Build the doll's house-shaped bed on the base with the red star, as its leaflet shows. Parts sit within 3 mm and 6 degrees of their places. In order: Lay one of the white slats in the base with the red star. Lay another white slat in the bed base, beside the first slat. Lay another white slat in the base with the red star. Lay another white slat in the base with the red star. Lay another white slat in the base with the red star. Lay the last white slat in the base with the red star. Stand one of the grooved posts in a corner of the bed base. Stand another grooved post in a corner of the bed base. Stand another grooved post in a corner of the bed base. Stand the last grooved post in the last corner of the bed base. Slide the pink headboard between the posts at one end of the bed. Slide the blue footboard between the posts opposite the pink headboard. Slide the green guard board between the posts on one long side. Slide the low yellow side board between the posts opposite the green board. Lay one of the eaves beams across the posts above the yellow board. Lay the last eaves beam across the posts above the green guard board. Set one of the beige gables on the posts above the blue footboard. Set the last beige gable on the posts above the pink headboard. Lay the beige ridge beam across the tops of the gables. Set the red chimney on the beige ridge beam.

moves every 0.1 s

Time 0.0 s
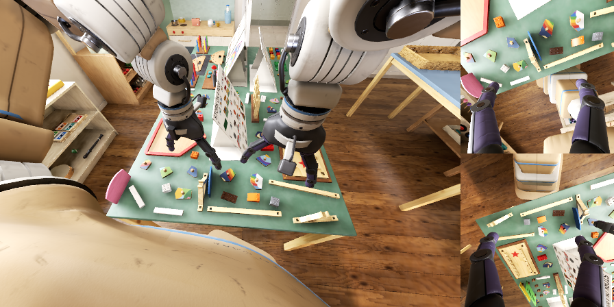C553 R526569295500600500409500541126t500426646i500574647e572494268 L476581313500600500591500460126t500575646i500426647e427503329 E524553

R501499498 L500499498
R501496498 L501496498
R501489498e499491500 L501488498e501495502
R500481498e499482500 L500480498e501486502
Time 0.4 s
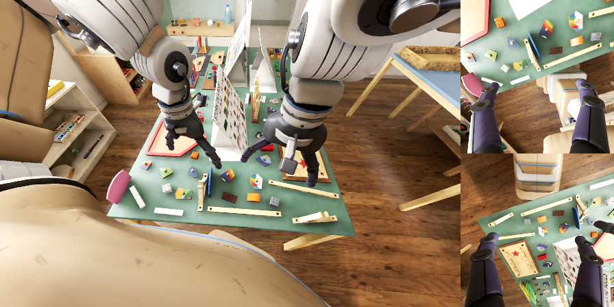C554 R526568295500600500409500541126t500426646i500574647e572495268 L476580313500600500591500459126t500575646i500426647e427504329 E524553

R500478498e499478501 L500478498e501480501
R501481498e500482501 L500481499e501482500
R501488499e500489500 L501487499e500489500
R501495499
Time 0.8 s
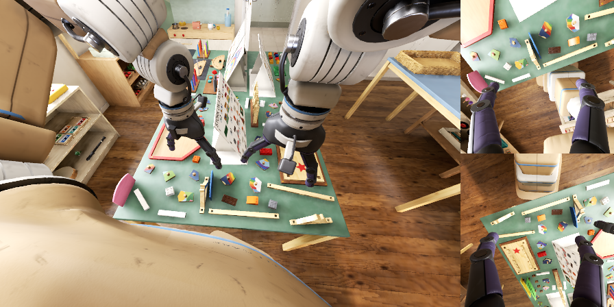C553 R526569296500600500409500541126t500426646i500574647e572494269 L476581314500600500591500459126t500575646i500426647e427504330 E524553

hold
hold
hold
R510500493500496500500t500504500i500496500e511497497 L495499501500492500500t500496500i500505500e493498498
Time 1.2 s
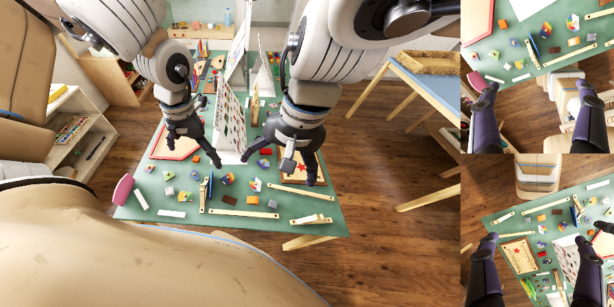C553 R527569296500600500408500540126t500426646i500574647e572494268 L476581314500600500592500461126t500575646i500426647e427503330 E524553

R522502488500490500500t500512500i500488500e523492492 L489499504500484500500t500488500i500512500e485494494
R534504484501485500500e534487484 L483499507501475500500t500488500i500512500e477490490
R544505479500480500500t500510500i500489500e541484477 L477499510501467500500t500490500i500511500e472487486
R552506474500477500500t500507500i500490500e548489474 L473499512500460500500t500493500i500511500e468486482
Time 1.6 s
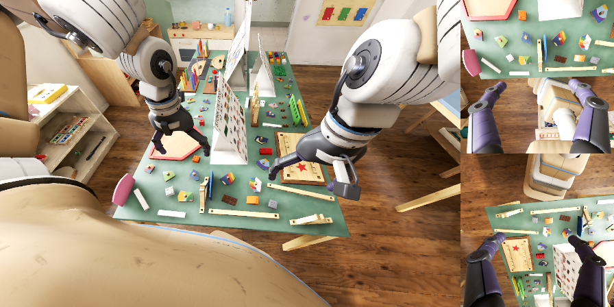C553 R540571290500600501402500520107t500438646i500561647e585489262 L469581317500600500600500494107t500562646i500439647e418499325 E524553

R555506473499476500500t500506500i500489500e551498474 L470499514500457500500t500494500i500511500e470487480
R557507473499474500500t500505500i500489500e551504471 L469500515500455500500t500495500i500511500e470494482
R557507473499474500500t500506500i500489500e548507467 L469500515500454500500t500494500i500511500e472505487
R557508473500475499500t500507500i500489500e544508464 L469500515500455501500t500493500i500511500e474511491
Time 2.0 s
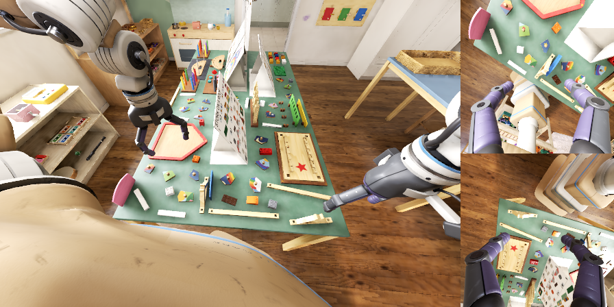C553 R567575278499600501402499478085t500446647i500547647e608489249 L454582325501600500577499564084t500554646i500453647e403498318 E524553

R557507473500475499500t500508500i500489500e537504458 L470499514501457501500t500492500i500511500e479506489
R557507473500475499500t500508500i500489500e533506455 L473499512501462501500t500492500i500512500e483505489
R557507473500475499500t500508500i500488500e531512454 L478499510501468501500t500492500i500512500e487506493
R558508473499474499500t500508500i500488500e526512453 L483499508500476501500t500492500i500512500
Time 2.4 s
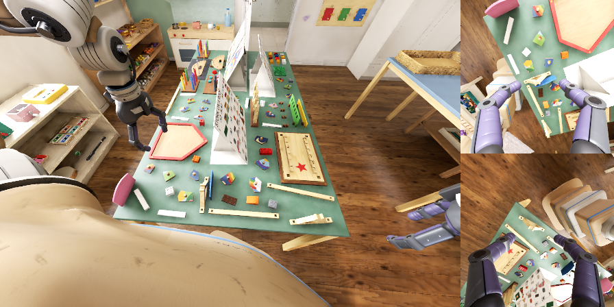C553 R591579267499600501418499443062t500456647i500535647e624493229 L443582331501600500533500594061t500544646i500466647e394502314 E524553

R557507474500474498500t500507500i500487500e521515454 L489499505500484501500t500492500i500512500
R551506476500478498500t500511500i500494500e517519461 L494499501501492501500t500489500i500506500
R545505479500481498500t500512500i500494500e513519468 Lt500488500i500505500
R533503485500486498500t500512500 L500498499t500488500
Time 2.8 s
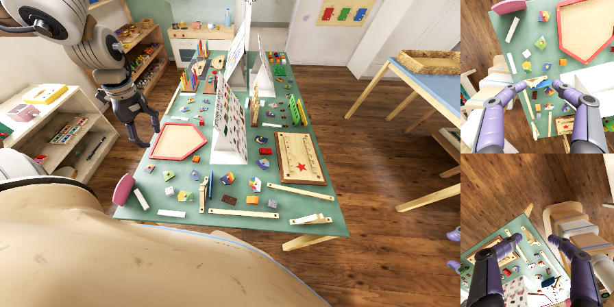C553 R611582257498600501439500421040t500468647i500525647e632501210 L441582332500600501523499597040t500531647i500475647e392503313 E524553

R523501490499490498500t500503499i500493498 Lt500497499i500507498
R512500495t500509497i500484495 Lt500491497i500517495
R504499498500499499500t500504499i500496499 Lt500495499i500505499
Rt500510498i500491497 Lt500489498i500510497
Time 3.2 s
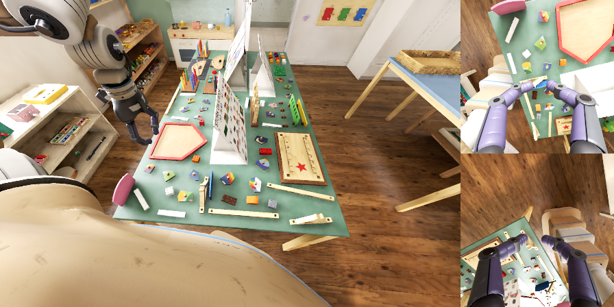C553 R615583256499600501445500417022t500476645i500515644e633504206 L441582332500600501523499597021t500523645i500485644e392503313 E524553

Rt500500501i500509502 Lt500500502i500491503
Rt500499501i500508502 Lt500502501i500491502
hold
R499498499
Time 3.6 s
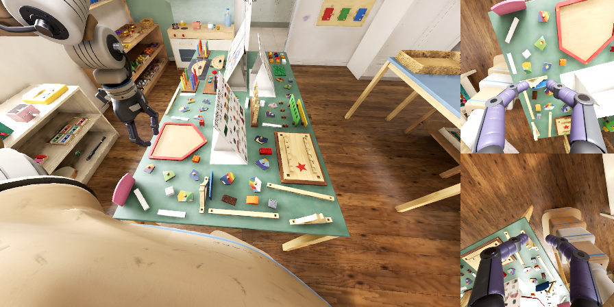C553 R615582256500600501445500417028t500477646i500522646e633504206 L441582332500600501523499597028t500523646i500478646e392503313 E524553

R499497498 L499498498
hold
hold
hold
E498500
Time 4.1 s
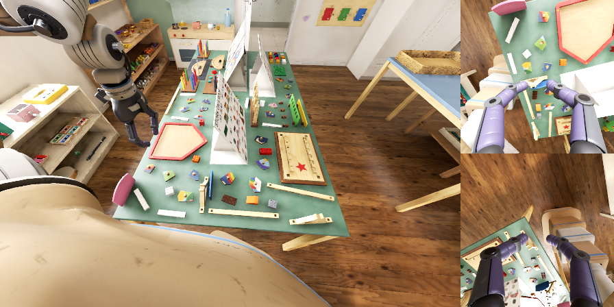C553 R615582256500600501444500417030t500476646i500523646e633504206 L441582332500600501523499597031t500524646i500477646e392503313 E524553

E481497
E453493
E426489
E414488
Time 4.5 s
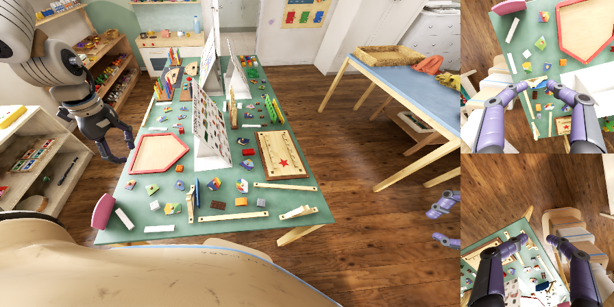C552 R610582272500600500458500409030t500476646i500523646e636504226 L427582321500600501508499600031t500524646i500477646e381503294 E515552

E425490
hold
hold
hold
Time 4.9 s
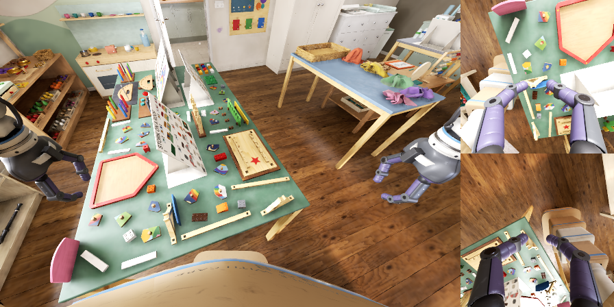C550 R597583298500600500482500402030t500476646i500523646e634505260 L407583299500600501483499599031t500524646i500477646e370504262 E501550

hold
hold
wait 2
R493504500500492500500t500499500i500501500
R485510502500483500500
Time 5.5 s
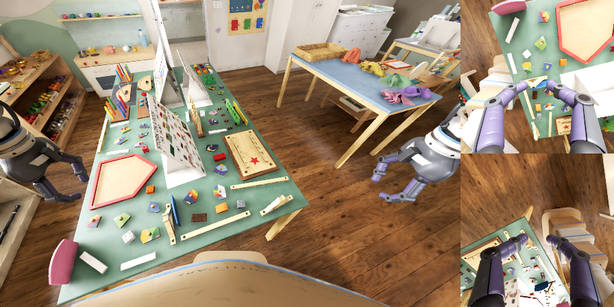C550 R596584299499600500487500401030t500476646i500523647e633505262 L407583298500600501482499598031t500524646i500477646e370504261 E500550

R477516504500475500500
R472521506500468500500
R466525507500460500500e475497536
R462528508501456500500e471500539
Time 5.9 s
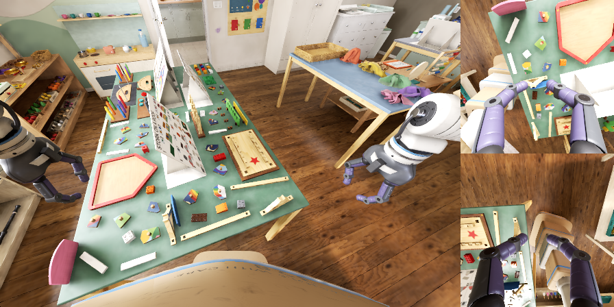C550 R584593302500600499533499405032t500475646i500524647e625504274 L407583298500600501482499598031t500524646i500477646e370504261 E500550

R460529507501454501500e467506540
R461529507500456501500e466510538
R465525507501461501500
R472520505501467501500
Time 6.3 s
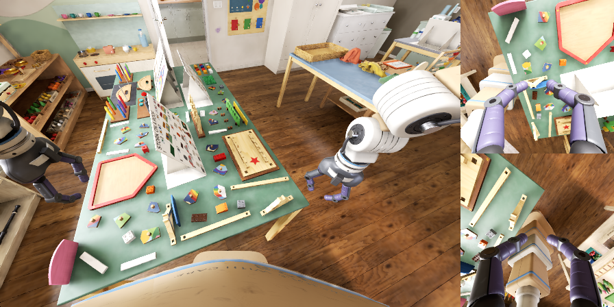C550 R568605305501600499583499444032t500475646i500524647e611507290 L407583298500600501482499598031t500524646i500477646e370504260 E500550

R480515503501475501500
R487510502501484501500
R493505501501492501500
hold
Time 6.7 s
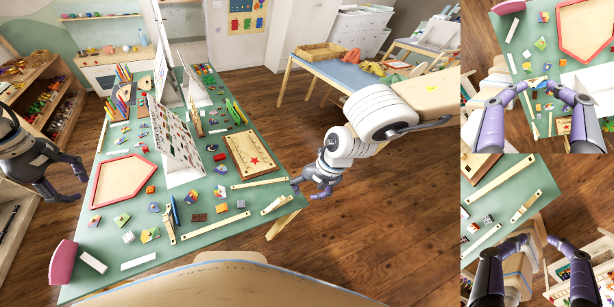C550 R562610306501600500594499467032t500475646i500524647e604510295 L407583298500600501482499598031t500524646i500477646e370504260 E500550

hold
R501498499500500500500
hold
R501499499
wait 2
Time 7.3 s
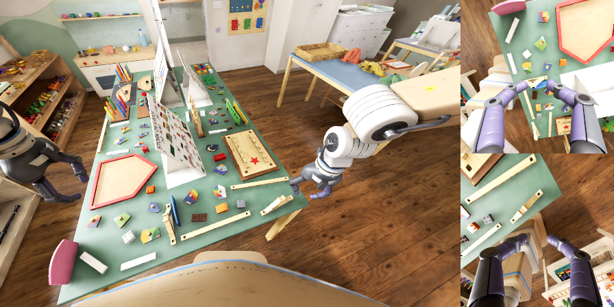C550 R561611306500600500595499468032t500475646i500524647e604510295 L407583298500600501482499598031t500524646i500477646e370504260 E500550

R502499498
hold
hold
hold
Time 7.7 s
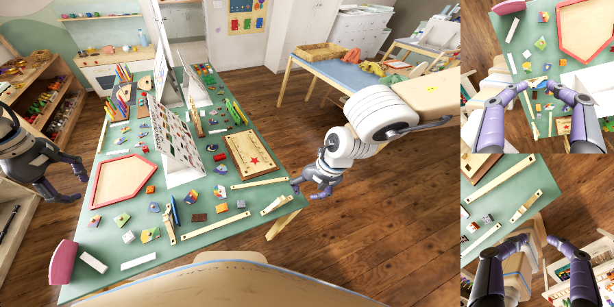C550 R562611306500600500595499468032t500475646i500524647e605510295 L407583298500600501482499598031t500524646i500477646e370504260 E500550

B499501500
B497503499
B495506497
R500499498 B492509496
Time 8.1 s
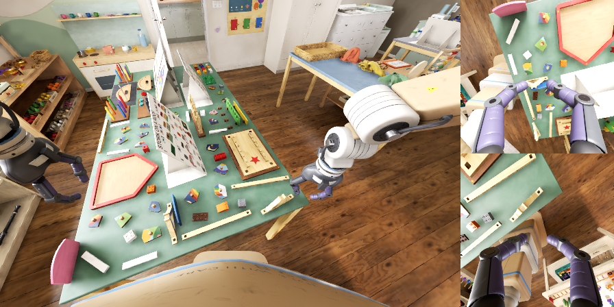C550 R562611306500600500595500468032t500475646i500524647e605510295 L407583298500600501482499598031t500524646i500477646e370504260 E500550

B489513494
B486516493
B483519492
B480522490
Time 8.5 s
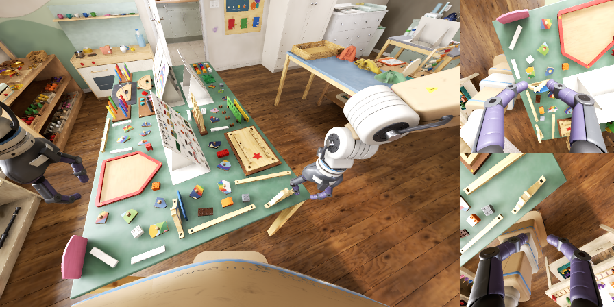C550 R562611306500600500595500468032t500475646i500524647e605510296 L407583298500600501482499598031t500524646i500477646e371504260 E500550

B478525488
B475528488
B472531487
B471532485
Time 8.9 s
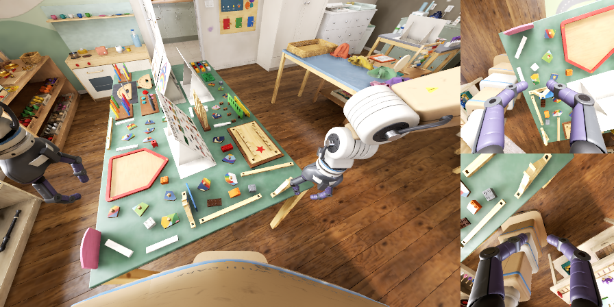C550 R562611306500600500595500468032t500475646i500524647e606510297 L407583298500600501482499598031t500524646i500477646e371504261 E500550

B470535484
B467538484
B465539483
B463542481
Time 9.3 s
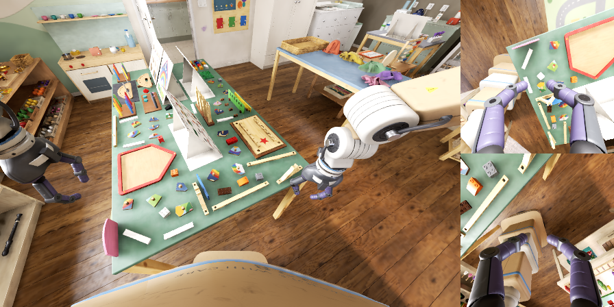C550 R562611306500600500595500468032t500475646i500524647e606510298 L407583298500600501482499598031t500524646i500477646e372504261 E500550

B463543481
B461545480
B460545480
B458547479
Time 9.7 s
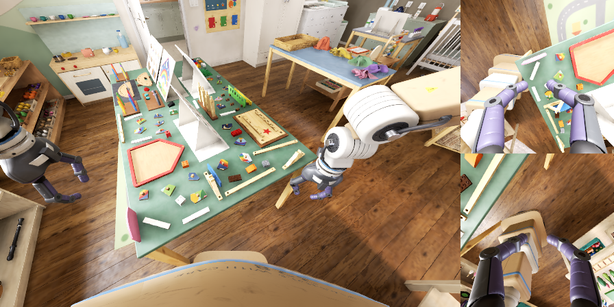C550 R562611306500600500595499468032t500475646i500524647e606510298 L407583298500600501482499598031t500524646i500477646e372504262 E500550

B459547479
B457550479
B457550479
B458549478
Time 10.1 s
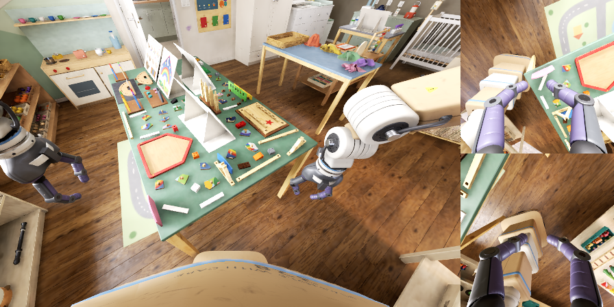C550 R562611306500600500595500468032t500475646i500524647e607510299 L407583298500600501482499598031t500524646i500477646e372504262 E500550

B458549478
B458548479
B458548479
B460546480
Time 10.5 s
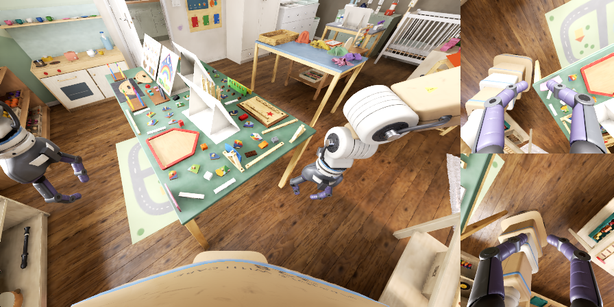C550 R562611306500600500595500468032t500475646i500524647e607510298 L407583298500600501482499598031t500524646i500477646e372504262 E500550

B461545480
B462544480
B462543481
B464540483
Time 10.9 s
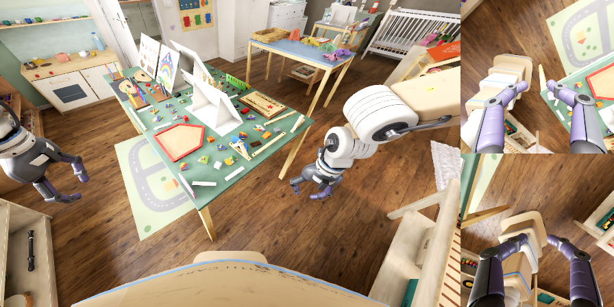C550 R562611306501600500595499468032t500475646i500524647e606510298 L407583298500600501482499598031t500524646i500477646e372504262 E500550

B466538483
B468537483
B470535485
B471533486
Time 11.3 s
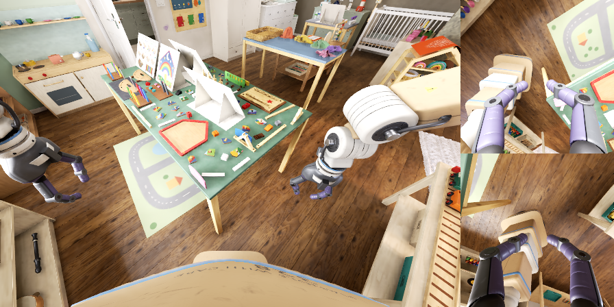C550 R562611306501600500595499468032t500475646i500524647e606510297 L407583298500600501482499598031t500524646i500477646e372504262 E500550

B474529487
B476527488
B479524489
B482521491
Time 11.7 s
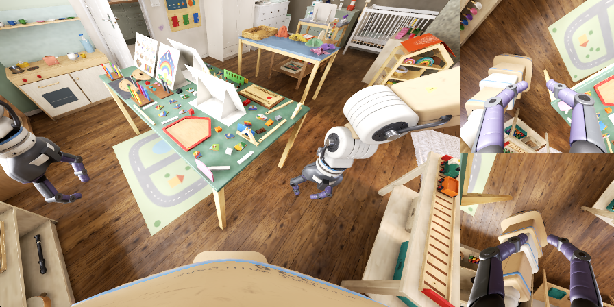C550 R562611306500600500595499468032t500475646i500524647e605510295 L407583298500600501482499598031t500524646i500477646e370503261 E500550

B485517492
B487515493
B490512495
B493508497
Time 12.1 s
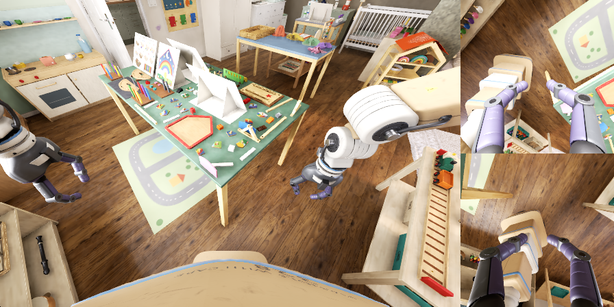C550 R562611306501600500595499468032t500475646i500524647e605510296 L407583298500600501482499598031t500524646i500477646e370503261 E500550

B495504498
B498502499
B502503499
B505506498
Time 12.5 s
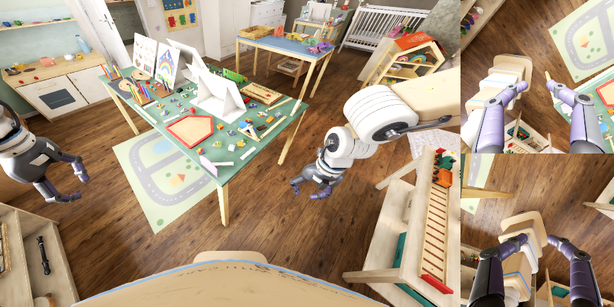C550 R562611307500600500595500468032t500475646i500524647e604510296 L407583298500600501482499598031t500524646i500477646e370504261 E500550

B507511496
B509515494
B512519492
B515523491
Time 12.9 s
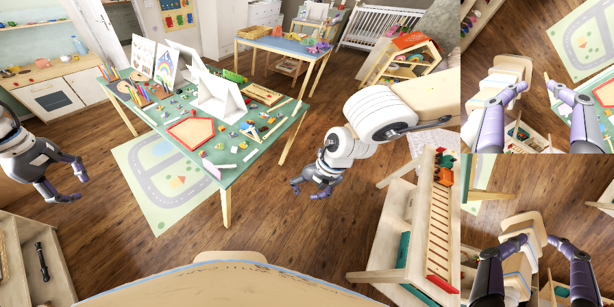C550 R562611306500600500595500468032t500475646i500524647e604510296 L407583298500600501482499598031t500524646i500477646e370504261 E500550

B517527490
B519530489
B522535487
B525538485
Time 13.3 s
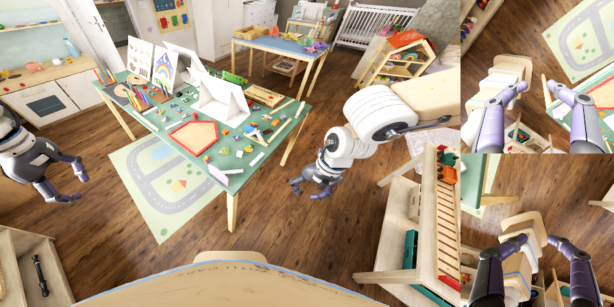C550 R562611306500600500595500468032t500475646i500524647e606510295 L407583298500600501482499598031t500524646i500477646e371504259 E500550

B526541484
B528544483
B530547482
B533550481
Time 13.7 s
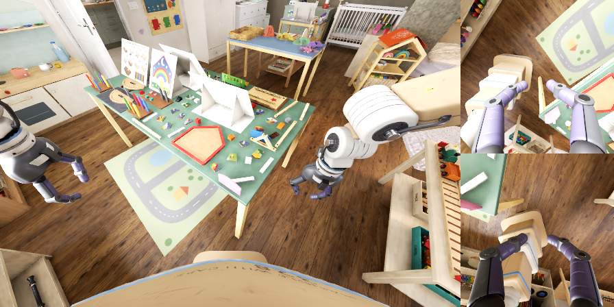C550 R562611306500600500595500468032t500475646i500524647e606510295 L407583298500600501482499598031t500524646i500477646e372504258 E500550

B534552480
B535555479
B536557478
B538559477
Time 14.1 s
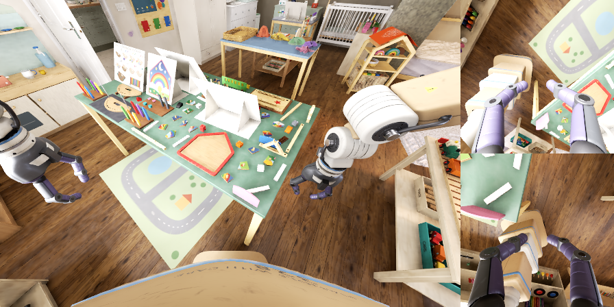C550 R562611306500600500595500468032t500475646i500524647e607510294 L407583298500600501482499598031t500524646i500477646e373504258 E500550

B539560477
B539561477
B541563476
B541563476
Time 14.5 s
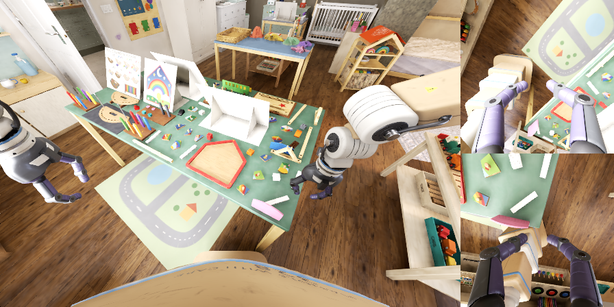C550 R562611306500600500595500468032t500475646i500524647e604510295 L407583298500600501482499598031t500524646i500477646e370504261 E500550

B542564475
B542564475
B542564475
B540562476
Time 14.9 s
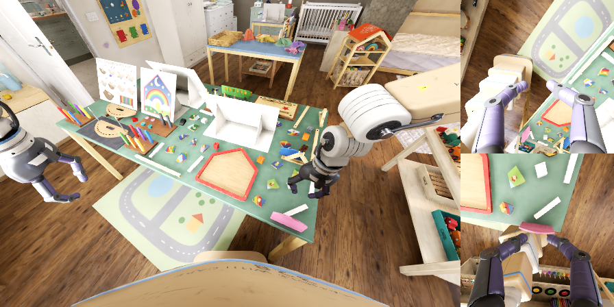C550 R558611308499600500595501468032t500475646i500524647e597510300 L404582299499600501482499598031t500524646i500477646e363505263 E500550

L490505506499500499500 B541563476
B540562477
B539560477
B538559477
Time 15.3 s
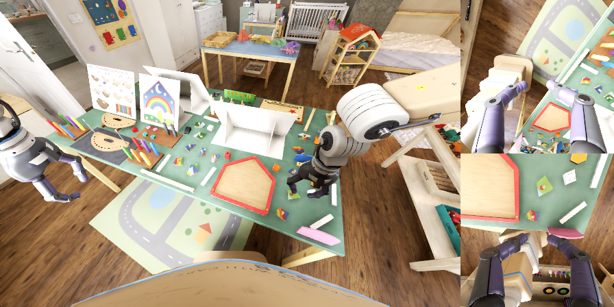C550 R558611308500600500595500468032t500475646i500524647e598510299 L404582300500600500482500598031t500524646i500477646e365505263 E500550

B536556478
B535554479
B534553480
L498501502 B532550481
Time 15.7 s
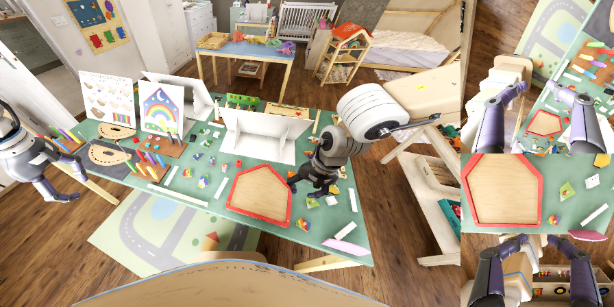C550 R558611308500600500595500468032t500475646i500524647e600510298 L404582299500600500482500598031t500524646i500477646e368505260 E500550

B531549481
B529544483
B527543485
B525541486
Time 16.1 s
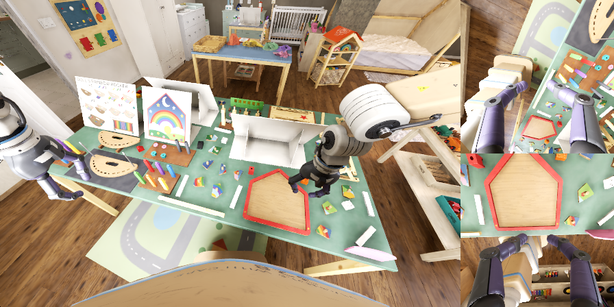C549 R562610310501600500595499468032t500475646i500524647e607511301 L407583302500600501482499598031t500524646i500477646e374504266 E500550

B523536486
B520531488
B517527489
B515524490
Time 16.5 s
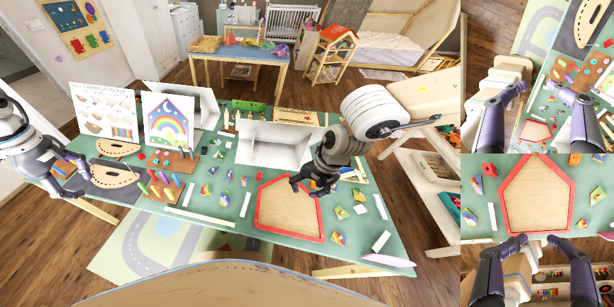C549 R562611310500600500595500468032t500475646i500524647e605512300 L407583301500600500482499598031t500524646i500477646e373504266 E500550

B512519492
B510515495
B508511496
B505507497
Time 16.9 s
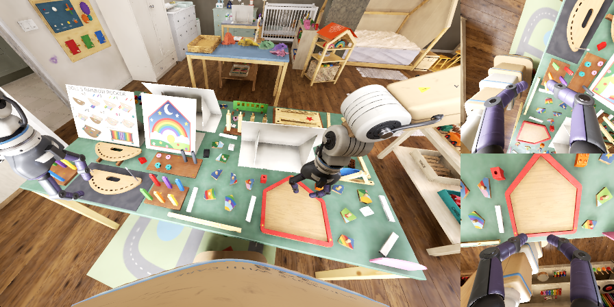C550 R562611309501600500595499468032t500475646i500524647e604512299 L407583300500600500482500598031t500524646i500477646e371504265 E500550

hold
hold
hold
hold
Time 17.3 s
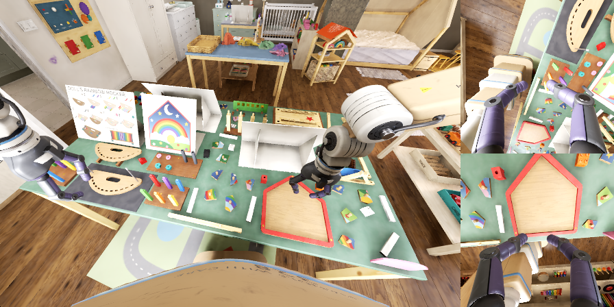C550 R562611308500600500595500468032t500475646i500524647e604512298 L407583300500600500482500598031t500524646i500477646e371504265 E500550

hold
R493509502
R485517504
R477525505
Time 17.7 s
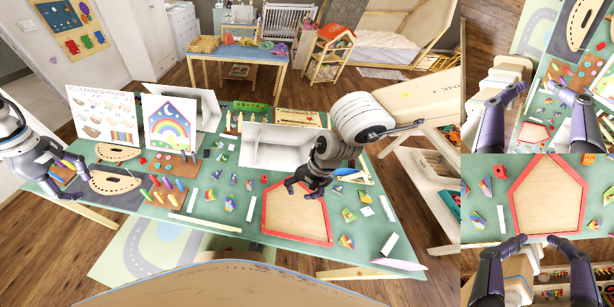C550 R557615309501600500595499468032t500475646i500524647e601514301 L407583300500600500482499598031t500524646i500477646e371504265 E500550

R470531506
R464537507
R461541508
R460542508
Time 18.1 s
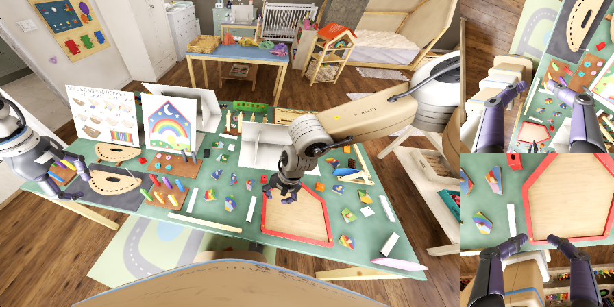C550 R544629311501600499595499468032t500475646i500524647e585526308 L407583300500600501482499598031t500524646i500477646e371504265 E500550

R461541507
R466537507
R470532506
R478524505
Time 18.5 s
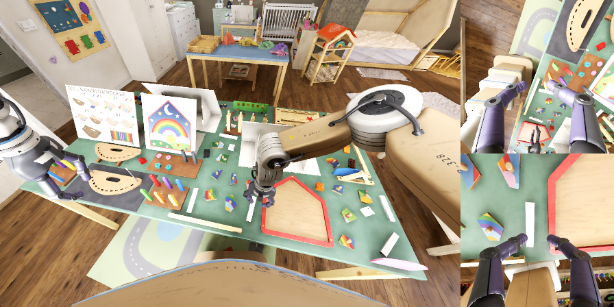C550 R527645314501600499595499468032t500475646i500524647e569540310 L407583300500600501482499598031t500524646i500477646e371504265 E500550

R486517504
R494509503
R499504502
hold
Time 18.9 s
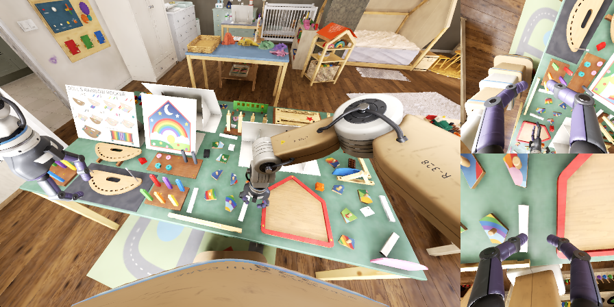C550 R525648314501600500595499468032t500475646i500524647e564543309 L407583300500600500482499598031t500524646i500477646e371504265 E500550

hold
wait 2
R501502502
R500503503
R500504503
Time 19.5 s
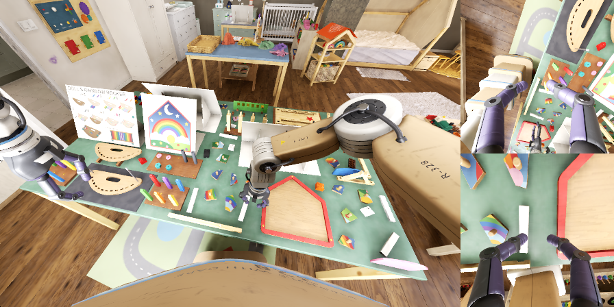C550 R525648315500600500595500468032t500475646i500524647e564543309 L407583300500600500482500598031t500524646i500477646e371504265 E500550

hold
hold
R503498497500502501500
R504495494500505501500
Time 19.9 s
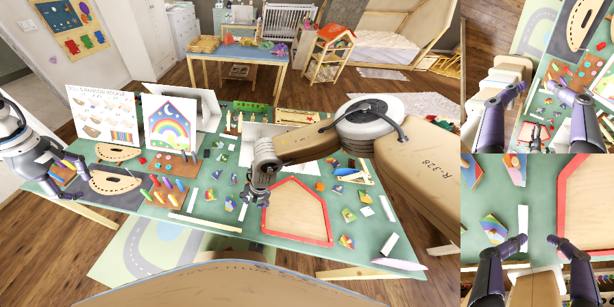C550 R525648314500600500594500466032t500475646i500524647e565543309 L407583300500600500482500598031t500524646i500477646e371504265 E500550

R504496496
hold
hold
R500502501
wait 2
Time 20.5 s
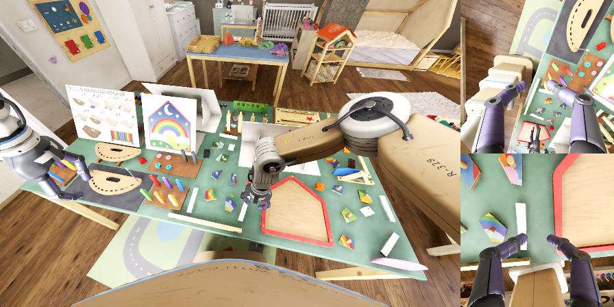C550 R526647313500600500593500464032t500475646i500524647e566543310 L407583300500600500482500598031t500524646i500477646e371504265 E500550

B501504501
B504513504
B506520507
B506519507
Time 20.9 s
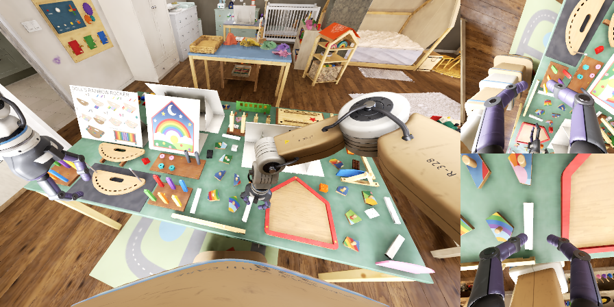C550 R525647313499600500593501464032t500475646i500524647e564543310 L407583300499600501482499598031t500524646i500477646e369504265 E500550

hold
hold
hold
hold
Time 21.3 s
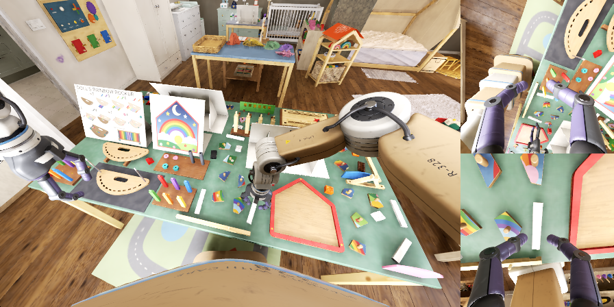C550 R526647313500600500593500464032t500475646i500524647e567543309 L407583300500600500482499598031t500524646i500477646e371504265 E500550

hold
hold
hold
hold
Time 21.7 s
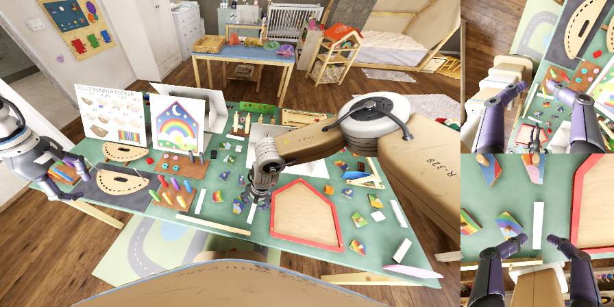C550 R526647313500600500593500464032t500475646i500524647e567543309 L407583300500600500482500598031t500524646i500477646e371504264 E500550

R501504501
R501506501500501500500
R501505501
hold
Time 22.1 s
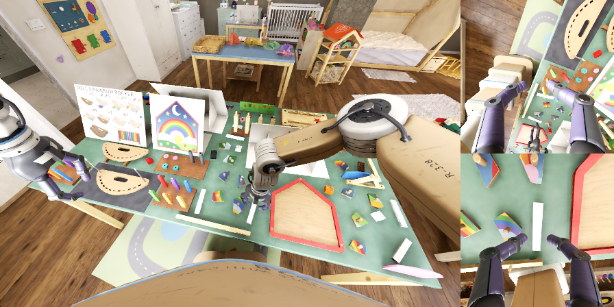C550 R526648313500600500593500463032t500475646i500524647e566543309 L407583300500600500482500598031t500524646i500477646e371504265 E500550

R501502501
hold
R501503501
R500511500
R500519500499499500500e496515498
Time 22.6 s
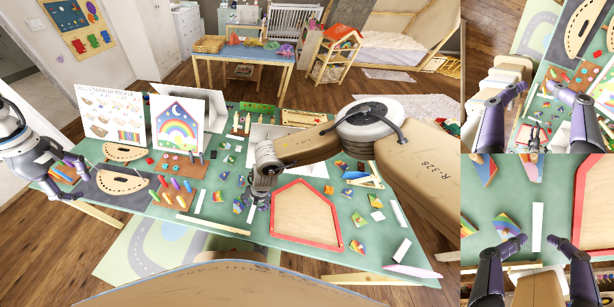C550 R526651312500600500593500463032t500475646i500524647e566545309 L407583300500600500482500598031t500524646i500477646e371504265 E500550

R500521500e498520497
R501520501e499517497
R501515501e500512497
R500511501e499506498
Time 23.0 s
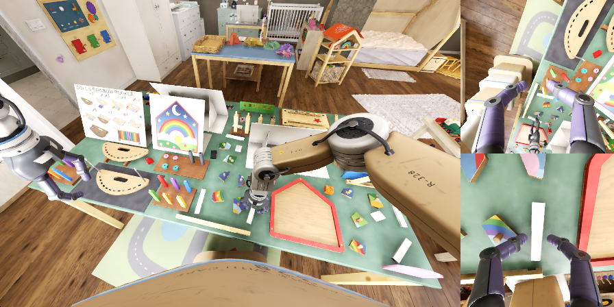C550 R526657312500600499593500464032t500475646i500524647e565552308 L407583300500600500482499598031t500524646i500477646e371504265 E500550

R501506501501500500500e498502500
R501503501
hold
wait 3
R500503501
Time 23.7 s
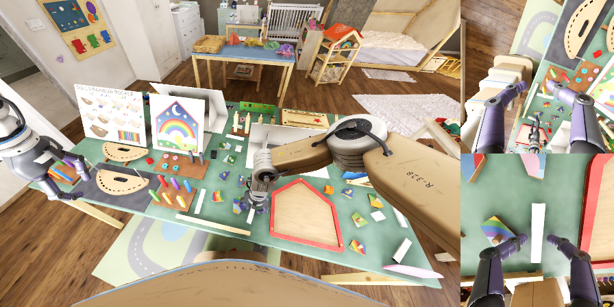C550 R526658312500600500593500464032t500475646i500524647e565553307 L407583300500600500482500598031t500524646i500477646e371504265 E500550

hold
R501503501
R501503501
R501503501
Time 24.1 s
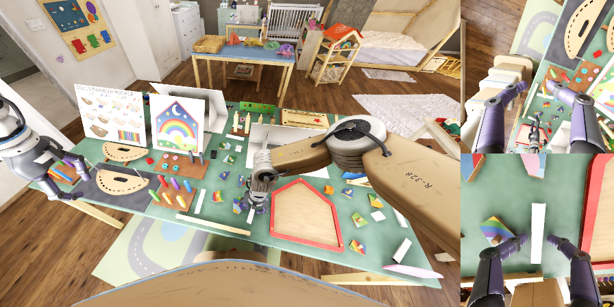C550 R526659312500600500593500464032t500475646i500524647e565553307 L407583300500600500482500598031t500524646i500477646e371504265 E500550

R501503501
hold
R501502501
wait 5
R500502501t500504500i500496500
hold
Rt500504500
Rt500504500i500496500
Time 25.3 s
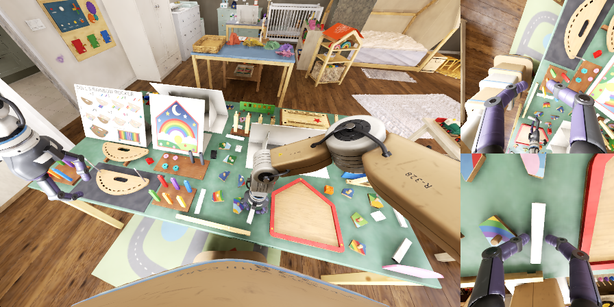C550 R526659312500600500593500464026t500479646i500521646e565553307 L407583300500600500482500598031t500524646i500477646e371504265 E500550

Rt500504500i500496500
Rt500504500i500496500
Rt500504500i500496500
Rt500504500i500496500
Rt500501499i500497499
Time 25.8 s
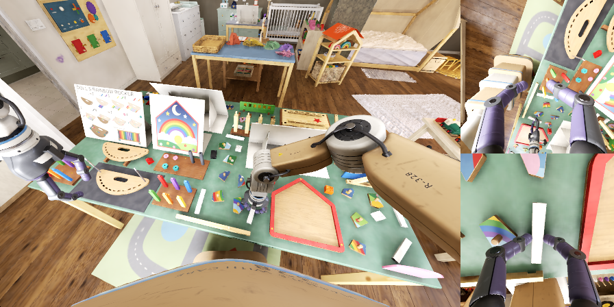C550 R525659312500600500593500464017t500483646i500517647e565553307 L407583300500600500482500598031t500524646i500477646e371504265 E500550

Rt500504498i500492497
Rt500507497i500487495
Rt500508497
Rt500509497
hold
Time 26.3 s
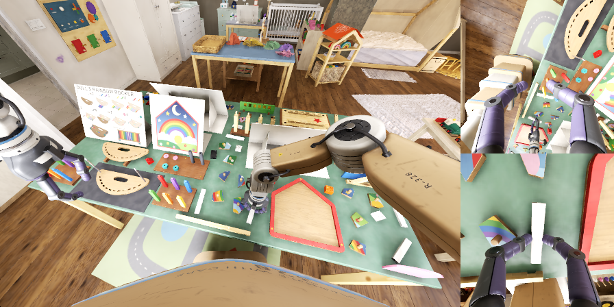C550 R525659312500600500593500464015t500484645i500515646e565553307 L407583300500600500482500598031t500524646i500477646e371504265 E500550

hold
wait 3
R501492501 L509507505500507500500t500501500
R502480501t500507498i500490497 L519515508499516500500
R509470501499505500500i500491497 L529523512499525501500
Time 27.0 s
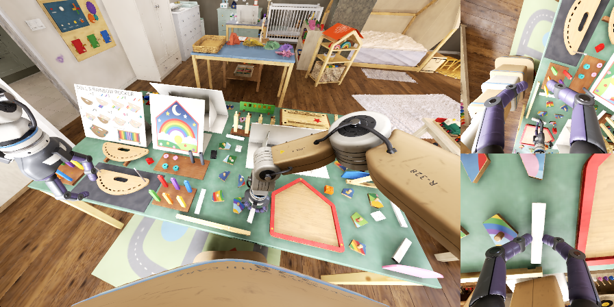C550 R526655312500600500593500464015t500484646i500516646e566550308 L411586301500600500493500600031t500524646i500477646e373504269 E500550

R518464499499510500500t500506498 L537528515499532501500
R530462497500516500500 L544533517499538500500
R540462495500522500500i500491497 L547536519499541500500e539505544
R545461494499525500500 L548537519500542500500e545509543
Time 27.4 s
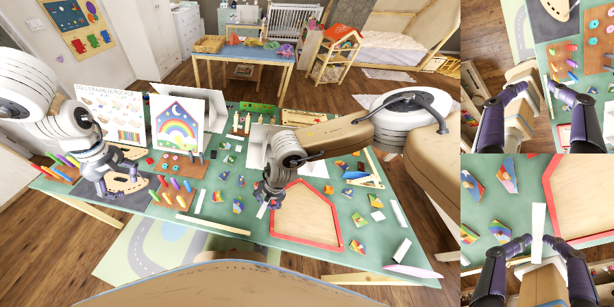C550 R537638311500600501583501444015t500484646i500516646e582538309 L428599308498600498545503589032t500525646i500476646e389504288 E500550

R545462494498525500500 L548537519500542499500e546514538
R545460494499525499500 L549538519499543499500
R545461494499525499500 L548538519499543500500
R545462494498525500500 L547538519500543500500
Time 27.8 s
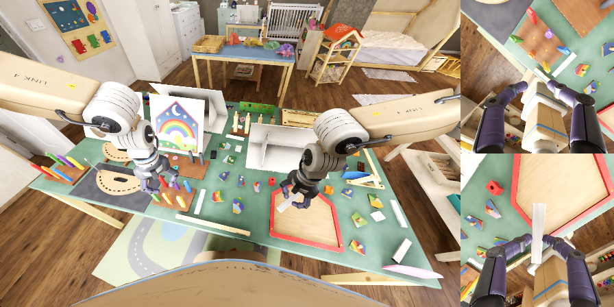C550 R556621307500600501557501418015t500484646i500516646e602527303 L448615315496600497589505546032t500525646i500476646e410513304 E500550

R546461494498526500500e545468467 L547539519501543500500
R545462494499525499500e538464463 L542541518501537500500e546530512
R544461494499525499500e537469458 L535546515501532500500e540536508
R543461494498525499500e534474455 L521547510501520500500e523539504
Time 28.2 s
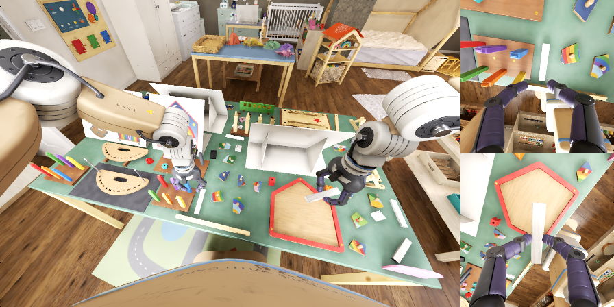C550 R575603304500600501523501403015t500484646i500516646e620514287 L466632322494600499600506492032t500525646i500476646e431527310 E500550

R543462495498525499500e529478454 L508545505e509539501
R537467495499522499500e522482458 L500535503501502499500e501528500
R532471496499519499500e516487464 L498525502e499520498
R524479498499514499500e510490474 L499513502e497510499
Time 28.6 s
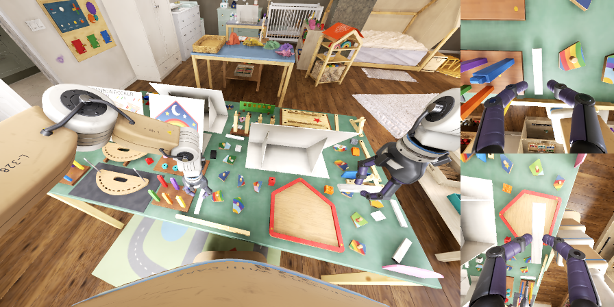C550 R592588302500600501491501400015t500484646i500516646e631507269 L468647323495600500599505484032t500525646i500476646e435541310 E500550

R516487499499509500500e504493483 L499505501501500500500
R507494500499505500500e502494490
R502499501e500497496
R499500502499500499500 L499502502
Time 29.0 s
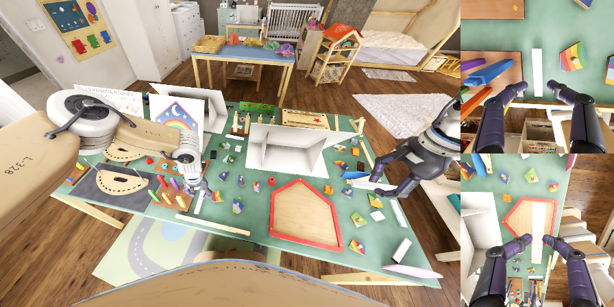C550 R596584301499600500482500402015t500484646i500516646e632505265 L468648323495600501599505484032t500525646i500476646e434542310 E500550

hold
R499501501
hold
hold
L499503502
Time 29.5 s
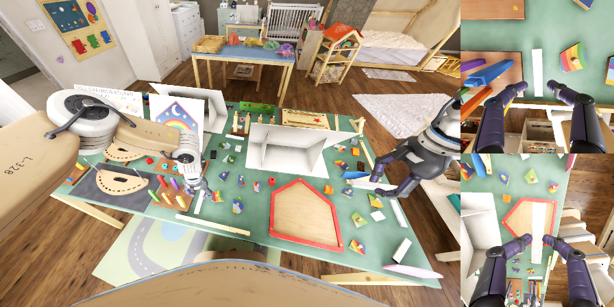C550 R596584301500600500482500402015t500484646i500516646e631504265 L468648323495600501599505484032t500525646i500476646e434542310 E500550

R498501502 L499504503
L499504503
hold
hold
L500503501
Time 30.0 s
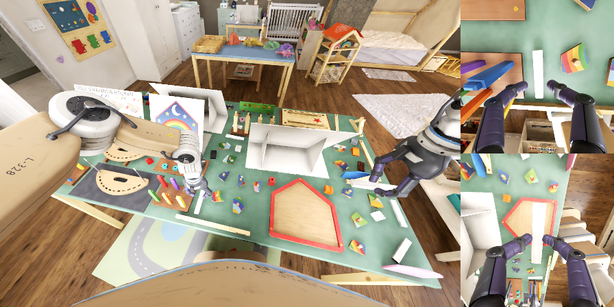C550 R596584301500600500482500402015t500484646i500516646e631504266 L468648323495600501599505484032t500525646i500476646e435542310 E500550

L500510499e497508499
L501517498e495517497
L500520499e495520496
L500519500e496517496
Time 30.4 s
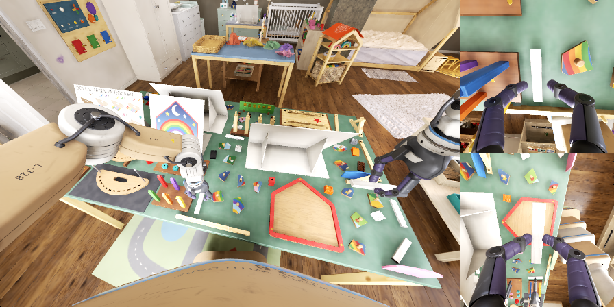C550 R596584301500600500482500402015t500484646i500516646e631504266 L468654322495600500599505484032t500525646i500476646e434549309 E500550

L499515500
L499510501
L499506501
hold
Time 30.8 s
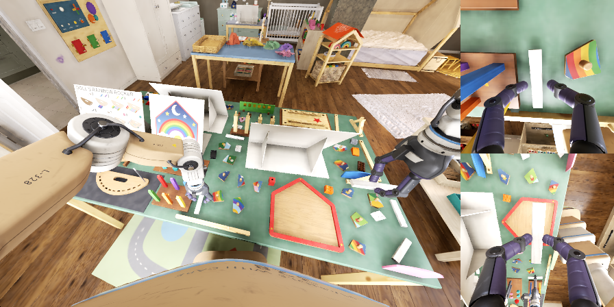C550 R596584301500600500482500402015t500484646i500516646e631504266 L468658322495600501599505484032t500525646i500476646e435553308 E500550

hold
hold
L500502502
hold
L500503501
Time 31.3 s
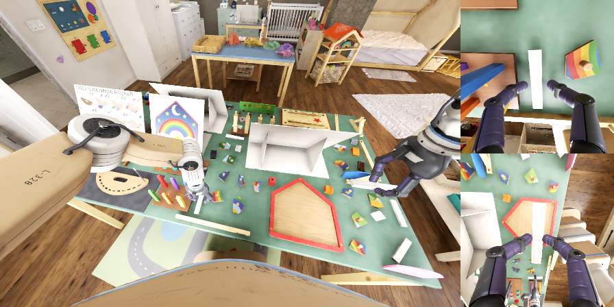C550 R596584301500600500482500402015t500484646i500516646e631504266 L468658322495600501599505484032t500525646i500476646e435553308 E500550

hold
L499503501
L499503501
hold
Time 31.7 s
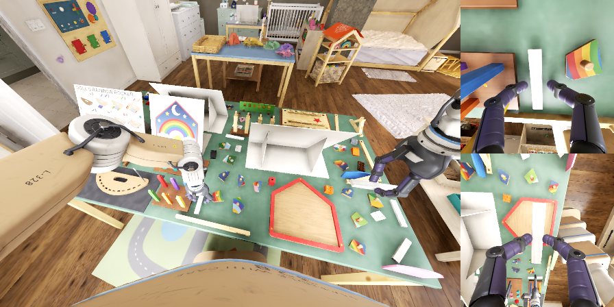C550 R596584301500600500482500402015t500484646i500516646e631504266 L468658322495600501599505484032t500525646i500476646e435553308 E500550

L500503502
L500503502
L500502501
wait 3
Lt500501501
hold
Lt500500501i500501500
L499502502t500495500i500505500
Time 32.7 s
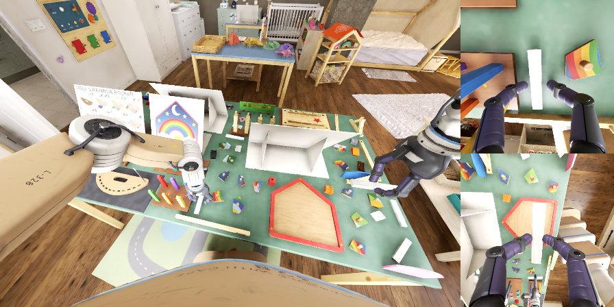C550 R596584301500600500482500402015t500484646i500516646e631504266 L468658322495600501599505484031t500524646i500477646e435553308 E500550

hold
Lt500494500
Lt500495500i500505500
Lt500495500i500505500
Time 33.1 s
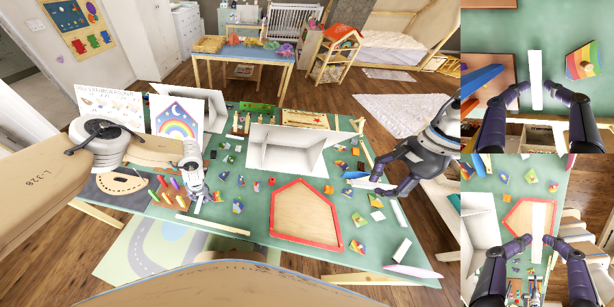C550 R596584301500600500482500402015t500484646i500516646e631504266 L468658322495600501599505484021t500519646i500481646e435553308 E500550

L499503501t500495500
Lt500499499i500501499
Lt500496498i500506497
L499503501t500493497i500511496
Lt500491497i500513496
Li500512496
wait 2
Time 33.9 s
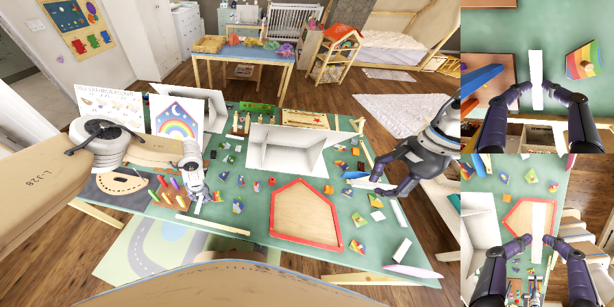C550 R596584301500600500482500402015t500484646i500516646e631504266 L468659322495600501599505484015t500515646i500484646e435553308 E500550

hold
hold
L499491501
L499478501
L499466501t500495498i500508497
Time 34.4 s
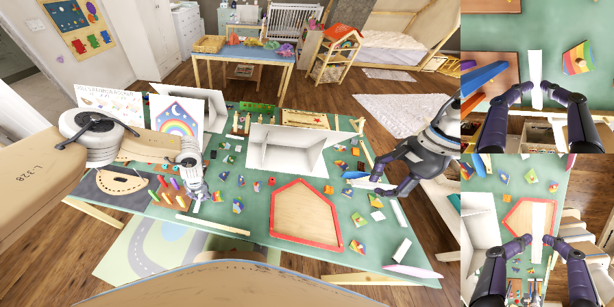C550 R596584301500600500482500402015t500484646i500516646e631504266 L468654322495600501599505484010t500513645i500486646e433550309 E500550

L499455502500497500500
Ri500492497 L495448503500486500500
L491447504499474500500
L487456506498462500500i500508497e482469500
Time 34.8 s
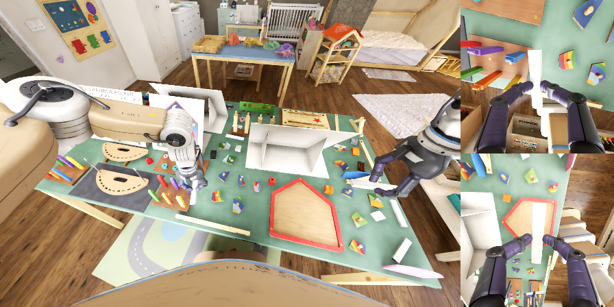C550 R596584301500600499482499402015t500484646i500516646e631504266 L465629323495600500599505510010t500512645i500486646e426536310 E500550

L485468506498455500500e484473498
L485480506499451500500t500496499e486478497
L485487507499451500500e484487497
L484489507499450500500t500497499e484488496
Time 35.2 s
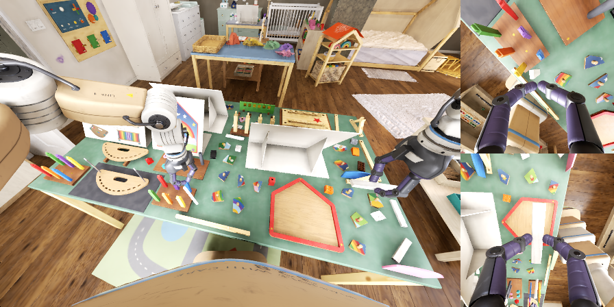C550 R596584301500600499482499402015t500484646i500516646e631504266 L460621325497600497574505567000t500509644i500492643e419528309 E500550

L484489507499451500500t500498500i500503500e483489495
L487491506499460500500t500500502i500498503e485494496
L493496504499479500500e491498498
Lt500499502i500500503e496497499
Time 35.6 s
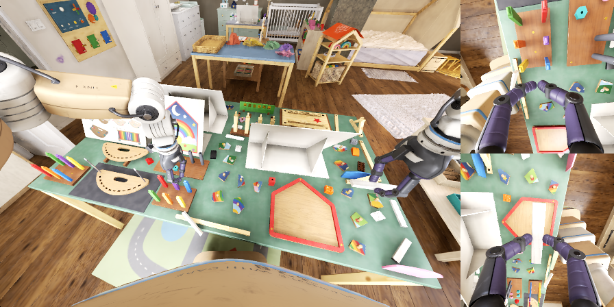C550 R596584301500600500482500402015t500484646i500516646e631504266 L455617327499600495528505596001t500509646i500491646e414525308 E500550

Lt500497501i500502501
Lt500496500i500504500
L499502501500500500500t500498499i500503499
Lt500494497i500509496
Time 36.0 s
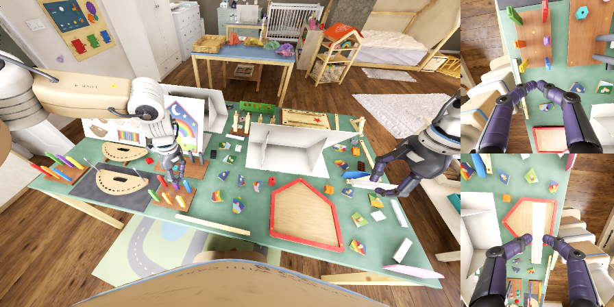C550 R596584301500600500482500402015t500484646i500516646e631504265 L455617327499600495528505596000t500507646i500493647e414525308 E500550

Lt500496498i500506497
L500501502i500506498
Li500505498
hold
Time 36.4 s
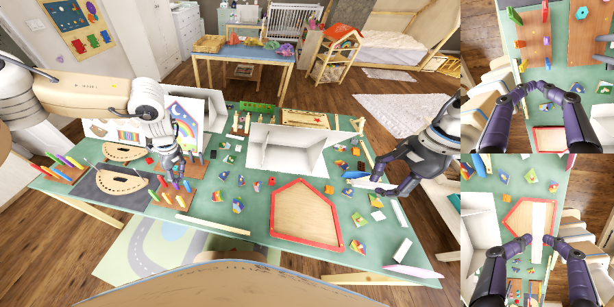C550 R596584301500600500482500402015t500484646i500516646e631504265 L455617327499600495528505596000t500506646i500493646e414525308 E500550

B499500500
Lt500497499i500505498 B492500500
B482500500
B470500500
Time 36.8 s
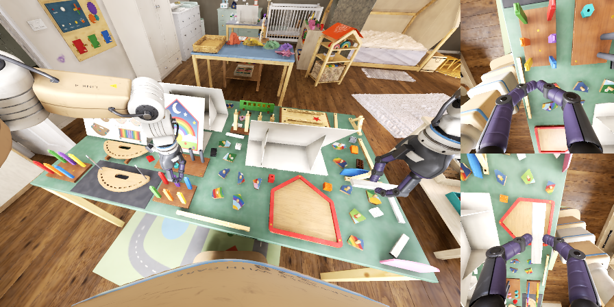C550 R596584302500600500482500402015t500484646i500516646e631504268 L455617327499600495528505596000t500506646i500493646e414525310 E500550

B460500500
Li500504498 B451500500
Lt500497498 B443500499
R500502502 B436501499
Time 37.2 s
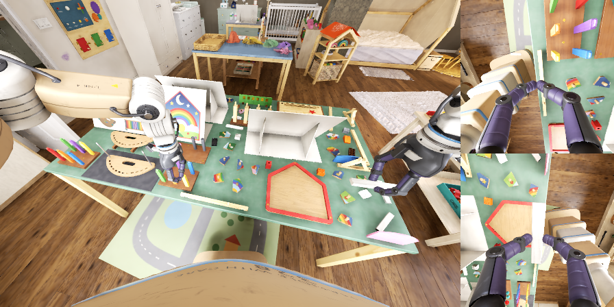C550 R596584302500600499482499402015t500484646i500516646e631504271 L455617328499600494528505596000t500506646i500493646e415525312 E500550

B435501500
Lt500498499 B433500500
B434499500
B437500500
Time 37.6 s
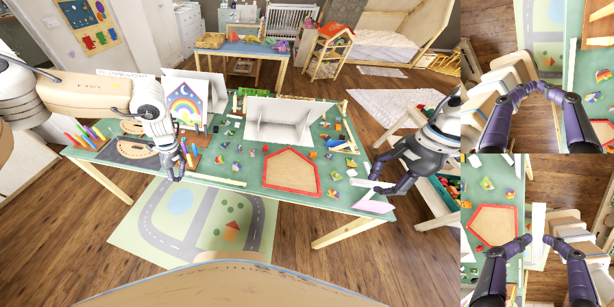C549 R596584303500600500482500402015t500484646i500516646e631504272 L455617328499600495528505596000t500507646i500493646e415525313 E500550

B442500500
B449500500
B457500500
B469500500
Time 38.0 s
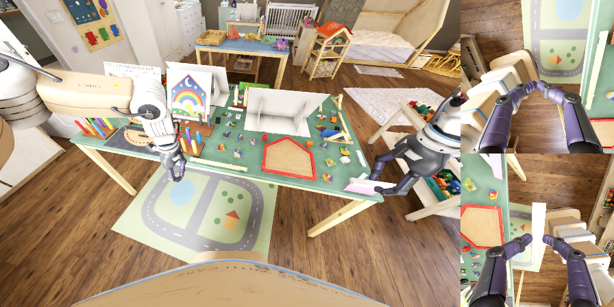C550 R598583302501600499482500402015t500484646i500516646e636504268 L457617328500600494528505596000t500507646i500493646e420524310 E500550

B480500500
B491500500
L502501501
hold
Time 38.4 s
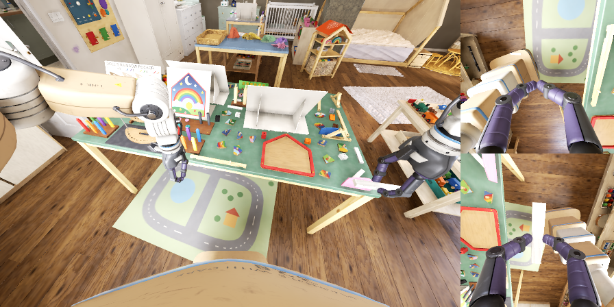C550 R599583301500600499482499402015t500484646i500516646e636505264 L458617327499600495528505596000t500507646i500493646e420524308 E500550

Lt500498499
hold
Li500503499
hold
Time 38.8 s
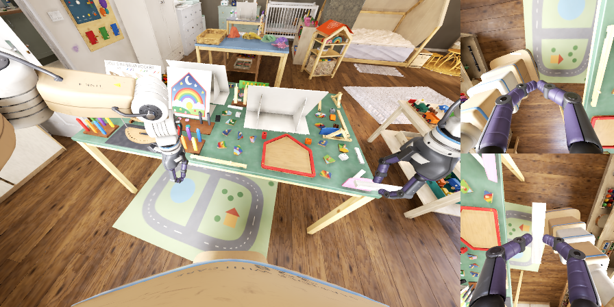C550 R599583301500600500482500402015t500484646i500516646e637505263 L458616326499600495528505596000t500507646i500493646e420524308 E500550

hold
hold
hold
R502501501 L493504497500499500500t500498499
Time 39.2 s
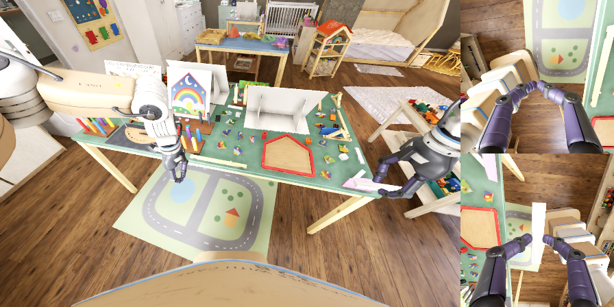C550 R599583301500600499482499402015t500484646i500516646e637505263 L458617326499600495528505596000t500507646i500493646e420524307 E500550

L482508492501498499500t500512504i500489504
L470512487501497499500t500543507i500459506
L462515483501496499500t500561502i500440502
L457517481501496499500t500554497i500442497
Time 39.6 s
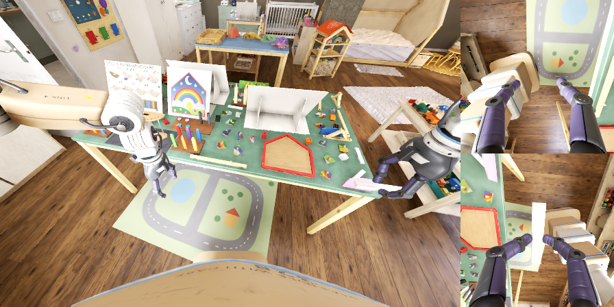C550 R599583300500600499482500402015t500484646i500516646e637505263 L446621320501600496524503597064t500543653i500462653e406526303 E500550

L456517480501496498500t500532494
L454518479501495498500t500515495i500483495
L456518479500496499500t500506498
L458520477500496499500t500502499e456511461
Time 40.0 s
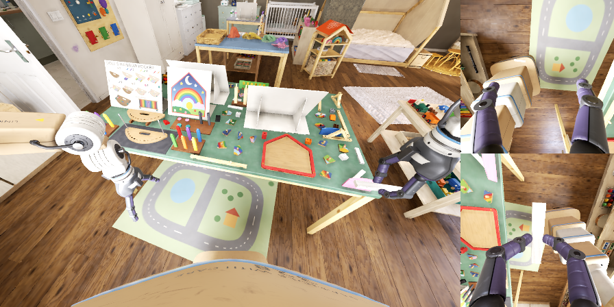C550 R599583300500600499482499402015t500484646i500516646e637505263 L424630310504600498517501598126t500577646i500426647e387531292 E500550

L463523475501495498500t500499500i500500499e461512459
L473528471501495497500t500498500e467517459
L482533467500496497500e471523459
L487536464500496497500e476524460
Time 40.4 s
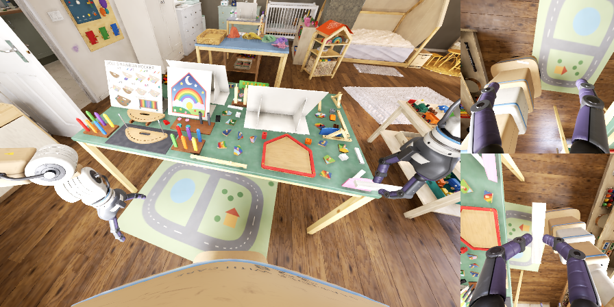C550 R600583301500600499482499402015t500484646i500516646e637505263 L413643297509600499511500599126t500575646i500426646e375538278 E500550

L488537463499495497500e480521462
L490537463500495496500e483521460
R502501502 L490537463500496496500
L490535466500496496500
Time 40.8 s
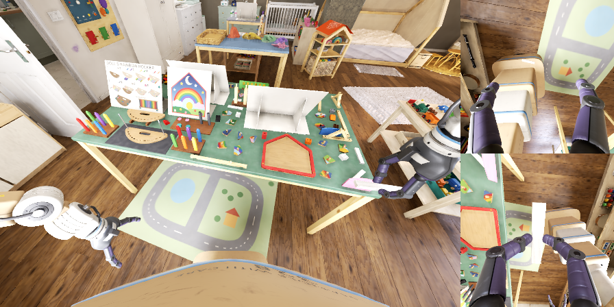C550 R600583301500600499482500402015t500484646i500516646e637505263 L408659281514599499504500600126t500575646i500426646e369547265 E500550

L492530471500496497500
L494522478500497498500e495510479
L496515485500498498500
L499507493
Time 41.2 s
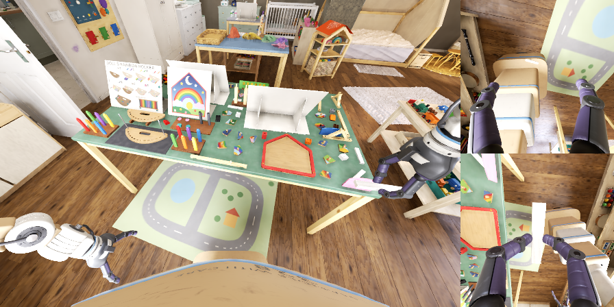C550 R600583301500600499482499402015t500484646i500516646e637505264 L406667272517599500500500600126t500575646i500426646e368552259 E500550

hold
hold
L502500501
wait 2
L503500500
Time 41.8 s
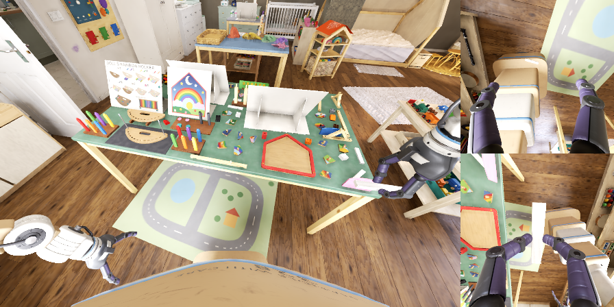C550 R600583301500600499482499402015t500484646i500516646e637505264 L406667272517598500500500600126t500575646i500426646e367552258 E500550

L504499500
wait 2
R502501502
R502502502 L501501501
R502505502e497501505 L502503501e498503495
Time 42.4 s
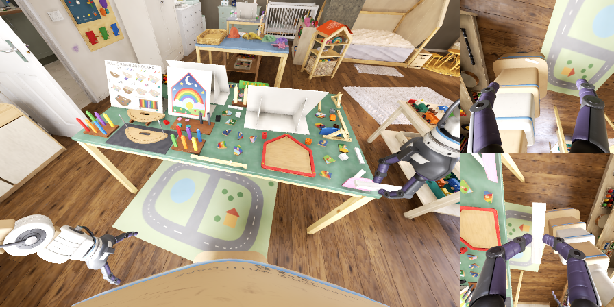C550 R600584301500600499482500402015t500484646i500516646e637505264 L406667272517598500500500600126t500575646i500426646e368552258 E500550

R502508502e497508506 L502507501e498508493
R502511502e497511506 L501510501e497512492
R502514502e496510505 L501513501e498514492
R502517502e496511505 L501516500e498517493
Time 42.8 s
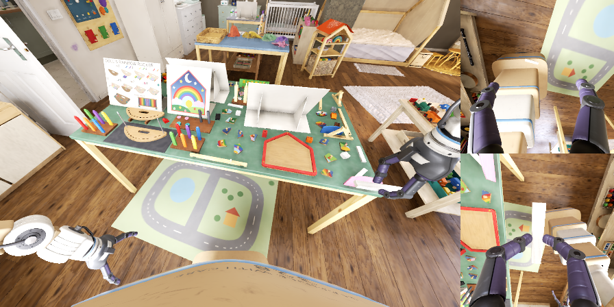C550 R600583301500600499482499402015t500484646i500516646e638508264 L406667272517598500500500600126t500575646i500426646e367553257 E500550

R502521502e496513505 L501520500e498520494
R502524502e496515505 L502523501e499522495
R501525502e496515505 L502524501e499523496
R501525502e496515505 L501523501e499523496
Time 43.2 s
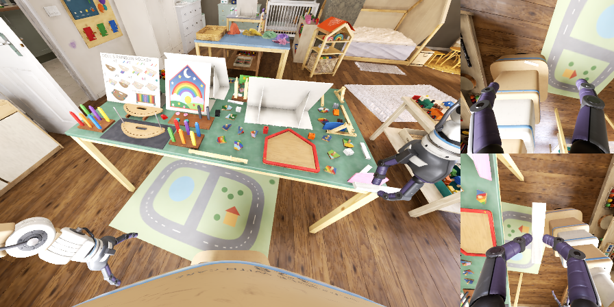C550 R600585300500600499482499402015t500484646i500516646e638508264 L406669271517598500500500600126t500575646i500426646e367554255 E500550

R502523502e496515505 L501522501e499521495
R502520502e496513504 L501519500e498519495
R502519502e496513504 L502518501e498519496
R502520501e496513504 L501519501e498519496
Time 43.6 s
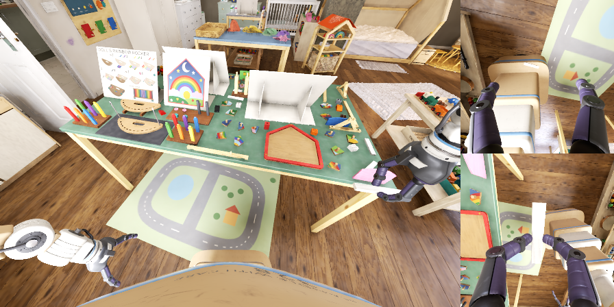C550 R600585299500600500482500402015t500484646i500516646e638509263 L406669270517598500500500600126t500575646i500426646e367555254 E500550

R502522501e496514505 L501521500e499520497
R501521502e496513505 L501520500e499519497
R501519502e495512505 L502518501e498518496
R502520502e495513504 L502519501e498519496
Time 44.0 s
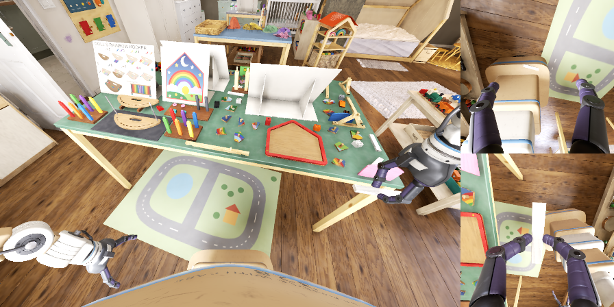C550 R599586298500600499482499402015t500484646i500516646e638509263 L406669269517598500500500600126t500575646i500426646e367555253 E500550

R502521502e496514504 L501520501e498520496
R502522501e496515505 L501521500e498521497
R501521502e496514505 L501520500e498520497
R501522502t500507497i500493498e496514505 L502520501e499520497
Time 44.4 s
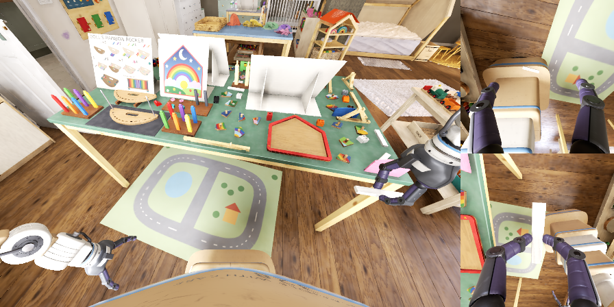C550 R599585297500600499482499402015t500484646i500516646e638510262 L406669268517598500500500600126t500575646i500426646e366556251 E500550

R502520501e496513505 L501519500e499519497
R502519501e496512505 L501518501e499518498
R502519502499500500500e496512505 L501518500e499518498
R502522502e496514505 L501520500e499520498
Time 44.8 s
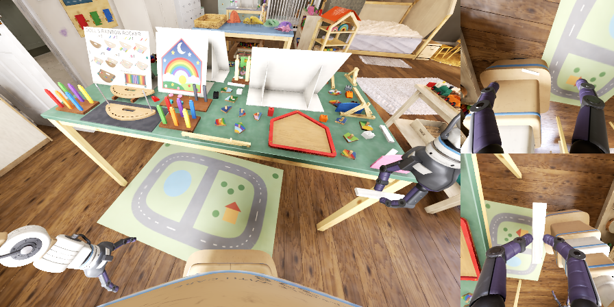C550 R599585296500600499482499402015t500485645i500517647e638509261 L406669267517598500500500600126t500575646i500426646e366555250 E500550

R501522502e496515504 L501521501e499521497
R501523502t500505498i500491497e497516504 L501522501e499522498
R502522501e497516504 L501522500e499522498
R502523501e497516504 L501522500e499522498
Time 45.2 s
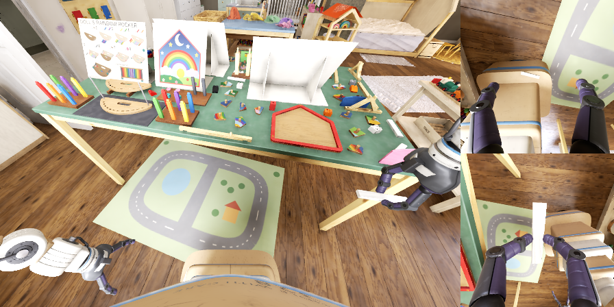C550 R599585294500600499482499402015t500485645i500517647e638509260 L406669265517598500500500600126t500575646i500426646e366555248 E500550

R501522502e497515504 L501521501e499521498
R501523502e497515504 L501521501e499521498
R502524502e497516504 L502522500499500500500e499522499
R502524502e497517504 L502522501e499522499
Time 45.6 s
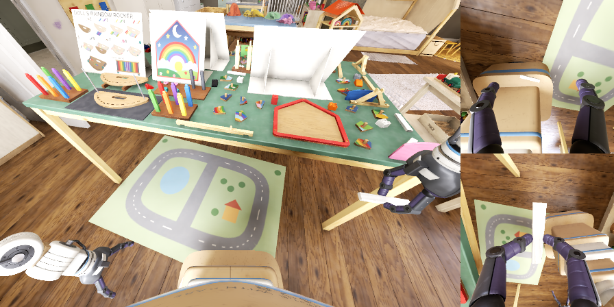C550 R599585292500600499482499402015t500485645i500517647e638508258 L406668263517598499500500600126t500575646i500426646e365555246 E500550

R501524501e497517504 L501523500e499523499
R501524501e497517504 L501523500e499522498
R502523501e497516504 L501523500e499522499
R502524501e498517504 L501523501e499522499
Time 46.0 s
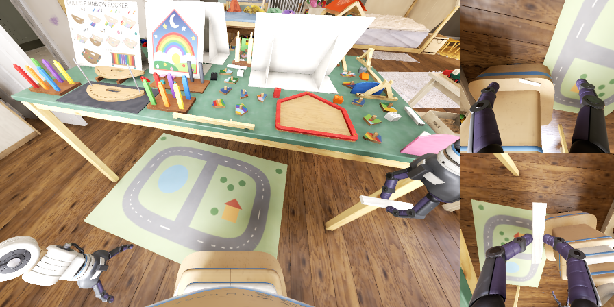C550 R599585290500600499482499402015t500485645i500517647e639508256 L406668260518598499500501600126t500575646i500426646e365555244 E500550

R501524502e497517505 L500523501e499522499
R501522502e497515504 L500521501e499520499
R502522501e497515504 L501521501e499521499
R502523501e498516504 L502522500e499522499
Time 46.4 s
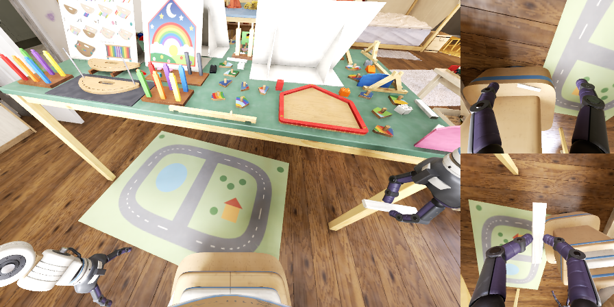C550 R599584287500600499482499402015t500485645i500517647e639508254 L405668258518598499500501600126t500575646i500426646e365554241 E500550

R501523501e497515504 L501522501e499521500
R501521501e497515504 L501520502e499520500
R502520501e497515503 L501518501e498519499
R502516502e497512502 L501515500e498516499
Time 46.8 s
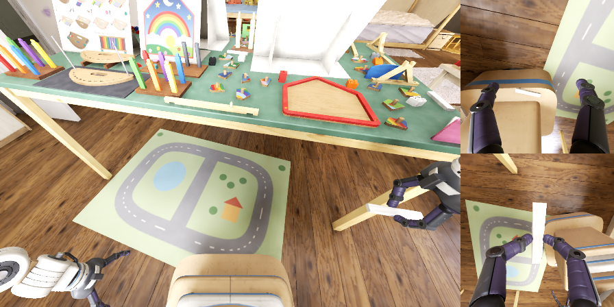C550 R599583284500600499482499402015t500485645i500517647e639508251 L405667255517598499500501600126t500575646i500426646e364553239 E500550

R501514501e497508503 L501513500e499513499
R501510501e497503503 L501509502501500500500e500509499
R502507501 L501507501e500506498
R502504502500500500500
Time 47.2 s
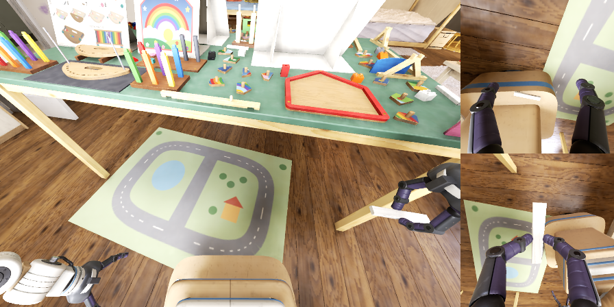C550 R599582282500600499482499402015t500485645i500517647e640508249 L405666253517598500500500600126t500575646i500426646e364552237 E500550

hold
R501502501i500490496
hold
hold
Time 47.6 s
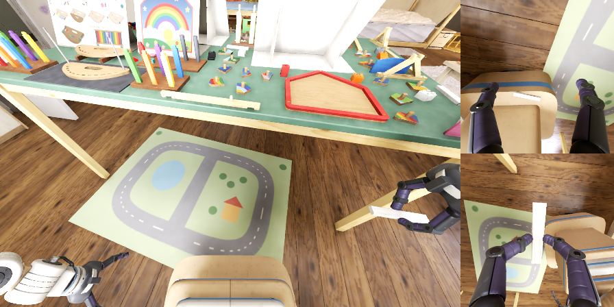C550 R599582283501600499482499402015t500484645i500516646e640508250 L405666253517598500500500600126t500575646i500426646e364553237 E500550

L503501501498497502500t500496500i500505500
L506503501497494504500t500488500i500513500
L509504501496491506500t500488500
L510505501494489508500t500490500i500512500
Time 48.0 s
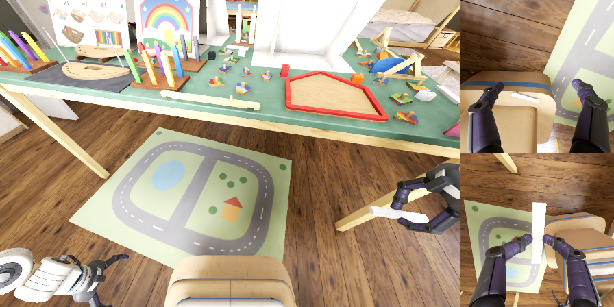C550 R599582283501600499482499402015t500484645i500516646e640508250 L407667253514599498494503600116t500567646i500434647e365556239 E500550

L511505501493488509500t500493500i500512500
L512506501493487510500t500494500i500512500
L513506501493487510500t500495500i500512500
L513506502493487510500t500494500i500512500
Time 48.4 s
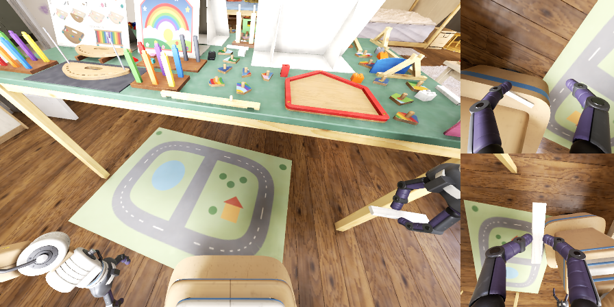C550 R599582283501600499482499402015t500484645i500516646e640508250 L411669253501599490473510596090t500556646i500450647e370567245 E500550

L513506502493486510500t500493500i500512500
L513506502493486510500t500492500i500512500
L513506502492487510500t500492500i500512500e525521524
L513506502492487510500t500492500i500512500e526518527
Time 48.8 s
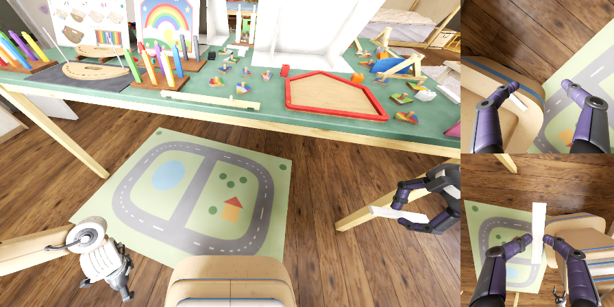C550 R599582283501600499482499402015t500484645i500516646e639508250 L416672254491597479452514587068t500548646i500463647e381577255 E500550

L512506501493487511500t500492500i500512500e526513526
L512506501493487510500t500492500i500505500e526510524
L512506501493486510500t500489500i500505500e526508522
L512506501492486510500t500488500i500503500e526507521
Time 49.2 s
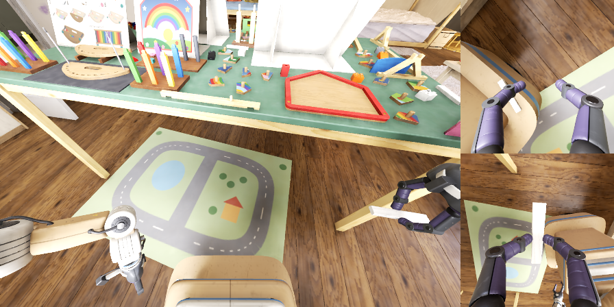C550 R599582282501600499482499402015t500484645i500516646e639508249 L421674254482593467434514574048t500538646i500473647e393582266 E500550

L512506501492487510500t500488500e526506519
L512506501493487509500t500498499i500505499e526504517
L512506502493487510500t500495498i500510497e527503516
L512506502494487510500t500497499i500502499e528503514
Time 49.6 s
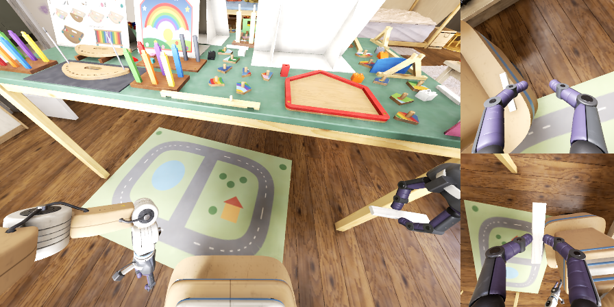C550 R598582282501600499482499402015t500484645i500516646e639507249 L426677254478585453419511557034t500529646i500478646e405584274 E500550

L512507501493487510500t500493499i500505499e529504512
L511507501494487509500t500498501i500495502e529503509
L514508501495488508500e531504507
L516508499495491506500e532504504
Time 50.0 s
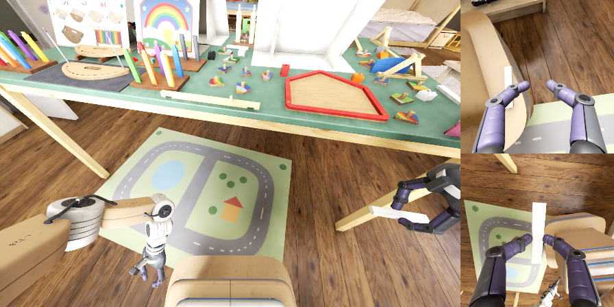C550 R598582282501600499482499402015t500484645i500516646e639507249 L430679254477578442409504542027t500524645i500480646e419586279 E500550

L519510497497494504500e531505501
L521511496498496503500e531505499
L522512495e529506496
L516508496e518505496
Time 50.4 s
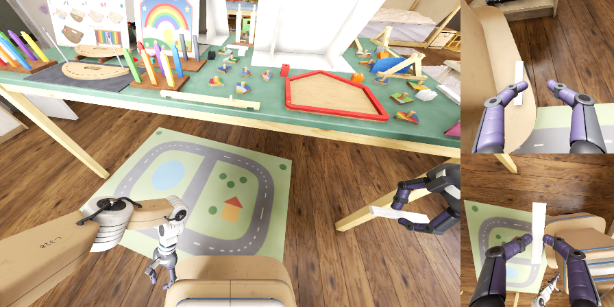C550 R598582282501600499482499402015t500484645i500516646e639507249 L438683252478574437406500534031t500524646i500477647e434588279 E500550

L508504498
hold
hold
hold
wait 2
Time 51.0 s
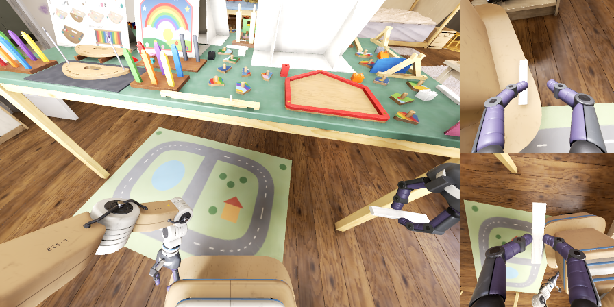C550 R598582282501600499482499402015t500484645i500516646e639507249 L441685251478574437406500534031t500524646i500477647e436589278 E500550

L499501501
hold
hold
hold
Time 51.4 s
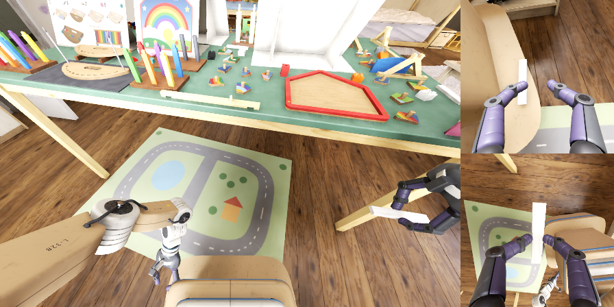C550 R598582282501600499482499402015t500484645i500516646e639507249 L441685251478574437406501534031t500524646i500477647e436589278 E500550

L499501498504503497500t500511500i500488500
Rt500505499i500490496 L499500496507507493500t500512500
L500500496509509490500t500510500
L499500495511510488500
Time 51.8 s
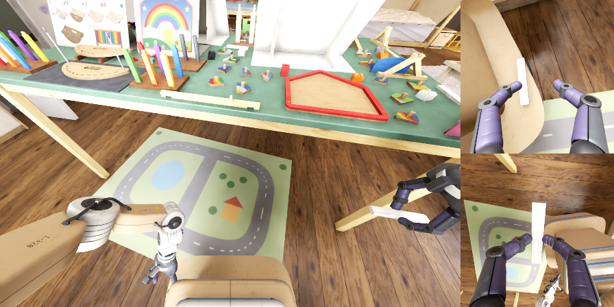C550 R598582282500600499482499402015t500483646i500515646e639507249 L440685250480583448411506544053t500536646i500466647e425587279 E500550

L499500494511511488500
L500500494511511488500
L499500494511511488500
Ri500492497 L498500494511511487500
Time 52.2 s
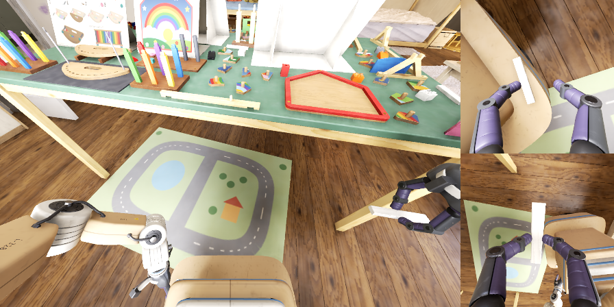C550 R598582282500600499482499402015t500483646i500515646e639507249 L440685248489593466421512560055t500536646i500465647e410585277 E500550

L499500494510511487500
L499501494510510488500
L499501494511510488500
L498501494511511488500
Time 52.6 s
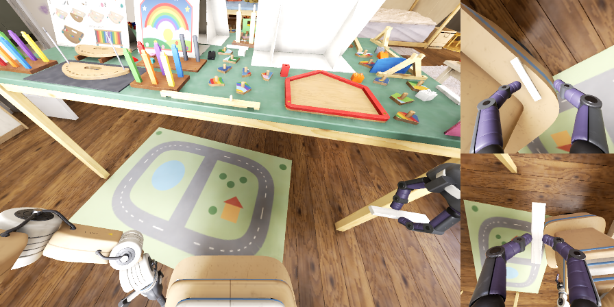C550 R598582282500600499482499402015t500483646i500515646e639508249 L440685246502598482434515574055t500536646i500465647e398583271 E500550

L498501494511511487500
L498501494512511487500
L498501495512511487500e469493467
L498501495511511487500e472495463
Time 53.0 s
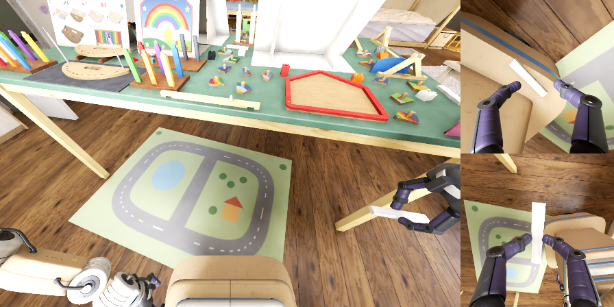C550 R599582282500600499482499402015t500483646i500515646e639507249 L439686244518598496450512586055t500536646i500465647e386580261 E500550

L498501496512511487500e478495467
L498501495512511487500e483496470
L497502495512511488500e487497472
L498503496512510488500
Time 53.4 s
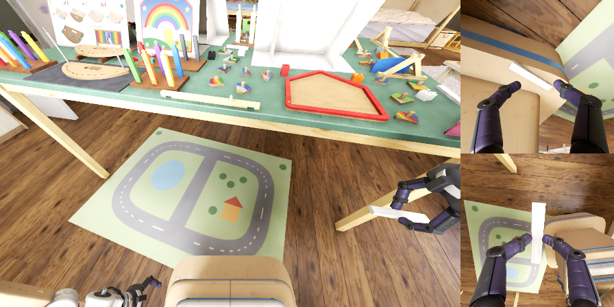C550 R599582283500600499482499402015t500483646i500515646e639508250 L439686242535593508466505594055t500536646i500465647e379578249 E500550

L505505497510508490500
L514508498507506493500
L518509499
Rt500507497i500493498 L516509500
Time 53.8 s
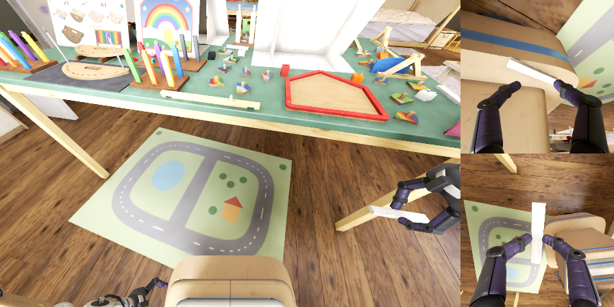C550 R599582283500600499482499402015t500483646i500515646e639508250 L443689241543589512473500596055t500536646i500465647e381582246 E500550

L510506500
L504502500
hold
hold
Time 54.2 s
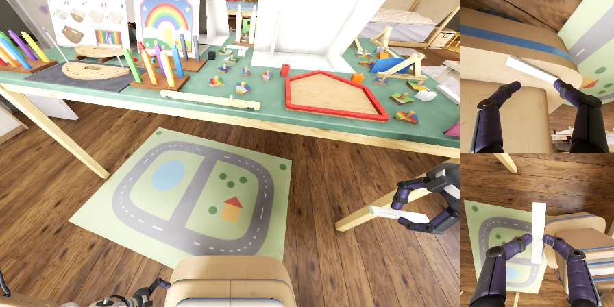C550 R599582283501600499482499402015t500484646i500516646e639507250 L446690241543589513473500596055t500536646i500465647e383584246 E500550

hold
L501508501500501499500
L501515501
L500514501
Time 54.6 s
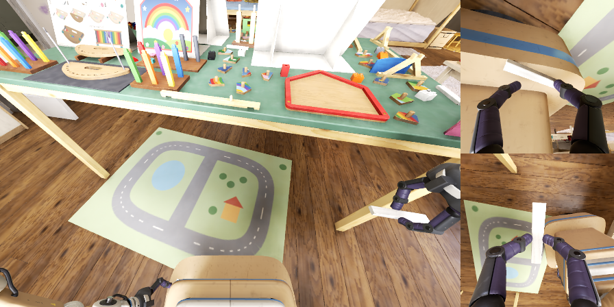C550 R599582283501600499482499402015t500484646i500516646e639507250 L446693241544589512474500596055t500536646i500465647e385586246 E500550

L500508500499501500500
L500505501499506500500
L500502501500509500500
L500501501500506500500e504500513
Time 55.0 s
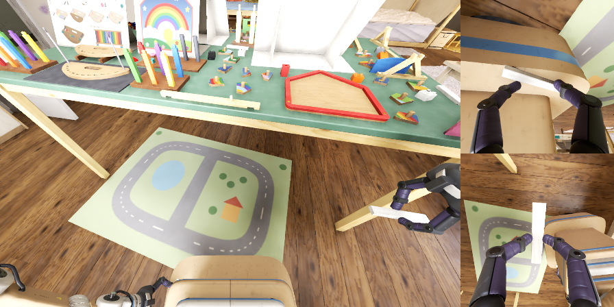C550 R599582283501600499482499402015t500484646i500516646e639507250 L446696241545589509481500598055t500536646i500465647e386586247 E500550

Le508501517
Le510501517
Le511501516
L501500500500500501500e511502516
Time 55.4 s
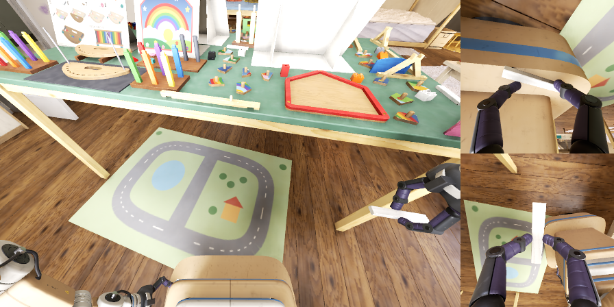C550 R599582283501600499482499402015t500484646i500516646e639508250 L446696241546589508483500598055t500536646i500465647e390587255 E500550

L501500501500504501500e510501515
L500500501500512500500
L499500501500513500500
L499500501500508500500
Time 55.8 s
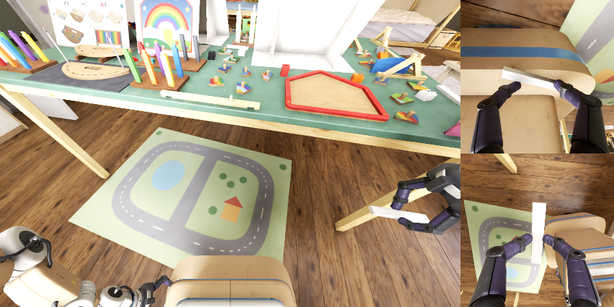C550 R599582282501600499482499402015t500484646i500516646e639507250 L445696241546589502496500600055t500536646i500465647e393586261 E500550

hold
hold
hold
L501499500499498501500
Le495500493
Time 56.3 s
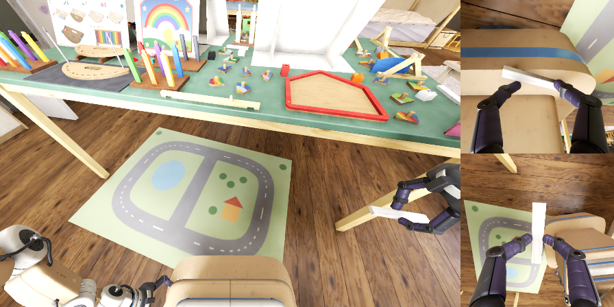C550 R599582282501600499482499402015t500484646i500516646e639507250 L445696242546589502496500600055t500536646i500465647e393585262 E500550

L500500501499504501500e494498494
L499500501500511500500
L499500502500514500500e497497502
L499500502500515500500
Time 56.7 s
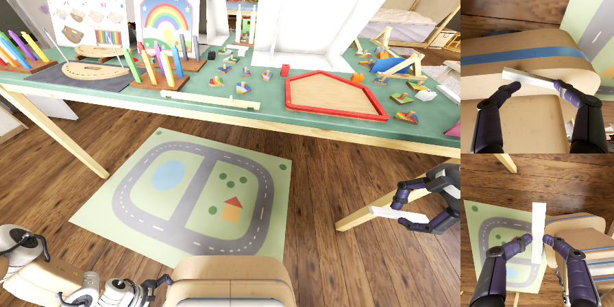C550 R599582282501600499482499402015t500484646i500516646e639507250 L445696242545589495511500599055t500536646i500465647e391584262 E500550

L499500500499514500500e498498502
L500500501500514500500
L499500501500515500500e500498502
L500500501499515500500e501499501
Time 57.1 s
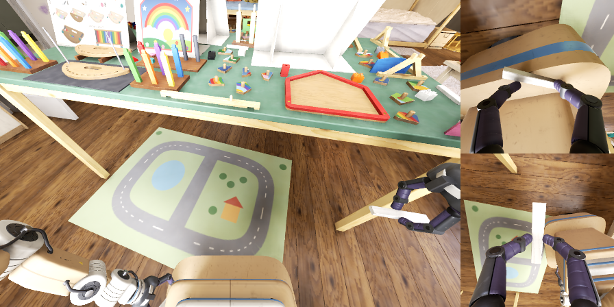C550 R599582282501600499482499402015t500484646i500516646e639508249 L445695242543589485532500595055t500536646i500465647e391583264 E500550

L499500501499515501500
L500500501500515500500e503501503
L499500501500514500500e501501501
L499500501500514501500e503502501
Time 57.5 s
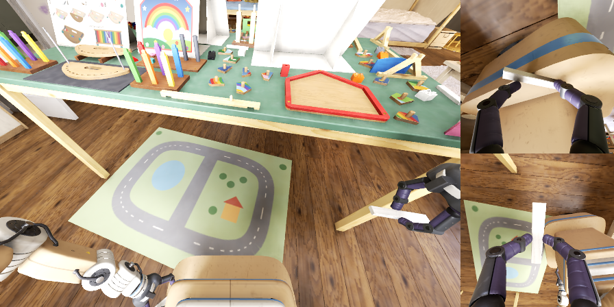C550 R599582282501600499482499402015t500484646i500516646e639507249 L444695242539589476552500585055t500536646i500465647e392583265 E500550

L500500502500514500500
L500501501499514500500e506503503
L501501501499515500500e505504502
L500500500500515501500
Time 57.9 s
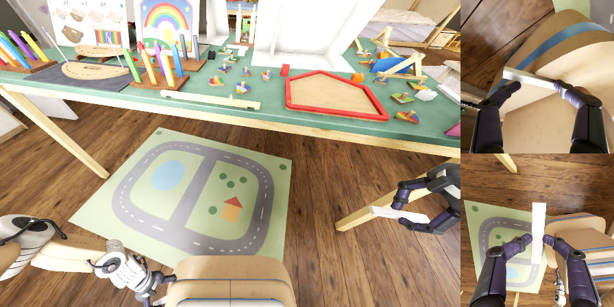C550 R599582282501600499482499402015t500484646i500516646e639507249 L444695242533589468569500572055t500536646i500464647e395583267 E500550

L500500500500514501500e507503503
L500500500499514500500
L500500500499509500500
hold
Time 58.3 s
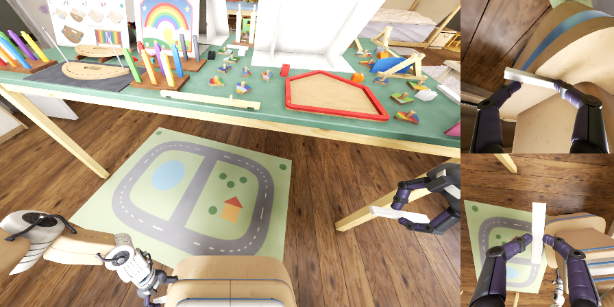C550 R598582282501600499482499402015t500484646i500516646e639507249 L443695242528589463580500560055t500536646i500464647e398584269 E500550

hold
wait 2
L500500501501503500500
L499500502501506500500e500502498
L499500502500510500500
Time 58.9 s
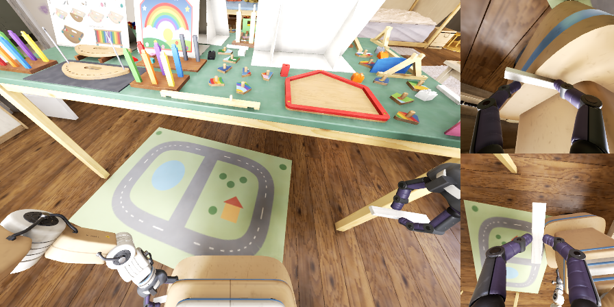C550 R598582282501600499482499402015t500484646i500516646e639507249 L443695242526589463583500556055t500536646i500464647e399584270 E500550

L500501501500512500500
L500501501500513500500
L500500500500513501500e509502503
L500500500500513501500
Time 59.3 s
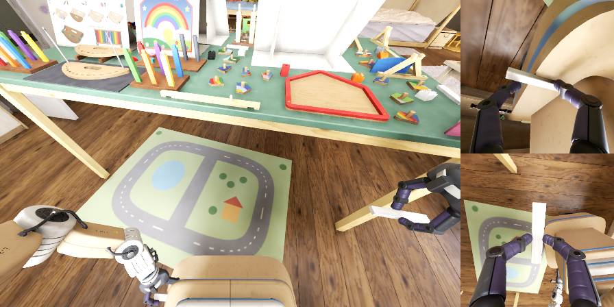C550 R598582282501600499482499402015t500484646i500516646e639507249 L443696242518589459592500540055t500536646i500464647e403585272 E500550

L500500500500513500500e507504500
L500500500500513500500
L500500500500513501500
L501500500500513501500
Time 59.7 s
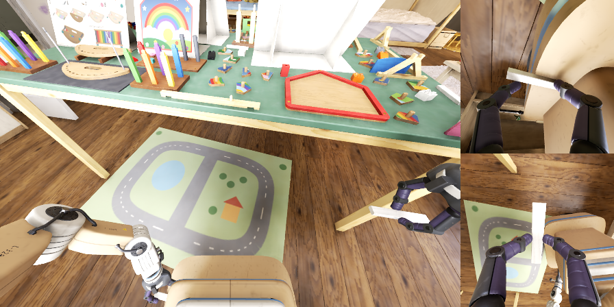C550 R598582282501600499482499402015t500484646i500516646e639507249 L442696242510589456598500522055t500536646i500464647e407586274 E500550

L500499500500510500500e506503500
L498495501500498500500
L496491501502486501500e472495488
L496491501504480502500
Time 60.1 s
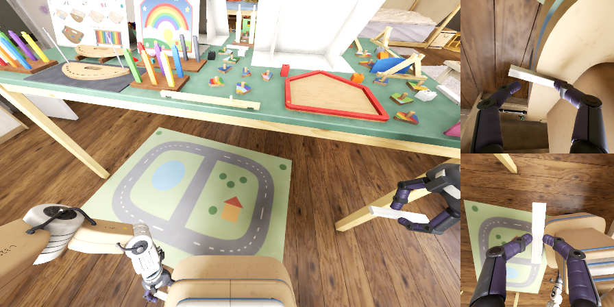C550 R598582282501600499482499402015t500484646i500516646e639507250 L441694242510590458597500523055t500536646i500464647e404585273 E500550

L495494500504479503500
L497497501502486502500
hold
hold
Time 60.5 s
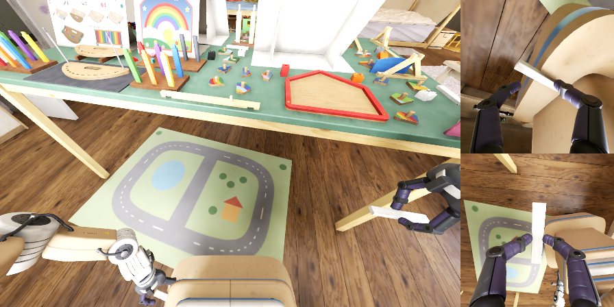C550 R599582282501600499482499402015t500484646i500516646e639508250 L440692243515592464591501542055t500536646i500464647e397583269 E500550

hold
hold
hold
L501500499
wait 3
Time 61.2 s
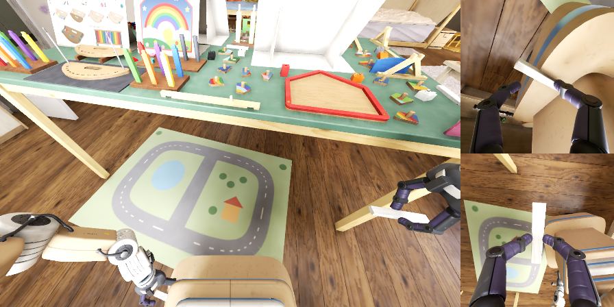C550 R598582282501600499482499402015t500484646i500516646e639508249 L440692242516592464591501542055t500536646i500464647e397584269 E500550

L497500500502490501500t500488500i500512500
L495500500504481503500t500497499i500505499
L494500501504477504500t500496500i500504500
L495500501504477504500t500495500i500505500
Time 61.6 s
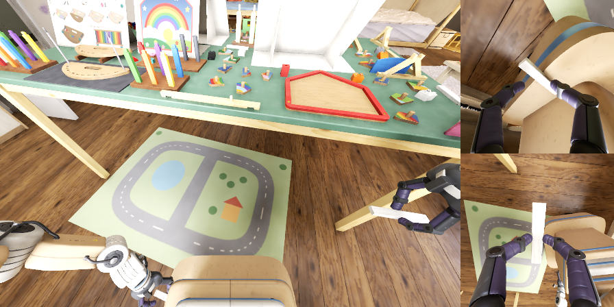C550 R598582282501600499482499402015t500484646i500516646e639508250 L438692243519594471579502561044t500531646i500471646e391583264 E500550

L495500501504477504500t500495499i500506499
L495500500504477504500t500496500i500504500
L495500500504477504500t500498499i500504499
L496500500504477504500t500495499i500507498
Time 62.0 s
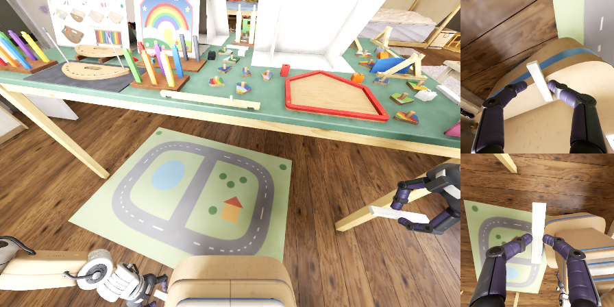C550 R599582282500600499482499402015t500484646i500516646e639508250 L436692243521596484554502584034t500526646i500475646e385582256 E500550

L497500501504480503500t500499500i500502500
L497500500504483503500t500497500i500505499
L498500500502490502500t500502501i500497501
Lt500501501i500497501
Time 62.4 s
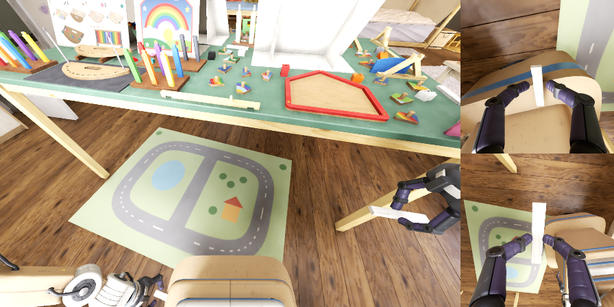C550 R599582283500600499482499402015t500484646i500516646e639508250 L435692243520598493532500595027t500523645i500480645e382581251 E500550

L501500500500499500500
L501500500
L501501501
L503507501500498500500
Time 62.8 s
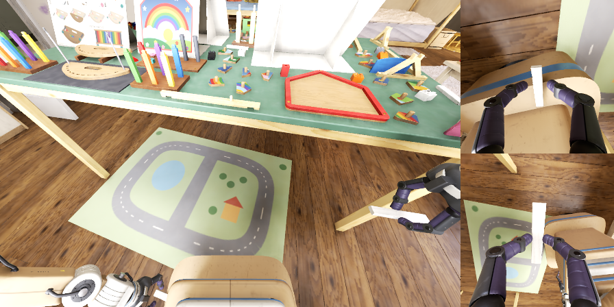C550 R599582283501600499482499402015t500484646i500516646e639508250 L435692243520598494531500595032t500524646i500476646e382581250 E500550

L504513500500497500500
L503513499500498500500
L502511500500499500500
L501507501
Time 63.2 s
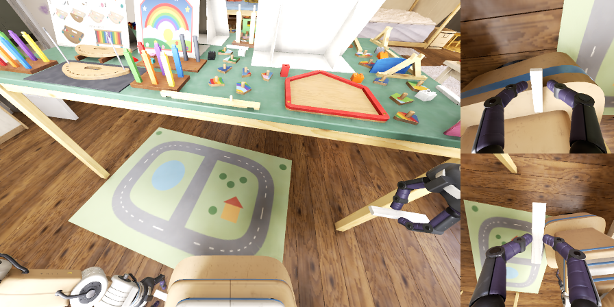C550 R599582283501600499482499402015t500484646i500516646e639508250 L436697243521598494528500596032t500524646i500476646e385585250 E500550

hold
hold
hold
Lt500495500i500505500
L500500500
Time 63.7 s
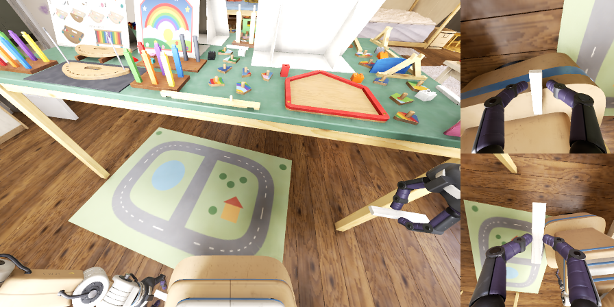C550 R599582283501600499482499402015t500484646i500516646e639508250 L436698243520598495527500596028t500522646i500478646e386585250 E500550

Lt500495500
Lt500495500i500505500
Lt500495500i500505500
Lt500495500
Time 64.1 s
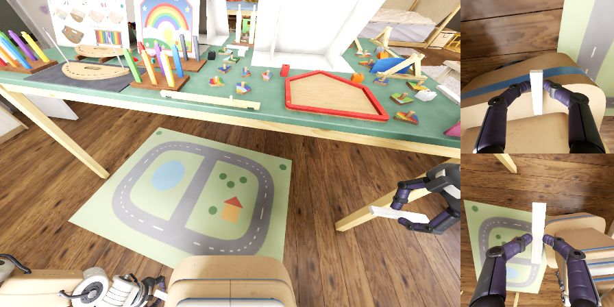C550 R599582283501600499482499402015t500484646i500516646e639508250 L436698243520598495527500596018t500517646i500483647e386585250 E500550

Lt500499500i500501500
Lt500494497i500509496
Lt500488494i500518492
Lt500485493i500522490
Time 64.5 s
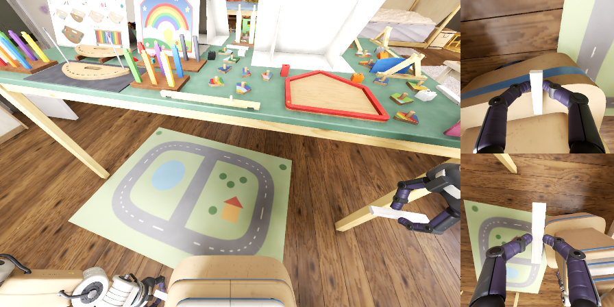C550 R599582283501600499482499402015t500484646i500516646e639508250 L436698243520598494528500596015t500516646i500484646e386585250 E500550

hold
hold
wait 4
L500493501
L498485501
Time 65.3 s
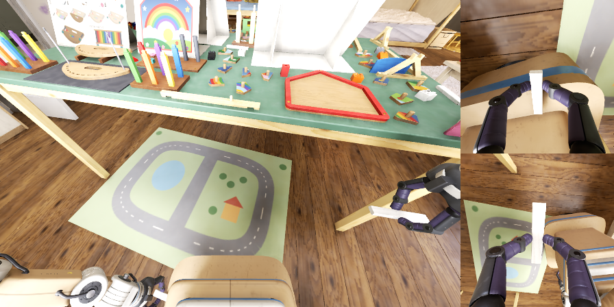C550 R599582283501600499482499402015t500484646i500516646e639508250 L436696243520598494528500596014t500515645i500484646e385585250 E500550

L493483503
L489484506
L486485507
L486485507
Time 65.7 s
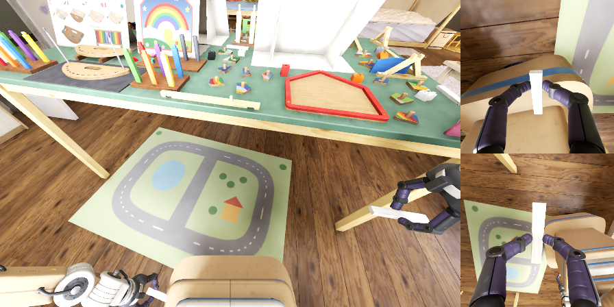C550 R599582283501600499482499402015t500484646i500516646e639508250 L431689246520598495527500596014t500515645i500484646e380579250 E500550

L488487506
L491490504
L495495503
hold
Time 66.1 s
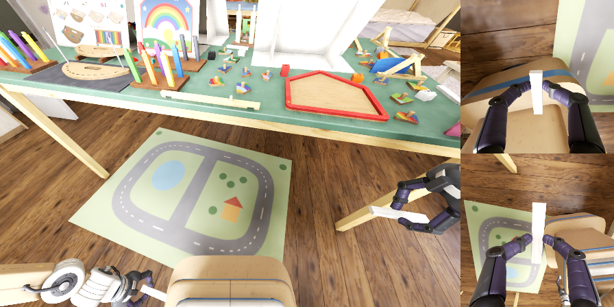C550 R599582283501600499482499402015t500484646i500516646e639508250 L427685247520598495528500596014t500515645i500484646e376574249 E500550

hold
L501500500
hold
R502499501 L501498500
R502496501e497489501 L500495501e499495498
R501493501501500500500e496484501 L500492501e500491496
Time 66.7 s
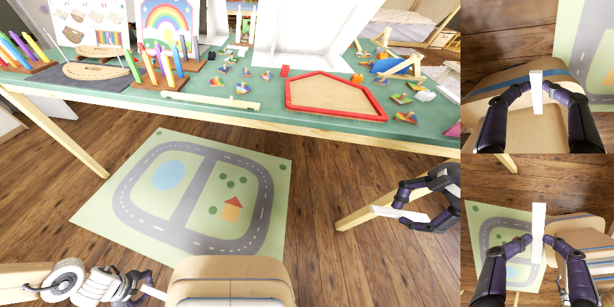C550 R599582283500600499482499402015t500484646i500516646e640508249 L427685248520598495528500596014t500515645i500484646e376574250 E500550

R501490501e496481501 L501489501e500489495
R502486501e496478501 L501486501e500486494
R502483502e496475502 L500483501e500482494
R501481502e495472502 L500480501e500479494
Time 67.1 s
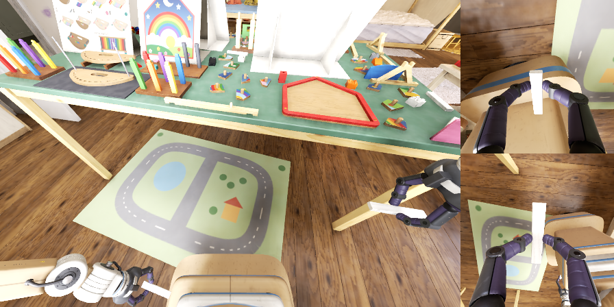C550 R599582285501600500482500402015t500484646i500516646e639509251 L427685250520598495527499596014t500515645i500484646e376575250 E500550

R501478501e495471501 L501476501e499477494
R502475501e495471500 L501474500500500500500e497476494
R502476501e495471500 L501475501e498477494
R502480501e495472501 L501479500e499479495
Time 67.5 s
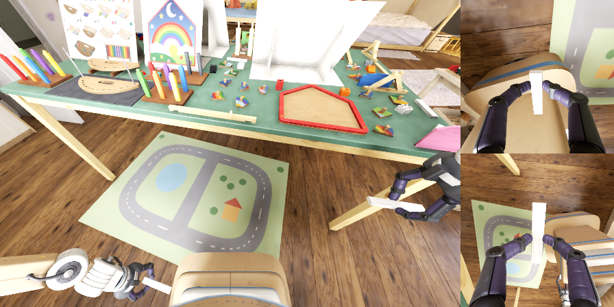C550 R599580288501600500482500402015t500484646i500516646e639508253 L427684253520598495527499596014t500515645i500484646e375575251 E500550

R501482502e496474502 L501481500e500480495
R501481502e496473502 L500481500e500480495
R502481501e496473501 L500480501e500479495
R502480501e496472501 L501479501e499478496
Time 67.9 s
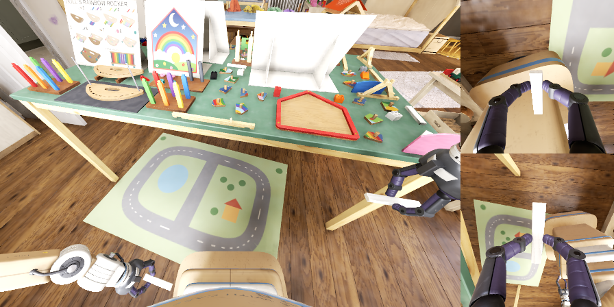C550 R599581290501600500482500402015t500484646i500516646e639508255 L427684256520598495527499596014t500515645i500484646e376575252 E500550

R502482502e496473501 L501480500e500480496
R501482502e496474502 L501481500e500480495
R501481501e496474502 L501480500e499479495
R501480501e496473501 L501480501e499479496
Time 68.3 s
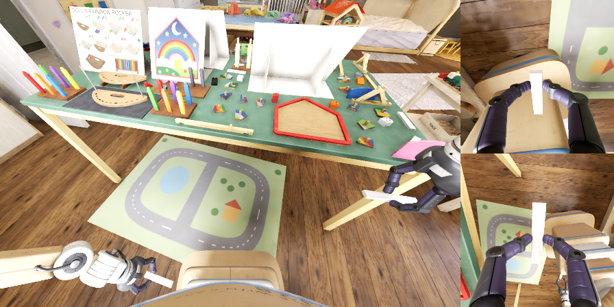C550 R599581292501600500482500402015t500484646i500516646e638508257 L427684257520598495527499596014t500515645i500484646e376575253 E500550

R502481501e496473501 L501480501e499479496
R502482502e496474502 L501481500e499480496
R502482502e496475502 L501481500e499480496
R501483502e496475502 L501482500e500480496
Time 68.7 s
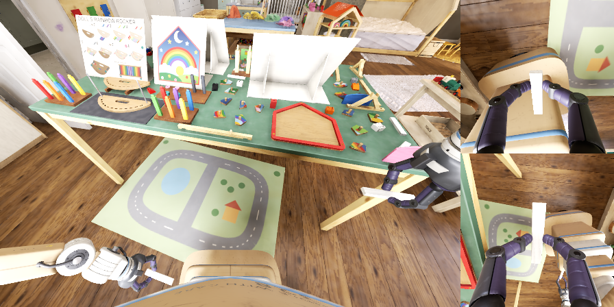C550 R599581294501600500482500402015t500484646i500516646e638507258 L428684259521598495527499596014t500515645i500484646e377574254 E500550

R501483501e496475502 L501482500e500480496
R501482501e496474502 L501481501e499479495
R502479502e495472502 L500478501e498477495
R502479502e495472502 L501478500e498477495
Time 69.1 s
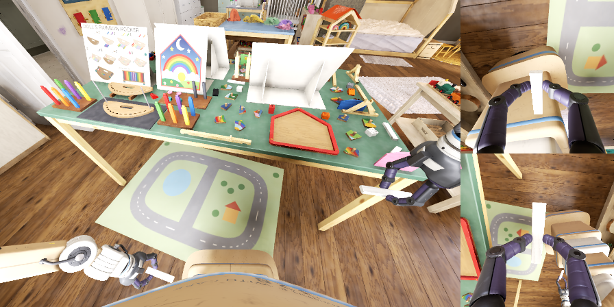C550 R599581296501600500482500402015t500484646i500516646e638508260 L428684261521598495527499596014t500515645i500484646e377576255 E500550

R502480502e496473502 L501479500e499478496
R501482502e496474502 L501481500e499479496
R501482502e496474502 L500481500e499479496
R502480502e496473502 L501479500e498478495
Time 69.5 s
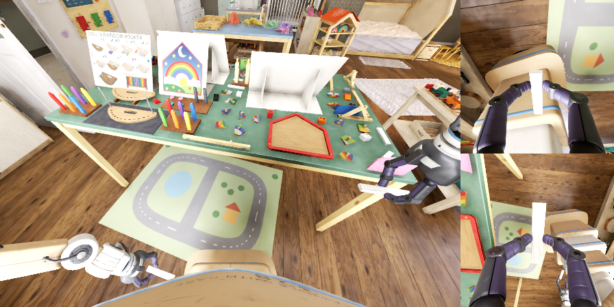C550 R599581297501600500482500402015t500484646i500516646e638508261 L428684262521598495527499596014t500515645i500484646e377576256 E500550

R502480502e496473502 L501478501e499478495
R502481501e496473502 L501479501e499478496
R501479502e495472502 L501479501e498477496
R501480502e495473503 L501480500e499478496
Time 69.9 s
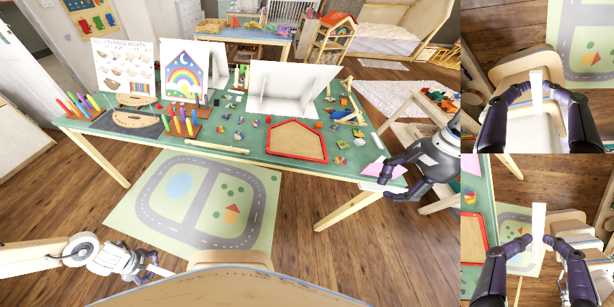C550 R599581298501600500482500402015t500484646i500516646e637507262 L428684263520598495527499596014t500515645i500484646e378575256 E500550

R502481502e496474503 L501480500e499479495
R502481502e496473502 L501479500e499478495
R502481501e496473503 L501480500e499478496
R501478501e495471503 L501478501e498477496
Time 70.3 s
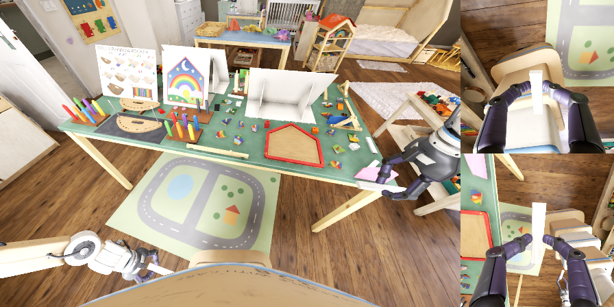C550 R599582299501600500482500402015t500484646i500516646e637507263 L428685264520598495527499596014t500515645i500484646e378576256 E500550

R501480502e495472503 L501479501e498478496
R502481502e495474503 L501480500e498479496
R502482502e496475503 L501481500e498480495
R502481502e496474503 L501480501e498479495
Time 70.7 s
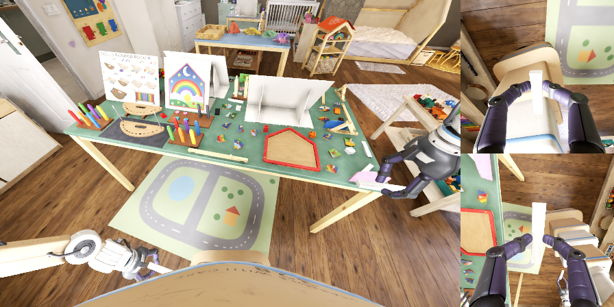C550 R599582300501600500482500402015t500484646i500516646e637508263 L428685265520598495528499596014t500515645i500484646e378577256 E500550

R502482502e496474503 L501481501e498479496
R502481502e495473503 L501480501e498479495
R502483502e495474504 L501481500e499480495
R501485502e496475504 L501484500e500481495
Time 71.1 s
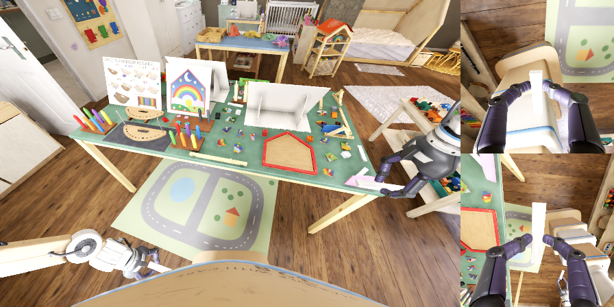C550 R600582301501600500482500402015t500484646i500516646e637508264 L428685265520598495528499596014t500515645i500484646e379577256 E500550

R501489502e496478504 L502488500e501485496
R502492502e496483504 L502491501e499489496
R502496502e496489503 L501495501e498494495
L501497501
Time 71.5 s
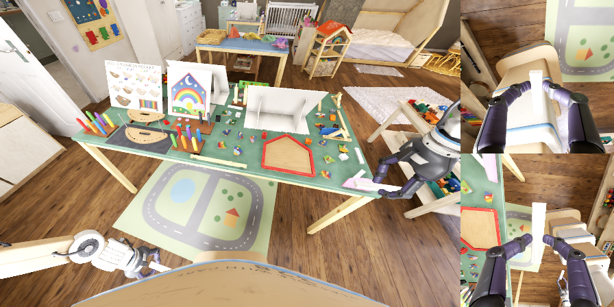C550 R600584301501600500482500402015t500484646i500516646e638508264 L428687265520598495527499596014t500515645i500484646e379578256 E500550

Lt500487495i500522490
hold
hold
R502500502 L497490506
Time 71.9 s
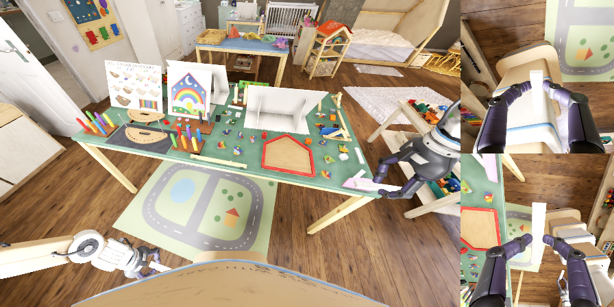C550 R600584301501600500482500402015t500484646i500516646e638508264 L428686265521598495528499596014t500515646i500484646e379577256 E500550

L493480512
L490470518
L488462523
L485456526
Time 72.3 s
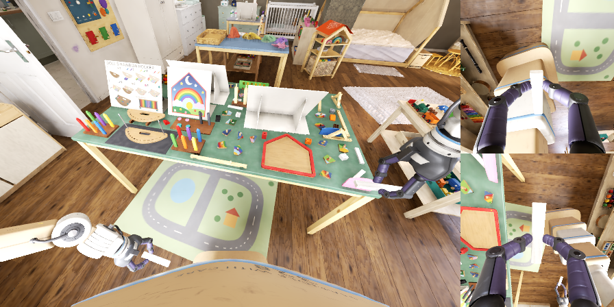C550 R600583301501600500482500402015t500484646i500516646e638508264 L423672274520598496527499596014t500515646i500485646e374569257 E500550

R502500502499500501500 L484454527
L485454527
L486454527
L489456528498498500500
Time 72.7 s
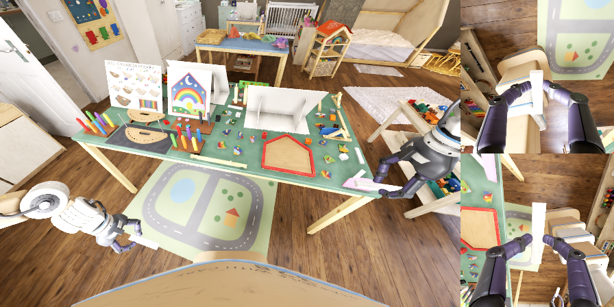C550 R600583301500600499482499402015t500484646i500516646e638508264 L416654283521598496527498596014t500515646i500485646e369557259 E500550

L494457529498495500500
L504460530499490500500
L513463531499486501500
L524467532499481500500
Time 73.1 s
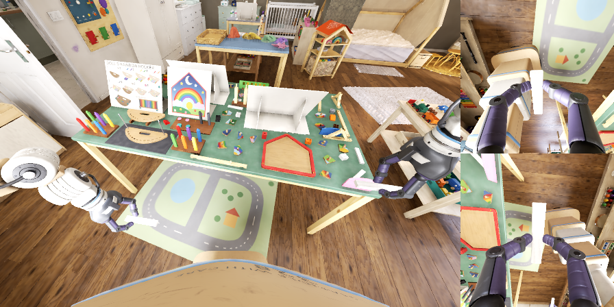C550 R600583301500600499482499402015t500484646i500516646e638508264 L418635297521598499511499599014t500516646i500485646e370552264 E500550

L532470534499476500500e510491526
L536472535499474500500e513486531
L538472535499474500500e516481533
L538473534498474500500e518478532
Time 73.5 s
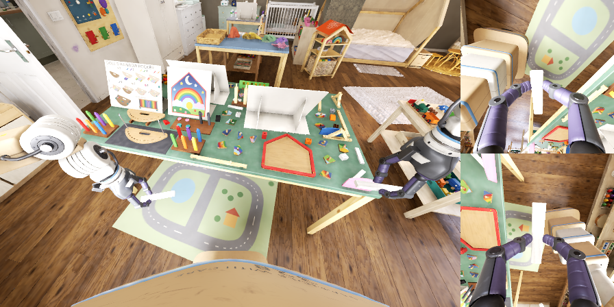C550 R600583301500600499482499402015t500484646i500516646e638508264 L432623312520598505473500596014t500516646i500485646e377547279 E500550

L537473533499473500500e522475531
L535475531499475500500e521472526
L531478527500478500500e520471521
Re496494504 L523484521500484500500e514477512
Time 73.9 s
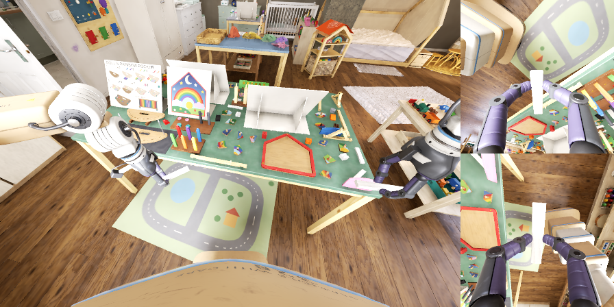C550 R600583300500600499482499402015t500484646i500516646e637508264 L446613324517598511442501581014t500516646i500485646e390535294 E500550

L517488516500489500500e508483506
L509495508500494500500e498492500
hold
hold
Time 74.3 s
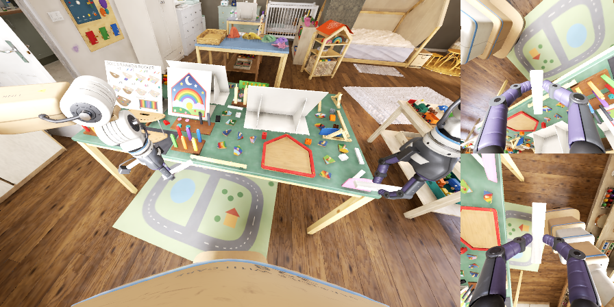C550 R600584300500600499482499402015t500484646i500516646e638508264 L448611327516598513436501577014t500516646i500485646e394531297 E500550

L501501501
R502501502
hold
L502500502
L502501503
hold
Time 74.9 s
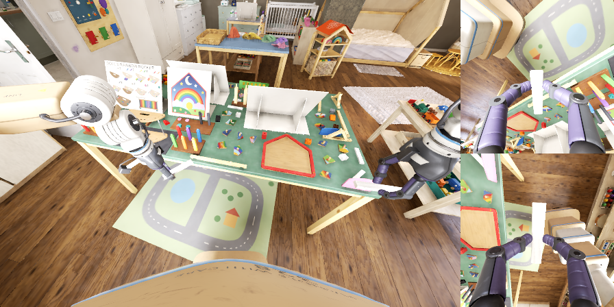C550 R600584300500600499482499402015t500484646i500516646e638508264 L449611327516598513436501577014t500516646i500485646e395531298 E500550

hold
L501500501
hold
Lt500485494i500520491 B500499500
B501495498
B503490496
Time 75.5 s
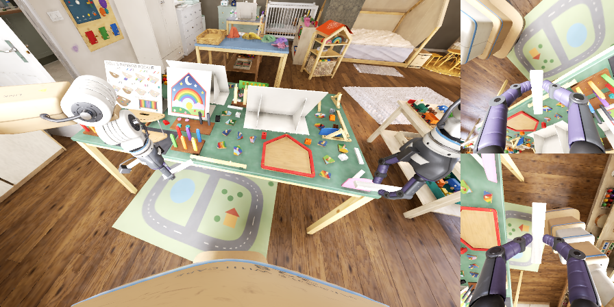C550 R600584300500600499482499402015t500484646i500516646e638508264 L449611327516598513436501577014t500515646i500485646e395531298 E500550

B505484494
B506478492
B508473491
B510467489
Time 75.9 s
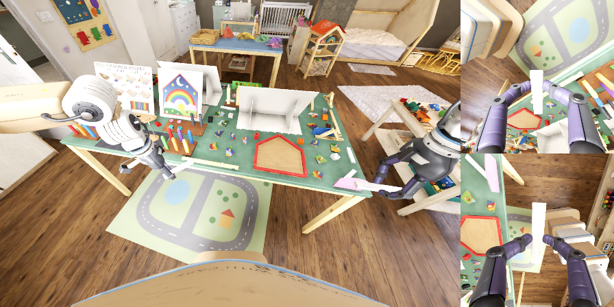C550 R600584300500600499482499402015t500484646i500516646e638508264 L449611327516598513436501577014t500515646i500485646e395531298 E500550

B511463487
B512457484
R492499504500500499500 L493504503499499499500 B514453482
R483495504 B516448481
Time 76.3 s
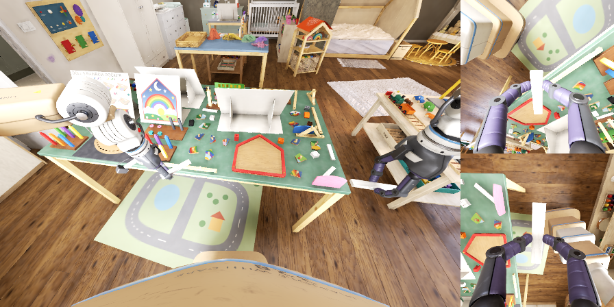C550 R594585301499600499482499402015t500484646i500516646e625505268 L442610328515598512436500577014t500515646i500485646e382531296 E500550

B516446481
L497500499 B515443480
B515439479
B517434477
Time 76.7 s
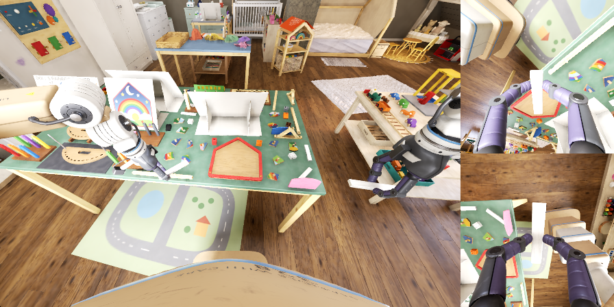C550 R593584301500600500482500402015t500484646i500516646e628505267 L442611327516598512435501576014t500515646i500485646e383532295 E500550

B518433477
B519430476
B519430475
B520427474
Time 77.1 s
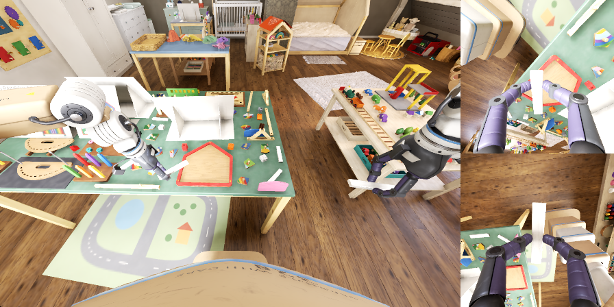C550 R593584301500600499482499402015t500484646i500516646e627505267 L442611327516598512435501576014t500515646i500485646e383532294 E500550

B520428475
B520427474
B519428474
B519428475
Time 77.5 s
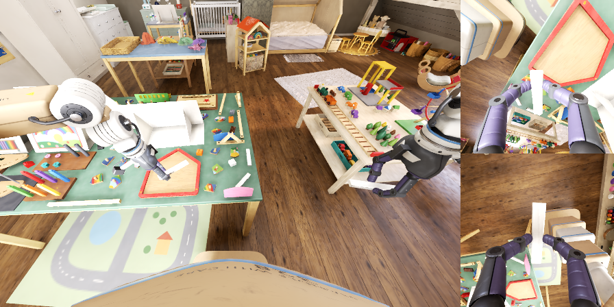C550 R593584300500600499482499402015t500484646i500516646e628504266 L442611327516598512435501576014t500515646i500485646e383531294 E500550

B519431476
B519432476
B518434477
B518434477
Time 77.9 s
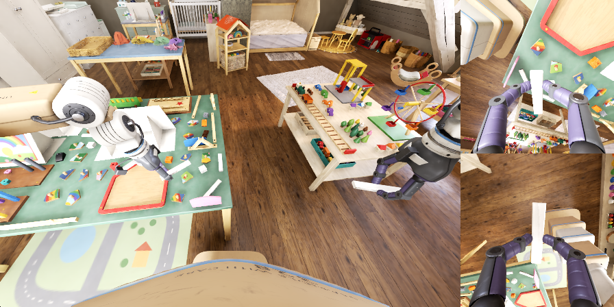C550 R597584299500600499482499402015t500484646i500516646e634506262 L446611325516598512435501576014t500515646i500485646e389530293 E500550

B516440478
B516443480
B515446481
B514449482
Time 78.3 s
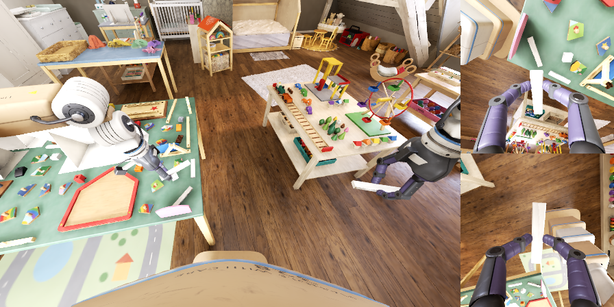C550 R596584299500600499482499402015t500484646i500516646e633506262 L445611325516598512435501576014t500515646i500485646e388530293 E500550

B513454484
B512459486
B510465487
B509469489
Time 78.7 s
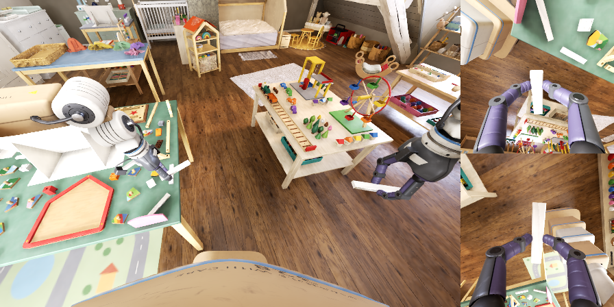C550 R596584299500600499482499402015t500484646i500516646e634506262 L445611325516598512435501576014t500515646i500485646e389530294 E500550

B507474491
B506479492
B504486495
B503491497
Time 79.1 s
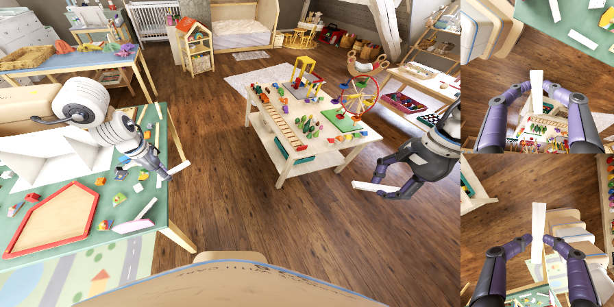C550 R596584299500600499482499402015t500484646i500516646e632506262 L445611325516598512435501576014t500515646i500485646e387530293 E500550

hold
B501499500
B503499502
B505498504
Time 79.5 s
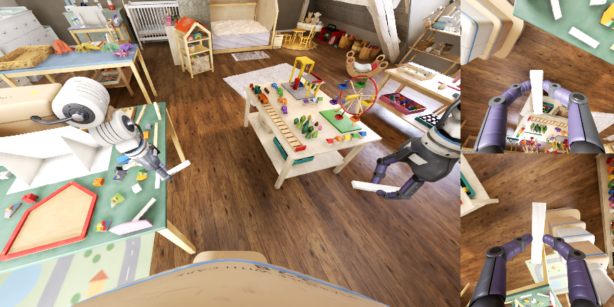C550 R596584299500600499482499402015t500484646i500516646e633506263 L445611326516598512435501576014t500515646i500485646e388531294 E500550

B507497506
B510497507
B512496508
B514495510
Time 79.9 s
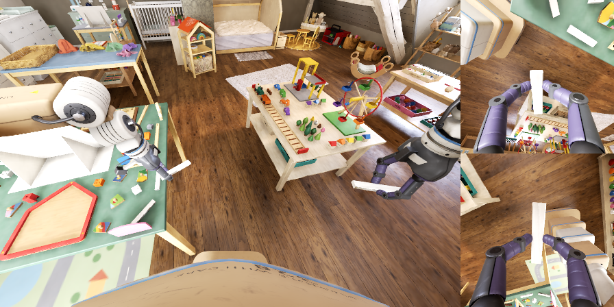C550 R596584299500600499482499402015t500484646i500516646e633506263 L445611326516598512435501576014t500515646i500485646e388531294 E500550

B517494511
L500499499 B519494512
B521493514
B523492516
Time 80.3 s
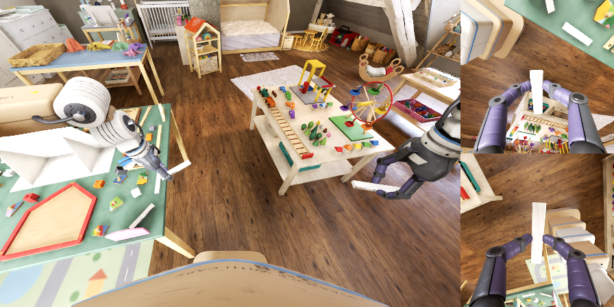C550 R596584299500600499482499402015t500484646i500516646e633506263 L445611326516598512435501576014t500515646i500485646e388531294 E500550

B525491517
B527490518
B528490519
B531489521
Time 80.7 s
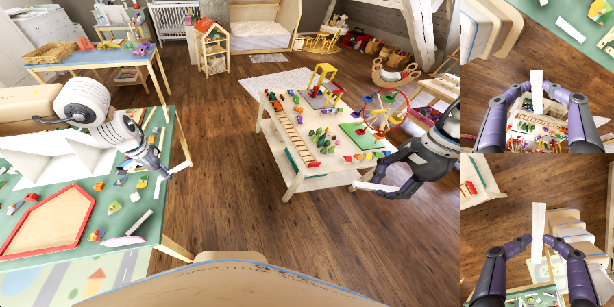C550 R596584299500600499482499402015t500484646i500516646e633506263 L445611326516598512435501576014t500515646i500485646e388531294 E500550

B533489522
B534488523
B536488524
B537488525
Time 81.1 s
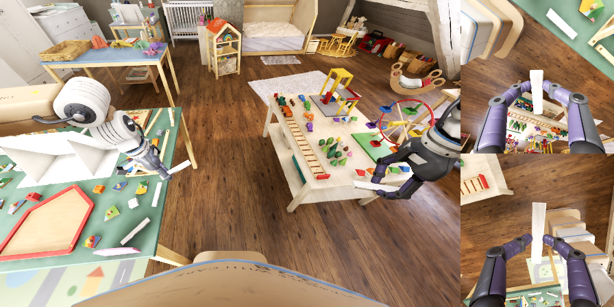C550 R596584299500600499482499402015t500484646i500516646e633506263 L445611326516598512435501576014t500515646i500485646e388531294 E500550

B538487526
B541486527
B542486527
B542486528
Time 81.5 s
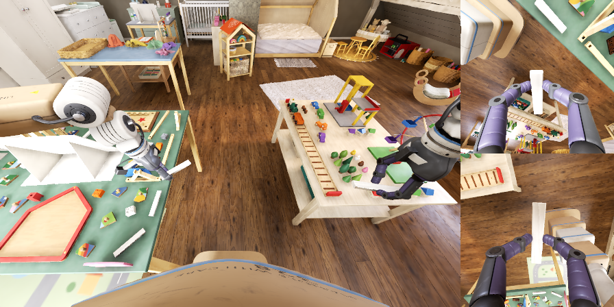C550 R596584299500600499482499402015t500484646i500516646e633506266 L445611326516598512435501576014t500515646i500485646e388531295 E500550

B544485530
B546484531
B546485531
B546485531
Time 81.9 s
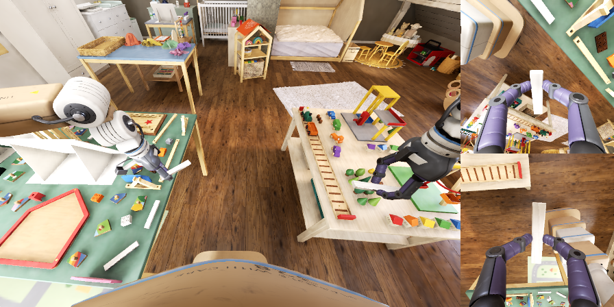C550 R596584299500600499482499402015t500484646i500516646e633506262 L445611326516598512435501576014t500515646i500485646e388531294 E500550

B548484532
B548484532
B549483533
B548483532
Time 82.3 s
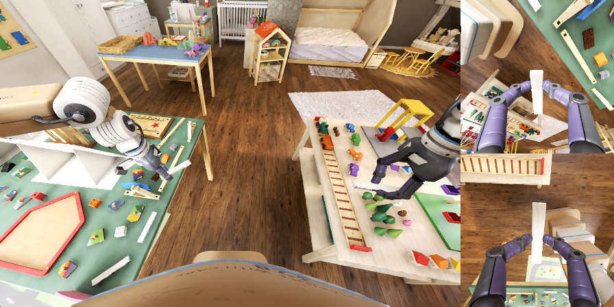C550 R596584299500600499482499402015t500484646i500516646e633506267 L445611326516598512435501576014t500515646i500485646e388531295 E500550

B550483533
B551484534
B551483534
B551483534
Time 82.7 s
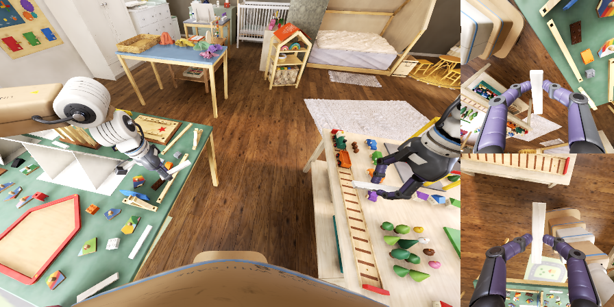C550 R596584299500600499482499402015t500484646i500516646e633506262 L445611326516598512435501576014t500515646i500485646e388531294 E500550

B551483534
B550484533
B550484534
B549484533
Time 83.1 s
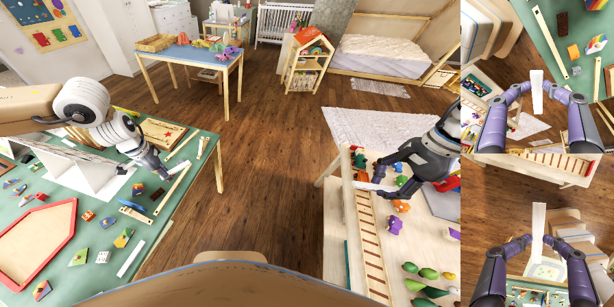C550 R596584299500600499482499402015t500484646i500516646e633506262 L445611326516598512435501576014t500515646i500485646e388531294 E500550

B549483533
B549483533
B547484531
B547485531
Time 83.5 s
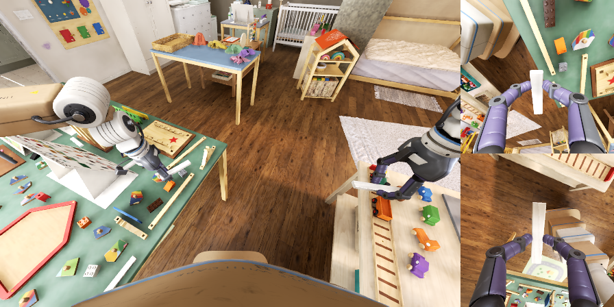C550 R596584299500600499482499402015t500484646i500516646e633506266 L445611326516598512435501576014t500515646i500485646e388531295 E500550

B546485531
B546485531
B544485530
B543485529
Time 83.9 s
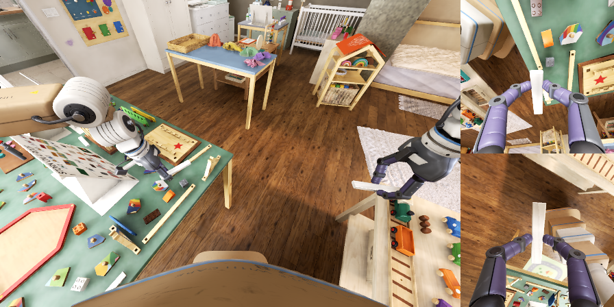C550 R596584299500600499482499402015t500484646i500516646e633506262 L445611326516598512435501576014t500515646i500485646e388531293 E500550

B542486528
B541486527
B539487526
B539487526
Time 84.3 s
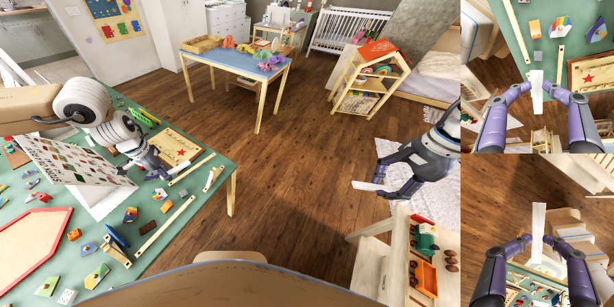C550 R596584299500600499482499402015t500484646i500516646e633506262 L445611326516598512435501576014t500515646i500485646e388531294 E500550

B536488524
B534488523
B533488522
B531489520
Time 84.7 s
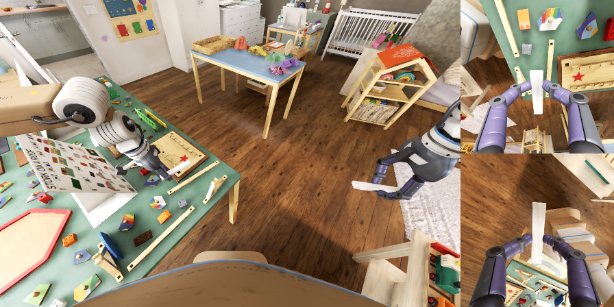C550 R596584299500600499482499402015t500484646i500516646e633506262 L445611325516598512435501576014t500515646i500485646e388531293 E500550

B529490519
B527491519
B525491518
B522492515
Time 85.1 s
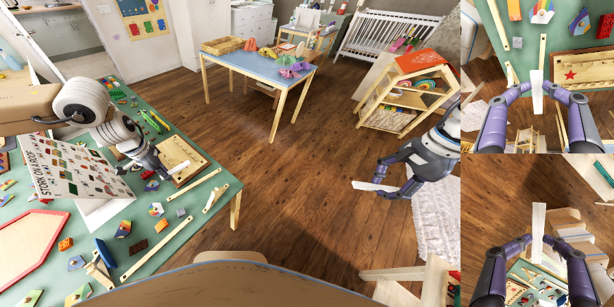C550 R596584299500600499482499402015t500484646i500516646e633506264 L445611325516598512435501576014t500515646i500485646e388531294 E500550

B521493514
B519494513
B518494512
B515494510
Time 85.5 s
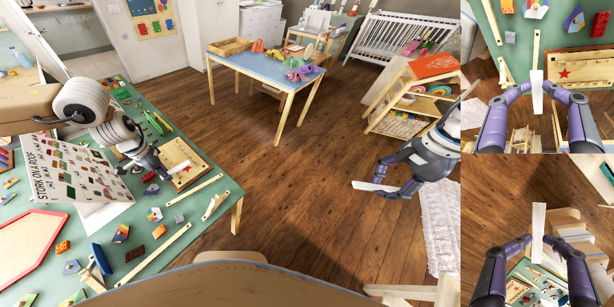C550 R596584299500600499482499402015t500484646i500516646e633506262 L445611325516598512435501576014t500515646i500485646e388531293 E500550

B512495508
B510497506
B508498505
B505498504
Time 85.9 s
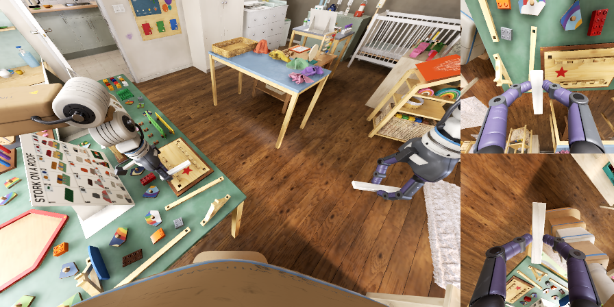C550 R596584299500600499482499402015t500484646i500516646e633506262 L445611325516598512435501576014t500515646i500485646e388531293 E500550

B503498503
hold
hold
hold
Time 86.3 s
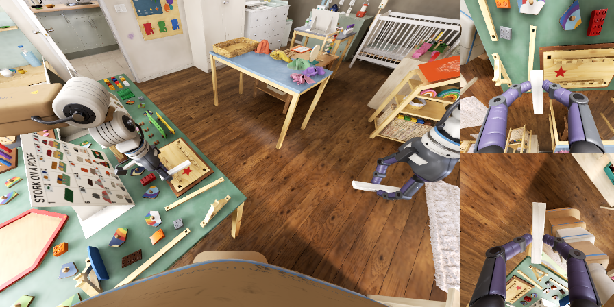C550 R596584299500600499482499402015t500484646i500516646e633506262 L445611325516598512435501576014t500515646i500485646e388531293 E500550

hold
hold
L499508505
L499518513
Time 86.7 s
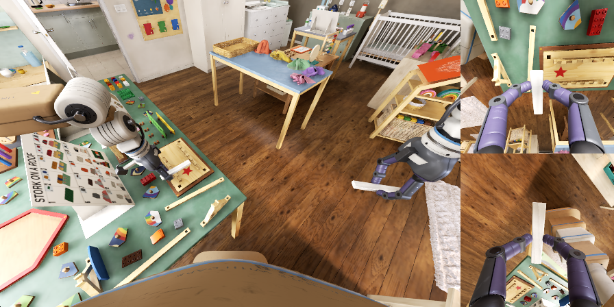C550 R596584299500600499482499402015t500484646i500516646e633506262 L445612327516598512435501576014t500515646i500485646e389531294 E500550

L498530521501499500500
L497538527
L497545532502499500500
L497548534503499500500
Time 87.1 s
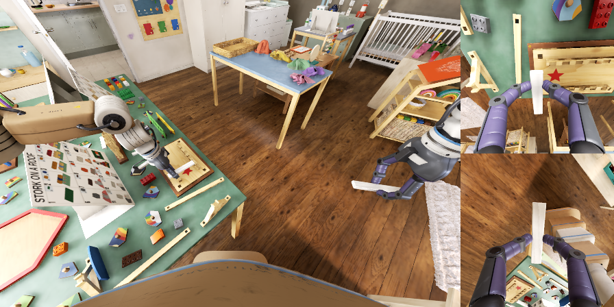C550 R596584299500600499482499402015t500484646i500516646e633506262 L445626336516598512435501576014t500515646i500485646e395541298 E500550

L497543530
L498538526
L498529517502499500500
L499520507
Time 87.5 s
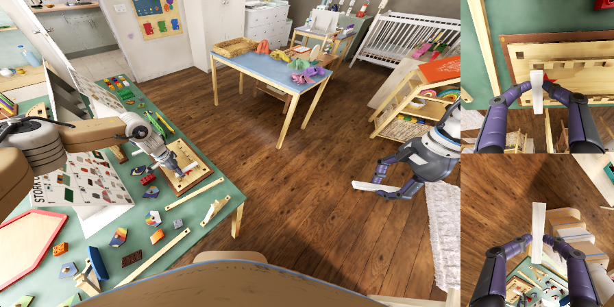C550 R596584299500600499482499402015t500484646i500516646e633506262 L444645349516598514434500575014t500515646i500485646e405550300 E500550

L499510501
Lt500485493i500520492
hold
L500499499501500500500
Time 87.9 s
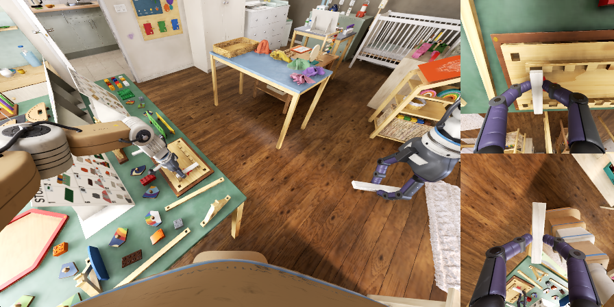C550 R596584299500600499482499402015t500484646i500516646e633506262 L444648350516598515434499575014t500515645i500484646e406552300 E500550

hold
hold
hold
hold
L498498498
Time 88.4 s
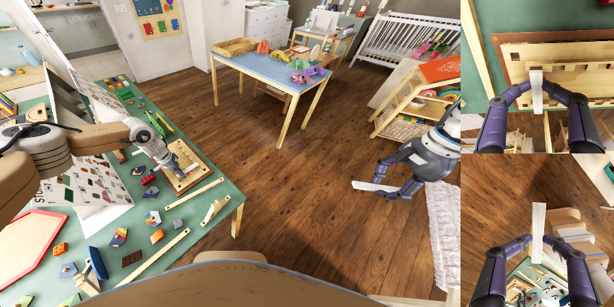C550 R596584299500600499482499402015t500484646i500516646e633506262 L444648350516598515434499575014t500515645i500484646e406552300 E500550

L497497497
L497497497
hold
hold
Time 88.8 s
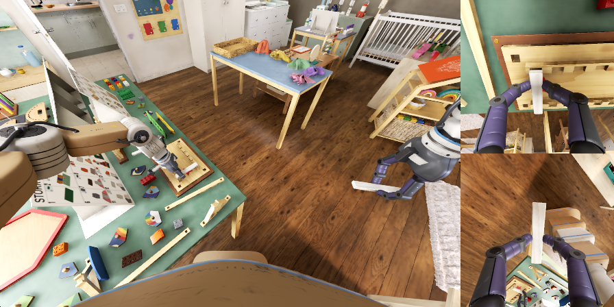C550 R596584299500600499482499402015t500484646i500516646e633506262 L443648349516598515434499575014t500515645i500484646e405552300 E500550

L501501499498501502500
L501503500497501503500
L501501500
hold
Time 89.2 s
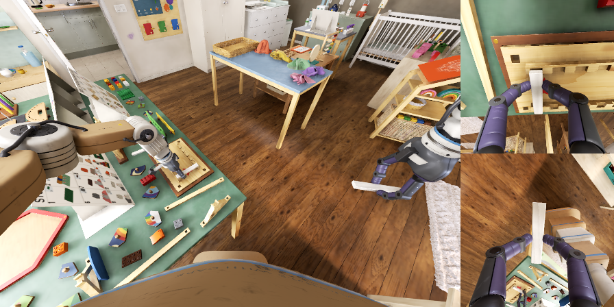C550 R596584299500600499482499402015t500484646i500516646e633506262 L444649350513598512434499575014t500515645i500484646e408552301 E500550

hold
hold
L499499499
L499500499
L499502498
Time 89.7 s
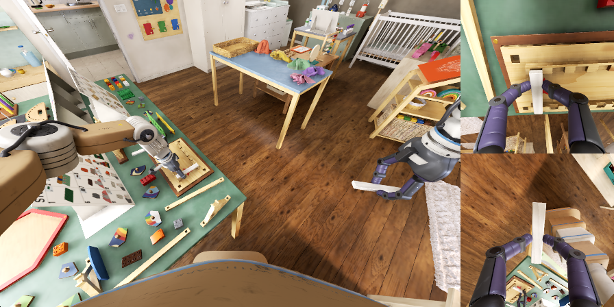C550 R596584299500600499482499402015t500484646i500516646e633506262 L444649350513598513434499575014t500515645i500484646e409552301 E500550

L499502498
L500501499
L501500500
L500501500501500499500
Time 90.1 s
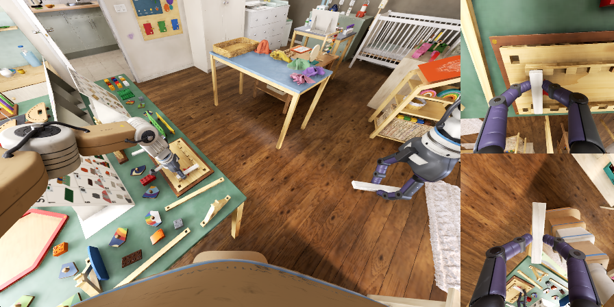C550 R596584299500600499482499402015t500484646i500516646e633506262 L444651350513598512434499575014t500515645i500484646e409553301 E500550

L499502499502500499500
L498502498502500498500
L499501498502500498500
L499500498
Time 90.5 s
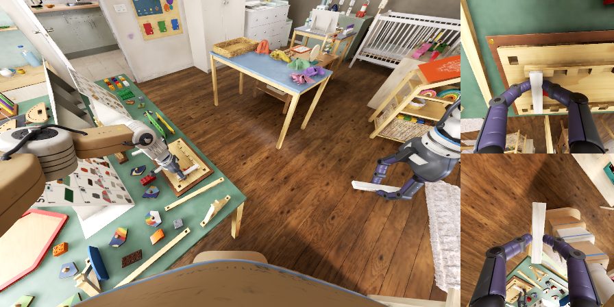C550 R596584299500600499482499402015t500484646i500516646e633506262 L444652350515598515434499575014t500515645i500484646e407554300 E500550

hold
hold
R495506505 Lt500493497i500511496
R490515513e489497519 Lt500499500i500501500
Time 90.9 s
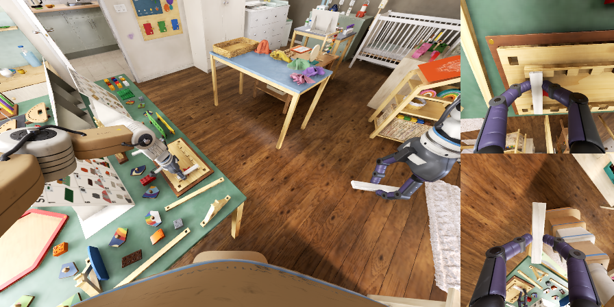C550 R596585300500600499482499402015t500484646i500516646e632506264 L444652350516598515434499575014t500515645i500484646e407554300 E500550

R486524521e484499528 Lt500502500i500498500
R482530527e480504535 Lt500503500i500497500
R479536532501501500500e474510541 L499499499
R478540535 L499497499
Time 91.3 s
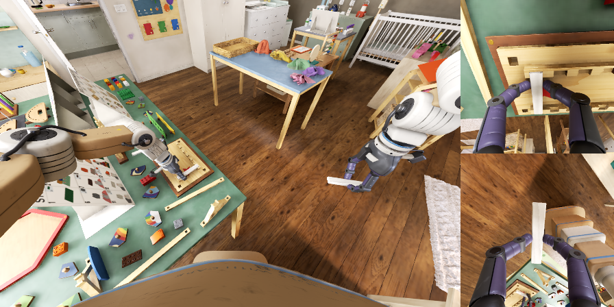C550 R589598311501600498482498402015t500484646i500516646e624507278 L444652350515598515434499575020t500518645i500481646e407554300 E500550

R477541536 L499488499t500501500
R476542536502500500500 L498477497500501500500t500501500
R477541535502501500500 L493469489499503501500t500502500e485478499
R477542537 L485463478498506502500e476473495
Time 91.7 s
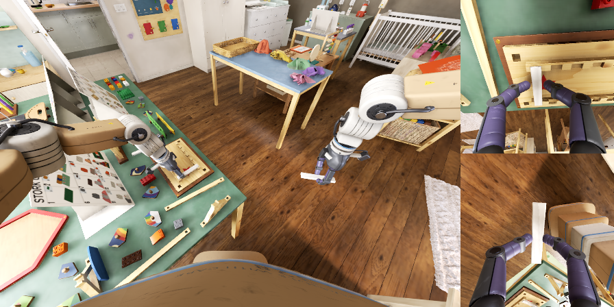C550 R579617327501600498481498402015t500484646i500516646e610517294 L442644348515598515436498577022t500519645i500480646e402549299 E500550

R477541537e461538527 L479459470498509503500e470473490
R477541536502500499500e458545523 L475457465497510503500e469471487
R479538532e456540517 L474456463497511504500
R482532527e457533512 L474456463497511504500
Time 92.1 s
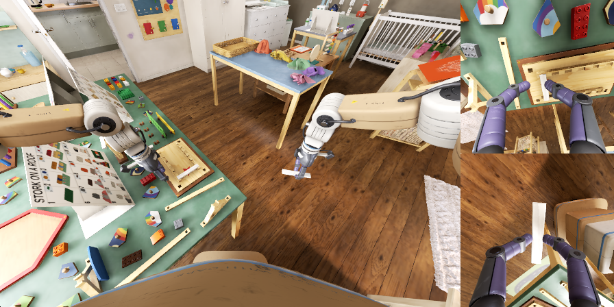C550 R570635342502600498480498402015t500484646i500516646e592534304 L433627335512599511447497585023t500520645i500480646e388536293 E500550

R487522520e466527507 L474456462496511504500
R491514513e476523503 L474456462496511504500e479465480
R496506507t500505498i500491497 L474456463496511504500e484459477
R500501501 L475456463496511504500e487458474
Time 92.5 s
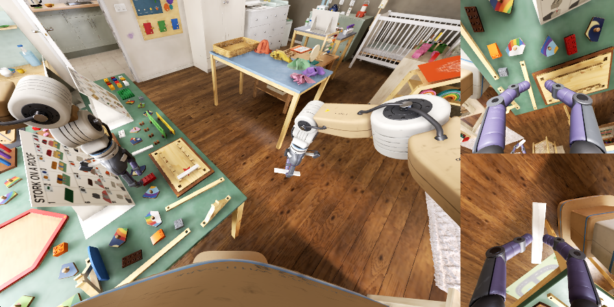C550 R566642349502600499480499402015t500484646i500516646e582542306 L421608319508599507461497592023t500520645i500480646e377522282 E500550

L475456463496511504500e488463471
R501499498501501500500 L476457464496511504500e488471469
L478461467496510504500e491475471
L482468472497508504500e495480476
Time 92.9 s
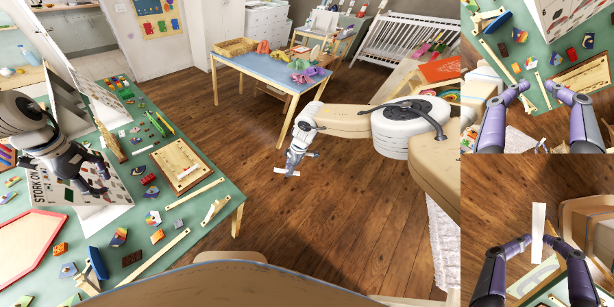C550 R566642349502600500480500402015t500484646i500516646e583542306 L411591305503600503476498597023t500520645i500480646e371509267 E500550

L487475479497506503500e498484483
L491483485498504502500e500487488
L496491492
hold
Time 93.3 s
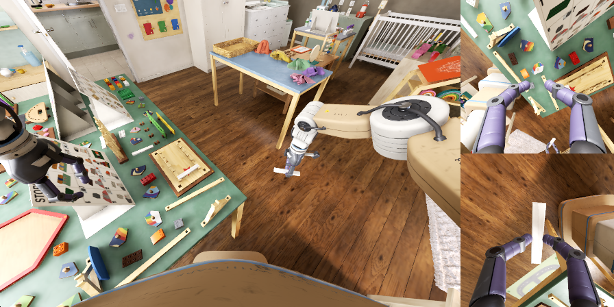C550 R566642349502600500480500402015t500484646i500516646e582543306 L406584298501600501482499598023t500520645i500480646e369505260 E500550

hold
L501498499
R501498499
hold
L502498499
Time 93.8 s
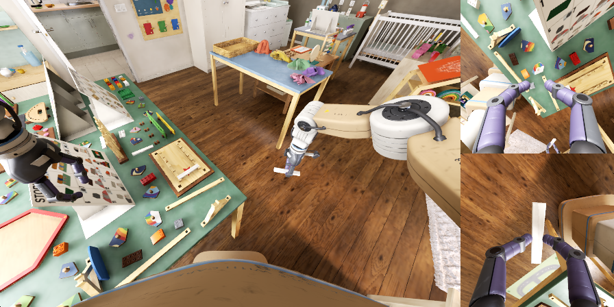C550 R566642349502600500480500402015t500484646i500516646e582543306 L406584298501600500482500598023t500520645i500480646e370505260 E500550

L503498499
hold
hold
L501498498
hold
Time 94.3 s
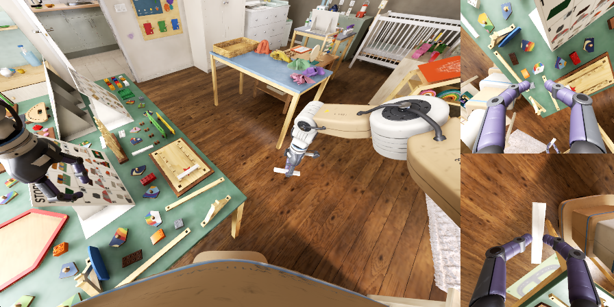C550 R566642349502600500480500402015t500484646i500516646e582543306 L407584298500600500482500598023t500520645i500480646e370504260 E500550

B500500502
B501500509
B502499519
B502499530
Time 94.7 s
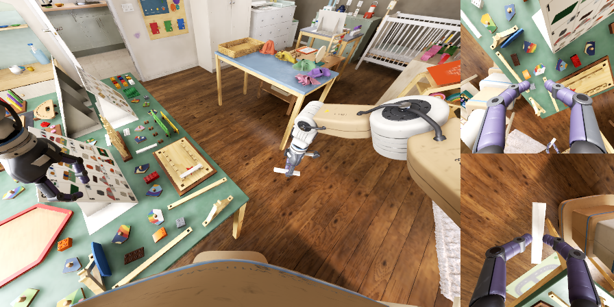C550 R566642349502600500480500402015t500484646i500516646e583543305 L407584298500600500482500598023t500520645i500480646e370504262 E500550

B503499540
B504499549
B504499557
B504499563
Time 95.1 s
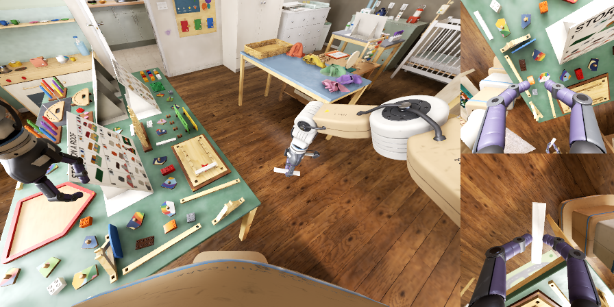C550 R566642349502600500480500402015t500484646i500516646e584543303 L407584298500600500482500598023t500520645i500480646e370504263 E500550

B505498571
B505498575
B506498579
B506498579
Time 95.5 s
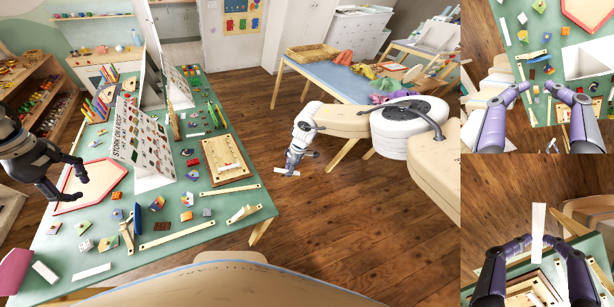C550 R566642349502600500479500402015t500484646i500516646e582543306 L407584298501600500482500598023t500520645i500480646e370504260 E500550

B506498581
B506498580
B505499577
B505499574
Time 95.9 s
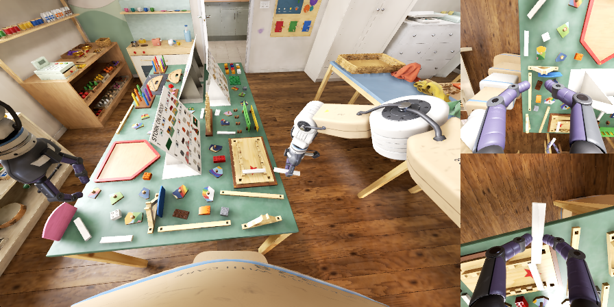C550 R566642349502600500480500402015t500484646i500516646e584543303 L407584298501600500482500598023t500520645i500480646e371504264 E500550

B505498571
B505498563
B504499557
B503499549
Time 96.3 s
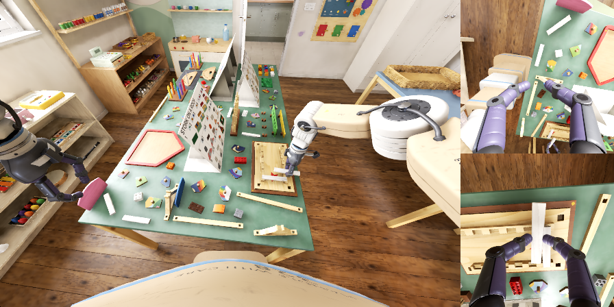C550 R566642349502600500480500402015t500484646i500516646e582543306 L407584298501600500482500598023t500520645i500480646e370504260 E500550

B503499540
B502499529
B501499519
B501500509
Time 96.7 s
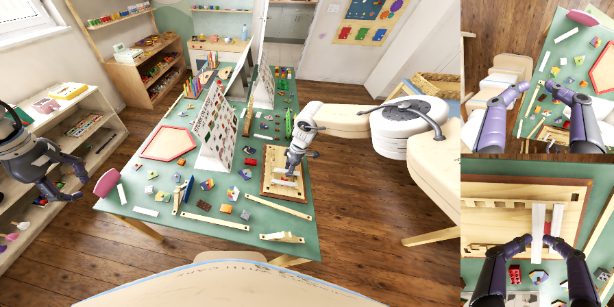C550 R566642349502600500480500402015t500484646i500516646e583543306 L407584298501600500482500598023t500520645i500480646e370504260 E500550

hold
hold
hold
hold
R501505498
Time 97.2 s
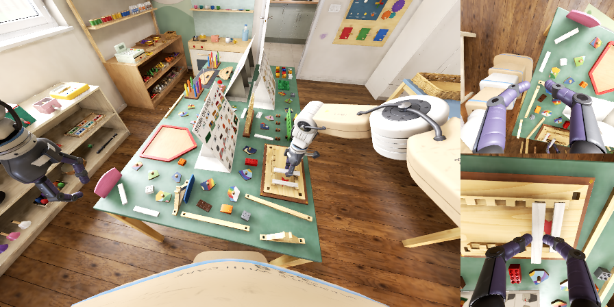C550 R566642349502600500480500402015t500484646i500516646e582543306 L407584298501600500482500598023t500520645i500480646e370504260 E500550

R501511497500500499500
R501512497
R501509498501500499500
R501505498
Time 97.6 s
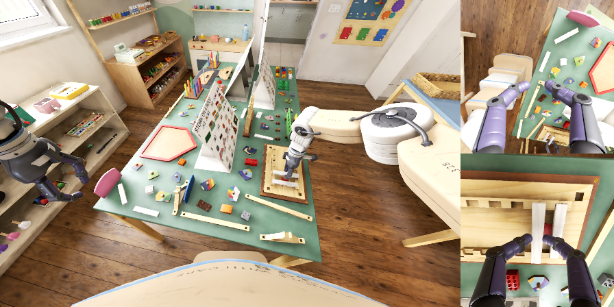C550 R566647349503600500480500402015t500484646i500516646e580546305 L407584298501600500482500598023t500520645i500480646e370504260 E500550

hold
hold
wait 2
R501498498
R501497497
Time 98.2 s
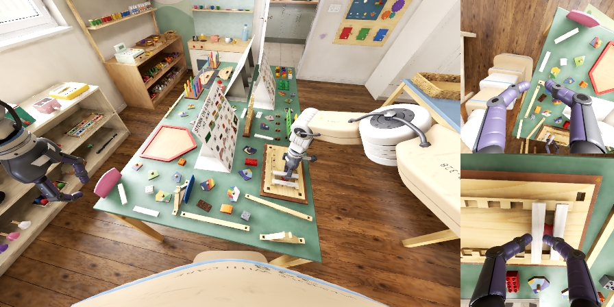C550 R566648349503600500480501402015t500484646i500516646e580547305 L407584298501600500482500598023t500520645i500480646e370504260 E500550

R502496496
R502497496
hold
hold
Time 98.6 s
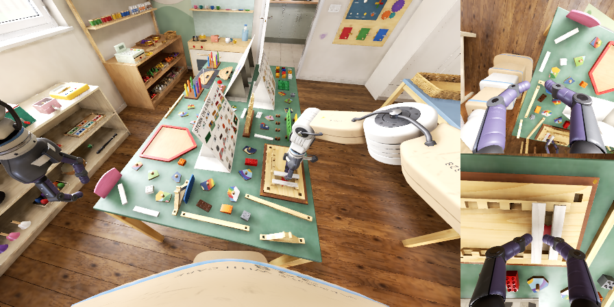C550 R567647348503600500480501402015t500484646i500516646e582546305 L407584298501600500482500598023t500520645i500480646e370504260 E500550

hold
R500502499500499500500
R499504500
R500503499
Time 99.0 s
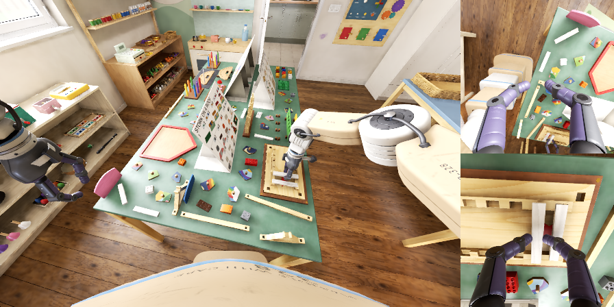C550 R566648349503600500480501402015t500484646i500516646e580547305 L407584298501600500482500598023t500520645i500480646e370504260 E500550

hold
hold
hold
R501499499
R501500499
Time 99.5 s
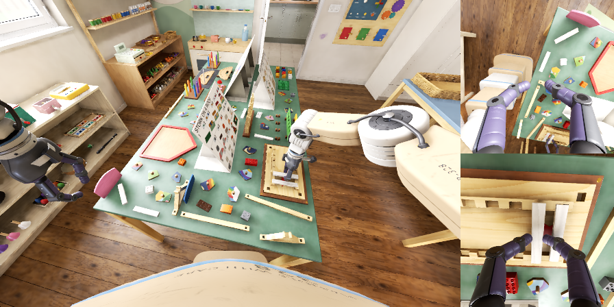C550 R566649349503600500480501402015t500484646i500516646e580547305 L407584298501600500482500598023t500520645i500480646e370504260 E500550

R501502499
R501502498
R500501498
R499500499500500500500
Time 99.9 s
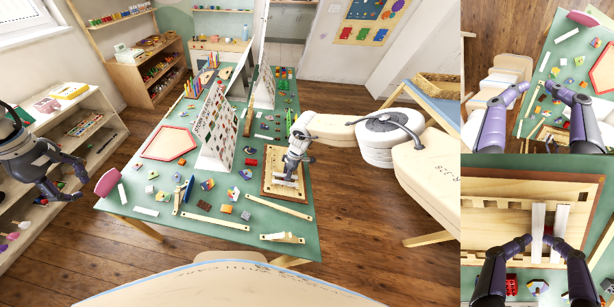C550 R566650349503600500480501402015t500484646i500516646e579548305 L407584298501600500482500598023t500520645i500480646e370504260 E500550

R499500499
R501501498500500501500
R501501498501500502500
R502501498501500502500
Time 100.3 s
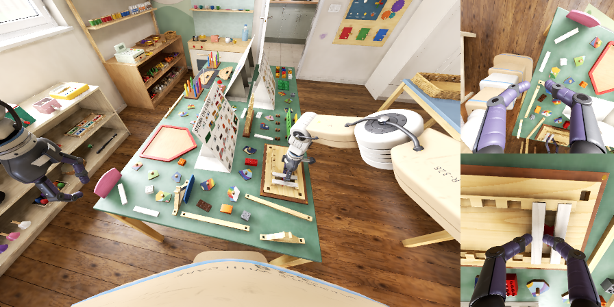C550 R566651349502600500480501402015t500484646i500516646e579549305 L407584298501600500482500598023t500520645i500480646e370504260 E500550

hold
hold
hold
Rt500503499i500495498 L497507503500493500500t500504500i500496500
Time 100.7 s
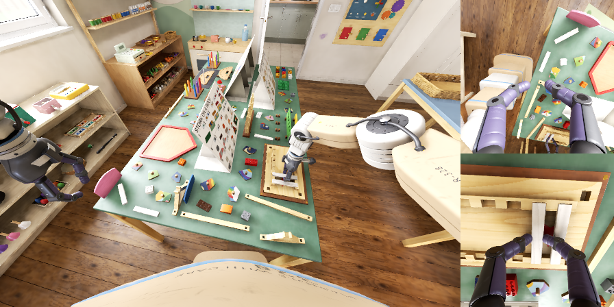C550 R566651349501600501480501402015t500484646i500516646e580549305 L406584298501600500481500598024t500520645i500480646e370504261 E500550

Rt500500499i500499500 L493516507500484500500
Rt500498500i500502500 L489526512500475500500i500496500
Rt500497500i500503500 L485533515500469500500
L481540519501462501500
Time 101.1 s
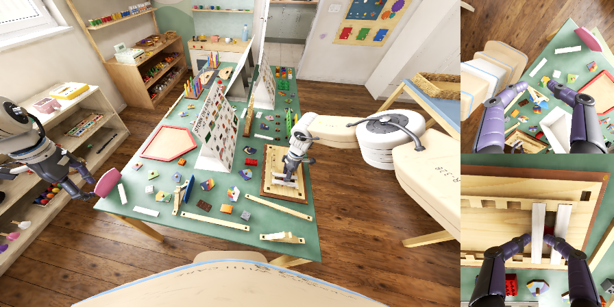C550 R566651349501600501480501402020t500481646i500518646e580549305 L401597304501600499445501583031t500524646i500476647e369510264 E500550

R501497498 L479544521501459501500
R501489498 L479547522501456501500e502528518
R502479496 L478548523501455501500e502534518
R507470489 L478547523501456501500e503534517
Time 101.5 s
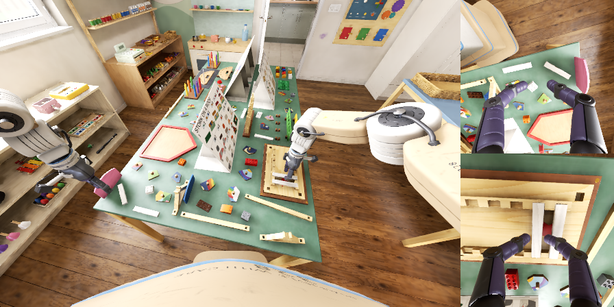C550 R566646348502600501480501402022t500480646i500519646e583546305 L391618314500600499406501533032t500524646i500476647e370522271 E500550

R512464480t500499500i500501500 L479546522502457501500
R519459471499500501500 L479547522502456501500
R522458465 L480544521502458501500
R523458463 L482539519502462501500
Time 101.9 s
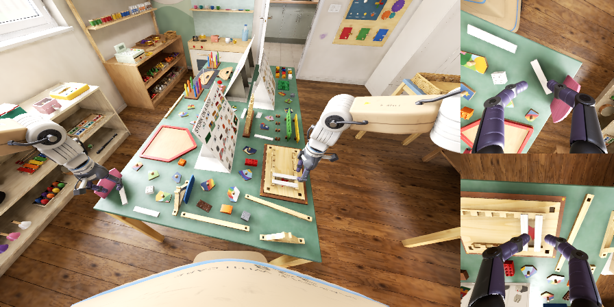C550 R574629336501600502480502402024t500479646i500520646e601533301 L382638324500600499404500472032t500524646i500476647e374535279 E500550

R524456462498499500500 L485533517502468500500
R523456463 L490524512501476500500
R523456462498499501500 L494516508501484500500
R524457463e527470469 L497507504502492501500
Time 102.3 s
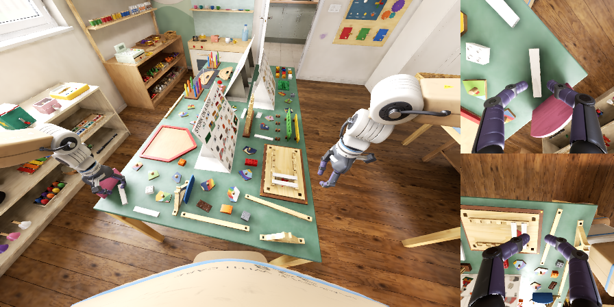C550 R583611321500600501482501402024t500479646i500520646e619522289 L377648329501600499418500443032t500524646i500476647e380544285 E500550

R524457463e524469466
R523457463e521472464
R522458463e520477463 L501498499500500500500
R520463467e515480465
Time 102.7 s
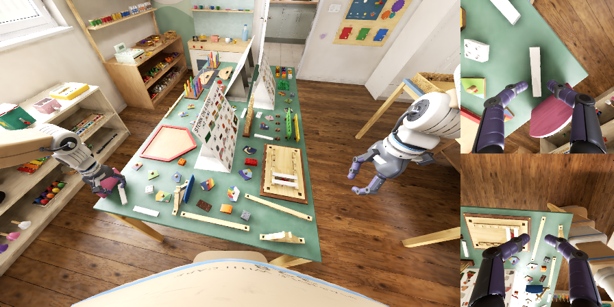C550 R593593306500600501482501402024t500479646i500520646e629510272 L377648329500600500418500443032t500524646i500476647e380545285 E500550

R517469472e510482470
R512477480498500500500e505486478
R508483486
R504491492
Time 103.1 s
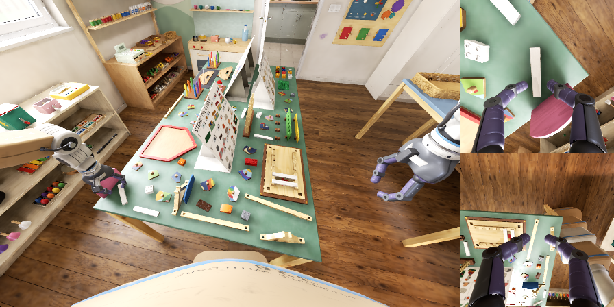C550 R597584299500600501482500402024t500479646i500520646e633505261 L377648329500600500418500443032t500524646i500476647e380545285 E500550

hold
hold
hold
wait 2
L499498499
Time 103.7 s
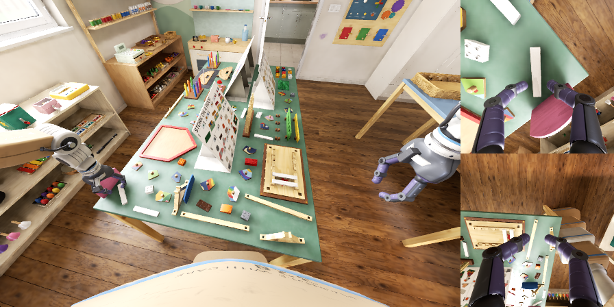C550 R597584299500600500482500402024t500479646i500520646e633504261 L377648329500600500418500443032t500524646i500476647e380545285 E500550

hold
hold
hold
L502508498
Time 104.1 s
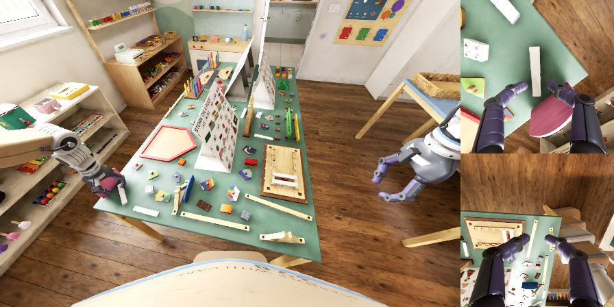C550 R597584299500600500482500402024t500479646i500520646e633504261 L377648329500600500418500443032t500524646i500476647e380545285 E500550

L503517497
L502519498
L501516499
L501513499
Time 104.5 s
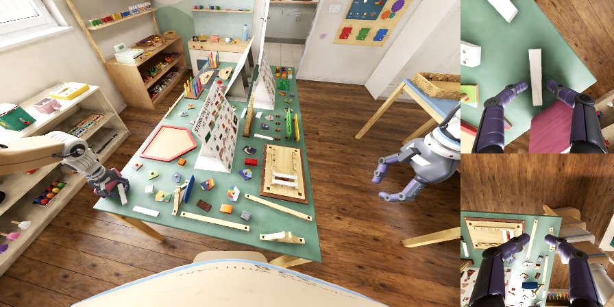C550 R597584299500600500482500402024t500479646i500520646e633504261 L378656329500600500418500443032t500524646i500476647e383550287 E500550

L501508498
L500503498
hold
hold
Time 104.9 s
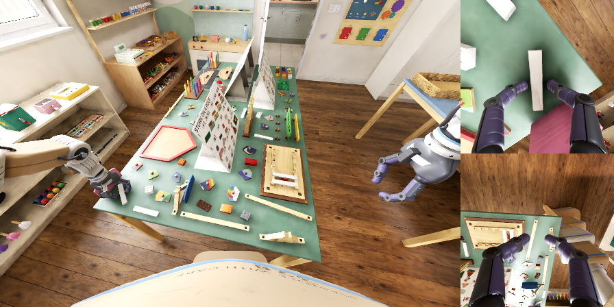C550 R597584299500600500482500402024t500479646i500520646e633504261 L378658329500600500418500443031t500524646i500476646e384552287 E500550

Lt500496501i500504501
hold
L500500499t500496500
Lt500494500i500506500
Lt500494500i500506500
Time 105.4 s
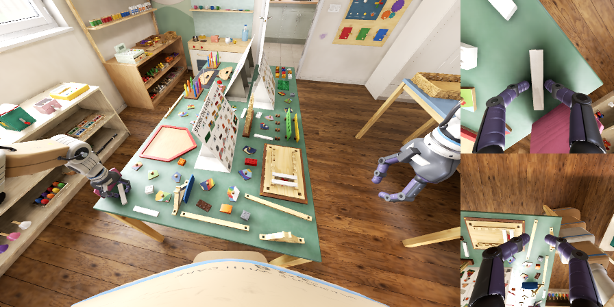C550 R597584299500600500482500402024t500479646i500520646e633504261 L378658329500600500418500443025t500521646i500479647e384552287 E500550

Lt500495500
Lt500495500i500506500
Lt500498499i500502499
Lt500496498i500507497
R500498499 Lt500493496i500512495
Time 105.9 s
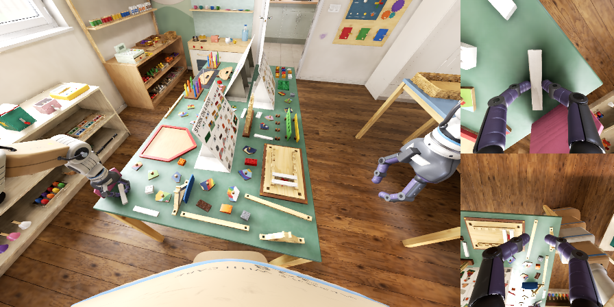C550 R597584299500600500482500402024t500479646i500520646e633504261 L378658329500600500418500443017t500516646i500482647e384552287 E500550

Lt500491497i500514495
hold
hold
hold
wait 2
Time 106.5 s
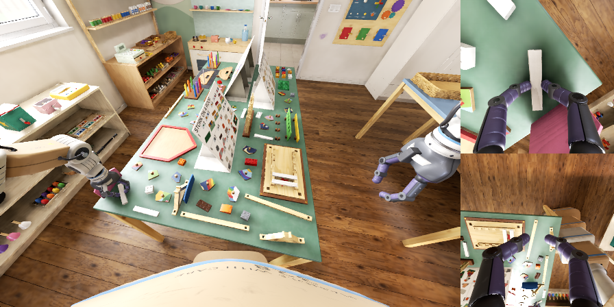C550 R597584299500600500482500402024t500479646i500520646e633504261 L378658329500600500418500443015t500514646i500483646e384552287 E500550

R491506501500502500500t500496500i500504500 L500489498
R481515504500505500500 L501476497500502500500t500494498i500511497e491480498
R471523507500508500500 L505463493500511500500
R464530509501510500500 L511454487500522499500i500510497
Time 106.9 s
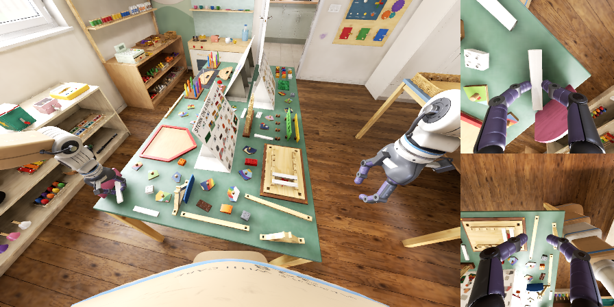C550 R588592301500600499473499404031t500476646i500524646e629504268 L379647327499600500412500452015t500515646i500483646e379544285 E500550

R458536510501512500500 L517449481500534499500
R453539511501514501500 L522446476499544500500
R452540512501514501500e462524548 L525446473499548500500
R452540512501514501500 L525445473499549500500
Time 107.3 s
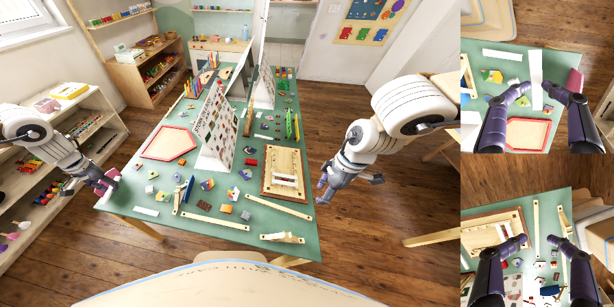C550 R568609306501600499455499411032t500475646i500524646e614509289 L389624318500600501401500514015t500515646i500483646e371530275 E500550

R451541512501514501500 L525444473499550500500
R453539512502514501500 L525445473498549500500
R457536511502513501500 L525444473498549500500e499473489
R464530509501511501500 L524447474499547500500e504467491
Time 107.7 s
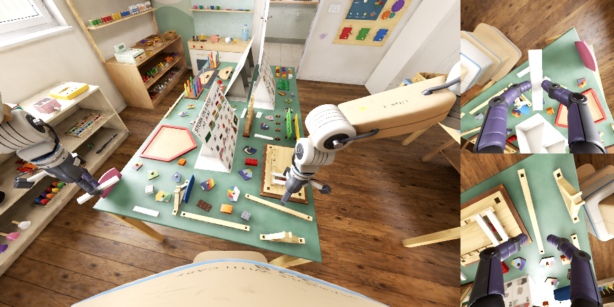C550 R549625311501600499439500421032t500475646i500524646e594522303 L399601307500600502435499576015t500515646i500483646e368519267 E500550

R473523507501508501500 L523451476499544500500e506465491
R483515504501505501500 L520458479498537500500e507468493
R492507502 L515467484498528500500e508474495
L510478489498519500500e506483497
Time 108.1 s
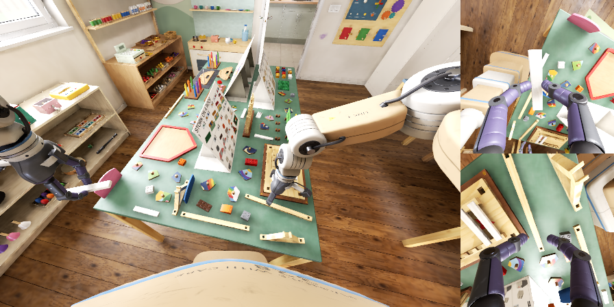C550 R542631313500600499434499425032t500475646i500524646e585529306 L406586299500600501478499598015t500515646i500483646e369507262 E500550

L506488494499510500500
hold
hold
hold
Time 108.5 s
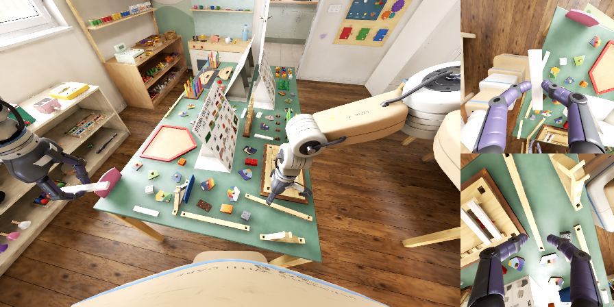C550 R542631314500600500434500425032t500475646i500524646e585529306 L407584299500600500483500599015t500515646i500483646e370505261 E500550

L501498498
B500501501
B500507508
B501517520
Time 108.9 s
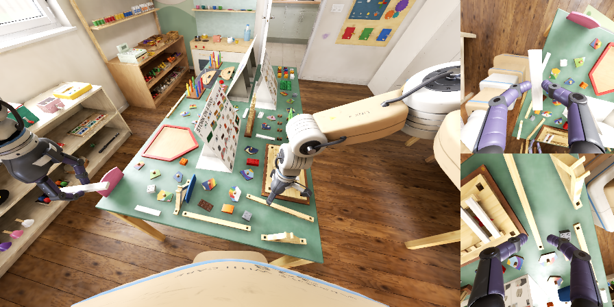C550 R542631314500600500434499425032t500475646i500524646e584529306 L407584298500600500483500599015t500515646i500483646e369505261 E500550

B502530533
R496498499 B502541545
B501551555
B501558563
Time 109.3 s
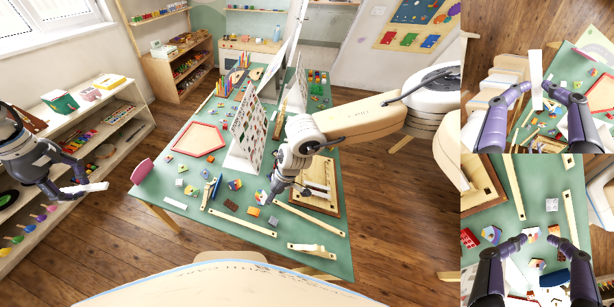C550 R542631313500600499434499425032t500475646i500524646e584529305 L406584298500600500483500599015t500515646i500483646e369505260 E500550

B501562568
B501564571
B500564570
B501560565
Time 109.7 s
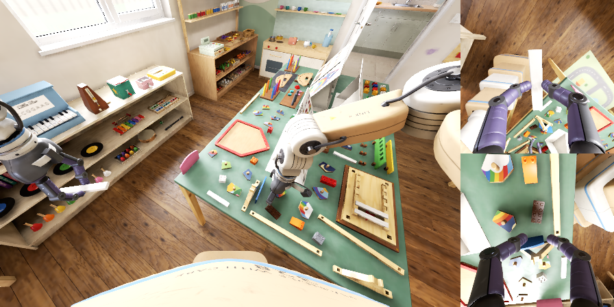C550 R542631313500600499434500425032t500475646i500524646e591529303 L407584298501600500483500599015t500515646i500483646e374505263 E500550

B501552556
B501542545
B501531534
B501517520
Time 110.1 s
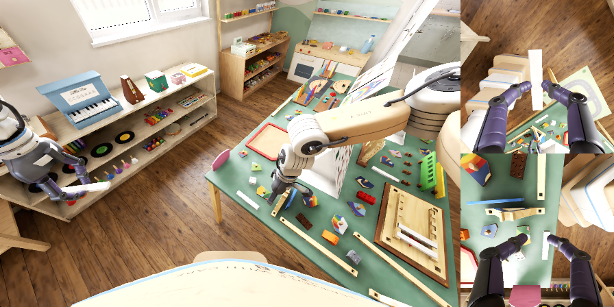C550 R544631313500600500434500425032t500475646i500524646e589529305 L408584298501600500483500599015t500515646i500483646e373504262 E500550

hold
hold
hold
hold
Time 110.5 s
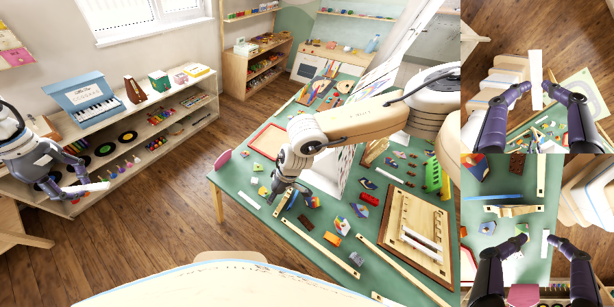C550 R543631313500600499434499425032t500475646i500524646e585529306 L407584299500600500483500599015t500515646i500483646e370504261 E500550

hold
hold
hold
hold
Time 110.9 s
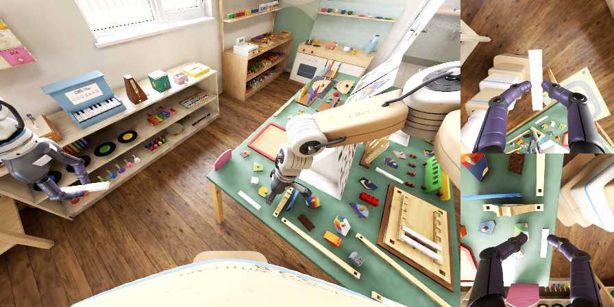C550 R542631313500600500434500425032t500475646i500524646e586529306 L407584299500600500483500599015t500515646i500483646e370505261 E500550

hold
hold
R493505502
R485512506
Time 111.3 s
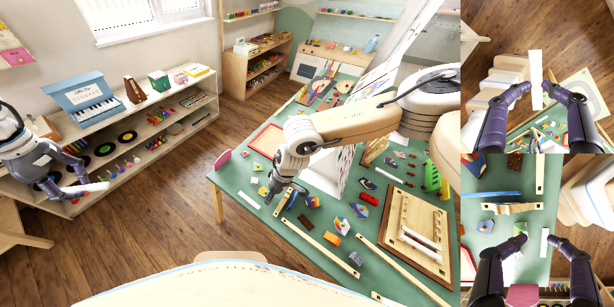C550 R540633315500600499434499425032t500475646i500524646e584530306 L407584299500600500483500599015t500515646i500483646e370505261 E500550

R477519509
R471524511
R469525512
R471523511
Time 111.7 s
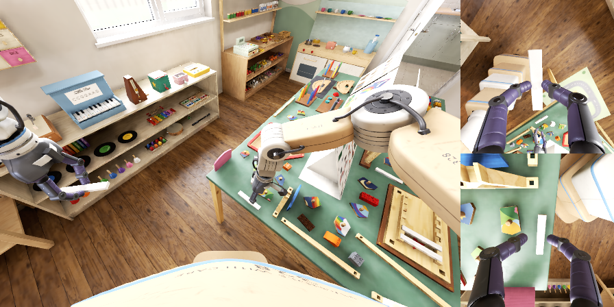C550 R528643320500600499434499425032t500475646i500524646e571539307 L407584299500600500483500599015t500515646i500483646e370505261 E500550

R478517508
R486511505
R494505502
R499501500501501500500 Li500509497
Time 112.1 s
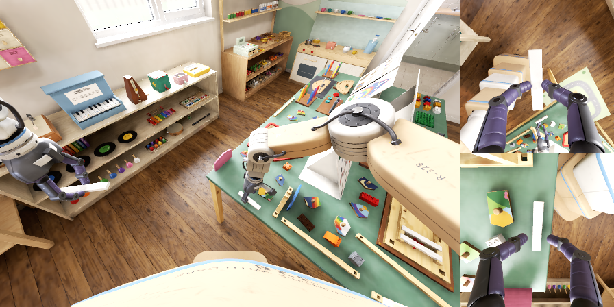C550 R522648322500600499434499425032t500475646i500524646e562544306 L407584298500600500483500599015t500515646i500483646e370504261 E500550

R501499499
hold
R501500499
R501507499501500501500
R501515499
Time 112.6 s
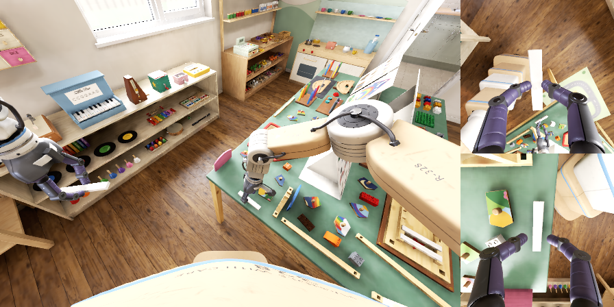C550 R522649322500600500433500425032t500475646i500524646e562545306 L407584299500600500483500599015t500515646i500483646e370505261 E500550

R501518499
R500517498
R500512499
R501507499
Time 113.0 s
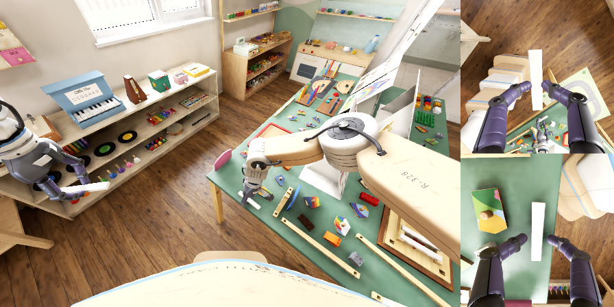C550 R522656322500600500433500425032t500475646i500524646e560551304 L407584298500600500483500599015t500515646i500483646e370505261 E500550

R501503499
hold
hold
Rt500504500i500496500
hold
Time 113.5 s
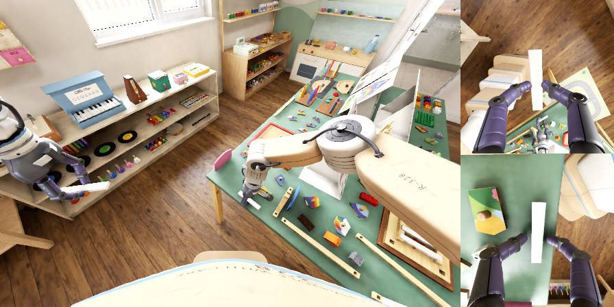C550 R522658322499600500433500426032t500475646i500524646e560552304 L407584299500600500483500599015t500515646i500483646e370505261 E500550

R501500499t500504500i500496500
Rt500504500i500496500
Rt500504500i500496500
Rt500504500i500496500
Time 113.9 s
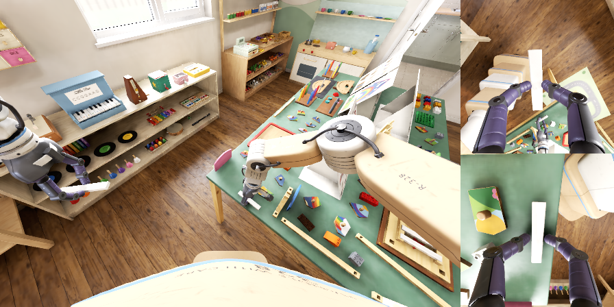C550 R522658322499600500433500426022t500481646i500519646e560552304 L407584299500600500483500599015t500515646i500483646e370505261 E500550

Rt500504500i500496500
Rt500504500i500496500
R501500498t500504500i500496500
Rt500502499i500497499
Rt500505498i500492497
Rt500508497i500487495
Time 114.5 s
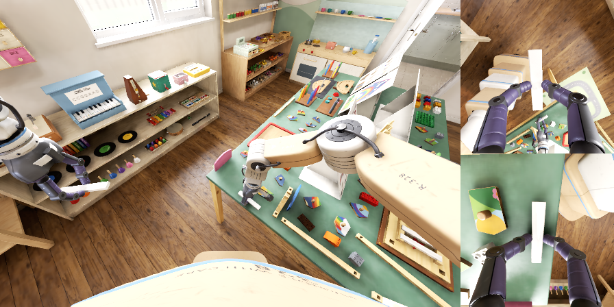C550 R522658322500600500433500426016t500484646i500516646e560552304 L407584299500600500483500599015t500515646i500483646e370505261 E500550

Rt500508497
Rt500509497
hold
hold
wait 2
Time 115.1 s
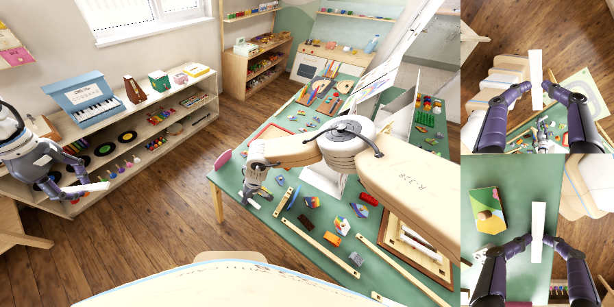C550 R522658322500600501433500426015t500484646i500516646e560552304 L407584299500600500483500599015t500515646i500483646e370505261 E500550

R501491498
R501480498t500507497i500490496
R502469500500504500500i500490497e505478506
R504461501500511500500t500507498i500491497e509473506
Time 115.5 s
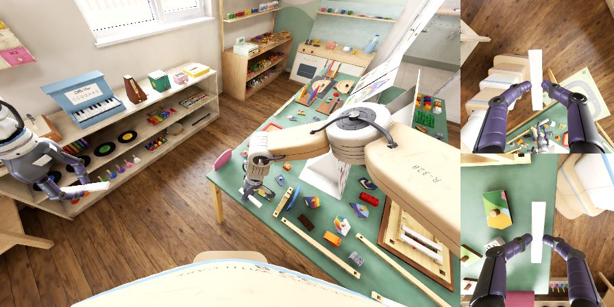C550 R523648322500600501430500429015t500484646i500516646e562546305 L407584298500600500483500599015t500515646i500483646e370504261 E500550

R507453503500521500500e515471505
R511449505500530500500t500506498e518471504
R512448506499534500500
R511449506499534500500
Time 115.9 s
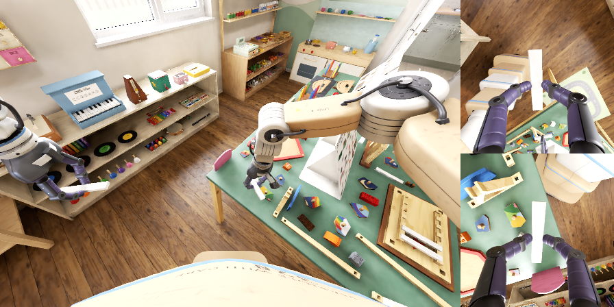C550 R526627325500600501406500465015t500484646i500516646e570533307 L407584298500600500483500599015t500515646i500483646e370504261 E500550

R509455505499529500500e507471498
R508463504499524500500e505473498
R507471503499518500500e502476497
R505481502499512500500e499482497
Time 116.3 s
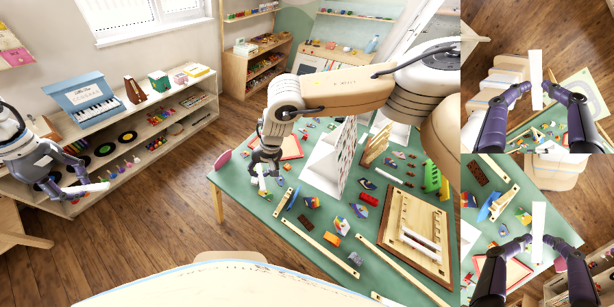C550 R529613327500600501400500496015t500484646i500516646e574522306 L407584298500600500483500599015t500515646i500483646e370504261 E500550

R503491500500506499500e497490498
Re497498500
hold
R501499499
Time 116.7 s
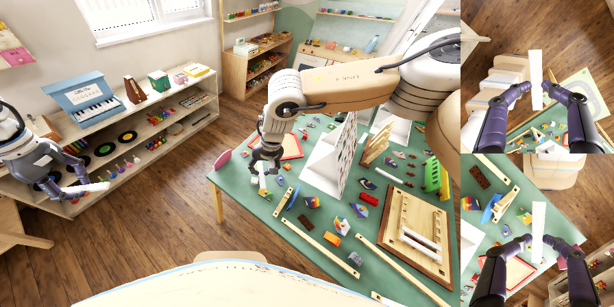C550 R529612327500600501400500500015t500484646i500516646e574520306 L407584299500600500483500599015t500515646i500483646e370505261 E500550

hold
hold
B499499500
B496496500
B493492500
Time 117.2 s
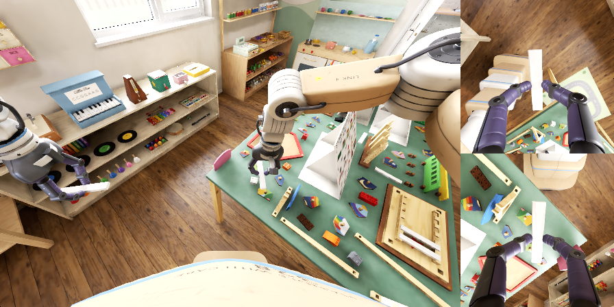C550 R530612327501600501400501500015t500484646i500516646e574520306 L407584298501600500483500599015t500515646i500483646e370505261 E500550

B489489500
B484484501
B480480501
B477476501
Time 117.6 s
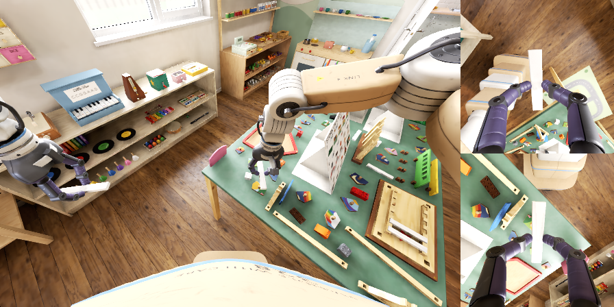C550 R530612327501600501400501500015t500484646i500516646e573520307 L407584298500600500483500599015t500515646i500483646e369505262 E500550

B473472500
B470469500
B466465501
B464463501
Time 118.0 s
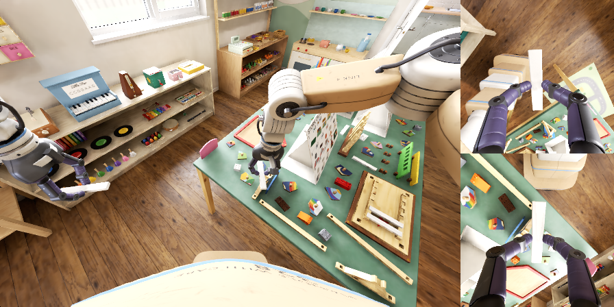C550 R530612327501600501400501500015t500484646i500516646e573520308 L407584298500600500483500599015t500515646i500483646e368504263 E500550

B461459501
B459458501
B457456501
B455453501
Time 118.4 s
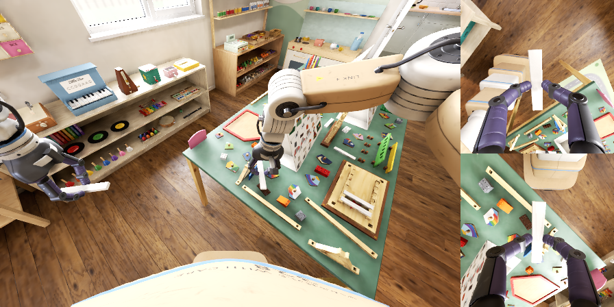C550 R530612327501600501400501500015t500484646i500516646e572520308 L407584298500600500483500599015t500515646i500483646e368505264 E500550

B453451501
B452450501
B451449502
B450449502
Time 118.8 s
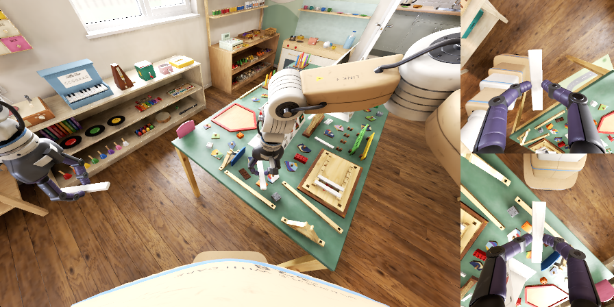C550 R530612327501600501400501500015t500484646i500516646e574520306 L407584298500600500483500599015t500515646i500483646e370505261 E500550

B451449501
B451449501
B451450501
B451450501
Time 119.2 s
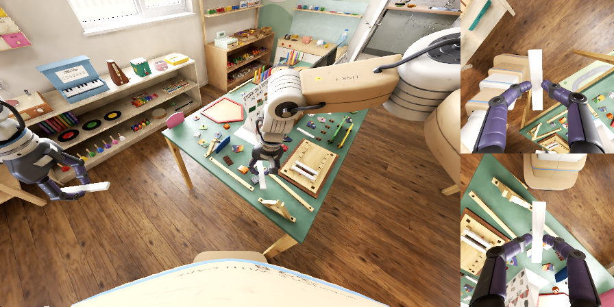C550 R529612327501600501400501500015t500484646i500516646e571520308 L407584299500600500483500599015t500515646i500483646e367505264 E500550

B452450501
B453452501
B456454501
B458456501
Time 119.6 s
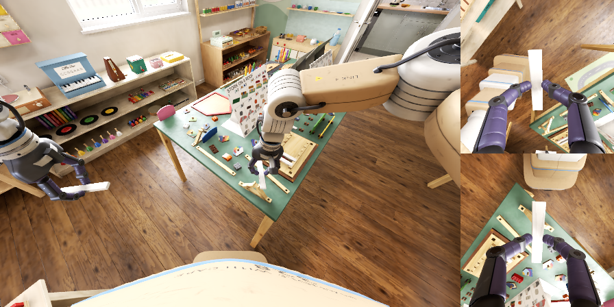C550 R529612327501600501400501500015t500484646i500516646e571520309 L407584299500600500483500599015t500515646i500483646e367505264 E500550

B461460501
B464463501
B466465501
B469468501
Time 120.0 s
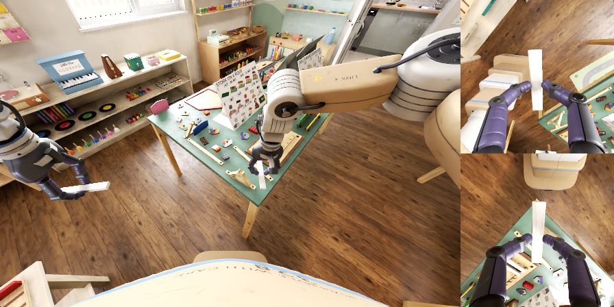C550 R529612327501600501400501500015t500484646i500516646e572520308 L407584299500600500483500599015t500515646i500483646e368505263 E500550

B472470501
B476475501
B479479501
B484483500
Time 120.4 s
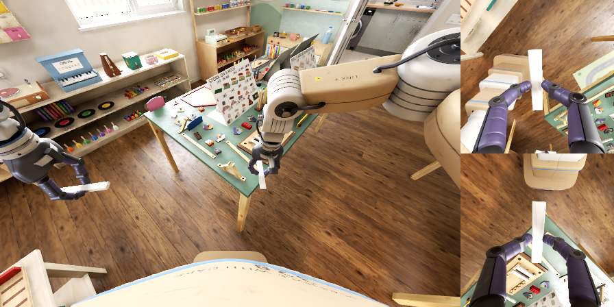C550 R529612328501600501400501500015t500484646i500516646e572520307 L407584299500600500483500599015t500515646i500483646e369505263 E500550

B487486500
B491491500
B496496500
B499497501
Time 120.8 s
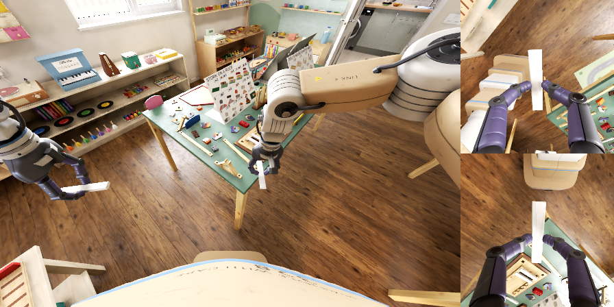C550 R529612328500600501400500500015t500484646i500516646e573520307 L407584299500600500483500599015t500515646i500483646e369505262 E500550

B502494505
B505488511
B508480518
B510473523
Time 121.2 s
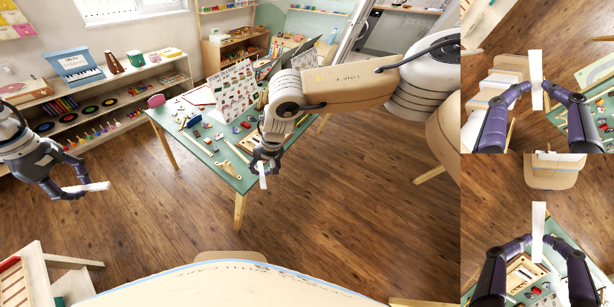C550 R530612327501600501400501500015t500484646i500516646e574520305 L408584299501600500483500599015t500515646i500483646e370504263 E500550

B513467529
B516462534
B518456538
B520451542
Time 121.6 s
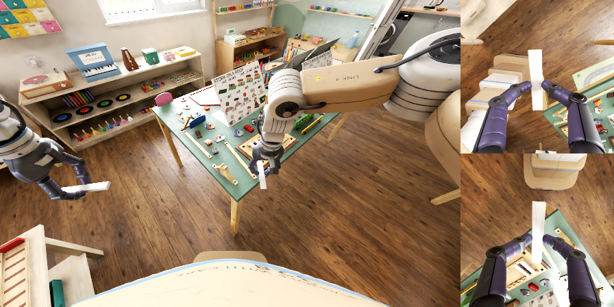C550 R530612327501600501400501500015t500484646i500516646e573520304 L407584299501600500483500599015t500515646i500483646e369504263 E500550

B522446547
R501498499500500501500 B524441551
R502499499 B525439553
B526437555
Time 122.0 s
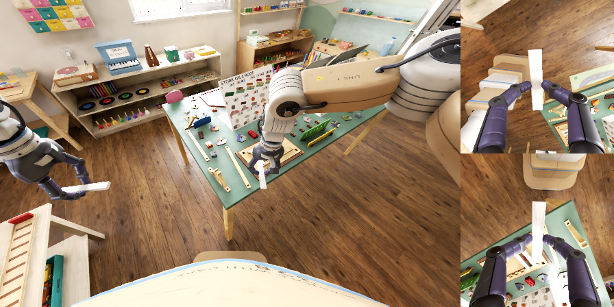C550 R530612327500600501400500500015t500484646i500516646e573520303 L407584299500600500483500599015t500515646i500483646e367505264 E500550

B527433558
R501499499 B527434557
B528433558
B528434558
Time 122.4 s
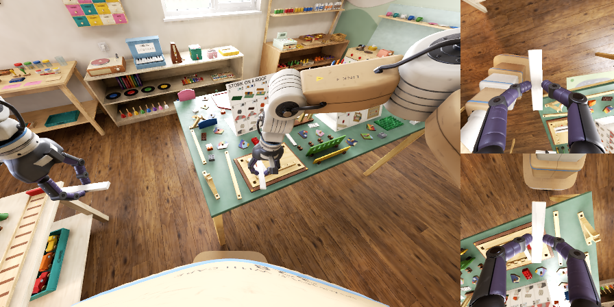C550 R529612327500600501400500500015t500484646i500516646e574520306 L407584299500600500483500599015t500515646i500483646e370505262 E500550

B528433559
B527435557
B526438554
B525441551
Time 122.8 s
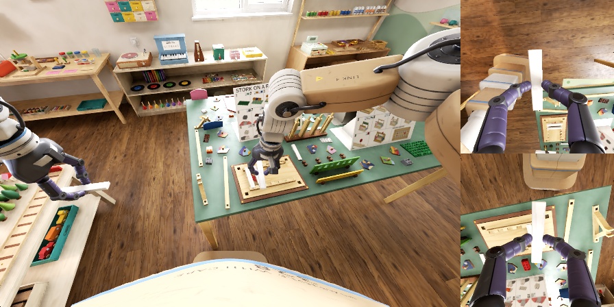C550 R529612327500600501400500500015t500484646i500516646e572520304 L407584299500600500483500599015t500515646i500483646e367505263 E500550

B522445548
B521448545
B519453540
B516459535
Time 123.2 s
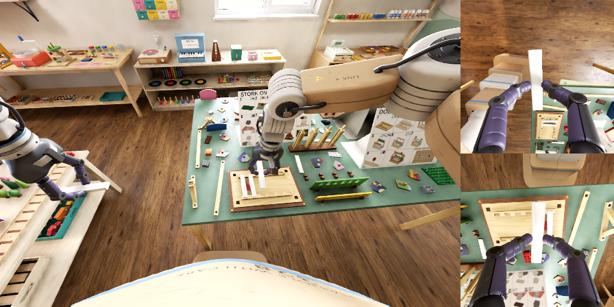C550 R529612327500600501400500500015t500484646i500516646e572520304 L407584298500600500483500599015t500515646i500483646e367505262 E500550

B513466530
B511472524
B509477519
B506484514
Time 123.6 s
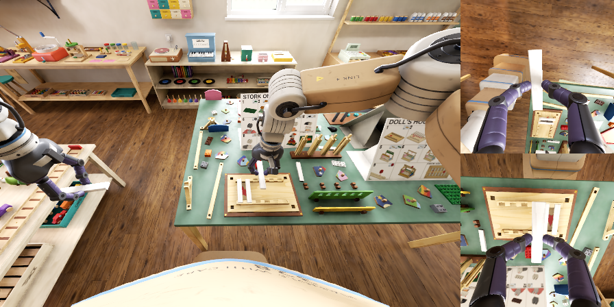C550 R529612327500600501400500500015t500484646i500516646e573520305 L407584298500600500483500599015t500515646i500483646e369505261 E500550

B503491508
hold
hold
hold
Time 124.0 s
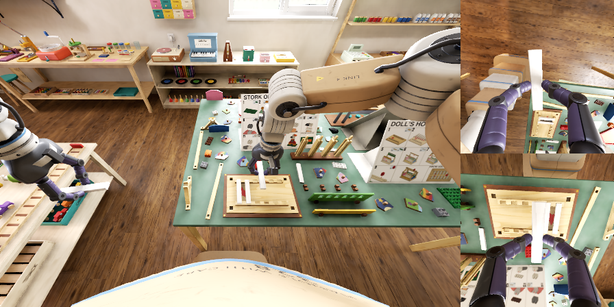C550 R529612327500600501400500500015t500484646i500516646e574520306 L407584298500600500483500599015t500515646i500483646e370505261 E500550

Lt500493497i500508498
hold
hold
hold
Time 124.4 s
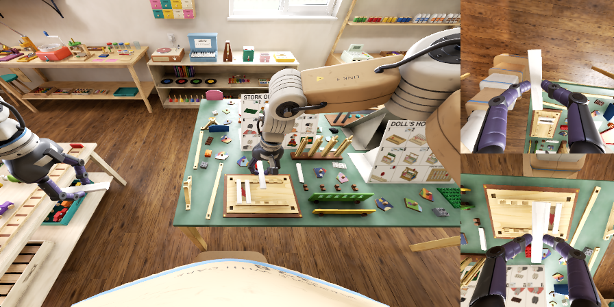C550 R529612327500600501400500500015t500484646i500516646e574520306 L407584298500600500483500599015t500514646i500482647e370505261 E500550

hold
R501508500
R502518501499500500500 Li500510497
R503529501498500500500
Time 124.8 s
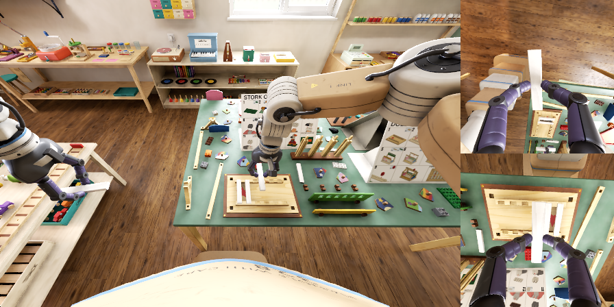C550 R530616328500600500400500500015t500484646i500516646e574523307 L407584299500600500483500599015t500514645i500482647e370505261 E500550

R502536502
R502544503498500500500
R502548504498500500500t500507497i500492497
R503543503499500500500
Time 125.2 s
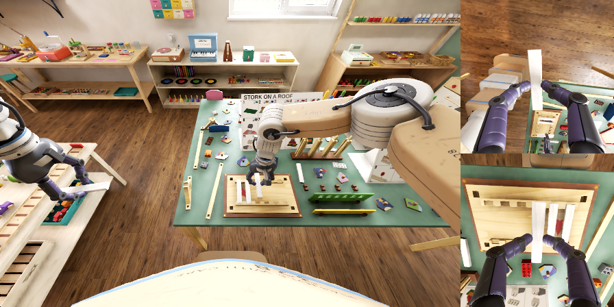C550 R530637329501600495400501500015t500484646i500516646e569536307 L407584298500600500483500599015t500514645i500482647e370505261 E500550

R503535502499500501500
R502526501
R501517500
R501508499
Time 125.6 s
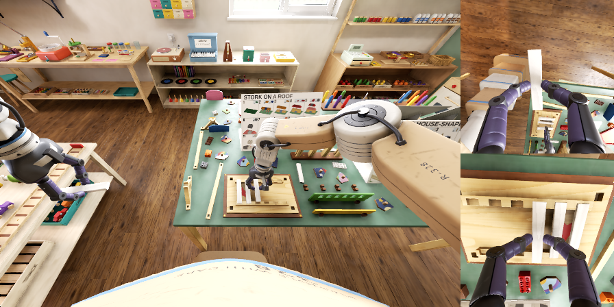C550 R531647330500600494400500500015t500485645i500517646e566545306 L407584298500600500483500599015t500514645i500482647e370505261 E500550

hold
hold
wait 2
R501501498501501500500
R500503497502501500500
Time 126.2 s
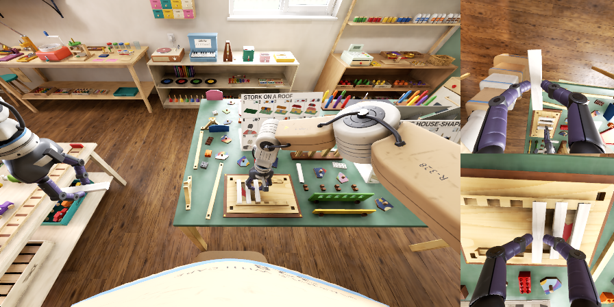C550 R531648330500600495400500501015t500485645i500517646e566546306 L407584298500600500483500599015t500514645i500482647e370505261 E500550

Lt500495498i500511496
R501499498501500500500
hold
hold
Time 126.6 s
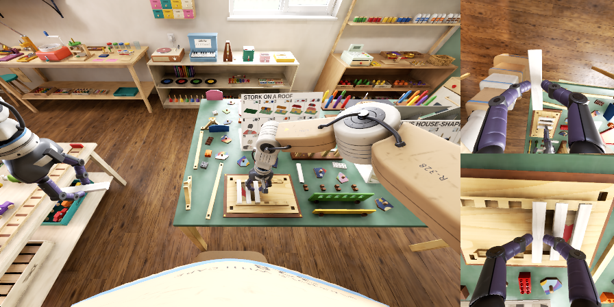C550 R531649330500600497400500501015t500485645i500517646e566546306 L407584298500600500483500599015t500515646i500483647e370505261 E500550

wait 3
R502499499
hold
hold
R501499498
hold
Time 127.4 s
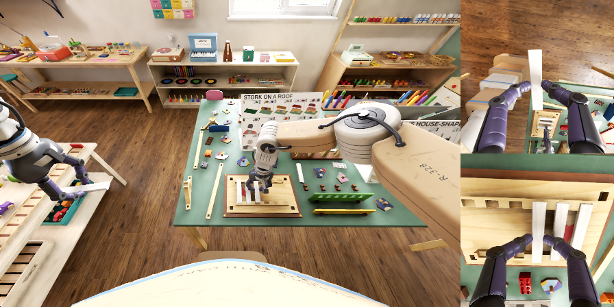C550 R531649330500600497400500501015t500485645i500517646e567546306 L407584298500600500483500599015t500515646i500483647e370505261 E500550

hold
R501500498
R501501498
R501502499
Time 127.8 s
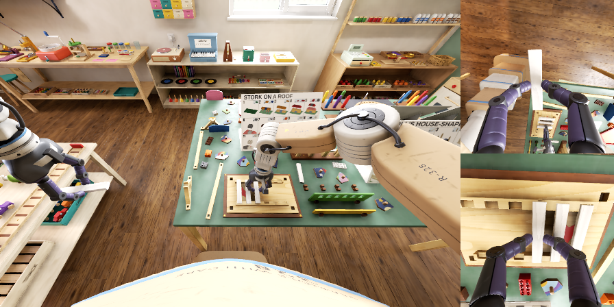C550 R531650329500600497400500501015t500485645i500517646e566547306 L407584298500600500483500599015t500515646i500483647e370505261 E500550

R501502499
R500501500
R500500501
R501500500501500500500
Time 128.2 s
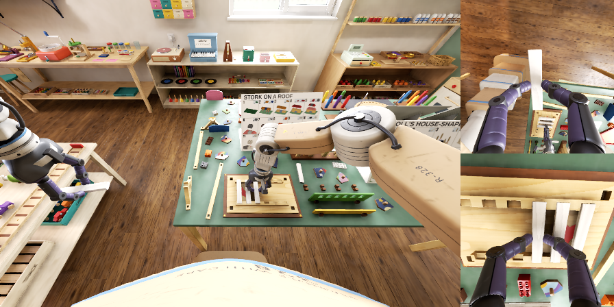C550 R531651330500600497400500501015t500485645i500517646e566548306 L407584298500600500483500599015t500515646i500483647e370505261 E500550

R501501499502500500500
R501501498503500500500e500498500
R501501497
R501499498501500500500
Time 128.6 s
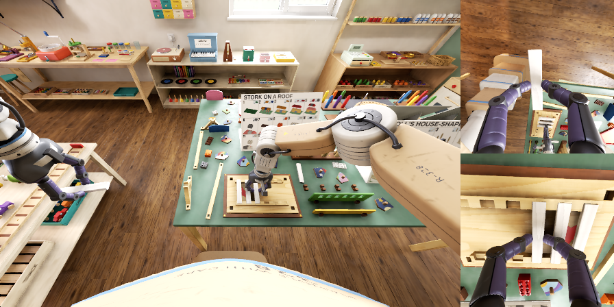C550 R531652330500600500400500501015t500485645i500517646e566547306 L407584298500600500483500599015t500515646i500483647e370505261 E500550

hold
hold
hold
Rt500503499i500495499 L510505501500506500500
Rt500499500i500499500 L520512503500512500500
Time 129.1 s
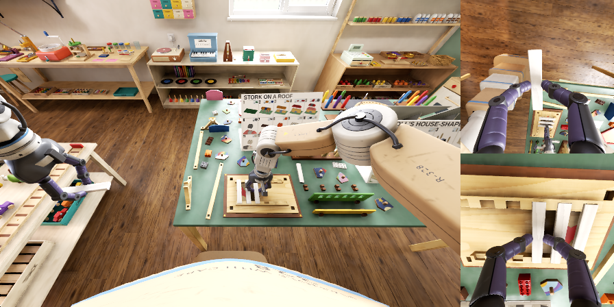C550 R531651330500600500400500501015t500485645i500517646e566547306 L408585299501600500487500599015t500515646i500483647e371504263 E500550

Rt500498500i500502500 L531520505501518500500
Rt500498500i500503500 L539527507501524500500
L546531508501528500500
R501497499t500499500 L550534509501531499500e540507548
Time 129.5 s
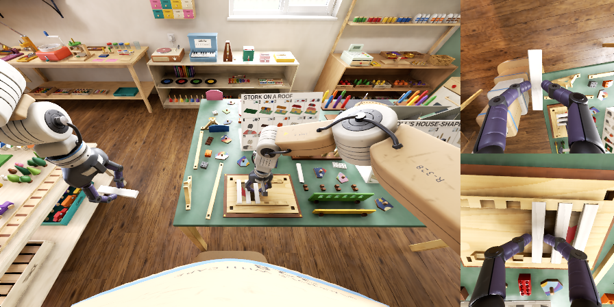C550 R531651330500600500400500501020t500482646i500519646e566547306 L424597302500600500520500598015t500515646i500483647e382504279 E500550

R501488498 L551535509501532499500
R504477497500498500500t500499500 L550535509501531499500
R515468492500491500500t500498500 L551535508502532499500
R528463486500484500500 L551535509502532499500
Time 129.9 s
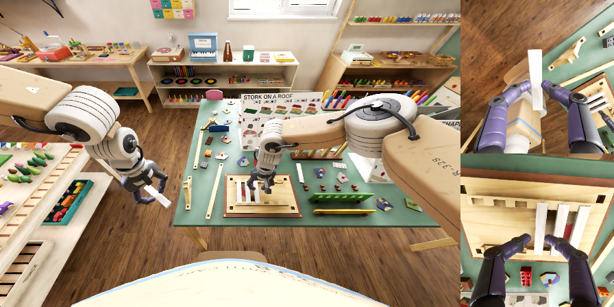C550 R533643328500600500400500495022t500481646i500520647e572541307 L445613306500600500562500578015t500515646i500483647e402512297 E500550

R538460481500478500500 L551535509502532499500e551526525
R544459479499474500500 L551535509502532499500e552526519
R547458477499472500500 L550535510501532499500e553528513
R547457476499472500500e545462481 L550535510501532499500
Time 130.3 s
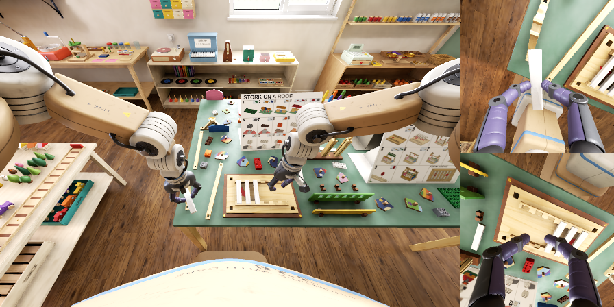C550 R548628322500600501406500465023t500480646i500520647e592525303 L464627310501600501589499546015t500515646i500483647e425523306 E500550

R547458476499472499500e542464476 L544531509502528499500
R546458477499472499500e543466470 L538526508502524498500
R546459477498472499500e545475464 L527520506501519499500e525523497
R544458477498472499500e545485460 L517512504501512499500e513519498
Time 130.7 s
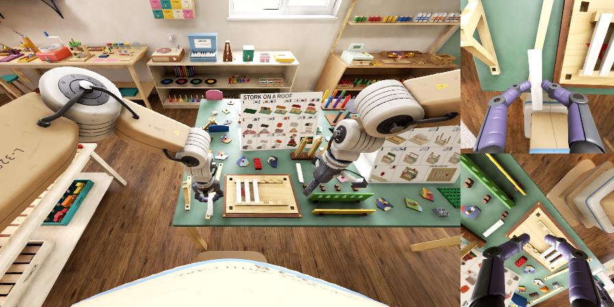C550 R570609311499600501432501427023t500480646i500520647e612510290 L482641314502600500600498506015t500515646i500483647e441533306 E500550

R545457477499472499500e543488455 L508506502501506499500e505512499
R544459478499473499500e534486454
R541462479499475499500e528489455 L499499500
R534468482499478499500 L499499499501500499500
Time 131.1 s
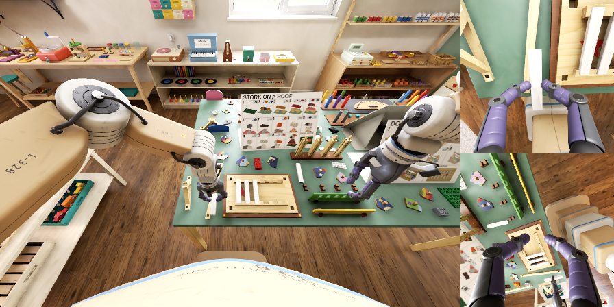C550 R588592302499600502465501406023t500480646i500520647e629506269 L485643315503600500600497501015t500515646i500483647e443536306 E500550

R525475486499483499500
R517483490499489499500
R508491495499495499500e500495494
Re497494500
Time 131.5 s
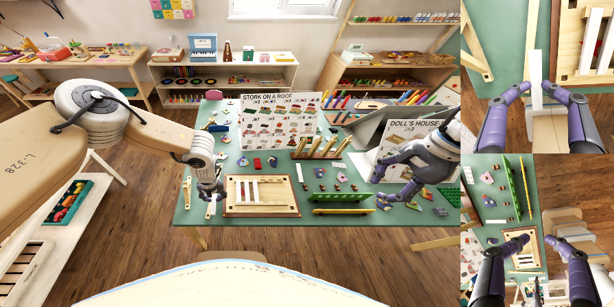C550 R596585299499600501482501402023t500480646i500520647e633506260 L485643315503600501600497501015t500515646i500483647e442536307 E500550

R499497499499500499500
L499498499
hold
hold
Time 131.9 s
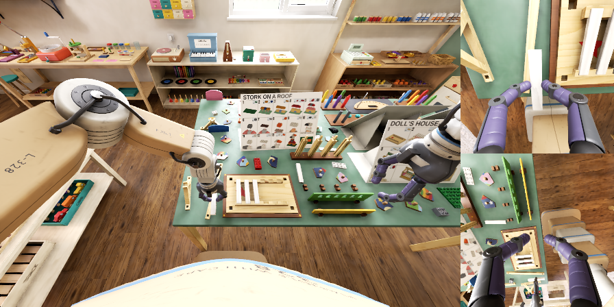C550 R597584299500600500482500402023t500480646i500520647e633505261 L485643315503600501600497501015t500515646i500483647e442536306 E500550

L499499499
hold
R497498499 L498500500
Lt500495499i500511496
hold
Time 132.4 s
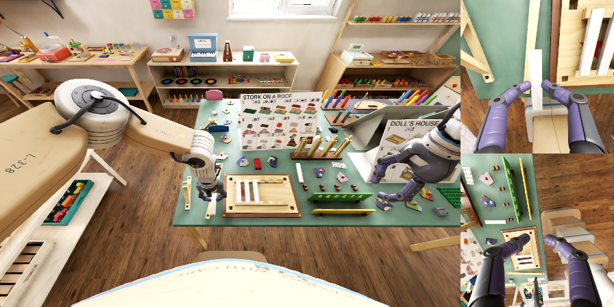C550 R596584299500600500482500402023t500480646i500520647e632504261 L485643315503600501600497501016t500515646i500483647e442536306 E500550

hold
hold
B501497500
B503489500
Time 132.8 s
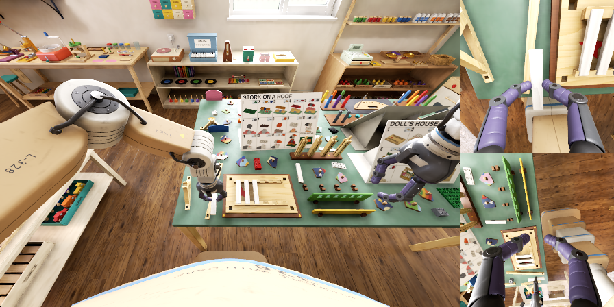C550 R597584299500600500482500402023t500480646i500520647e633505261 L485643316504600501600496501015t500516647i500484646e442536307 E500550

L500499499500500501500 B506476500
B509463500
B512452499
B514446499
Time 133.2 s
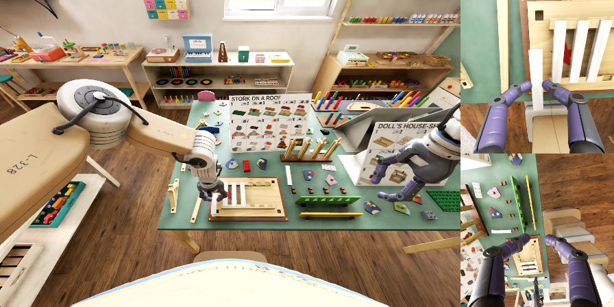C550 R597584299500600500482500402023t500480646i500520647e630505260 L485643316503600501600497501015t500516647i500484646e440536306 E500550

B515441500
B515440500
B515443499
B514448499
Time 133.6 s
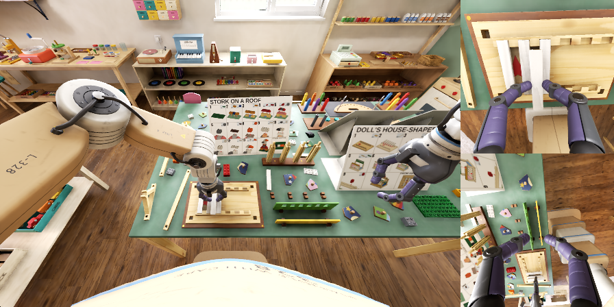C550 R596585299499600500482500402023t500480646i500520647e629505260 L484643315502600501600498501015t500516647i500484646e439536306 E500550

B511457499
B508468500
B504481500
hold
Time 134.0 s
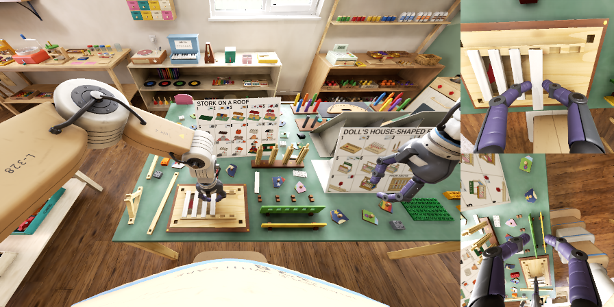C550 R595584298499600500482500402023t500480646i500520647e630504261 L483643315502600501600498501015t500516647i500484646e440536306 E500550

Lt500493497i500508497
hold
hold
hold
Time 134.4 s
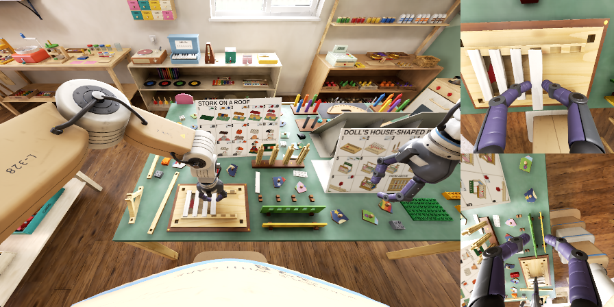C550 R596584299500600500483500402023t500480646i500520647e633504261 L485643315503600501600497501015t500515646i500484646e443536307 E500550

hold
hold
hold
hold
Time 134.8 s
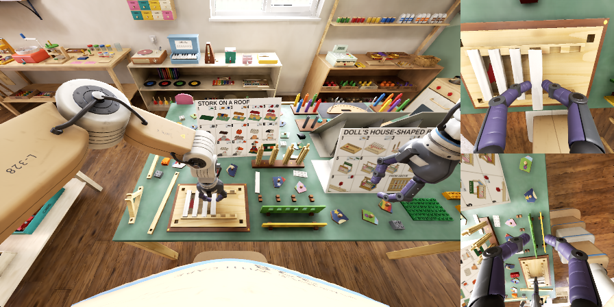C550 R596584299500600500482500402023t500480646i500520647e632504261 L485643315502600501600497501015t500515646i500483646e443536306 E500550

hold
L499505499
L498510500501500499500
L498511500
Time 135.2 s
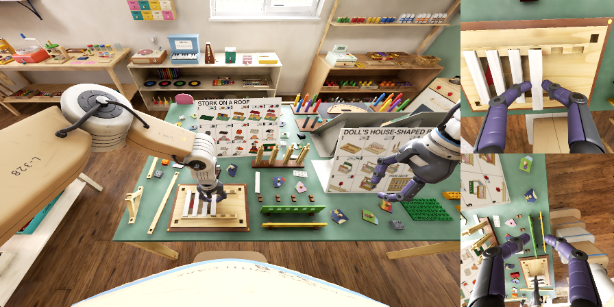C550 R596584299500600500482500402023t500480646i500520647e632504261 L484646316503600501600497501015t500515646i500483646e443538306 E500550

L498509500
Le498508499
hold
L499499499
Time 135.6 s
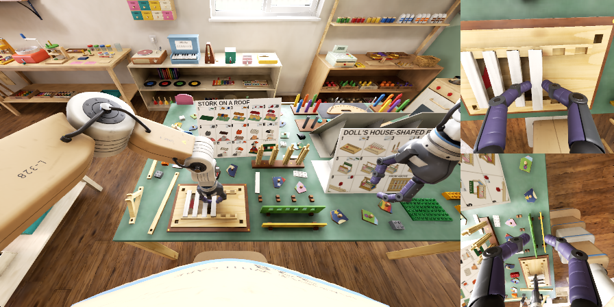C550 R596585299500600500482500402023t500480646i500520647e632505261 L484649316503600502600497501015t500515646i500483646e442542306 E500550

hold
hold
L500500499502500500500
L501501499503500500500e499506499
Le500507500
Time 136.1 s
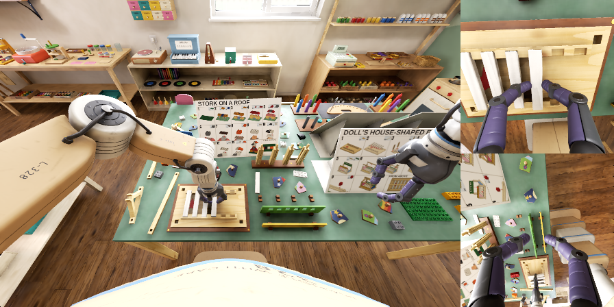C550 R596585299500600500482500402023t500480646i500520647e632505261 L485649316503600504600497501015t500515646i500483646e442543306 E500550

hold
L499499499
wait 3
L499499499
L499500499
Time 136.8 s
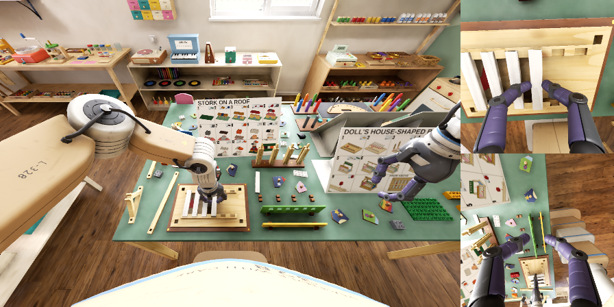C550 R596584299500600500482500402023t500480646i500520647e632504261 L485649316503600504600497501015t500515646i500483646e442542306 E500550

L499501499e498507499
L499502499e498509499
L498501498e498506499
L499500497
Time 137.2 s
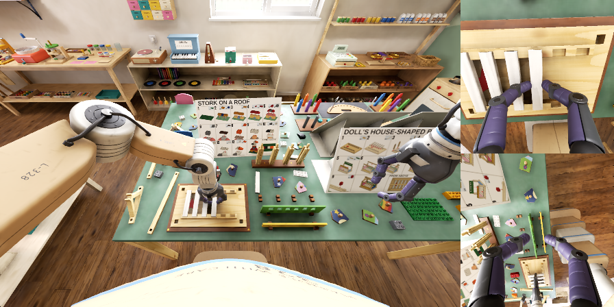C550 R596584299500600500482500402023t500480646i500520647e632504261 L484650316503600504600497501015t500515646i500483646e441545306 E500550

L500500498
L499502499498500500500
L499502499497500500500
L499501500498500499500
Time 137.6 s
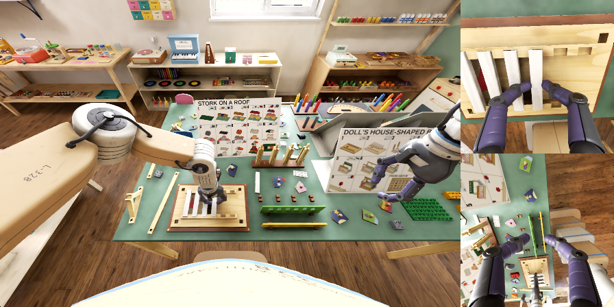C550 R596584299500600500482500402023t500480646i500520647e632505261 L484651316503600502600497501015t500515646i500483646e441546306 E500550

hold
L499499499500500500500
hold
hold
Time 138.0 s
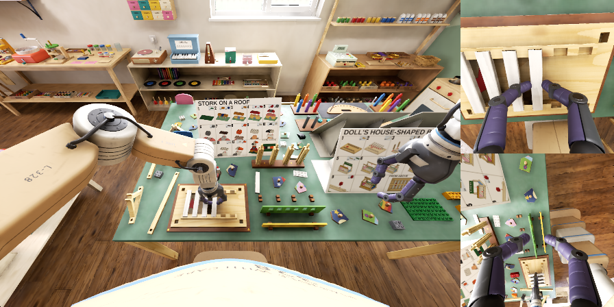C550 R596584299500600500482500402023t500480646i500520647e632505261 L485652316503600501600497501015t500515646i500483646e441547305 E500550

R498508502500495500500t500494500i500506500 Lt500495498i500507498
R498520506500489500500t500482500i500518500 Lt500498499i500502499
R497532510500482501500t500471500i500529500 Lt500501500i500499500
R496542513500477501500t500463500i500537500 Lt500503500i500497500
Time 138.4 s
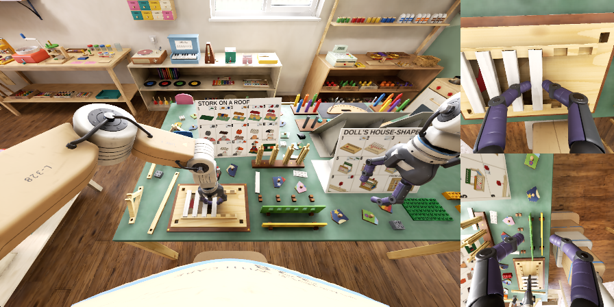C550 R596593301499600499497499400053t500464646i500534647e632508265 L485652316503600501600497501017t500516646i500483646e441547306 E500550

R496550515501473501500t500466500i500534500 Lt500503500i500497500
R496553516501471501500t500479500i500525499e495534526 L499497499
R496554517501470501500t500490500i500514499e496541524 L498488499
R496554517501471502500t500495499e493540522 L496478499500498500500t500502500
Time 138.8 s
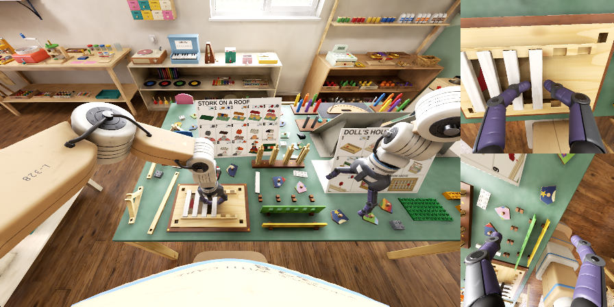C550 R594616309498600497539498408120t500431646i500568647e629520277 L484650315503600501600497501022t500519646i500480646e440545306 E500550

R496549515501474502500e491534519 L486471496499492500500
R497542512502477501500e490527516 L473467493499484500500
R497529508502483500500t500500501e491520511 L461465491499477500500
R498518505501489500500t500501501e494517507 L454463489499472501500
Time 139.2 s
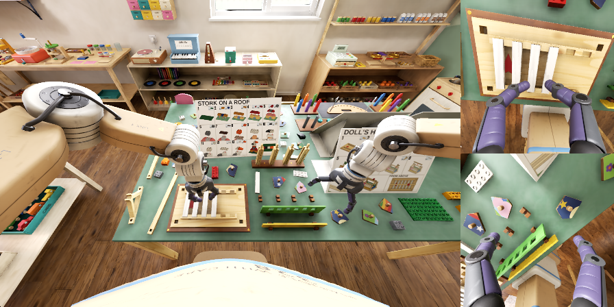C550 R593634314497600496567499426126t500428646i500571647e624532284 L474636313504600502597496522024t500521646i500480646e427536307 E500550

R499508502501495500500e498511502 L451463489499470501500
R500502500 L451464489498470501500
L452464489498470501500
L451463489498469501500
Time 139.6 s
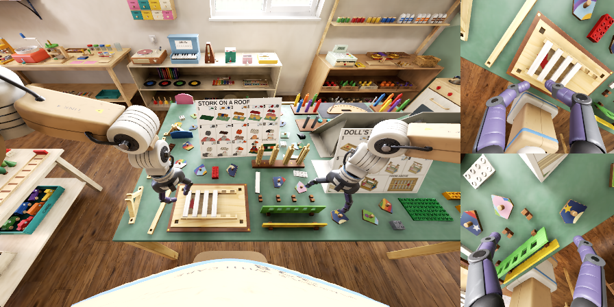C550 R593637315497600497570500429125t500429647i500571647e624535284 L454621309502600502579497562024t500521646i500480646e406526302 E500550

L450462488498469501500e455471474
L449463488498469501500e458466468
R499498499 L450463488498469501500e459470463
L450462488498469501500e464474459
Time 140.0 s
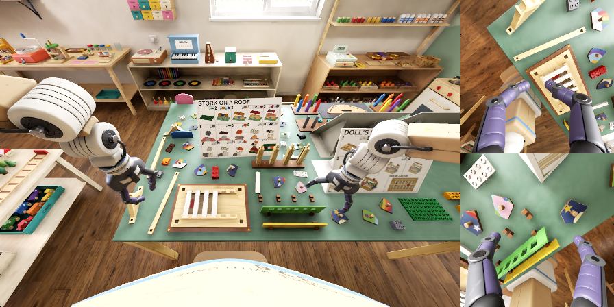C550 R593637315497600497570500429125t500429647i500571647e624535284 L433605305501600502543498590024t500521646i500480646e386514288 E500550

L451463489498469501500e466479456
L453464489498470501500e472482456
L457467490498473501500e478487461
L464472491499478501500e485490468
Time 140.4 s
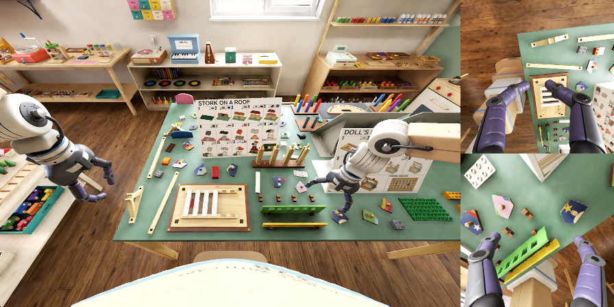C550 R593637315497600497570500429125t500429647i500571647e625535284 L416592301501600501506499600024t500521646i500480646e373506269 E500550

L473479493499483501500e491493477
L483486495499488501500
L491492497
L497496498499498500500
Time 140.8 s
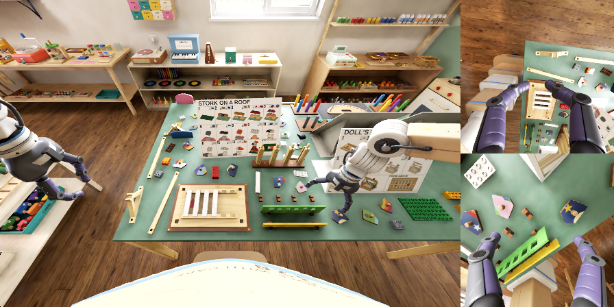C550 R593637316497600497570500429125t500429647i500571647e625535285 L406584299500600501484500599024t500521646i500480646e369505261 E500550

hold
L500499499
hold
hold
R501499499
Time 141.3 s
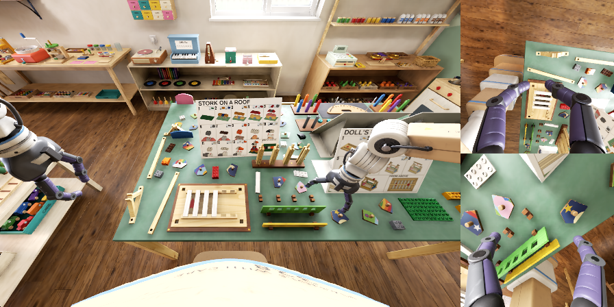C550 R594637315497600497570500429125t500429647i500571647e624535284 L405584299500600500483500599024t500521646i500480646e369505261 E500550

L501498499
hold
hold
hold
B499498503
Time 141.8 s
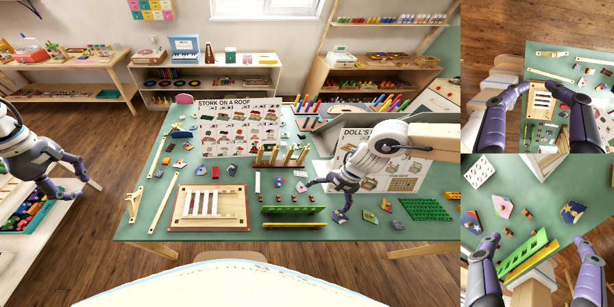C550 R594637315497600497570500429125t500429647i500571647e625535284 L405584299500600500483500599024t500521646i500480646e369505261 E500550

B498494511
B496488523
B494481536
B492474548
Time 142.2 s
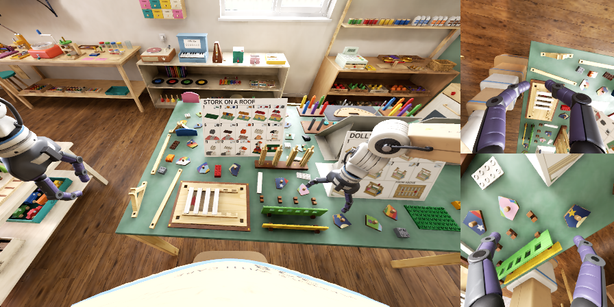C550 R594637315497600497570500429125t500429647i500571647e625535284 L406584299501600500483501599024t500521646i500480646e370505261 E500550

B491469558
B490464566
L501499499 B489461572
B489460576
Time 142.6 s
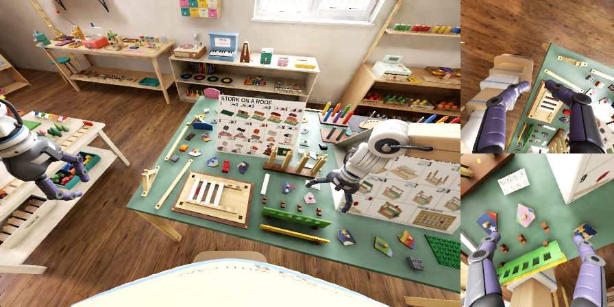C550 R594637315497600497570500429125t500429647i500571647e625535287 L406584299501600500483500599024t500521646i500480646e371505257 E500550

B488459577
B488458576
B489459575
L501498499500500501500 B490462570
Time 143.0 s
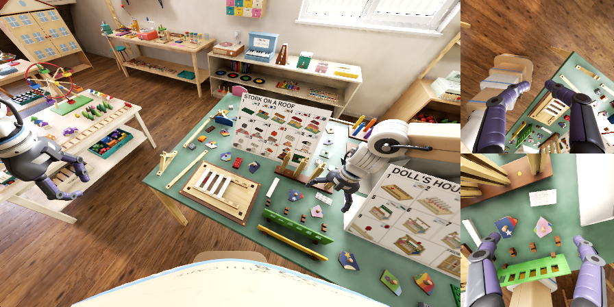C550 R594637316497600497570500429125t500429647i500571647e625535287 L406584299501600500483500599024t500521646i500480646e371505257 E500550

B490468561
B491472553
B493477542
B495483532
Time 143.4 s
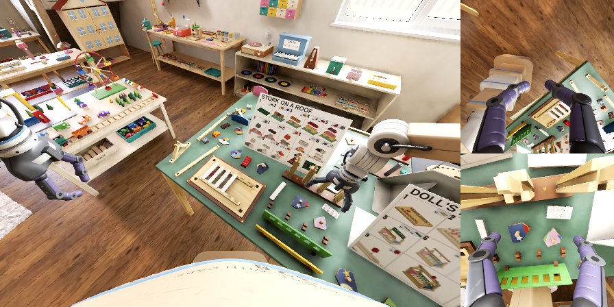C550 R594637316497600497570500429125t500429647i500571647e624535285 L405584299500600500483500599024t500521646i500480646e369505262 E500550

B497491518
hold
L498500499
hold
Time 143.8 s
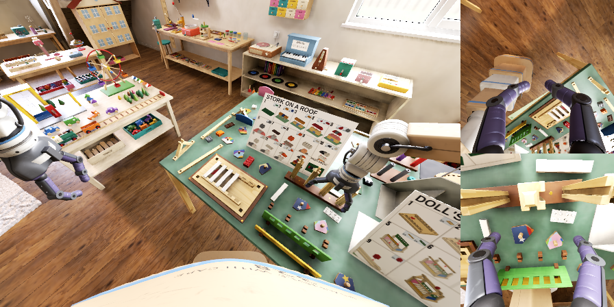C550 R594637316497600497570500429125t500429647i500571647e624535285 L405584299500600500483500599024t500521646i500480646e369505262 E500550

hold
hold
R503488500
R506476502
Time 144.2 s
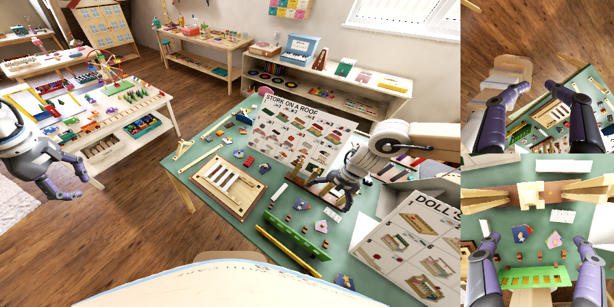C550 R594635316497600497570500429125t500429647i500571647e625534284 L405584299500600500483500599024t500521646i500480646e369505261 E500550

R513465504
R521459507
R530460511500499500500
R537471514
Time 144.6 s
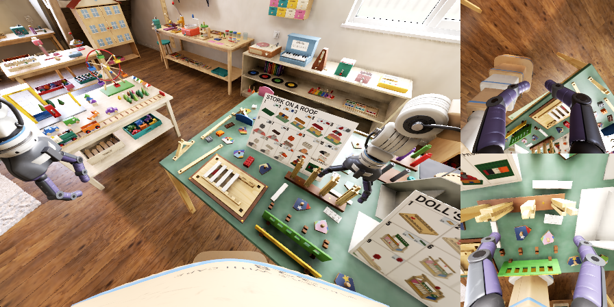C550 R603620319497600498570501429125t500429647i500571647e629527279 L405584299500600500483500599024t500521646i500480646e370505262 E500550

R542497516499499500500
R541524516
R533543513500499499500
R524553509501499499500
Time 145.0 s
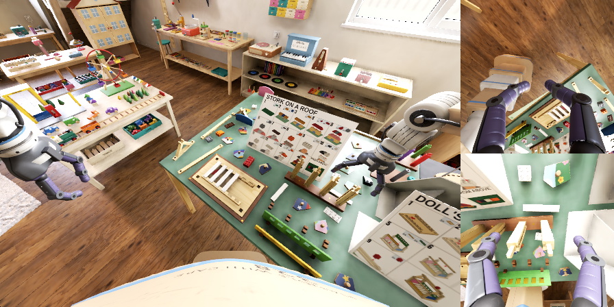C550 R618624325496600496571500430125t500429647i500571647e627531281 L405584299500600500483500599024t500521646i500480646e369505262 E500550

R516552505
R513546503
R507533502
R503524500
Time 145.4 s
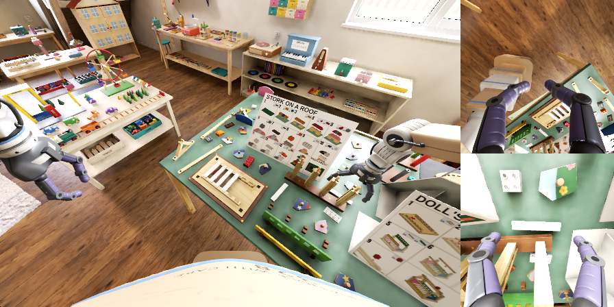C550 R625645328496600496572500430125t500429647i500571647e622543286 L405584299500600500483500599024t500521646i500480646e369505261 E500550

R500512499
hold
hold
hold
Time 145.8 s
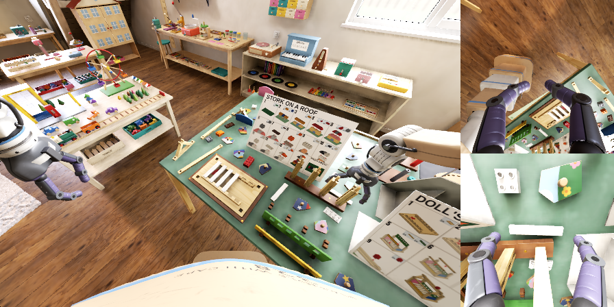C550 R625649328497600497572500430125t500429647i500571647e621545287 L405584299500600500483500599024t500521646i500480646e369505261 E500550

R500499499
hold
R499503499
R498509499
R498513500500499500500
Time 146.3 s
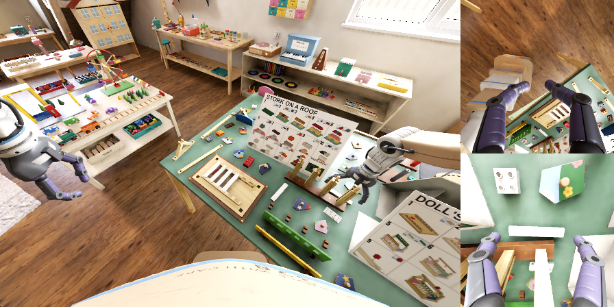C550 R625652328497600497572500430125t500429647i500571647e620547287 L405584299500600500483500599024t500521646i500480646e369505261 E500550

R499514499
R499512499
R499509499
R499506499
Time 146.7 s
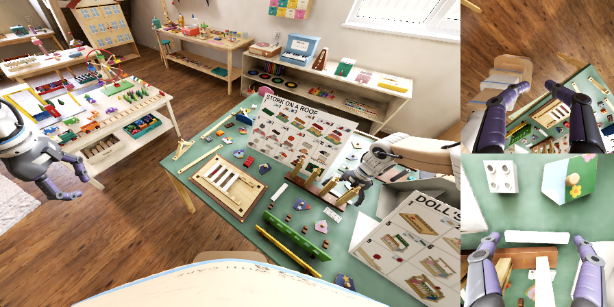C550 R625657328497600497572500431125t500429647i500571647e617551289 L405584299500600500483500599024t500521646i500480646e369505261 E500550

hold
R500499498
hold
hold
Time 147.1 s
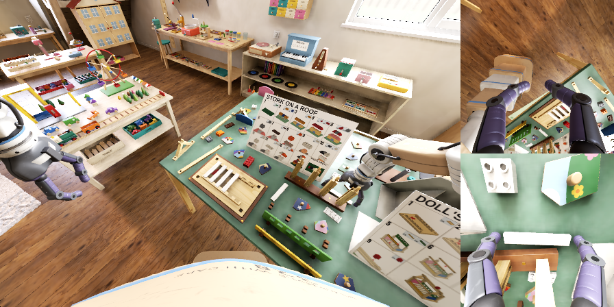C550 R625658329497600497572500431125t500429647i500571647e617552289 L405584299500600500483500599024t500521646i500480646e369505261 E500550

Rt500504500i500495500
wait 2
Rt500503500i500496500
Ri500496500
Rt500503500i500496500
Ri500499500
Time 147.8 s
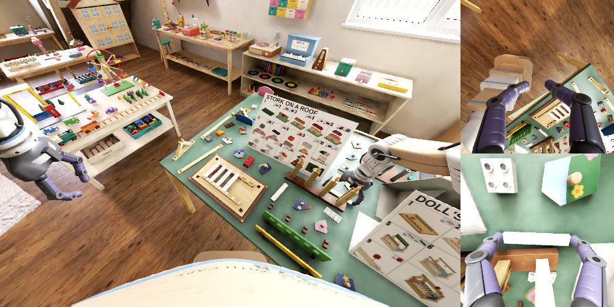C550 R625658328497600497572500431112t500435646i500563647e617552289 L405584299500600500483500599024t500521646i500480646e369505261 E500550

Ri500496501
Rt500505501i500490502
Ri500488502
Rt500507501i500488501
hold
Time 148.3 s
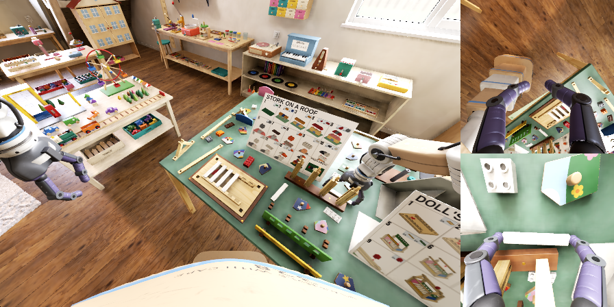C550 R625658328497600497572500431110t500435646i500561647e617552289 L405584299500600500483500599024t500521646i500480646e369505261 E500550

Rt500508501
hold
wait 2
R502498501
R507498504
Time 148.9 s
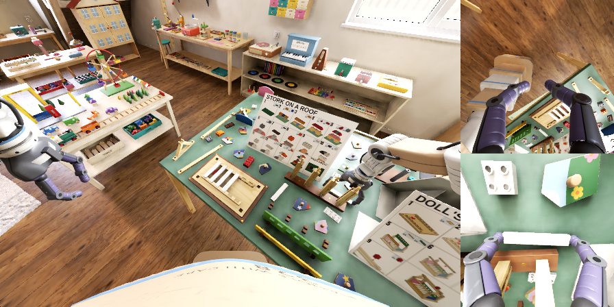C550 R625658329497600497572500431109t500436646i500562647e616552289 L405584299500600500483500599024t500521646i500480646e369505261 E500550

R511499506
R511499507
R508498506
R504498503
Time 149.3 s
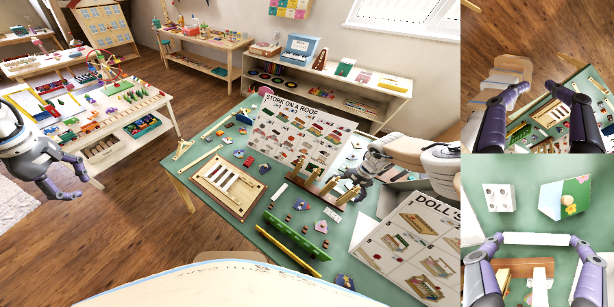C550 R629658332497600497572500431109t500436646i500562646e611556291 L405584299500600500483500599024t500521646i500480646e369505261 E500550

hold
hold
R499498498
hold
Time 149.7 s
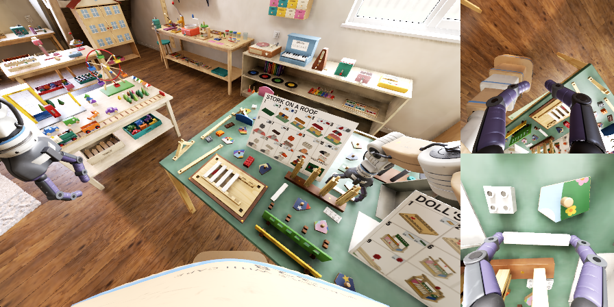C550 R630658332497600497572500431109t500436646i500562646e610556292 L405584299500600500483500599024t500521646i500480646e369505261 E500550

hold
hold
hold
R499497498
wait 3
Rt500504501i500494501
Rt500499500i500500501
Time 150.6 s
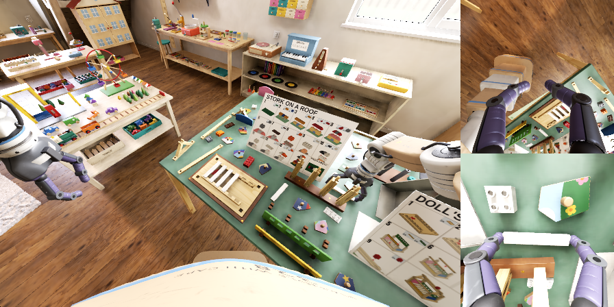C550 R629658332497600497572500431109t500436646i500562646e611555292 L405584299500600500483500599024t500521646i500480646e369505261 E500550

Rt500498500i500502500
Rt500496500i500504500
Rt500495500i500506500
Rt500497500i500505500
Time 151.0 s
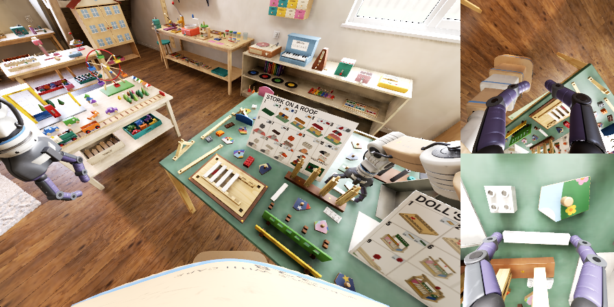C550 R629658332497600497572500431118t500432646i500566647e611555292 L405584299500600500483500599024t500521646i500480646e369505261 E500550

hold
Rt500501500
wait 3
R499496498
R499491498
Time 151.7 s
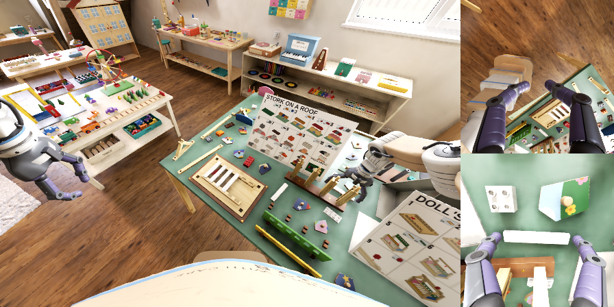C550 R629658332497600497572500431121t500431646i500569647e611555291 L405584299500600500483500599024t500521646i500480646e369505261 E500550

R500486498
R500483498
R500483498
R499487498
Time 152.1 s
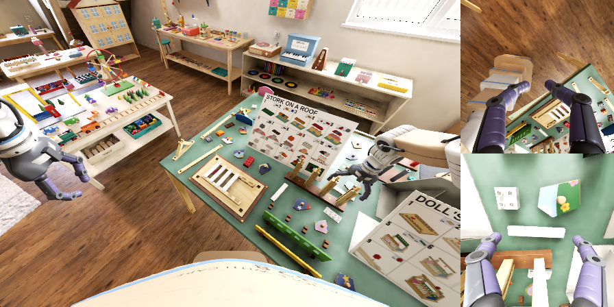C550 R630652332497600497572500431121t500431646i500569647e615549290 L405584299500600500483500599024t500521646i500480646e369505261 E500550

hold
hold
hold
Rt500512500i500488500
hold
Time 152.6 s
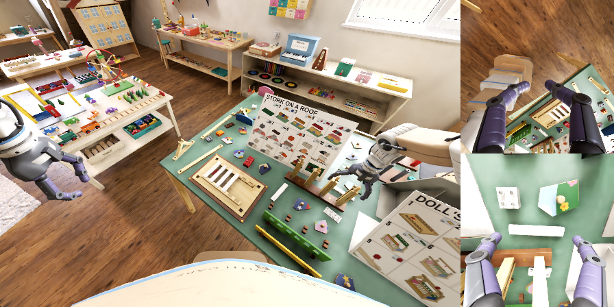C550 R629650332497600497572500431117t500433646i500567647e616548290 L405584299500600500483500599024t500521646i500480646e369505261 E500550

R500498499i500488500
Rt500505500i500489500
Rt500504500i500488500
Rt500504500i500488500
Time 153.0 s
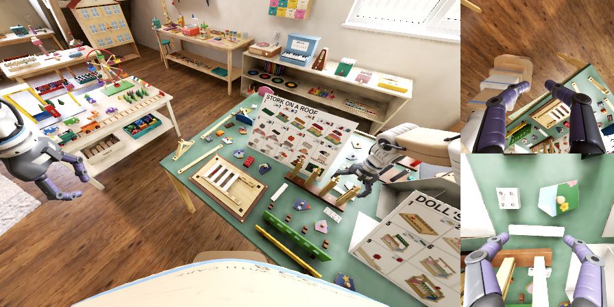C550 R630650332497600497572500431090t500445646i500551647e616548290 L405584299500600500483500599024t500521646i500480646e369505261 E500550

Rt500506500i500488500
Rt500508500i500488500
Rt500508500i500488500
Rt500508500i500488500
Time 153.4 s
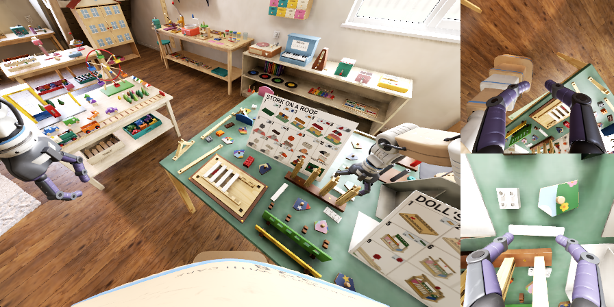C550 R630650332497600497572500431068t500453646i500538647e616548290 L405584299500600500483500599024t500521646i500480646e369505261 E500550

Rt500508500i500488500
Rt500508500i500490500
Rt500511500i500495500
Rt500512500i500496500
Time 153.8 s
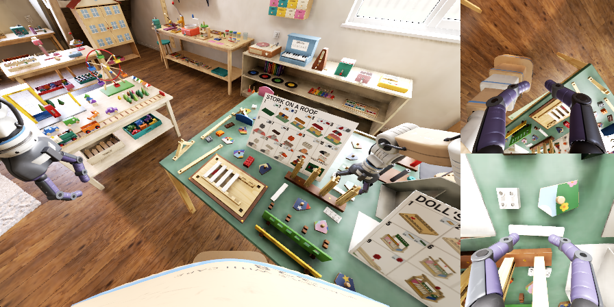C550 R630650332497600497572500431046t500463646i500526647e616548290 L405584299500600500483500599024t500521646i500480646e369505261 E500550

Rt500512500
Rt500502499i500494499
Rt500504498i500490497
Rt500502499i500498499
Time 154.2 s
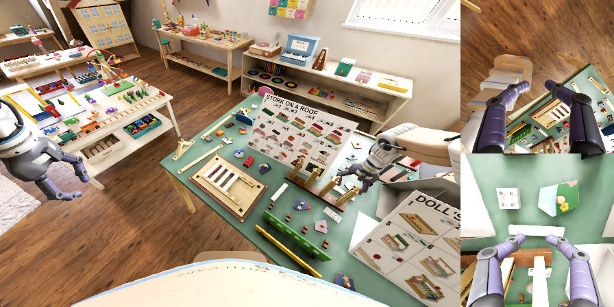C550 R630650332497600497572500431033t500471646i500521646e616548290 L405584299500600500483500599024t500521646i500480646e369505261 E500550

Rt500507499i500496499
Rt500507499i500496499
R500498500t500501501i500505501
hold
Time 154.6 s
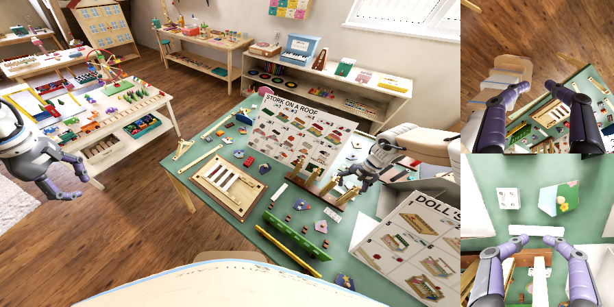C550 R630650332497600497572500431022t500478644i500517645e615548291 L405584299500600500483500599024t500521646i500480646e369505261 E500550

R501499500i500507502
R501499500
R500498500
R501498501
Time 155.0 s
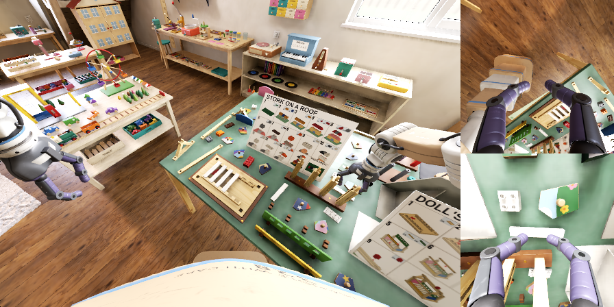C550 R630650333497600497572500431031t500476646i500524647e614549291 L405584299500600500483500599024t500521646i500480646e369505261 E500550

R501498501
R500498501500501500500
R499498501500504500500
R500498501500510500500
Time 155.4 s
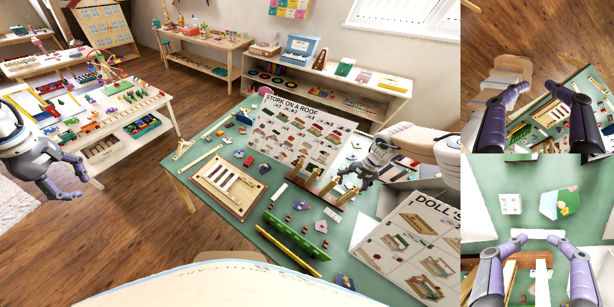C550 R630650335497600497570500429031t500476646i500524647e612550292 L405584299500600500483500599024t500521646i500480646e369505261 E500550

R499497502500516500500
R499497502500521499500
R499497501500526499500
R499497500500530499500
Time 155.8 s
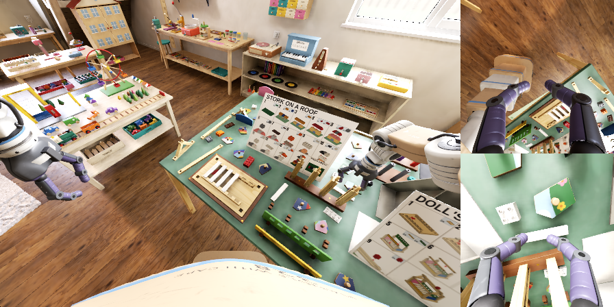C550 R630650336497600498546499411031t500476646i500524647e610552293 L405584299500600500483500599024t500521646i500480646e369505261 E500550

R498497501500534499500
R497498501500536498500e488509504
R496497500500536498500
R496497499500536499500
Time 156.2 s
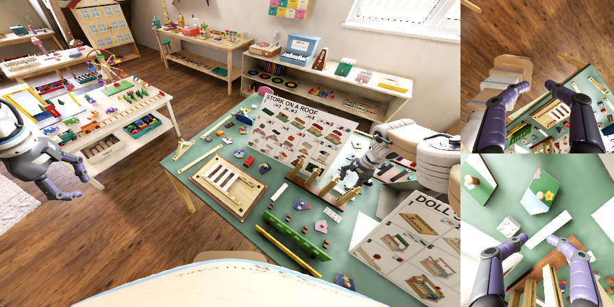C550 R630649337498600499496499400031t500476646i500524647e607555294 L405584299500600500483500599024t500521646i500480646e369505261 E500550

R496497499500535499500
R496497499500533499500
R496496498500529499500
R495496497500525499500e504498499
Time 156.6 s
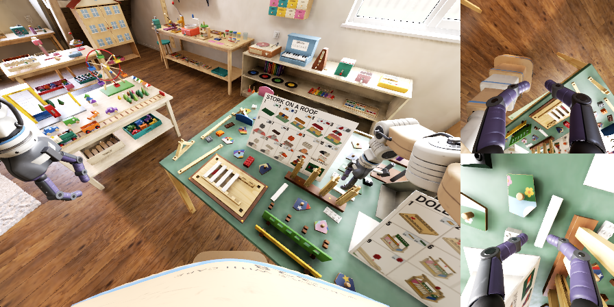C550 R629649338499600500448499414031t500476646i500524647e605556295 L405584299500600500483500599024t500521646i500480646e369505261 E500550

R494497497500520500500e511496495
R495497497500515500500e511496495
R495497496500508500500e508498496
R494497495500503500500
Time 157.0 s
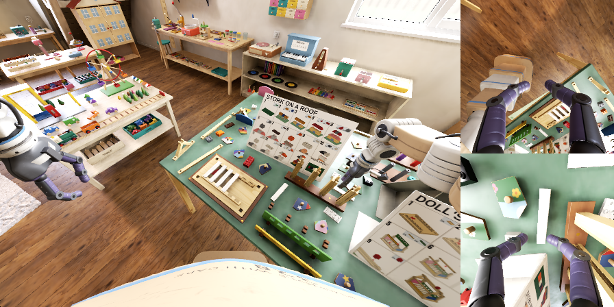C550 R626648338500600500430500428031t500476646i500524647e610554292 L405584299500600500483500599024t500521646i500480646e369505261 E500550

R494497494
R495497494
R497498495
R498499496
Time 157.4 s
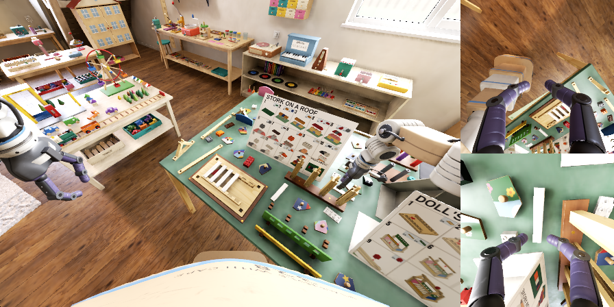C550 R625648336500600500430500429031t500476646i500524647e614554290 L405584299500600500483500599024t500521646i500480646e369505261 E500550

hold
R499498498
hold
R500503498
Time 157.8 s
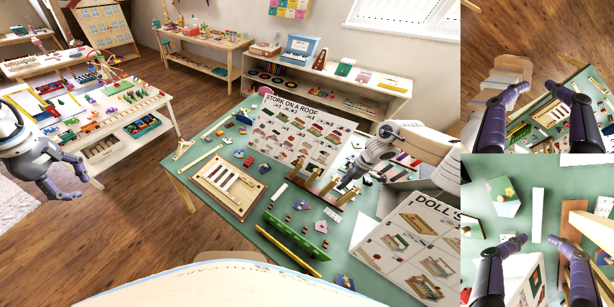C550 R625648336499600500430500429031t500476646i500524647e615554289 L405584299500600500483500599024t500521646i500480646e369505261 E500550

R500512498
R499517499
R499517499
R500514498
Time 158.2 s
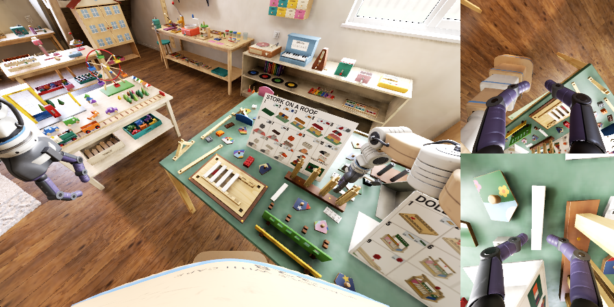C550 R625656336499600499430499429031t500476646i500524647e607558292 L405584299500600500483500599024t500521646i500480646e369505261 E500550

R500510498
R499505499
hold
R499499498t500499500
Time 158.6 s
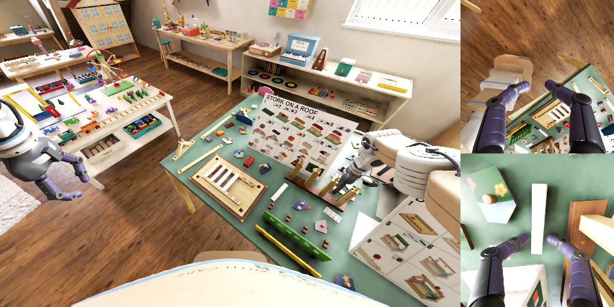C550 R625658337499600500430499428031t500476646i500524647e602562294 L405584299500600500483500599024t500521646i500480646e370505261 E500550

R500499497500500499500
hold
hold
hold
Rt500505500i500495500
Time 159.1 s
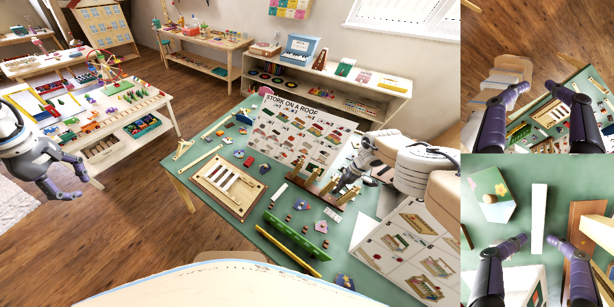C550 R625658336500600500430500428032t500475646i500524646e602561294 L405584299500600500483500599024t500521646i500480646e370505261 E500550

hold
hold
R500500498t500505500i500495500
Ri500495500
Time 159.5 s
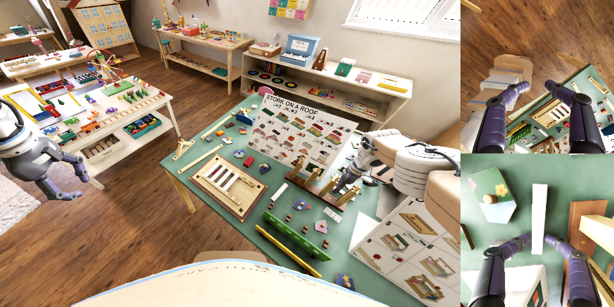C550 R625658337500600500430500428023t500480646i500520646e602562295 L405584299500600500483500599024t500521646i500480646e370505262 E500550

Rt500504500
Rt500505500i500495500
Ri500498500
Rt500502499i500495499
Rt500505497i500490496
Rt500507496i500486494
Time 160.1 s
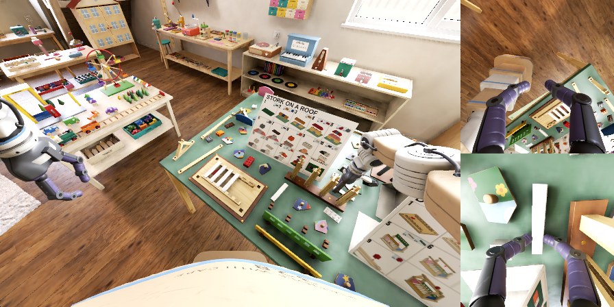C550 R625658337500600500430500429016t500484646i500517646e602562295 L406584299500600500483500599024t500521646i500480646e370505262 E500550

Ri500487495
Rt500508498
hold
hold
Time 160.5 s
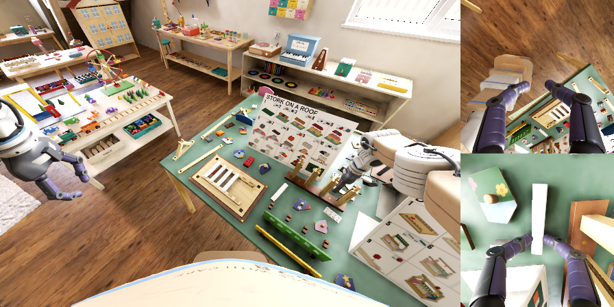C550 R625658337500600500430500429015t500485645i500516646e601562295 L405584299500600500483500599024t500521646i500480646e370505262 E500550

hold
hold
hold
R499489495
R499475496t500506498i500489497
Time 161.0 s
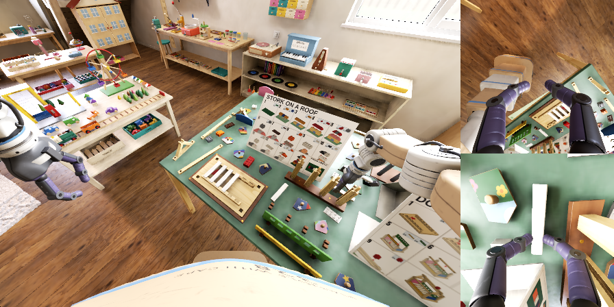C550 R625656336500600500430500429015t500484646i500516646e605560293 L406584299500600500483500599024t500521646i500480646e370505261 E500550

R500458498i500490497
R499447497500499501500
R493442495500496501500i500491497
R485440494500492500500e521463490
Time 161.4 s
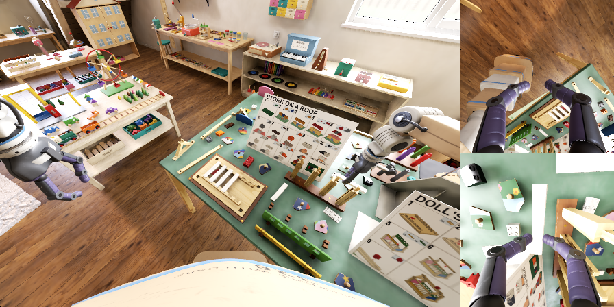C550 R623634336501600501433501426015t500484646i500516646e620549286 L405584299500600500483500599024t500521646i500480646e369505261 E500550

R475443492499486500500t500506498e513458493
R466449488498481501500e506460499
R457457485499476501500e501463500 Le501501502
R449467483499472500500e495467504
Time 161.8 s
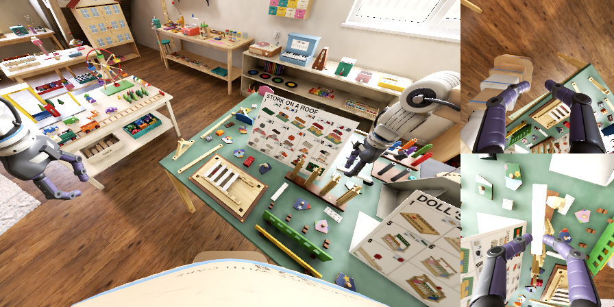C550 R607613332501600502459502409015t500484646i500516646e626531283 L405583299500600500483500599024t500521646i500480646e369505261 E500550

R443481482499467500500e486469511
R441495481498466501500e480475516
R439505480498465501500e475485520
R440512481499465501500
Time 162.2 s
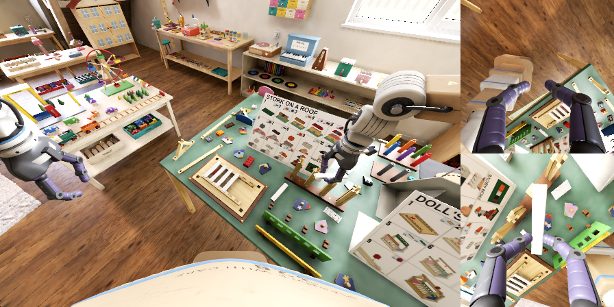C550 R582613324501600501508501400015t500484646i500516646e619521289 L405584299500600500483500599024t500521646i500480646e370505262 E500550

R441517481499466500500
R442520482499467500500
R441522482499466501500
R441522482500466501500
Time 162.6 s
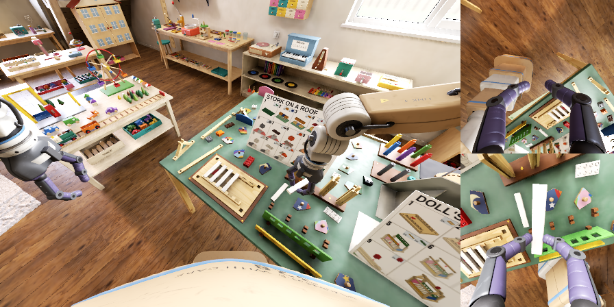C550 R557622317501600500555500416015t500484646i500516646e603525300 L406584299500600500483500599024t500521646i500480646e370505261 E500550

R443521482500467501500
R443521482500467501500
R444521482500468501500
R445521482501468501500
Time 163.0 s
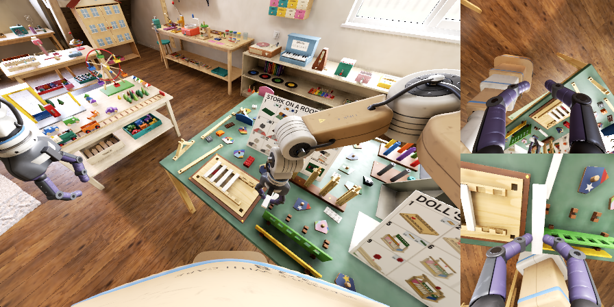C550 R536630311500600500585500447015t500484646i500516646e581532307 L406584299500600500483500599024t500521646i500480646e370505261 E500550

R451520485501471501500
R462519488501478501500
R478519492500487501500
R493516497500495501500
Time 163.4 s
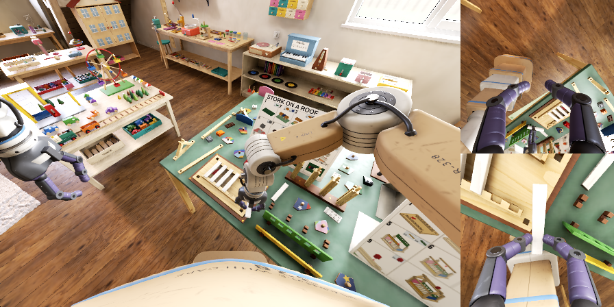C550 R519641306500600500598500478015t500484646i500516646e564539307 L406584299500600500483500599024t500521646i500480646e370505262 E500550

R500509499
R501502499
hold
hold
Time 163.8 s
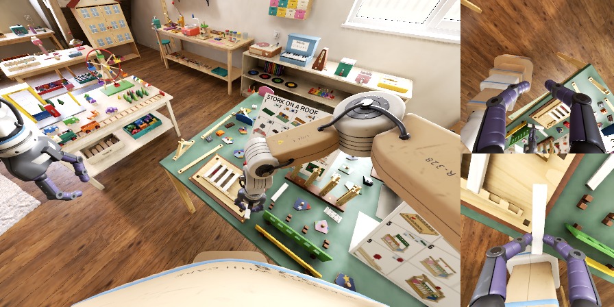C550 R519642306499600500598501479015t500484646i500516646e563541306 L406584299500600500483500599024t500521646i500480646e370505262 E500550

hold
hold
R502499500
R503499500
hold
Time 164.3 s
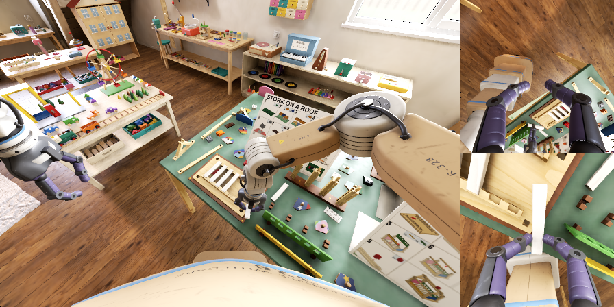C550 R519642306499600500598501479015t500484646i500516646e564541306 L406584299500600500483500599024t500521646i500480646e370505262 E500550

hold
hold
B501502497
B505511488
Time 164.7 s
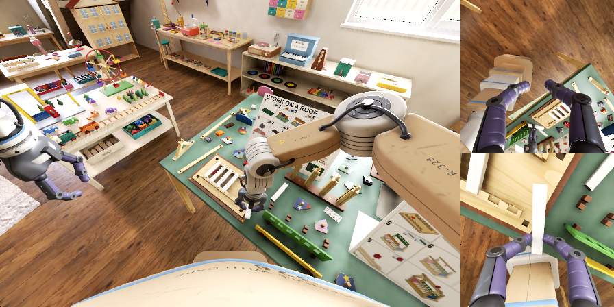C550 R519642306499600500598501479015t500484646i500516646e563541307 L406583299500600500483500599024t500521646i500480646e370505261 E500550

B511522474
B518533460
B523542449
B527549439
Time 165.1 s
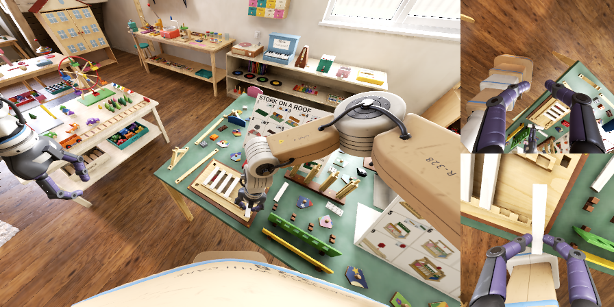C550 R519642307499600500598501479015t500484646i500516646e564541307 L405584300500600500483500599024t500521646i500480646e372505258 E500550

B530553434
B531555433
B531556432
Rt500506497i500492497 B529552436
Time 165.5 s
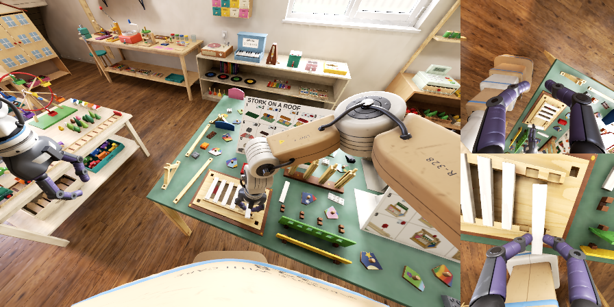C550 R519642306499600500598501479015t500484646i500516646e565541306 L406584299500600499483501599024t500521646i500480646e373505258 E500550

B525544445
B521538454
B514527468
B508516481
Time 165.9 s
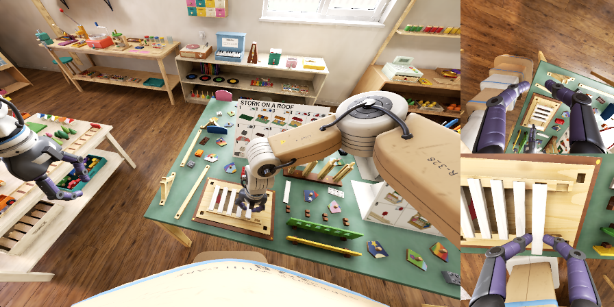C550 R520642305499600500598501479015t500484645i500516646e566541306 L407584299500600499483501599024t500521646i500480646e372505260 E500550

hold
hold
hold
hold
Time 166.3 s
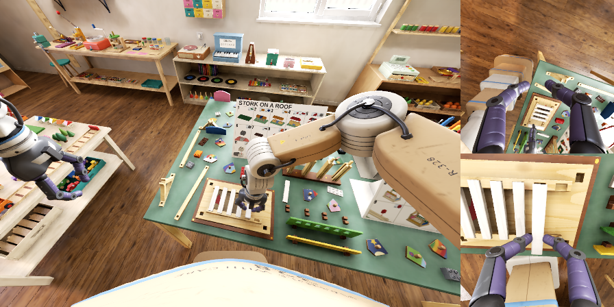C550 R519642306499600500598501479015t500484645i500516646e564541307 L406583299500600500483500599024t500521646i500480646e370505262 E500550

hold
hold
R501499499
hold
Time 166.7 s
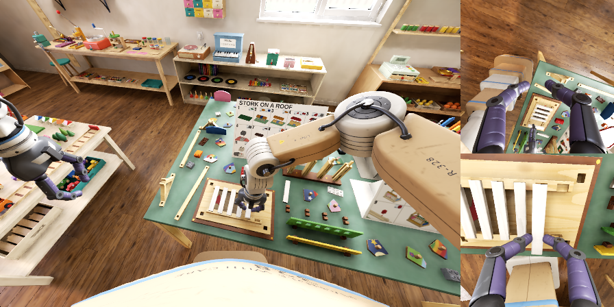C550 R519642306499600500598501479015t500484645i500516646e564541306 L406584299500600500483500599024t500521646i500480646e370505262 E500550

hold
hold
R502505500502500500500
R504511501503500501500
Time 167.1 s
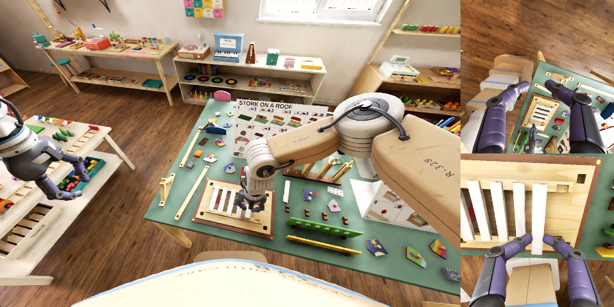C550 R519644306499600502598501479015t500484645i500516646e564542306 L406584299500600500483500599024t500521646i500480646e370505262 E500550

R505512501503500501500
R504510501503500501500
R503506500
hold
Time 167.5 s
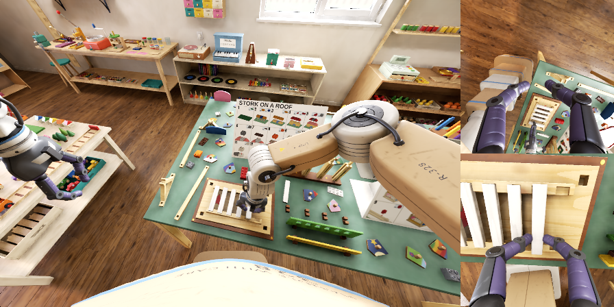C550 R521648307498600505598503479015t500484645i500516646e564545306 L406584299500600500483500599024t500521646i500480646e370505262 E500550

hold
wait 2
R500500500502500500500
R499501500503500499500
R499501500
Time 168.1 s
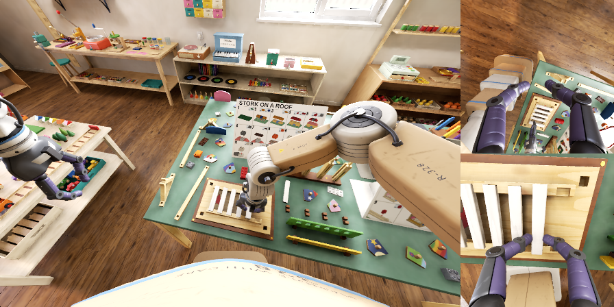C550 R520649307499600507598503479015t500484645i500516646e564545306 L406584299500600500483500599024t500521646i500480646e370505262 E500550

R500500499501500500500
R501499499
hold
hold
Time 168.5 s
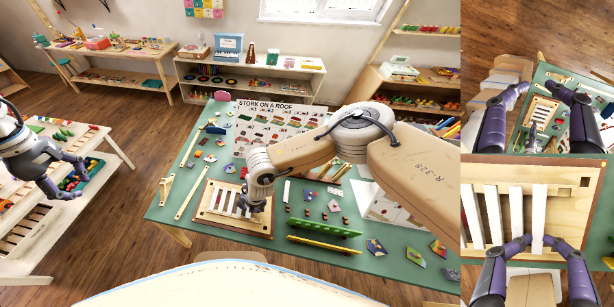C550 R520649307499600508598503479015t500484645i500516646e563546306 L406584299500600500483500599024t500521646i500480646e370505262 E500550

R501499499
R501500499
R501502499
R501503499
R501502498
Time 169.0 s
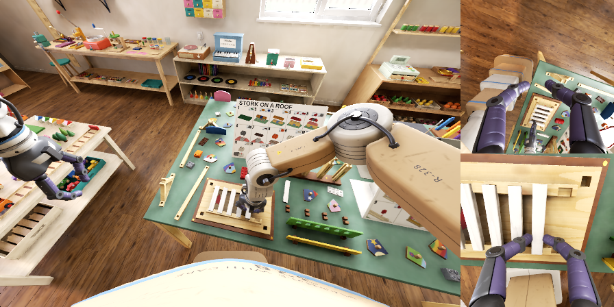C550 R520650307499600508598503479015t500484645i500516646e563546306 L406584299500600500483500599024t500521646i500480646e370505262 E500550

R501500497
R501500497
R501501499499500501500
R501501500498500501500
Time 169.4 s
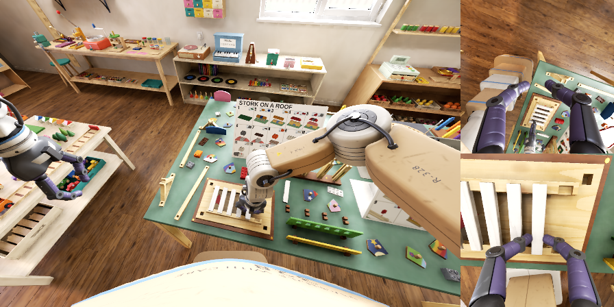C550 R520651307499600507598503479015t500484645i500516646e563547306 L406584299500600500483500599024t500521646i500480646e370505262 E500550

R501501500498500500500
R501500499498500500500
R501499499
hold
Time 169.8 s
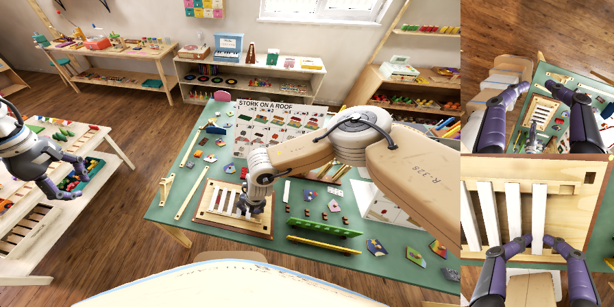C550 R520651307498600504598503479015t500484645i500516646e564548305 L406584299500600500483500599024t500521646i500480646e370505262 E500550

hold
Rt500503499i500496499
Rt500501500i500499500
Rt500498500i500502500
Rt500497500i500502500
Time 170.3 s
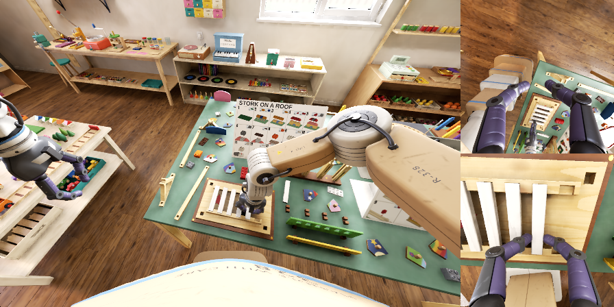C550 R520651307498600504598503479018t500483646i500518646e564547305 L406584299500600500483500599024t500521646i500480646e370505262 E500550

hold
Rt500499500i500501500
Rt500499500i500501500
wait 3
R501493499
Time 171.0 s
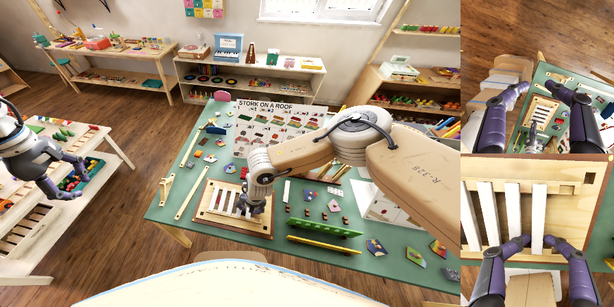C550 R520651307498600504598503479022t500480646i500519646e564547305 L406584299500600500483500599024t500521646i500480646e370505262 E500550

R501483499500501500500
R505480501500509500500
R512485505500522500500t500499500
R519492509500535500500i500501500
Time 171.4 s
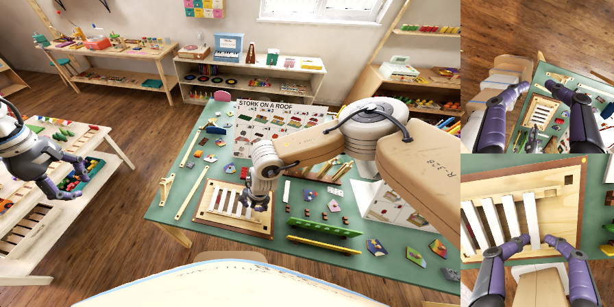C550 R523645309499600505591503458023t500480646i500519646e567544306 L406584299500600500483500599024t500521646i500480646e370505262 E500550

R523497511499543501500
R525500512499548501500
R525501513499550500500
R525502513499550500500
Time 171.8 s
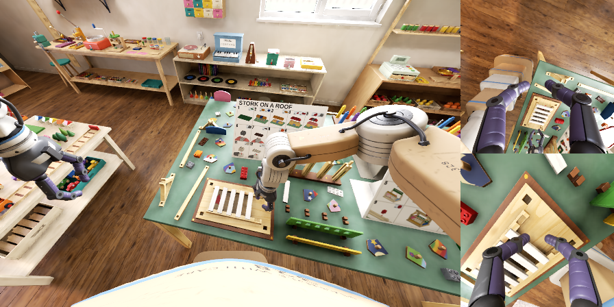C550 R532645314501600503548502413024t500479646i500520647e577547306 L406584299500600500483500599024t500521646i500480646e370505262 E500550

R525501512500549500500
R526501512500550500500e519505496
R527501513500551501500e519504496
R526501513500550501500
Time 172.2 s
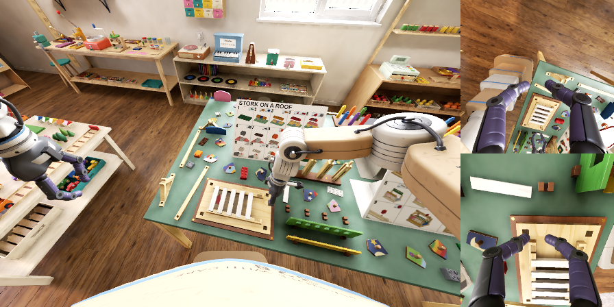C550 R544646320502600501468502405024t500479646i500520647e586549304 L406584299500600500483500599024t500521646i500480646e370505261 E500550

R526501512500550501500
R525501512500550501500
R526501512500550501500
R526501513500549501500
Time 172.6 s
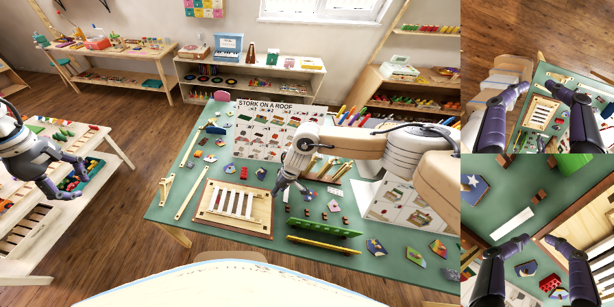C550 R555647326501600500412500452024t500479646i500520647e593553301 L406584299500600500483500599024t500521646i500480646e370505261 E500550

R526502512500550501500
R524501512501547500500
R521500510501541500500
R518500508501534500500
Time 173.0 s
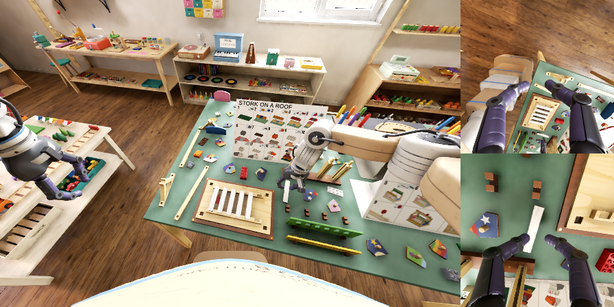C550 R564648331500600500401500516024t500479646i500520647e599555298 L406584299500600500483500599024t500521646i500480646e370505261 E500550

R512500504501523500500
R508499502500514500500
R504499501500506500500
hold
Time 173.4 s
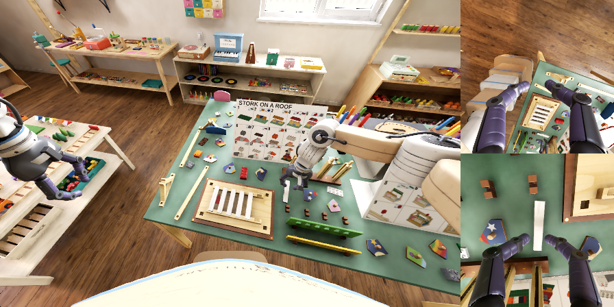C550 R567648333500600500406500534024t500479646i500520647e600556297 L406584299500600500483500599024t500521646i500480646e370505261 E500550

hold
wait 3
R499499499
hold
hold
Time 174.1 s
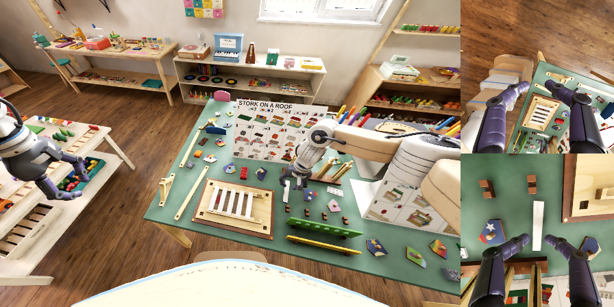C550 R567648333500600500406500533024t500479646i500520647e600556298 L406584299500600500483500599024t500521646i500480646e370505261 E500550

R501498498
hold
R501500499t500496500i500504500
R500508499
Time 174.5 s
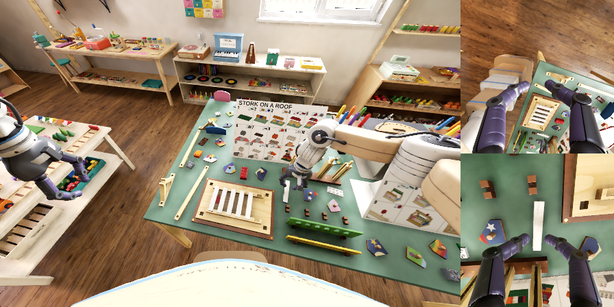C550 R567648333500600500406500533025t500479646i500521647e600556298 L406584299500600500483500599024t500521646i500480646e370505261 E500550

R500516498500500501500
R500518498
R500516499
R500513499
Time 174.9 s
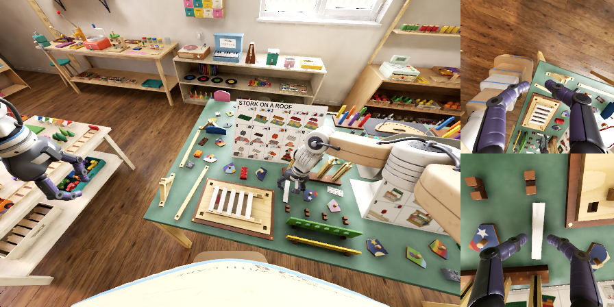C550 R566656332499600500406500533032t500476646i500524647e597560297 L406584299500600500483500599024t500521646i500480646e370505261 E500550

R501508499
R501503498
hold
R501500498
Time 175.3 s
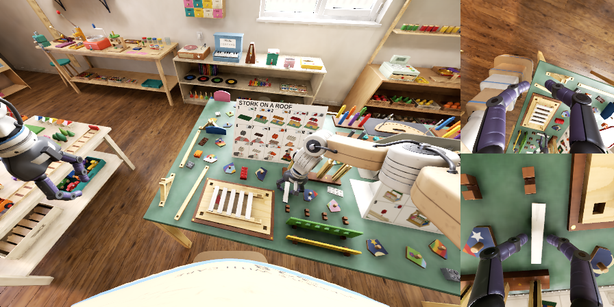C550 R566658333499600500406499533032t500476646i500524646e597562297 L406584299500600500483500599024t500521646i500480646e370505261 E500550

hold
Rt500504500i500496500
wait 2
Rt500504500i500496500
Rt500504500i500496500
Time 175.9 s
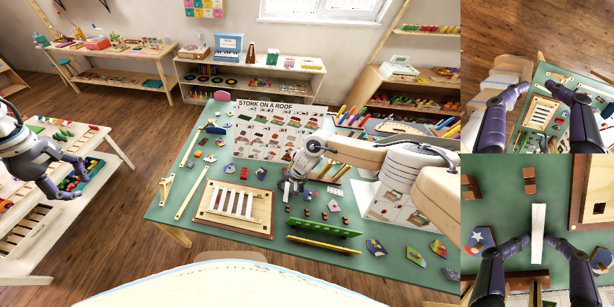C550 R566658333499600500406499533025t500479646i500521646e597562297 L406584299500600500483500599024t500521646i500480646e370505262 E500550

Ri500496500
Rt500504500i500496500
Rt500504500i500496500
Rt500504500i500496500
Rt500501500i500498500
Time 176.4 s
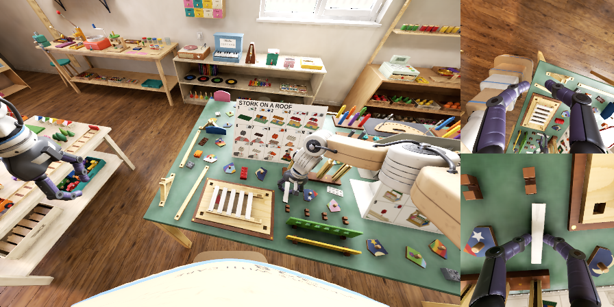C550 R567658333500600500406500533017t500483646i500517647e597562297 L406584299500600500483500599024t500521646i500480646e370505262 E500550

Rt500504498i500494497
Rt500507497i500489496
Rt500509497i500488495
hold
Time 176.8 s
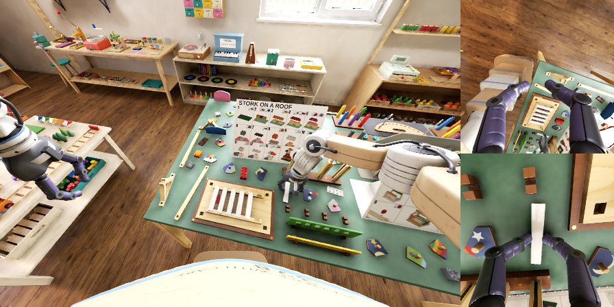C550 R567658332500600500406500533015t500483646i500515646e597562297 L406584299500600500483500599024t500521646i500480646e370505262 E500550

R500500499
hold
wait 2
R500490499e503492502
R499480498t500507498i500491497
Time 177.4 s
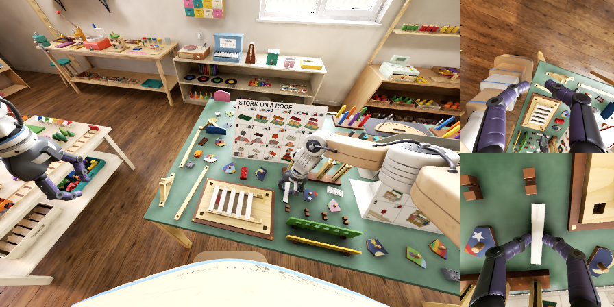C550 R566657332500600500406500533015t500484646i500515646e597560297 L406584299500600500483500599024t500521646i500480646e370505262 E500550

R491474493500499500500
R479476486500498500500
R464483478500496500500e487491508
R454490471500495500500i500492497e477489512
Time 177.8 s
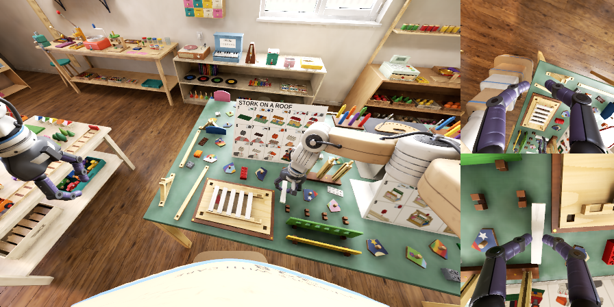C550 R557648327500600501405499530015t500484646i500515646e597556299 L405583299500600500483500599024t500521646i500480646e369505261 E500550

R450493469500495500500e469488514
R450494469499495500500e464493512
R456495473499496500500t500506497e465497508
R464497477499496501500e469496506
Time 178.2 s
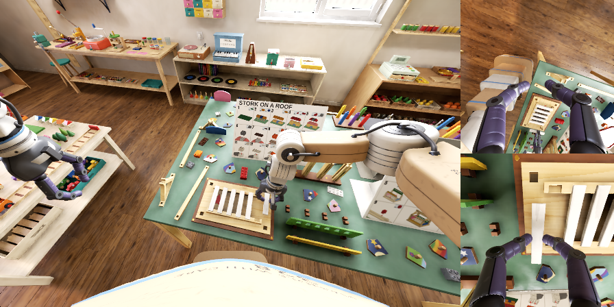C550 R539646316500600501403500524015t500484646i500516646e583553304 L406584299500600500483500599024t500521646i500480646e370505261 E500550

R480504486e480499503
R492509493
R498507497
hold
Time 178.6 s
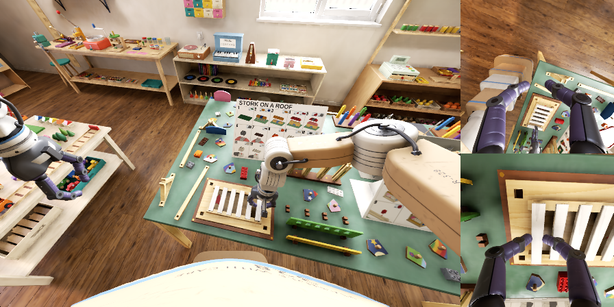C550 R531648311499600500402500521015t500484645i500516646e578554304 L406584299500600500483500599024t500521646i500480646e370505262 E500550

R501499499
hold
hold
R502499499500500504500
R502500499499499508500
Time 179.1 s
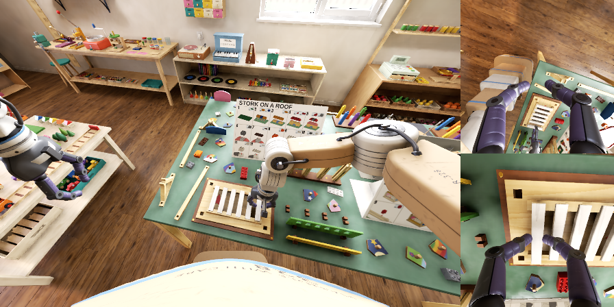C550 R531649311497600500402497521015t500484645i500516646e580554304 L406584299500600500483500599024t500521646i500480646e370505262 E500550

R502500499499499507500
hold
hold
hold
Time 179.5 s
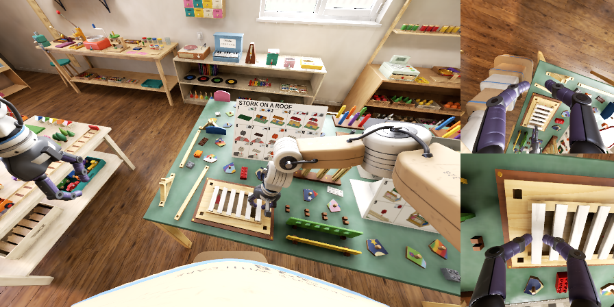C550 R531649311491600499402492520015t500484645i500516646e583554303 L406584299500600500483500599024t500521646i500480646e370505261 E500550

hold
hold
hold
hold
R500499499500501500500
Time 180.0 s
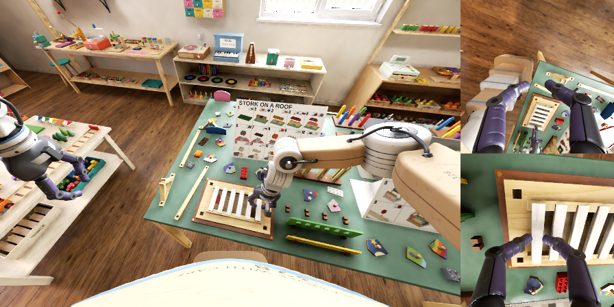C550 R531649311491600499402492520015t500484645i500516646e584554303 L406584299500600500483500599024t500521646i500480646e370505262 E500550

R500501499
R501502498
R501502499
R501501500
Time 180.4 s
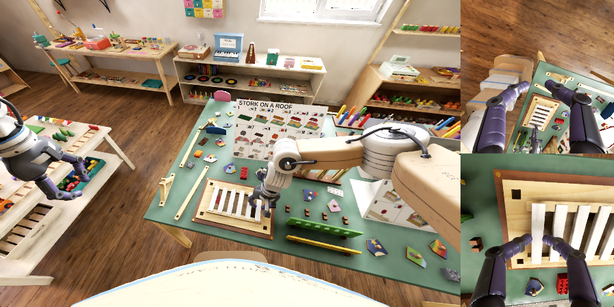C550 R531650311491600499403492521015t500484645i500516646e583555303 L406584299500600500483500599024t500521646i500480646e370505262 E500550

R501500501
R501501500501500500500
R501502499
R501502498502500500500
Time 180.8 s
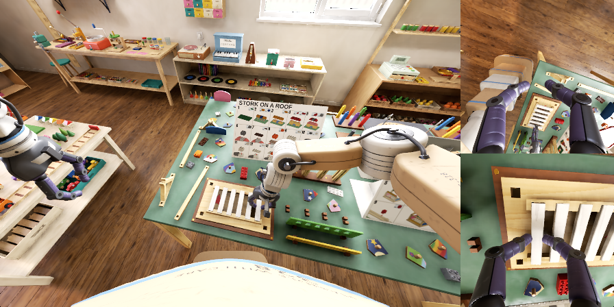C550 R531651311492600499403492521015t500483645i500515646e583556303 L406584299500600500483500599024t500521646i500480646e370505262 E500550

R501501498502500500500
hold
hold
Rt500505499i500494499
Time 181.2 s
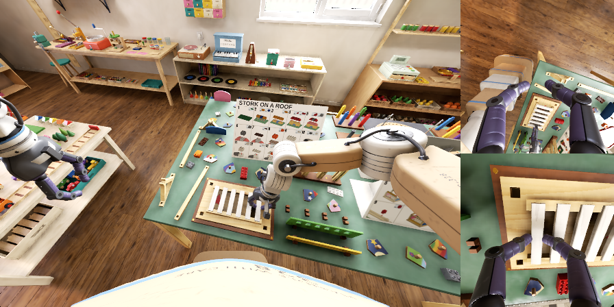C550 R531651311492600501403492521015t500483645i500515646e583556303 L406584299500600500483500599024t500521646i500480646e370505262 E500550

Rt500502500i500498500
R501500499t500499500i500501500
Rt500498500i500501500
Ri500501499
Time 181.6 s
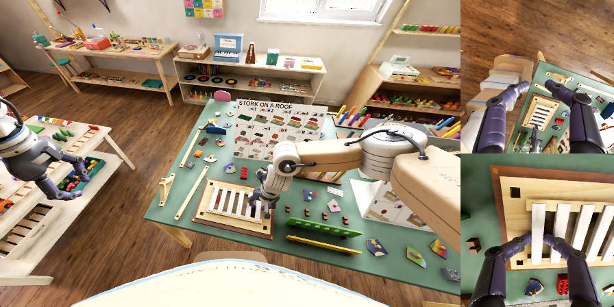C550 R531652311492600501403492521018t500482646i500517646e583556303 L406584299500600500483500599024t500521646i500480646e370505262 E500550

Rt500499500
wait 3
Ri500501500
R501496499t500499500
R501487499i500502501
R504478500500502500500t500498500
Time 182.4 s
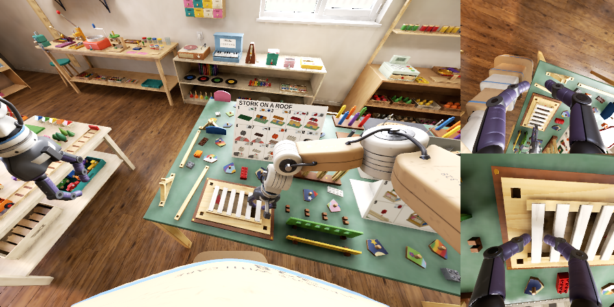C550 R531649311492600501403491521021t500481646i500519646e584555303 L406584299500600500483500599024t500521646i500480646e370505261 E500550

R517474507500510499500
R532473514499518499500
R544473521499525499500
R550475524499529499500e535480492
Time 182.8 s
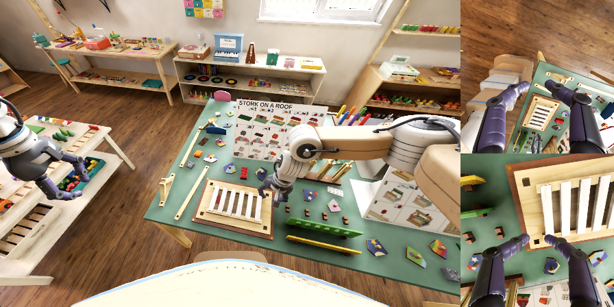C550 R543638317493600502410493544024t500479646i500520647e595548302 L406584299500600500483500599024t500521646i500480646e370505262 E500550

R554475525499530499500e533476491
R553475525499530499500e528473491
R553475525498531498500e523476490
R553475525498531498500e518477490
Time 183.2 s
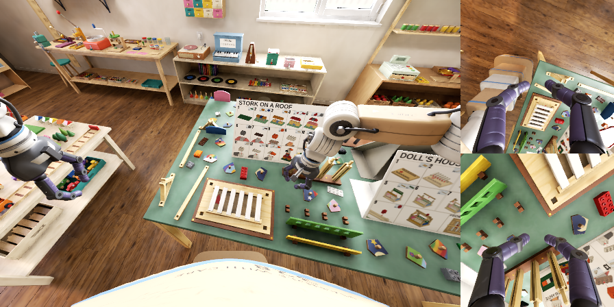C550 R562629327495600503434494575024t500479646i500520647e608538298 L405584299500600500483500599024t500521646i500480646e370505261 E500550

R554475525499531498500e514475493
R553476525499530499500e508477494
R553476526499531499500e503479497
R553479525499530498500e497485501
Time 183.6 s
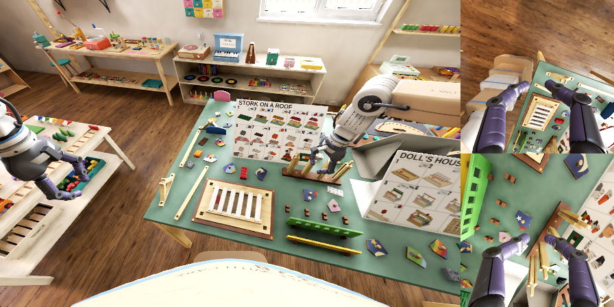C550 R588618340498600502481498598024t500479646i500520647e613528294 L405583299500600500483500599024t500521646i500480646e369505261 E500550

R549484523499528498500
R542490520499524499500
R531495514499518499500
R521497509500512499500
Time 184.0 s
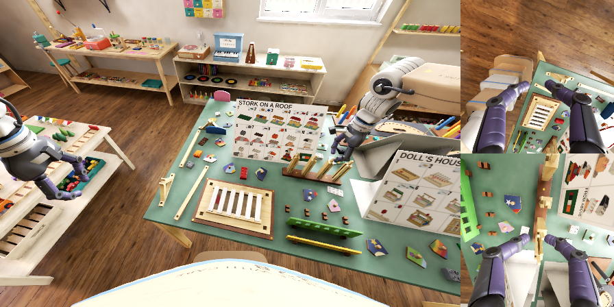C550 R605613348499600500515500599024t500479646i500520647e608527297 L405583299500600500483500599024t500521646i500480646e369505261 E500550

R510498504
hold
R499499498500500499500
hold
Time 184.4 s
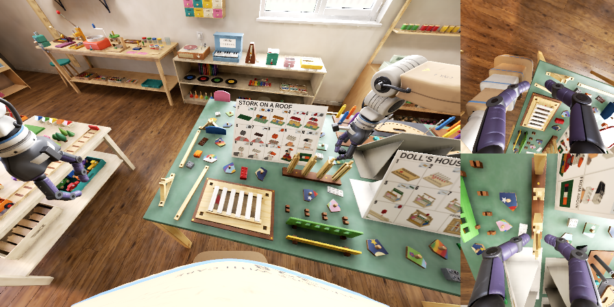C550 R609613350500600500522500598024t500479646i500520647e607527298 L405583299500600500483500599024t500521646i500480646e369505261 E500550

R500499498
R500501498t500495500i500505500
R500508498
R501516499
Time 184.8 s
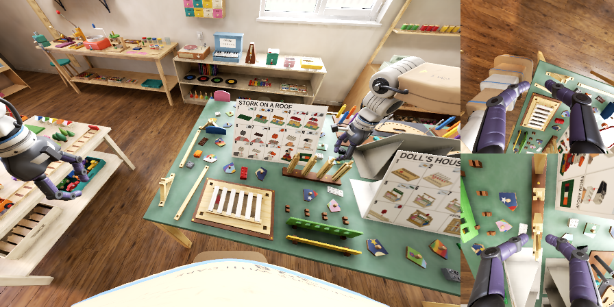C550 R609614350500600500522500598028t500477646i500522647e606528298 L405583299500600500483500599024t500521646i500480646e369505261 E500550

R501521499
R500524498500499501500
R500522498
R500519498
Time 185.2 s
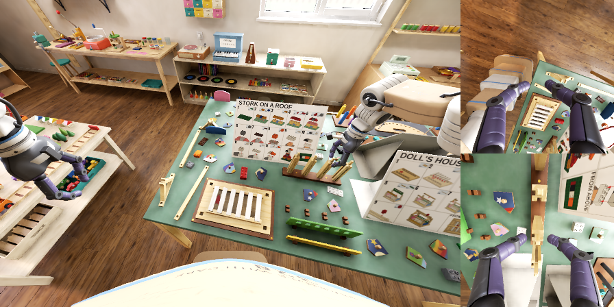C550 R609625350499600500521501598034t500474646i500525647e604535299 L405583299500600500483500599024t500521646i500480646e369505261 E500550

R500512498
R500508498
R500504498
hold
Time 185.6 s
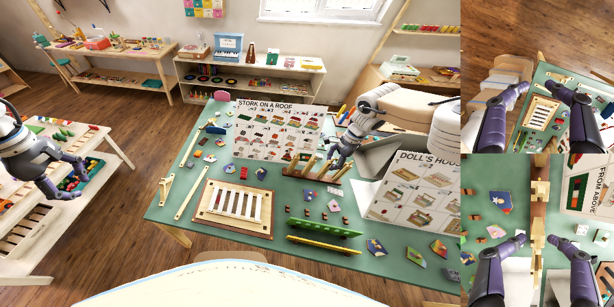C550 R609629350499600500521500598034t500474646i500525647e603538300 L405583299500600500483500599024t500521646i500480646e369505261 E500550

hold
hold
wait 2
R499498497
hold
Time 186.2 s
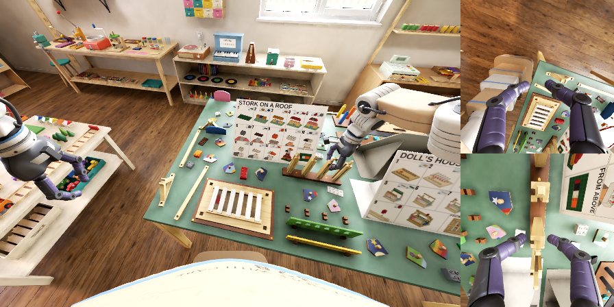C550 R609629350500600500521500598034t500474646i500525647e603538300 L405583299500600500483500599024t500521646i500480646e369505261 E500550

hold
R500498498
hold
Rt500504500i500495500
hold
Rt500504500i500495500
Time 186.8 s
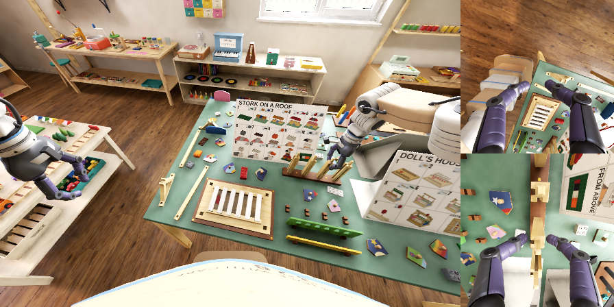C550 R609629350499600500521500598028t500477646i500522647e603538300 L405583299500600500483500599024t500521646i500480646e369505261 E500550

Rt500504500i500495500
Rt500504500i500495500
Rt500504500i500495500
Rt500504500i500495500
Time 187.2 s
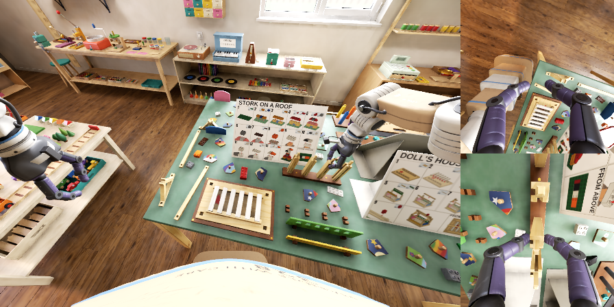C550 R609629350499600500521500598019t500481646i500517647e603538300 L405583299500600500483500599024t500521646i500480646e369505261 E500550

Rt500503499i500494498
Rt500511496i500482492
Rt500518492i500471485
Rt500520490i500470483
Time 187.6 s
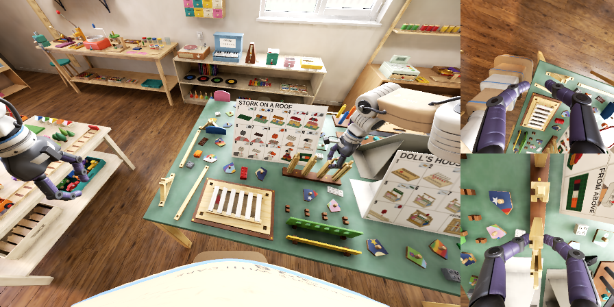C550 R609629350499600500521500598016t500482646i500515646e603538300 L405583299500600500483500599024t500521646i500480646e369505261 E500550

Rt500521490i500470484
hold
hold
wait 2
R500488498
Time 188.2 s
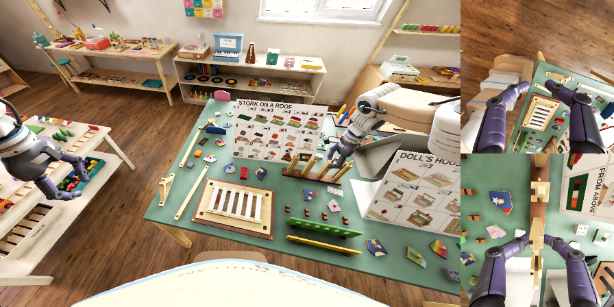C550 R609629350500600500521500598015t500483645i500515646e603538300 L405583299500600500483500599024t500521646i500480646e369505261 E500550

R499477497
R496470494500496500500
R491468490500489500500
R479479481500475500500e516477490
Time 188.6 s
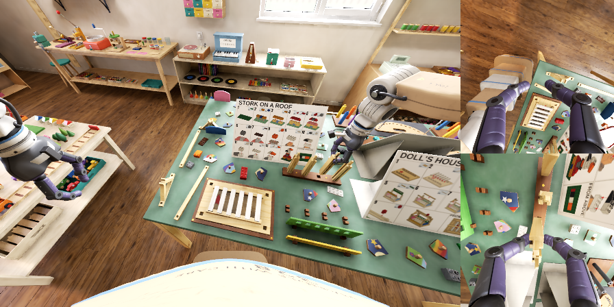C550 R606617348500600501509499600015t500483645i500515646e608530297 L405583299500600500483500599024t500521646i500480646e369505261 E500550

R469491473499462500500
R463498469499455500500
R462501469499454500500
R461501469499453500500
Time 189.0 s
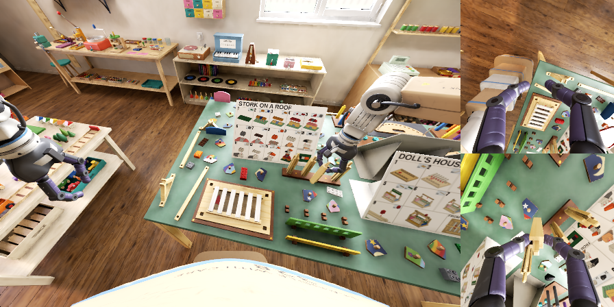C550 R591618336501600501446500584015t500483645i500515646e614526293 L405585299500600500483500599024t500521646i500480646e369506262 E500550

R460501468499452500500e497493501
R460501468499452501500e492493504
R461501468499453501500e487494507
R461501469499453500500
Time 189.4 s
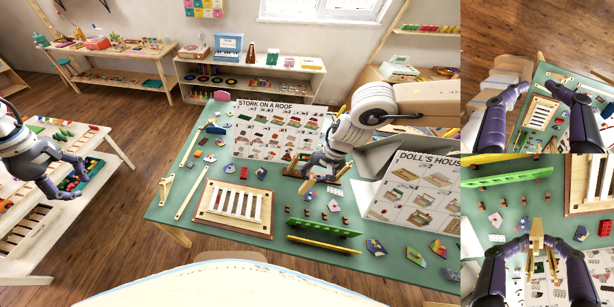C550 R574617322501600501404501528015t500483645i500515646e612522294 L406583299500600500483500599024t500521646i500480646e370505261 E500550

R461502468499452500500
R461501468499452500500
R462501469499454500500
R462501469499453500500e469496514
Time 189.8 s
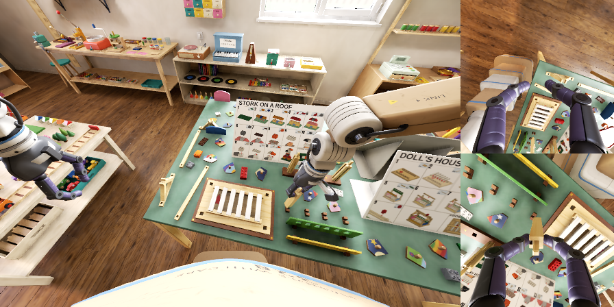C550 R557618309501600501409502458015t500483645i500515646e602521299 L406584299500600500483500599024t500521646i500480646e370505262 E500550

R462502469499453500500e464497514
R462501469499453500500e461499513
R463501469499454500500e459501511
R468502473499461500500e463502508
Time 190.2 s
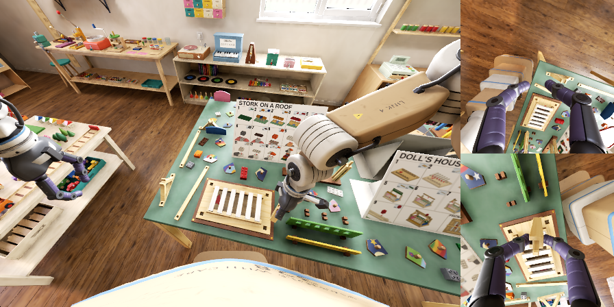C550 R542620298502600501450501413015t500483645i500515646e585520305 L406584299500600500483500599024t500521646i500480646e370505262 E500550

R475504478499469501500e468504504
R486509487500481501500
R495512495
R500509498500499500500
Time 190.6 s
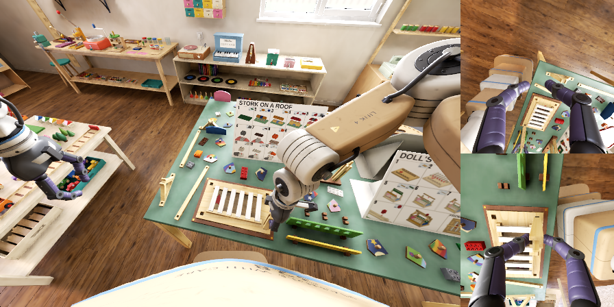C550 R535624292501600501479501402015t500483645i500515646e576523307 L406584299500600500483500599024t500521646i500480646e370505262 E500550

hold
R501499499
hold
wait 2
R502499500
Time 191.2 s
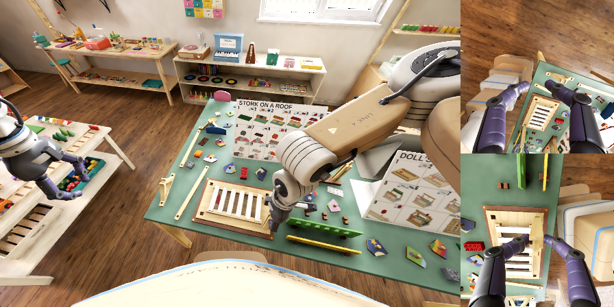C550 R535624292501600501479501402015t500483645i500515646e575524307 L406584299500600500483500599024t500521646i500480646e370505262 E500550

hold
hold
R501499499
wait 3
R501499498500502501500
R501500498
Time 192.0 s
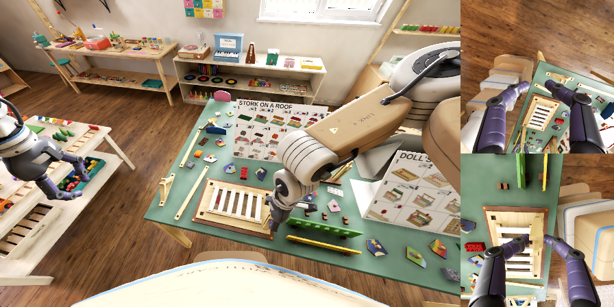C550 R535624292501600501477501403015t500483645i500515646e576524307 L406584299500600500483500599024t500521646i500480646e370505262 E500550

R501502498500501500500
R501503499
R501504499
R501504499
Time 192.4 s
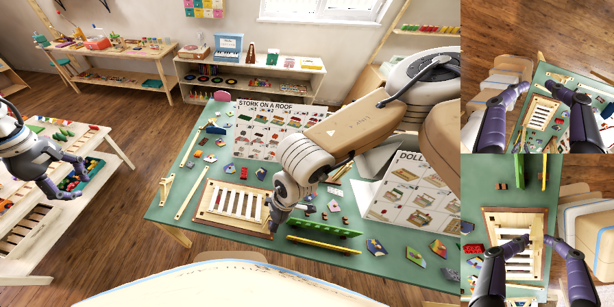C550 R535626292501600500477501403015t500483645i500515646e576525307 L406584299500600500483500599024t500521646i500480646e370505262 E500550

R501504499
R501503499
R501503499
R501503498i500471485
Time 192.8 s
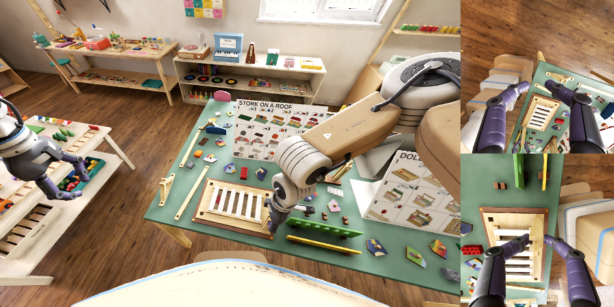C550 R535628292501600500477501403015t500483645i500515646e575527307 L406584299500600500483500599024t500521646i500480646e370505262 E500550

R501503498
R501503499
hold
hold
R501499499
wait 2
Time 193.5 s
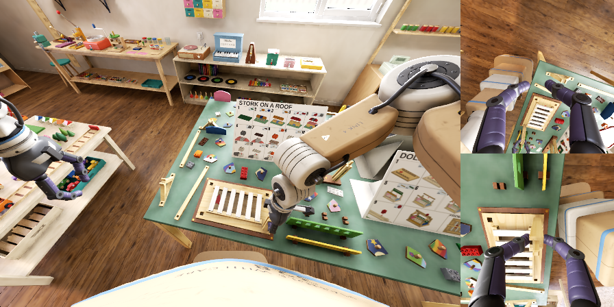C550 R535629292501600500477501403015t500483645i500515646e575528307 L406584299500600500483500599024t500521646i500480646e370505262 E500550

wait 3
Rt500512495i500483493
Rt500501500i500498500
Rt500498500i500502500
Rt500496500i500503500
Rt500493500i500508500
Rt500492500i500509500
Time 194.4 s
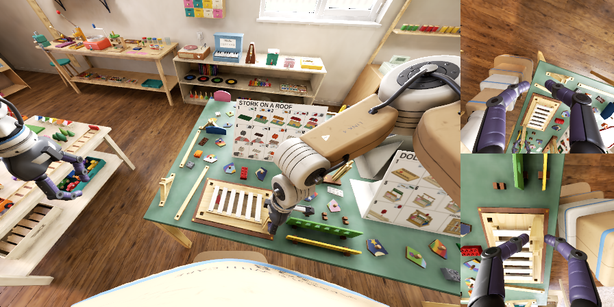C550 R535629292501600500477501403026t500477645i500520646e575528307 L406584299500600500483500599024t500521646i500480646e370505262 E500550

Rt500496500i500507500
Rt500499500i500503500
hold
Rt500500501
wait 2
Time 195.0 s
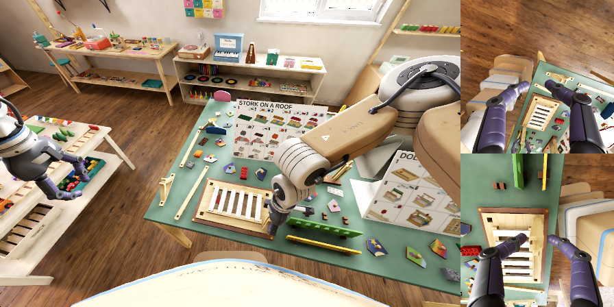C550 R535629292501600500477501403034t500474646i500525646e575528307 L406584299500600500483500599024t500521646i500480646e370505262 E500550

R501494499
R501484499
R503474500500501500500
R506466502500503500500
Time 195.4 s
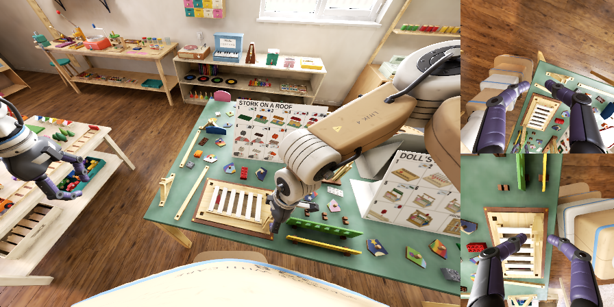C550 R536621292501600501476501403034t500474646i500525646e577523306 L406584299500600500483500599024t500521646i500480646e370505262 E500550

R516467508500507500500
R532479518500515500500
R545490525500521500500
R551496529500524500500
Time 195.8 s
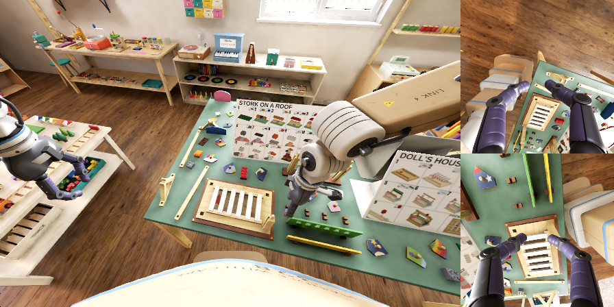C550 R550614301501600501454501411034t500474646i500525646e593516302 L406584299500600500483500599024t500521646i500480646e370505262 E500550

R553498530500525500500e548499480
R554498530500526500500e544500478
R553498530500526500500e537502479
R553499530501525500500e529503481
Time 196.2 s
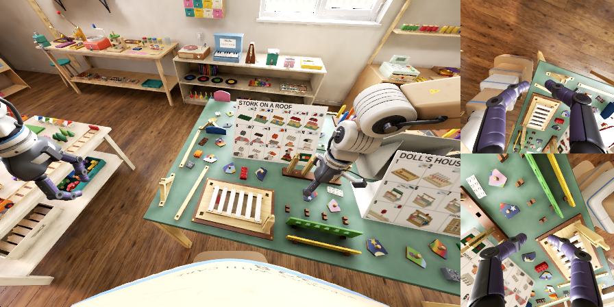C550 R573613315500600500424500436034t500474646i500525646e612516293 L405584299500600500483500599024t500521646i500480646e370505262 E500550

R553499531501525499500
R553498531500526499500
R552498530500525500500
R552498530501525500500
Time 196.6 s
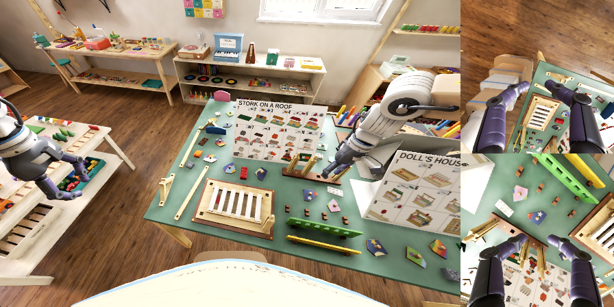C550 R595613328499600499405499468034t500474646i500525646e620519287 L405584299500600500483500599024t500521646i500480646e369505261 E500550

R553498530501526499500
R553498531501526499500
R549498529501524499500
R543499525501521499500
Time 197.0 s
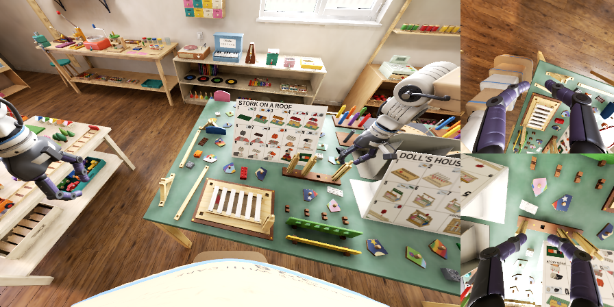C550 R617613341499600500400499505034t500474646i500525646e618522289 L405584299500600500483500599024t500521646i500480646e369505261 E500550

R532499520501516499500
R522500515501512499500
R512500508501507498500
R504499503
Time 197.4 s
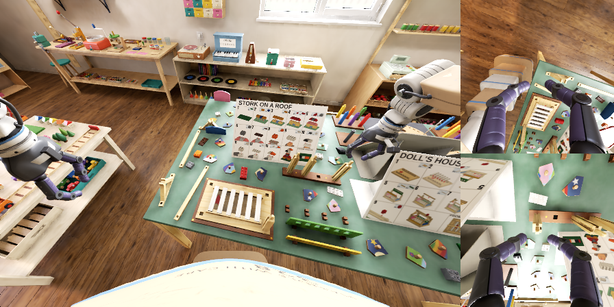C550 R626613346499600500402499520034t500474646i500525646e611527295 L405584299500600500483500599024t500521646i500480646e369505261 E500550

R500499500
hold
R499499498500500500500
hold
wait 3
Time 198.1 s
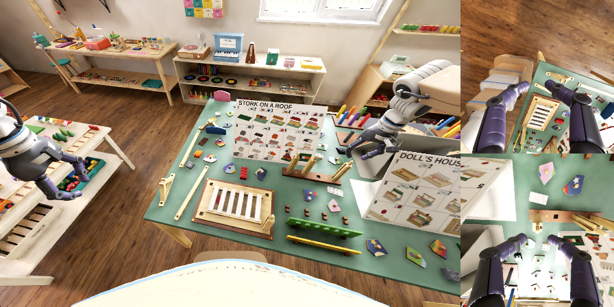C550 R626613347500600500402500520034t500474646i500525646e610527296 L405584299500600500483500599024t500521646i500480646e369505261 E500550

R498498497
hold
hold
hold
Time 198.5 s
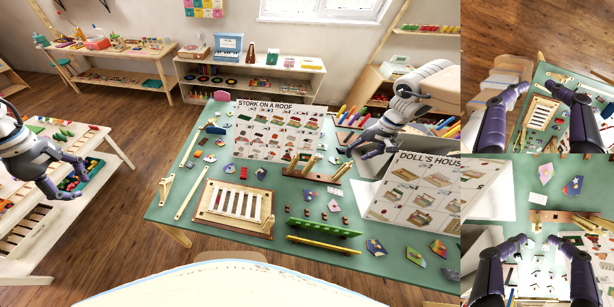C550 R626613347500600500402500521034t500474646i500525646e611527295 L405584299500600500483500599024t500521646i500480646e369505261 E500550

R500508498
R500518498
R500522498
R500523499
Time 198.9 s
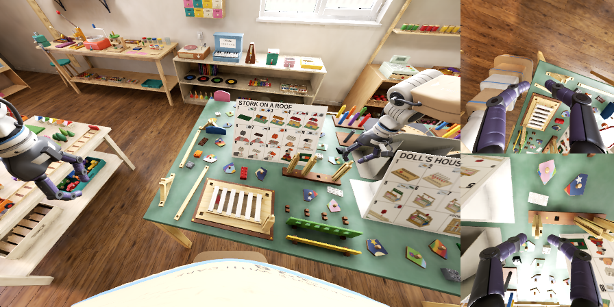C550 R626620347500600500402500521034t500474646i500525646e610531296 L405584299500600500483500599024t500521646i500480646e369505261 E500550

R500521499e489523506
R500518498
R500513497
R500508498
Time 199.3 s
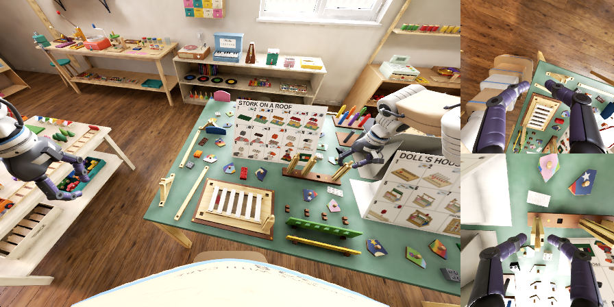C550 R626628347500600500402500520034t500474646i500525646e607539298 L405584299500600500483500599024t500521646i500480646e369505261 E500550

R499503498
hold
hold
hold
Rt500506500i500495500
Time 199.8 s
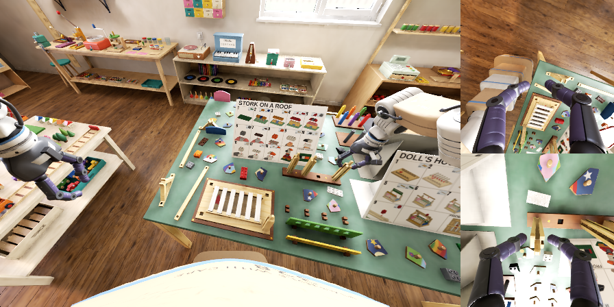C550 R626630347500600500402500520034t500474646i500525646e607540298 L405584299500600500483500599024t500521646i500480646e369505261 E500550

hold
Rt500506500
Rt500506500i500495500
Rt500506500i500495500
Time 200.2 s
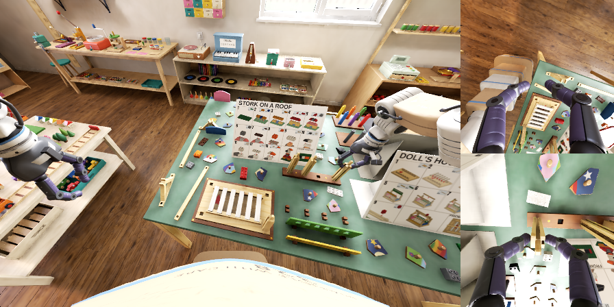C550 R626630347500600500402500520022t500481646i500520646e607540298 L405584299500600500483500599024t500521646i500480646e369505261 E500550

Rt500506500
Rt500504498i500495498
Rt500511495i500483493
Rt500518490i500472486
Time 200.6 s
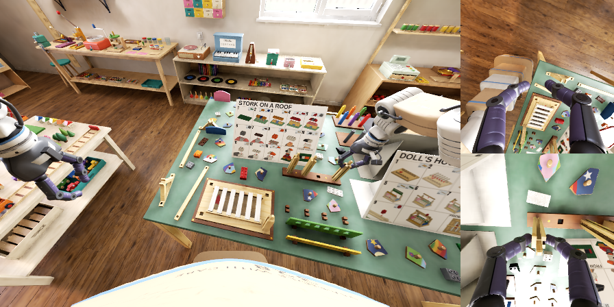C550 R626630347500600500402500520016t500485646i500518646e607540298 L405584299500600500483500599024t500521646i500480646e369505261 E500550

Rt500521490i500469485
hold
Ri500470485
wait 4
R500488497
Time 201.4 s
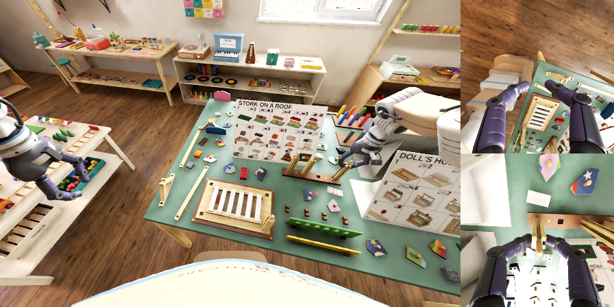C550 R626629347500600500402500520015t500486645i500517646e607540298 L405584299500600500483500599024t500521646i500480646e369505261 E500550

R499477497
R494470496
R487469494
R470478490499501500500
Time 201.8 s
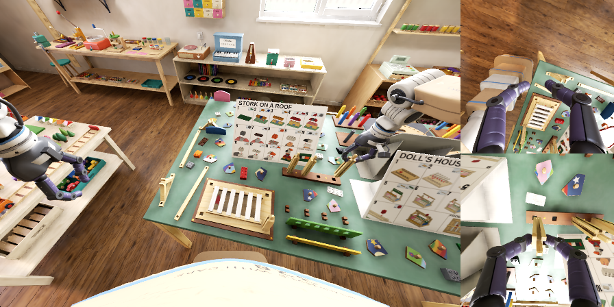C550 R622618346500600501402500521015t500486645i500517646e612531295 L405584299500600500483500599024t500521646i500480646e369505261 E500550

R454490487
R446498485
R443500485e499496501
R442501485e492494506
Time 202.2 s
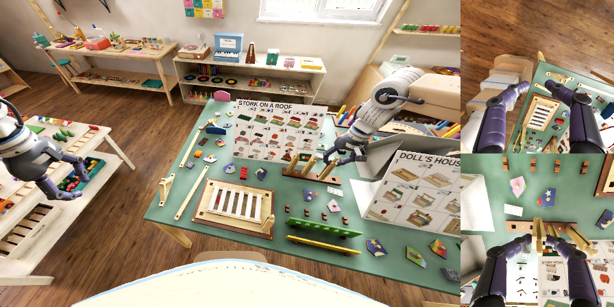C550 R599617340501600500402501521015t500486645i500517646e615528292 L405584299500600500483500599024t500521646i500480646e369505261 E500550

R442502485e486497510
R441502484500499501500e482499512
R442502484e476495514
R443502485
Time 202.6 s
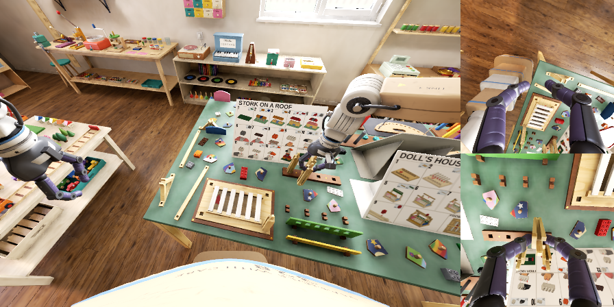C550 R574618334501600501402501521015t500486645i500517646e608525297 L405583299500600500483500599024t500521646i500480646e370505261 E500550

R442501485
R444501485
R446502485
R454503487e465501511
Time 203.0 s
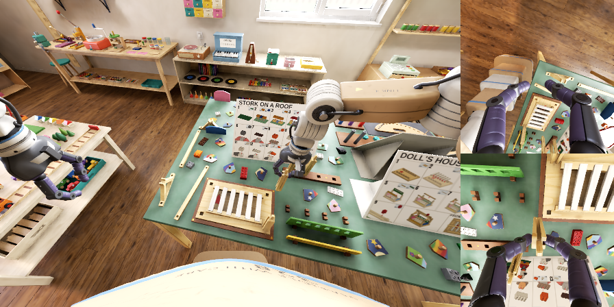C550 R550619328500600500402500521015t500486645i500517646e594527303 L406583299500600500483500599024t500521646i500480646e370505261 E500550

R463504490e467496508
R480508494e481500505
R493511497
R500509499
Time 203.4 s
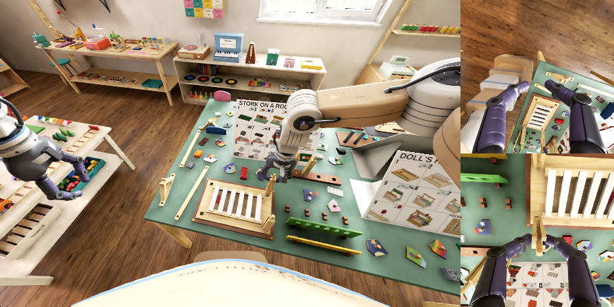C550 R542623327500600500402500521015t500486645i500517646e585528306 L406584299500600500483500599024t500521646i500480646e370505262 E500550

hold
hold
hold
hold
hold
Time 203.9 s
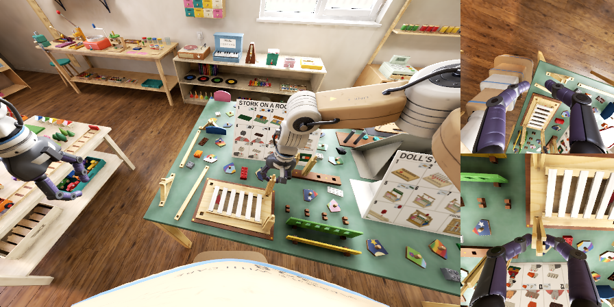C550 R542624327500600500402500521015t500486645i500517646e585528306 L406584299500600500483500599024t500521646i500480646e370505261 E500550

R503499500
hold
hold
hold
R502499498
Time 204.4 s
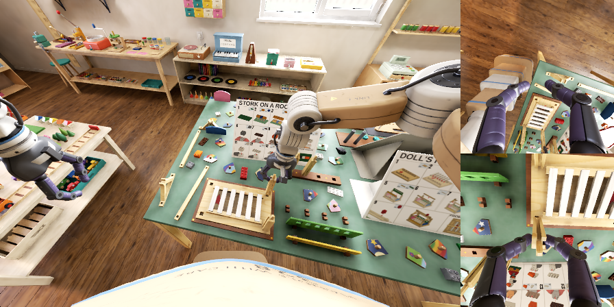C550 R543624327500600500402500521015t500486645i500517646e585528306 L406584299500600500483500599024t500521646i500480646e370505261 E500550

R503500497500498502500
R504502497
R503503498
R502503499
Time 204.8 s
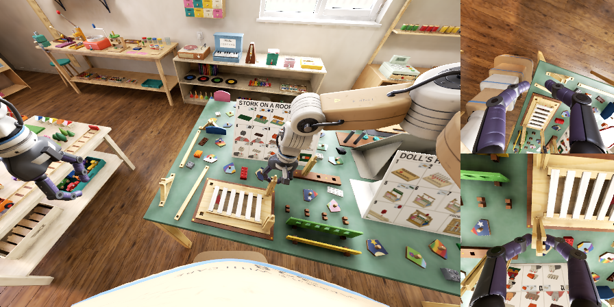C550 R544625326498600500402498519015t500486645i500517646e587529305 L406584299500600500483500599024t500521646i500480646e370505261 E500550

R501503499
R500504499500499501500
R501504498
R501503498
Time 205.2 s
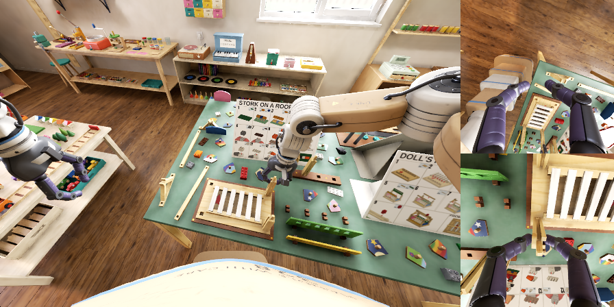C550 R543627327498600500402498518015t500486645i500517646e588531305 L406584299500600500483500599024t500521646i500480646e370505261 E500550

R501503499
R501503499
R501503499
R501503499
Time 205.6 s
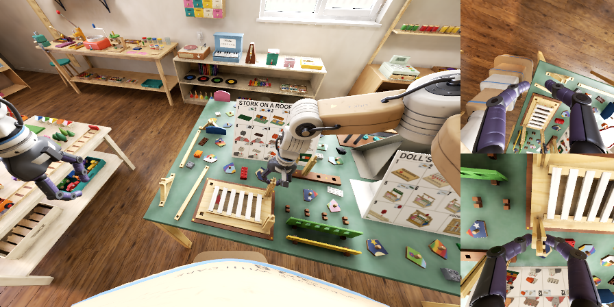C550 R543629326497600500402497518015t500486645i500517646e587532306 L406584299500600500483500599024t500521646i500480646e370505261 E500550

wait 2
Rt500517493i500474488
Rt500507497i500489496
Rt500499500i500501500
Rt500497500i500503500
Rt500495500i500504500
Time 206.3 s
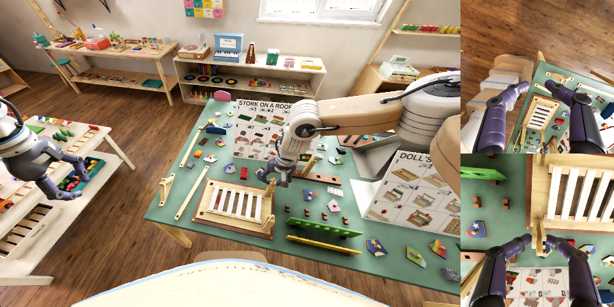C550 R544629326497600500402497518020t500483646i500520646e587532306 L406584299500600500483500599024t500521646i500480646e370505262 E500550

Rt500491500i500507500
Rt500492500
Ri500503500
hold
hold
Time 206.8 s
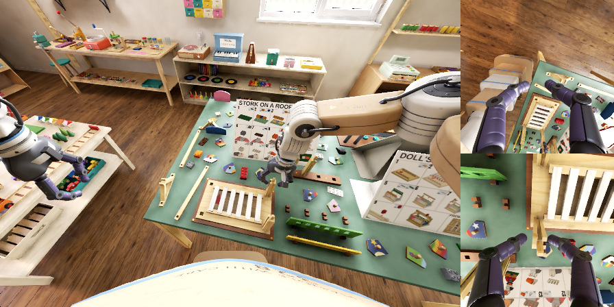C550 R544630326497600500402498518034t500475646i500525646e587532306 L406584299500600500483500599024t500521646i500480646e370505261 E500550

Ri500500501
hold
R501498499
R501490499
R501478499
R505468501
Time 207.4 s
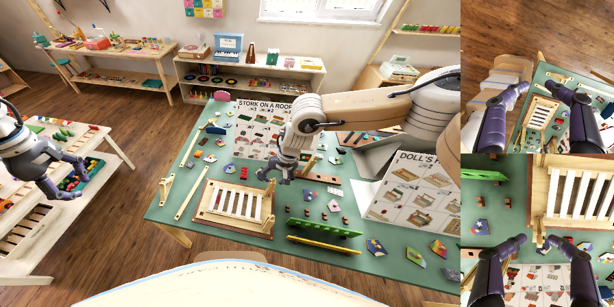C550 R544624327497600500402497518034t500474646i500525647e588530305 L406584299500600500483500599024t500521646i500480646e370505261 E500550

R510463504
R525470513500501499500
R541483522e517487493
R552493527e517493493
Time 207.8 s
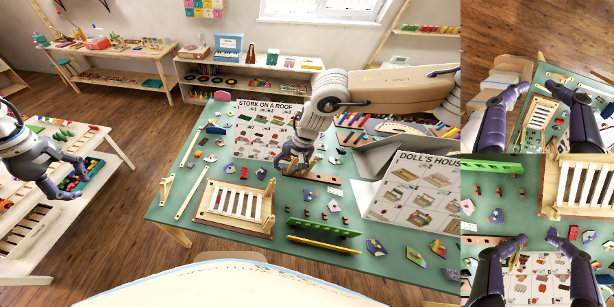C550 R554614332498600500402498519034t500474646i500525647e595522303 L406584299500600500483500599024t500521646i500480646e370505262 E500550

R556496530500501499500e515497494
R556497530e508501497
R556497530500501499500e503501499
R551497527
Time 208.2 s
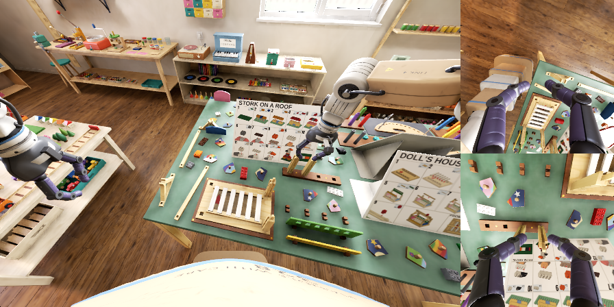C550 R580613347499600499402499520034t500474646i500525647e600521300 L405584299500600500483500599024t500521646i500480646e370505261 E500550

R545498524501501498500
R533500518
R521501511
R510501504
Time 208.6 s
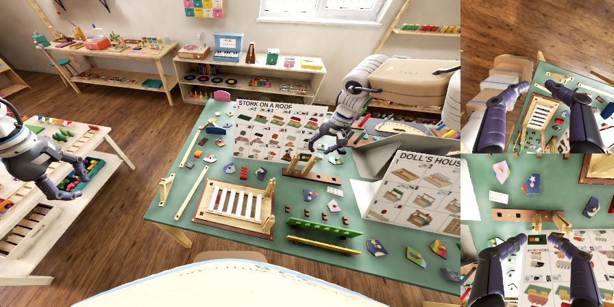C550 R592613354500600500402500521034t500474646i500525647e597524302 L405584299500600500483500599024t500521646i500480646e370505261 E500550

hold
hold
R500499498
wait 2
R500500497
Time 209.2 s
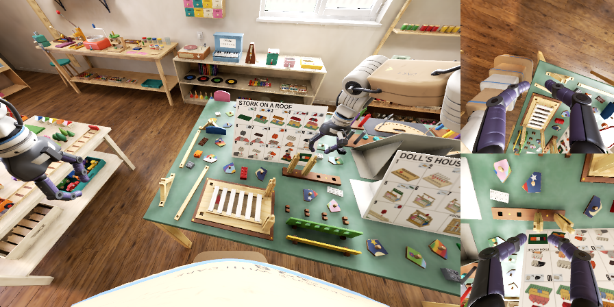C550 R593613354500600500402500521034t500474646i500525647e597524302 L406584299500600500483500599024t500521646i500480646e370505261 E500550

hold
R500499498
hold
hold
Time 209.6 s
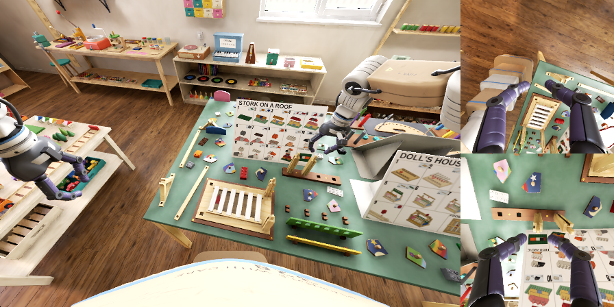C550 R592613354500600500402500521034t500474646i500525647e597524302 L406584299500600500483500599024t500521646i500480646e370505261 E500550

R500508498
R500517498
R500522498
R500523498e495523504
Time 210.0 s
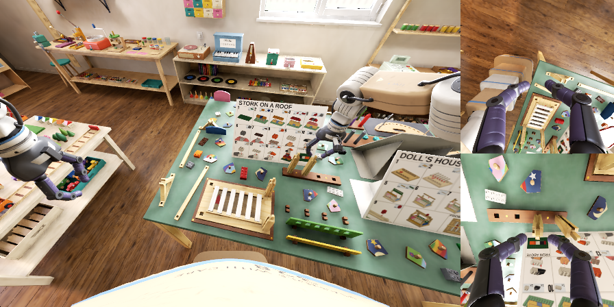C550 R592621354500600500402500521034t500474646i500525647e596528303 L406584299500600500483500599024t500521646i500480646e370505261 E500550

R500522498
R500518498
R500512498
R500508498
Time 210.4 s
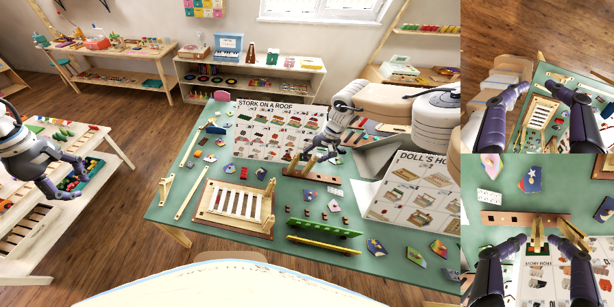C550 R592628354500600500402500521034t500474646i500525647e595535303 L406583299500600500483500599024t500521646i500480646e370505261 E500550

hold
R500500498
hold
R501499498
hold
Rt500504501i500494500
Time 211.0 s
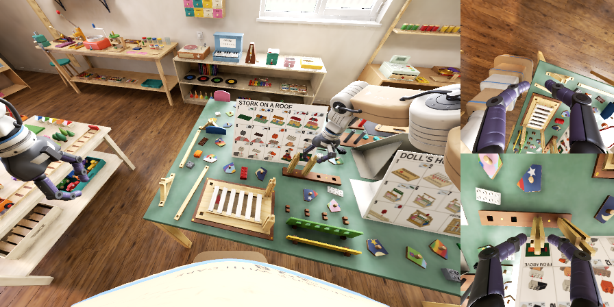C550 R592629354500600500402500521034t500474646i500525647e594536303 L406583299500600500483500599024t500521646i500480646e370505261 E500550

hold
Rt500504500i500494499
Rt500506500i500494500
Rt500506500i500494500
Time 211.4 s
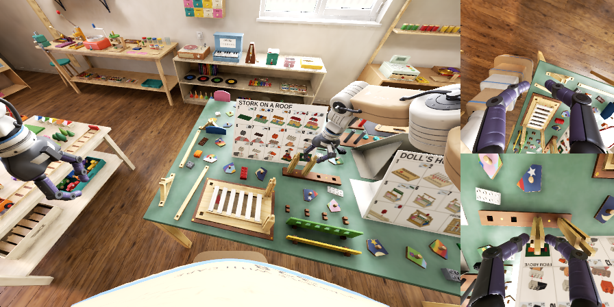C550 R592629354500600500402500521023t500479646i500519647e594536303 L406583299500600500483500599024t500521646i500480646e370505261 E500550

Rt500505500i500495500
Rt500501499i500498499
Rt500508496i500486494
Rt500516492i500475488
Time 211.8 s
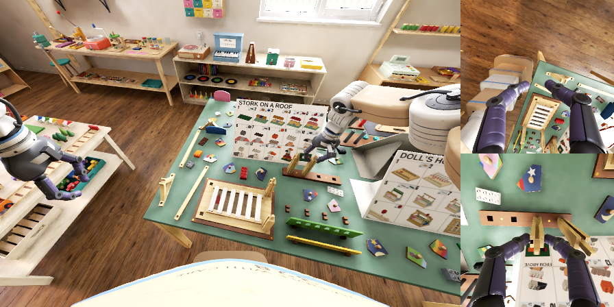C550 R592629354500600500402500521018t500482646i500517647e594536303 L406583299500600500483500599024t500521646i500480646e370505261 E500550

Rt500522490i500469484
hold
Rt500520491
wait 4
R500488497
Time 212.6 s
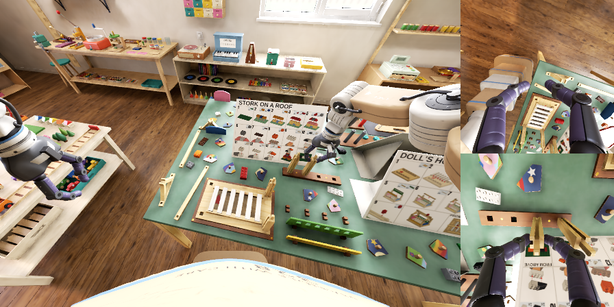C550 R592629354500600500402500521015t500484645i500515646e594536303 L406583299500600500483500599024t500521646i500480646e370505261 E500550

R500476497
R497465496500498500500
R491459492500495501500
R479461483500488501500
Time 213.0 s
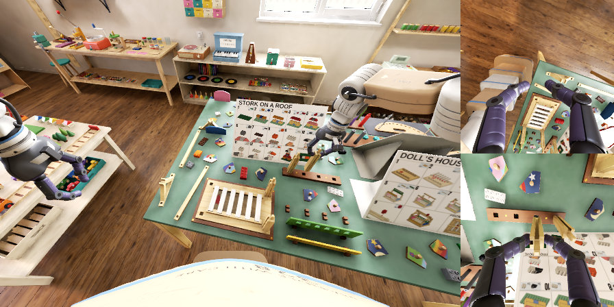C550 R590616353500600501402500518015t500484645i500515646e598527302 L405583299500600500483500599024t500521646i500480646e370505261 E500550

R466464476499481500500
R458467471499477500500
R456469471499476500500e494470495
R455469470499475500500e488468496
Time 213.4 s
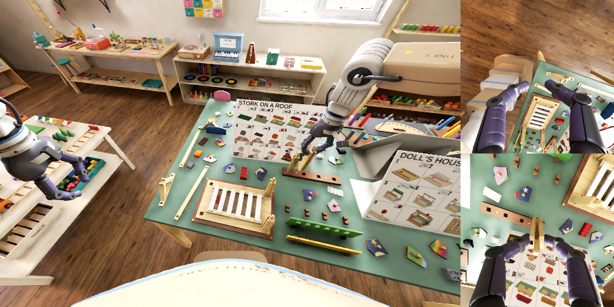C550 R574602343500600501401500486015t500484645i500515646e601514298 L405583299500600500483500599024t500521646i500480646e370505261 E500550

R455469469499475500500e485472497
R455470469499476501500e481471496
R454471469499475501500e477472496
R454477468499474500500
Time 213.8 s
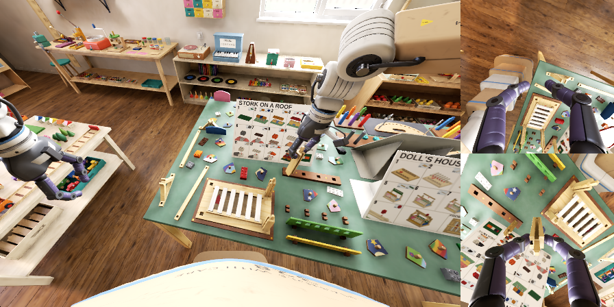C550 R555589330500600502412501452015t500484645i500515646e594502296 L406584299500600500483500599024t500521646i500480646e370505261 E500550

R454487468499474500500
R457507471499476501500
R461528474499479501500
R466541476499481501500
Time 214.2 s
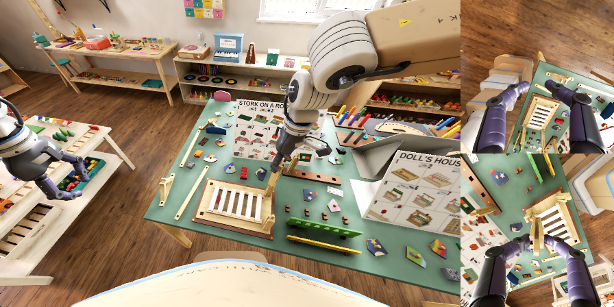C550 R536592318500600501434501425015t500484645i500515646e583501299 L406584299500600500483500599024t500521646i500480646e370505262 E500550

R469544478499482500500
R472540480500484501500
R477534483500487501500
R485526487500491501500
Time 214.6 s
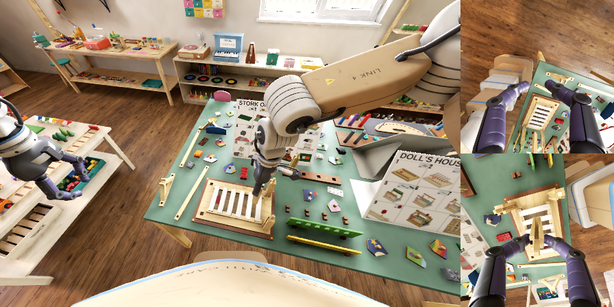C550 R524610310500600500454500411015t500484645i500515646e571513304 L406584299500600500483500599024t500521646i500480646e370505261 E500550

R492517493500495501500
R497508496
hold
hold
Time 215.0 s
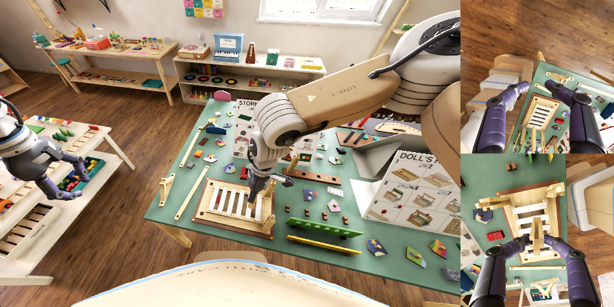C550 R521615308500600500458500409015t500484645i500515646e568516305 L406584299500600500483500599024t500521646i500480646e370505262 E500550

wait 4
R502498500
hold
hold
hold
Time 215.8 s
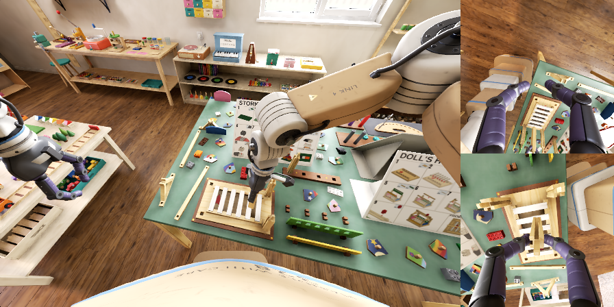C550 R522614309499600500458500409015t500484645i500515646e568516305 L406584299500600500483500599024t500521646i500480646e370505262 E500550

B500504503
B499514513
B498527527
B497539538
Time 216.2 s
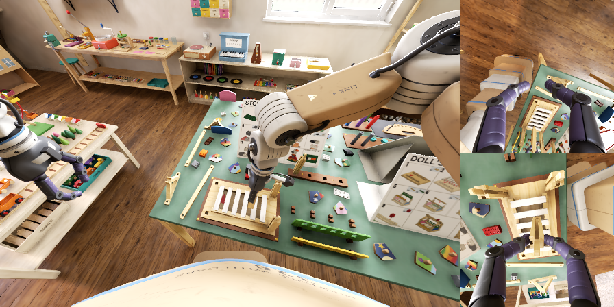C550 R521615309499600500458499409015t500484645i500515646e563516306 L405583299499600500483500599024t500521646i500480646e366505259 E500550

B496547546
B496549548
B496545545
B497538538
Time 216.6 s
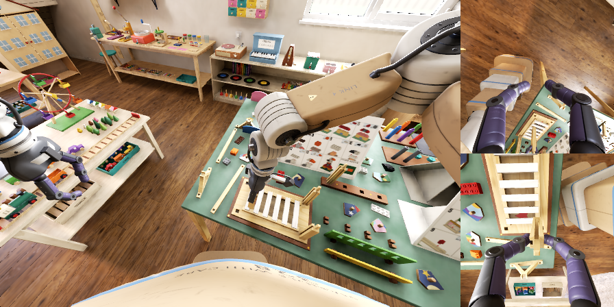C550 R522614308500600500458500409015t500484645i500515646e566516306 L406584299500600500483500599024t500521646i500480646e368505259 E500550

B498526525
B499512511
hold
hold
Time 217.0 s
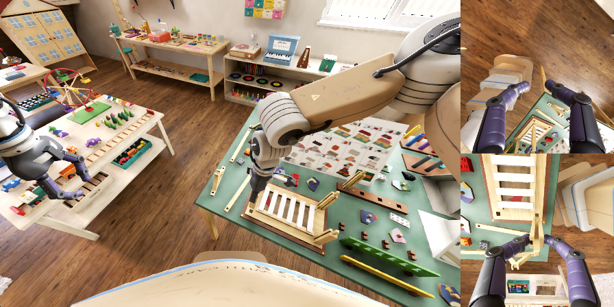C550 R523614309500600500458500409015t500484645i500515646e571516305 L407584299500600500483500599024t500521646i500480646e372504262 E500550

hold
hold
hold
hold
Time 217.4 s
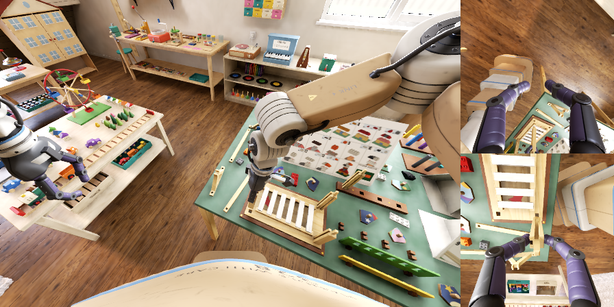C550 R522614309500600500458500409015t500484645i500515646e568516305 L406584299500600500483500599024t500521646i500480646e370505262 E500550

R502499499
hold
hold
R501509498500501500500
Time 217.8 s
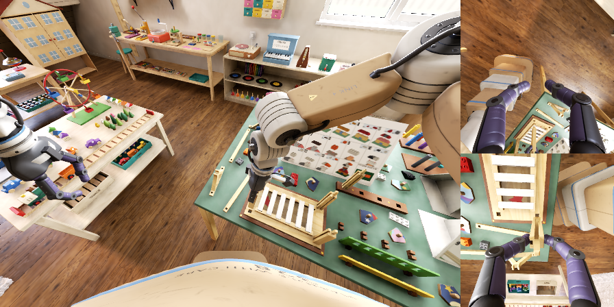C550 R522614309499600500458500409015t500484645i500515646e568516305 L406584299500600500483500599024t500521646i500480646e370505262 E500550

R501520498500502499500
R501522498500503499500
R501518498
R501510498
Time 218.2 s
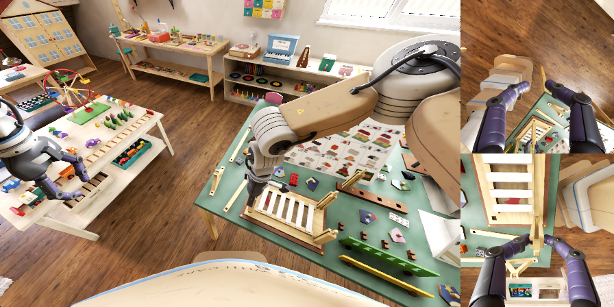C550 R522623308501600499455500411015t500484645i500515646e566523306 L406584299500600500483500599024t500521646i500480646e370505262 E500550

hold
hold
hold
R501499499500501500500
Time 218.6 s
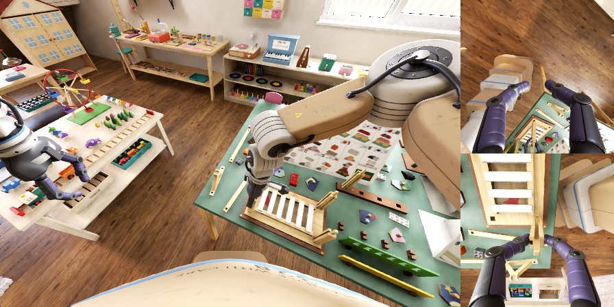C550 R522624308501600499455500411015t500484645i500515646e566523306 L406584299500600500483500599024t500521646i500480646e370505262 E500550

R501499500501501501500
R501500500501501501500
R502502499
R502503499
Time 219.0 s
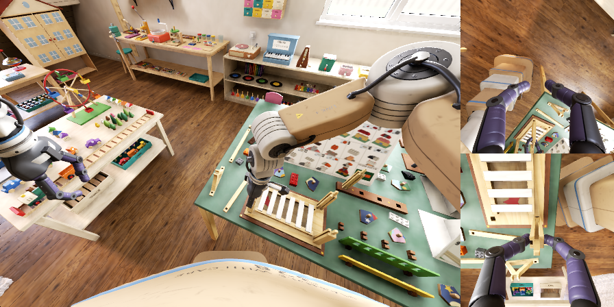C550 R522625308500600500454500411015t500484645i500515646e566524307 L406584299500600500483500599024t500521646i500480646e370505262 E500550

R501503499
R501503499
R501504499
R501504499
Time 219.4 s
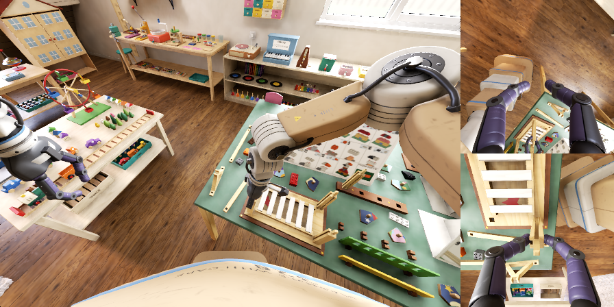C550 R522627309500600500454500411015t500484645i500515646e566526307 L406584299500600500483500599024t500521646i500480646e370505262 E500550

R501503499
R501503498
R501503498
R501502499
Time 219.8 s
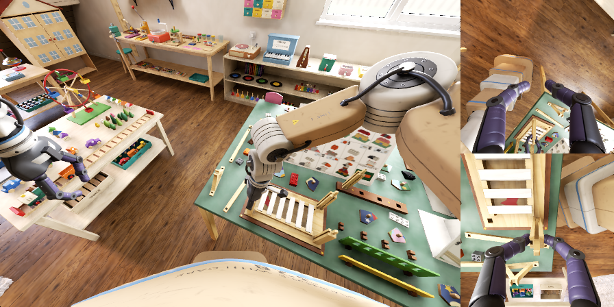C550 R522629308500600500454500411015t500484645i500515646e566527307 L406584299500600500483500599024t500521646i500480646e370505262 E500550

hold
R500499499
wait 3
Rt500515494i500477489
Rt500505498i500492497
Rt500499500i500501500
Rt500497500i500503500
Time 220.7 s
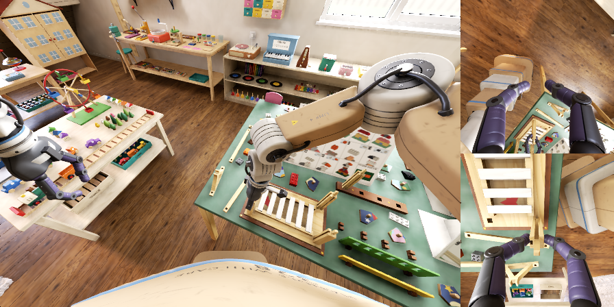C550 R522629308500600500454500411018t500482645i500517646e566527307 L406584299500600500483500599024t500521646i500480646e370505262 E500550

Rt500495500i500505500
Rt500492500i500508500
hold
Rt500497500
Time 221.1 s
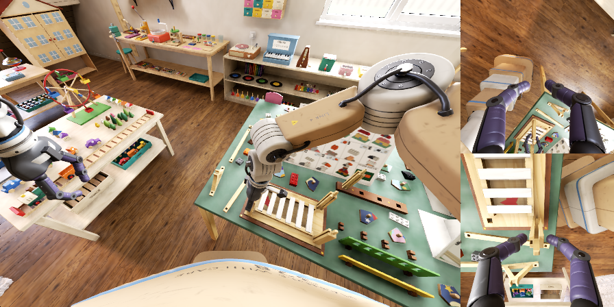C550 R522629308500600500454500411033t500474646i500524646e566527307 L406584299500600500483500599024t500521646i500480646e370505262 E500550

Ri500502500
R501499499
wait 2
R501497499
R501489499
R502478499
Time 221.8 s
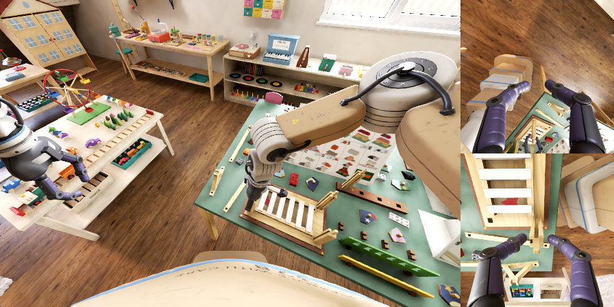C550 R522628308500600500454500411034t500475645i500525646e566526307 L406584299500600500483500599024t500521646i500480646e370505262 E500550

R506469500500502500500
R512465502500504500500
R527474505499510500500e527480496
R544484509499517500500e541487495
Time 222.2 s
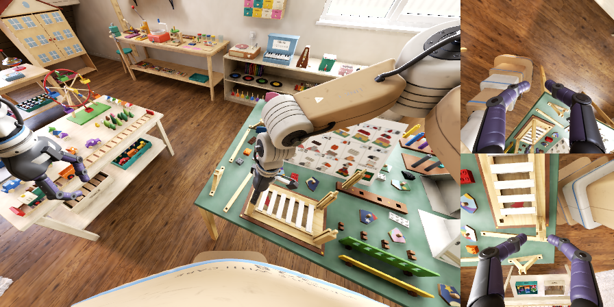C550 R525616309500600501450500413034t500475645i500525646e574517305 L406584299500600500483500599024t500521646i500480646e370505262 E500550

R555493512500521500500e549494493
R558498513500521500500
R558499514499522500500
R558499514499522500500
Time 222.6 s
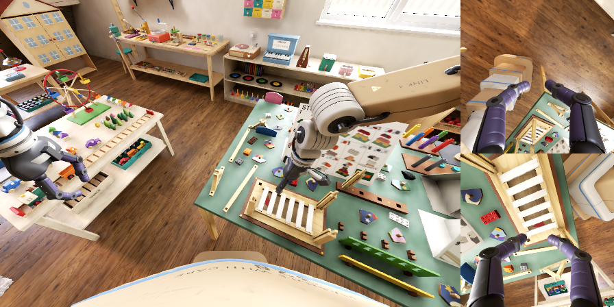C550 R548614315499600500426499433034t500475645i500525646e596516301 L406584299500600500483500599024t500521646i500480646e370505261 E500550

R558499513500522499500
R558499513500522499500e536501481
R559499513500523499500e533502480
R559498514500523499500e530504480
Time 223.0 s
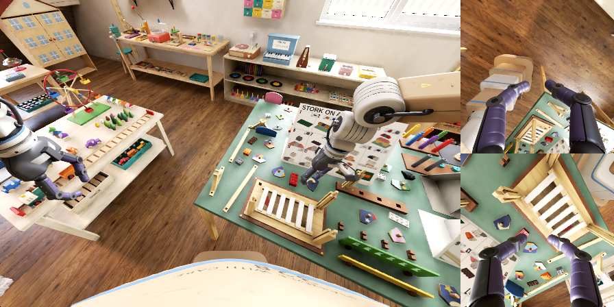C550 R576614322499600500406499465034t500475645i500525646e613517292 L405584299500600500483500599024t500521646i500480646e370505261 E500550

R560499514500523499500e524504482
R558499513500522499500
R559498514501523499500e517511487
R558498513501522499500e512511491
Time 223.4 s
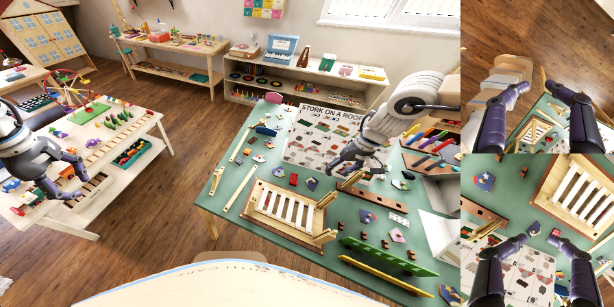C550 R601613329499600500400499498034t500475645i500525646e623520285 L405584299500600500483500599024t500521646i500480646e369505261 E500550

R559499513500522499500
R556499514500522499500
R550498512501520499500
R542498510501516499500
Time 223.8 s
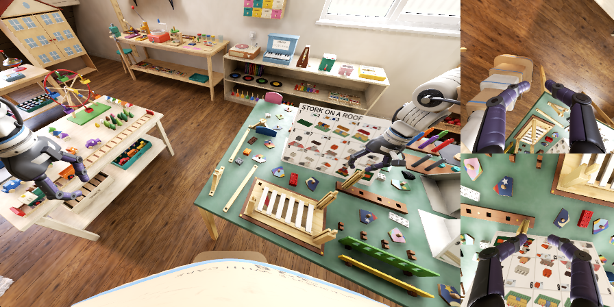C550 R625614334499600499405499530034t500475645i500525646e624523284 L405583299500600500483500599024t500521646i500480646e369505261 E500550

R529499507500511499500
R518500504500507499500
R508500502
R502499500501501499500
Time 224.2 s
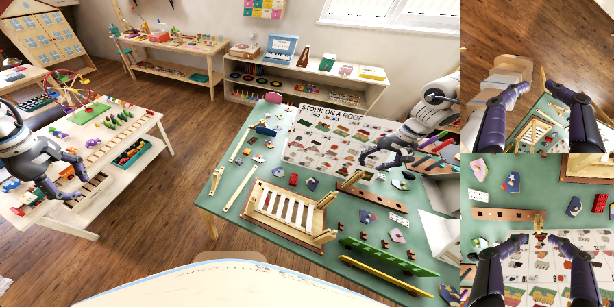C550 R634614337499600499409499541034t500475645i500525646e621526287 L405583299500600500483500599024t500521646i500480646e369505261 E500550

hold
hold
hold
hold
R498499498
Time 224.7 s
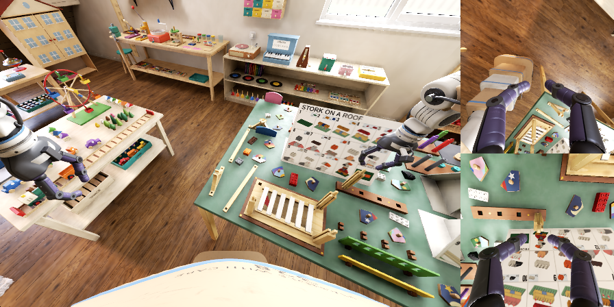C550 R635614337499600500409499542034t500475645i500525646e621526287 L405583299500600500483500599024t500521646i500480646e369505261 E500550

R497499498
hold
hold
R499507498
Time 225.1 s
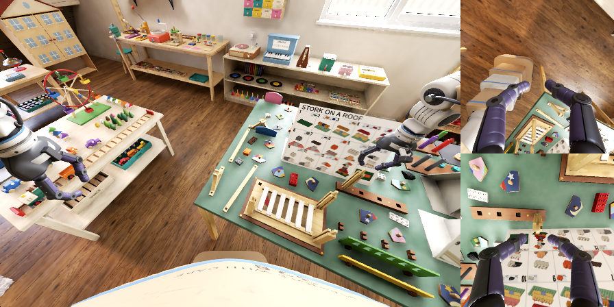C550 R634614337499600500409500542034t500475645i500525646e621526287 L405583299500600500483500599024t500521646i500480646e369505261 E500550

R498516498
R499521498500501499500
R499521498
R499519498
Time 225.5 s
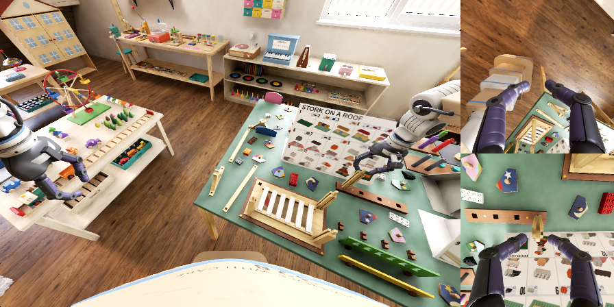C550 R634621337500600499409500542034t500475645i500525646e621530288 L405583299500600500483500599024t500521646i500480646e369505261 E500550

R499517498
R499512499e495514502
R500508499e496512504
Re497507503
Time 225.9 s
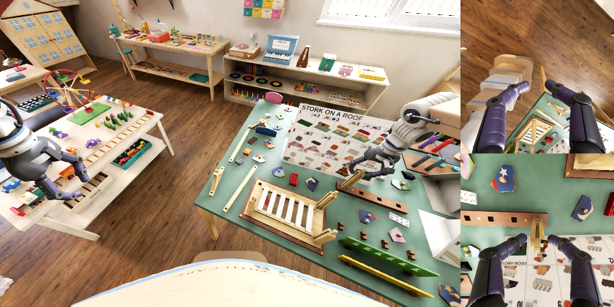C550 R634629337500600499409500542034t500475645i500525646e620536289 L405584299500600500483500599024t500521646i500480646e369505261 E500550

hold
hold
hold
Rt500504500i500496500
hold
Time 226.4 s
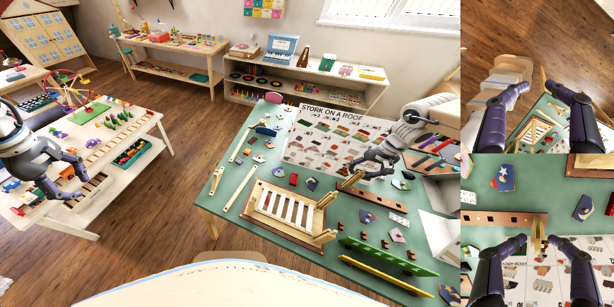C550 R634629337500600500409500542034t500475645i500525646e620536289 L405583299500600500483500599024t500521646i500480646e369505261 E500550

Ri500496500
Rt500504500i500496500
Ri500496500
Rt500504500i500496500
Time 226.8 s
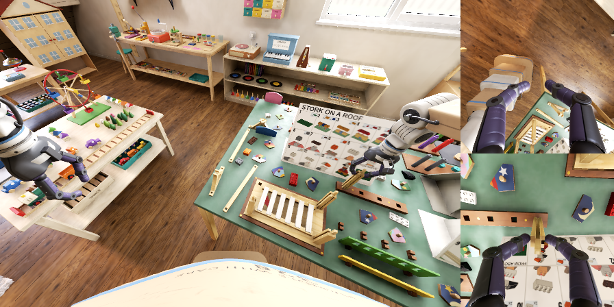C550 R634629337500600500409500542022t500481645i500520646e620536289 L405583299500600500483500599024t500521646i500480646e369505261 E500550

Rt500504500i500496500
Ri500496500
Rt500502499i500494498
Rt500509496i500484493
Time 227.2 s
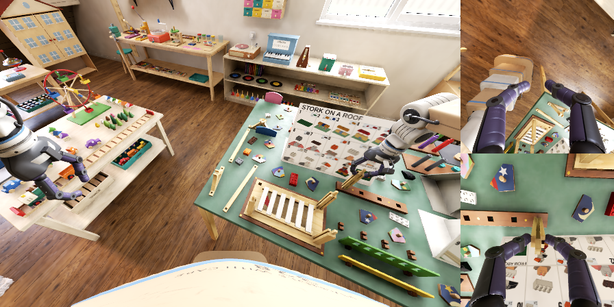C550 R634629337500600500409500542018t500483646i500518647e620536289 L405583299500600500483500599024t500521646i500480646e369505261 E500550

Rt500516493i500475488
Rt500518492i500474487
Rt500518492i500474488
hold
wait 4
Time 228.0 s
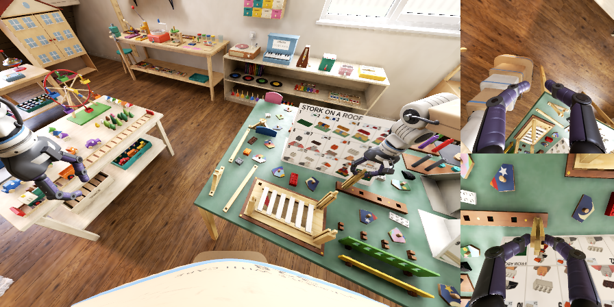C550 R634629337500600500409500542015t500484645i500515645e620536289 L405583299500600500483500599024t500521646i500480646e369505261 E500550

R499487498
R498475498500499500500
R491468498500496500500
R480468499500491500500
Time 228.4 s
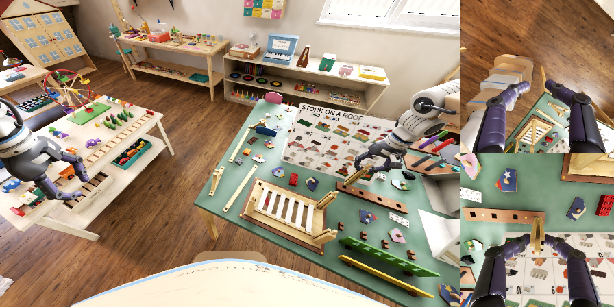C550 R632621337500600500408500540015t500484645i500515645e622531287 L405583299500600500483500599024t500521646i500480646e369505261 E500550

R460478500500482500500t500519491i500473487
R444492500499475500500t500520491i500472486
R436499501499471500500
R435500501500470501500e481496516
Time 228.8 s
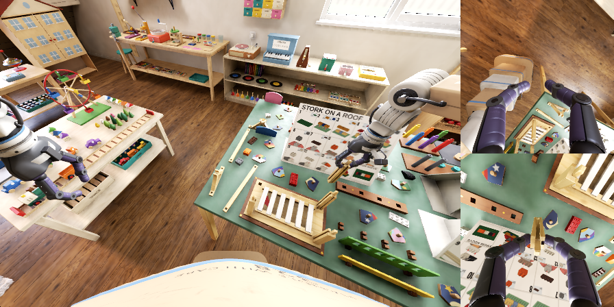C550 R611616338501600500400501508015t500484645i500516645e620527288 L405583299500600500483500599024t500521646i500480646e369505262 E500550

R433500501500469501500t500517493i500475489e476495519
R434500500500470501500t500518492i500473487e471497521
R435501500500471501500t500516493i500476489e466499522
R435501501500470500500t500515494i500478490e462498522
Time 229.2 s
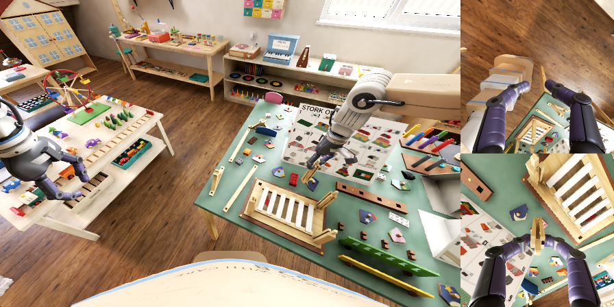C550 R583617338501600500407501464015t500484645i500516646e609525296 L405584299500600500483500599024t500521646i500480646e370505261 E500550

R434500502500469500500t500508497i500487495e456499522
R436500501500470501500e453500519
R435500501500470501500i500488496
R437501501500471501500
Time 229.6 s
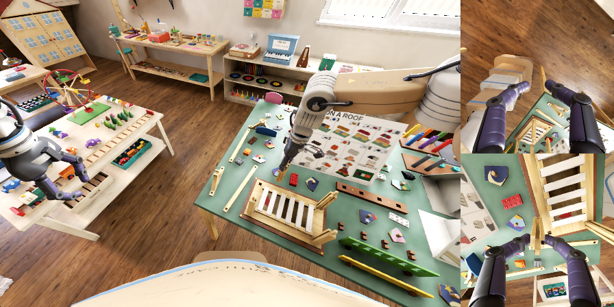C550 R551618339500600500437501422016t500483645i500516646e590524304 L406584299500600500483500599024t500521646i500480646e370505261 E500550

R444502501500474500500
R458505500500480500500t500510496i500485494
R476511499501488501500t500508497i500487495
R493515499501496501500
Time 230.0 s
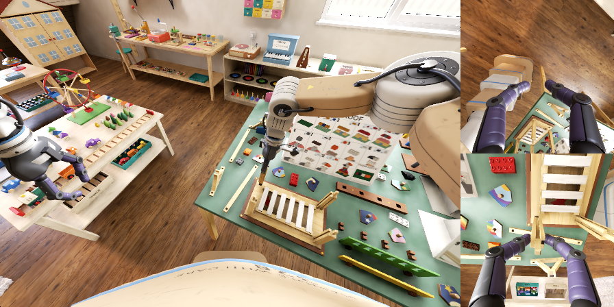C550 R536622340500600500458500409016t500483645i500516646e573527307 L406584299500600500483500599024t500521646i500480646e370505261 E500550

R501510499
hold
hold
R500498499
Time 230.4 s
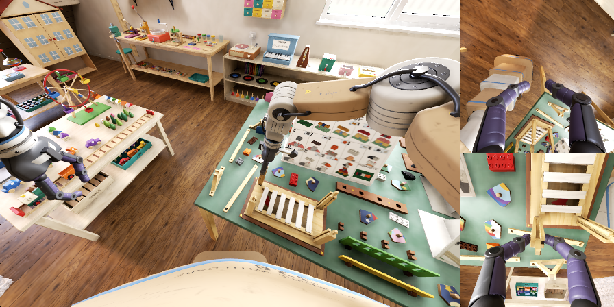C550 R536624340500600500458500409016t500483645i500516646e572529307 L406584299500600500483500599024t500521646i500480646e370505261 E500550

hold
R501499499
R503500500500499500500
R503501500499498500500
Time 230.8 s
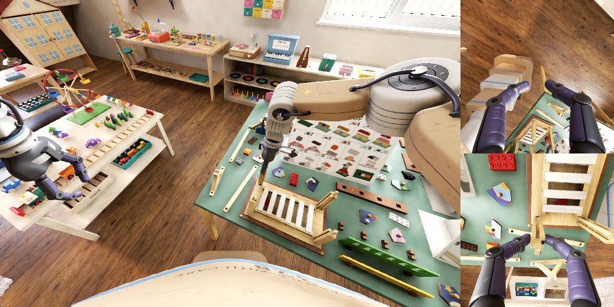C550 R536624340500600500459500409016t500483645i500516646e572529307 L406584299500600500483500599024t500521646i500480646e370505261 E500550

R502502500
R502503499
R502503499
R502503499
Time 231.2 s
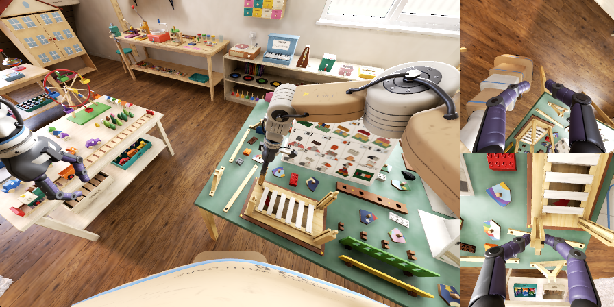C550 R537626341500600499460500408016t500483645i500516646e571530307 L406584299500600500483500599024t500521646i500480646e370505261 E500550

R501503498
R501504498
R501504498
R501503499
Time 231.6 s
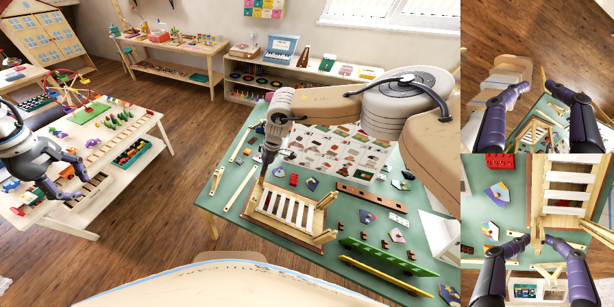C550 R537628340500600499460500409016t500483645i500516646e571531307 L406584299500600500483500599024t500521646i500480646e370505261 E500550

R501503499
R501502498
R501501498
hold
hold
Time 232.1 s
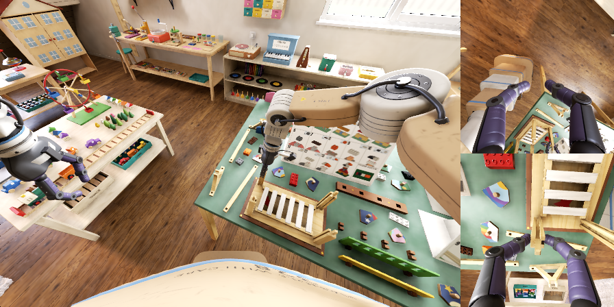C550 R537629340500600500460500409016t500484645i500516646e571532307 L406584299500600500483500599024t500521646i500480646e370505261 E500550

Rt500504499i500493498 L509505505499492501500t500498499i500502499
Rt500501500i500499500 L517513512498482502500t500494498i500507498
Rt500498500i500502500 L526522519497471504500t500498500i500501500
Rt500496500i500504500 L533528524497463504500t500497499i500505499
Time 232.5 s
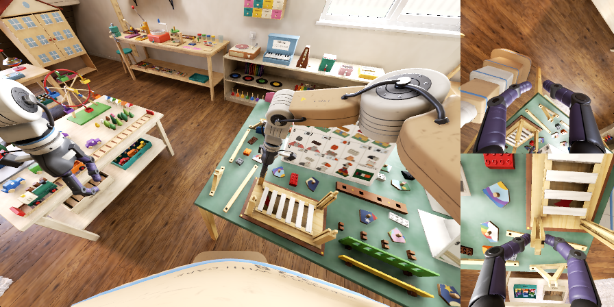C550 R537629341500600500460500409018t500482646i500518646e571532307 L412590304497600496459502591017t500517645i500484645e377504272 E500550

Rt500493500i500507500 L539533529497458505500t500501501i500499501
R500497499t500493500i500507500 L542535531496455505500t500498500i500503500
R500488498i500505500 L539533528497457504500t500502501i500498501e547521543
R501477497 L532528523498463504500t500498499i500504499
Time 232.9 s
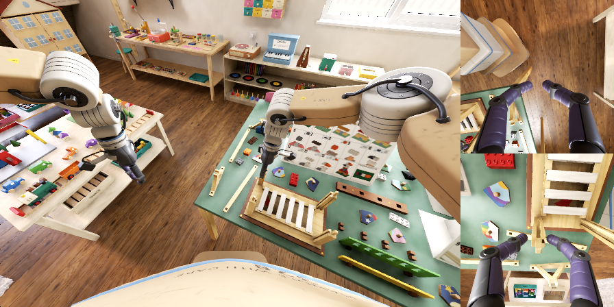C550 R536627340500600500460500408033t500475646i500524646e571531307 L428605316495599486413502549016t500517646i500484646e396510293 E500550

R505467495 L524520516499473503500t500501501i500499501
R510461492500499500500 L517513511500481501500
R523463483500497500500e528472494 L508506505500490500500t500501501
R535469475499496500500e542475490 L503501501
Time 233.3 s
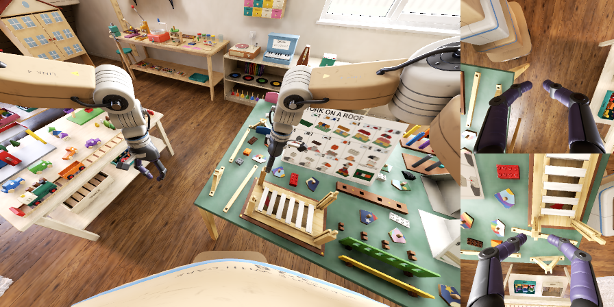C550 R541612337500600501462501408034t500474646i500525646e580520305 L435611322496598482402500521017t500518646i500484647e405516300 E500550

R543475470499496500500e548478485 Li500499500
R546477467499495500500e549482481
R548477466499494500500
R548476467499494500500
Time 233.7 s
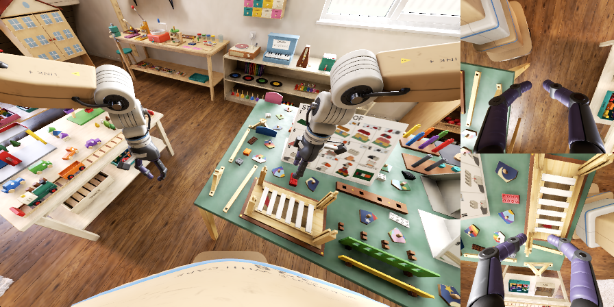C550 R559602324500600501468501405034t500474646i500525646e602512297 L435611322496598483402500521018t500518646i500483647e404516300 E500550

R547476466499495500500e543479465
R546477466499495499500
R546476466499495499500
R546477468498495499500e536494457
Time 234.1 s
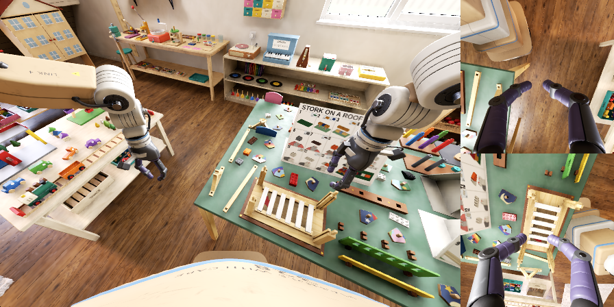C550 R579592310499600502476502403034t500474646i500525646e621506280 L435611322496598483402500521018t500518646i500483647e404516300 E500550

R541480471498495500500e527494459
R533483475499496500500e521498465
R525487481499497499500
R516491487499498499500 L499499499
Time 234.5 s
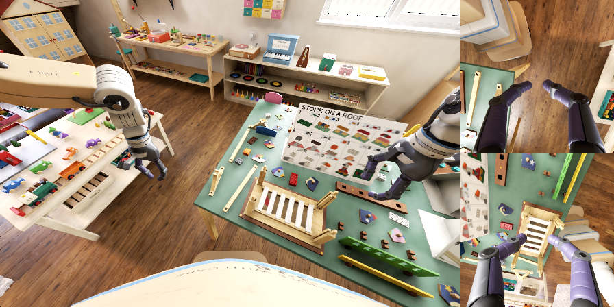C550 R594586301499600501482501402034t500474646i500525646e632505263 L435611323496598483402500521018t500518646i500483647e404516300 E500550

R508494493
hold
hold
hold
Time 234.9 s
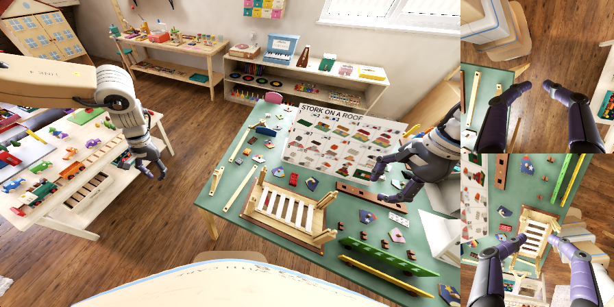C550 R596584299499600500483500402034t500474646i500525646e633506261 L435611323496598483402500521018t500518646i500483647e404516300 E500550

hold
hold
L498499499
hold
hold
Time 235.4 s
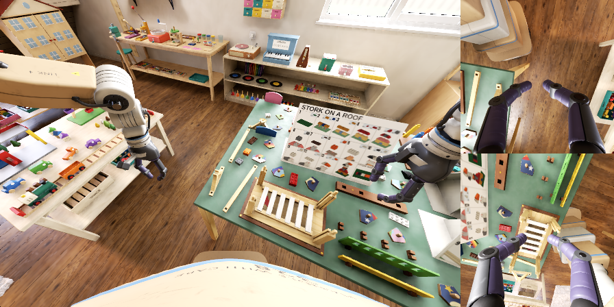C550 R596584299499600500482500402034t500474646i500525646e633506261 L435611323496598483402500521018t500518646i500483647e404516300 E500550

hold
B500502498
B500506493
B500513485
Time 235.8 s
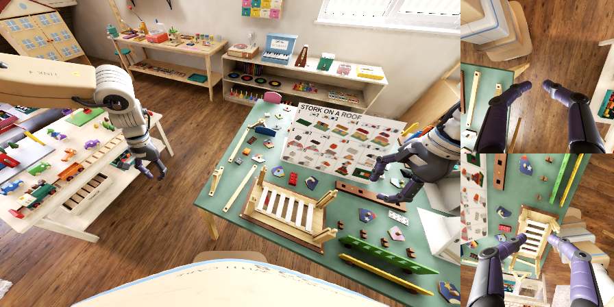C550 R596585299499600500482500402034t500474646i500525646e633506262 L435611323496598483402500521018t500518646i500483647e404516300 E500550

L498499498 B499520477
B499527470
B500533462
B500539455
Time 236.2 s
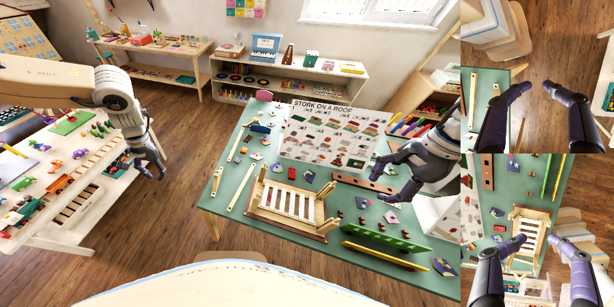C550 R596584299499600500483500402034t500474646i500525646e634506264 L435611323496598483402500521018t500518646i500483647e404516299 E500550

B500545448
B500551442
B501555437
B501559431
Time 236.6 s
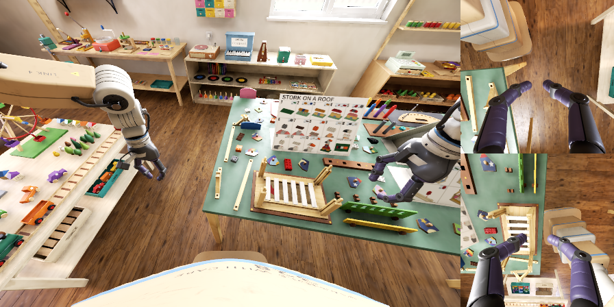C550 R596584299499600500482500402034t500474646i500525646e635506265 L435611323496598483402500521018t500518646i500483647e405516298 E500550

B501564426
B501568423
B502571419
B503572416
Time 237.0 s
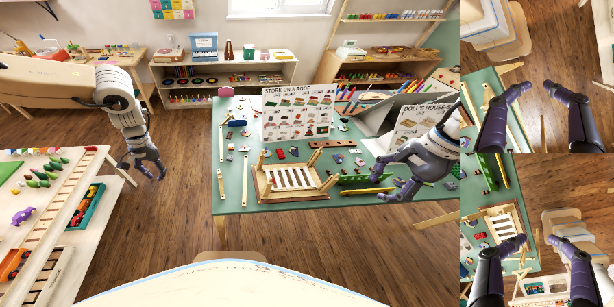C550 R596584299499600500482500402034t500474646i500525646e632506262 L435611323496598483402500521018t500518646i500483647e404516301 E500550

B502572417
B502573417
B502573416
B502572417
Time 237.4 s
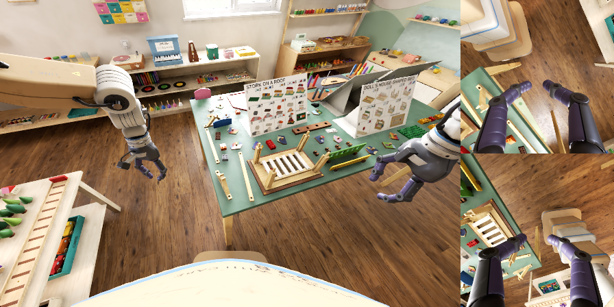C550 R596584299499600500482500402034t500474646i500525646e636506266 L435611323496598483402500521018t500518646i500483647e406516298 E500550

B502572418
B502569421
B502564426
B502562429
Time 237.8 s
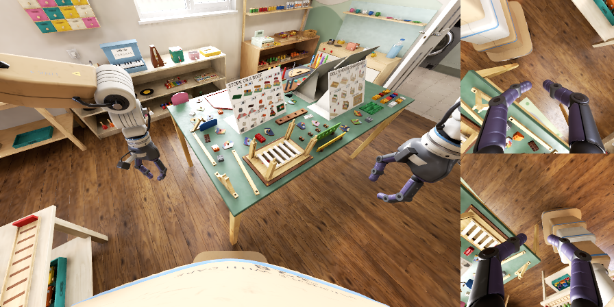C550 R596584299499600500482500402034t500474646i500525646e636506266 L435611323496598483402500521018t500518646i500483647e406516298 E500550

B501558433
B500553439
B500549444
B500542452
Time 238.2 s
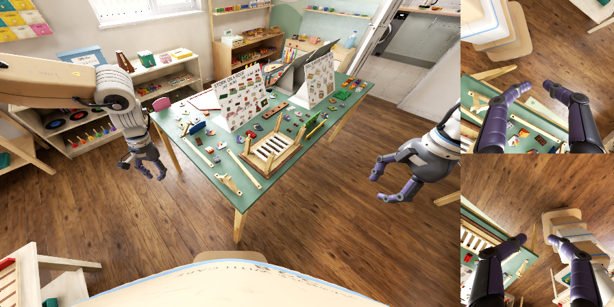C550 R596584299499600501482500402034t500474646i500525646e635506264 L435611323496598483402500521018t500518646i500483647e406516299 E500550

B500537458
B500530466
B500523473
B500516481
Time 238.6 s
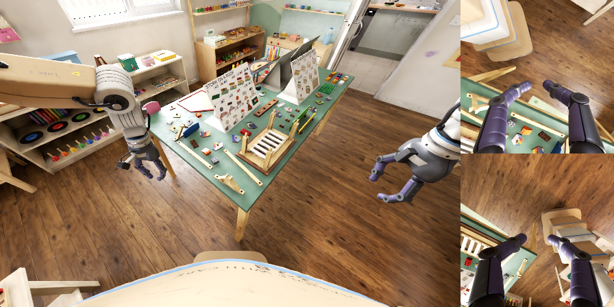C550 R596584299500600500482500402034t500474646i500525646e634506262 L435611323497598483402500521018t500518646i500483647e405516300 E500550

B500509489
B500505495
B502504498
B505509497
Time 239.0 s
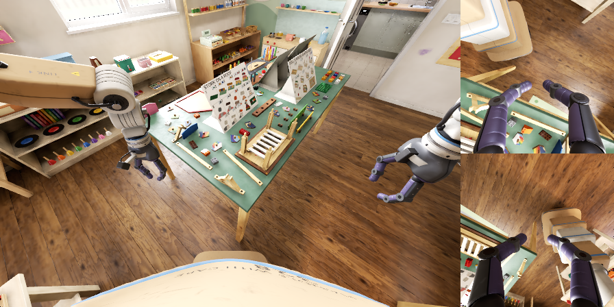C550 R596584299499600500482500402034t500474646i500525646e633506262 L435611323496598483402500521018t500518646i500483647e404516300 E500550

B509515494
B512520491
B515526488
B518530486
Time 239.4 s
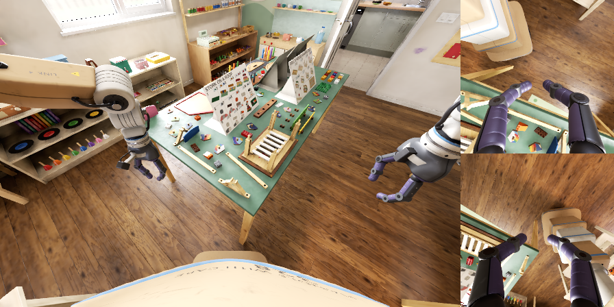C550 R596584299499600500483500402034t500474646i500525646e632505262 L435611323496598483402500521018t500518646i500483647e404516300 E500550

B522536483
R499499499 B524540481
B527545479
B529549478
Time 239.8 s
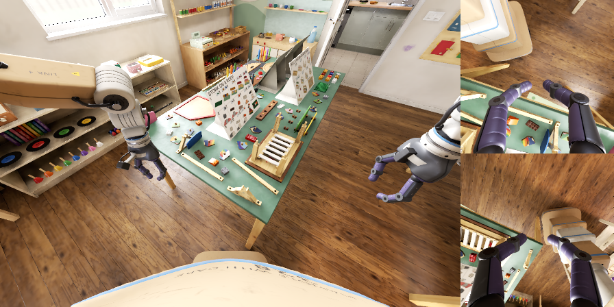C550 R596585299499600500482500402034t500474646i500525646e635506262 L435611323496598483402500521018t500518646i500483647e406516298 E500550

B531552477
B533555475
B534557474
B536559473
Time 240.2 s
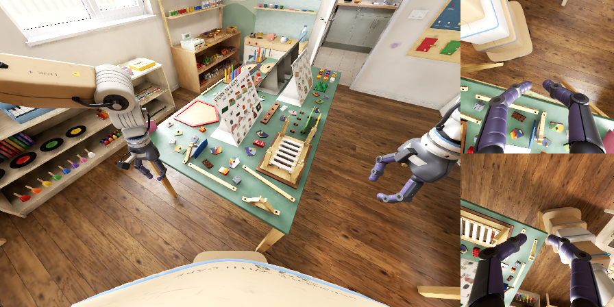C550 R596584299499600500483500402034t500474646i500525646e633506262 L435611323496598483402500521018t500518646i500483647e404516300 E500550

B538562471
B538563471
B539564471
B539564470
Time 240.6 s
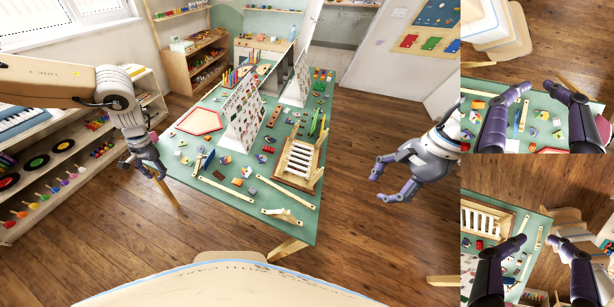C550 R596585299499600500482500402034t500474646i500525646e633506262 L435611323496598483402500521018t500518646i500483647e404516300 E500550

B538563470
B538563471
B537560472
B535558473
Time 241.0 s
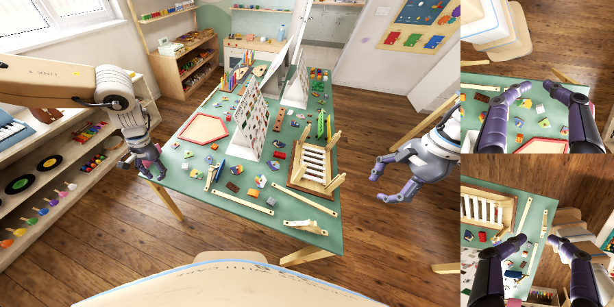C550 R596584299499600500482500402034t500474646i500525646e636506261 L435611323496598483402500521018t500518646i500483647e407516297 E500550

B534557474
B532554476
B531551477
B529548478
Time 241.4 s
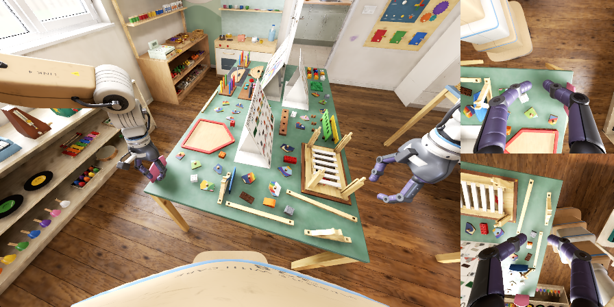C550 R596584299500600500482500402034t500474646i500525646e636506261 L435611322496598483402500521018t500518646i500483647e406516298 E500550

B526543480
B524539481
B521535484
B517530486
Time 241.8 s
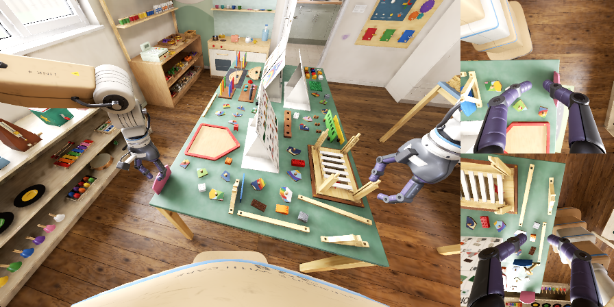C550 R596584299500600500482500402034t500474646i500525646e634506261 L435611322496598483402500521018t500518646i500483647e404516300 E500550

B514525489
B511519492
B508513494
B504507496
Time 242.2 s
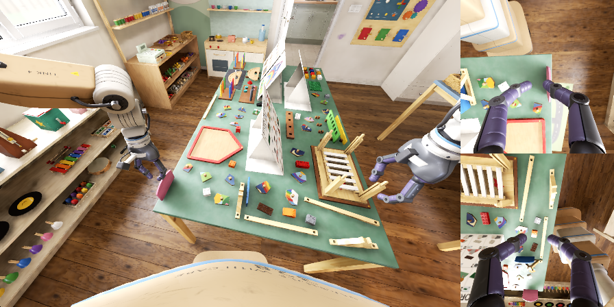C550 R596584299500600500482500402034t500474646i500525646e634506261 L435611322497598483402500521018t500518646i500483647e405516299 E500550

hold
hold
hold
hold
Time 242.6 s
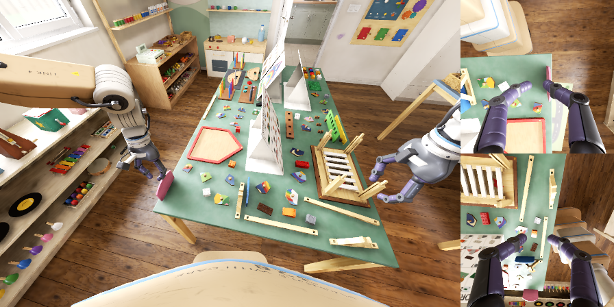C550 R596585299499600500482500402034t500474646i500525646e633506261 L435611322496598483402500521018t500518646i500483647e404516300 E500550

hold
hold
hold
L496506503
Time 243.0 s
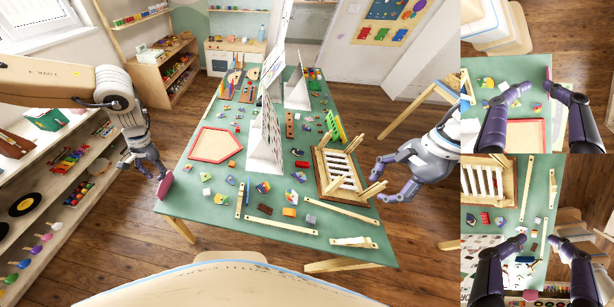C550 R596585299499600500482500402034t500474646i500525646e633506261 L435611322496598483402500521018t500518646i500483647e404516300 E500550

L493515509
L490524515
L487529519
L486531521501499500500
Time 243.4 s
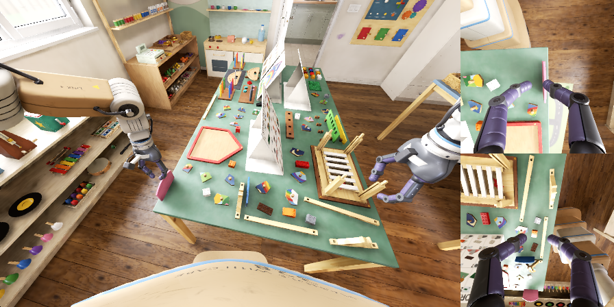C550 R596585299499600500482500402034t500474646i500525646e633506261 L431621329496598482402500521018t500518646i500483647e407523303 E500550

L488528519e512527508
L490522514e511524506
L493514508
L496507503
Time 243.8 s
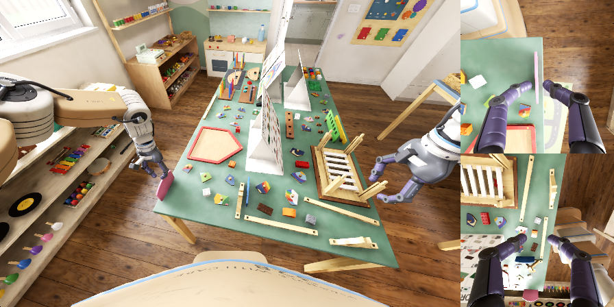C550 R596585299499600500482500402034t500474646i500525646e633506261 L427632335497598482402500520018t500518646i500483647e411532305 E500550

hold
hold
hold
L501507501
L502515502e510518501
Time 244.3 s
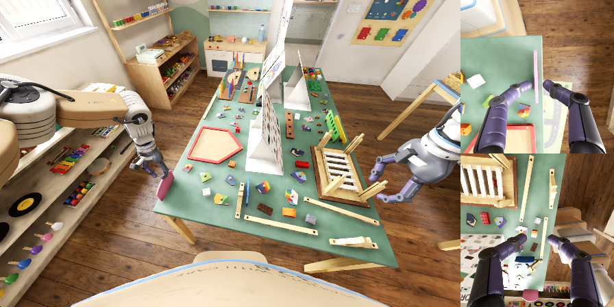C550 R596585299499600500482500402034t500474646i500525646e633506261 L427632336497598483402500520018t500518646i500483647e412534305 E500550

L501518500500501500500e509520500
L500516499
L500512499
L499507499
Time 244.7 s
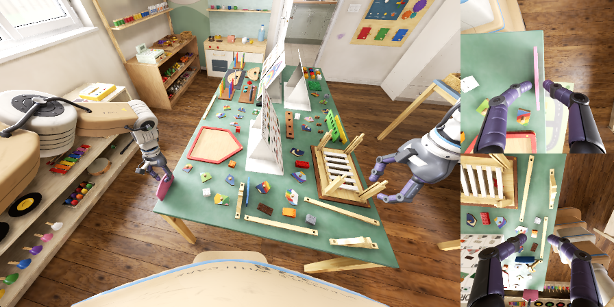C550 R596585299499600500482500402034t500474646i500525646e633506261 L428640337496598483402500521018t500518646i500483647e415540305 E500550

L499503498
hold
hold
hold
Lt500494500i500505500
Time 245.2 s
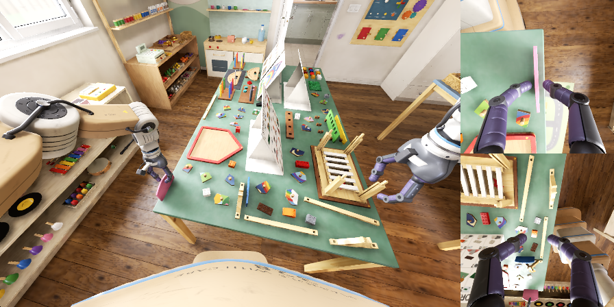C550 R596585299499600500482500402034t500474646i500525646e633506261 L428641337496598483402500521018t500517646i500483647e415541305 E500550

hold
Lt500494500i500505500
Lt500494500i500505500
Lt500494500i500505500
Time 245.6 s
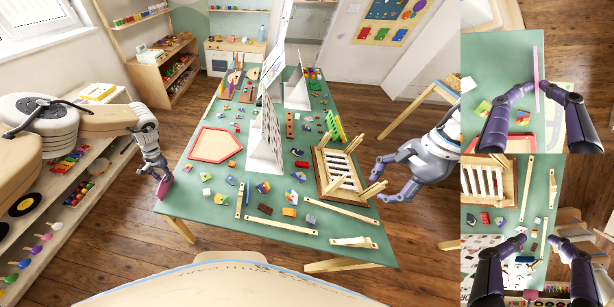C550 R596585299499600500482500402034t500474646i500525646e633506261 L428641337496598483402500521005t500510647i500489647e415541305 E500550

Lt500494500i500505500
Lt500496498i500505498
Lt500491495i500515493
Lt500486491i500523487
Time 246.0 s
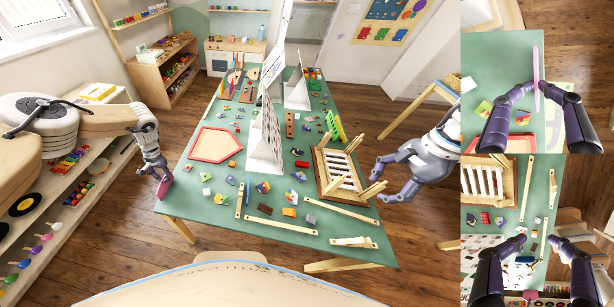C550 R596585299499600500482500402034t500474646i500525646e633506261 L428641337496598483402500521001t500508646i500490647e415541305 E500550

Lt500484491i500524486
Li500524487
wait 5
R491504503501495499500t500504500i500495500 L499489499
R481511507501489498500 L499478498
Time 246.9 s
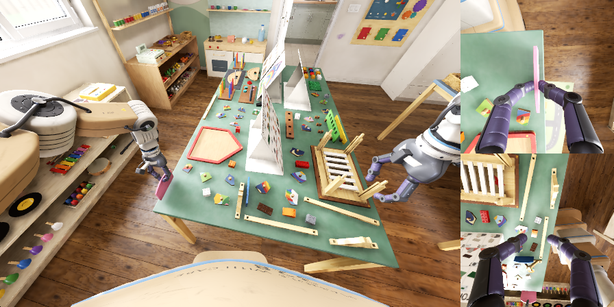C550 R594586300500600501488501401031t500476646i500523646e632505263 L428638337496599483402500521000t500507645i500491646e415540305 E500550

R470519512501483497500 L498468493501505499500
R462524515502478497500t500504500i500495500 L496461486501511499500
R455528517503474496500t500504500 L494455478502519498500
R451531519504471496500 L493451470502526497500
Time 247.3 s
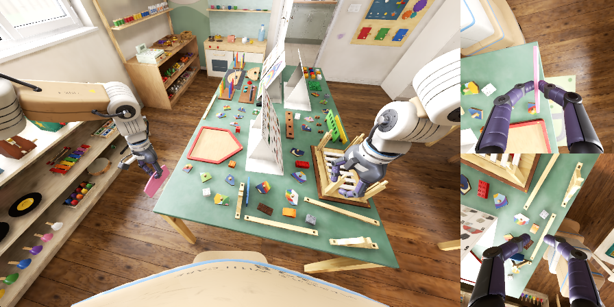C550 R580596306505600503516502401022t500480646i500519646e619504280 L427624332495599487407500536000t500507645i500491646e404527302 E500550

R450533519504470497500t500504499i500492498e448509546 L492450467502529497500
R450533520504470497500t500499500i500499500e445515541 L492450467502530497500e471463475
R452532520504471496500t500505498i500491497e445520535 L493451467502530496500e474466473
R452533520504470496500t500500501i500503501e445524529 L493450467502530497500e478465470
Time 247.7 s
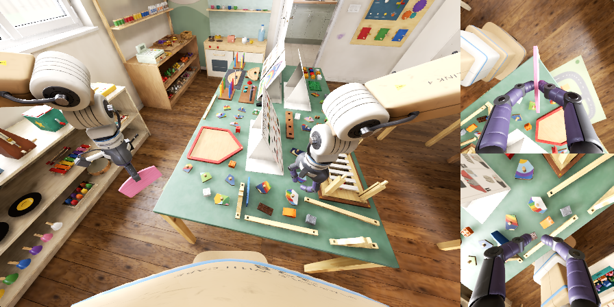C550 R560611315509599510557503418015t500482645i500514646e596510299 L424603319496600494431501572000t500507645i500491646e390512290 E500550

R452533521504470496500t500500501e446526522 L493450467501529497500e481465466
R453532520504471497500e448526515 L493453469501528497500e483471465
R453532521504471497500e449527510 L494458472501525498500e486475466
R454532521504471496500e456534506 L496464476501521498500e490479470
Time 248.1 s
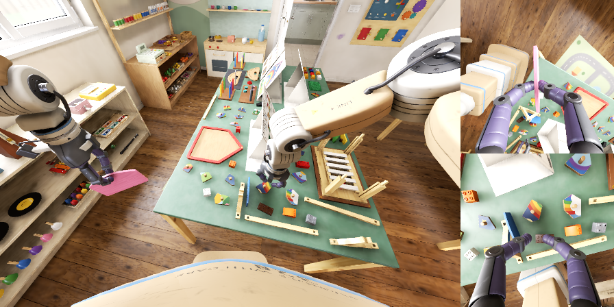C550 R536627326508598518589501454017t500483646i500517646e573521306 L420582305499600501469499595000t500507645i500491646e382498274 E500550

R459529519504473497500e463534502 L498473482500516498500
R465525516504477498500e474533500 L499480488499511499500e498498491
R475517512504483500500e484525499 L500489493499506500500e499496497
R484511509504488500500e491517498 Le501495500
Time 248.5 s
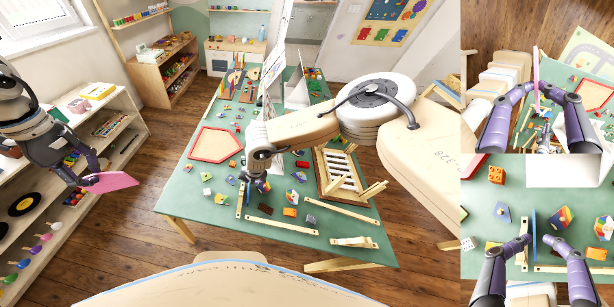C550 R522637332505597524598499483017t500483646i500517646e561534306 L420576301500600501483499598000t500507645i500491646e379495267 E500550

R493506504e495511499 L502499498
R498501500501498500500
hold
hold
hold
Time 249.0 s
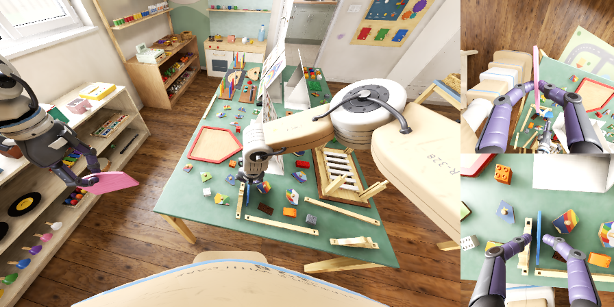C550 R521638333504597526599499486017t500483646i500517646e559536306 L420575301500600500483500598000t500507645i500491646e379495267 E500550

hold
R503499500 L502498499
R504499500 L503498499
hold
hold
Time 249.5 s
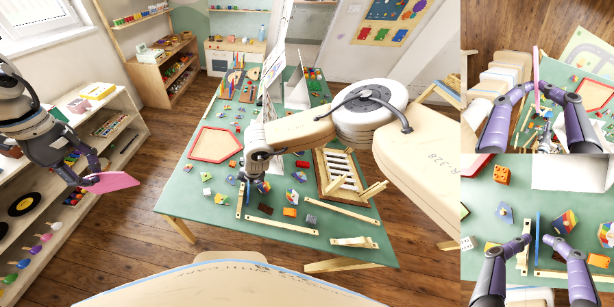C550 R522638333504597526599499486017t500483646i500517646e560536306 L420575301500600500483500598000t500507645i500491646e379494267 E500550

hold
R501506499500500501500
R502515499
R502518499
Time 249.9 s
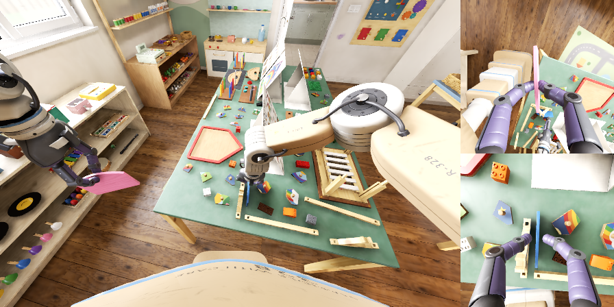C550 R522641333504597525599500486017t500483646i500517646e560538306 L420575301500600500483500598000t500507645i500491646e379494267 E500550

R501516499
R500512498e501516498
R501508498e503514498
Re502507499
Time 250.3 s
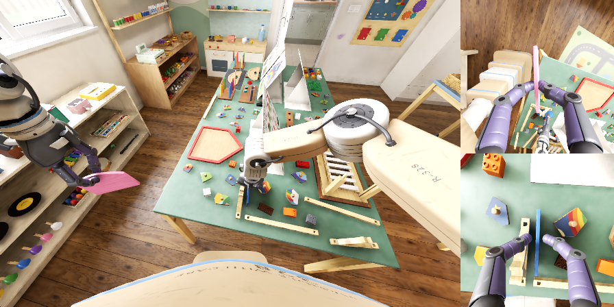C550 R522648333504597525599500486017t500483646i500517646e560545305 L420575301500600500483500598000t500507645i500491646e379495267 E500550

R501500499 L502499498
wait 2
L501498499
hold
Rt500505500i500495500
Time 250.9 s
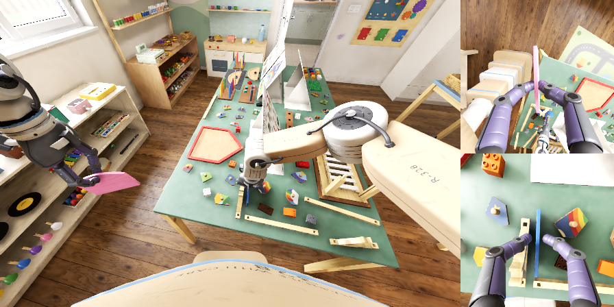C550 R522648333503597525599500486017t500483646i500517646e560545305 L420575301500600500483500598000t500507645i500491646e379495267 E500550

hold
Rt500505500
Rt500505500i500495500
Rt500505500i500495500
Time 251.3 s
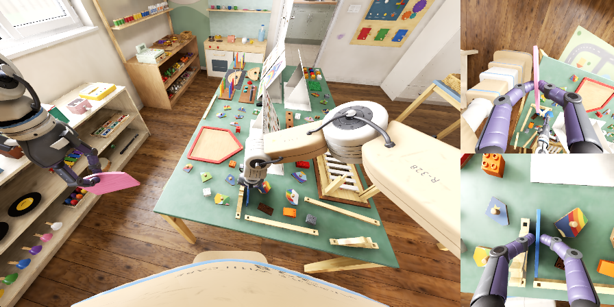C550 R522648333503597525599500486005t500489646i500511647e560545305 L420575301500600500483500598000t500507645i500491646e379495267 E500550

Rt500505500i500495500
Rt500501500i500499500
Rt500506497i500490495
Rt500512493i500481490
Rt500516492i500476487
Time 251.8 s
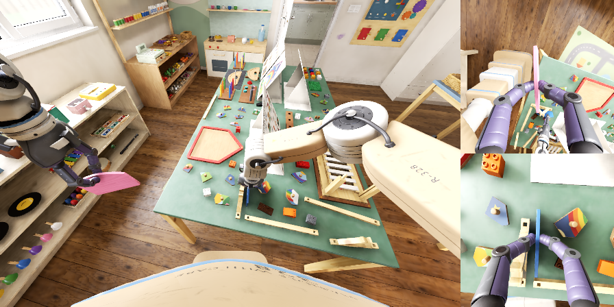C550 R522648333503597525599500486001t500491646i500509646e560545305 L420575301500600500483500598000t500507645i500491646e379495267 E500550

Rt500515492i500478488
Ri500477488
hold
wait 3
R501488499 L509503501499491501500
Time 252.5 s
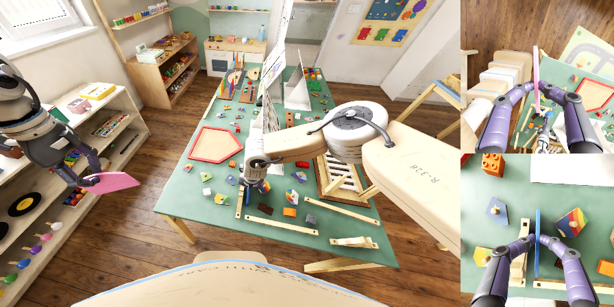C550 R522647333503597525599500486000t500492645i500509646e560545305 L421576301500600500481500598000t500507645i500491646e379494267 E500550

R501475499 L517508504498481501500
R502462499 L526513508497470502500
R502452499 L533517511497462503500
R507447496499504501500 L538520512497456503500e537505538
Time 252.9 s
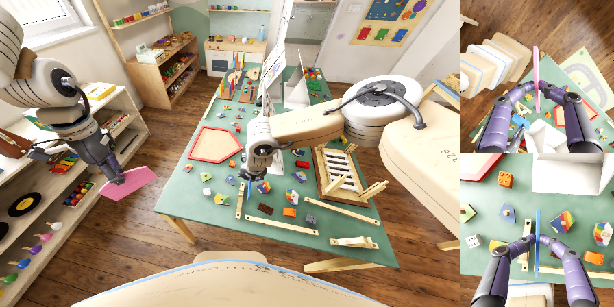C550 R522630333503597526599501486000t500492645i500509646e563535307 L432583305497600494438502578000t500507645i500491646e389494279 E500550

R514446492499509501500 L540522513496452503500e538510537
R526453486497518502500e524466498 L541523514496451503500e537516534
R538459481496527503500e532465495 L541523513496451503500e535521531
R546462477495533504500e537462491 L537521512497454503500e529522525
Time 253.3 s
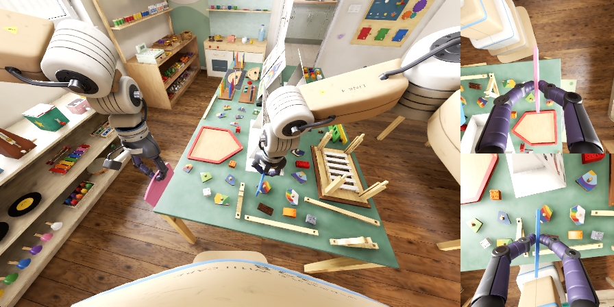C550 R534611327505597522590504457000t500492645i500509646e574519306 L449593311498599485402501518000t500507645i500491646e406500294 E500550

R548465476495535504500e540464486 L531517510497461502500e522520518
R549465475494536504500e543465481 L524512508498470500500
R548465475494535504500e546471477 L516508505499481499500t500485493i500525487
R548465476495535504500e548475472 L507503502500490499500
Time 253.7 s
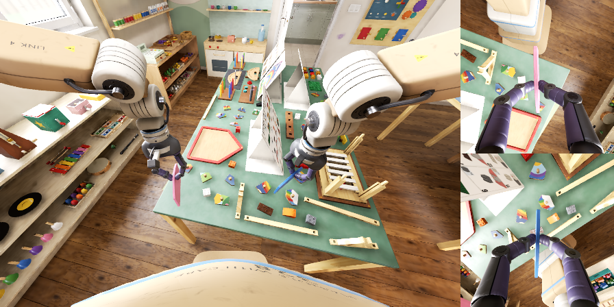C550 R555597317507599512557506418000t500492645i500509646e593505298 L458599314503598482402500480000t500507646i500491646e412507300 E500550

R548466476495535504500e548476465
R548465475494535505500e548482460
R546466476494534504500e543486458
R542470478495531504500e535489459
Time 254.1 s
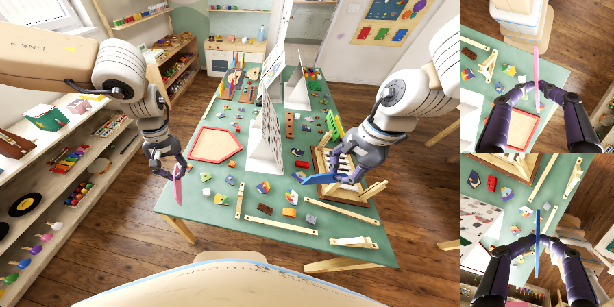C550 R575583307503600503510503401000t500492645i500509646e614496280 L458598315504598483402500478000t500507646i500491646e412508300 E500550

R535474481496526503500e529496464
R526480486498520502500e520500474
R517487490499513501500e511499482
R508492494499507501500e503497491 L499499499
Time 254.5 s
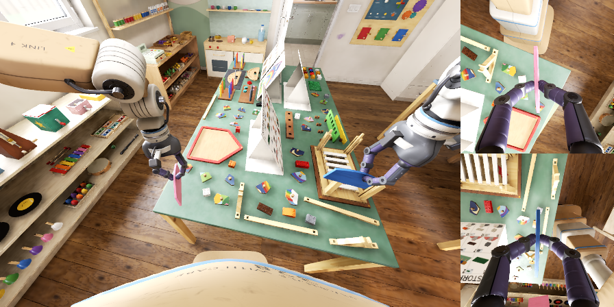C550 R585576302499600501484501401000t500492645i500509646e624495267 L458598315504598483402500478000t500507646i500491646e412507300 E500550

hold
hold
hold
hold
hold
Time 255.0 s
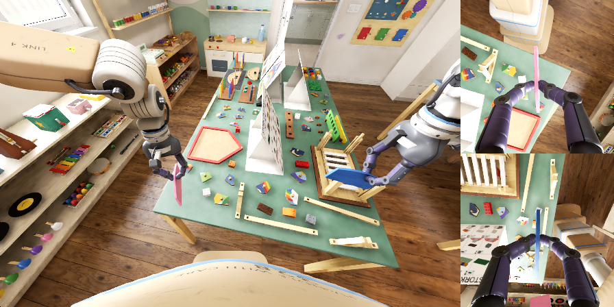C550 R585575302499600500483500401000t500492645i500509646e625495266 L458598315504598483402500479000t500507646i500491646e412508300 E500550

R498498498 L497499498
R497498498
hold
hold
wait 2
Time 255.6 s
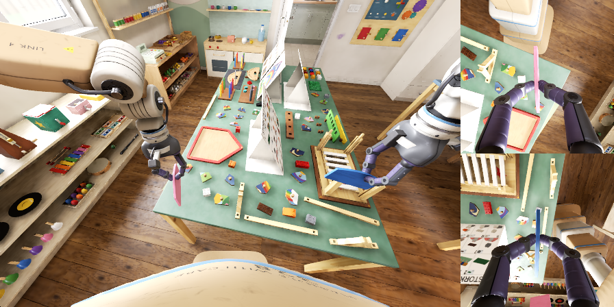C550 R585575302499600500483500401000t500492645i500509646e624495266 L457598315504598483402500479000t500507646i500491646e411508300 E500550

B499497500
B497492501
B494488502
B492484502
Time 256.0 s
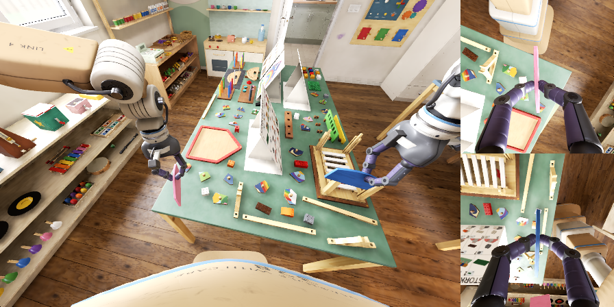C550 R585575302499600500483500401000t500492645i500509646e626495265 L457599314504598483402500479000t500507646i500491646e413508299 E500550

B491480503
B490476503
B488473503
B486468504
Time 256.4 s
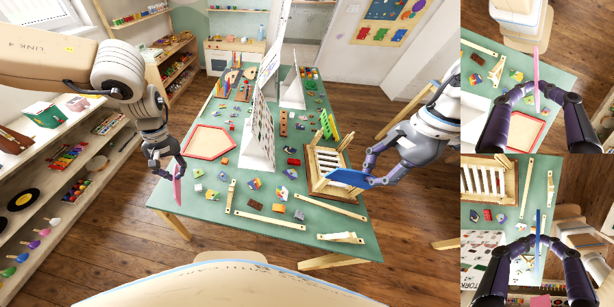C550 R585575302499600500483500401000t500492645i500509646e625495266 L457599315504598483402500479000t500507646i500491646e412508300 E500550

B484464505
B483461505
B481459505
B480456506
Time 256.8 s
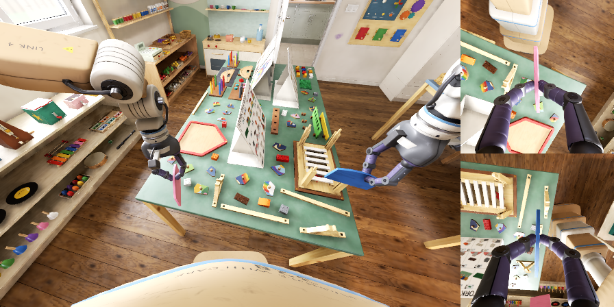C550 R585575302499600500483500401000t500492645i500509646e625495266 L457598315504598483402500479000t500507646i500491646e411508300 E500550

B479452506
B479451506
B477447507
B476447507
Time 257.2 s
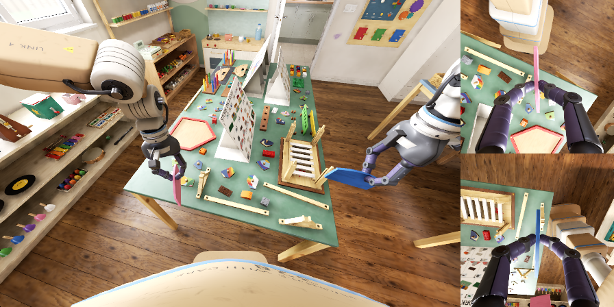C550 R585575302499600500483500401000t500492645i500509646e628495265 L457599315504598483402500479000t500507646i500491646e414508298 E500550

B476446507
B475443507
B474442507
B475443507
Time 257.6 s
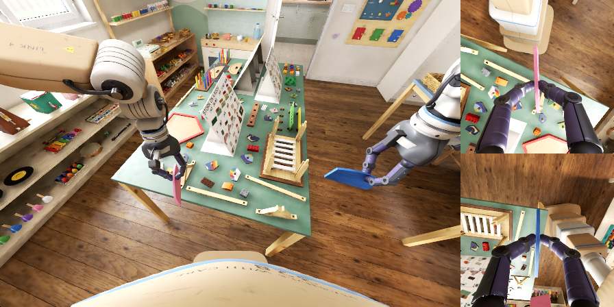C550 R585575302499600500483500401000t500492645i500509646e624495266 L457598315504598483402500479000t500507646i500491646e411508300 E500550

B475442508
R499499499 B474442508
B474442507
B475443507
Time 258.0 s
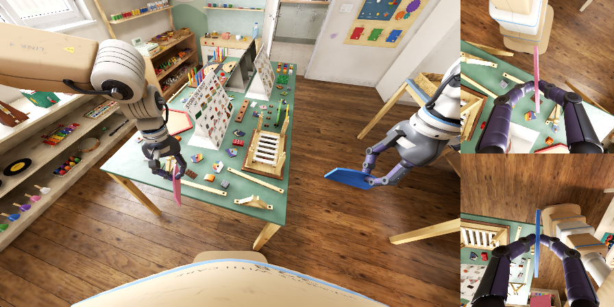C550 R585575302499600500483500401000t500492645i500509646e625495266 L457599315504598483402500479000t500507646i500491646e412508300 E500550

B476445507
L498499500 B476445507
B476447507
B477449507
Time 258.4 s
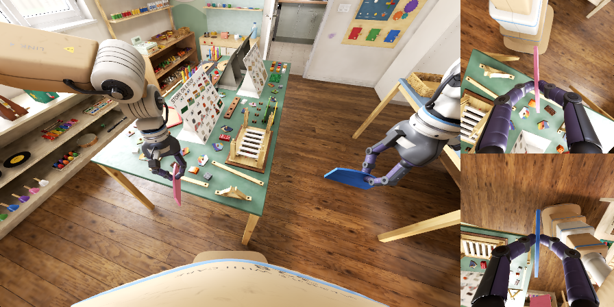C550 R585576302499600500483500401000t500492645i500509646e624495266 L457598315504598483402500479000t500507646i500491646e411508300 E500550

B478450507
B480454506
B481457505
B482460505
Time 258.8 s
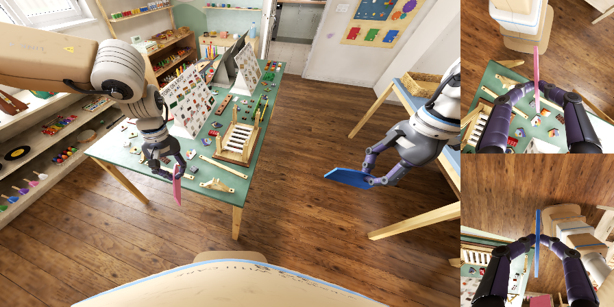C550 R584576302499600500483500401000t500492645i500509646e624495266 L457598315504598483402500479000t500507646i500491646e411508300 E500550

B483462505
B485465504
B487469504
B488473504
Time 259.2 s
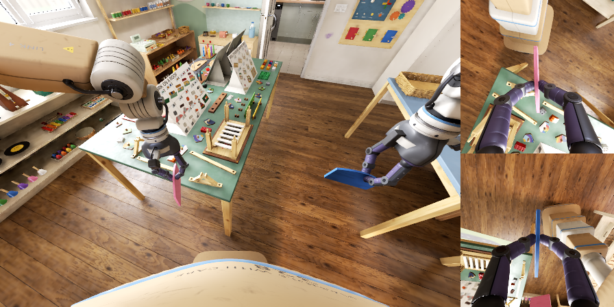C550 R584575302499600500483500401000t500492645i500509646e624495266 L457598315504598483402500479000t500507646i500491646e411508300 E500550

B490478503
R497498499500500499500 B492481502
B494486502
B495489502
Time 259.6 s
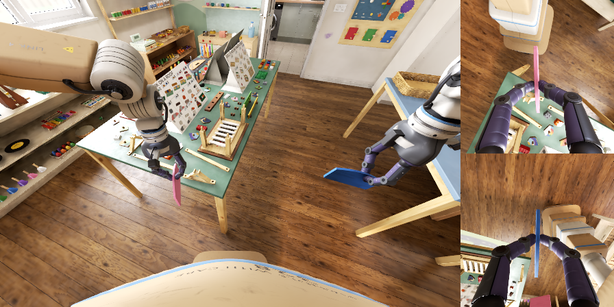C550 R584575302500600500483500401000t500492645i500509646e623494267 L457598315504598483402500479000t500507646i500491646e411508300 E500550

B497494501
hold
B502496504
B506491510
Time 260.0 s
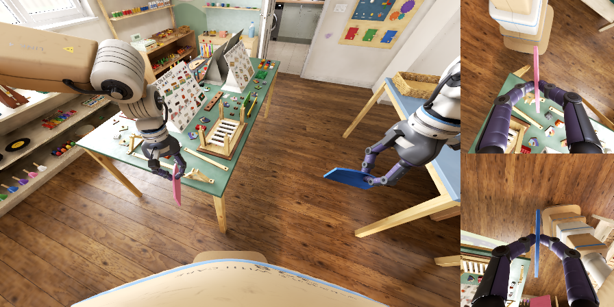C550 R584575302500600500483500401000t500492645i500509646e624494267 L457598315504598483402500479000t500507646i500491646e412508300 E500550

B510486516
B515480522
R502499499 B518474528
B522469534
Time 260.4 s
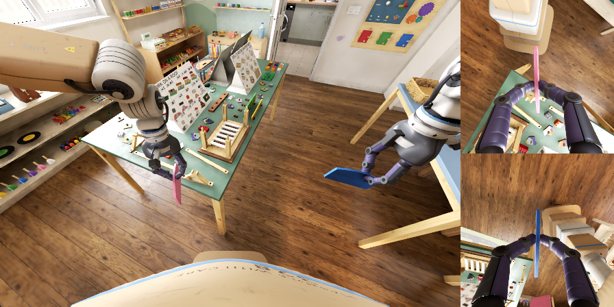C550 R585575302500600500483500401000t500492645i500509646e624494267 L457599315504598483402500479000t500507646i500491646e412508300 E500550

B525465539
B529460544
B532456548
B535452553
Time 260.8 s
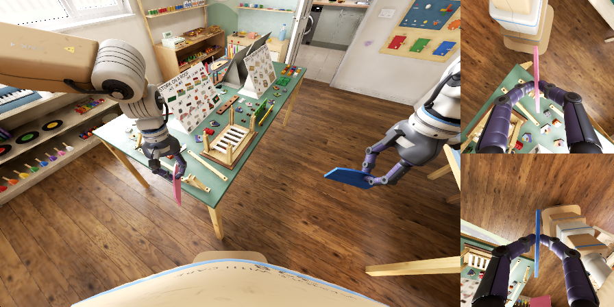C550 R585575302500600500483500401000t500492645i500509646e624494267 L457598315504598483402500479000t500507646i500491646e412508301 E500550

B538449557
B540447559
B541445561
B541444562
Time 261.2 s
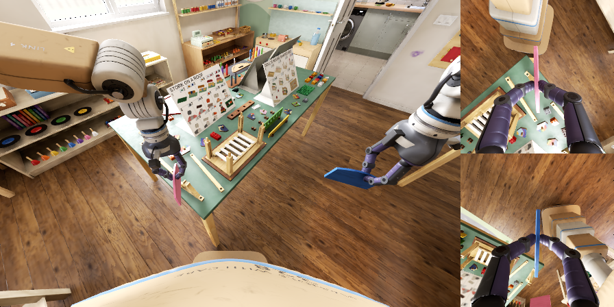C550 R585575302500600500483500401000t500492645i500509646e624494267 L457598315504598483402500479000t500507646i500491646e411508300 E500550

B542442563
B545440566
B545441566
B543443564
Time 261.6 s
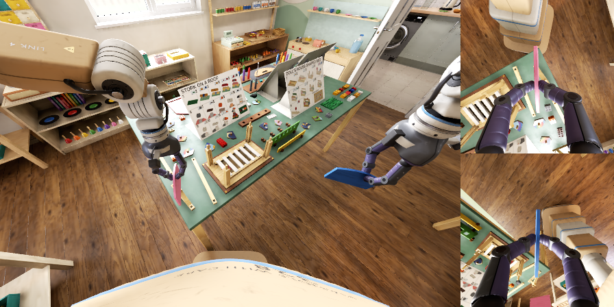C550 R585575302500600500483500401000t500492645i500509646e626494272 L457598315504598483402500479000t500507646i500491646e413508300 E500550

B543443564
B541445561
B539447559
B538448558
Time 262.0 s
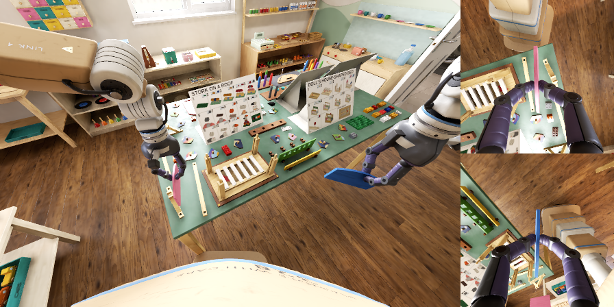C550 R584575302500600500483500401000t500492645i500509646e624494266 L457598315504598483402500479000t500507646i500491646e411508300 E500550

B536452553
B532456548
B529460544
B526464540
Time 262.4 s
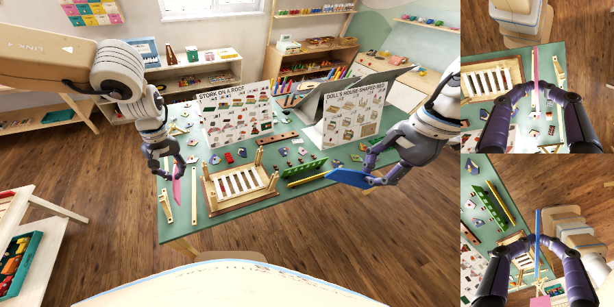C550 R584575302500600500483500401000t500492645i500509646e625494269 L457598315504598483402500479000t500507646i500491646e411508299 E500550

B523468535
B519473529
B515479523
B511484517
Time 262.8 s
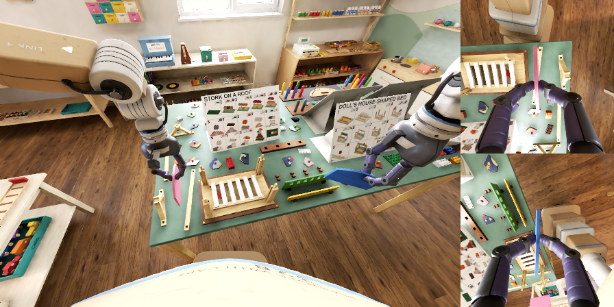C550 R584575302500600500483500401000t500492645i500509646e623494266 L457598314504598483402500479000t500507646i500491646e410508299 E500550

B506490511
hold
hold
hold
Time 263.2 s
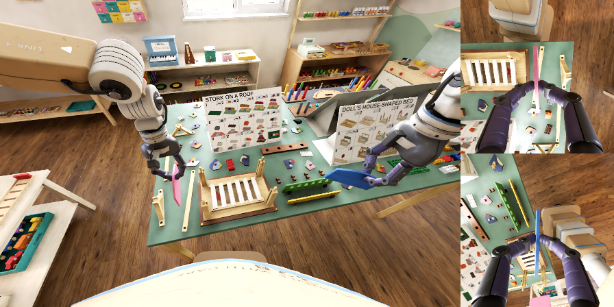C550 R584575302500600500483500401000t500492645i500509646e624494266 L457598314504598483402500479000t500507646i500491646e411508300 E500550

hold
hold
L507498503
L515497506499500499500
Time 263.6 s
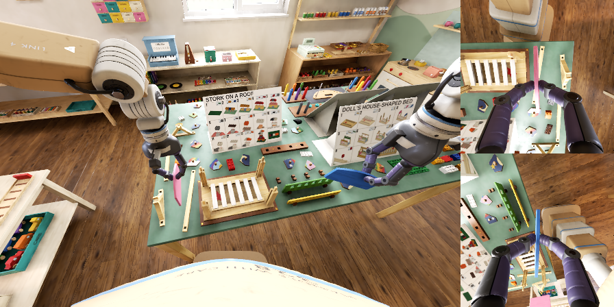C550 R585575302500600500483500401000t500492645i500509646e624494266 L458598315504598483402500478000t500507646i500491646e413508300 E500550

L524495509
L529495512499501498500
L529496513498501498500
L526497512
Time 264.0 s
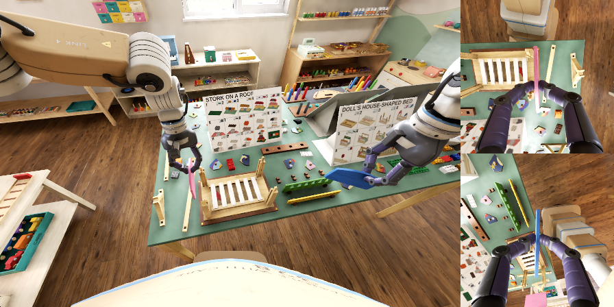C550 R585575302500600500483500401000t500492645i500509646e624494266 L470597321506598480402502479000t500508646i500491646e425509303 E500550

L516502507500500499500
L506507501
L500505499
hold
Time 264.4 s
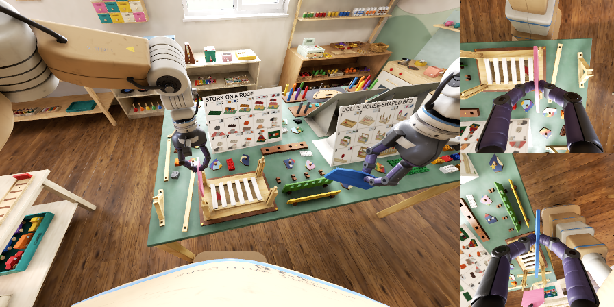C550 R585575302500600500483500401000t500492645i500509646e624494266 L475599323507598479402502480000t500508646i500491646e429511304 E500550

hold
hold
L498503499
L497507500500501500500
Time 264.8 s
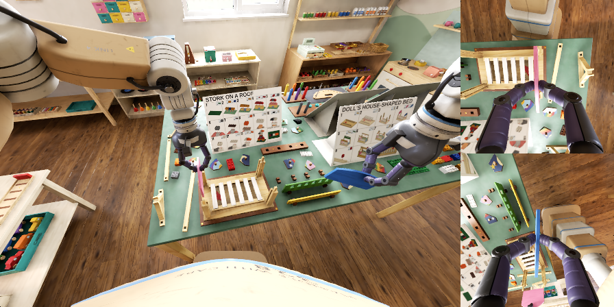C550 R585575302500600500483500401000t500492645i500509646e624494266 L475599323507598480402502479000t500508646i500491646e429511304 E500550

L498509500499501499500
L499510500498500499500
L498510498498500500500
L498509496498500500500
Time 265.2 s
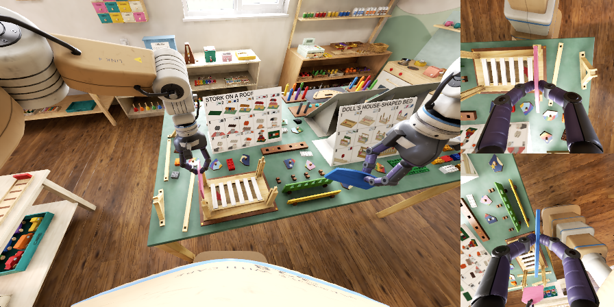C550 R585575302500600500483500401000t500492645i500509646e624494266 L474604323507597477402502480000t500508646i500491646e430514305 E500550

L498508497
L498506498
L499503499
L499501500
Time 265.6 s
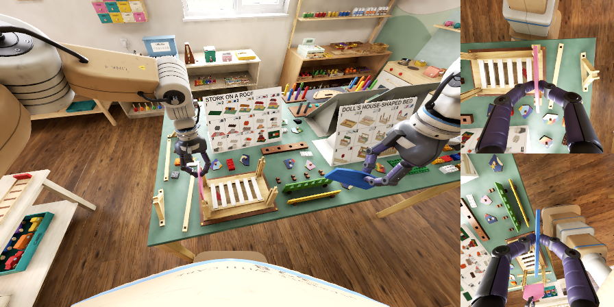C550 R585575302500600500483500401000t500492645i500509646e624494266 L474607323507597476402502480000t500508646i500491646e430517305 E500550

L500499501
L501499500
L499499502
L496500503501500500500
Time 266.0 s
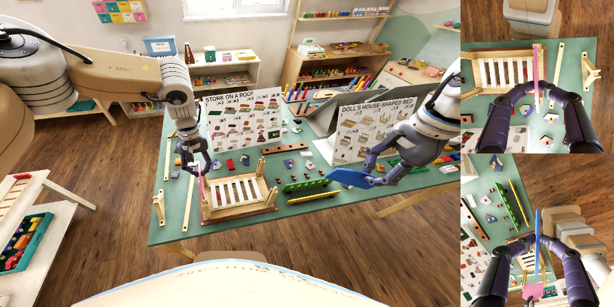C550 R585575302500600500483500401000t500492645i500509646e624494266 L475607324507597476402502480000t500508646i500491646e432517306 E500550

L496501500503500501500
L498502496505500501500
L500501494505500500500
L500500495503500500500
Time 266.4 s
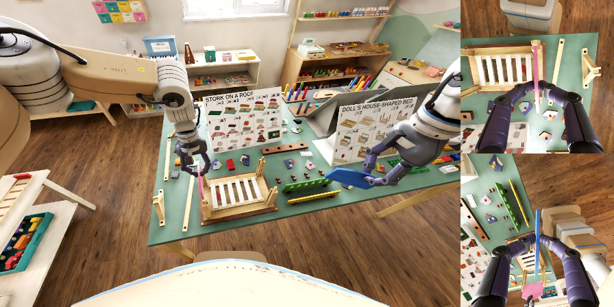C550 R585575302500600500483500401000t500492645i500509646e624494266 L474608324506598481402502480000t500508646i500491646e429517305 E500550

L501500497
L502500498501500500500
L500501497
L498502496
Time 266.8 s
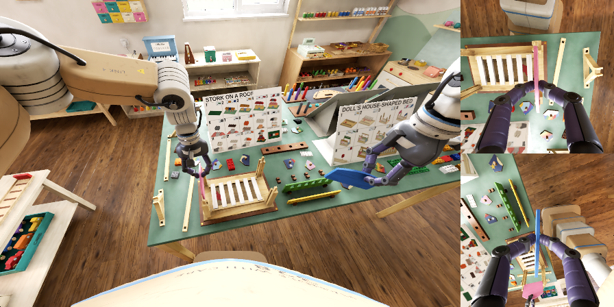C550 R585575302500600500483500401000t500492645i500509646e624494266 L475609323506598483402502480000t500508646i500491646e429517305 E500550

hold
hold
hold
L499508499
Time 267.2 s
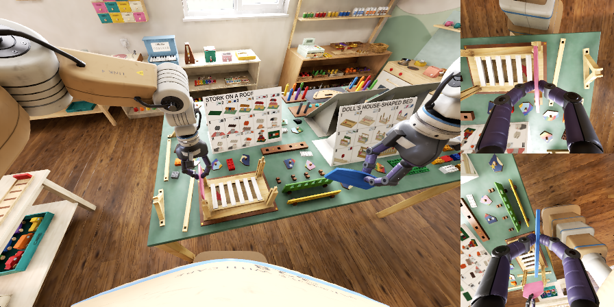C550 R585575302500600500483500401000t500492645i500509646e624494266 L474610322506598483402503480000t500508646i500491646e429517306 E500550

L499518499e506510502
L499524498
L499527498
L499528499
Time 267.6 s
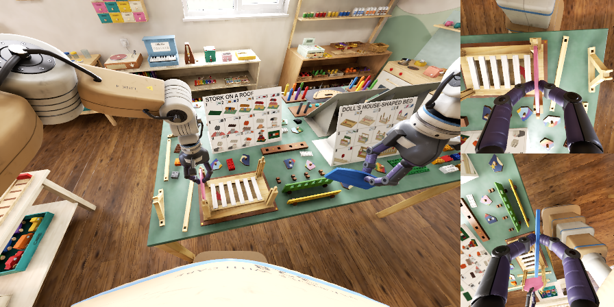C550 R585575302500600500483500401000t500492645i500509646e624494266 L475620322506598482402502480000t500508646i500491646e431523307 E500550

L499527499
L499527499
L499525499
L499520498
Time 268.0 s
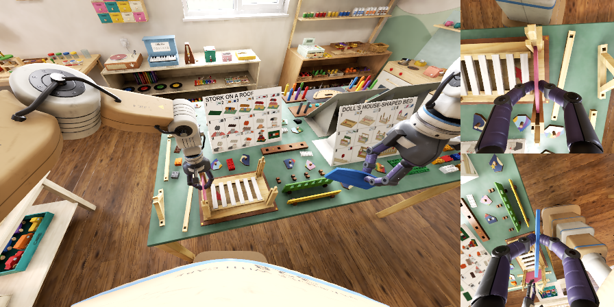C550 R585575302500600500483500401000t500492645i500509646e624494266 L474632322506598482402502480000t500508646i500491646e433532307 E500550

L499514499
L499509499
L499506499
hold
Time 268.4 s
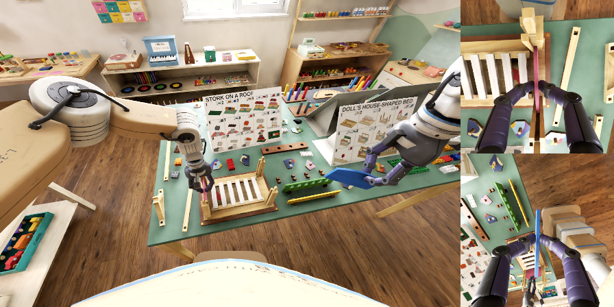C550 R585575302500600500483500401000t500492645i500509646e624494266 L475637322506598483402502480000t500507646i500491646e434536307 E500550

hold
hold
R495503503499507499500 Lt500489495i500519490
R490509508497516498500 Lt500496498i500507497
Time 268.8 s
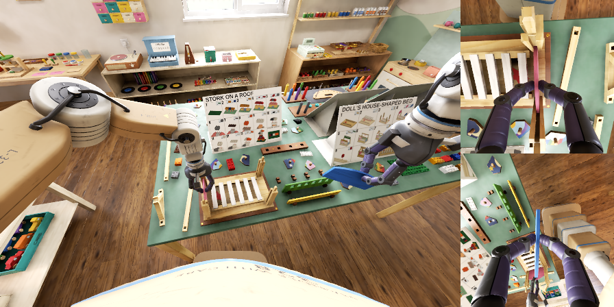C550 R584576303500600499479499402000t500492645i500509646e623494268 L474637323506598483402503480000t500508646i500491646e434536308 E500550

R485514514496525496500 Lt500501500i500499500
R482519519495533495500 Lt500503500i500497500
R480523522494540494500 Lt500505500i500495500
R478525524493543494500 L499498498t500509500i500492500
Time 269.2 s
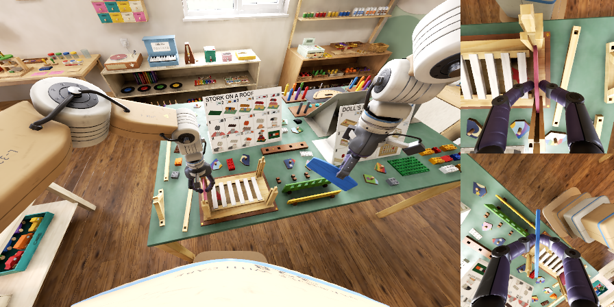C550 R576586311505599487431495428000t500492645i500509646e611496282 L475637322506598483402503480008t500512646i500487646e434536307 E500550

R477526524493544494500e463518537 L500489498i500494500
R478526523494543494500 L498478498500501500500t500504500i500497500
R481523521495539495500 L489470494501507500500t500501500
R484518517496532496500 L478466491501514499500e479469498
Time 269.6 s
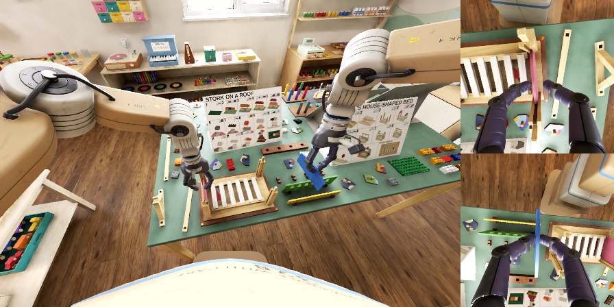C550 R568597321502597475402497481000t500492645i500509646e597505296 L472628321505599484401503488019t500518646i500483646e431530307 E500550

R488513512497524497500 L465465487502523499500e469465495
R492508507498516498500 L455467483503529499500e464464490
R496503503500508499500 L451468482503532499500
R498500500 L450468481503533499500e459473482
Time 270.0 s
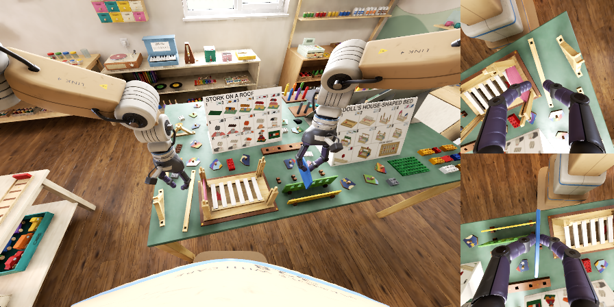C550 R565601324499596472400500501000t500492645i500509646e592511300 L453614315501599488405505530019t500518646i500483646e415514303 E500550

L450467481503533499500e454476477
L450467482503533499500e455480473
L450467482503534500500e453486469
L450468482503533500500
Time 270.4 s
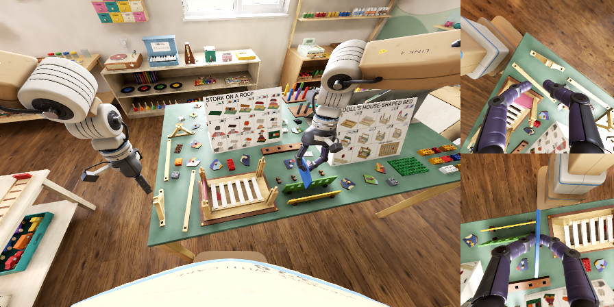C550 R565601325499596472400499501000t500492645i500509646e592511300 L432601308499600494430503571018t500518646i500483646e394506291 E500550

L450468482503533500500
L452468482502532500500
L456470483502529499500e469494455
L464476486501524499500e476498462
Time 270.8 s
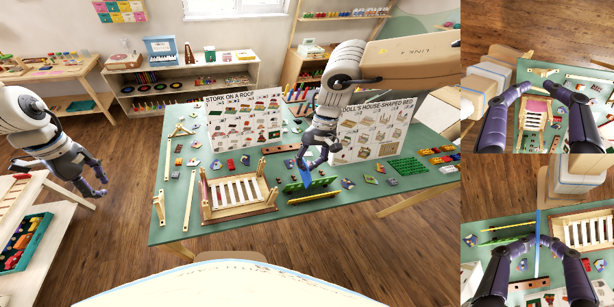C550 R565601325499596472400499501000t500492645i500509646e592511301 L415589302499600499463501593018t500518646i500483646e376502270 E500550

L474482490501519500500
L483488493500512500500
L491493496499506500500
hold
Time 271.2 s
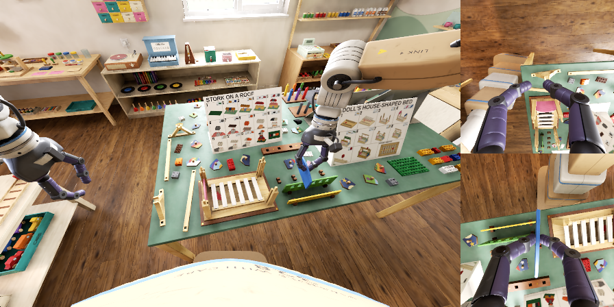C550 R565601325499596472400499501000t500492645i500509646e592511301 L406584299501600500482500598018t500518646i500483646e370504261 E500550

hold
L501498498500500501500
Rt500514493i500477487 L501498498
hold
hold
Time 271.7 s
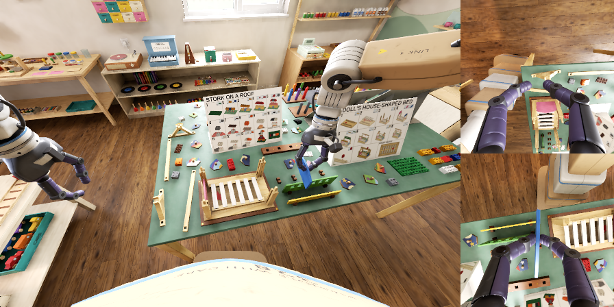C550 R565601325499596472400499501000t500492645i500509646e592511301 L406584299500600500482500598018t500518646i500483646e370504261 E500550

R502499499 L502498499
R503499499 L503498499
hold
hold
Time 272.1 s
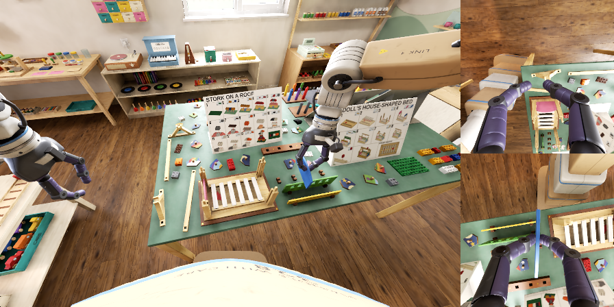C550 R566601325499596472400499501000t500492645i500509646e592511301 L407584299500600500482500598018t500518646i500483646e371504262 E500550

hold
B500500501
B499502510
B497506527
B495510543
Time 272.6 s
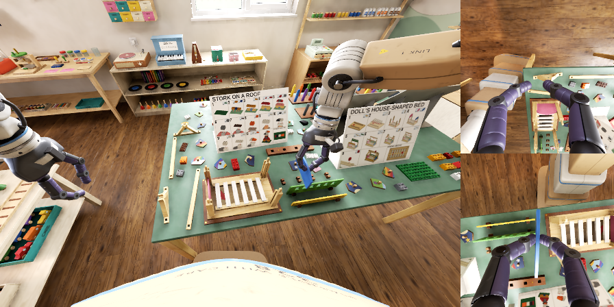C550 R565601325499596472400499501000t500492645i500509646e593511299 L407584299500600500482500598018t500518646i500483646e371504264 E500550

B494513552
B494512550
B495510541
B497506523
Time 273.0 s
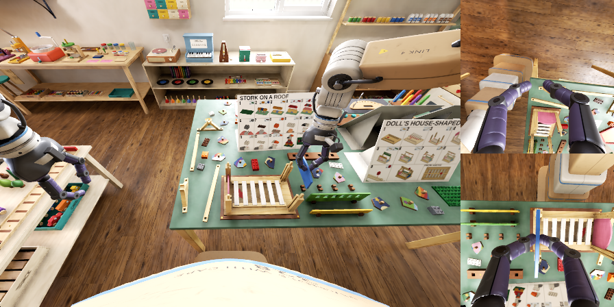C550 R566601325500596472400500501000t500492645i500509646e594511300 L407584299500600500482500598018t500518646i500483646e372504263 E500550

hold
hold
hold
hold
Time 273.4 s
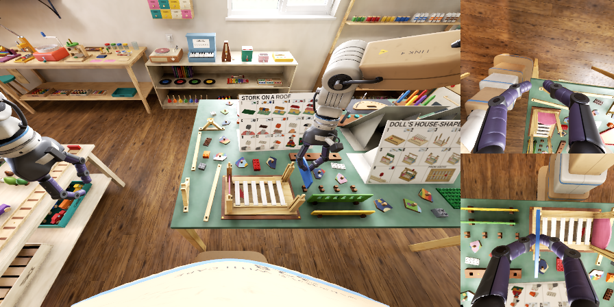C550 R566601325499596472400499501000t500492645i500509646e592511301 L407584299500600500482500598018t500518646i500483646e370503262 E500550

R499503497
R500508497
R500509498
R500508498
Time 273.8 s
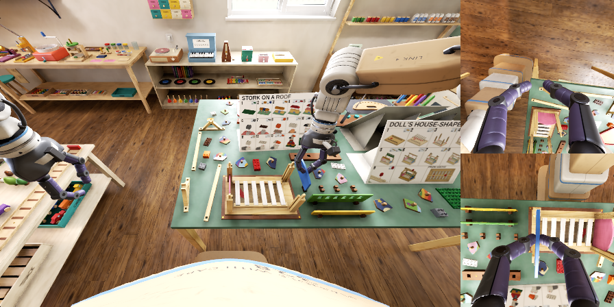C550 R565604325499596472400499501000t500492645i500509646e592513301 L407584299500600500482500598018t500518646i500483646e371504262 E500550

hold
R501500498
hold
hold
R502501499502500501500
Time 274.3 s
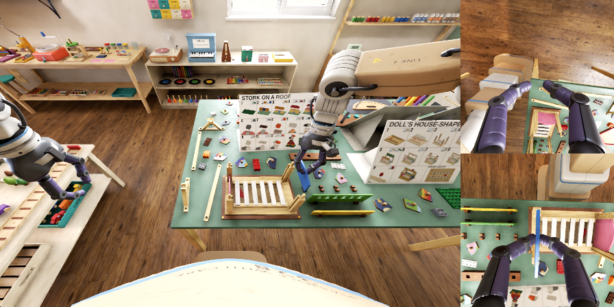C550 R565605324499596472400499501000t500492645i500509646e593514301 L407584299500600500482500598018t500518646i500483646e371504262 E500550

R503503499504500502500
R502504500501500502500
R501505501498500501500
R500507501497500500500
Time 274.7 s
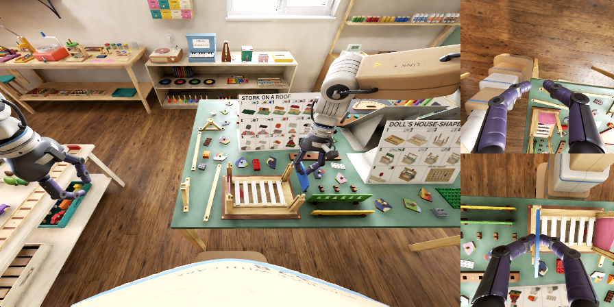C550 R566608325497596473400497501000t500492645i500509646e594515301 L407584299500600500482500598018t500518646i500483646e370504262 E500550

R501508500496500500500
R502509498
R502509496499500500500
R502508496
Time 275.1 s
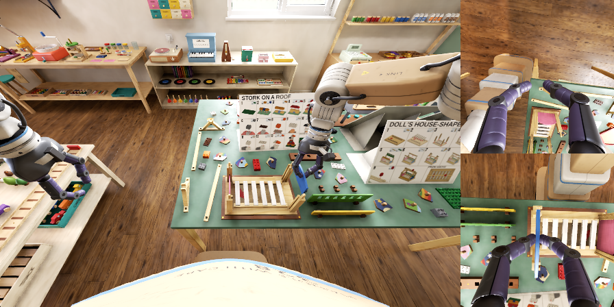C550 R566612324497595469400498501000t500492645i500509646e592519303 L407584299500600500482500598018t500518646i500483646e371504262 E500550

R501507497
R501503500
R500500501
R499499500
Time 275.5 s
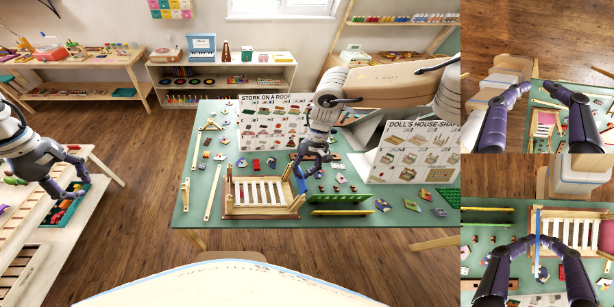C550 R566614325497595469400498501000t500492645i500509646e591520303 L407584299500600500482500598018t500518646i500483646e371504262 E500550

R499499499
R500499502
R502500504
R503503501503500500500
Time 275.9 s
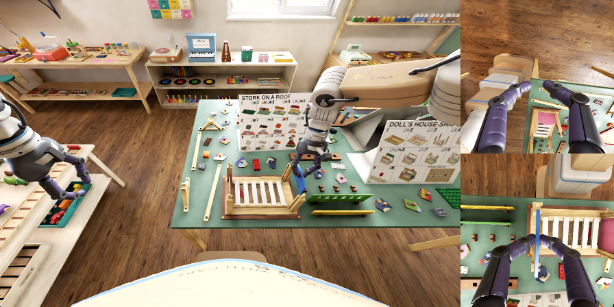C550 R566614326497595469400497501000t500492645i500509646e590521304 L407584299500600500482500598018t500518646i500483646e371504262 E500550

R502504497506500500500
R501502495505500500500
R501500495
R499499496501500500500
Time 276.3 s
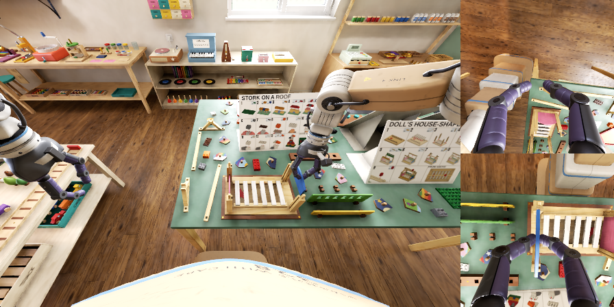C550 R566615325498597475400498500000t500492645i500509646e594521303 L407584299500600500482500598018t500518646i500483646e370504262 E500550

R498499498
R500501498
R501503496
hold
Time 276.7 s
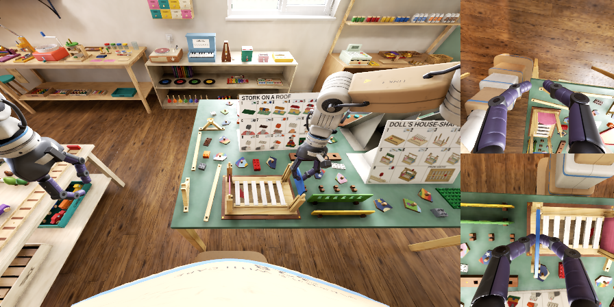C550 R566616324498597475400498500000t500492645i500509646e595521302 L407584299500600500482500598018t500518646i500483646e371504262 E500550

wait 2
R501499499
R501500499
R501508499
R501518499
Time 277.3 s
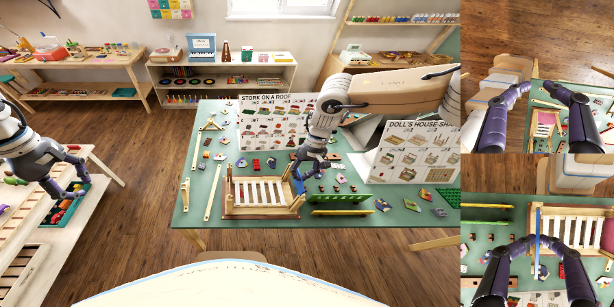C550 R566618325498597475400498500000t500492645i500509646e595522303 L407584299500600500482500598018t500518646i500483646e371504262 E500550

R501524499
R501526499
R501527499501500500500
R501528499
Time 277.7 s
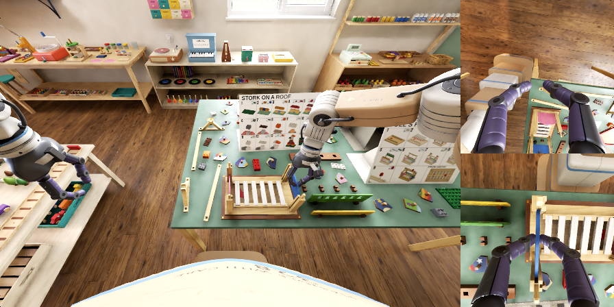C550 R566630325498597475400498500000t500492645i500509646e593530304 L407584299500600500482500598018t500518646i500483646e371504262 E500550

R501527499
R501526499
R501521499
R501514499
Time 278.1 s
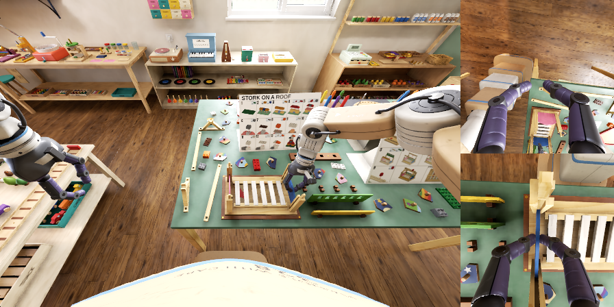C550 R566640325498597475400498500000t500492645i500509646e590538305 L407584299500600500482500598018t500518646i500483646e371504262 E500550

R501508499
R501505499
R500503499
hold
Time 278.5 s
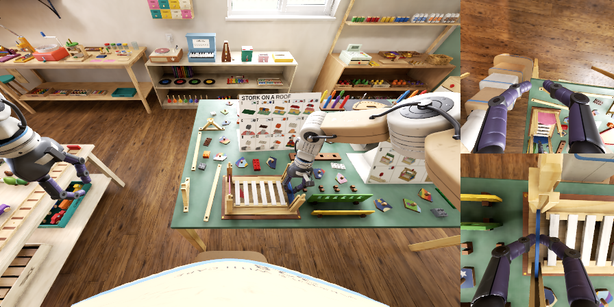C550 R566644325498597475400498500000t500492645i500509646e589541305 L407584299500600500482500598018t500518646i500483646e371504262 E500550

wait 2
Rt500507497i500488495
Rt500499500i500499500
Rt500498500i500502500
Rt500496500i500504500
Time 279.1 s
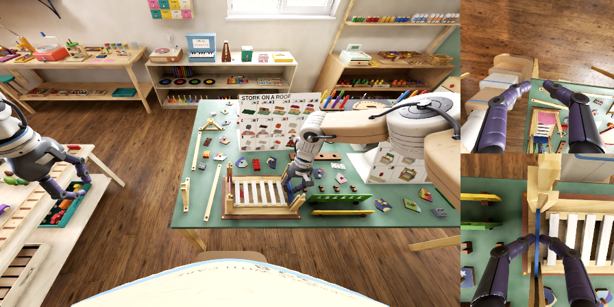C550 R566644325498597476400498500003t500490646i500510646e589541305 L407584299500600500482500598018t500518646i500483646e371504262 E500550

Rt500493500i500507500
Rt500493500i500507500
Ri500505500
hold
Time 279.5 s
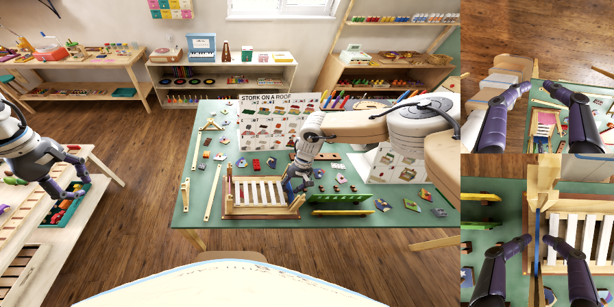C550 R566644325498597476400498500017t500483646i500516646e589541305 L407584299500600500482500598018t500518646i500483646e371504262 E500550

hold
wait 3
R501493498
R501484498
R508479498501494501500
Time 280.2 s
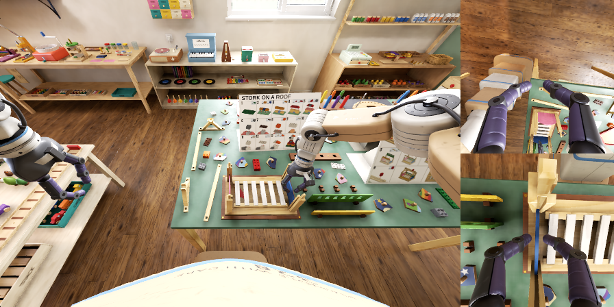C550 R566642325498597476400498500018t500482646i500517646e590539305 L407584299500600500482500598018t500518646i500483646e371504262 E500550

R519479497502485502500e518487494
R532484496504473503500e526489491
R545491494505461504500e533492488
R551495494506455504500e538497482
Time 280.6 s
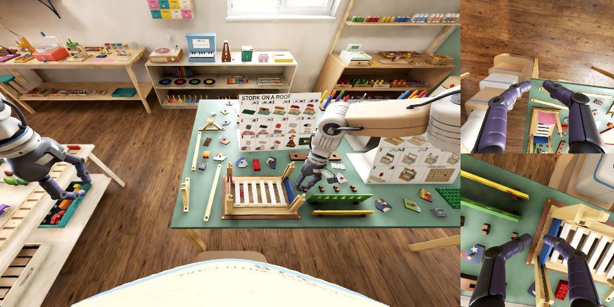C550 R576635324501598480404495471018t500482646i500517646e602533301 L407584299500600500482500598018t500518646i500483646e371504262 E500550

R554497493506453504500e540496478
R553497494507454504500e540496474 Le502499503
R552497493507454504500e541501468
R549496494506457504500e536500469
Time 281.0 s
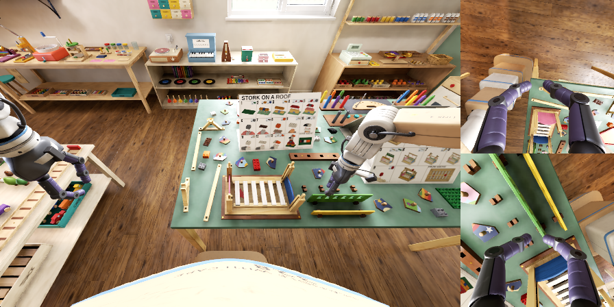C550 R598634323504600492445496417018t500482646i500517646e620532288 L407584299500600500482500598018t500518646i500483646e370503262 E500550

R543498494505462504500e529504470
R533498496504470503500e521504478
R523499498502479502500
R513499498501488501500
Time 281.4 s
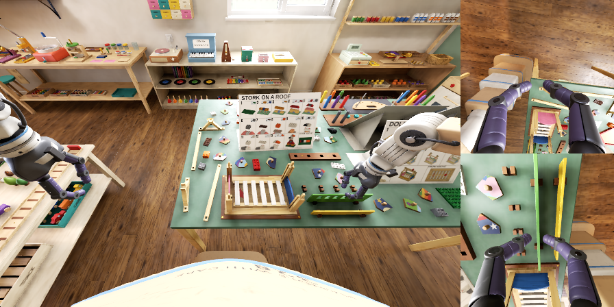C550 R615634321500600500496500400018t500482646i500517646e629533279 L407584299500600500482500598018t500518646i500483646e370504262 E500550

hold
R500498499500499500500
hold
hold
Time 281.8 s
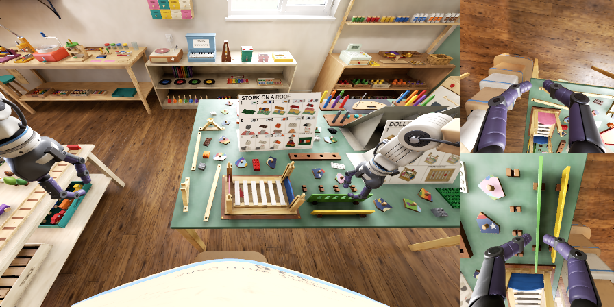C550 R617634321499600500500500400018t500482646i500517646e630533278 L407584299500600500482500598018t500518646i500483646e370504262 E500550

R498507499
R497515498500499499500
R498518499
R499516499 L500499499
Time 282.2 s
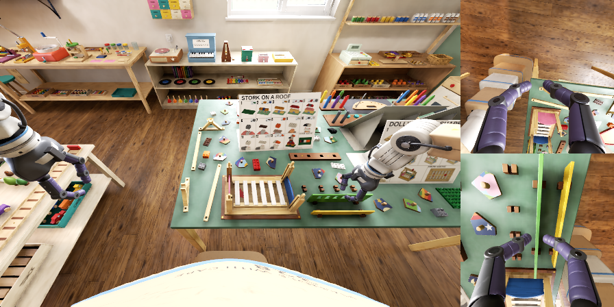C550 R616639321500600500501500400018t500482646i500517646e629535280 L407584299500600500482500598018t500518646i500483646e370504262 E500550

R499512498
R499507499
R500503499
hold
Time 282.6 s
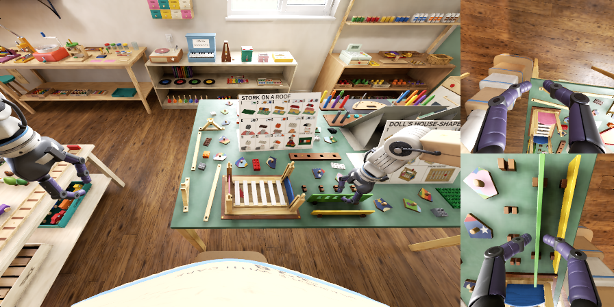C550 R616643321500600500501500400018t500482646i500517646e628538281 L407584299500600500482500598018t500518646i500483646e370503262 E500550

hold
hold
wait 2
R498498500
hold
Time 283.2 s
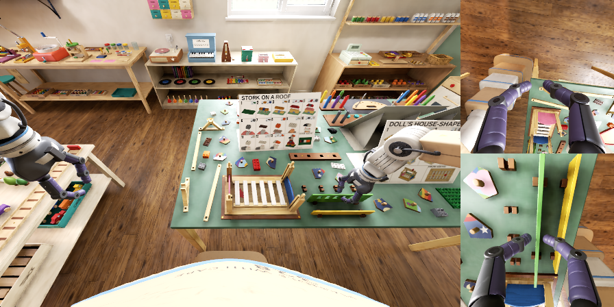C550 R616643321500600500501500400018t500482646i500517646e628538281 L407584299500600500482500598018t500518646i500483646e370503262 E500550

hold
hold
Rt500504500i500496500
hold
hold
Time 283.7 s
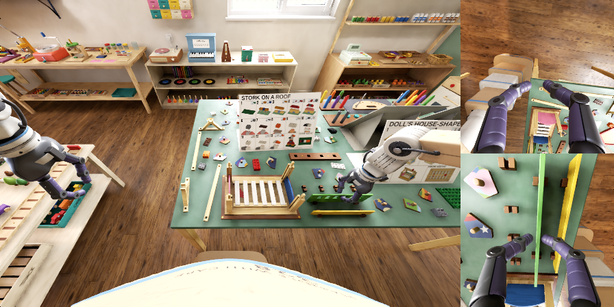C550 R616643321500600500501500400012t500486646i500514646e628538281 L407584299500600500482500598018t500518646i500483646e370503262 E500550

Rt500504500i500496500
Rt500504500i500496500
Rt500504500
Rt500504500i500496500
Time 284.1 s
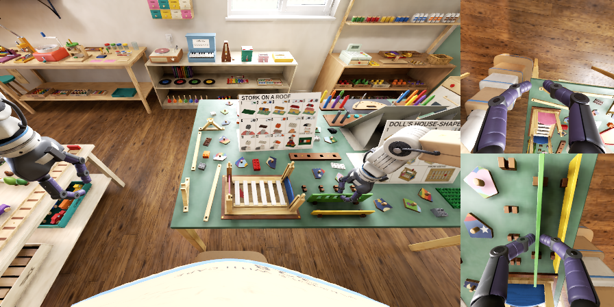C550 R616643321500600500501500400004t500490646i500511646e628538281 L407584299500600500482500598018t500518646i500483646e370503262 E500550

Rt500504500i500496500
Rt500503499i500495498
Rt500511494i500482491
Rt500519489i500470482
Rt500522487i500468479
Ri500468480
hold
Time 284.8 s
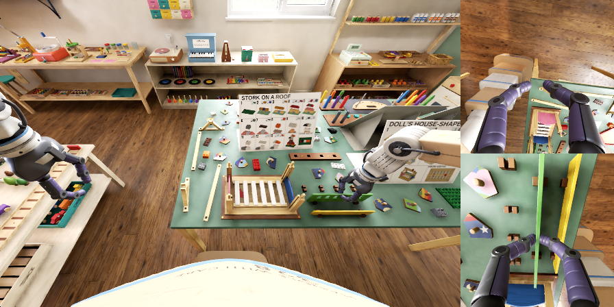C550 R616643321500600500501500400000t500492645i500508645e628538281 L407584299500600500482500598018t500518646i500483646e370503262 E500550

hold
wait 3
R500487499
R499475499
R494466500
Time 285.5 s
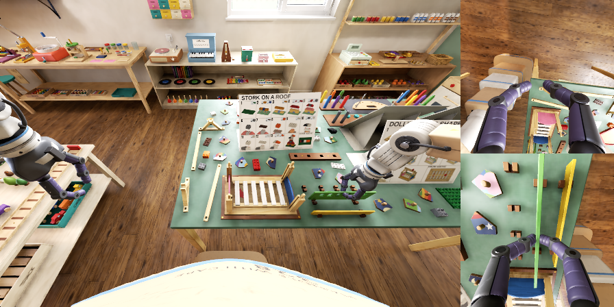C550 R615637321500600500501500400000t500492645i500509645e629535279 L407584299500600500482500598018t500518646i500483646e370503262 E500550

R486462503
R469464508
R454469513
R447474515e473484528
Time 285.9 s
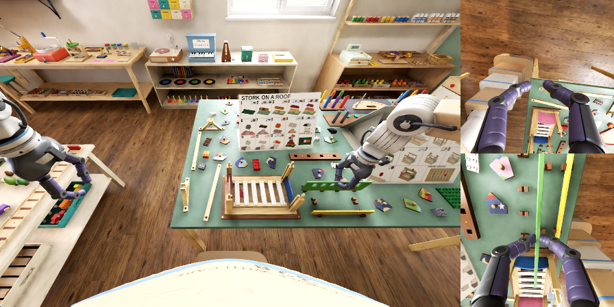C550 R601623326500600501501501400000t500492645i500509645e626529283 L407584299500600500482500598018t500518646i500483646e370503262 E500550

R444474516
R445475514
R444475515
R444476515e457484525
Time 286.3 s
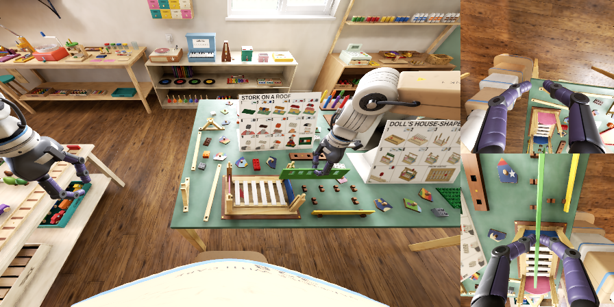C550 R577612332501600500501500400000t500492645i500509645e612522294 L407584299500600500482500598018t500518646i500483646e371503262 E500550

R445476515e453481522
R445475515e451484519
R445476515500500501500e448485515
R445478515e444485511
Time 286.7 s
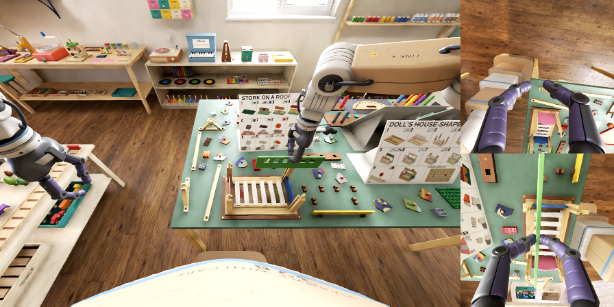C550 R553603339500600500501500400000t500492645i500509645e591515302 L407584299500600500482500598018t500518646i500483646e371503262 E500550

R447480515
R452485514
R461492510
R477503506
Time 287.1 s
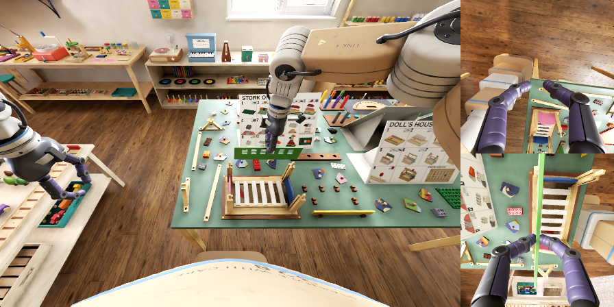C550 R535598345500600499501499400000t500492645i500509645e569513304 L407584299500600500482500598018t500518646i500483646e371503262 E500550

R492510502
R500508499
hold
hold
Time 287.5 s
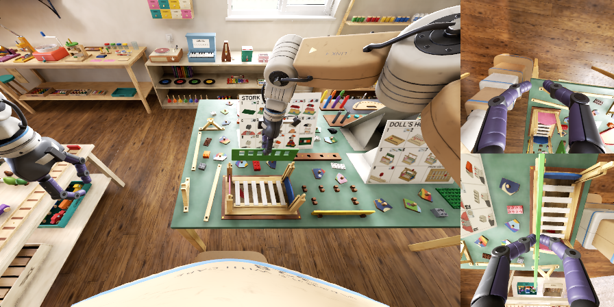C550 R533601345500600500501500400000t500492645i500509645e566515305 L407584299500600500482500598018t500518646i500483646e371503262 E500550

hold
hold
hold
R503499498
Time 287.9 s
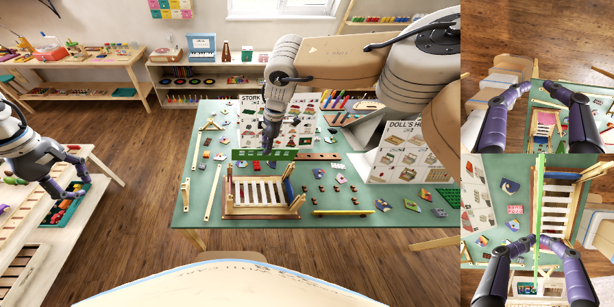C550 R533601346500600500501500400000t500492645i500509645e566515305 L407584299500600500482500598018t500518646i500483646e371503262 E500550

hold
hold
hold
R500501497499500499500
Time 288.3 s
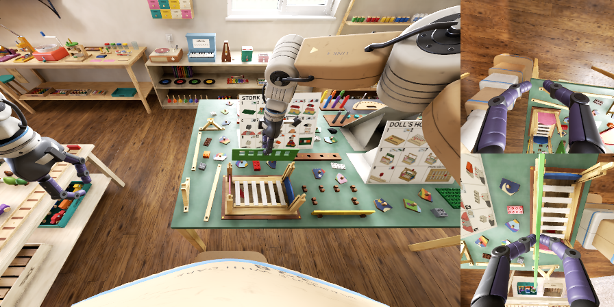C550 R533601345500600500501500400000t500492645i500509645e567515305 L407584299500600500482500598018t500518646i500483646e371503262 E500550

R498503497498500499500
R498504498499500499500
R499505498499500498500
R501507498500500498500
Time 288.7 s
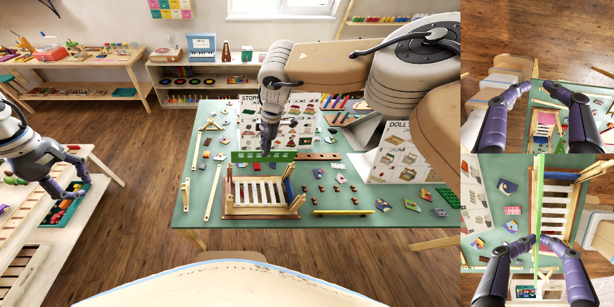C550 R532604345503600497501497400000t500492645i500509645e563517305 L407584299500600500482500598018t500518646i500483646e371503262 E500550

R501509498501500498500
R503510499
R504509500500500499500
R504508499
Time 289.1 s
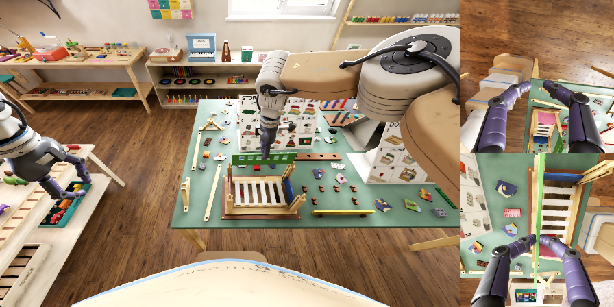C550 R533609345505600498501498400000t500492645i500509645e561520305 L407584299500600500482500598018t500518646i500483646e371503262 E500550

R501506498
R500503498
R499500498
R500499497
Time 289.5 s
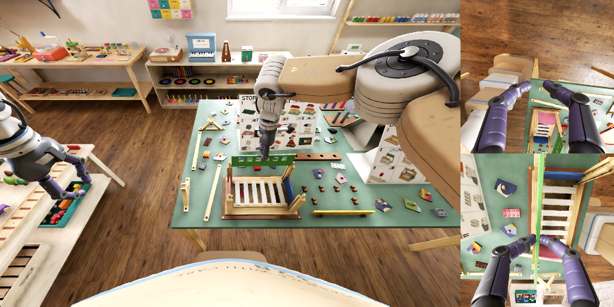C550 R532610345505600498501498400000t500492645i500509645e561521305 L407584299500600500482500598018t500518646i500483646e371503262 E500550

R500499496
R498499498
R496499500
R498501500500500502500
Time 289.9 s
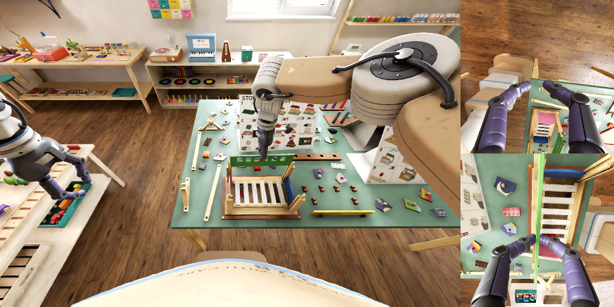C550 R531610345504600498501498400000t500492645i500509645e559522305 L407584299500600500482500598018t500518646i500483646e371503262 E500550

R501503498500500503500
R504502498
R505500498500500501500
R503499497500500501500
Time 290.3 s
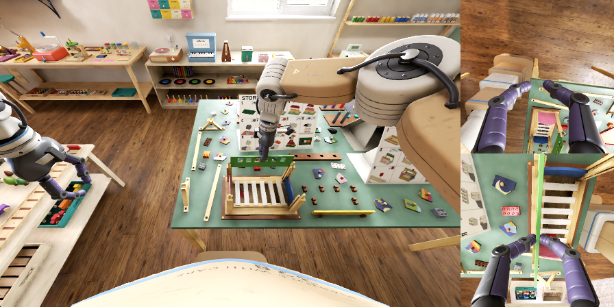C550 R532612345502600498501498400000t500492645i500509645e562522306 L407584299500600500482500598018t500518646i500483646e371503262 E500550

R502500496
R503501497
R504502499
hold
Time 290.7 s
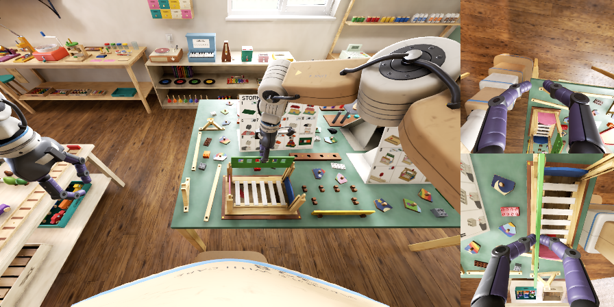C550 R532613345501600498501498400000t500493645i500509645e563523306 L407584299500600500482500598018t500518646i500483646e371503262 E500550

hold
hold
R501508498
R501519498
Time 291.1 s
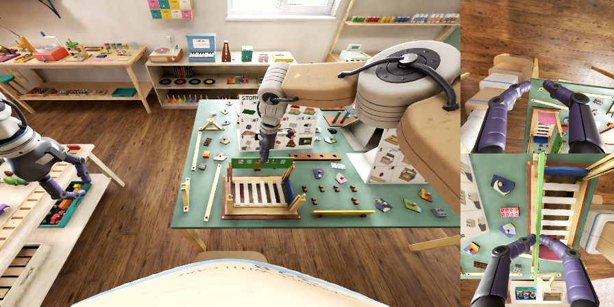C550 R532615345501600498501498400000t500493645i500509645e563524306 L407584299500600500482500598018t500518646i500483646e371503262 E500550

R501525498
R501526499
R501528499
R501527498
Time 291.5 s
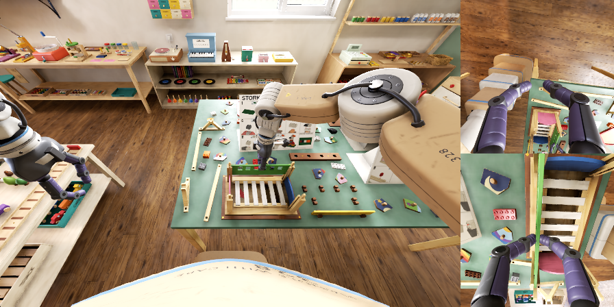C550 R532628345501600497501497400000t500493645i500509645e561532306 L407584299500600500482500598018t500518646i500483646e371503262 E500550

R501527498
R501526499
R501521499
R501514498
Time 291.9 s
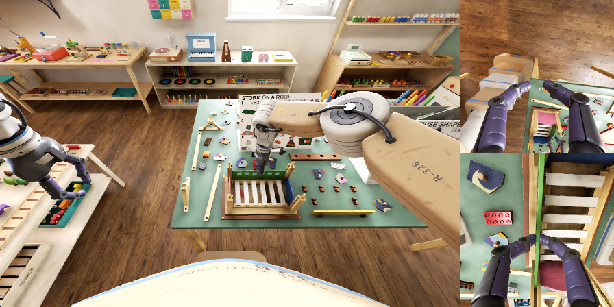C550 R532638345501600497501497400000t500493645i500509645e557541305 L407584299500600500482500598018t500518646i500483646e371503262 E500550

R501508498
R501505498
R501502498
hold
hold
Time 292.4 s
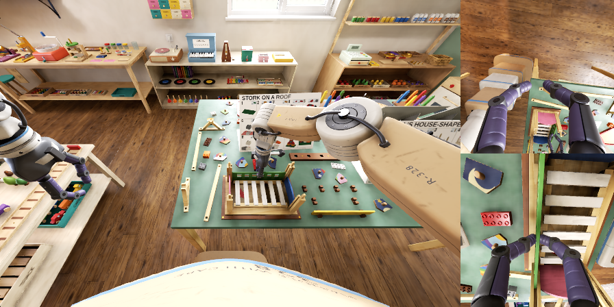C550 R532640345501600498501498400000t500493645i500509645e557543305 L407584299500600500482500598018t500518646i500483646e371503262 E500550

R501500498t500516492i500475486
Rt500505497i500491496
Rt500499500i500501500
Rt500497500i500503500
Rt500495500i500505500
Rt500493500i500506500
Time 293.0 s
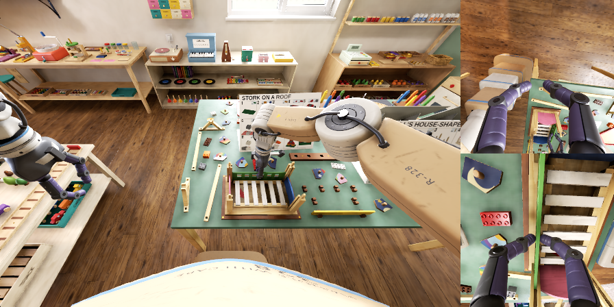C550 R532641345501600498501498400006t500489645i500512646e556543305 L407584299500600500482500598018t500518646i500483646e371503262 E500550

Rt500493501
Ri500503501
Rt500498501
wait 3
R501496498
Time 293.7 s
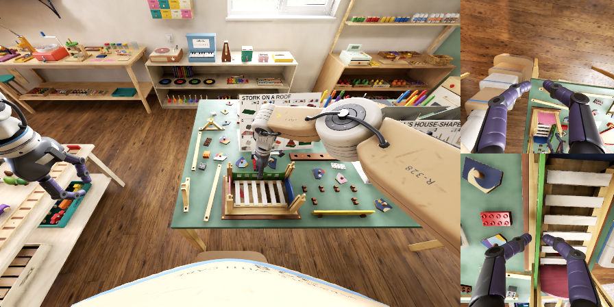C550 R532641345501600498501498400017t500483646i500517647e557543305 L407584299500600500482500598018t500518646i500483646e371503262 E500550

R501488498
R503478497
R513473493
R525472488
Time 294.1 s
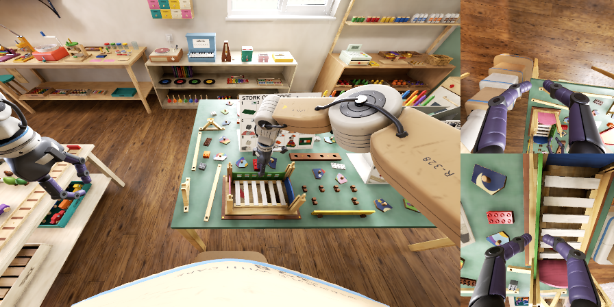C550 R533635345501600498501498400017t500483646i500517647e563537306 L407584299500600500482500598018t500518646i500483646e371503262 E500550

R538476481500500501500
R549482476
R556486473
R556490473
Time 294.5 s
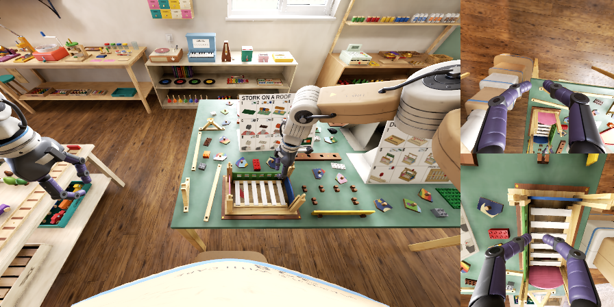C550 R553625336500600499501499400017t500483646i500517647e588528305 L407584299500600500482500598018t500518646i500483646e371503262 E500550

R555499474500500500500
R555508474
R555514473
R553516474
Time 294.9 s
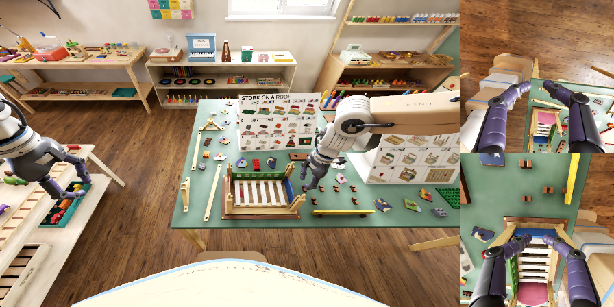C550 R576628325500600500501500400017t500483646i500517647e610528296 L407584299500600500482500598018t500518646i500483646e370504262 E500550

R553517475
R554517475500500501500e539515467
R554517475e537517462
R553516475
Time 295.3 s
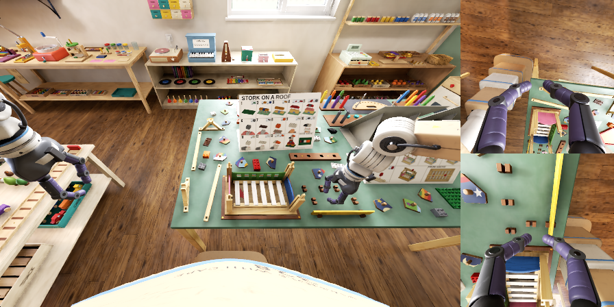C550 R598636315499600500501500400017t500483646i500517647e627534281 L407584299500600500482500598018t500518646i500483646e370504262 E500550

R547514477
R538512481e517508472
R526511487501500499500
R515509493
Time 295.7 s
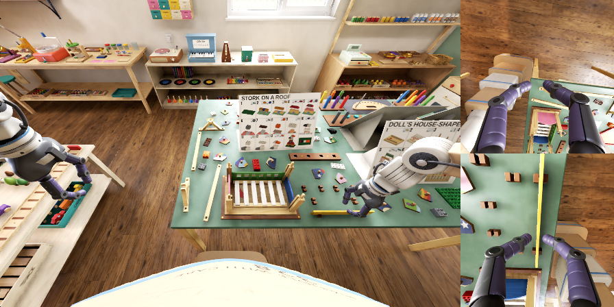C550 R614641308499600500501500400017t500483646i500517647e635538270 L407584299500600500482500598018t500518646i500483646e370504262 E500550

R506505497
hold
hold
hold
hold
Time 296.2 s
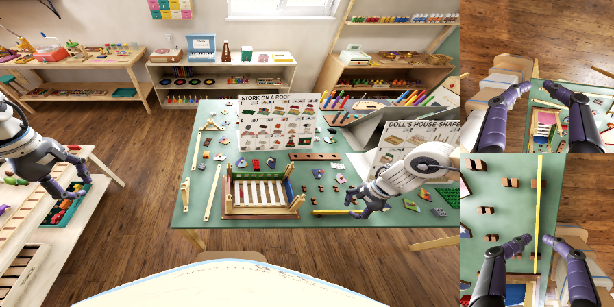C550 R617644307500600500501500400017t500483646i500517647e635539269 L407584299500600500482500598018t500518646i500483646e370504262 E500550

hold
R497498500
R497498501
hold
hold
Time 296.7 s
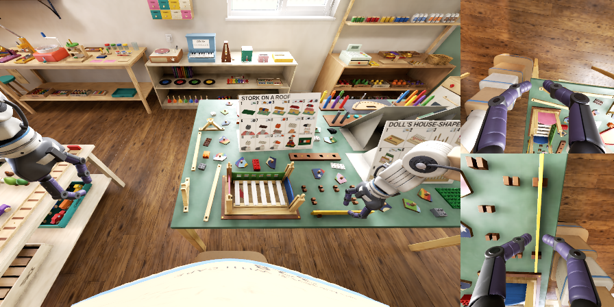C550 R616643307500600500501500400017t500483646i500517647e635539270 L407584299500600500482500598018t500518646i500483646e370504262 E500550

hold
R500507498
R501514498
R500517498
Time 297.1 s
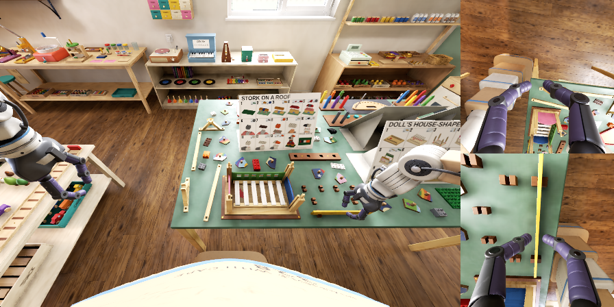C550 R617648307500600500501500400017t500483646i500517647e634540270 L407584299500600500482500598018t500518646i500483646e370504262 E500550

R500514499
R500511499500500500500
R500507498
R499503499
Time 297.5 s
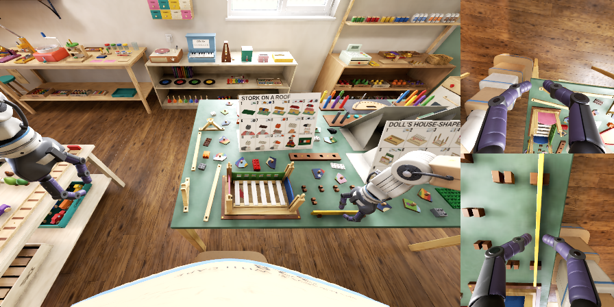C550 R617653307500600500501500400017t500483646i500517647e633543272 L407584299500600500482500598018t500518646i500483646e370504262 E500550

hold
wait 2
Rt500505500i500495500
hold
Rt500505500i500495500
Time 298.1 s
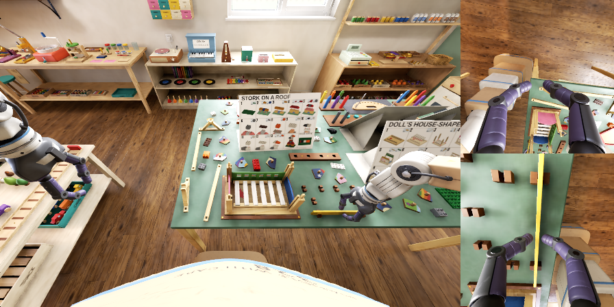C550 R616653307500600500501500400013t500485646i500515647e633543272 L407584299500600500482500598018t500518646i500483646e370504262 E500550

Rt500505500i500495500
Rt500505500i500495500
Rt500505500i500495500
Rt500503498i500494497
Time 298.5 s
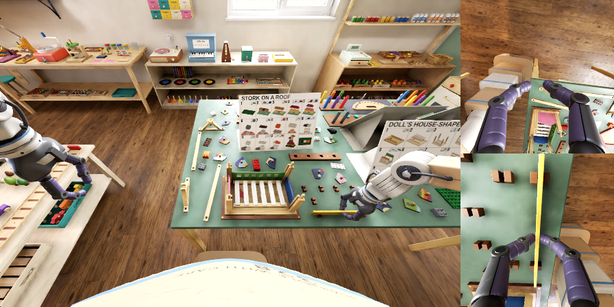C550 R616653307500600500501500400003t500490646i500510647e633543272 L407584299500600500482500598018t500518646i500483646e370504262 E500550

Rt500512494i500481490
Rt500520488i500469481
Rt500523487i500467479
hold
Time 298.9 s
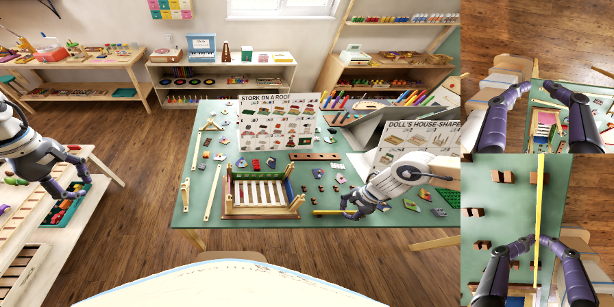C550 R616653307500600500501500400000t500492645i500508646e633543272 L407584299500600500482500598018t500518646i500483646e370504262 E500550

hold
hold
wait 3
R500488499
R500476499
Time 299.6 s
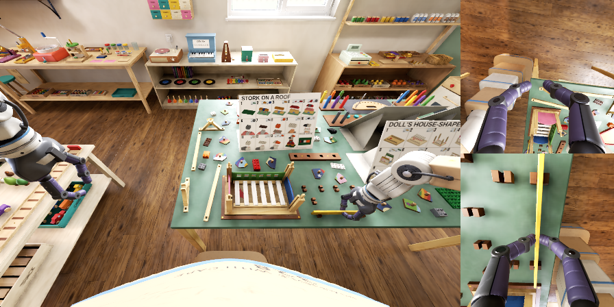C550 R616652307500600500501500400000t500492645i500508646e634542271 L407584299500600500482500598018t500518646i500483646e370504262 E500550

R498464500
R494454499
R485448499
R476447500
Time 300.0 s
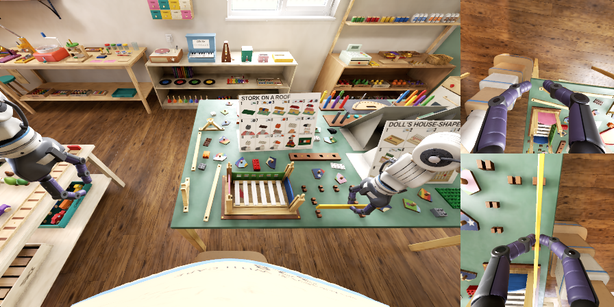C550 R615636307500600501501501400000t500492645i500508646e637535267 L407584299500600500482500598018t500518646i500483646e370504262 E500550

R470446501e496476508
R467448501e490473515
R462457501e485472521
R455469501e477471529
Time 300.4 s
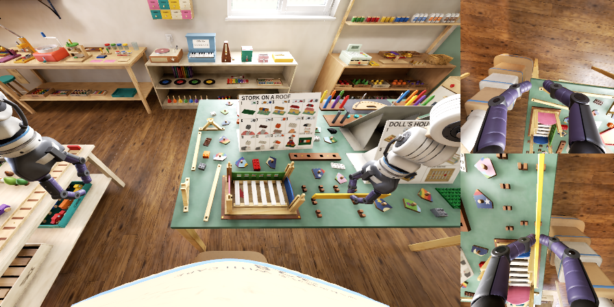C550 R600612308500600501501501400000t500492645i500508646e634524271 L407584299500600500482500598018t500518646i500483646e370503262 E500550

R447481502e470476536
R442490502e465484539
R439495501e459490540
R438495501e454493538
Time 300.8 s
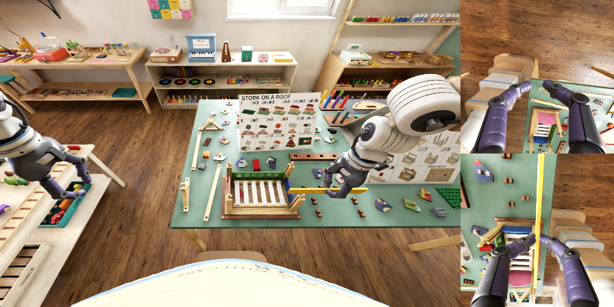C550 R576607309500600500501500400000t500492645i500508646e619516287 L407584299500600500482500598018t500518646i500483646e371503262 E500550

R439496501e451494534
R438495501
R441495501
R441496501
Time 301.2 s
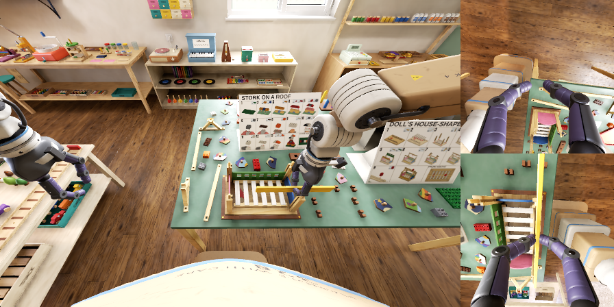C550 R553606310500600500501500400000t500492645i500508646e597514300 L407584299500600500482500598018t500518646i500483646e371503262 E500550

R451500501
R463504500
R480510500
R495513500
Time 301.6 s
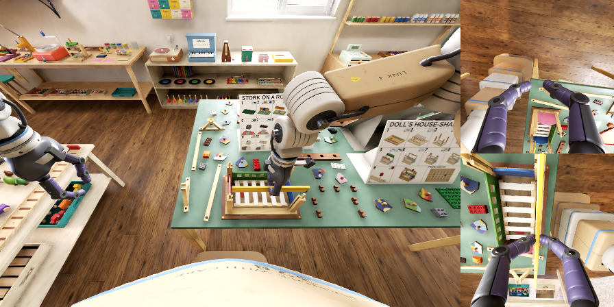C550 R533608310500600500501500400000t500492645i500508646e582516305 L407584299500600500482500598018t500518646i500483646e371503262 E500550

R501509499
hold
hold
hold
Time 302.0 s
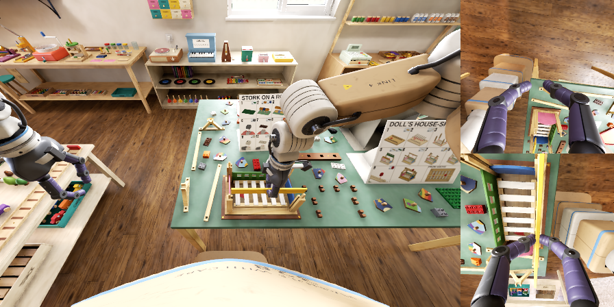C550 R533610310500600500501500400000t500492645i500508646e581518305 L407584299500600500482500598018t500518646i500483646e371503262 E500550

hold
R502499499
R503499498
R503499498
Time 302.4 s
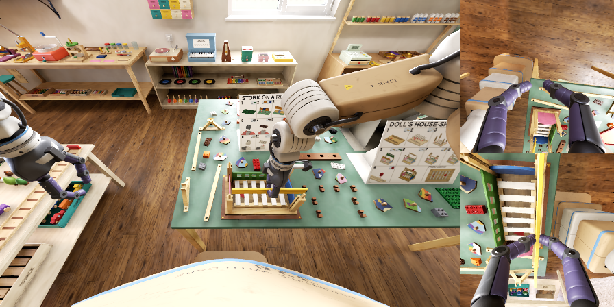C550 R533610310500600500501500400000t500492645i500508646e582518305 L407584299500600500482500598018t500518646i500483646e371503262 E500550

hold
hold
R500503499498501499500
R500508499497501498500
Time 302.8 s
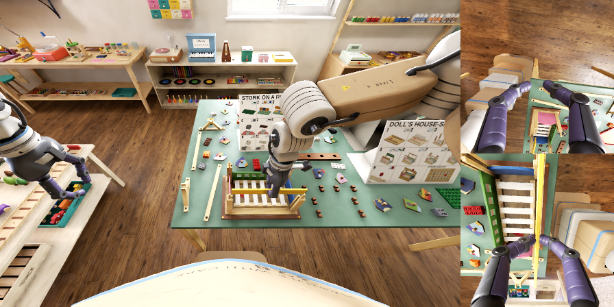C550 R533612310501600498500498400000t500492645i500508646e581519305 L407584299500600500482500598018t500518646i500483646e371503262 E500550

R500510499498500497500
R501510500
R503509500500500499500
R504509500500500499500
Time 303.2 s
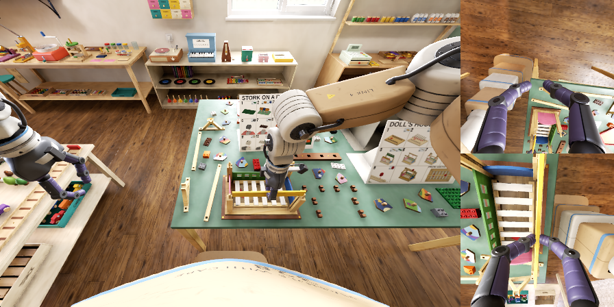C550 R534616310504600496500496400000t500492645i500508646e578522306 L407584299500600500482500598018t500518646i500483646e371503262 E500550

R503508499e497503501
R501506499
R500503499
hold
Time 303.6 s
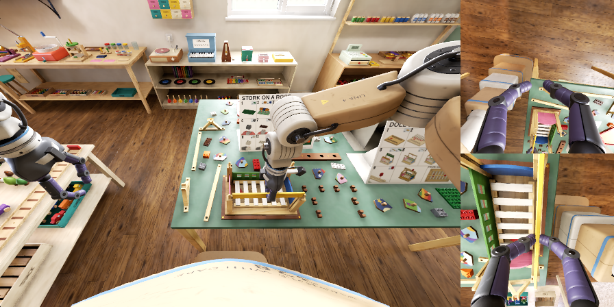C550 R534619311504600496500496400000t500492645i500508646e577523306 L407584299500600500482500598018t500518646i500483646e371503262 E500550

R500499497
R499499497
R497499498
R495499500
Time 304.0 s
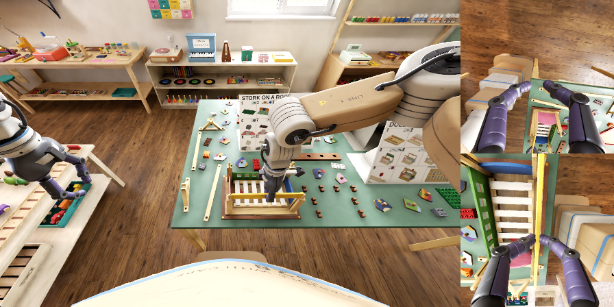C550 R533619310504600497500496400000t500492645i500508646e576524306 L407584299500600500482500598018t500518646i500483646e371503262 E500550

R497501501500500502500
R501503500500500503500
R504502499500500503500
hold
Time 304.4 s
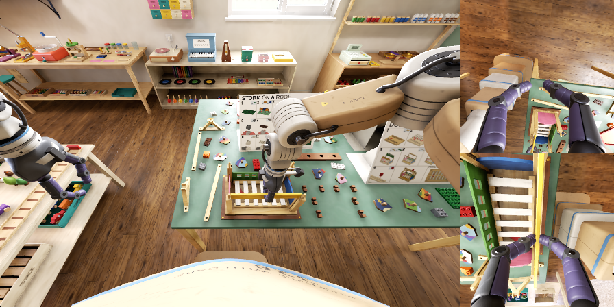C550 R532620311501600496500496400000t500492645i500508646e578525306 L407584299500600500482500598018t500518646i500483646e371503262 E500550

R502500498
R502500496
R503501497
R503502499
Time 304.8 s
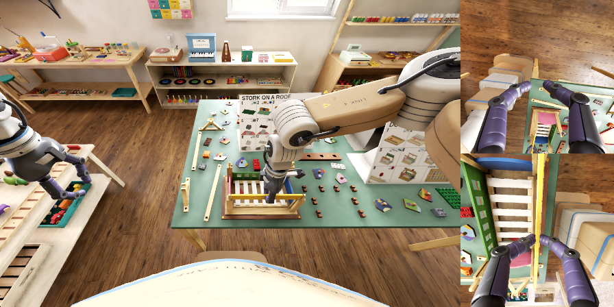C550 R533621310501600496500496400000t500492645i500508646e579525306 L407584299500600500482500598018t500518646i500483646e371504262 E500550

R502502500
hold
hold
hold
R501508499
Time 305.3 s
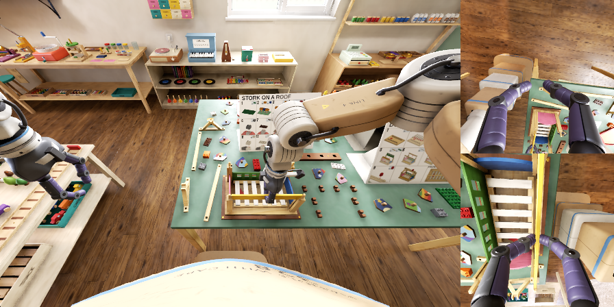C550 R533622310501600496500496400000t500492645i500508646e579526307 L407584299500600500482500598018t500518646i500483646e371504262 E500550

R501518499
R501524499
R501526499
R501527499
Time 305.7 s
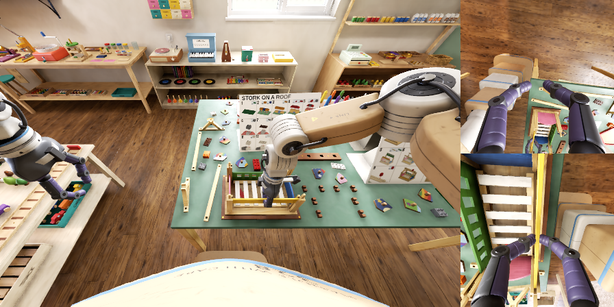C550 R533630310501600496500496400000t500492645i500508646e577533307 L407584299500600500482500598018t500518646i500483646e371503262 E500550

R500527499
R500527499
R500526499501500501500
R501520499
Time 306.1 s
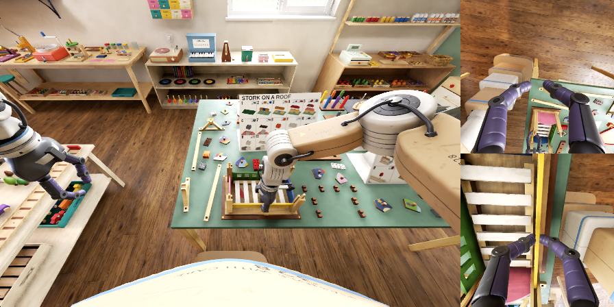C550 R533644310501600496500496400000t500492645i500508646e575542307 L407584299500600500482500598018t500518646i500483646e371503262 E500550

R501514498
R501508499
R501506499
hold
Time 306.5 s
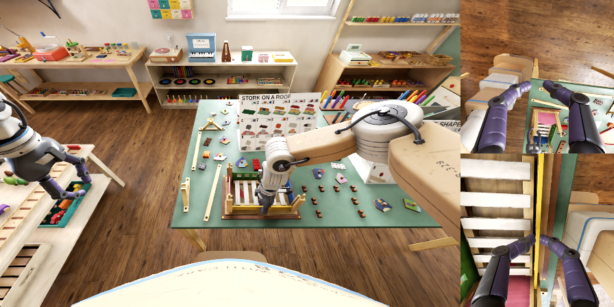C550 R533649310500600496500496400000t500492645i500508646e575546306 L407584299500600500482500598018t500518646i500483646e371503262 E500550

hold
hold
Rt500517491i500474485 L494506500500492500500t500506500i500494500
Rt500506497i500491496 L485516502500483500500
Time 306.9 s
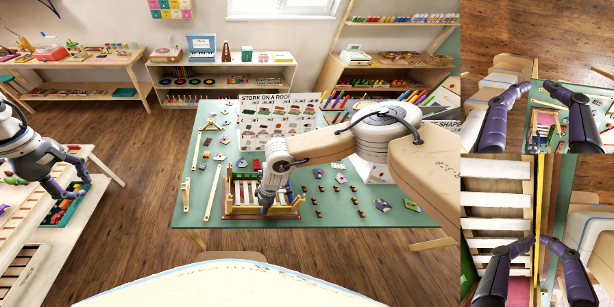C550 R533649310500600497500497400000t500492645i500508646e575546306 L407584299500600500481500598019t500518646i500483646e370505262 E500550

R500499499t500499500i500501500 L475526505500474500500
Rt500497500i500503500 L469533507501467500500
Rt500495500i500505500 L464540507501460501500
R501497499t500492500i500507500 L460544508501456501500
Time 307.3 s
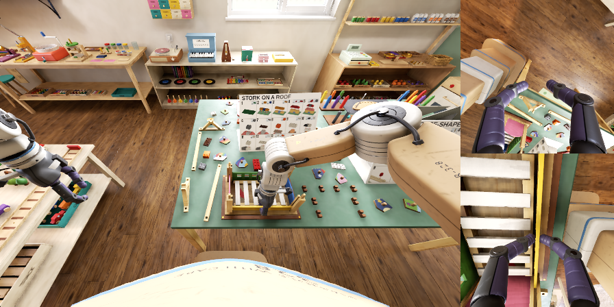C550 R533649310500600497500497400006t500489645i500511646e575546306 L393600302501600499436501577030t500524646i500477646e366515260 E500550

R502489499 L458544508501455501500
R503478498e503483502 L458543508501456501500e495529499
R512469497500501500500e513475502 L458544508501455501500e497531503
R523463495500502500500 L457545508501455501500e501528508
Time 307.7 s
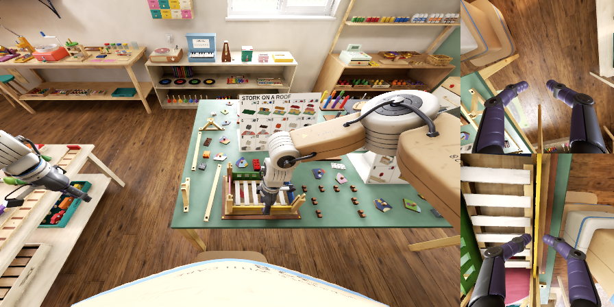C550 R535641310500600497500497400018t500482645i500517646e578539307 L375620306501600499402501521030t500524646i500477646e364527260 E500550

R534460493500503500500t500500501 L458544509501455502500e505524514
R541459492500503500500 L460542509501456502500
R545458492500503500500 L464538508502460501500
R545458491500504500500 L469533507502467501500
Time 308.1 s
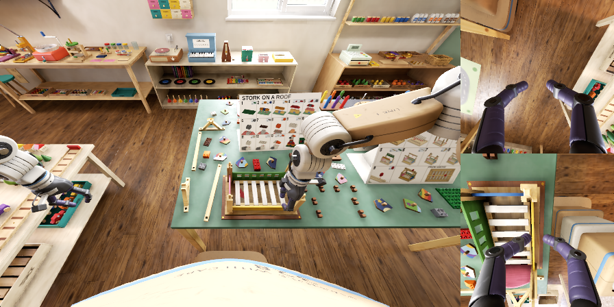C550 R551624307500600498496498400018t500482646i500517646e597526302 L357639310501600498409500459030t500524646i500477646e366537266 E500550

R545460491500504499500 L478524506502476501500
R546460491499503499500 L486515504502483501500
R547459491499503500500 L493507502501491501500
R548460491500504500500e538476459 L499501501501497501500
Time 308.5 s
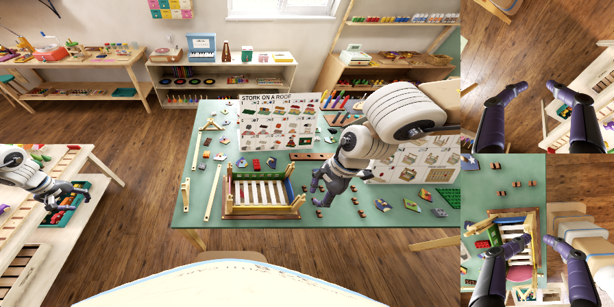C550 R568609304500600499491499400018t500482646i500517646e617515289 L350647312501600499423500436030t500524646i500477646e370544272 E500550

R548461490500504499500e533474456
R546461490500504499500e529480455
R541465491499503499500e522486460 L501498499
R535471493499503499500e514490469
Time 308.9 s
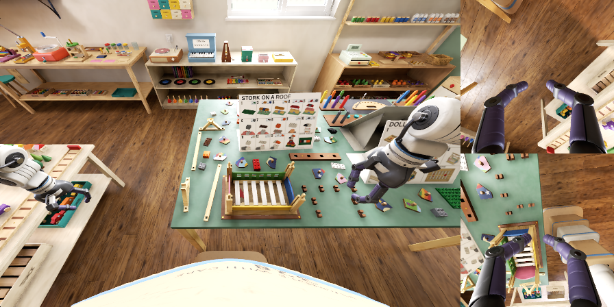C550 R588591301499600500485500401018t500482646i500517646e630507270 L349647312500600500423500436030t500524646i500477646e369544272 E500550

R527477495e509491477
R518485496e503491486
R510491498500501500500
hold
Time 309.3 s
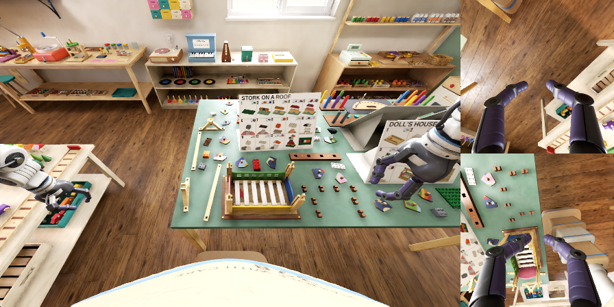C550 R596584299499600500483500401018t500482646i500517646e633504261 L349647312500600500423500436030t500524646i500477646e369544272 E500550

hold
hold
hold
hold
L500498498
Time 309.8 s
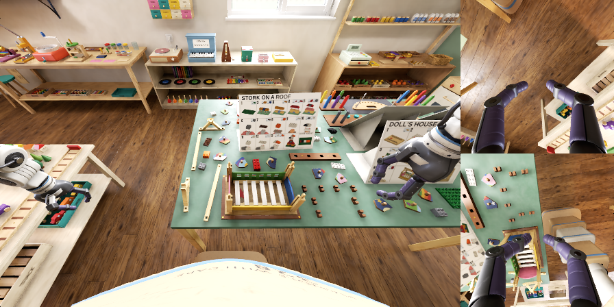C550 R597584299499600500482500402018t500482646i500517646e633504261 L349647312500600500423500436030t500524646i500477646e369544272 E500550

hold
hold
hold
B500500498
B502499489
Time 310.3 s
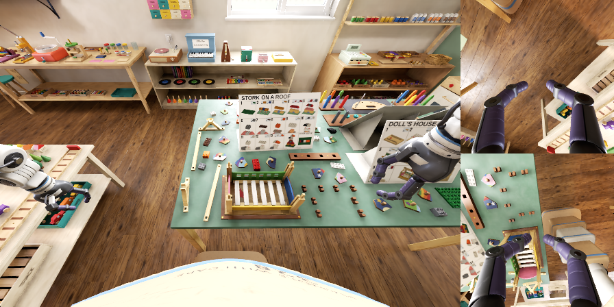C550 R597584299499600500482500402018t500482646i500517646e633504262 L349647312500600500423500436030t500524646i500477646e369544271 E500550

B504497477
B506496465
B508495454
B509493443
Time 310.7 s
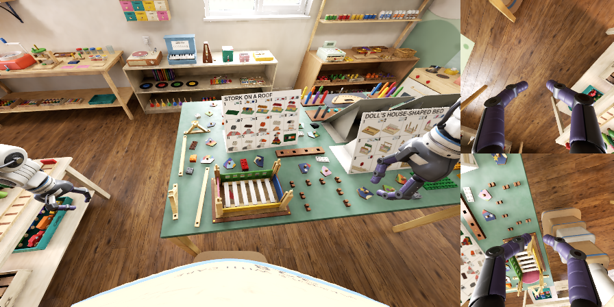C550 R597584299499600500482500402018t500482646i500517646e632504264 L349647312500600500423500436030t500524646i500477646e368544268 E500550

B510492436
B511492429
B513491423
B513491423
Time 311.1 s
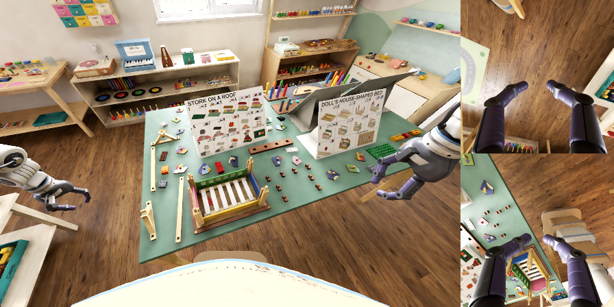C550 R597584299499600500482500402018t500482646i500517646e632504264 L349647312500600500423500436030t500524646i500477646e368544267 E500550

B512491423
B512491424
B511491431
B510492437
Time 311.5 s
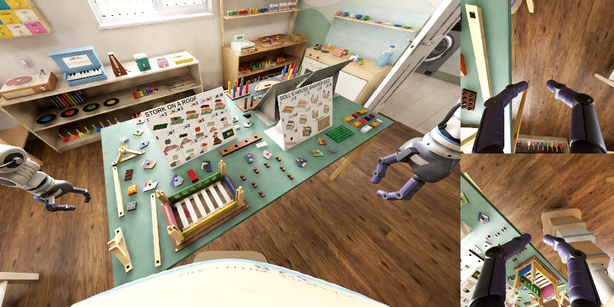C550 R597584299499600500482500402018t500482646i500517646e632504263 L349647312500600500423500436030t500524646i500477646e368544267 E500550

B509494444
B508495455
B506496466
B504497477
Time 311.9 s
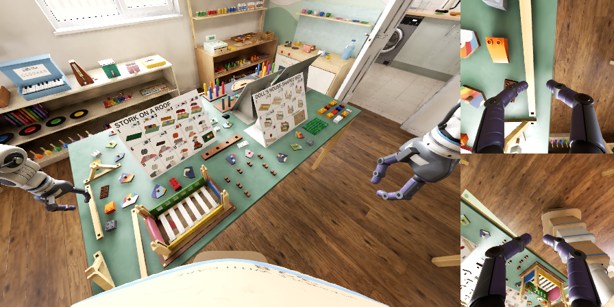C550 R597584299499600500482500402018t500482646i500517646e633504261 L349647312500600500423500436030t500524646i500477646e369544271 E500550

R500499498 B501499489
hold
hold
hold
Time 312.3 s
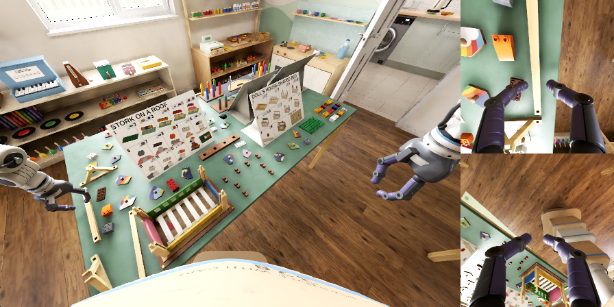C550 R597584299499600500482500402018t500482646i500517646e633504261 L349647312500600500423500436030t500524646i500477646e369544272 E500550

hold
hold
hold
hold
L500501498
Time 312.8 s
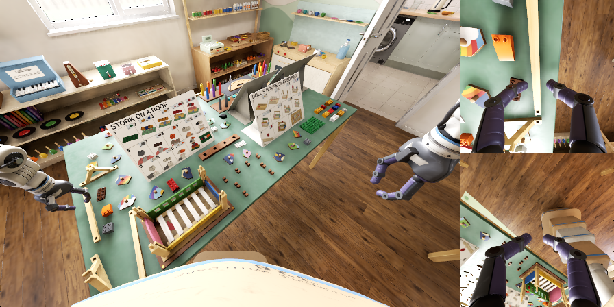C550 R597584299499600500482500402018t500482646i500517646e633504261 L349647312500600500423500436030t500524646i500477646e369544271 E500550

L500503498
hold
hold
L501499498
hold
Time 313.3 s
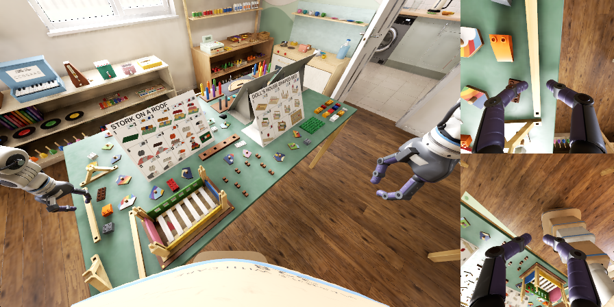C550 R597584299499600500482500402018t500482646i500517646e633504261 L349648312500600500423500436030t500524646i500477646e369544272 E500550

L501500499
L502507500
L503515501
L502517500500500500500
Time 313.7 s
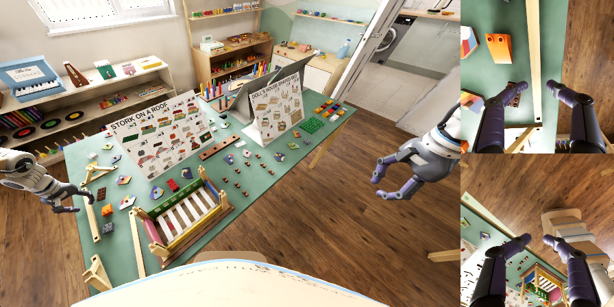C550 R597584299499600500482500402018t500482646i500517646e633504261 L350652312500600500423500436030t500524646i500477646e371547273 E500550

L501516499
L500512499
L501508499
L501503499
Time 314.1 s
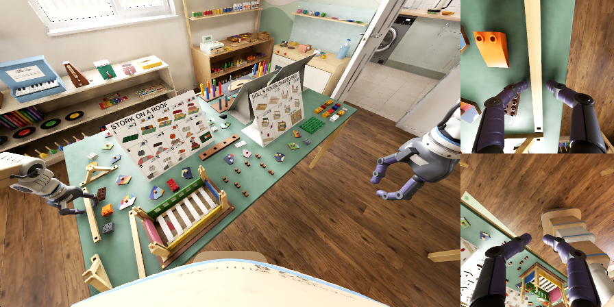C550 R597584299499600500482500402018t500482646i500517646e633504261 L350658312500600500423500436030t500524646i500477646e374552275 E500550

hold
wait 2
Lt500495500i500504500
hold
hold
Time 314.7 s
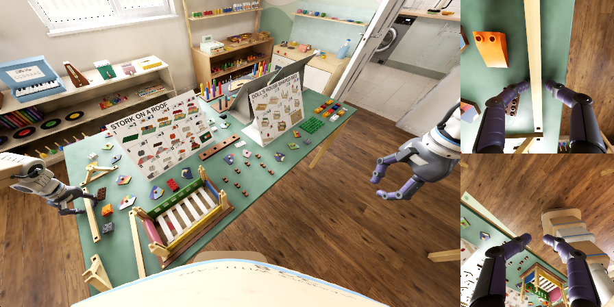C550 R597584299499600500482500402018t500482646i500517646e633504261 L349658312500600500423500436026t500522646i500479646e374552276 E500550

Lt500495500i500504500
Lt500495500i500504500
Lt500495500
Lt500494499i500504500
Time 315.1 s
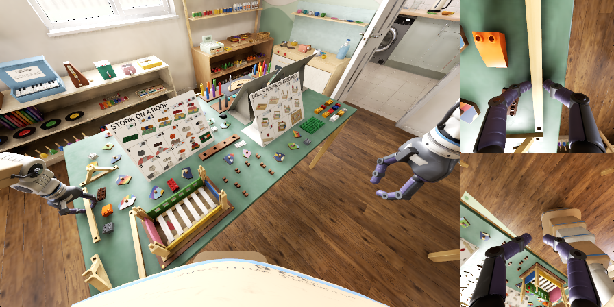C550 R597584299499600500482500402018t500482646i500517646e633504261 L349658312499600500423499436018t500518646i500483646e374552276 E500550

Lt500494499i500504500
Lt500494500i500504501
Lt500498499i500503499
Lt500494497i500509496
Lt500489495i500515493
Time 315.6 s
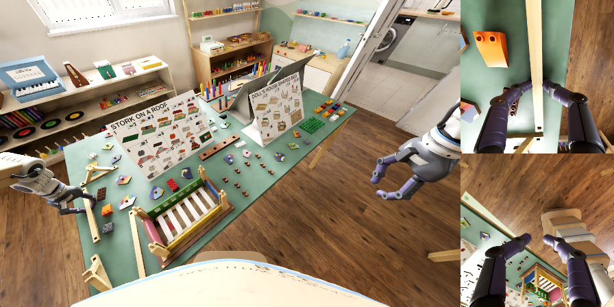C550 R597584299499600500482500402018t500482646i500517646e633504261 L349658312500600500423500436015t500516647i500485647e374552276 E500550

hold
hold
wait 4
L501488499
L503476499500501499500
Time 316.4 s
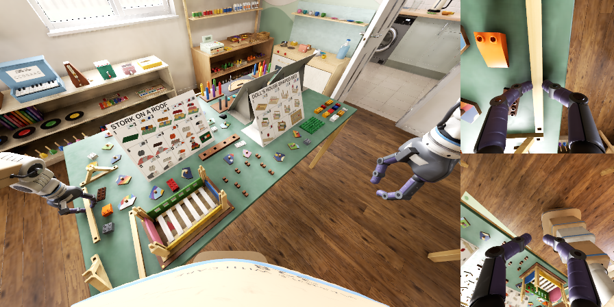C550 R597584299499600500482500402018t500482646i500517646e633504261 L350656312500600500423500436013t500515646i500486646e373551275 E500550

L512468499500506500500
L525465499500513500500
L540467500500521500500
L553471501500528500500
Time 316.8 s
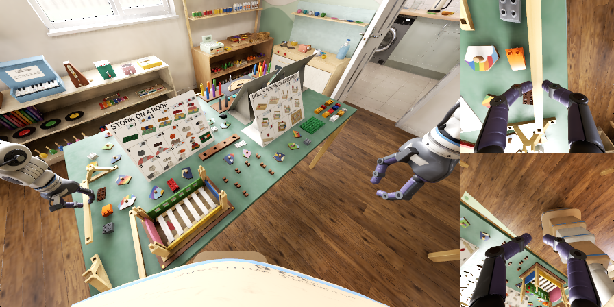C550 R597584299500600500482500402018t500482646i500517646e633504261 L360643312499600500413500451013t500515646i500486646e367540269 E500550

L560473501500532500500e499484502
L560474500499533499500e504484510
L561474500499533499500
L560474500499532499500
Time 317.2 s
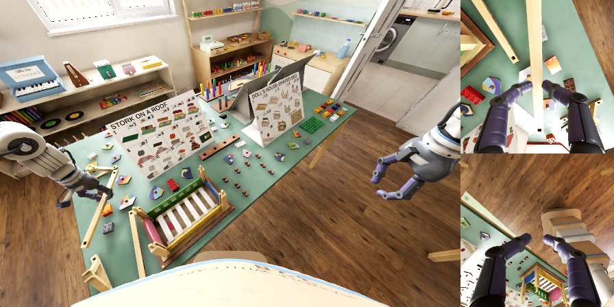C550 R597584299499600500482500402018t500482646i500517646e633504261 L385632313499600501400500497013t500515646i500486646e368534270 E500550

L559474500499532500500
L559474501499532500500
L560474501499533499500
L559475501499532499500e529483532
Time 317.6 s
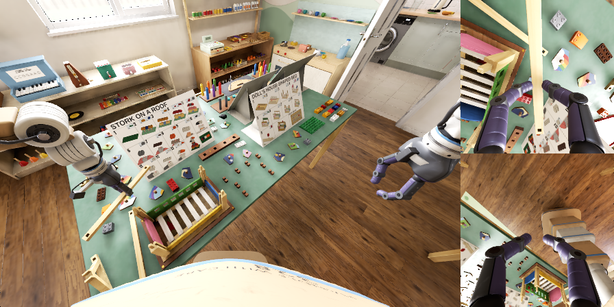C550 R597584299499600500482500402018t500482646i500517646e633504261 L410621314500600501410499543013t500515646i500486646e375529281 E500550

L561477500500533500500e535482534
L561480500500533500500e540483533
L563483500499533499500e549479532
L561486501499533499500e552481528
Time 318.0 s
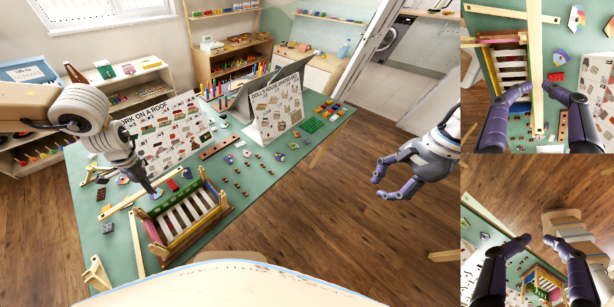C550 R596584299500600500482500402018t500482646i500517646e633504261 L436613314500600501441499581013t500515646i500486646e392520295 E500550

L555488500500530500500e548487522
L547490500500526500500e541492516
L532495500500518499500
L518501499500510499500
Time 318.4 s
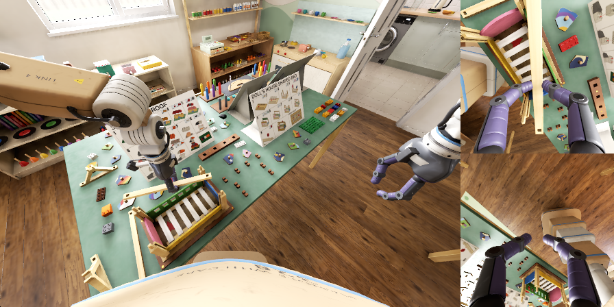C550 R596584299499600500482500402018t500482646i500517646e632504261 L456610315500600501475499597013t500515646i500486646e409516302 E500550

L507502499500504499500
L501500499
hold
hold
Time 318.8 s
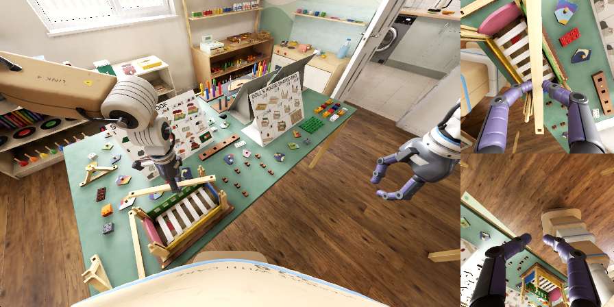C550 R596584299499600500482500402018t500482646i500517646e633504261 L458610315500600501479500598013t500515646i500486646e411517303 E500550

hold
hold
L498499500
L498500500
hold
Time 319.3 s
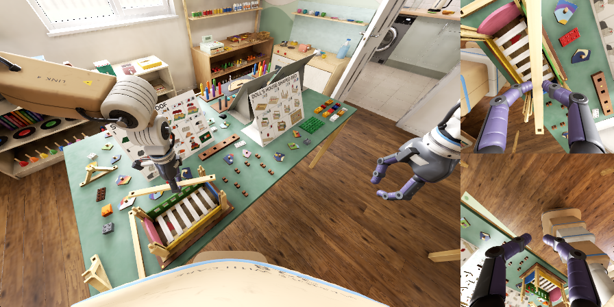C550 R596584299499600500482500402018t500482646i500517646e633504261 L458611315500600501479500598013t500515646i500486646e411517303 E500550

hold
hold
B500497503
B500490514
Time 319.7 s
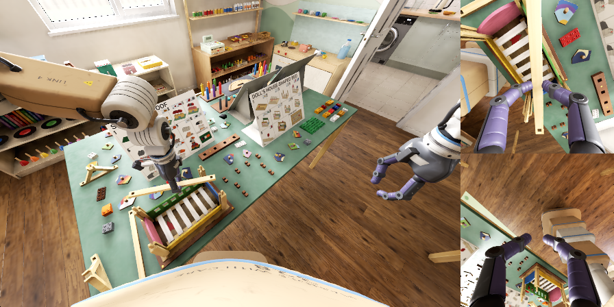C550 R597584299499600500482500402018t500482646i500517646e633504260 L458611315501600501479500598013t500515646i500486646e412517303 E500550

B500479529
L501498499 B501468542
B501459555
B502452565
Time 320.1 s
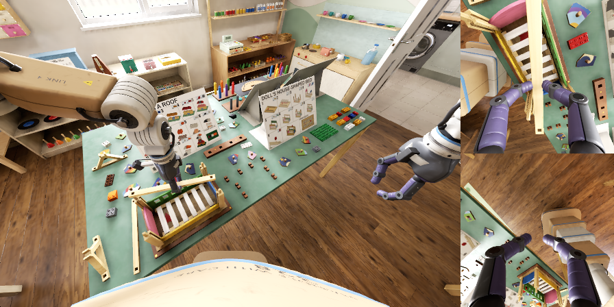C550 R597584299499600500482500402018t500482646i500517646e631504258 L458611315501600501479500598013t500515646i500486646e411517305 E500550

B502447571
B502446573
B502447571
B502451565
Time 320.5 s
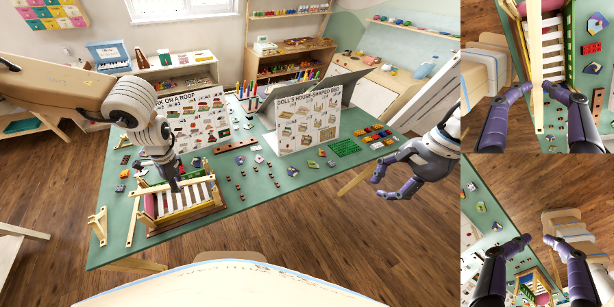C550 R596584299499600500482500402018t500482646i500517646e630504258 L458610316500600501479499598013t500515646i500486646e410517305 E500550

B502457557
B501465547
B500476532
B500487518
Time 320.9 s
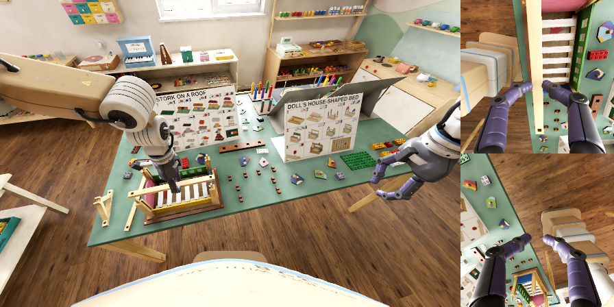C550 R596584299499600500482500402018t500482646i500517646e631504260 L457611315500600501479500598013t500515646i500486646e409517303 E500550

hold
hold
hold
hold
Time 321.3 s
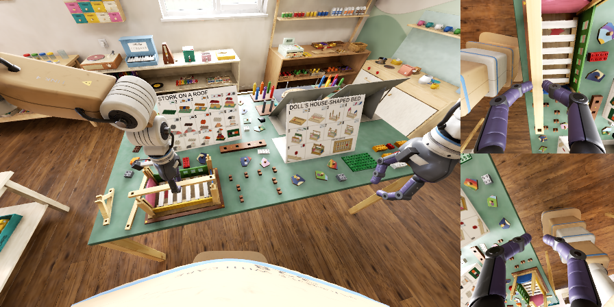C550 R596584299499600500482500402018t500482646i500517646e633504261 L458611315501600501479500598013t500515646i500486646e411517303 E500550

hold
hold
hold
hold
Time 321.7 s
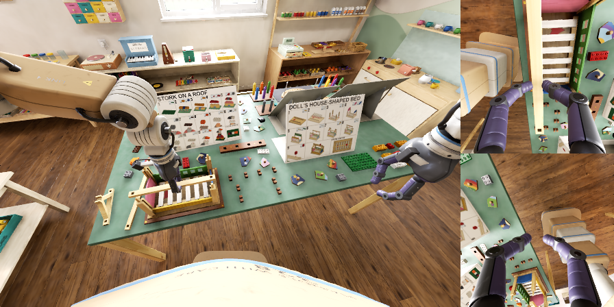C550 R596584299499600500482500402018t500482646i500517646e633504261 L458611315500600501479500598013t500515646i500486646e411517303 E500550

L498503498500500501500
L498507497499500502500
L498509496499500503500
L498507496
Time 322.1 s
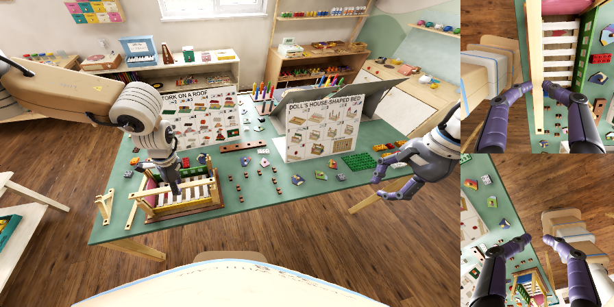C550 R596584299499600500482500402018t500482646i500517646e633504261 L457613315498600499479500598013t500515646i500486646e413518304 E500550

L498503498500500501500
L498500498
hold
L499499499
hold
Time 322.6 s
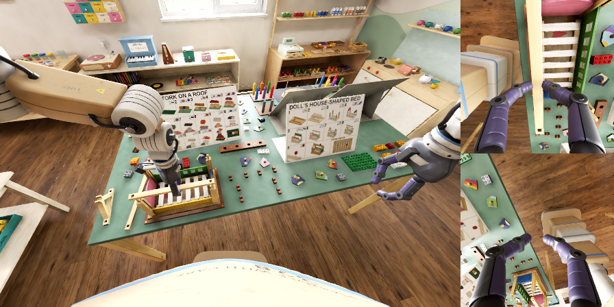C550 R596584299499600500482500402018t500482646i500517646e633504261 L457614314497600499479500598013t500515646i500486646e413519304 E500550

L500501500
L501503500
L501504500
L500504499
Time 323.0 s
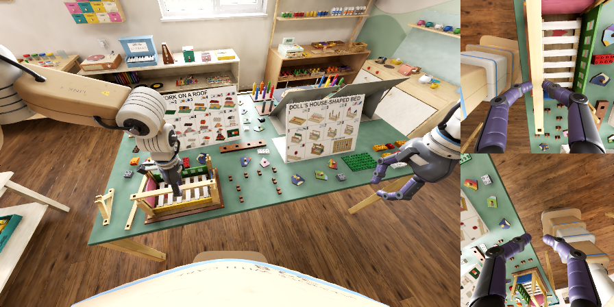C550 R596584299499600500482500402018t500482646i500517646e633504261 L458616315497600499479500598013t500515646i500486646e414520304 E500550

L499504499
L499504499
L499504499
L499504499
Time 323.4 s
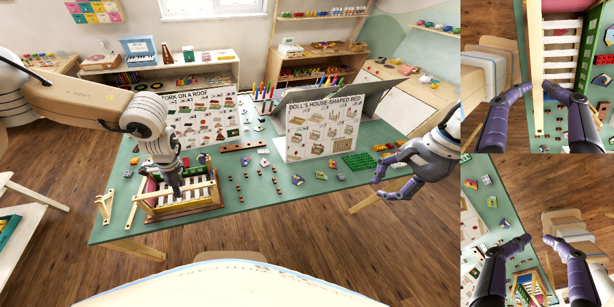C550 R596584299499600500482500402018t500482646i500517646e633504261 L458619315497600499479500598013t500515646i500486646e414522305 E500550

L499503499
hold
hold
hold
L499504498
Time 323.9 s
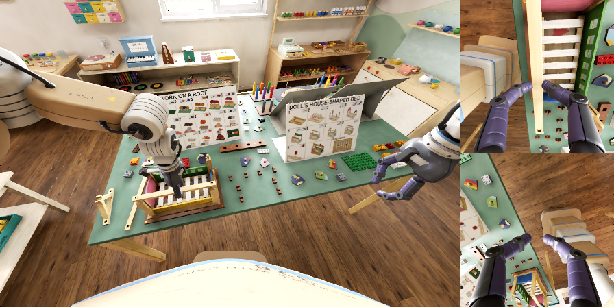C550 R596584299499600500482500402018t500482646i500517646e633504261 L458619315497600499479500598013t500515646i500486646e415523305 E500550

L498510498
L498510498
L499506499
hold
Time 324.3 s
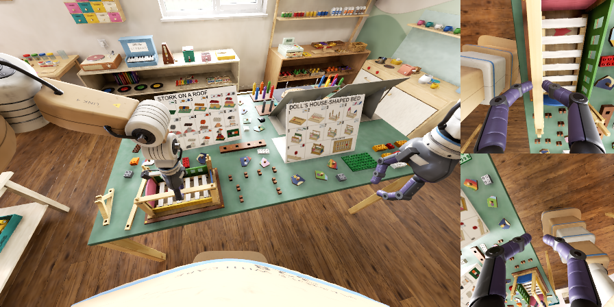C550 R596584299499600500482500402018t500482646i500517646e633504261 L457623314497600499479500598013t500515646i500486646e415525305 E500550

hold
hold
L499499499t500495498i500507497
Lt500499500i500501500
Lt500502500i500498500
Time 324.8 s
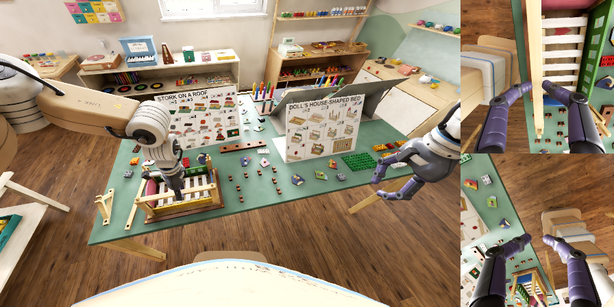C550 R596584299499600500482500402018t500482646i500517646e633504261 L458624315497600499479500598014t500515646i500485646e415526305 E500550

Lt500504500i500496500
Lt500507500i500494500
Lt500506500i500493500
Li500496500
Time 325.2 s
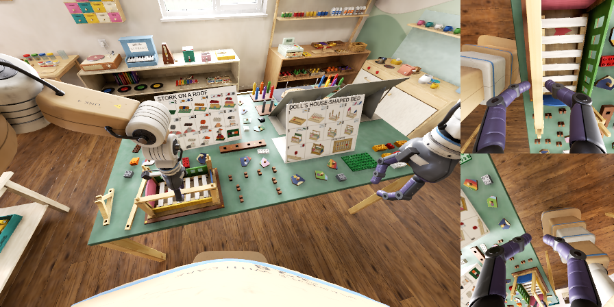C550 R596584299499600500482500402018t500482646i500517646e633504261 L458624315497600499479500598026t500522646i500480646e415526305 E500550

hold
hold
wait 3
L499493499
L499483499
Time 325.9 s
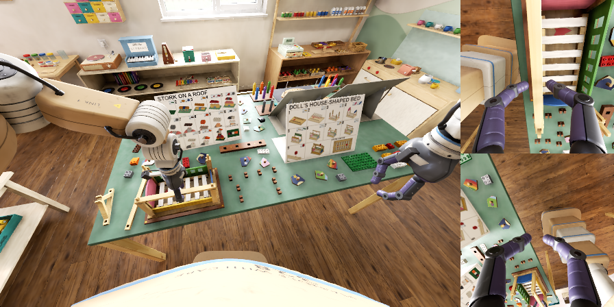C550 R596584299499600500482500402018t500482646i500517646e633504261 L458623315497600499479500598029t500523646i500478646e415525305 E500550

L490479500500494499500
L473482504500483499500
L457489508500473499500
L445496510500465500500e456499482
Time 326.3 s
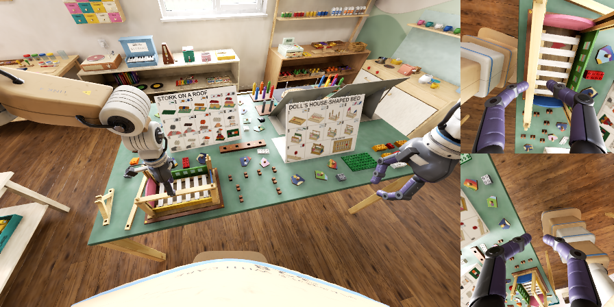C550 R596584299499600500482500402018t500482646i500517646e632504261 L448616317498600499457500591029t500523646i500478646e404521301 E500550

L439505511500460500500e458506480
L441515511500460500500e462511480
L441522511500461500500
L443524510501462500500
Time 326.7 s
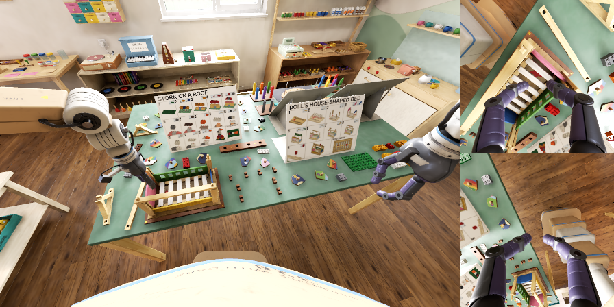C550 R596584299499600500482500402018t500482646i500517646e633504261 L425620321500600498418501557029t500523646i500478646e387526292 E500550

L446527510502464500500
L450533509502467500500
L459536507501473501500
L472539505501481501500
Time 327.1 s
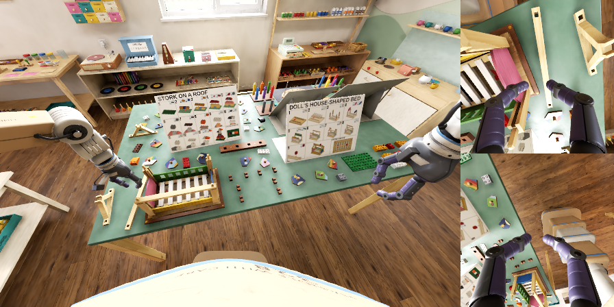C550 R597584299499600500482500402018t500482646i500517646e633504261 L401636326501600499400501504029t500523646i500478646e380535287 E500550

L486534502501490501500
L496525500
L501516500
L502506499
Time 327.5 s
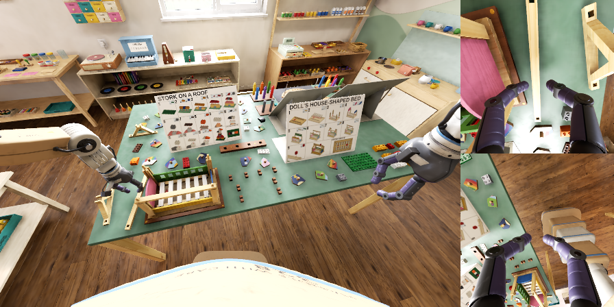C550 R597584299499600500482500402018t500482646i500517646e633504261 L397648327500600499400500495029t500523646i500478646e382543288 E500550

L501500499
hold
hold
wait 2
L502498499
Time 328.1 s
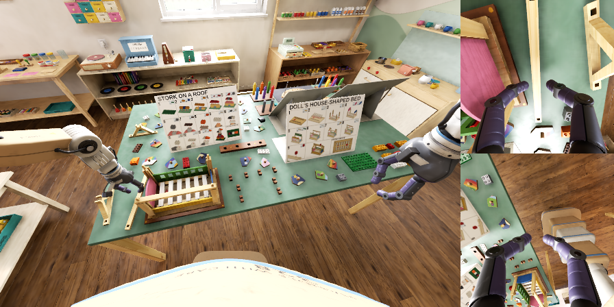C550 R597584299499600500482500402018t500482646i500517646e633504261 L398648327500600500400500495029t500523646i500478646e382543288 E500550

hold
hold
hold
L500508499i500499500
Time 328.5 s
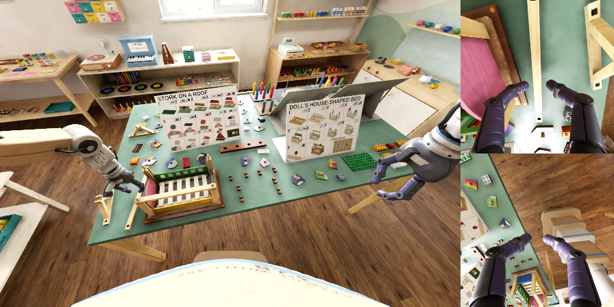C550 R597584299499600500482500402018t500482646i500517646e633504261 L398648327500600500400500495029t500523646i500478646e382543288 E500550

L500516499
L500519499e509512505
L500516499501500500500e508510505
L500512499e506508503
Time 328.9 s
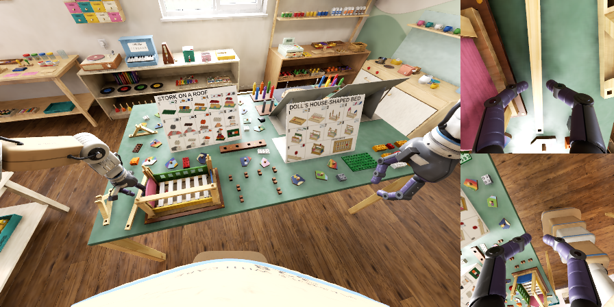C550 R597584299499600500482500402018t500482646i500517646e633504261 L398656327500600499400500496030t500523646i500477646e385547289 E500550

L500508499
hold
L500500499
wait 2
Lt500496500i500504500
hold
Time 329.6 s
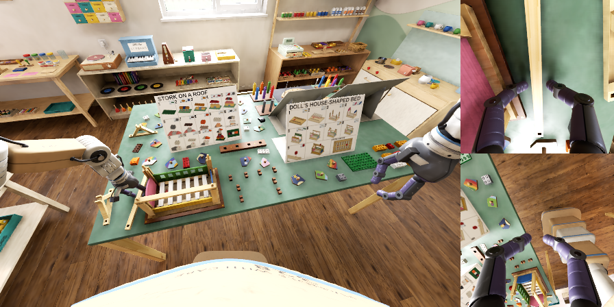C550 R596584299499600500482500402018t500482646i500517646e633504261 L398658327500600500400500496030t500523646i500477646e386549290 E500550

L500500499
Lt500495500i500504500
hold
Lt500495500i500504500
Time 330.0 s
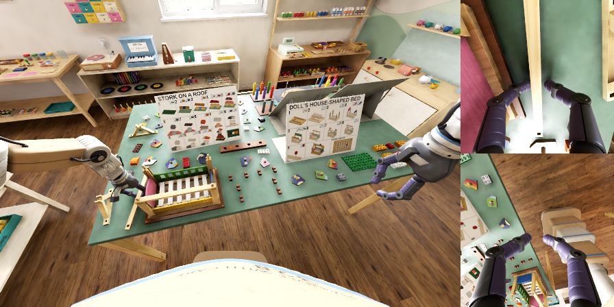C550 R596584299499600500482500402018t500482646i500517646e633504261 L398658327500600500400500495021t500519646i500482646e386549290 E500550

Lt500495500i500504500
Lt500495500i500504500
Lt500495500i500504500
Lt500497499i500503499
Lt500493497i500509496
Lt500489495i500515493
hold
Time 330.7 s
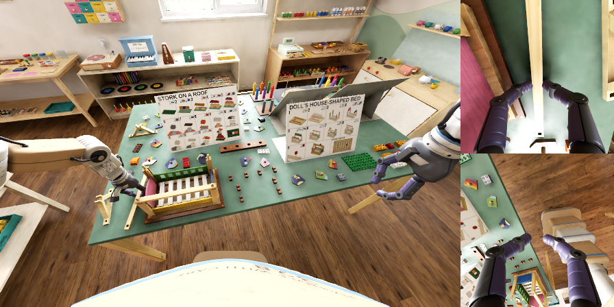C550 R596584299499600500482500402018t500482646i500517646e633504261 L398658327500600500400500496013t500515646i500486646e386549290 E500550

Lt500489496
Li500514495
hold
hold
hold
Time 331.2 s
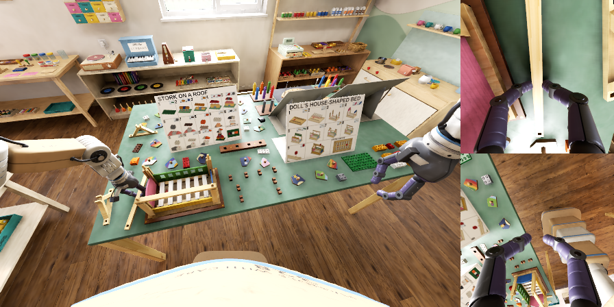C550 R596584299499600500482500402018t500482646i500517646e633504261 L398658327500600500400500496013t500515646i500486646e386549290 E500550

L501490499
L501477499
L500463499
L502454500500502500500
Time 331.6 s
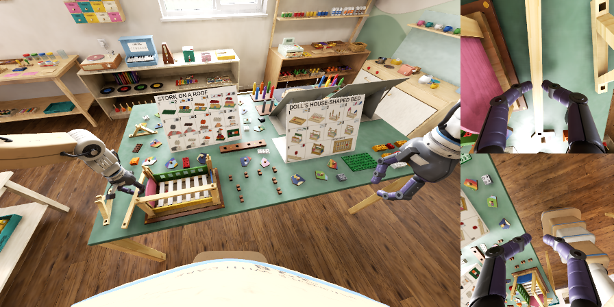C550 R597584299499600500482500402018t500482646i500517646e633504261 L398649327500600501400500496013t500515646i500486646e383543288 E500550

L506446502500505500500
Re499499502 L510441504499509500500e498466500
L515441505499513500500e503465503
L520444507499516500500e509467506
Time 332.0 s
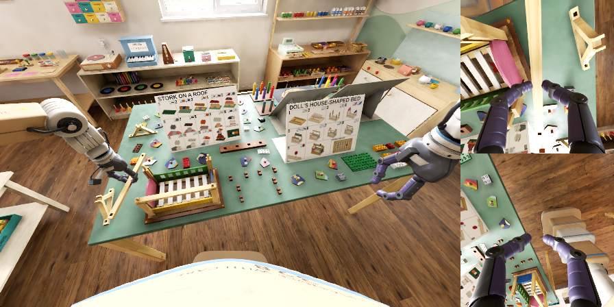C550 R597584299499600500482500402018t500482646i500517646e633504261 L402626329500600501400500508013t500515646i500486646e380529286 E500550

L528456512499524500500
L538468516499532500500
L547480520499540500500
L553489523500545500500
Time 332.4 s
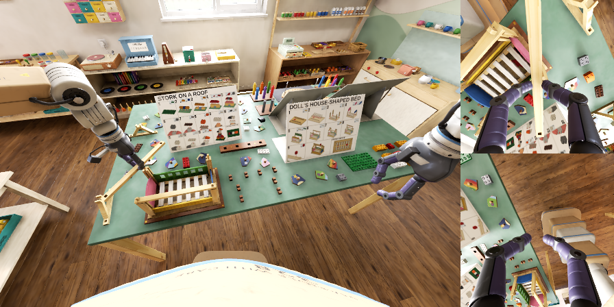C550 R597584299499600500482500402018t500482646i500517646e633504261 L417611336500600500414500551013t500515646i500486646e391520294 E500550

L556494524500547500500
L554496522501545500500
L546497518501539500500
L535500514501531499500
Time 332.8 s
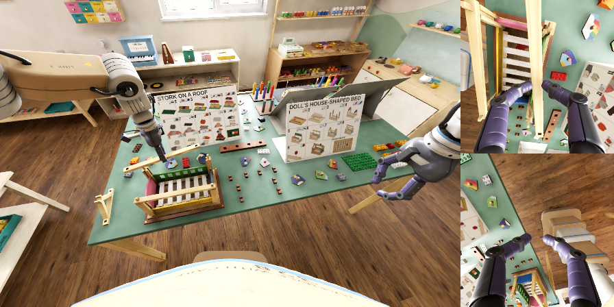C550 R596584299499600500482500402018t500482646i500517646e633504260 L437610345500600500457500590013t500515646i500486646e412518303 E500550

L521507508501519499500
L507512502i500515494
L499508500500501500500
L498502499
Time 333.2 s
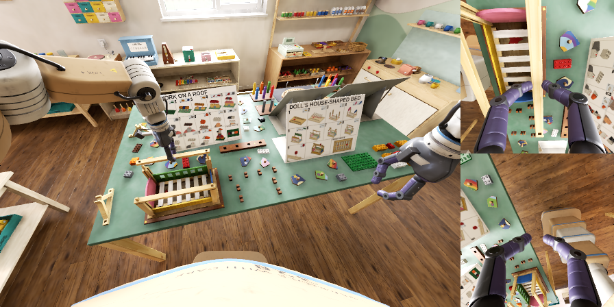C550 R596584299499600500482500402018t500482646i500517646e633504260 L445614348501600500479500598013t500515646i500486646e418521305 E500550

L499499498501500500500
hold
hold
L499499499
hold
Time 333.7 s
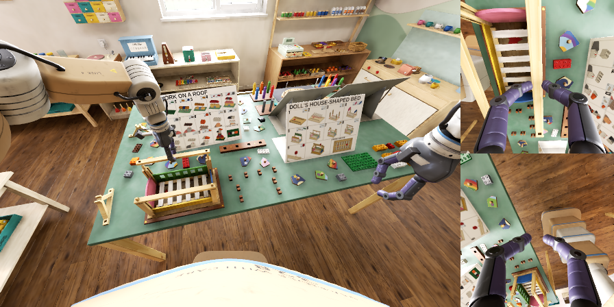C550 R596584299499600500482500402018t500482646i500517646e633504260 L445614348500600501479499598013t500515646i500486646e418521305 E500550

L499500498
L500502498499500500500
L500504498499501500500
L500504498
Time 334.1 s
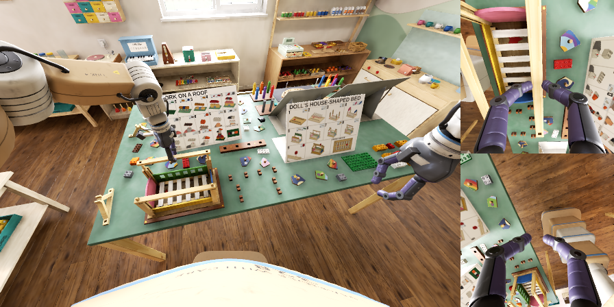C550 R596584299499600500482500402018t500482646i500517646e633504260 L446615348500600500479500598013t500515646i500486646e419522305 E500550

L499504498
L499504498
L499504498
L499504499
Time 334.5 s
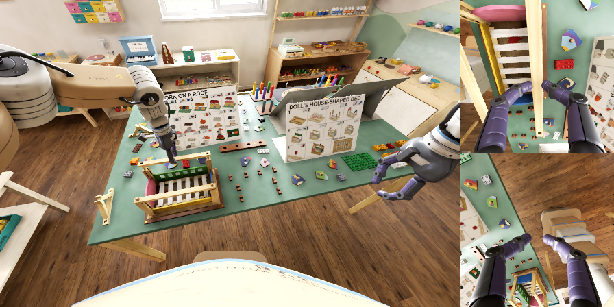C550 R596584299499600500482500402018t500482646i500517646e633504260 L446617348500600500480501598013t500515646i500486646e419523306 E500550

L499504499
hold
hold
hold
hold
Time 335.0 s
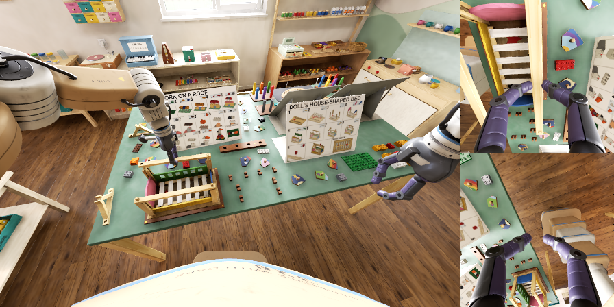C550 R596584299499600500482500402018t500482646i500517646e633504260 L446619348500600500480500598013t500515646i500486646e419524306 E500550

L498499498
hold
L498499498
hold
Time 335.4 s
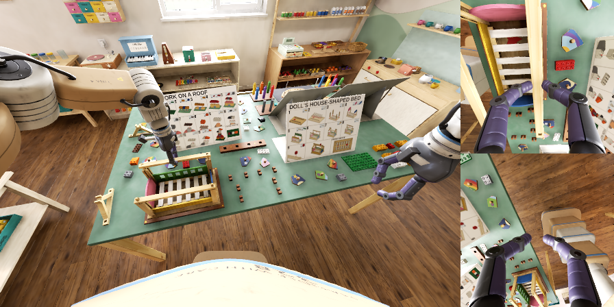C550 R596584299499600500482500402018t500482646i500517646e633504260 L445619348500600500480500598013t500515646i500486646e419524306 E500550

hold
L499500498
L499505498
L499510498499500501500
L500509499
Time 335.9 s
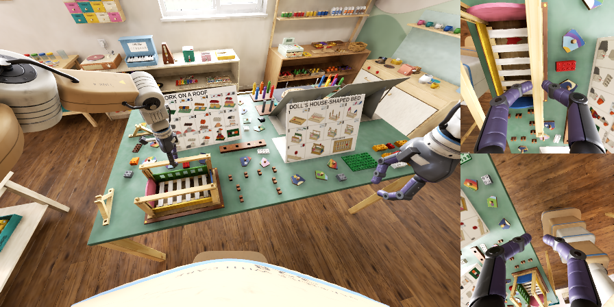C550 R596584299499600500482500402018t500482646i500517646e633504260 L445621348500600499480501598013t500515646i500486646e420526306 E500550

L500506499
L499503498
hold
hold
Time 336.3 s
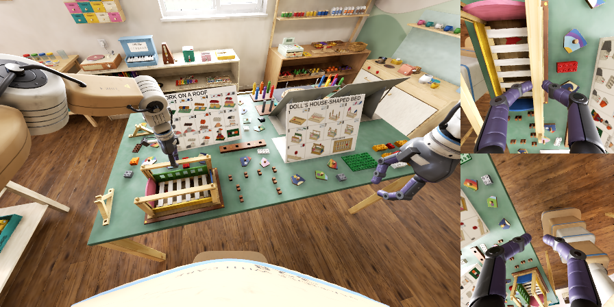C550 R596584299499600500482500402018t500482646i500517646e633504261 L445623348499600499480501598013t500515646i500486646e420527306 E500550

hold
Lt500495498i500508497
Lt500501500i500501500
Lt500502500i500498500
Lt500504500i500496500
Lt500506500i500493500
Lt500506500i500493500
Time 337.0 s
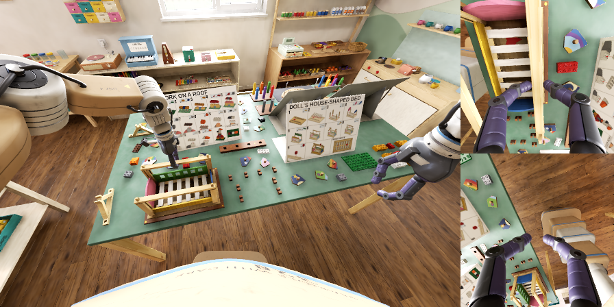C550 R596584299499600500482500402018t500482646i500517646e633504260 L445624348499600499480501598021t500519646i500482646e420528306 E500550

Li500496500
hold
hold
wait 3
L499493498
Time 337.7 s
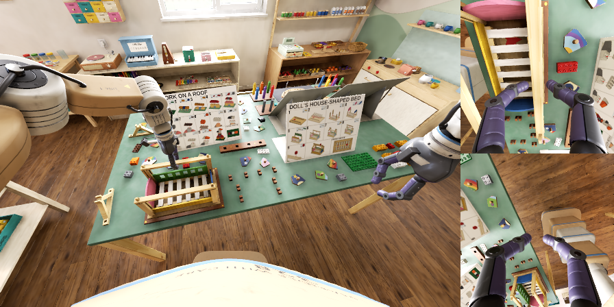C550 R596584299499600500482500402018t500482646i500517646e633504260 L445623348499600499480501598029t500523646i500478646e420527306 E500550

L499482498e500487499
L492476496e493482497
L479477490500499500500e478481493
L463481484500498500500
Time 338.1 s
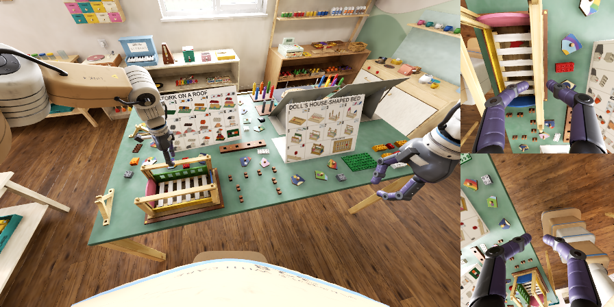C550 R596584299499600500482500402018t500482646i500517646e632504261 L443617347499600499480501598029t500523646i500478646e415521305 E500550

L450487479500497500500
L444493475500497499500
L443498475500497499500e451504476
L444505476
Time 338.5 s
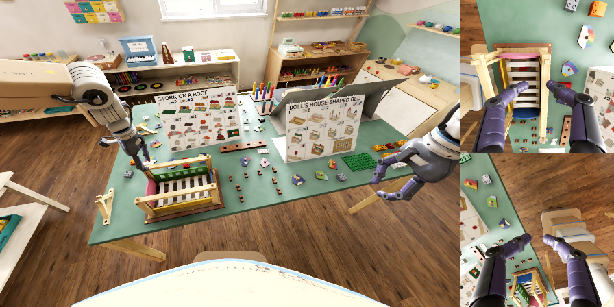C550 R596584299499600500482500402018t500482646i500517646e633504261 L420612337500600500475500597029t500523646i500478646e393518295 E500550

L445513476499498500500
L445518476500497501500e465517474
L446520476500497501500e468519473
L447520476500497500500e473519473
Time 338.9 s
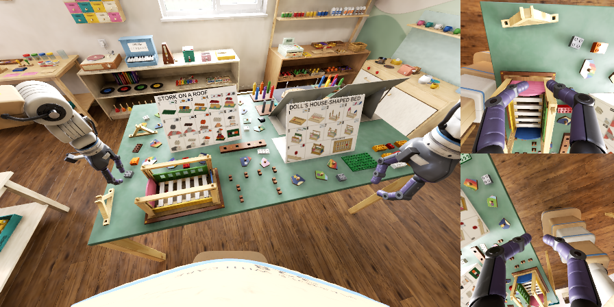C550 R597584299499600500482500402018t500482646i500517646e633504261 L399619328500600500472500596029t500523646i500478646e377524283 E500550

L447520476500497500500e475517472
L449519477e481517475
L456516481501498501500e485515479
L467513486501498501500e492512485
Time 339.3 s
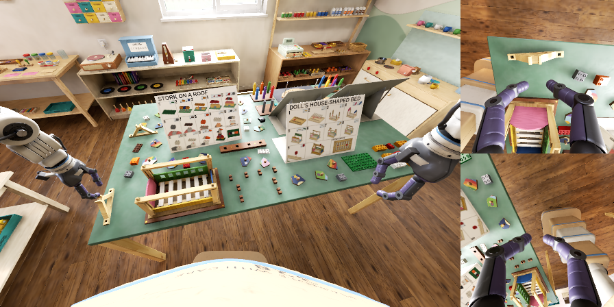C550 R597584299499600500482500402018t500482646i500517646e633504261 L375628318501600500468500595029t500523646i500478646e368531271 E500550

L480511491
L491508495
L497503497
hold
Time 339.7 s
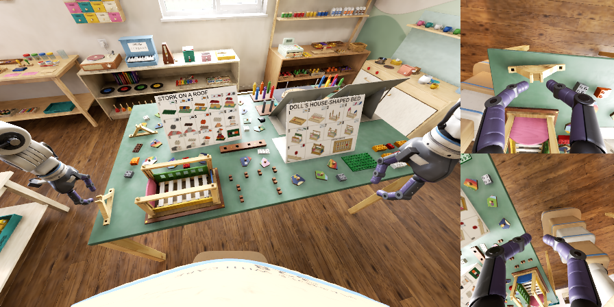C550 R597584299499600500482500402018t500482646i500517646e633504261 L369632316500600500467500595029t500523646i500478646e367534269 E500550

hold
hold
hold
L502499500
L503498500
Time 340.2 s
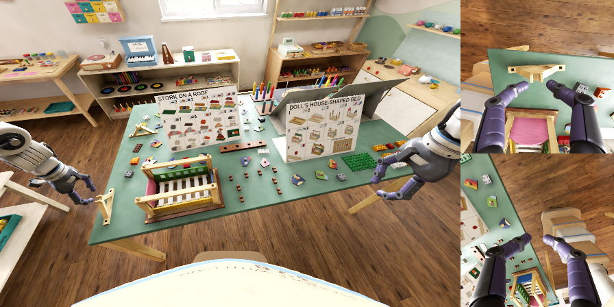C550 R597584299499600500482500402018t500482646i500517646e633504261 L369632316500600501467500595029t500523646i500478646e367534269 E500550

hold
hold
hold
L501507499t500505500i500494500
L502515499499500500500
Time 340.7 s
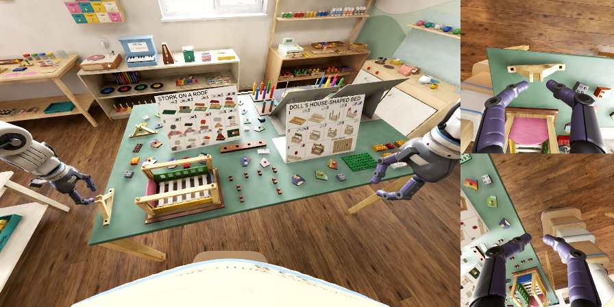C550 R597584299499600500482500402018t500482646i500517646e633504261 L369634316500600501467499595030t500524646i500477646e367534270 E500550

L502517499
L501515499
L500512499
L500507499
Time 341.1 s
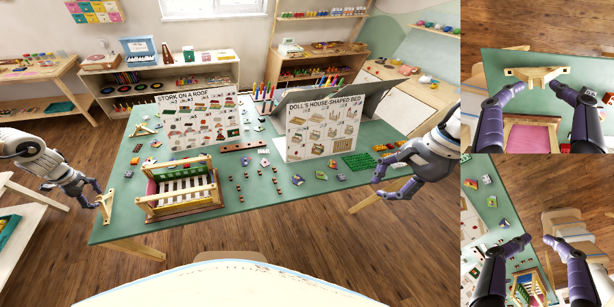C550 R597584299499600500482500402018t500482646i500517646e633504261 L370640316500600499467501594040t500528646i500472646e369538272 E500550

L501503499
hold
hold
hold
Lt500495500i500504500
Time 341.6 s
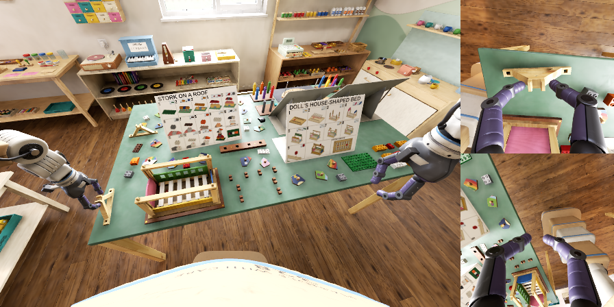C550 R597584299499600500482500402018t500482646i500517646e633504261 L370642316500600500467500594040t500528646i500472646e369538273 E500550

hold
Lt500495500i500504500
Lt500495500i500504500
Lt500495500i500504500
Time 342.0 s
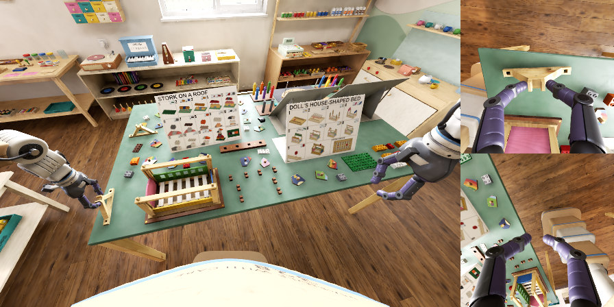C550 R597584299499600500482500402018t500482646i500517646e633504261 L370642316500600500467500594028t500522646i500477646e369538273 E500550

Lt500495500i500504500
Lt500495500i500504500
Lt500495498i500508498
Lt500489496i500517494
Lt500485493i500524490
hold
Lt500484493i500524490
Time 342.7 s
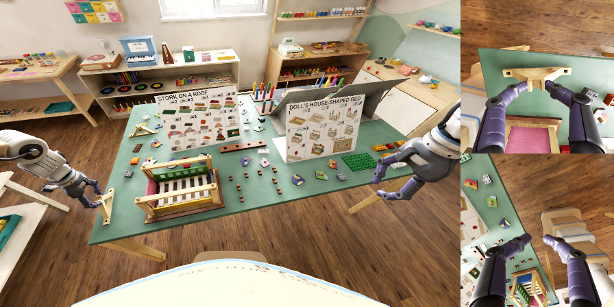C550 R597584299499600500482500402018t500482646i500517646e633504261 L370642316500600500467500594022t500518645i500479646e369538273 E500550

hold
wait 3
L500487499
L502474499
L509464501
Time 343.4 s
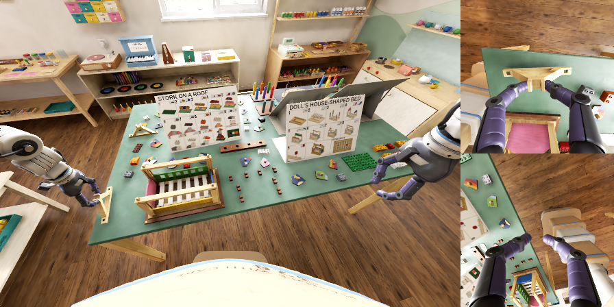C550 R597584299499600500482500402018t500482646i500517646e633504261 L370637316500600500467500595022t500518645i500479646e368536271 E500550

L519459502
L533457505500501500500
L544457508
L549458509499502500500e513478519
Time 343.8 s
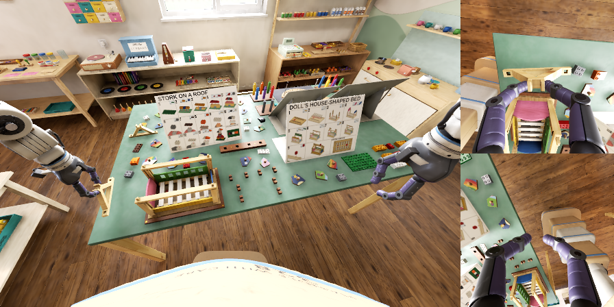C550 R597584299499600500482500402018t500482646i500517646e633504261 L383620319500600501468499595022t500518645i500479646e368529271 E500550

L550459508e518469522
L549459508499502499500e523466523
L550459508e527465523
L552466509499501499500e531470525
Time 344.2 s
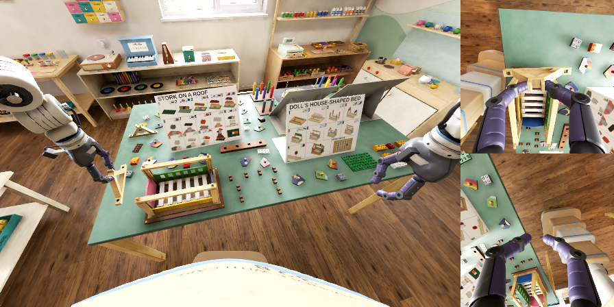C550 R597584299500600500482500402018t500482646i500517646e633504261 L403602322500600501471499596022t500518645i500479646e376515279 E500550

L556475510499502500500e536477528
L559485510e540486530
L561493510500502499500e542493529
L563496511500502499500e548491527
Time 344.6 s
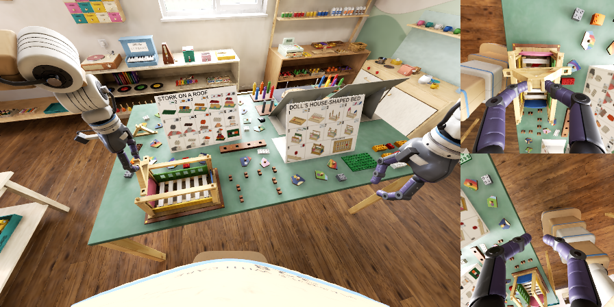C550 R596584299499600500482500402018t500482646i500517646e633504261 L428596327499600500473500596022t500518645i500479646e393508291 E500550

L562496511500502499500e553491524
L562496511500502499500e555495521
L561496510500502499500
L562496511500502499500
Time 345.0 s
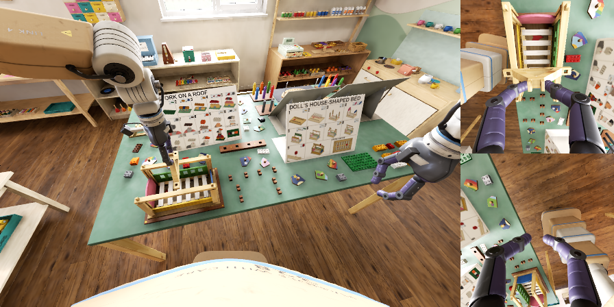C550 R596584299499600500482500402018t500482646i500517646e633504261 L455594332500600499476501597022t500518645i500479646e416505300 E500550

L560496511501502499500
L553498509501502499500
L544500507
L525507504501501500500
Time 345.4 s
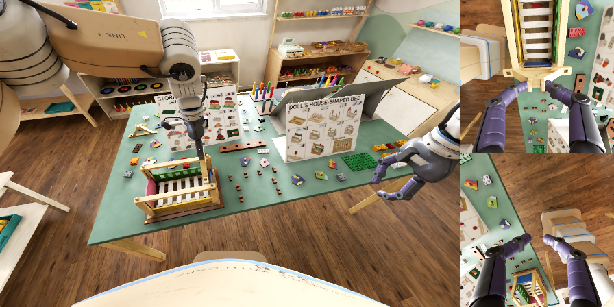C550 R596584299499600500482500402018t500482646i500517646e632504261 L478594337500600499478501598022t500518645i500479646e439508302 E500550

L508511501
L499508500
L498502499
hold
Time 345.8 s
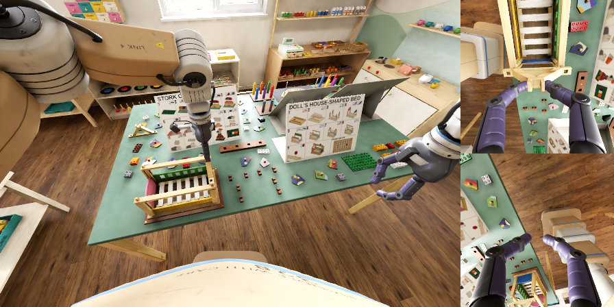C550 R596584299499600500482500402018t500482646i500517646e632504261 L481598338500600500479500598022t500518645i500479646e441511303 E500550

hold
hold
L498499498
L496499498
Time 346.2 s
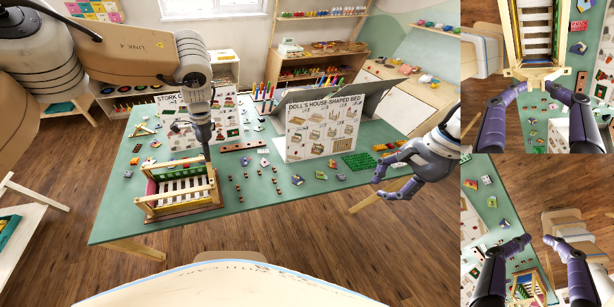C550 R596584299499600500482500402018t500482646i500517646e632504261 L481598338500600500479500598022t500518645i500479646e441511303 E500550

hold
hold
hold
L499500499
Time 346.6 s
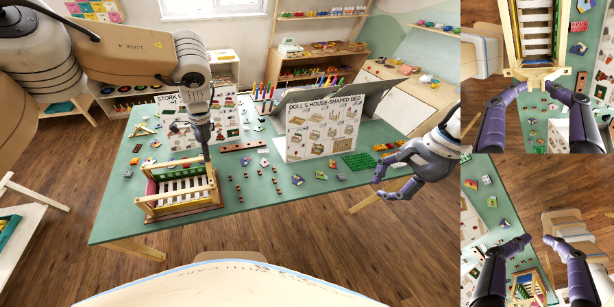C550 R596584299499600500482500402018t500482646i500517646e632504261 L480598337500600500479500598022t500518645i500479646e441511303 E500550

L499502499499500500500
L499504499
L499504500499500500500
L499504499
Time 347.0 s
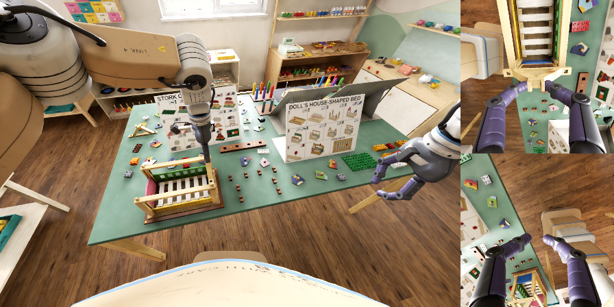C550 R596584299499600500482500402018t500482646i500517646e632504261 L480599338500600499479501598022t500518645i500479646e442512303 E500550

L499504498
L499504498
L499504499
L499503499
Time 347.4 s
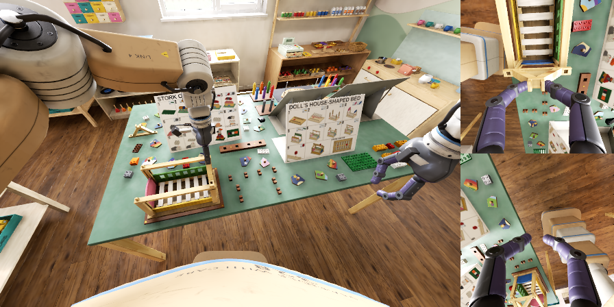C550 R596584299499600500482500402018t500482646i500517646e632504261 L481602338500600498479502598022t500518645i500479646e442514304 E500550

L499503499
L499504498
L499504498
L498504499
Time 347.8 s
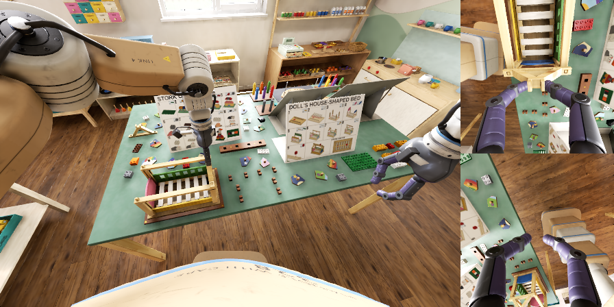C550 R596584299499600500482500402018t500482646i500517646e632504261 L481604338500600498479502598022t500518645i500479646e442515304 E500550

L498503499
L499501498
L499500498
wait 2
Lt500492498i500513496
Lt500501500i500501500
Lt500502500i500498500
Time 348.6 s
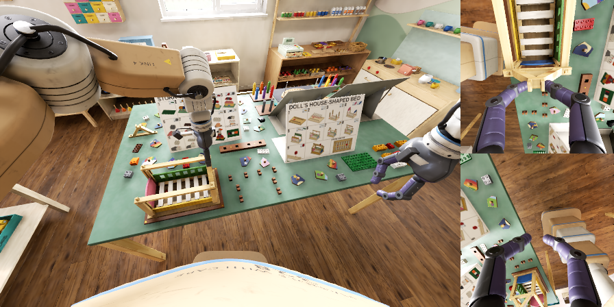C550 R596584299499600500482500402018t500482646i500517646e632504261 L481605338500600498479502598023t500518646i500479646e442516304 E500550

Lt500504500i500496500
Lt500507500i500494500
Lt500508500i500494500
Li500497500
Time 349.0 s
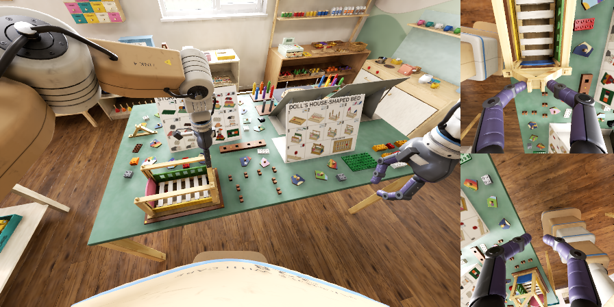C550 R596584299499600500482500402018t500482646i500517646e632504261 L481605338500600498479502598033t500524646i500474646e442516304 E500550

hold
hold
hold
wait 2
L499492498
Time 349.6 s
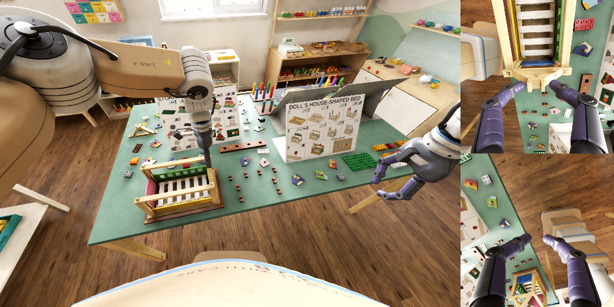C550 R596584299499600500482500402018t500482646i500517646e632504261 L481605338500600498479502598040t500528646i500472646e442516304 E500550

L499481498
L491478493
L477485482
L462496472e452489499
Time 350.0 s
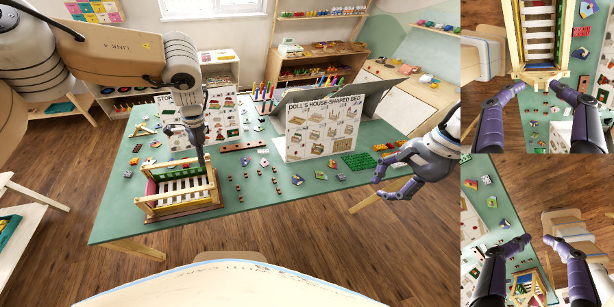C550 R596584299499600500482500402018t500482646i500517646e632504261 L476598335500600499479501598040t500528646i500472646e435511304 E500550

L452505464500500499500e443495497
L450511461500499499500e444503494
L448514460500499500500e445506490
L451513462e451506487
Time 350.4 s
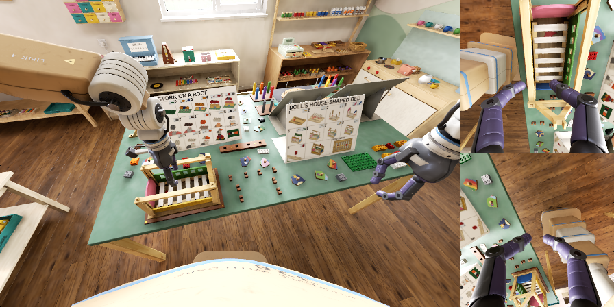C550 R596584299499600500482500402018t500482646i500517646e633504261 L454603318501600500478500598040t500528646i500472646e410510301 E500550

L458511466
L465509472
L475507480
L485504488
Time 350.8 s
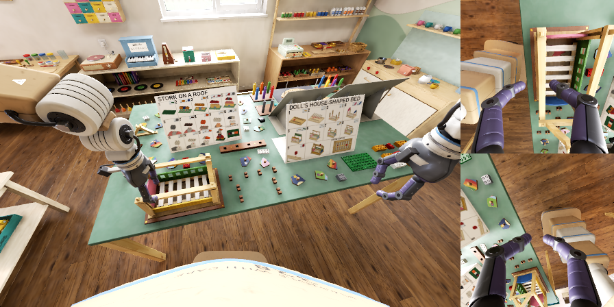C550 R596584299499600500482500402018t500482646i500517646e633504261 L441607308501600500478500598040t500528646i500472646e396513295 E500550

L493501495500500500500
L498499498
hold
hold
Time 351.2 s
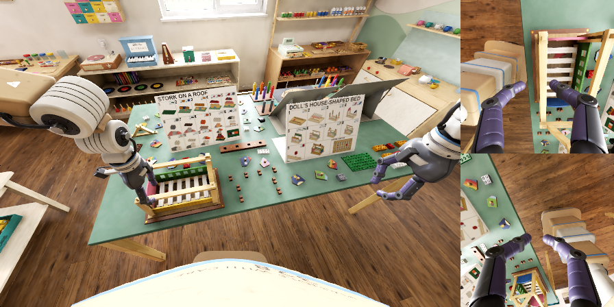C550 R596584299499600500482500402018t500482646i500517646e633504261 L440607307501600500478500598040t500528646i500472646e394513294 E500550

hold
hold
L500499499
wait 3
B499501500
B498505499
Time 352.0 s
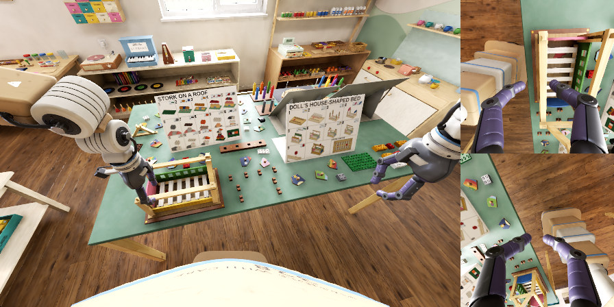C550 R596584299499600500482500402018t500482646i500517646e633504261 L440607307500600500478500598040t500528646i500472646e394513294 E500550

B495512497
B492518495
L497500498 B490524493
B488530491
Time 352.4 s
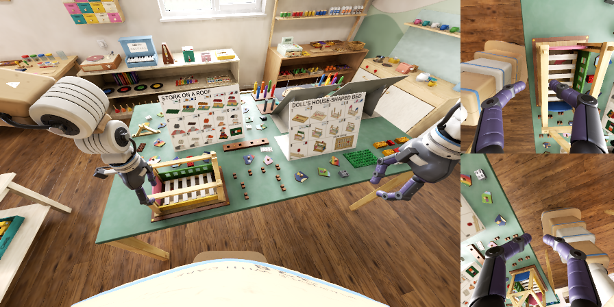C550 R596584299499600500482500402018t500482646i500517646e634504262 L440608307500600500478500598040t500528646i500472646e394513294 E500550

B485536490
B483540489
B481545487
B480549486
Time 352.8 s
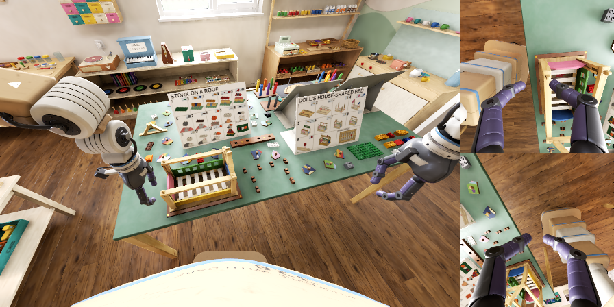C550 R596584299499600500482500402018t500482646i500517646e635504263 L440608307500600500478500598040t500528646i500472646e395513294 E500550

B479552486
B477556485
B476559483
B476559483
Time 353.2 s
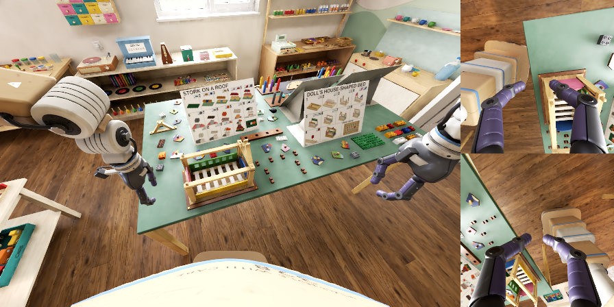C550 R596584299499600500482500402018t500482646i500517646e636504263 L440608307501600500478500598040t500528646i500472646e396513295 E500550

B475559484
B475560483
B475561483
B476558484
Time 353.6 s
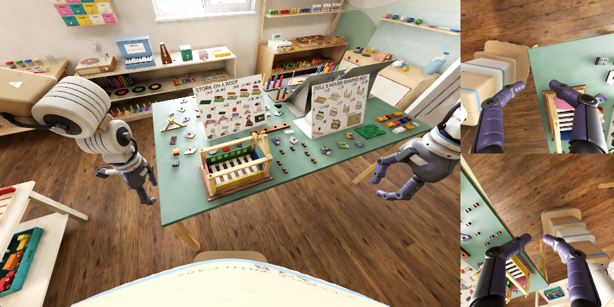C550 R596584299499600500482500402018t500482646i500517646e636504263 L440608307500600500478500598040t500528646i500472646e397513295 E500550

B476557484
B478553485
B479551486
B481547487
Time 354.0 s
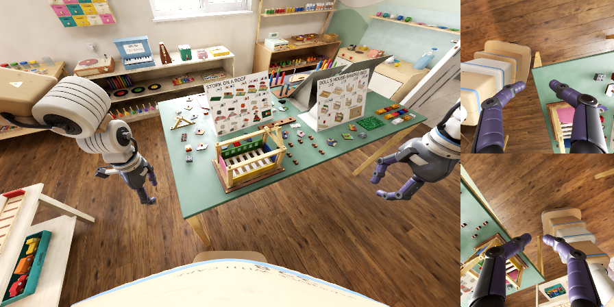C550 R597584299499600500482500402018t500482646i500517646e633504261 L440608307501600500478500598040t500528646i500472646e394513295 E500550

B482543488
B484539489
B486533491
B489527492
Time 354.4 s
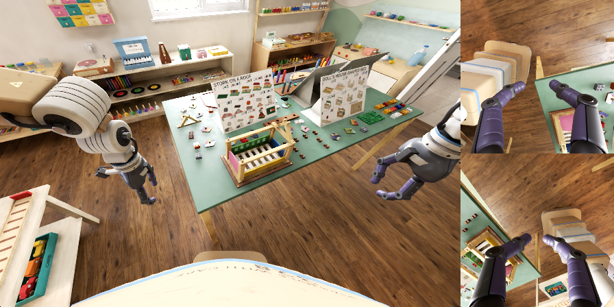C550 R597584299500600500482500402018t500482646i500517646e633504261 L440608307501600500478500598040t500528646i500472646e395513295 E500550

B491521494
B494515496
B496509498
B498504498
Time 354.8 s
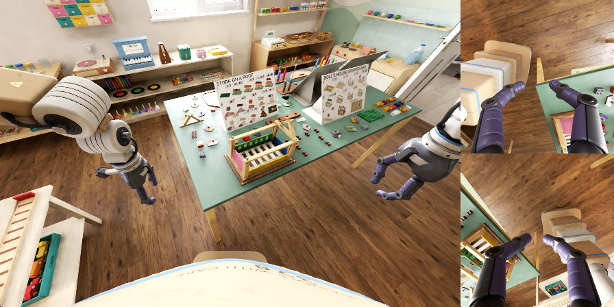C550 R597584299500600500482500402018t500482646i500517646e633504261 L440608307501600500478500598040t500528646i500472646e395513295 E500550

B500505494
L501498499 B500510487
B500517479
B500523471
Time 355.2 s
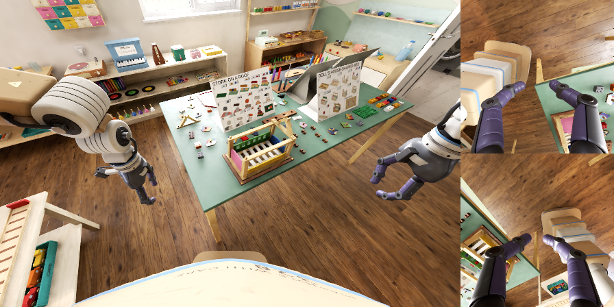C550 R596584299499600500482500402018t500482646i500517646e633504262 L440607307500600500478500598040t500528646i500472646e394513293 E500550

B500530463
B500536456
B500541449
B501545443
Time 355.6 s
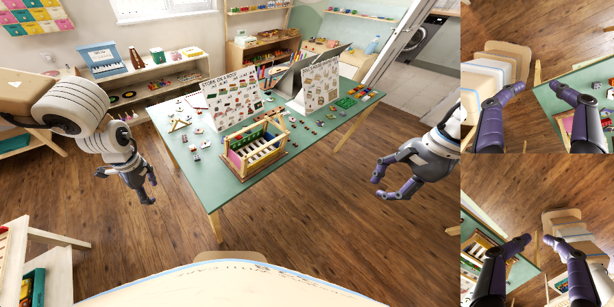C550 R596584299499600500482500402018t500482646i500517646e634504264 L440607307500600500478500598040t500528646i500472646e394513292 E500550

B501551436
B501554433
B501559428
B502562423
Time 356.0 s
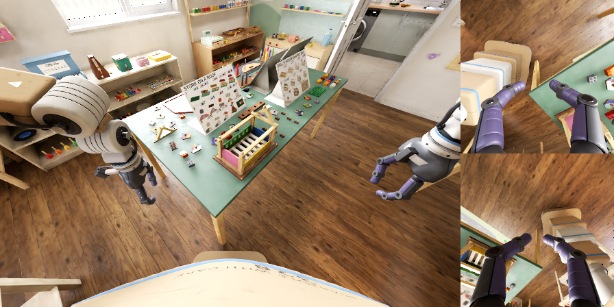C550 R596584299499600500482500402018t500482646i500517646e635504265 L440608307501600500478500598040t500528646i500472646e395513292 E500550

B502563422
B502567417
B503567417
B503568417
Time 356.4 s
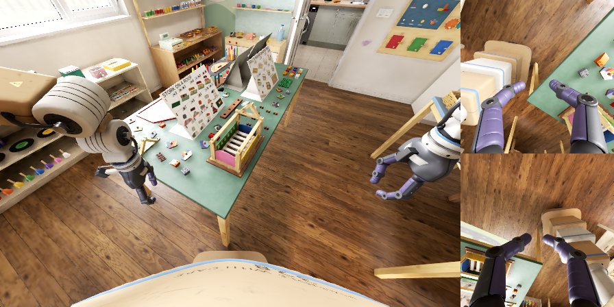C550 R596584299499600500482500402018t500482646i500517646e635504265 L440608308501600500478500598040t500528646i500472646e396513292 E500550

B502568417
R500499499 B502568415
B503567417
B502565419
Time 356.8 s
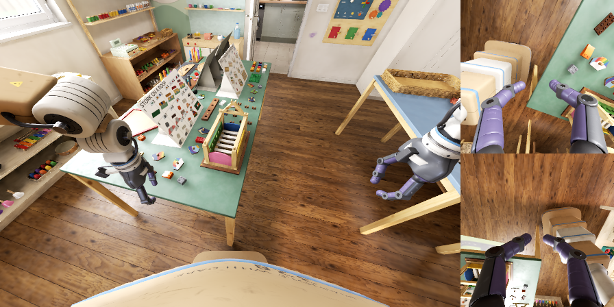C550 R596584299499600500482500402018t500482646i500517646e633505262 L440607308500600500478500598040t500528646i500472646e394513295 E500550

B502561425
B502559427
B501555432
B501551437
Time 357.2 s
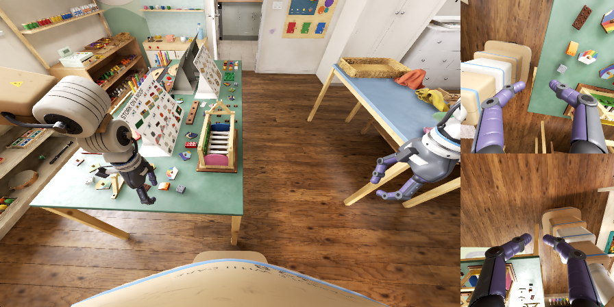C550 R597584299499600500482500402018t500482646i500517646e635504264 L440608307501600500478500598040t500528646i500472646e396513292 E500550

B501547442
B500542448
B500536455
B500529464
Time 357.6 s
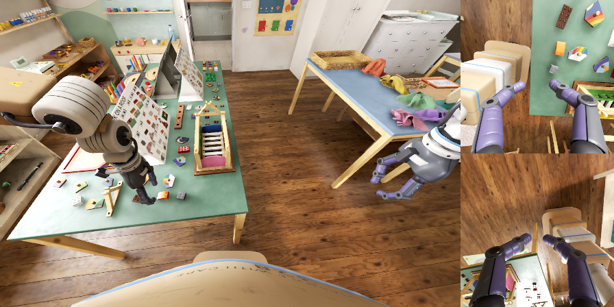C550 R597584299500600500482500402018t500482646i500517646e634504261 L440608307501600500478500598040t500528646i500472646e395513295 E500550

B500525470
B500518478
B500511486
hold
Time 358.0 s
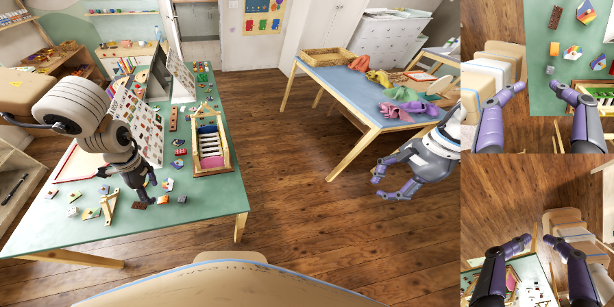C550 R597584299500600500482500402018t500482646i500517646e634504261 L440608307501600500478500598040t500528646i500472646e395513294 E500550

hold
hold
L490503500
L477507501
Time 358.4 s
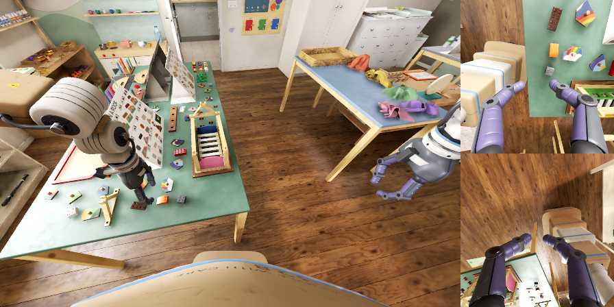C550 R596584299499600500482500402018t500482646i500517646e632504261 L437609308500600500478500598040t500528646i500472646e392514294 E500550

L464512503
L454515504
L447518505
L443519506
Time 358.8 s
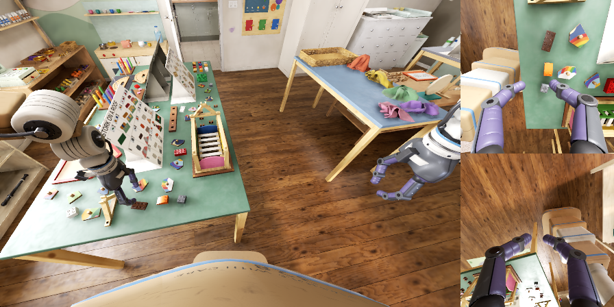C550 R597584299499600500482500402018t500482646i500517646e633504261 L418616310501600499478501598040t500528646i500472646e380520285 E500550

L441520506
L441520505
L441520505e484519479
L443519506501501502500e488518484
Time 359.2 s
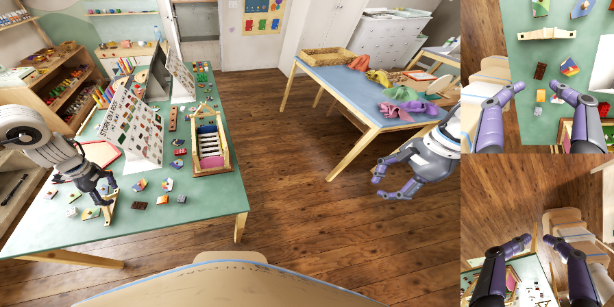C550 R597584299499600500482500402018t500482646i500517646e633504261 L392625313501600499478501598040t500528646i500472646e370527274 E500550

L448518505
L457514505501500501500
L468510503
L479506502e500508499
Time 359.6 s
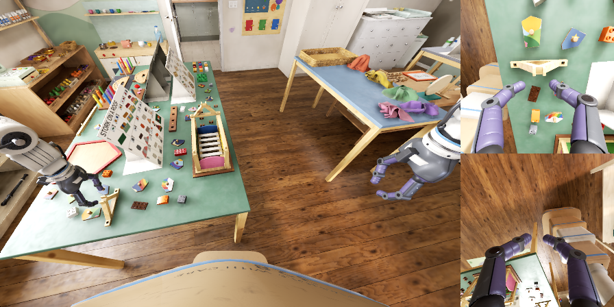C550 R597584299499600500482500402018t500482646i500517646e633504261 L375631315501600499479501598040t500528646i500472646e368532270 E500550

L490503501e500507500
hold
hold
hold
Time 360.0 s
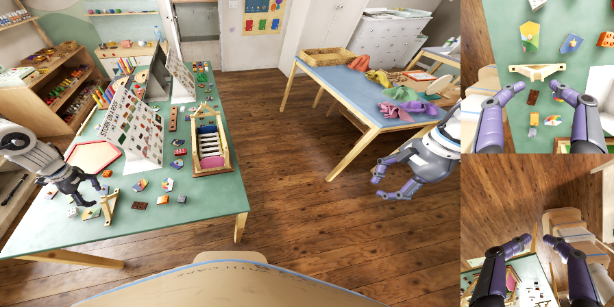C550 R597584299499600500482500402018t500482646i500517646e633504261 L374632315500600500479500598040t500528646i500472646e367534269 E500550

L501498499
hold
L502498499
hold
L501498500
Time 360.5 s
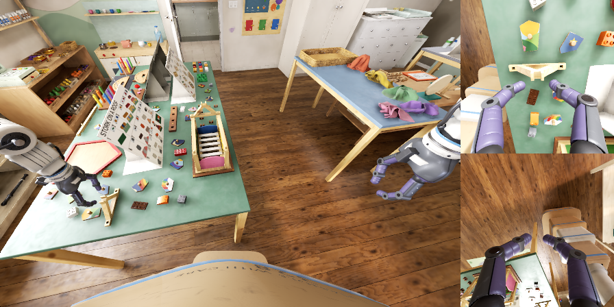C550 R597584299499600500482500402018t500482646i500517646e633504261 L374632315500600500479500598040t500528646i500472646e367533269 E500550

hold
hold
L500507499
L500515499500501500500
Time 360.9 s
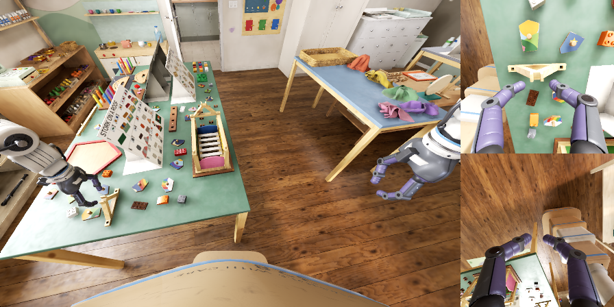C550 R597584299499600500482500402018t500482646i500517646e633504261 L374634315500600500479500598040t500528646i500472646e367534270 E500550

L500518499
L500517499
L500513499
L501507499
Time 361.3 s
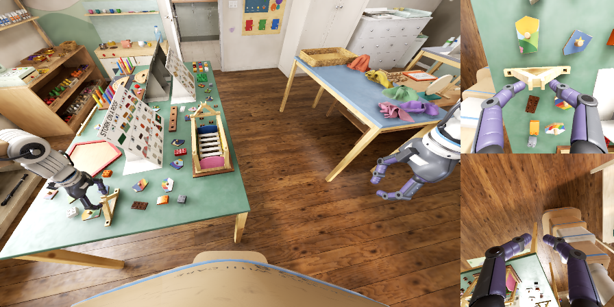C550 R597584299499600500482500402018t500482646i500517646e633504261 L374641315500600500479500598040t500528646i500472646e369538272 E500550

L501503499
hold
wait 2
Lt500496500i500505500
hold
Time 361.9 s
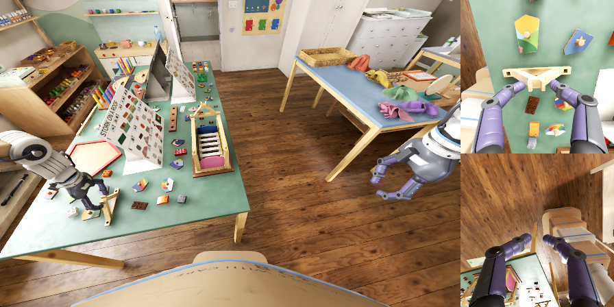C550 R597584299499600500482500402018t500482646i500517646e633504261 L374642315500600500479500598039t500528646i500473646e369538273 E500550

Lt500496500
Lt500496500i500504500
Lt500496500i500504500
Lt500496500i500504500
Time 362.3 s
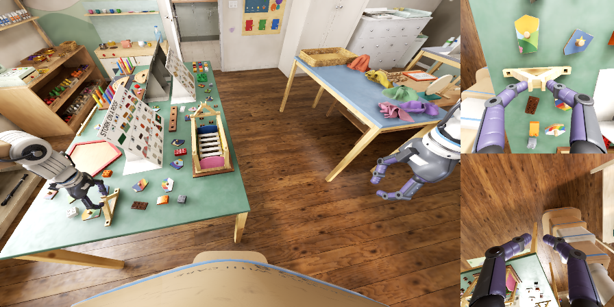C550 R597584299499600500482500402018t500482646i500517646e633504261 L374642315500600500479500598029t500523646i500477646e369538273 E500550

Lt500496500i500504500
Lt500499500i500503499
Lt500493498i500512496
Lt500487495i500521492
Lt500484493i500523490
Lt500484494i500523491
Lt500484494
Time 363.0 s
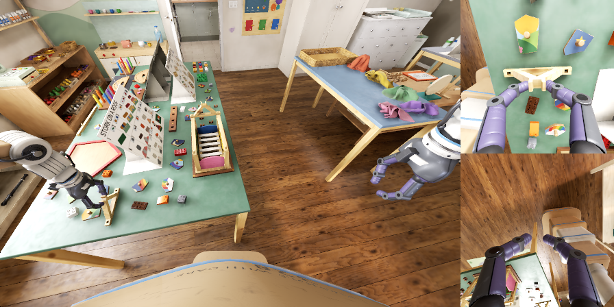C550 R597584299499600500482500402018t500482646i500517646e633504261 L374642315500600500479500598022t500519645i500481646e369538272 E500550

hold
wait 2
L500488499
L502477500
L511471502500504500500
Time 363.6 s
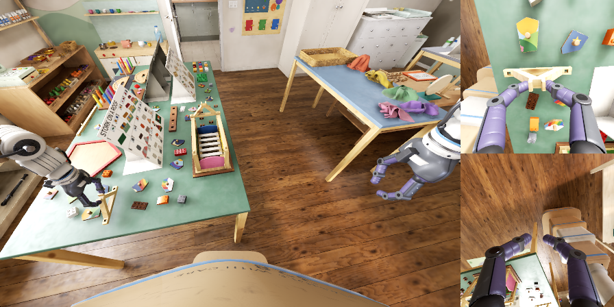C550 R597584299499600500482500402018t500482646i500517646e633504261 L375636316500600500480500598022t500519645i500481646e368536271 E500550

L522470505500508500500
L536471510500513500500
L548473513499517500500
L553475515499519500500
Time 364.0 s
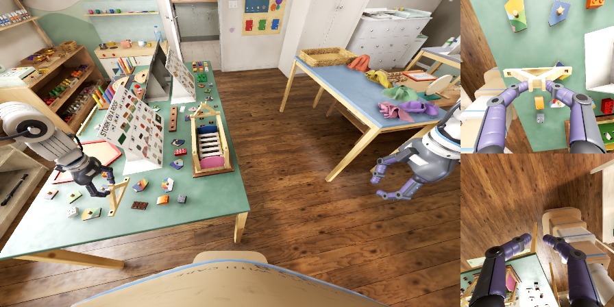C550 R597584299499600500482500402018t500482646i500517646e633504261 L391625320500600500501500600022t500519645i500481646e371531275 E500550

L553476514500520500500e524485529
L553475514500520500500
L552474514500519499500
L552475513499519499500e534483528
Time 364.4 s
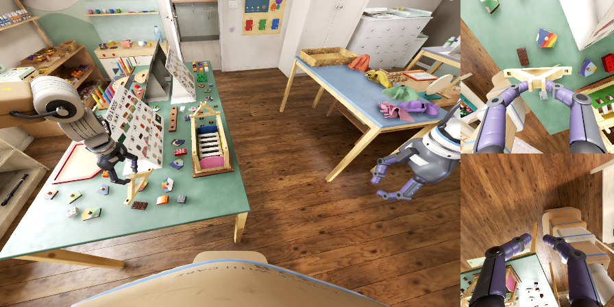C550 R597584299499600500482500402018t500482646i500517646e633504261 L413614327500600500529500596022t500519645i500481646e381524287 E500550

L552476513499519500500e539478527
L553475514500520500500e543478525
L553475515500520499500e543481521
L552475514500519499500
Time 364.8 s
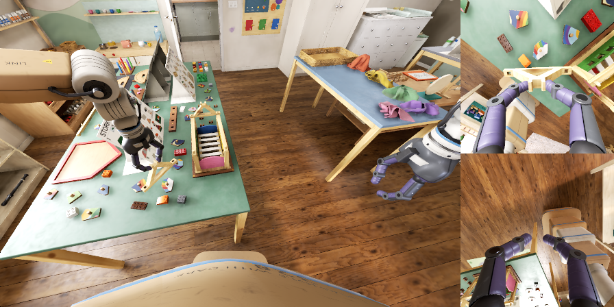C550 R597584299499600500482500402018t500482646i500517646e633504261 L433606333500600500553500585022t500519645i500481646e398516297 E500550

L550476513500519499500e548483515
L545479512500517499500e547482510
L538482510500514500500
L527486507501510500500
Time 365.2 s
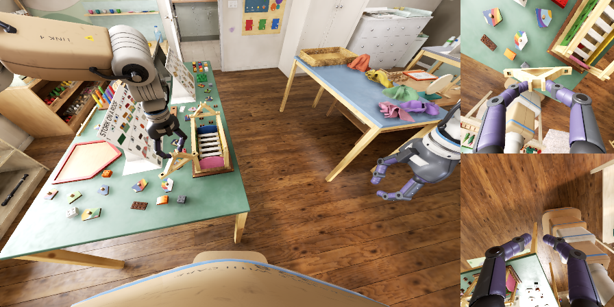C550 R596584299499600500482500402018t500482646i500517646e632504261 L454596339499600499574501567022t500519645i500481646e417508302 E500550

L518490504501507499500
L508495501
hold
L499499499500500500500
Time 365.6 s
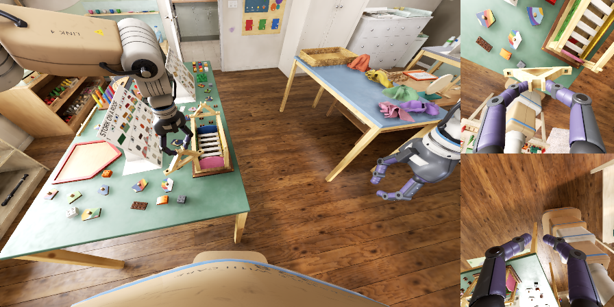C550 R596584299499600500482500402018t500482646i500517646e633504261 L458595340500600500577500564022t500519645i500481646e421507302 E500550

hold
hold
hold
hold
L497499498
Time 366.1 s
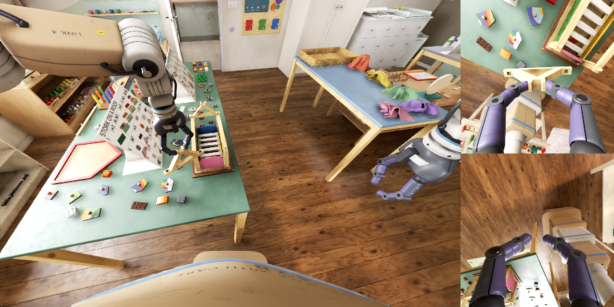C550 R596584299499600500482500402018t500482646i500517646e633504261 L458595340500600500577500564022t500519645i500481646e422507302 E500550

L496499498
hold
hold
hold
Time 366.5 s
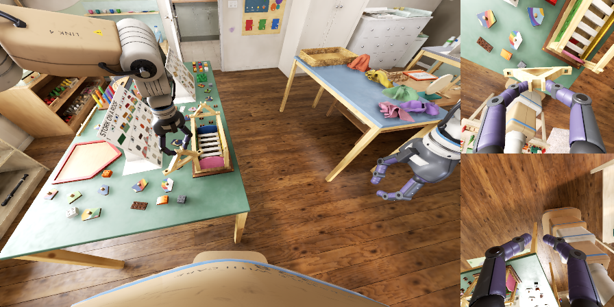C550 R596584299499600500482500402018t500482646i500517646e633504261 L457595340500600500577500564022t500519645i500481646e421507302 E500550

B500503495
B501509484
B503517471
B505525457
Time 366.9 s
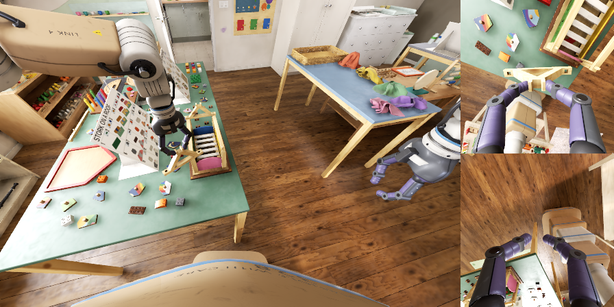C550 R596584299499600500482500402018t500482646i500517646e632504263 L457595340500600500577500564022t500519645i500481646e420507300 E500550

B507532444
B509537436
B510541430
B510542427
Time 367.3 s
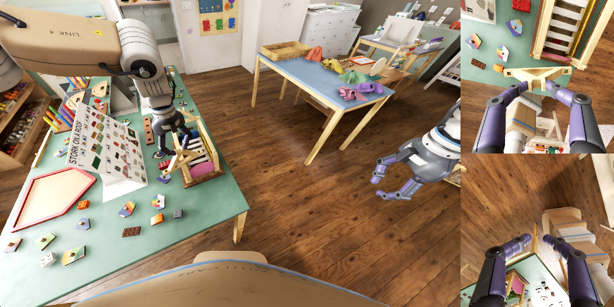C550 R596584299499600500482500402018t500482646i500517646e634504264 L457595340500600500577500564022t500519645i500481646e421507300 E500550

B509541428
B509540431
B508536438
L499499499 B506530448
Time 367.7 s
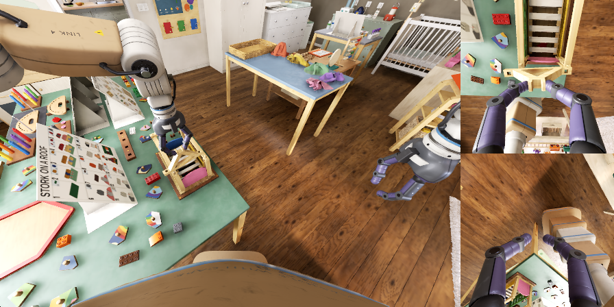C550 R597584299499600500482500402018t500482646i500517646e633505261 L457595340500600500577500564022t500519645i500481646e422507302 E500550

B504522461
B503514476
hold
hold
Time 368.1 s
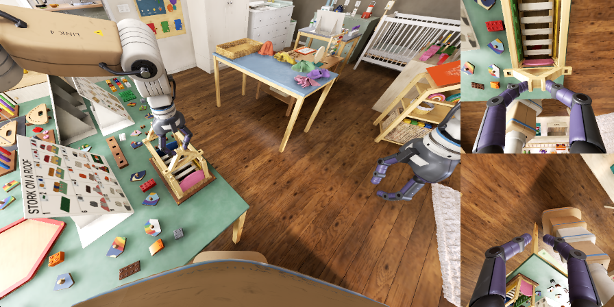C550 R597584299499600500482500402018t500482646i500517646e633504260 L457595339500600500577500564022t500519645i500481646e422507302 E500550

hold
hold
hold
L498500499
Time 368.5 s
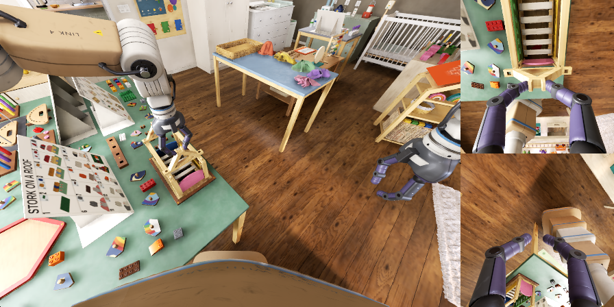C550 R596584299499600500482500402018t500482646i500517646e633504261 L457595340500600500577500564022t500519645i500481646e421507302 E500550

L499506498
L500511497500500501500
L500509497
hold
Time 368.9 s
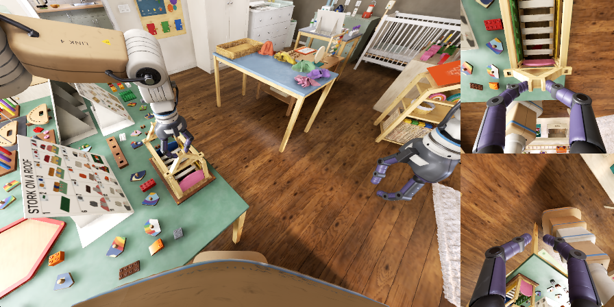C550 R596584299499600500482500402018t500482646i500517646e633504261 L457599339499600500577501564022t500519645i500481646e422509303 E500550

hold
hold
L499500499
L501501499
L501503499
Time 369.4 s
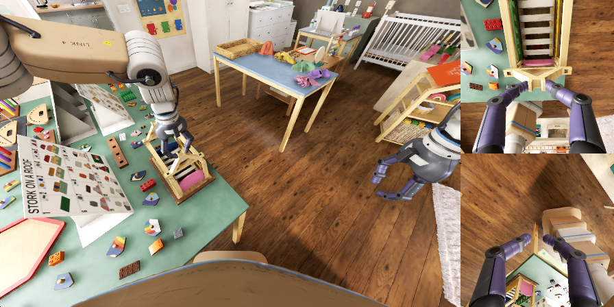C550 R596584299499600500482500402018t500482646i500517646e633504261 L458599339499600500577501564022t500519645i500481646e422510303 E500550

L500504499
L499504498
L499503498500500500500
L499503499
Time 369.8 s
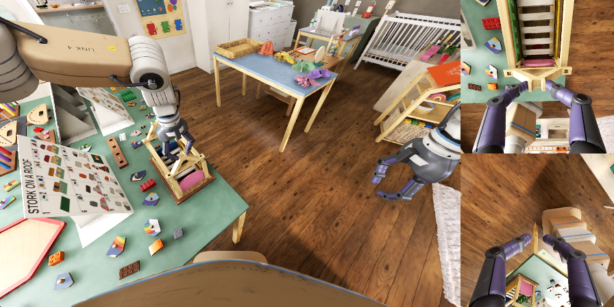C550 R596584299499600500482500402018t500482646i500517646e633504261 L458601339499600500577501564022t500519645i500481646e422511303 E500550

L499504499
L499504499
L499504498
L499504498
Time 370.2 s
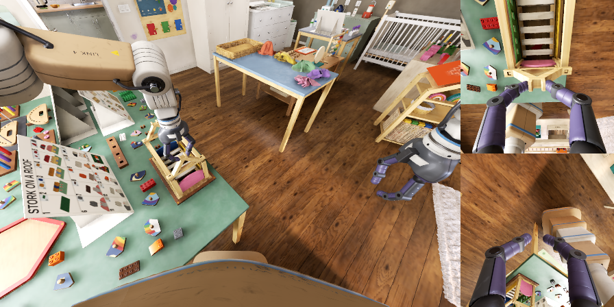C550 R596584299499600500482500402018t500482646i500517646e633504261 L458603339499600500577501564022t500519645i500481646e423513304 E500550

L499504498
L499503499
hold
hold
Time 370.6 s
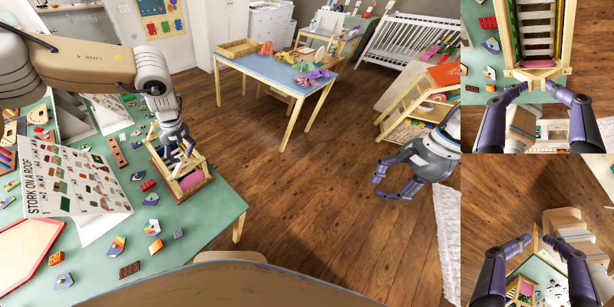C550 R596584299499600500482500402018t500482646i500517646e633504261 L458605339499600500577501564022t500519645i500481646e423514304 E500550

Lt500488496i500519493
Lt500495499i500508498
Lt500501500i500499500
Lt500503500i500497500
Lt500505500i500495500
Lt500507500i500493500
hold
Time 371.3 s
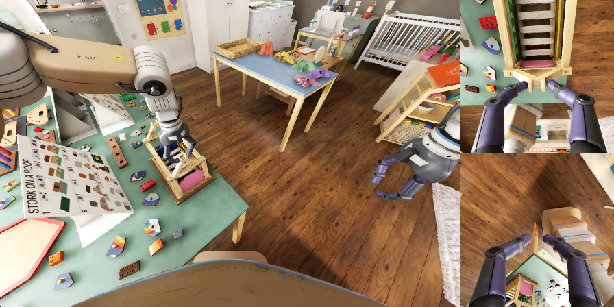C550 R596584299499600500482500402018t500482646i500517646e633504261 L458605339499600500577501564032t500525646i500476646e423514304 E500550

Lt500503500i500497500
hold
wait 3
L499498498
L499489498
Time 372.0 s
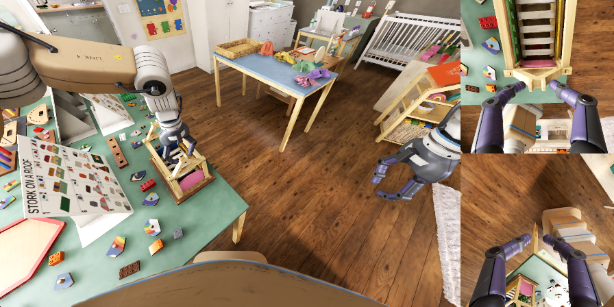C550 R596584299499600500482500402018t500482646i500517646e633504261 L458605339499600500577501564039t500528646i500473647e423513304 E500550

L500479497500499500500
L504480486500495500500
L509490473500489500500
L515507461500484500500
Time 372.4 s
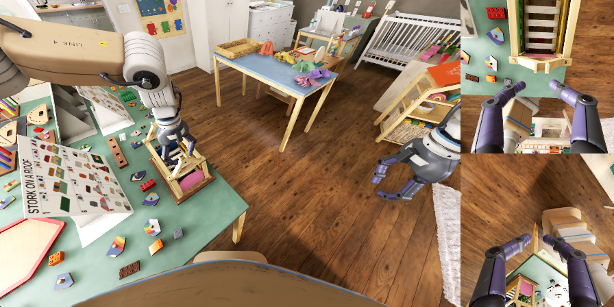C550 R596584299499600500482500402018t500482646i500517646e633504261 L460598334499600500571501570039t500528646i500473647e420510303 E500550

L518521453500481499500
L517524454500481499500
L515522459500483499500
L511517470499488499500
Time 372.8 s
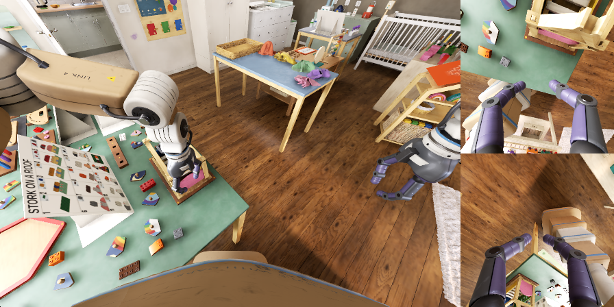C550 R596584299499600500482500402018t500482646i500517646e633504261 L468608315499600501550500587039t500528646i500473647e421517305 E500550

L507511480499492499500
L503505489
L500501495500498500500
hold
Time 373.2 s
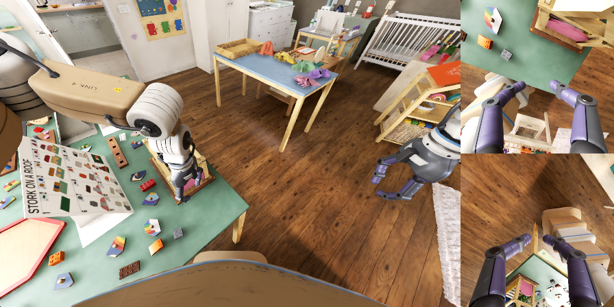C550 R596584299499600500482500402018t500482646i500517646e632504261 L470611310500600500543500590039t500528646i500473647e422520306 E500550

L499499499
hold
B499502500
B496505501
B492507502
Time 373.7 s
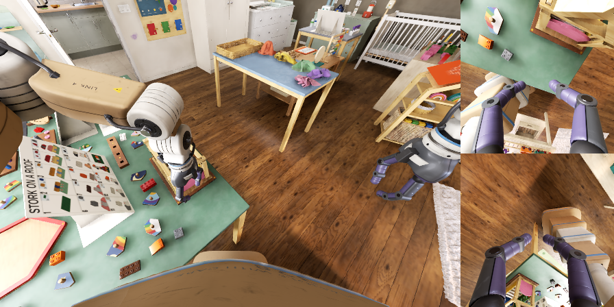C550 R596584299499600500482500402018t500482646i500517646e632504260 L470611310500600500543500590039t500528646i500473647e421520305 E500550

B488511503
B485514504
B482517505
B478520507
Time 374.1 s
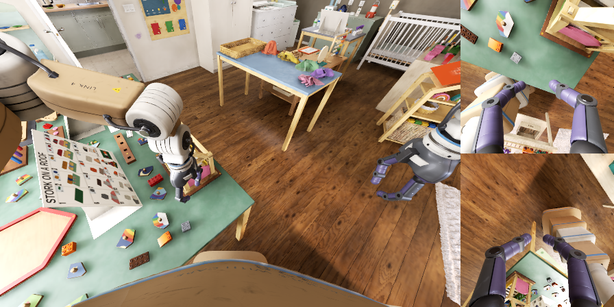C550 R596584299499600500482500402018t500482646i500517646e632504261 L470611310500600500543500590039t500528646i500473647e421520305 E500550

B475523508
B472527508
B469530509
B466532510
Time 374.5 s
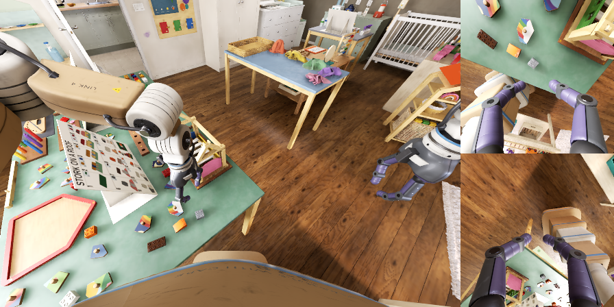C550 R596584299499600500482500402018t500482646i500517646e632504260 L470611310500600500543500590039t500528646i500473647e421520305 E500550

B463534511
B461536511
B459539512
B456542513
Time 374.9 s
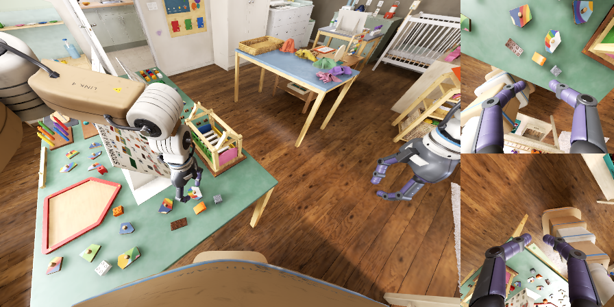C550 R596584299499600500482500402018t500482646i500517646e630504259 L470611310500600500543500590039t500528646i500473647e419520303 E500550

B454543513
B453543514
B450546515
B449547515
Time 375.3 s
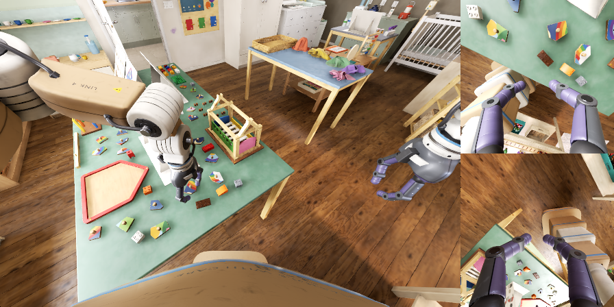C550 R596584299499600500482500402018t500482646i500517646e632504260 L470611310500600500543500590039t500528646i500473647e422520305 E500550

B448548515
B447549515
B447550515
B448549515
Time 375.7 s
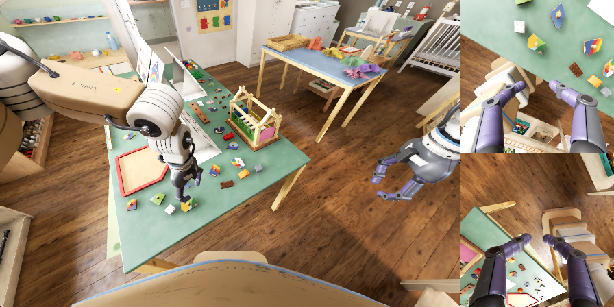C550 R596584299499600500482500402018t500482646i500517646e633504261 L470611310500600500543500590039t500528646i500473647e422520306 E500550

B446550516
B445550516
B447550515
B447549515
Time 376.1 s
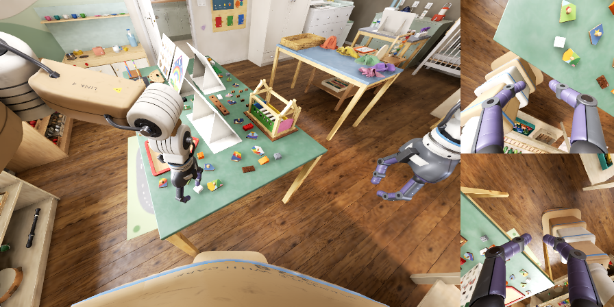C550 R596584299499600500482500402018t500482646i500517646e633504261 L470611310500600500543500590039t500528646i500473647e422520306 E500550

B447549515
B449547515
B451546515
B453544514
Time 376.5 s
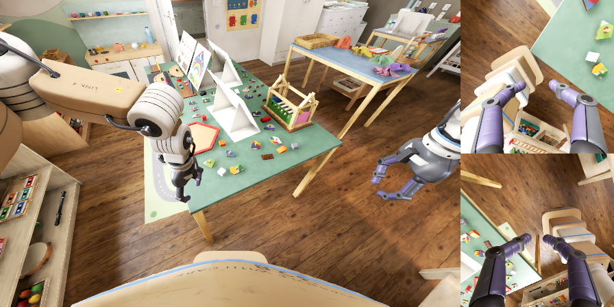C550 R597584299499600500482500402018t500482646i500517646e633504261 L470611310500600500543500590039t500528646i500473647e423520306 E500550

B453544513
B456541513
B457540513
B460538512
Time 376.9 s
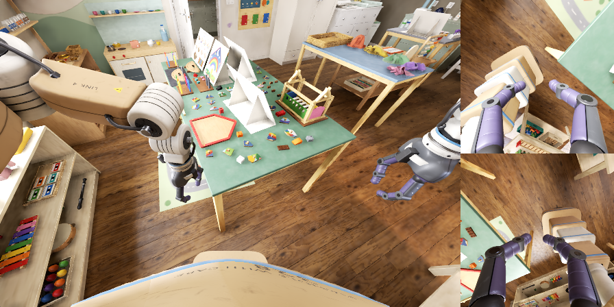C550 R597584299499600500482500402018t500482646i500517646e633504261 L470611310500600500543500590039t500528646i500473647e422520306 E500550

B463534510
B465533510
B468530509
B471528509
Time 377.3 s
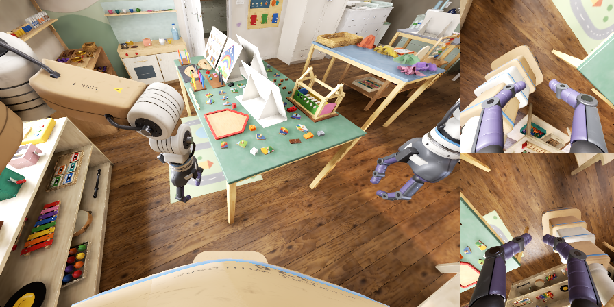C550 R596584299499600500482500402018t500482646i500517646e631504260 L470611310500600500543500590039t500528646i500473647e420520304 E500550

B474525508
B477522507
B480518505
B484515504
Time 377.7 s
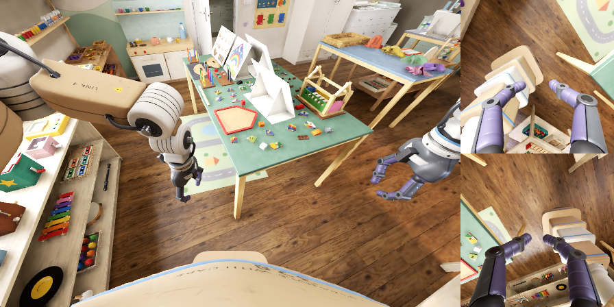C550 R597584299499600500482500402018t500482646i500517646e633504261 L470611310500600500543500590039t500528646i500473647e423520306 E500550

B487512504
B491509503
B494506502
hold
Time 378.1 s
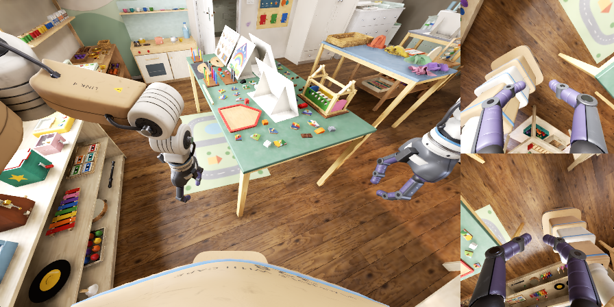C550 R597584299499600500482500402018t500482646i500517646e633504261 L470611310500600500543500590039t500528646i500473647e422520306 E500550

B501501499
B504503498
B507506496
B509508494
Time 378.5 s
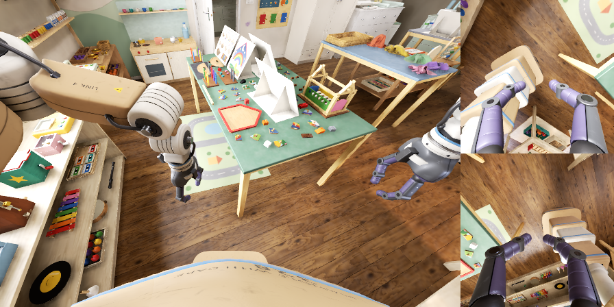C550 R596584299499600500482500402018t500482646i500517646e632504261 L470611310500600500543500590039t500528646i500473647e421520306 E500550

B512510493
B515513492
B517516490
B520518488
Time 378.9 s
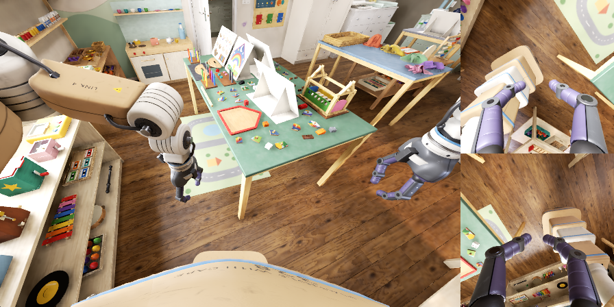C550 R596584299499600500482500402018t500482646i500517646e632504261 L470611310500600500543500590039t500528646i500473647e422520306 E500550

B523520487
B525522486
B527524484
B530526483
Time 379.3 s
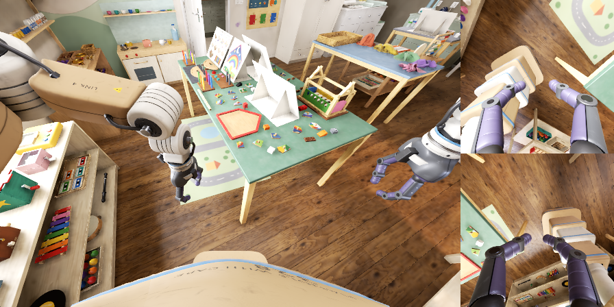C550 R596584299499600500482500402018t500482646i500517646e632504261 L470611310500600500543500590039t500528646i500473647e422520306 E500550

B532528482
B534530480
B536532479
B538534478
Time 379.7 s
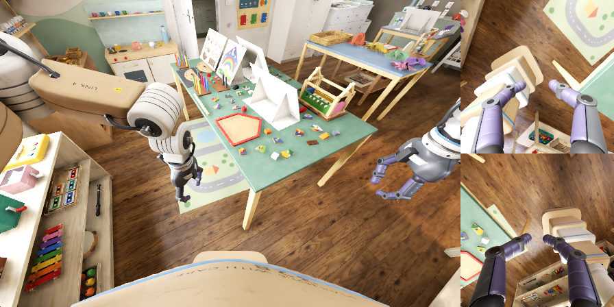C550 R596584299499600500482500402018t500482646i500517646e632504261 L470611310500600500543500590039t500528646i500473647e422520306 E500550

B540535477
B542537476
B543538476
B545539474
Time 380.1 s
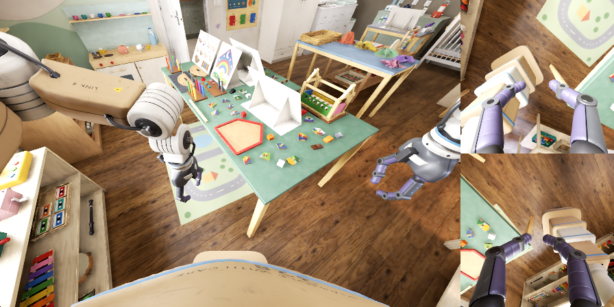C550 R596584299499600500482500402018t500482646i500517646e632504261 L470611310500600500543500590039t500528646i500473647e422520306 E500550

B546540473
B547541473
B547541473
B550543472
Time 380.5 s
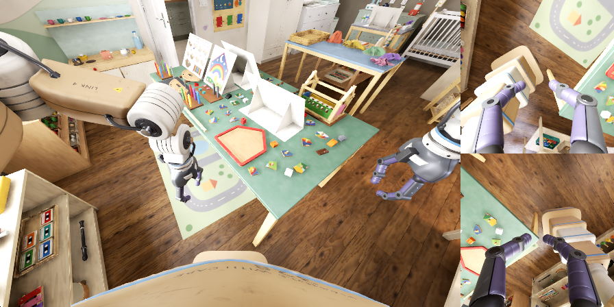C550 R596584299499600500482500402018t500482646i500517646e630504262 L470611310500600500543500590039t500528646i500473647e420520310 E500550

B549542472
B550544471
B551545471
B550543472
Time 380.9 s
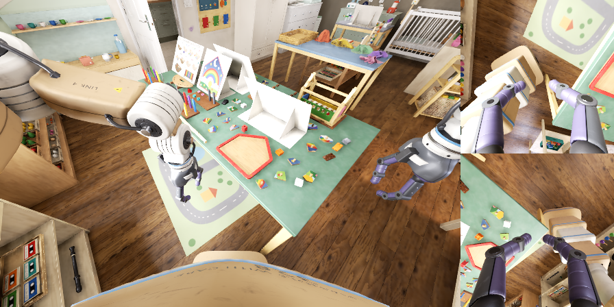C550 R596584299499600500482500402018t500482646i500517646e631504262 L470612310500600500543500590039t500528646i500473647e421520309 E500550

B552545470
B551544470
B549543472
B550544472
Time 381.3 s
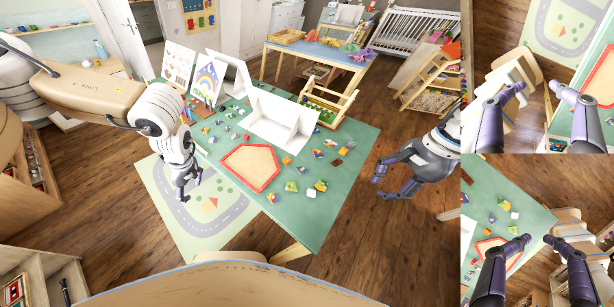C550 R597584299499600500482500402018t500482646i500517646e633504261 L470611310500600500543500590039t500528646i500473647e422520306 E500550

B549543472
B550543471
B548541473
B548542473
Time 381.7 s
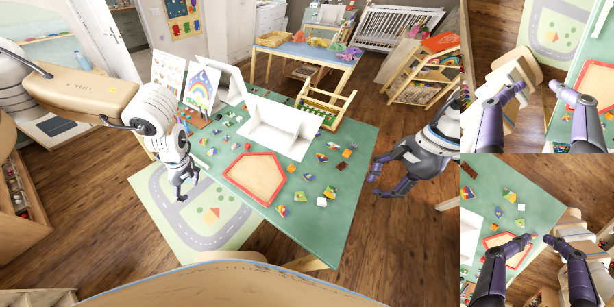C550 R592584301499600501483500402018t500482646i500517646e625502267 L466611312500600500543500590039t500528646i500473647e414521308 E500550

B545539474
B544538474
B541536476
B541536476
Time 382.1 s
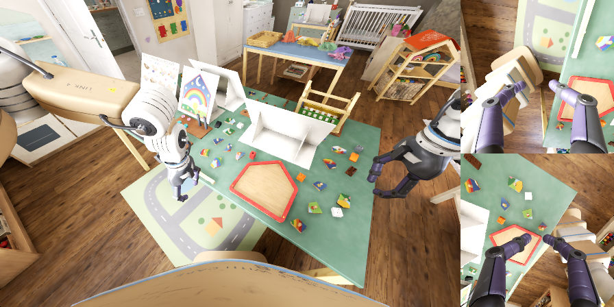C550 R593584300499600500482500402018t500482646i500517646e626503265 L467611311500600500543500590039t500528646i500473647e415521308 E500550

B540535477
B537533479
B536532479
B534530480
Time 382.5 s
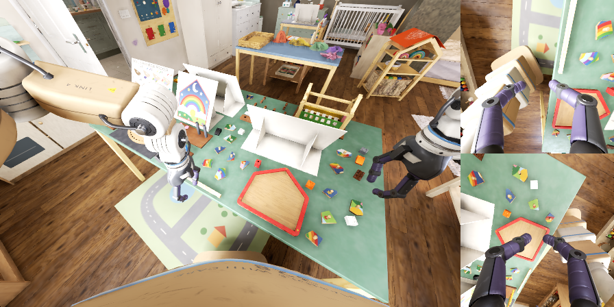C550 R593584300499600500482500402018t500482646i500517646e625503266 L467611311500600500543500590039t500528646i500473647e414521310 E500550

B531527483
B529526483
B527525486
B525523487
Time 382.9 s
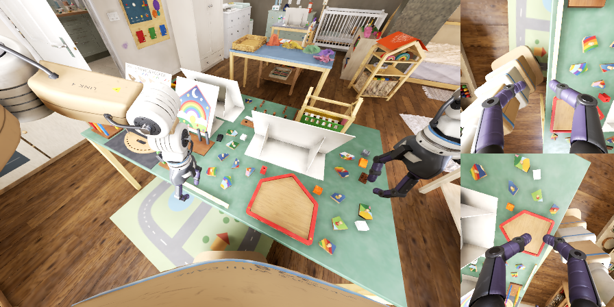C549 R596583302500600501483501402018t500482646i500517646e632504269 L470611314500600501543499590039t500528646i500473647e423521311 E500550

B523520487
B521517488
B517513491
B514511493
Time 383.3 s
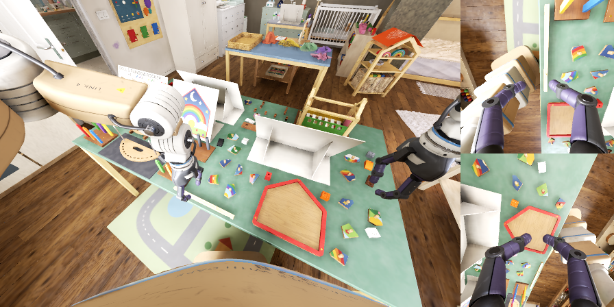C550 R597585300499600500482500402018t500482646i500517646e633505263 L471612311500600500543500590039t500528646i500473647e423521307 E500550

B511509494
B508507495
B506505496
hold
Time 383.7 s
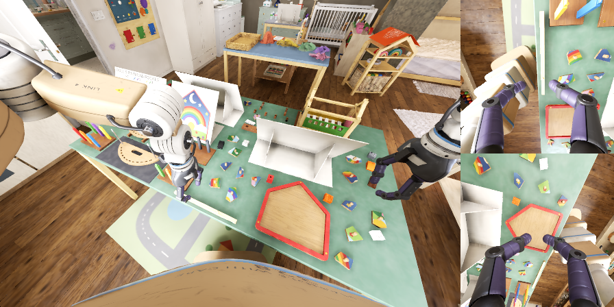C550 R597585300499600500482500402018t500482646i500517646e633506262 L470612311500600500543500590039t500528646i500473647e423521307 E500550

hold
hold
hold
hold
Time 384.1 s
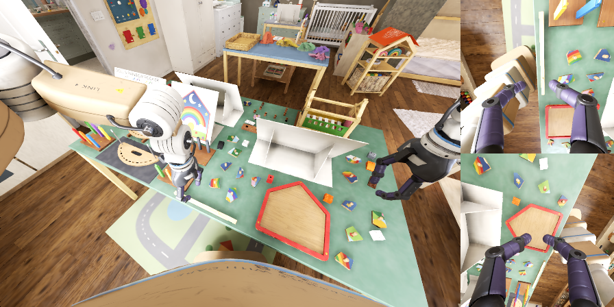C550 R597585300499600500482500402018t500482646i500517646e633506262 L470612311500600500543500590039t500528646i500473647e422521307 E500550

hold
L501510499t500496500i500505500e503502501
L504520498e508507502
L506530497t500496500i500505500
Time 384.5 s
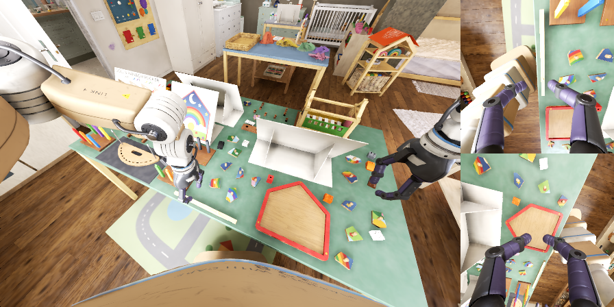C550 R597585300499600500482500402018t500482646i500517646e633506262 L471615310500600500543500590035t500526646i500474647e424523307 E500550

L508539496t500499500i500501500
L509546495t500495499i500507498
L509548495t500498500i500502500
L509545495t500495499i500508498
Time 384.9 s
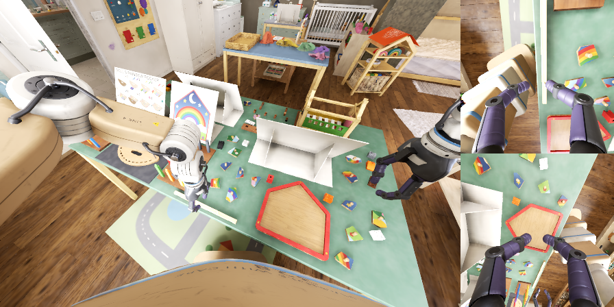C550 R597584300499600500482500402018t500482646i500517646e633505262 L475631309499600499543501590026t500522645i500480646e431536308 E500550

L508538496501499499500t500501501i500499501
L505529497t500501501i500498501
L503519498
L501510499
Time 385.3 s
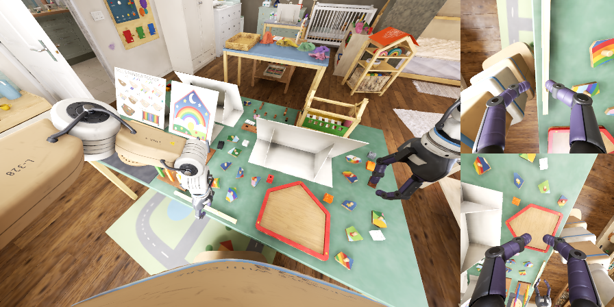C550 R597584300499600500482500402018t500482646i500517646e632505262 L478646307500600500542500591025t500522646i500480646e435546307 E500550

L501504499
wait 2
L499501500
hold
L499502500
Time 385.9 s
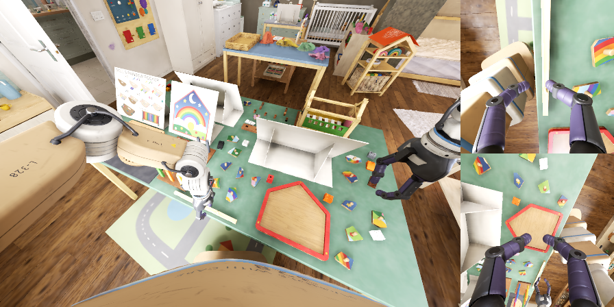C550 R597585300499600500482500402018t500482646i500517646e632505262 L478647307500600500542500591026t500522646i500479647e435546307 E500550

L500503501
hold
hold
L498501501
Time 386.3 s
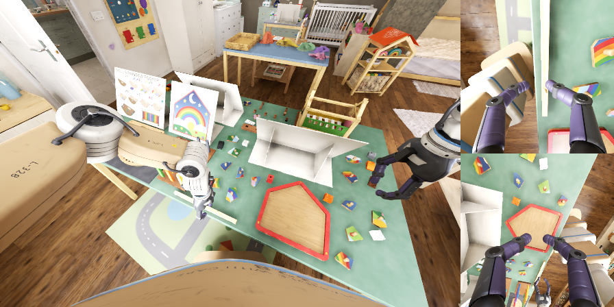C550 R597585300499600500482500402018t500482646i500517646e632505262 L478648308500600500542500591026t500522646i500479647e435547307 E500550

L492500508
L487499516
L486499518500501500500
L488500515
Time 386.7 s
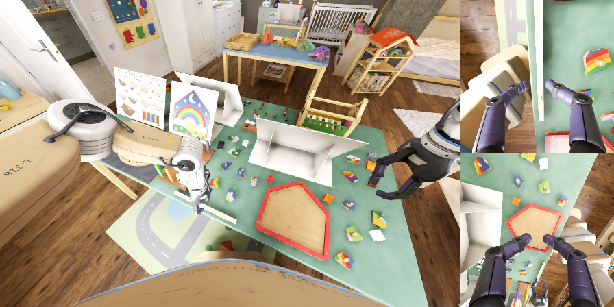C550 R597584300499600500482500402018t500482646i500517646e633505262 L474647313500600500542500591026t500522646i500479647e432545308 E500550

L493501508
L497501503
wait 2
L499501499
hold
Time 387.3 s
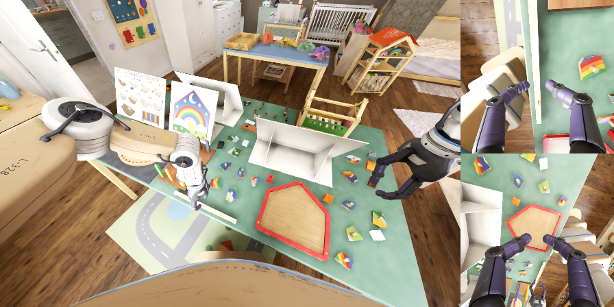C550 R597585300499600500482500402018t500482646i500517646e633505262 L473647315500600500543500590026t500522646i500479647e431545308 E500550

L499506499
L500515499
L500522499
L500523500e506512497
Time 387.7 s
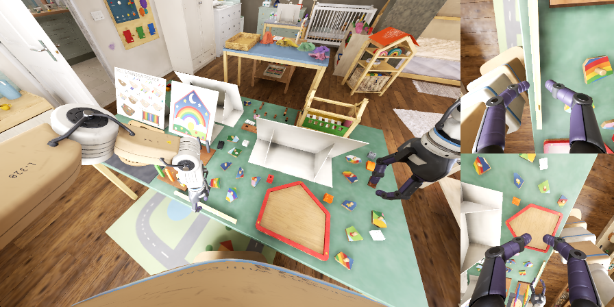C550 R597585300499600500482500402018t500482646i500517646e633505262 L473652315500600500543500590026t500522646i500479647e432549307 E500550

L499520500e506508498
L500514499e502507498
L499508499e499505499
L499504499e500500500
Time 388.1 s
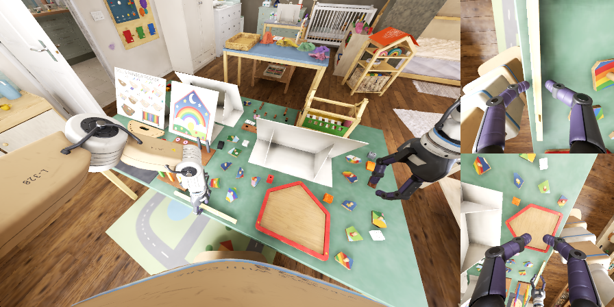C550 R597585300499600500482500402018t500482646i500517646e633505262 L473658315500600500543500590026t500522646i500479647e434553306 E500550

L499502500
hold
hold
Lt500494500i500505500
hold
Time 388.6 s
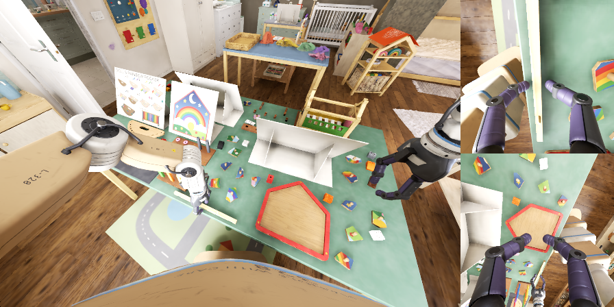C550 R597585300499600500482500402018t500482646i500517646e633505262 L473659315500600500543500590025t500521646i500480647e434552306 E500550

Lt500494500i500505500
Lt500494500i500505500
Lt500494500i500505500
Lt500494500i500505500
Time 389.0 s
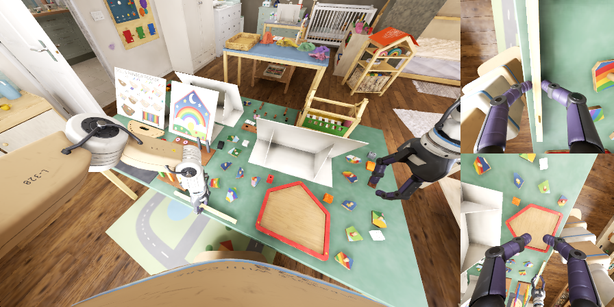C550 R597585300499600500482500402018t500482646i500517646e633505262 L473659315500600500543500590013t500514646i500485647e434552306 E500550

Lt500497498i500505498
Lt500491496i500514494
Lt500486493i500522489
Lt500484492i500524488
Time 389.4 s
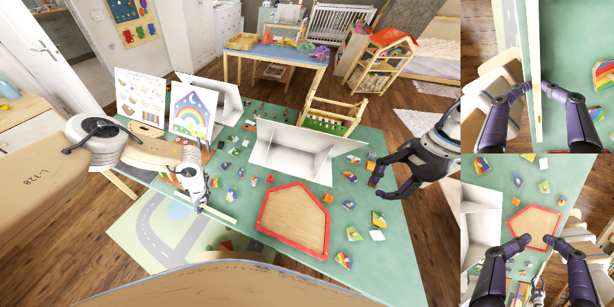C550 R597585300499600500482500402018t500482646i500517646e633505262 L472659315500600500543500590009t500512646i500487646e434553306 E500550

Lt500483492i500524488
hold
Lt500484493
hold
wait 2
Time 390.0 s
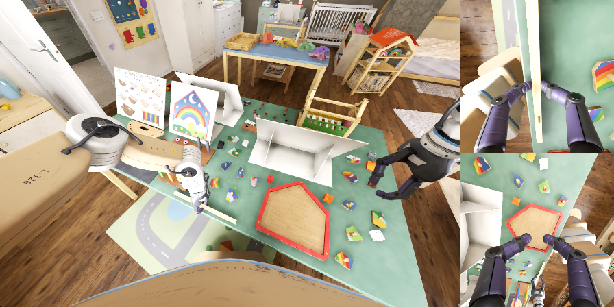C550 R597585300499600500482500402018t500482646i500517646e633505262 L472659315500600500543500590008t500511646i500487646e434553306 E500550

R494507504500501500500t500490500i500510500 L499490500
R488515511 L497477499500499500500
R481523518500502500500 L488466497500496499500
R477529522500503500500 L476461495500494500500
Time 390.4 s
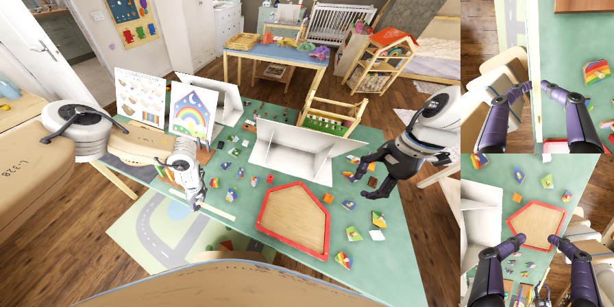C550 R591592305500600500480499402037t500473646i500526646e629505269 L469647314501600501539499592008t500511646i500487646e429546307 E500550

R472534527501504500500 L464457493499491500500
R470537529501504500500e474516541 L457457490499489500500
R469539530501504500500e472522540 L453457489499488500500
R469539530501504500500e469523537 L453457489499487500500
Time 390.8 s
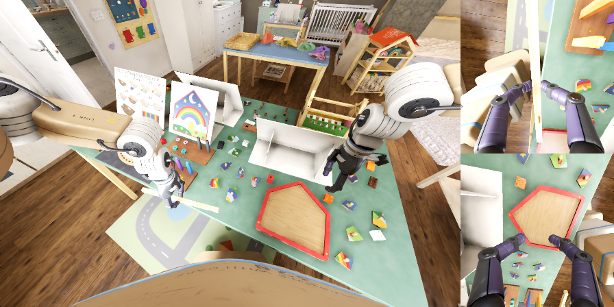C550 R581606316500600499475499403038t500472646i500527646e617512287 L454631311501600501526499596008t500511646i500487646e409532305 E500550

R468540530502505501500e465524534 L452456488499487500500
R469540530502505501500 L453456488499488501500
R470539530502504500500 L454458488498488501500
R470539530501504500500 L453457488498487500500e457472458
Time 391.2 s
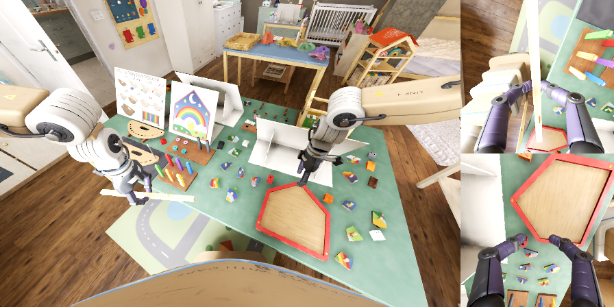C550 R566625331500600499468499405038t500472646i500527646e601523301 L431609306501600501506499600008t500511646i500487646e388520292 E500550

R469539530501504500500 L452456488499487500500e460470452
R471537529502504500500 L454458488499488501500e469474453
R474534527502504500500 L458460489498489501500e475478455
R478529523502503500500e464531504 L464466491498490501500e483483462
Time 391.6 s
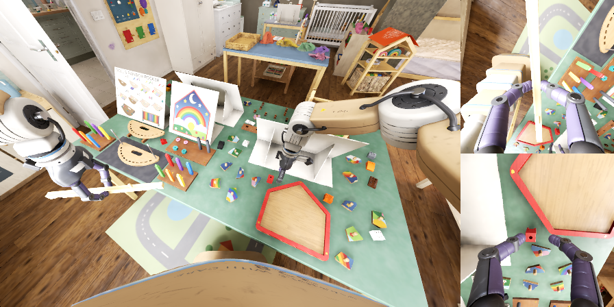C550 R555638342500600499463499407038t500472646i500527646e582537307 L415593302501600501491499600008t500511646i500487646e373510272 E500550

R484522517502502500500 L473475493499492501500e490487472
R490515511 L483484495499495501500e495492483
R496507506501501500500 L492492497
R499503502 L498498499
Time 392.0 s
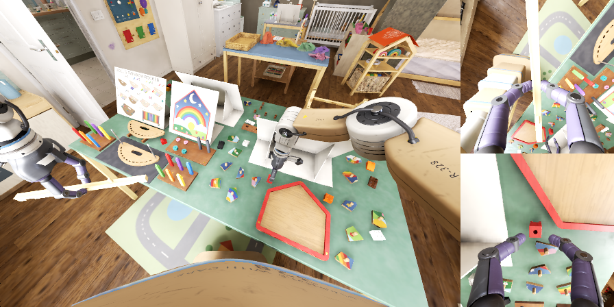C550 R550645347500600499461500408038t500472646i500527646e572545307 L406585300501600500483500598008t500511646i500487646e370507263 E500550

hold
R501501500
hold
hold
R501501500 L502500498
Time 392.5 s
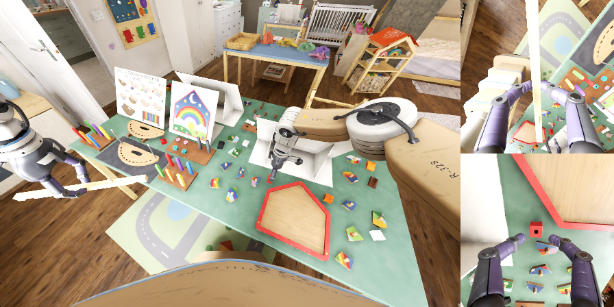C550 R550645347500600500461500408038t500472646i500527646e572545307 L406585300500600500483500598008t500511646i500487646e370506263 E500550

R501502500
R501503500 L502500499
hold
hold
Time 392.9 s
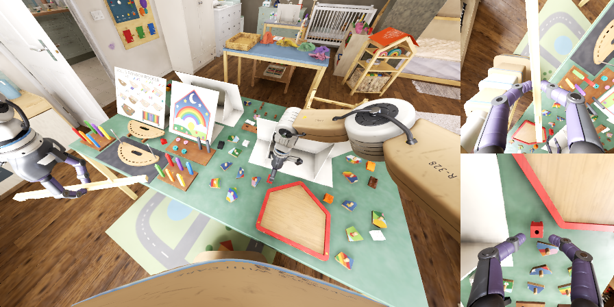C550 R550645348500600500461500408038t500472646i500527646e572546307 L406585300500600500483500598008t500511646i500487646e370506263 E500550

hold
R501509500
R500517501500499501500
R500520500e492518496
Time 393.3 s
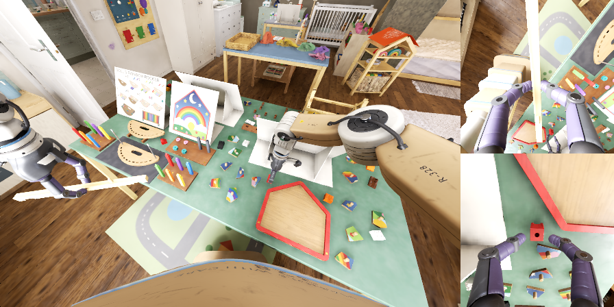C550 R550650348500600500462499408038t500472646i500527646e570549307 L406585300500600500483500598008t500511646i500487646e370506263 E500550

R500517500e493516496
R501514500
R500510500
R501505500
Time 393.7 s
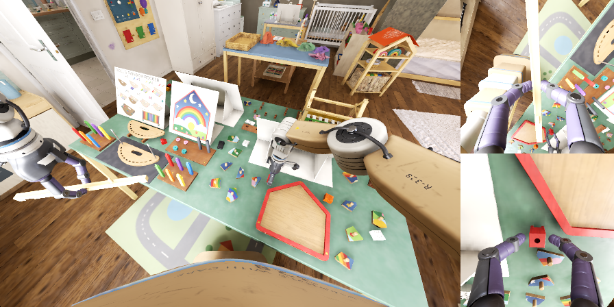C550 R550655348500600500462500408038t500472646i500527646e567554305 L406585300500600500483500598008t500511646i500487646e370506263 E500550

hold
hold
hold
Rt500506500i500495500
hold
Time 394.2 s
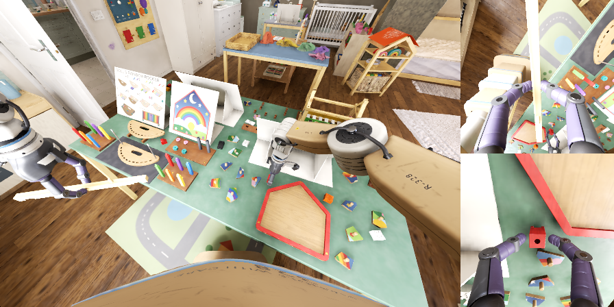C550 R550655348500600500462500408034t500475646i500525646e567555305 L406585300500600500483500598008t500511646i500487646e370506263 E500550

Rt500506500
Rt500506500i500495500
Rt500506500i500495500
Rt500506500i500495500
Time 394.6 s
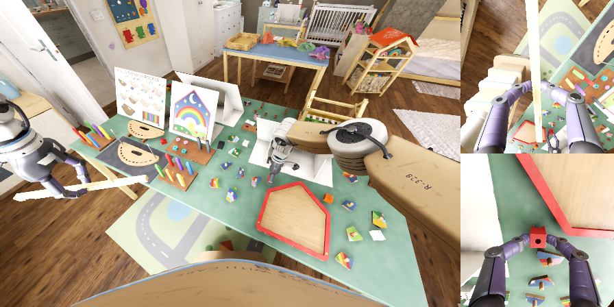C550 R550655348500600500462500408023t500481647i500521647e567555305 L406585300500600500483500598008t500511646i500487646e370506263 E500550

Rt500503499i500497499
Rt500507497i500490496
Rt500511495i500482493
Rt500513494i500480492
Rt500513495
Ri500480493
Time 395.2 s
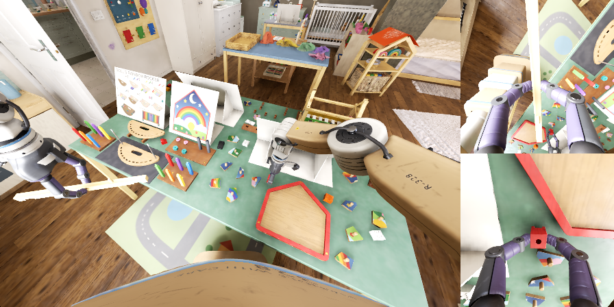C550 R550655348500600500462500408020t500483646i500520646e567555305 L406585300500600500483500598008t500511646i500487646e370506263 E500550

hold
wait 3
R500490499 L511501501
R502478498 L522502503500501500500
R509468492500499500500 L534502505500502500500
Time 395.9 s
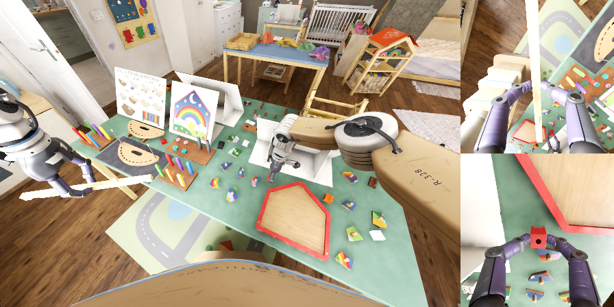C550 R550651348500600500462500408020t500483646i500520646e571550306 L409585301500600500483500599008t500511646i500487646e373504267 E500550

R516464484500498500500 L544503507500502500500
R525459475500497500500 L552504509500503500500e536483534
R531458468499496500500 L557504510501503499500e542484534
R533458465499495500500 L559504510501503499500
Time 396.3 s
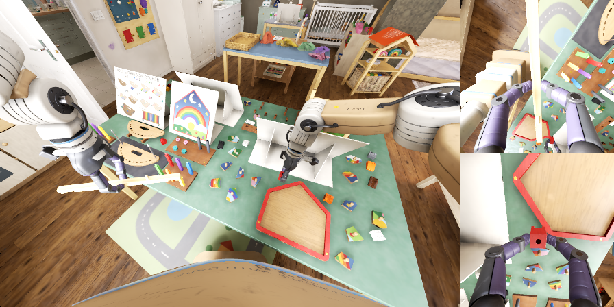C550 R559633338500600501466501406020t500483646i500520646e592536305 L431587305500600500487500599008t500511646i500487646e387498281 E500550

R533458465499495500500 L559504510500504499500
R534459465498496500500 L558504510500504499500
R534458464498496500500 L559504510501503499500
R534458464498496500500e537468467 L559505510501503499500e554499518
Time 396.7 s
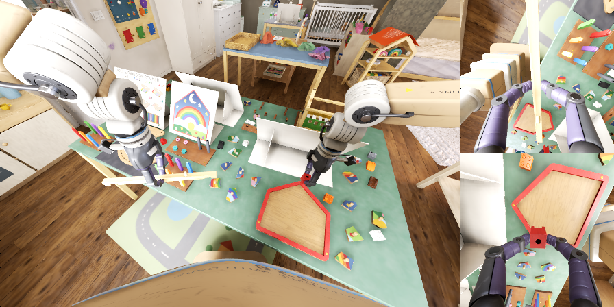C550 R573614324500600502472502404020t500483646i500520646e612523294 L456589309499600499492501600008t500511646i500487646e410497294 E500550

R533459465498495500500e532465464 L558505510501503499500
R533459465498495499500e530468460 L556504510501503499500
R532460465498496499500e528474457 L555504511501504499500
R529464468498496499500e523478458 L550504510
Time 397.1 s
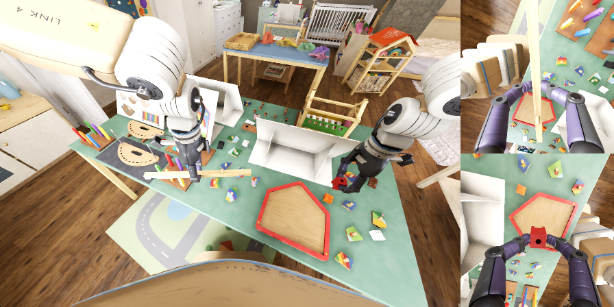C550 R586598311500600502478502402020t500483646i500520646e626511277 L478590313500600499497501600008t500511646i500487646e434498299 E500550

R524470473498497500500e516484463 L541503508501502499500
R517476479498498500500e511490472 L530502506501502499500
R511485486e506493482 L518502504
R505492493499499499500 L509501503
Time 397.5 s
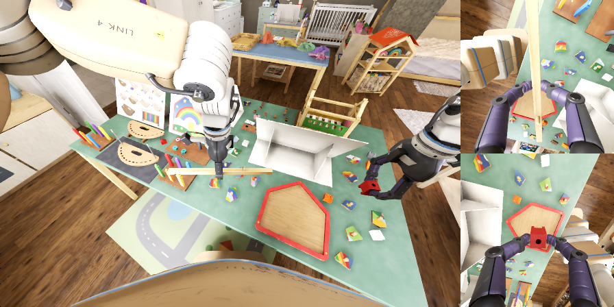C550 R595586301499600501482501402020t500483646i500520646e632506264 L495591317500600500500500600008t500511646i500487646e447501299 E500550

L502501502
hold
hold
hold
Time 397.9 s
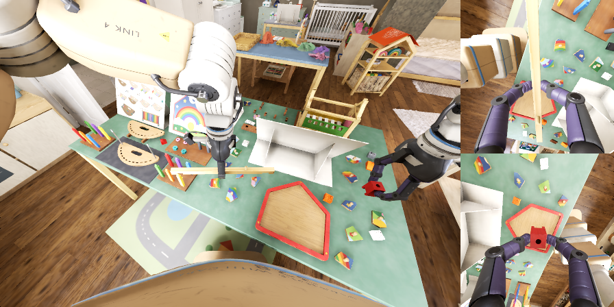C550 R596585300500600501483501401020t500483646i500520646e632506263 L496591317500600500500500600008t500511646i500487646e447501298 E500550

hold
R498500500 L498501500
R497500500 L497501500
hold
hold
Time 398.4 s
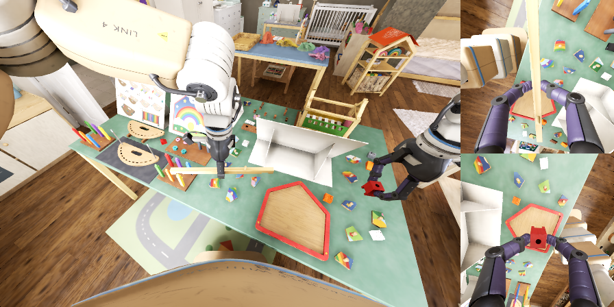C550 R595585300500600500483500401020t500483646i500520646e632506264 L495591317500600500500500600008t500511646i500487646e447501298 E500550

hold
hold
B499498500
B496495501
B493492502
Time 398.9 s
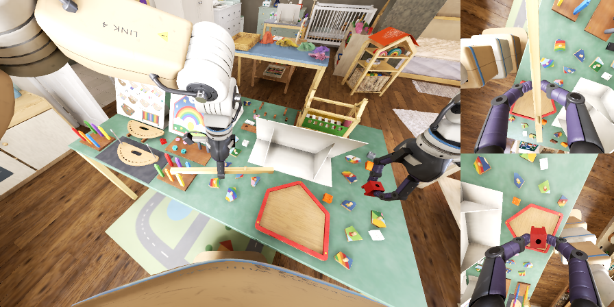C550 R596585300500600500483500401020t500483646i500520646e632506263 L495591317500600500500500600008t500511646i500487646e447501298 E500550

B491489502
B488485502
B485481503
B483479504
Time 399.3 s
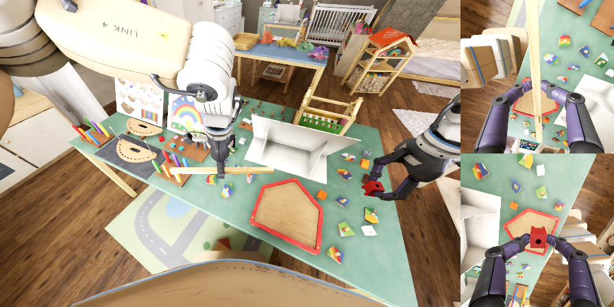C550 R596585300500600500483501401020t500483646i500520646e632506264 L495591317500600500500500600008t500511646i500487646e447501299 E500550

B481475504
B478472504
B476470505
B473467505
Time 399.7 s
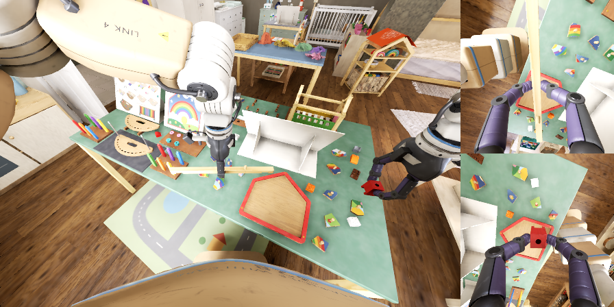C550 R595585301500600501483501401020t500483646i500520646e629505267 L494591319500600501500499600008t500511646i500487646e445501301 E500550

B472465506
B470463506
B468461506
B466458507
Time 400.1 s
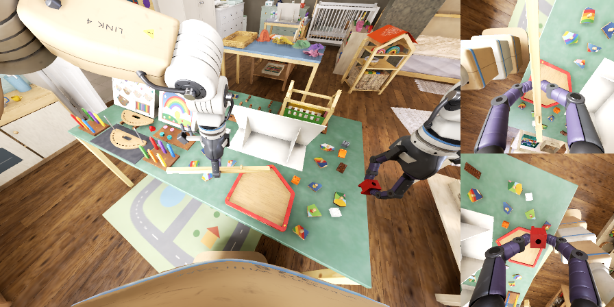C550 R592584300501600500483501401020t500483646i500520646e626503267 L491591318501600500500500600008t500511646i500487646e440500300 E500550

B465457507
B464456507
B464454507
B464454507
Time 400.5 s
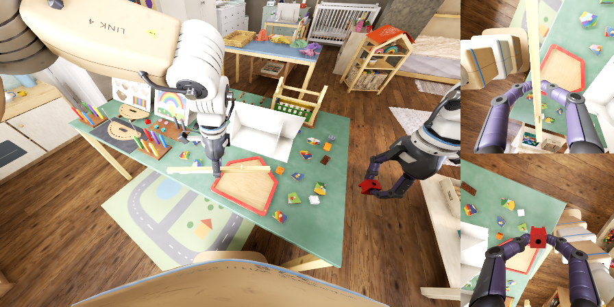C550 R592585301500600500483500401020t500483646i500520646e628503265 L491591318500600500500500600008t500511646i500487646e442500298 E500550

B464454507
B463454508
B463454508
B463453508
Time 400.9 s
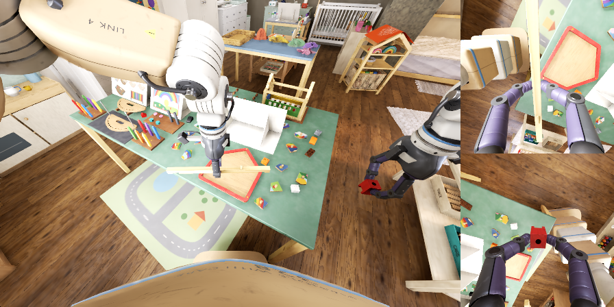C550 R592585301500600500483500401020t500483646i500520646e626503267 L491591318500600500500500600008t500511646i500487646e440500300 E500550

B463453507
B464454507
B465455507
B466458507
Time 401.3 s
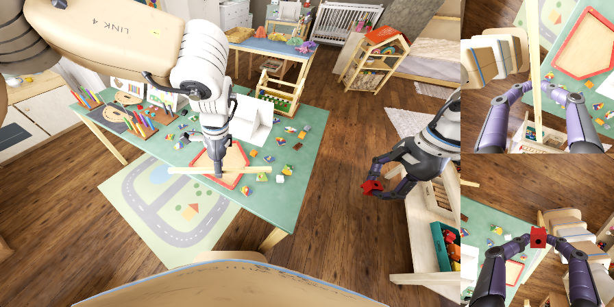C550 R595584300501600500483500401020t500483646i500520646e632504263 L494591317501600500500500600008t500511646i500487646e446499297 E500550

B466459507
B468460507
B470462506
B472465506
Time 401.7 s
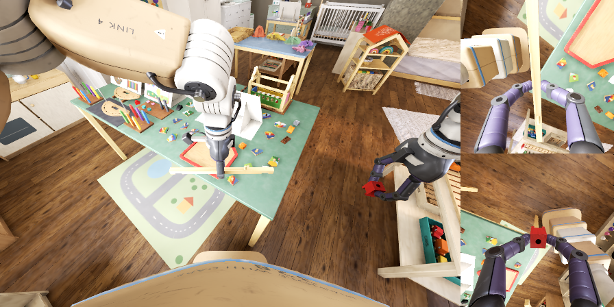C550 R595585300500600500483500401020t500483646i500520646e631504263 L495591317500600500500500600008t500511646i500487646e446499298 E500550

B475468505
B476470505
B478472505
B480475504
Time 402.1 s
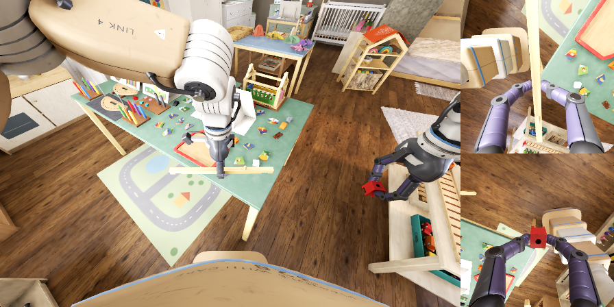C550 R595585299500600500483500401020t500483646i500520646e631504263 L495591317500600500500500600008t500511646i500487646e446499297 E500550

B483479503
B486482503
B488485502
B491488502
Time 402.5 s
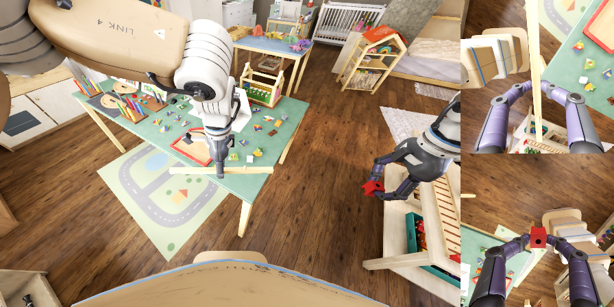C550 R595585300500600500483500401020t500483646i500520646e631504263 L494591317500600500500500600008t500511646i500487646e446499297 E500550

B494492502
B496496501
B498497501
B501494504
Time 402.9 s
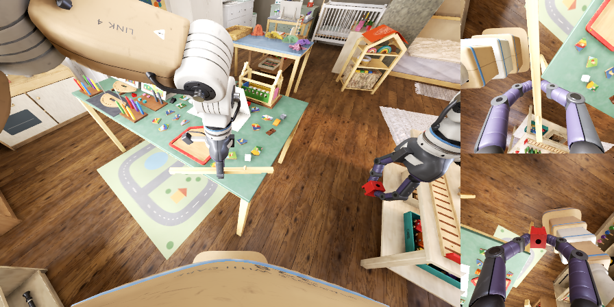C550 R595585300500600500483500401020t500483646i500520646e631504263 L495591317500600500500500600008t500511646i500487646e446499297 E500550

B503487510
B505478517
B506470522
B508463528
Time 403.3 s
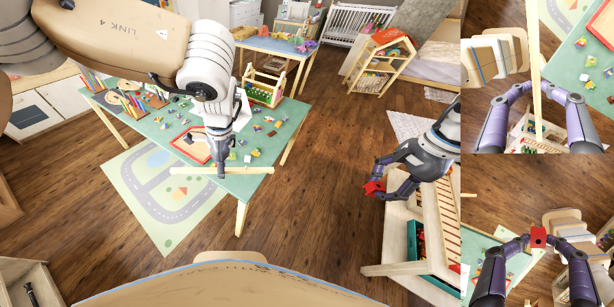C550 R596585300500600500483500401020t500483646i500520646e633505262 L495591317500600500500500600008t500511646i500487646e447499297 E500550

B509456533
B511449538
B512444542
B513440545
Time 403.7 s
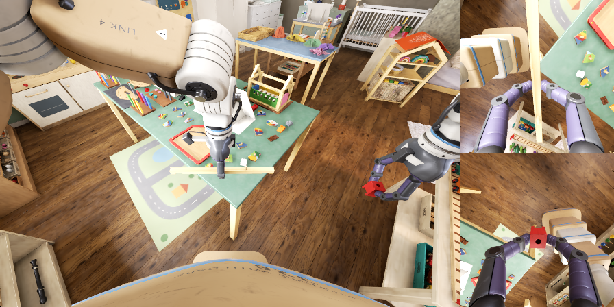C550 R595585300500600500483500401020t500483646i500520646e632505263 L495591317500600500500500600008t500511646i500487646e447499297 E500550

B515435549
B515434550
B516431552
B516430552
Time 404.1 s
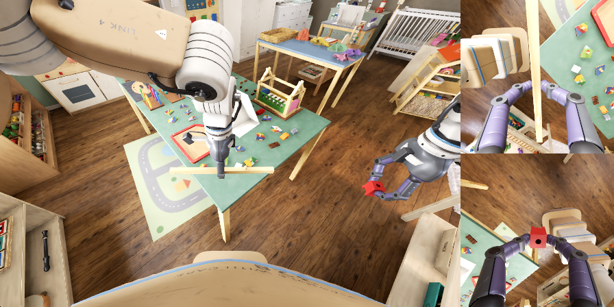C550 R595585300500600500483500401020t500483646i500520646e631504263 L495591317500600500500500600008t500511646i500487646e446499297 E500550

B516429553
B515432552
B515434550
B514436548
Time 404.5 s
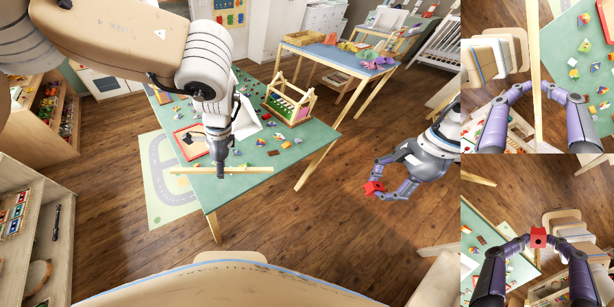C550 R595585300500600500483500401020t500483646i500520646e631504263 L494591317500600500500500600008t500511646i500487646e446499297 E500550

B513439545
B512445541
Ri500480492 B511450538
B509457533
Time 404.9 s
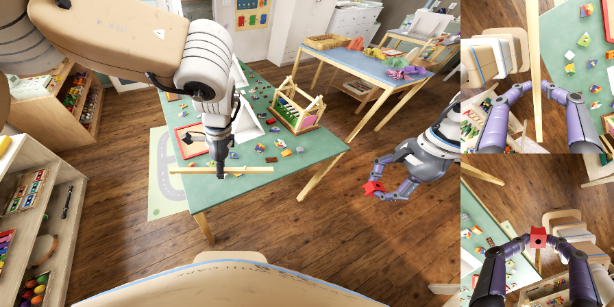C550 R595585299500600500483500401020t500483646i500520646e633504265 L494591317500600500500500600008t500511646i500487646e447499297 E500550

B508465526
B506472520
B504479516
B502488509
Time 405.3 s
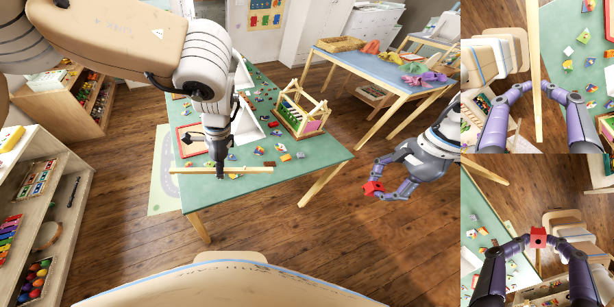C550 R595585299500600500483500401020t500483646i500520646e631504262 L494591316500600500500500600008t500511646i500487646e445499297 E500550

hold
B500497501
B501494503
B501489504
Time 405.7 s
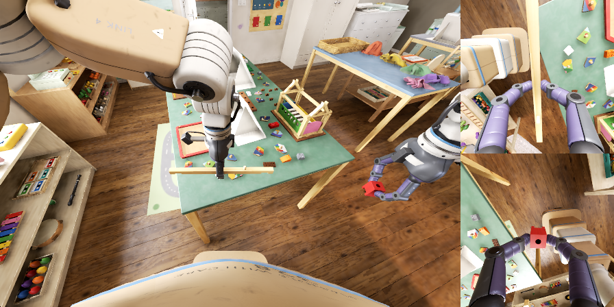C550 R595584299500600500483501401020t500483646i500520646e633504263 L495591316501600500500500600008t500511646i500487646e447499297 E500550

B501485505
B502481507
B502476509
B502472511
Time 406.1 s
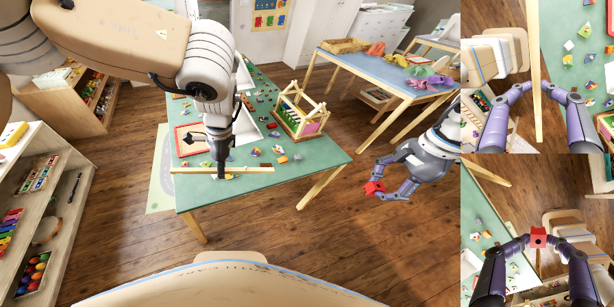C550 R595585299500600500483500401020t500483646i500520646e632505262 L495591316500600500500500600008t500511646i500487646e447499297 E500550

B503468513
B503464514
B503461515
B504457516
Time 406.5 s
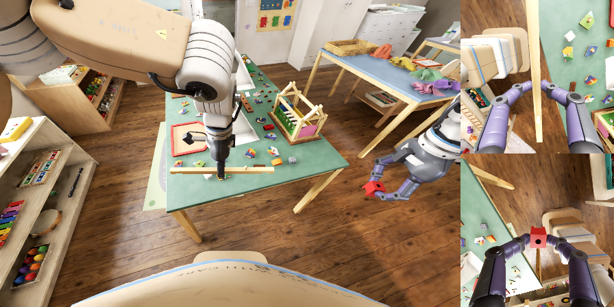C550 R595585299500600500483500401020t500483646i500520646e632505262 L495591316500600500500500600008t500511646i500487646e447499297 E500550

B505453517
B505450519
B505447520
B505444521
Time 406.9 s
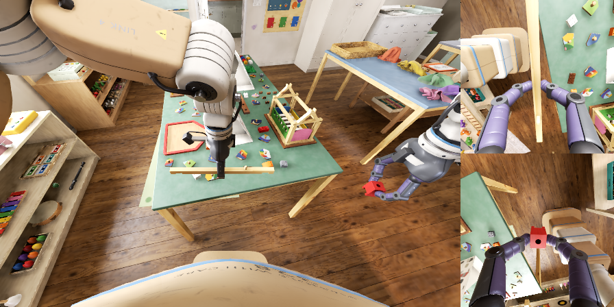C550 R595585299500600500483500401020t500483646i500520646e632505262 L495591317500600500500500600008t500511646i500487646e447499297 E500550

B505442522
B506438523
B507436524
B507433525
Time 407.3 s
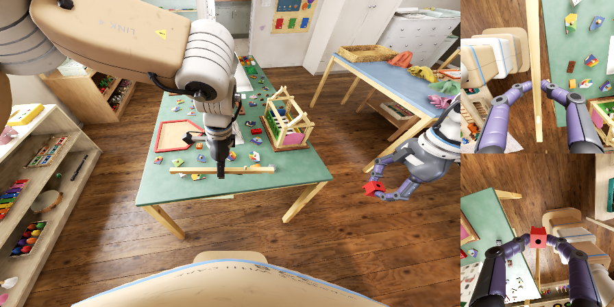C550 R595584300500600500483500401020t500483646i500520646e632504263 L495591317500600500500500600008t500511646i500487646e447499297 E500550

B506433525
B507431526
B507430527
B507428528
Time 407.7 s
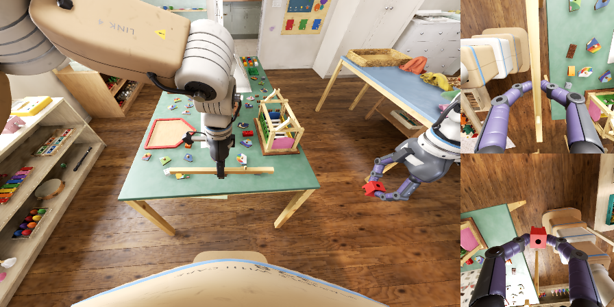C550 R595584299500600500483500401020t500483646i500520646e632504263 L495591317500600500500500600008t500511646i500487646e447499297 E500550

B508429527
B508428527
B507427528
B507426528
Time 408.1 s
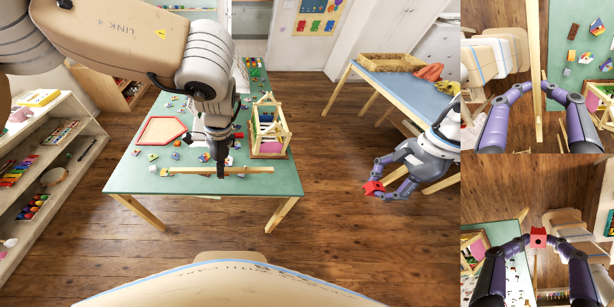C550 R595585299500600500483500401020t500483646i500520646e635504264 L495591317500600500500500600008t500511646i500487646e450499297 E500550

B508426527
B508426528
B507429527
B507428527
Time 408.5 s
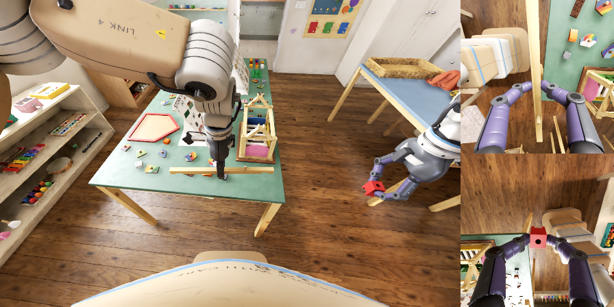C550 R595585300500600500483500401020t500483646i500520646e631504263 L495591317500600500500500600008t500511646i500487646e446499297 E500550

B507430527
B507432526
B507435524
B506436524
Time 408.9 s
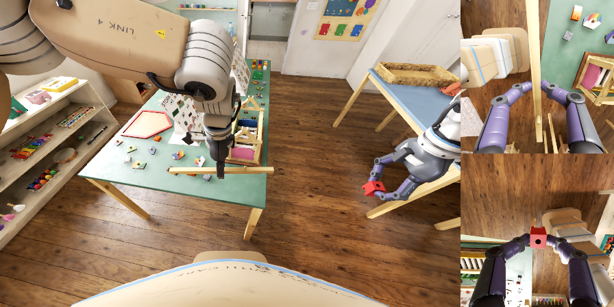C550 R595585299500600500483500401020t500483646i500520646e634504264 L495591317500600500500500600008t500511646i500487646e449499297 E500550

B506438524
B506441522
B506442522
B505446520
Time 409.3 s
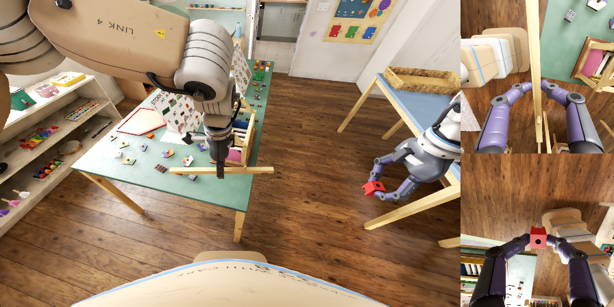C550 R595585299500600500483500401020t500483646i500520646e631504263 L495591317500600500500500600008t500511646i500487646e446499297 E500550

B505448520
B505452518
B504456517
B503459516
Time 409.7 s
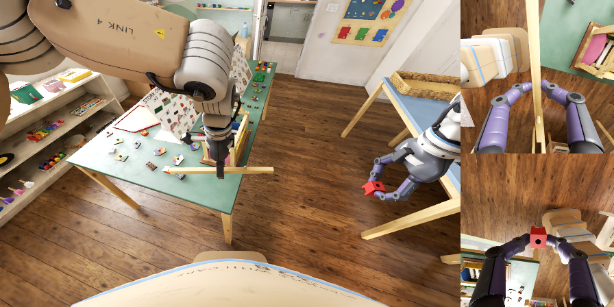C550 R595585299500600500483500401020t500483646i500520646e631504263 L494591316500600500500500600008t500511646i500487646e445499297 E500550

B503462514
B503467512
B503470511
B503474510
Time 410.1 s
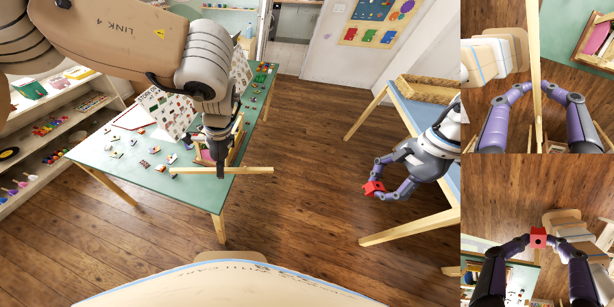C550 R595585299500600500483500401020t500483646i500520646e631504263 L494591316500600500500500600008t500511646i500487646e445499297 E500550

B502477509
B501483506
B501487505
B501491504
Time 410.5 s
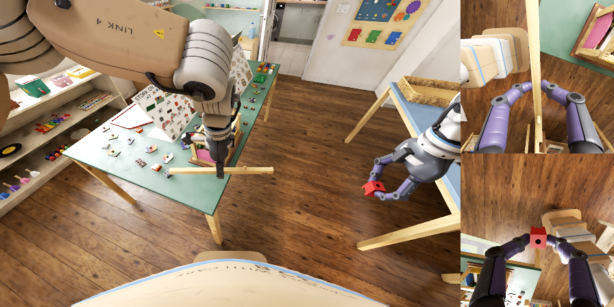C550 R595585299500600500483500401020t500483646i500520646e631504263 L494591316500600500500500600008t500511646i500487646e445499297 E500550

hold
B501497502
B504494507
B507489513
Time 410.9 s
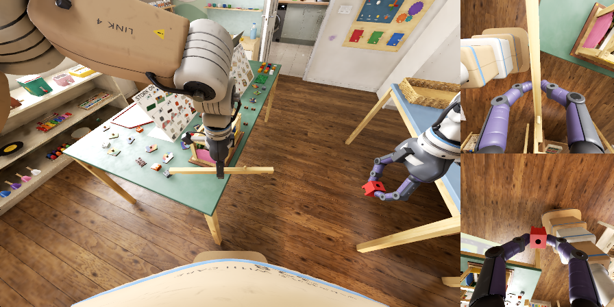C550 R595584299500600500483500401020t500483646i500520646e632504264 L495591317501600500500500600008t500511646i500487646e447499298 E500550

B511484520
B515478527
B519473534
B523468541
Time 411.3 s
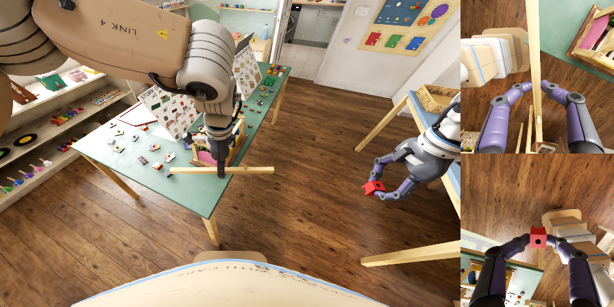C550 R595585300500600500483500401020t500483646i500520646e632505263 L495591317500600500500500600008t500511646i500487646e447499298 E500550

B527464546
B529460551
B533455557
B536451561
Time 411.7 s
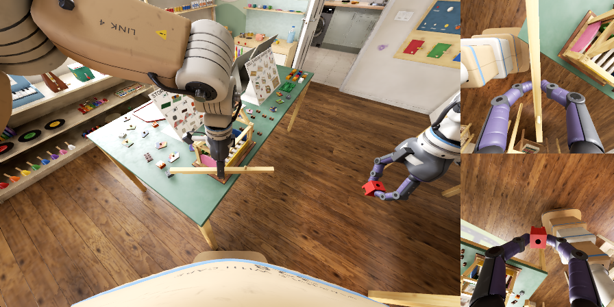C550 R595585300500600500483500401020t500483646i500520646e632504263 L495591317500600500500500600008t500511646i500487646e447499298 E500550

B538448565
B540447568
B542444572
B543443572
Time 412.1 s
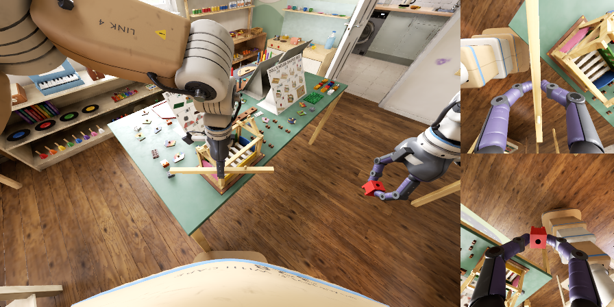C550 R595585300500600500483500401020t500483646i500520646e633504269 L495591317500600500500500600008t500511646i500487646e447499298 E500550

B544442573
B545441575
B544441576
B544442575
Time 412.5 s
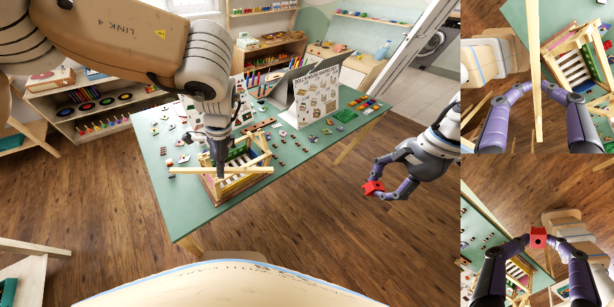C550 R595585300500600500483500401020t500483646i500520646e631504263 L495591317500600500500500600008t500511646i500487646e446499298 E500550

Rt500511496i500479491 B543444572
B542444571
B540446568
B538449565
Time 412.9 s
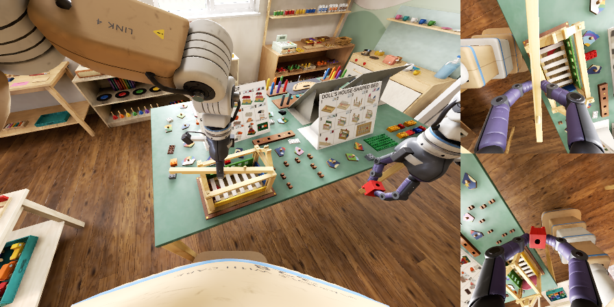C550 R595585299500600500483500401020t500482646i500519646e631504263 L495591317500600500500500600008t500511646i500487646e446499297 E500550

B535452561
B533455556
B531458553
B527463547
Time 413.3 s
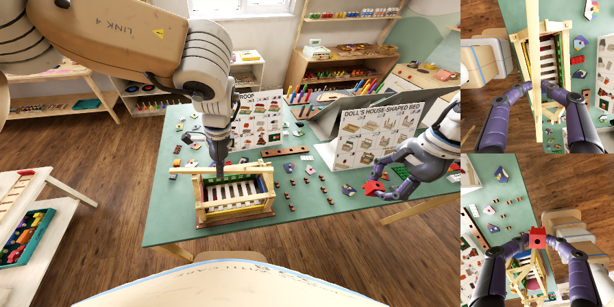C550 R595585299500600500483500401020t500482646i500519646e631504263 L494591316500600500500500600008t500511646i500487646e445499297 E500550

B524467542
B521471536
B516476529
B512482523
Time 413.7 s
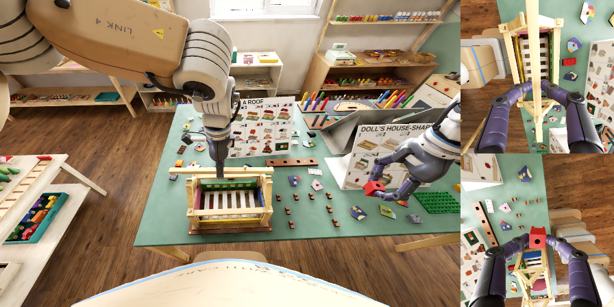C550 R595585299500600500483500401020t500482646i500519646e632504264 L494591316500600500500500600008t500511646i500487646e446499297 E500550

B509488516
B505493508
hold
hold
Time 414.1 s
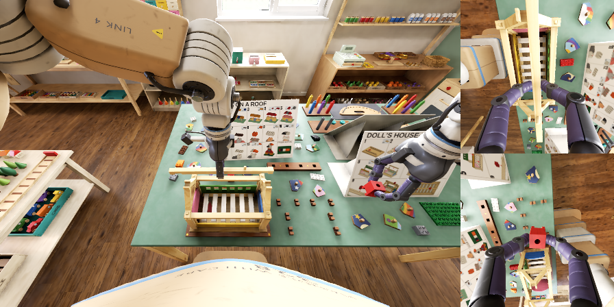C550 R595585299500600500483500401020t500482646i500519646e631504262 L494591316500600500500500600008t500511646i500487646e445499297 E500550

hold
hold
hold
L505506493
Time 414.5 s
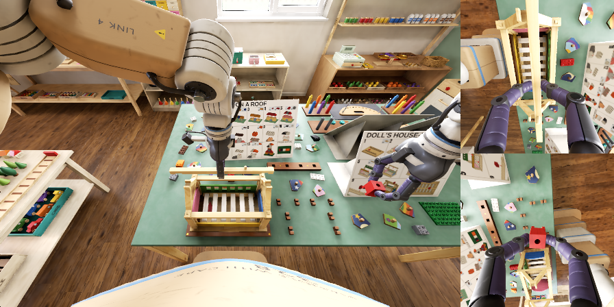C550 R595585299500600500483500401020t500482646i500519646e632504262 L495591316500600500500500600008t500511646i500487646e446499297 E500550

Rt500513495i500481492 L510512488499500501500
L510514488
L507513491
L502508495500501500500
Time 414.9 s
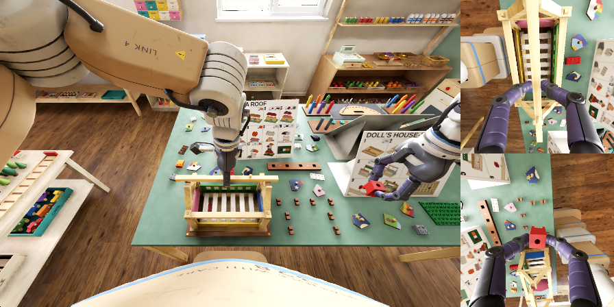C550 R595585299500600500483500401020t500482646i500519646e631504262 L499596313499600499500501600008t500511646i500487646e451503298 E500550

hold
hold
hold
hold
hold
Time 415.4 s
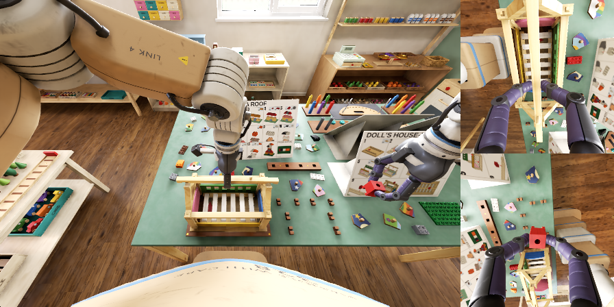C550 R595585299500600500483500401020t500482646i500519646e632504262 L499598312499600499501501600008t500511646i500487646e451504298 E500550

L499498498
L499497498
hold
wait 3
L499502499
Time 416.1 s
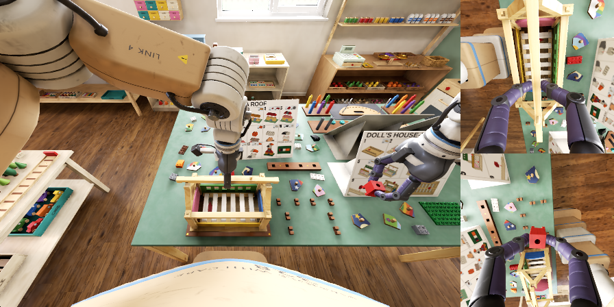C550 R595585299500600500483500401020t500482646i500519646e632504262 L499597312499600499501501600008t500511646i500487646e451503298 E500550

L499504499499500499500
L499505499
L499504499
L499504499
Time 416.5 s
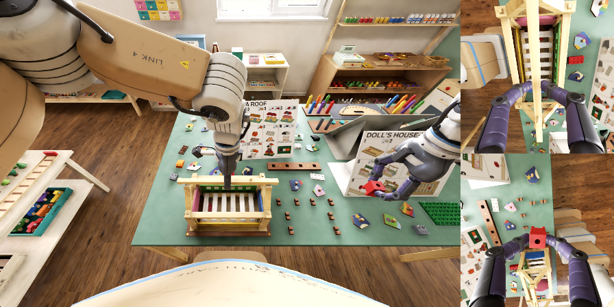C550 R595585299500600500483500401020t500482646i500519646e632504262 L499599312500600498501502600008t500511646i500487646e451505299 E500550

L499504499
L499504499
L499504498
L498503498
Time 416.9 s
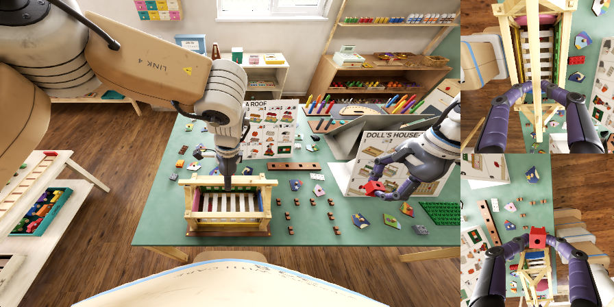C550 R595585299500600500483500401020t500482646i500519646e632504262 L499602312500600498501502600008t500511646i500487646e452507299 E500550

L498503499
L499504499
L499504499
L499503499
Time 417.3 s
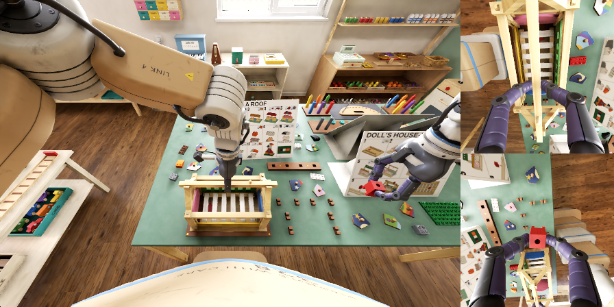C550 R595585299500600500483500401020t500482646i500519646e632504262 L499604312500600498501502600008t500511646i500487646e452508300 E500550

L499502499
hold
hold
L499499499
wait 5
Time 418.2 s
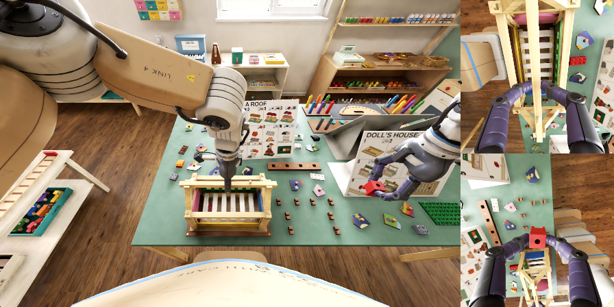C550 R595585299500600500483500401020t500482646i500519646e632504263 L499604312500600498501502600008t500511646i500487646e452509300 E500550

R489499501 Lt500492497i500513495
R477499503500499500500 Lt500499500i500501500
R463499504500497500500 Lt500502500i500498500
R453500506500497500500 Lt500504500i500496500
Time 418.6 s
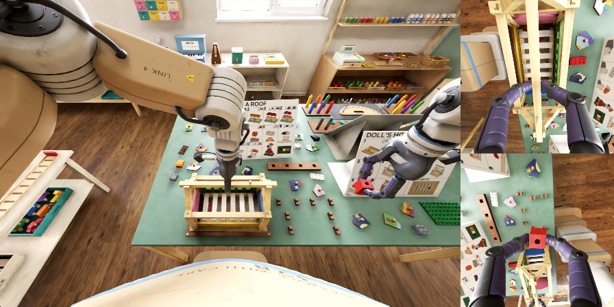C550 R586585301500600500485500401020t500482646i500519646e626501269 L499604312500600498501502600011t500513646i500485647e452509300 E500550

R446501508499497500500 Lt500509499i500493499
R441501509499496501500e456486536 L499497498t500509500i500492500
R439501509500496502500e452489533 L499489498t500506500i500496500
R440500508500496501500 L496480498
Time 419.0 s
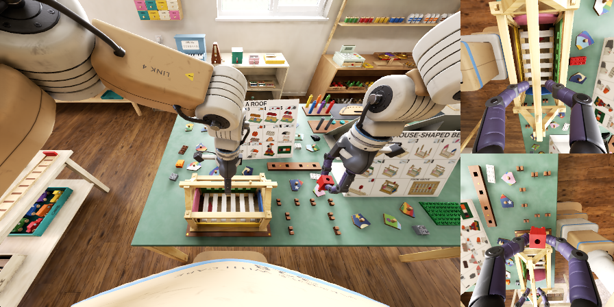C550 R563586305501600499490499400020t500482646i500519646e607495284 L500603312500600498501502600027t500522646i500478646e452507299 E500550

R439500508500496501500 L485477496500499500500
R438501508500496501500 L471480494500498500500
R438501509500497501500 L456485493500498500500
R440501509500497501500e446503513 L445489491500497500500
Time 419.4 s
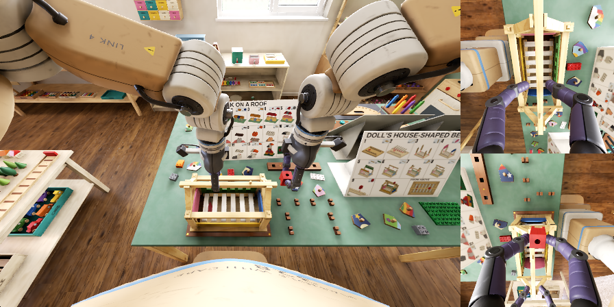C550 R537587309501600498496498400020t500482646i500519646e584495295 L488595310500600498499502600027t500522646i500479646e440501299 E500550

R446500508500496501500 L441491490500497500500
R455501506 L441491489500497500500
R473505503501498501500 L443491489499497501500e447492487
R489508501i500481493 L443492489499496501500e448493482
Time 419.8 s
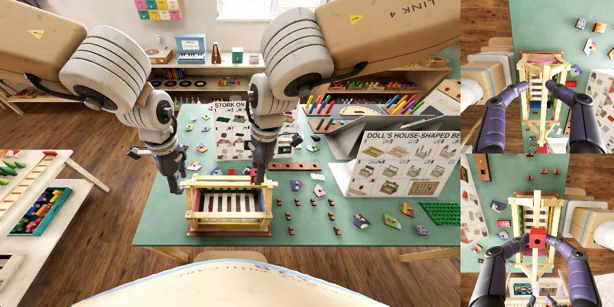C550 R519588312501600498500498400020t500482646i500519646e567497297 L464591306501600499494501600027t500522646i500479646e416497296 E500550

R498506500 L443492490500496501500
L442491490500497501500
L442491490500497501500
L442491490500497501500
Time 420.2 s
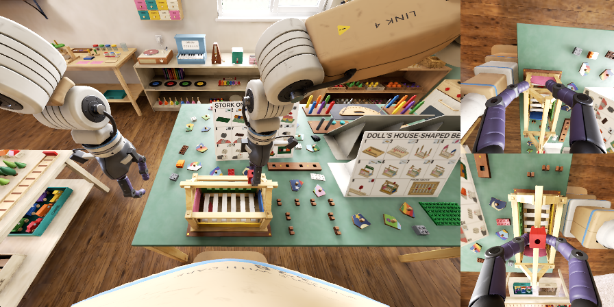C550 R518590312500600498500498400020t500482646i500519646e566498298 L439588303501600500489500599027t500522646i500479646e392498284 E500550

L442492490500497501500e457508462
L445492490500496502500
L451492491
L458492492499498501500
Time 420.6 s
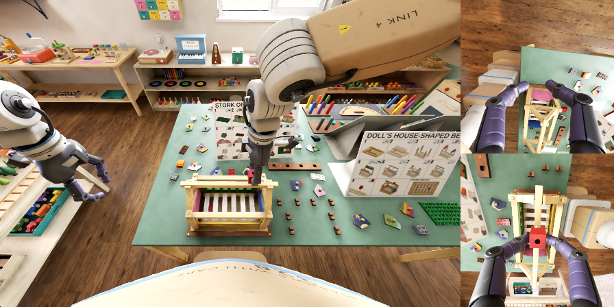C550 R518590312500600498500498400020t500482646i500519646e567498298 L416586299501600500484500599027t500522646i500479646e374503267 E500550

L469494494499498501500e486507479
L479496496e494499486
L490497498500499502500
hold
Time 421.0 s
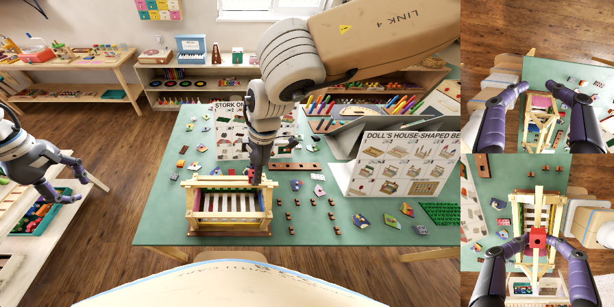C550 R518590312500600498500498400020t500482646i500519646e567498298 L406584298501600500482500598027t500522646i500479646e370505260 E500550

hold
hold
hold
hold
R502498499 L502498498
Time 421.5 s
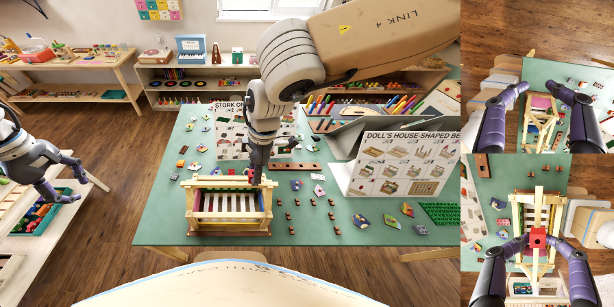C550 R518590312500600498500498400020t500482646i500519646e567498298 L406584298500600500482500598027t500522646i500479646e370504260 E500550

R503497498 L503498498
L503498499
hold
hold
hold
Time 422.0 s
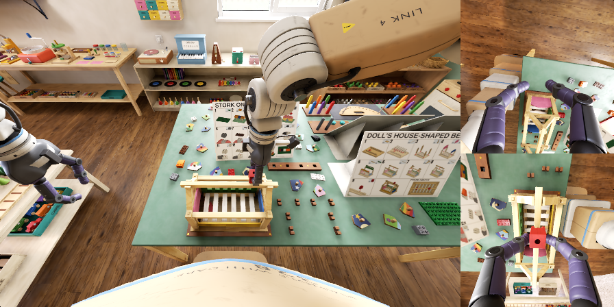C550 R518590312500600498500498400020t500482646i500519646e567497298 L406584298500600500482500598027t500522646i500479646e370504260 E500550

R500500499
R500502499502501500500
R500504499503501500500
R500504498
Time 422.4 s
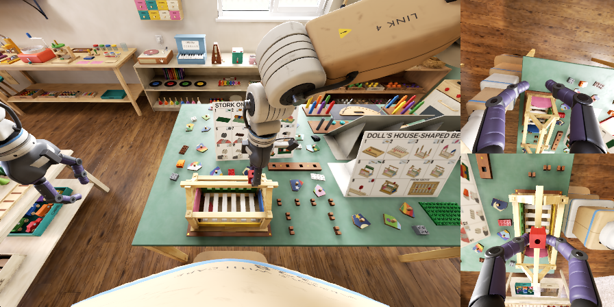C550 R518591312500600501499501400020t500482646i500519646e567498298 L406584298500600500482500598027t500522646i500479646e370504260 E500550

R501504498
R501505499
R501505499
R501504499
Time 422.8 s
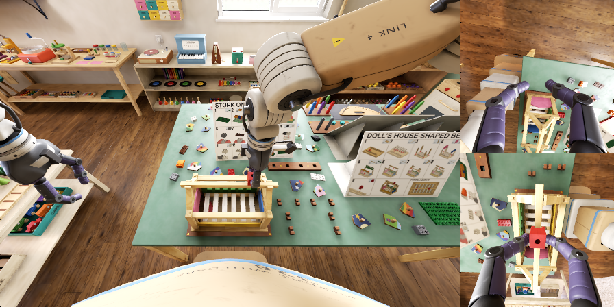C550 R518594312500600501499501400020t500482646i500519646e566500299 L406584298500600500482500598027t500522646i500479646e370504260 E500550

R501504499
R501504499
R501505499
R501505498
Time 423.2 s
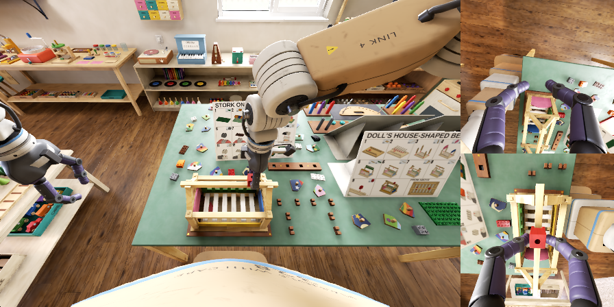C550 R518596312500600501499501400020t500482646i500519646e566501300 L406584298500600500482500598027t500522646i500479646e370504260 E500550

R501504498
R501504498
R501503499
R501501499
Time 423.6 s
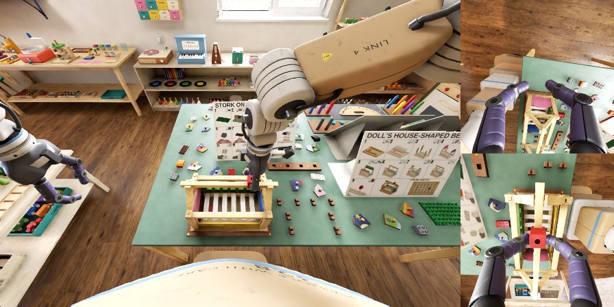C550 R518598312500600501499501400020t500482646i500519646e565503300 L406584297500600500482500598027t500522646i500479646e370504260 E500550

hold
hold
Rt500508497i500490497
Rt500501500i500499500
Rt500498500i500502500
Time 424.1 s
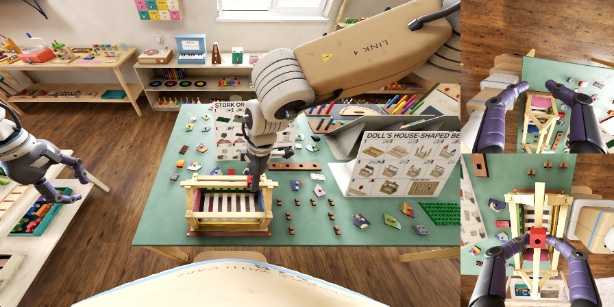C550 R518598312500600501499501400021t500482646i500520646e565503300 L406584298500600500482500598027t500522646i500479646e370504260 E500550

Rt500496500i500504500
Rt500491500i500507500
Ri500507500
Rt500495500i500503500
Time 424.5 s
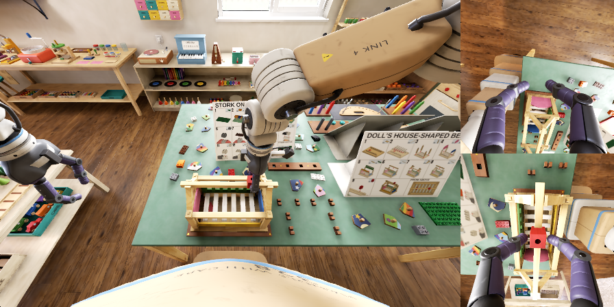C550 R518598312500600501499501400035t500474646i500526646e566503300 L406584298500600500482500598027t500522646i500479646e370504260 E500550

hold
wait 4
R501495499
R501486499
R505479498
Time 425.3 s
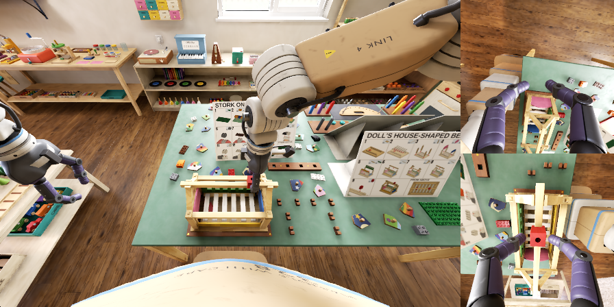C550 R518596312500600501499501400037t500473646i500527646e566501300 L406584297500600500482500598027t500522646i500479646e370504260 E500550

R513474496
R524474495
R537479493e535483489
R544483492500500500500
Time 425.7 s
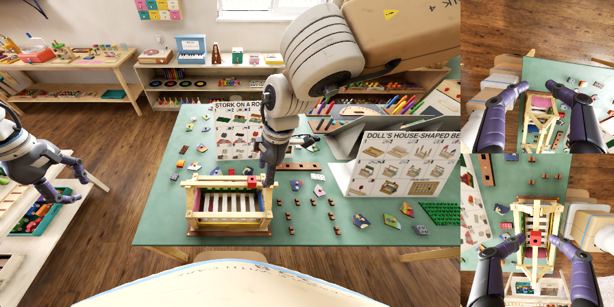C550 R527586311500600501499501400037t500473646i500527646e577494296 L406584298500600500482500598027t500522646i500479646e370504260 E500550

R541486491
R531489493
R522491495
R514494497
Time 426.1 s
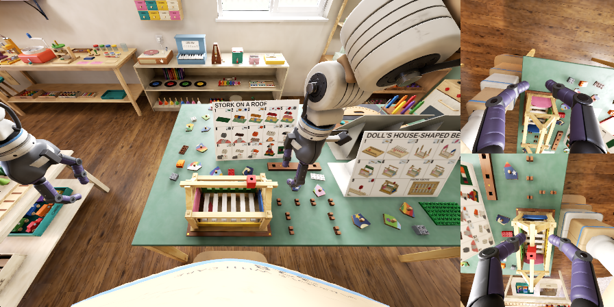C550 R540582308499600502499502400037t500473646i500527646e590491291 L406584298500600500482500598027t500522646i500479646e369504260 E500550

R507497498
hold
hold
hold
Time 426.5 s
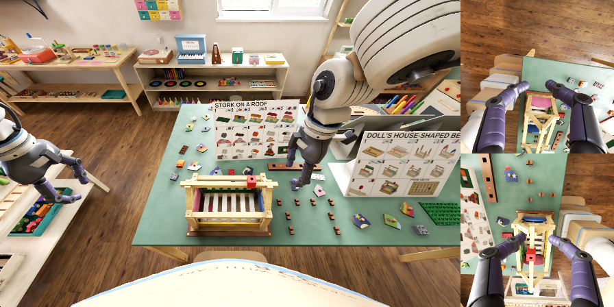C550 R542581308500600501500501400037t500473646i500527646e591491290 L406584298500600500482500598027t500522646i500479646e370504260 E500550

hold
hold
hold
hold
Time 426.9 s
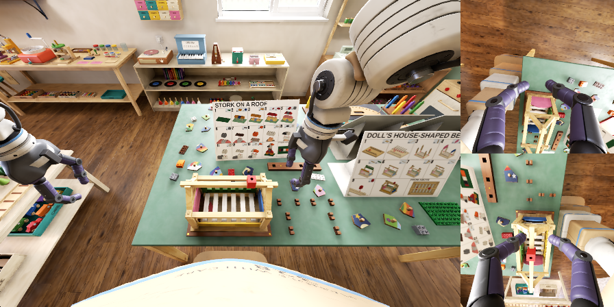C550 R542581308500600501499501400037t500473646i500527646e591491290 L406584298500600500482500598027t500522646i500479646e370504260 E500550

hold
hold
hold
hold
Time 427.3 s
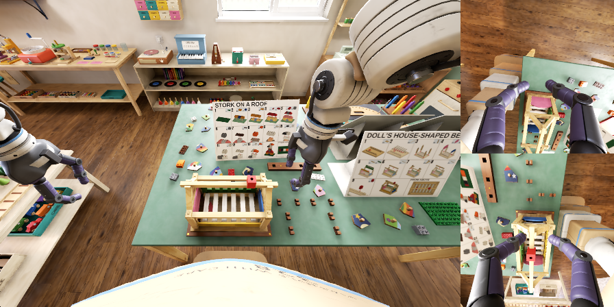C550 R542581308500600501499501400037t500473646i500527646e591491290 L406584298500600500482500598027t500522646i500479646e370504260 E500550

done
